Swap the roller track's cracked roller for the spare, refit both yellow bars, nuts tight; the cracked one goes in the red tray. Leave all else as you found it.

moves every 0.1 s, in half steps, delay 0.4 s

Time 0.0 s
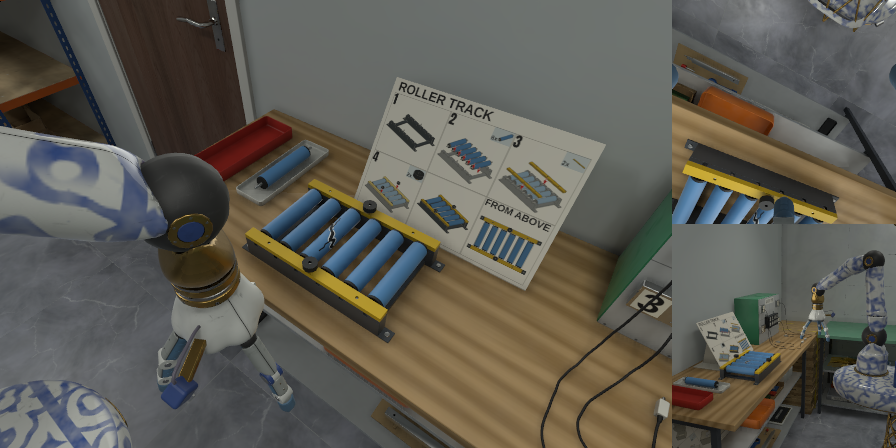C545 R472615308499600500422500563142t500418647i571541647m429541647e407516274

hold
B502501500
B508503500
B516507500
B524510500
B530513500
B536515500
B541517500
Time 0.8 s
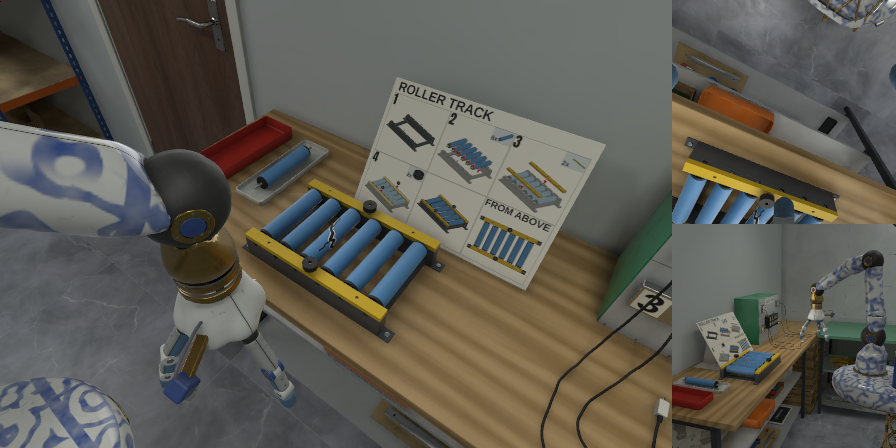C545 R472615310499600500422500563142t500418647i571541647m429541647e408516275

B545519499
B547520499
B547520500
B546519500
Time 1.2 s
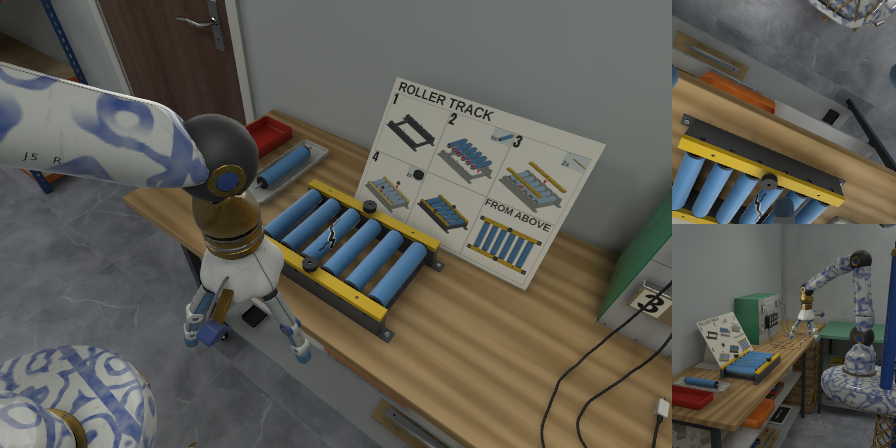C545 R476615325499600500422500563142t500418647i571541647m429541647e411516288

B544518500
B541517500
B535515500
B529512500
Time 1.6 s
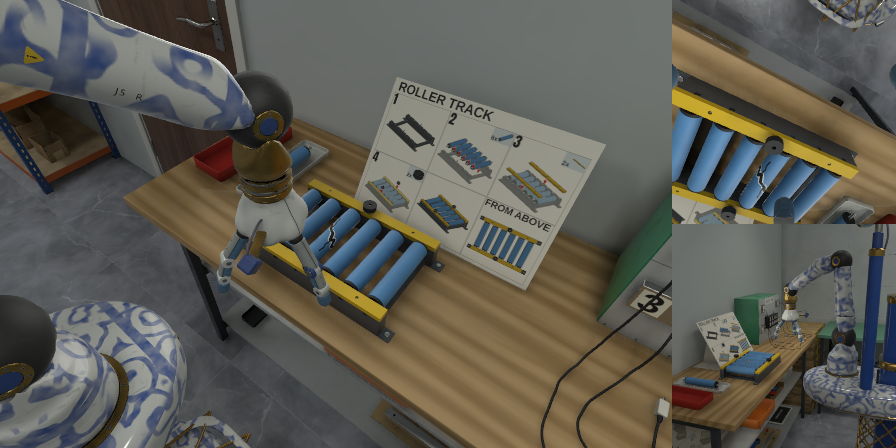C545 R482615345499600500422500563142t500418647i571541647m429541647e417516308

B522509500
B514506500
hold
hold
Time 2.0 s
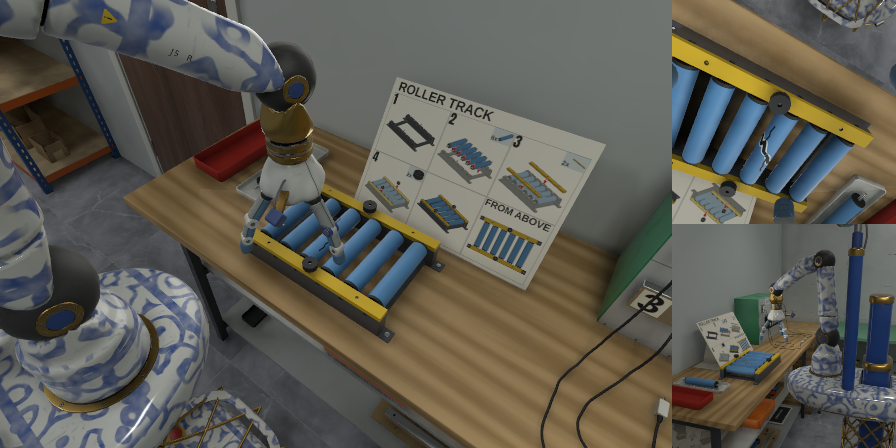C545 R487615362499600499422500563142t500418647i571541647m429541647e423516326

hold
hold
hold
hold
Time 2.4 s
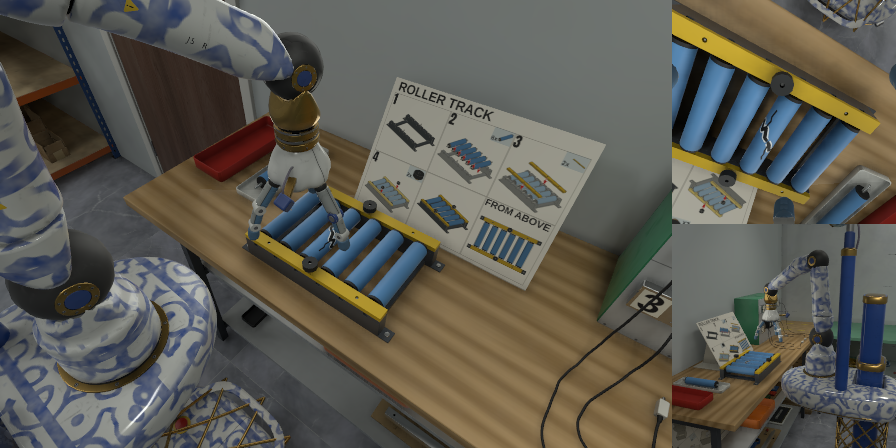C545 R489615367499600499422500563142t500418647i571541647m429541647e425516333

hold
hold
hold
hold
hold
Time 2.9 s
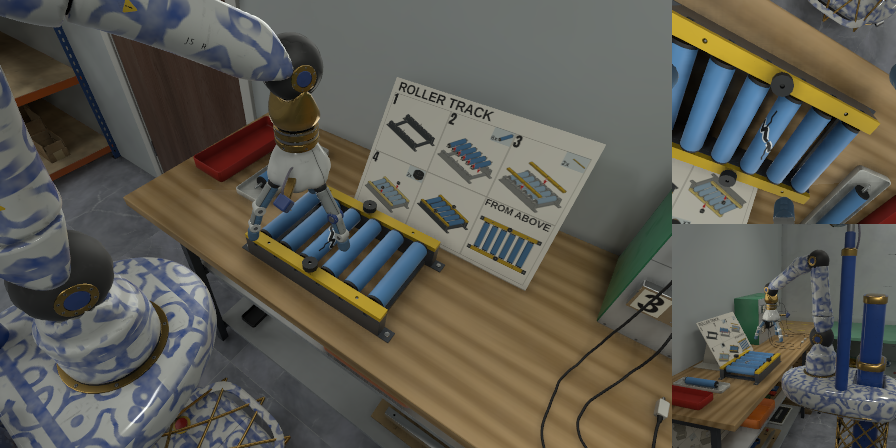C545 R489615367499600500422500563142t500418647i571541647m429541647e424516333

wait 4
R499510502500536500500t500503500i498499500m502499500
R501520503501570498500t500508500i493496500m507496500
R501522503501588498500t500512500i490494500m510494500
R501516503502592501500t500510500i491495500m509495500
R501512503502594501500t500508500i491495500m509495500
R502512501500594500500t500506500i491495500m509495500
R500514500500594500500t500505500i491495500m509495500
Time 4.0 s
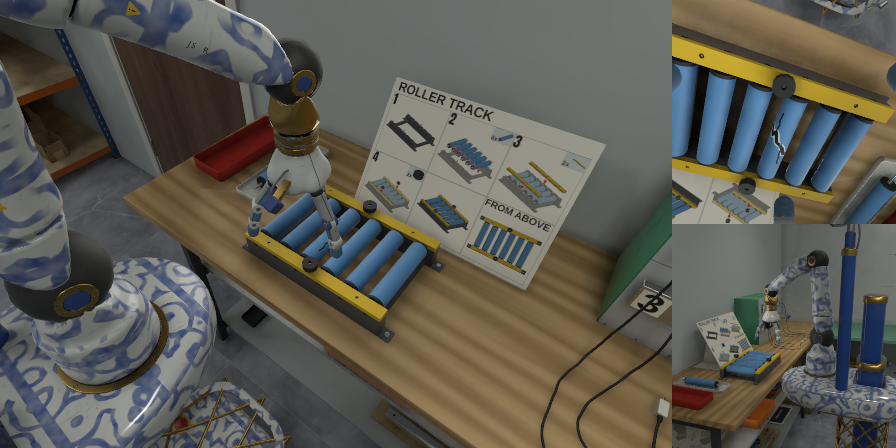C545 R489617367500600500440500580140t500422647i568539647m432539647e425517333

R499512502502592501500t500506500i491495500m509495500
R501512503502592501500t500507500i491495500m509494500
R501512503500594500500t500507500i491494500m509494500
R499512502500594500500t500508500i491494500m509494500
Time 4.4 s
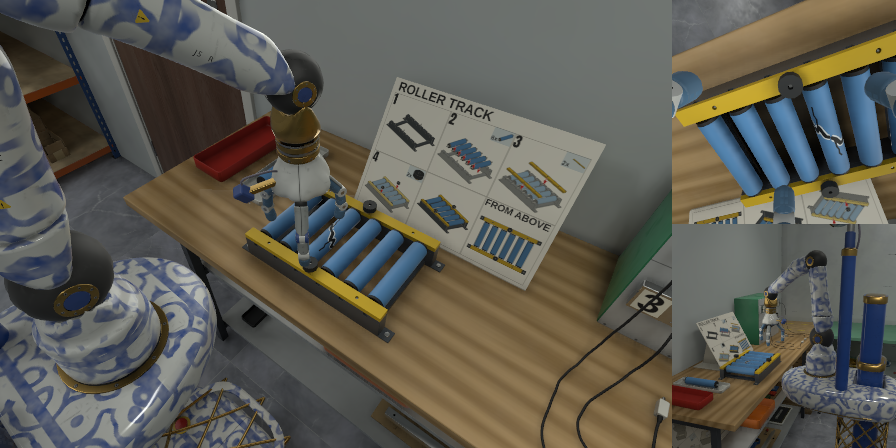C545 R489620368500600500505500600114t500434647i556532647m444532647e427517335

R499512502500594500500t500508500i490494496m510495496
R502512501500594500500t500508499i490494491m511494491
R502512501502592501500t500508500i489494488m511494488
R499512502503594499500t500510496i492496490m508495490
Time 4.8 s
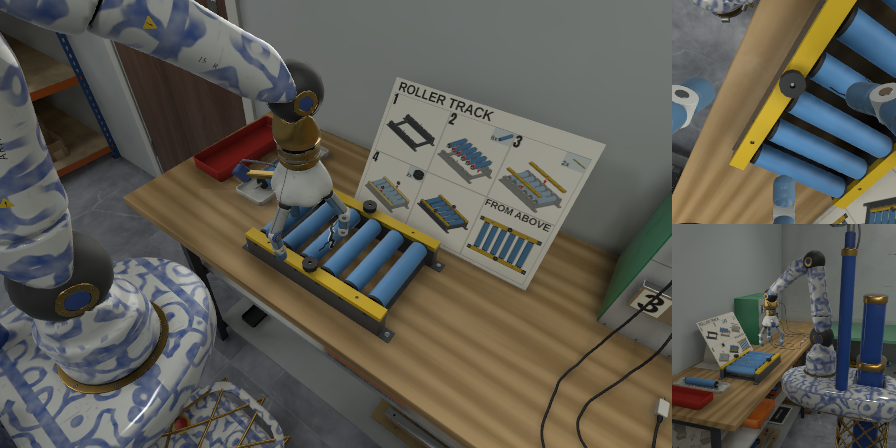C545 R489623368500600500567500574092t500442647i545526647m455526647e428517336

R499512502500594500500t500512491i496498494m503498494
R499514502500594500500t500511488i498499497m502499497
R501514503500594500500t500512492i496498497m504498497
R502512501502594501500t500517496i483490490m517491490
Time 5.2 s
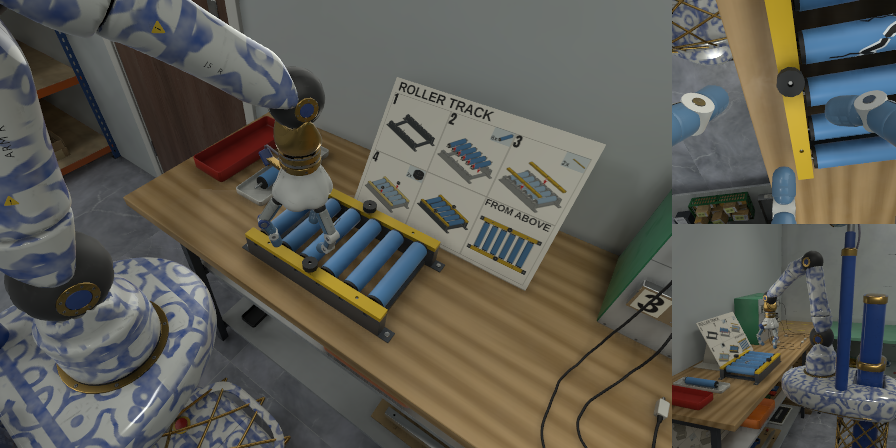C545 R489626369500600500599500514064t500452647i532518639m469518639e429517337

R501510503503592499500t500498501i501500500m499500500
R499512502500594500500t500497498i505502503
R499512502500596500500i509505505m491505505
R501512503500594500500
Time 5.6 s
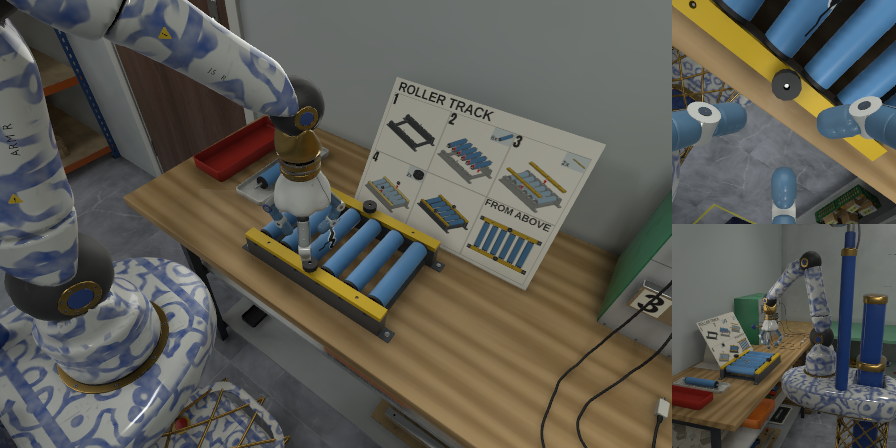C545 R489629369500600499585500447047t500467635i527515632m473515632e431518339

R502512501500594500500t500500499
R500514500500594500500
R499516502500590500500
R500522504501578498500
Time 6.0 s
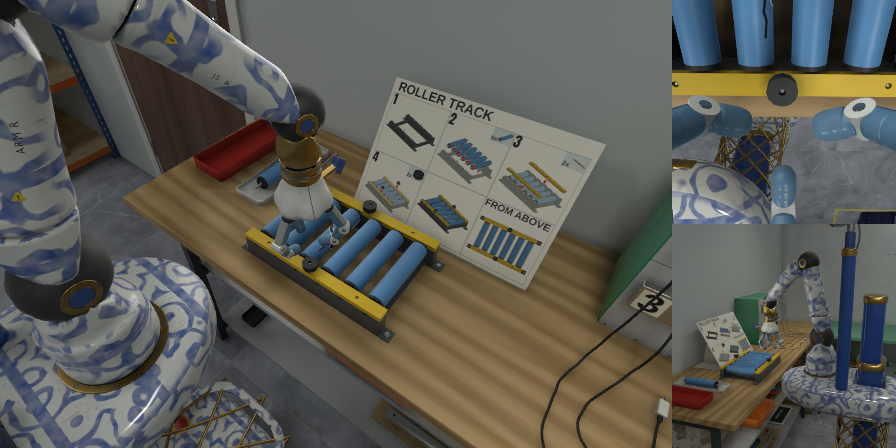C545 R489631369500600500531500405044t500469634i526514632m474514632e432518341

R500526504501562498500
R501518503500534500500
R500506500500512500500
hold
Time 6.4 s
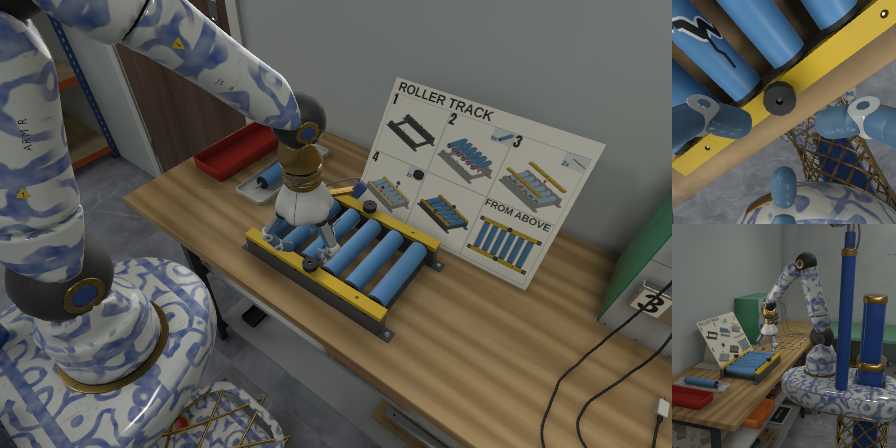C545 R489634370500600500464499407046t500469633i527515633m473515633e433519344

hold
R502524501502500501500t500501500i497499500m503499500
R502546501t500504500i495498500m505497500
R502554501
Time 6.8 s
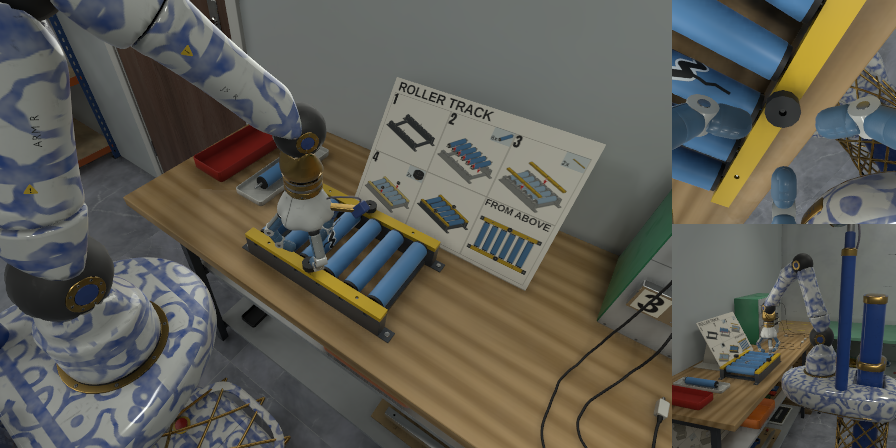C545 R490638370500600500438500422046t500469633i527515633m473515633e435520347

R500546500t500504500
R498526499t500503499i497498498m503498498
R500508500t500506498i493495496m507496496
Rt500501500i501500500m499500500
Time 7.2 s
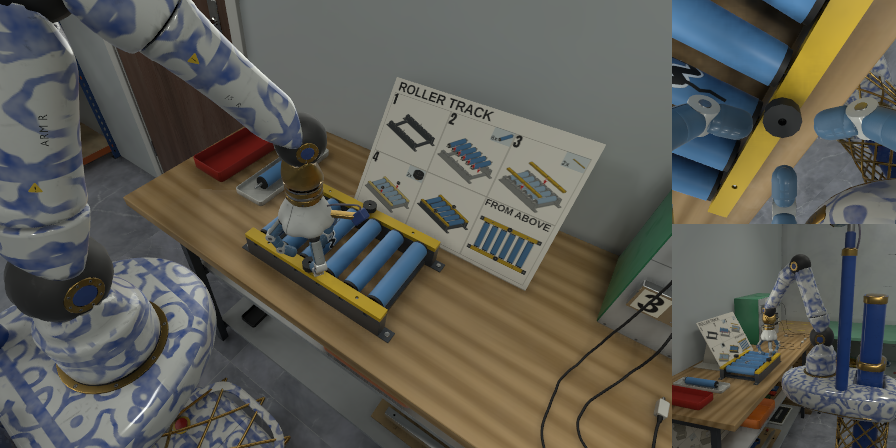C545 R490643370500600500437500422042t500470633i525514633m475514633e438521350

Ri502501502m498501502
Ri504502502m496502502
Rm498501501
Rt500505500i496498500m504498500
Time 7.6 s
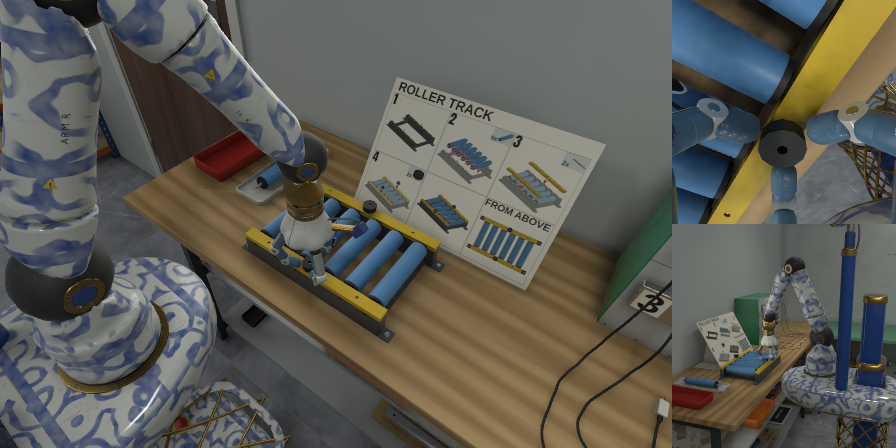C545 R490649370500600500438500422031t500475632i520512631m480511631e441523353

R500500500500498500500t500506500
hold
Rt500500499i498499499m502499499
R498500499500476500500t500504497i494496496m507496495
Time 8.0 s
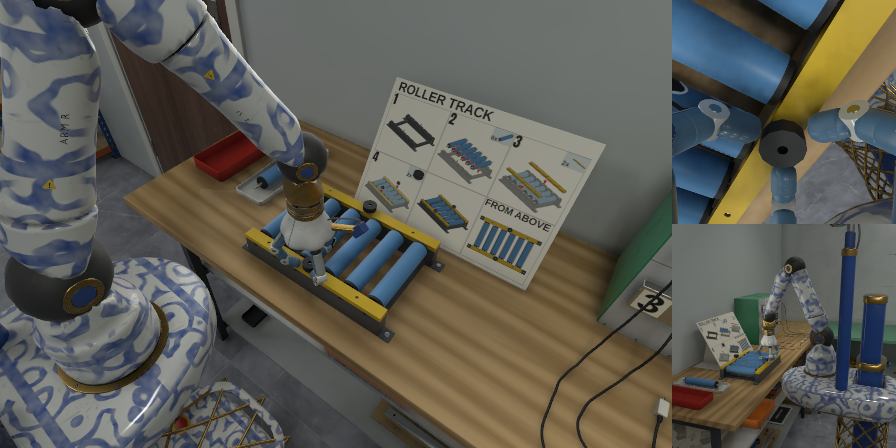C545 R490649370500600500438500422035t500475632i522513633m478513633e441523353

R500500500500436500500t500508494i488493492m512493491
R500498500500408500500t500510494i487493491m513492491
R500498500500398500500i489493492
R500498500500394500500m513494492
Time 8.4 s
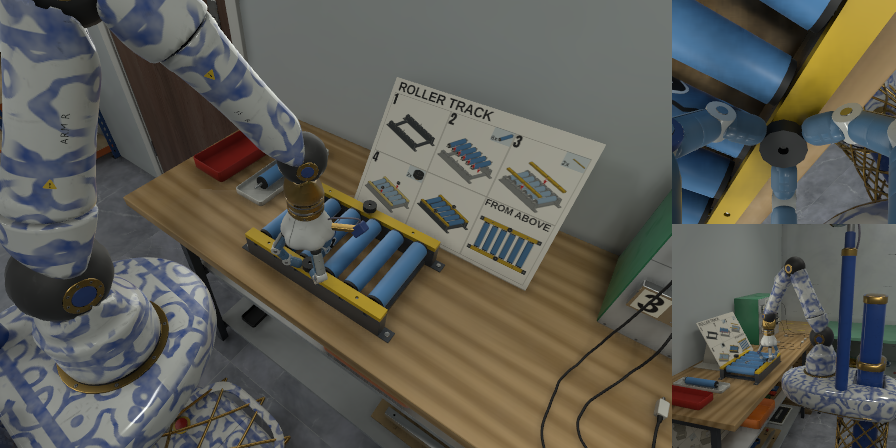C545 R490649370500600500440500420027t500478633i518511633m481511633e441523353

R498498499500394500500
R498498499498396499500
R498498499498396499500
R500498500500396500500
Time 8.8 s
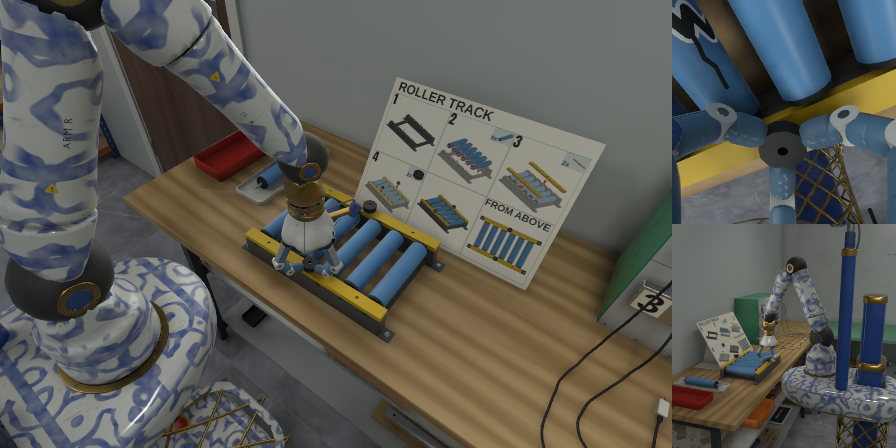C545 R490650371499600500502500400024t500480631i516510631m482509631e443523351

R501498498500394500500
R499498497500396500500
R498498499500394500500
R501498498500394500500
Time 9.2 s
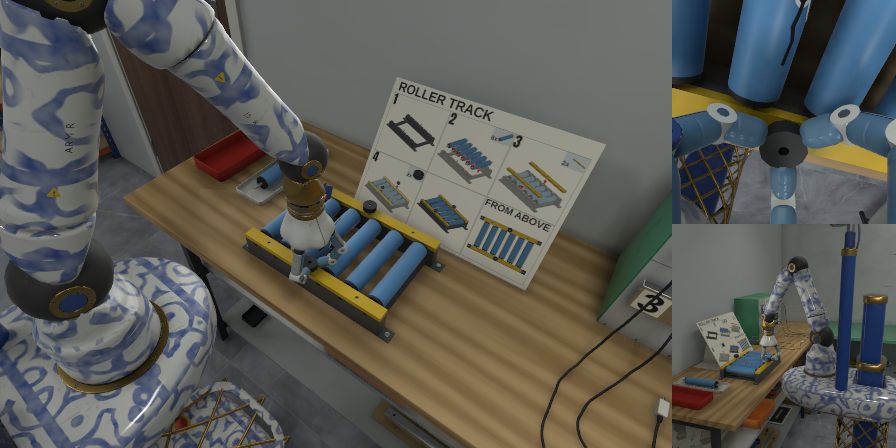C545 R490650371500600499572500430024t500480631i517510631m482510631e444523348

R501498498500396500500
R501498498500394500500
R501498498498394499500
R500498500498396499500i489492492
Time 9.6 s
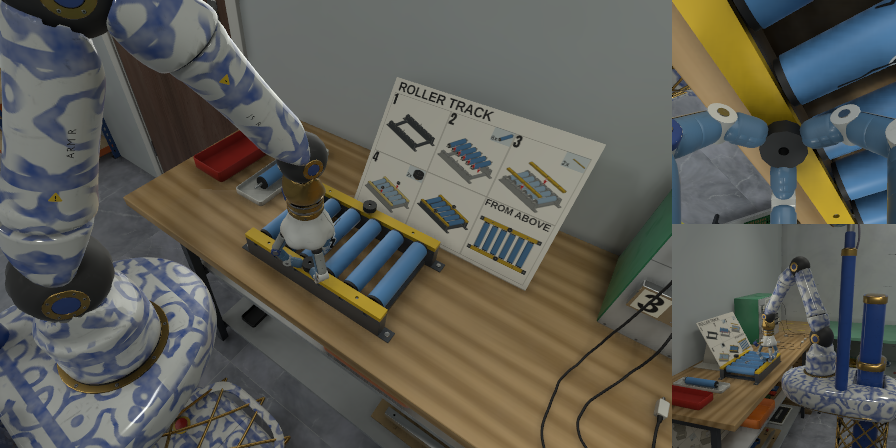C545 R490650371500600500600500501024t500480631i517510631m482510631e446523345

R500498500500394500500
R501498498500394500500
R501498498500394500500
R501498498500396500500
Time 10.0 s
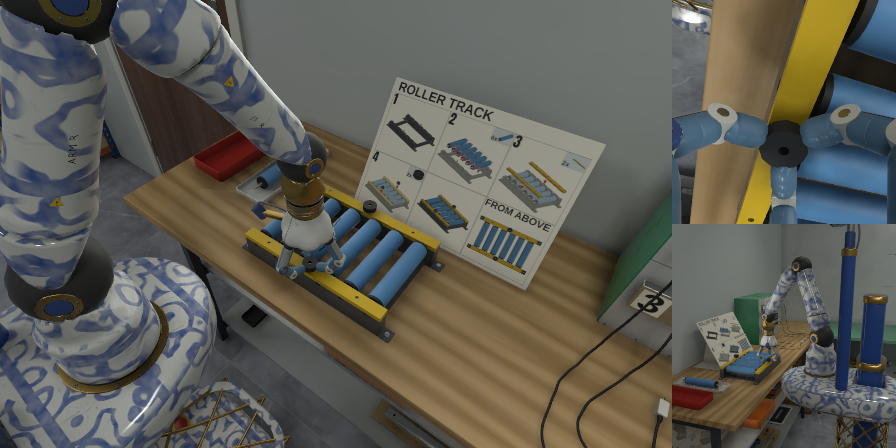C545 R490650371500600499571500571024t500480631i517510631m482510631e448523342

R500498500500394500500
R500498500498394499500e511502477
R500498500498394499500
R500498500500396500500
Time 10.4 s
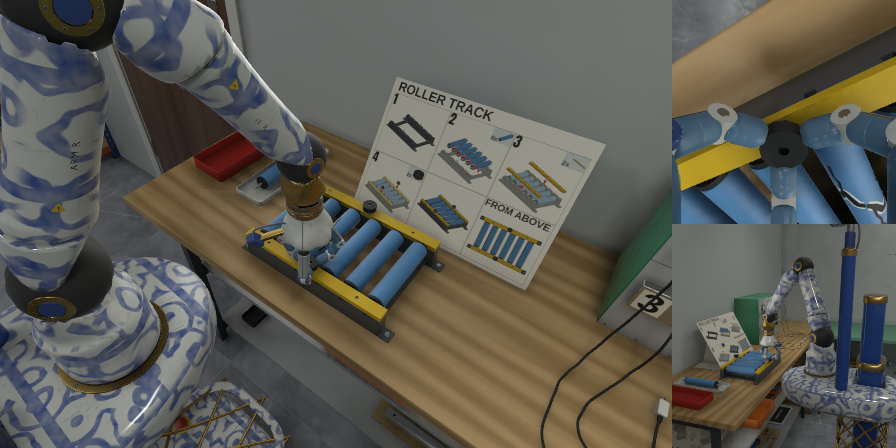C545 R490649371500600500501500600024t500480631i517510631m482510631e449523339

R500498500500396500500
R500498500500396500500i490491492
R500498500500396500500
R500498500500418500500
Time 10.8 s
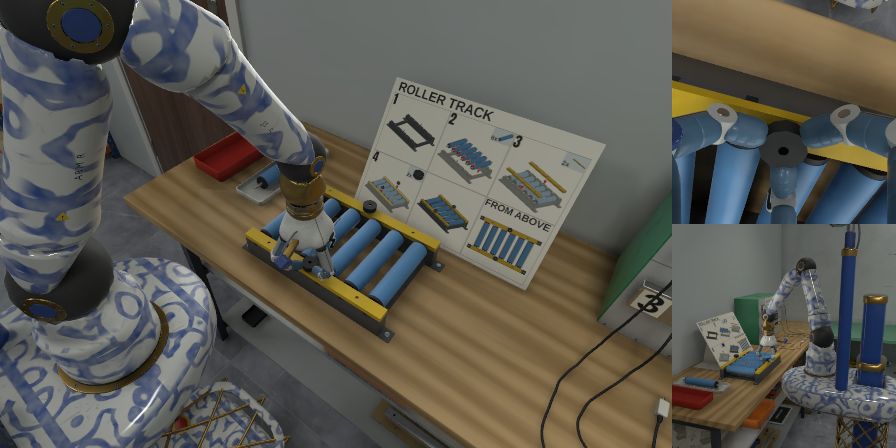C545 R490649370500600499430501571024t500480631i517510631m482510631e452524335

R500498500500458500500
hold
Rt500505497i494493495m508496495
hold
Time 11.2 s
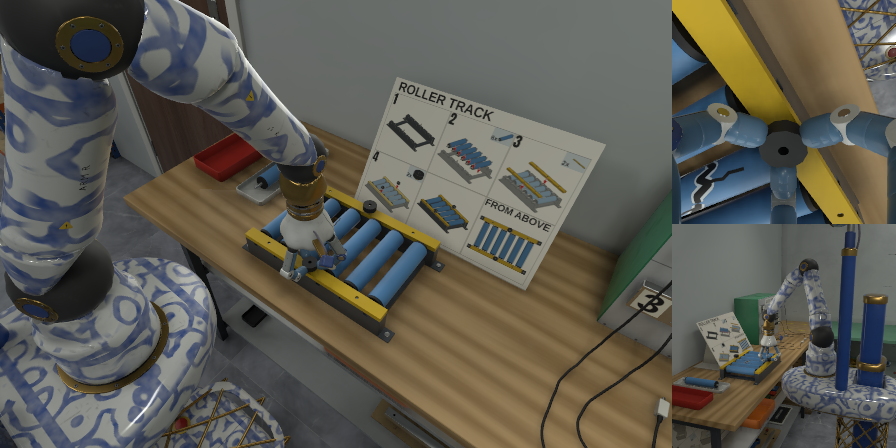C545 R490649370500600500400500504024t500480631i517510631m482510631e454525330

hold
Rm508496496
hold
R500496500
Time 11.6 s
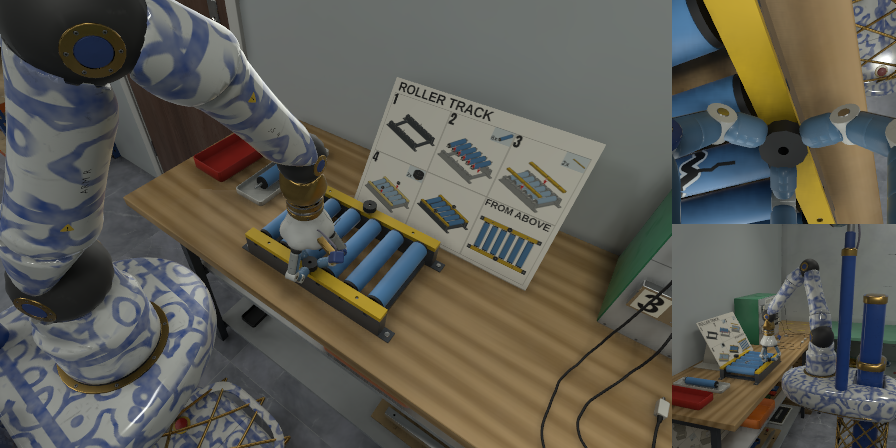C545 R490649370500600500400500494024t500479632i517510631m482510631e455525329

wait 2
Rt500505497i494495496m506496496
R500498500500508500500t500502499i498498499m502499499
R500498500500544500500t500499500i501500500m499500500
R502498501500582500500t500499500i501501500m499501500
R502498501500600500500t500498500i501501500m498500500
R500498500502604501500t500497500i501502500m498501500
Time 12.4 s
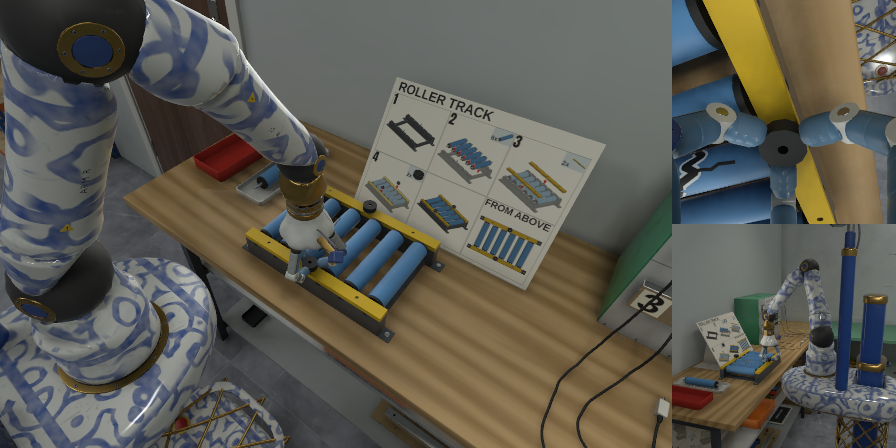C545 R490649370500600500400500494025t500479632i518509632m482510632e455525329

R500500500500604500500i502501500
R500500500500606500500i501501499
R500500500500604500500m499501500
R500498500500606500500i501501500
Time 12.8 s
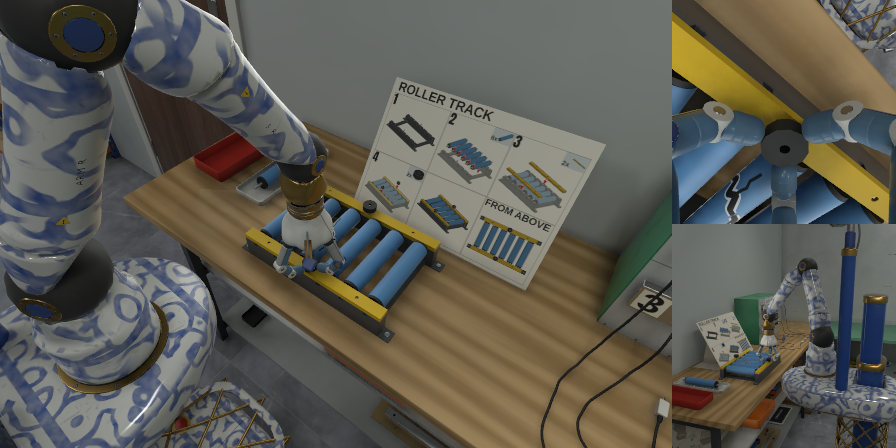C545 R490649371500600500414500551029t500477632i520510632m480511632e453524332

R500498500500604500500
R500500500502604501500i501501501
R500500500502604501500
R500500500500606500500
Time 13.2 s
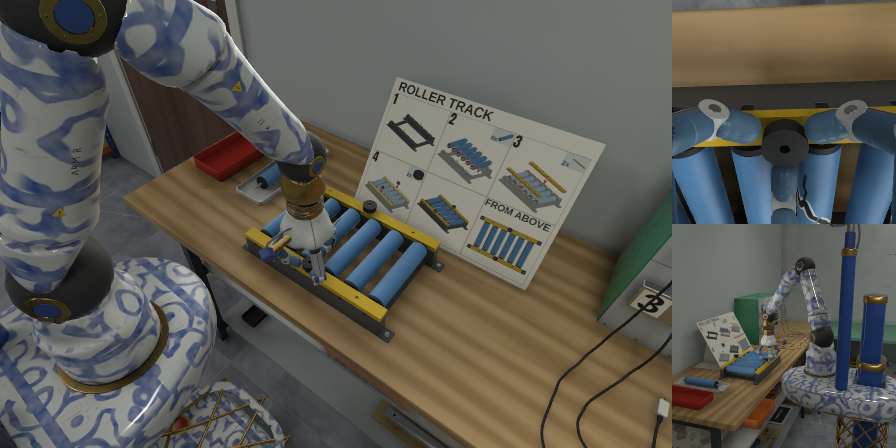C545 R490649370500600500475500597033t500475632i521511631m479512632e450523337

R500500500500604500500i500501500
R500500500500604500500
R500500500500604500500
R500500500502606501500
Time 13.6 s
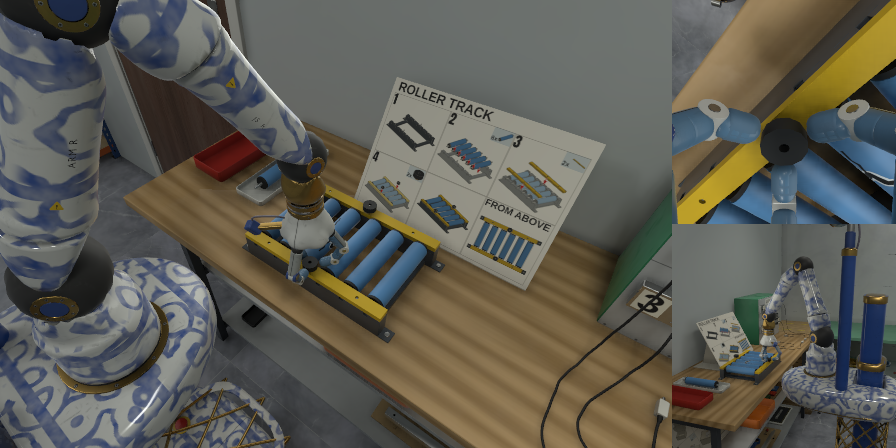C545 R490649371500600500550500587034t500475632i522512632m479512632e448523340

R500498500502606501500
R500498500500604500500
R500500500500604500500
R500500500500604500500
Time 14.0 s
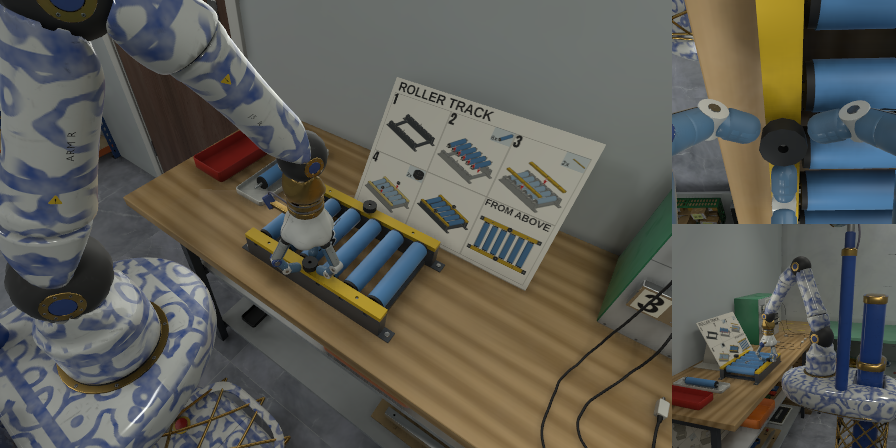C545 R490649371500600499596500527034t500475632i522513632m479513632e446523344

R498500499500604500500e495500507
R500500500500604500500
R501500498500606500500
R500500500501606498500
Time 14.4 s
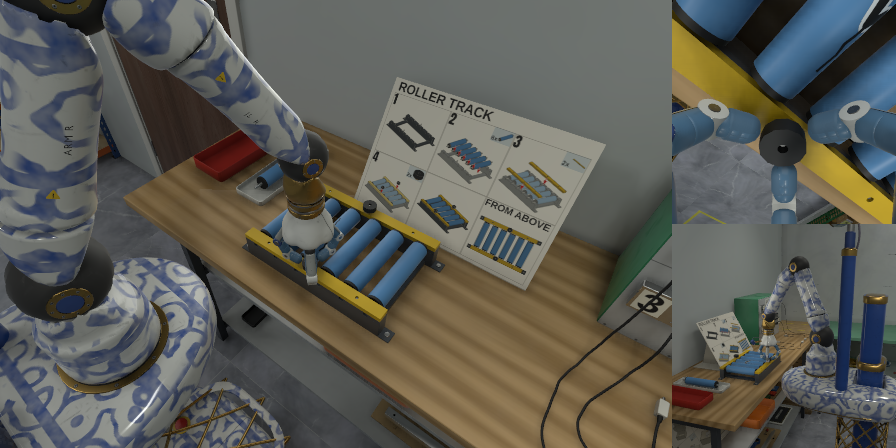C545 R490649371499600500587500451034t500475632i522513632m479513632e445523347

R500500500501606498500
R500498500502604501500
R500498500502604501500
R500500500500598500500
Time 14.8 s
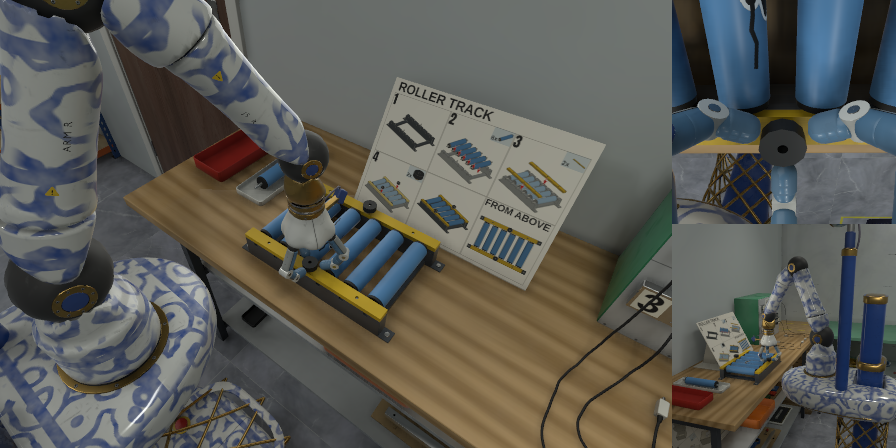C545 R490649370499600500528500404034t500475632i522513632m479513632e444523349

R500500500500560500500
R500500500500522500500
hold
hold
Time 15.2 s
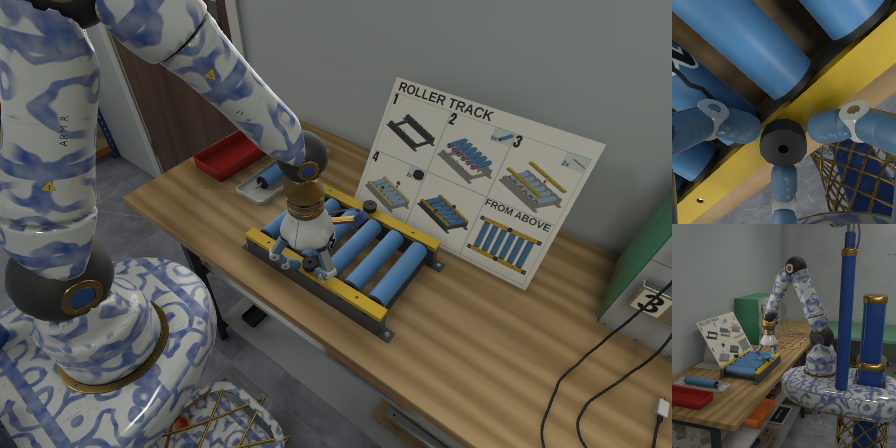C545 R490649371500600501453501412034t500475632i522513632m479513632e441523352

Rt500503500i498499500m502499500
R500500500500498500500t500505500i496497500m504497500
hold
R500498500500492500500t500503500i496498500m503498500
R500498500500456500500t500500499i499499499m502499499
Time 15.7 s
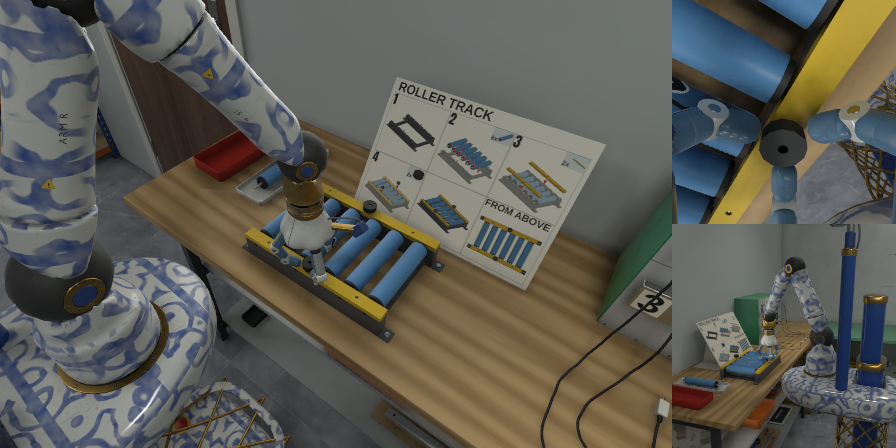C545 R490649370500600501437500422034t500475632i522513632m479513632e441523353

R500500500500418500500t500502498i496498497m505497496
R500500500500400500500t500503497i495496496m507497495
R500498500498398499500t500504498i494496496m507497496
R500498500498396499500t500504498m507497496
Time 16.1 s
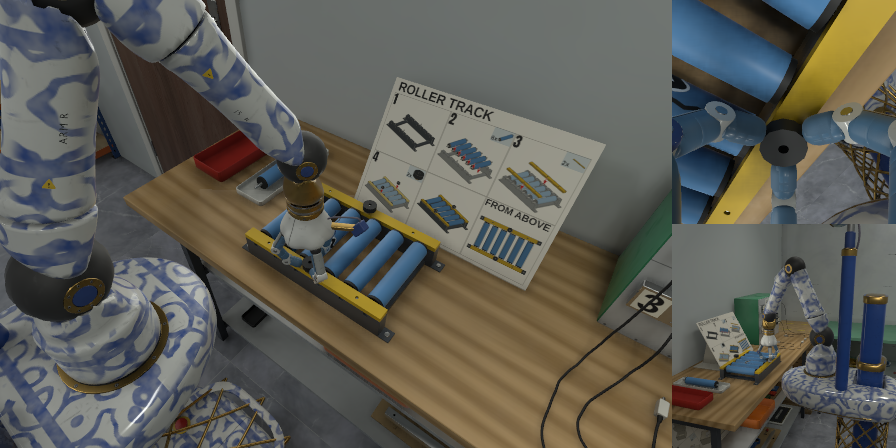C545 R490649371500600500440500420027t500478632i519511633m481511633e441523353

R500498500500394500500i494495496m507497496
R500498500500396500500
R500498500500394500500t500504498
R500498500500394500500
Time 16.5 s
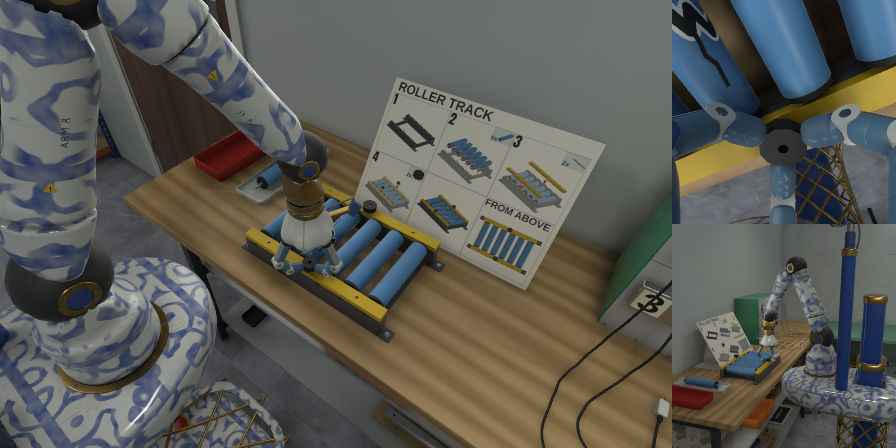C545 R490649370500600500502500400025t500479631i518511632m482510632e442523351

R500498500500396500500
R500498500500396500500
R500498500498394499500
R500498500498396499500
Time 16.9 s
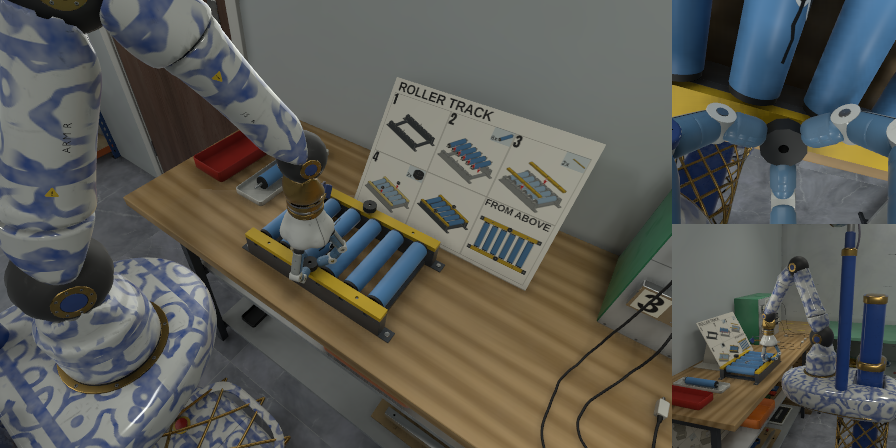C545 R490649370500600500572500431025t500479631i517510631m482509631e444523348

R500498500500394500500
R500498500500396500500e512500479
R500498500498396499500
R500498500498394499500
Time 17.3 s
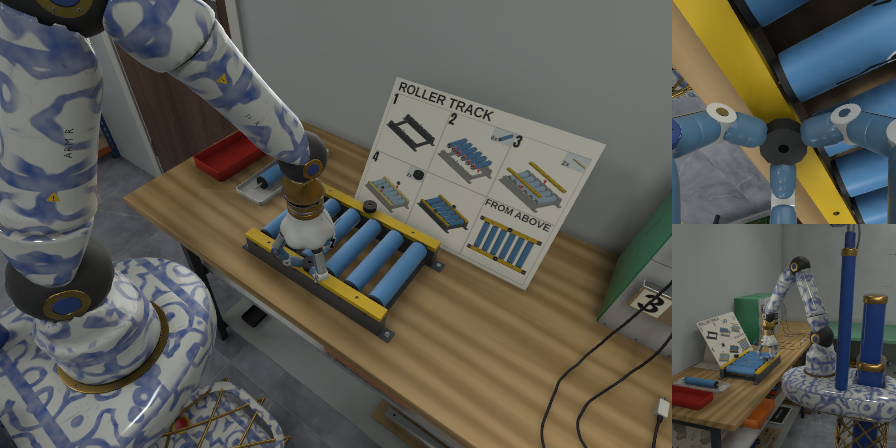C545 R490649371500600500600500501024t500479631i517510631m482509631e445523345

R500498500500394500500
R500498500500396500500
R500498500498394499500
R500498500498394499500
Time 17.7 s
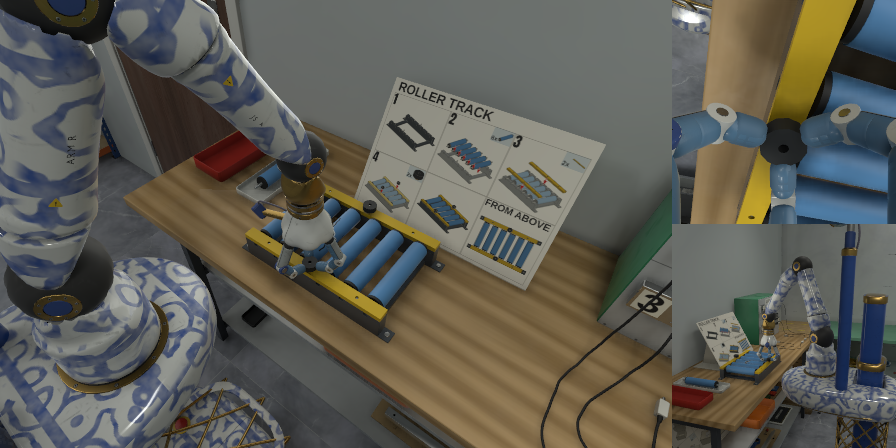C545 R490649371500600500571500570024t500479631i518510631m483509631e448523341

R500498500500396500500
R500498500500396500500
R500498500500396500500
R500498500498396499500
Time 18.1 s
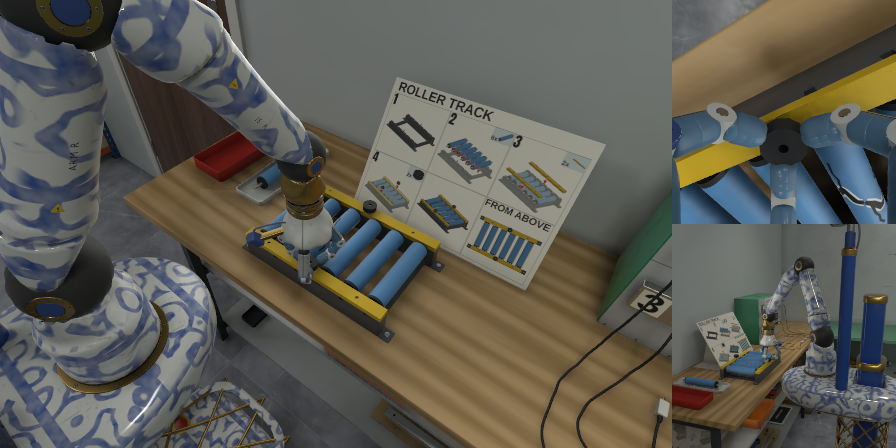C545 R490649371501600500500500600024t500479631i518510631m483509631e449523338

R501498498498396499500
R500498500500396500500
R500498500500402500500i495494496
R501500498500438500500
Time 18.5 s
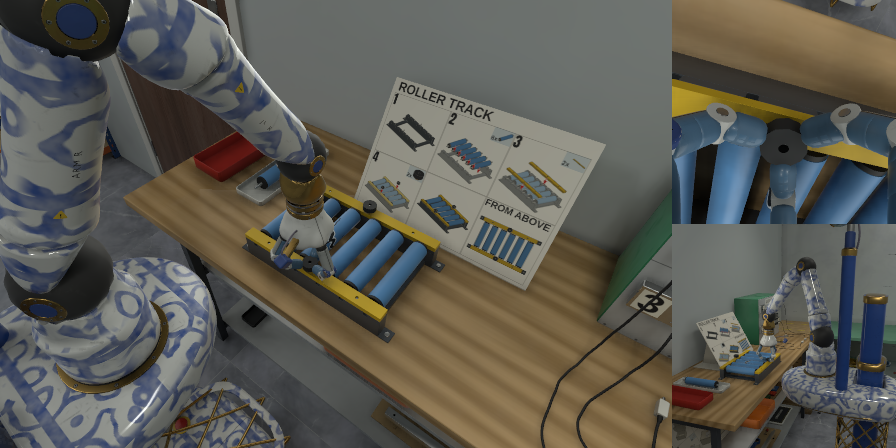C545 R490649371500600500430500572024t500479631i518510631m483509631e451524335

hold
R500498500
hold
Rt500503498i496496497m505498497
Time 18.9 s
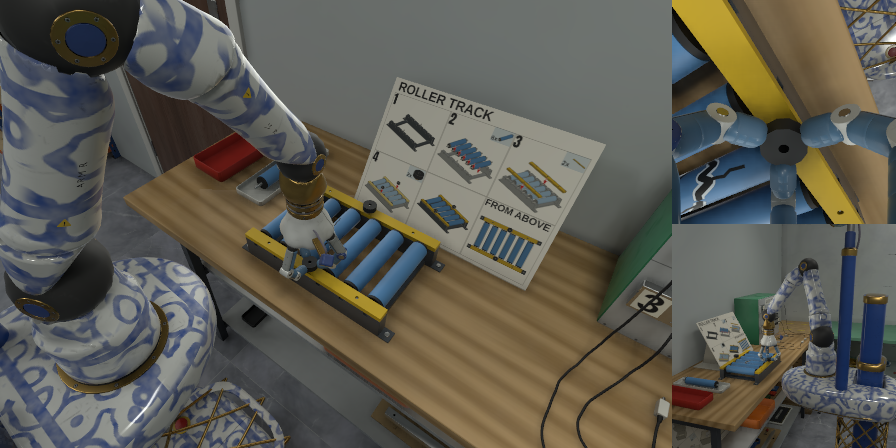C545 R490649371500600500400500504024t500479631i518510631m483509631e454524331

Rt500501499i498499499m502499499
R500498500500508500500t500499500i500501500m499500500
R500498500500542500500t500499500i501501500m499501500
R500500500502580501500t500498500i502501500m498501500
R500500500502602501500t500498500i502501500
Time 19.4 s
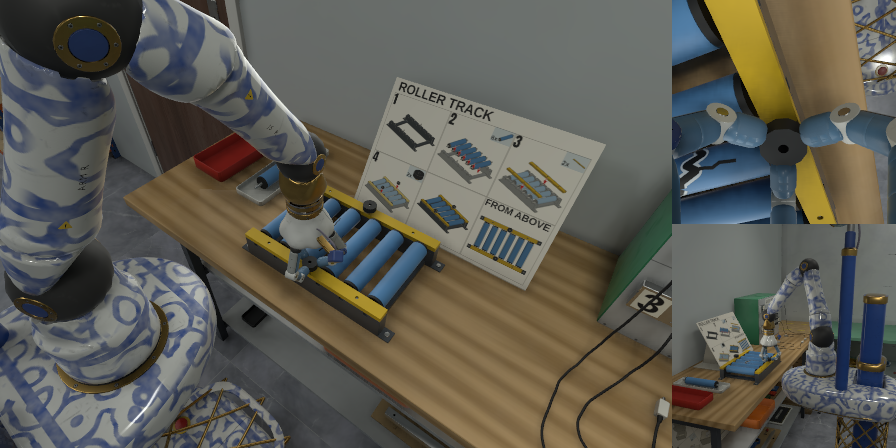C545 R490649371500600500400500494024t500479631i518509631m483510631e454525330

R500500500500606500500t500498500m498500500
R500498500500604500500m498501500
R500500500500604500500i501501500
R501500498500604500500t500499501
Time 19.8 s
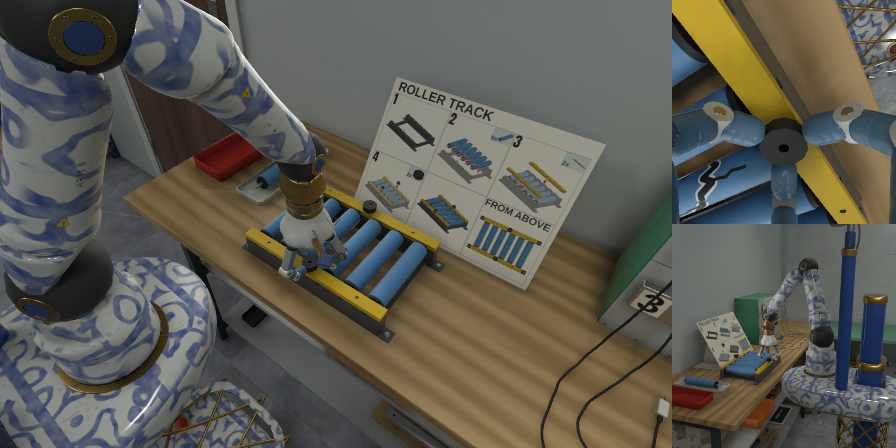C545 R490649371500600500403500524029t500477631i520511632m481511632e453524332

R502500501500606500500
R500498500502604501500i501501501m499501501
R500498500502604501500e495500509
R500500500500606500500
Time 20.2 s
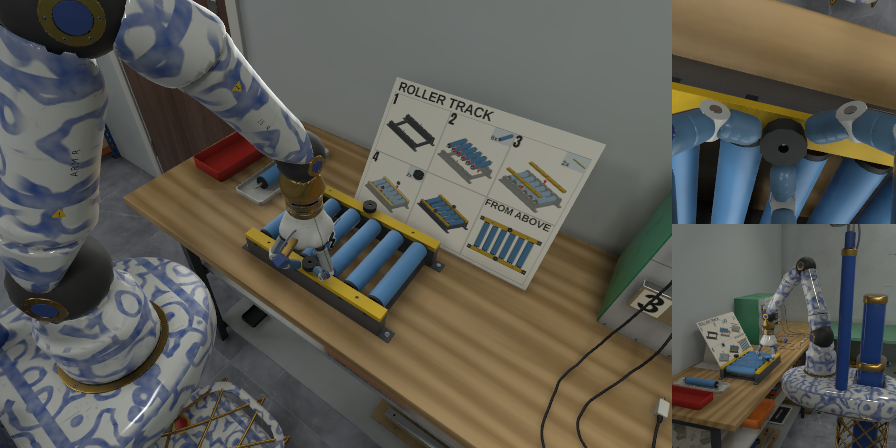C545 R490649371501600500448500585032t500476631i521512632m479512632e450523336

R500500500500606500500
R500500500502604501500
R500500500502604501500
R500500500502604501500
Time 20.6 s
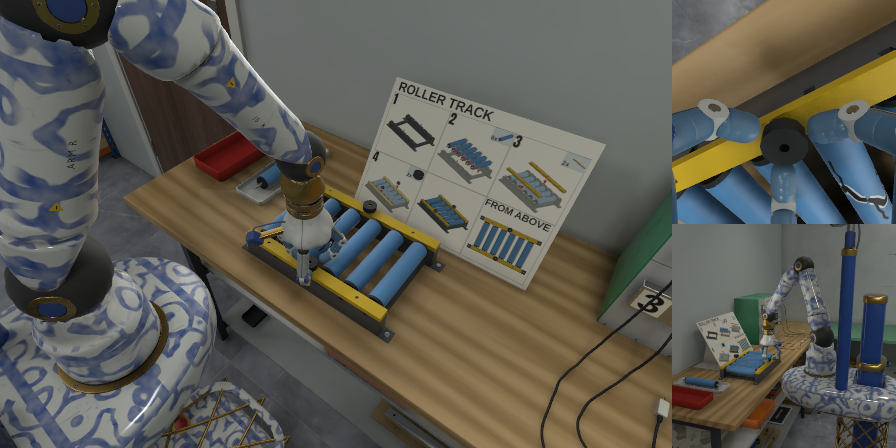C545 R490649371501600500522500597034t500475632i522513633m478512633e448523339

R500498500500604500500
R500498500500604500500
R500500500502604501500
R500500500502606501500
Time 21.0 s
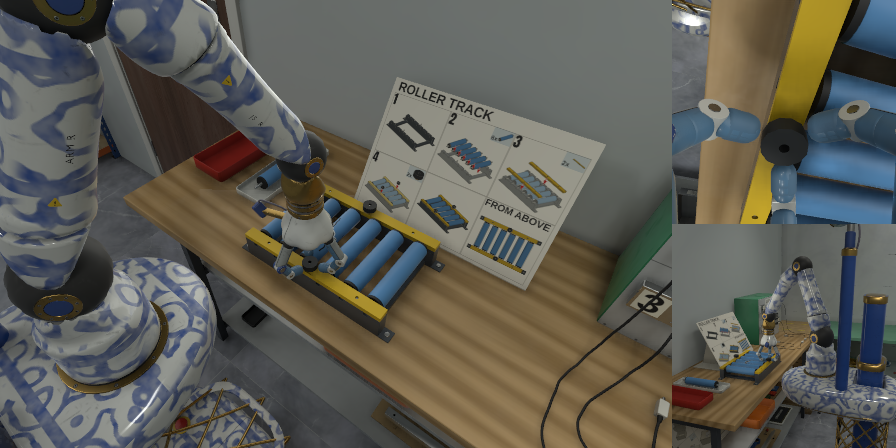C545 R490649371500600500585500553035t500475632i522513633m478513633e447523342

R500500500500604500500
R500500500500604500500
R500500500500604500500
R500500500500604500500
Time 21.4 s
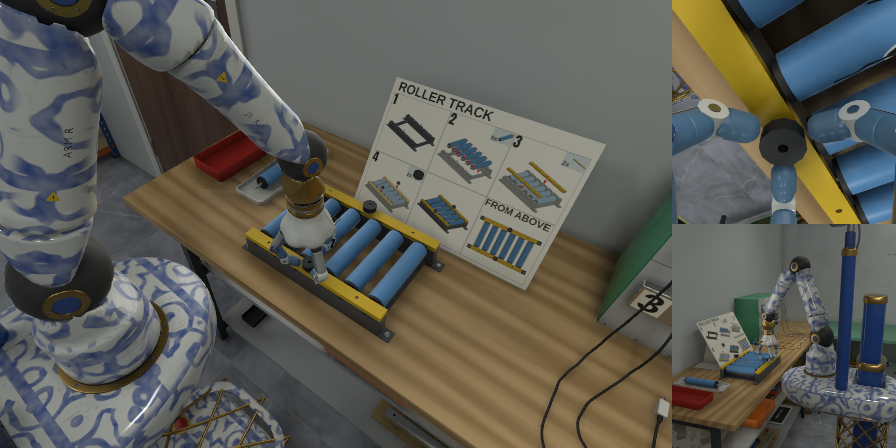C545 R490649371500600500598500478035t500475632i522513633m478513633e445523345

R500500500500606500500
R500500500502604501500
R500498500502606501500e493500506
R500498500500604500500
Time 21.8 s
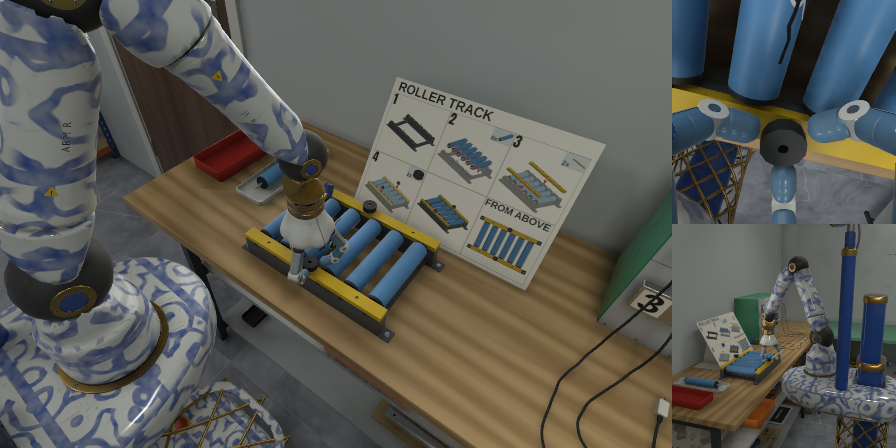C545 R490649371500600500555500416035t500475632i522513633m478513633e443523349

R500500500500598500500
R500500500500562500500
hold
hold
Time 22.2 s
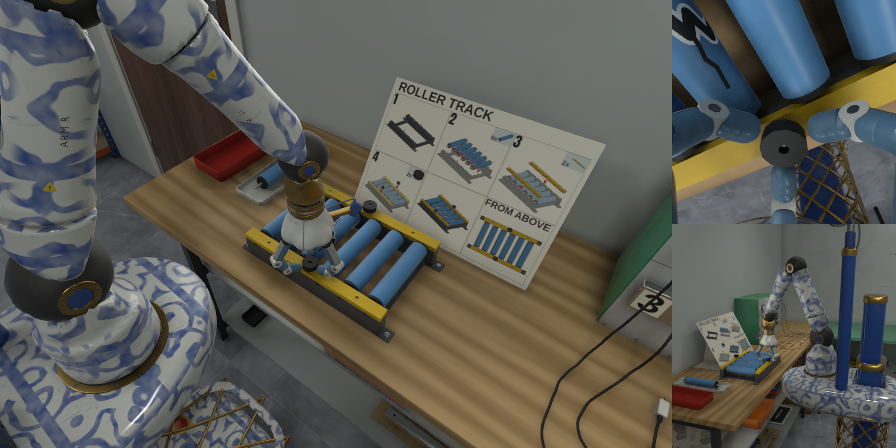C545 R490649371499600501480501402035t500475632i522513633m478513633e442523351

R500500500500500500500
Rt500503500i497498500m503499500
Rt500505500i496497500m505498500
R500500500500498500500t500505500i495497500m505497500
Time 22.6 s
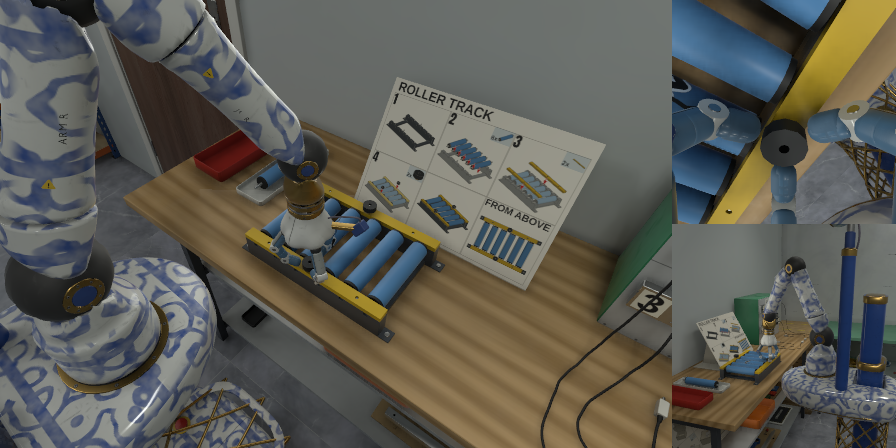C545 R490649371500600501438500422035t500475632i522513633m478513633e441523353

Rt500504500
R500500500500492500500t500500499i498499498m502498498
R500500500500458500500t500502498i495497496m505497496
R500500500498420499500t500503497i493496495m508496495
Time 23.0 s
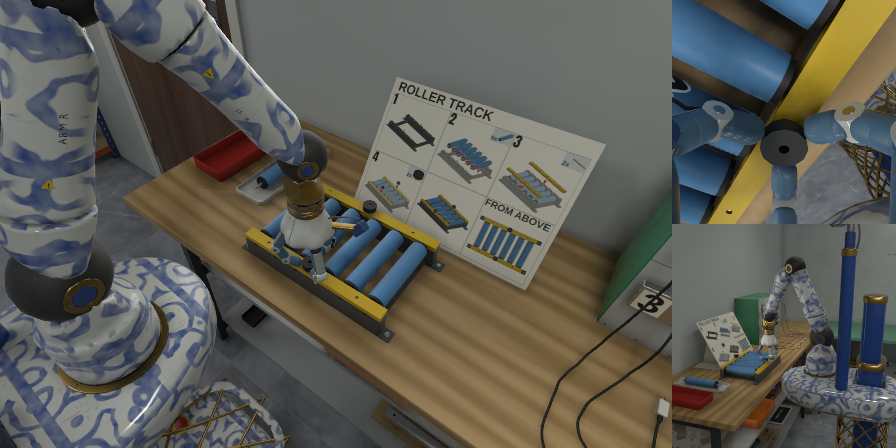C545 R490649371500600501438500422028t500478632i519511633m481512633e441523353

R500498500498400499500t500504497m508497495
R500498500500396500500t500504497i493495495m508497495
R500498500500394500500t500504498
R500498500500396500500
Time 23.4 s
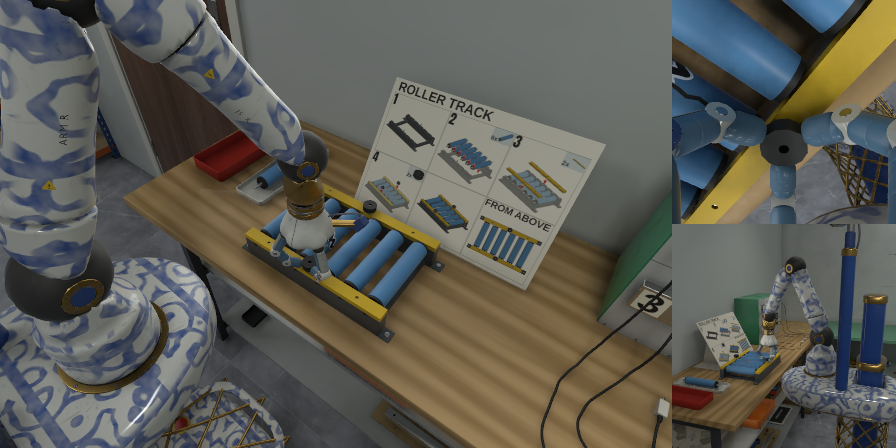C545 R490649371499600500456500410026t500479632i518511632m481510632e441523353

R500498500500396500500
R500498500500394500500
R500498500500394500500
R500498500500396500500
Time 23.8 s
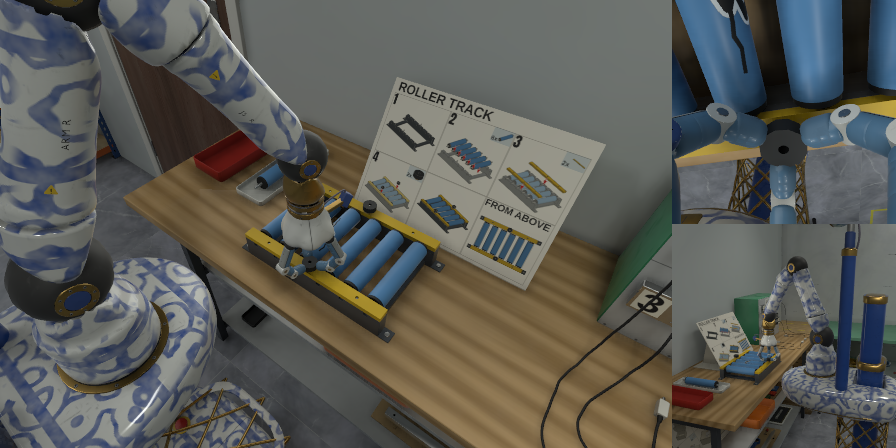C545 R490649371500600500531500405024t500479631i517510632m482510632e443523350

R500498500500396500500i494495496
R500498500498394499500
R500498500498396499500
R500498500500396500500
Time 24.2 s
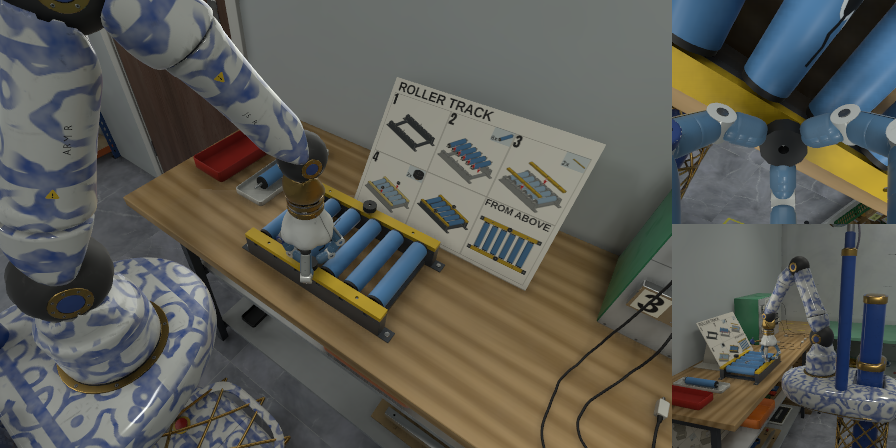C545 R490649371500600500589500454024t500479631i517510632m482509632e444523347

R500498500500394500500
R500498500498394499500
R500498500498396499500
R500498500500394500500e511500478
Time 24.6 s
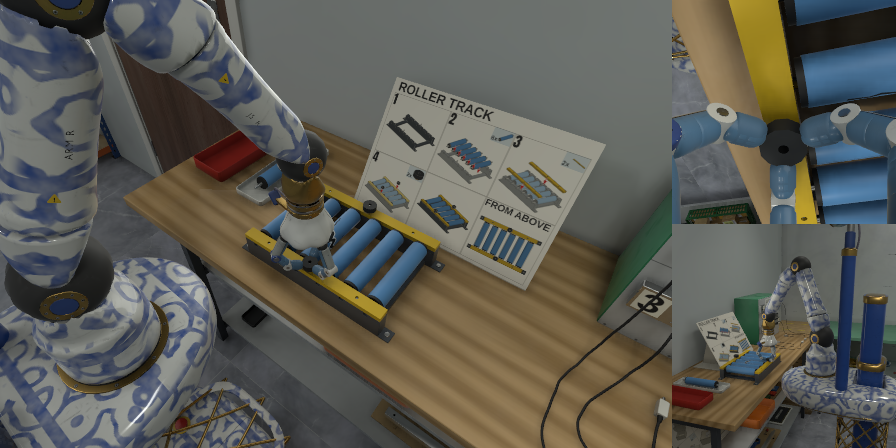C545 R490649371500600500596500529024t500479631i517510632m482509632e446523344

R500498500500396500500
R500498500498396499500i494494496m508498497
R500498500498394499500
R500498500500396500500
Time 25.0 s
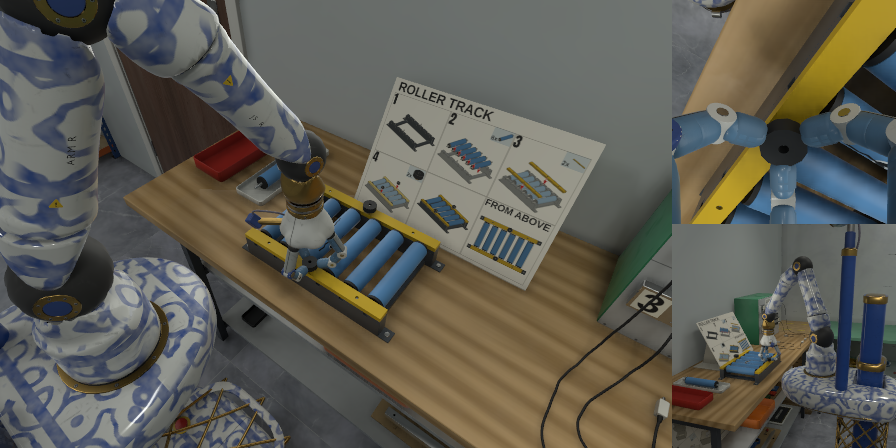C545 R490649371500600500547500588024t500479631i517510632m482509632e447523341

R500498500500396500500
R500498500500394500500
R500498500498396499500
R501498498498394499500
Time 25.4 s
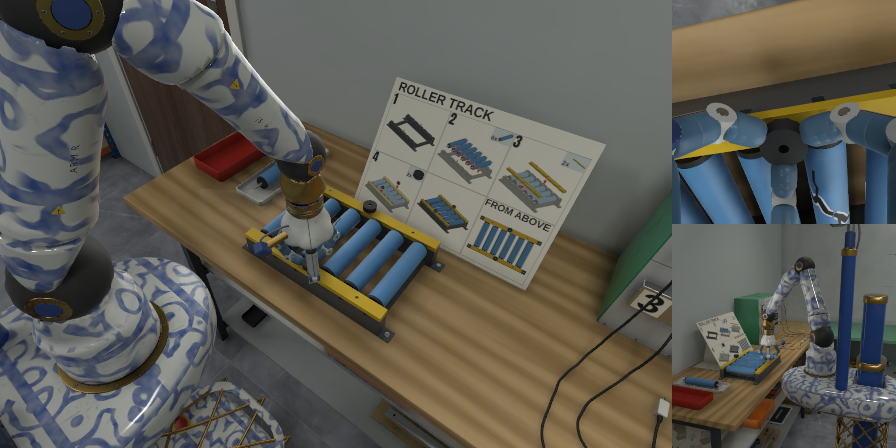C545 R490649371501600500472500596024t500479631i518509632m483510632e450523338

R501498498500396500500
R501498498500404500500
R500500500500438500500i493495495m507497495
R500500500500476500500
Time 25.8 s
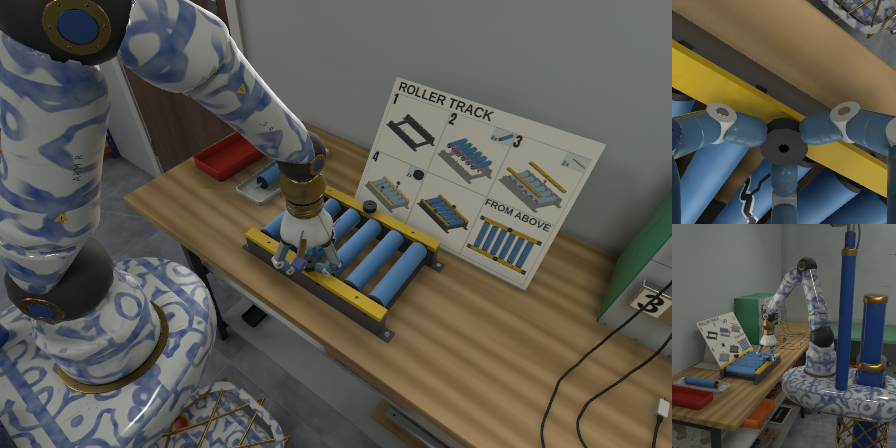C545 R490649371501600500412501548024t500479632i518509632m483510632e452524334

Rt500503498i494496496m505498496
Rt500502499i496497498m504499498
Ri497498498m503499498
Rt500501500i499499500m501499500
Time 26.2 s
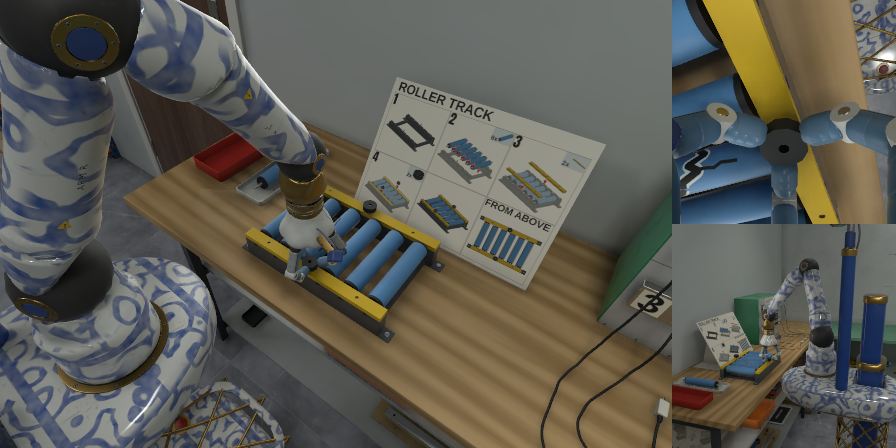C545 R490649371500600500400500494024t500479632i518509632m483510632e454525330

R500498500500508500500t500499500i501500500m501500500
R500498500500544500500i501500500m499500500
R500500500500582500500t500498499i501501499m499501499
R500500500502600501500t500498499i502501499m498501499
R500500500502606501500t500497500i502502500
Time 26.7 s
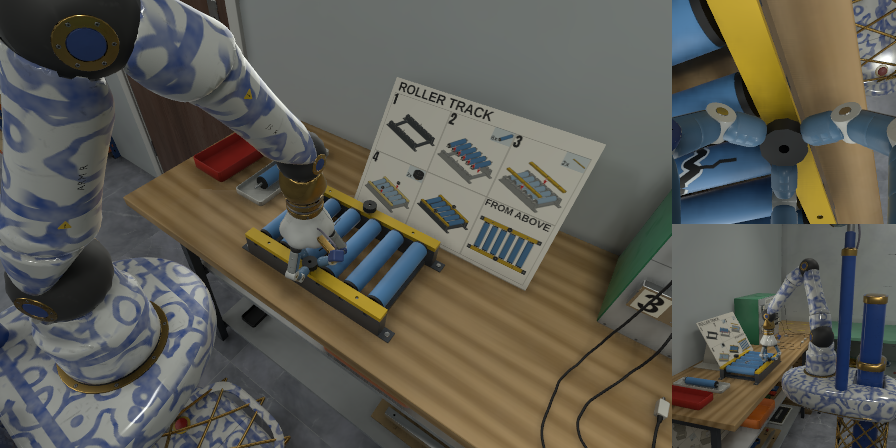C545 R490649371500600500400500494026t500479632i519510632m482510632e454525330

R500498500500606500500t500498500m498501500
R500498500500604500500t500499501m498501501
R500500500500604500500
R500500500500606500500
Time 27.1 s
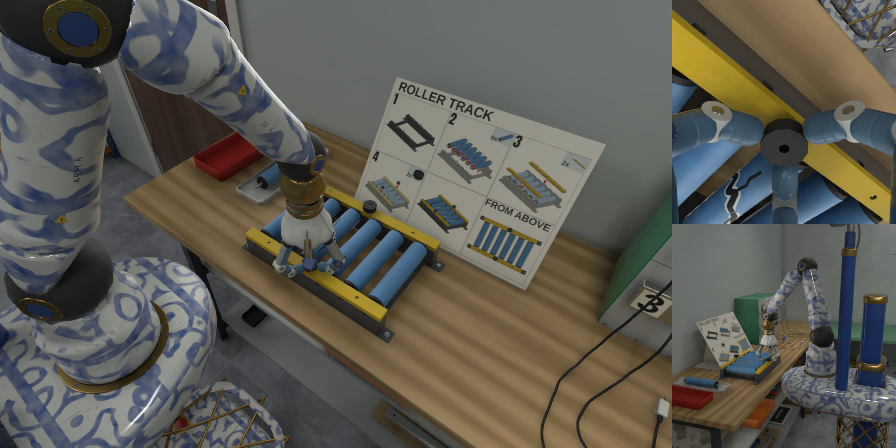C545 R490649371500600501414500551030t500476631i521511632m481512632e452524333

R500500500502604501500i500501500m499500500
R500500500502604501500
R500500500500606500500
R500498500500606500500e496500509
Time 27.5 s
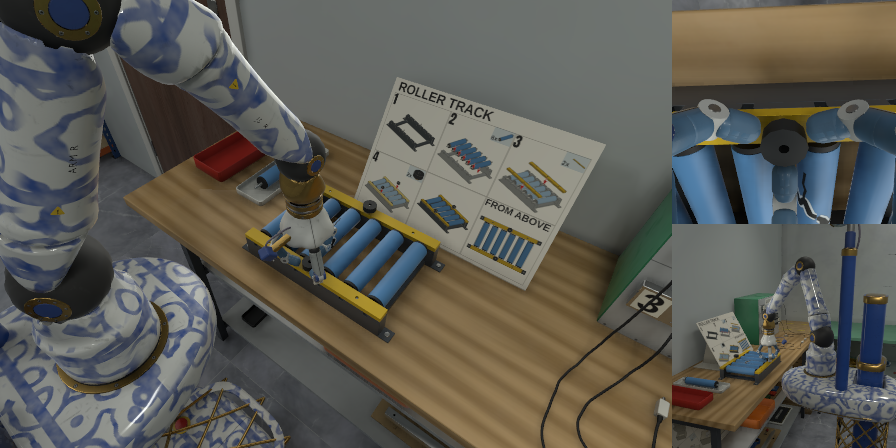C545 R490649371501600500475500597034t500475632i522512632m479513632e449523337

R500498500502604501500
R501500498502604501500
R500500500500606500500
R500500500500604500500
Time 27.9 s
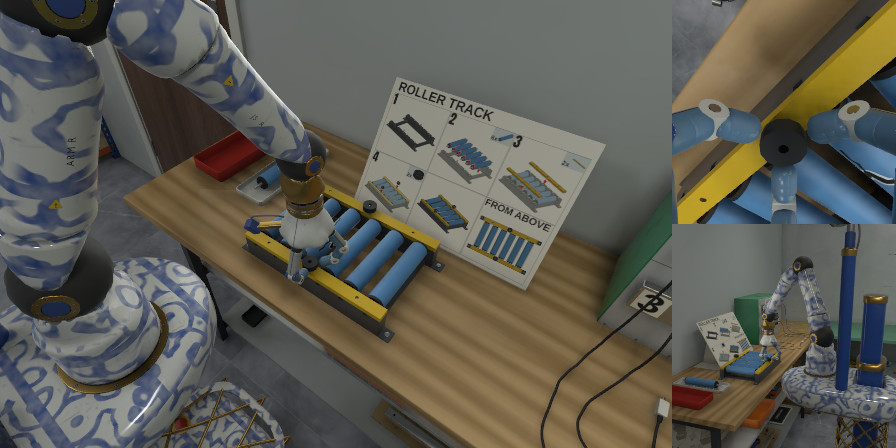C545 R490649371501600499550500586034t500475632i522513632m478513632e447523341

R500500500502606501500
R500500500502606501500
R500498500500606500500
R500498500500604500500
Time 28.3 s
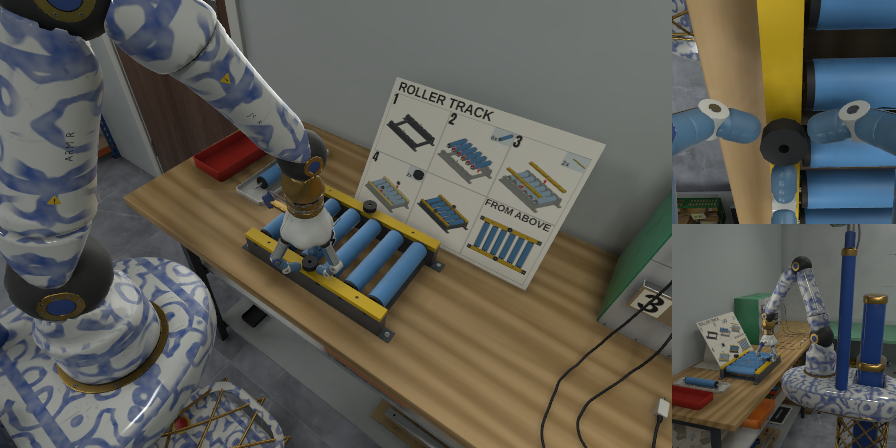C545 R490649371500600499596500527034t500475632i522513632m478513632e446522343

R500500500500604500500
R500500500500606500500
R500500500500606500500
R500500500502604501500
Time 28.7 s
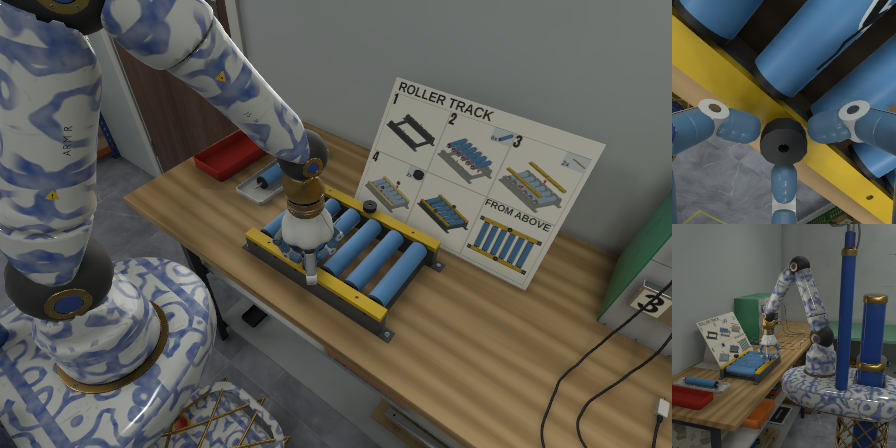C545 R490648371499600500587500451034t500475632i522513632m478513632e445523346

R500500500500604500500
R500500500500606500500
R500500500501606498500
R500500500500596500500
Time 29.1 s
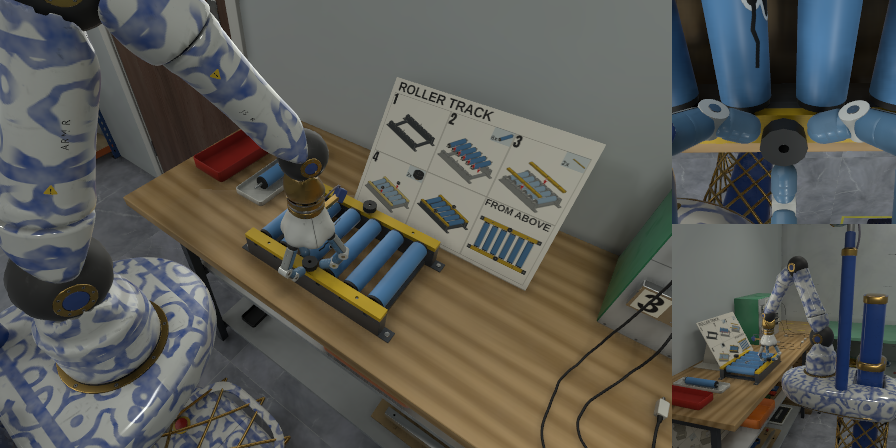C545 R490648371499600500528500404034t500475632i522513632m478513632e443523349

R500498500500560500500
R500500500500522500500
hold
hold
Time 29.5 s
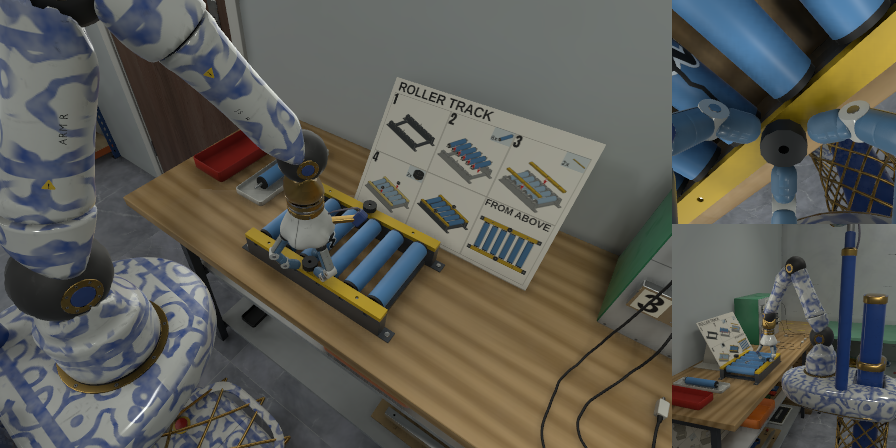C545 R490649371500600501453500412034t500475632i522513632m478513632e441523353

Rt500503500i498499500m502499500
R500498500t500505500i496498500m504498500
R500498500500498500500
R500500500500490500500t500503500i496498500m504498500
R500500500500456500500t500500499i498499499m502499499e506498485
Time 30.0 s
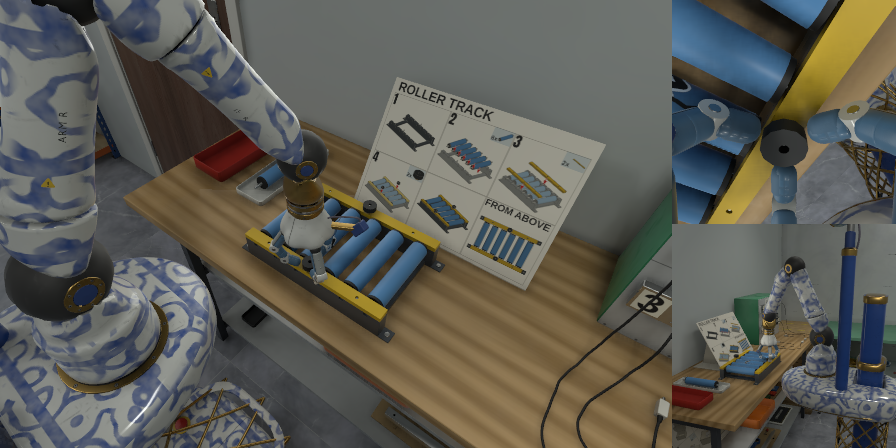C545 R490649371500600501438500422034t500475632i522513632m478513632e440523354

R500500500500420500500t500502498i495497497m505497497
R500500500500402500500t500505496i493494494m508495494
R500498500498396499500t500505497i494495495m507496495
R500498500500394500500t500506498i493494496m508496496
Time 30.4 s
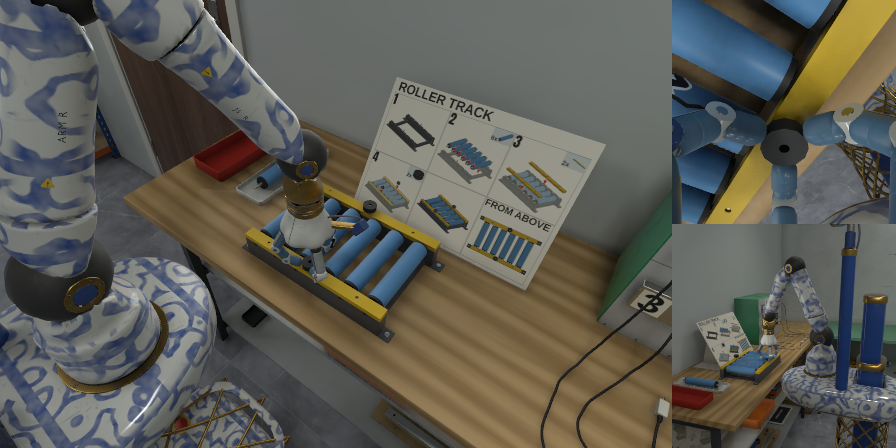C545 R490648371500600501440500420027t500479633i519511633m481511633e440523354

R500498500500396500500
R500498500500394500500
R500498500500396500500
R500498500500396500500
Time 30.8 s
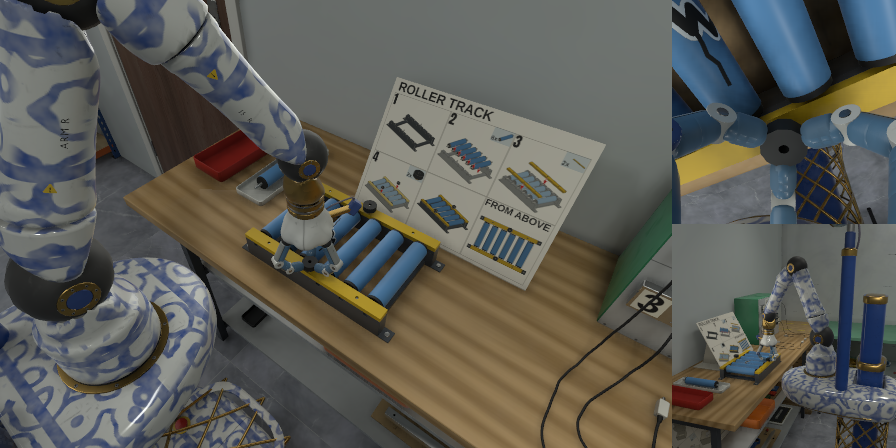C545 R490649370500600500503500400024t500479631i517510631m482510631e442523350

R500498500500394500500
R500498500500396500500
R500500500500396500500
R500500500498394499500
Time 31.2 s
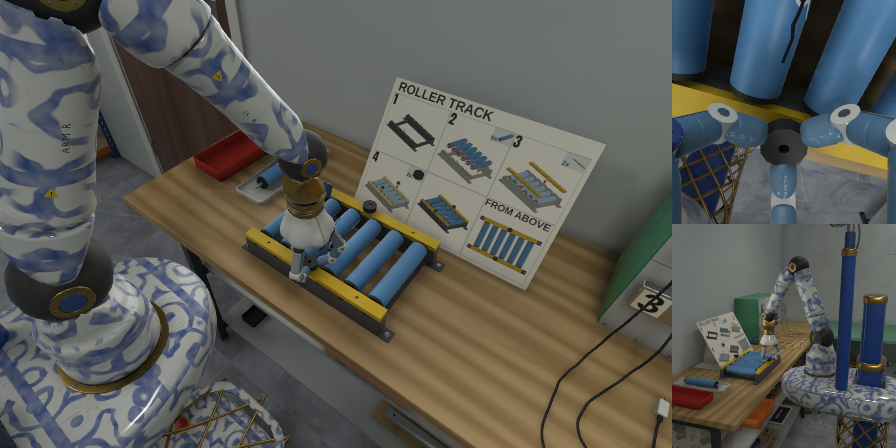C545 R490649371499600500571500430024t500480632i517510632m482510632e444523347

R500498500498394499500
R500498500500394500500
R500500500500396500500
R500500500500396500500
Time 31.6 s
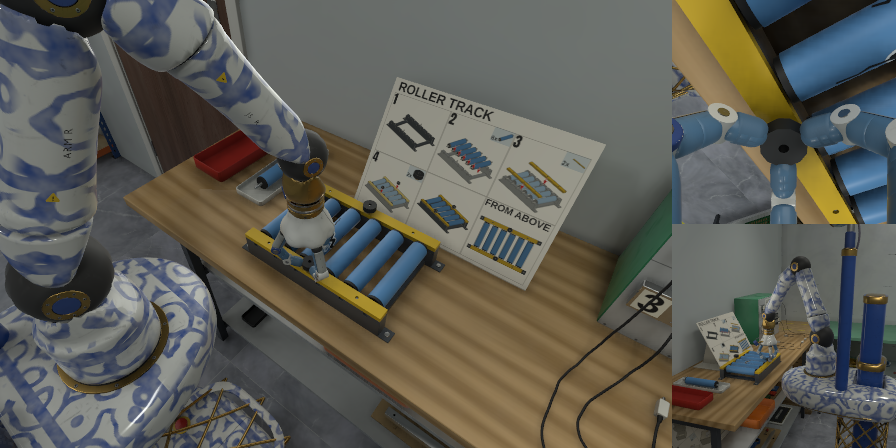C545 R490649371499600500600501501024t500480632i517510632m483510632e445523345

R500498500500396500500
R500498500500394500500e511502478
R500500500498396499500
R500500500498396499500
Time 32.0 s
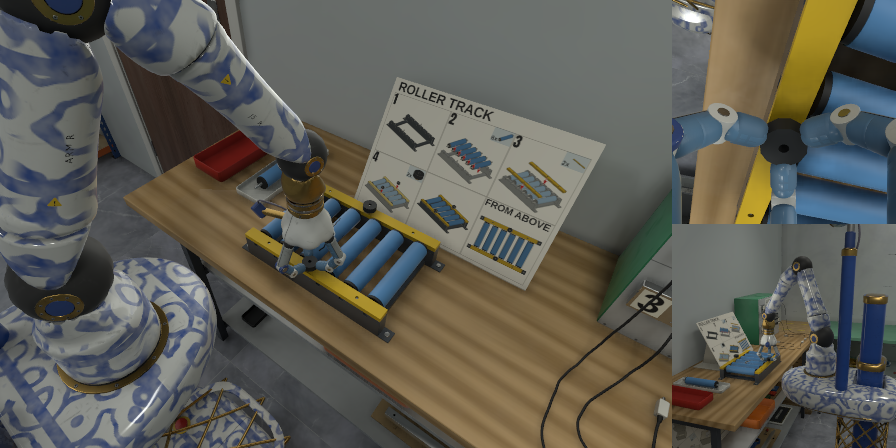C545 R490648371500600500570500571024t500480632i517510632m483510632e447523342

R500500500500396500500
R500500500500394500500
R500498500500396500500
R500500500500394500500
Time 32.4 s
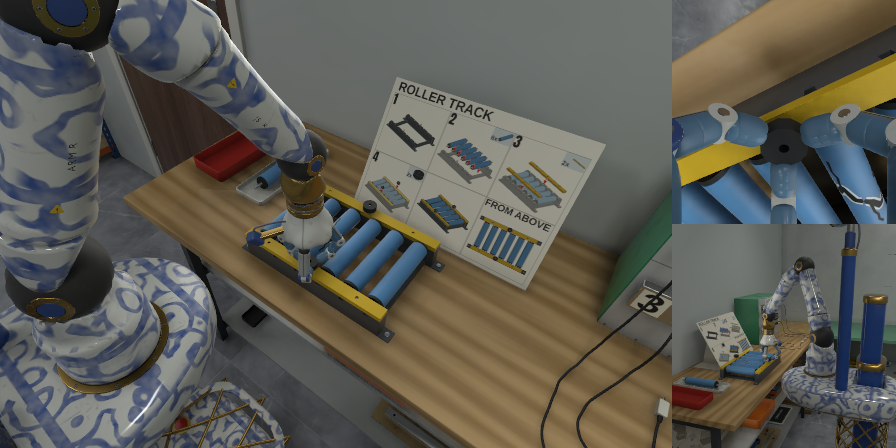C545 R490648371500600500500500600024t500480632i517510632m483510632e449523338

R500500500500394500500
R500500500500396500500i493493495
R500500500500404500500
R500500500500438500500
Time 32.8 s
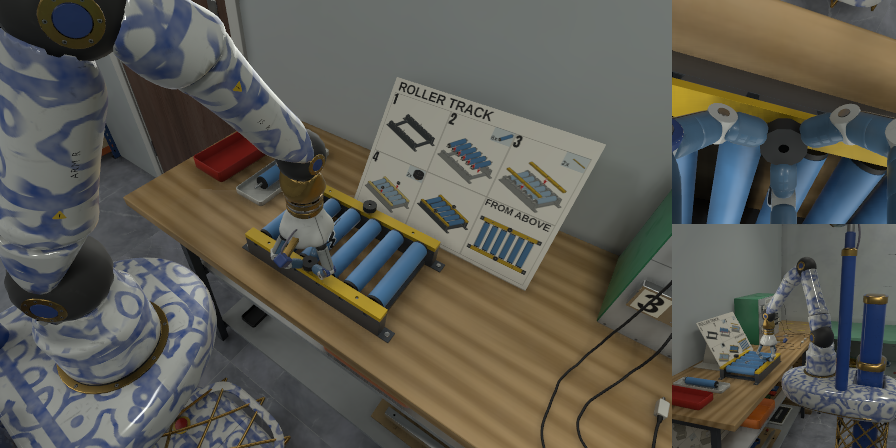C545 R490648371500600500430500572024t500480632i517510632m483510632e451523335

R500500500500476500500
hold
hold
hold
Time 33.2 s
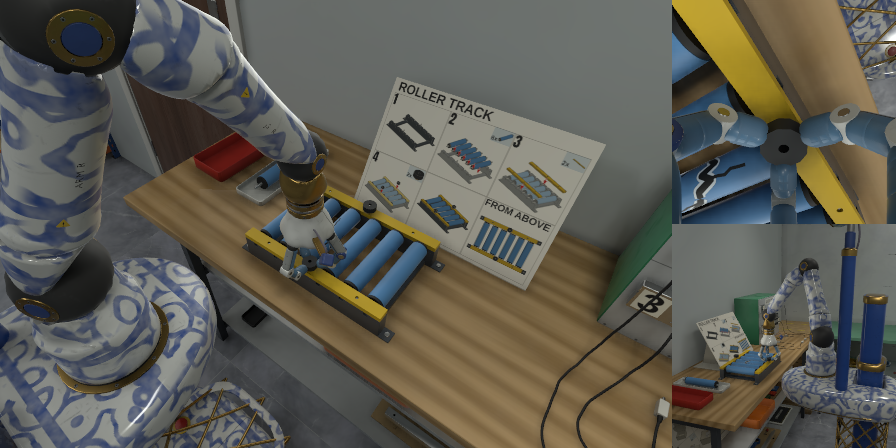C545 R490648371500600500400500504024t500480632i517510632m483510632e453524331

hold
hold
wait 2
Rt500503499i496497498m504498498
R500500500500508500500t500499500i499500500m501500500
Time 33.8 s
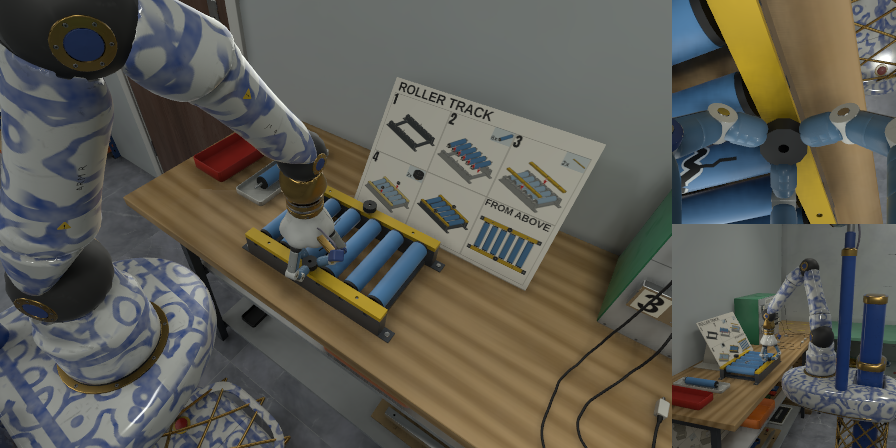C545 R490648371500600500400500494024t500480632i518510632m483510632e454525330

R500500500500544500500i501500500m499500500
R500502500500582500500t500498500i501501500m498501500
R500502500500600500500t500498500i502501500
R500500500500604500500t500497500i502502500m497501500
R500498500500606500500i502502500
R500498500500606500500m498501500
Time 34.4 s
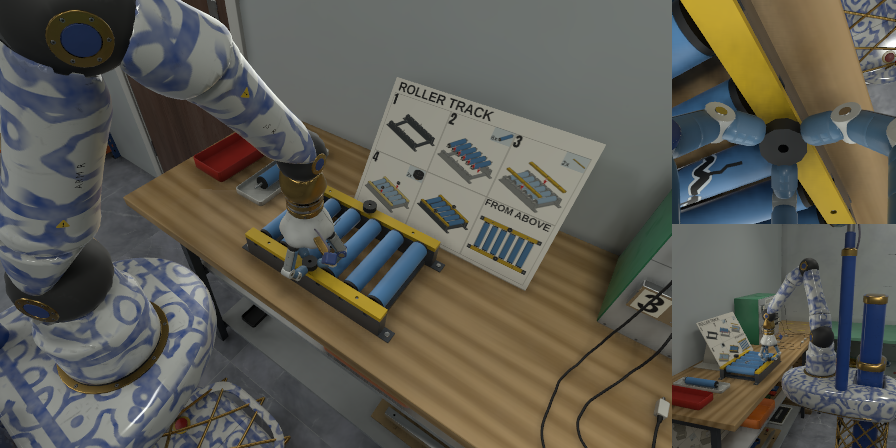C545 R490648371500600500401500516027t500478632i519510632m482511632e453524331

R502500501500604500500
R502500501500604500500
R500500500502606501500
R500498500502604501500
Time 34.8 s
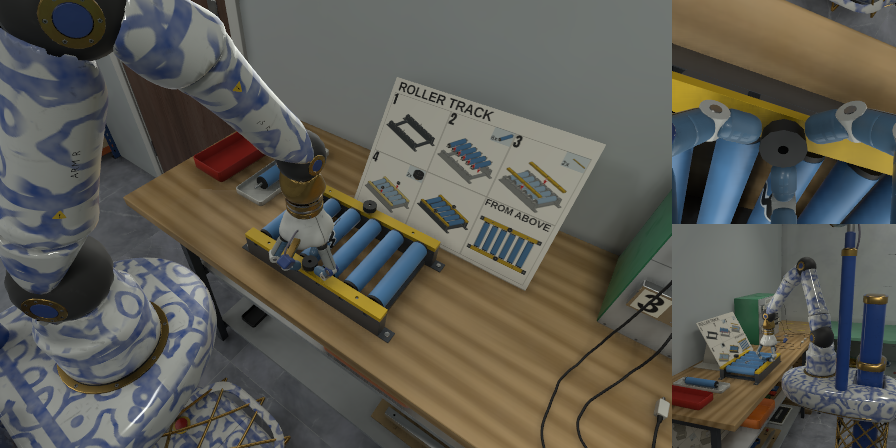C545 R490648371500600500440500580032t500475632i521512632m479512632e450523335

R500500500500604500500
R500500500500606500500
R500500500500606500500
R500498500500604500500
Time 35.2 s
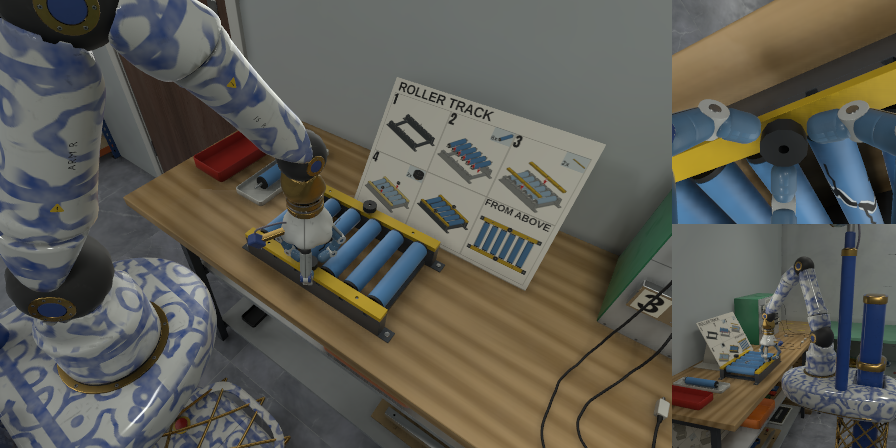C545 R490649371500600500513500599034t500475632i522512632m478512633e448523339

R500500500500604500500
R500500500502606501500e497498507
R500500500502606501500
R500500500500604500500
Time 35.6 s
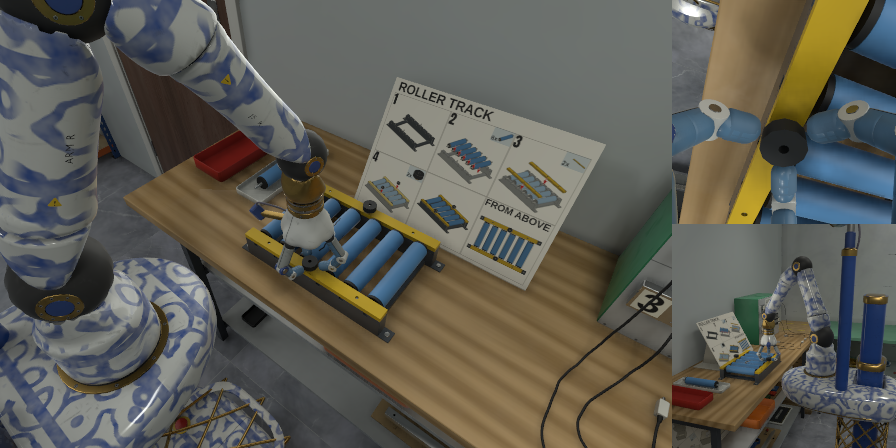C545 R490649371500600499579501561034t500475632i522512632m478512633e447523342

R500500500500604500500
R500498500500604500500
R501498498500606500500
R500500500500604500500
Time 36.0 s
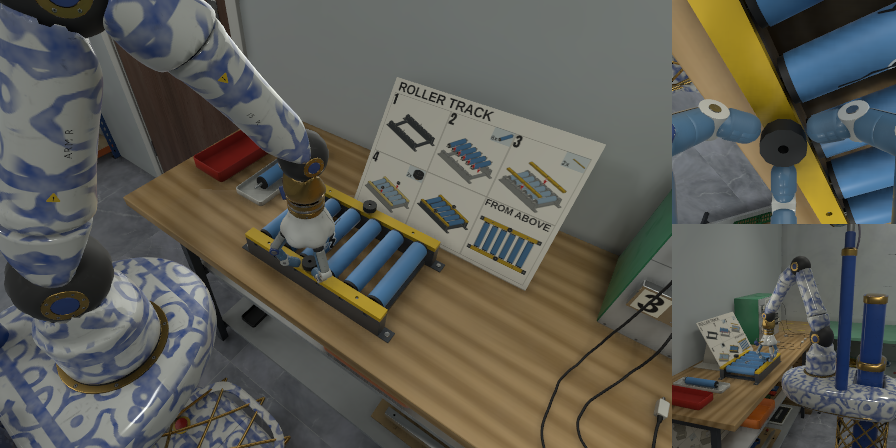C545 R490649371499600500599501488034t500475632i522512632m478512633e446523345

R498500499500604500500
R498500499501604498500
R500500500501604498500
R500500500500606500500
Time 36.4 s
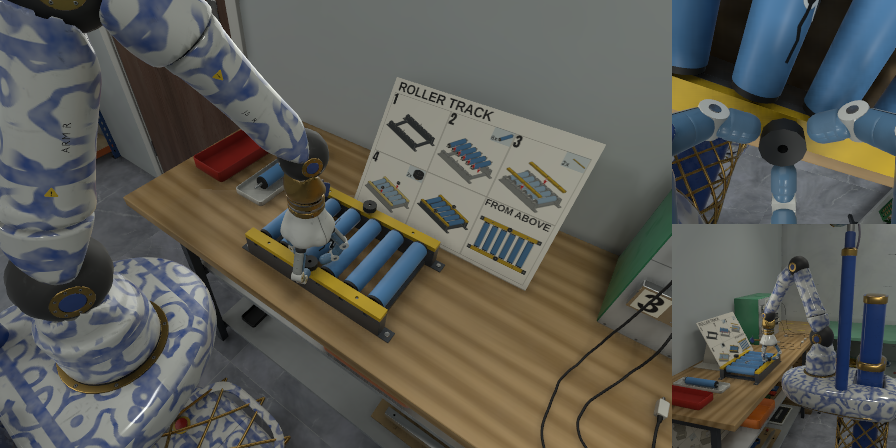C545 R490648371499600500562500422034t500475632i522512632m478512633e444523348

R500500500502606501500
R500500500500596500500e495502509
R500500500500560500500
R502500501500522500500
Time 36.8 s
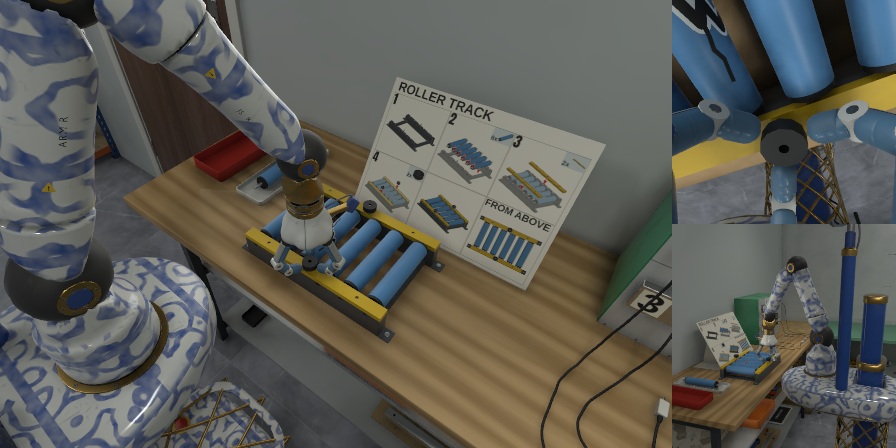C545 R490648370500600500489500401034t500475632i522512632m478512633e442523351

hold
R500498500
Rt500504500i498499500m502499500
Rt500506500i496498500m504498500
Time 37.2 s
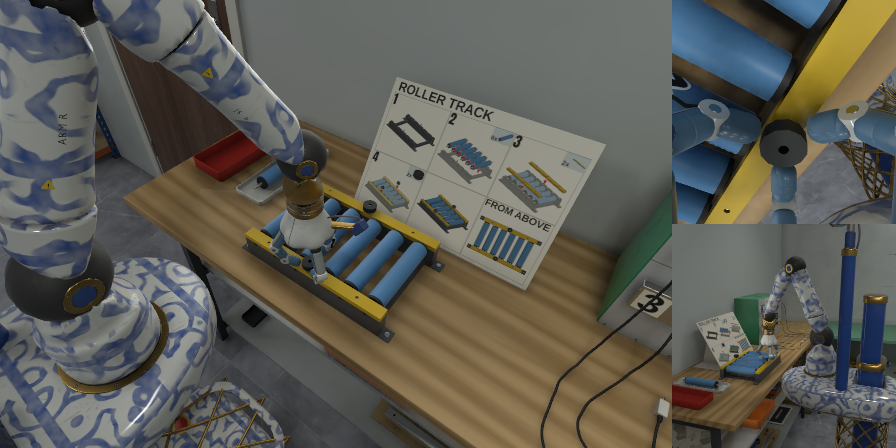C545 R490649371500600500438500422034t500475632i522512632m478512633e441523353

Rm504498500
R500500500500498500500t500499500i499500500m501500500
R500500500500490500500t500501498i497498497m503498497
R500500500500456500500t500504497i494496495m507496495
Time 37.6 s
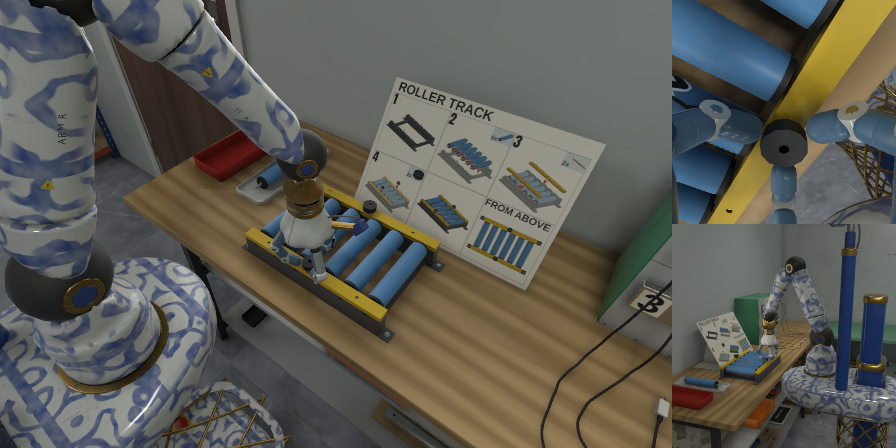C545 R490648371500600500438500422031t500477632i521512632m479512632e441523353

R500500500500420500500t500506497i492495495m508495495
R501498498500400500500t500504498i494496497m506497497
R500498500500396500500t500504498i494496496m507497496
R500498500498394499500
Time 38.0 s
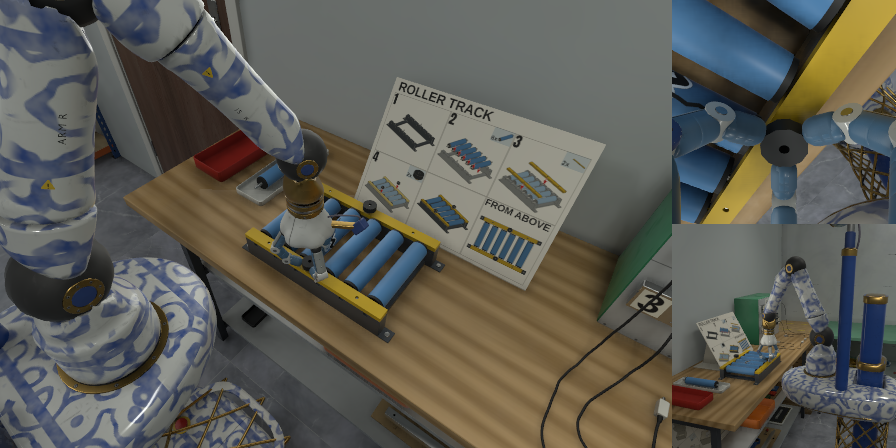C545 R490648371500600500443500418026t500479632i518511632m481510632e441523353

R500498500498394499500i494496496
R500498500500396500500
R500498500500394500500
R500498500500394500500
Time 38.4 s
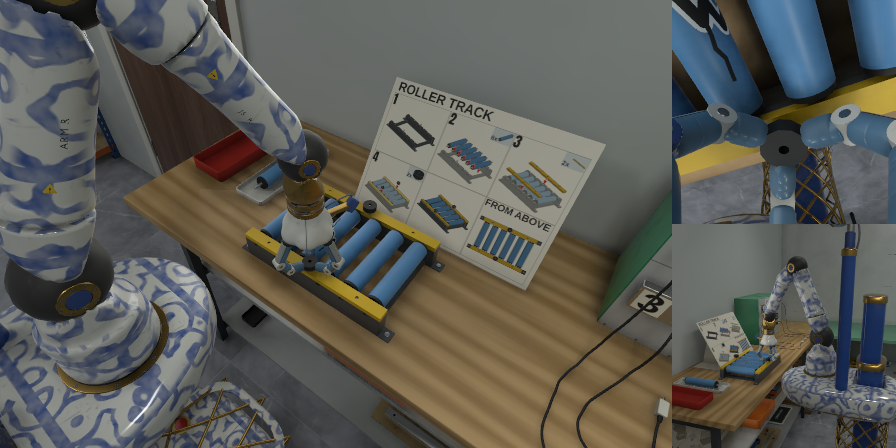C545 R490649371499600500512500401024t500480631i517510631m482510631e442523350

R500498500500394500500
R500498500500396500500
R500498500500396500500
R500498500498396499500
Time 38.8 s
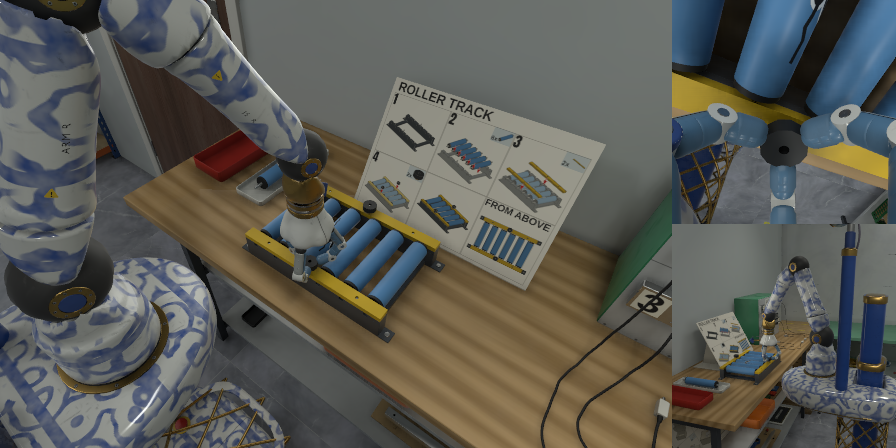C545 R490649371500600500579500438024t500480631i517511631m482510631e444523347

R500498500498396499500
R500498500500394500500
R500498500500396500500
R500498500498396499500
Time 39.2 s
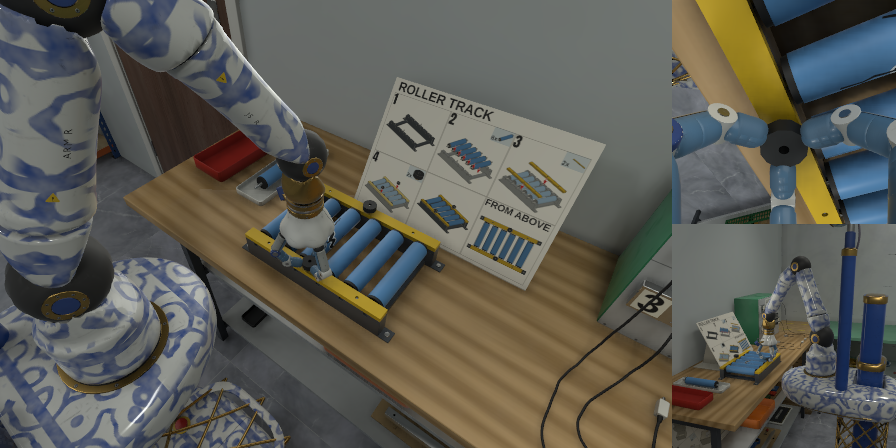C545 R490648371500600500599500510024t500480631i517511631m482510631e445523345

R500498500498396499500
R500498500500394500500e512502479
R500500500500394500500
R500500500500396500500i495495496m508498496
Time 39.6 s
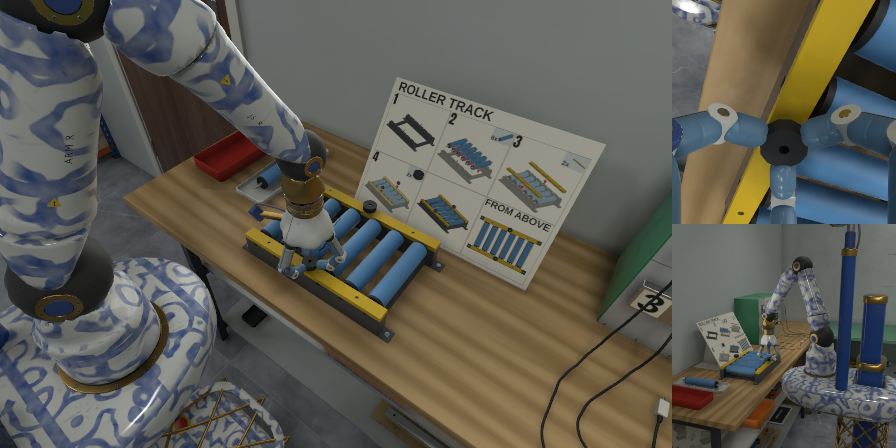C545 R490648371500600500563500577024t500480631i517511631m482510631e447523342

R500498500498394499500
R500498500498394499500
R500498500500394500500
R500496500500394500500
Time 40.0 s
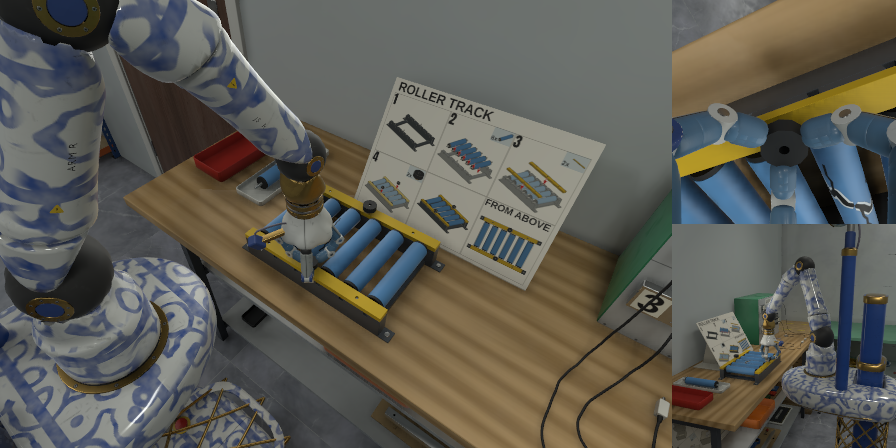C545 R490648371501600500491500600024t500480631i517510631m482510631e449523338

R500496500500394500500
R498498499498394499500
R500498500498402499500i493497497m506497497
R500498500500440500500
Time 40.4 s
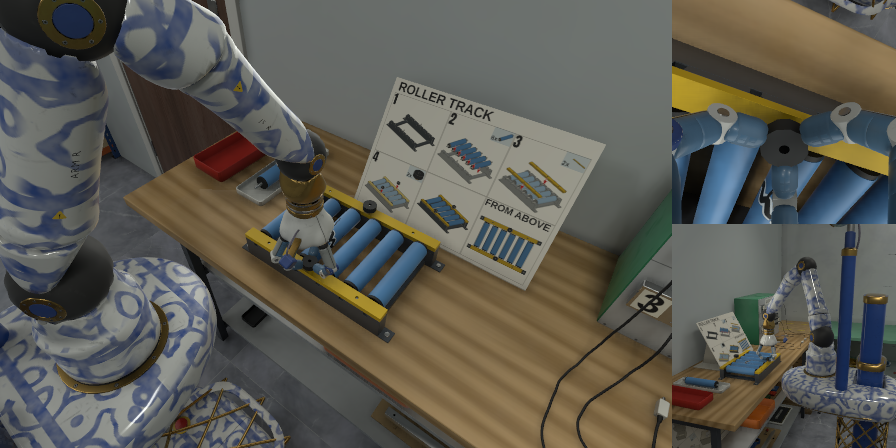C545 R490648371500600500424500565024t500480631i518509631m483510631e451523335

R500500500500478500500
hold
Rt500502499i495498498m503498499
R501498498
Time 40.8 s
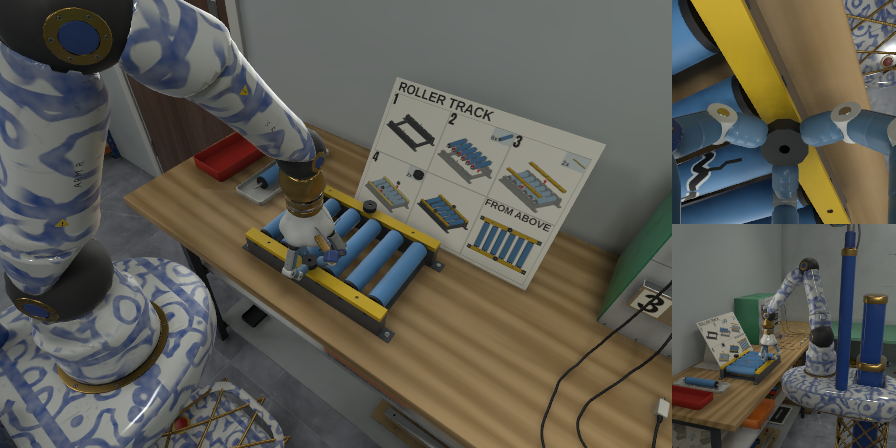C545 R490648371500600500400500498024t500480631i518510631m483511631e453524331

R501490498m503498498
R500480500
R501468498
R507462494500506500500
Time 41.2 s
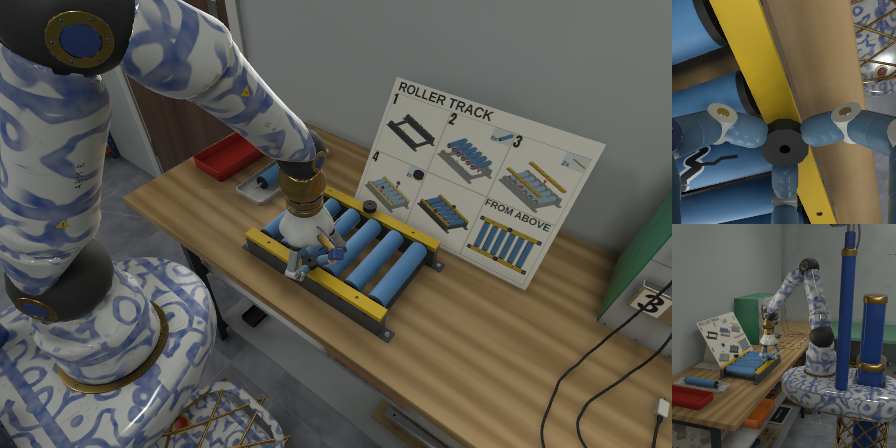C545 R490648371500600500400500494025t500480631i518510632m483511632e453524330

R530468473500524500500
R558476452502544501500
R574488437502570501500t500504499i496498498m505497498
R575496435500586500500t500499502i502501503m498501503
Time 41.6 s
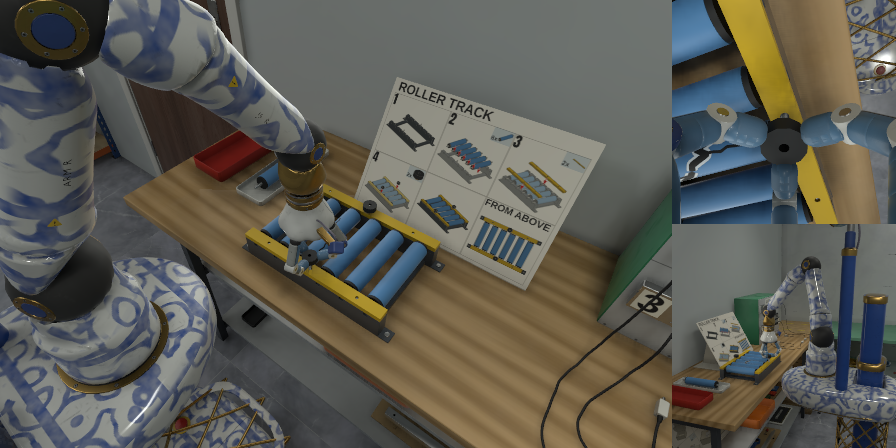C545 R490643370501600500400501494025t500479632i518510632m483511632e450523330

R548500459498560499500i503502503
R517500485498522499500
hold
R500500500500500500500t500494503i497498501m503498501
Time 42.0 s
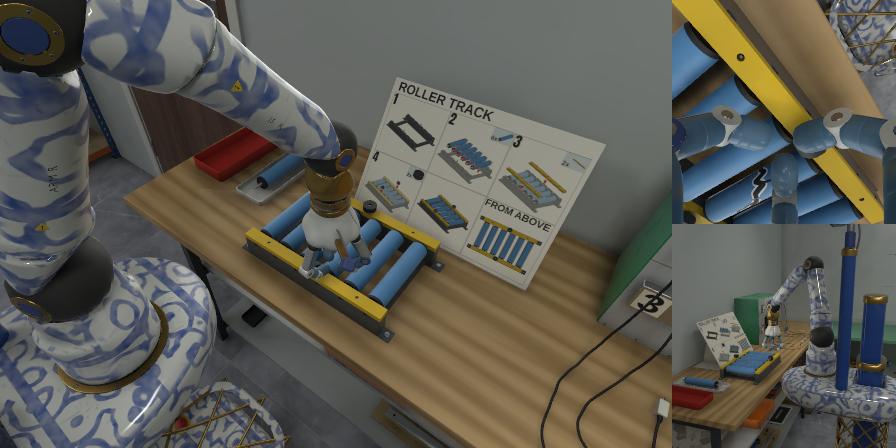C545 R502639360500600501406500533015t500483630i513507629m487508629e449522327

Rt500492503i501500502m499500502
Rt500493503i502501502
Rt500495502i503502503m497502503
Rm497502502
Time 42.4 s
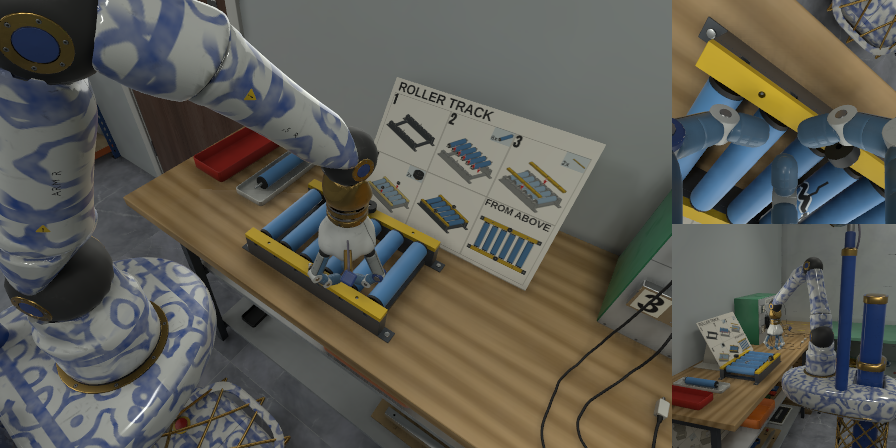C545 R506639356500600500413500550022t500481632i516509632m484510633e451523326

Rt500498500i502501502m498501502
Ri502501502m498501502
Rt500500499i502501502
Ri502501502m498501502
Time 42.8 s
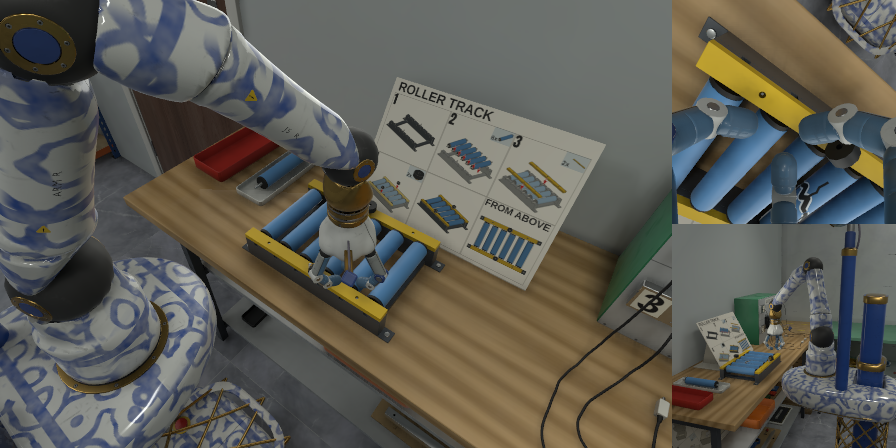C545 R506639356500600500413500550029t500472636i517510635m483510635e451523326

Ri502501502m498501502
Ri502501502
Rt500501499i502501502m498501502
Ri502501502
Ri502501502m498501502
R488498508500510500500i502501502m498501502
R474496518500526500500i502501502
R464494527500540500500i502501502m498501502
R461494528500546500500t500499501i502501502
R464494527500542500500t500498503i502501502m498501502
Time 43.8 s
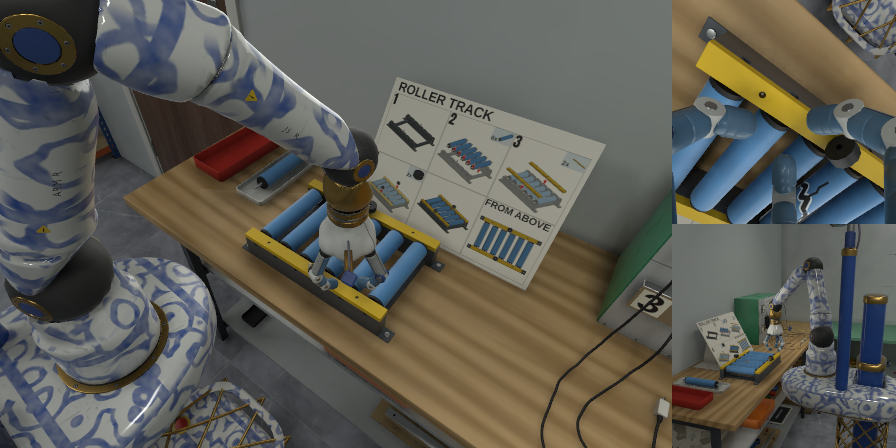C545 R506639356500600500413500550037t500472634i522513641m478513640e451523326

R467496524501534503500t500497504i502501502m498501502
R480498514501520503500t500499504i502502502
R492498505t500498504i502502502m498501502
Rt500497503i502501501m498501501
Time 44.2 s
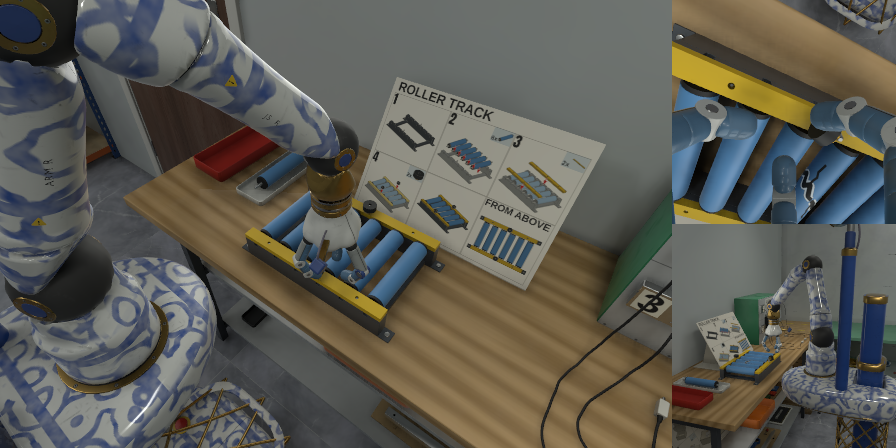C545 R500638361501600500429501570040t500472635i525514644m476514643e446521330

R500500500500500500500t500496504m498501502
Rt500495503i501500500m498501501
Rt500495503
R500512500t500495502
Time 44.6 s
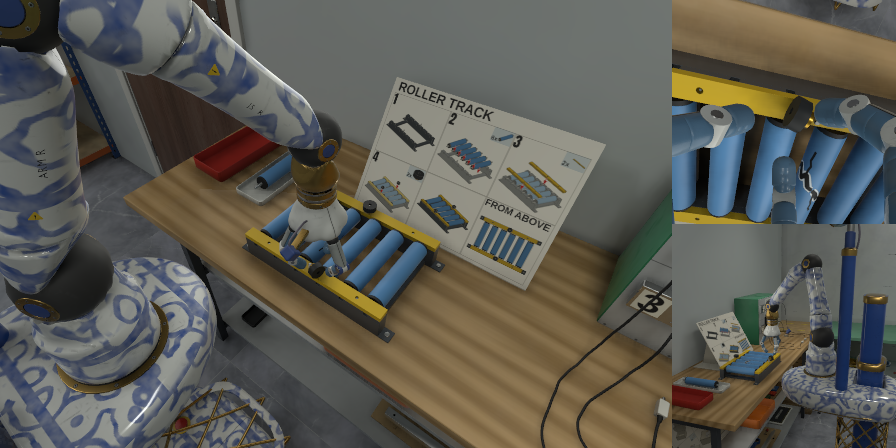C545 R495637364500600500442500581046t500470640i528516646m473515645e443520331

R500528500500502500500t500495502
R498538499500504500500t500496502
R498538499
R498526499500502500500
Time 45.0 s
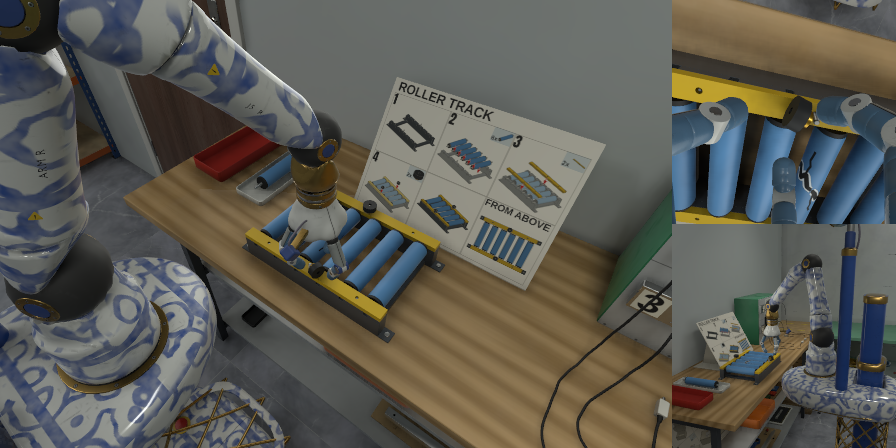C545 R495637364500600500442500581053t500464644i529517646m471517647e443520331

hold
hold
hold
hold
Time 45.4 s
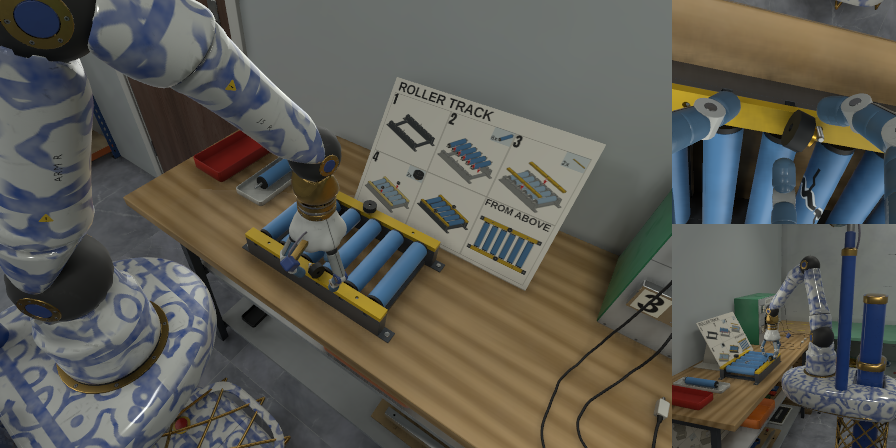C545 R495644364500600500443500582056t500459647i529517646m471517647e449522332

Rt500508500i497498501m503498501
R500500500
hold
Ri496498500m504498500
Ri496498500m504498500
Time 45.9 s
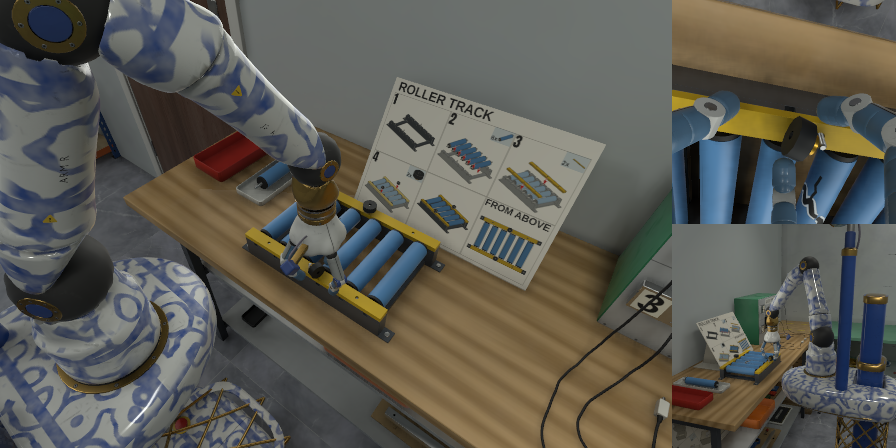C545 R495645364500600500444500583057t500458647i529517646m471517647e450523332

Ri496498500m505498500
Ri495498500m505497500
Ri495497499m505497499
Ri495497499
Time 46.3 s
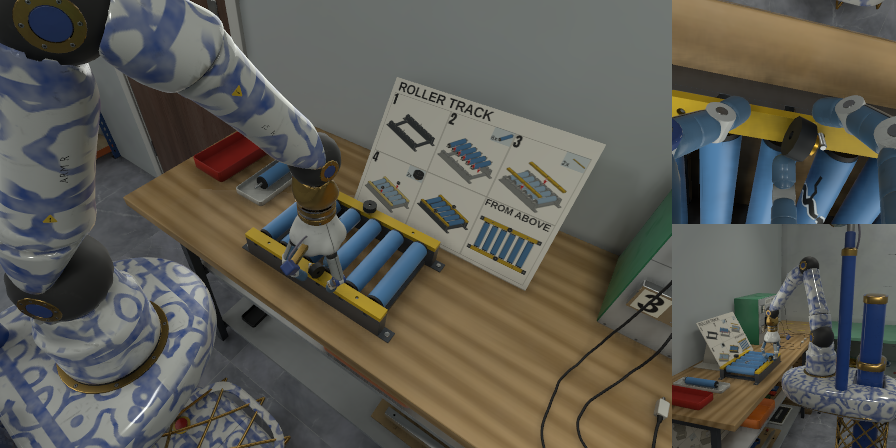C545 R495646364500600500444500583046t500466647i526515647m474515647e450523332

Ri494497499m506497498
Ri494497498m507497498
Ri492498498m508498498
Ri491499497m509499497
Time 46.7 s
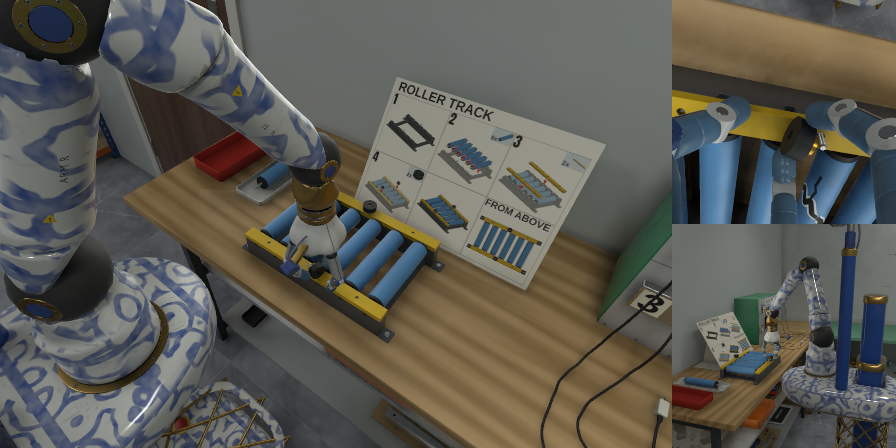C545 R495646364500600500444500583039t500466647i522512647m479512648e450523332

R500496500i490501497m509500497
R500492500m510501497
R500488500
R500484500
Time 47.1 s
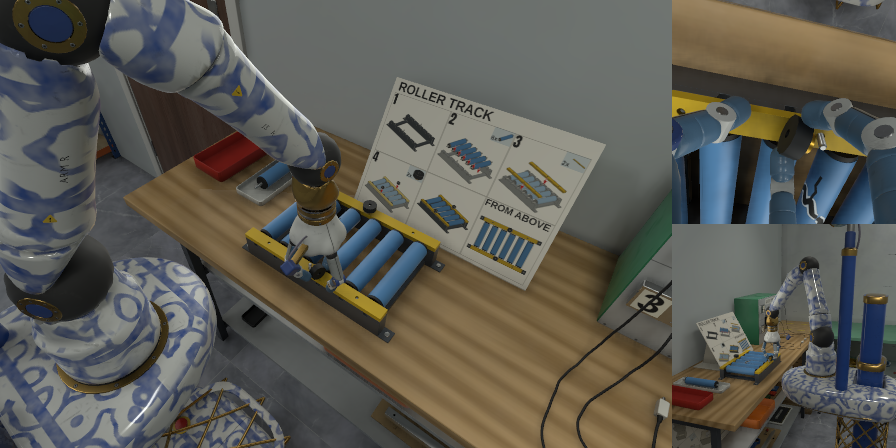C545 R495646364500600500444500583037t500466647i521510648m480510647e450523332

R503480499500504500500
R503478497500508500500
R507480492500520500500
R512482485500536500500
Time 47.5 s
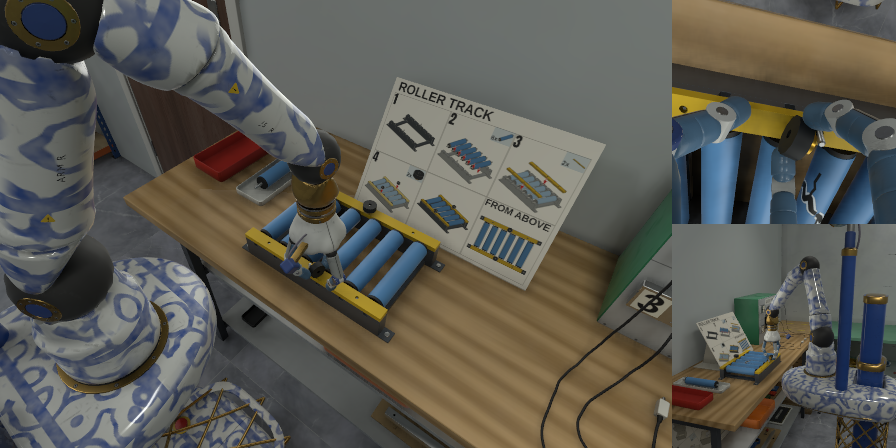C545 R495644364500600500444500583037t500466647i521512648m480511647e449522332

R519488479500554500500
R523492475500572500500
R530496467500588500500
R536500463500596500500
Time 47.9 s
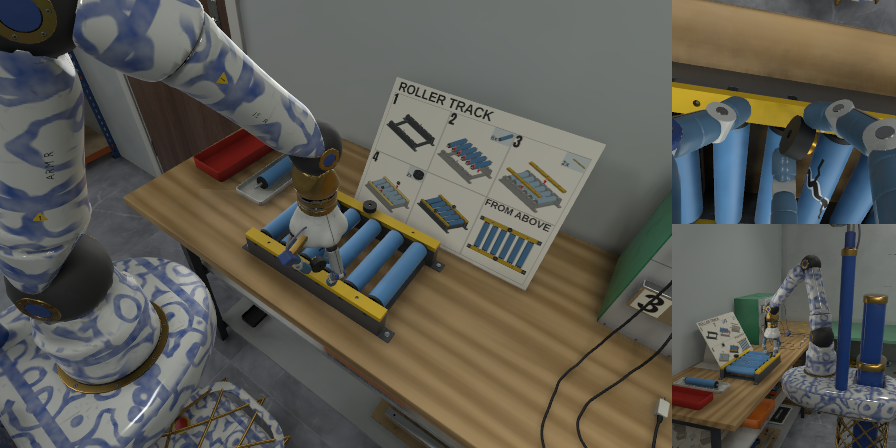C545 R495640363500600500450500587037t500466647i521512648m480511647e445521332

R544500459500602500500
R548500459500604500500
R548500459501604498500
R550500459501604498500
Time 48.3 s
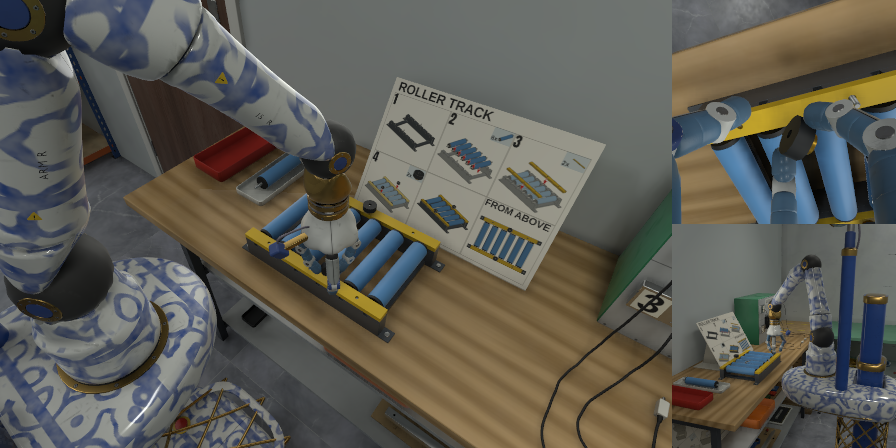C545 R500638358500600500498500600037t500466647i521512648m480511647e445521331

R552498460500604500500
R554498461500602500500
R554500461501602498500e533516498
R556500462501604498500e535518499
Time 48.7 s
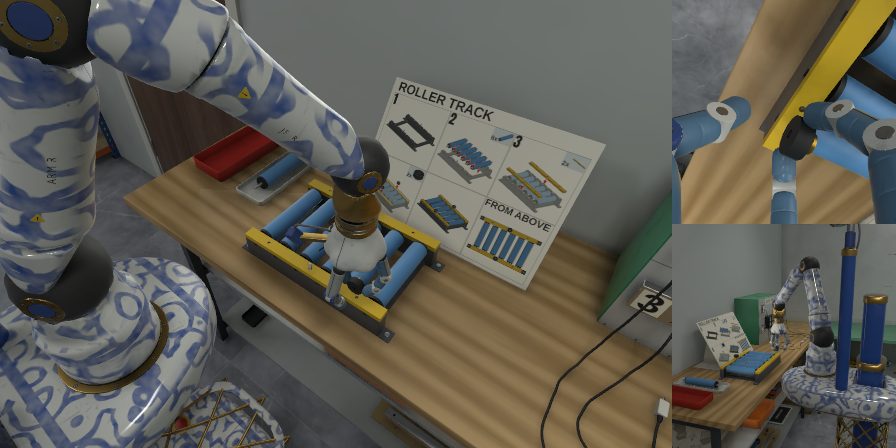C545 R510638349500600500568500573037t500466647i521512648m480511647e450523332

R558500461503604497500
R559500463508604497500
R556500462515602495500
R555500459524604494500
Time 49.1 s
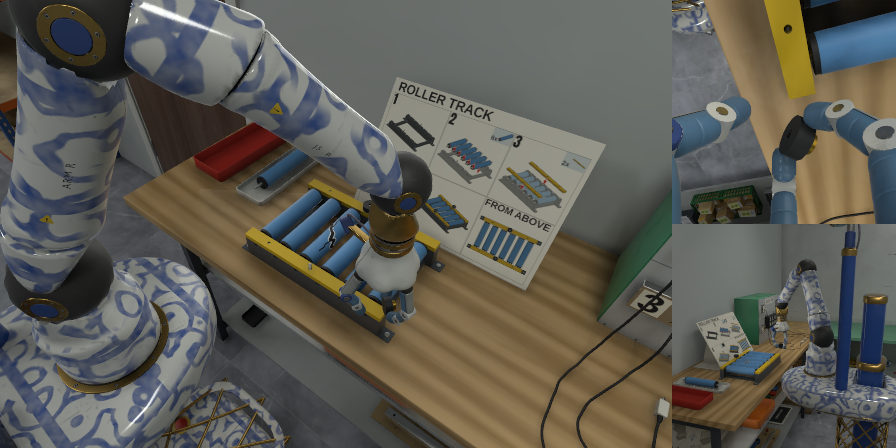C545 R522638341499600500600501506037t500466647i521512648m481511647e457526332

R549502463534604494500
R541506467543602493500
R531514469551598496500
R524518473558592501500
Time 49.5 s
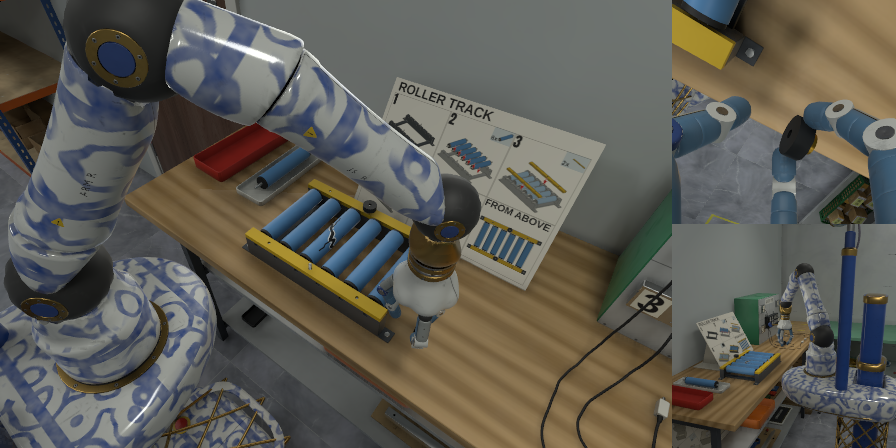C545 R534638333502600505575502434037t500466647i521512648m481511647e465531331

R517526479561582502500
R508532484561566502500
R500536489560546500500
R497536490557530492500e514546404
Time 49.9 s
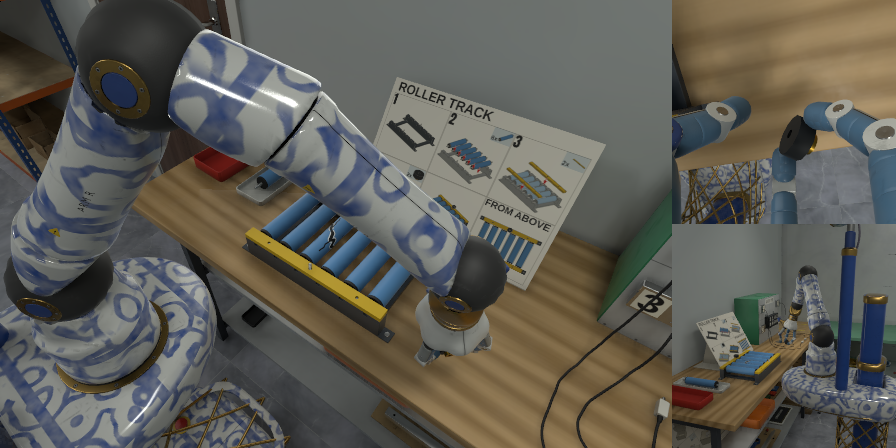C545 R544640327517595528511526404037t500466647i521512648m480511647e468533324

R495538492549514485500
R494538493545506479500
R494536498537500476500
R494532498530500477500
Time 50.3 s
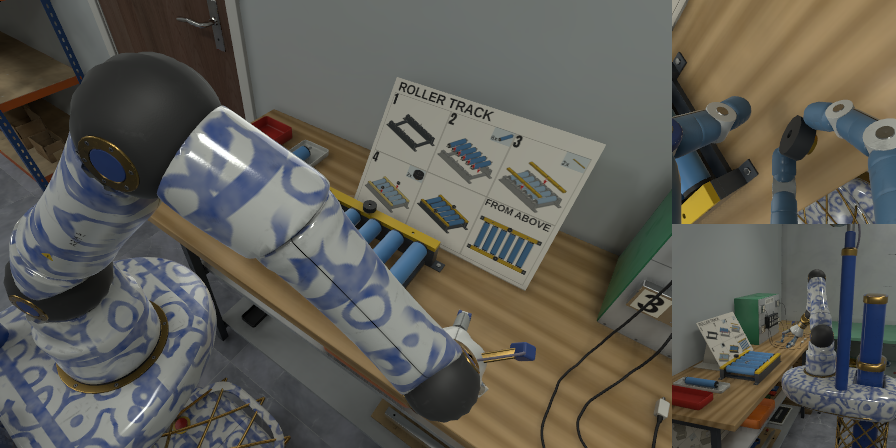C545 R547646324534577553466563430038t500466647i521512648m480511647e471539309

R496528499524500483500
R497522497517500489500
R498514499509500493500
R498508499
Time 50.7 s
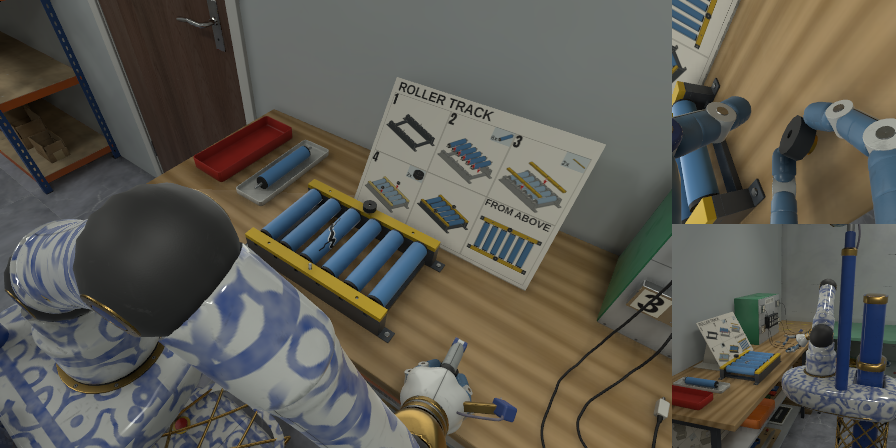C545 R546653323547552572471585457038t500466647i521512648m480511647e475552291

R499502502
hold
hold
hold
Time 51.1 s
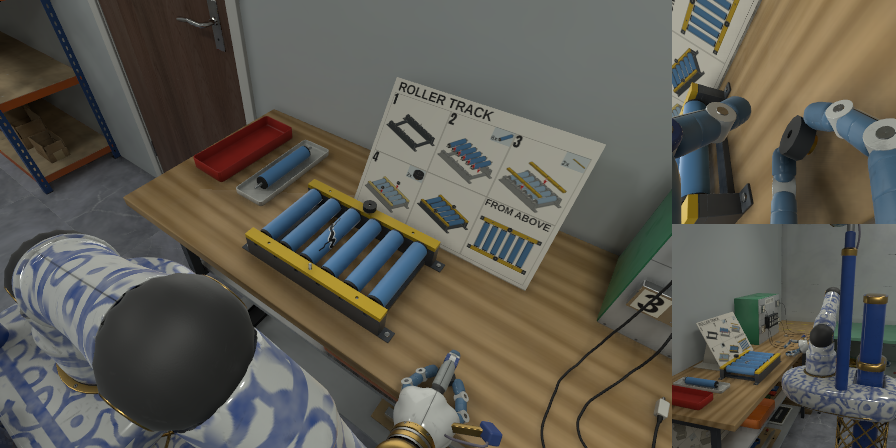C545 R546657322551538577479592468038t500466647i521512648m480511647e476561283

R500502500
R500504500
R500506500
R500506500
R500504500
R500504500
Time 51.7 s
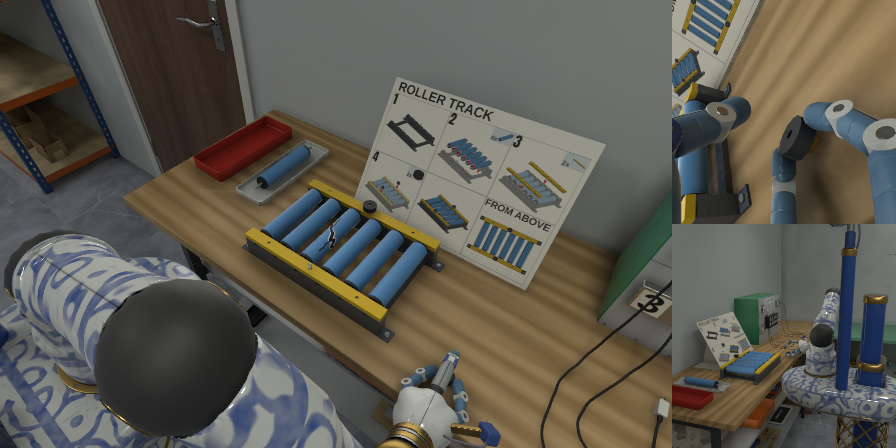C545 R546657323551538577480593468038t500466647i521512648m480511647e476562283

R500506500
R500506500
R500500500
hold
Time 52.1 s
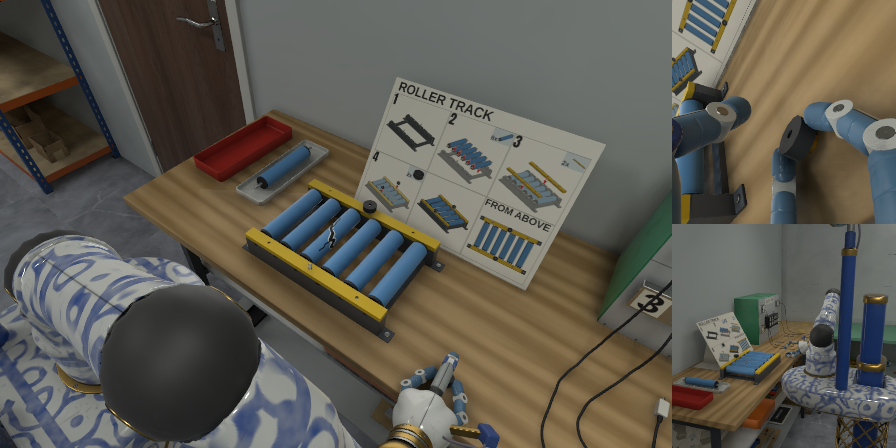C545 R546659323551538577480593468038t500466647i521512648m480511647e477563282

hold
hold
hold
hold
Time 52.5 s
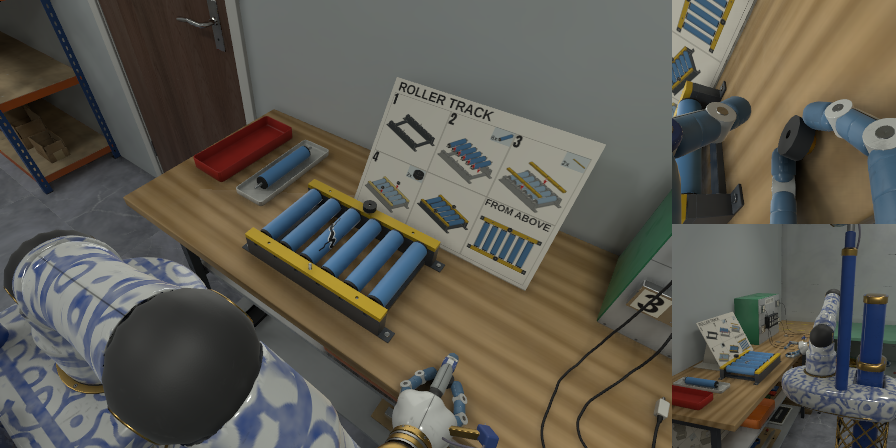C545 R546659323551538577480593468037t500466647i521512647m480511647e477563282

Ri499501499m501501499
Ri503502499m497502499
hold
Ri503502499m497502499
Ri505503500m496503500
Ri506503501m495503501
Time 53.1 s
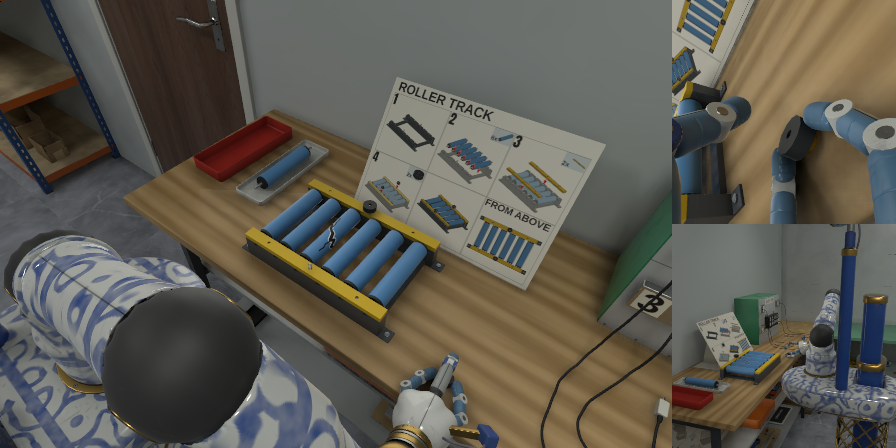C545 R546659323551538577480593468038t500466647i521512647m480511647e477563282

Ri506503502m493504502
Ri506504502m493505502
Ri506506502m494506502
Ri504506501m495506501
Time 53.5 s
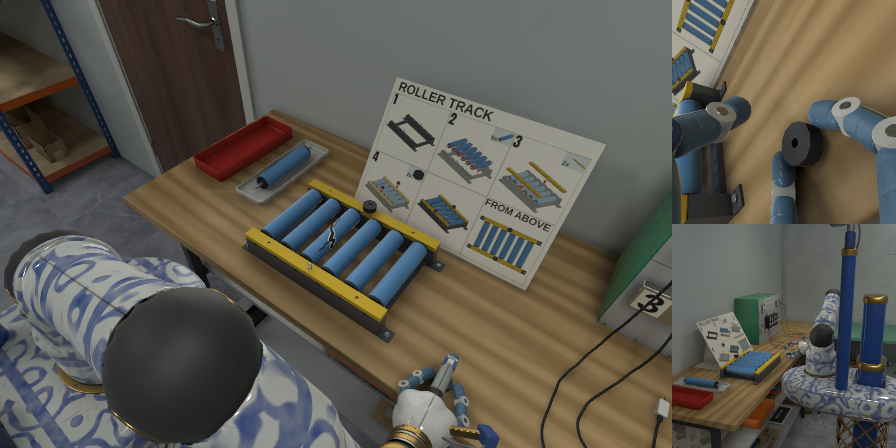C545 R546659323551538577480593468043t500466647i525514646m477513646e477563282

Ri502505500m496507501
Ri499505499m498507500
Rt500493497i504504495m494505496
R498500499502500501500t500497492i500501489m499502489
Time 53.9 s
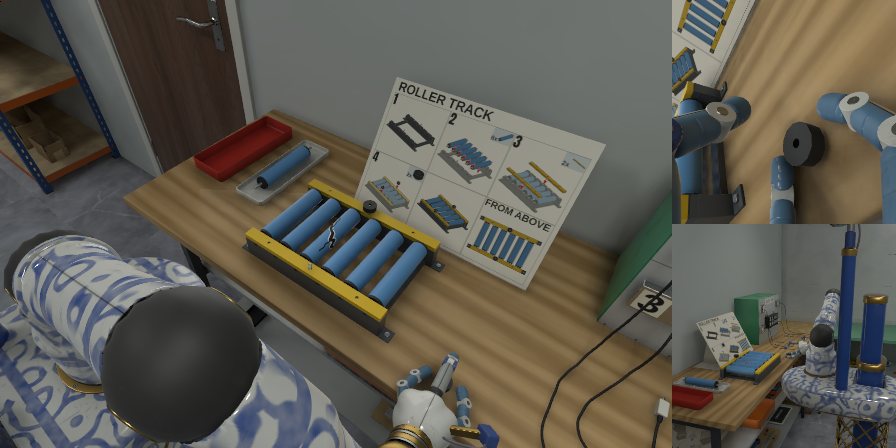C545 R546659323551538577480593468052t500466647i531517649m471515648e477563282

R498496499t500502488i497499486m502500486
R500488500t500507491i499501496m500501496
R499478502499500502500t500504499i499500500m501500500
R499468502494500504500t500503501i495497500m505497500
R502462501489500506500t500496501i498498495m502499495
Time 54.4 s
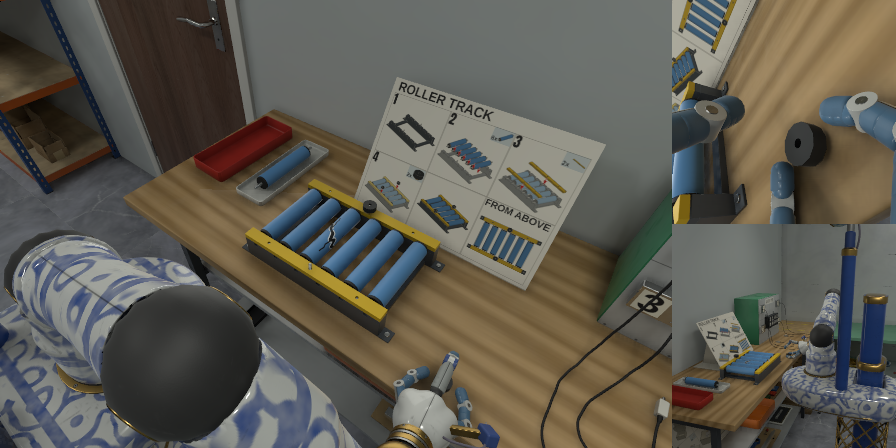C545 R546659323551537578479593469055t500463641i530517641m470516641e477563282

R500458506483500511500t500500495i499499495
R497456514477500515500t500500497i503502500m497502500
R494456526472498517500t500502497i501501499m500500499
R491456539469498520500i500500499
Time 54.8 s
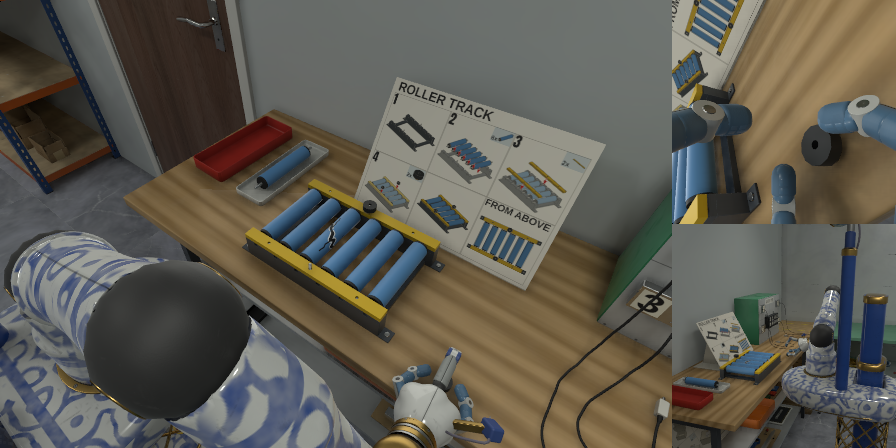C545 R546654323550541576477591466046t500469637i527516637m473515637e475559284

R487460555466498521500
R485464567466500521500m500500499
R481470581466500521500
R478478590466498521500
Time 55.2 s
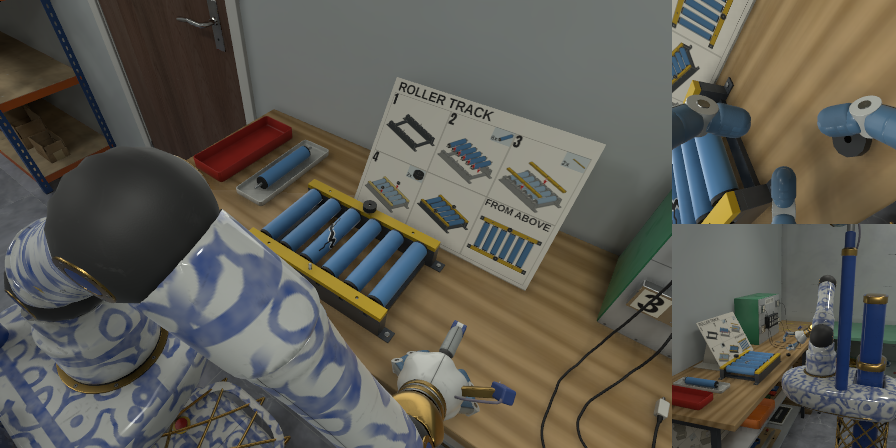C545 R545645326544558568468581451047t500468633i528516634m472516634e471545295

R475486598466498521500
R473492601466498521500
R475496602466498521500
R474498604465500523500
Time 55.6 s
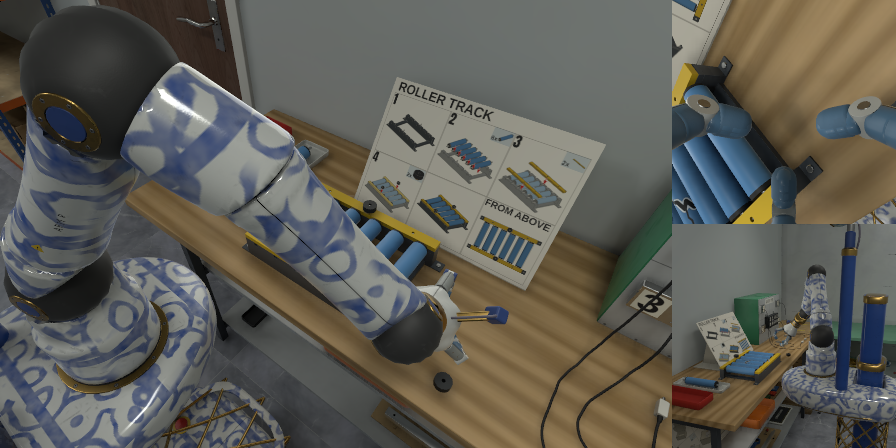C545 R541639341533579551457561433046t500469633i527515633m473515632e464532315

R474500604465500523500
R473500603468500522500
R473500601471498519500
R473500601476498517500
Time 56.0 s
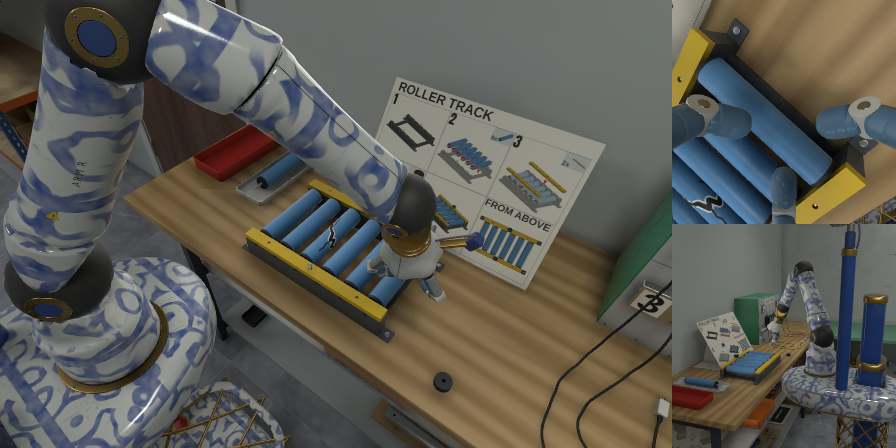C545 R535638361519593530451536420046t500469633i527515633m473515632e460528335

R473500597482498512500
R473502592488500508500
R476500583494500504500
R478500573
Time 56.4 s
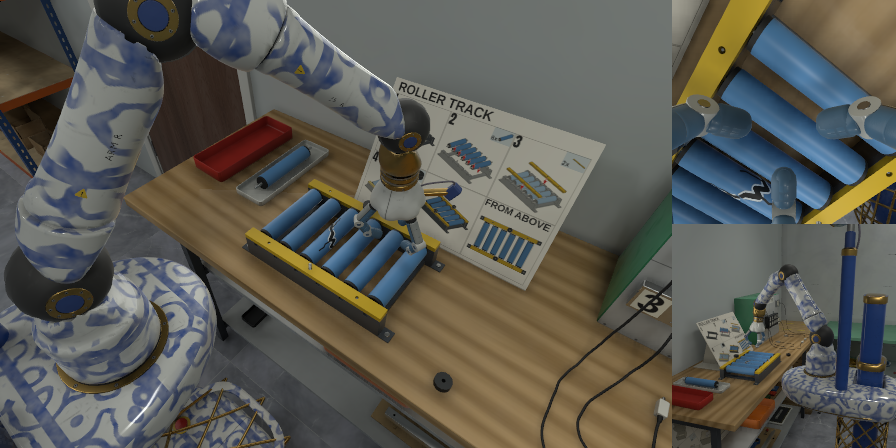C545 R529638382505600508449510415046t500469633i527515633m473515632e459532354

R483500555500498500500
R487500544
R493500529
R495500517
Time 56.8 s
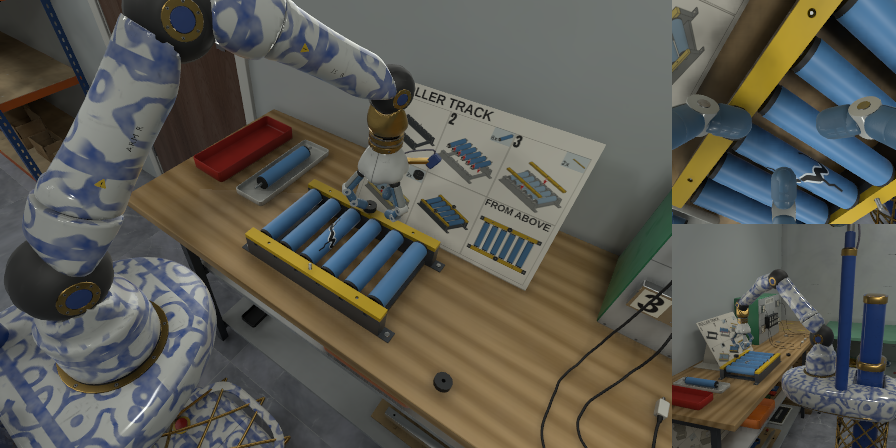C545 R523638401500600500449500414046t500469633i527515633m473515632e459537367

hold
hold
hold
hold
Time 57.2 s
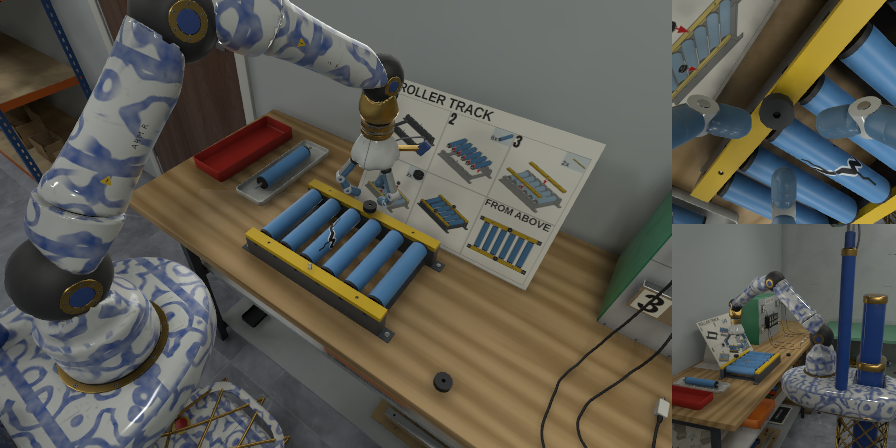C545 R521638409500600500449500414046t500469633i527515633m473515632e458540371

hold
R499524502t500504500i496498500m504498500
R499548504e517516507
R499556504t500503500i496498500m504498500
R500546500t500502500i499500500m501500500
R499528497t500504498i497498498m503498498
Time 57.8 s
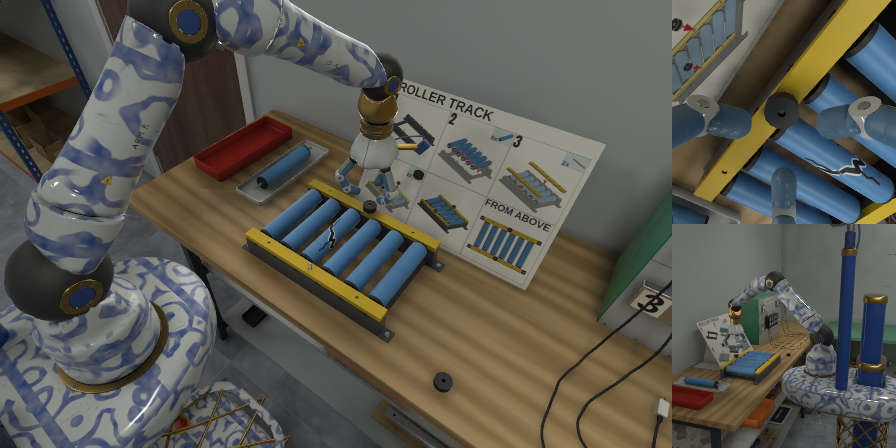C545 R520638410500600500449500414046t500469633i527515633m473515632e457540372

Rt500502500i499499500m501499500
Rt500501499i497498499m503498499
Rt500503499i494497498m505497498
Rt500501501i499499501m501499501
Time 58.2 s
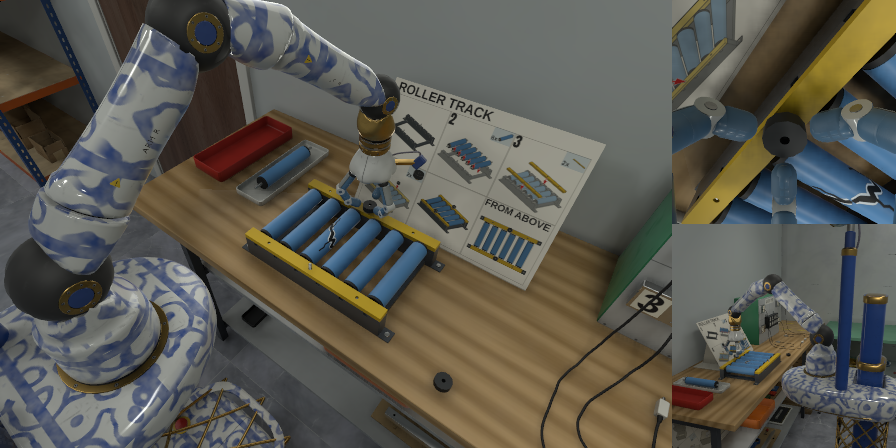C545 R520648410500600500449500414038t500473633i523513633m477514632e461544374

Rt500503501i497498501m503498501
Rt500503501i502501502
R500500500500498500500t500504500m503498501
R500500500500490500500t500501499i497498499m502499499
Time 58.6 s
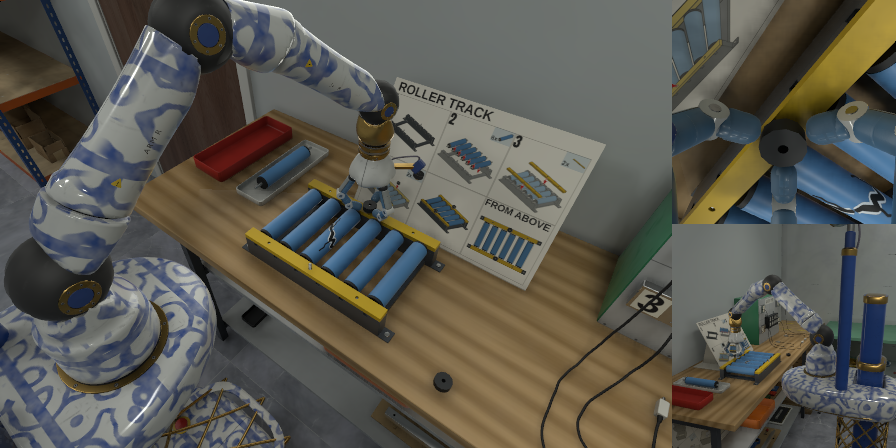C545 R520650410500600500449500414031t500476632i520512631m480512631e461544374

R500500500500456500500t500504496i491495495m507496495
R500500500500420500500t500506495i489494493m510495493
R500500500500402500500i490494494m510495494
R500498500500396500500t500507497i490493494m511495494
R500498500500394500500t500508496i489493493m512494493
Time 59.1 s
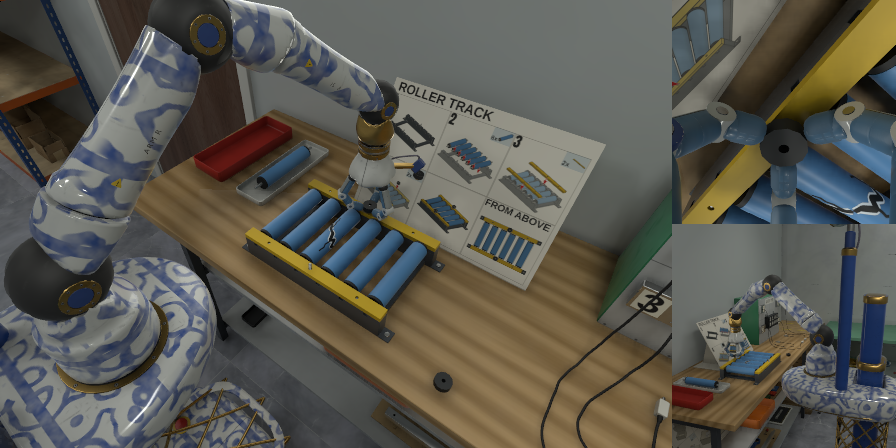C545 R520649410500600500452500412027t500479633i520511633m482510633e461544374

R500498500500396500500i488492492m513494492
R500498500498396499500
R500498500498396499500
R500498500500396500500e522502472
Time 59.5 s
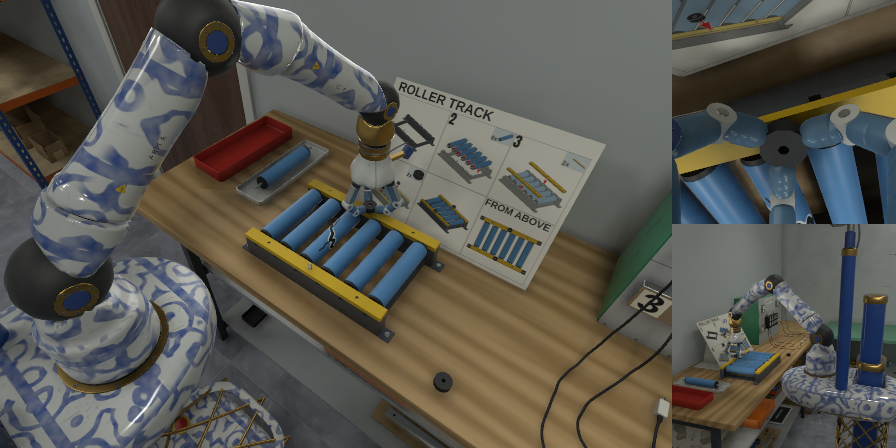C545 R520650410500600500517500401024t500480631i517510631m483509631e464543370

R500498500500394500500
R500498500500394500500
R500498500500394500500
R498498499500396500500
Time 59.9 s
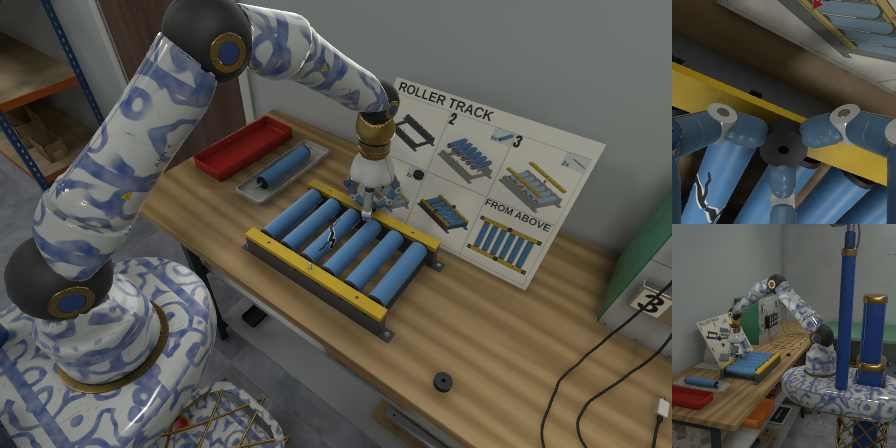C545 R520650410500600499581500441024t500480631i517510632m483509631e467544366

R498498499498394499500
R498498499498396499500
R498498499500396500500e523510475
R498498499499396502500
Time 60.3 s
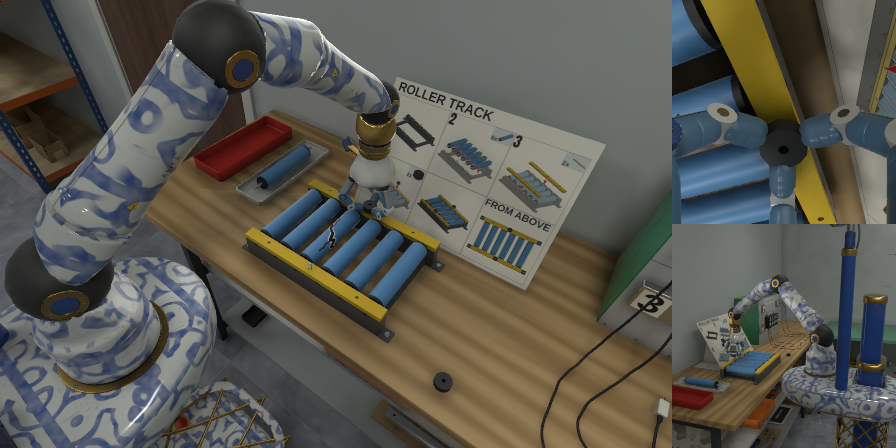C545 R520650410500600500599500515024t500480631i517510632m483509631e472544360

R498500499500396500500
R498500499500396500500
R498500499498394499500
R498500499498394499500
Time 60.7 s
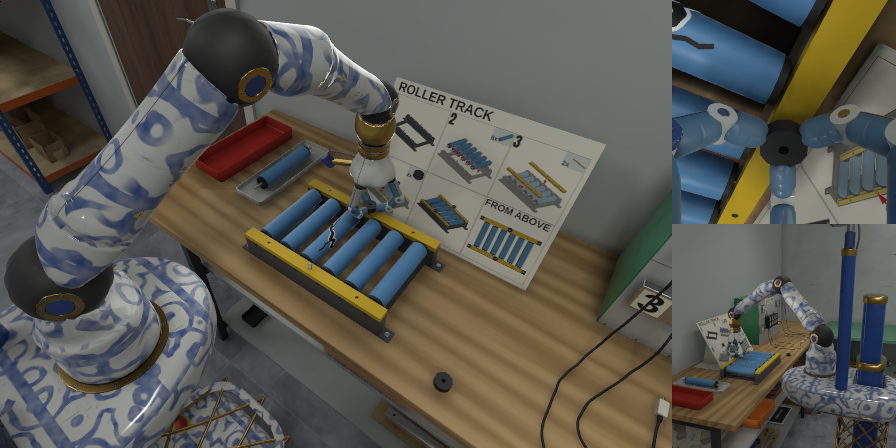C545 R520649410500600500560500580024t500480631i517510632m483509632e475546356

R498500499500396500500
R500500500500396500500e523518475
R500500500500396500500
R500500500500394500500
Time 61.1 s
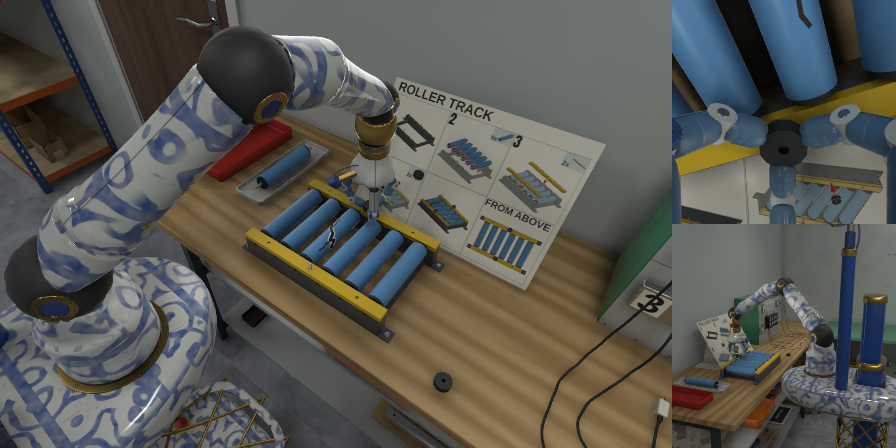C545 R520649410500600500486500599024t500480631i517510632m483509632e479548351

R500500500500396500500
R500500500500396500500
R500500500500402500500
R500500500500438500500
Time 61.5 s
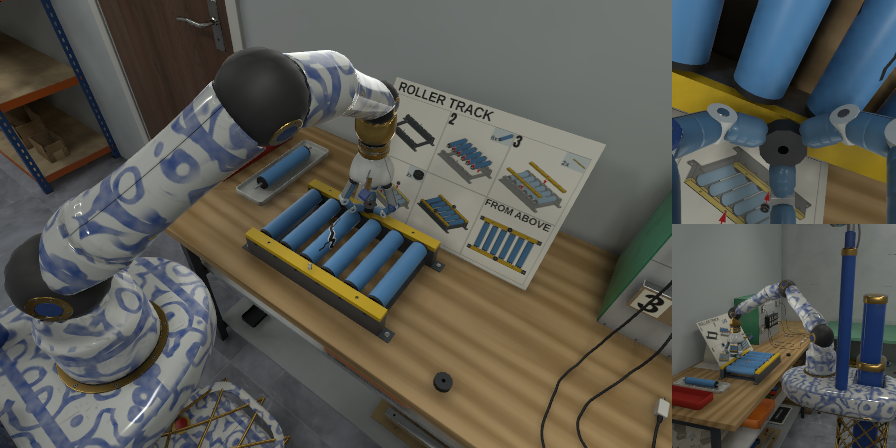C545 R520649410500600500421500561023t500480631i517510632m483509632e484551346

hold
Rt500506497i491492494m512496493
Rt500505498i493494496m510497494
Rt500503499i495495497m507497496
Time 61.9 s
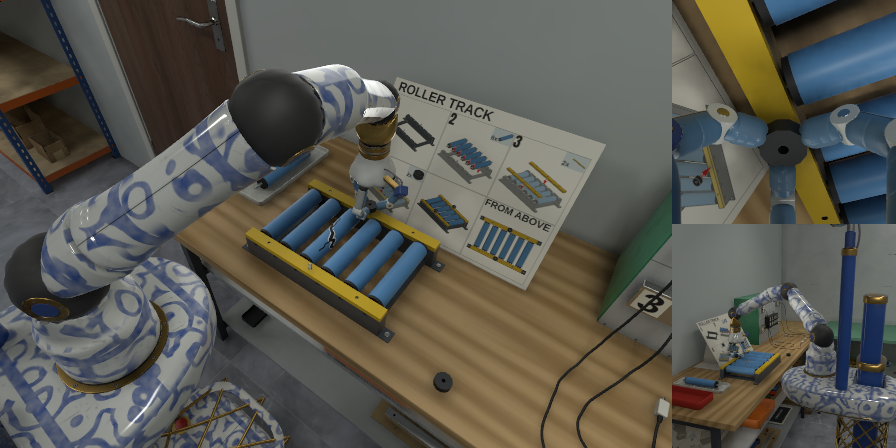C545 R520649410500600500401500490023t500480631i517510632m483509631e487555343

Rt500501499i498499499m502499499
R500500500500508500500t500500499i500501500m499500500e501502496
R500500500500542500500t500499500m499500500e497496503
R500500500500580500500t500498500i501501500m498501500
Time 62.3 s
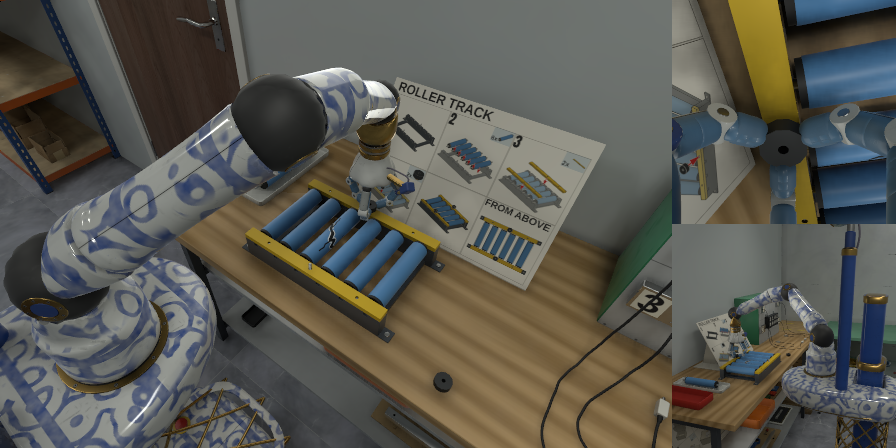C545 R520649410500600500402500480024t500480632i517510632m483509631e487556342

R500500500500602500500t500498500i501501500m498501500
R500500500500606500500t500497500i502502500m498501500
R500498500500606500500i502502499
R500498500500604500500i502501500m498501500
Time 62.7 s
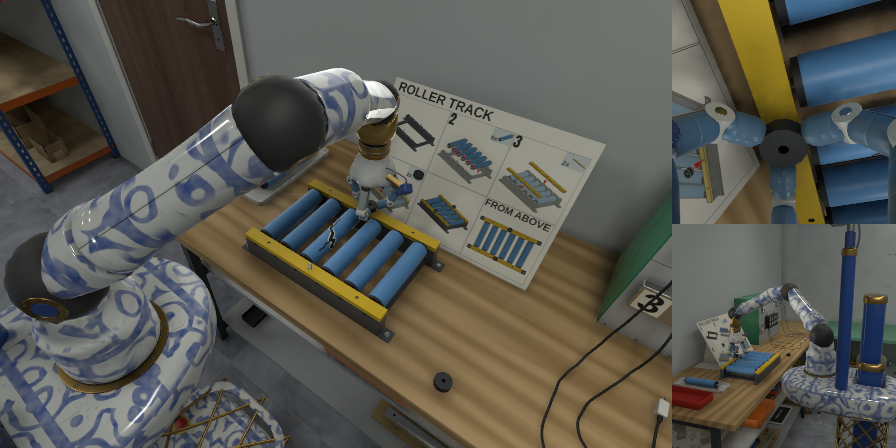C545 R520649410500600500400500493027t500478632i519510632m482510632e487555342

R500498500500606500500e485486518
R500500500502606501500
R500500500502604501500t500500501m499501501
R500500500500604500500
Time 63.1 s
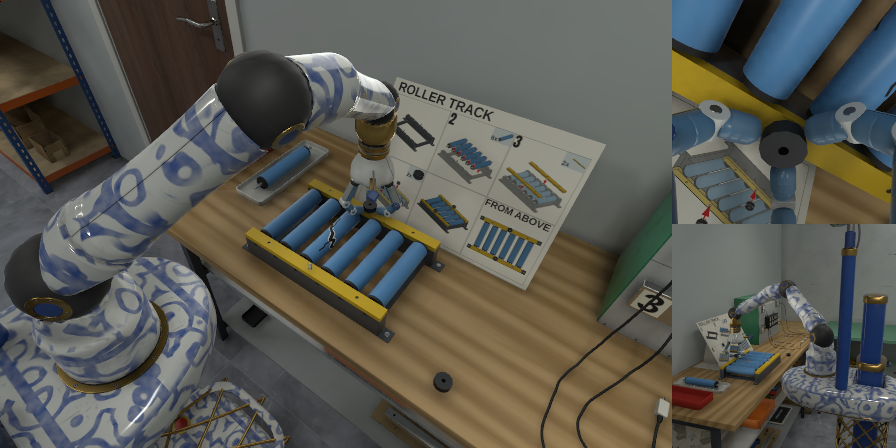C545 R520649410500600500423500563032t500475632i520512632m479511632e483551347

R500498500500606500500
R500498500500606500500
R500498500500604500500
R500500500500604500500
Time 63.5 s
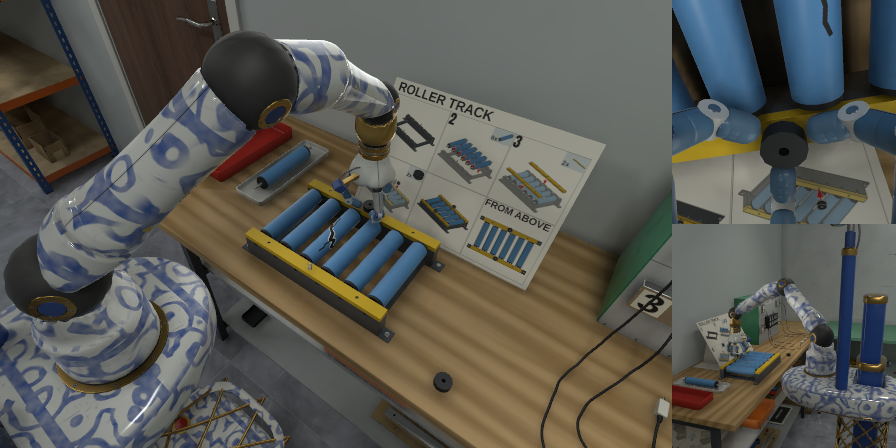C545 R520650410500600500489500599034t500475632i521512632m478512632e480548351

R500500500502606501500e485496516
R500498500502606501500
R501498498500604500500
R500500500500604500500
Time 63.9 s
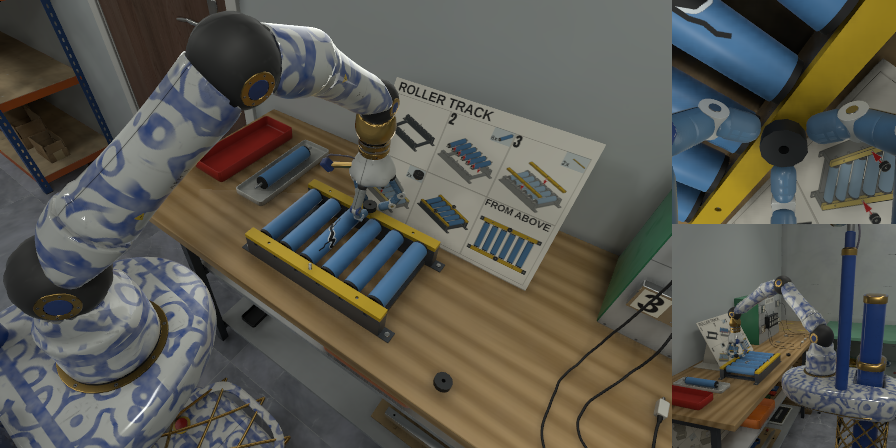C545 R520649410500600500562500578034t500475633i521512632m478513633e475545356

R500500500500604500500
R500500500500604500500
R500500500500604500500
R500500500500604500500
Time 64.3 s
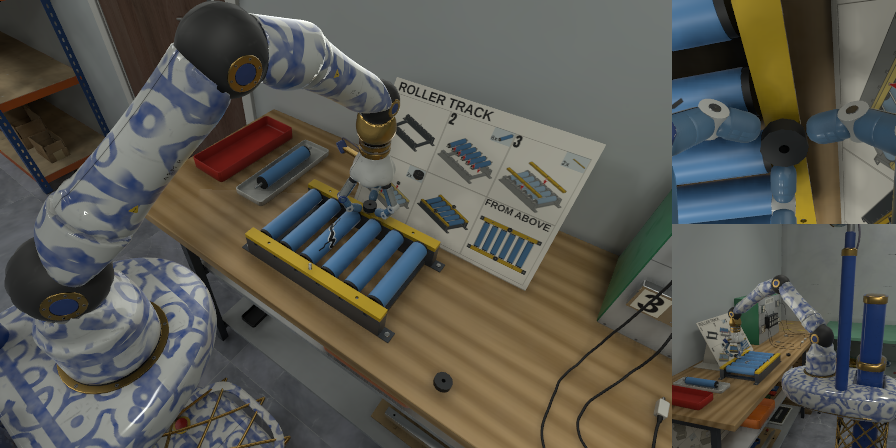C545 R520649410500600500599500512034t500475633i521512632m478513633e471544360

R498498499500606500500e485496516
R498498499500604500500
R500500500501604498500
R500500500501604498500
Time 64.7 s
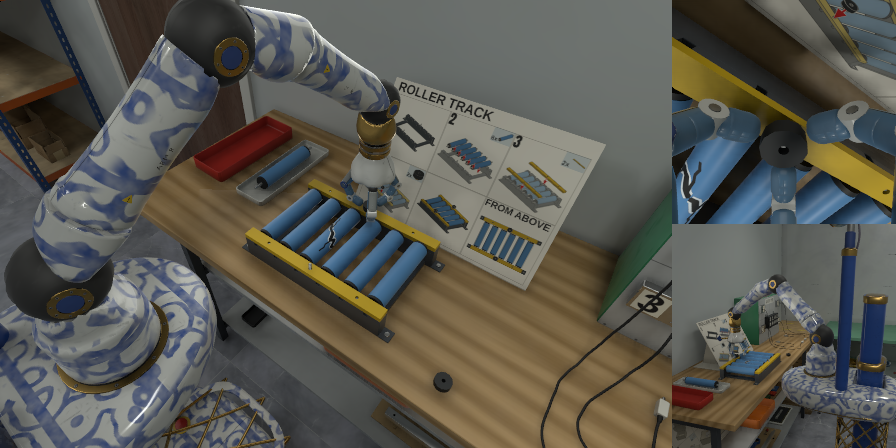C545 R520649410499600500579500439034t500475633i521512632m478513633e468544366

R500500500500604500500
R500500500502598501500
R500500500500560500500
R501498498500522500500
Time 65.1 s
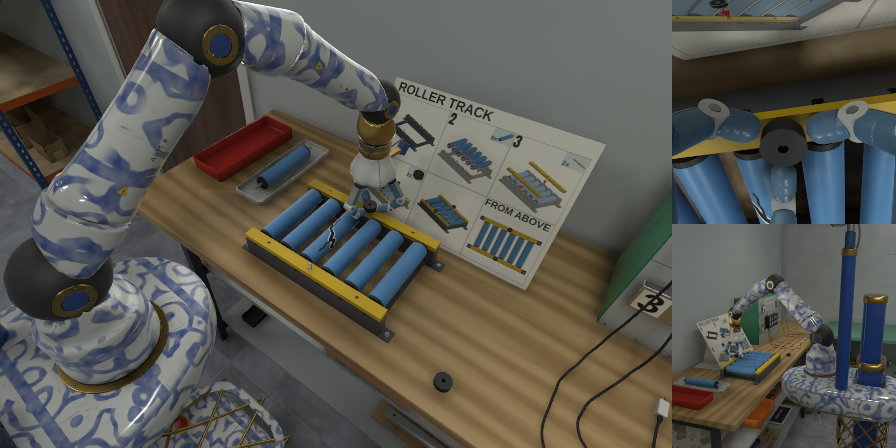C545 R520649410500600500513500401034t500475633i521512632m478513633e464543370

hold
R500500500
Rt500503500i498499501m503499500
Rt500505500i496498501m505498500
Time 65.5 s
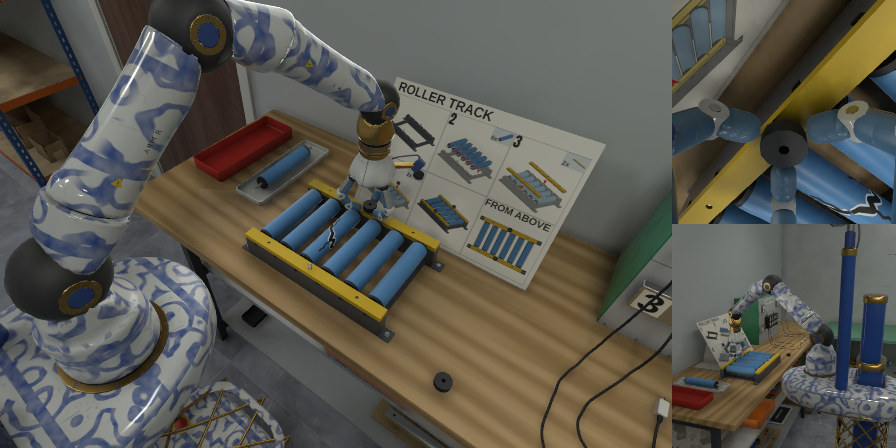C545 R520649410500600500451500413034t500475633i521512632m478513633e461544374

R500500500500498500500t500505500i496498500m505497500
Rt500500499i499499499m501499499
R500500500500492500500t500501498i496498497m503498497
R500500500500458500500t500504497i493496495m507496495
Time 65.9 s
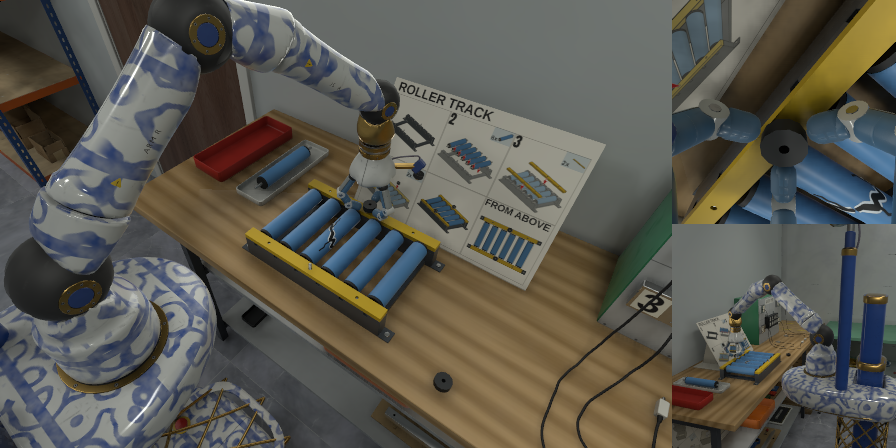C545 R520649410500600501449500414033t500475633i521512632m478512633e461544374

R500498500498420499500t500506497i491495495m509495495
R500498500498400499500
R500498500500396500500
R500498500500394500500e522498470
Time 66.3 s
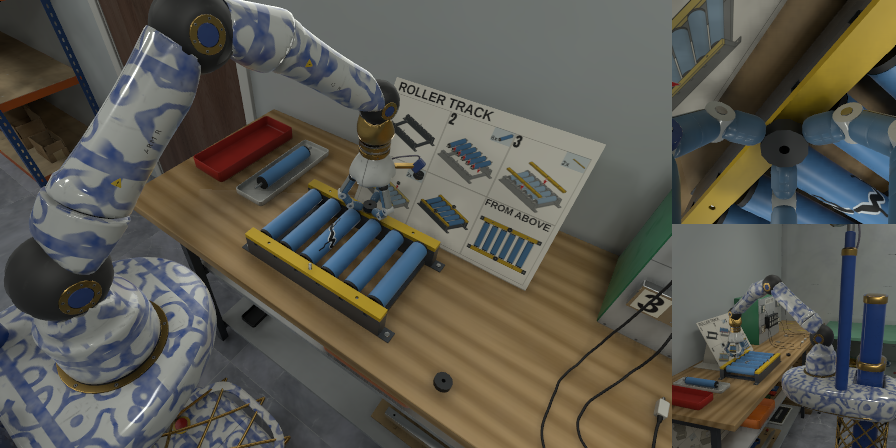C545 R520649410500600501452500412027t500478632i519511632m481511632e461544374

R500498500500394500500
R500498500500396500500
R500498500500396500500i493494495
R500498500500394500500
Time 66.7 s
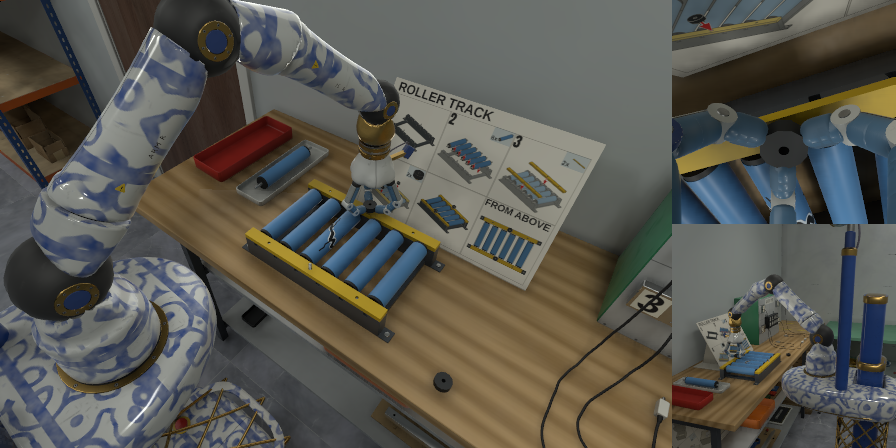C545 R520650410500600500516500401024t500480631i517511632m482509632e464544370

R500498500500394500500
R500498500498396499500
R500498500498396499500
R498498499500396500500
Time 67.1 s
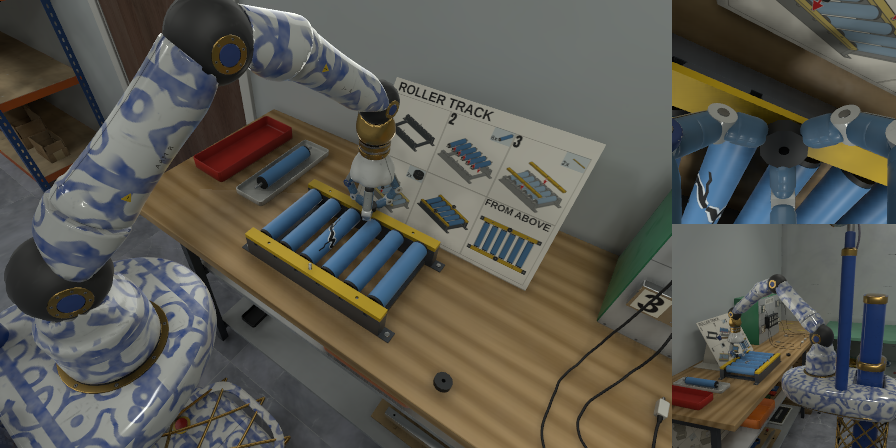C545 R520649410500600500581500441024t500480631i517511632m482509632e468544365

R498498499500394500500e522506472
R500498500500394500500
R500498500500396500500
R498498499498396499500
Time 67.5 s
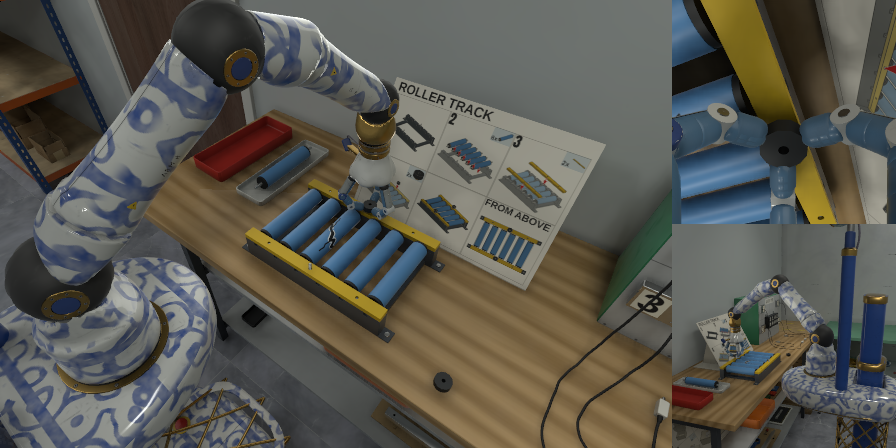C545 R520649410500600499599500515024t500480632i517510632m482509632e471544361

R498498499498394499500
R498498499500396500500
R500498500500396500500
R500500500498396499500m509497495e523516475
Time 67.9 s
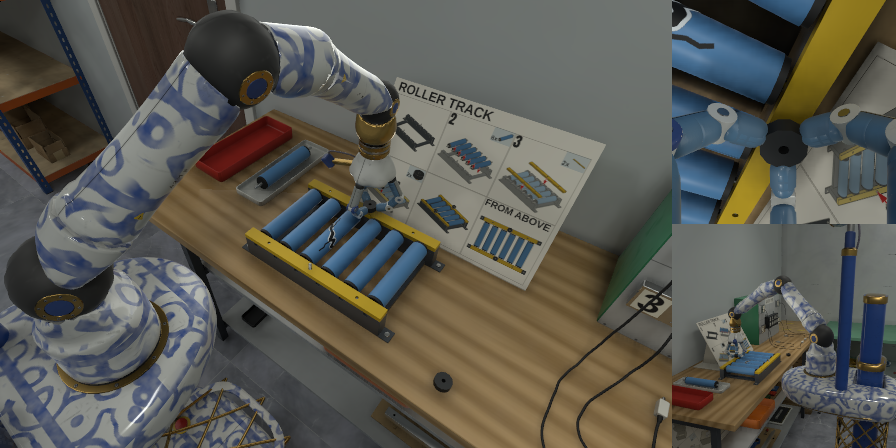C545 R520649410500600500560500580024t500480632i517510632m482509632e475546355

R498500499498396499500
R500498500500394500500
R498498499500394500500
R498500499500396500500
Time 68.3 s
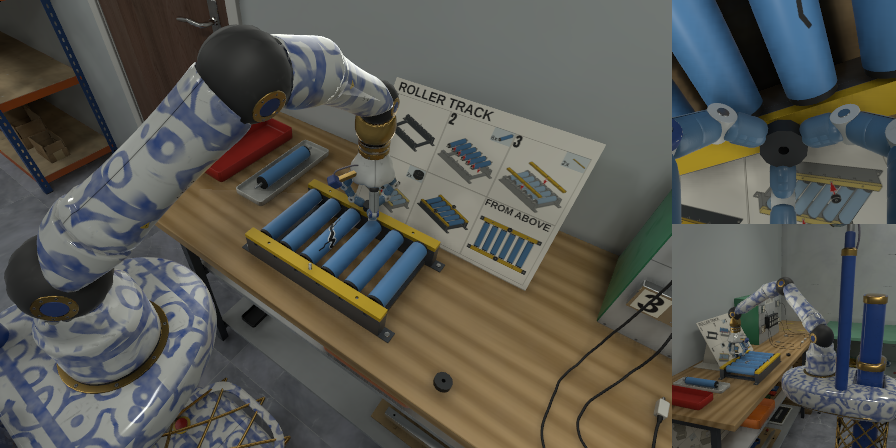C545 R520649410500600500486500599024t500480632i517510632m482509632e479548351

R500500500498396499500
R500498500498396499500
R500498500500402500500e519522479
R501500498500438500500
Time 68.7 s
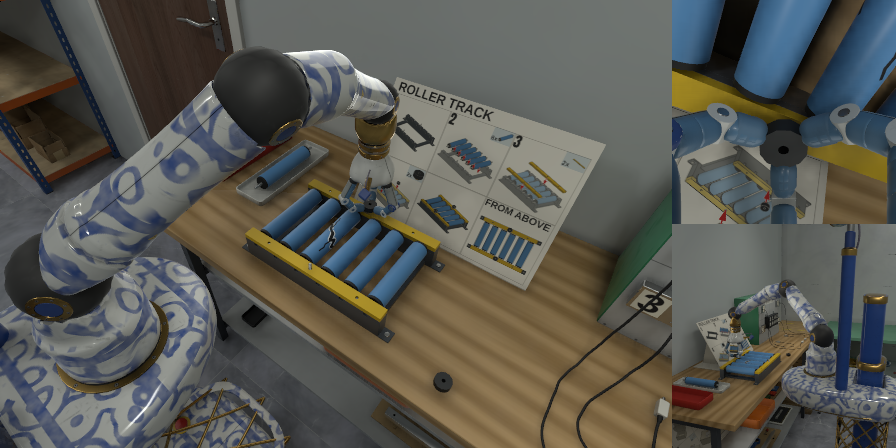C545 R520649410501600500421500561024t500480632i517510632m483510632e483551346

R500500500500476500500
hold
R500498500
hold
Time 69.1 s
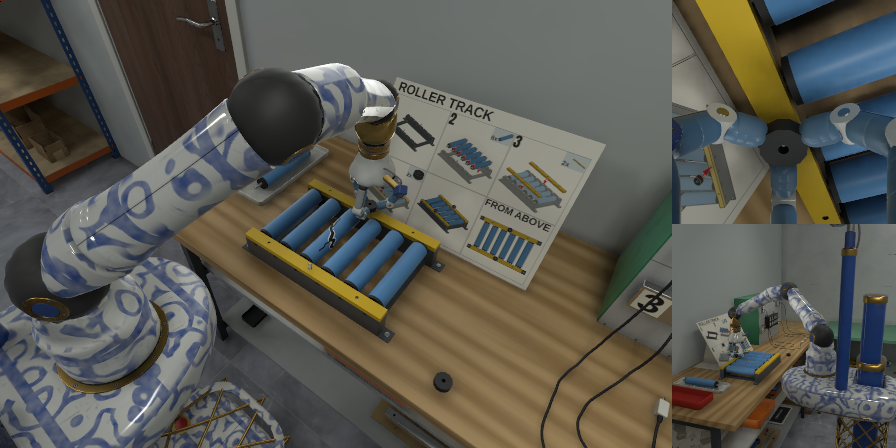C545 R520649410500600500400500490024t500479632i518510632m483510632e487555342

hold
hold
R499498497
hold
hold
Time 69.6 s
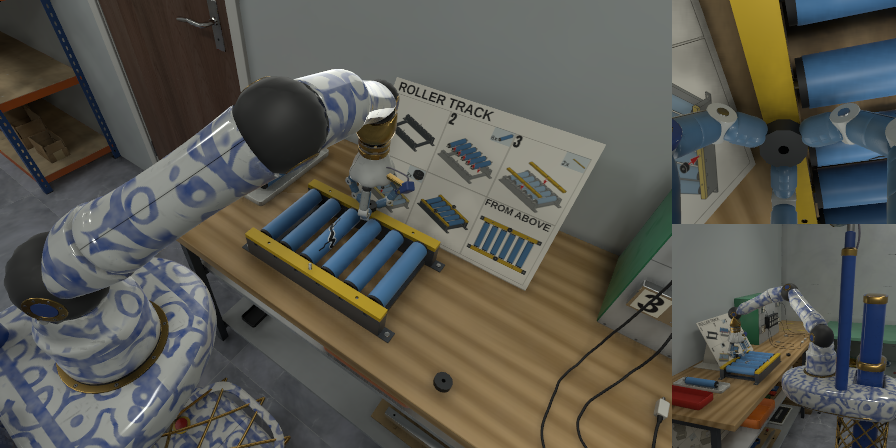C545 R520649410500600500402500480024t500479632i517510632m483510632e488556342

Rt500504498i495497497m506498497
R500498500500508500500t500501499i498499499m502499499
R500498500500544500500t500499500i501500500m499500500
R501498498500582500500t500499500i501501500m499500500
R499498497502602501500t500498500i501501500m498501500
R500498500502606501500t500497500i502502500
R500500500500606500500m498501500e485486518
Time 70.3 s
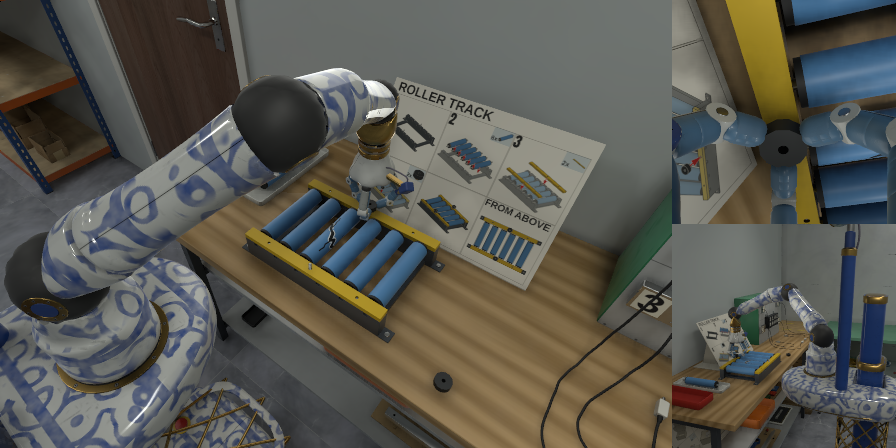C545 R520649410500600500401500485025t500479632i518510632m483510632e488556342

R500500500500604500500m499500499
R500500500500604500500
R500498500502604501500m499500500
R500498500502604501500i501500500
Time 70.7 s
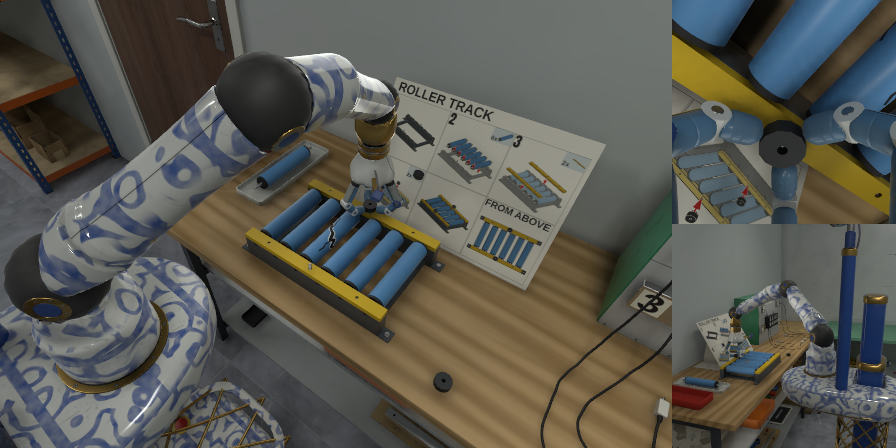C545 R520649410500600500417500556030t500476632i520511632m480512632e484551345

R500498500500606500500i501501500
R500500500499604502500m499501500
R500500500502604501500
R500498500500604500500e485492518
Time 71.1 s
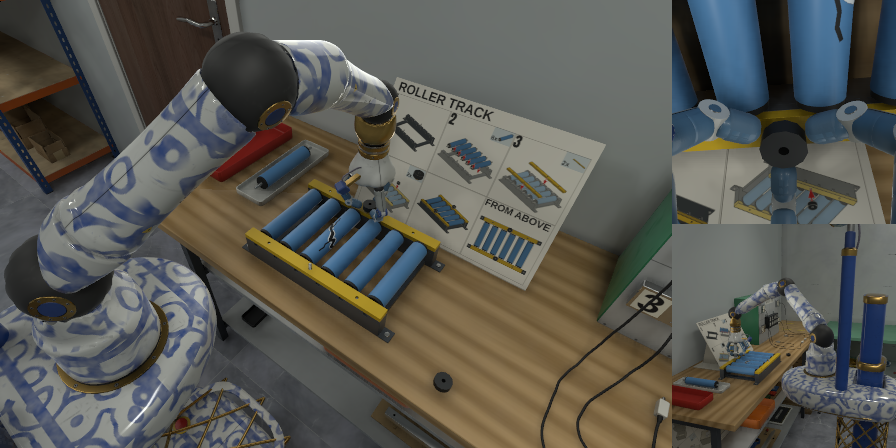C545 R520649410500600500480500598032t500475632i521512632m479512632e480548350

R500498500500604500500t500500501
R500500500500604500500m500500501
R500500500502606501500
R500498500502606501500
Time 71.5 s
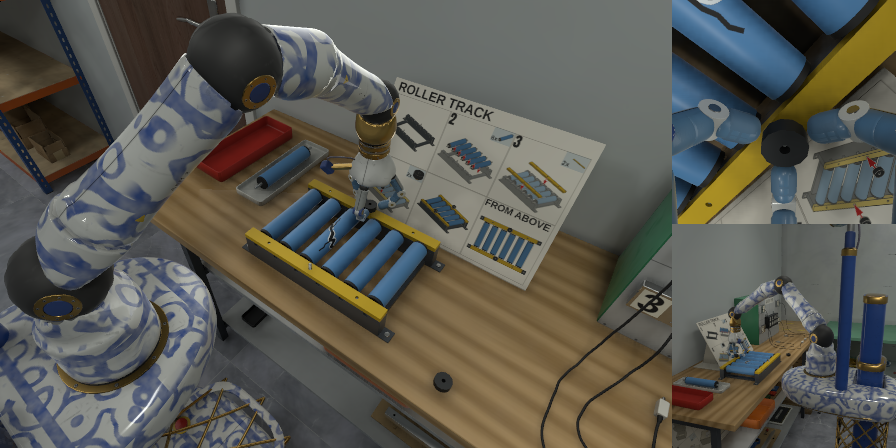C545 R520649410500600500555500584034t500475632i522513632m478513632e476546355

R500500500500606500500
R500500500500606500500
R500500500500602500500
R498498499500604500500e485496516
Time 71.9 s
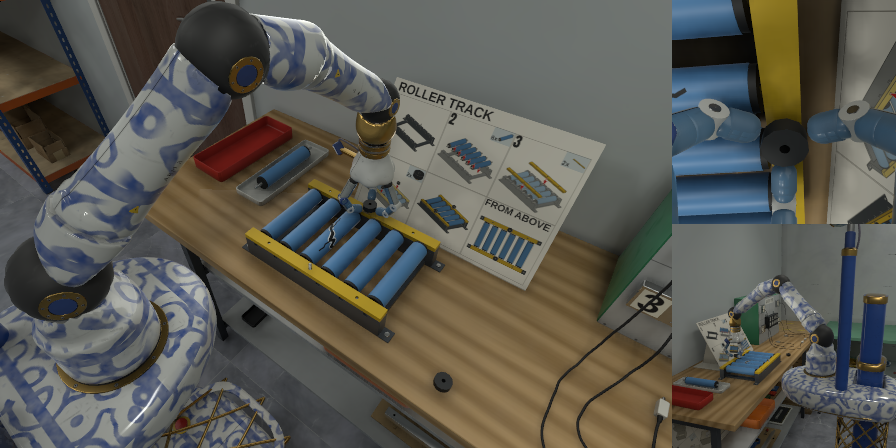C545 R520649410500600500598500522034t500475633i522513632m478513633e472544359

R498498499500606500500
R500500500500604500500
R500500500500604500500
R500500500500606500500
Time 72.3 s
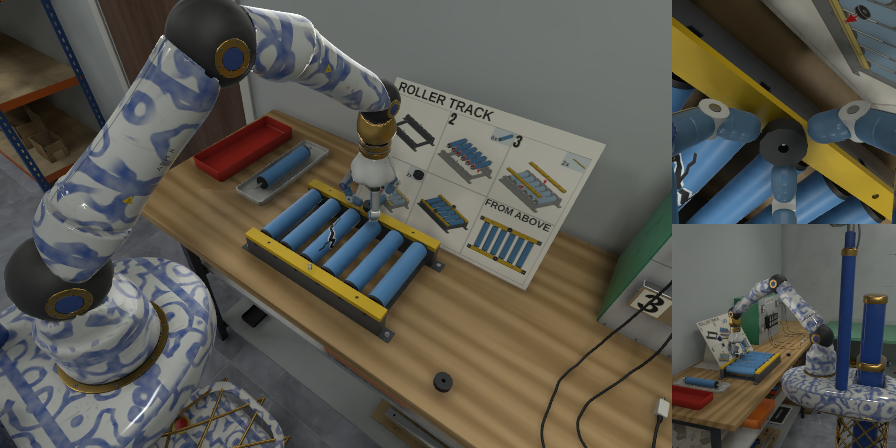C545 R520649410499600500585500447034t500475633i522513632m478513633e468544364

R500498500501606498500
R500500500501604498500
R500500500500596500500
R500500500500562500500
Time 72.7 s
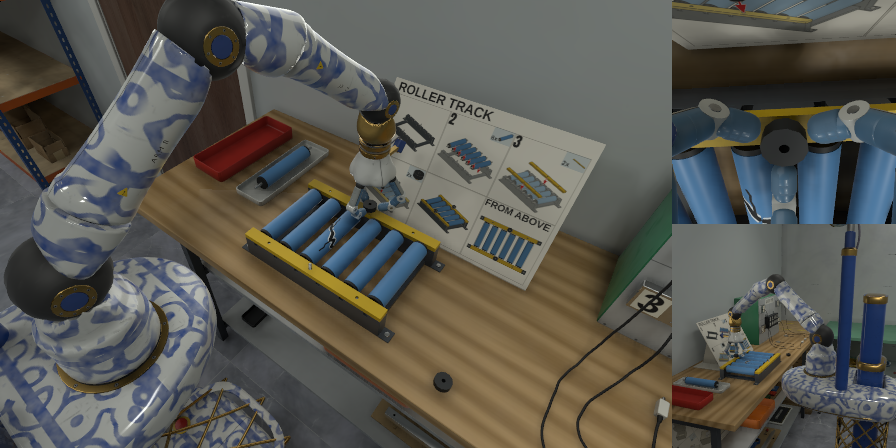C545 R520649410499600500523500403034t500475633i522513632m478513633e465543368

R500498500500522500500
hold
hold
Rt500503500i498499501m503498500
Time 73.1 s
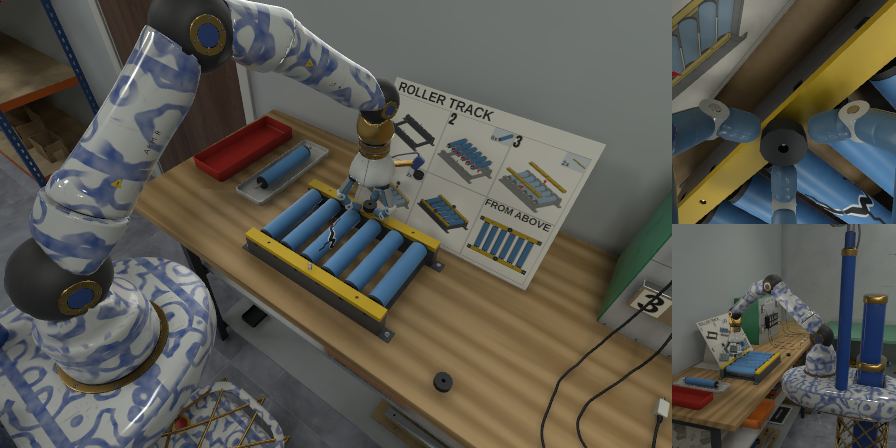C545 R520649410500600500453500412034t500475633i522513632m478513633e461544373

R500500500500498500500t500505500i496498501m505497500
Ri496498500
R500500500500492500500t500499499i499499499m501499499
R501500498500458500500t500501499i497498498m503498498
R501500498500420500500t500503497i495497496m506497496
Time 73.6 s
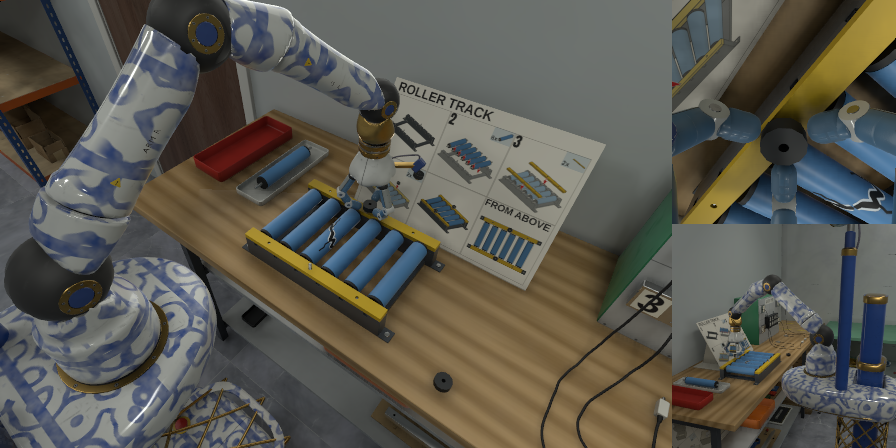C545 R520649410500600500449500414033t500475633i522513632m479512633e460544374

R500500500500398500500t500506497i492495495m508496495e521496474
R500498500498396499500m509496495
R500498500500396500500
R500498500500396500500
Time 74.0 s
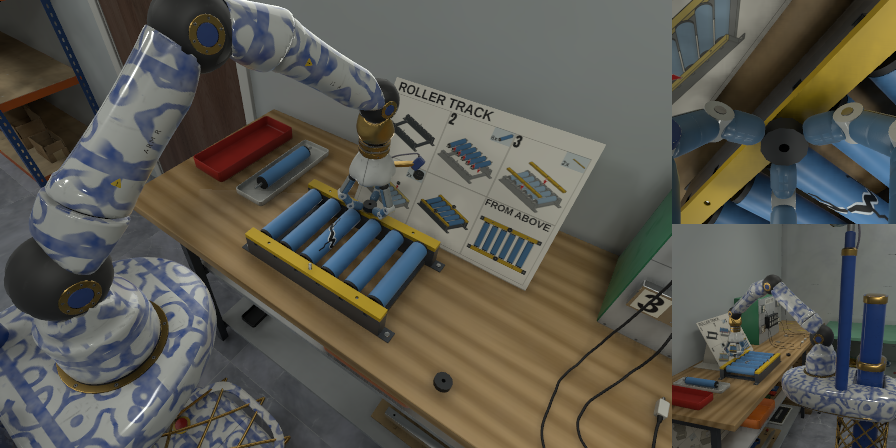C545 R520649410500600500461500408027t500478632i519511632m481510633e461544373

R500498500500394500500
R500498500500394500500
R500498500500394500500e521502474
R500498500500394500500
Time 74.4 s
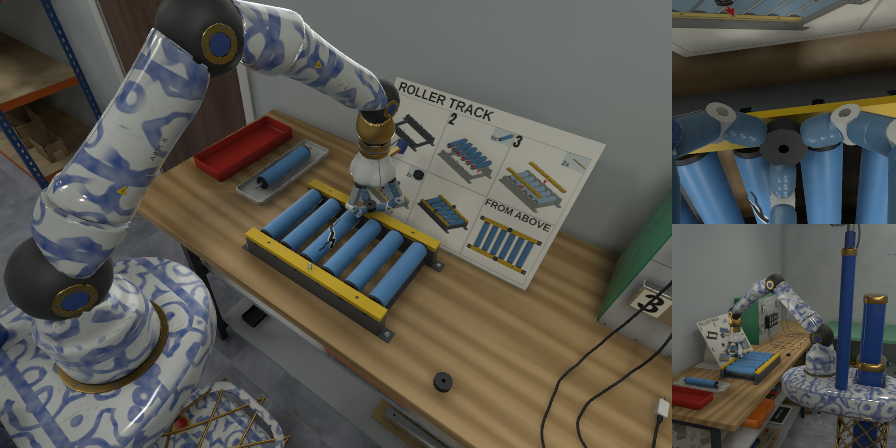C545 R520649410500600500535500406024t500479631i518510631m483509632e465543368

R500498500500396500500
R498498499500396500500
R498498499498396499500
R498500499498394499500
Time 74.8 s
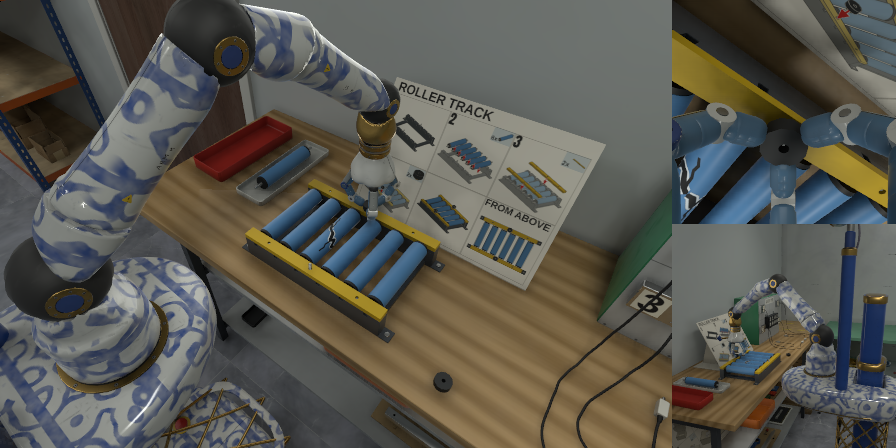C545 R520649410500600500591500458024t500479632i518510632m483509632e469543364

R498500499500396500500e521510474
R498498499500394500500
R498498499500394500500
R498500499498394499500
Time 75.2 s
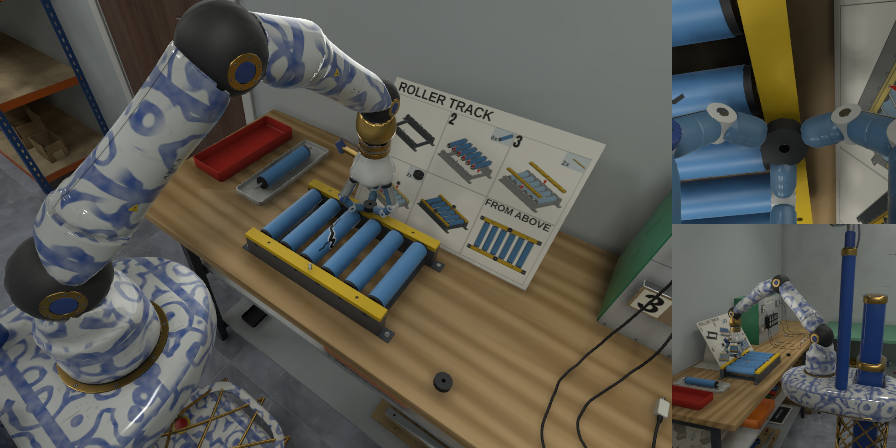C545 R520649410500600500594500534024t500479631i518511632m483510632e472544359

R498500499498396499500
R498500499500396500500
R498500499499396502500e524516473
R498500499500394500500
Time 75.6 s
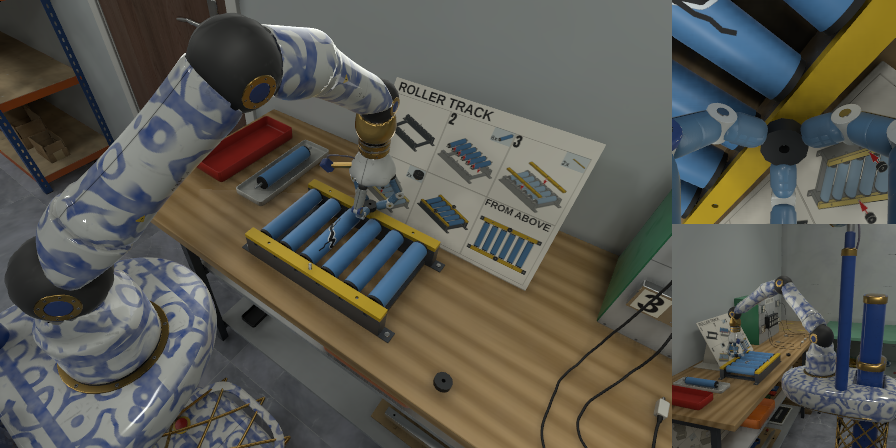C545 R520649410500600500543500590024t500480631i517511632m482510632e476546354

R499500497500394500500
R499500497498394499500
R500500500498394499500
R498500499500396500500
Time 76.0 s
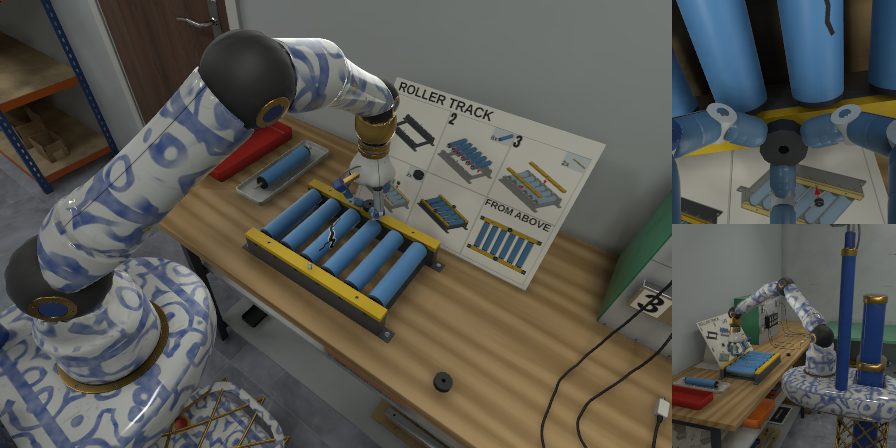C545 R520649410500600500468500595024t500479631i517510631m482509632e480549350

R499500497500396500500e520522476
R499500497500402500500
R500500500500438500500
R500500500500476500500
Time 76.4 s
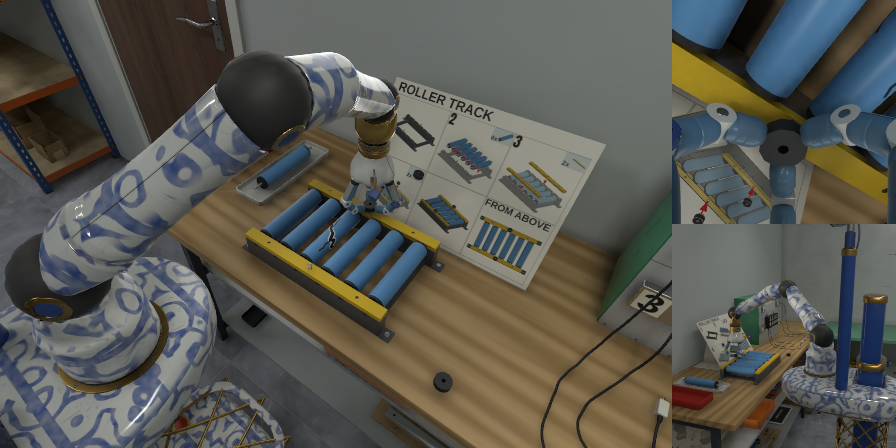C545 R520649410500600500410500544024t500479632i517510631m482509632e484552345

hold
Rt500503499i497498499m506498497
Rt500502499m505499498
R500500500500502500500t500501499i499499499m502499499
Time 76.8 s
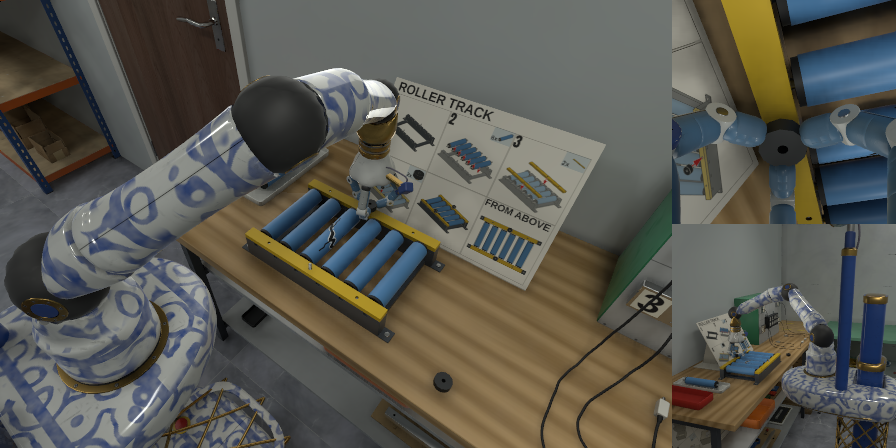C545 R520649410500600500402500481024t500479632i517510631m482509632e488556342

R501500498500508500500t500499500i500500499m499500500
R501500498500544500500t500499500i501501500
R500500500500582500500t500498500i501501500m499501500
R500498500500600500500t500497500i502501500m498501500
R500498500500604500500i502501500
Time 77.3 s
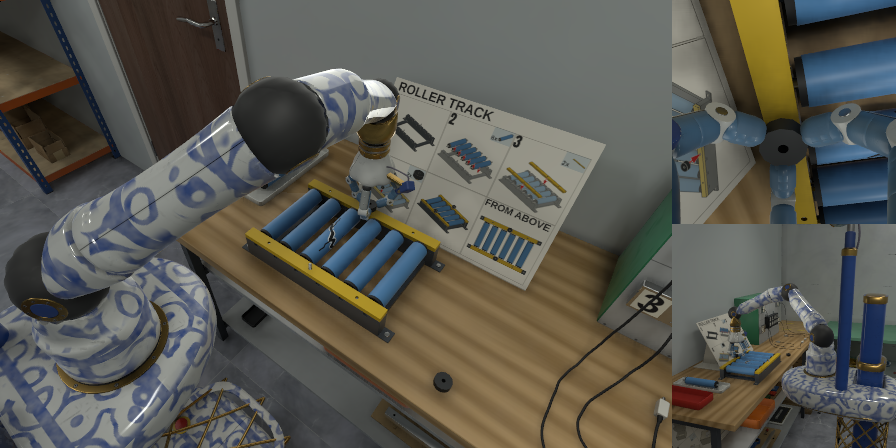C545 R520649410500600500402500480025t500479632i518510632m482509632e488556342

R500498500500606500500e485484516
R500500500502606501500
R500500500502604501500i501501500m499501500
R500498500500604500500i501501501
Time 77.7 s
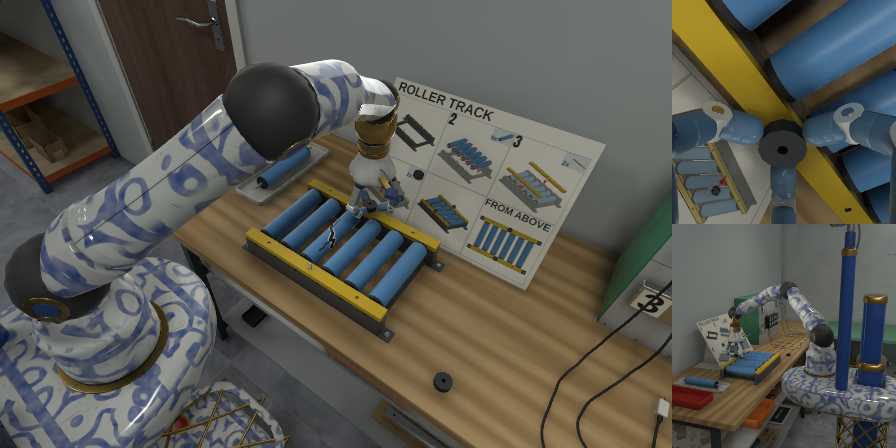C545 R520649410500600500404500529030t500476632i519511632m480511633e485553344

R500498500500606500500t500500501m499501500
R500500500500606500500
R500500500500604500500i501500500
R500498500500606500500m500501500
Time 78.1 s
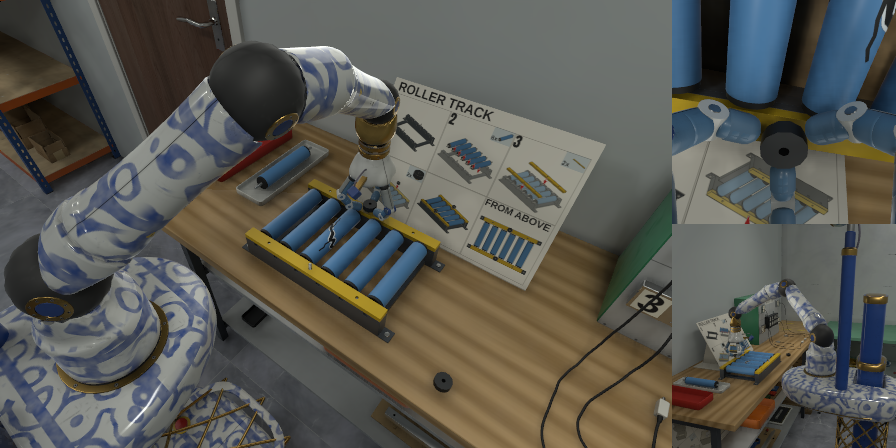C545 R520649410500600500452500588032t500475632i521512632m479511633e482549348

R500498500502604501500
R500500500502604501500e485494516
R500500500500604500500
R500498500500606500500
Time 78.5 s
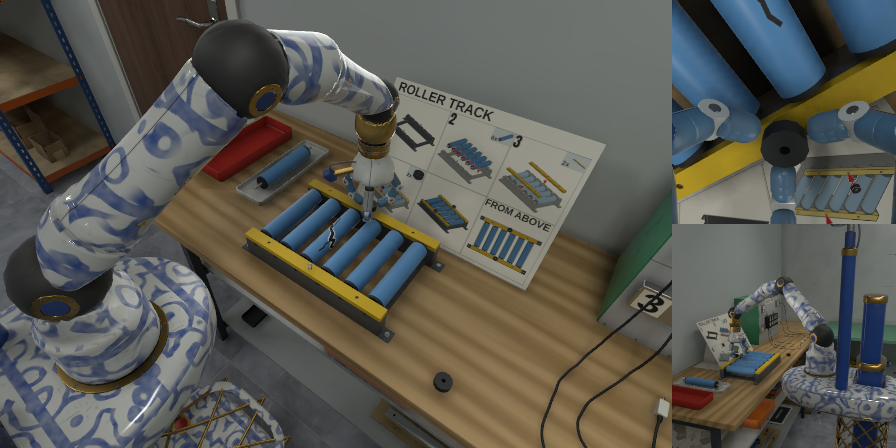C545 R520649410500600499528500596034t500475633i521513633m478512633e477546354

R500498500500604500500
R500500500500604500500
R500500500502604501500
R498500499502604501500
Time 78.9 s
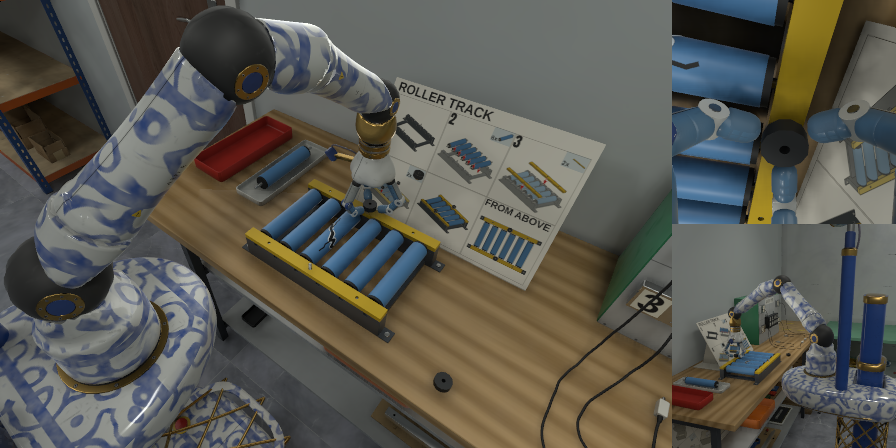C545 R520649410500600500588500548034t500475633i522513632m478513633e473545358

R499500497500604500500e485496516
R500498500500602500500
R500498500500604500500
R500500500500604500500
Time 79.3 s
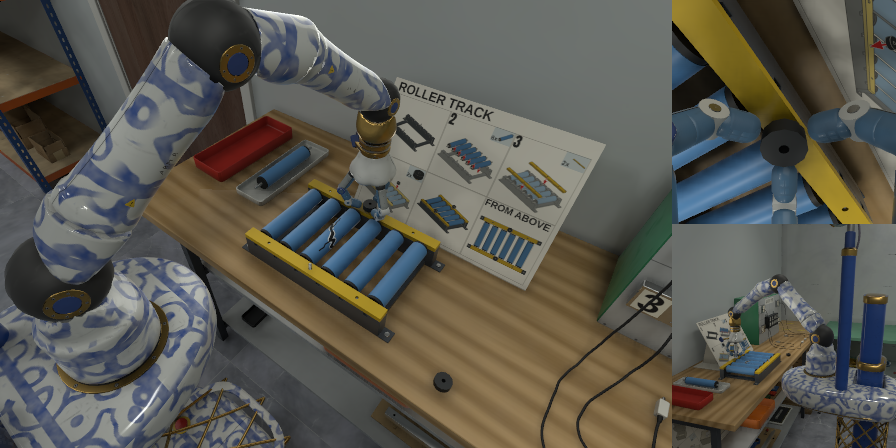C545 R520649410499600500596501473035t500475633i522513632m478513633e469544363

R500500500500604500500
R500500500500606500500
R500500500500604500500
R500500500500598500500
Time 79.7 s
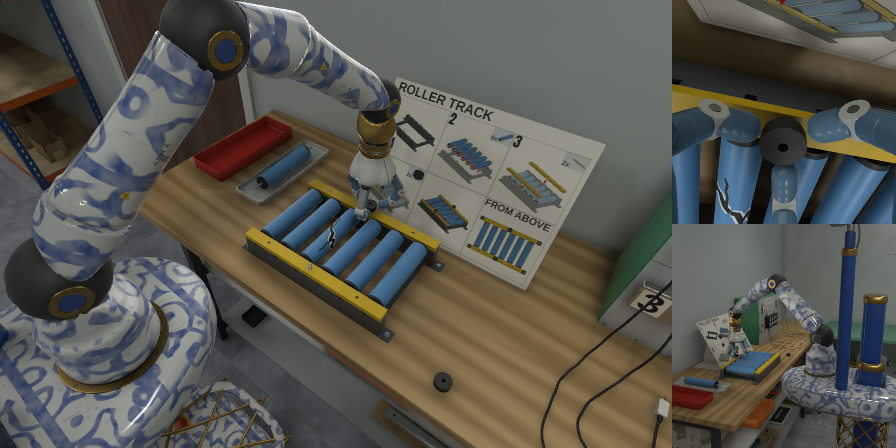C545 R520649410499600500550500413035t500475633i522513632m478513633e466543367

R500498500500560500500
R500500500500522500500
hold
hold
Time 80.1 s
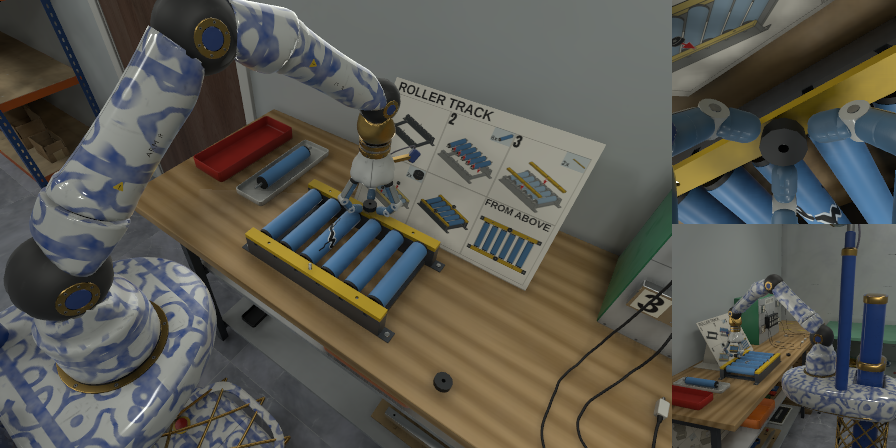C545 R520649410499600500474500403035t500475633i522513632m478513633e462543372

Rt500503500i498499500m502498500
Rt500505500i496498500m504497500
R500498500500498500500t500505500i496498500m504497500
R500498500500490500500t500504500i496498500m504498500
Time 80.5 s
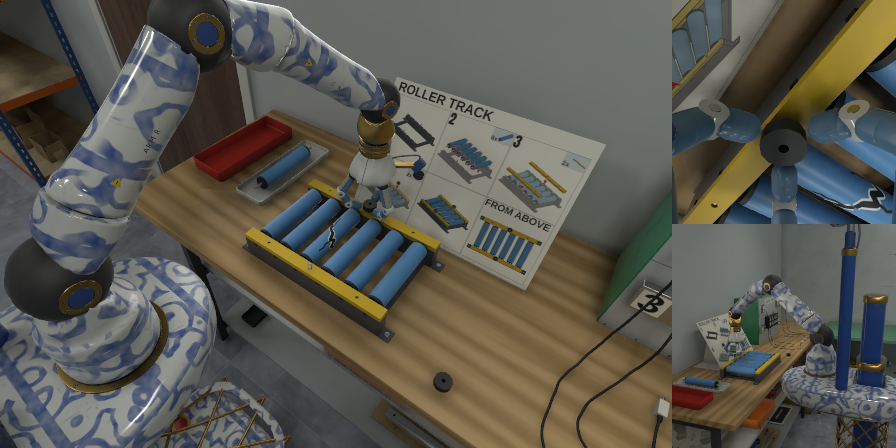C545 R520649410499600500449500414035t500475633i522513632m478513633e461544374

R499500497500456500500t500500499i498499499m502499499e510496485
R499500497498420499500t500502497i496497497m505497496
R500500500498400499500t500504496i493496495m508496494
R499498502500396500500t500506496
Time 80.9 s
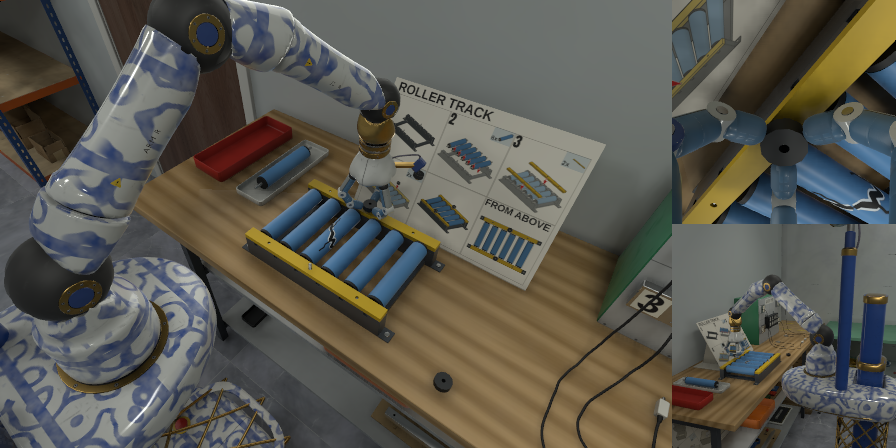C545 R520649410499600500451500413027t500479633i519511633m481511633e461544374

R500498500500394500500t500505497i494496496
R500498500500396500500
R500498500500396500500e520498471
R500498500500396500500
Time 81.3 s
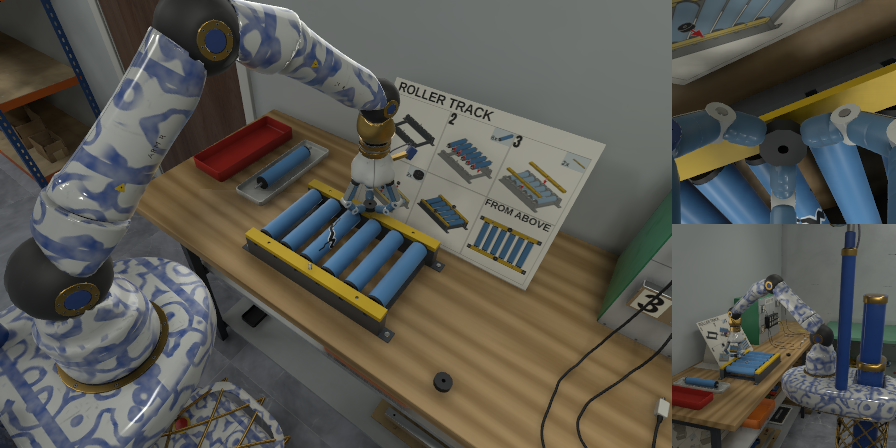C545 R520649410500600499507499400025t500479632i517510631m482510632e463543371

R498498499500394500500t500504498
R498498499500394500500
R498498499500394500500
R498498499500394500500
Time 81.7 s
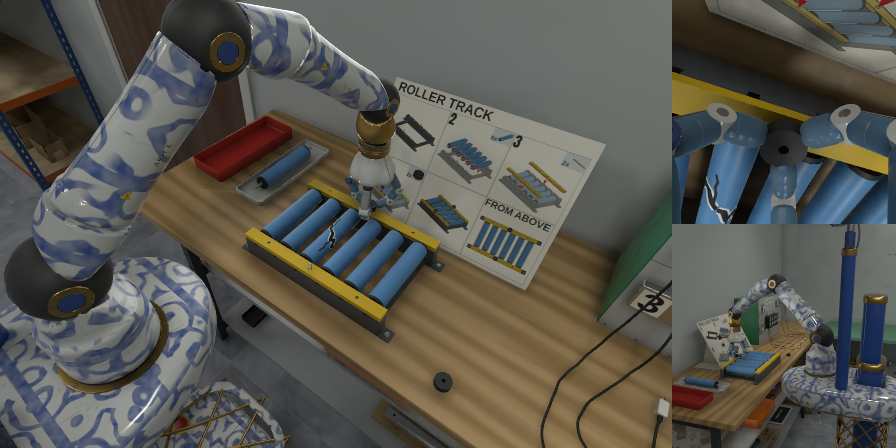C545 R520649410500600500575500433024t500479631i517510631m483510631e467543366

R498498499500396500500
R498498499498396499500i495495496
R500498500498396499500e521510474
R500498500500394500500
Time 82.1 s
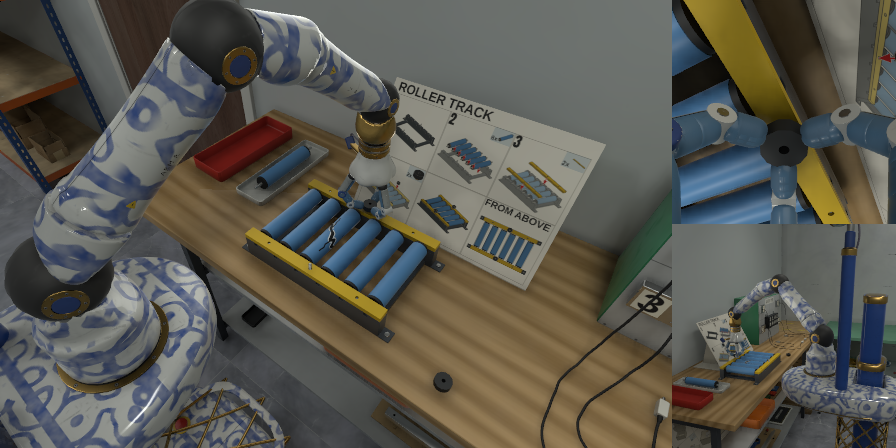C545 R520649410500600500600500506024t500480631i517510631m483510631e471543361

R498498499500394500500m507496496
R498498499498396499500
R499498497498394499500
R499498497500396500500
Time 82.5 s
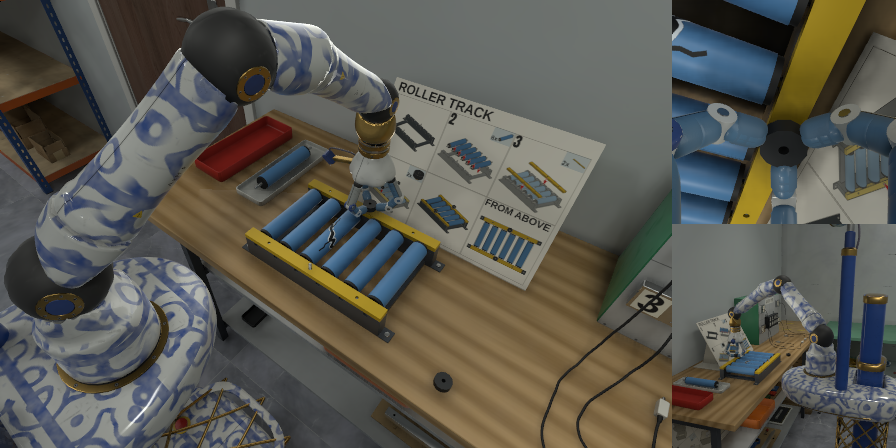C545 R520649410500600500567500574024t500480631i517510631m483510631e474545357

R498498499500394500500
R498498499500394500500
R498498499498396499500e523518475
R499498497498396499500
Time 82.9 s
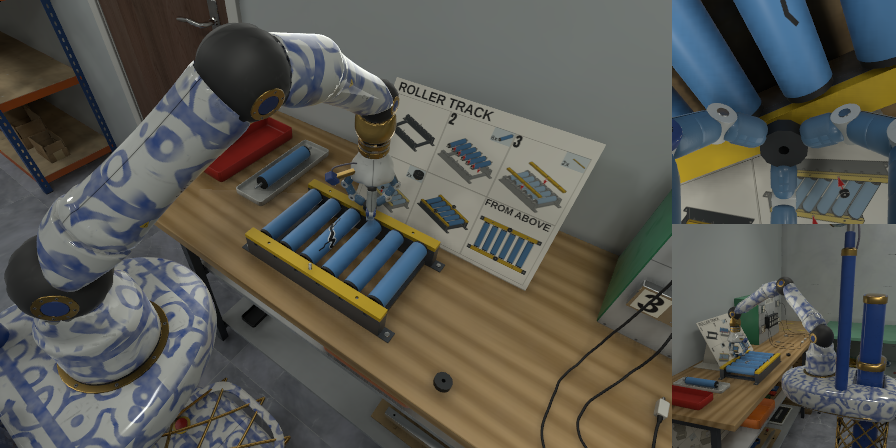C545 R520649410501600500496500600024t500480631i517510631m482510632e478547352

R501498498500396500500
R500498500500396500500
R500498500500396500500
R501498498500402500500
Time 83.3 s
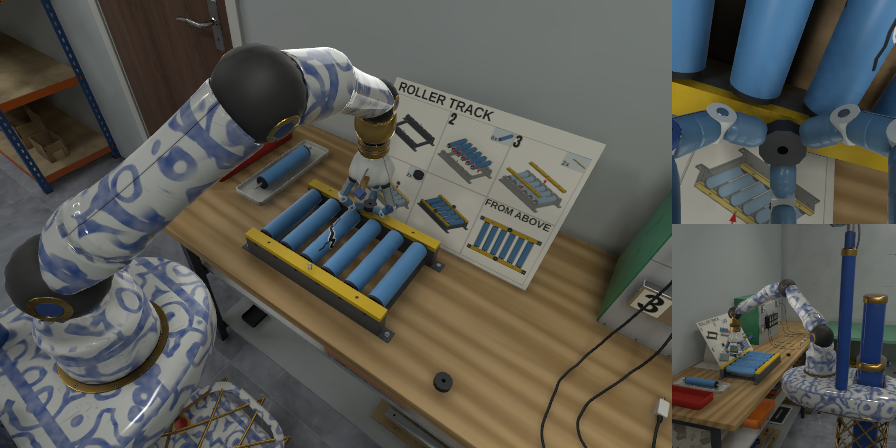C545 R520649410501600500427500568024t500479632i517510631m482510632e482550347

R500498500500438500500
hold
hold
Rt500503498i497496498m505496497
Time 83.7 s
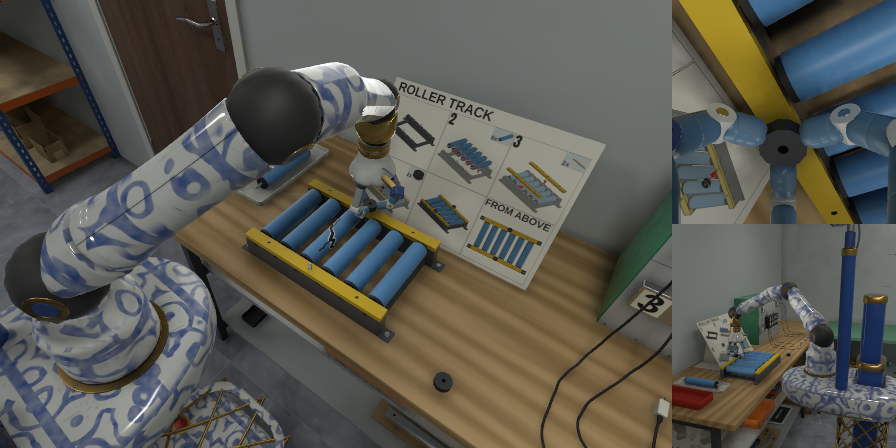C545 R520649410500600500400500498024t500479632i517510631m483510632e486554343

R500498500500500500500t500502499i498498499m503498498
Rt500501500i499499500m501499500
R501498498500508500500t500499500i500501500m500501500
R500500500500544500500i501501500m499501500
R500500500500582500500t500498499i502501499m499501499e487486510
R500500500500600500500t500498499i502501499m498500499
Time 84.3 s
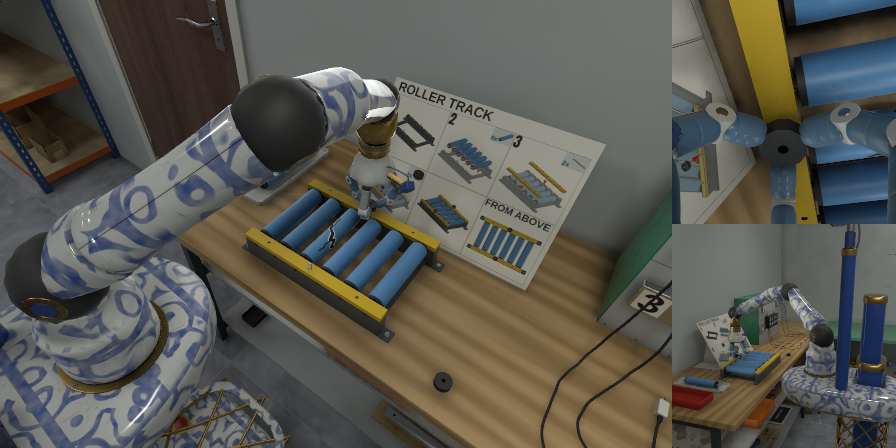C545 R520649410500600500402500480025t500479632i518510631m482509632e487555342

R498500499500604500500t500498500
R500498500500604500500m498501500
R500498500502604501500i501501501
R500500500502604501500
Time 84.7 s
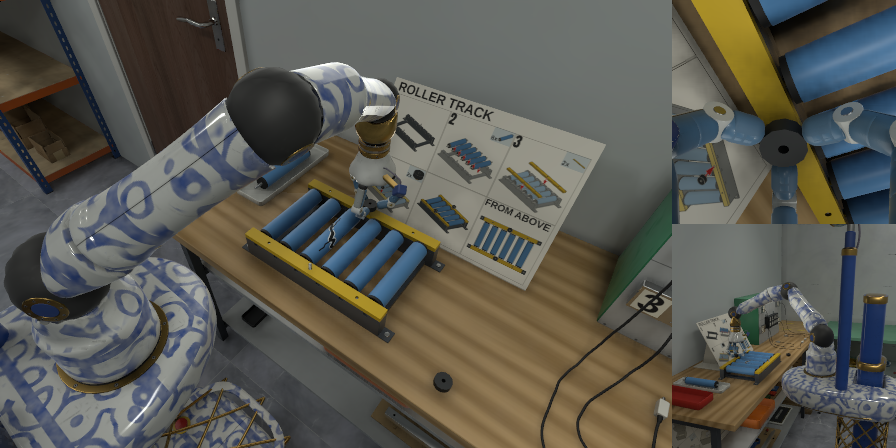C545 R520648410500600500401500511029t500477632i519511632m481511632e486554343

R500500500500606500500t500499501m499501501e485488518
R500498500500604500500i501501501
R500498500500604500500
R500498500502606501500
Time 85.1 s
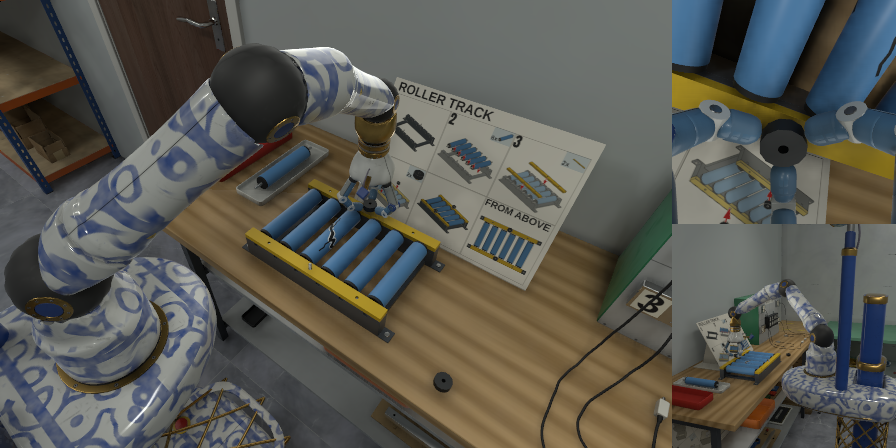C545 R520649410500600500436500577032t500475632i521511631m479512632e482550347

R500500500502606501500
R501500498500604500500
R500500500500604500500
R500498500502606501500
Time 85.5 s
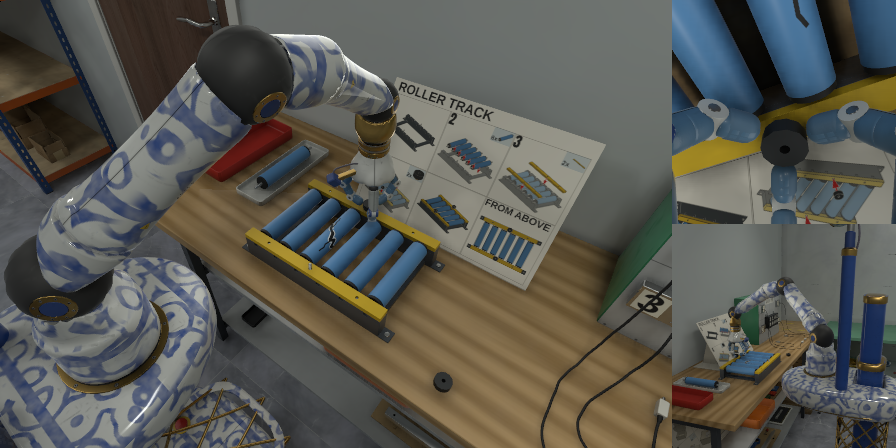C545 R520648410501600500508500600034t500474633i521512632m478513632e478547352

R500498500502604501500e485494516
R500500500500604500500
R500500500500604500500
R500498500500604500500
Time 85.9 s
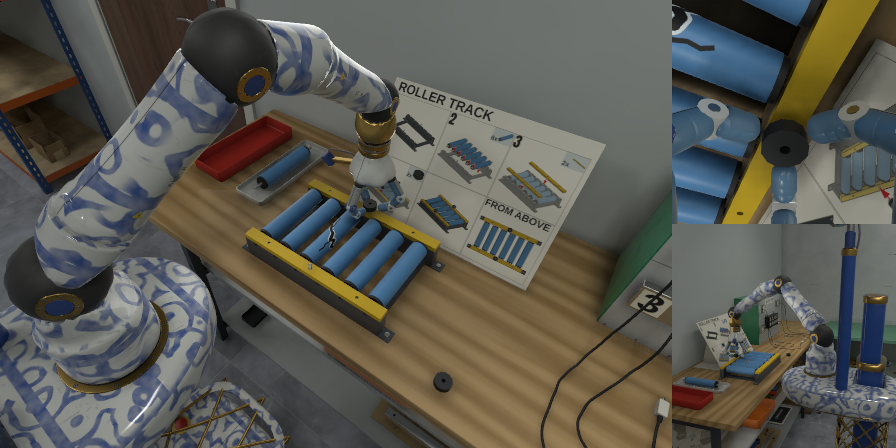C545 R520649410500600500576500564034t500474633i522513632m478513632e474545357

R500498500500604500500
R500500500502606501500
R500500500502606501500
R499498497500604500500e485498518
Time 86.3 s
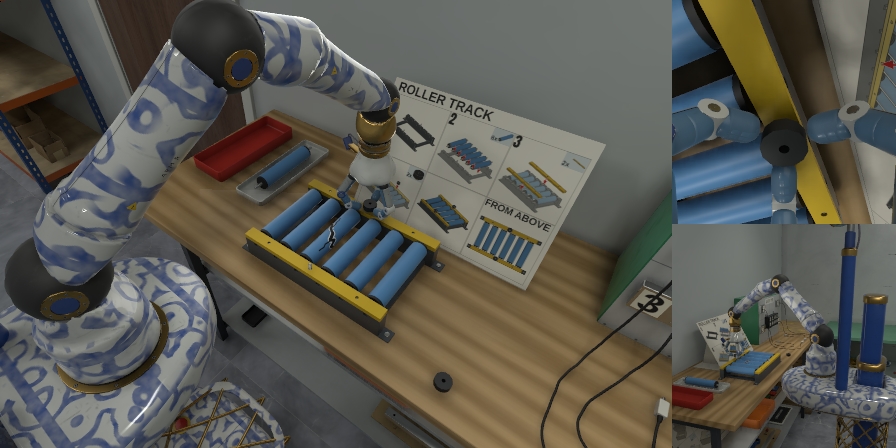C545 R520649410500600500600500493034t500474633i522513632m478513632e470544361

R498500499500604500500
R500500500500604500500
R500500500500604500500
R500500500500604500500
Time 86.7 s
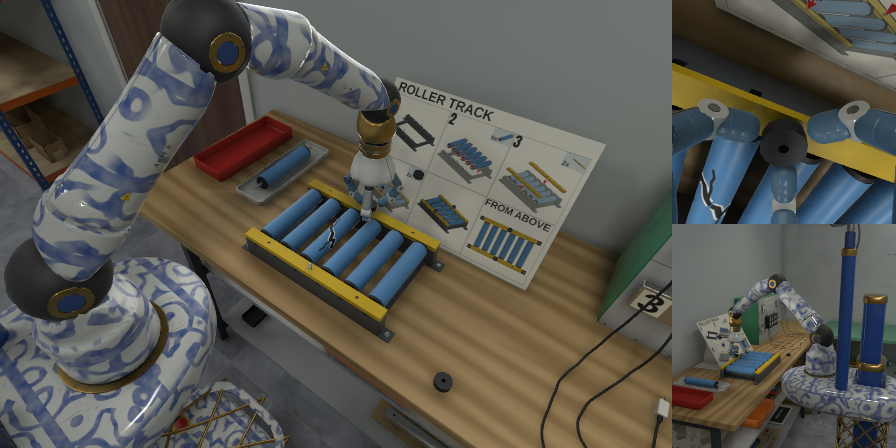C545 R520649410499600500565501424034t500474633i522513632m478513632e467543366

R500500500500598500500
R500498500500562500500
R500498500500524500500
hold
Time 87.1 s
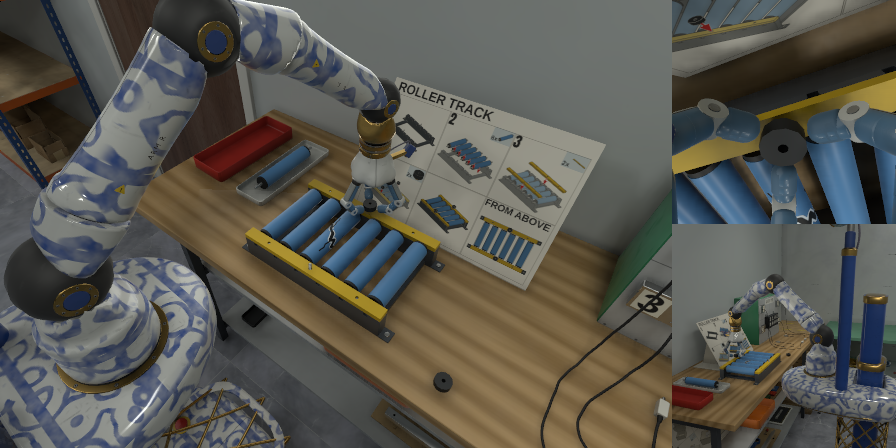C545 R520649410500600500495500400034t500474633i522513632m478513632e463543370

hold
Rt500504500i498499500m502499500
R500500500500498500500t500506500i496498500m504498500
hold
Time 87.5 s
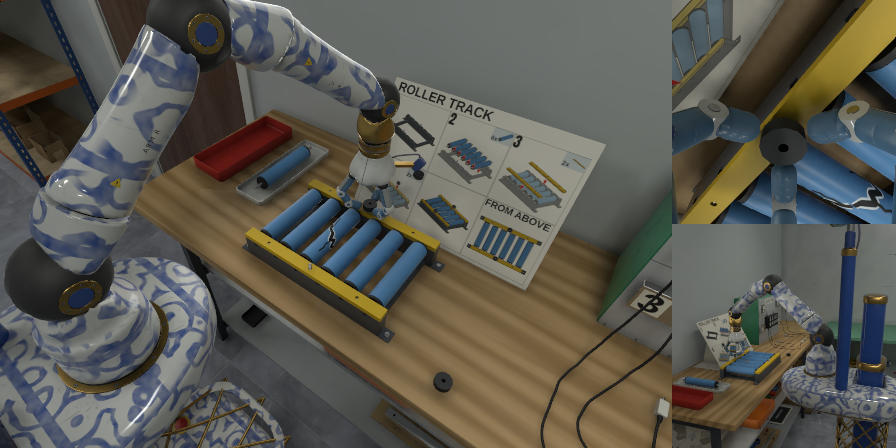C545 R520648410500600500449500414034t500474633i522513632m478513632e461544374

R501500498500490500500t500501500i498499500m502499500
R499500497500456500500t500501498i498498498m502498498
R498500499500420500500t500503497i495496496m506497496e517496479
R500500500498400499500t500506496i493495495m508496495
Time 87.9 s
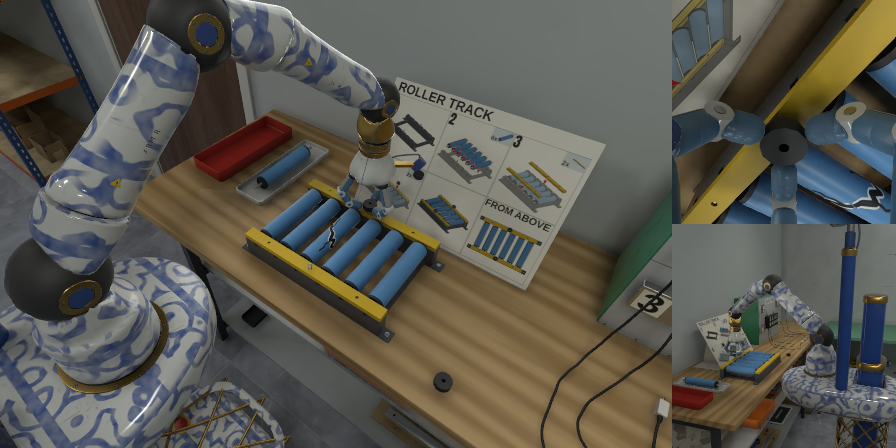C545 R520648410500600500450500414028t500478633i519512632m480511632e461544374

R500498500500396500500m506497496
R500498500500394500500t500506497i493495496m507496496
R500498500500396500500m507496497
R500498500500394500500
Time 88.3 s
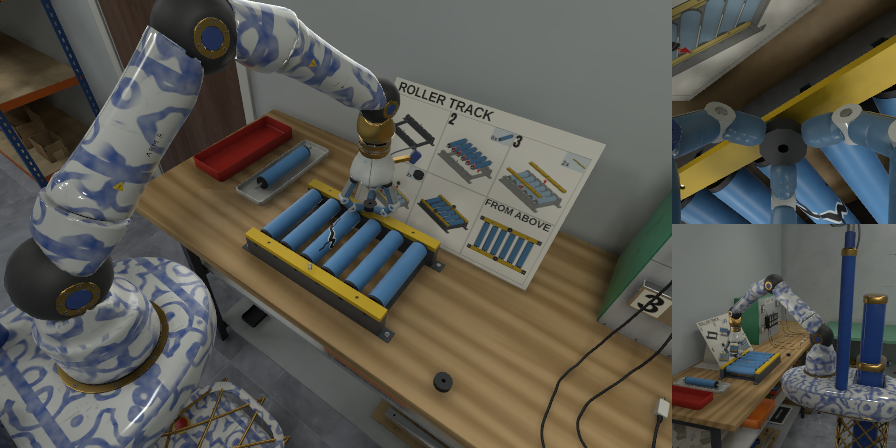C545 R520649410499600500487500401025t500479632i518511631m482510631e462543371

R500498500500394500500
R500498500500394500500e519502473
R498498499500396500500
R498498499500396500500
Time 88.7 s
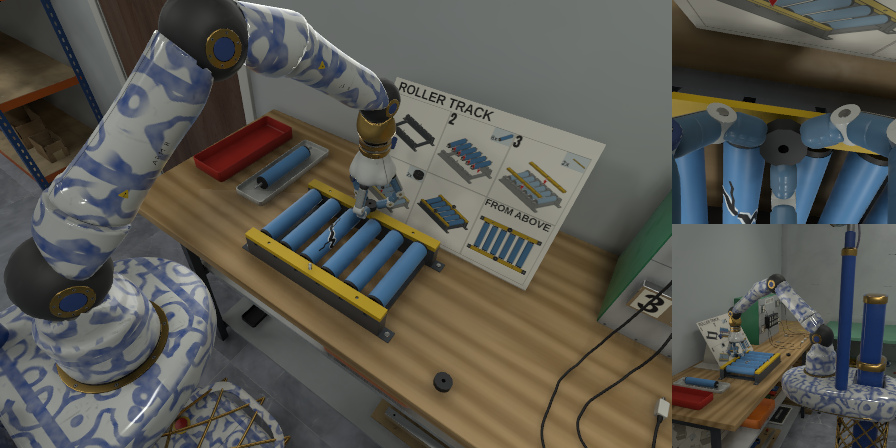C545 R520649410500600500560500420024t500479632i517510631m483510631e466543367

R498498499500396500500
R498498499500396500500
R498500499500394500500
R498500499500394500500e523508475
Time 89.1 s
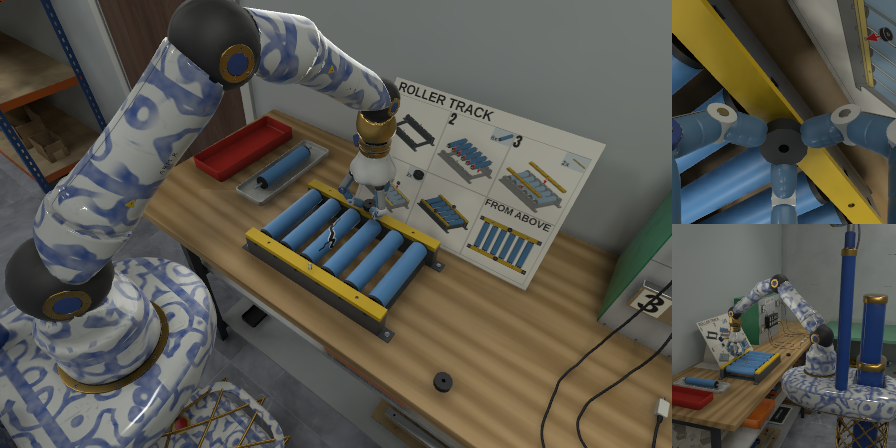C545 R520648410500600500599500486024t500480632i517510631m483510632e470543362

R498498499498394499500
R498498499498396499500
R498500499500396500500
R498500499500394500500
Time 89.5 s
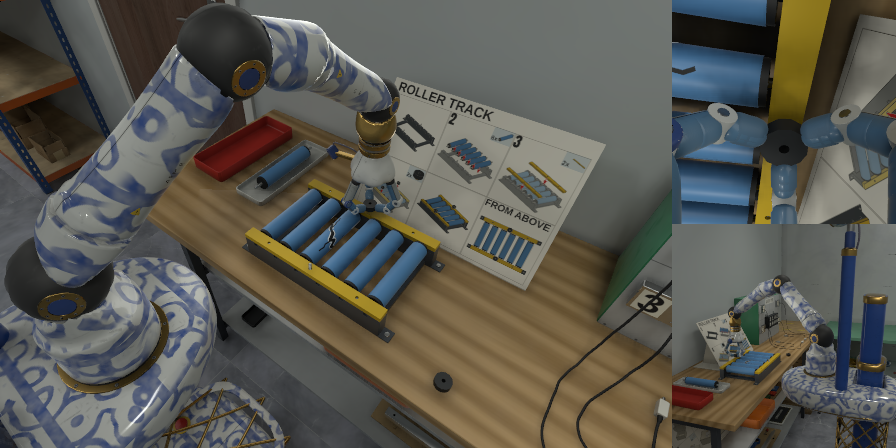C545 R520648410500600500580500560024t500480632i517511631m483510632e473544358

R498500499500394500500
R498500499498394499500e523516475
R499500497498396499500
R499498497500396500500i495494496m508496495
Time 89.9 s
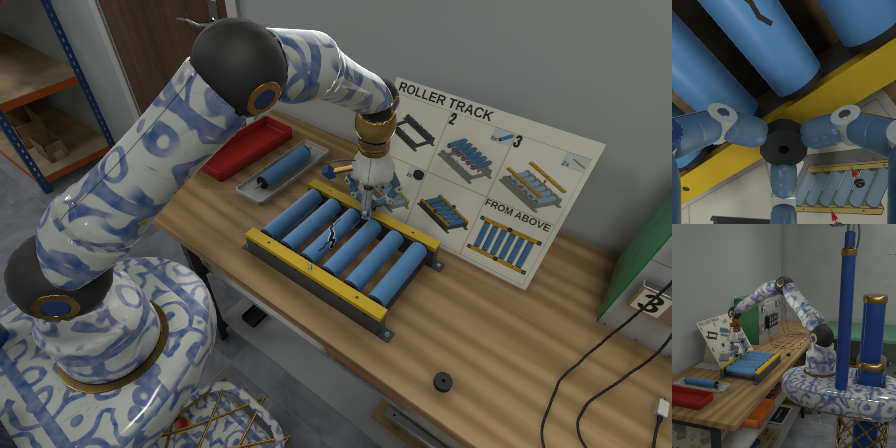C545 R520648410500600500516500599024t500480632i517511631m483510632e477546353

R498498499499396502500
R500498500500396500500
R500498500498394499500
R501498498498394499500
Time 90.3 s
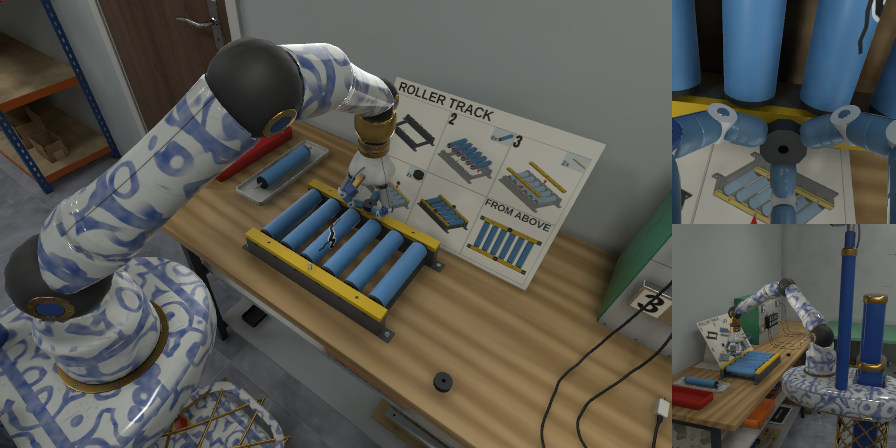C545 R520648410501600500441500581024t500480632i517511631m482510632e481549348

R501498498500402500500e519522478
R500498500500438500500
R500500500500478500500
hold
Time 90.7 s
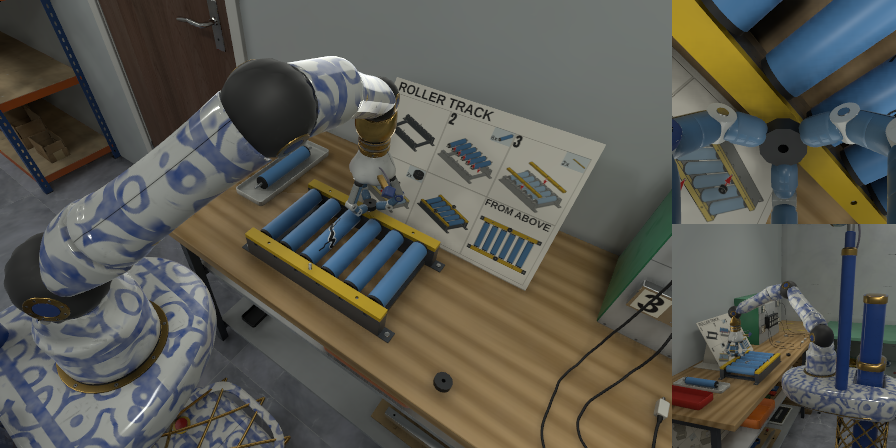C545 R520648410500600500401500517024t500479632i518509631m483510631e485552344

hold
R498490499
R498480499
R501466496500502500500
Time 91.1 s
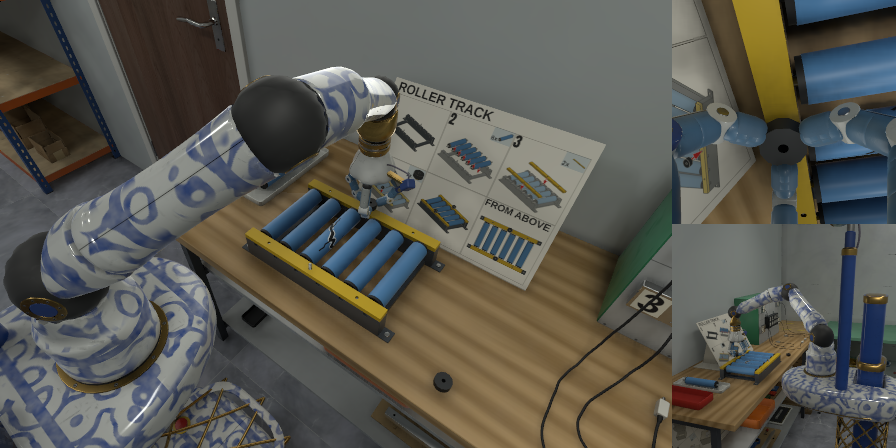C545 R520648410500600500402500479024t500479632i518509631m483510631e488556341

R508458490500508500500
R530466467500528500500
R554478439500552500500i493496496m506495496
R566490425502578501500
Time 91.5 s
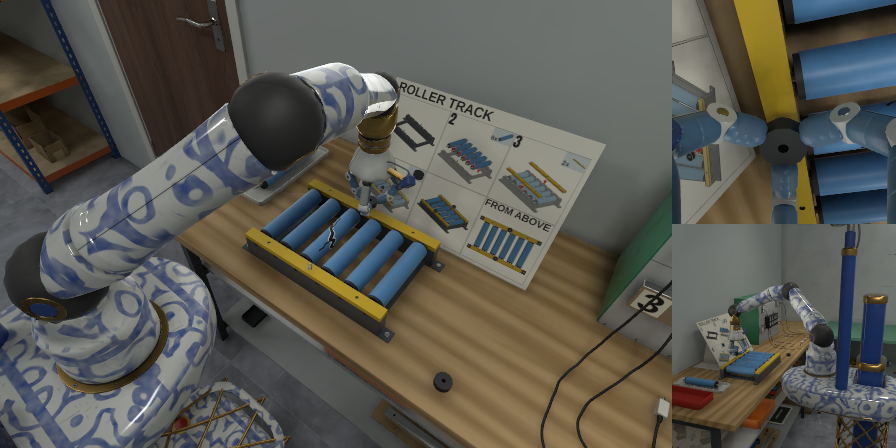C545 R520645410500600500402500480024t500479632i518509631m484510631e487555341

R567496421500594500500
R568498419500602500500e501500477
R568500419500602500500e504504478
R567500421500602500500e507508483
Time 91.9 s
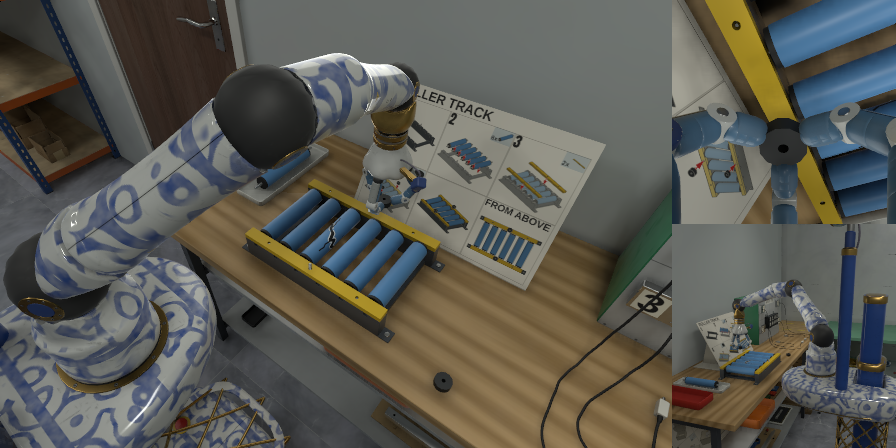C545 R528639401500600500400500507024t500479632i518509631m483510631e485551337

R567500423500602500500
R567500421500602500500
R568500419498602499500
R567502421498602499500
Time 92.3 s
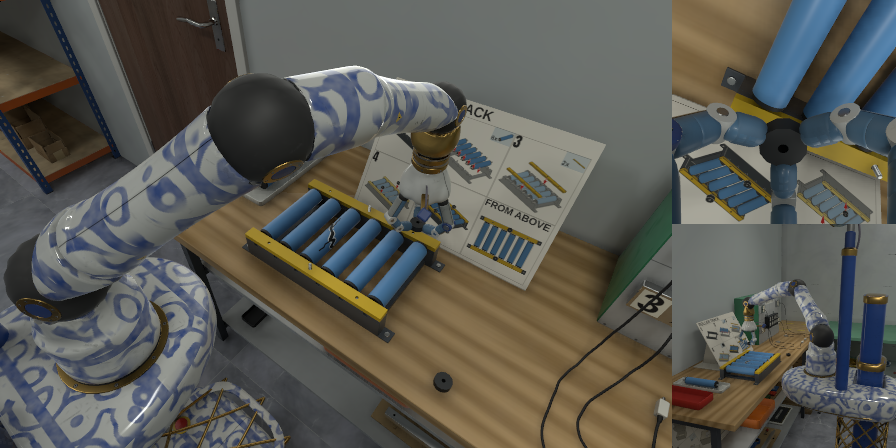C545 R542638384500600500431500573024t500479632i518510631m483509631e485550332

R563510426501602498500
R558530433501602498500
R550556442500600500500
R533580464498586499500
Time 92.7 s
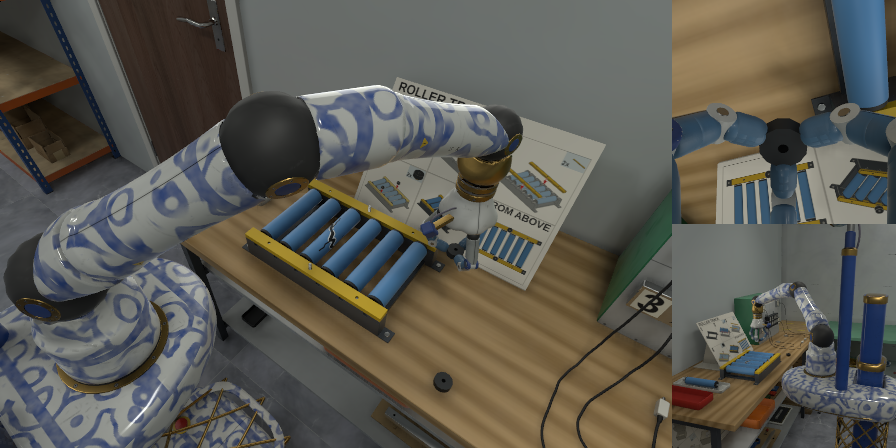C545 R557639367500600500501500600024t500479632i518510631m483509631e487554330

R515590482499570497500
R504578495499542497500e511532498
R500556500501518498500
R500528500
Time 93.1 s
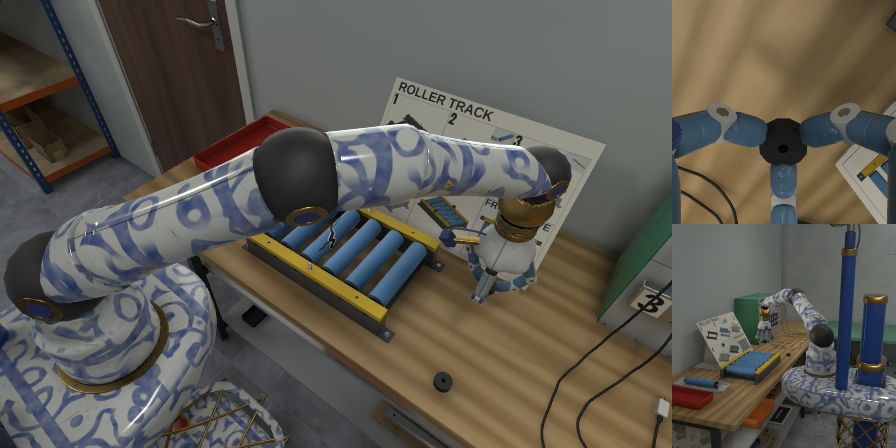C545 R569647354499600500568501573024t500479632i518510631m483509631e493563330

R497510501
hold
hold
hold
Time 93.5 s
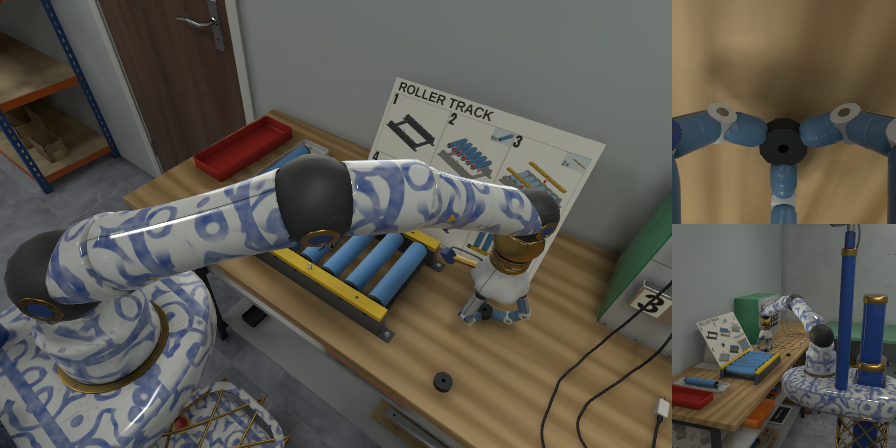C545 R570662353500600500585500552024t500479632i518510631m483509631e496571330

R500502500
R500508500
R500510500
R500510500
R500508500
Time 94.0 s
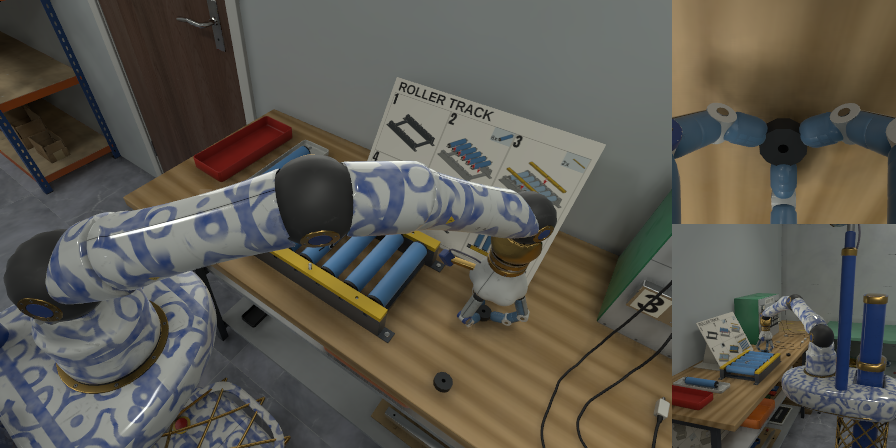C545 R570663353500600500585500553024t500479632i518510631m483509631e496571330

R500508500t500506497i493494496m505496497
R500498500
R500498500
hold
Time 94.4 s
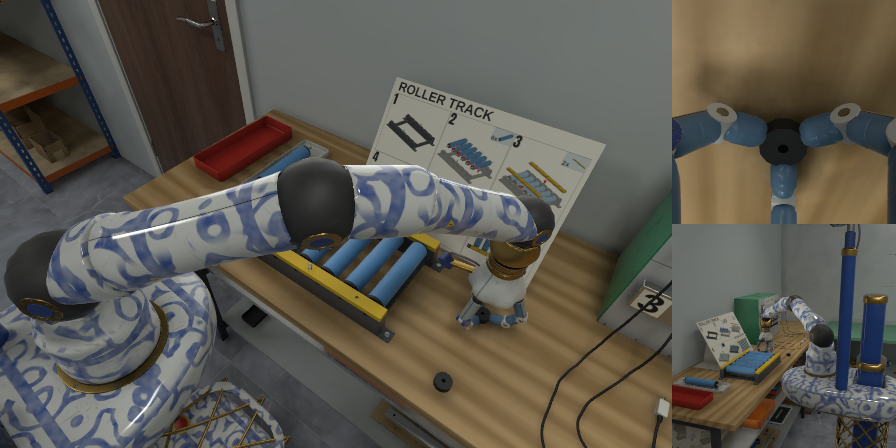C545 R570665353500600500585500553024t500479632i518510631m483509631e497572330

hold
hold
hold
Rt500504498i496497497m503497498
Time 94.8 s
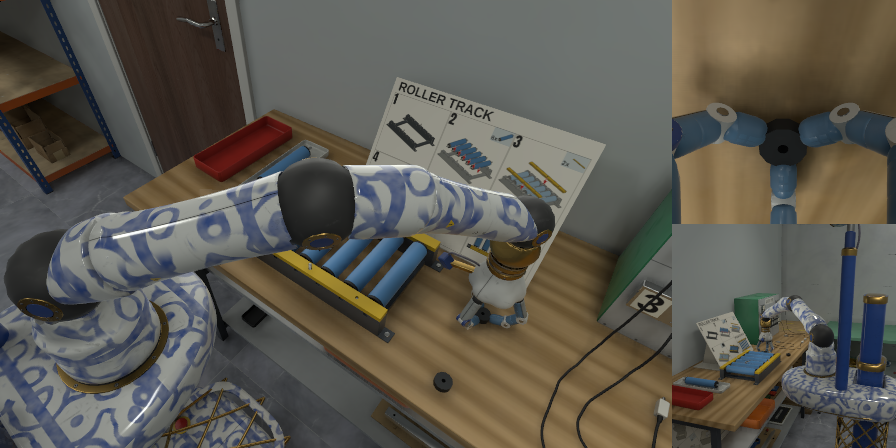C545 R570665353500600500585500553024t500479632i518509631m483509631e497572330

Rt500501500i499499500m501499500
Rt500499500i501500500m499500500
Rt500498500i501500500m499501500
Rt500498500i502501500m498501500
Rt500497500i502501500m498501500
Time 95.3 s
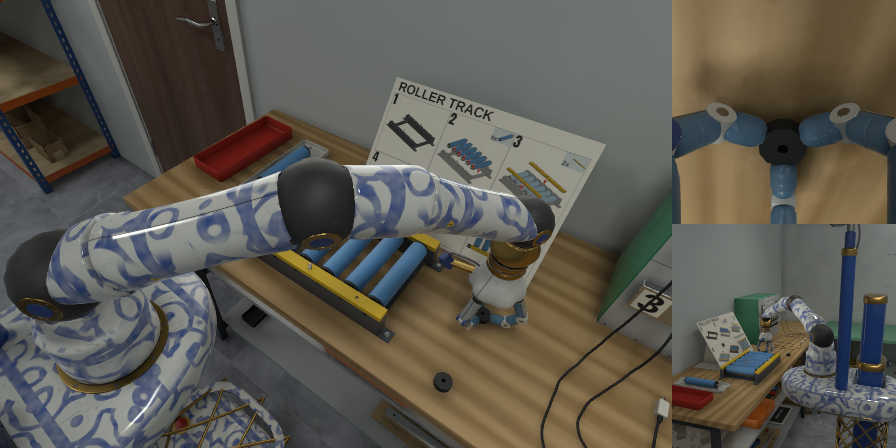C545 R570665353500600500585500553024t500479632i518509631m483509631e497573330

Rt500493500i507504500m493504500
Rt500493500i507504500m493504500
Ri506504501m494504501
hold
hold
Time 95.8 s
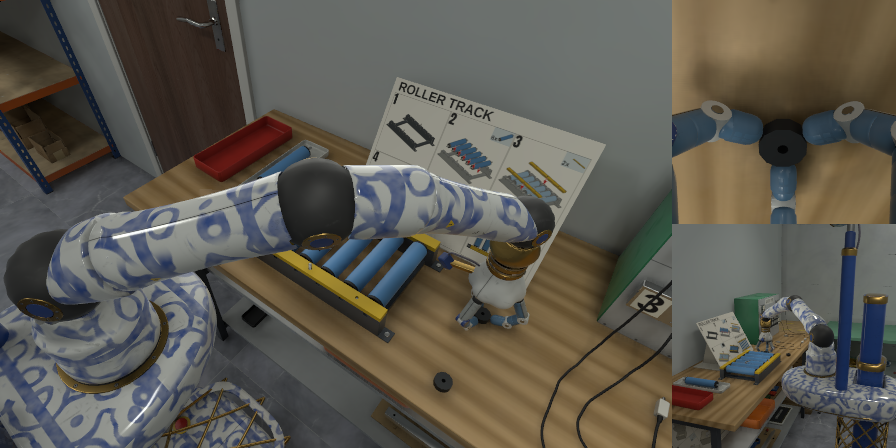C545 R570665353500600500585500553031t500476632i520511632m480511632e497573330

hold
R500488500
R499462502
R493434502500512500500
R481414503500536500500
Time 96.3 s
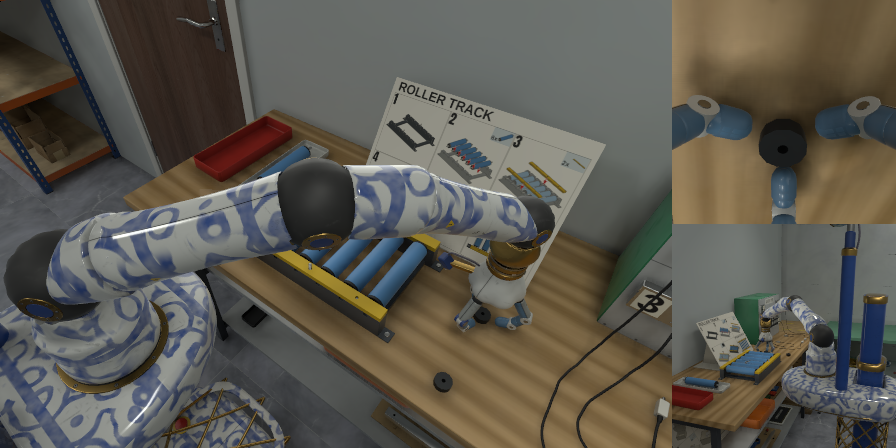C545 R570665353500600500585500553045t500469632i527515633m474515633e497573330

R463412507500560500500
R439428513502582501500
R421450516501596503500
R409474518501602503500
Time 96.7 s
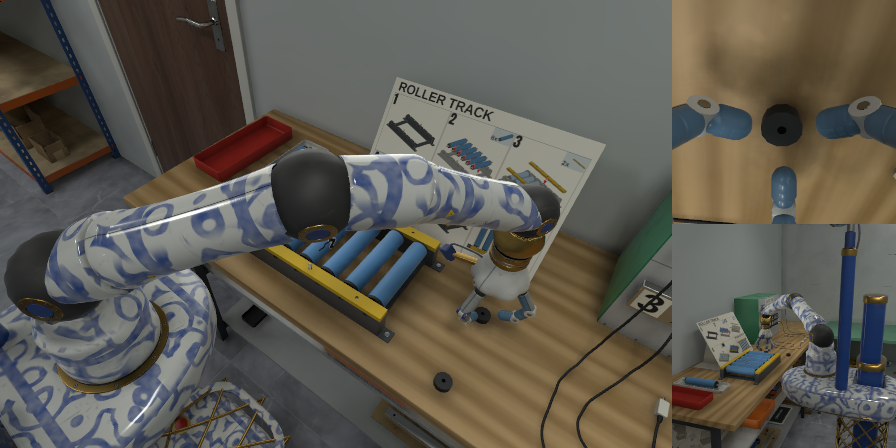C545 R569657353500600500587500550045t500469632i527515633m473515633e495568330

R404490520501602503500
R402498520501600503500e436438520
R400500519501600503500e438446521
R402502520501600503500e437452525
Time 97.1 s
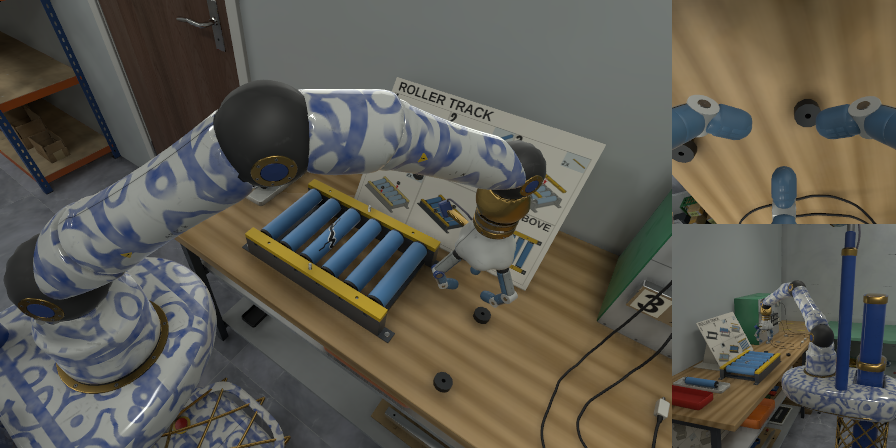C545 R558642355501600500600499497045t500469632i527515633m473515633e485550332

R401502522501602503500e436456527
R402502520499602502500e435462524
R402502520499602502500
R401502522502602501500
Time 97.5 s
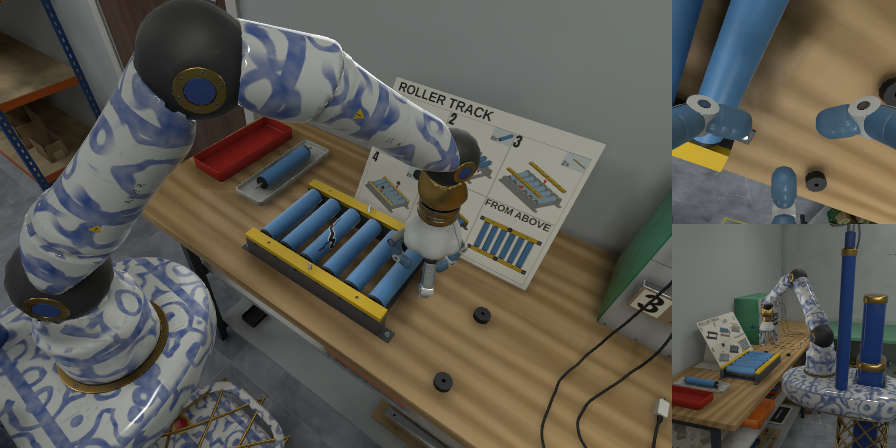C545 R537641359500600500571500430045t500469632i527515633m473515633e471536337

R401500522502596501500
R401500522501588503500
R407502519501568503500
R423502515499540502500
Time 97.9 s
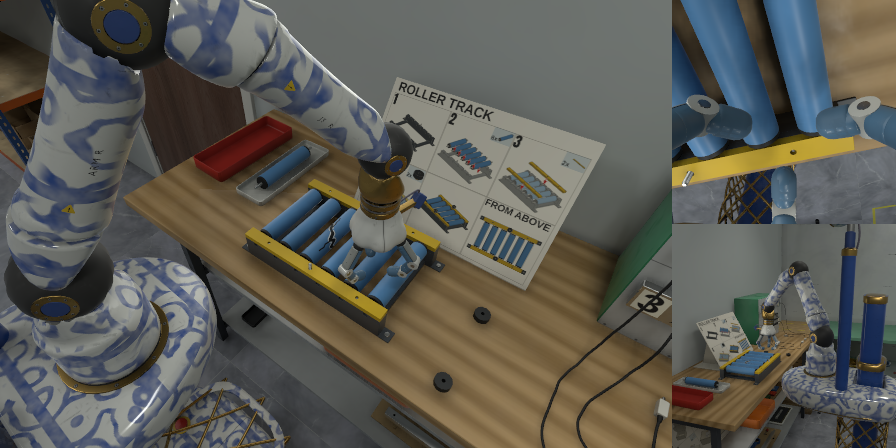C545 R516642364500600500504500400045t500469632i527515633m473515633e456527342

R449500510499516502500
R476500506
hold
hold
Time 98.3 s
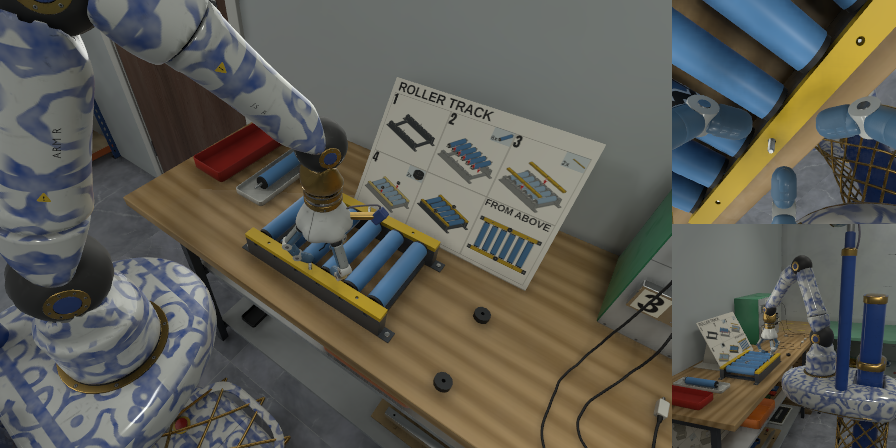C545 R495642368501600501444501417045t500469632i527515633m473515633e442521344

hold
R503516499499500502500
R503534499
R502542501499500502500
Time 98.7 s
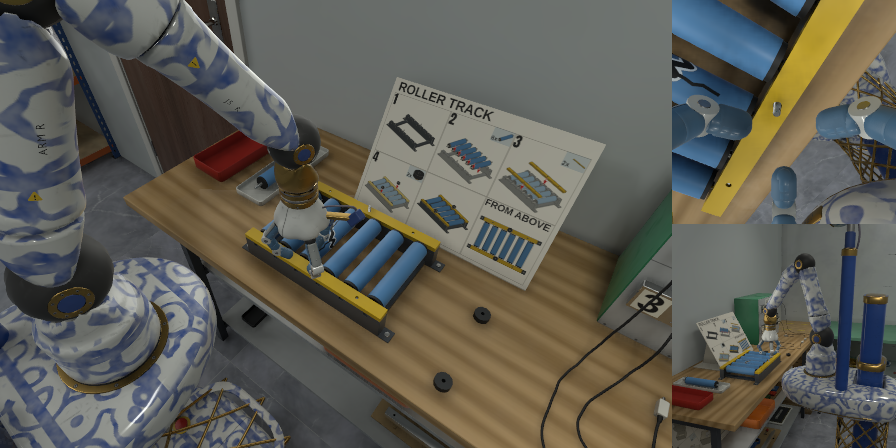C545 R488642369501600500438501421045t500469632i527515633m473515633e438520343

R500540500
R501536498
R501528498
R500516500
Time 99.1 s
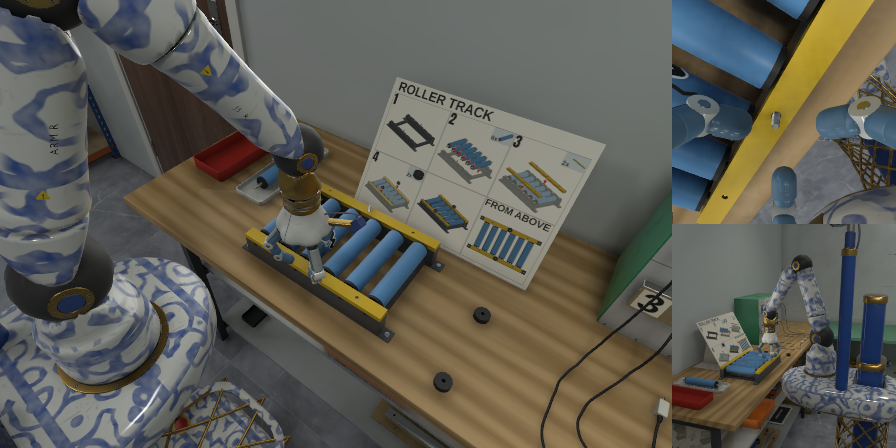C545 R489647369499600500438500421045t500469632i527515633m473515633e441521345

hold
hold
hold
Rt500504501i495497500m505497500
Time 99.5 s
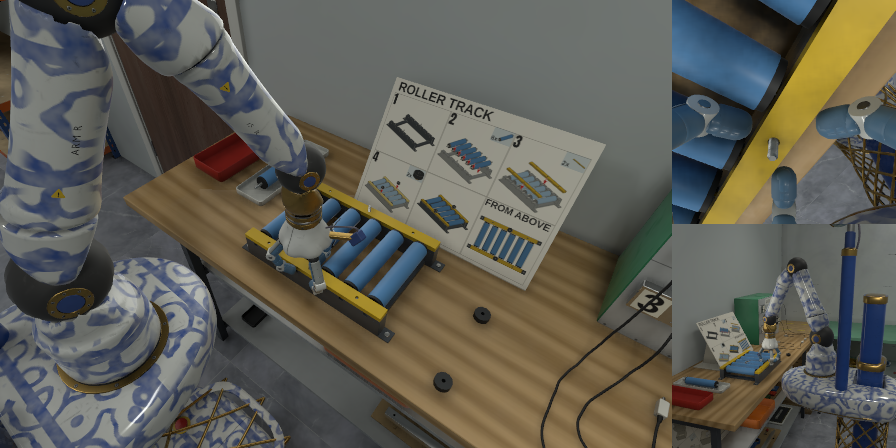C545 R489654369499600500438499421045t500469632i527515633m473515633e447524348

Rt500509501i490495500m510494500
Rt500509500i490494500m510494500
Rt500505500i495498500m505497500
Rt500500499i499499499m501499499
Rt500502497i498497497m503497497
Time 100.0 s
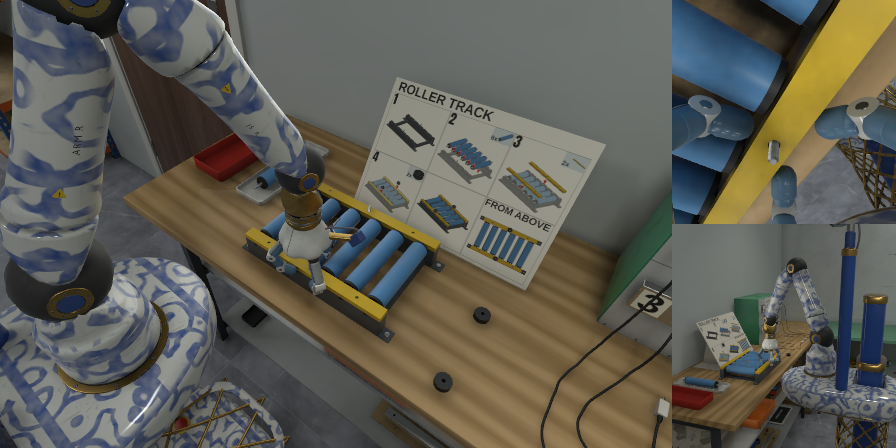C545 R489654369499600500438499421041t500471633i525514633m476514633e447524349

Rt500504496i495495495m505495495
Rt500506497i494495496m506495496
R500496500t500506498m506495497
R500488500t500506498
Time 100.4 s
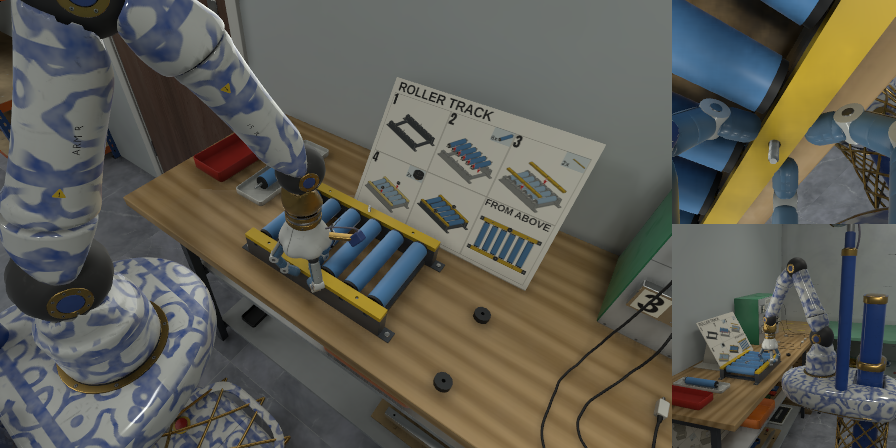C545 R489654369499600500438499421031t500475633i519512633m481512633e447524349

R500482500t500507497i497496498m503495498
R500480500i498496499
R504466500500498500500
R508444497
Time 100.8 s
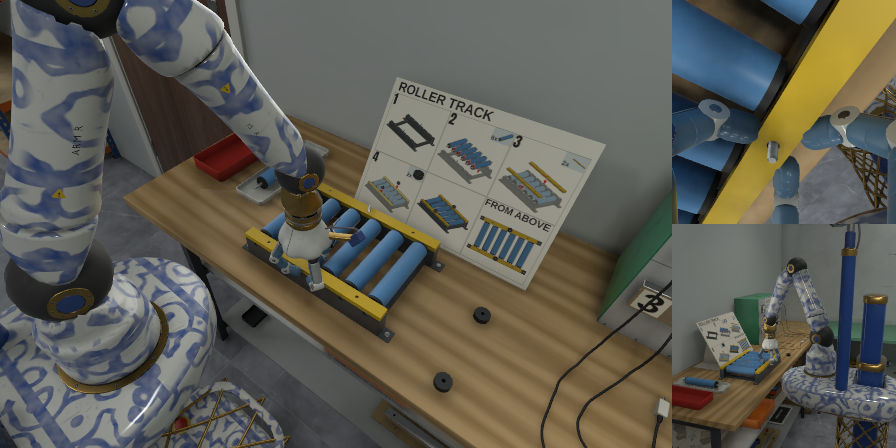C545 R488653369499600500438499421026t500475633i516511631m485511631e447524349

R528444488500486500500i498495498m501494498
R565464472500468500500
R593484461499452502500t500506497i495496497m504496497
R600494458498442499500e561520492
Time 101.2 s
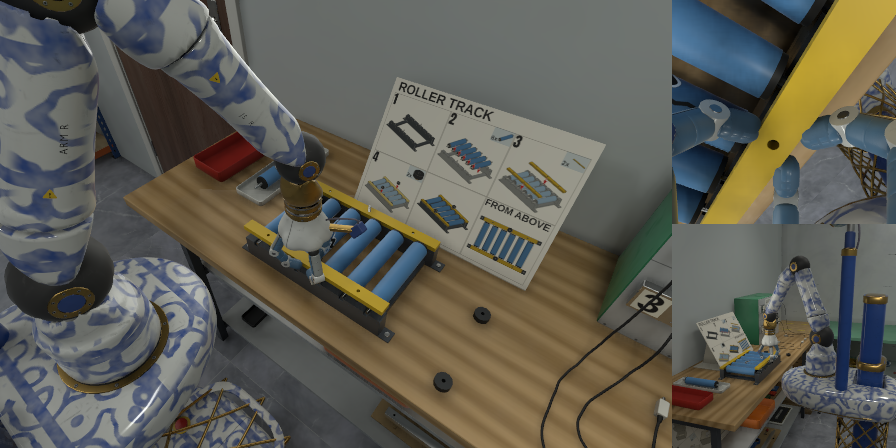C545 R489647369499600500439500421025t500475633i516511631m485511631e444522346

R600498458498438499500
R601500456498436499500
R603500456501434498500
R600500458501434498500
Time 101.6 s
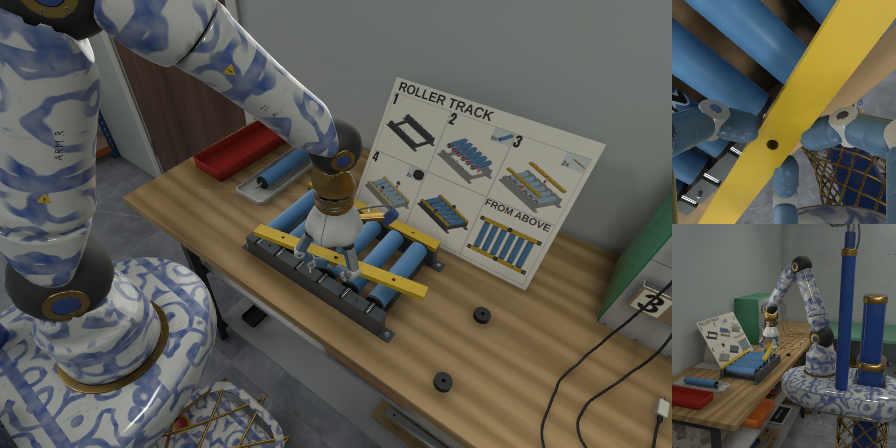C545 R504640363499600500462499408025t500475633i515511631m485510631e445522343

R598498457499436497500
R600500458499436497500
R593516461501436498500
R578544466501434498500e564558467
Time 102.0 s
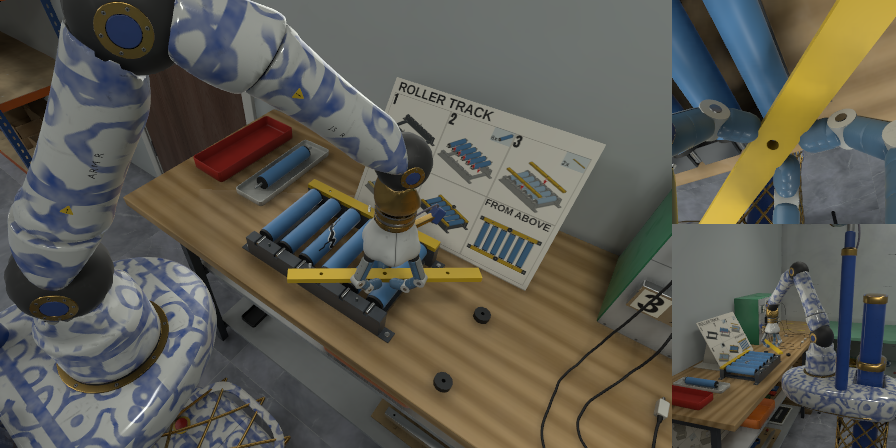C545 R525640354499600500509500400024t500475633i514510631m486510631e460528340

R554572478501440498500e557556471
R525590491499450497500e545550483
R504588500499464497500
R497568503501482498500
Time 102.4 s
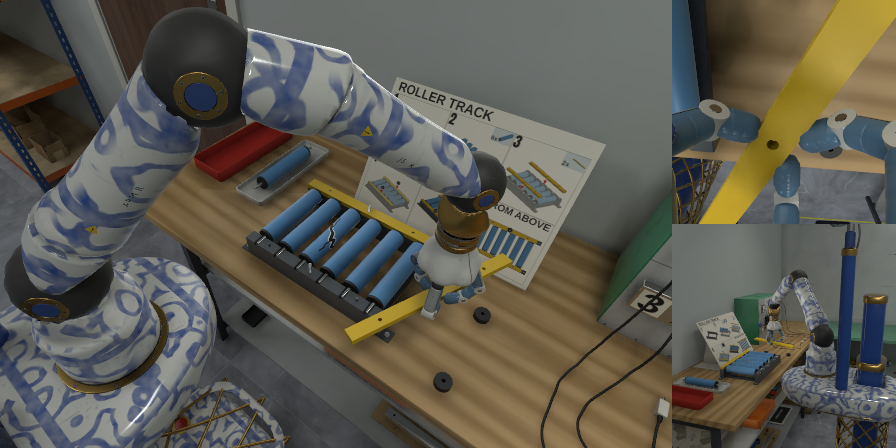C545 R545643345499600499553500415024t500475633i514511631m486510631e474538335

R497542503
R499518502501498498500
hold
hold
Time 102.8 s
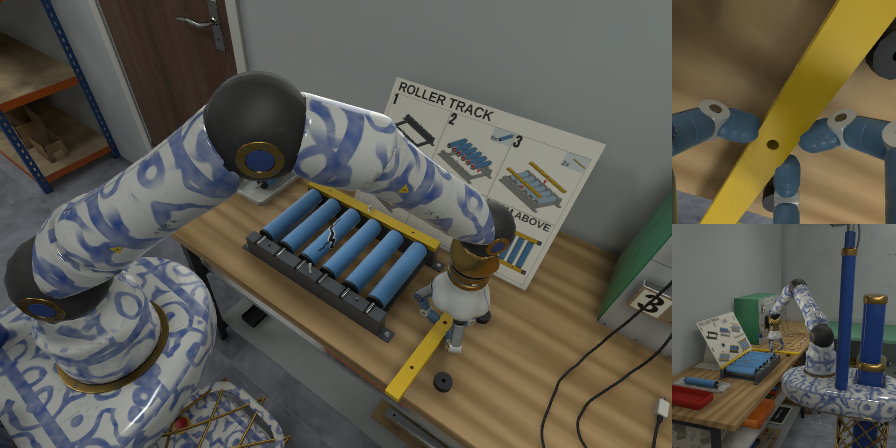C545 R550660343499600499578500437024t500475633i514510631m486510630e485550331

hold
R498500499
R498504499
R500508500
R499510502
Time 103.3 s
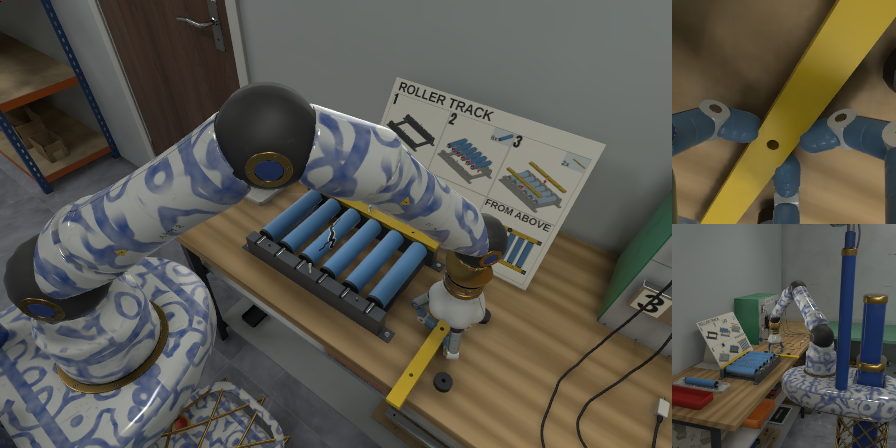C545 R550664343500600499579500438024t500475633i514510631m486510630e486552331

R500510500
R500508500
R500498500
hold
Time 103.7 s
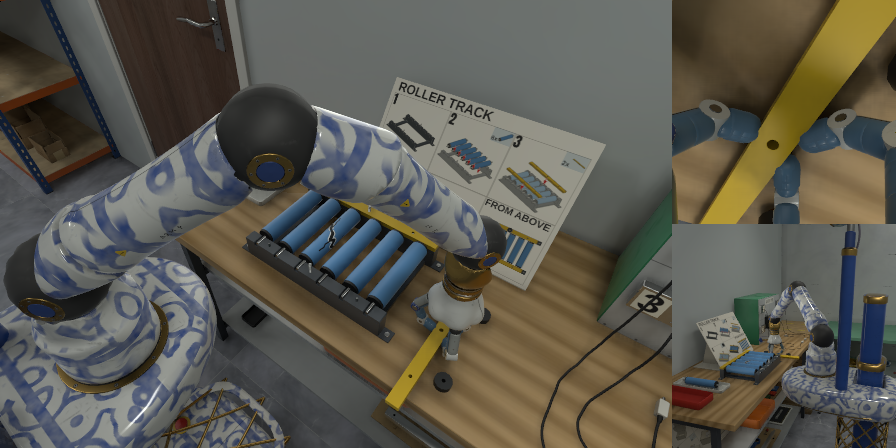C545 R550665343500600499579500438024t500475633i514510631m486510630e487553331

hold
hold
hold
hold
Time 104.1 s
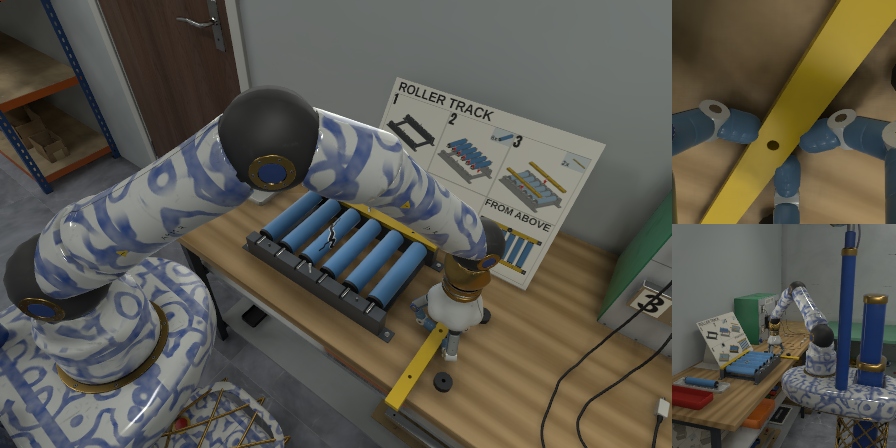C545 R550666343500600500579500438024t500475633i514511631m486511630e487553331

Rt500504498i498497498m502497498
Rt500501500i499499500m501499500
Rt500499500i501500500m499500500
Rt500499500i502501500m498501500
Rt500498500i502501500m498501500
Rt500498500i503501500m497501500
Rt500494499i508504500m493503500
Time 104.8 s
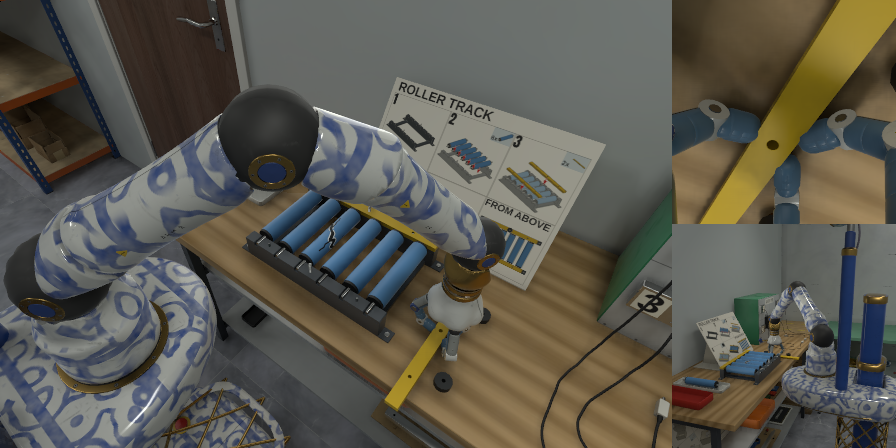C545 R550666343500600499579500438024t500475633i514511631m486511630e487553331

Rt500493500i510504501m491504501
Rt500497499m492503501
Rt500501500i505501501m494502501
Ri503500501
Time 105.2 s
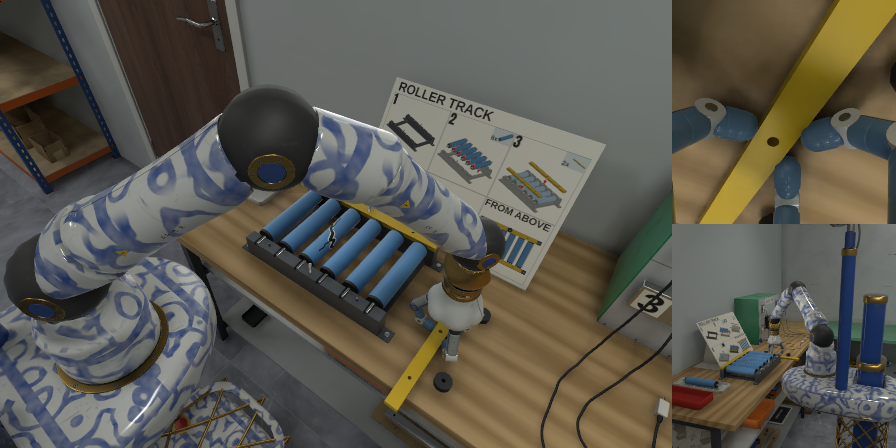C545 R550666343500600499579500438029t500472633i516512631m484512631e487553331

Rm498500501
R500494500
R500470500
R499442502502496501500
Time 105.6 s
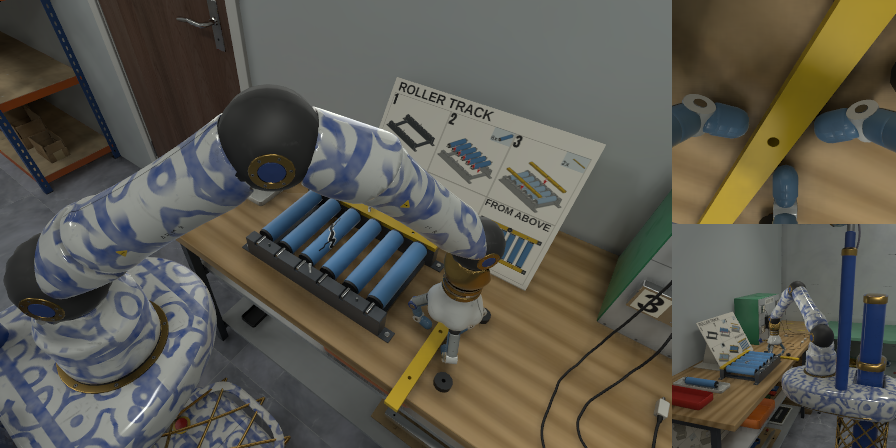C545 R550666343500600499579500438045t500468632i525516632m475515632e487553331

R494418510502482501500
R488410525500466500500
R478420550497450501500
R472438573499438502500
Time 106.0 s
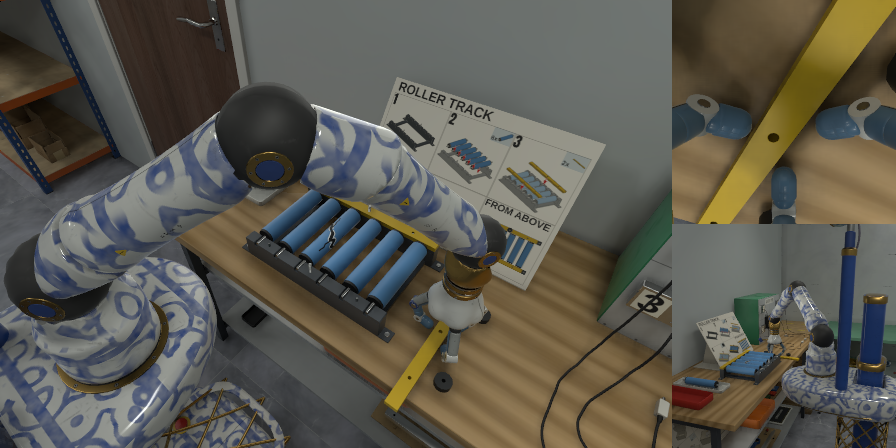C545 R550663343500600499579499438046t500469633i526515632m473515633e486552331

R466462588499434502500
R461482594500434500500
R457496599499434502500
R460500598499434502500e498502523
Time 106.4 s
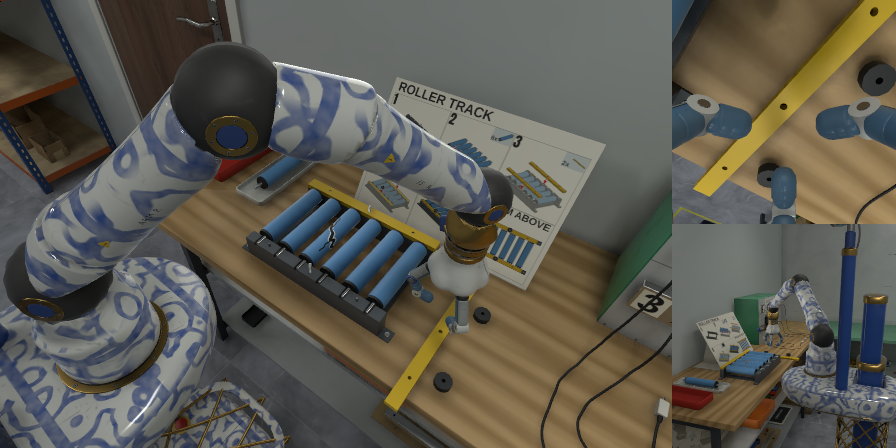C545 R548646349501600500591499458046t500469633i527515633m473515633e479543332

R460502598500434500500
R460502598502434501500
R457502599502434501500
R460502596500436500500
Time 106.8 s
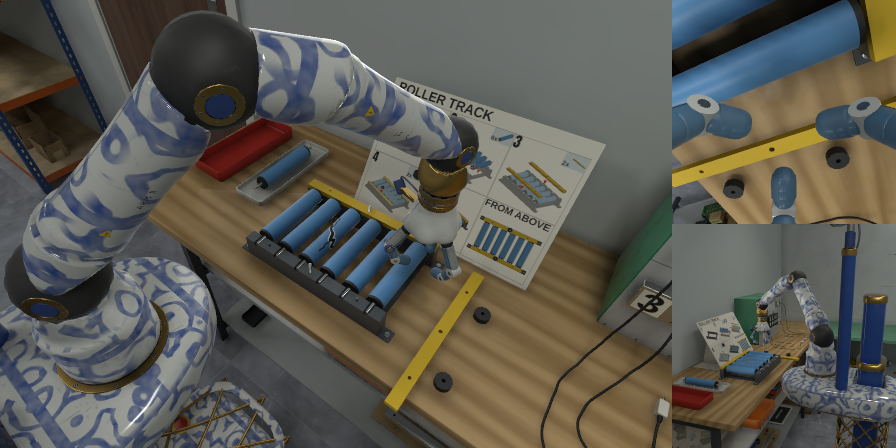C545 R540641369500600500600500506046t500469633i527515633m473515633e475539337

R460502598500442500500
R462502591500454500500
R467502573500472500500
R477500553502488501500
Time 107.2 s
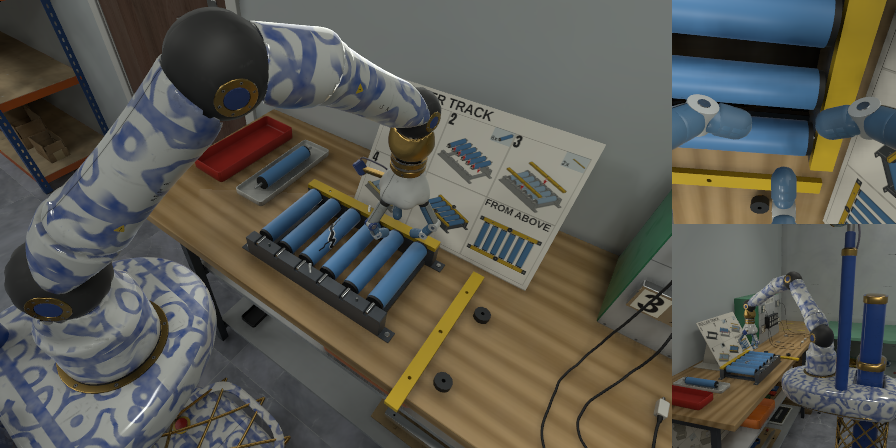C545 R531641389500600500585500552046t500469633i527515633m473515633e475541343

R487500527
hold
hold
R500502500
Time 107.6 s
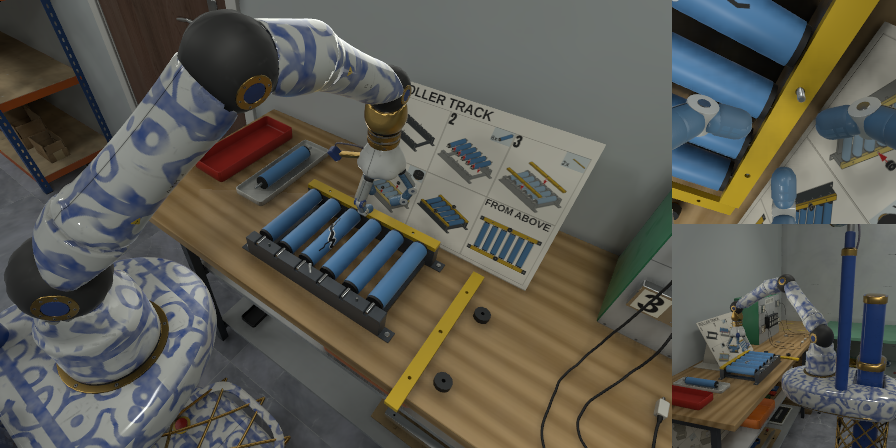C545 R523642408500600499563500578046t500469633i527515633m473515633e475544352

R500516500
R500532500
R500542500e516518504
R500544500e516518504
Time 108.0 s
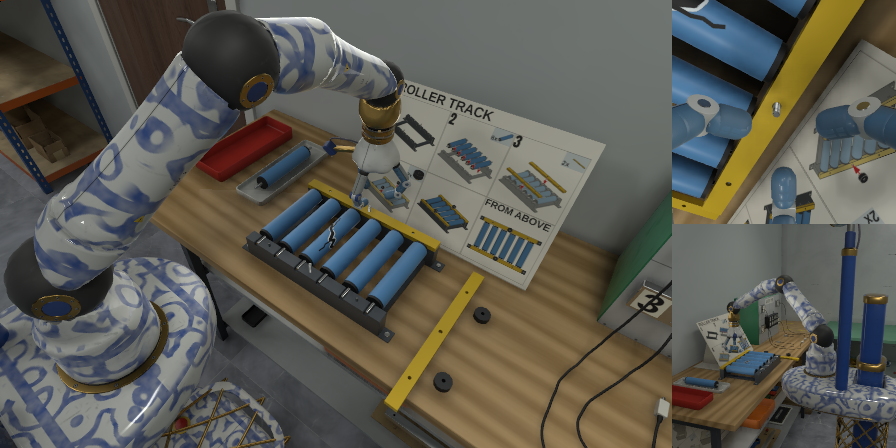C545 R521642411500600500562500579046t500469633i527515633m473515633e475545353

R500538500e511516504
R498530499e507512505
R500514500e504506501
R500504500e502500501
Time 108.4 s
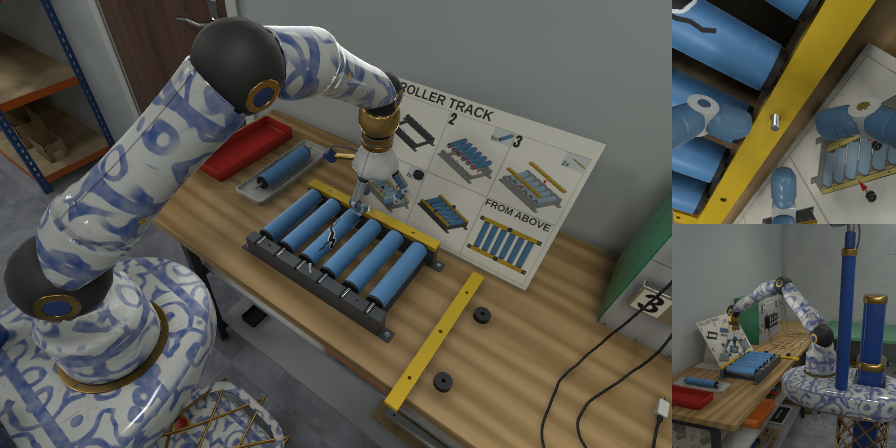C545 R521648412500600500562500579046t500469633i527515633m473515633e477547354

hold
hold
Rt500501500i498499500m502499500
Rt500507500i493496500m507496500
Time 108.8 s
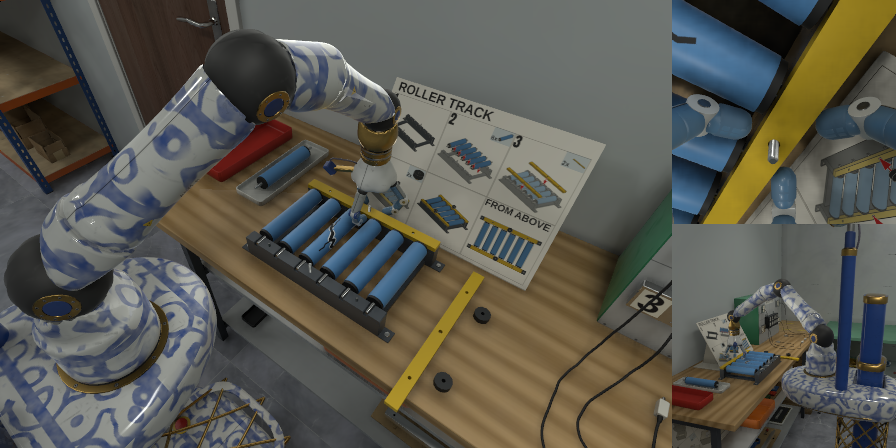C545 R521654412500600500562500579046t500469633i527515633m473515633e479550355

Rt500510500i490494500m510494500
Rt500508500i494496500m509495500
Rt500501499i499499499m501499499
Rt500502497i498498496m501498496
Rt500504496i496497495m503497495
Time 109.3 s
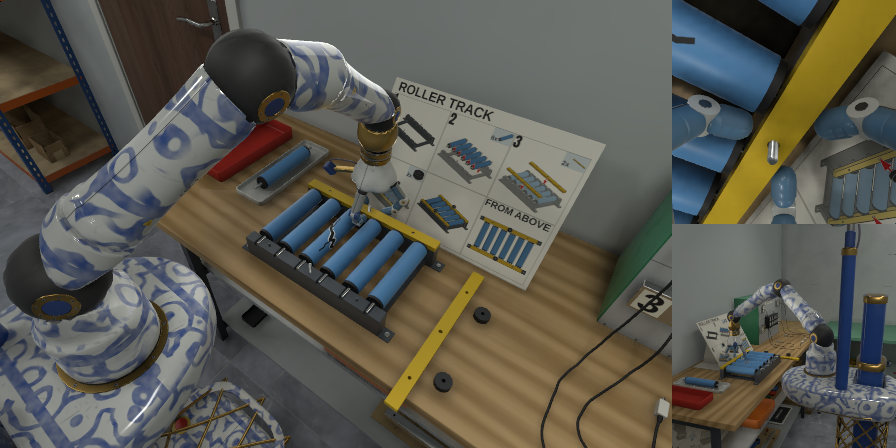C545 R521654412500600500562500579041t500471633i525514633m475514633e479550355

R500494500i496497497m503497497
R500486500t500506498i496496499m504496499
R500480500
R501472498t500506498
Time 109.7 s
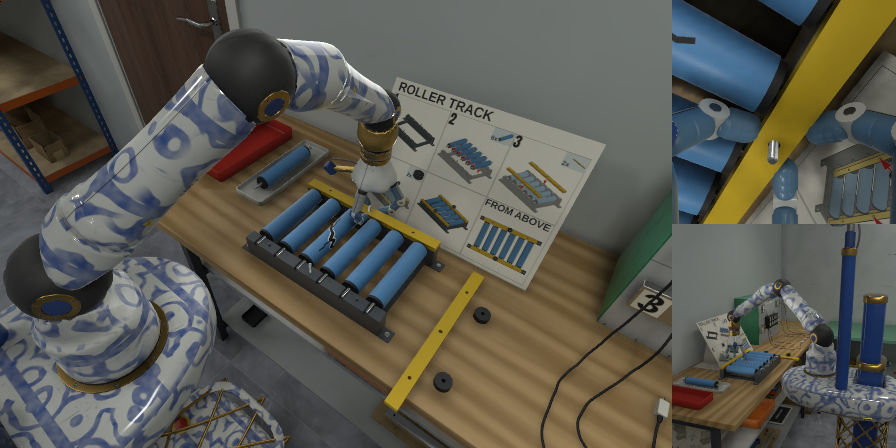C545 R521654412500600500562500579031t500475633i520512632m480512632e479550355

R502454494m503496498
R508440486500496500500
R524450454498484499500
R543472422498472499500
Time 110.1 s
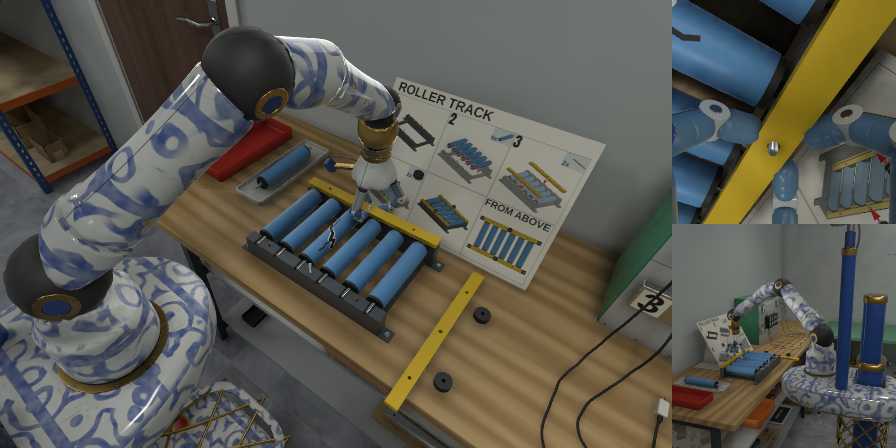C545 R521652412500600500562500579028t500476632i518511631m482511631e479549355

R552490404500460500500
R551498402500454500500t500507496i498496498m501495498e520504433
R553500403498450499500
R553500403498448499500
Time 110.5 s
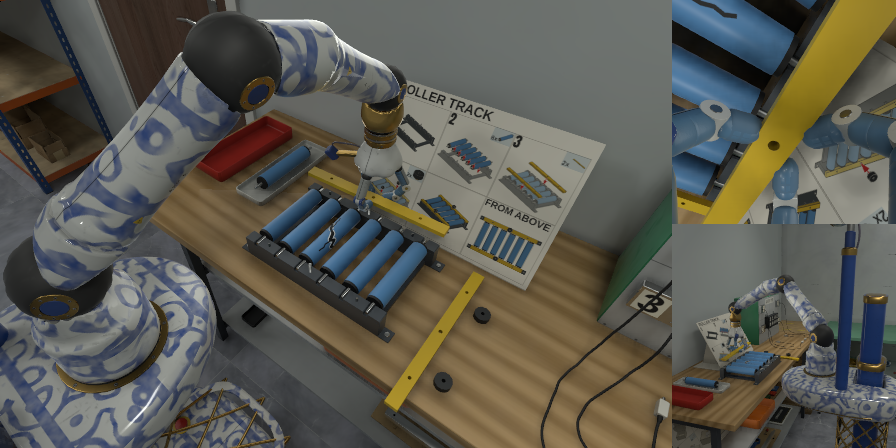C545 R524642407500600500558500582028t500476632i517511631m482511631e476544351

R554498401497448501500t500506497i496497497m504497497
R553498403499450502500
R551500402500450500500
R550500404499448497500
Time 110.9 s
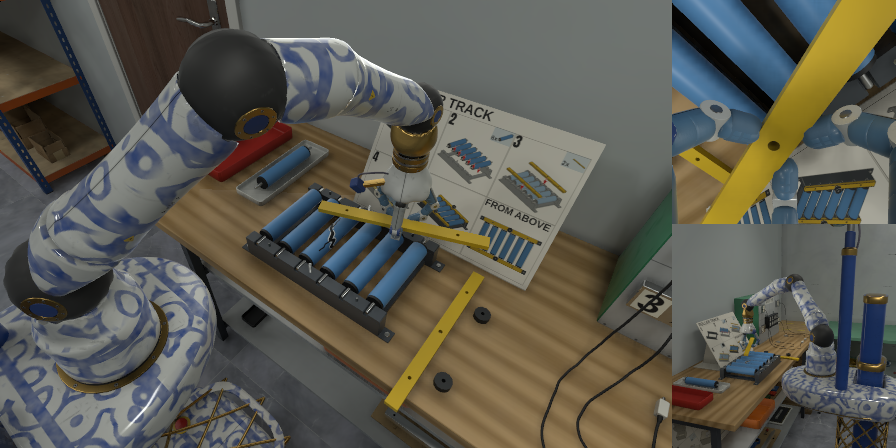C545 R535640387501600500529499596028t500476632i517511631m482511631e479544337

R553500403498448499500i498496499m503496499
R552500404498450499500e519536447
R552500404498450499500
R550504406498448499500
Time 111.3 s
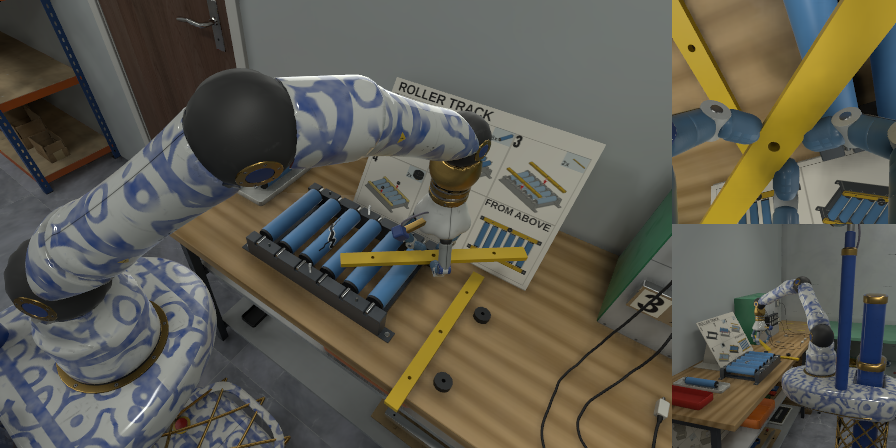C545 R546640366500600501491499600027t500476632i516512630m483511630e483547324

R544528421498448499500
R534558434498450499500
R521582463501460498500
R507592488501470498500
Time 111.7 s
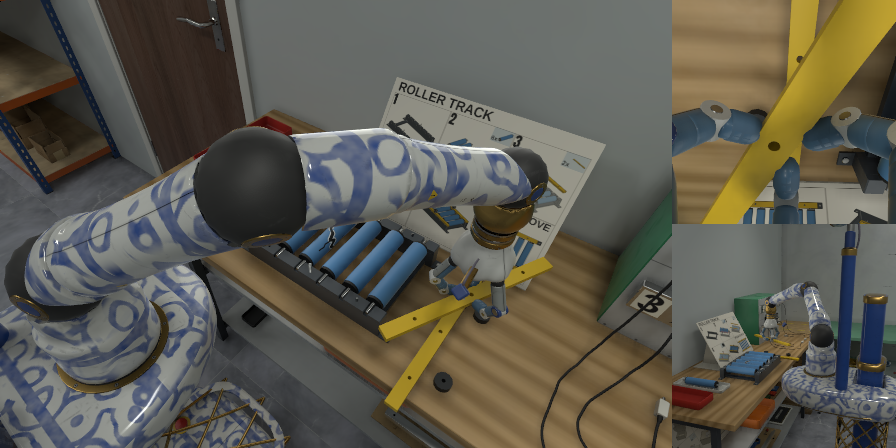C545 R558640345500600500455500589026t500476632i516511631m484511631e486555313

R499578502499484497500
R499556504498494499500
R499530502
hold
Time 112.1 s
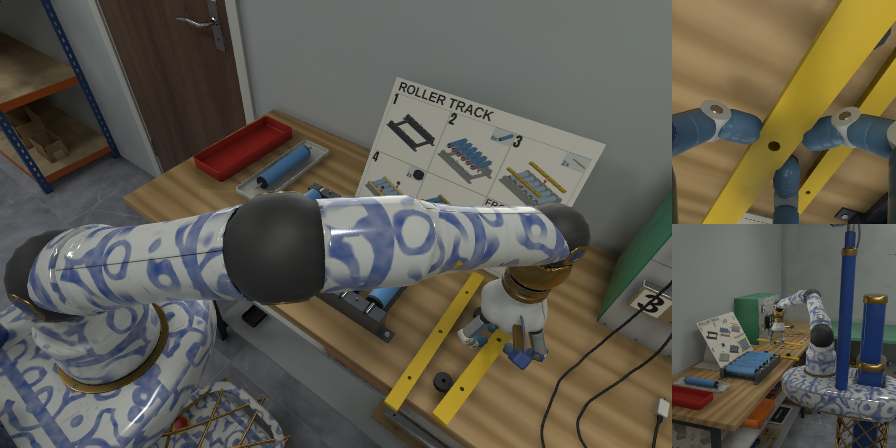C545 R565651331499600501427499568026t500476632i516511631m484511631e491566307

hold
R499498502501500498500
hold
R500498500
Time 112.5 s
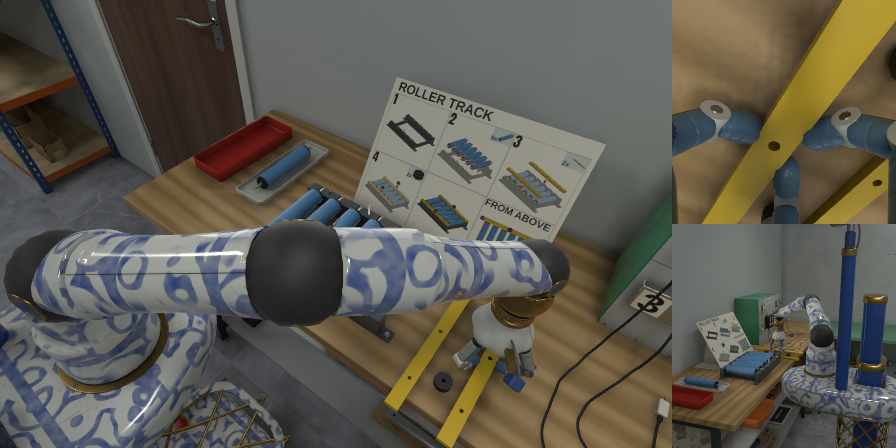C545 R565664331499600500422499562026t500476632i516511631m484511631e493572307

hold
R500504500
R500508500
R500510500
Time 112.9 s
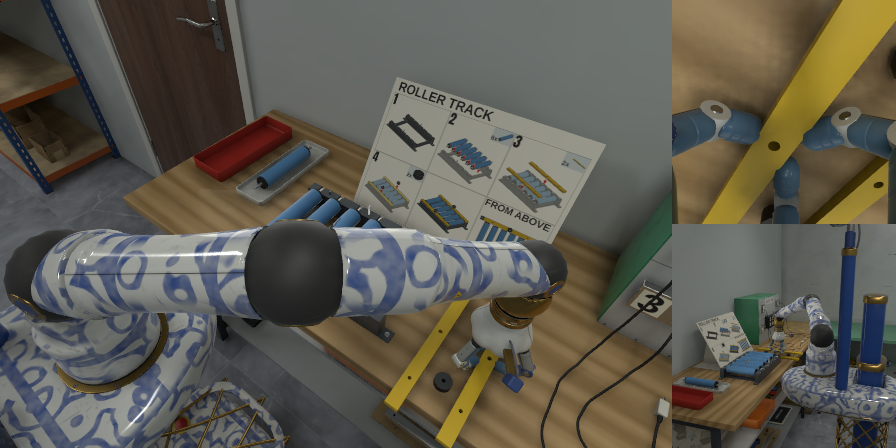C545 R565664332500600501422500562026t500476632i516511631m484511631e493571307

R500508500
R500508500
R500508500
R500498500
hold
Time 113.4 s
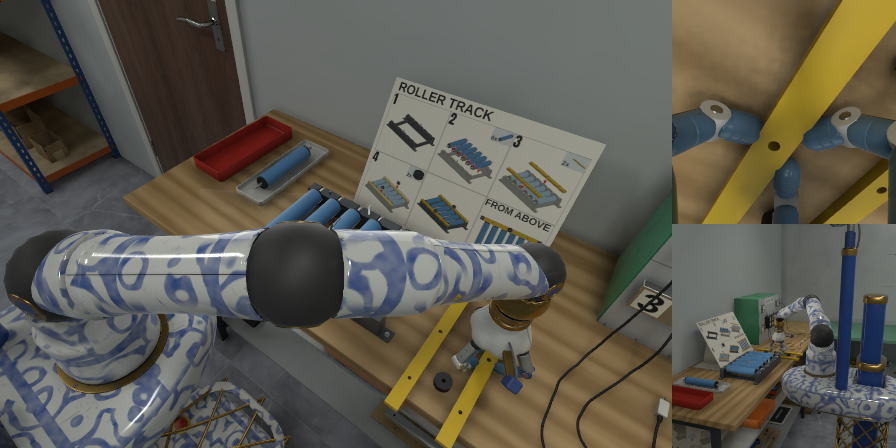C545 R565666332500600501422500562026t500476632i516511631m484511631e494572307

hold
hold
hold
hold
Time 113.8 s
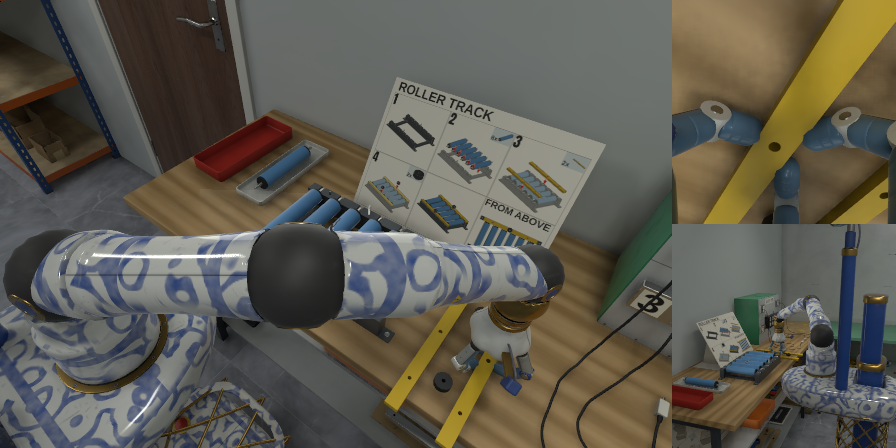C545 R565666331500600500422500562026t500476632i516512631m484512631e494572307

Rt500504498i498497498m502497498
Rt500501500i499499500m501499500
Rt500499500i501500500m499500500
Rt500499500i502501500m499501500
Rt500498500i502501500m498501500
Rt500498500i503501500m497501500
Rt500493500i507503500m492503500
Rt500490504i512505505m488505505
Rt500488510i515507512m485507512
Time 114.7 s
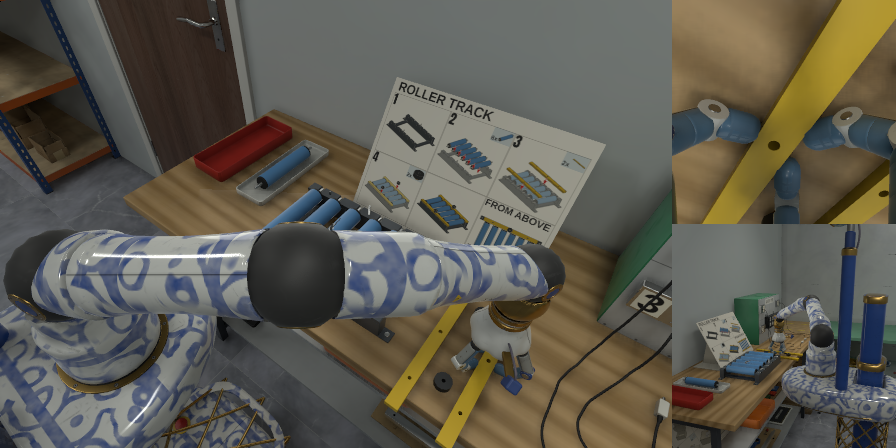C545 R565666332500600501422500562029t500475632i517512631m483512631e494572307

Rt500483514i517509515m484508514
R498508499t500483511i518509513m482509513
Ri520510510m481509509
Rt500492502i521511507m482509506
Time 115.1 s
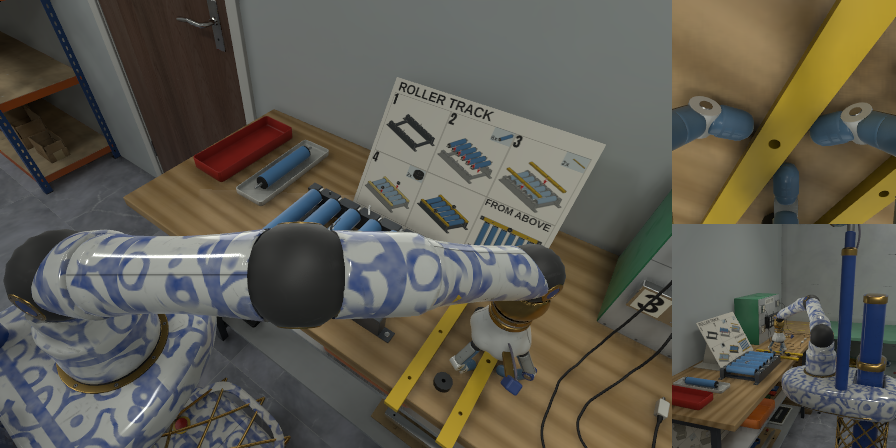C545 R565666332500600501422500562042t500469633i523515632m476515632e494572307

Rt500497499i522511505m482509504
Rt500486500i516508503m488506502
Ri511505501m494502500
Rt500494501i509504501m496502500
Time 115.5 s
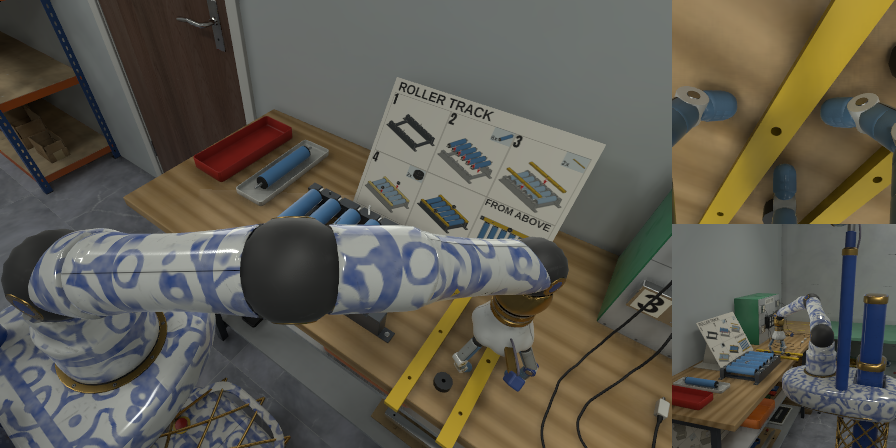C545 R565663331501600501422501562064t500455645i531519644m466520645e493571307

Rt500507500i509504501m496502500
R497522501
R497494501m497502501
R494460504497500501500t500506500
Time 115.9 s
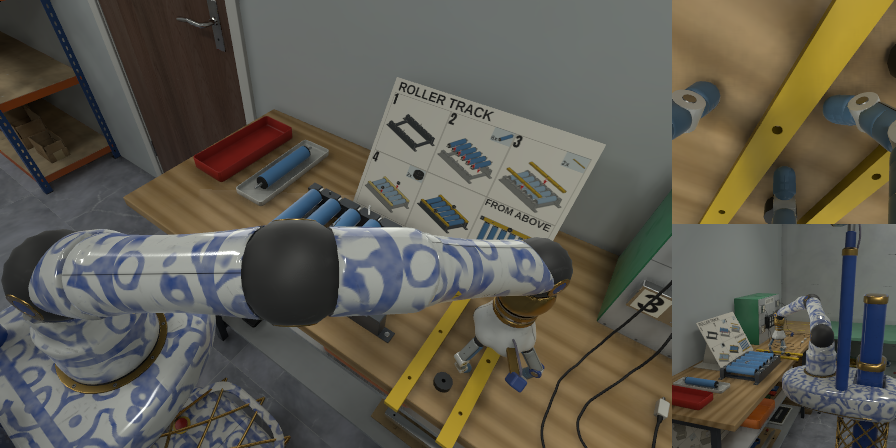C545 R565662331500600502422499562076t500442646i532519646m463522647e493571307

R489420511t500506500
R477400521i501501500
R459408538
R444426555
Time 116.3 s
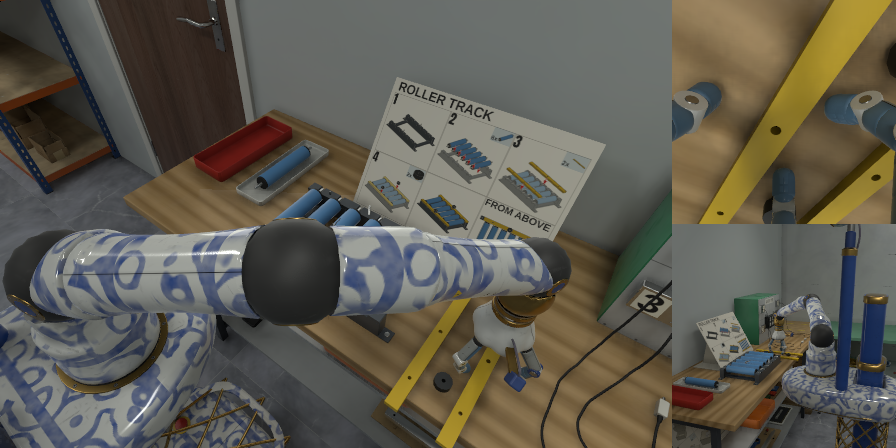C545 R565662332500600501422499562077t500447646i536521646m461522646e493571307

R430452569
R423474575e466448515
R417490579e470456516
R417498581e472462523
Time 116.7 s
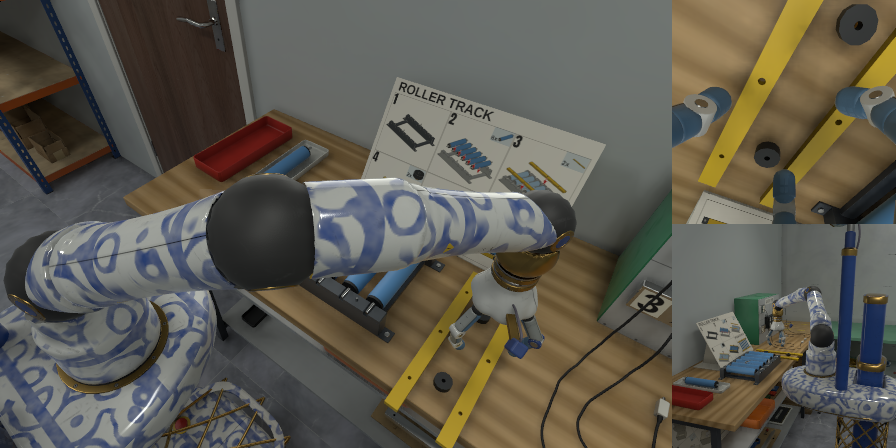C545 R560644336500600500422500562077t500453646i541523647m460523646e487558308

R417500581e474466528
R417500581
R417500579
R417500581
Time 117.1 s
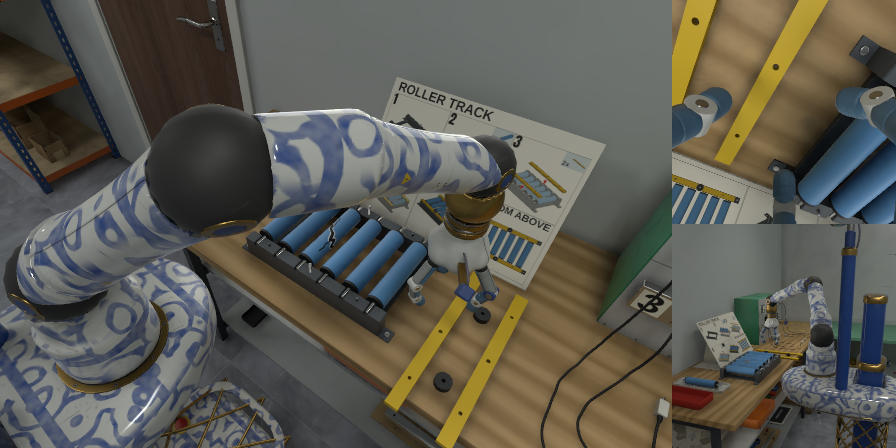C545 R545637351501600500422501562077t500453646i540523646m460523646e479545312

R417500579
R417500581
R417500579
R424500573e491492535
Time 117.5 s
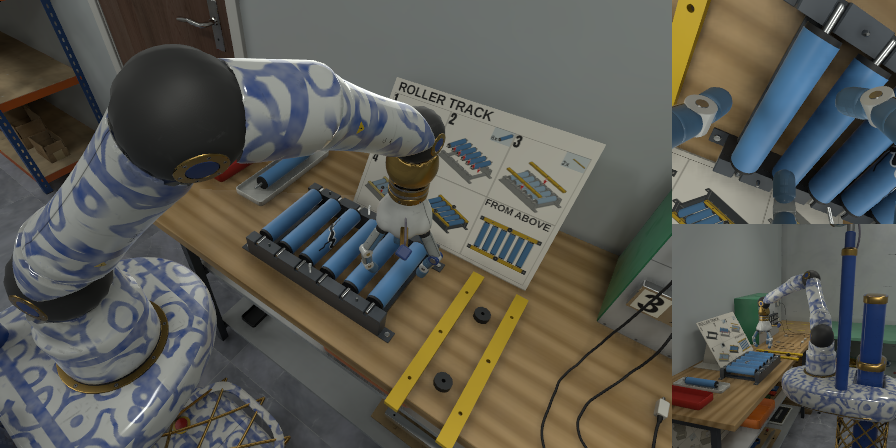C545 R527637368501600499422501562077t500453646i540523646m460523646e473538319

R437500561
R455500543
R476500523
hold
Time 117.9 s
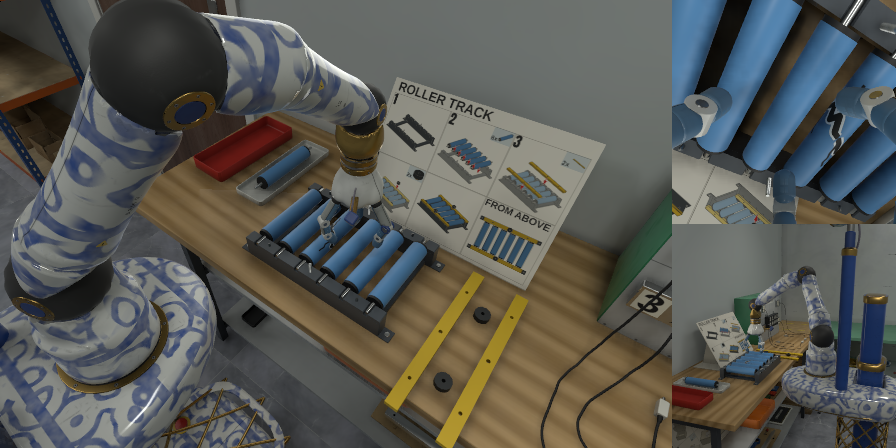C545 R509637385500600499422501562077t500453646i540523646m460523646e468533328

hold
hold
R500500500500498500500t500506500i499499500m501499500
Rt500506501
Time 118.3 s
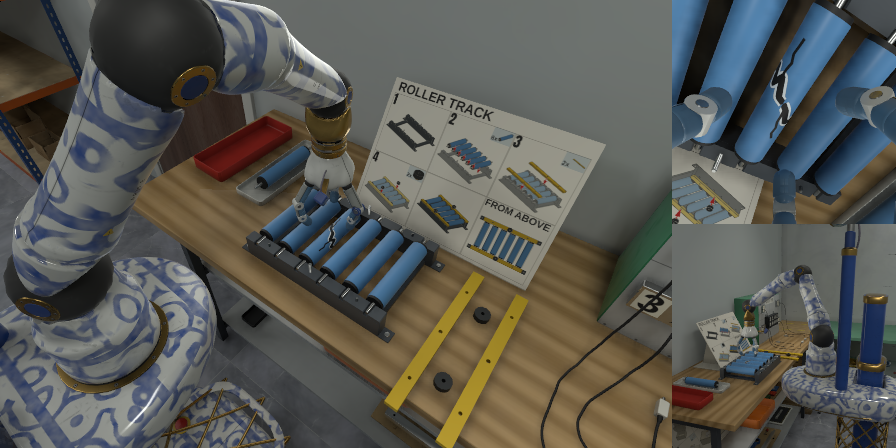C545 R499637395500600499422501562077t500453646i540523646m460523646e467532333

Rt500506501
Rt500506500
Rt500507500i499500500
Rt500507500
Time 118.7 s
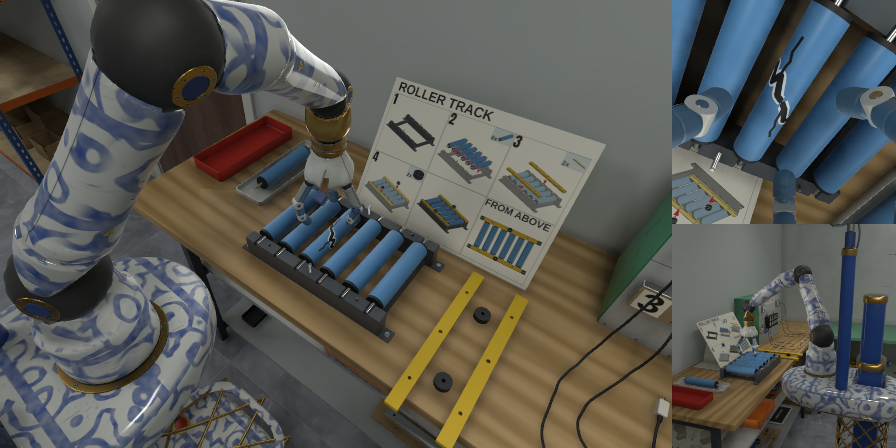C545 R499637395500600500421500562076t500454646i540523646m460523646e467533333

Rt500506500
Rt500505500
hold
hold
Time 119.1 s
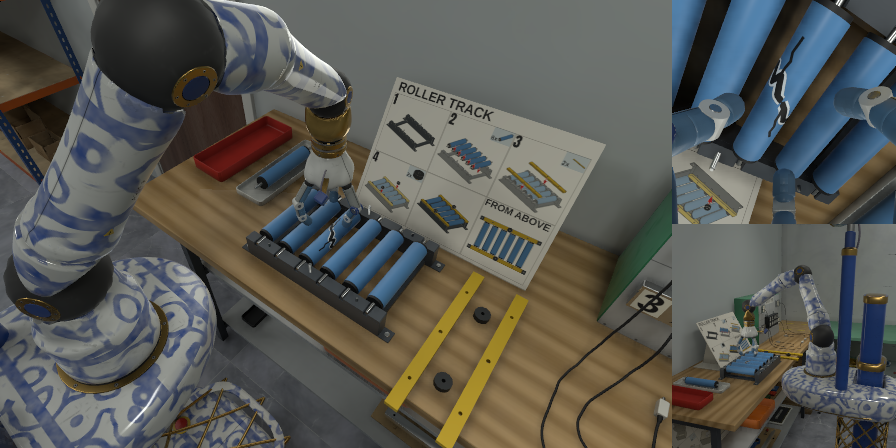C545 R499637395500600500421500561069t500463647i540523647m461523647e467533333

R498518499
R497538501502500501500
R497548503
R497548501
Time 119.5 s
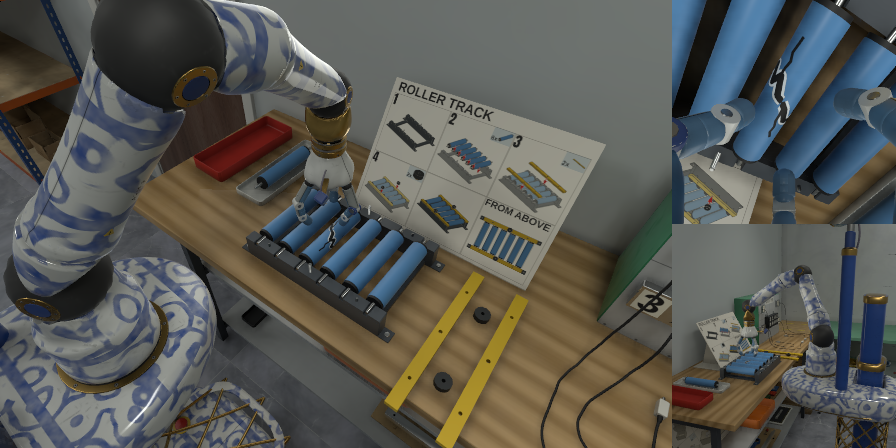C545 R499637395500600500421500561065t500470647i539523647m461523647e467533333

R498542499
R500532500
R500522500
R500514500
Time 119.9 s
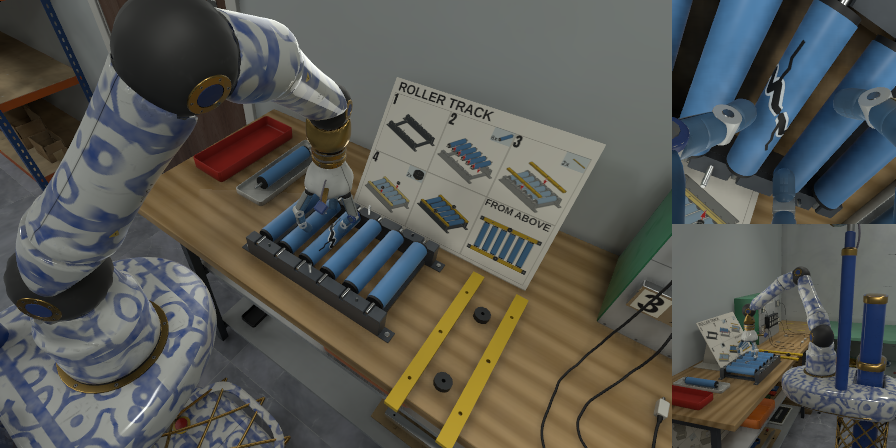C545 R499644395500600500421499561064t500470647i539523647m461523647e470535334

hold
hold
Rt500499499
hold
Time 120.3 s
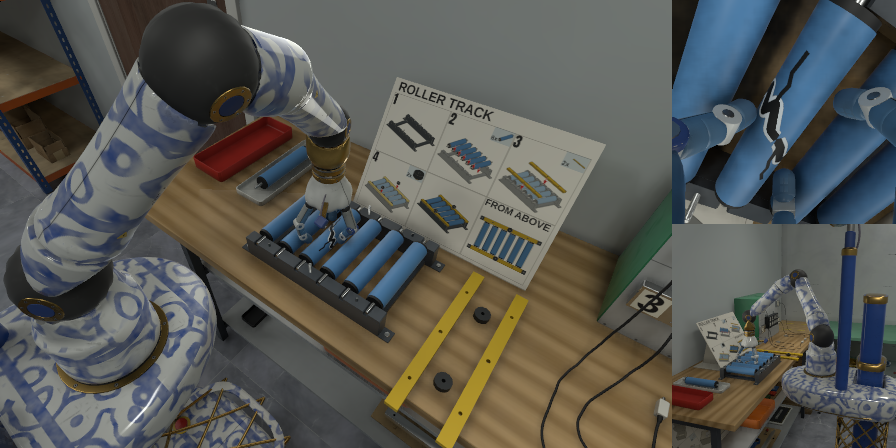C545 R499651395500600500421499561064t500470647i539523647m461523647e473538336

Rt500508499i494496500m506496500
Rt500506501
Ri494496500m506497500
Rt500505501i494496500m506497500
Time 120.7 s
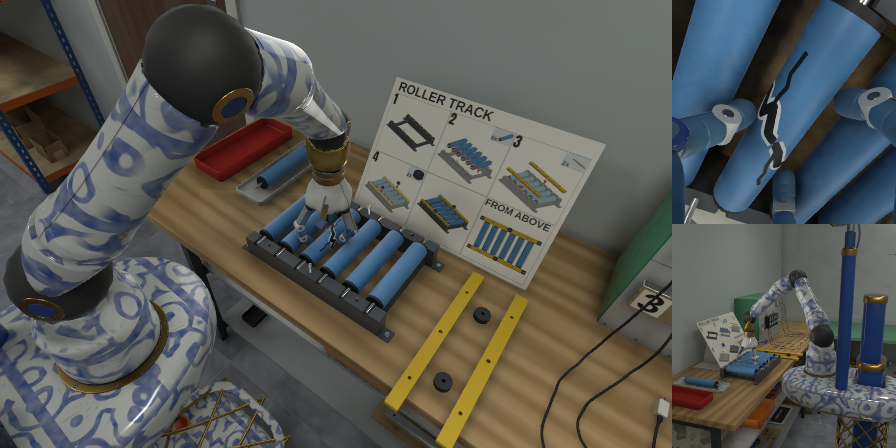C545 R499652395500600500421500561065t500470647i539523647m461523647e474538336

Rt500506501i494496500m506496500
Rt500508499i494495499m506495499
Rt500512497i494494499m506493499
Rt500515494i494493498m505492498
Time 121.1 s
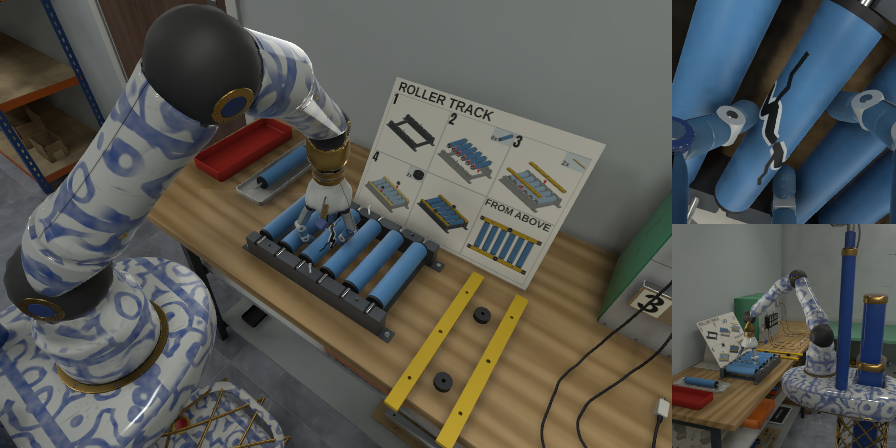C545 R499652395500600500421500561056t500472648i535520647m465521647e474538336

Ri495492498m505491498
hold
hold
R498496499
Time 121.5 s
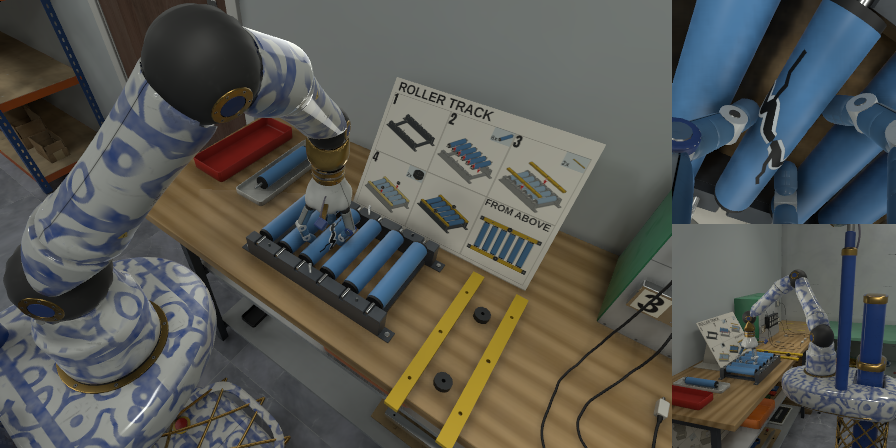C545 R499652395500600500421500561051t500473649i531519647m469520647e474538336

R498488499
R499484502
R499478502
R499462502
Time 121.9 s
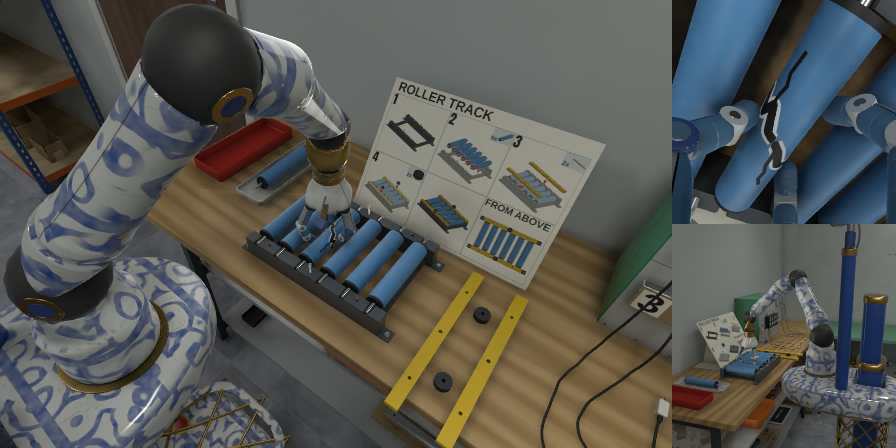C545 R499652395500600500421500561051t500473649i531519647m469520647e474538336

R496448505
R476448529
R450458558500502500500
R433476577
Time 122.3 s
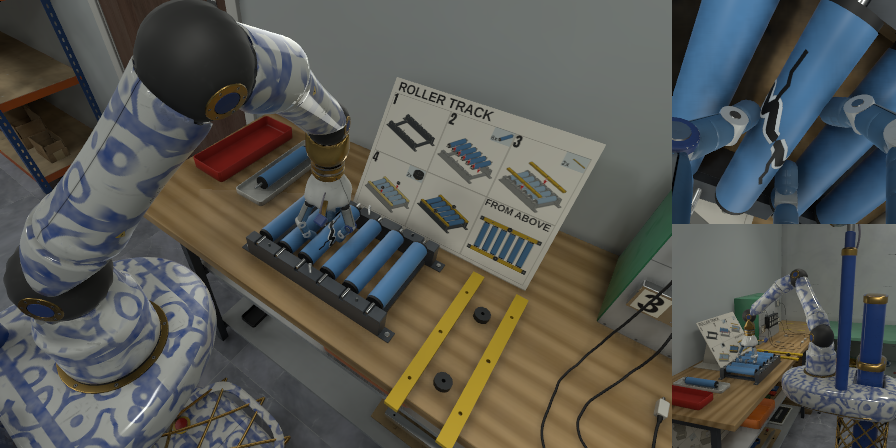C545 R499649395500600500421500561049t500474649i529519646m470520647e472537336

R429492582e497506551
R426498585
R427500583
R424500584
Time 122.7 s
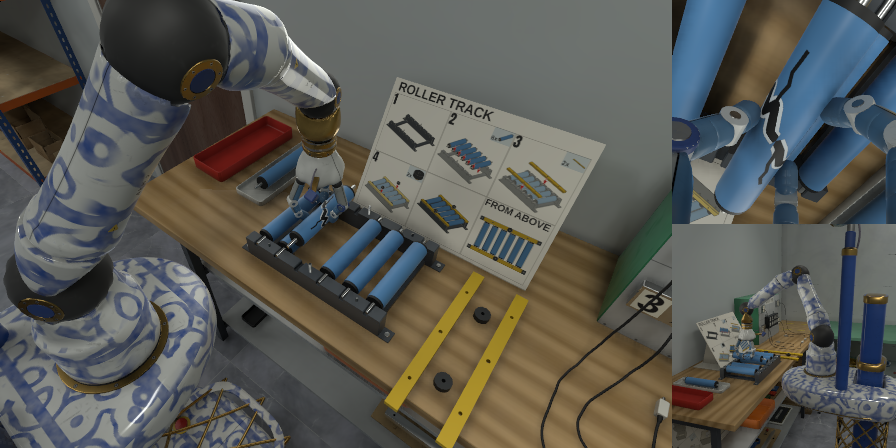C545 R493639401500600500421500562049t500474649i529519646m470520647e467532337

R425500587
R430498586502502501500
R432498587
R437498591
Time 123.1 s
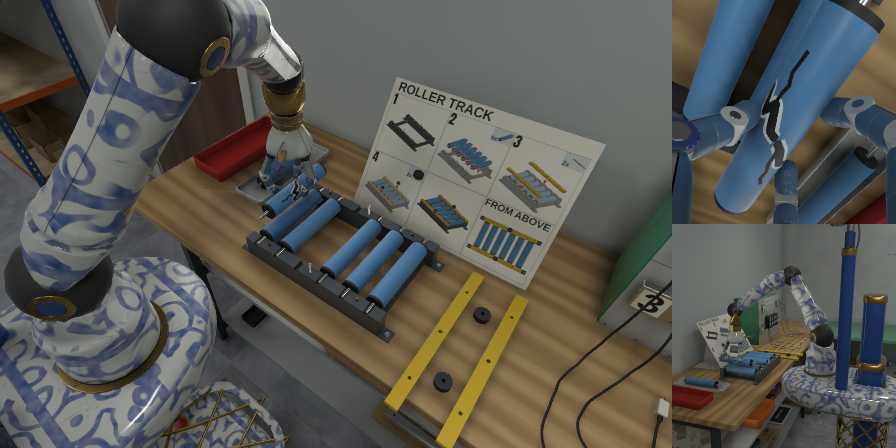C545 R478638419500600500422500562049t500474649i529519646m470520647e465534349

R441500595
R449500598e485550576
R453498600502502501500
R457498604
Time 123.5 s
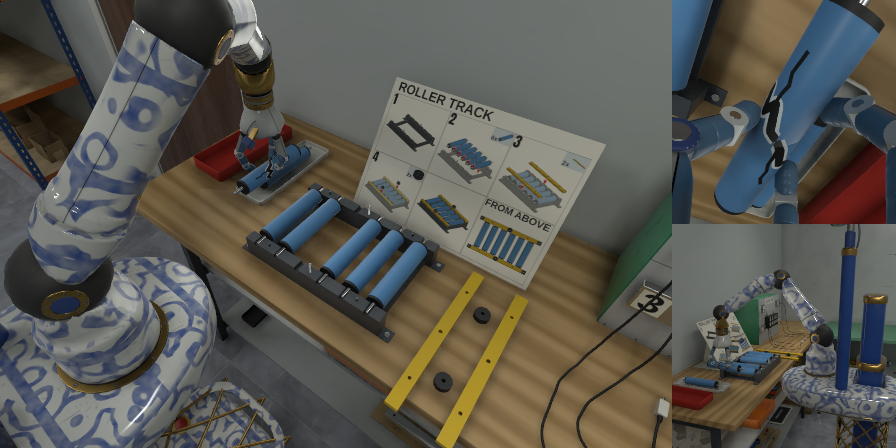C545 R462638437500600500422500563049t500474648i529519646m470520647e463539365

R461498605
R463500606
R466502598
R474516572
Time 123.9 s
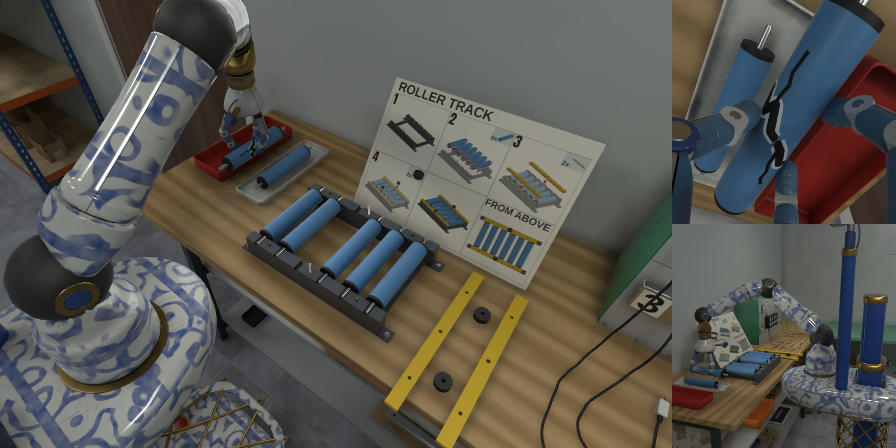C545 R451638458500600499423500563049t500474648i529519646m470520647e459549382

R485530544
R496524520
hold
hold
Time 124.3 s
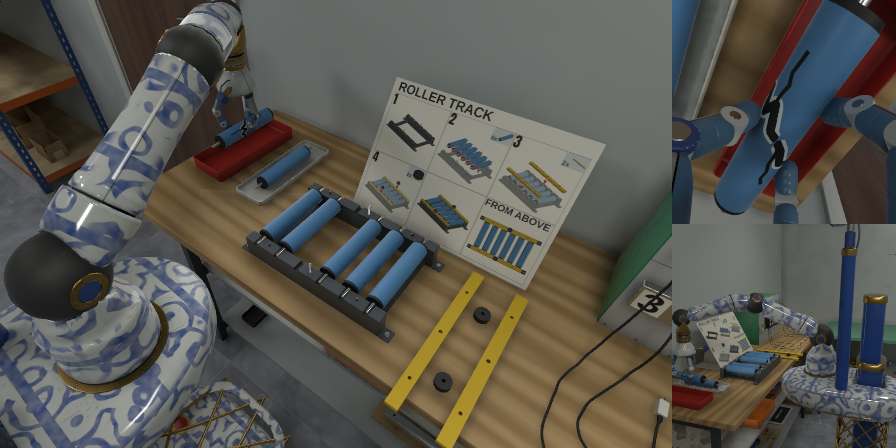C545 R443638480499600499423500564049t500474648i529519646m470520647e447566400

hold
R497516501
R494534500501502498500
R494546500
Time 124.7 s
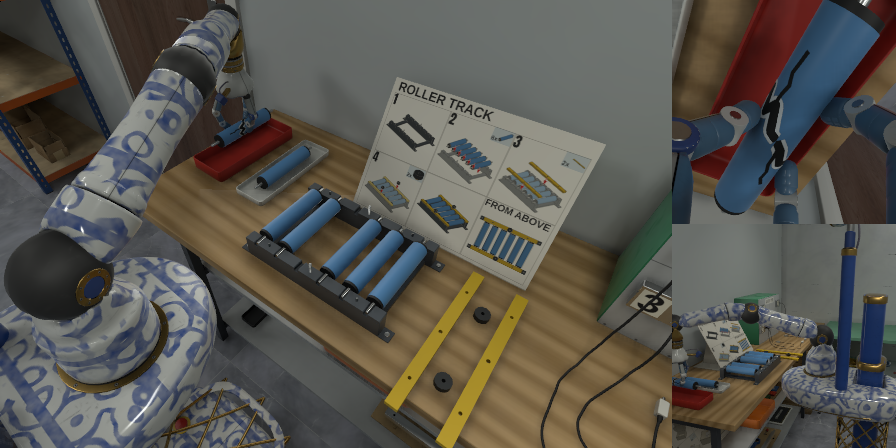C545 R440643486500600500423500564049t500474648i529519646m470520647e443573405

R497548501
R498542499
R500532500
R501516498
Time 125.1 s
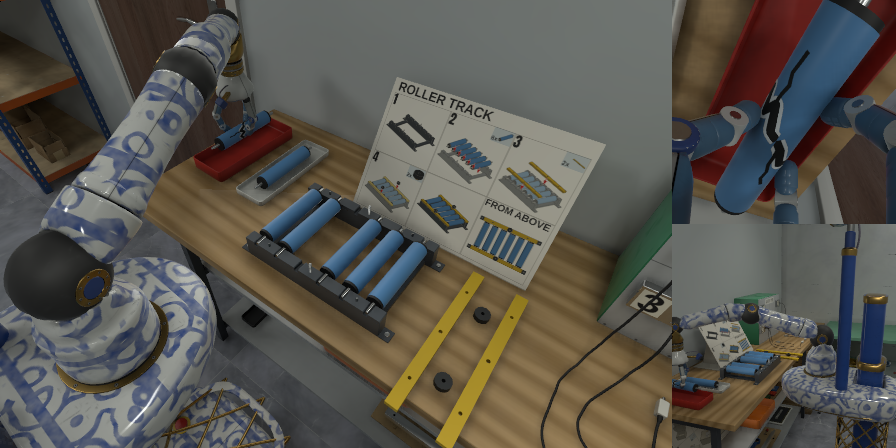C545 R440646486500600500423500564049t500474648i529519646m470520647e443574405

hold
R500498500
hold
hold
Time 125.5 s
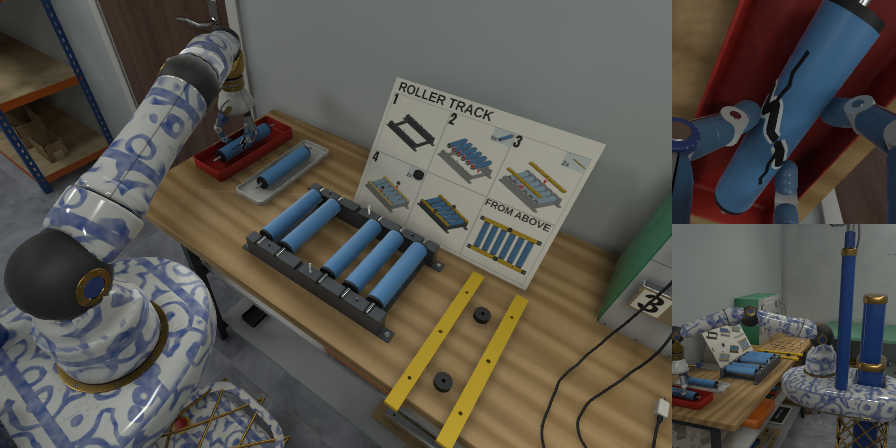C545 R439655486500600500423500564049t500474648i529519646m470520647e443577406

hold
R501502498
R500506500
R500508500
R500508500
R500508500
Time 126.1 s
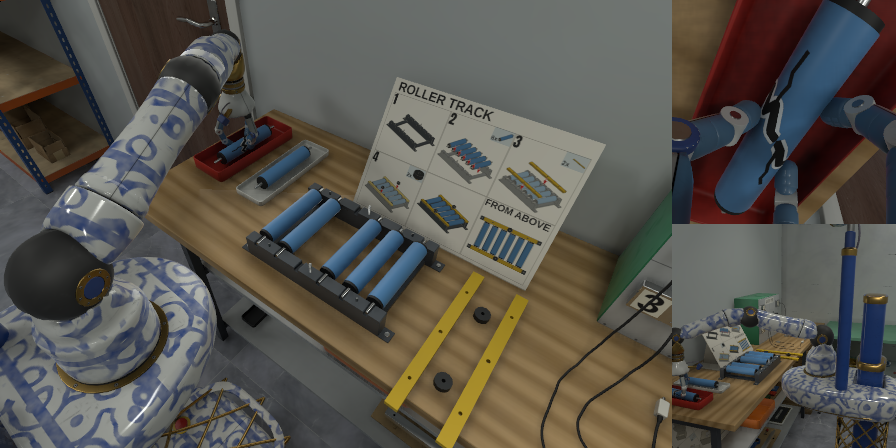C545 R439656486500600500423500564049t500474648i529519646m470520647e443578406

R500498500
hold
hold
hold
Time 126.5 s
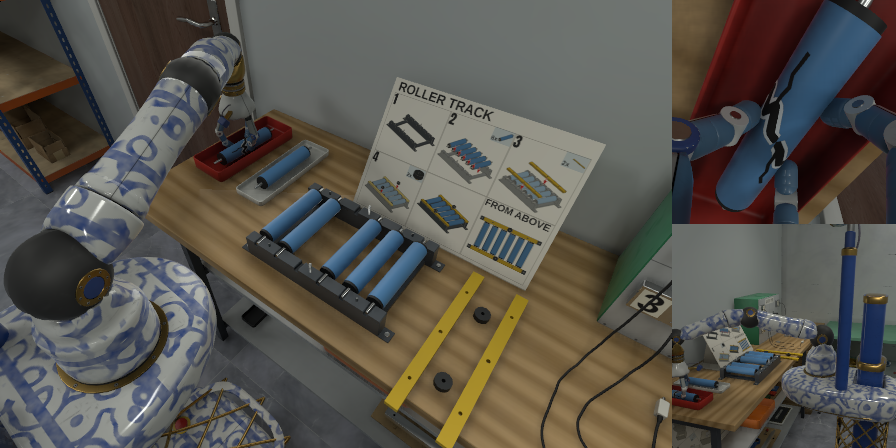C545 R439658486500600500423500564048t500474648i529519646m470519647e443578406

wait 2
Rt500495499i508505501m492505501
Rt500496498
Rt500496498i509505501m491505501
Rt500493499i508504500m492504500
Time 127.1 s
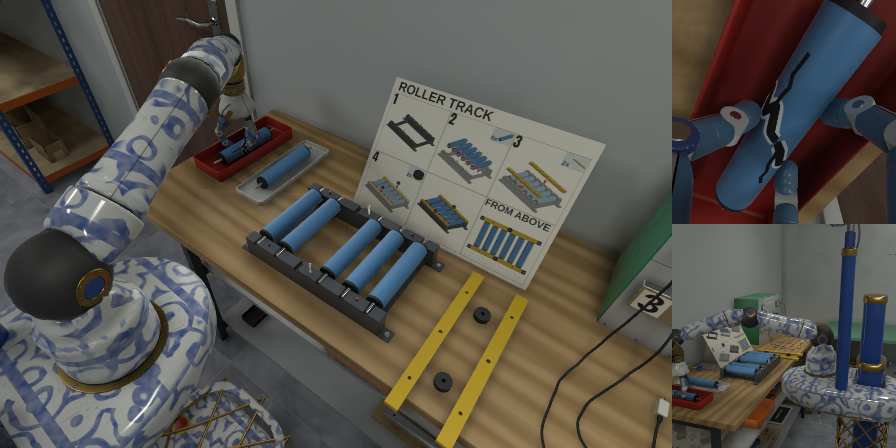C545 R439658486500600500423500564048t500474648i529519646m470519647e443578406

Rt500493501i507503500m493503500
Rt500496500i507502499m494502499
Rt500500501m496501499
Rt500502500
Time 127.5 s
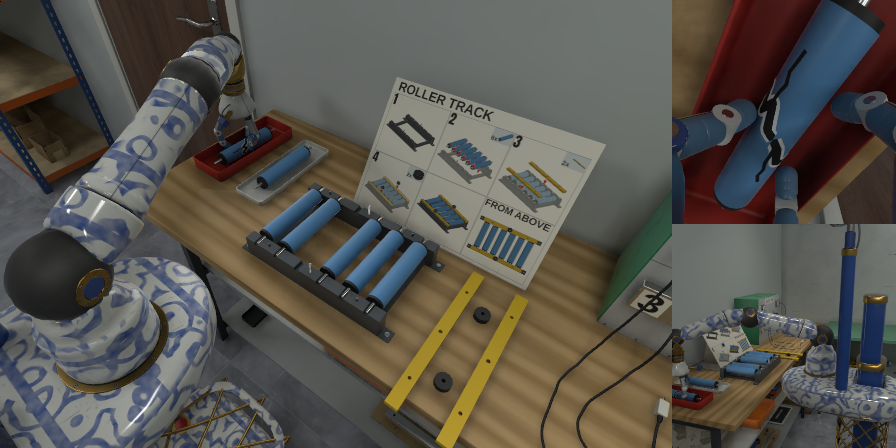C545 R439657486500600500423500564063t500470646i537524647m462524648e443578406

hold
Ri501500500
hold
hold
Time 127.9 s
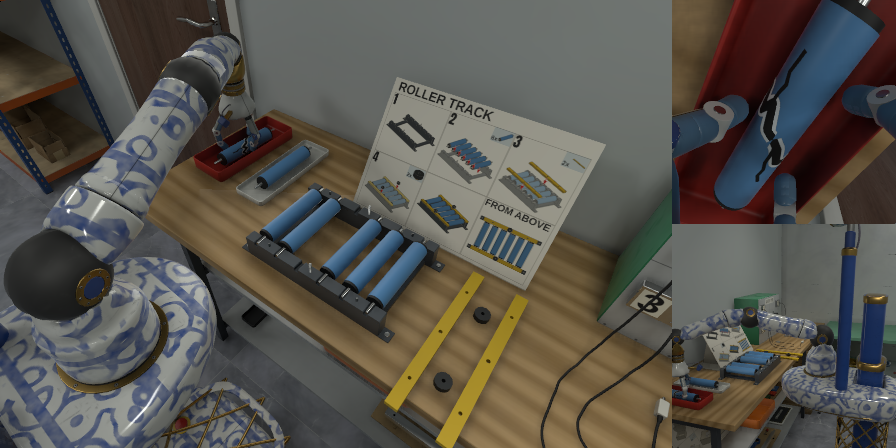C545 R439657486501600500423500564076t500465647i544526646m456526647e443578406

R501472498499500502500
R503442497
R511418489
R523412479500498500500
R548432461
R567458443499496502500
R579482430497496501500
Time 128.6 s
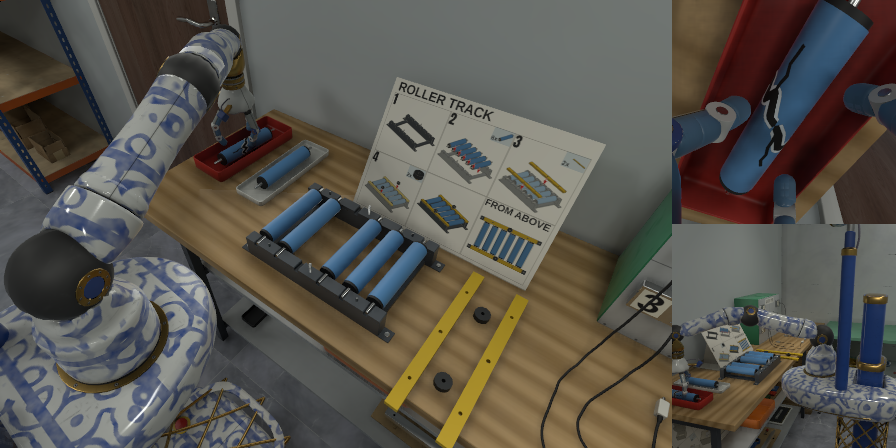C545 R440652486500600500423500564076t500466647i545526646m455527647e443575405

R581494429498496499500
R580504432e557470443
R574512437499498502500
R552528456
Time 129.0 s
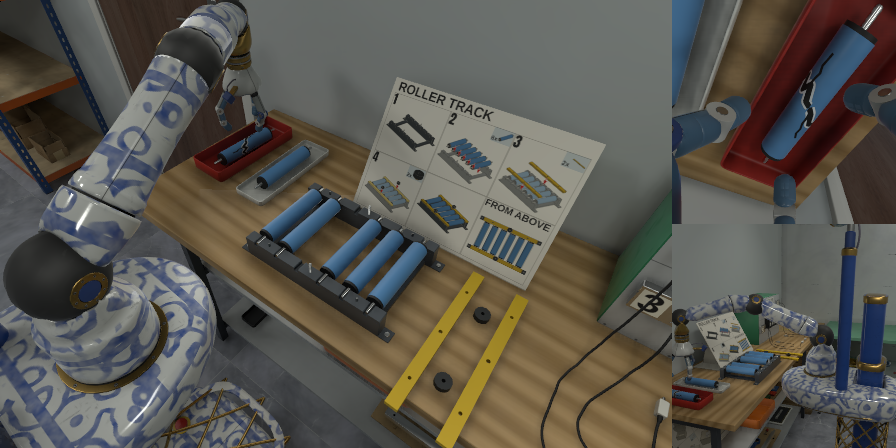C545 R449638478500600501422499563076t500466647i545526646m455527647e450563397

R526538478498498499500
R509530493
hold
hold
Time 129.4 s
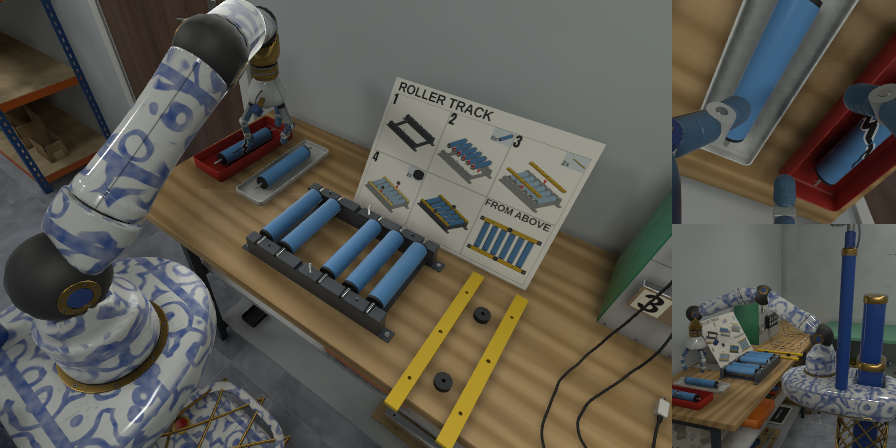C545 R466638464500600501421499561076t500466647i545526646m455527647e462555384

hold
R498524506500502500500
R496548509
R496560509500502500500
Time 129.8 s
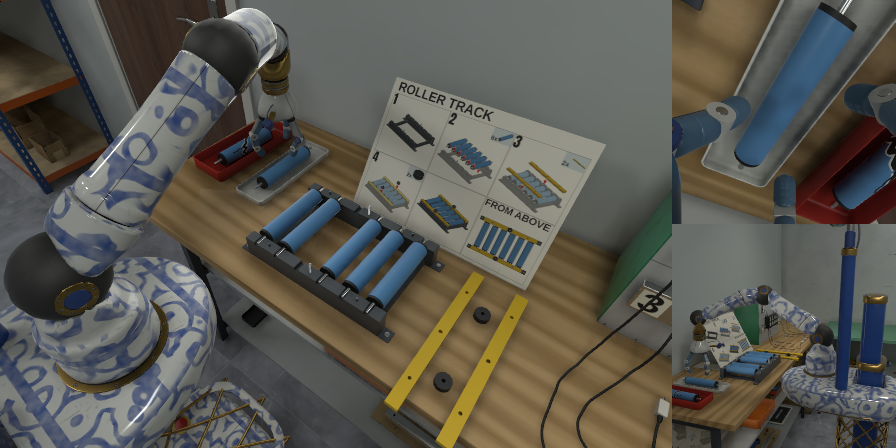C545 R469644461500600500420500560076t500466647i545526646m455527647e465556383

R499556504
R498544499
R499528502
R500512500
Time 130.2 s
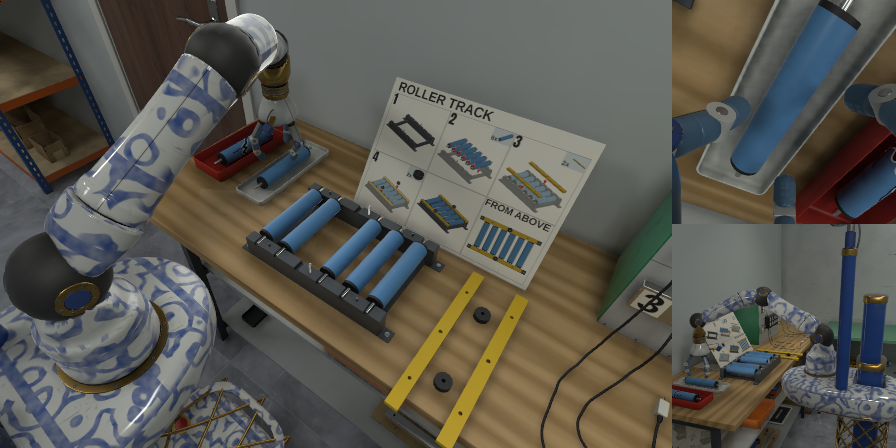C545 R469649462500600500421500561076t500466647i545526646m455527647e465559385

hold
hold
hold
R500500500t500507500i493495500m507495500
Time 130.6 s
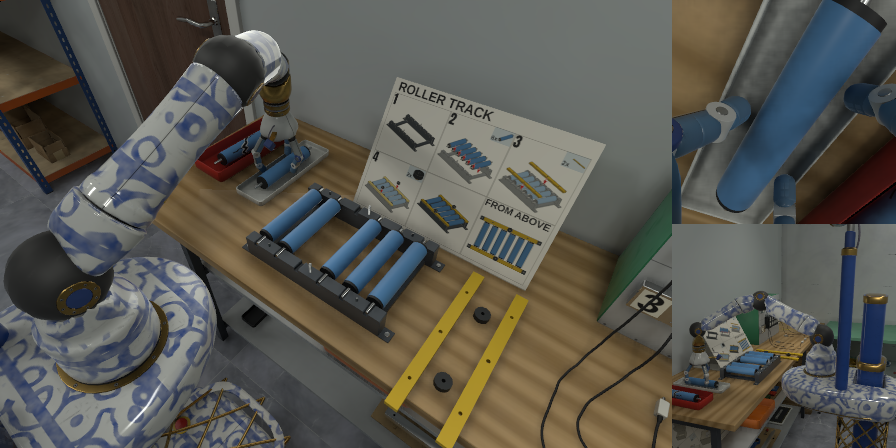C545 R468658462500600500421500562076t500466647i545526646m455527647e465563387

hold
Rt500507500i493496500m507495500
Rt500508500i494497500m506496500
Ri494497500m507496500
Rt500508499i494496500
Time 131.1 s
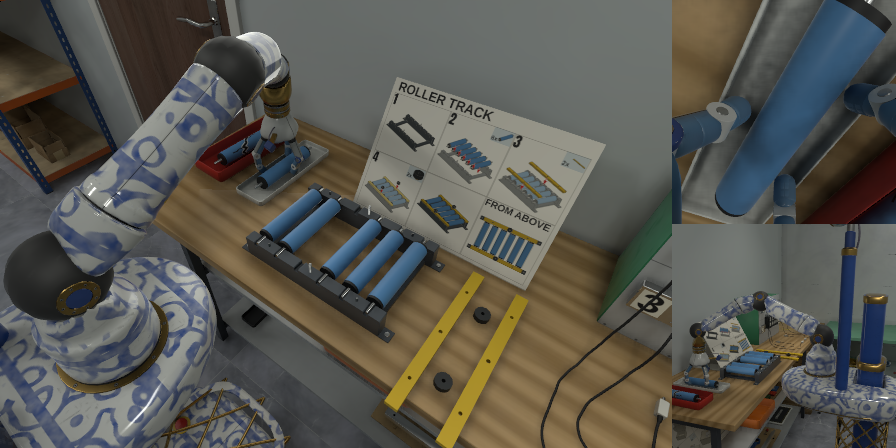C545 R468659462500600500421500562073t500467647i544526646m456526647e465563387

Rt500511498
Rt500513496i497496500m502496500
Rt500515494i498496500
hold
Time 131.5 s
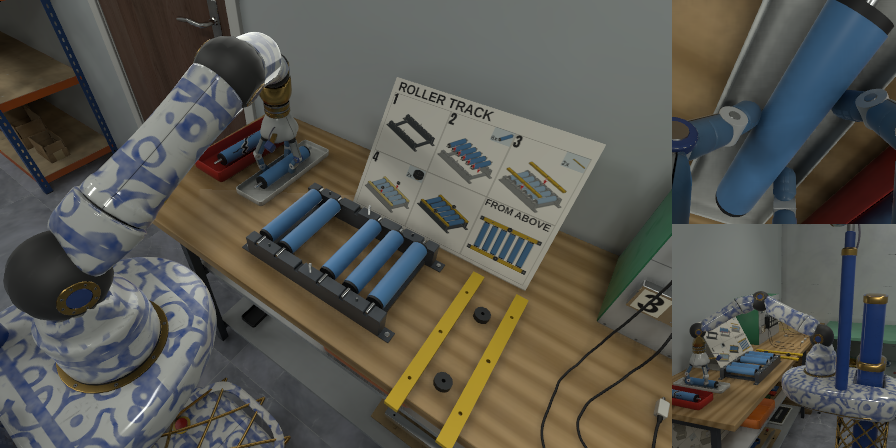C545 R469658462500600500421500562059t500474648i537522647m463522647e465563387

hold
hold
R500494500
R500486500
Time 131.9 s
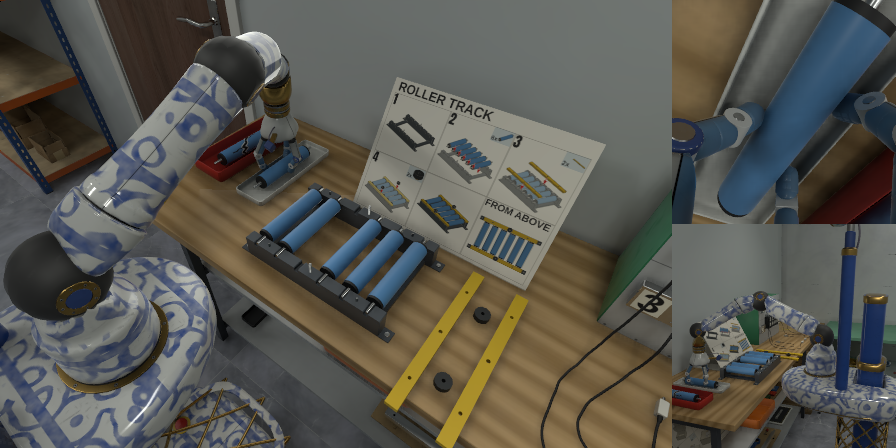C545 R469658462500600500421500562056t500477648i535524647m464524647e465563387

R500474500
R501464498
R501442492
R502424479
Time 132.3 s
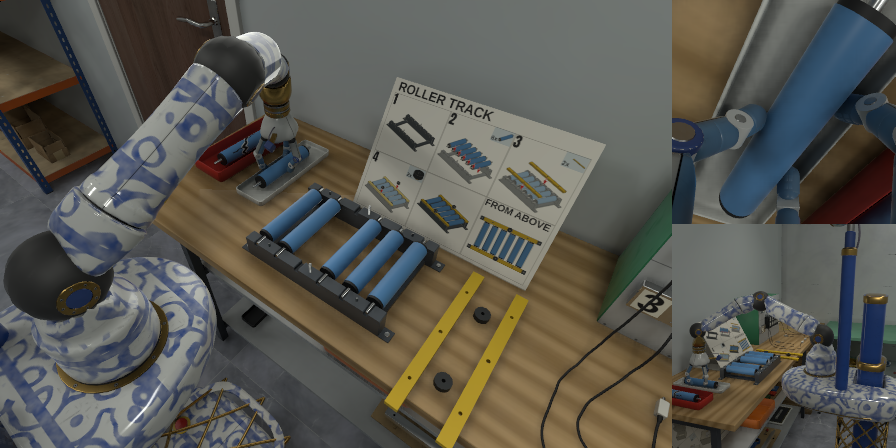C545 R468658462500600500421500562057t500478647i535525648m464525648e465563387

R508426452
R515444422e511438429
R519470402e515442418
R523490393
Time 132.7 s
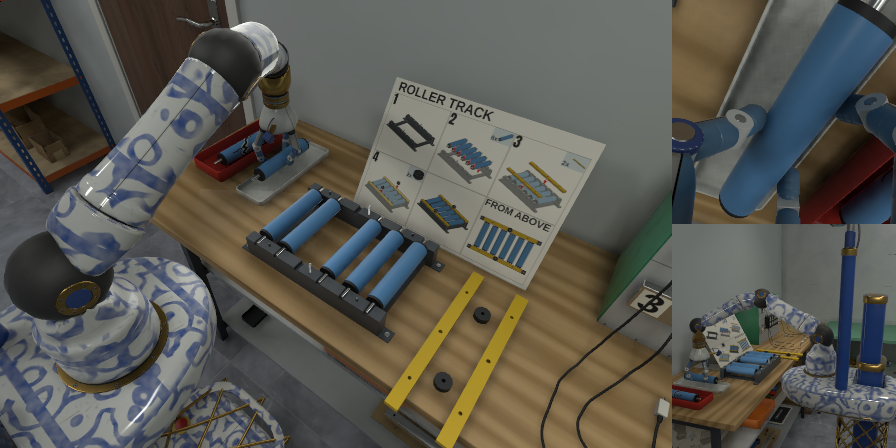C545 R469651462500600500421500562057t500478647i535525648m464525648e465559385

R529500393
R534500395
R544502397
R551502402
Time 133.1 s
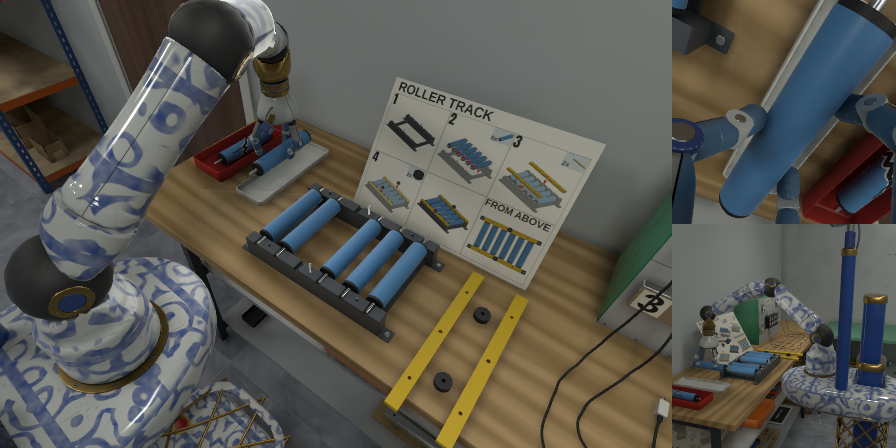C545 R471639447500600501421500562057t500478647i535525648m464525648e466546371

R556504406
R562504408
R563504411
R561504416
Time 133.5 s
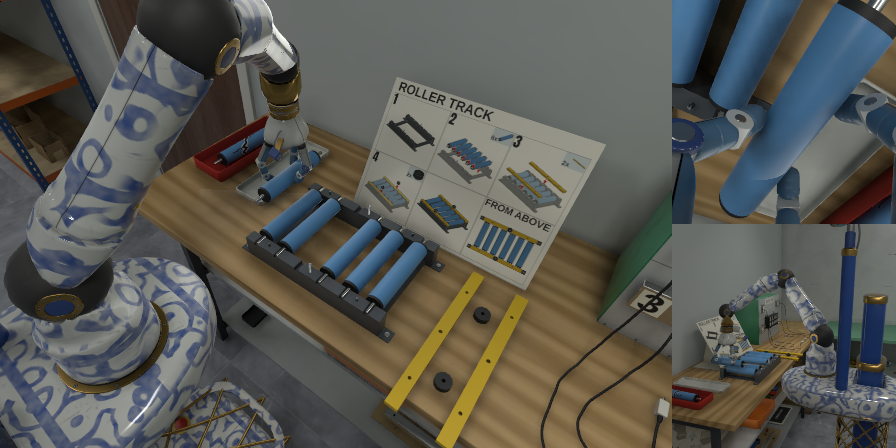C545 R479639425500600501421500561057t500478647i535525648m464525648e466537354

R551502430498502499500e509500456
R539500449
R519500473
R505500491
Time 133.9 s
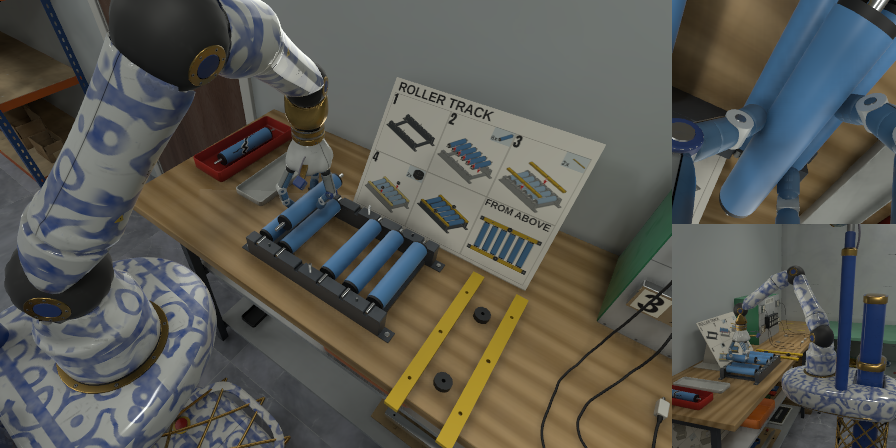C545 R491640406500600501421499561057t500478647i535525648m464525648e466533341

hold
hold
R500500500
R500504500498498499500
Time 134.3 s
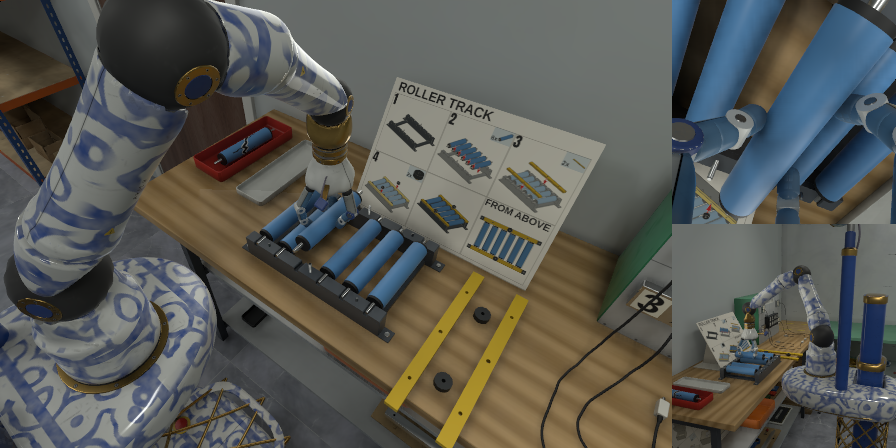C545 R500640394500600501422499562057t500478647i535525648m464525648e468533334

R500508500
R500508500500498500500
R501508498
R501508498
R501508498
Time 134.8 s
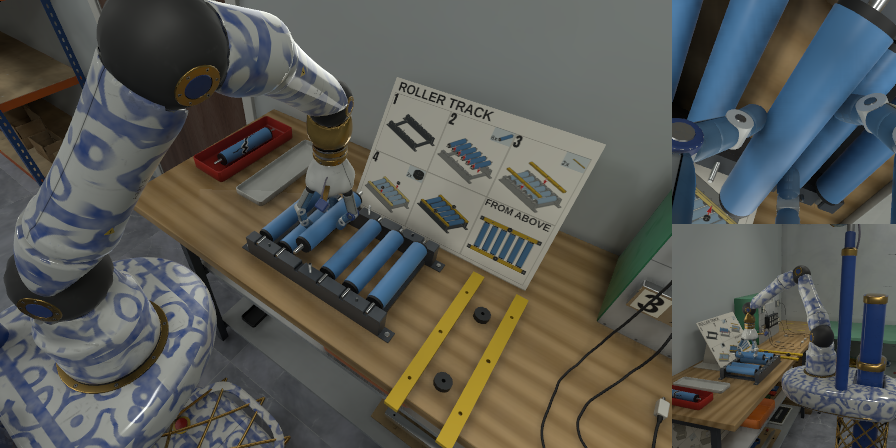C545 R500641394500600500421500562057t500478647i535525648m464525648e468533334

R501508498
R501508498
R500508500
R500508500
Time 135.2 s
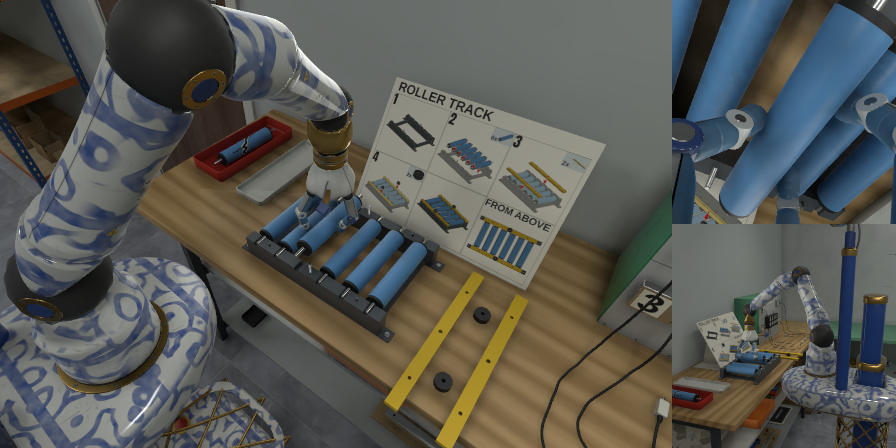C545 R500643394500600500421500561057t500478647i535525648m464525648e469534335

R500508500
R500510500
R500510500
R500508500
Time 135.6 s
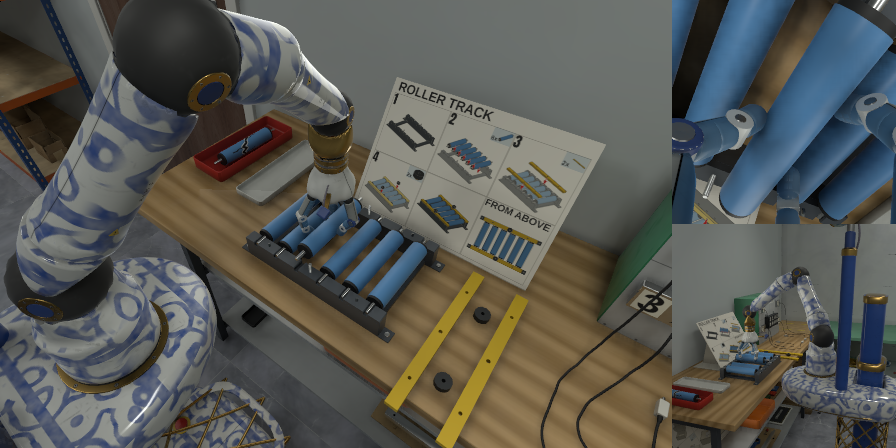C545 R500645394500600500421500561057t500478647i535525648m464525648e470535335

R500508500
R500508500
R500510500
R500510500
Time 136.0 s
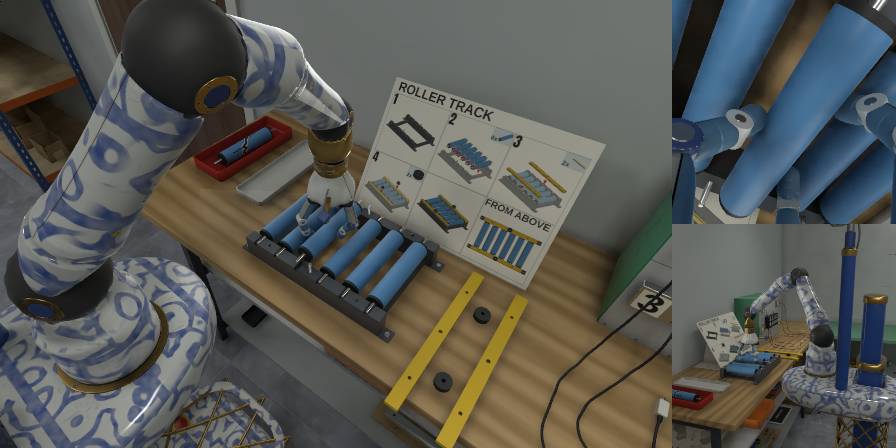C545 R500647394500600500421500561057t500478647i535525648m464525648e471536336

R500508500
R500508500
R500508500
R500510500
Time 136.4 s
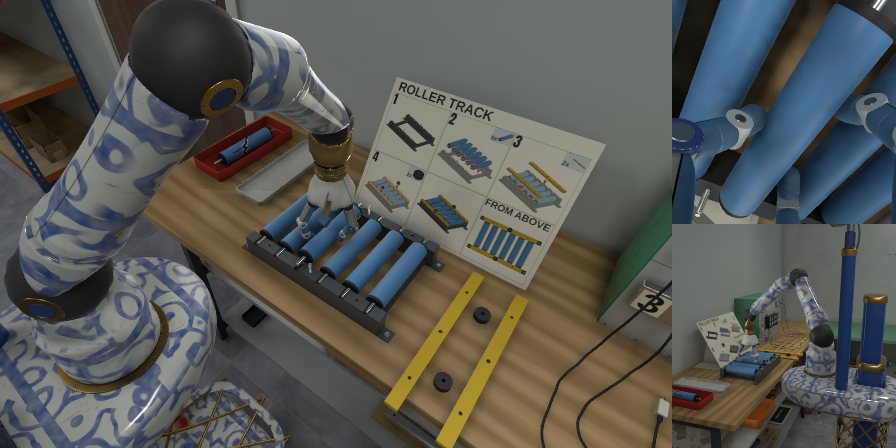C545 R500649394500600500421500561057t500478647i535525648m464525648e472537336

R500510500
R500506500
R500498500
hold
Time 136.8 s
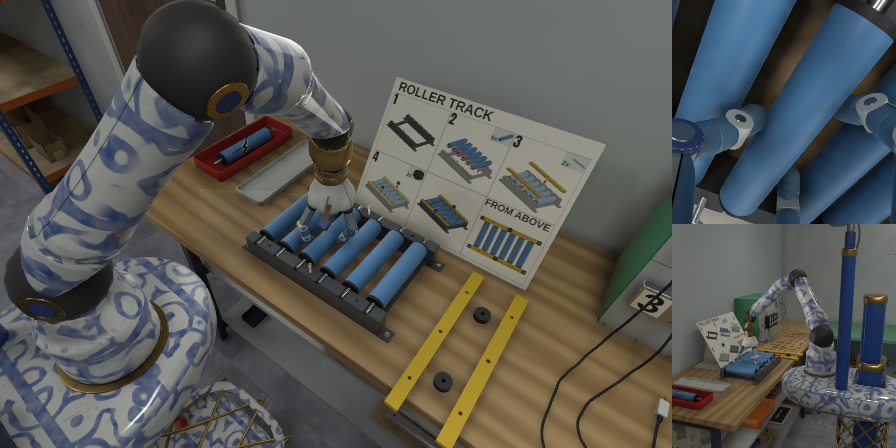C545 R500652394500600500421500561057t500478647i535525648m464525648e473537337

hold
hold
hold
hold
Rt500494500i508505500m492505500
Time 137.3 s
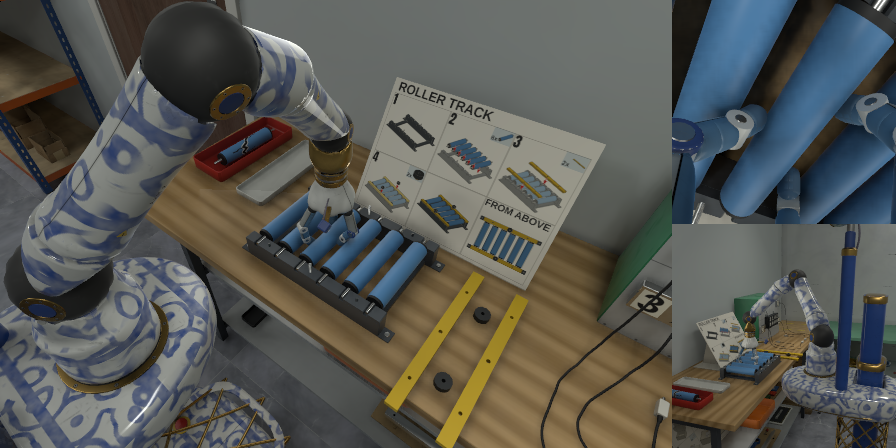C545 R500653394500600500421500561057t500479647i535525648m464525648e473538337

Rt500495499
Rt500496498i509505500m491505500
Rt500494499i509505500m491505500
Rt500492501i504502500m496502500
Rt500492503i503502500
Rt500494503m499502499
Rt500497503i500503500m500503500
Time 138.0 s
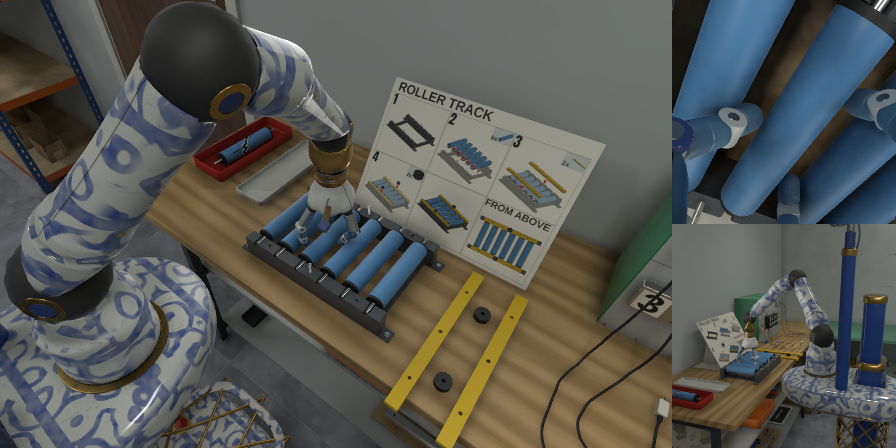C545 R500652394500600500421500561071t500475645i543530648m456530648e473538337

Rt500498502i500505499m500504499
Rt500498503i499505499m501505500
Ri498505499m502505500
hold
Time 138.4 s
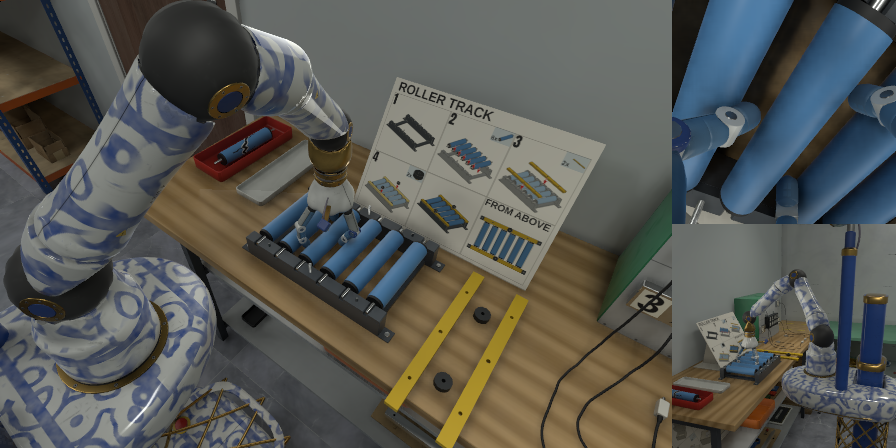C545 R500652394500600500421500561075t500474646i546530648m454530648e473538337

hold
R498494499
R498486499
R500474500
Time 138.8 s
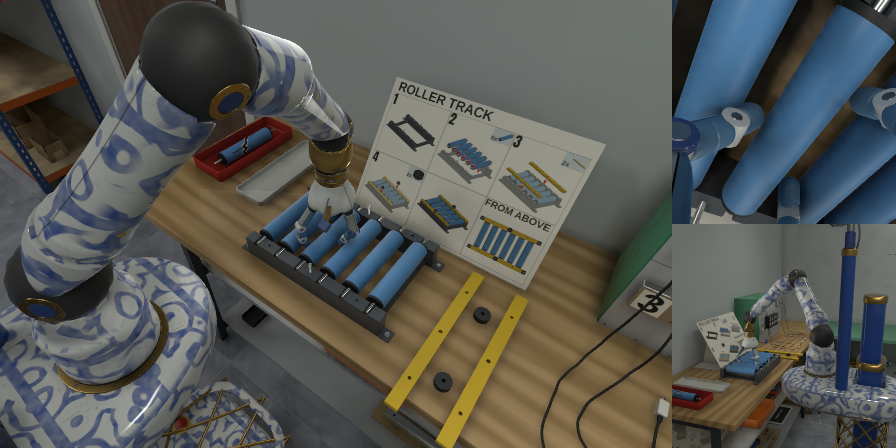C545 R500652394500600500421500561074t500476648i545531647m454532648e473538337

R499466502t500497498i502497501m498497500
R500460500t500500498i503495501m497495500
R500462500t500501498i503495500
R500476500m498498499
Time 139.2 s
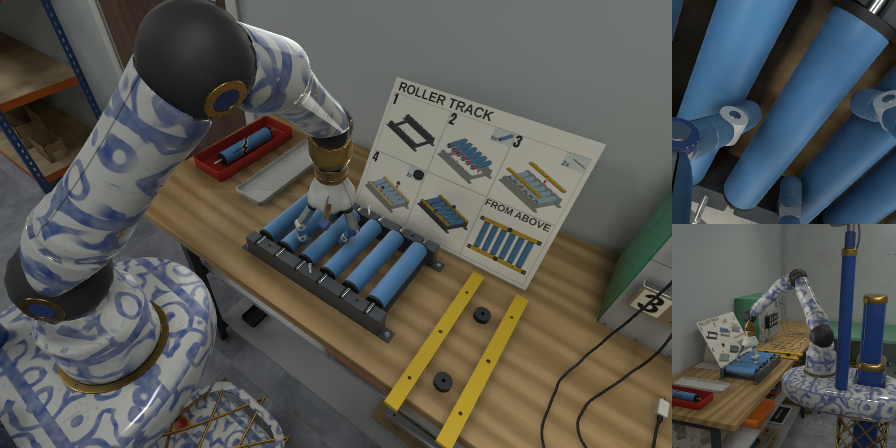C545 R500650394500600500421500561076t500473649i544533647m456533648e472537337

Rt500501500i502499499
Rt500501500m499499499
Rt500495500i501499499
R515498484t500489494i495496500m504496500
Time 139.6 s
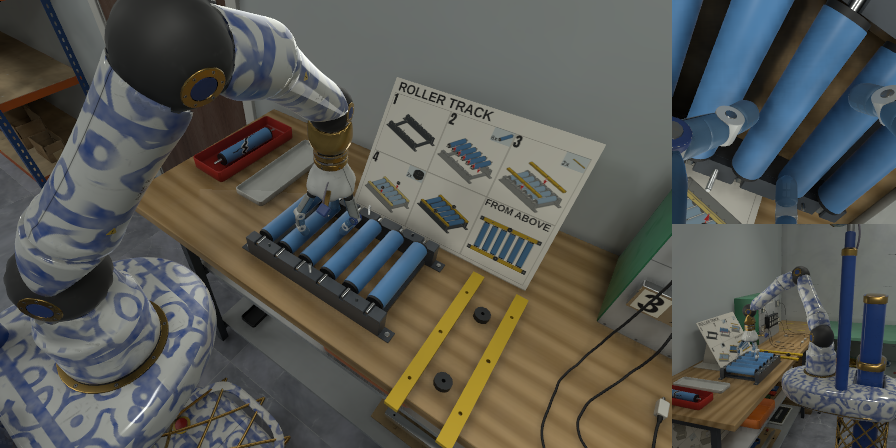C545 R500642394500600500421500561076t500472647i547529648m453529648e469534335

R538498463t500494489i490494500m509494500
R559498443t500500487i490494498m510494498
R573498430t500502493i490494494m510494494
R579498424t500499499i490494489m510494490
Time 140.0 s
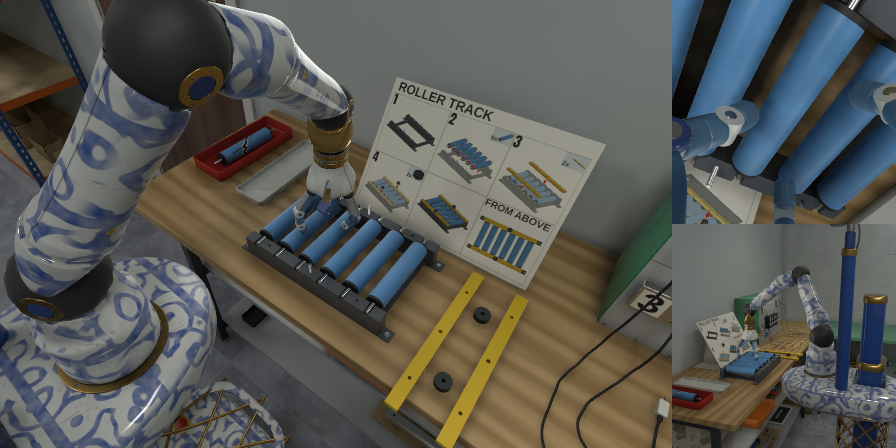C545 R500642394500600500421500561078t500470646i548528647m452528647e468533335

R583498421i490494488m510494488
R582498422500502500500t500498502i496498494m504498494
R580496422i497498496m504498496
R580496422t500500499m502499498e524528460
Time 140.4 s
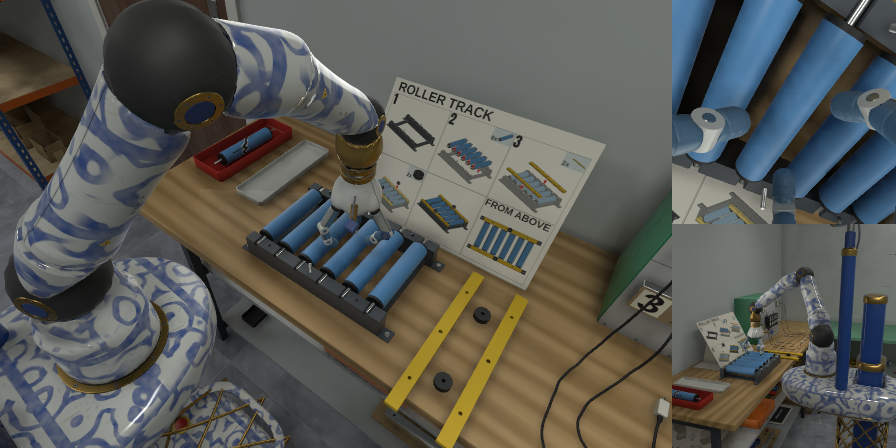C545 R513642381500600500421500561060t500468634i535520643m464520643e470535328

R581498420t500502497e525532463
R580500422499502497500t500503497e525536469
R580498422t500502501i497499499m502499499
R582498422t500499501i499500500m499500500
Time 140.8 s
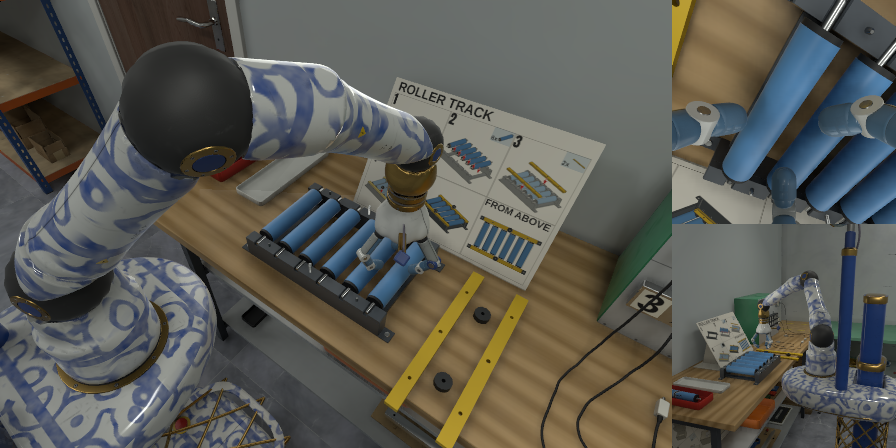C545 R531641365499600501421499562050t500465636i528516634m472516634e475539320

R582498422t500501500i498499499m501499499
R575514428t500502498i501500500m499500500
R567538434
R548554454t500501499
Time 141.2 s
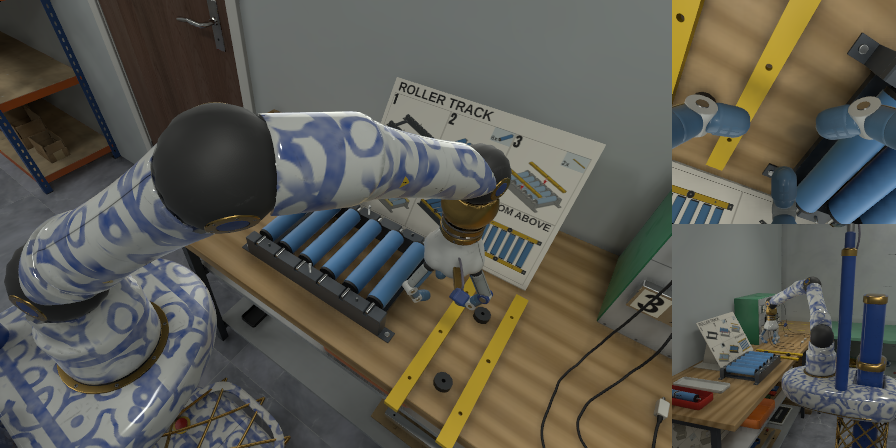C545 R548641348499600501422499562046t500468634i526515632m474515632e480547313

R523556479
R508540497
hold
hold
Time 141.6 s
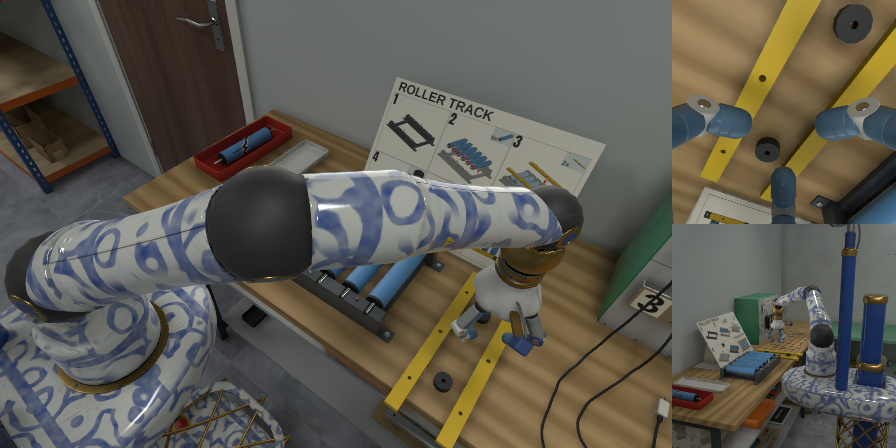C545 R563646333499600501422499562045t500469633i526515632m473515632e488559309

hold
R500518500
R500538500
R500548500
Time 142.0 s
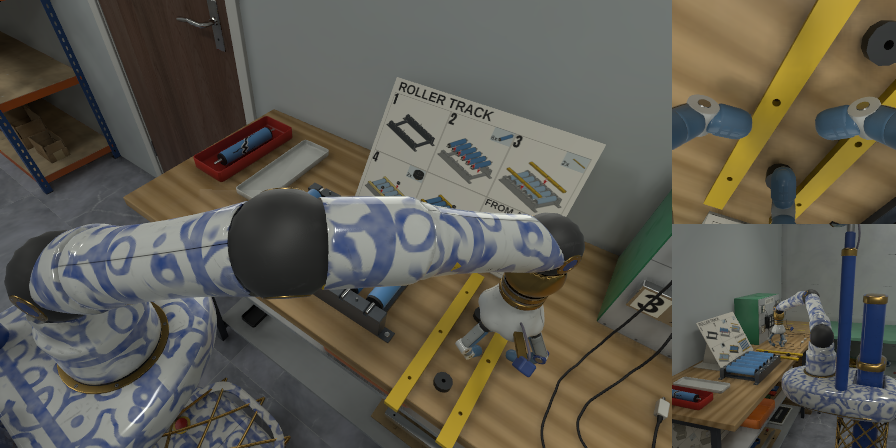C545 R565652332500600500422500562045t500469633i526515632m473515632e491565309

R500546500
R500540500
R500530500
R500516500
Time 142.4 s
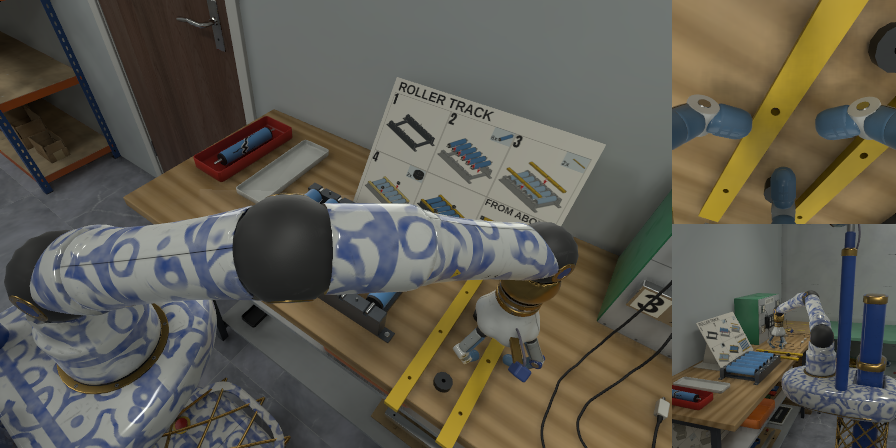C545 R565658332500600500422500562045t500469633i526515632m473515632e492566309

hold
R500500500
hold
Rt500501500i498499501m502499501
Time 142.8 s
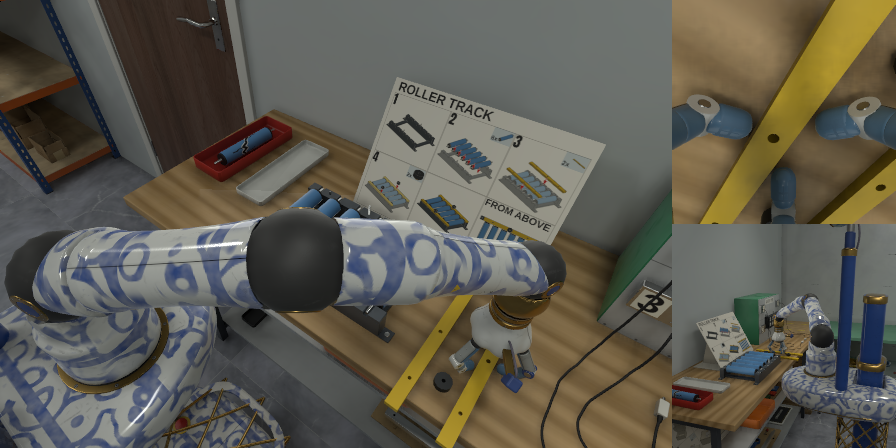C545 R565666332500600500422500562045t500469633i526515632m473515632e493570309

Rt500507500i493496501m507496501
Rt500510500i490494500m510495500
Rt500511500i493496500m509495500
Rt500501499i499499498m501499498
Rt500502497i497497496m502497496
R500502500t500504495i495495494m505495494
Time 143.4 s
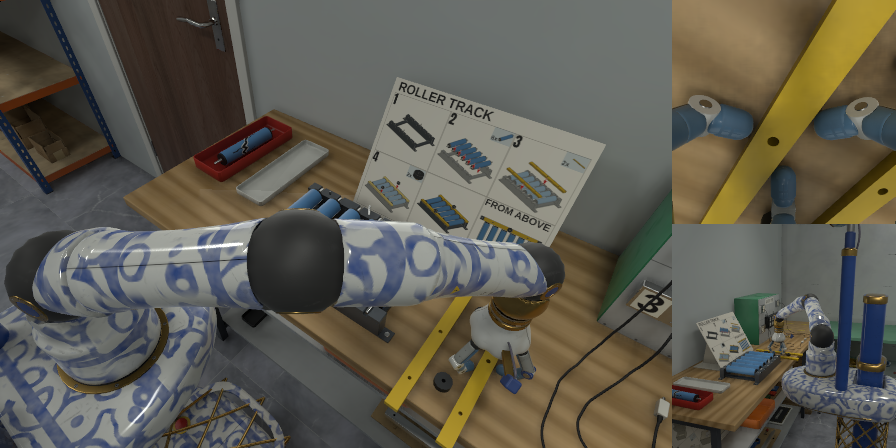C545 R565666332500600500422500562041t500471633i525514633m475514633e494571309

R500502500i495496496m504496496
R500502500t500507497i495495498m505495498
R500502500
R500504500i497495499m503495499
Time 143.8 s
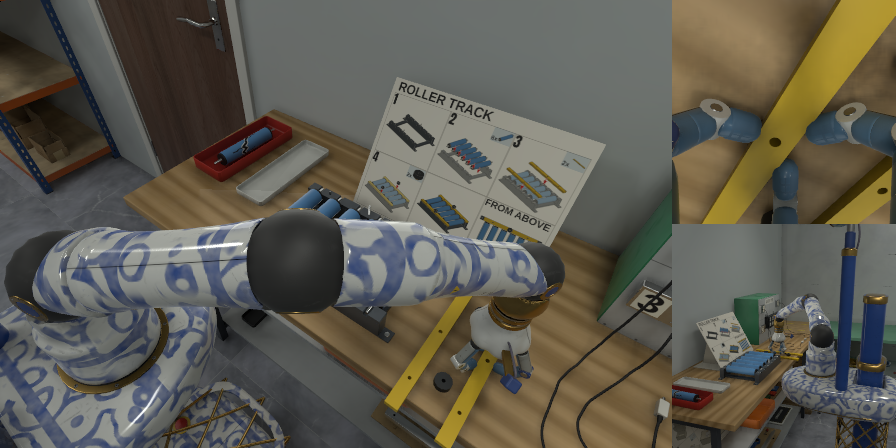C545 R565666332500600500422500562031t500475633i520512632m480512632e494571309

hold
hold
hold
hold
Ri499494498m501494498
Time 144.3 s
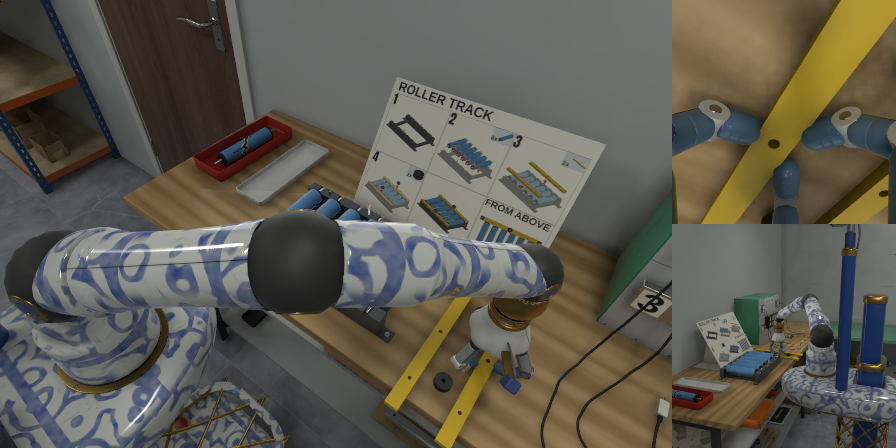C545 R565666332500600500422500562027t500475632i516511631m483511631e494571309

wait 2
R500496500499500502500
R500486500
R499468502498502499500
R499448504498506499500i500494499m500494499
R492426516500518500500
R485412533502530501500
R471420557500542500500
R462438580499552502500
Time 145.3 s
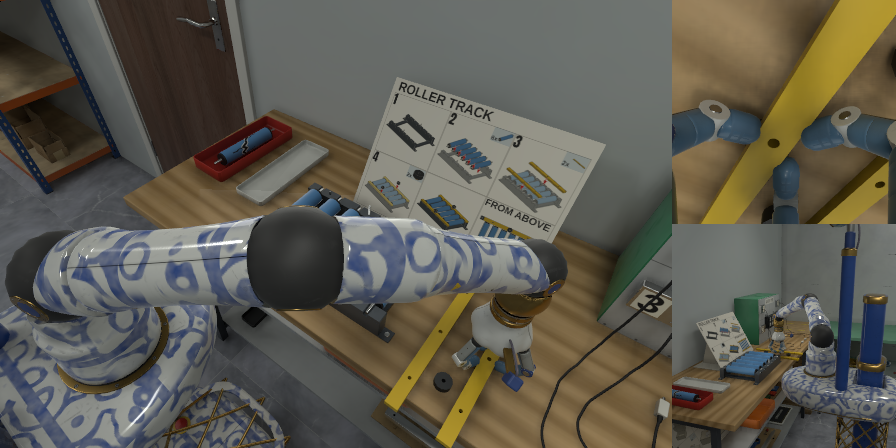C545 R565663332500600500422500563027t500475632i516511631m483511631e493569310

R457464593501556503500
R455486598502556501500
R452496601502558501500
R451498603501558503500
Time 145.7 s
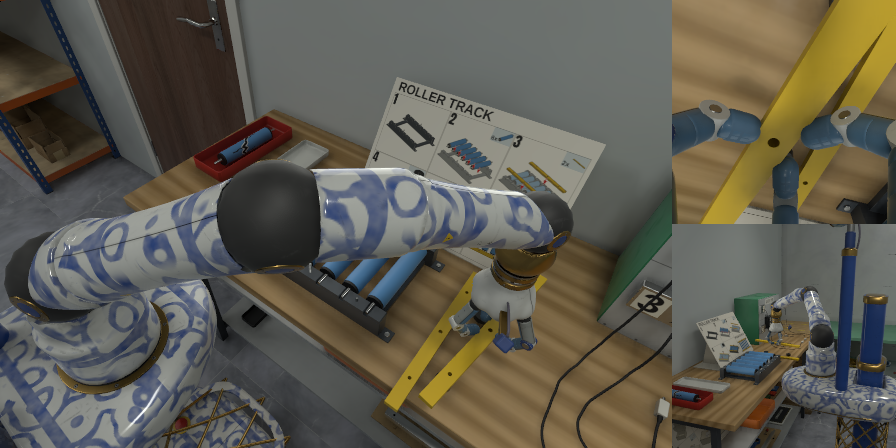C545 R562647339500600499437501577027t500475632i516511631m483511631e489558314

R452500601502556501500e490484554
R451500603502556501500t500508496i500494498e488486553
R452500601502556501500e488490558
R452500601500556500500e487492561
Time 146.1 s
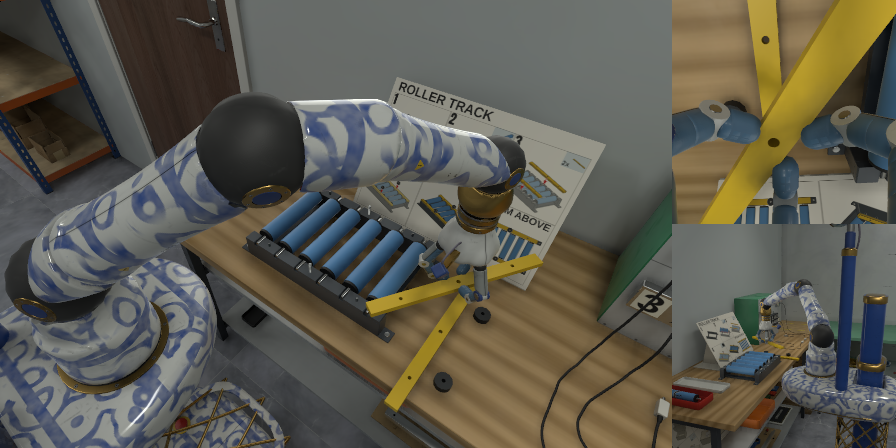C545 R552642359500600500474500597027t500475632i516511631m483511631e484550325

R452500601500556500500e484496563
R452498601502556501500
R452498601502550501500
R456498597502540501500
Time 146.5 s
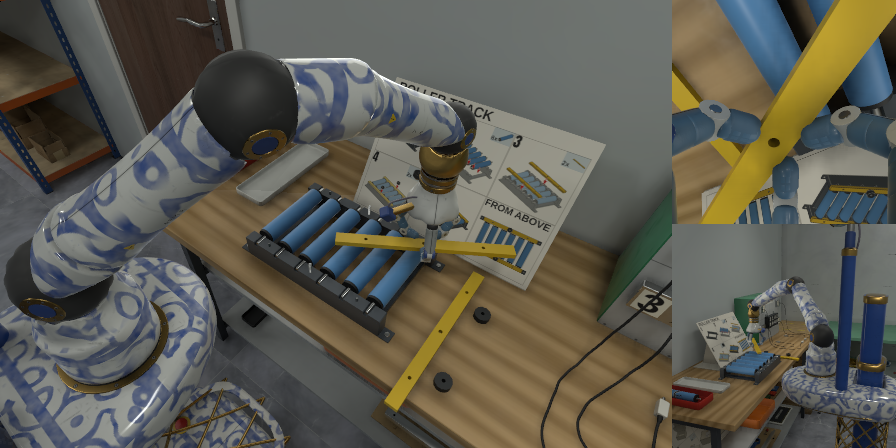C545 R542642381499600500515500599027t500475632i517511631m483511632e482547337

R462500582502524501500
R472500560500510500500
R484500530
hold
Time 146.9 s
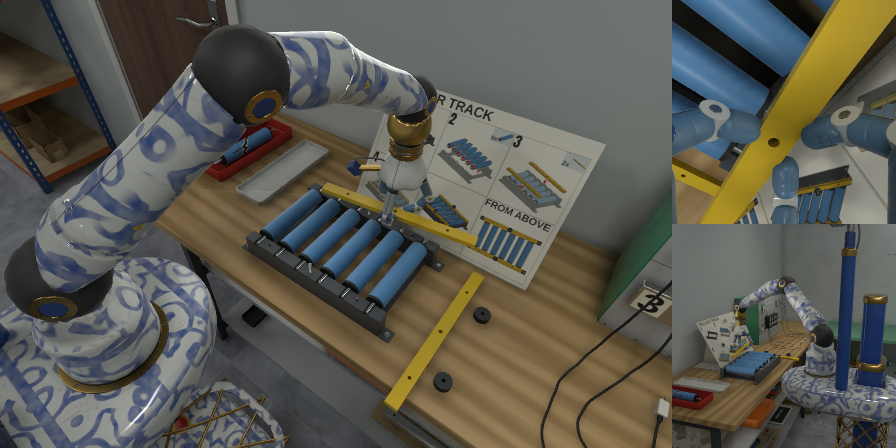C545 R531642402499600500553500585027t500475632i517511631m483511632e478547351

R500498500502500501500
hold
R498500499
R491508490501500498500
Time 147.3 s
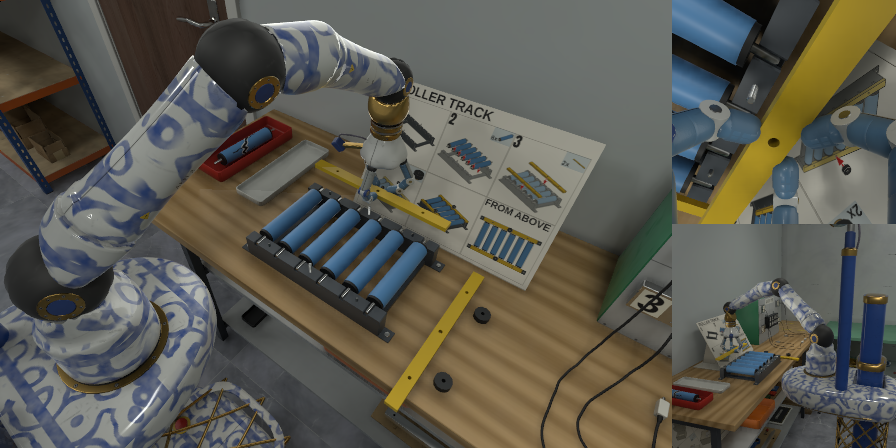C545 R525643416499600499562501578027t500475632i517511631m483511632e476548359

R484514481501498498500
R483518478
R486518482
R491512490
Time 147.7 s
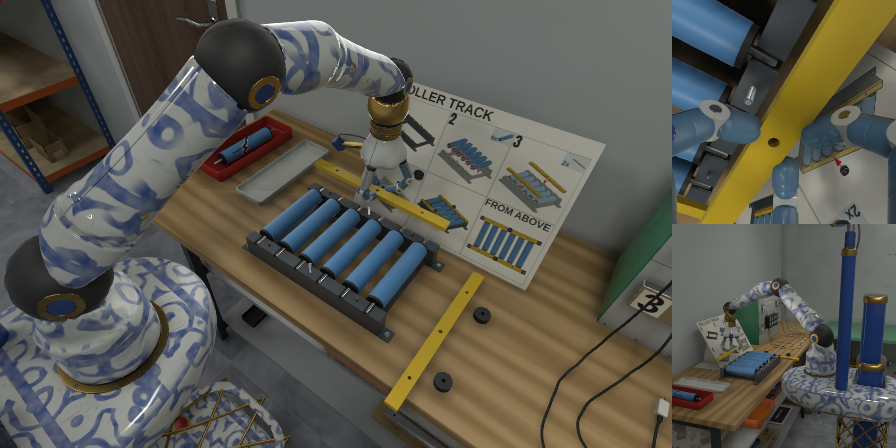C545 R525643416499600500562500578027t500475632i517511631m483511632e476548359

hold
hold
hold
R501500498
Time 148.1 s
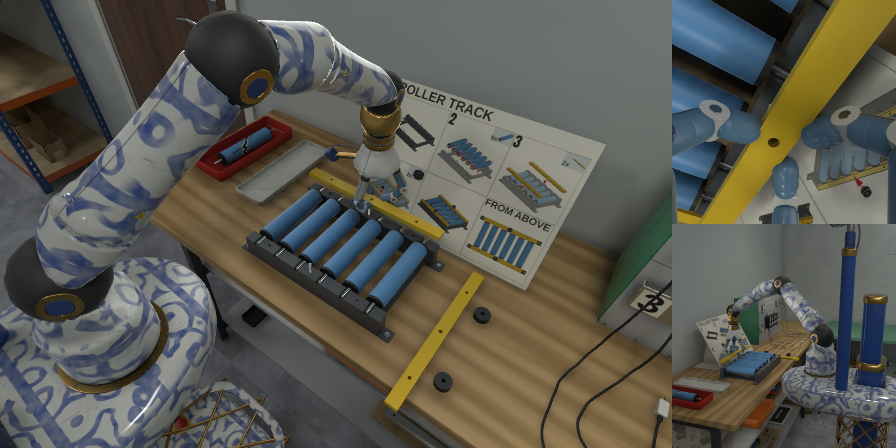C545 R522646412500600501561500579027t500475632i517511631m483511632e475546357

R501502498
R501506498498498499500
R500508500
R500510500
R500498500
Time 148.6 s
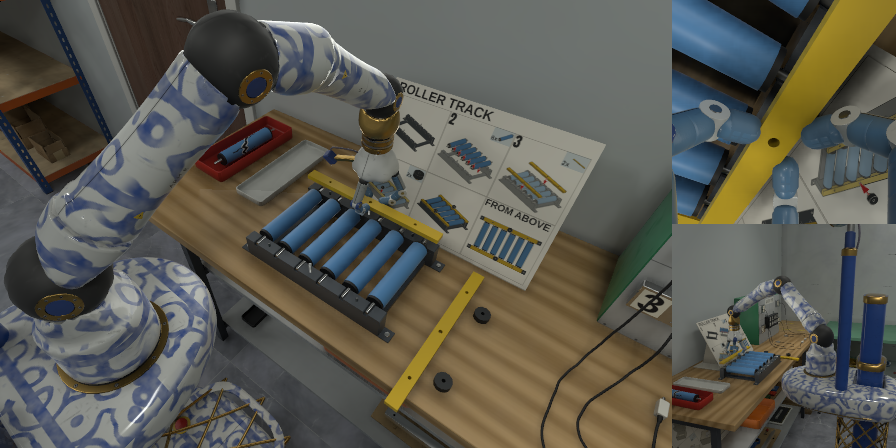C545 R522647411500600501561500579027t500475632i517511631m483511632e475546357

hold
hold
hold
hold
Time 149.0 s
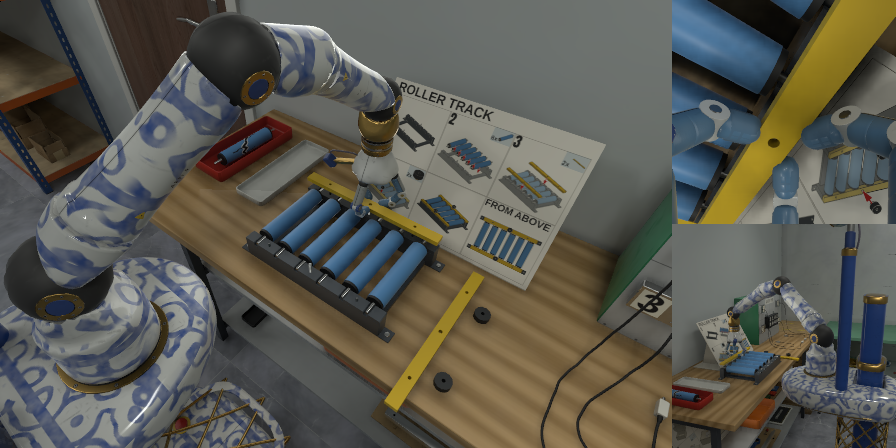C545 R522649411500600500561500579027t500475632i517511631m483511632e475546357

hold
R502480501
R505464504
R515468517
R523486528
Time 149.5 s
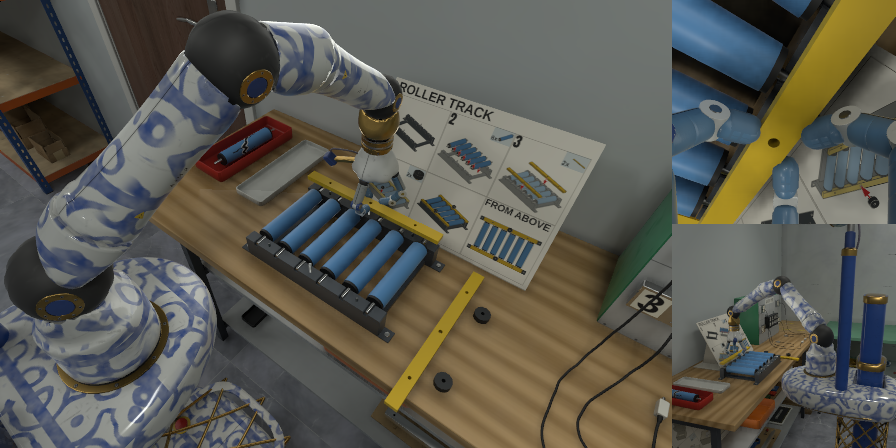C545 R522648411500600500561500579027t500475632i517511631m483511632e475546357

R517496522
R505498508502500501500
hold
hold
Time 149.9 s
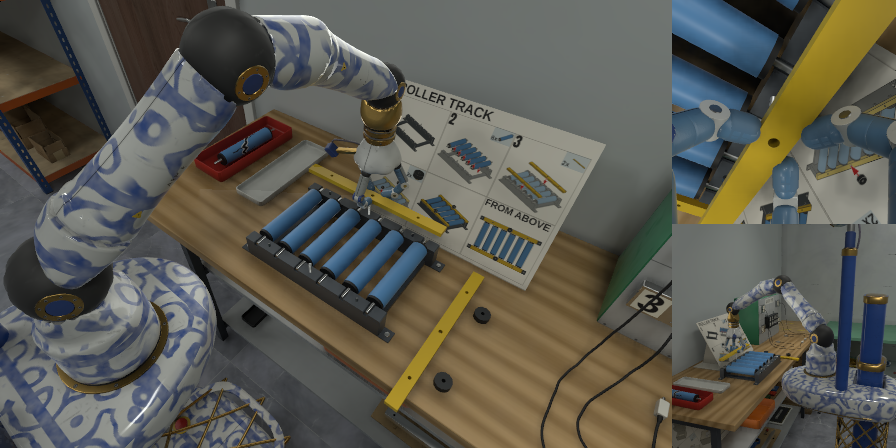C545 R523642413500600500561500579027t500475632i517511631m483511632e474545357

hold
hold
R491508490498500499500
R484520481
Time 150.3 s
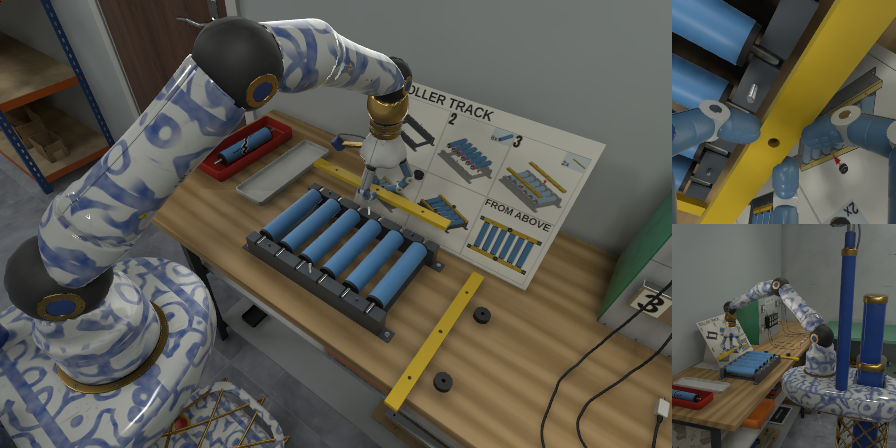C545 R525642416500600500561500579027t500475632i517511631m483511632e476548359

R482524480
R487520484500502500500
R491512490
hold
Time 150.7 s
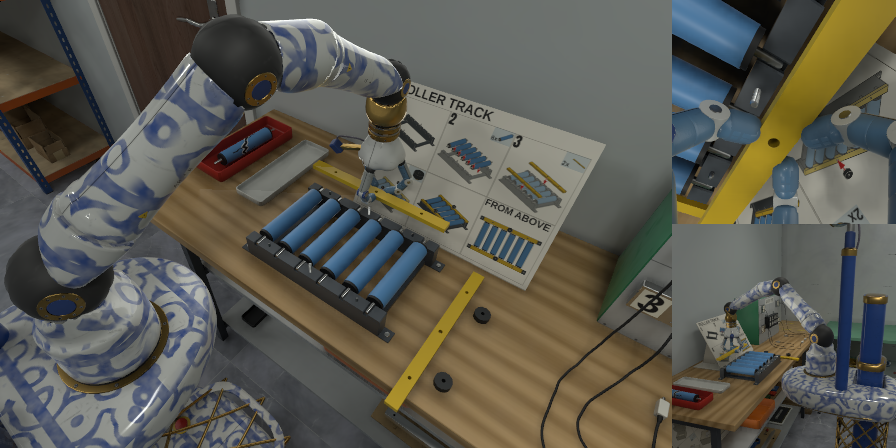C545 R524644414500600500561500579027t500475632i517511631m483511632e475547359

hold
hold
R501500498
R503502499
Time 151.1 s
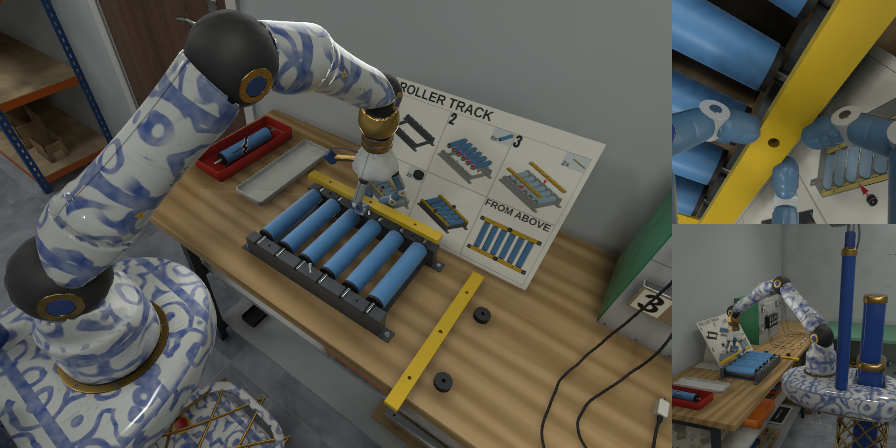C545 R522647412500600500561500579027t500475632i517511631m483511632e475546357

R503506499
R500508500
R500498500
R500498500
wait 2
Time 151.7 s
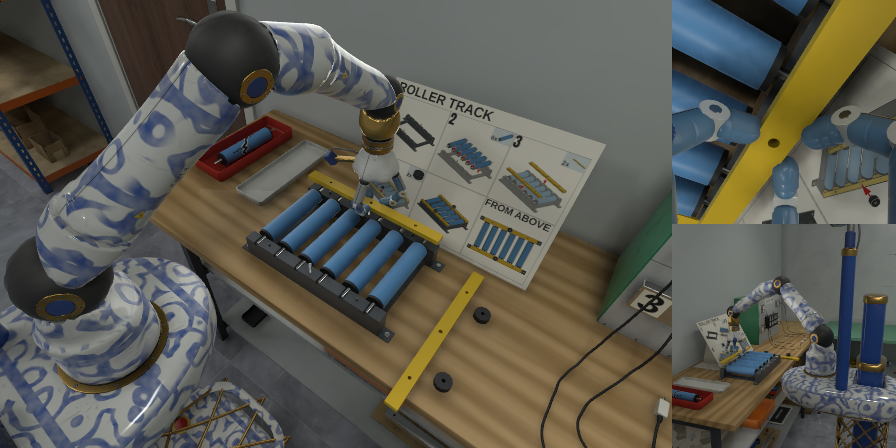C545 R522648411500600500561500579027t500475632i517511631m483511632e475546357

hold
hold
R502480501502498501500
R503464503
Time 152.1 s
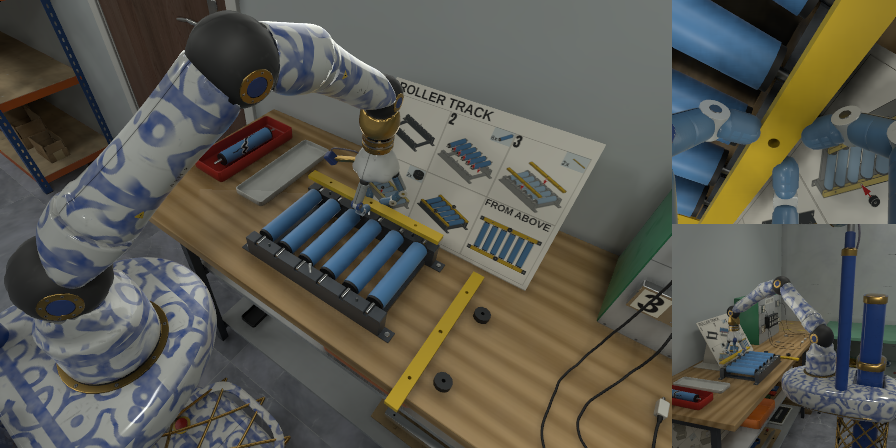C545 R522648411500600500561500579027t500475632i517511631m483511632e475546357

R513470516
R521486528
R517496524
R505498508
hold
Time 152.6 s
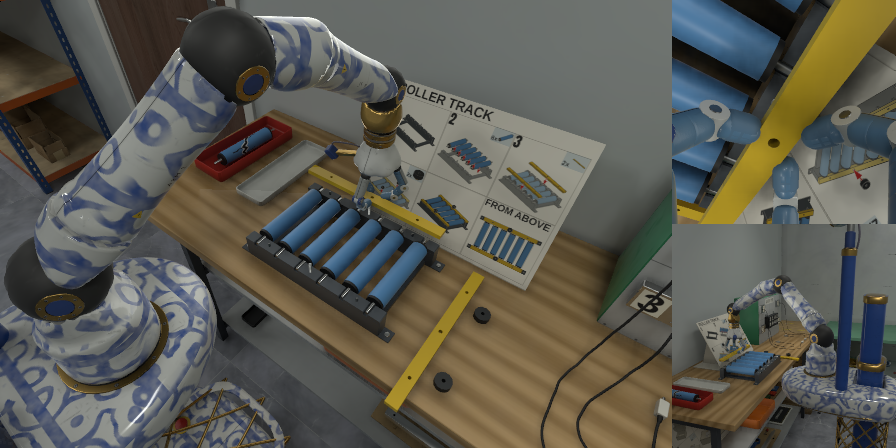C545 R522643412500600501561500579027t500475632i517511631m483511632e474545357

hold
hold
hold
R492508488
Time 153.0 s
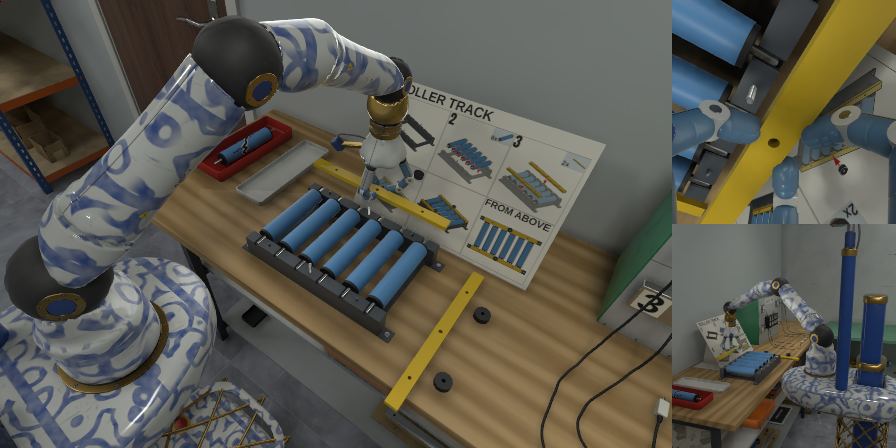C545 R525642416500600500561500579027t500475632i517511631m483511632e476548359

R485518479500502500500
R485522479
R487522484
R493514491
R498504495
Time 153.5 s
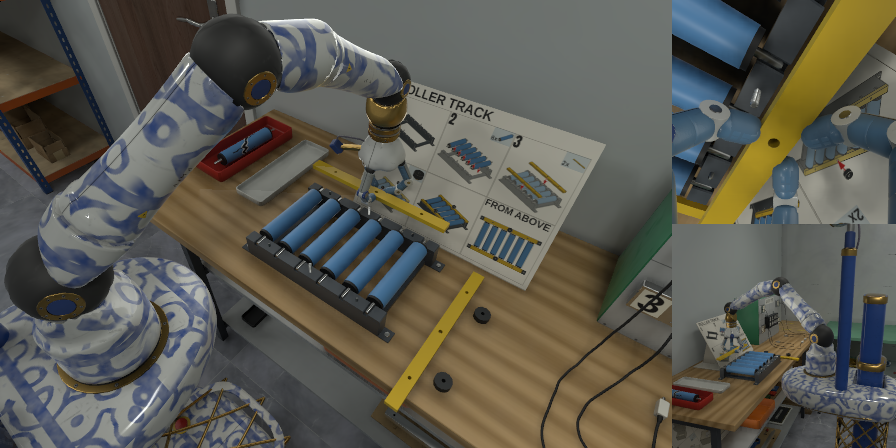C545 R524644414500600500561500579027t500475632i517511631m483511632e475547359

hold
hold
hold
R500500500498500499500
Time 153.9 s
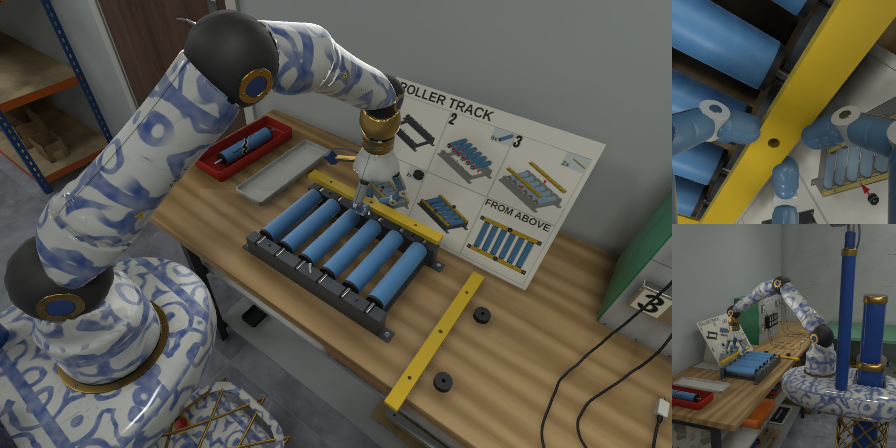C545 R522647411500600500561500579027t500475632i517511631m483511632e475546357

R500504500
R499506502
R500498500
hold
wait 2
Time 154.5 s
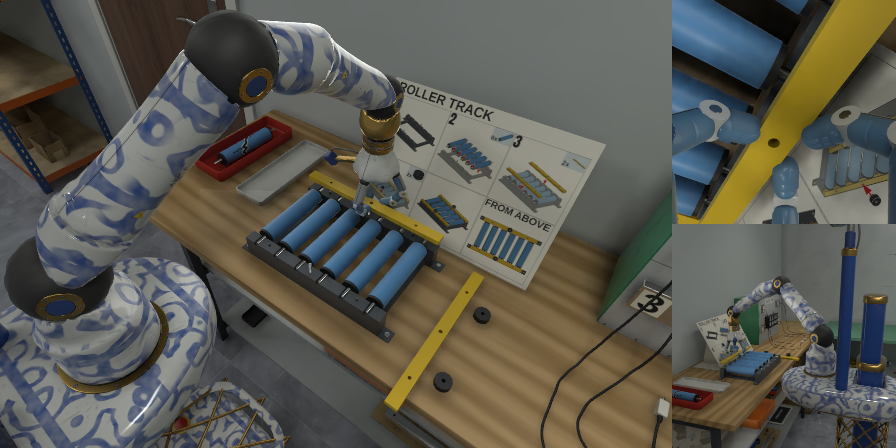C545 R522648411500600500561500579027t500475632i517511631m483511632e475546358

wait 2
R499482502
R502466505
R512468518
R520484527
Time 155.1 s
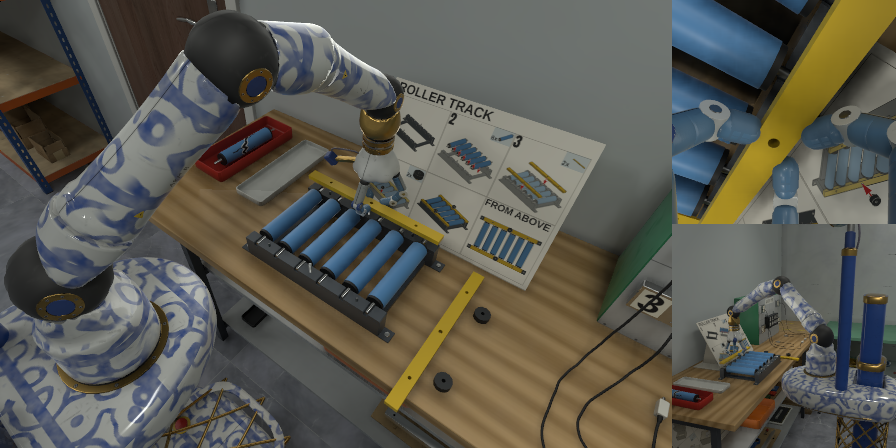C545 R522648411500600500561500579027t500475632i517511631m483511632e475546358

R515496523
R505500508
hold
hold
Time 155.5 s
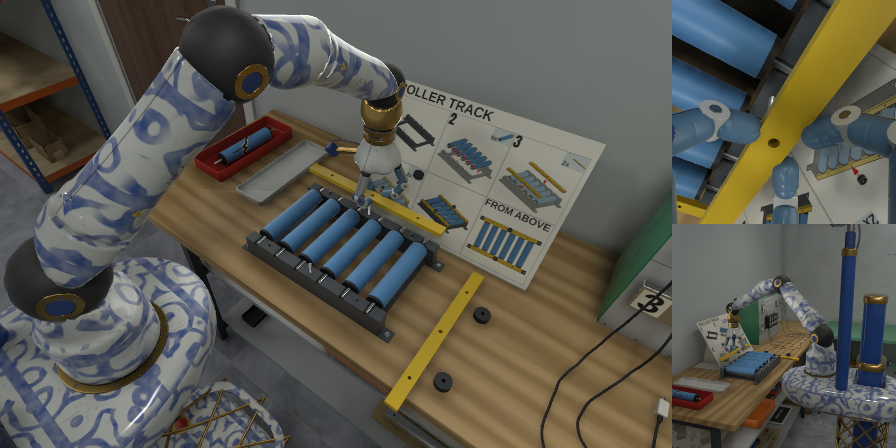C545 R523643413500600500562500579027t500475632i517511631m483511632e474545358

R494508489503500499500
R485518479
R483522476
R488520482
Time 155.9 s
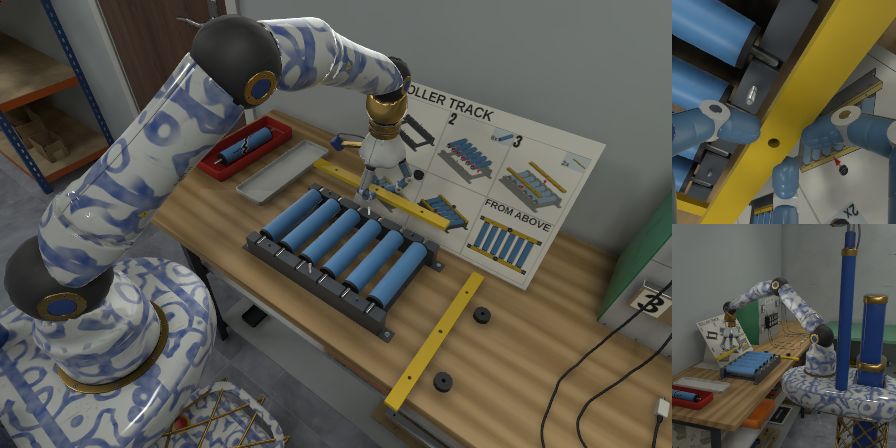C545 R525642416500600500562500579027t500475632i517511631m483511632e475548360

R493512491
hold
hold
R500500500
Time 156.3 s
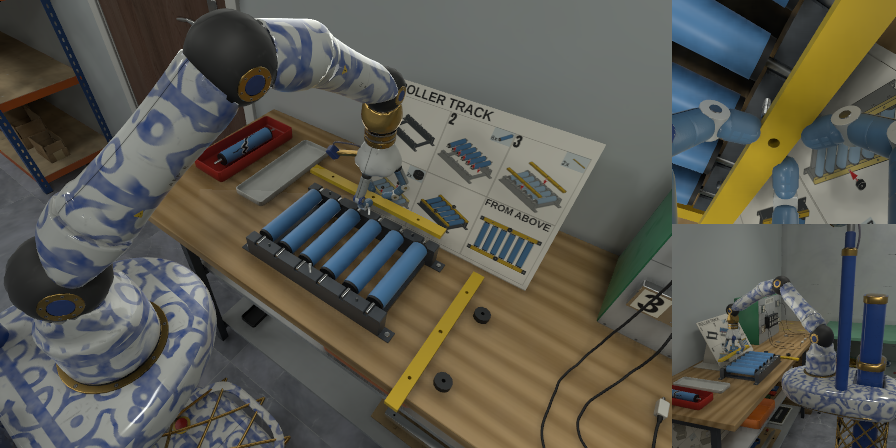C545 R523646412501600501562499579027t500475632i517511631m483511632e474546358

hold
hold
hold
R500500500
hold
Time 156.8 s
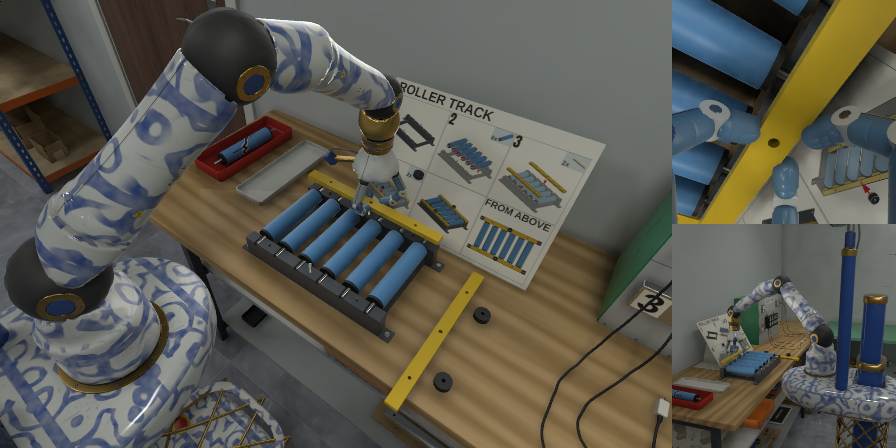C545 R522647411500600501562499579027t500475632i517511631m483511632e474545357

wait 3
R498500499497498501500
R498504499
R500508500
R501510498
R501510498
R501510498
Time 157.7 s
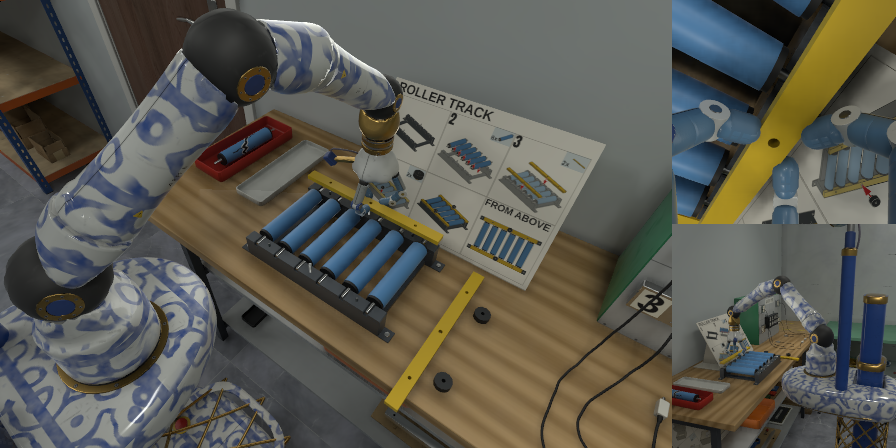C545 R522648411500600500561500579027t500475632i517511631m483511632e474545357

R501510498
R501510498
R501510498
R501510498
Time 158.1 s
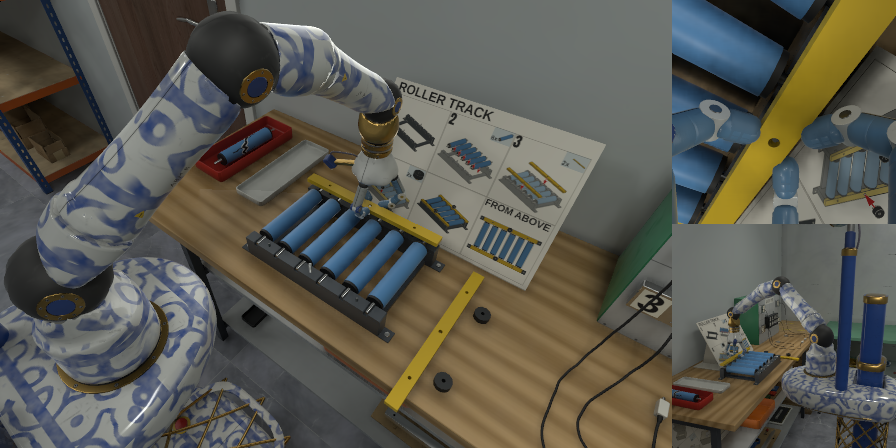C545 R521650411500600500561500579027t500475632i517511631m483511632e475546358

R501510498
R500498500t500507498i495496497m504496497
hold
R501494498
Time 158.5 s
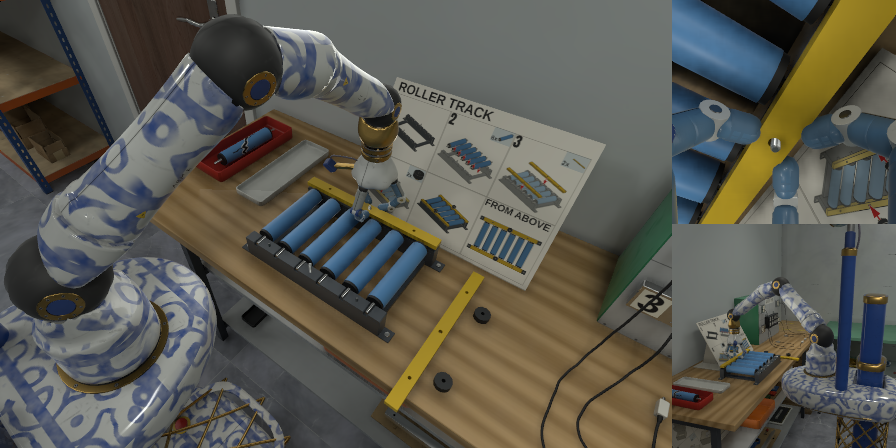C545 R522652411500600500561500579027t500475632i517511631m483511631e476547359

hold
hold
hold
hold
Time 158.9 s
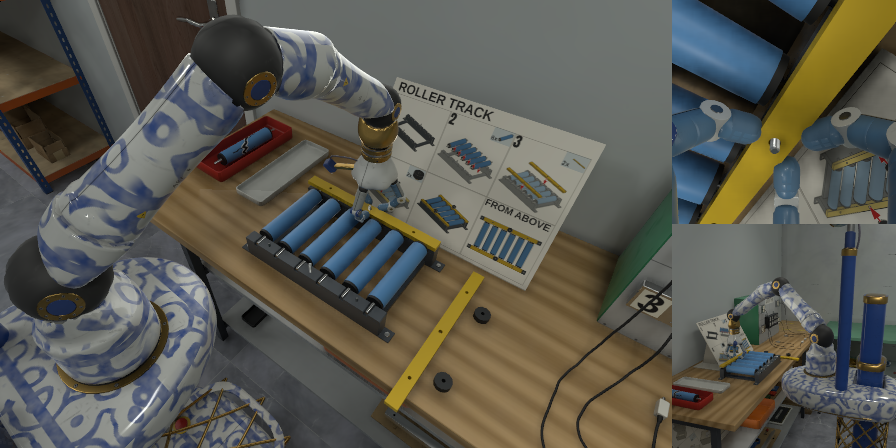C545 R521652411500600500561500579026t500476632i516512631m484512631e476547359

Rt500506496i498494497
R501500498502498501500
R501504498
R500506500
R500508500t500506498i497495497
R500508500
R501508498
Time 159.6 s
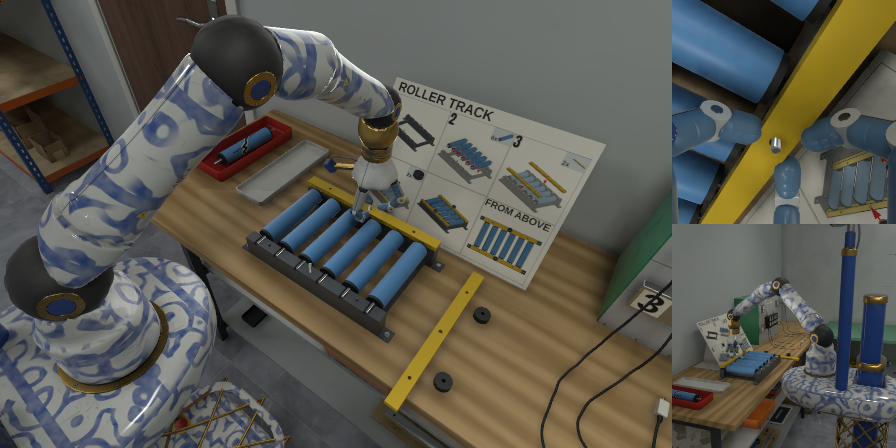C545 R521652411500600500561500580026t500476632i515512631m484512631e476547358

R501508498
R500498500
hold
hold
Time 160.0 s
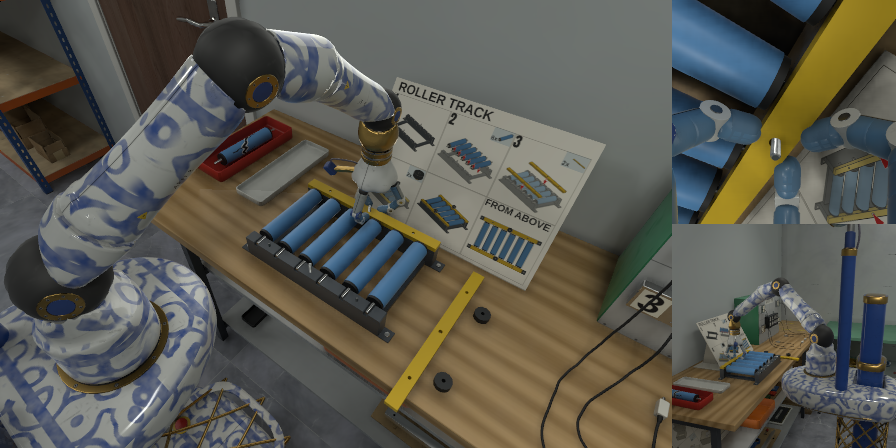C545 R521654411500600500560500580026t500476632i515512631m485512631e476548359

hold
hold
hold
R501500498t500505498i499497499m501497499
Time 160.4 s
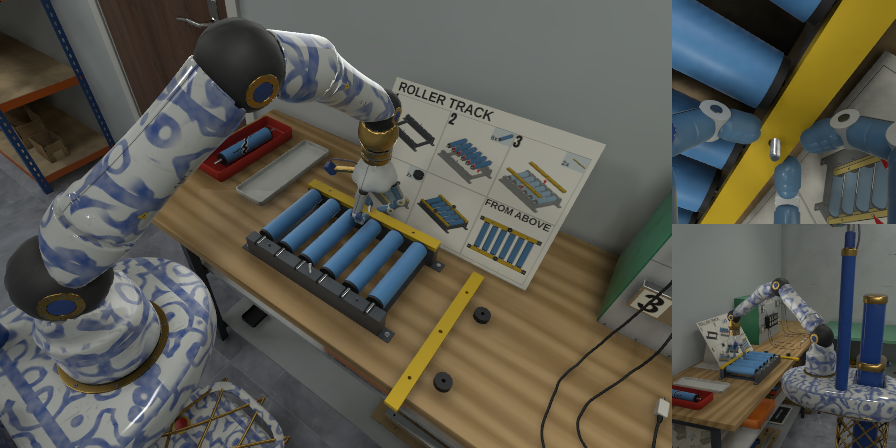C545 R521654411500600500560500580025t500476632i515512630m485512630e476548359

Rt500501500i500499500m500499500
Rt500499500i501500500m499500500
Rt500498500i501501500m498501500
Rt500498500i502501500m498501500
Rt500497500i503501500m497501500
Rt500495500i507503501m493503501
Rt500497500i508502501m492502501
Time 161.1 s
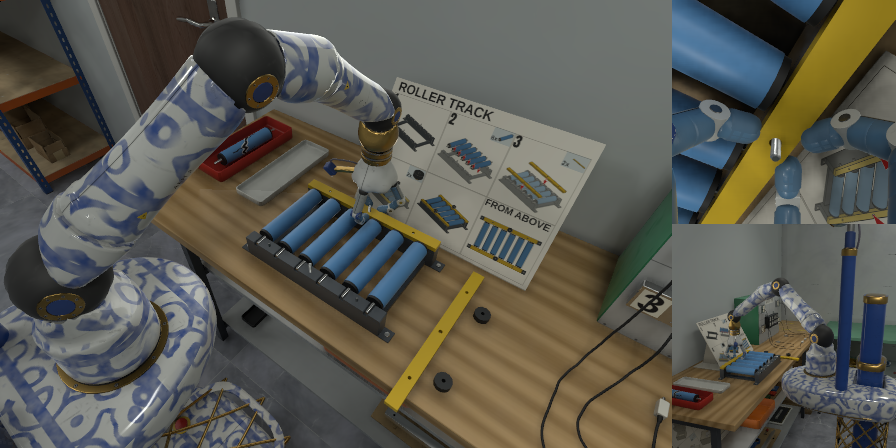C545 R521654411500600500560500580026t500475633i515512631m485512631e476548359

Ri507501501m493502501
Ri504500501
R500492500i502500501m498500501
R500466500
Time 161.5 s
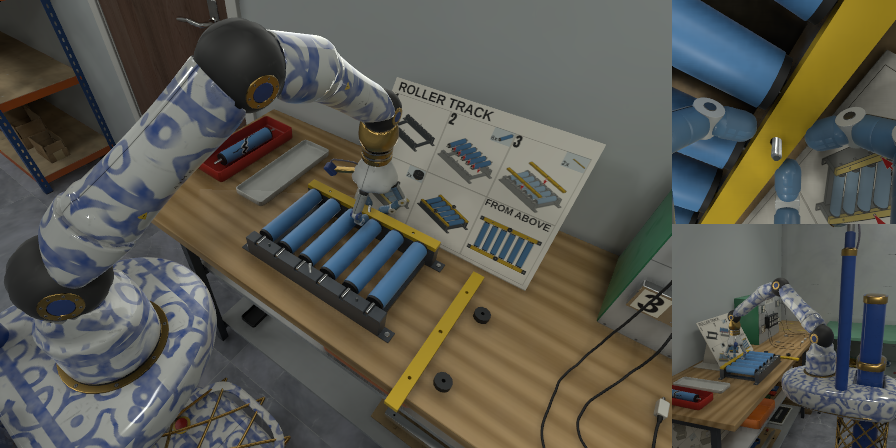C545 R522654411500600500560500580034t500471633i518514631m481514631e476548358

R504444491499506497500
R515440463499520497500
R527452436500536500500
R537474416501552503500
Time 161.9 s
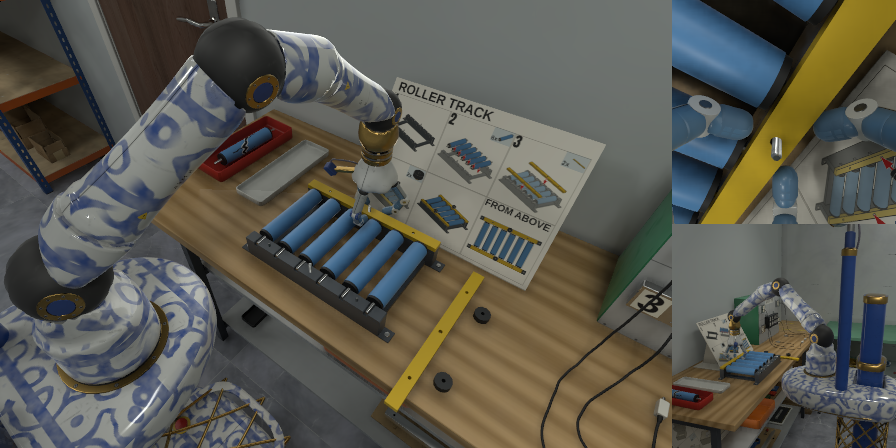C545 R522653411500600500560500580043t500470633i525515632m475515632e476548358

R539492406499564502500
R540500402499568502500
R540500402500568500500
R541498400500568500500
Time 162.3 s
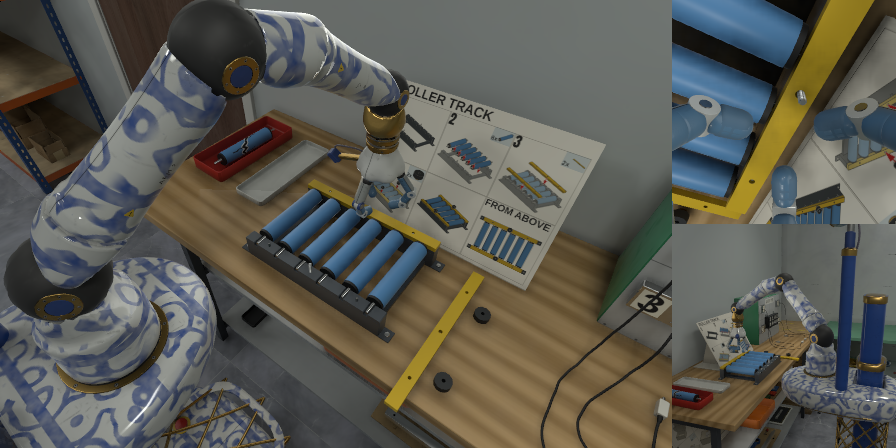C545 R525642404501600500571499571043t500470633i525515632m474515633e472541353

R540498402500566500500
R540500402500566500500
R540500402498568499500
R540500402498566499500
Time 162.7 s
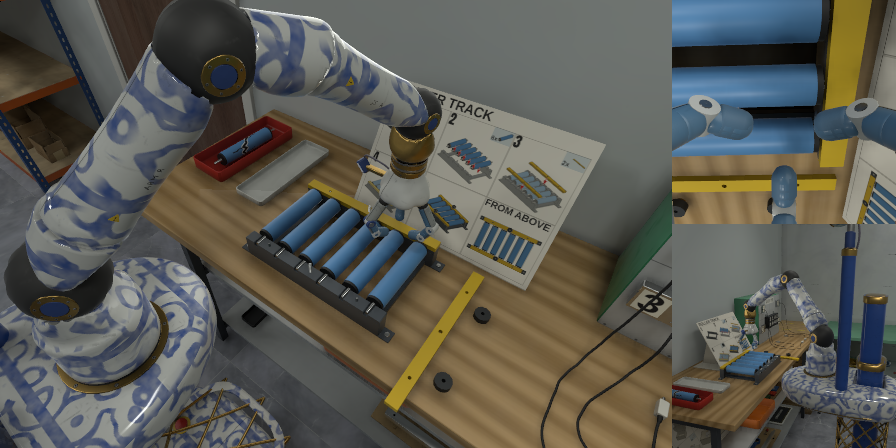C545 R533641384500600500596500530043t500470633i525515632m474515633e472539347

R539508406500564500500
R536526413500558500500e528522472
R529544432500546500500
R519552458498526499500
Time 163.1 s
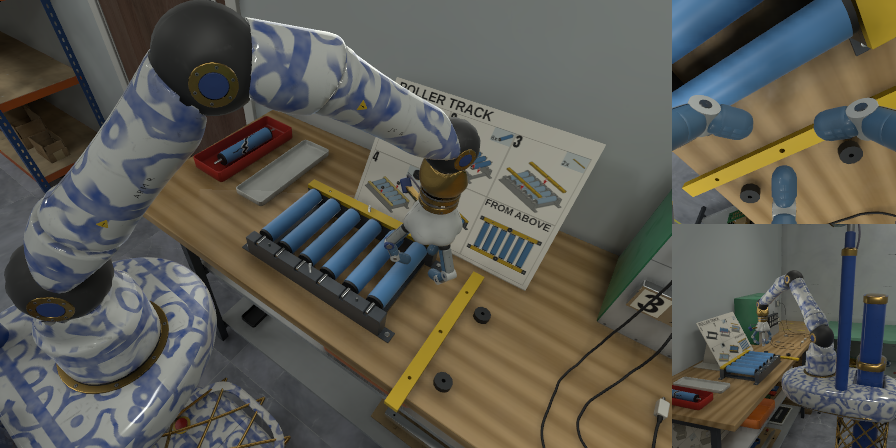C545 R542641363500600500598500480043t500470633i525515632m474515633e474539341

R508546484499510497500
R501526496
hold
R498500499500500500500
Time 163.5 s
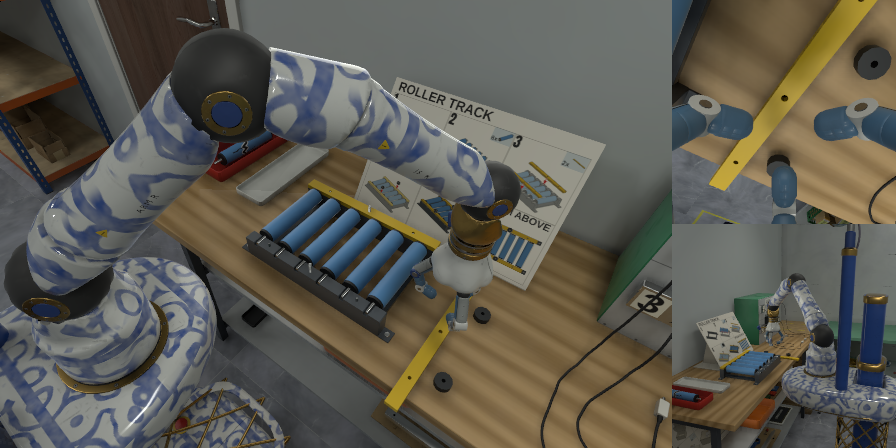C545 R549646345499600500581501441043t500470633i525515632m474515633e479544336

hold
R499504502
R499520504
R499538504
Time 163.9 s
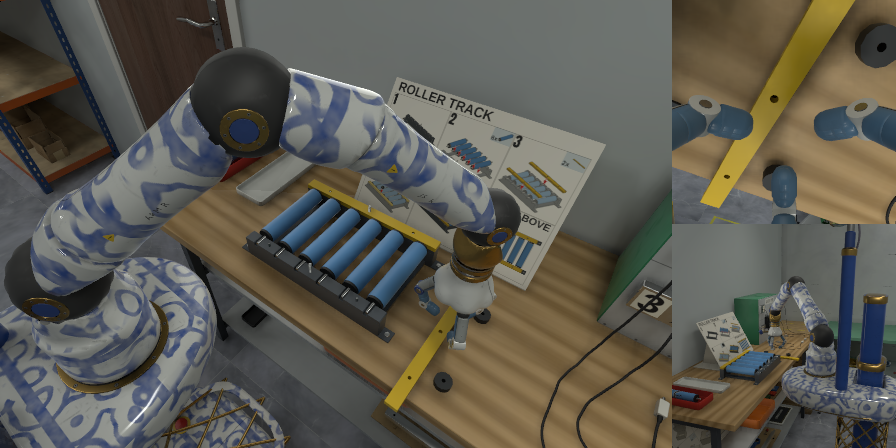C545 R550652343500600500578500438043t500470633i525515633m474515633e482546335

R499548504
R499546504
R499540502
R500530500
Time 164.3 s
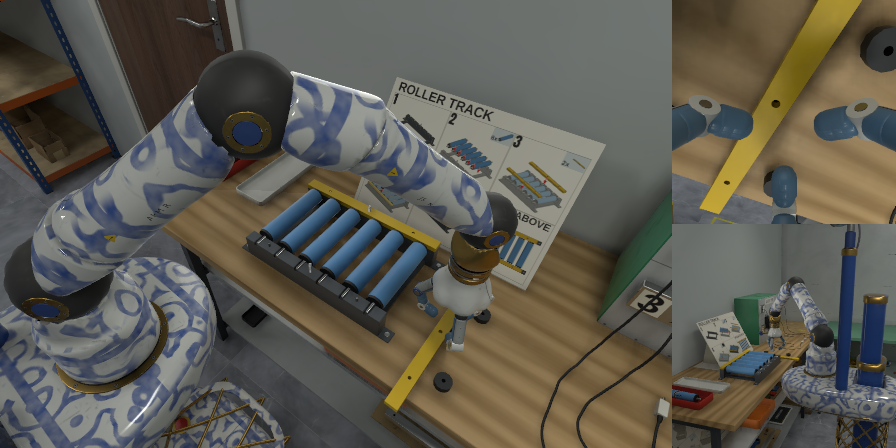C545 R550655343500600500578500438043t500470633i525515633m474515633e482547336

hold
R498504499
hold
R500500500500502500500
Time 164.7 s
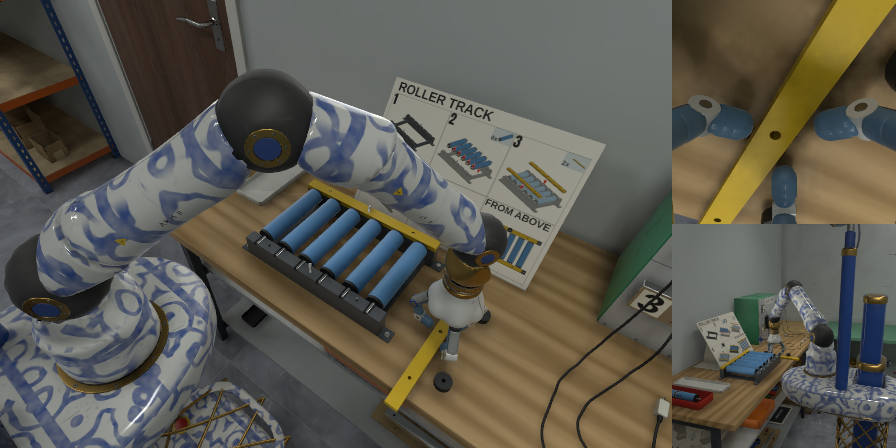C545 R550665344500600500578500438043t500470633i525515633m474515633e486552337

hold
hold
Rt500505500i497498500m503498500
Rt500511500i492495500m508495500
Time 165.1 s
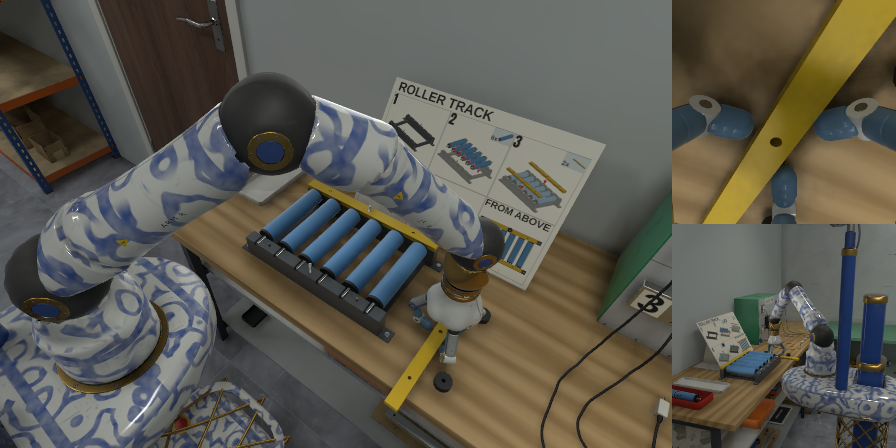C545 R550666343500600500578500438043t500470633i525515633m474515633e486553337

Rt500502500i499499500m501499500
Rt500502499i497498498m503498498
Rt500503497i495497496m505496496
R500502500t500505497i493496496m507496496
Rt500506497i494496497m507496497
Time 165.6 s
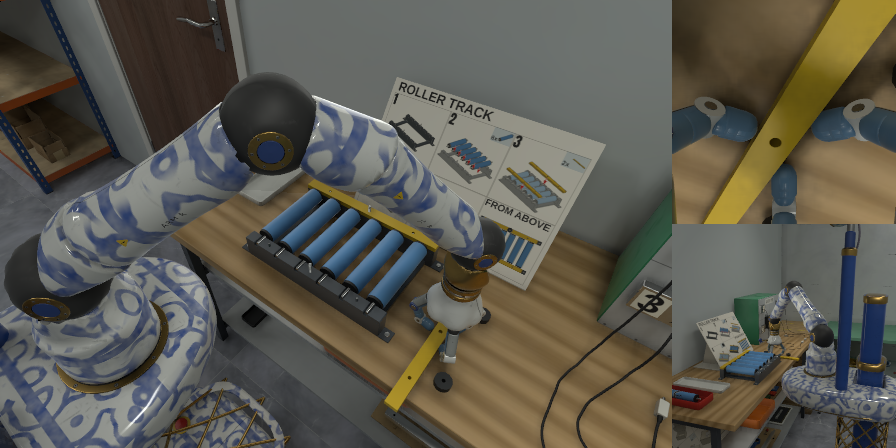C545 R550666344500600500578500437036t500475633i523513633m477513633e486553337

R500502500t500506498m505496498
R500502500t500507498i497495499
R500504500m502495499
hold
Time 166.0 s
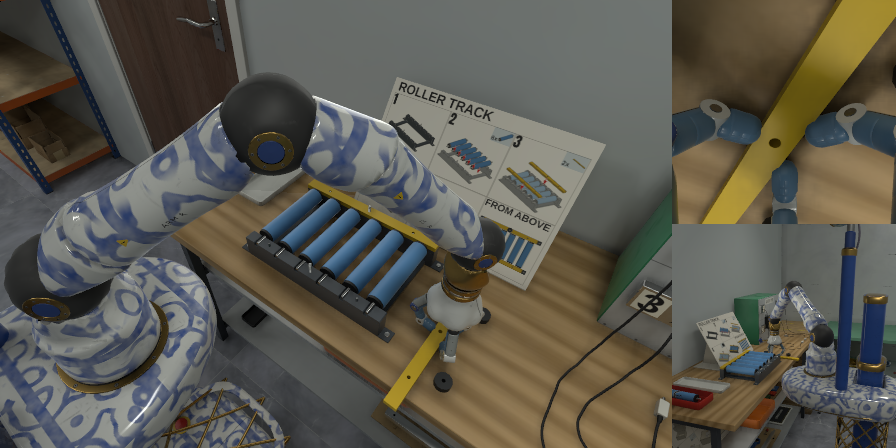C545 R550666344500600500578500437030t500476632i519512631m481512631e486553337

hold
R500504500
Ri498494498m501495499
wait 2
R500496500
R500488500
R498470499500502500500
R496450500500506500500t500507496i499493498m500494498
R483426506500526500500
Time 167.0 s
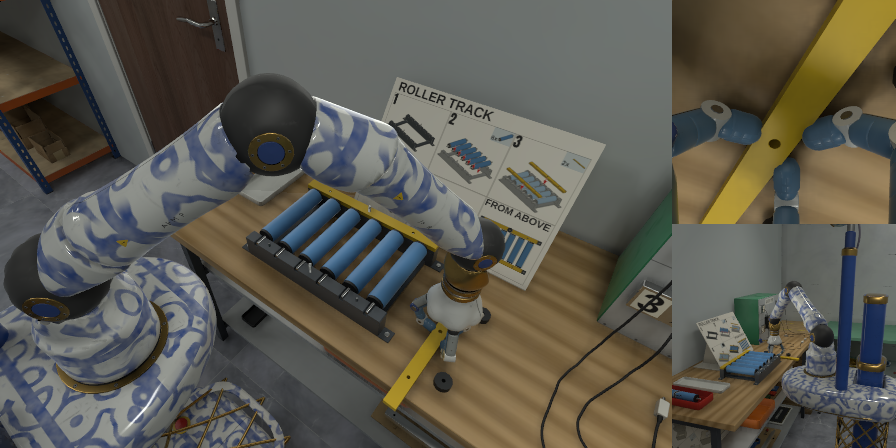C545 R550666344500600500578500437027t500476632i517512631m483512631e486553337

R465412512500546500500
R438420521500562500500
R417440526502570501500
R404468531502574501500
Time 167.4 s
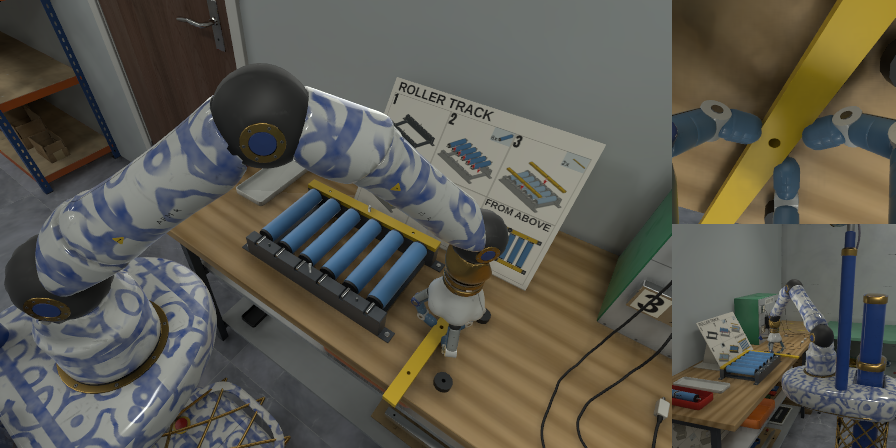C545 R550660343500600500576500435027t500476632i517512631m483512631e484550337

R396486535501574503500
R394496536499574502500
R392500535499574502500i500493498m499494499
R392500535501574503500
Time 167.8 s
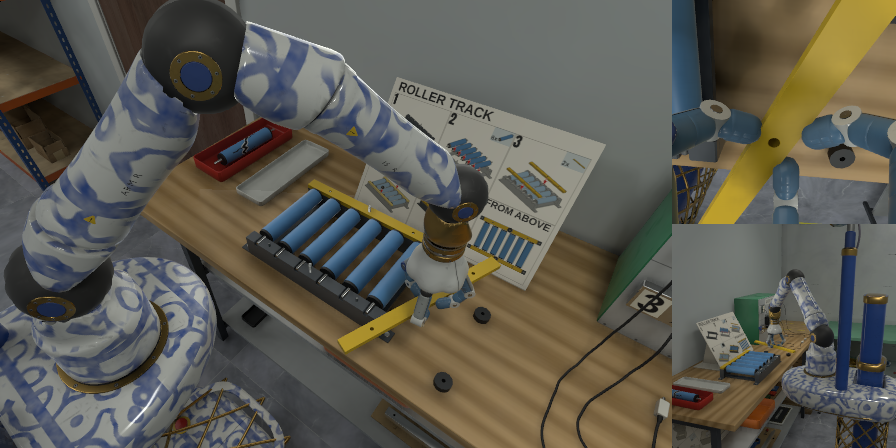C545 R538645347501600500544500410027t500476632i517511631m483511631e470536341

R394500536501572503500
R394500534501568503500
R400500532501558503500
R416500527499538502500
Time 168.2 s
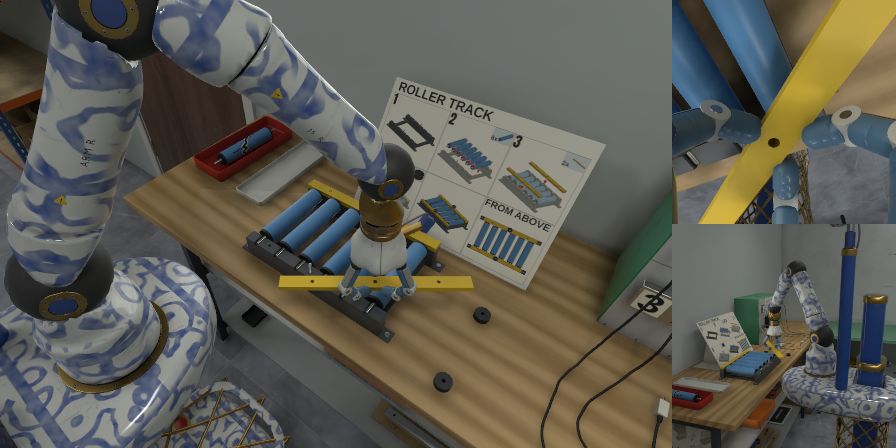C545 R516643354501600500491500400027t500476632i517511631m483511631e454526346

R438500521499518502500
R468500511
R489500502
hold
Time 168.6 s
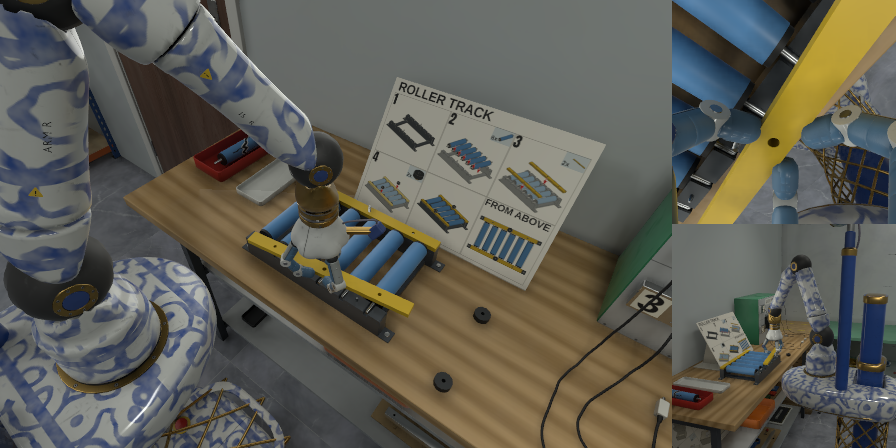C545 R493643362501600500445501417028t500475632i517511631m483511631e440521346

hold
R510504513
R517510524501498503500
R518514526
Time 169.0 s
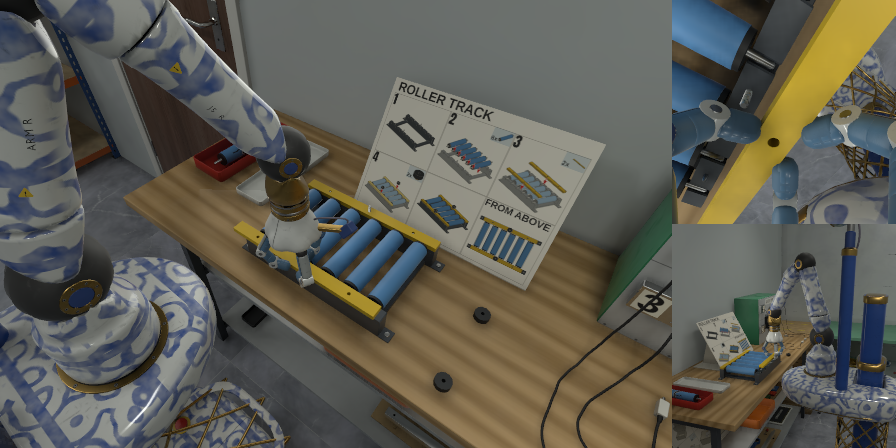C545 R485643364501600500438500421028t500475632i517511631m483511631e435519344

R516514519500498500500
R509508510e513506505
hold
R500500500501500498500
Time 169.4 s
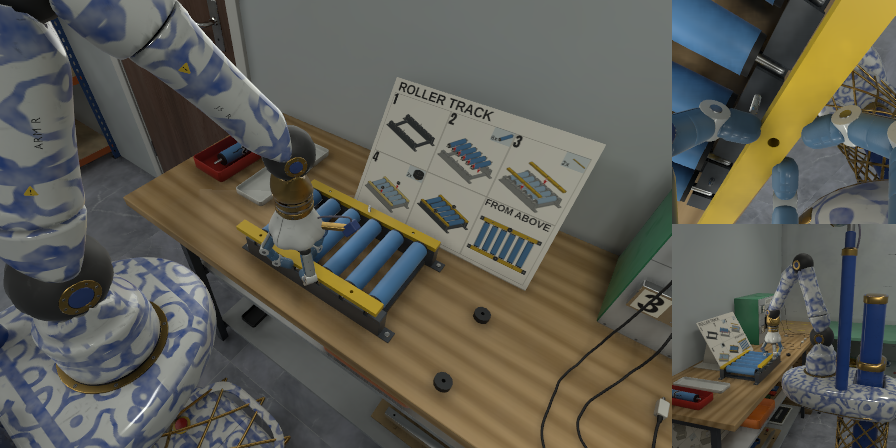C545 R486645367499600500439500421028t500475632i517511631m483511631e437520347

R500500500
hold
hold
R499500497
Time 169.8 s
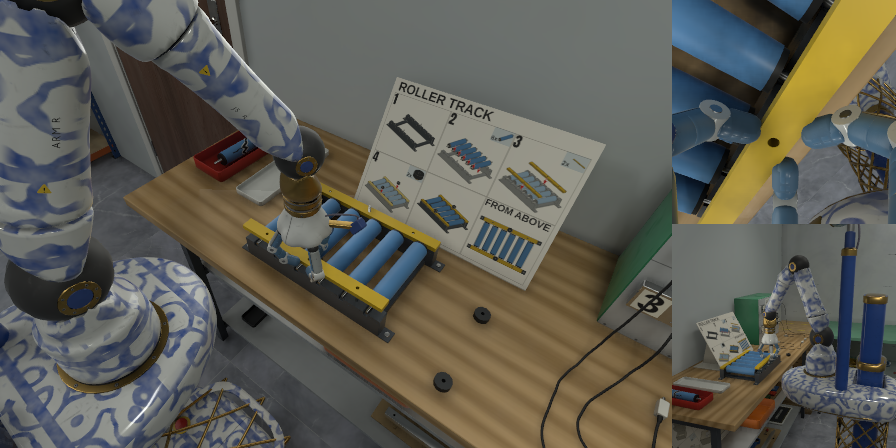C545 R489647369499600500440499420028t500475632i517511631m483511631e440522349

R499502497
R501506498
R500510500
R500510500
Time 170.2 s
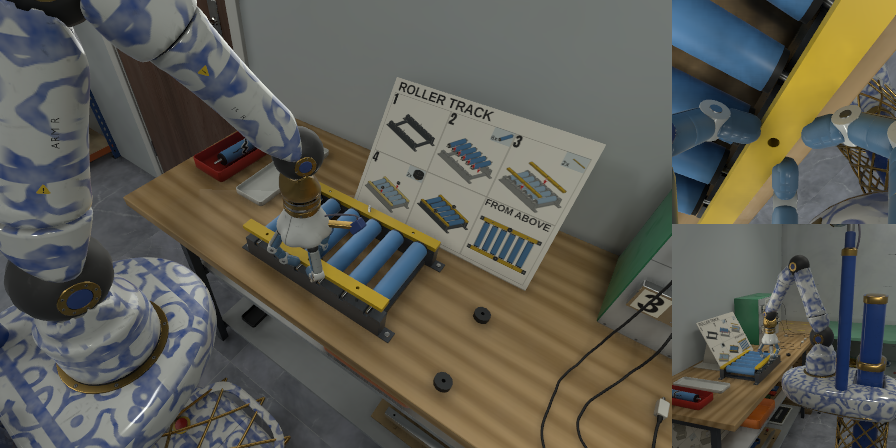C545 R489647369500600500440500420028t500475632i517511631m483511631e440522349

R500510500
R500510500
R500510500
R500510500
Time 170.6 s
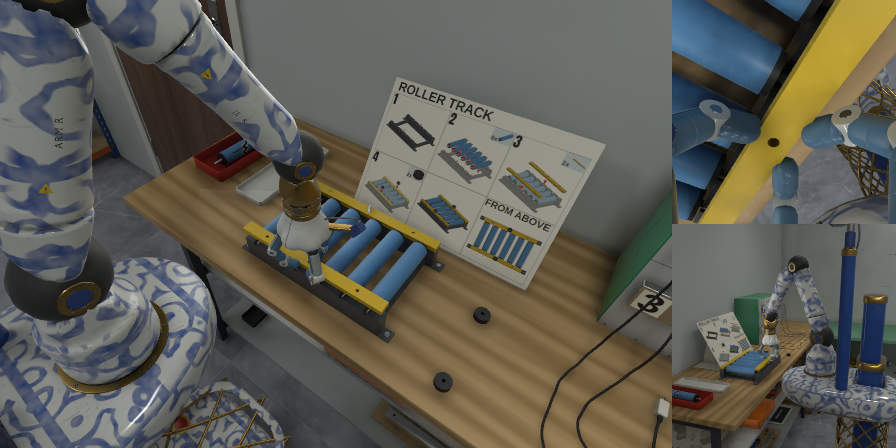C545 R488648369500600500440500420028t500475632i517511631m483511631e441522349

R500510500
R500508500
R500508500
R500510500
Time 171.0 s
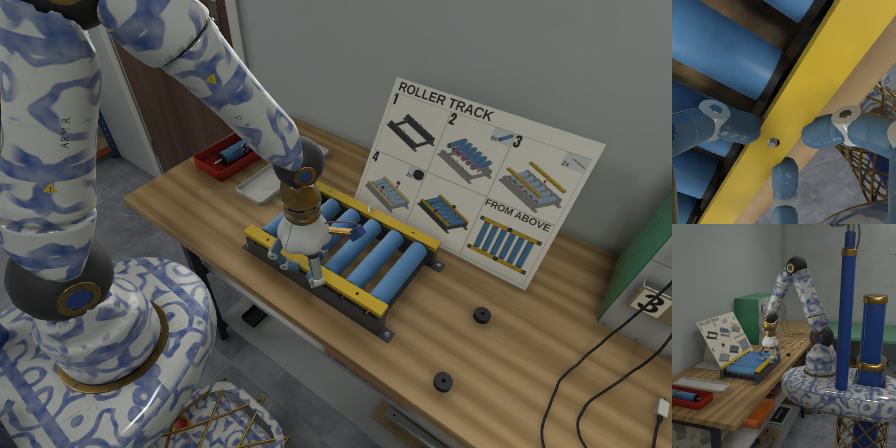C545 R489651369500600500439500420028t500475632i517511631m483511631e443523351

R500510500
hold
R500498500
hold
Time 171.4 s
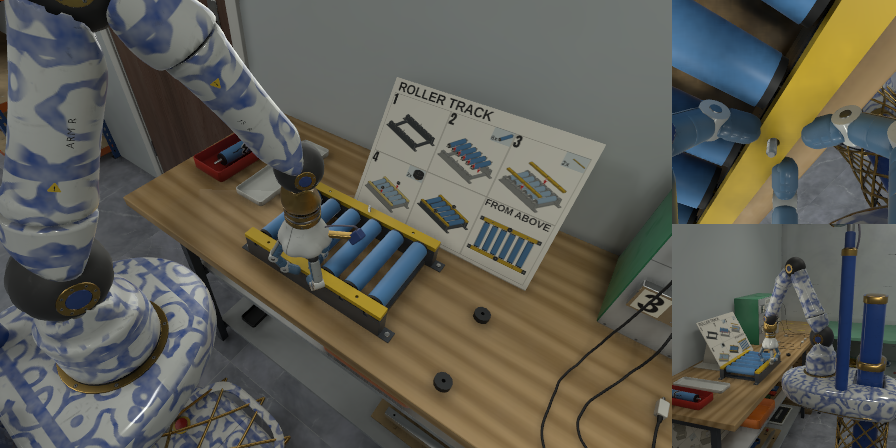C545 R488653369500600500439500420028t500475632i517511631m483511631e444524352

hold
hold
hold
hold
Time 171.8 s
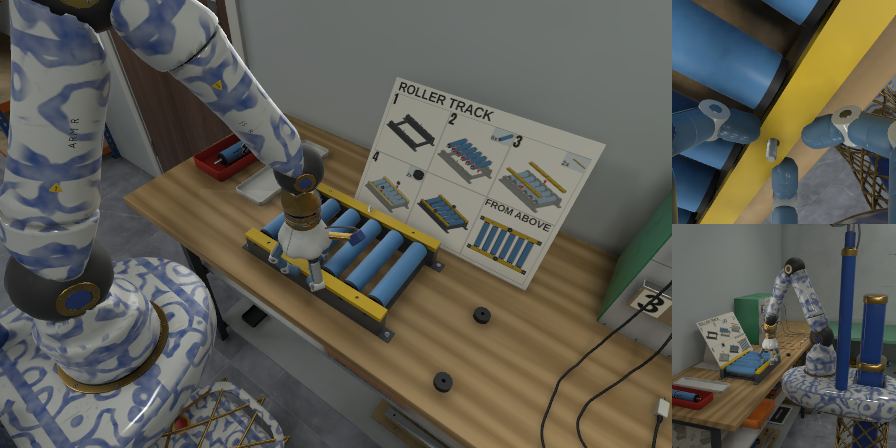C545 R489653369500600500440500420028t500475632i517511631m482511631e445524352

Rt500505497i500497499m500497499
Rt500501500i500499500m500499500
Rt500499500i501500500m499500500
Rt500498500i502501500m498501500
Rt500498500i503501500m497501500
Rt500497500i503501500m497502500
Rt500496500i506503501m494503501
Rt500498500i506503501
Rm496502501
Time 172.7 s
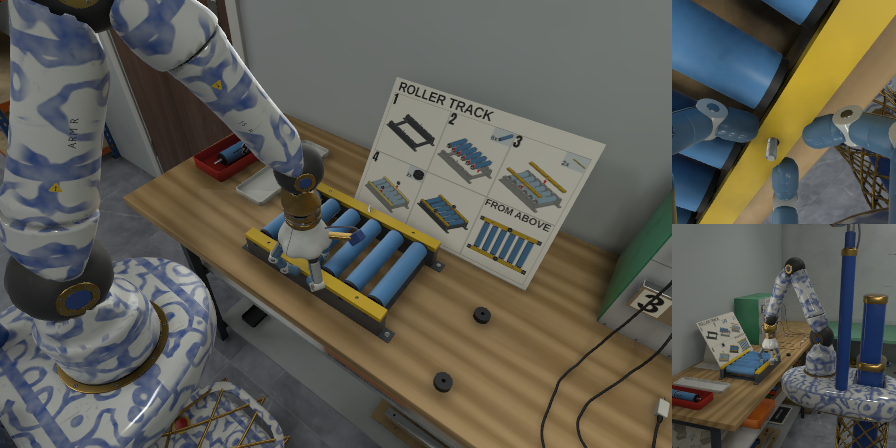C545 R488653369500600500440500420030t500473633i518512631m482511631e444524352

Rm497501501
R501486498
R501460498m499500500
R517442496501486498500
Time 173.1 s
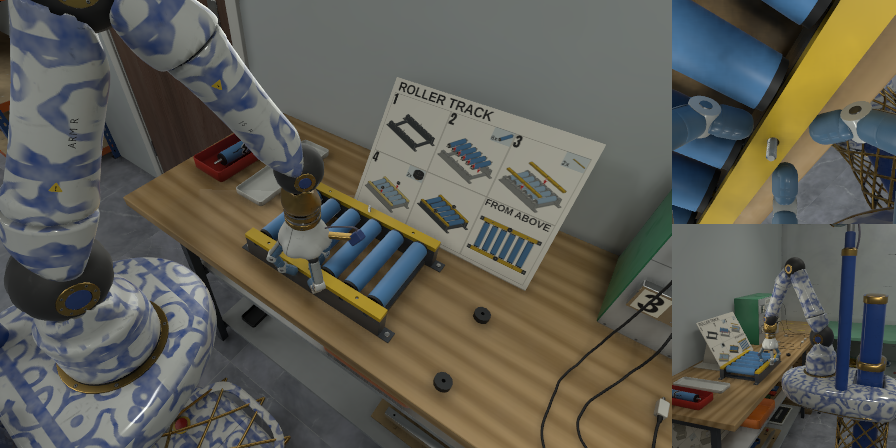C545 R489653369500600500440500420040t500470633i523514632m477514632e444524352

R549442491500462500500
R577458485499436502500
R591480482498414499500
R596494480498402499500
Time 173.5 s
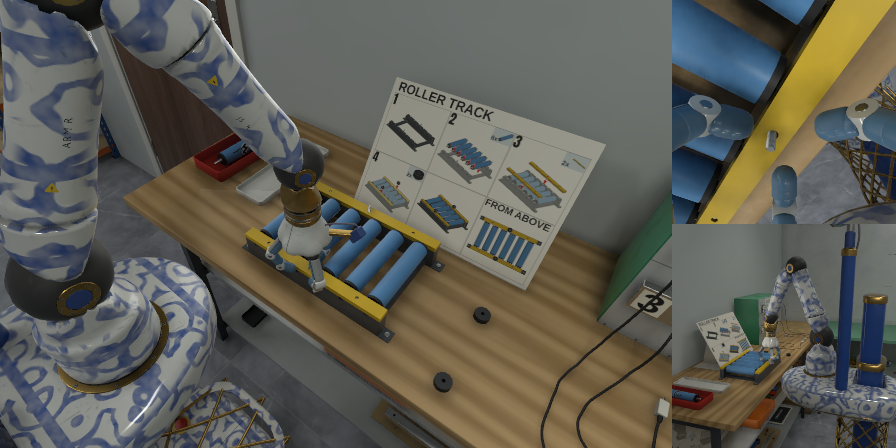C545 R489650369500600500440500420043t500470633i525515632m474515633e442523350

R599500478498400499500
R598500480500400500500
R596500480501398498500
R597500478501396498500
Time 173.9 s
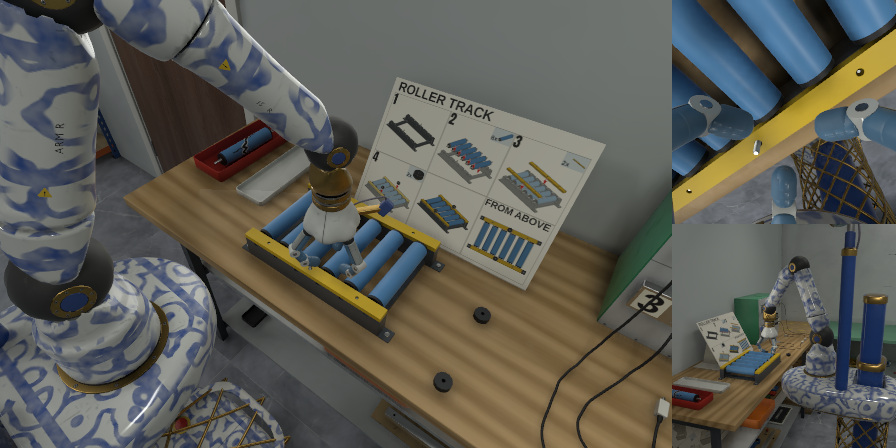C545 R503640366500600500479500402043t500470633i525515632m474515632e445523347

R598500480501398498500
R598500480501398498500
R596500480499398497500
R598500480499398497500e567558466
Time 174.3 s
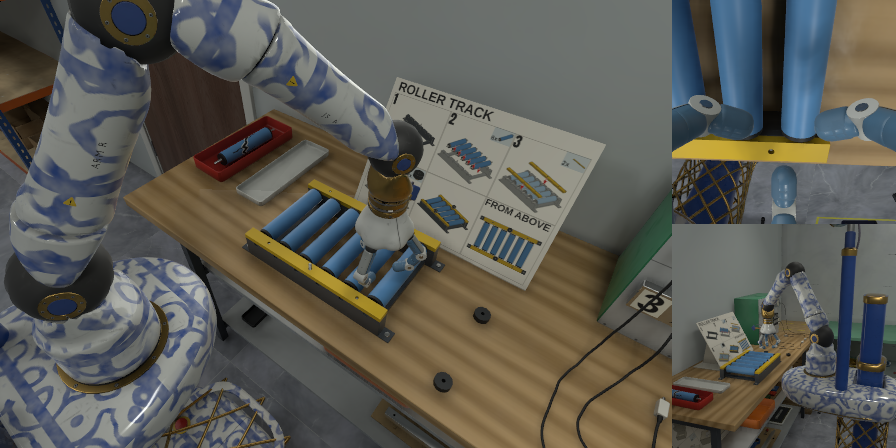C545 R523640362499600500551500414043t500470633i525515632m474515632e460530346

R597502482501400498500
R594512479501404498500
R588530483501412498500
R567546488501432498500
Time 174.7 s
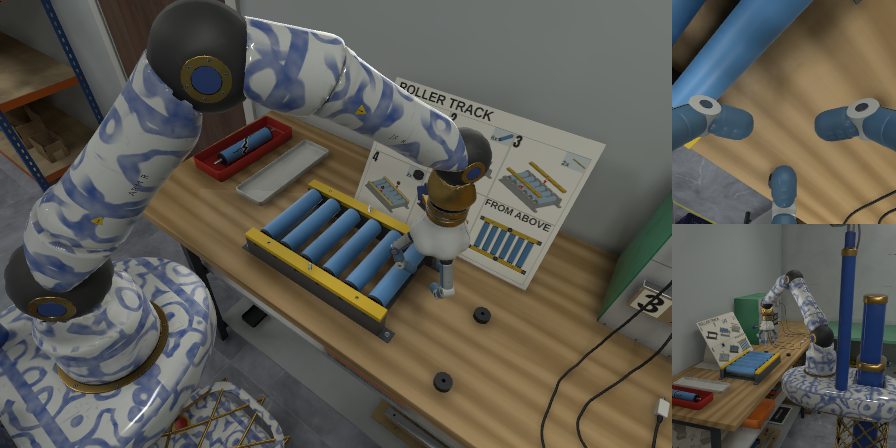C545 R544640358499600500596501472043t500470633i525515632m474515632e475540341

R540556492499462497500
R516546498499486497500
R504524501
hold
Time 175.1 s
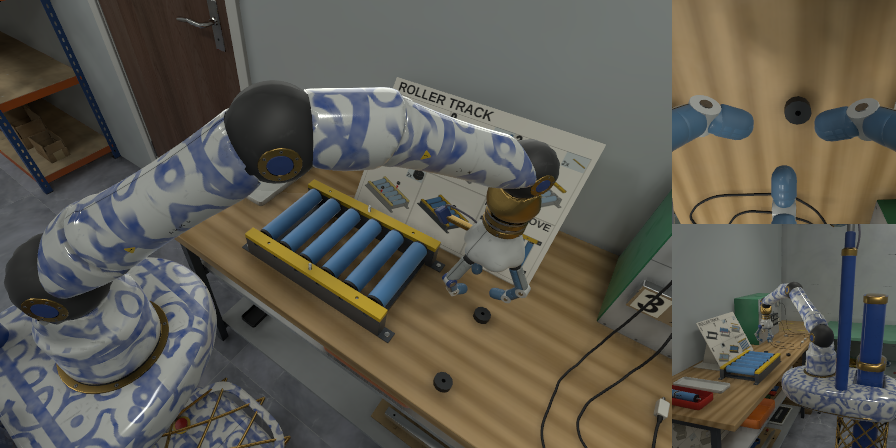C545 R564643354499600500591501541043t500470633i525515632m474515632e489557335

hold
hold
R499526502t500502500i499499500m501499500
R497550503501500498500t500504499i496497499m504498499
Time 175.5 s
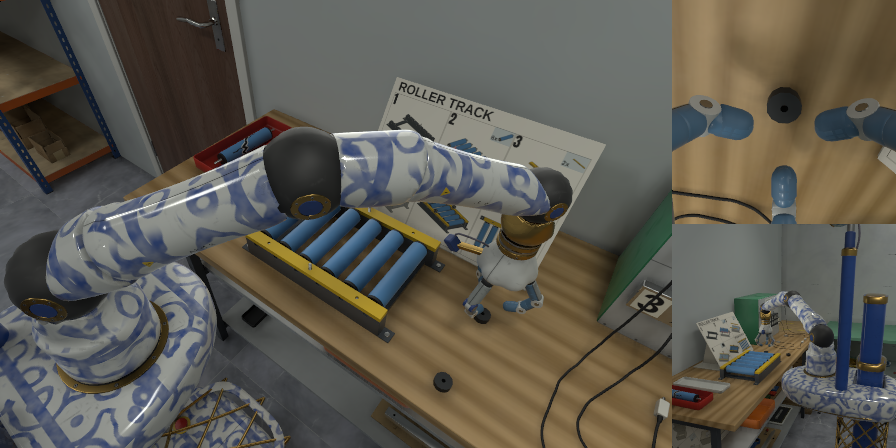C545 R570652352499600500583501556043t500470633i525515632m474515632e494566335

R497558503t500502500i499499500m501499500
R498548499
R498530499
hold
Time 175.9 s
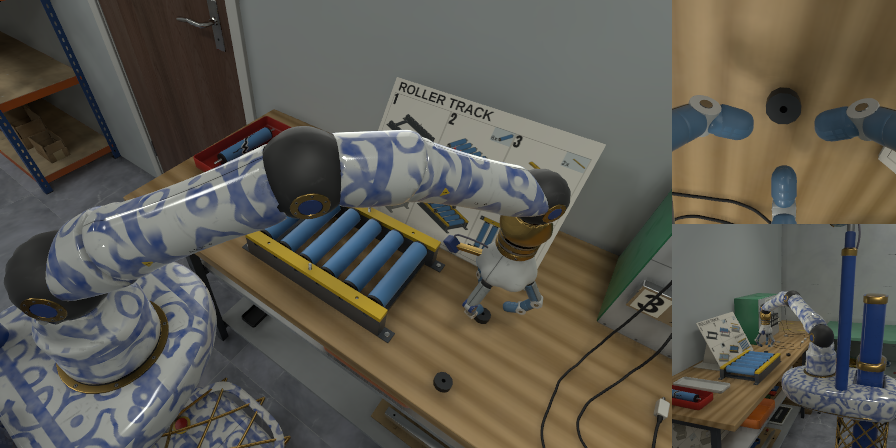C545 R570654353500600500583500556043t500470633i525515632m474515632e494567335

hold
hold
hold
hold
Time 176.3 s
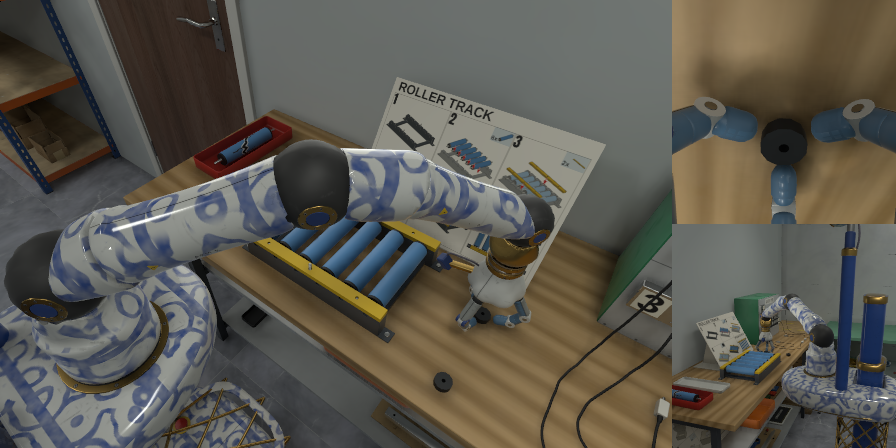C545 R569664353500600500583500556039t500473632i524514632m476514632e496570335

Rt500504500i496498500m504498500
hold
Rt500504500i496498500m504498500
Rt500503500i496498500m504498500
Rt500503500i496498500m504498500
Rt500503500i497498500
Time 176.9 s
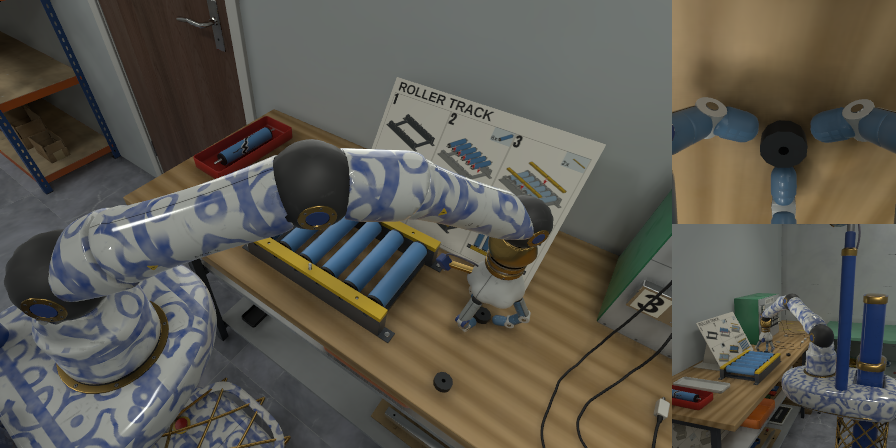C545 R569664353500600500583500556036t500475633i523513632m477513632e496570335

Rt500499500i500499500m501500500
Rt500500498i498498498m503498498
Rt500503497i495497496m506496496
Rt500504497i493497496m507496496
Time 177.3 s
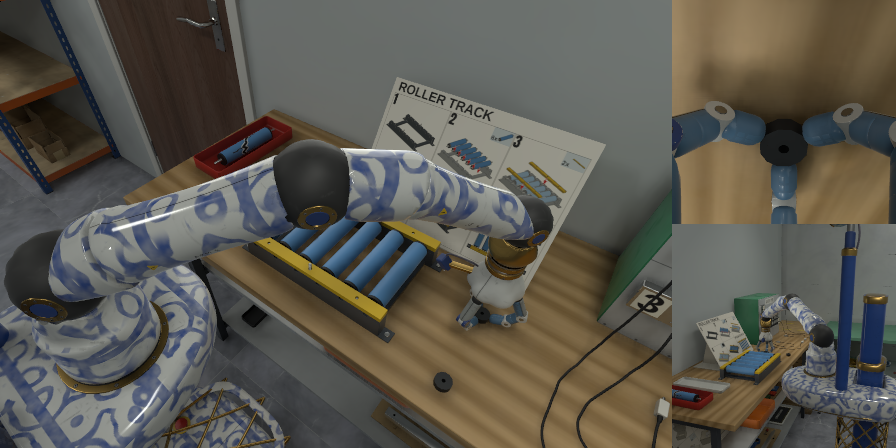C545 R569664353500600500583500556027t500478633i518511632m481511633e496570335

R500486500m506497497
R500464500500498500500t500505499m506497497
R496440505500484500500i494497498
R489418513500458500500
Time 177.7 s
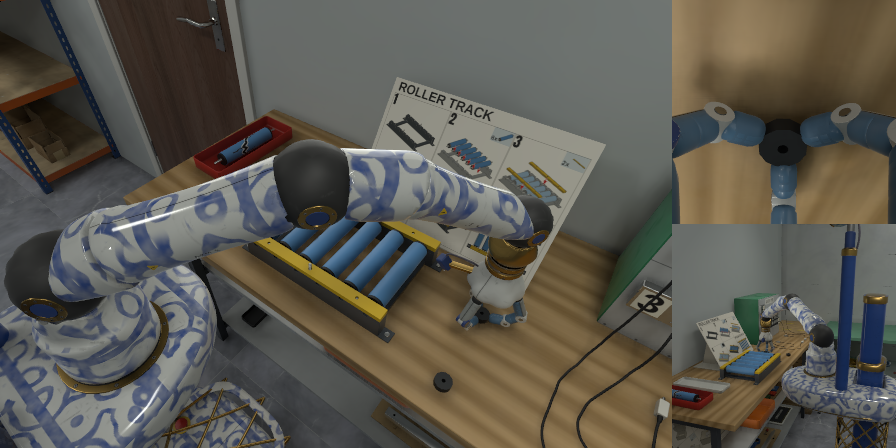C545 R569664353500600500583500556025t500478631i518510631m483510632e496570335

R477414525498432499500t500504498m506496497
R465428540497414501500
R455448555499402502500
R447468563499400502500
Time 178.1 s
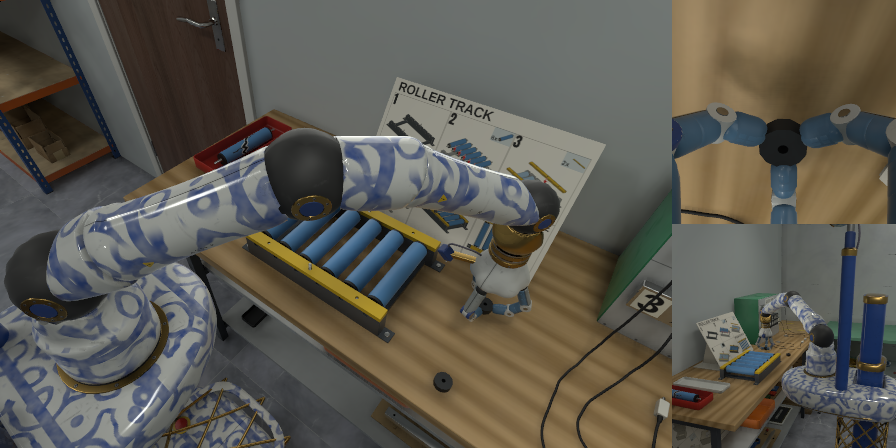C545 R569655354501600500577499563024t500479632i517510632m483510632e494567335

R442484567499400502500
R441494569499400502500e483478500
R441500569499400502500e487484499
R443500568500402500500
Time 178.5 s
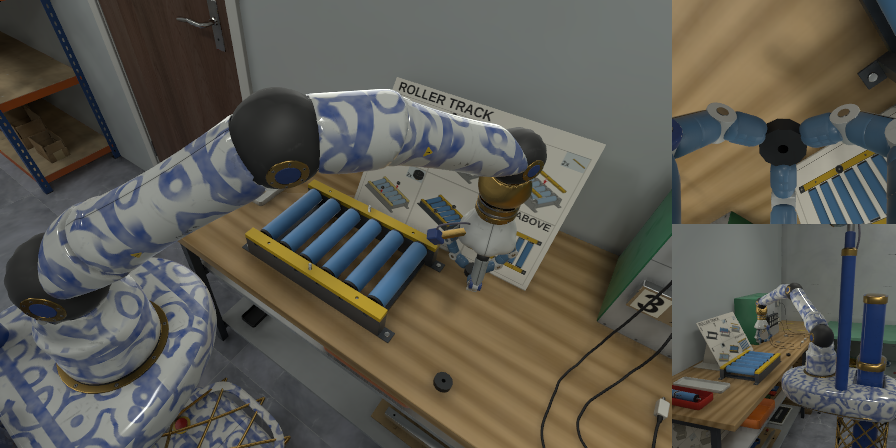C545 R561641363501600500523500597024t500479632i517510632m483510632e488555335

R442500572500400500500
R440500571499398502500
R441500569499400502500
R441502569499400502500
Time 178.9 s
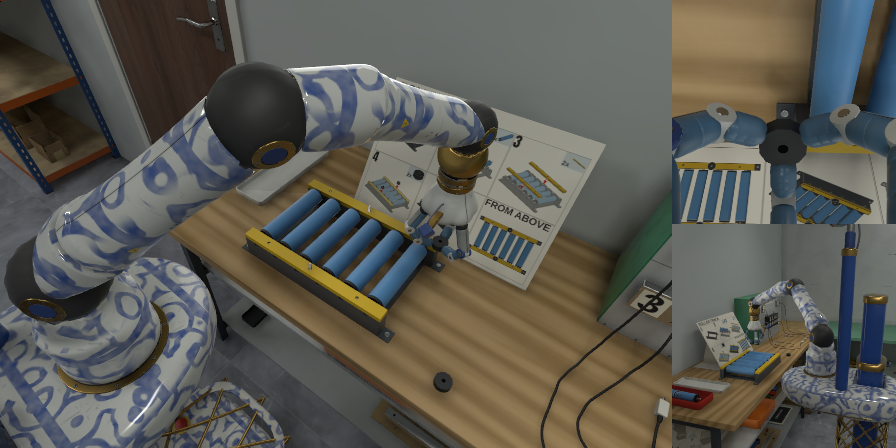C545 R548640377500600500452500587024t500479632i517510632m483510632e484550335

R438502570500404500500
R437500572502412501500
R442500567502434501500
R453500555500464500500
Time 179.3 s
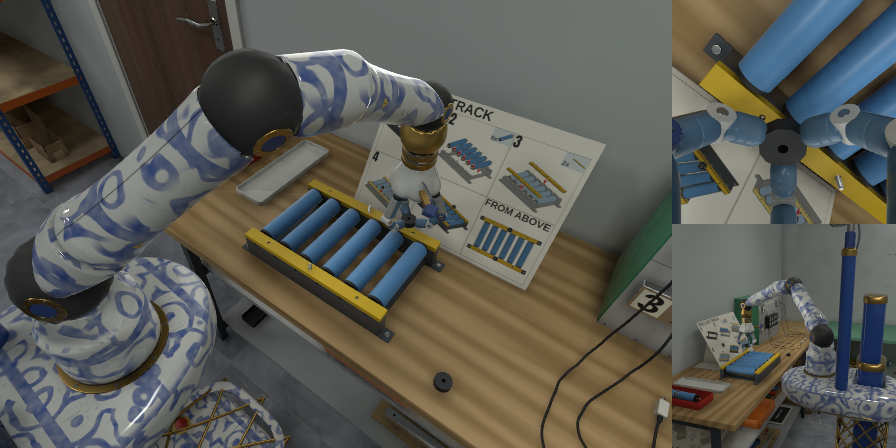C545 R536640392500600500405500531024t500479632i517510632m483510632e482548338

R468500537500486500500
R487500516
hold
hold
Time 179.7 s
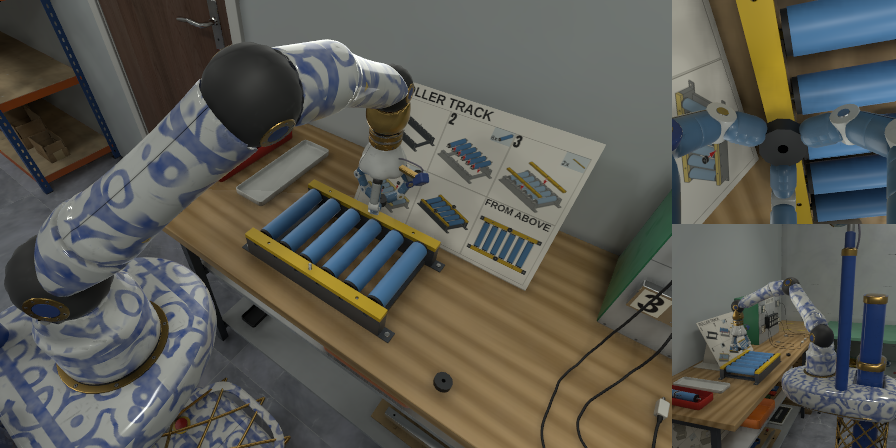C545 R523641407500600500403500475024t500479632i517510632m483510632e482548342

Ri494496496
R501502498
R501506498
R501508498e508508497
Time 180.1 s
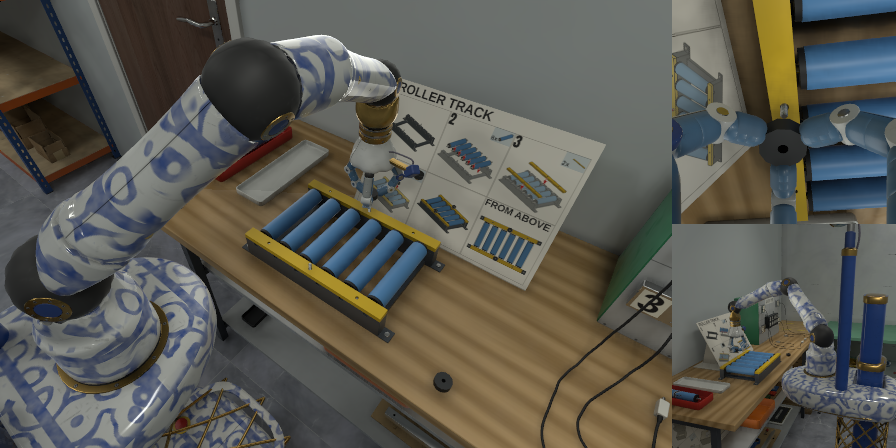C545 R520641410500600500404500472024t500479632i517510632m483510632e481548345

R500508500
R500510500
R500510500
R500510500
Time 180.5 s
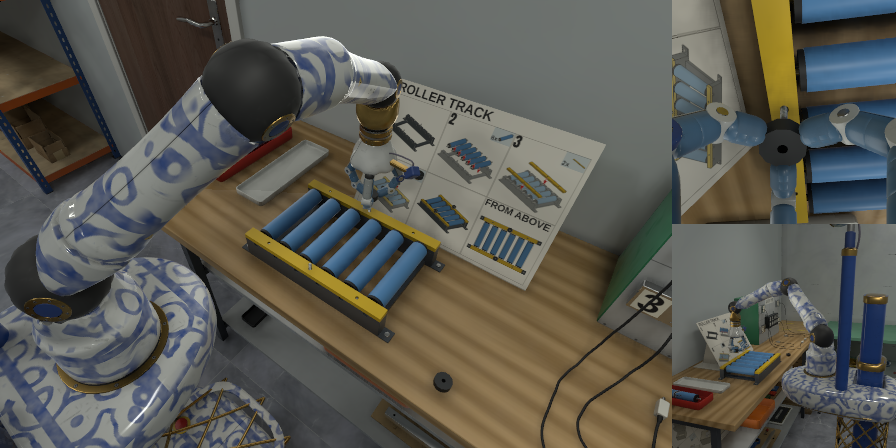C545 R520642410500600500404500472024t500479632i517510632m483510632e481548345

R500508500
R500508500
R500510500
R500510500
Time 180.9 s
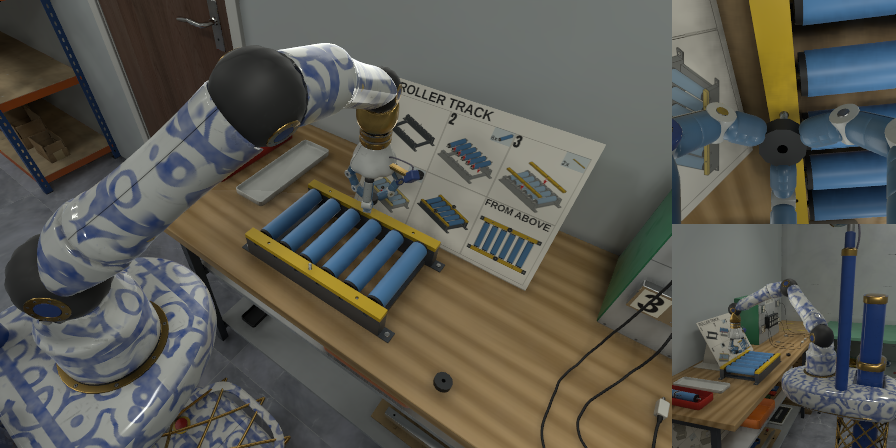C545 R520644410500600500404500472024t500479632i517510632m483510632e483550345

R498510499
R499510497
R501510498
R500508500
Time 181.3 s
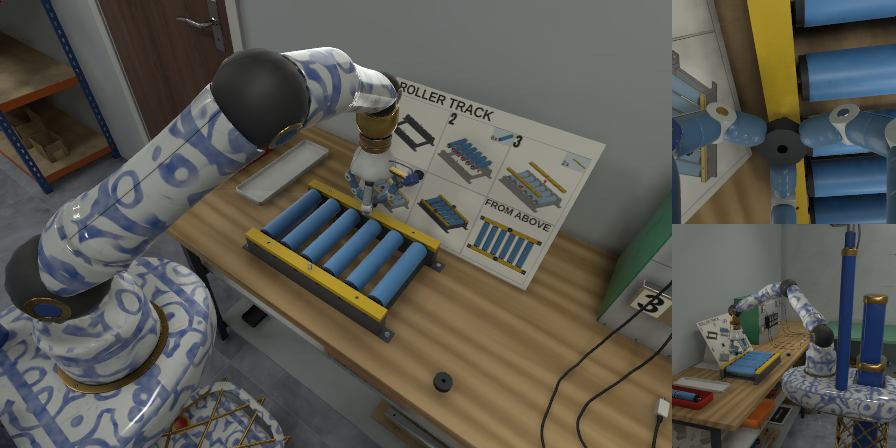C545 R520646410500600500404500472024t500479632i517510632m483510632e483550345

R500508500
R503508499
R500500500
hold
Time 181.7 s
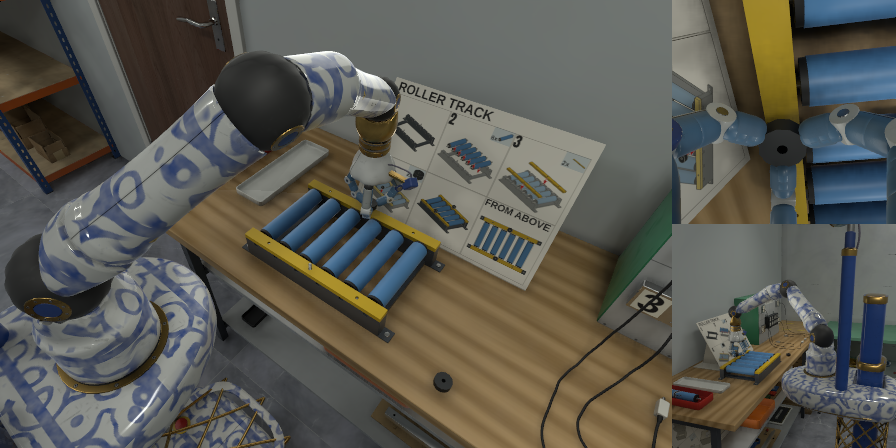C545 R520648410500600500404500472024t500479632i517510631m482509632e484551345

R501500498
hold
hold
hold
R503500499500508500500
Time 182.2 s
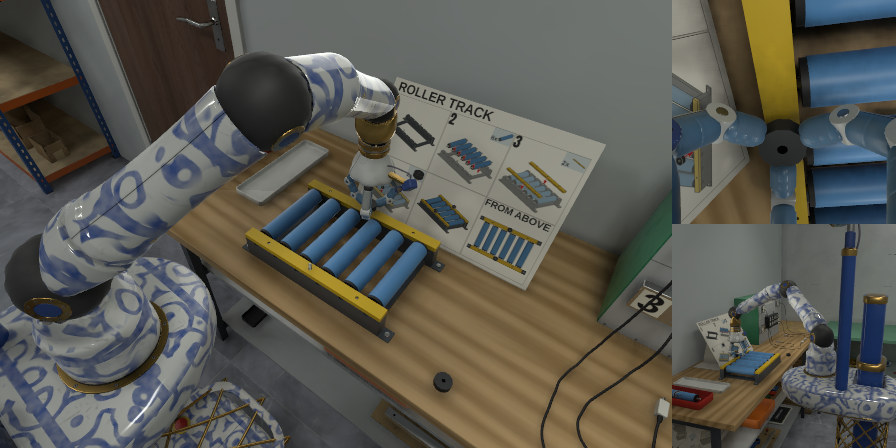C545 R520648410500600500404500472024t500479632i517510631m482509632e484551345

R503500499500546500500t500505497i493496496m508496495
R503500499500588500500m508495495
R501500498502608501500t500505497
R501500498502614501500
R501500498500614500500
R503500499500616500500
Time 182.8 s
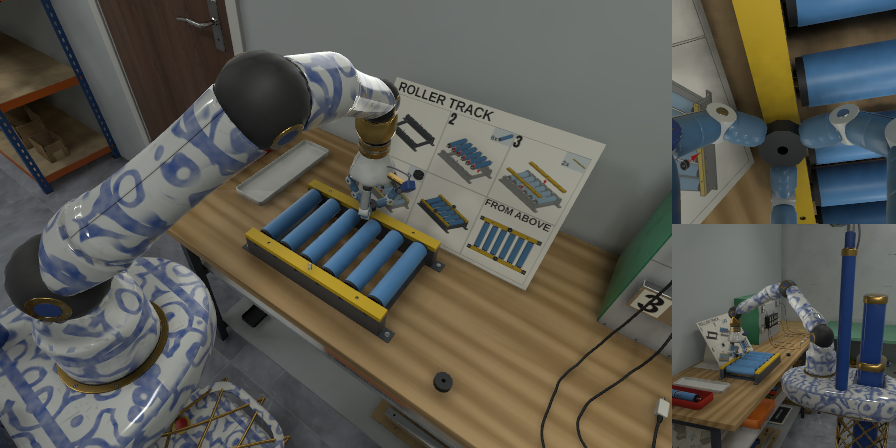C545 R520648410500600500401500486024t500479632i517510631m483510632e483551346

R501500498502614501500
R501500498502614501500
R501500498499614502500
R501500498499614502500
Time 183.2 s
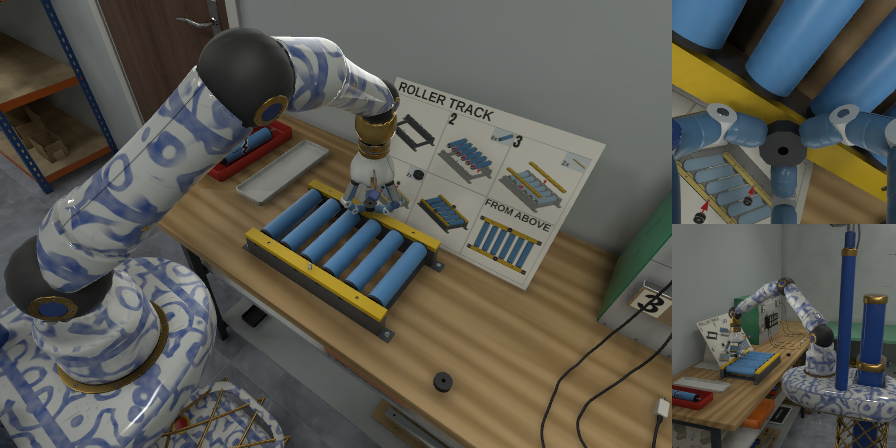C545 R520649410500600500421500562024t500480631i517510631m483510632e479547351

R501500498502614501500e484494519
R501500498500616500500
R501500498500616500500
R501500498500614500500
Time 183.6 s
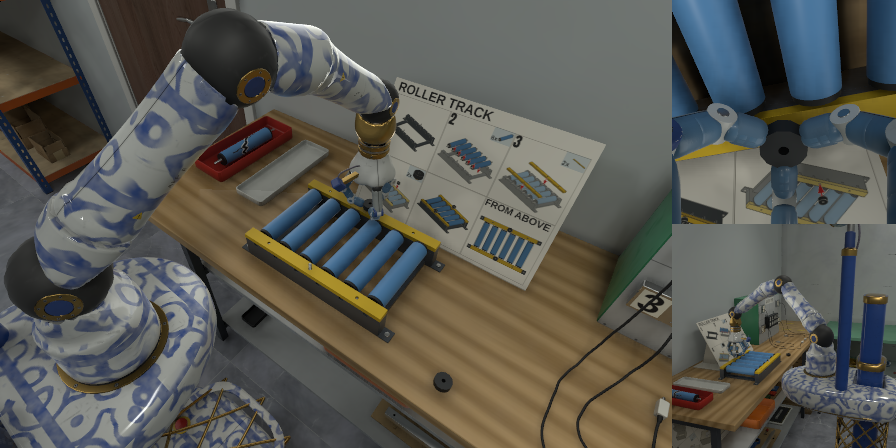C545 R520649410500600500492500600024t500480631i517510631m483510632e474545356

R499500497502614501500
R501500498502614501500
R501500498500612500500
R499500497500614500500
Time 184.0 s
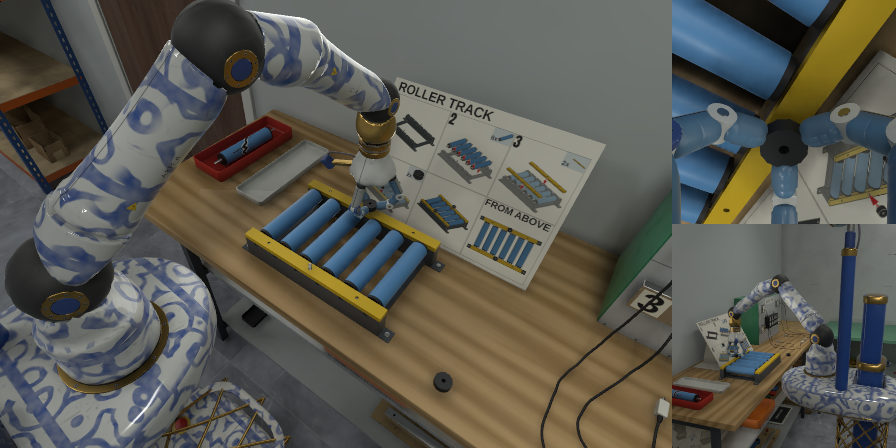C545 R520649410500600500569500572024t500480631i518510631m483510631e470544361

R498500499500614500500t500505498i491497496m506494496
R500500500500614500500
R500500500500612500500
R500500500500612500500e486502518
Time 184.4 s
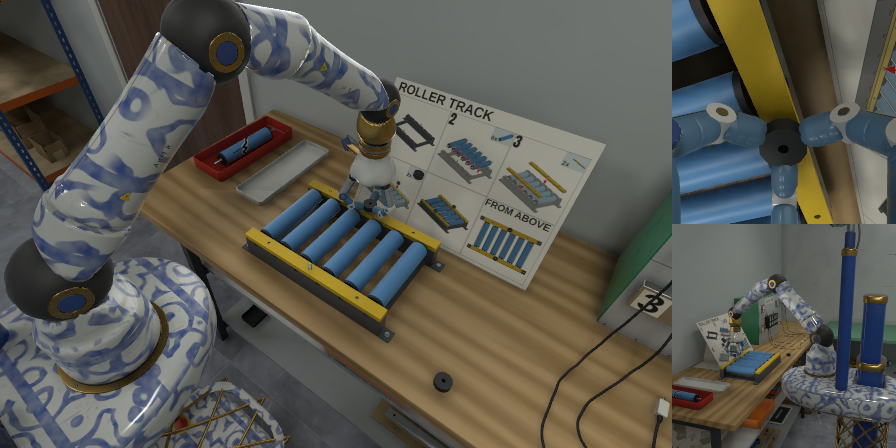C545 R520649410500600500600500498024t500479631i518509631m484510631e466543367

R500502500500612500500
R500502500501612498500
R500502500501612498500
R500502500502612501500
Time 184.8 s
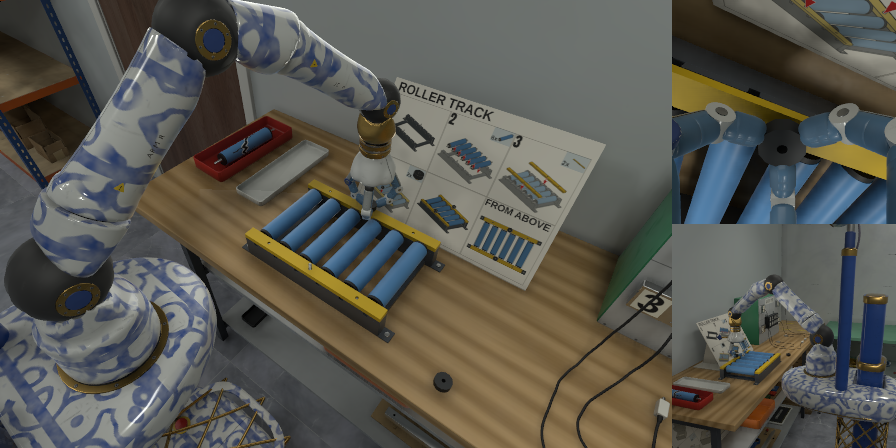C545 R520649410500600500565500424024t500479632i517509631m483509632e462544372

R500502500502612501500
R500502500500606500500
R502500501500566500500
hold
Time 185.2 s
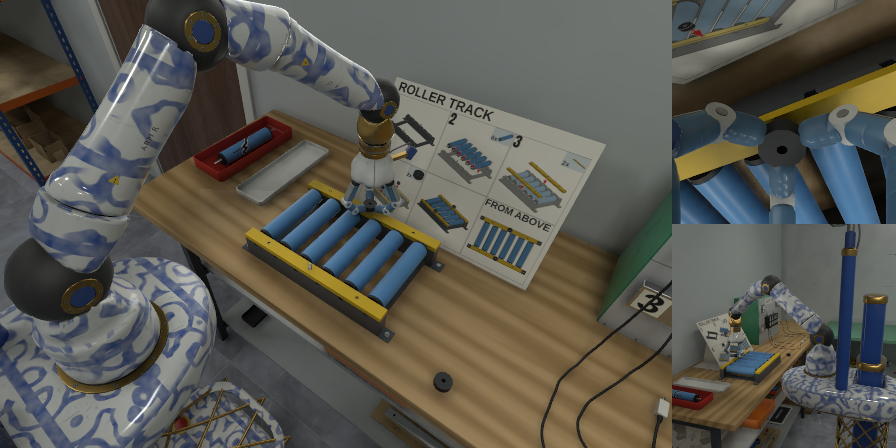C545 R520649410500600500487500401024t500479632i517510631m482509632e459545377

hold
hold
Rt500503499i496498498m505497498
R502502501500490500500t500499500i499500500m501500500
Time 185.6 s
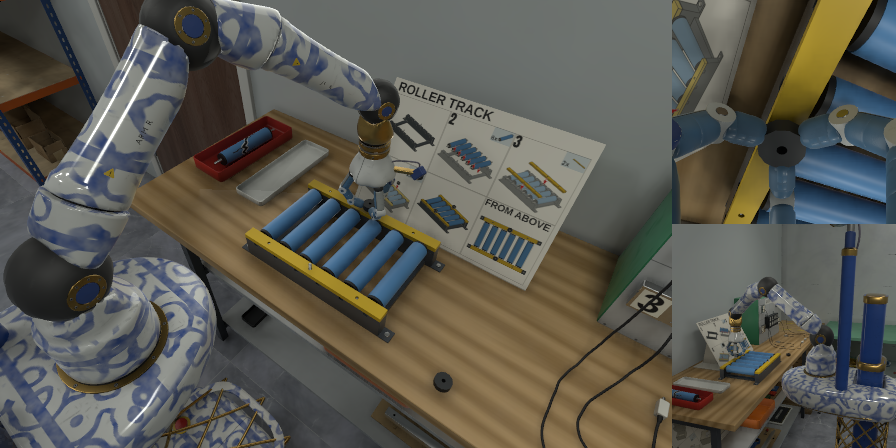C545 R520649410500600500427500432024t500479632i516510631m482509632e455546381

R500502500498452499500i501500500m499500500
R500502500498412499500t500498500i501500500m499501500
R501502498498390499500t500498500i502501500m498501500
R500500500499386502500t500497500i503501500m498502500
R500498500499386502500
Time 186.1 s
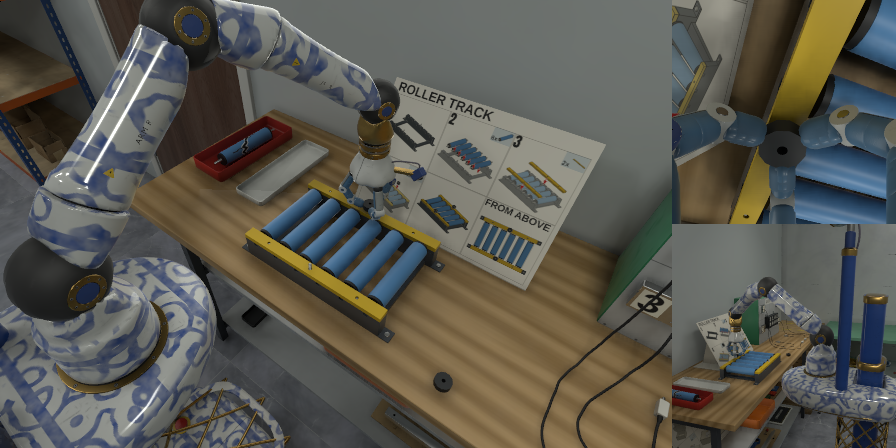C545 R520649410500600500427500432025t500479632i516510632m482509632e455546381

R502498501500386500500t500499500i502501500
R500500500500388500500i502501500m499501500
R500500500500388500500m500501500
R500500500500386500500m500501500
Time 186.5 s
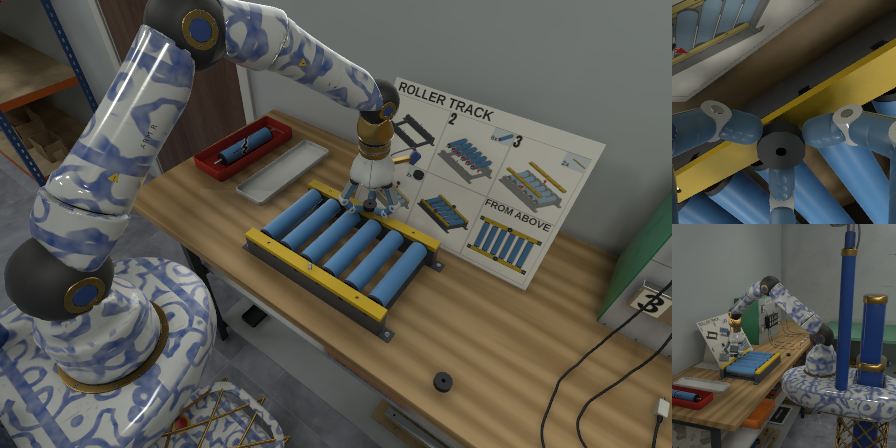C545 R520649410500600499490499400030t500476632i518512632m479510632e459545377

R500500500500388500500m500501500
R500500500500390500500e522498470
R500498500500388500500i501500500
R500498500500388500500
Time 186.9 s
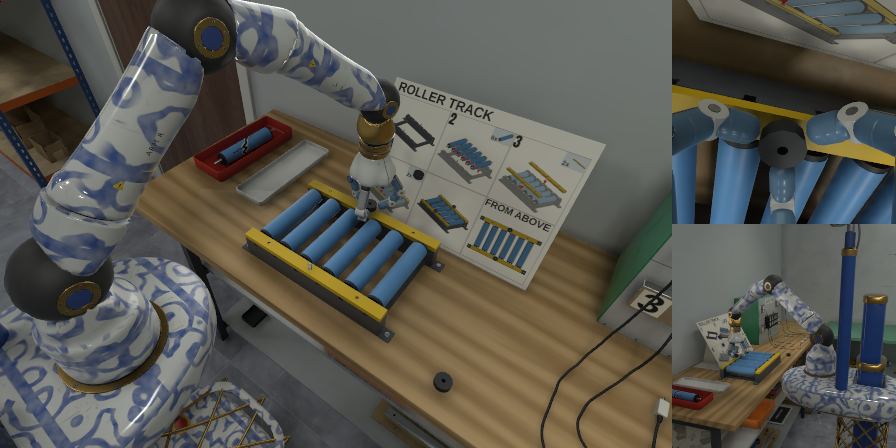C545 R520649410500600499568500426034t500475632i521513632m478512632e463544372

R500500500500388500500
R500500500498388499500
R501500498498386499500
R498500499500388500500
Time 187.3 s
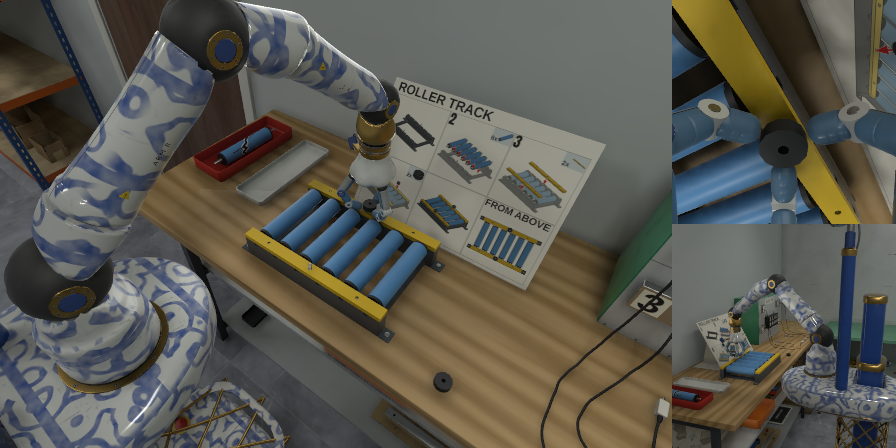C545 R520649410500600500600500500034t500475632i521513632m478512632e467543366

R500500500500388500500
R500500500500390500500
R500500500498388499500
R500500500498388499500
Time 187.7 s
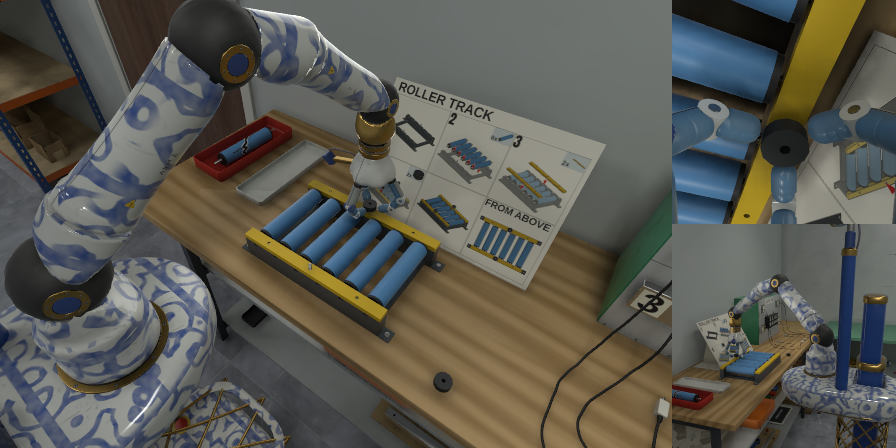C545 R520649410501600500567500574035t500475632i522513632m478512632e470544361

R500500500500388500500e524514471
R500500500500388500500
R501500498498388499500
R500500500498388499500
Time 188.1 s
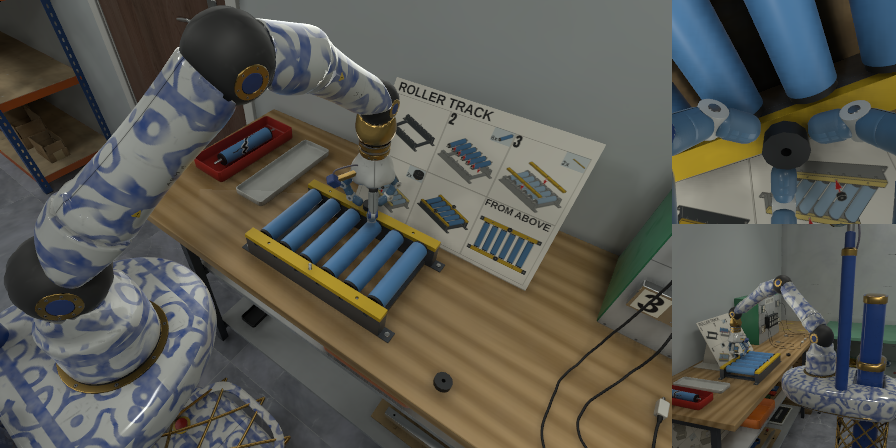C545 R520649410500600500490500600035t500475632i522513632m478512632e475545356

R500500500500388500500
R500500500500388500500
R498500499500396500500
R500500500500434500500
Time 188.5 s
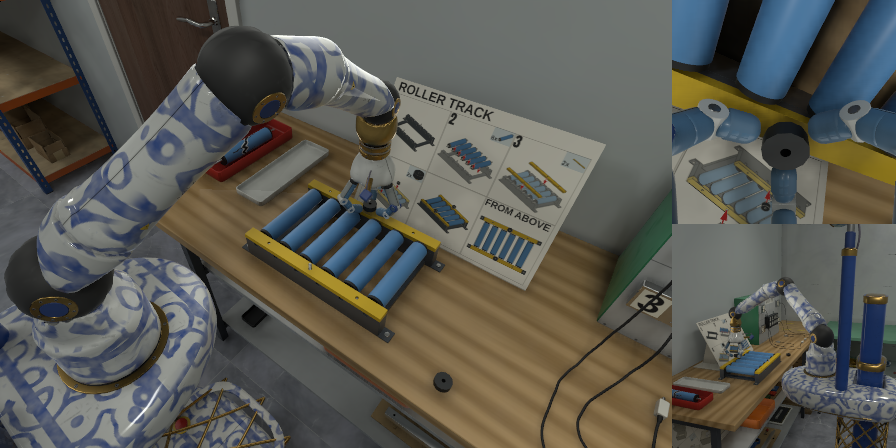C545 R520649410500600500420500560035t500475632i522513632m478512632e479548351

hold
hold
hold
R500498500t500505500i496498500m504498500
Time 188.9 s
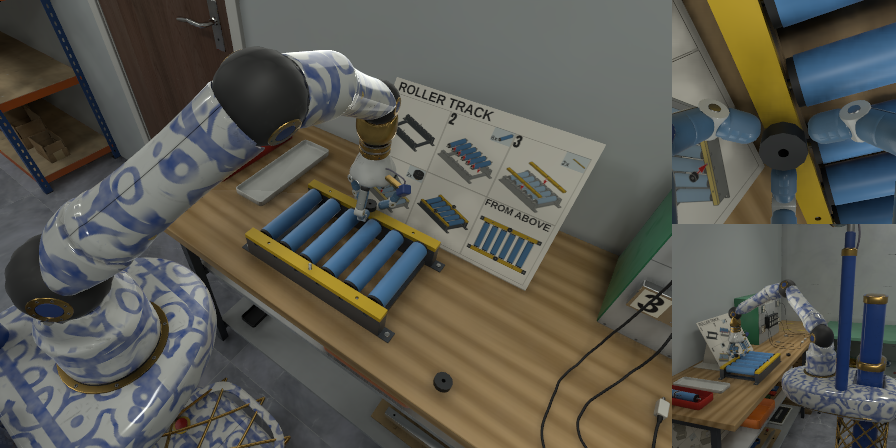C545 R520649410500600500401500483035t500475632i522513632m478512632e483551346

R502496501
Rm504498500
R502500501500510500500t500498500i501500500m501499499
R501500498500546500500t500500499i498499499m503498497
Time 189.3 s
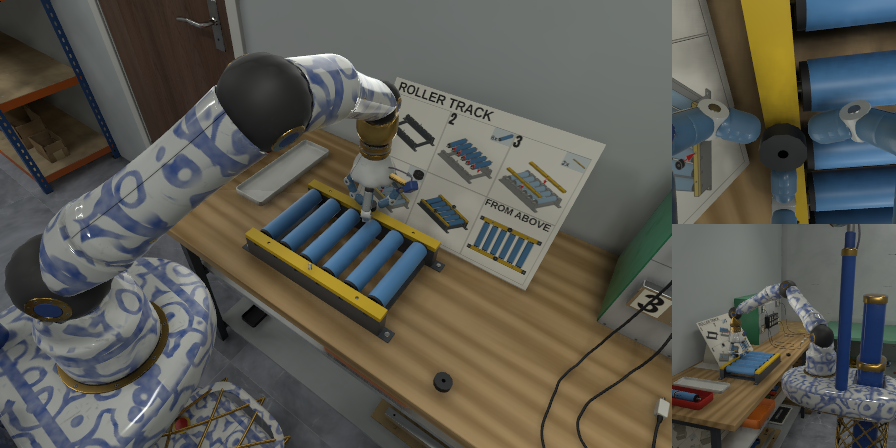C545 R520649410500600500404500472034t500475632i522513632m478512632e484552346

R501500498500586500500t500501499i497498498m504497497e489488513
R500500500500606500500i496498498m505496497
R503498499500614500500t500502499i496498498m505495497
R502498501500614500500t500503499i495498498m506495497
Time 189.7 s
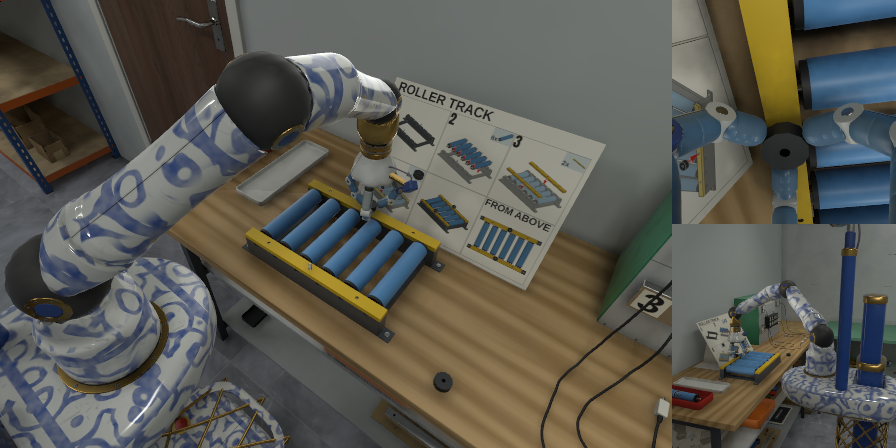C545 R521649410500600500402500479029t500478632i519511632m481512633e484552346

R502498501502614501500i494497497m506494496
R503498499502614501500t500503498i493497496m507494495
R503498499500614500500t500503498i492497496
R503498499500614500500
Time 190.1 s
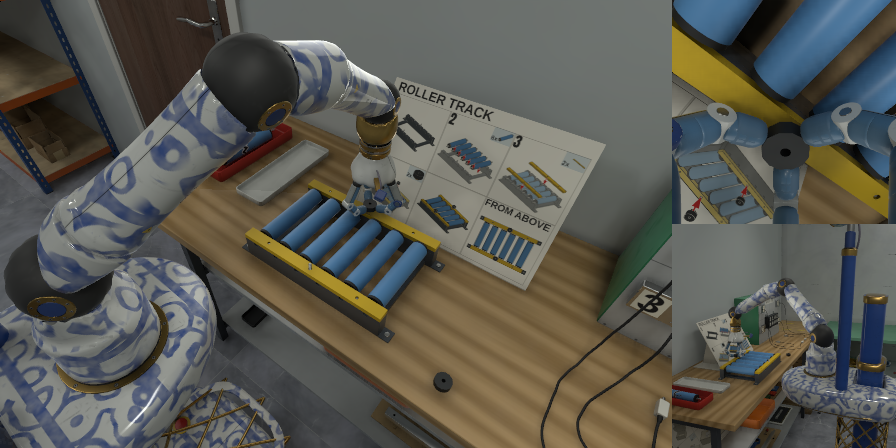C545 R520649410500600500415500553026t500480631i518510631m482512632e480548350

R503498499500612500500m506495496
R503498499502614501500
R503498499502614501500
R503498499500614500500e484496519
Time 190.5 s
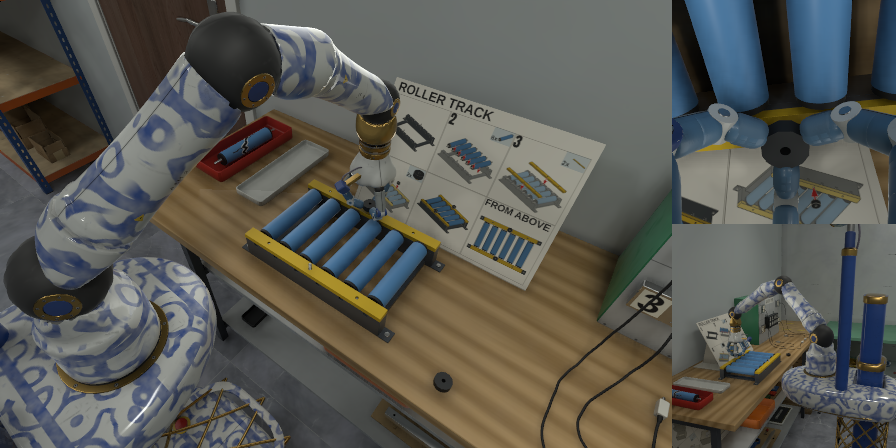C545 R520649410500600500482500598024t500480631i519509631m483511631e476546355

R503498499500614500500
R503498499500614500500t500504498
R503498497500614500500
R503498497502614501500
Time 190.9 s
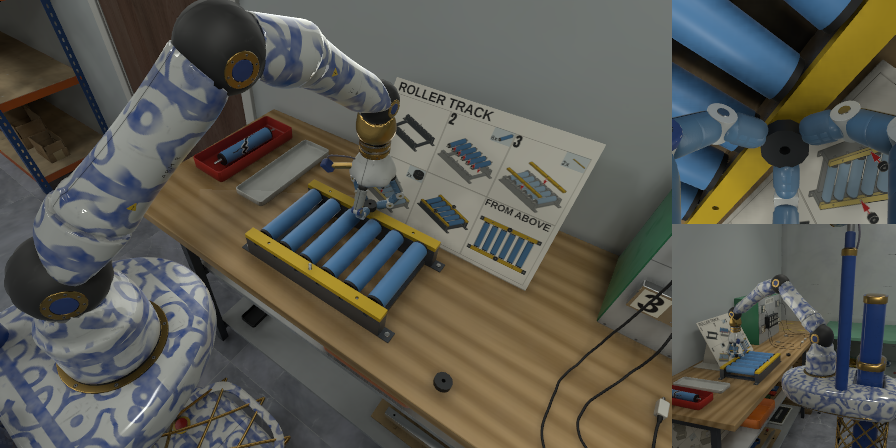C545 R520649410500600500561500579024t500480631i519509631m484511631e471544360

R503498497503614499500
R503498499500614500500
R503498499500612500500
R503498499500612500500
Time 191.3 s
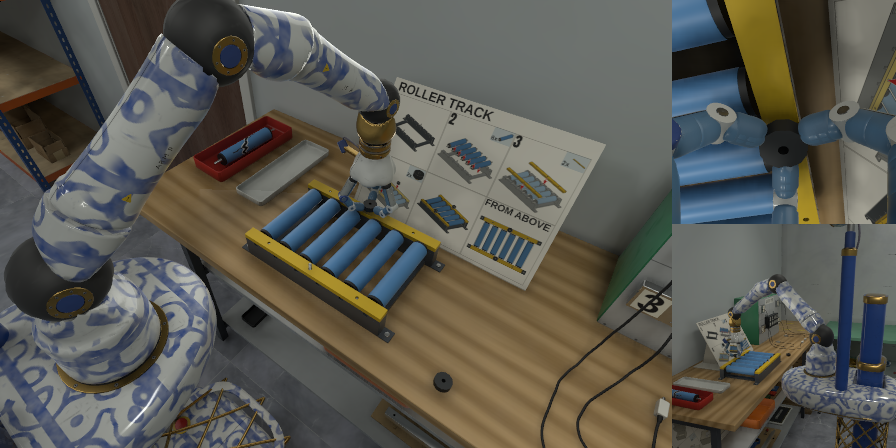C545 R520649410500600499600500508024t500479631i519508631m484511631e468544365

R503498499500614500500
R503498499500616500500
R503498499500612500500
R503498499500612500500
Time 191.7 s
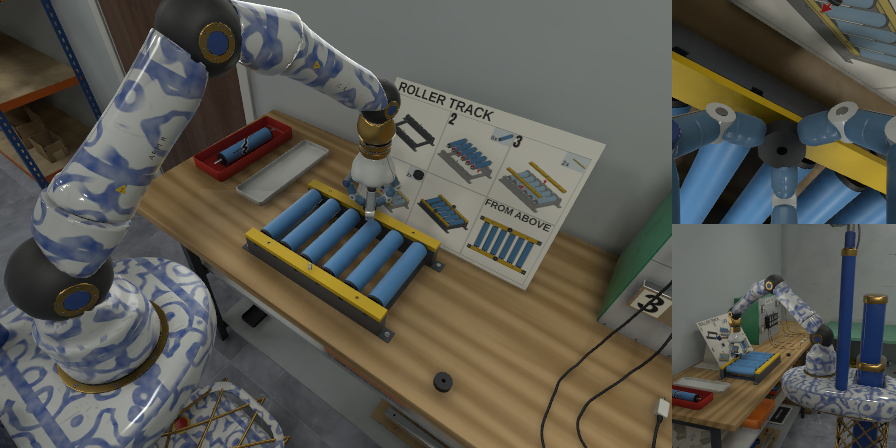C545 R520649410500600500573500432024t500479631i518508631m483510632e464544370

R503498499500614500500e484506519
R503498499500614500500
R503498499500606500500
R503498499501568498500
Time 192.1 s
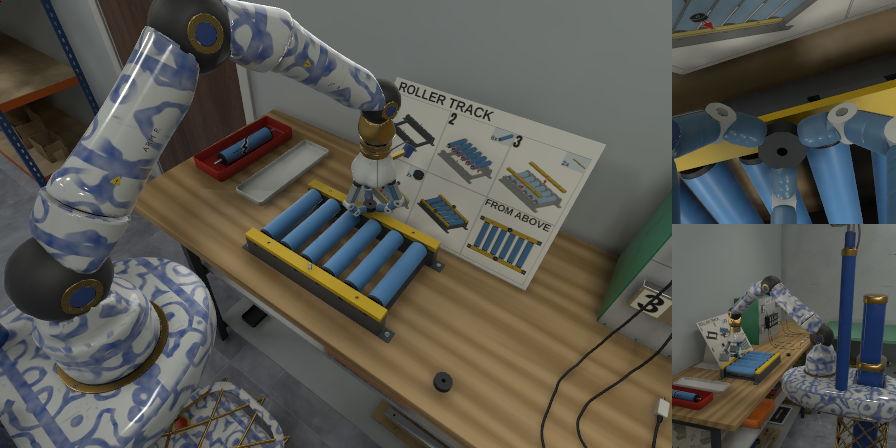C545 R520649410499600500499500400024t500479631i517508631m482510632e460545376

R503498499501526498500
hold
hold
R500500500500500500500m508495495
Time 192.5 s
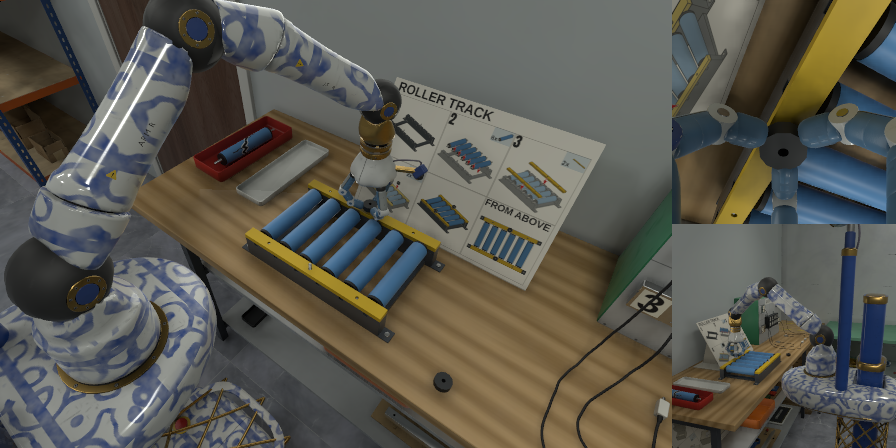C545 R520649410499600500429500429024t500480631i517509631m482511632e457546380

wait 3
R503498499t500503498i495498497m507496496
R503496499500492500500t500501500i498499499m503498499
R503498499500454500500t500499500i501500500m500500501
R503498499498412499500i501500500m499500500
R503498499498390499500t500498499i501500499m499501499
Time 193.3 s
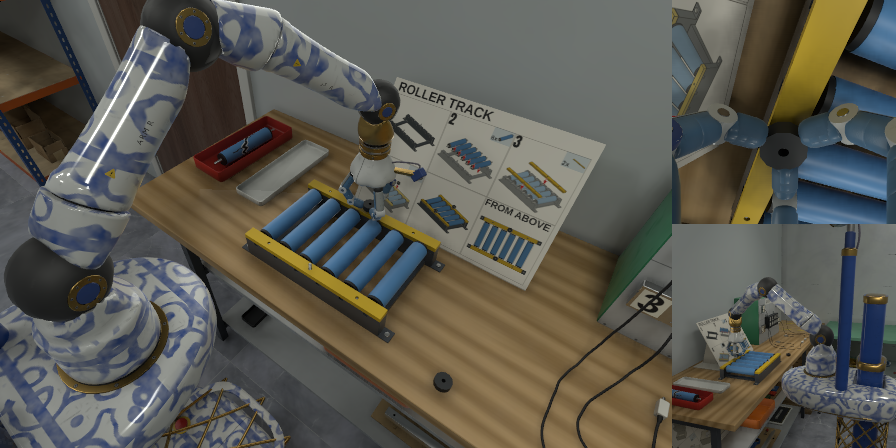C545 R520649410500600500426500433024t500480631i517509631m482511632e456547381

R501500498500386500500t500498500i502501500m499502499
R501500498500386500500t500497500
R500500500498388499500
R500500500498388499500
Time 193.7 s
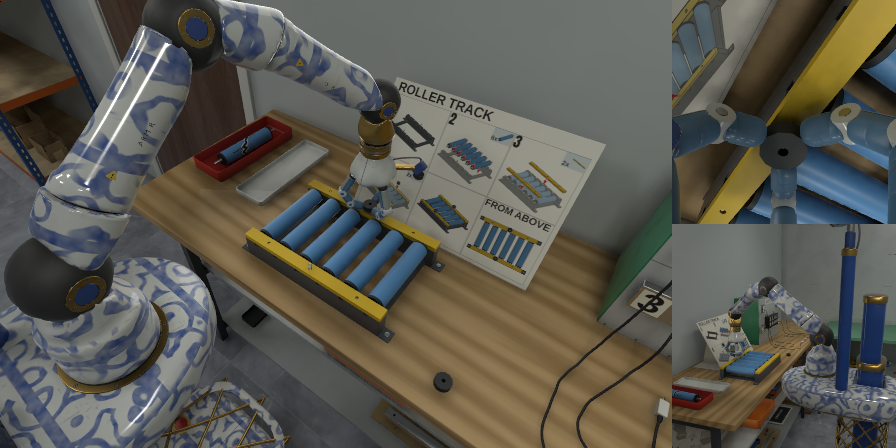C545 R521649410500600500451500413027t500479631i518510632m480511633e457546379

R498500499499388502500
R498498499499388502500i501501500
R500498500500388500500
R500500500500386500500
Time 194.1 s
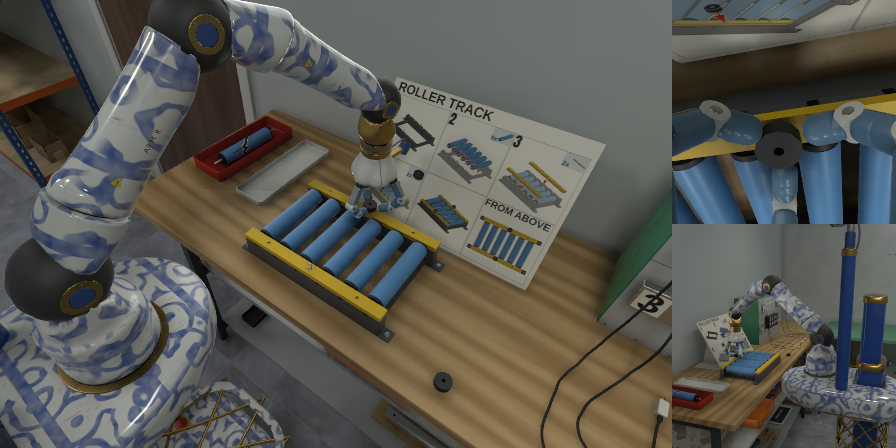C545 R521649410500600500532499405032t500476631i520511631m479513632e461544374

R500500500500388500500
R500500500500390500500
R500500500500388500500t500500501i501501501
R500500500498386499500e524504471
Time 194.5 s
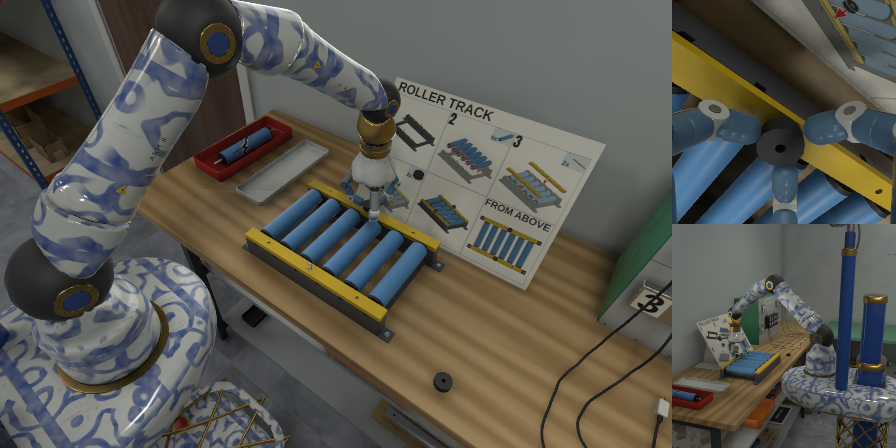C545 R521649410500600500592500460033t500475631i521511631m479513632e464543369

R500500500498388499500
R500498500500390500500m499500500
R500500500499388502500t500499500
R500500500498386499500
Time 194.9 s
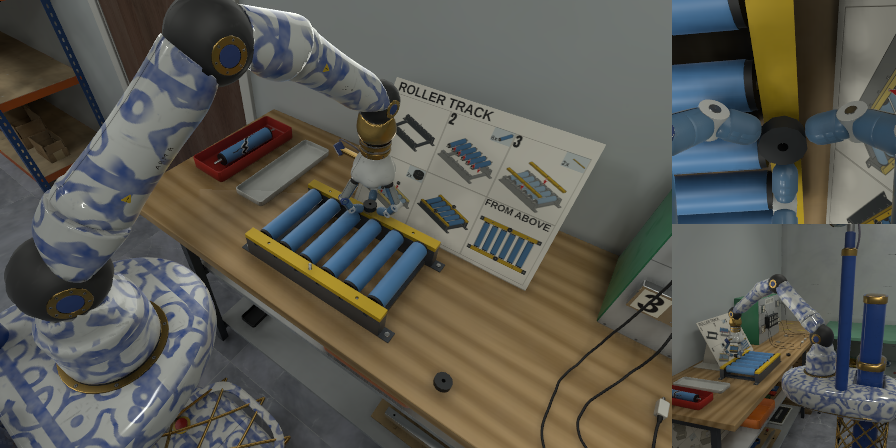C545 R521649410500600500591500541033t500475631i521512632m479513632e468543364

R500500500500388500500
R498500499500388500500
R500500500500388500500
R500500500498388499500
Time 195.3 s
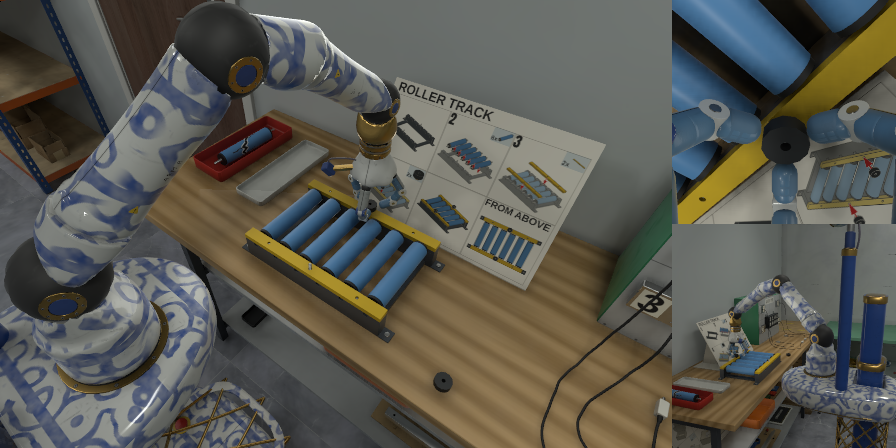C545 R521649410500600500531500595034t500475632i522512632m478513632e473545358

R500500500498388499500
R500500500500390500500
R500500500500388500500
R500500500500386500500e524520473
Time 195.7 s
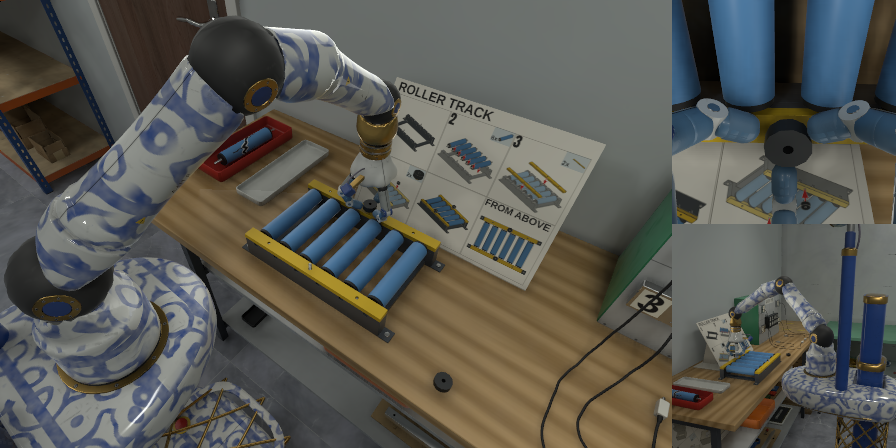C545 R521649410500600501451499587035t500474632i522513632m478513632e477546353

R498500499500396500500
R500500500500436500500
R500500500500474500500
hold
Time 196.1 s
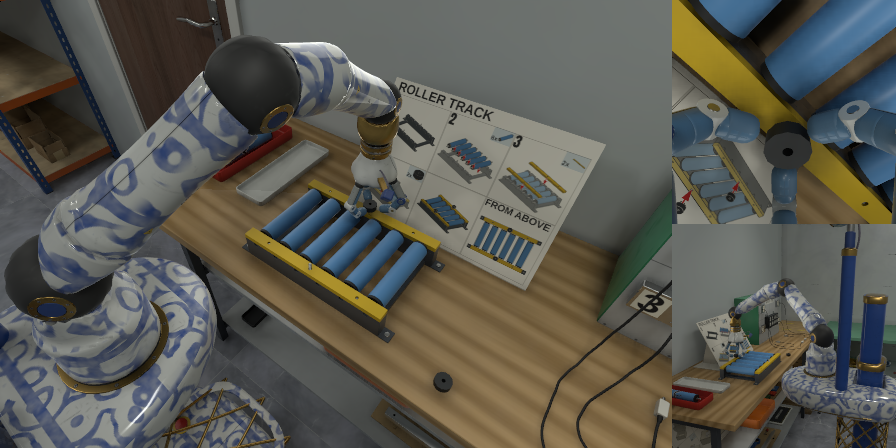C545 R521649410500600500403500522035t500474632i522513632m478513632e481549349

hold
Rt500503500i498499500m502499500
R500500500500502500500t500505500i496498500m504498500
hold
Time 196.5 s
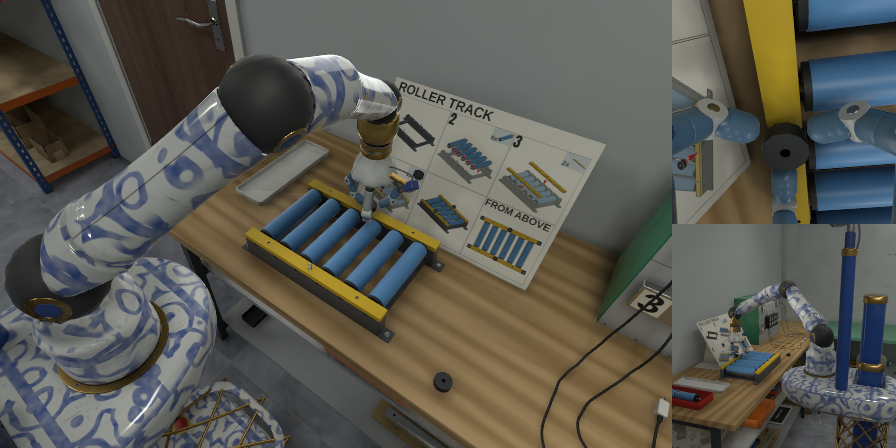C545 R521649410499600500404499472035t500474632i522513632m478513632e484552346

R500498500500510500500t500504500i496498500m499500500
R501500498500548500500t500499500i499499499m501499499
R500500500500586500500t500500499i497498498m504497498
R499500502500606500500t500502498i494497496m507495496
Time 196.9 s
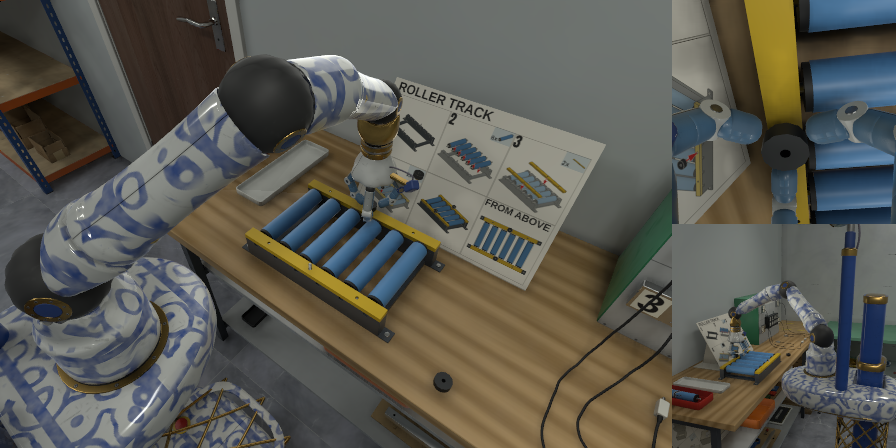C545 R521649410499600500404499472031t500477632i520512632m479512632e484552346

R500498500500612500500t500504498i493497496m508495496
R500498500500612500500t500504498i492496495m508495495
R502498501500612500500
R502498501500612500500i491497495
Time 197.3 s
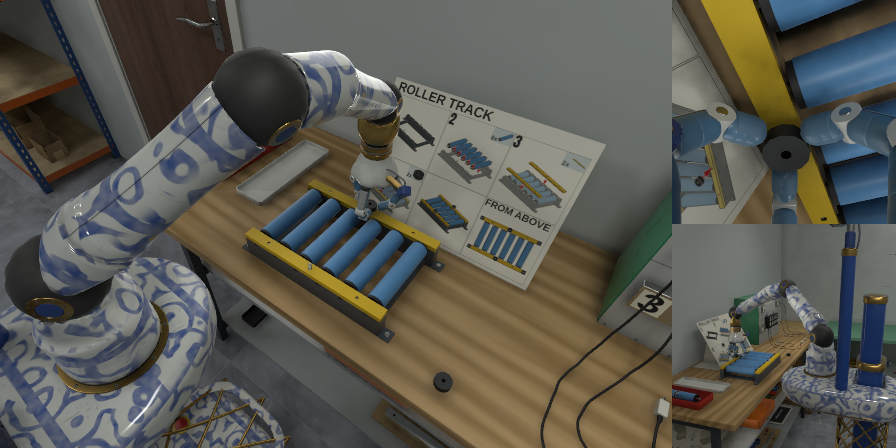C545 R521649410500600500400499505028t500479632i519510632m480512632e482550347

R503498499502614501500
R503498499502612501500e485492518
R503498499500612500500m506495496
R504498500500614500500
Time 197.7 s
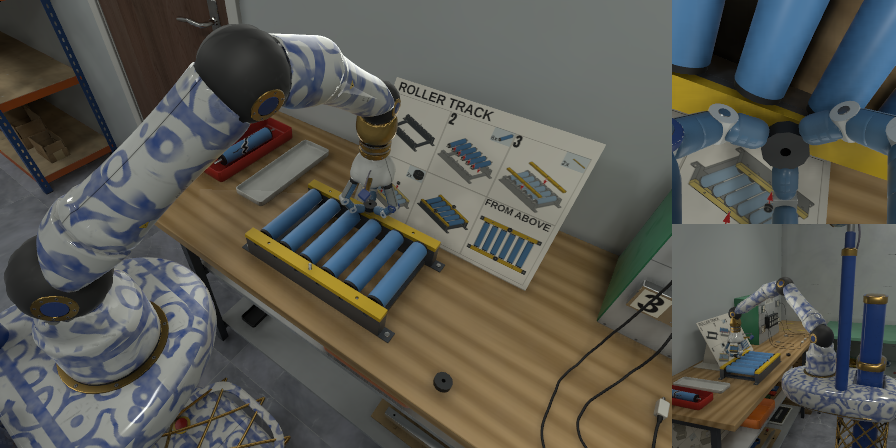C545 R520649410500600500436500577025t500481631i519509632m482511631e478547353

R504498500500612500500
R504498500500612500500
R504498500500612500500
R503498499500612500500
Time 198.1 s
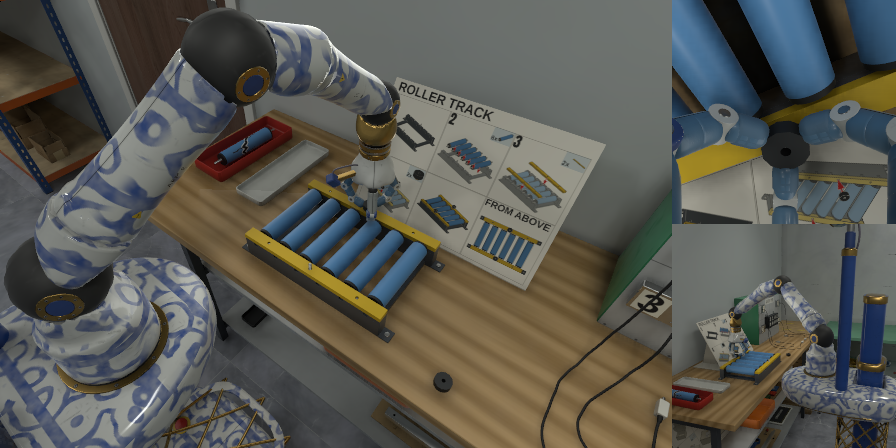C545 R520649410500600500515500599024t500481631i519509632m483511631e474545357

R503498497500612500500m506497497
R503498497501614498500
R503498497501614498500
R503498497502612501500
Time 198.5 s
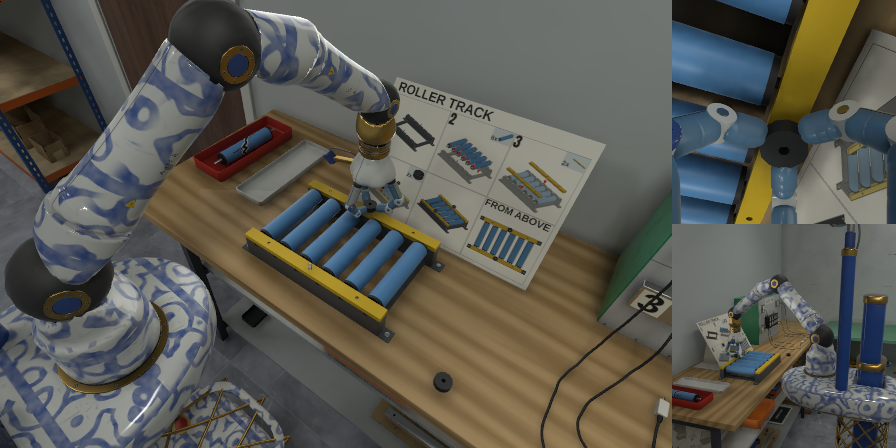C545 R520649410500600500583500556024t500479631i519508632m483510631e469544363

R503498497502612501500e486502518
R503498497500612500500
R503498497500614500500
R503498499500614500500i492500496
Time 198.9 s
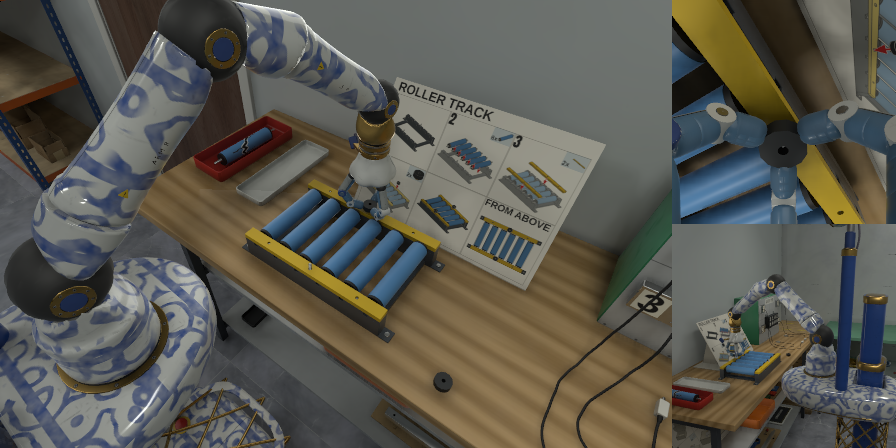C545 R520649410500600500597500477024t500479631i518508632m482510632e465544368

R503498499500612500500
R503498499500612500500
R501498498500612500500i494498496m508497495
R501498498500612500500
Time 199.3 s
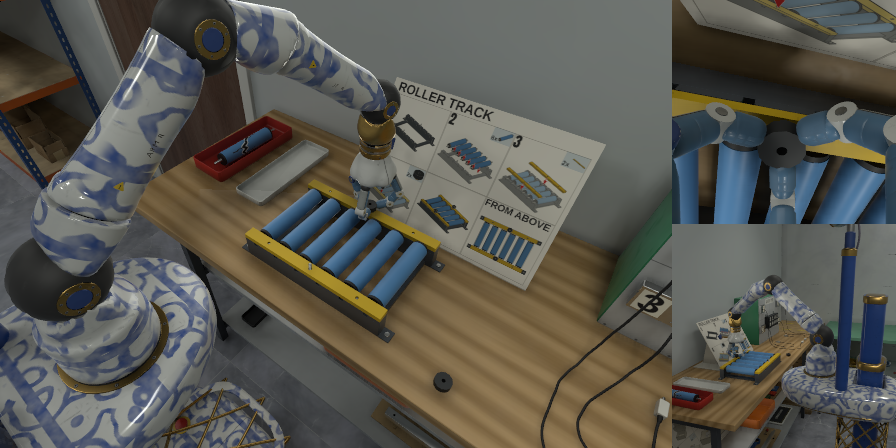C545 R521649410500600500548500412024t500479631i517508631m482510632e462544373

R501498498500604500500
R503498499500566500500i494497496
R503498499500526500500
hold
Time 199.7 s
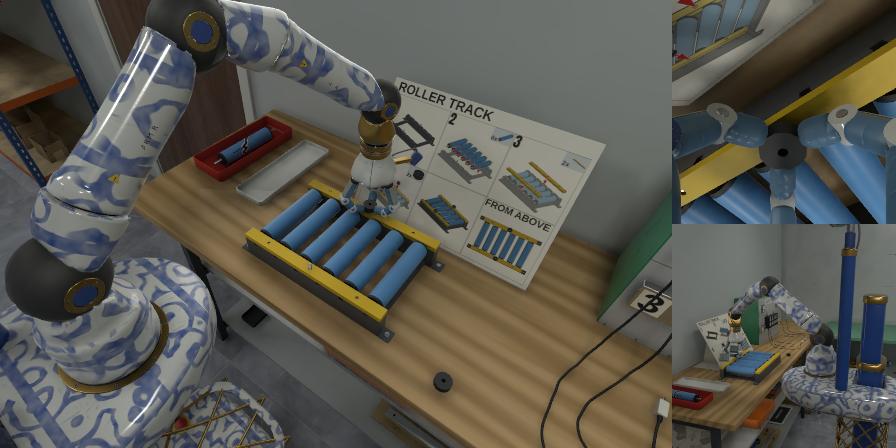C545 R521649410499600500467500405024t500480631i517509631m481510632e458546378

hold
R500500500500500500500
hold
Rm508496495
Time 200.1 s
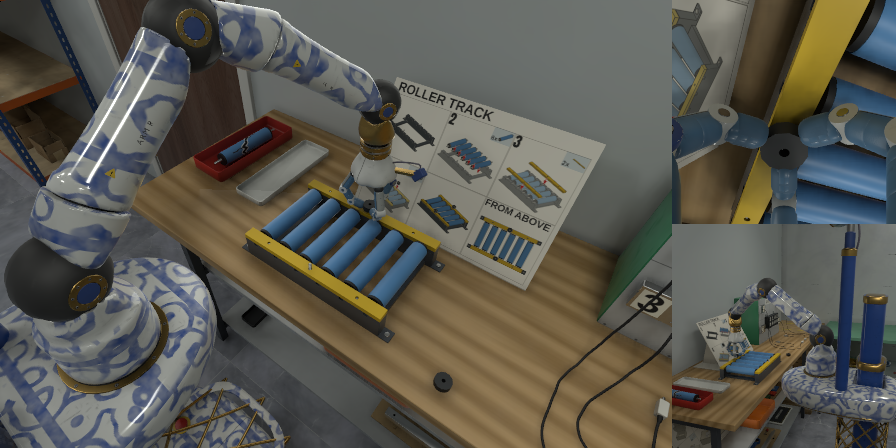C545 R521649410500600500426500433024t500480631i517509632m481511632e455547382

hold
R500500500500500500500
hold
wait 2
Ri493497497
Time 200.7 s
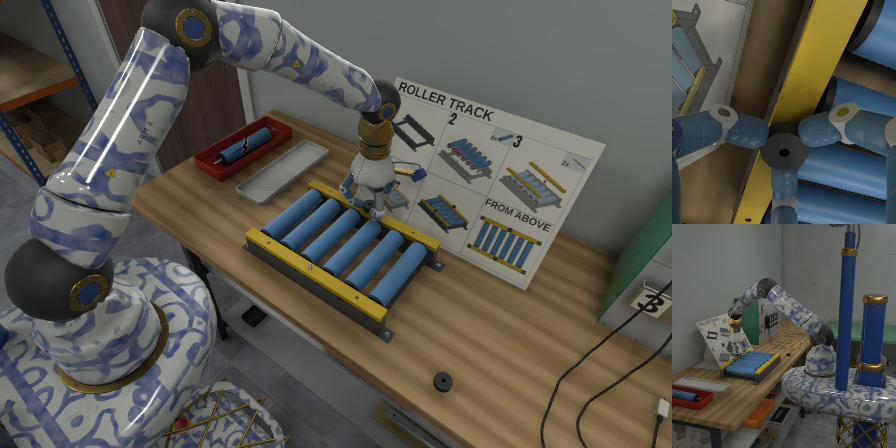C545 R520650410500600500425500434024t500480631i518509631m482511631e455547382

R501498498500498500500t500501499i497499498m504498498
R503496499500490500500t500499500i499500500m500500501
R503498499500452500500i501500500m499501500
R501498498498412499500t500498500i502501500m499501500
R501498498498392499500t500498500m499501499
R500500500500388500500t500498500i502501500m499501499
R500500500499388502500t500498500
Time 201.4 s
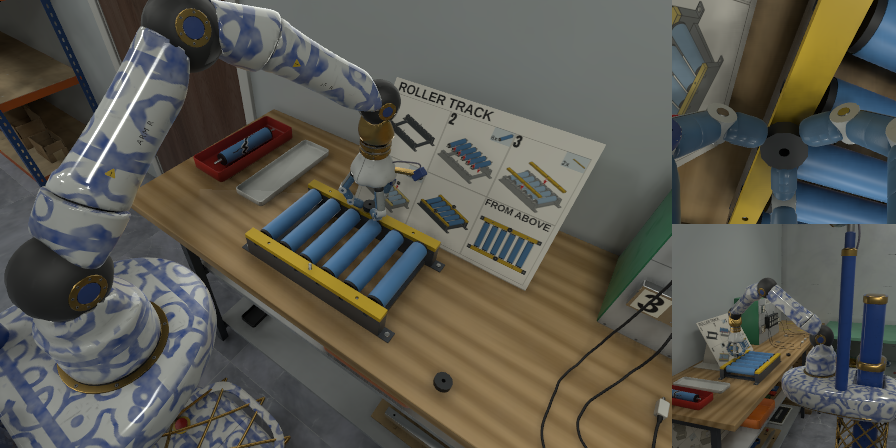C545 R521649410500600500430500428026t500479631i518510632m480511633e455547382

R500500500500390500500t500499500
R500500500500388500500m501500500
R500498500500386500500i501501500m501500500
R500498500500388500500
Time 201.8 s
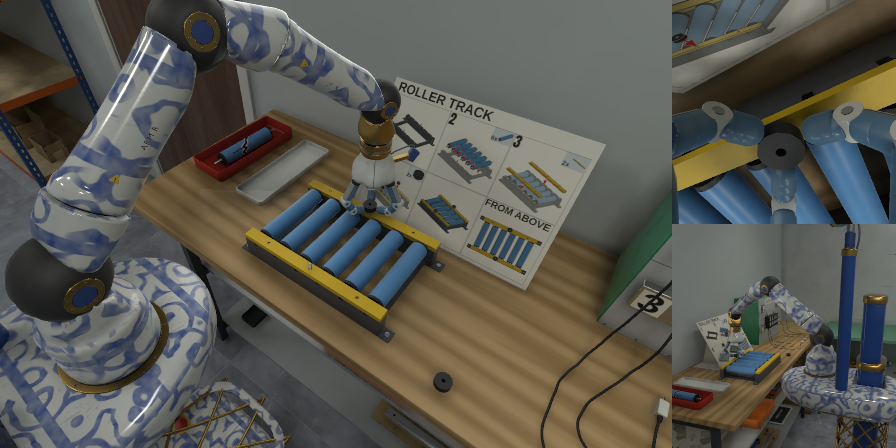C545 R521649410500600500502500400031t500477631i520510632m479512632e459545377

R501500498500390500500
R501500498498390499500
R500500500498388499500
R500500500500388500500
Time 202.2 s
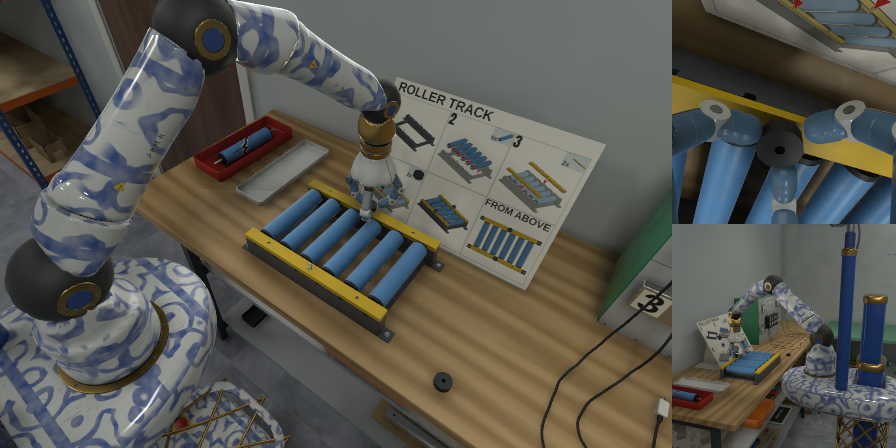C545 R521649410500600500575500434032t500476631i521511632m479512632e462544372

R500500500500388500500
R501500498500388500500
R500500500498388499500e524504471
R500500500498388499500
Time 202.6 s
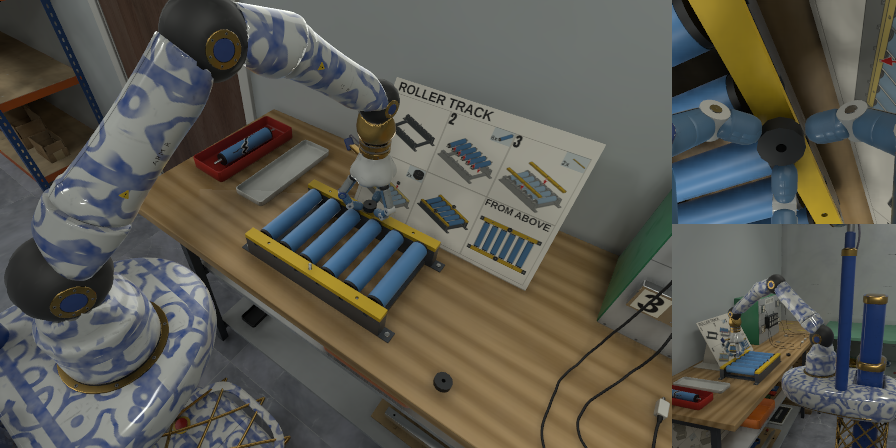C545 R521649410501600500599499511032t500476631i521511632m479512632e466544368

R500498500499388502500t500499500
R498500499499388502500m499500500
R501500498500388500500
R500500500500388500500
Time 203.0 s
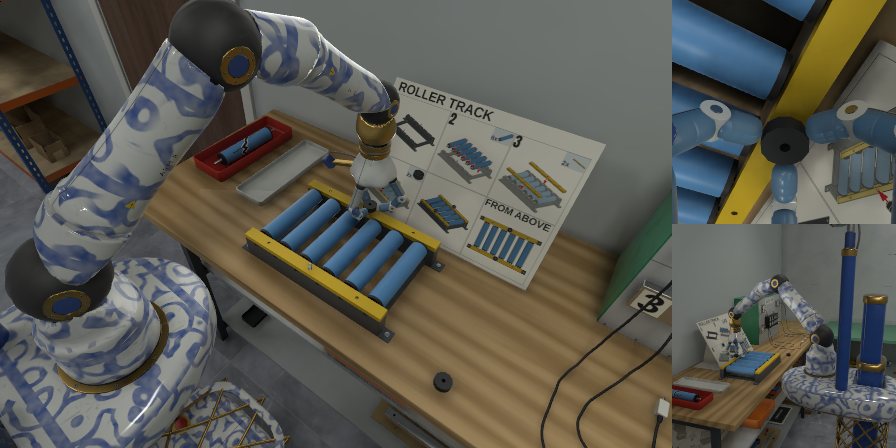C545 R521649410501600500559499581032t500476631i521512632m479512632e470544362

R500500500498388499500
R500500500498388499500
R500500500500388500500
R500500500500388500500t500500501m500500501
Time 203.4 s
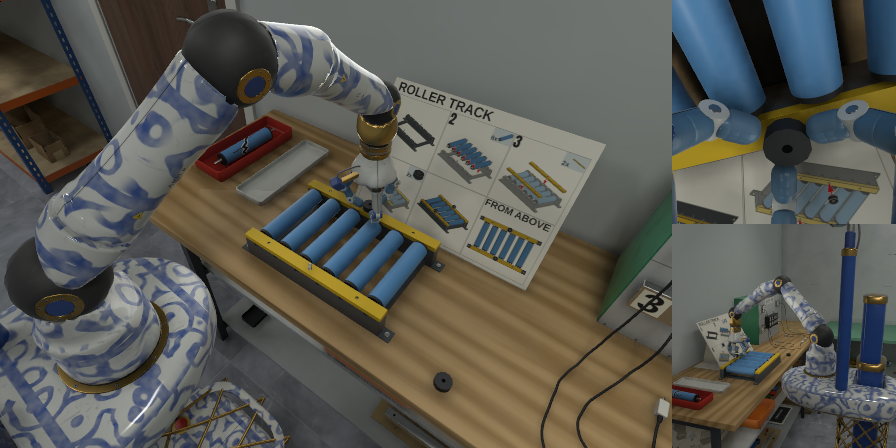C545 R521649410500600501480499598033t500475631i522512632m478512632e475545356

R498500499500388500500i500501501
R500500500500388500500
R501500498500396500500
R500500500500434500500
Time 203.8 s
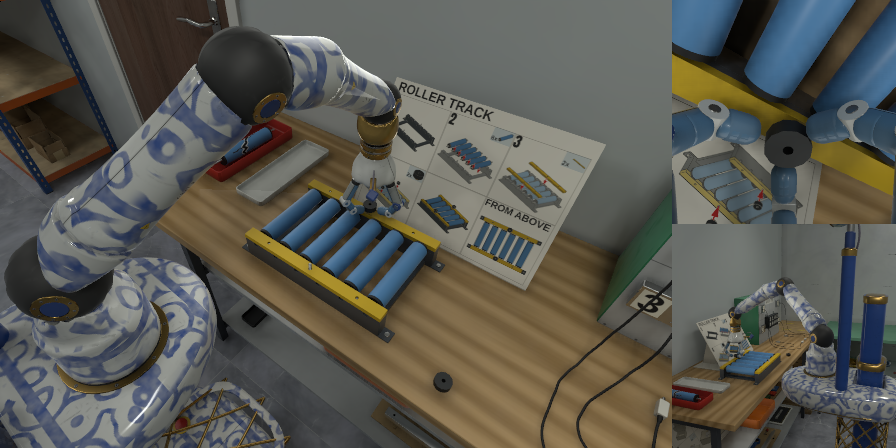C545 R521649410500600500414500551034t500475631i522512632m478512632e479548352

R500500500500476500500
hold
hold
Rt500503500i497498500m503499500
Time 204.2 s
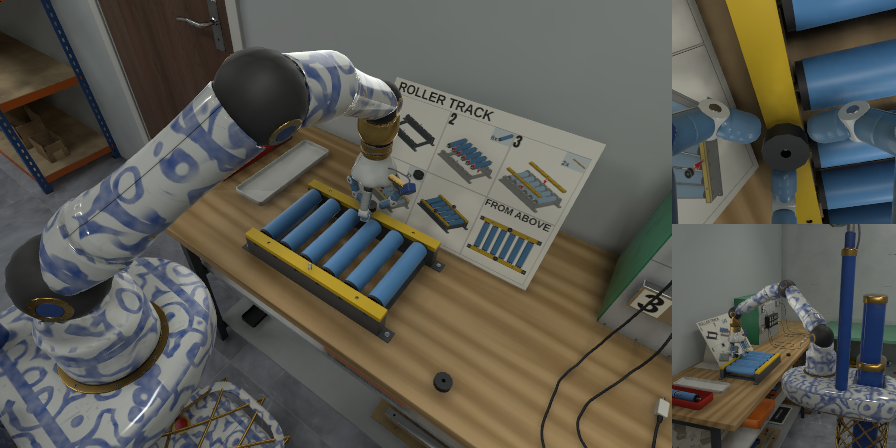C545 R521649410499600500403499476034t500475632i522513633m478513633e483551347

R498498499500502500500t500505500i495497500m504498500
Rm504497500
R500500500500510500500t500501500i499499499m501499499
R500500500500546500500t500499499i498499498m503498498e496496505
R500500500500586500500t500501498i495497496m506497496
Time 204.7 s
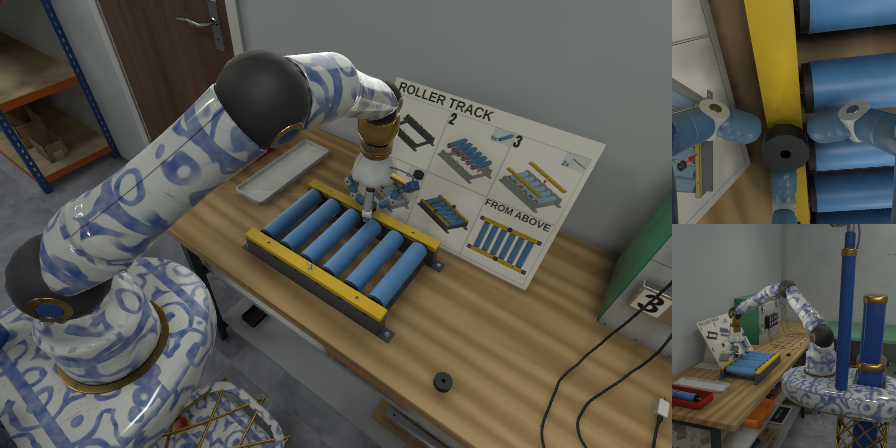C545 R521649410499600500404499472033t500476632i521512633m478512633e483551347

R501500498500606500500t500503498i493497496m507495496
R502498501500612500500i493497496m508495495
R502498501500612500500t500504498i492497495m508495495
R502498501500614500500i492496495m508494495
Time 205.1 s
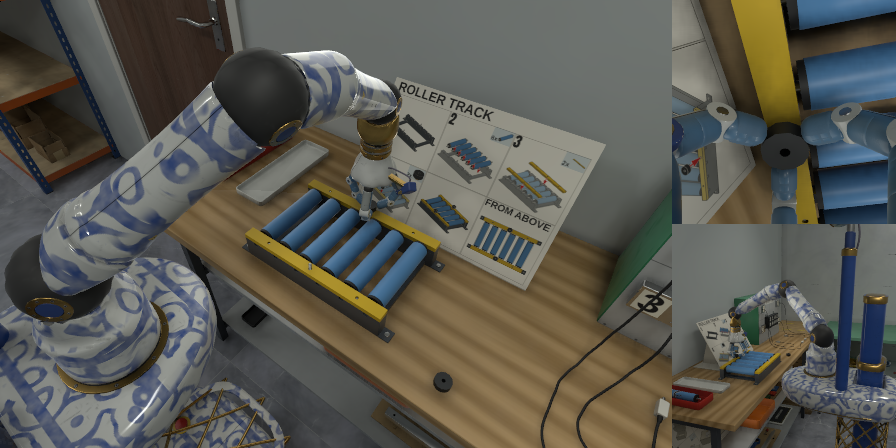C545 R521649410499600500401499486027t500479632i519510633m480512633e483551347

R503498499500612500500
R504498500501612498500
R504498500501612498500i491497495
R504498500502612501500
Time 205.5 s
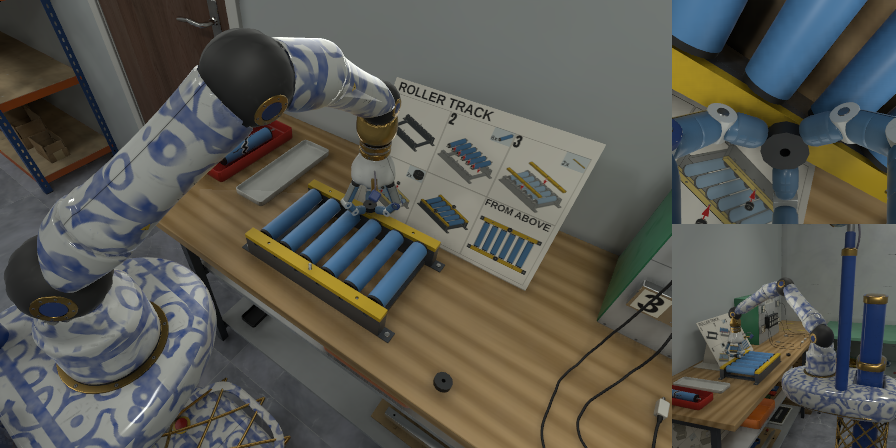C545 R520649410500600500422500562025t500480631i518509632m482512632e479548352

R504498500502614501500m506495496
R504498500500612500500
R503498499500612500500
R503498497500614500500e485496518
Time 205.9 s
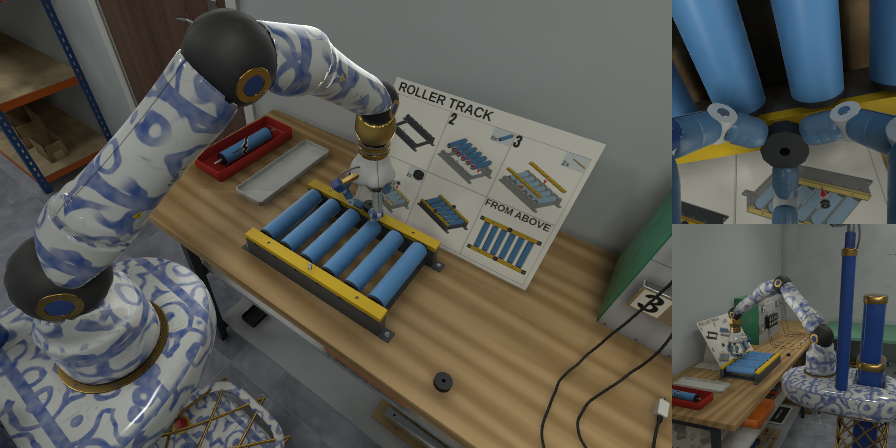C545 R520650410500600500493500600025t500480631i518509632m483511632e474545357

R503498497500612500500
R503498497500612500500
R503498497503612499500
R503498497503614499500
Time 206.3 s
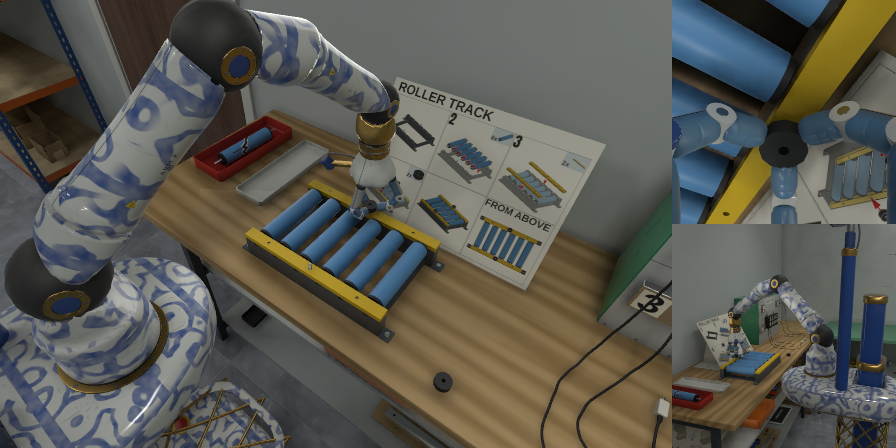C545 R520650410500600500569500572025t500479631i518508632m483510632e470544363

R503498497500614500500
R503498497500614500500
R503498499500612500500
R503498499500612500500
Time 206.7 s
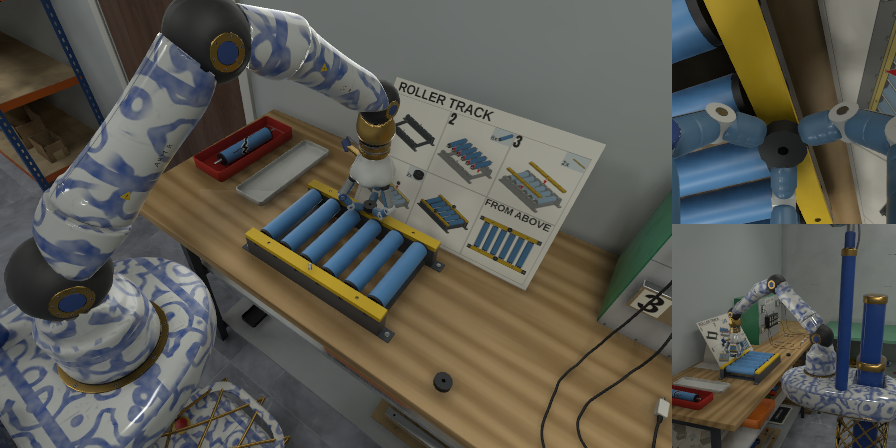C545 R520650410500600500600500498025t500479631i518508632m482510632e466544367

R501498498500612500500
R501498498500612500500i493498496m508498496
R501498498500614500500
R503498499500614500500
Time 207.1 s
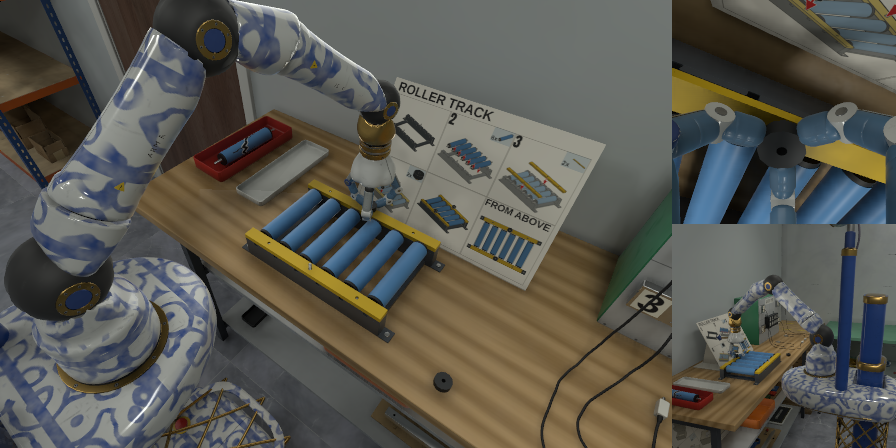C545 R521650410500600500565500424025t500478631i517508631m482510632e462544373

R503498499501612498500
R503498499501606498500
R501498498500566500500m508495495
R500498500500524500500
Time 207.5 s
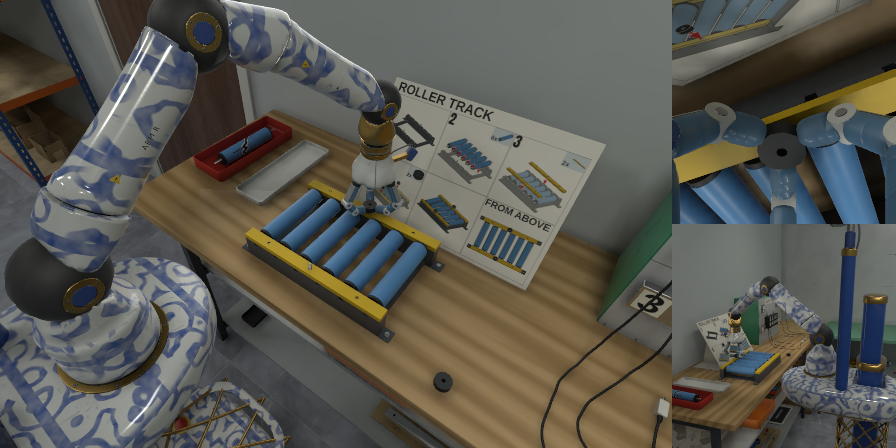C545 R521650410499600500488500401025t500479631i517508631m482511632e458546378

hold
hold
Ri494498497m506496497
R503498499500490500500t500501499i498499499m502499499
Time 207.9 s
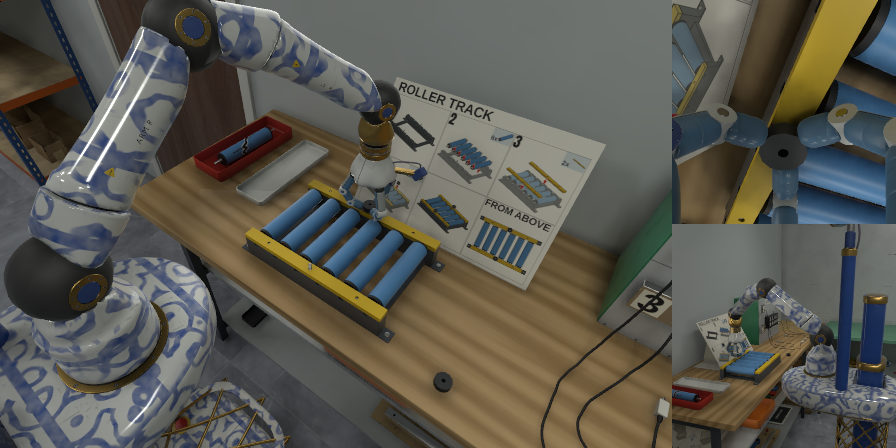C545 R521650410500600500427500432025t500480631i517509632m481512632e455547382

R503498499500452500500t500499500i501500500m499500500
R501498498500412500500t500498500i501500500m499501500e518490475
R500498500498392499500t500498500i502501500m499501500
R500498500498388499500t500497500i503501500m499502500
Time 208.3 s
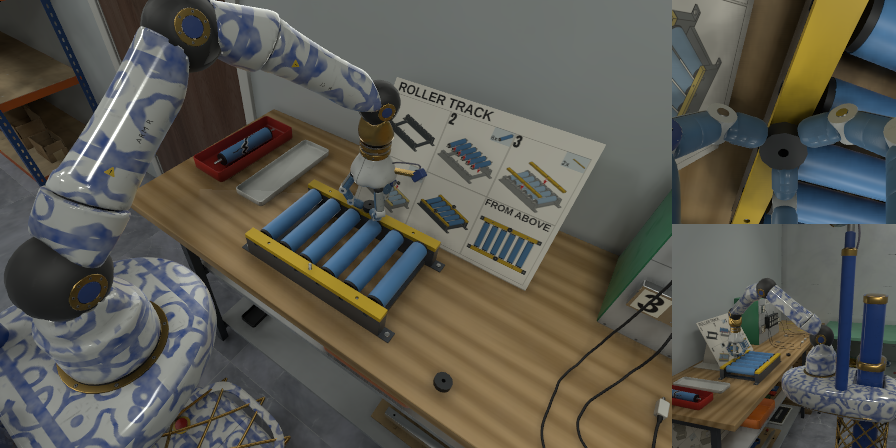C545 R521650410500600500426500433025t500480631i517509632m481511632e455547383

R500500500500388500500m499501499
R500500500500388500500m500501500
R500500500500386500500t500499501i502502500
R498500499498388499500
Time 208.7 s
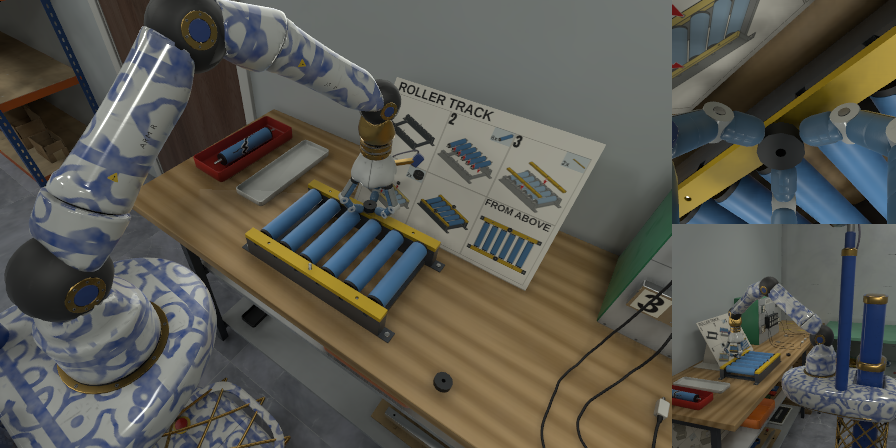C545 R521649410500600500481500402029t500477631i518510632m479512633e458546379

R501500498498388499500m500499500
R500500500499390502500
R500500500499386502500
R500500500500386500500
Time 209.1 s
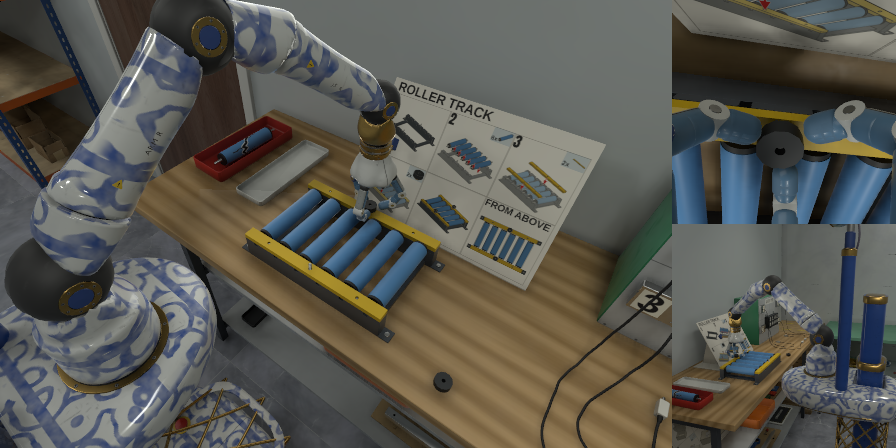C545 R521649410500600500560500420033t500475632i521511632m478514633e461544374

R500498500500388500500
R500498500500390500500e522500470
R500500500500388500500
R501500498498388499500
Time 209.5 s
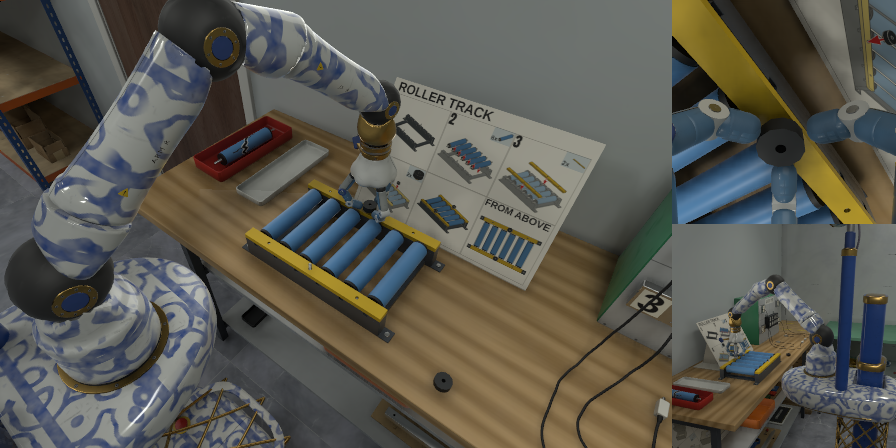C545 R521650410500600500600500491034t500475632i522512632m478513633e465544369

R500500500498388499500
R500500500500388500500
R500500500500388500500
R498500499498388499500
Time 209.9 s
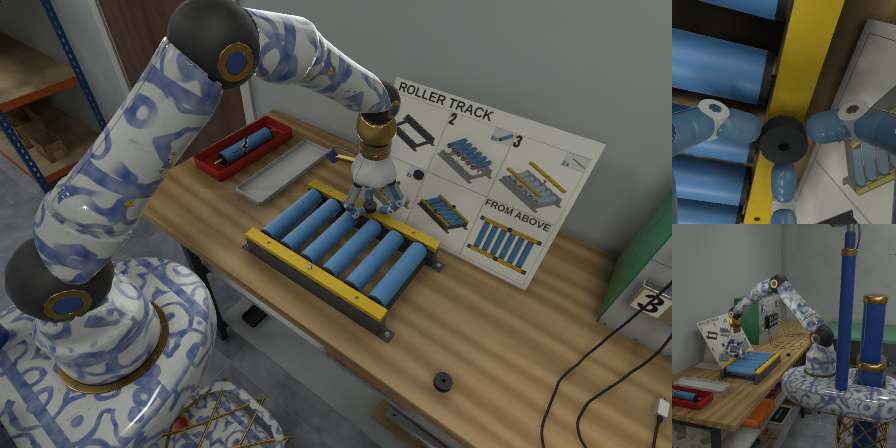C545 R521649410500600500574500567034t500475632i522512632m478513633e469544363

R498500499498388499500i500500501
R500500500500388500500
R500500500499388502500
R500500500498388499500
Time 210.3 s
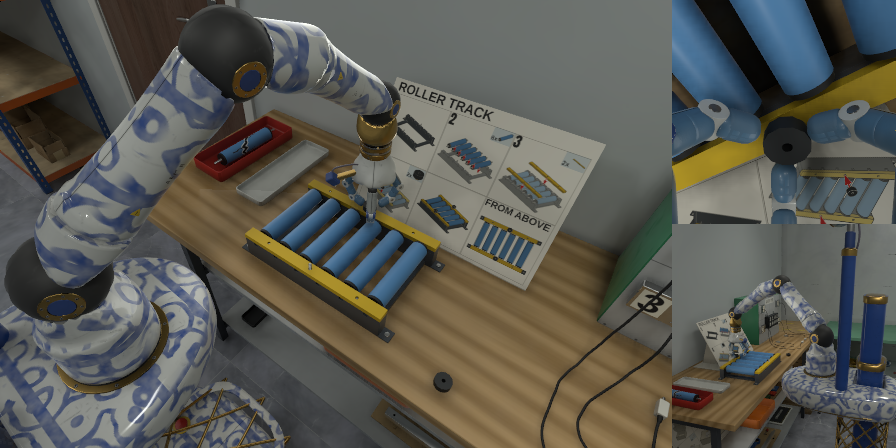C545 R521649410501600500500500600034t500475632i522512632m478513633e473545358

R500500500500388500500e524516473
R500500500500388500500
R500500500500386500500
R498500499500394500500
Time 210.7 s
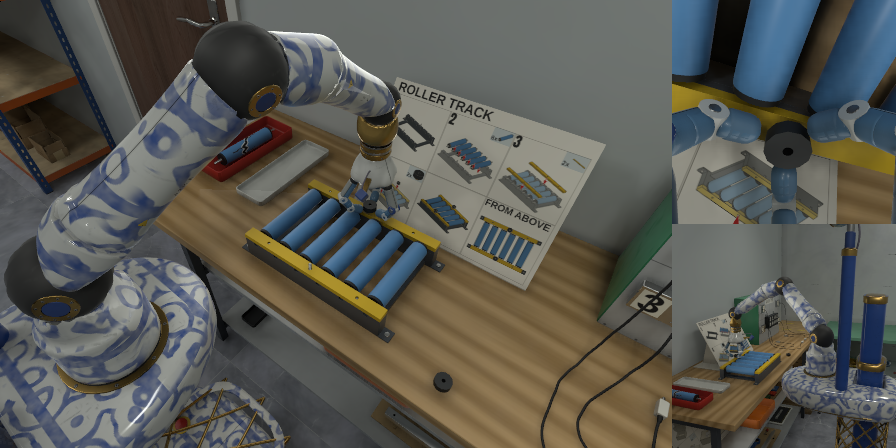C545 R521649410500600500426500568034t500475632i522513633m478513633e478547353

R500500500500436500500
R500500500500476500500
hold
hold
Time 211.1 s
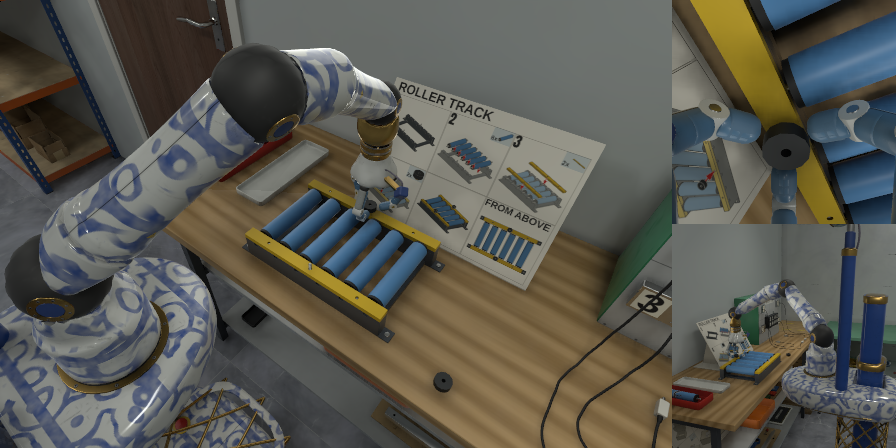C545 R521649410500600500400500491034t500475632i522512633m478513633e482550348

Rt500503501i497498500m503498500
R500498500500502500500t500505501i495497500m505497500
hold
R501500498500510500500t500504500i496498500m500500499
R501500498500546500500t500501498i496498497m505497497
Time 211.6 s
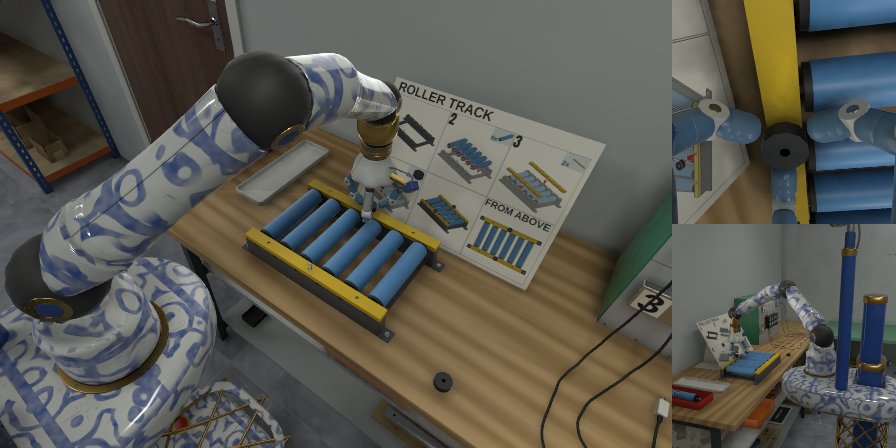C545 R521649410499600500404499472034t500475632i522512633m478513633e484552346

R500500500500586500500t500506495i490494492m512493492
R500500500500608500500t500509493i485492489m518489488
R502498501500612500500t500511493i483492488m518488487
R502498501500614500500t500510494i482493488e482488519
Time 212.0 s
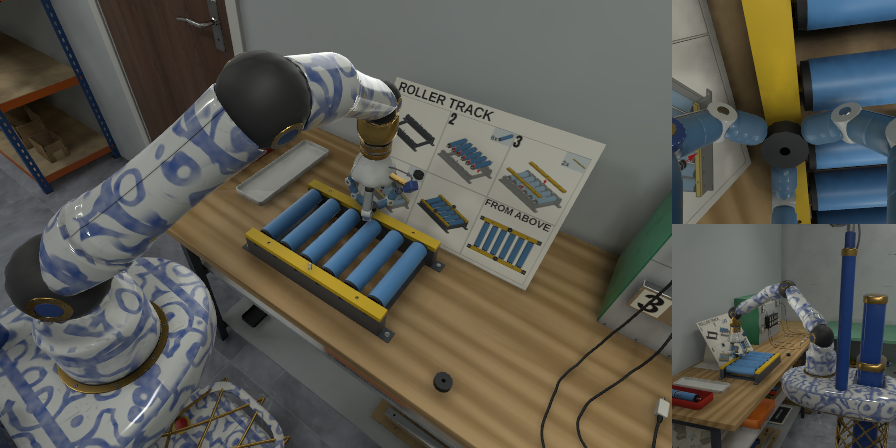C545 R521649410499600500403500475027t500479633i518510634m480512634e483551346

R502496501500612500500i482494488
R502496501502614501500m516488488
R504496501502614501500i481495488
R504496501500612500500
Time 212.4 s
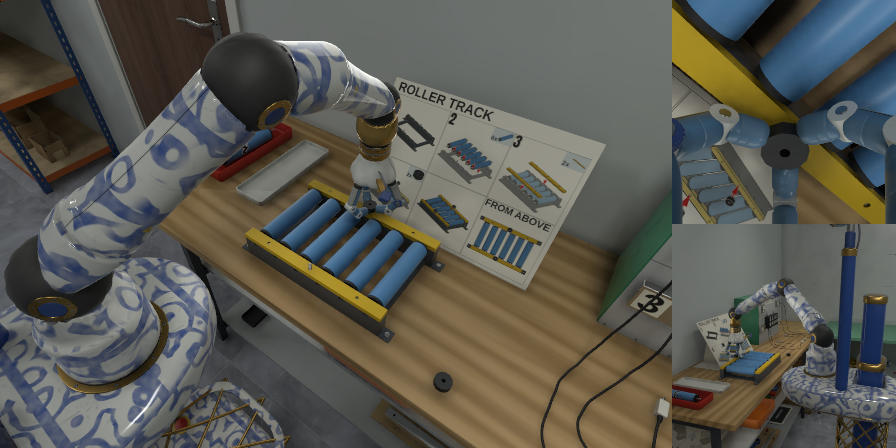C545 R520650410500600500411500545024t500481631i518507632m482511632e480548351

R504496501500614500500
R504496500503612499500
R506496500503612499500
R506496500500612500500i480496488m515487488
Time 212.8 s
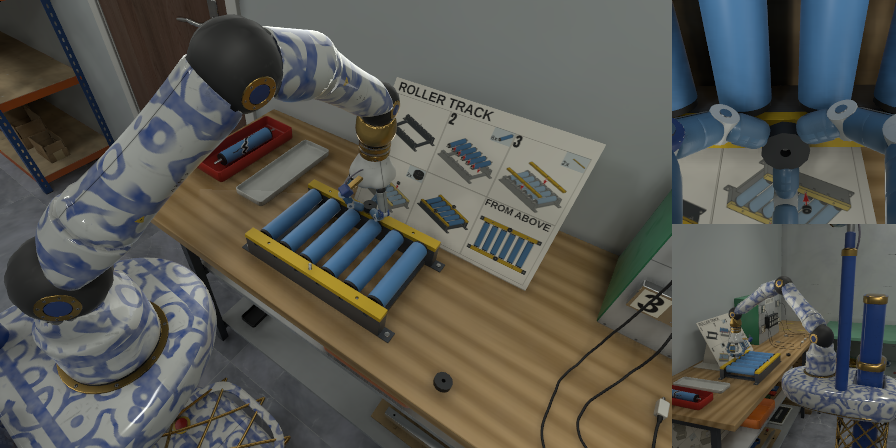C545 R520650410500600500473500596023t500481631i518507632m483512632e476546355

R506496500500614500500
R505496498503614499500
R505496498503612499500
R505496498502612501500
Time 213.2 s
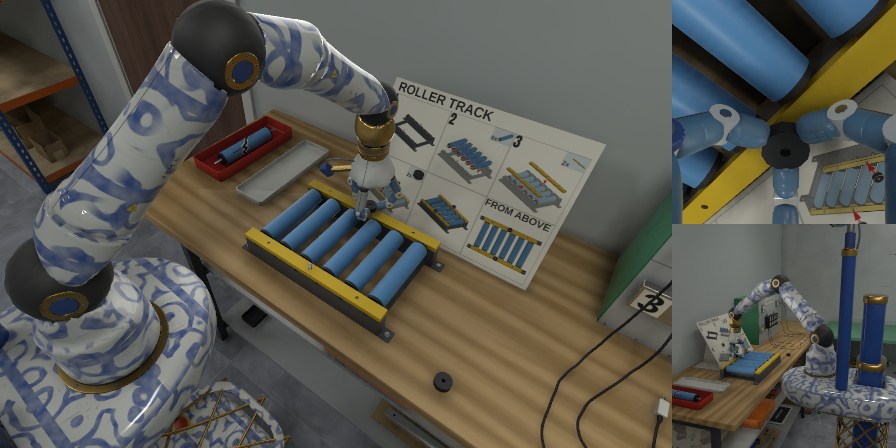C545 R520650410500600500553500585023t500481631i518507632m483511632e471544361

R505496498500612500500i480498488
R506496496501612498500
R504496495501612498500e485500518
R504496495501612498500
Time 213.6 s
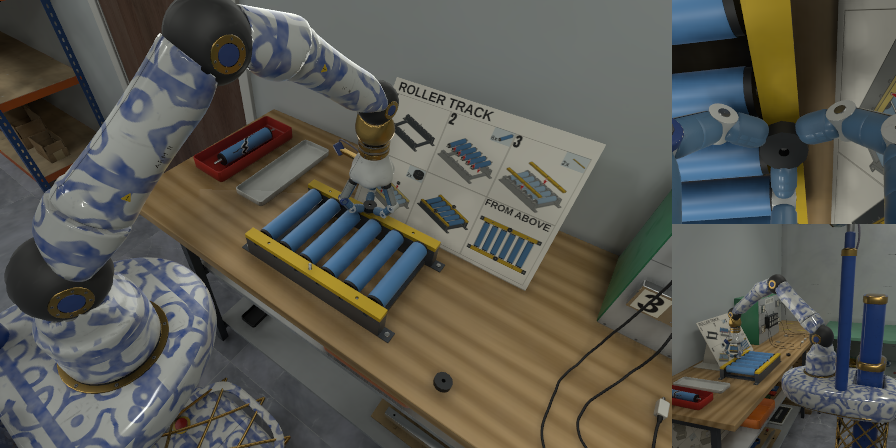C545 R520650410500600500598500518023t500480631i518507632m482510632e467544366

R504496495500612500500
R501498496500614500500
R501498496500614500500
R501496496501612498500
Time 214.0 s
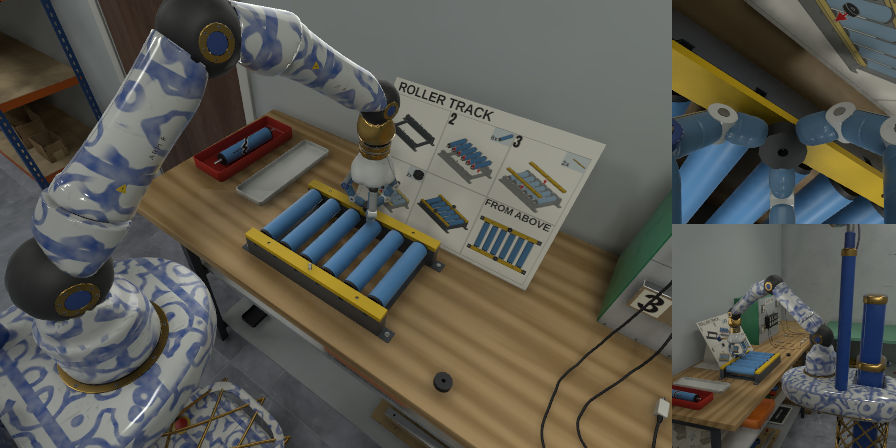C545 R520650410500600500580500439023t500480632i517507632m481509632e463544371

R503496499500614500500
R503496499500616500500
R501496498500606500500m513484488
R500496500498568499500i482501489m511481488
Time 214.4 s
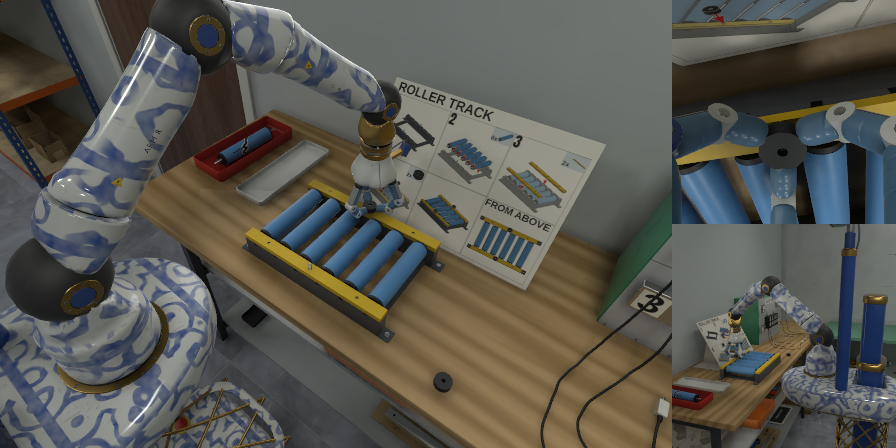C545 R521650410499600500509500400023t500480632i516508632m483511632e460545376

R500496500498526499500t500509495i483504490m508478489
R500498500500486500500t500508495i484505490m507477489
R498498499502482501500i484506490
Rm507477488
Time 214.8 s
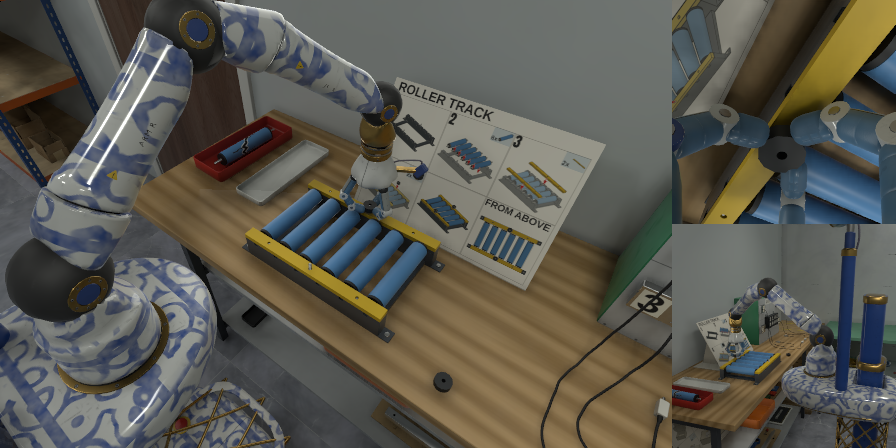C545 R521650410499600501434500425022t500481631i516504632m486517632e456547381

Ri484506491
R499498502
Rt500505497i493500495m507489494
Rt500501500i499500500m501499500
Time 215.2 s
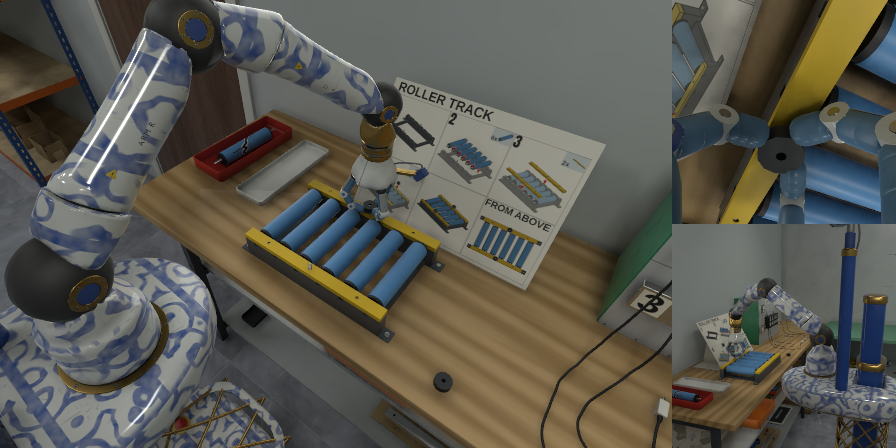C545 R521650410499600501432500427022t500481632i515504631m485516632e456547381

Rt500499500i501500500m499500500
Rt500498500i501501500m498500500
Rt500497500m497499500
Rt500497500i501502500m497500500
Rt500493500i508508500m492501500
Rt500492501i512511500m489501501
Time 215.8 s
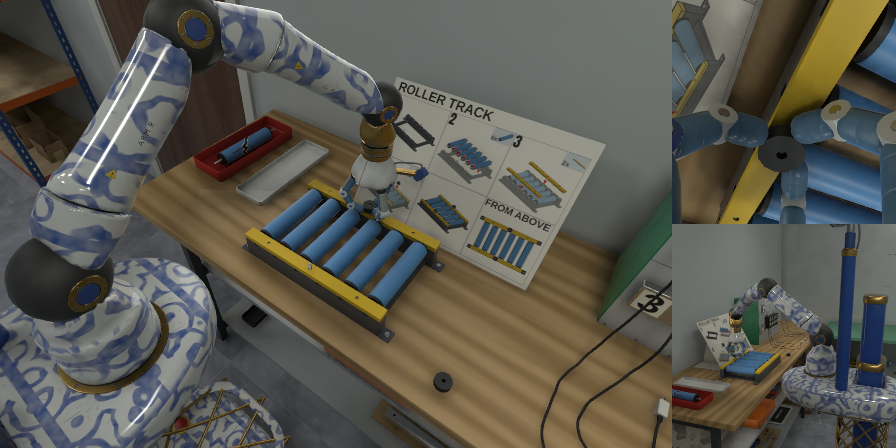C545 R521650410499600501432500427025t500480632i517504632m485518632e456547381

Ri509510500m492499500
Ri504505500m497498500
Ri500501500
hold
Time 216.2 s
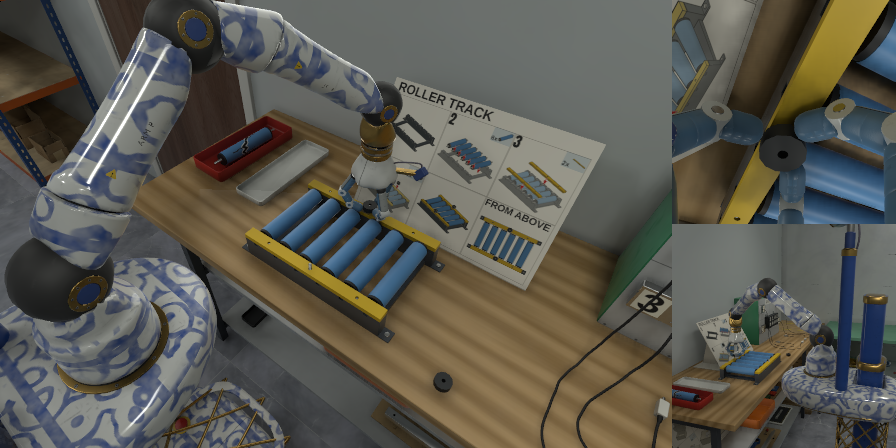C545 R521650410499600501432500427032t500475632i520507632m480518632e456547381

R500486500498500499500m500499500
R499458497
R504446478497488497500
R517458440499464497500
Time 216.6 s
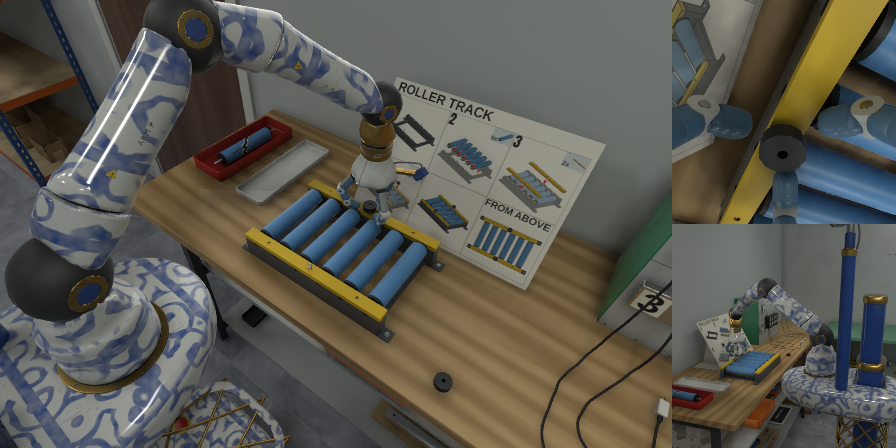C545 R521650410499600501432500427047t500469633i528516632m473516633e456547381

R526476411498440499500
R529490398497418501500
R528498395497404501500
R529500393500396500500
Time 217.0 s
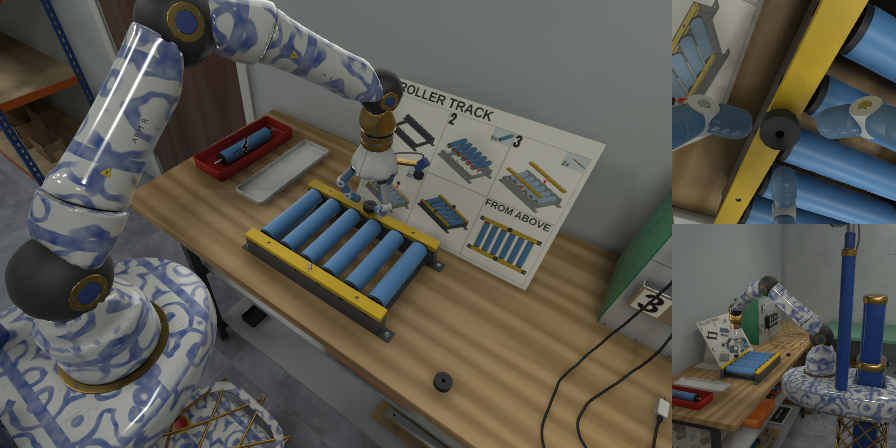C545 R521643408501600500434500425046t500469633i527515632m473516633e454544379

R530498396500398500500
R529498393498396499500
R531500394498398499500
R529500393497396501500
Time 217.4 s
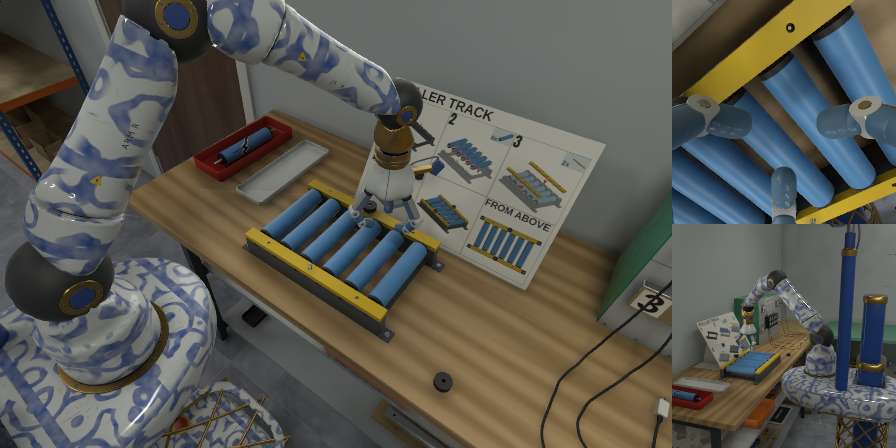C545 R527640388501600499485500401046t500469633i527515632m473516633e458538367

R531500394497396501500
R529498398500398500500
R528500395500396500500
R528500395498398499500
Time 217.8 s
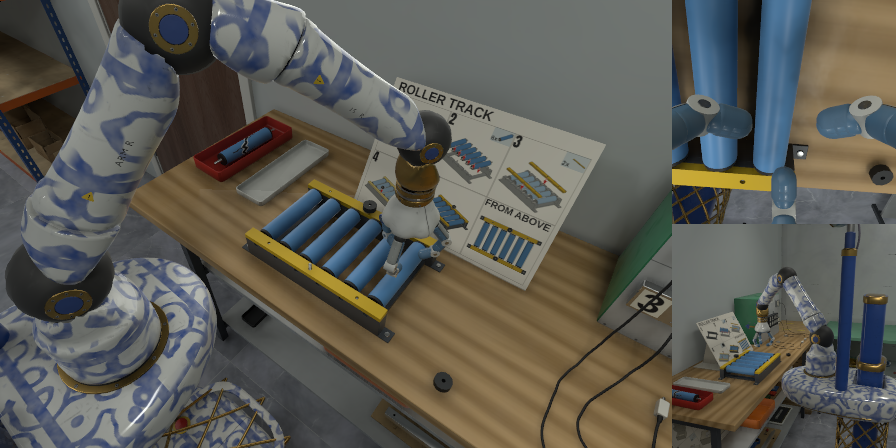C545 R533640365501600500557500418046t500469633i527515632m473516633e464535353

R529510399498404499500
R526530407498414499500
R520548426498436499500
R512554459500466500500
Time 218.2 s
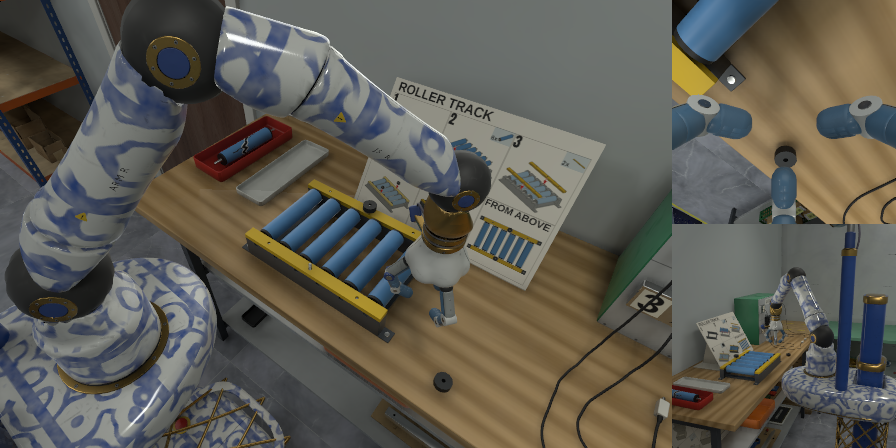C545 R540640343500600501598500480046t500469633i527515632m473516633e470535339

R504546484500486500500
R501524496
hold
hold
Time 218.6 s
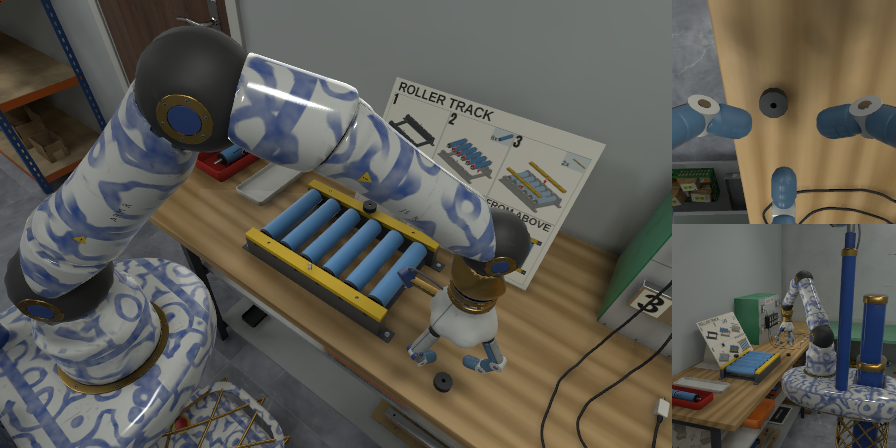C545 R545646324500600501592500540046t500469633i527515632m473516633e476540327

R498516499498500499500i498500501m502499500
R496534499i498500500m502499499
R497544501498500499500t500505498i492496497m508495496
R500544500t500503500i498499500m502499500
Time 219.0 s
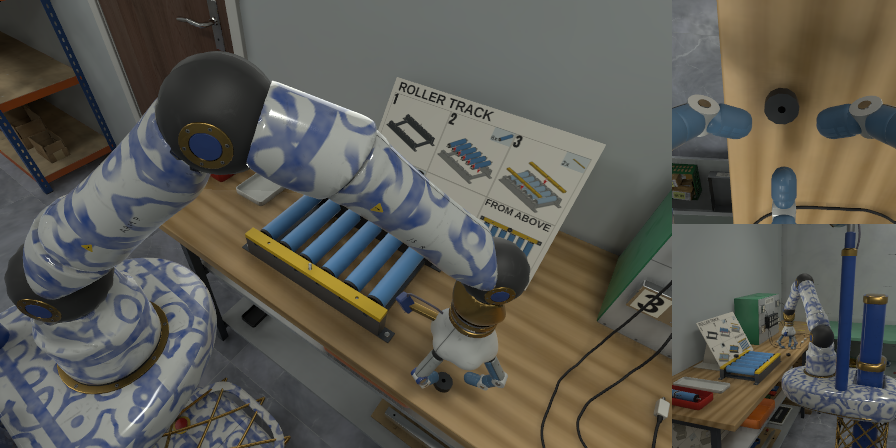C545 R546652322500600501589500546046t500469633i527515632m473516633e479543325

R500540500t500505498i492495497m507496498
R498530499t500500501i502501502m498501502
R498516499i502501501
Rm496502502
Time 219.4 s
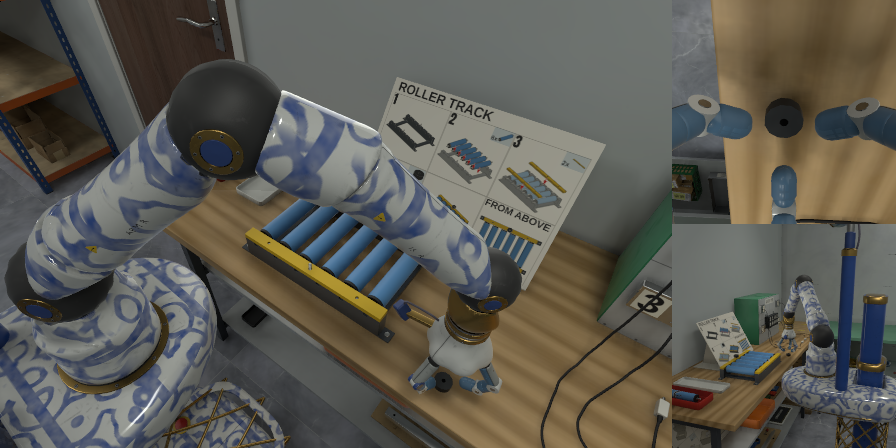C545 R545658322500600500589500546042t500470632i525515632m476514631e481545325

hold
hold
Rt500506500i496498500m504498500
Rt500507500
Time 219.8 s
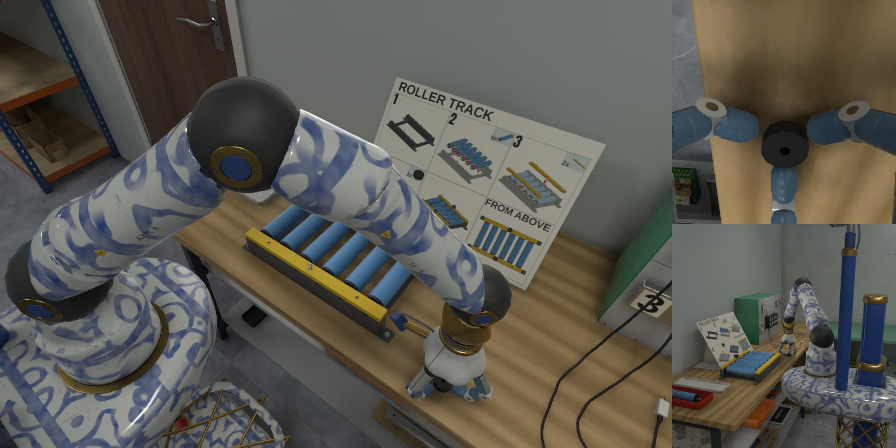C545 R545664321500600500589500546036t500473632i522513632m478513632e483548325

Ri496498500m505498500
Rt500503500i496497500m505498500
Rt500502500i496497500m504498500
Rt500500499i498498499m502498499
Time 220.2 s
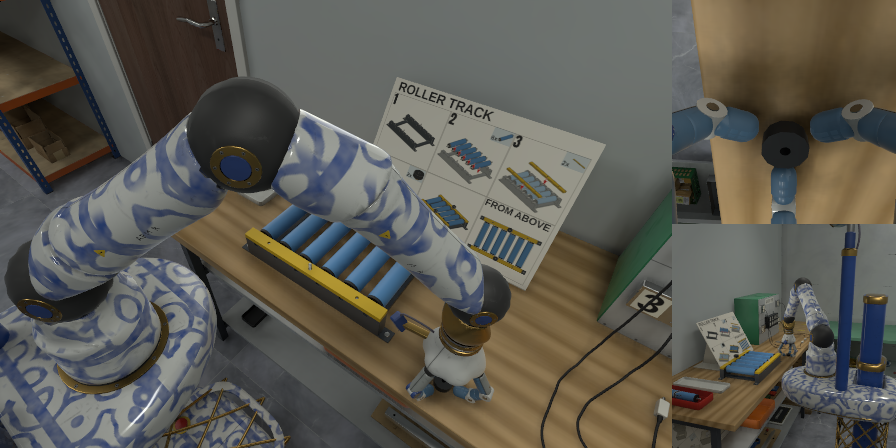C545 R545664321500600500589500546035t500475633i522513632m478513633e483548325

Rt500502497i496498497m504497496
Rt500503497i494497496m507496495
R500488500m506497496
R499466502
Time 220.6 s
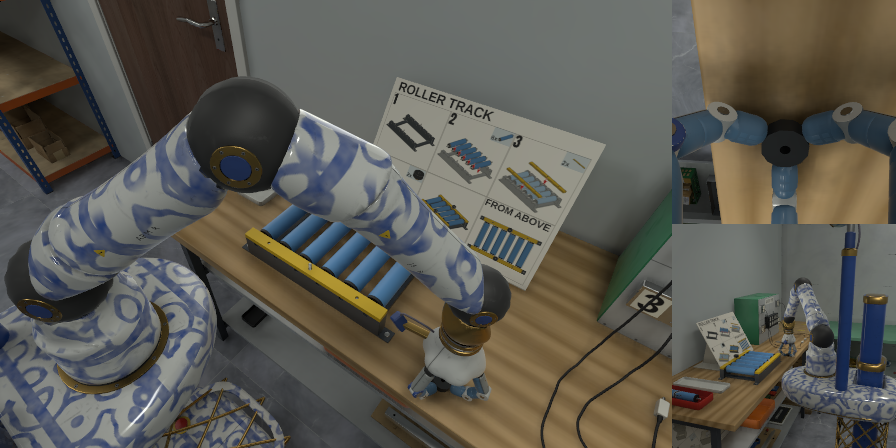C545 R545664321500600500589500546026t500479633i519511633m482511633e483548325

R496440505500484500500
R487418510500458500500
R475414520499434502500
R461424534499414502500
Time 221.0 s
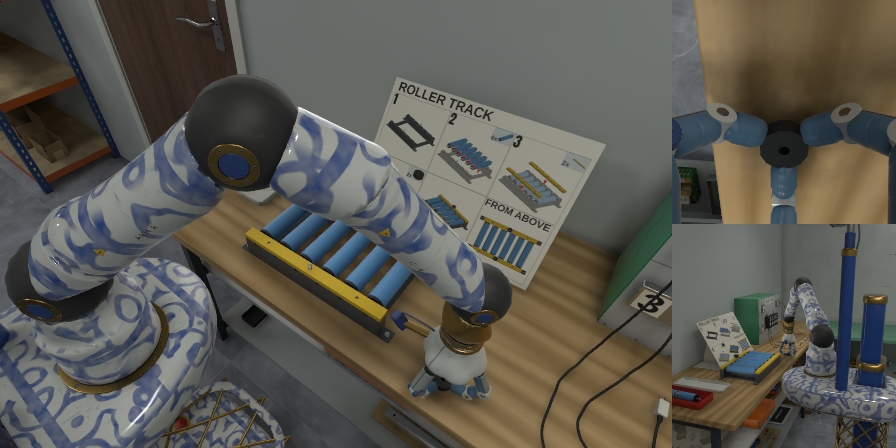C545 R545663321500600500589500546025t500479632i518510632m482510631e483548325

R450446547499402502500
R440466554499400502500
R434482558499400502500
R434492560499400502500
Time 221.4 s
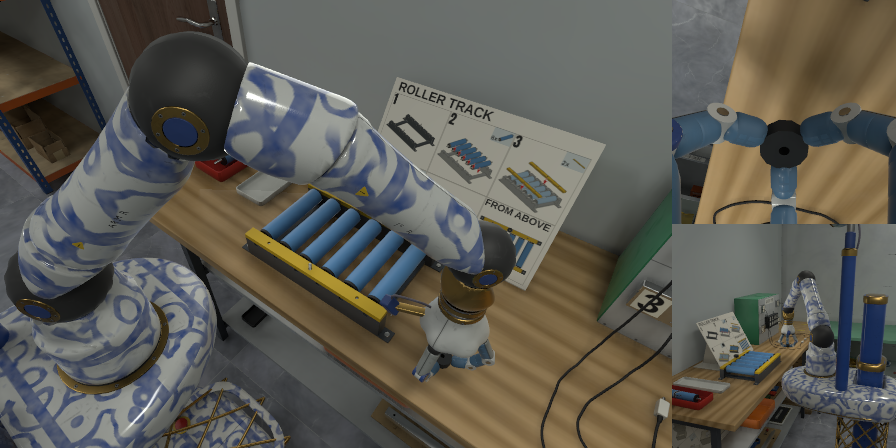C545 R541646325501600500567500574025t500479632i518510632m482510631e475539325

R434498560499400502500
R434500560499400502500e467482496
R431502561499400502500
R433502562502402501500
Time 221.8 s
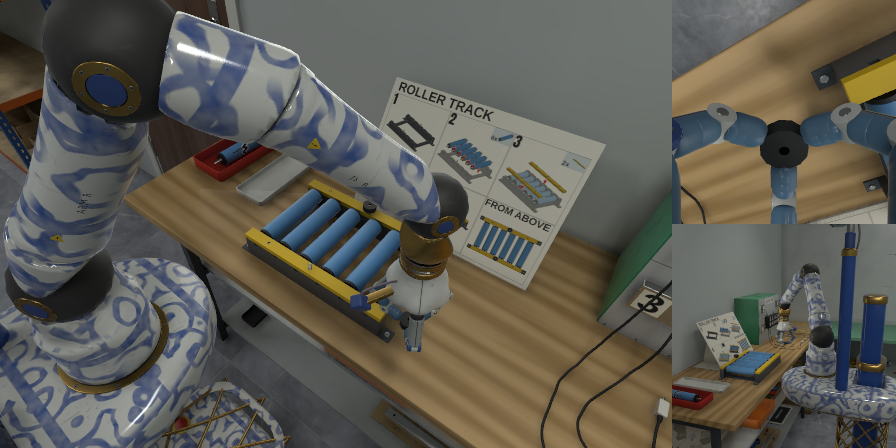C545 R528640336501600500500500600025t500479632i518510632m483510631e464530324

R433502562501400503500
R434500560499400502500
R431500561499404502500
R428500562502414501500
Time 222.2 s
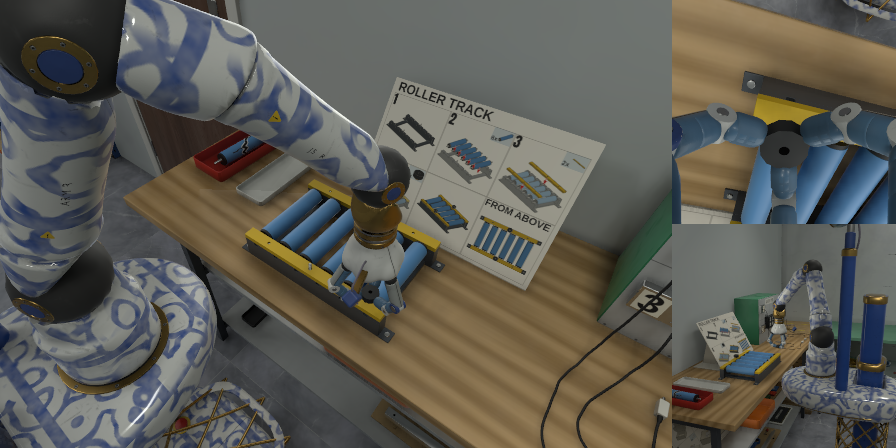C545 R514640349501600500432501574025t500479632i518510632m483510631e456526325

R434500558502434501500
R447500548501464503500
R466500532501488503500
R486500514
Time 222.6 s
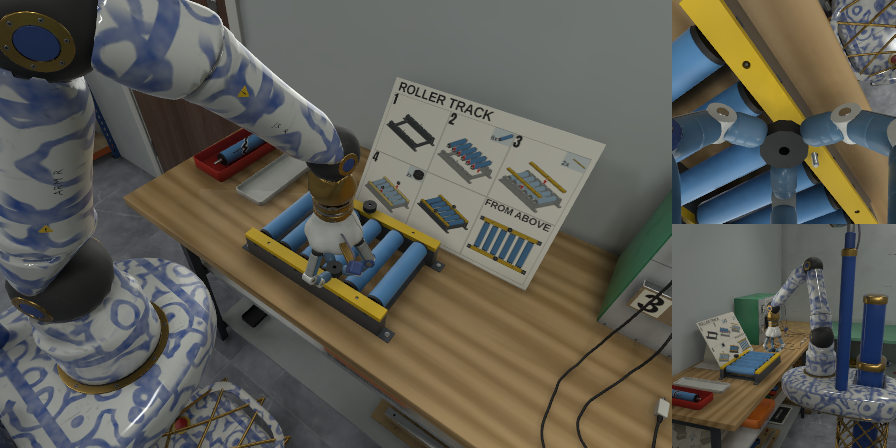C545 R499640362501600500401501511025t500479632i518510632m482510631e450523327

R497500503
hold
R500500500500500500500
R500502500
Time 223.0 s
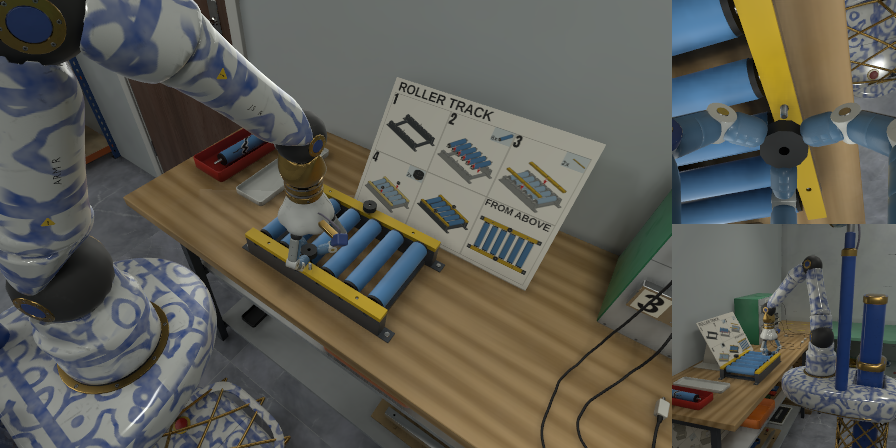C545 R489640371500600500401500487025t500479632i518510632m482510631e446522329

R500506500i494497496m504497498
R503508499
R501508498
R500508500
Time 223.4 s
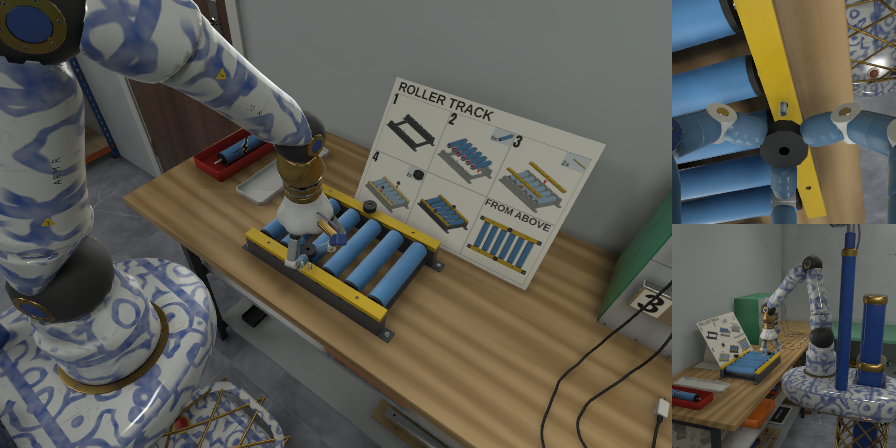C545 R489640371500600500401500487025t500479632i518510632m483510631e446522330

R500510500
R500510500
R500510500
R500508500
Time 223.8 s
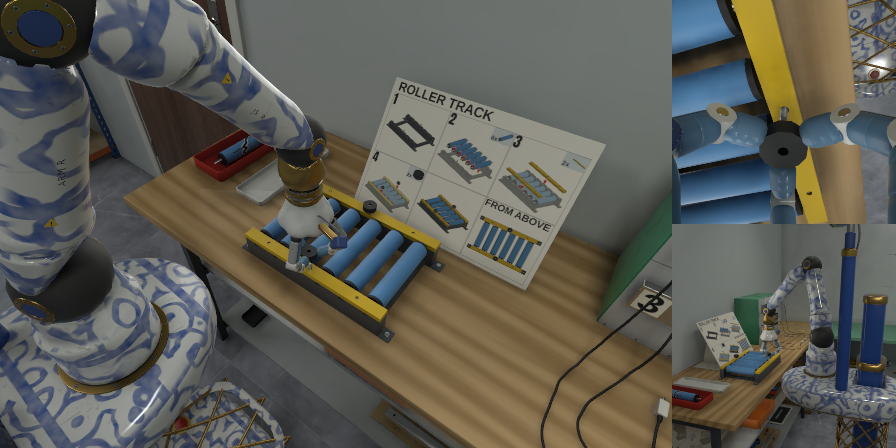C545 R490642371500600500401500487025t500479632i518510631m482509632e448522330

R501508498
R501510498
R500510500
R500508500
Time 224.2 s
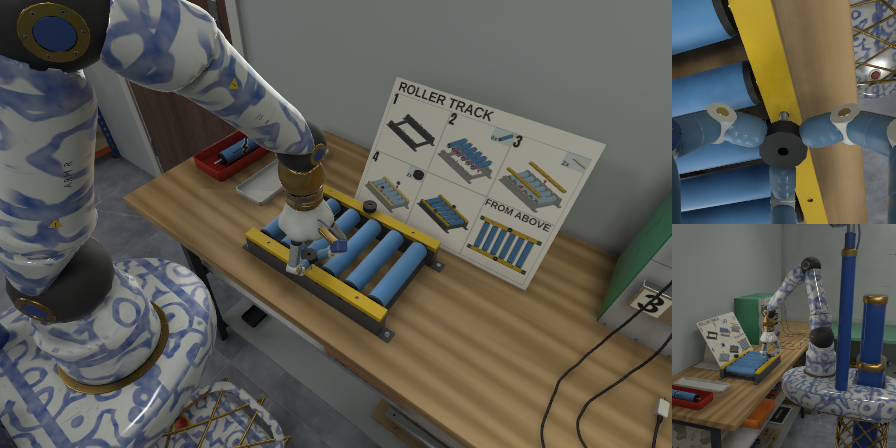C545 R490644371500600500401500487025t500479632i518510631m482509632e450523330

R500508500i496497497m505497497
R500510500
R502510501
R500508500
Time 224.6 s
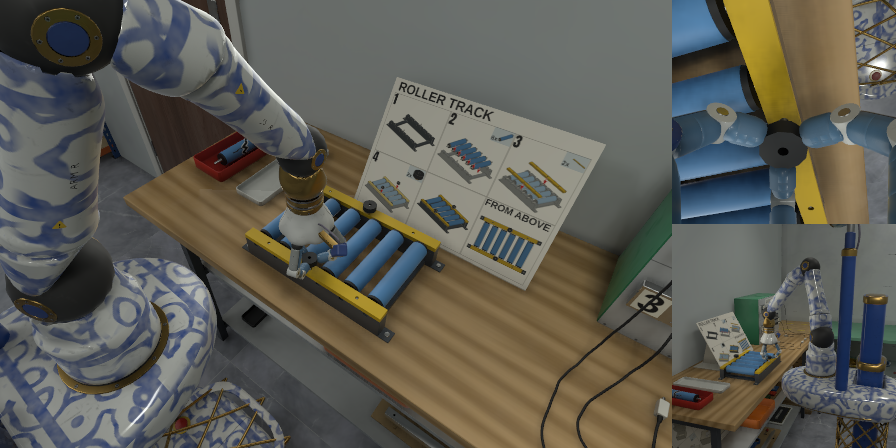C545 R490646370500600500401500487025t500479632i518510631m482509632e451524330

R500508500
R500506500
R500498500
R500498500
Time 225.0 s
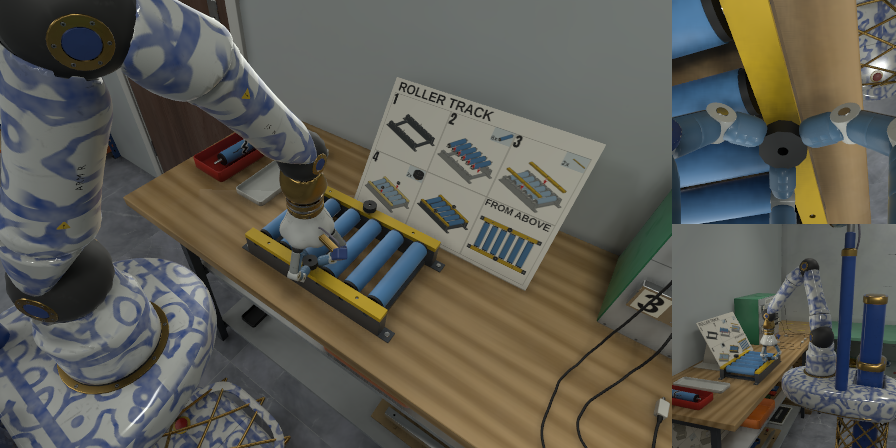C545 R490648371500600500401500487025t500479632i518509631m482509632e453525330

hold
hold
hold
hold
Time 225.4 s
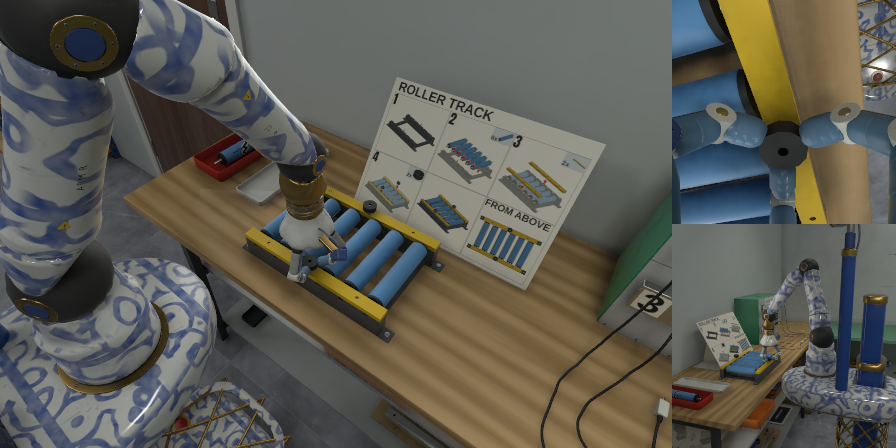C545 R490649371500600500401500487025t500479631i518509630m482509631e454525330

R500500500500546500500
R500500500500592500500t500504498i494497497m506497497
R501500498500612500500
R501500498499612502500m506496497
R501500498499612502500i493497497
R500500500500612500500
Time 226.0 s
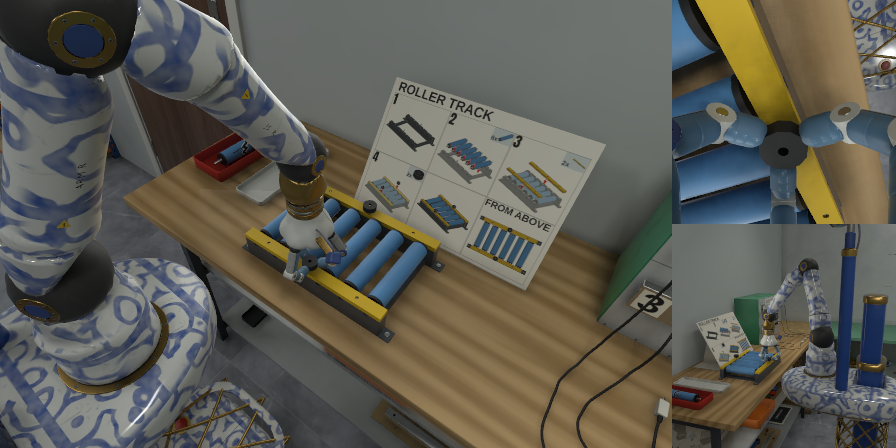C545 R490649371500600500400500509025t500479631i518509630m482510631e453525331

R500500500500612500500
R501500498502612501500
R500500500502612501500
R500500500500612500500
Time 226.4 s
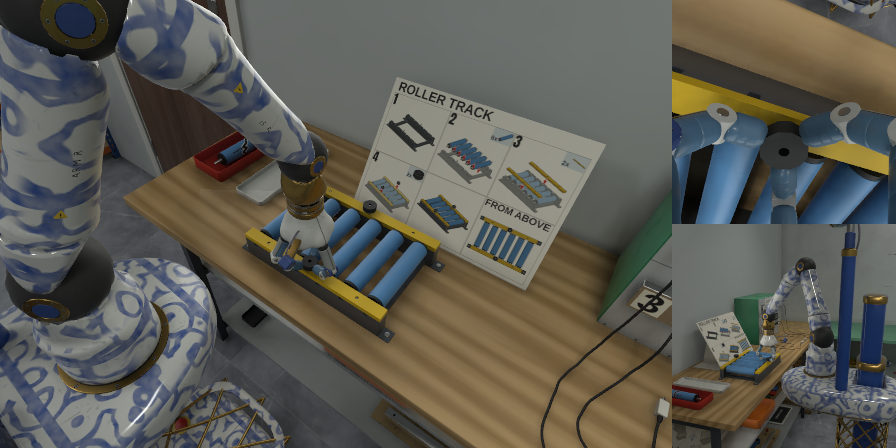C545 R490649371500600500440500580024t500480631i518509631m483510631e451524336

R500500500500612500500
R500500500500612500500
R501500498502612501500
R501500498502612501500
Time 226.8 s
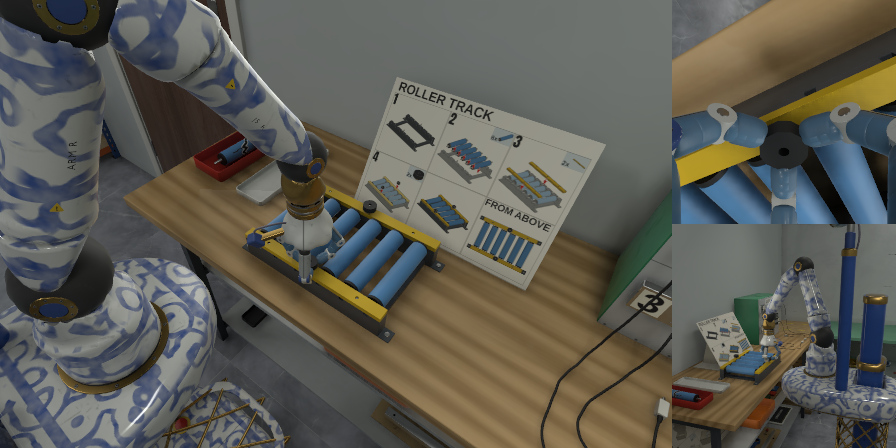C545 R490649371500600500519500598024t500480631i518509631m483510631e448523340

R500500500500612500500
R500500500500612500500
R500500500500612500500
R500500500502612501500
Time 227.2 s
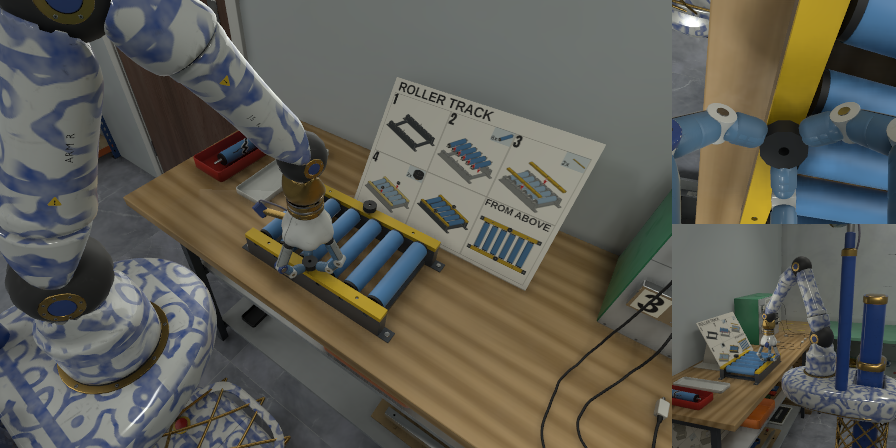C545 R490649371500600500585500552024t500480631i518509631m483510631e446523343

R500500500502612501500
R500500500500612500500
R500502500500612500500
R500502500501614498500
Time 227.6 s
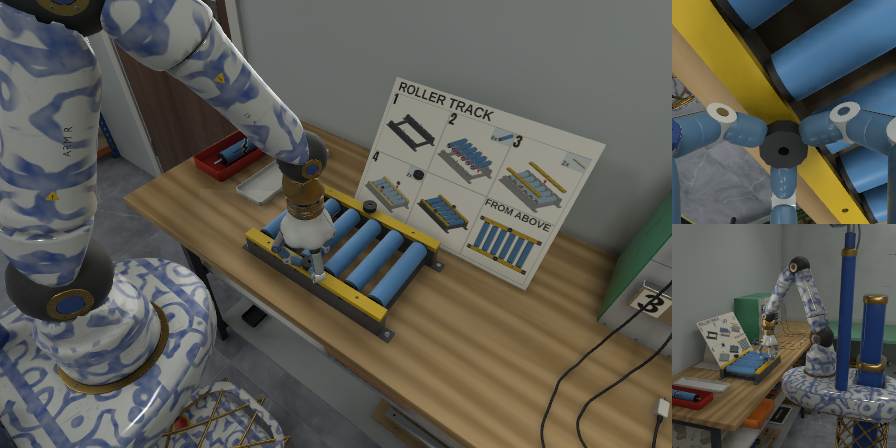C545 R490649370500600500596500473024t500479631i518509631m483510631e444523347

R500500500500612500500
R500500500500612500500e495502513
R500502500500612500500
R500500500500612500500
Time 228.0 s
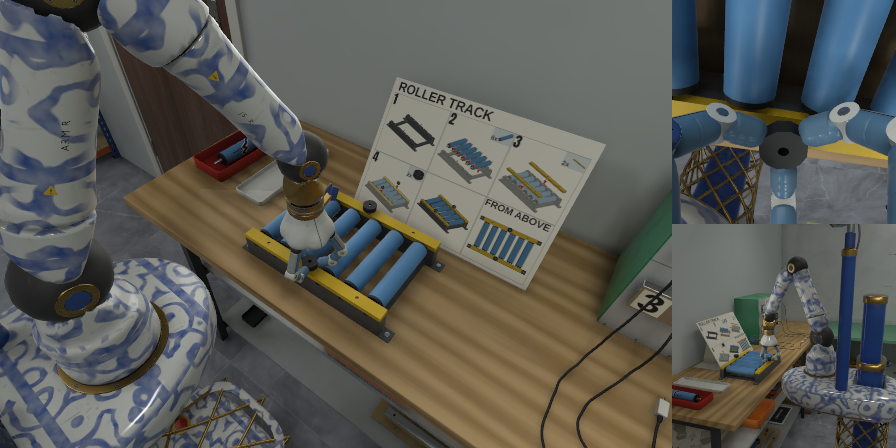C545 R490649370500600500544500410024t500479631i518509631m483510631e443523350

R500500500500614500500
R500502500500606500500
R500502500500566500500
R502500501500524500500i493498496m506495496
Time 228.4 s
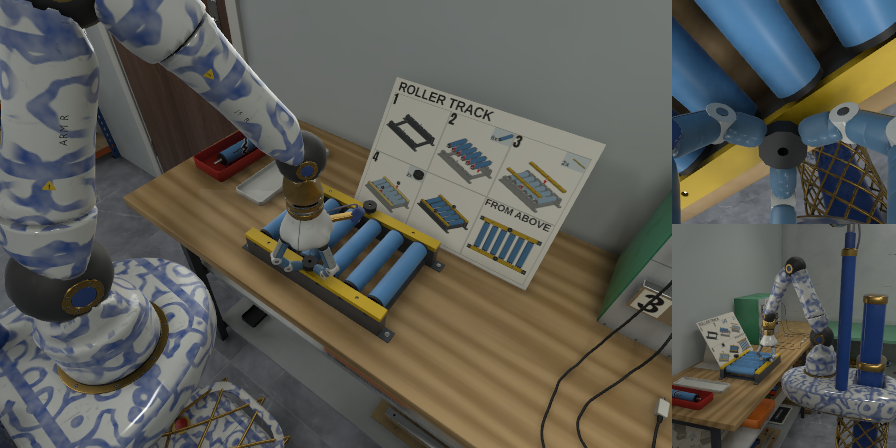C545 R490649370500600500464500407024t500479631i518509631m483509631e441523353

hold
hold
Rt500503499i495498498m504496498
R500500500500492500500t500501499i498499499m502499499
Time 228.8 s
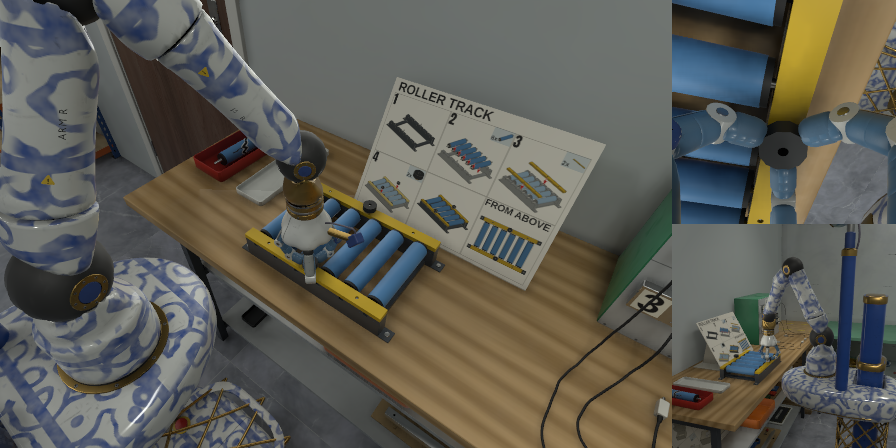C545 R490649370500600500417500444024t500479631i518509631m483509631e439524357

R500500500500454500500t500499500i501500500m500501500
R500502500500412500500t500499500i501500500m499501500
R500502500500392500500t500498500i502500500m499501500
R500500500500388500500t500497500i502501500m498501500
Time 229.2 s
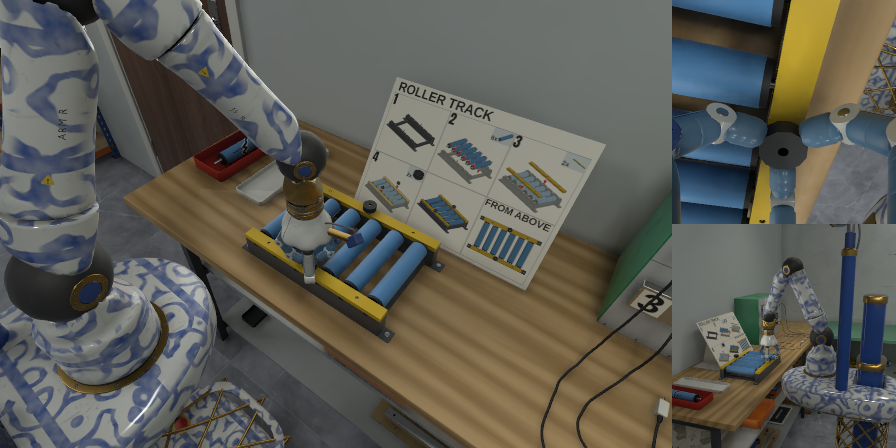C545 R490649370500600500417500444024t500479631i518509631m482509631e439524357

R500500500498386499500m499501500
R500500500498386499500t500499500
R500498500500388500500m499501500
R501498498500386500500t500500501i501501501m499501501
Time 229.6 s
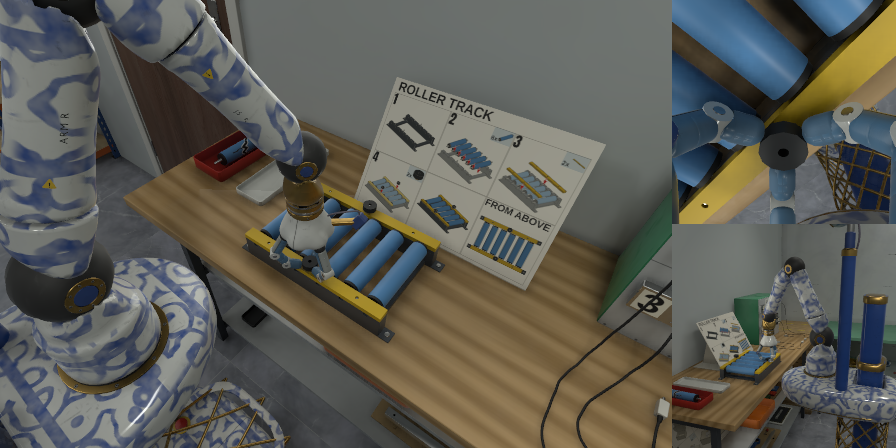C545 R490649371500600500466500406029t500477632i520510631m480510632e440524354

R500500500500388500500t500499501m499502501
R500500500500388500500i501501501
R500500500500388500500m499501500
R500500500500388500500
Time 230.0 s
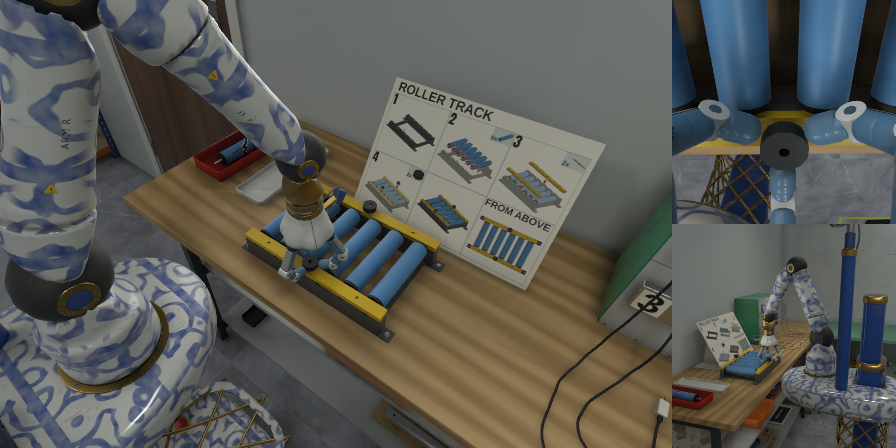C545 R490649371500600500547500412032t500475632i521511631m479511632e442523350

R500500500498388499500
R500500500498388499500
R500500500499388502500
R500500500499388502500
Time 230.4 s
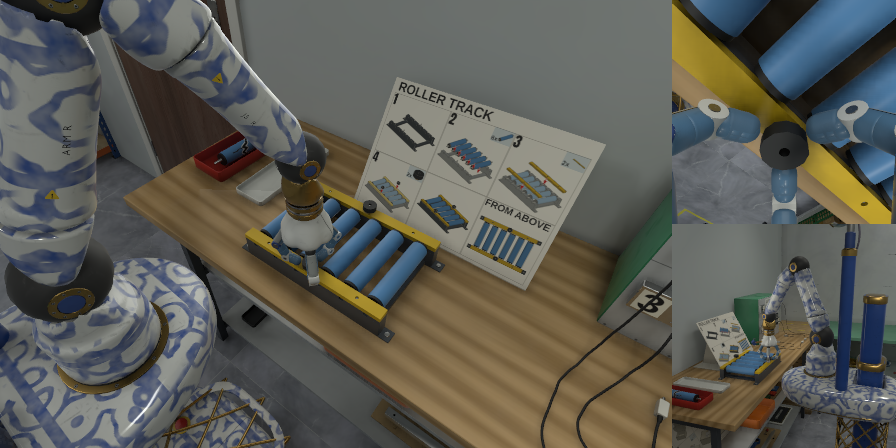C545 R490649371500600500597500476034t500475632i521512632m478513633e444523347

R500500500500386500500
R501500498498388499500
R500500500498388499500
R500500500500388500500e513502477
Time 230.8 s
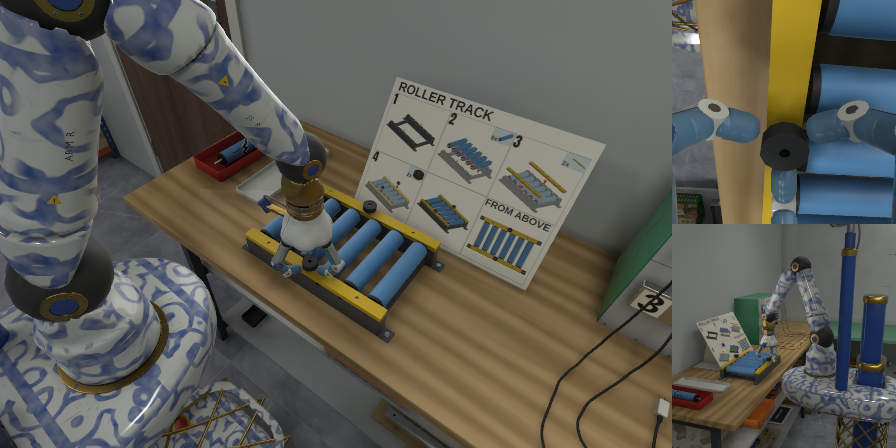C545 R490649371500600500584500555034t500475633i521512632m478513632e446523344

R500500500500388500500
R500498500500388500500
R500498500500386500500
R500500500500388500500
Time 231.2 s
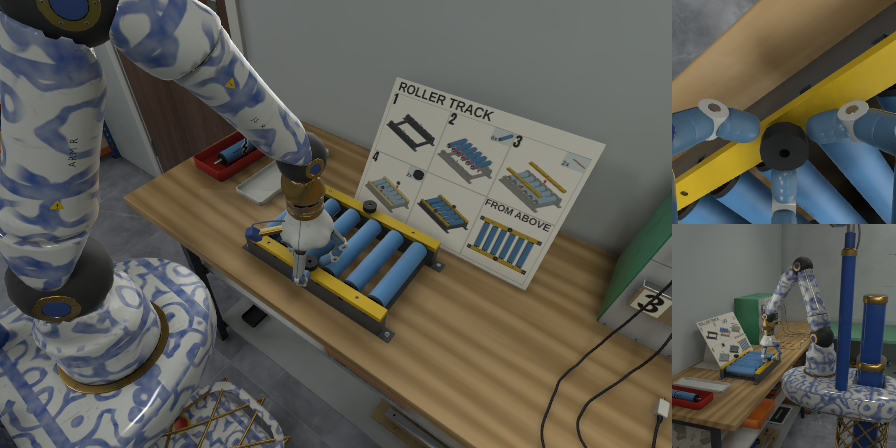C545 R490649371500600500515500599034t500475633i521512632m478513632e448523341

R500500500498388499500
R500500500498388499500
R500500500500388500500
R500500500500396500500
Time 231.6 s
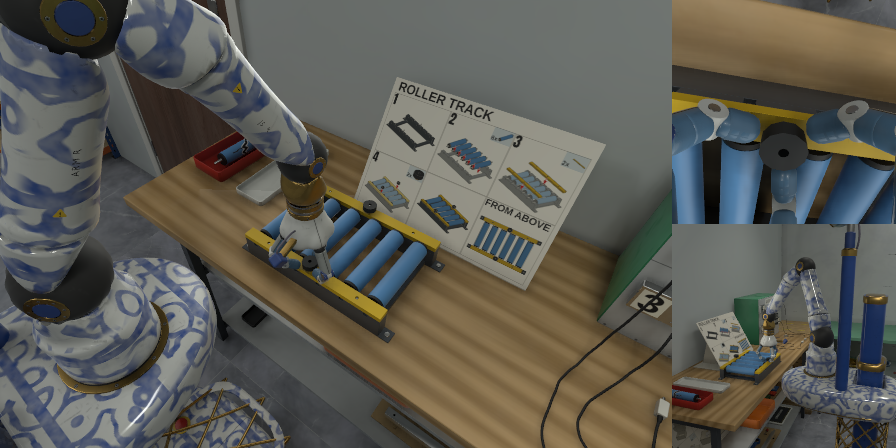C545 R490649370500600500437500578034t500475633i521512632m478513632e450524336

R500500500500434500500
R500500500500476500500
hold
hold
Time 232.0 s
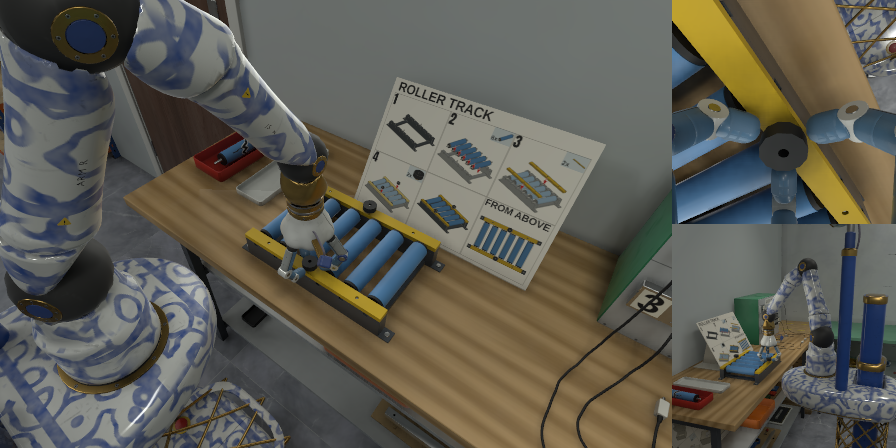C545 R490649370500600500400500507034t500475633i521512632m478513632e453525333

R500498500t500506500i496498500m504498500
R501496498
Ri496498500m504498500
R500500500500510500500t500499499i499500499m501499499
R500500500500546500500t500502498i496498498m504497497
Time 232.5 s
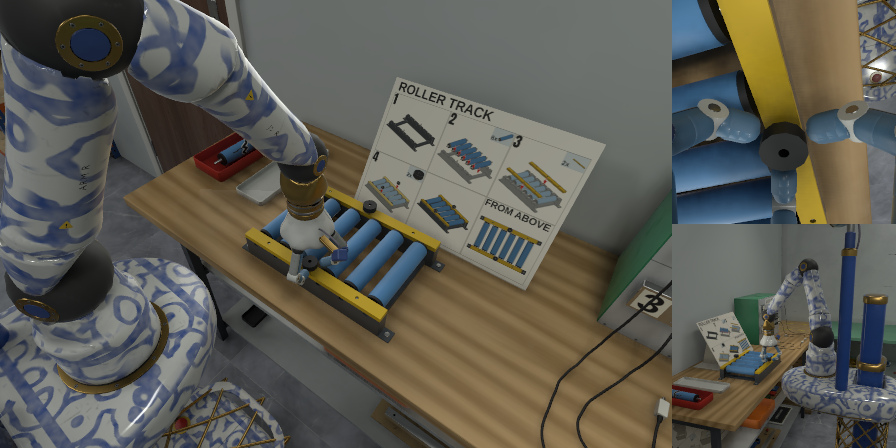C545 R490649371500600500401500487034t500475633i521512632m478513632e454525331

R500500500500586500500t500504496i493496495m507495495
R500500500500608500500t500504498i494497497m506496496
R502498501500612500500m506496497
R502498501500612500500t500504498i494497496m506495496
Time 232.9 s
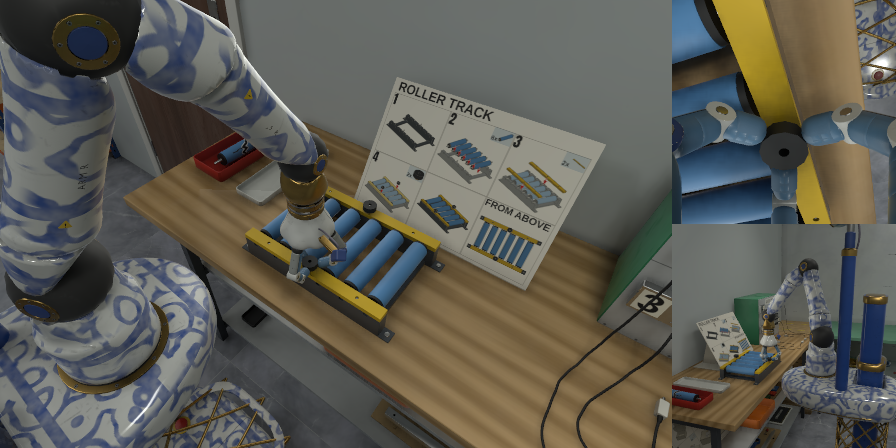C545 R490649370500600500400500494028t500478633i519511632m481511633e454525331

R502498501502614501500i493497496
R500498500503612499500
R503498499500612500500m506494496
R503498499500612500500
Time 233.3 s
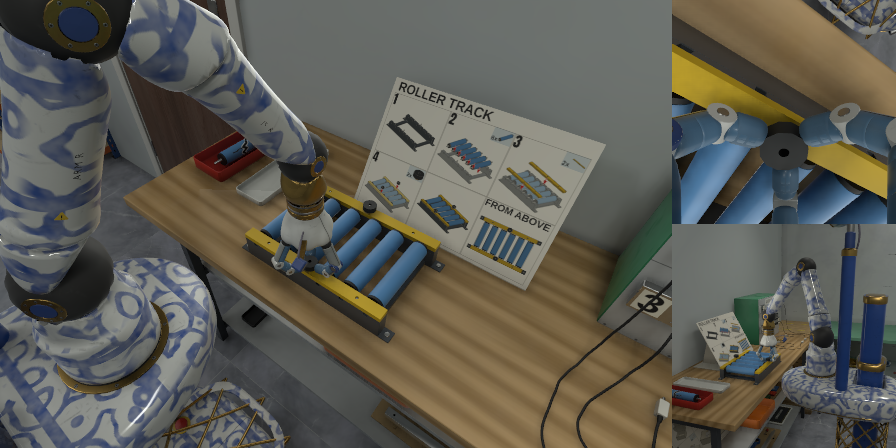C545 R490649370500600500424500565025t500480631i518509632m482511632e451524335

R503498499500614500500
R501498498502612501500m505494496
R501498498502612501500i492498496
R501498498500612500500
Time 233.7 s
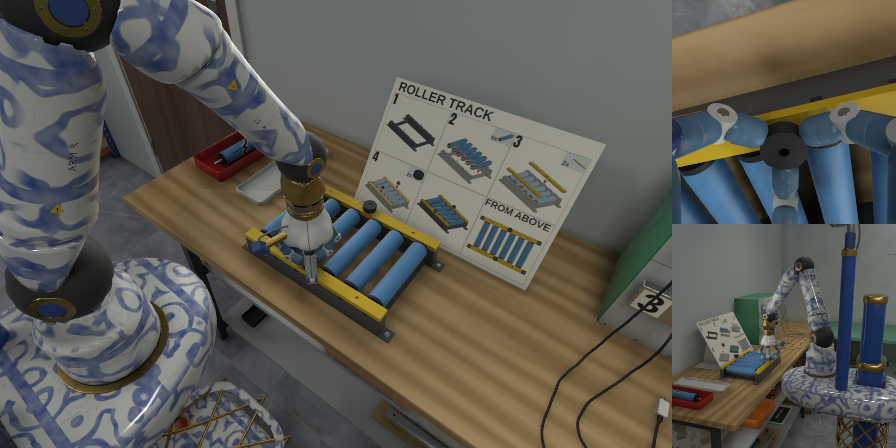C545 R490649370500600500498500600024t500480631i518509631m483511631e449523339

R501498498500614500500
R501498498502614501500
R501498498502612501500
R501498498502612501500
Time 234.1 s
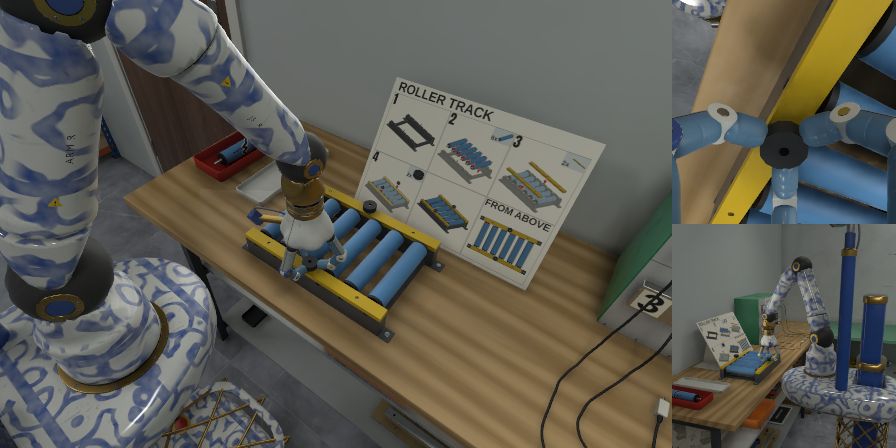C545 R490649371500600500572500569024t500480631i518509632m483511632e447523342

R501498498500612500500
R501498498500614500500e495500509
R501498498502612501500
R501498498502612501500
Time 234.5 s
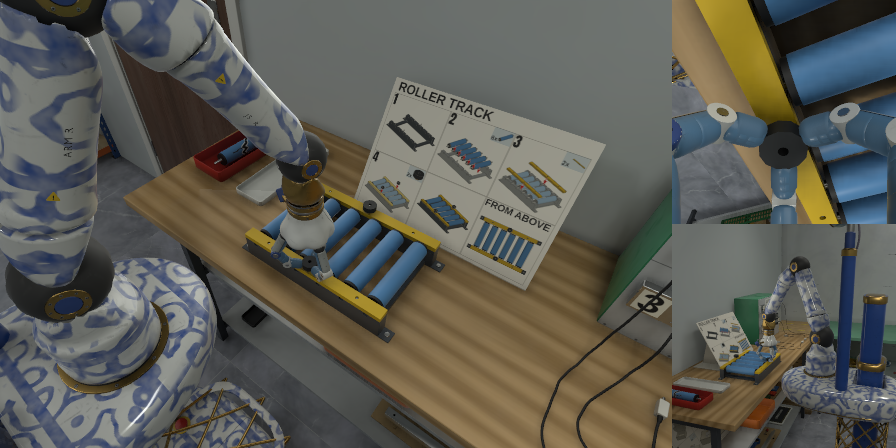C545 R490649371500600500600500493024t500479631i518509631m482510632e445523346

R498498499500612500500
R498498499500614500500
R500500500500614500500
R500500500500614500500
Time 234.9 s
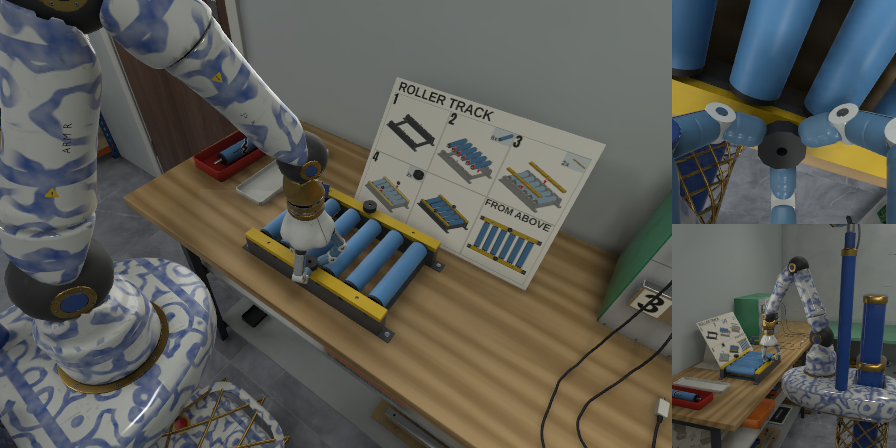C545 R490649370500600500562500422024t500479632i517509631m482510632e444523348

R500498500500612500500
R500498500500612500500
R500498500500604500500
R500498500500568500500
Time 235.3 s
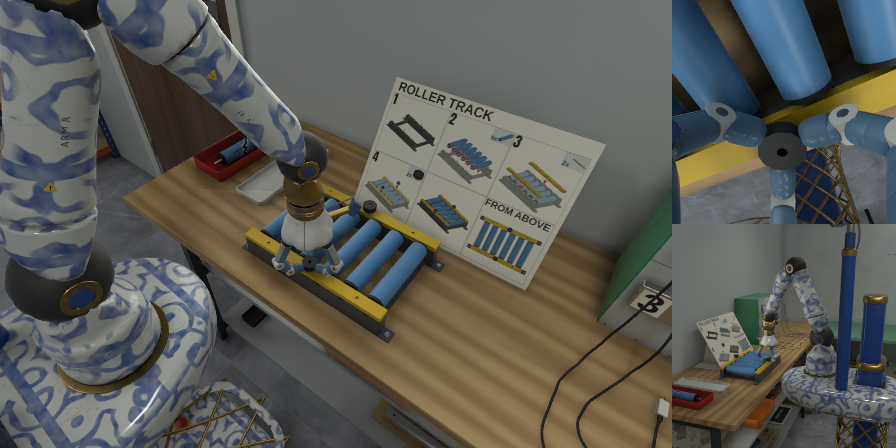C545 R490649370500600500483500401024t500479631i517509631m482510632e442523352

hold
hold
Rt500504498i494496496
hold
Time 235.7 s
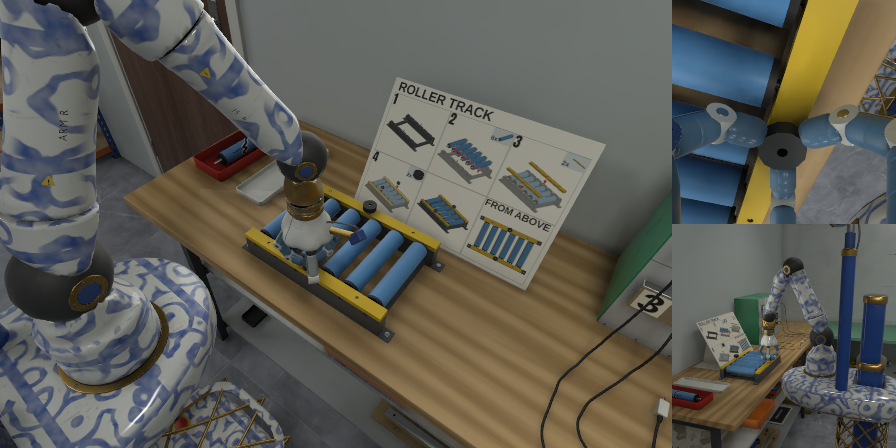C545 R490649370500600500419500441024t500479631i517510631m482510632e439524356

hold
Rt500502499i497498498m503497498
R502498501500492500500t500500499i499500500m501500500
R502498501500454500500t500499500i501501500m499500500
R500500500500412500500t500498500i501501500m499501500
R500500500500392500500t500498500i502500499m498501499
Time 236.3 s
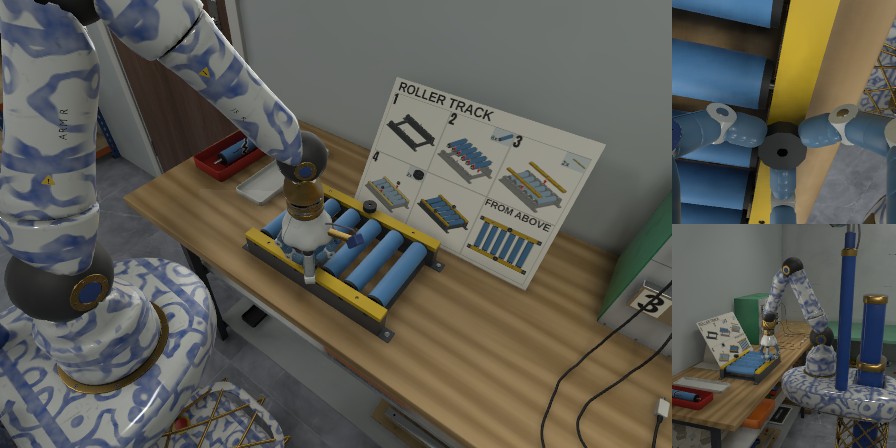C545 R490649370500600500417500445024t500479631i517509631m482510632e439524357

R500500500500388500500t500497500i502500499
R500498500500388500500t500498500m499501500
R500498500500388500500
R500500500500386500500i502501501
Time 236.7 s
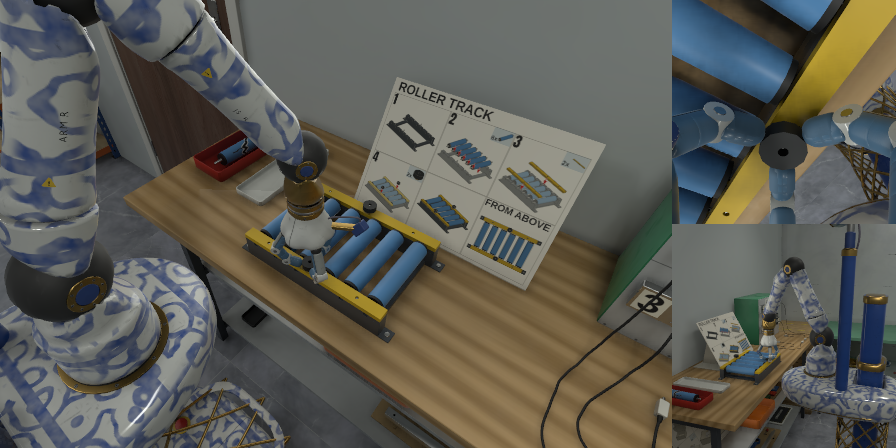C545 R490649370500600500448500415029t500477632i518511632m480511632e440524355

R500500500500388500500t500499501m499501501
R500500500500388500500
R501500498500390500500i501501501
R501500498498388499500
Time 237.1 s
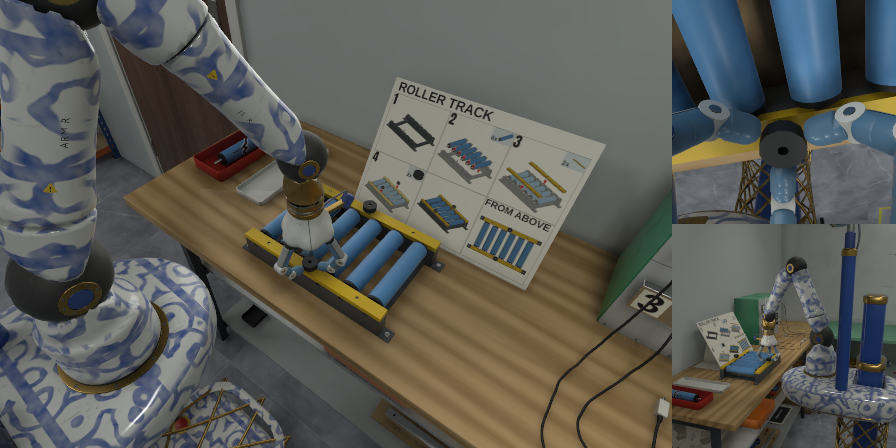C545 R490649371500600500528500404032t500475632i520511631m479512632e442523351

R500500500498388499500
R500500500500386500500
R500500500500388500500
R500498500500388500500
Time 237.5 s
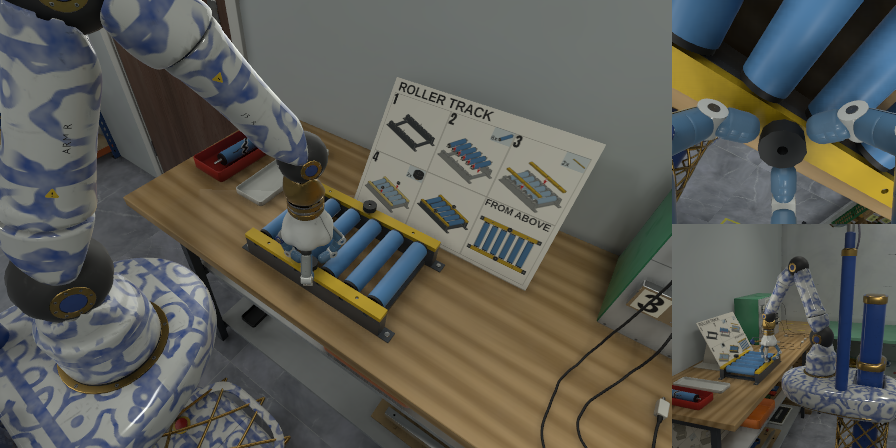C545 R490649370500600500590500456034t500474632i521512632m478512633e444523348

R500498500500388500500
R500500500500388500500e512502479
R500500500498386499500
R500500500498388499500
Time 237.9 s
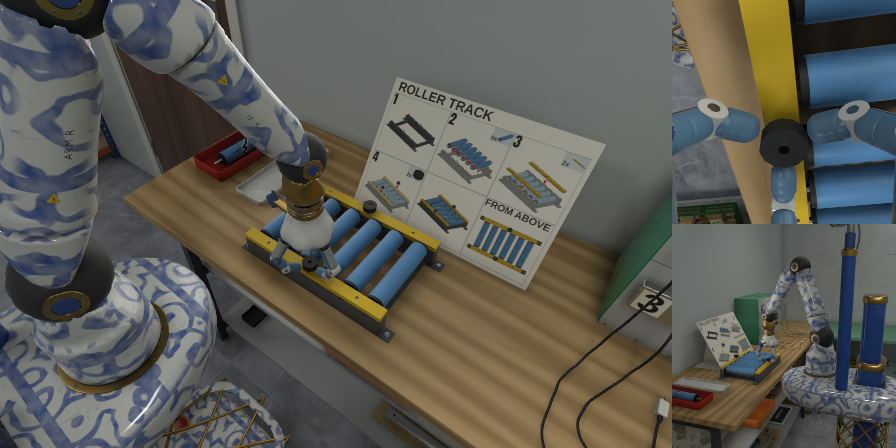C545 R490649370500600500593500537035t500474633i522513633m478512633e446523345

R500500500498388499500
R500500500500386500500
R500500500500388500500
R500500500498388499500
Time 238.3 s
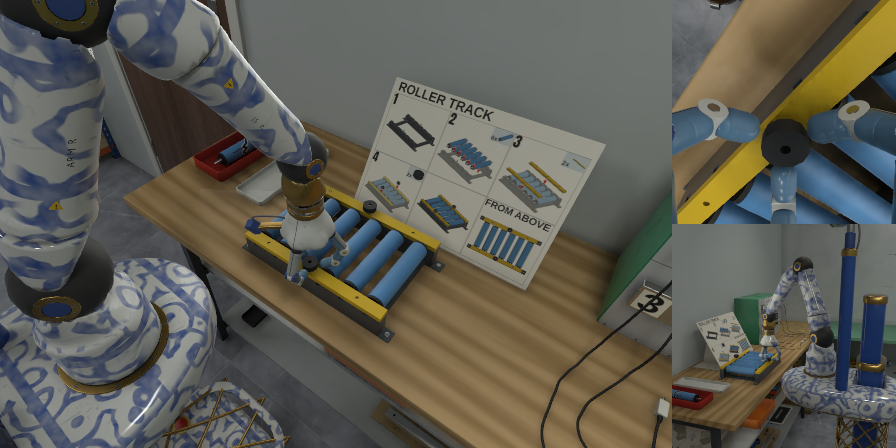C545 R490649370500600500535500594035t500474633i522513633m478512633e448523341

R500500500498388499500
R500500500500388500500
R500500500500388500500
R500500500498388499500
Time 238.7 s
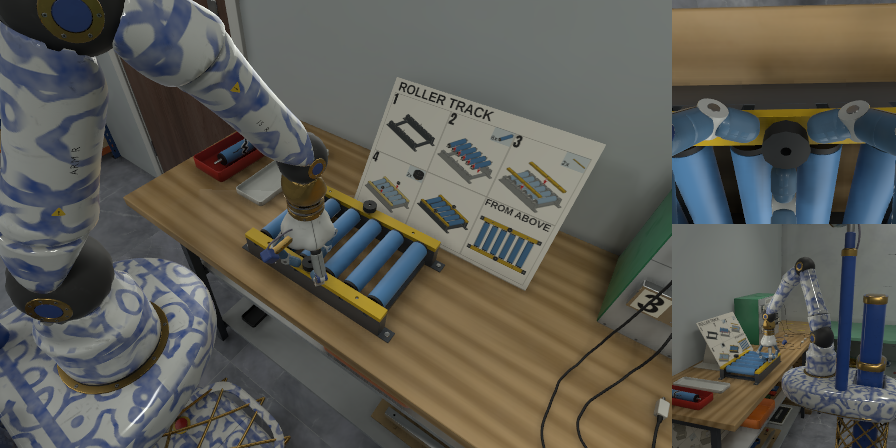C545 R490649370500600500455500589035t500474633i522513633m478512633e450523337

R500500500498396499500
R500498500500434500500
hold
hold
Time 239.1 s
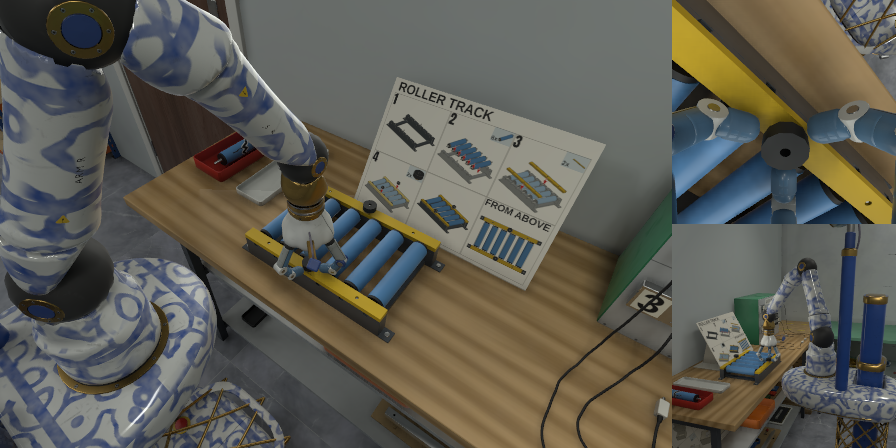C545 R490649370500600500403500526035t500474633i522513633m478512633e452524334

R498500499500500500500
hold
R500500500t500503500i498499500m503499500
R502500501500502500500t500506500i496498500m504498500
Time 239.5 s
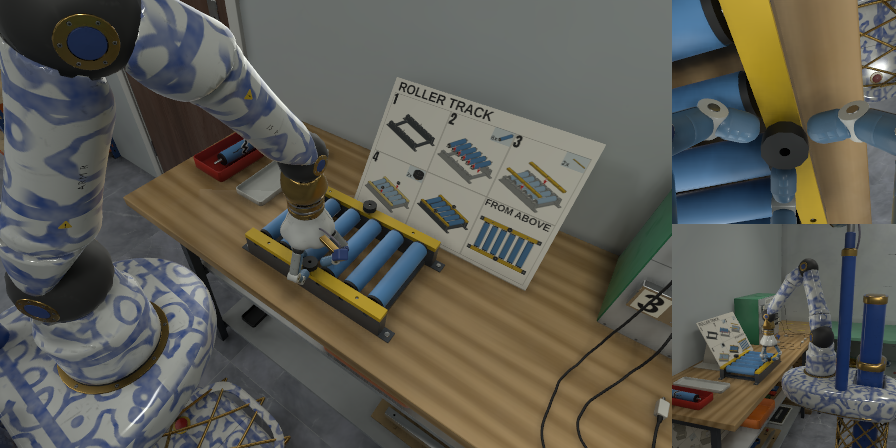C545 R490649370500600500401500487035t500474633i522513633m478512633e454525331

Rm504498500
Rt500504500i496498500m504498500
R500500500500508500500t500499499i498499498m502499498
R500500500500546500500t500501498i496497497m505497497
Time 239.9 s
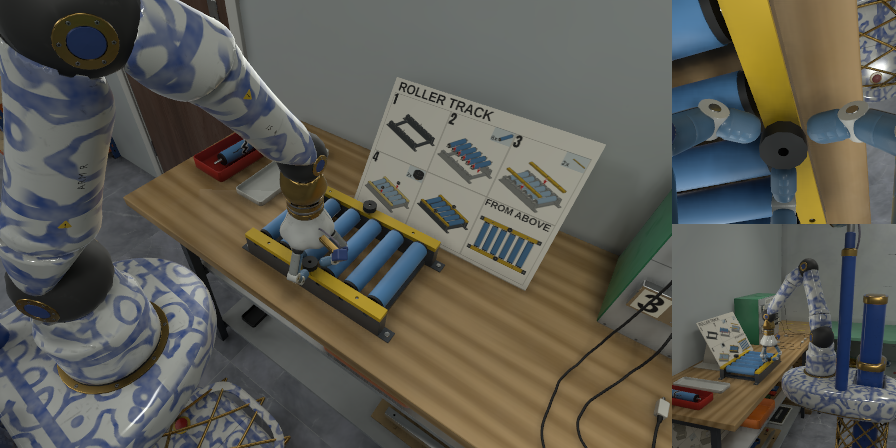C545 R490649370500600500401500487032t500476633i521512633m479512633e454525331

R500500500500586500500t500502497i495497496m506496495
R500500500500608500500t500503498
R500498500502612501500i494498496m506495496
R500498500502614501500t500504498i493498496
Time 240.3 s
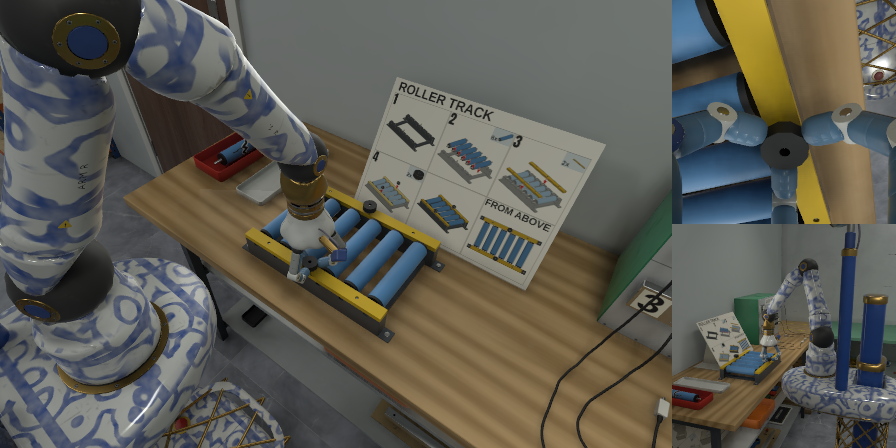C545 R490649370500600500400500493026t500479632i518510632m481511633e454525331

R501498498500614500500m507494496
R503498499500612500500
R502498501500612500500
R500498500500612500500
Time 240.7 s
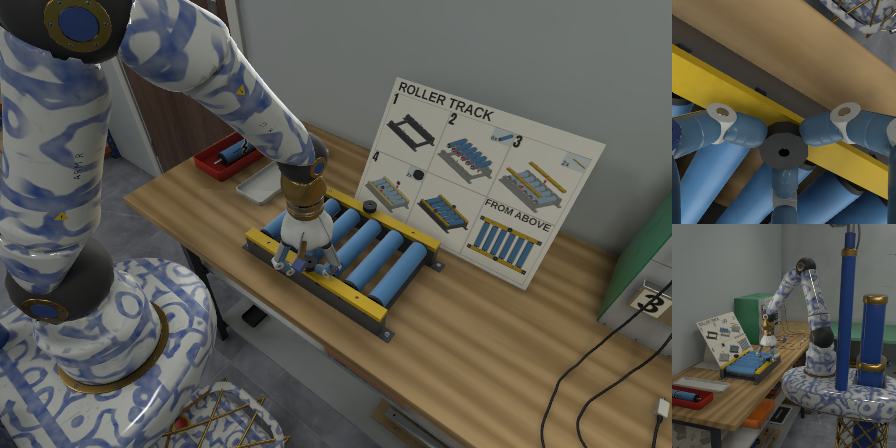C545 R490649370500600500425500566025t500479631i518509631m482511632e451524335

R500498500502614501500
R501498498502612501500
R501498498500612500500
R501498498500612500500
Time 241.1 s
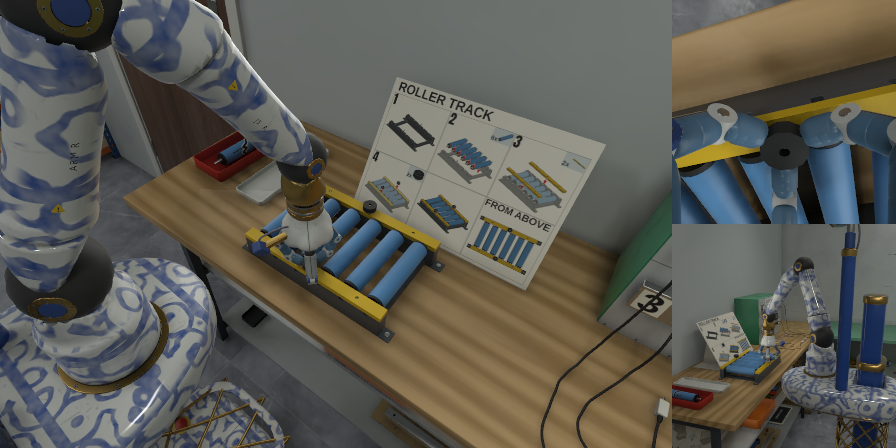C545 R490649371500600500498500600024t500480631i518510631m483510632e449523339

R501498498502612501500i492497496m506495495e495500507
R501498498502612501500
R501498498502612501500
R500498500500612500500i492498496m505495496
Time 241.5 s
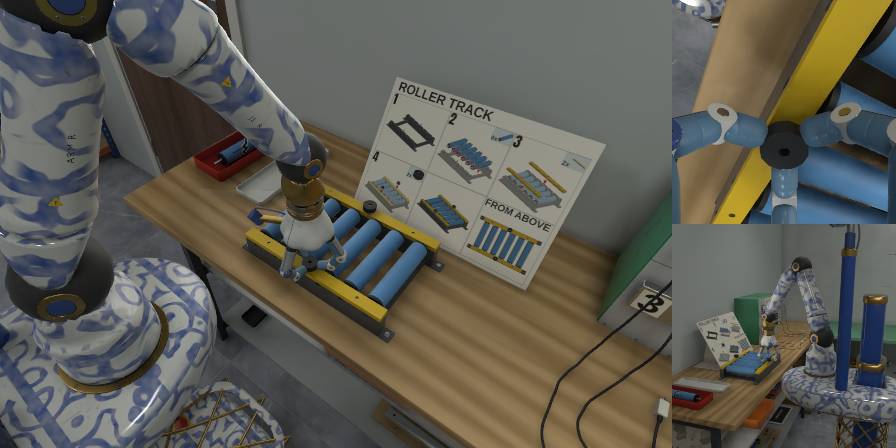C545 R490649370500600500573500569024t500480631i518510631m483510632e447523343

R501498498500612500500
R500498500502614501500
R501498498502614501500
R501498498500614500500
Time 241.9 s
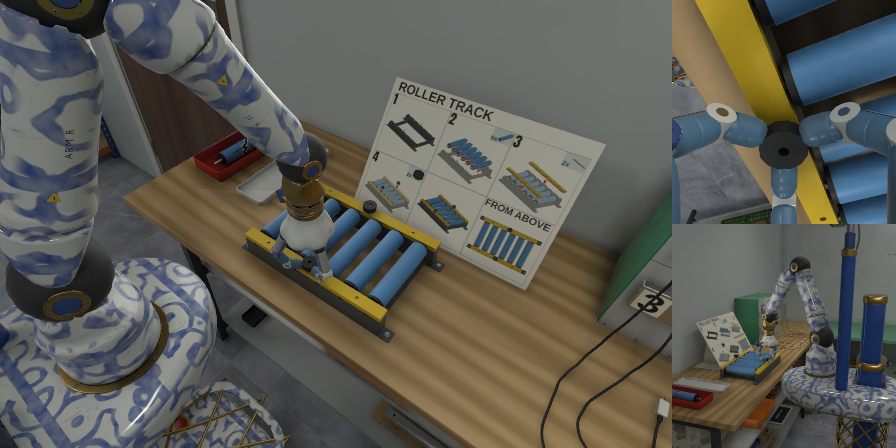C545 R490649371500600500600500493024t500479631i518509631m483510631e445523345

R500498500500612500500
R500498500500610500500
R500498500500612500500
R500498500500614500500
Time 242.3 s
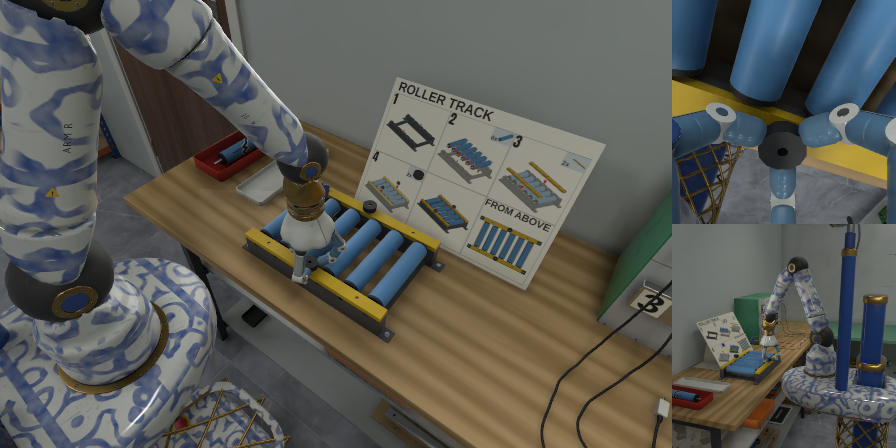C545 R490650370500600500561500421024t500479631i517509631m482509632e444523349

R500498500500614500500
R500498500500612500500
R500498500500604500500
R500498500500566500500
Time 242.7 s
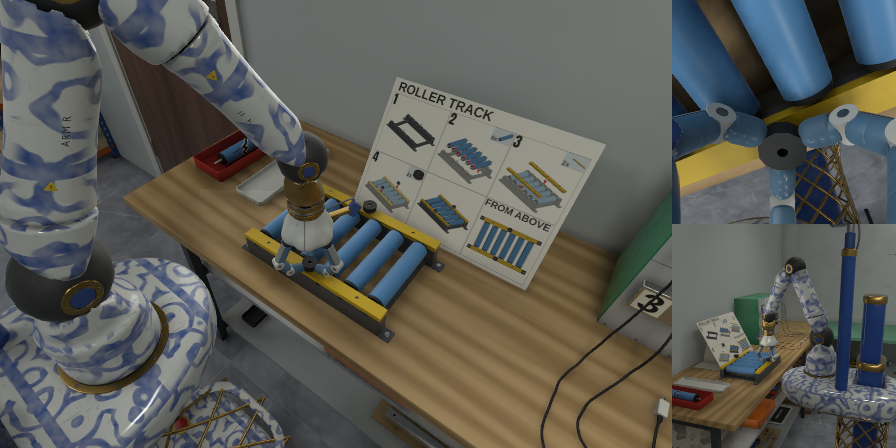C545 R490650370500600500483500401024t500479631i517510631m482509632e442524353

R500498500500526500500
Rt500503499i496498498
Rt500502499i497498498m505496497
hold
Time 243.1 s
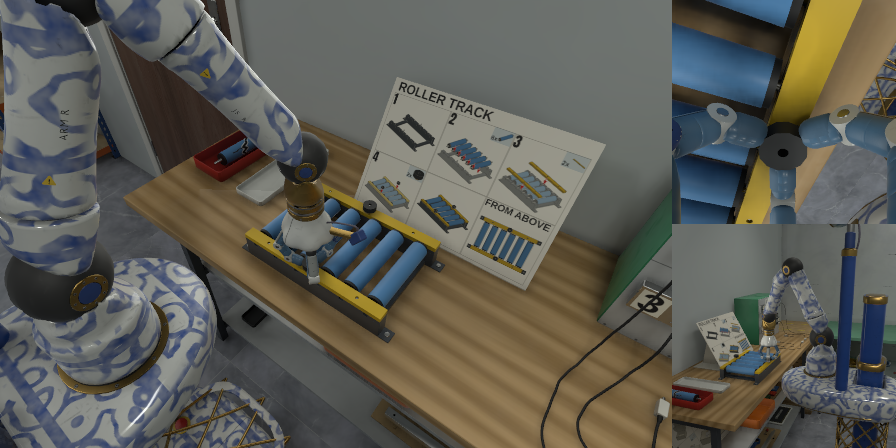C545 R490650370500600500419500441024t500479631i517510631m482510632e439524357

hold
hold
R502496501
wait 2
Rt500502499i497498498m504497497
R500498500500492500500t500501499i499499499m501499499
R500498500500454500500t500499500i501500500m499500500
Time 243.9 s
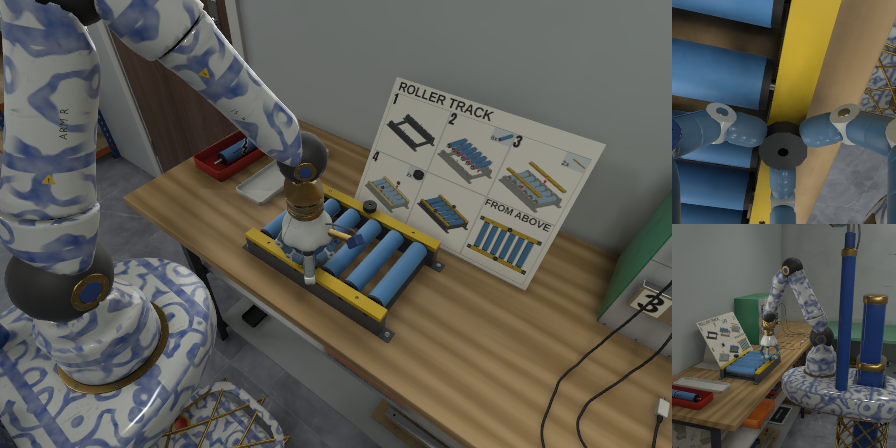C545 R490649370500600500417500445025t500479632i517510632m481510632e439524357

R500498500500412500500t500498500i501501500m499501500
R500498500500392500500t500498500i502501500m499501500
R500500500498388499500t500497500i502501500m498502500
R500500500498388499500t500498500
R500500500500388500500i502501500e513496473
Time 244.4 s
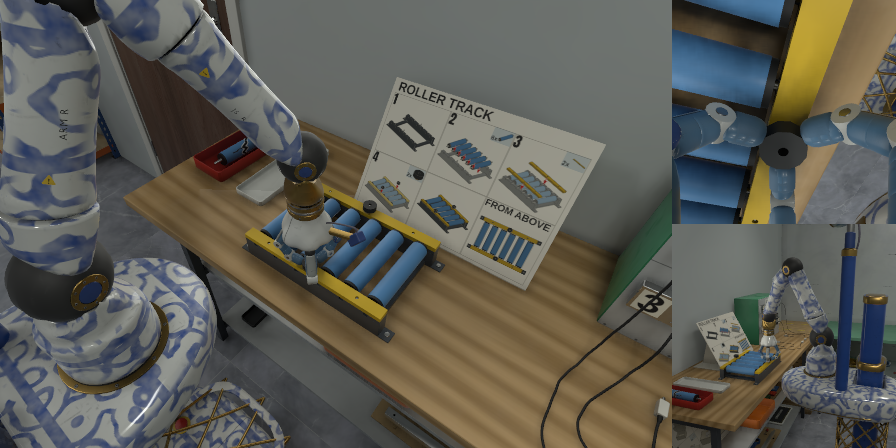C545 R490649370500600500425500434026t500479632i518510632m480510632e439524357

R501498498500386500500
R501498498500388500500t500499501m500501500
R499500502500388500500i501501501
R500500500500388500500
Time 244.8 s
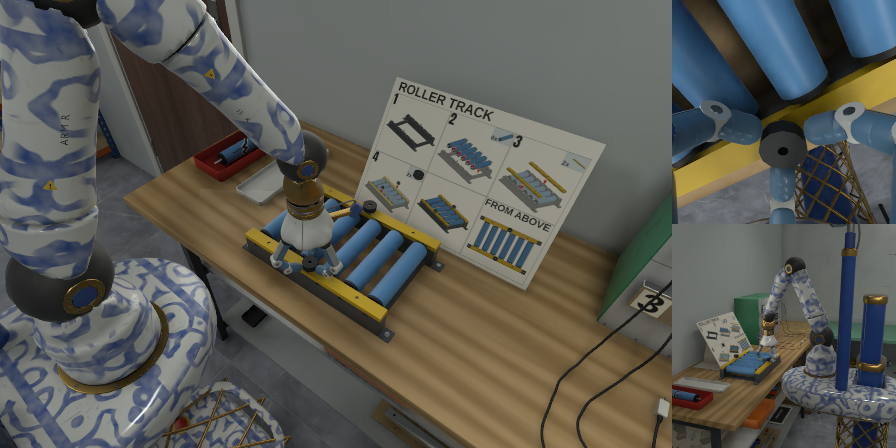C545 R490649371500600499497499400032t500476632i520512632m478511632e441524353

R500500500500388500500
R500500500500388500500
R500500500498386499500
R500500500498388499500
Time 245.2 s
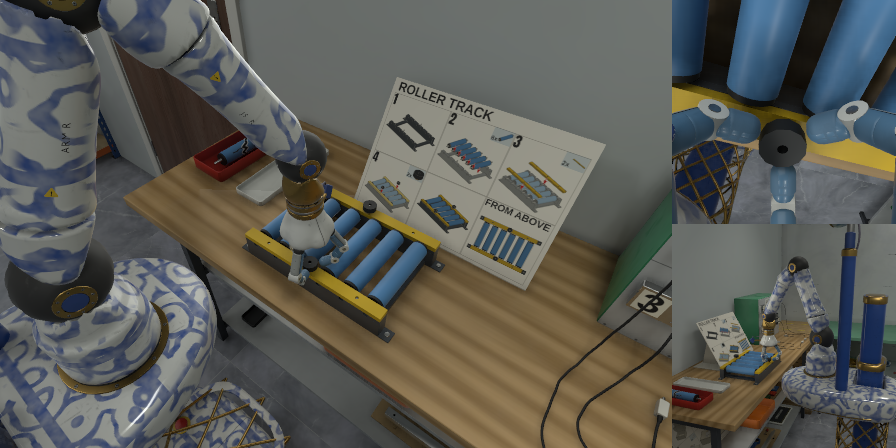C545 R490649371500600500572500430034t500475632i521512632m478512633e443523348

R500500500499388502500
R500500500499388502500
R500498500500388500500
R500498500498388499500
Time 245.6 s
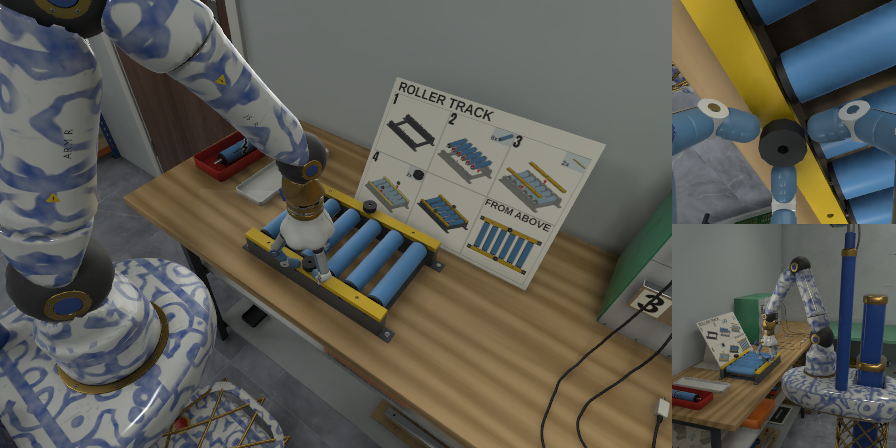C545 R490649370501600500600499507035t500474633i522513633m478512633e445523345

R501500498498390499500
R500500500500390500500
R500500500500386500500
R500500500500386500500
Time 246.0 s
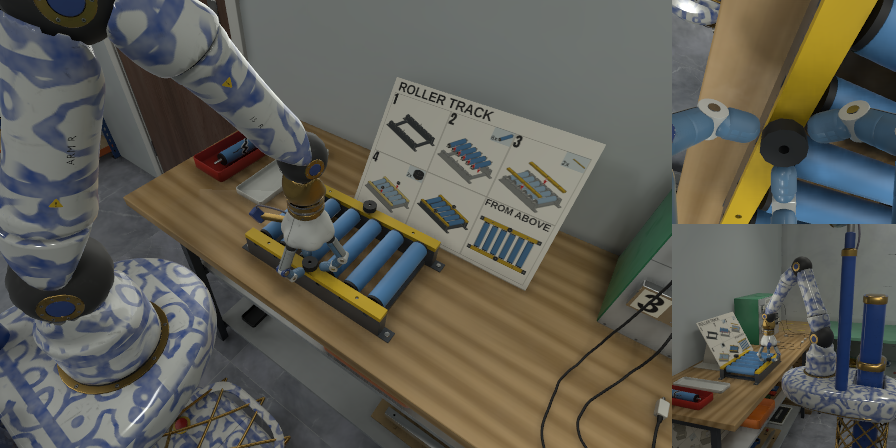C545 R490649371500600500562500579035t500474633i522513633m478512633e447523342

R500500500498388499500
R500500500498388499500
R500500500500388500500e516504476
R500500500500386500500
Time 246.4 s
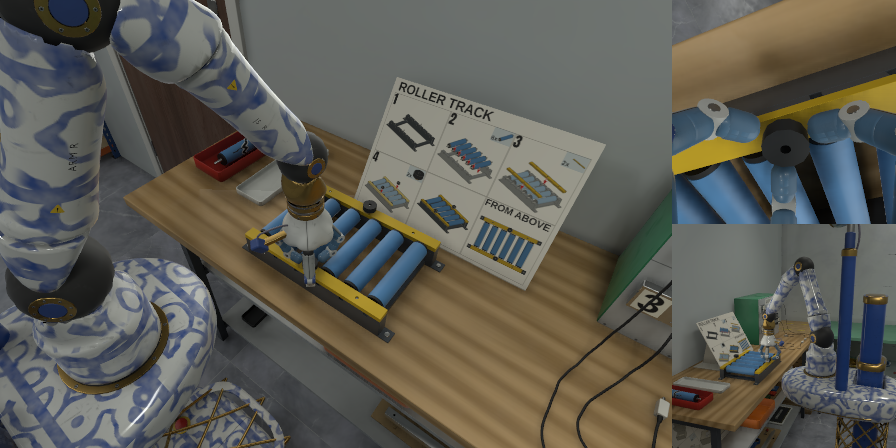C545 R490649370500600500484500599035t500474633i522513633m478512633e449523339

R500500500500388500500
R500500500500394500500
R500500500500434500500
hold
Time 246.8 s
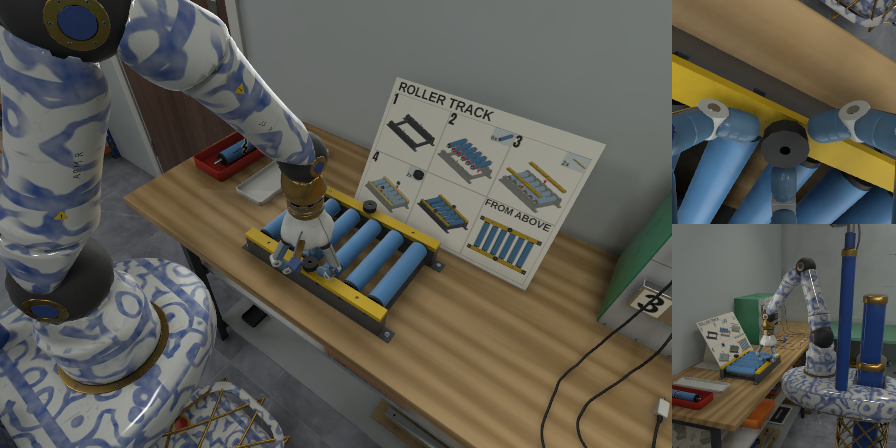C545 R490649371500600500416500555035t500474633i522513633m478512633e452524335

hold
hold
Rt500503500i497498500m502499500
Rt500506500i496497500m504498500
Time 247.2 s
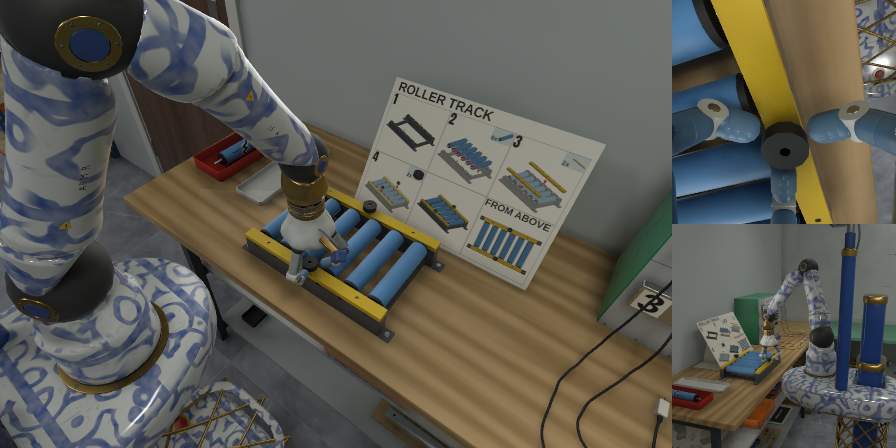C545 R490649370500600500401500488035t500474633i522513633m478512633e454525331

Ri496497500m504498500
R500498500500510500500t500504500i497498500m504498500
R500498500500546500500t500500499i497498498m502499498
R500500500500586500500t500502497i494497495m506497496
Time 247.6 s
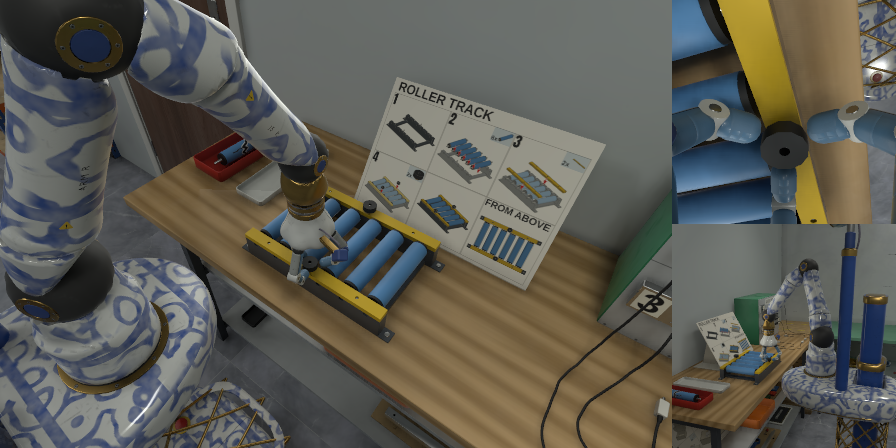C545 R490649371500600500401500487032t500476633i521512633m479512633e454525331

R500500500500608500500t500505496i490495493m508494494
R500498500500612500500t500505497i491496495
R501498498500612500500
R503498499500612500500
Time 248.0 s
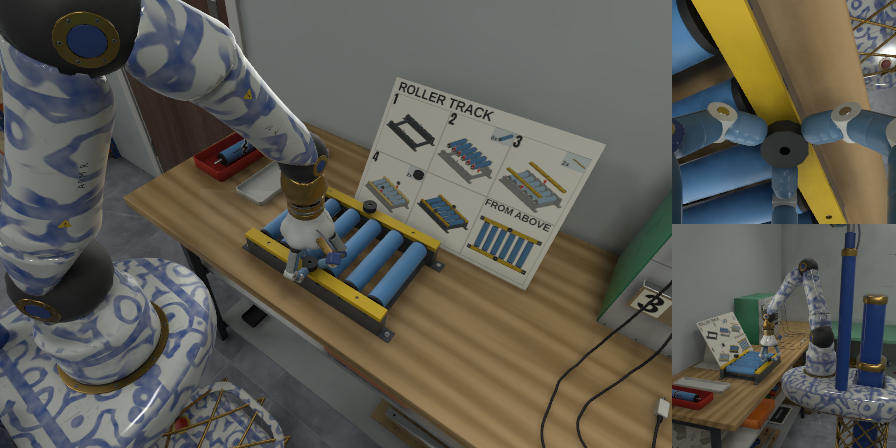C545 R490649371500600500400500509026t500479633i519510633m482511633e454525331

R502498501500614500500t500504498
R502498501502612501500
R503498499502612501500
R503498499500612500500
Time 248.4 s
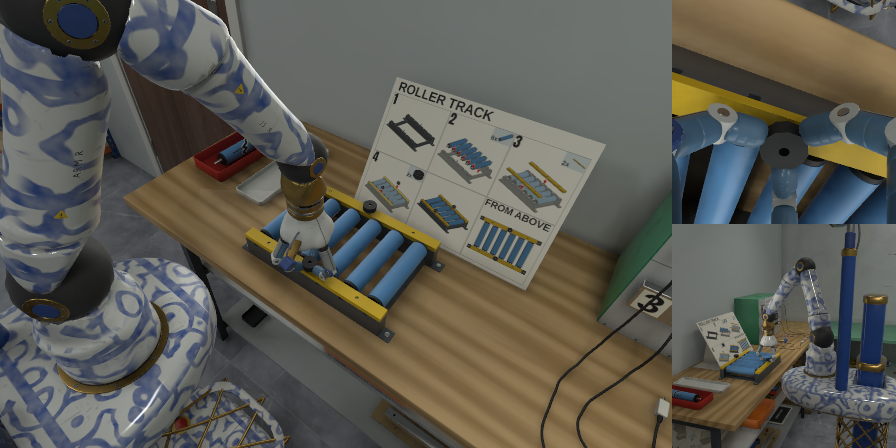C545 R490649370500600500440500580024t500480631i518509632m482511632e451524336

R502498501500612500500
R501498498500614500500
R501498498500612500500
R501498498502612501500
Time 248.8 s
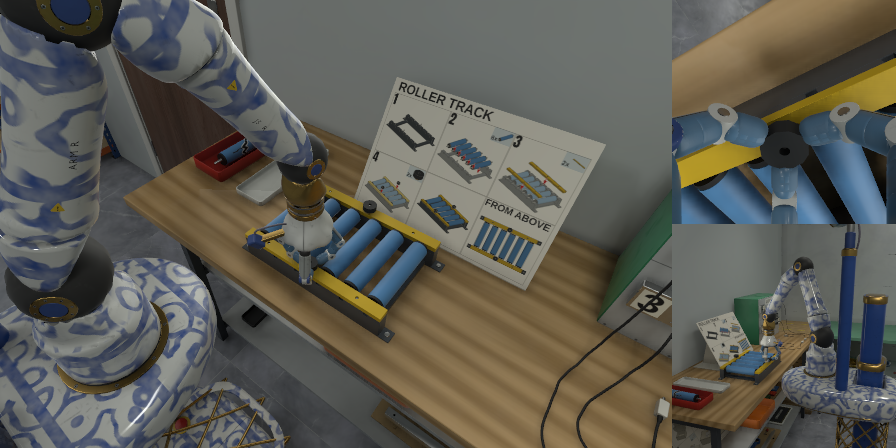C545 R490649371500600500518500598024t500480632i518509632m483510632e449523340

R501498498502612501500
R501498498500612500500
R500498500500612500500i491498495m505495496
R501498498500612500500
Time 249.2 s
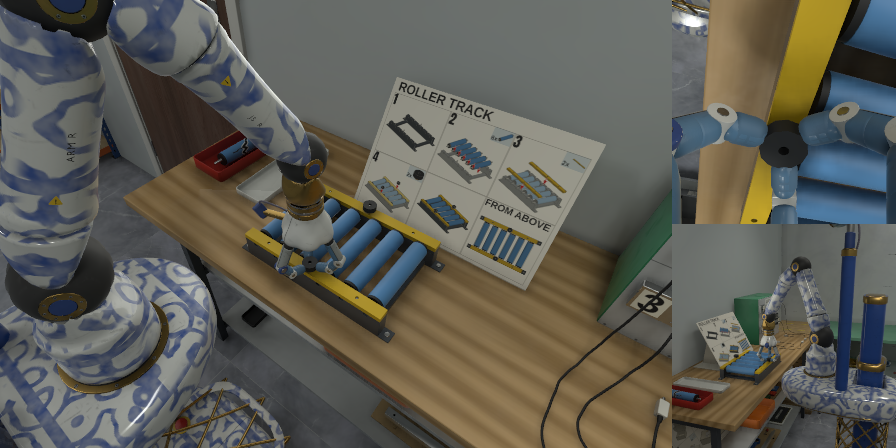C545 R490649371500600500585500552024t500479632i518509632m483510632e447523344

R501498498500614500500
R501498498500614500500e493500508
R500498500502614501500
R500498500503610499500
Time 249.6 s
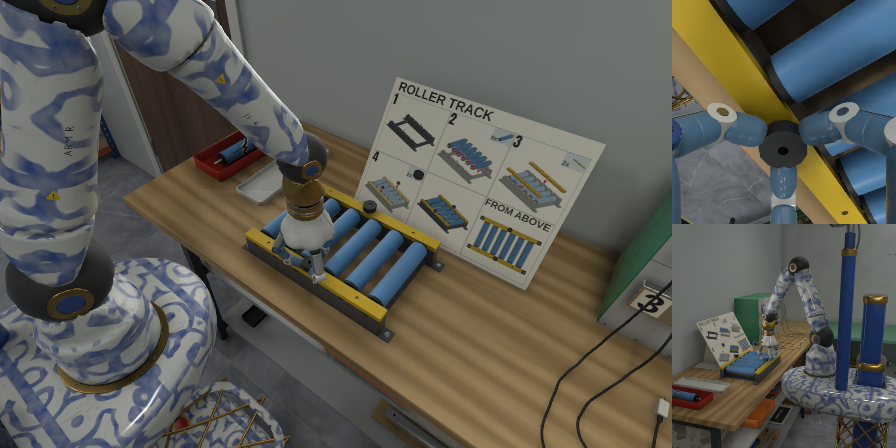C545 R490650371500600500596500473024t500479632i518509632m482510632e445523347

R500498500500612500500
R500498500500614500500
R500498500500612500500
R500498500500612500500i494496496m508496496
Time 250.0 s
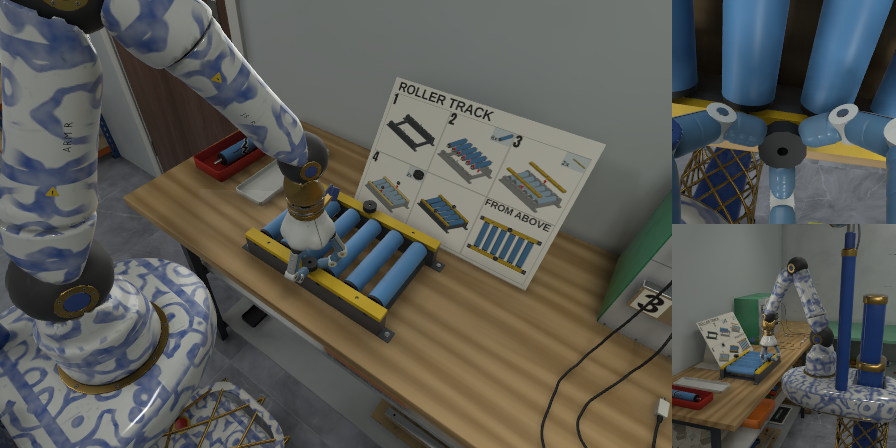C545 R490650371500600500544500410024t500479632i517510632m482509632e443523349

R500498500500612500500
R500498500500606500500
R500498500500566500500
R502498501500524500500
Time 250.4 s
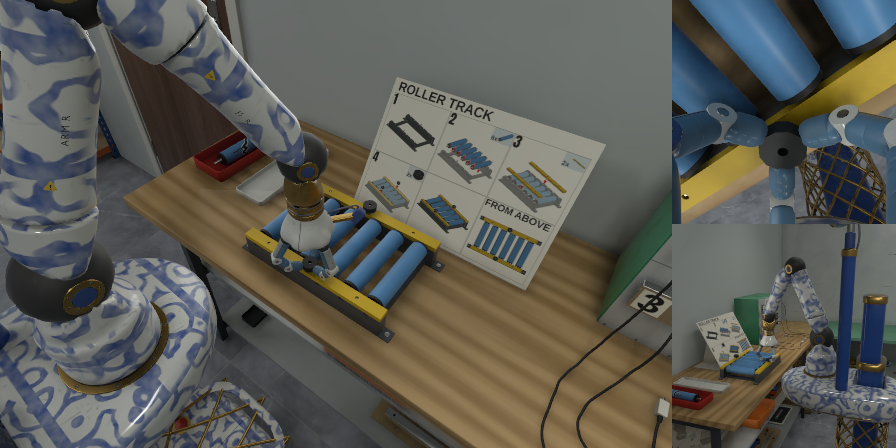C545 R490650370500600500464500407024t500479632i516510632m481509632e441524353

hold
hold
R500498500500498500500t500503498i494497496m505496496
R500498500500490500500t500501499i498499499m502499499
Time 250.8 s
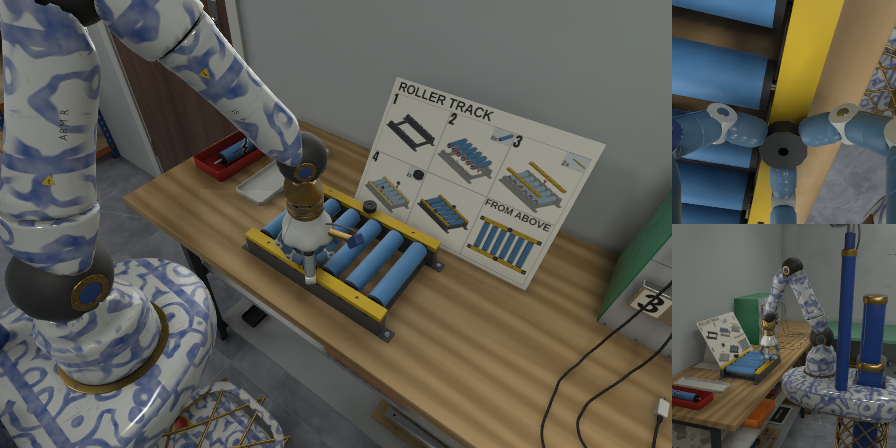C545 R490650370500600500417500445024t500480632i517509632m482510632e439524357

R500498500500452500500t500499500i501500500m499500500
R500498500498412499500t500499500i501500500m499501500
R501498498498392499500t500498500i502500500m499501500
R500500500500388500500t500497500i502501500m498502500
R500500500500388500500t500497500i502501500
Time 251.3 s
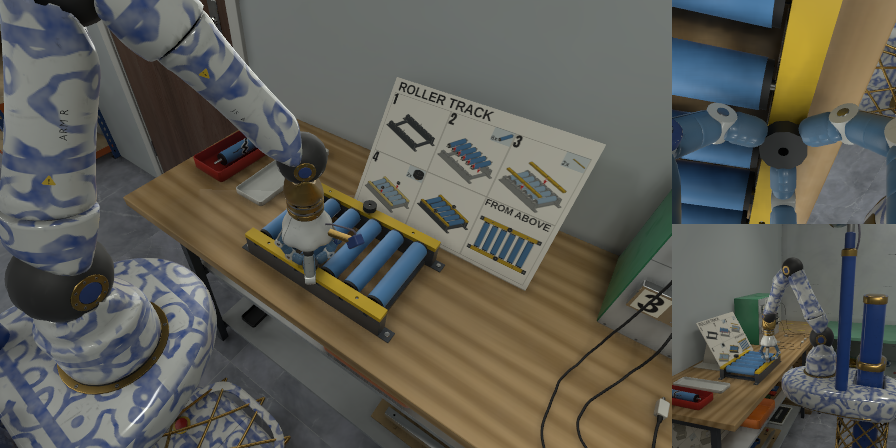C545 R490650370500600500418500443025t500479632i517510632m481510632e439524357

R500500500500388500500i502502500
R500498500500388500500
R501498498500388500500
R500500500498388499500i501501500
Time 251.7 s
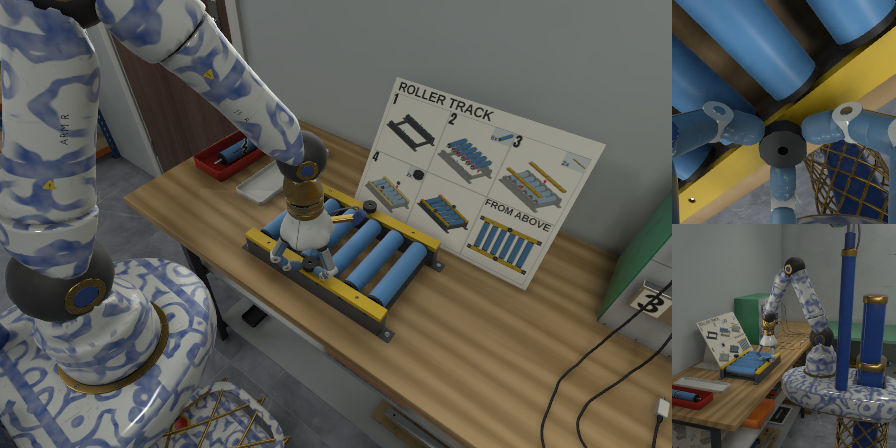C545 R490649371500600500477500403029t500477632i519510632m480511632e441524353

R500500500498386499500m500501500
R500500500500388500500
R500500500500388500500
R500500500500388500500
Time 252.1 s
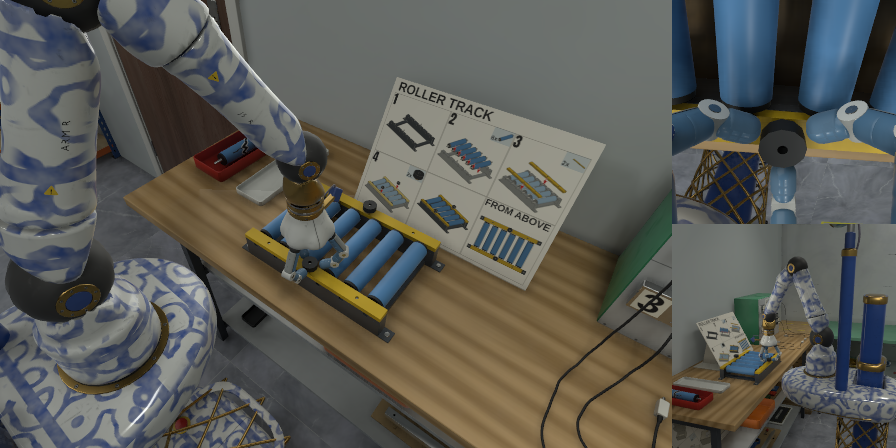C545 R490649370500600500556500417033t500475632i521512633m478512632e443523349

R500500500498388499500
R500500500498388499500
R500500500499388502500e514500480
R500500500499388502500
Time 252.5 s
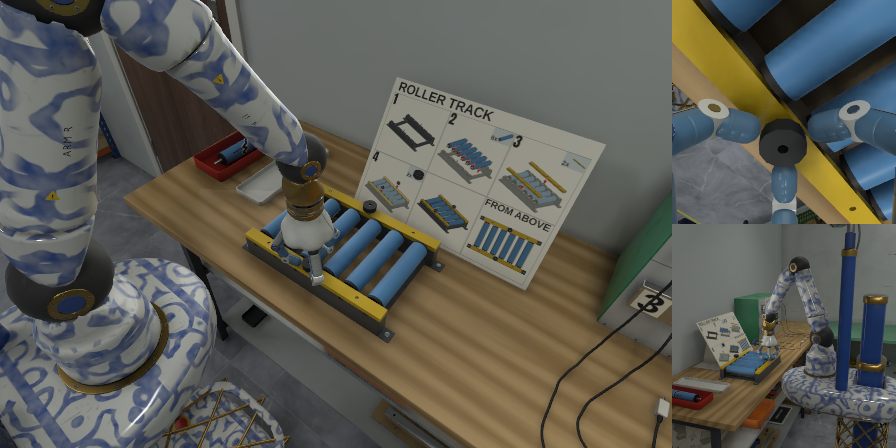C545 R490649370500600500599500486034t500475632i522513633m478513632e445523346

R501500498500388500500
R500500500498388499500
R500498500498388499500
R500500500500388500500
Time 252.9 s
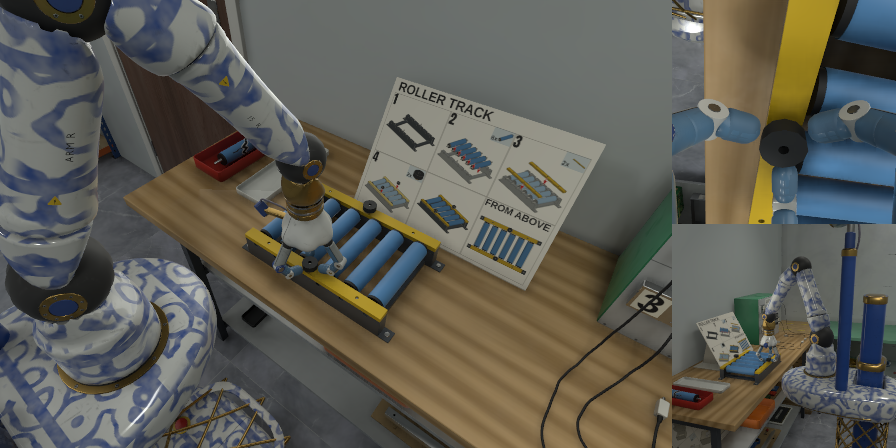C545 R490649371500600500577500564035t500475632i522513633m478513632e447523343

R500500500500388500500
R500500500500386500500
R500498500498388499500
R500500500498388499500
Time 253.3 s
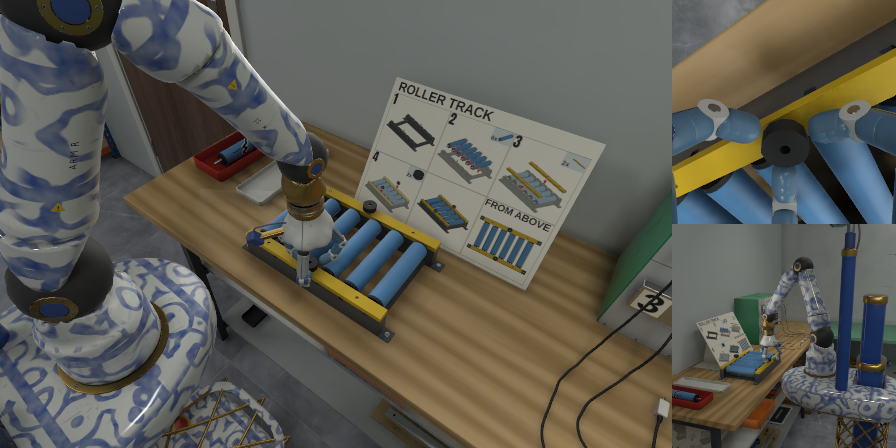C545 R490649370500600500505500600035t500475632i522513633m478513632e449523340

R500500500500388500500
R500500500500388500500e515506472
R500500500500396500500
R500500500500434500500
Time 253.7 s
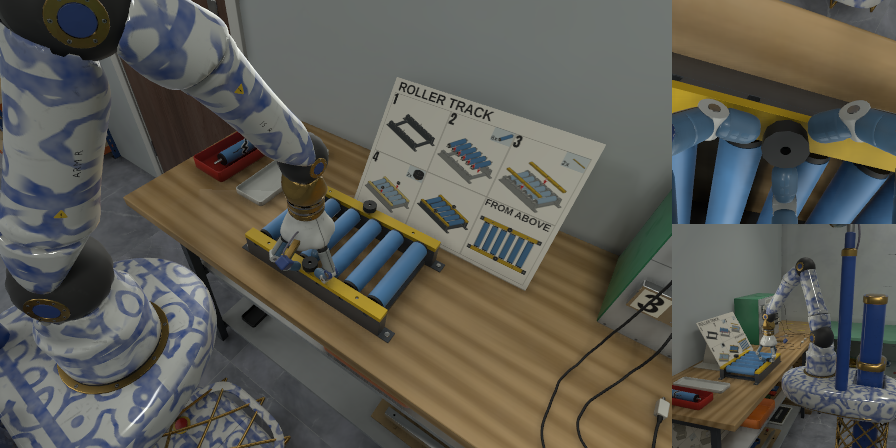C545 R490649370500600500429500571035t500475632i522513633m478513632e451524336

hold
hold
hold
Rt500503501i498498500m502498500
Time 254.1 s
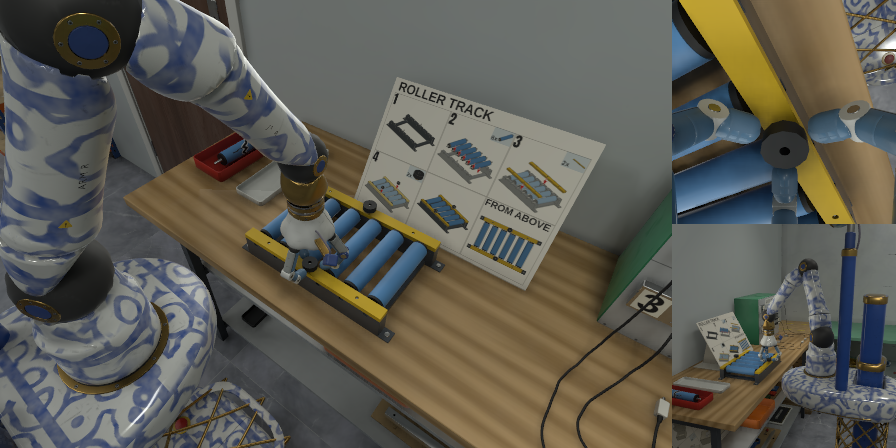C545 R490649370500600500400500498035t500475632i522513633m478513632e454525331

R500498500t500505501i496497500m504497500
R500498500500502500500
R500500500500510500500t500504500i495498500m504498500
R500500500500546500500t500499499i499500499m501499499
R500500500500586500500t500504496i493496495m507496495
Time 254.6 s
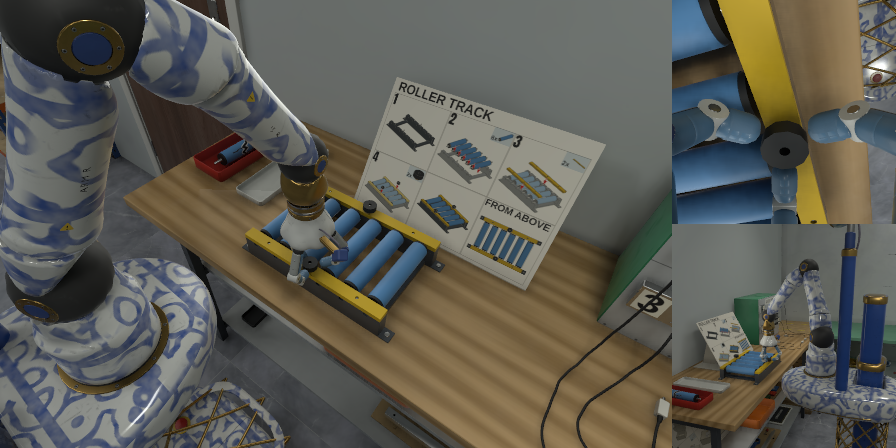C545 R490649370500600500401500487034t500475632i522513633m479513632e455525330

R500500500500608500500t500509493i487493490m514492490
R500500500502612501500t500512492i483491487m517489487
R501498498502612501500t500511494i483492489m516490489
R501498498500612500500
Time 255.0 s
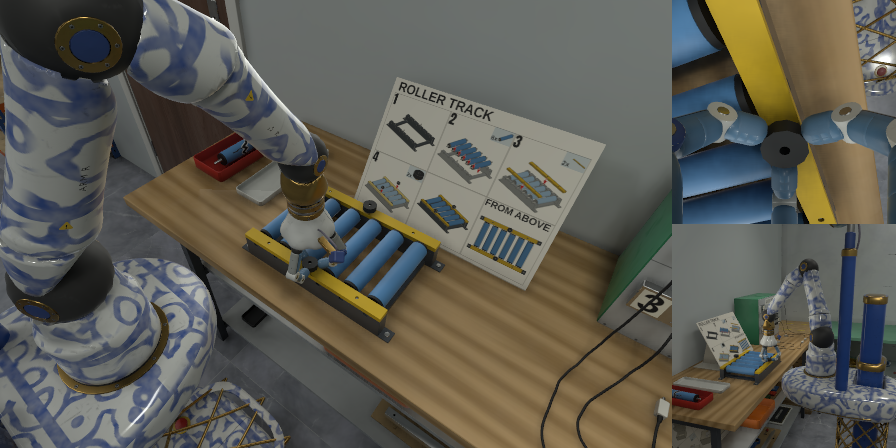C545 R490649371500600500400500501027t500479633i519510633m481511633e454525331

R502498501500612500500i484491489
R502498501500612500500m516490488
R502498501500614500500
R502498501500614500500
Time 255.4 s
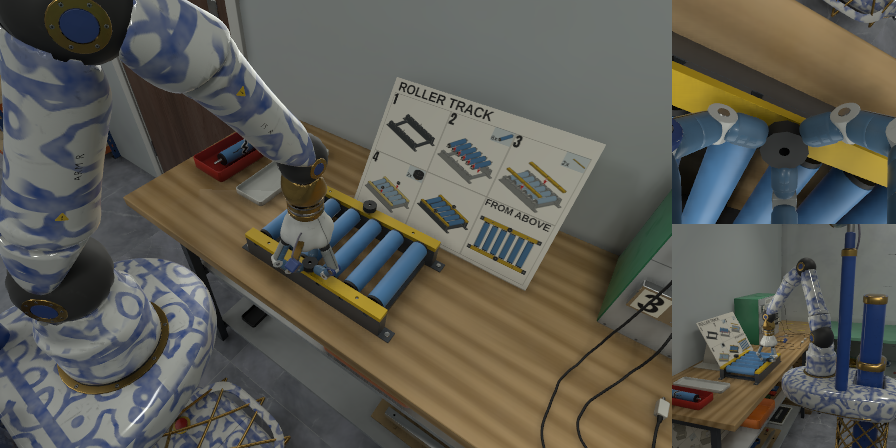C545 R490650370500600500432499573024t500480631i518510631m482510632e451524336

R503498499502612501500
R503498499502612501500
R503498499500612500500
R503498499500614500500
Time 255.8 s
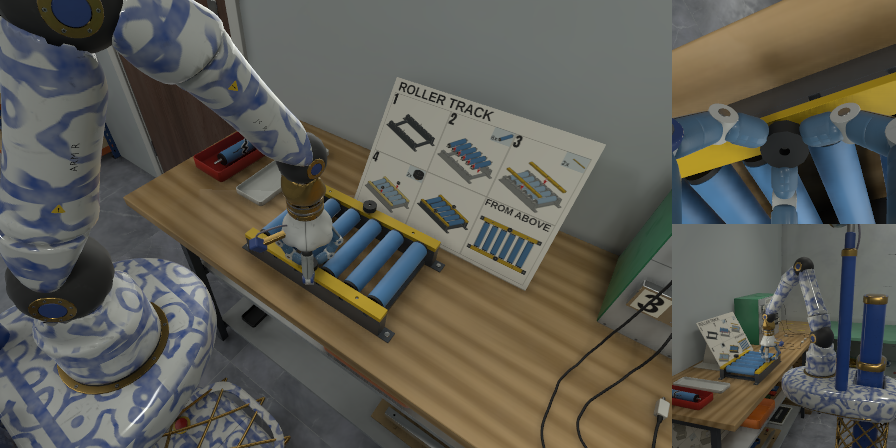C545 R490650370500600500509500600024t500480631i518510632m483510632e449523340

R503498499501612498500
R503498499501612498500
R503498499500612500500
R503498499502612501500
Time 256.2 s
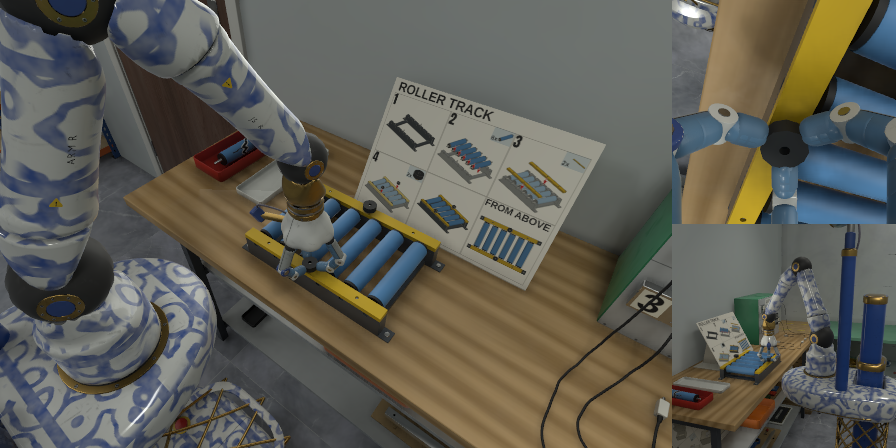C545 R490650370499600500579501561024t500480632i518509632m483510632e447523343

R503498499501612498500
R503498499500612500500
R502498501500612500500
R502498501500614500500i482494488m514488489
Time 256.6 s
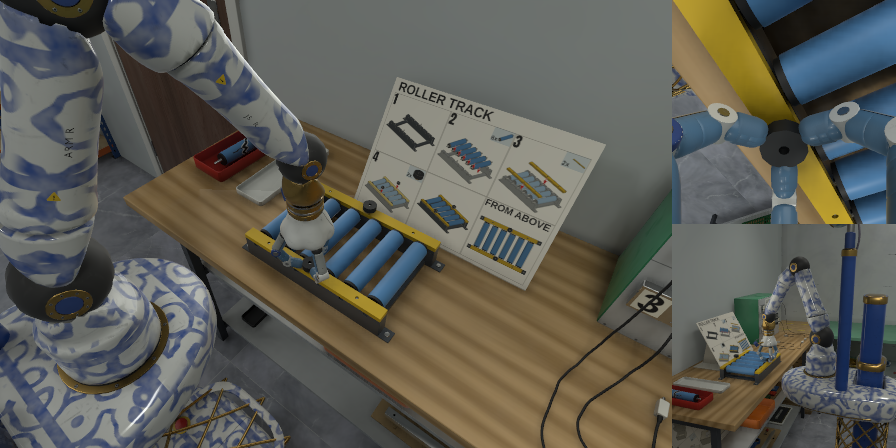C545 R490650371500600500598500482024t500480632i518509632m483510632e445523347

R501498498500614500500
R501498498500614500500i481499488m512485488e494500510
R501498498500614500500
R500498500500610500500i480501488m511482488
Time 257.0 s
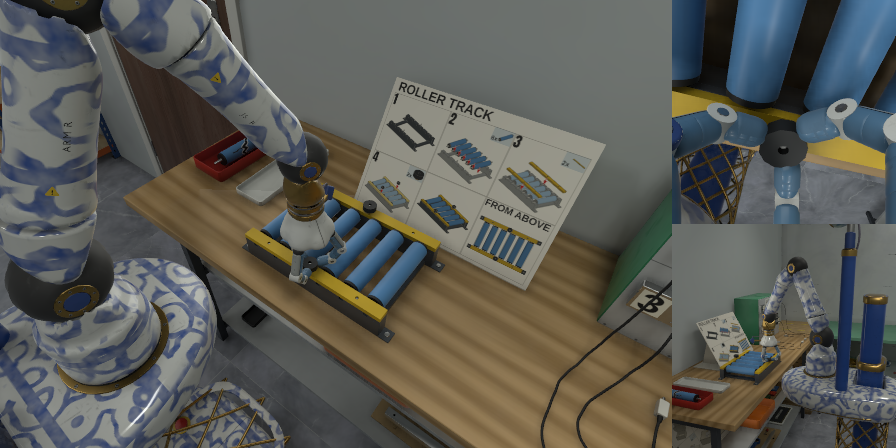C545 R490650371500600500554500416024t500480632i519505632m484513632e443523350

R498500499500456500500i481502489m510479488
R497500501i481504490m508476487
hold
Ri487498492m513481486
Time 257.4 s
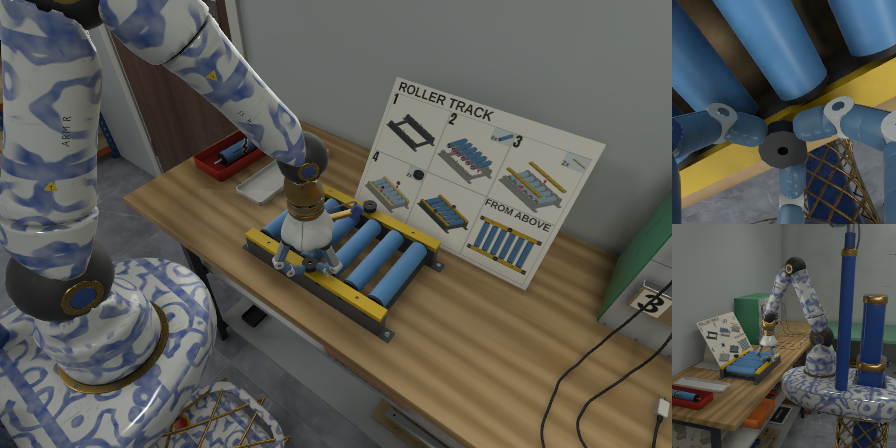C545 R490650370500600500474500404024t500479632i519504631m486516632e442524353

hold
R500500500500500500500
hold
R497500501t500513492i488498493m513480486
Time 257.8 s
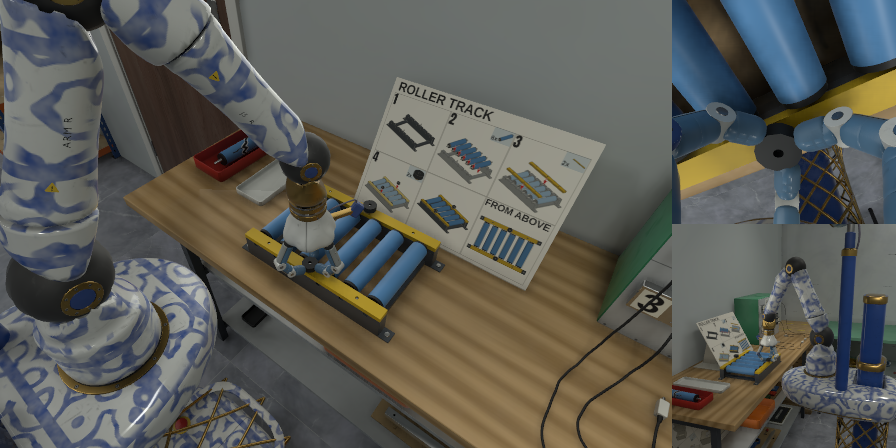C545 R491649370500600500492500400024t500479633i514508630m482513632e442524352

hold
R500500500
hold
Ri489499494m513479485
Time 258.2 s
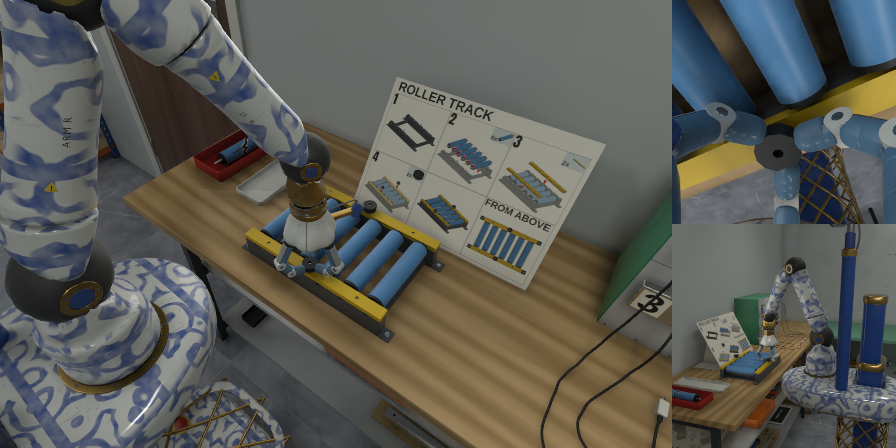C545 R491649370500600500492500400024t500479633i514508630m482513632e442524352

hold
Rt500509494i493499496m510485490
R495500502t500503499i498500499m503495498
R493500502500500500500t500499500i501500500m500501500
R493500502t500498500i501501500m499501500
Rt500498500i501501500m498501500
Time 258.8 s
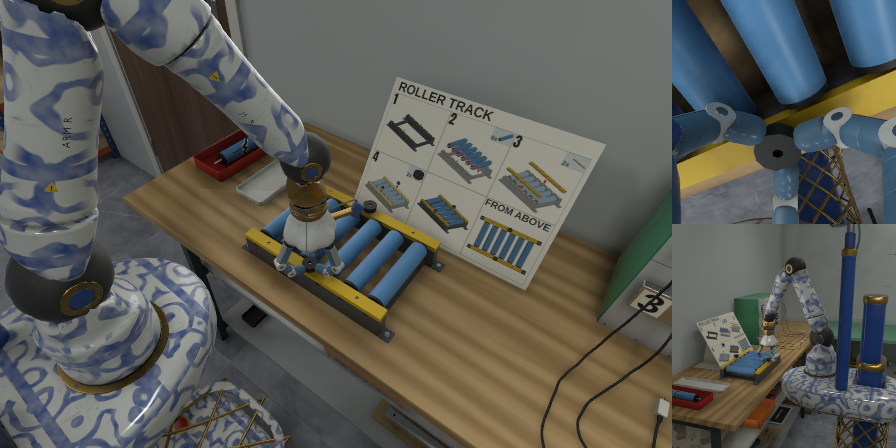C545 R491649370499600500492500400024t500479633i513508630m481512633e442524352

Rt500498500i501502500m497501500
Rt500494500i506505500m494503500
Rt500492500i510508501m493503500
Rt500494500i510507501m495501500
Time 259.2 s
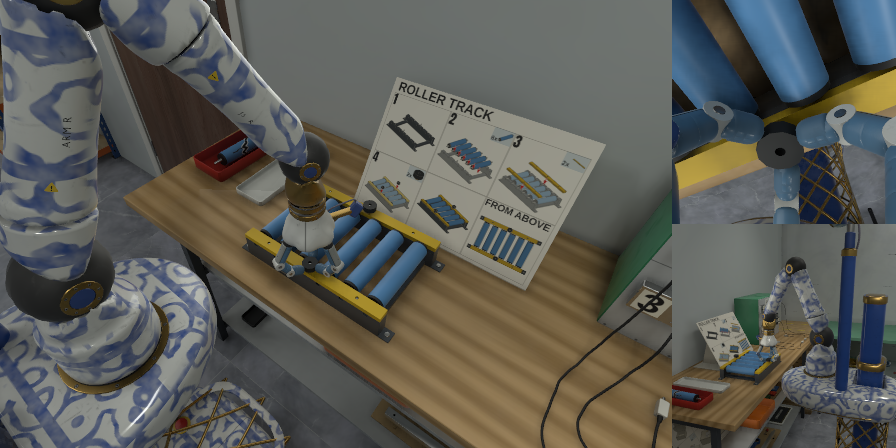C545 R490649370499600500492500400027t500477633i517508631m481513633e442524352

Ri506503501
Ri502500501
hold
R500494500
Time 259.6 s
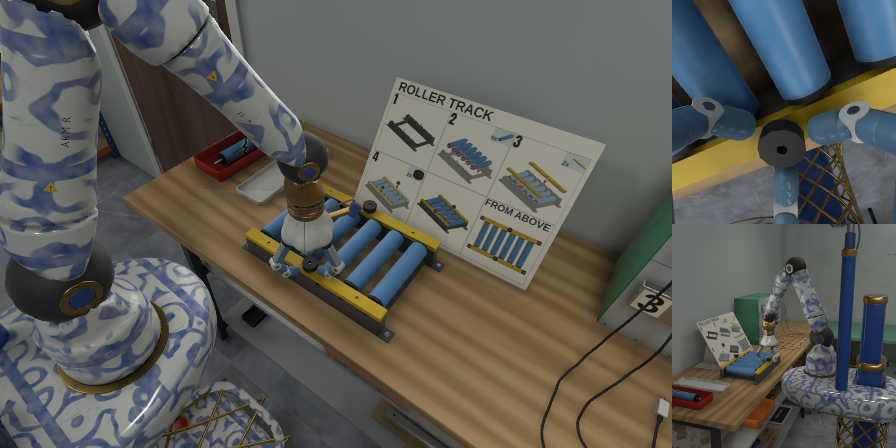C545 R490650370499600500492500400042t500470633i524514632m475516633e442524352

R500474500
R500448500
R500426500
R500414500
R500408500
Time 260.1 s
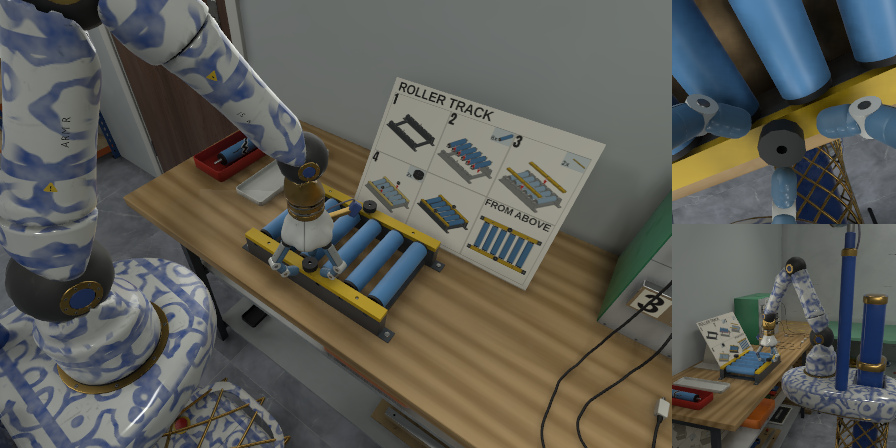C545 R490649370499600500492500400046t500468633i527515633m473516633e442523352

R498412499
R500428500
R500448500
R500474500
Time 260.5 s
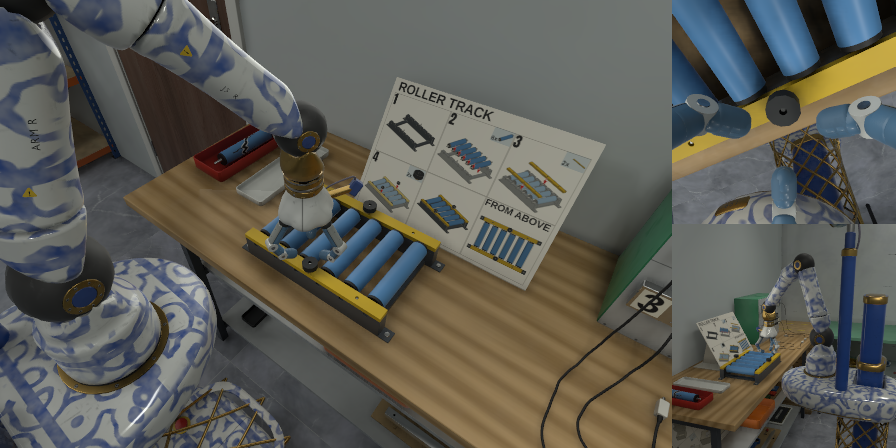C545 R490635370500600501492501400046t500469633i527515633m473516633e434519344

R500492500
hold
hold
hold
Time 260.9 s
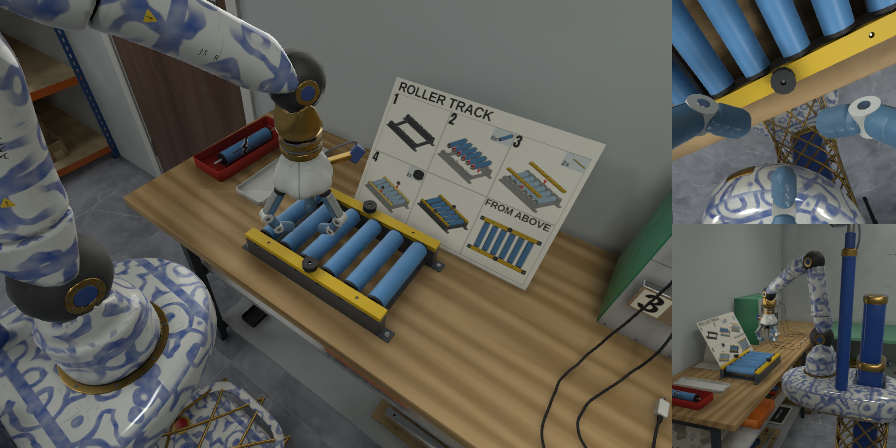C545 R490619370500600500492500400046t500469633i527515633m473516633e427517336

hold
hold
hold
hold
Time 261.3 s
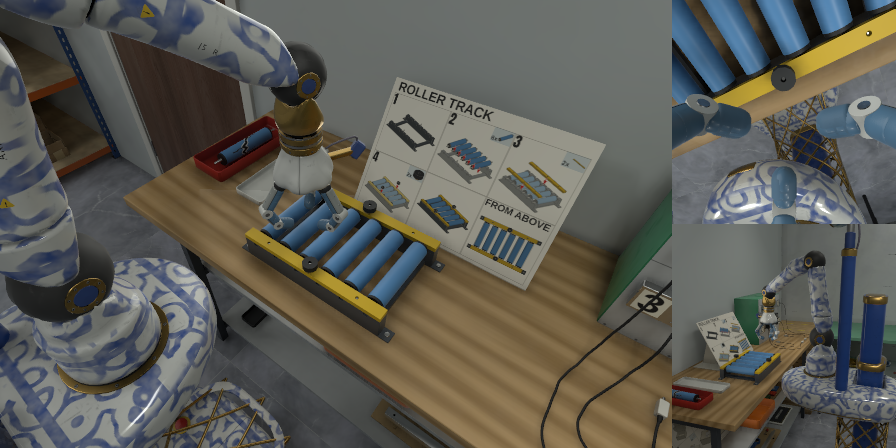C545 R490618370500600500492500400046t500469633i527515633m473516633e427517336

hold
hold
hold
hold
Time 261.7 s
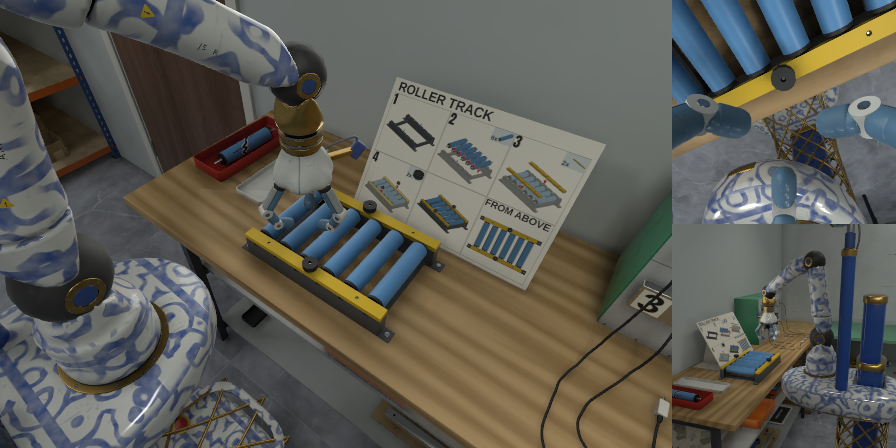C545 R490618370500600500492500400046t500469633i527515633m473516633e427517336

hold
hold
hold
hold
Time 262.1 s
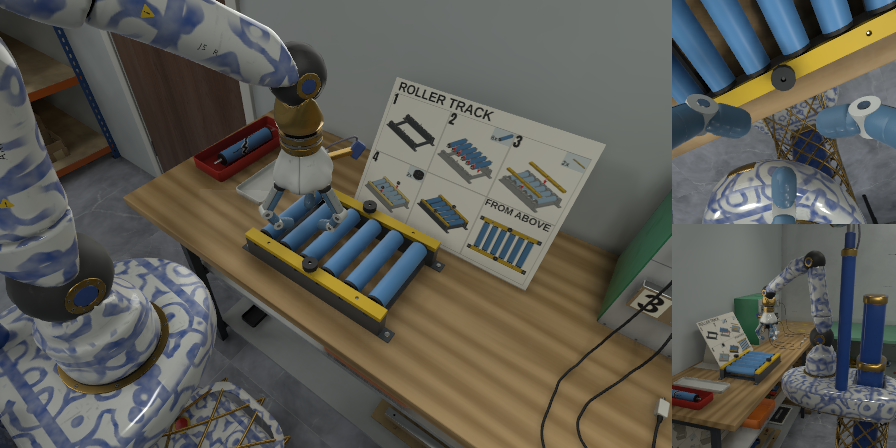C545 R490618370500600500492500400046t500469633i527515633m473516633e427517336

done
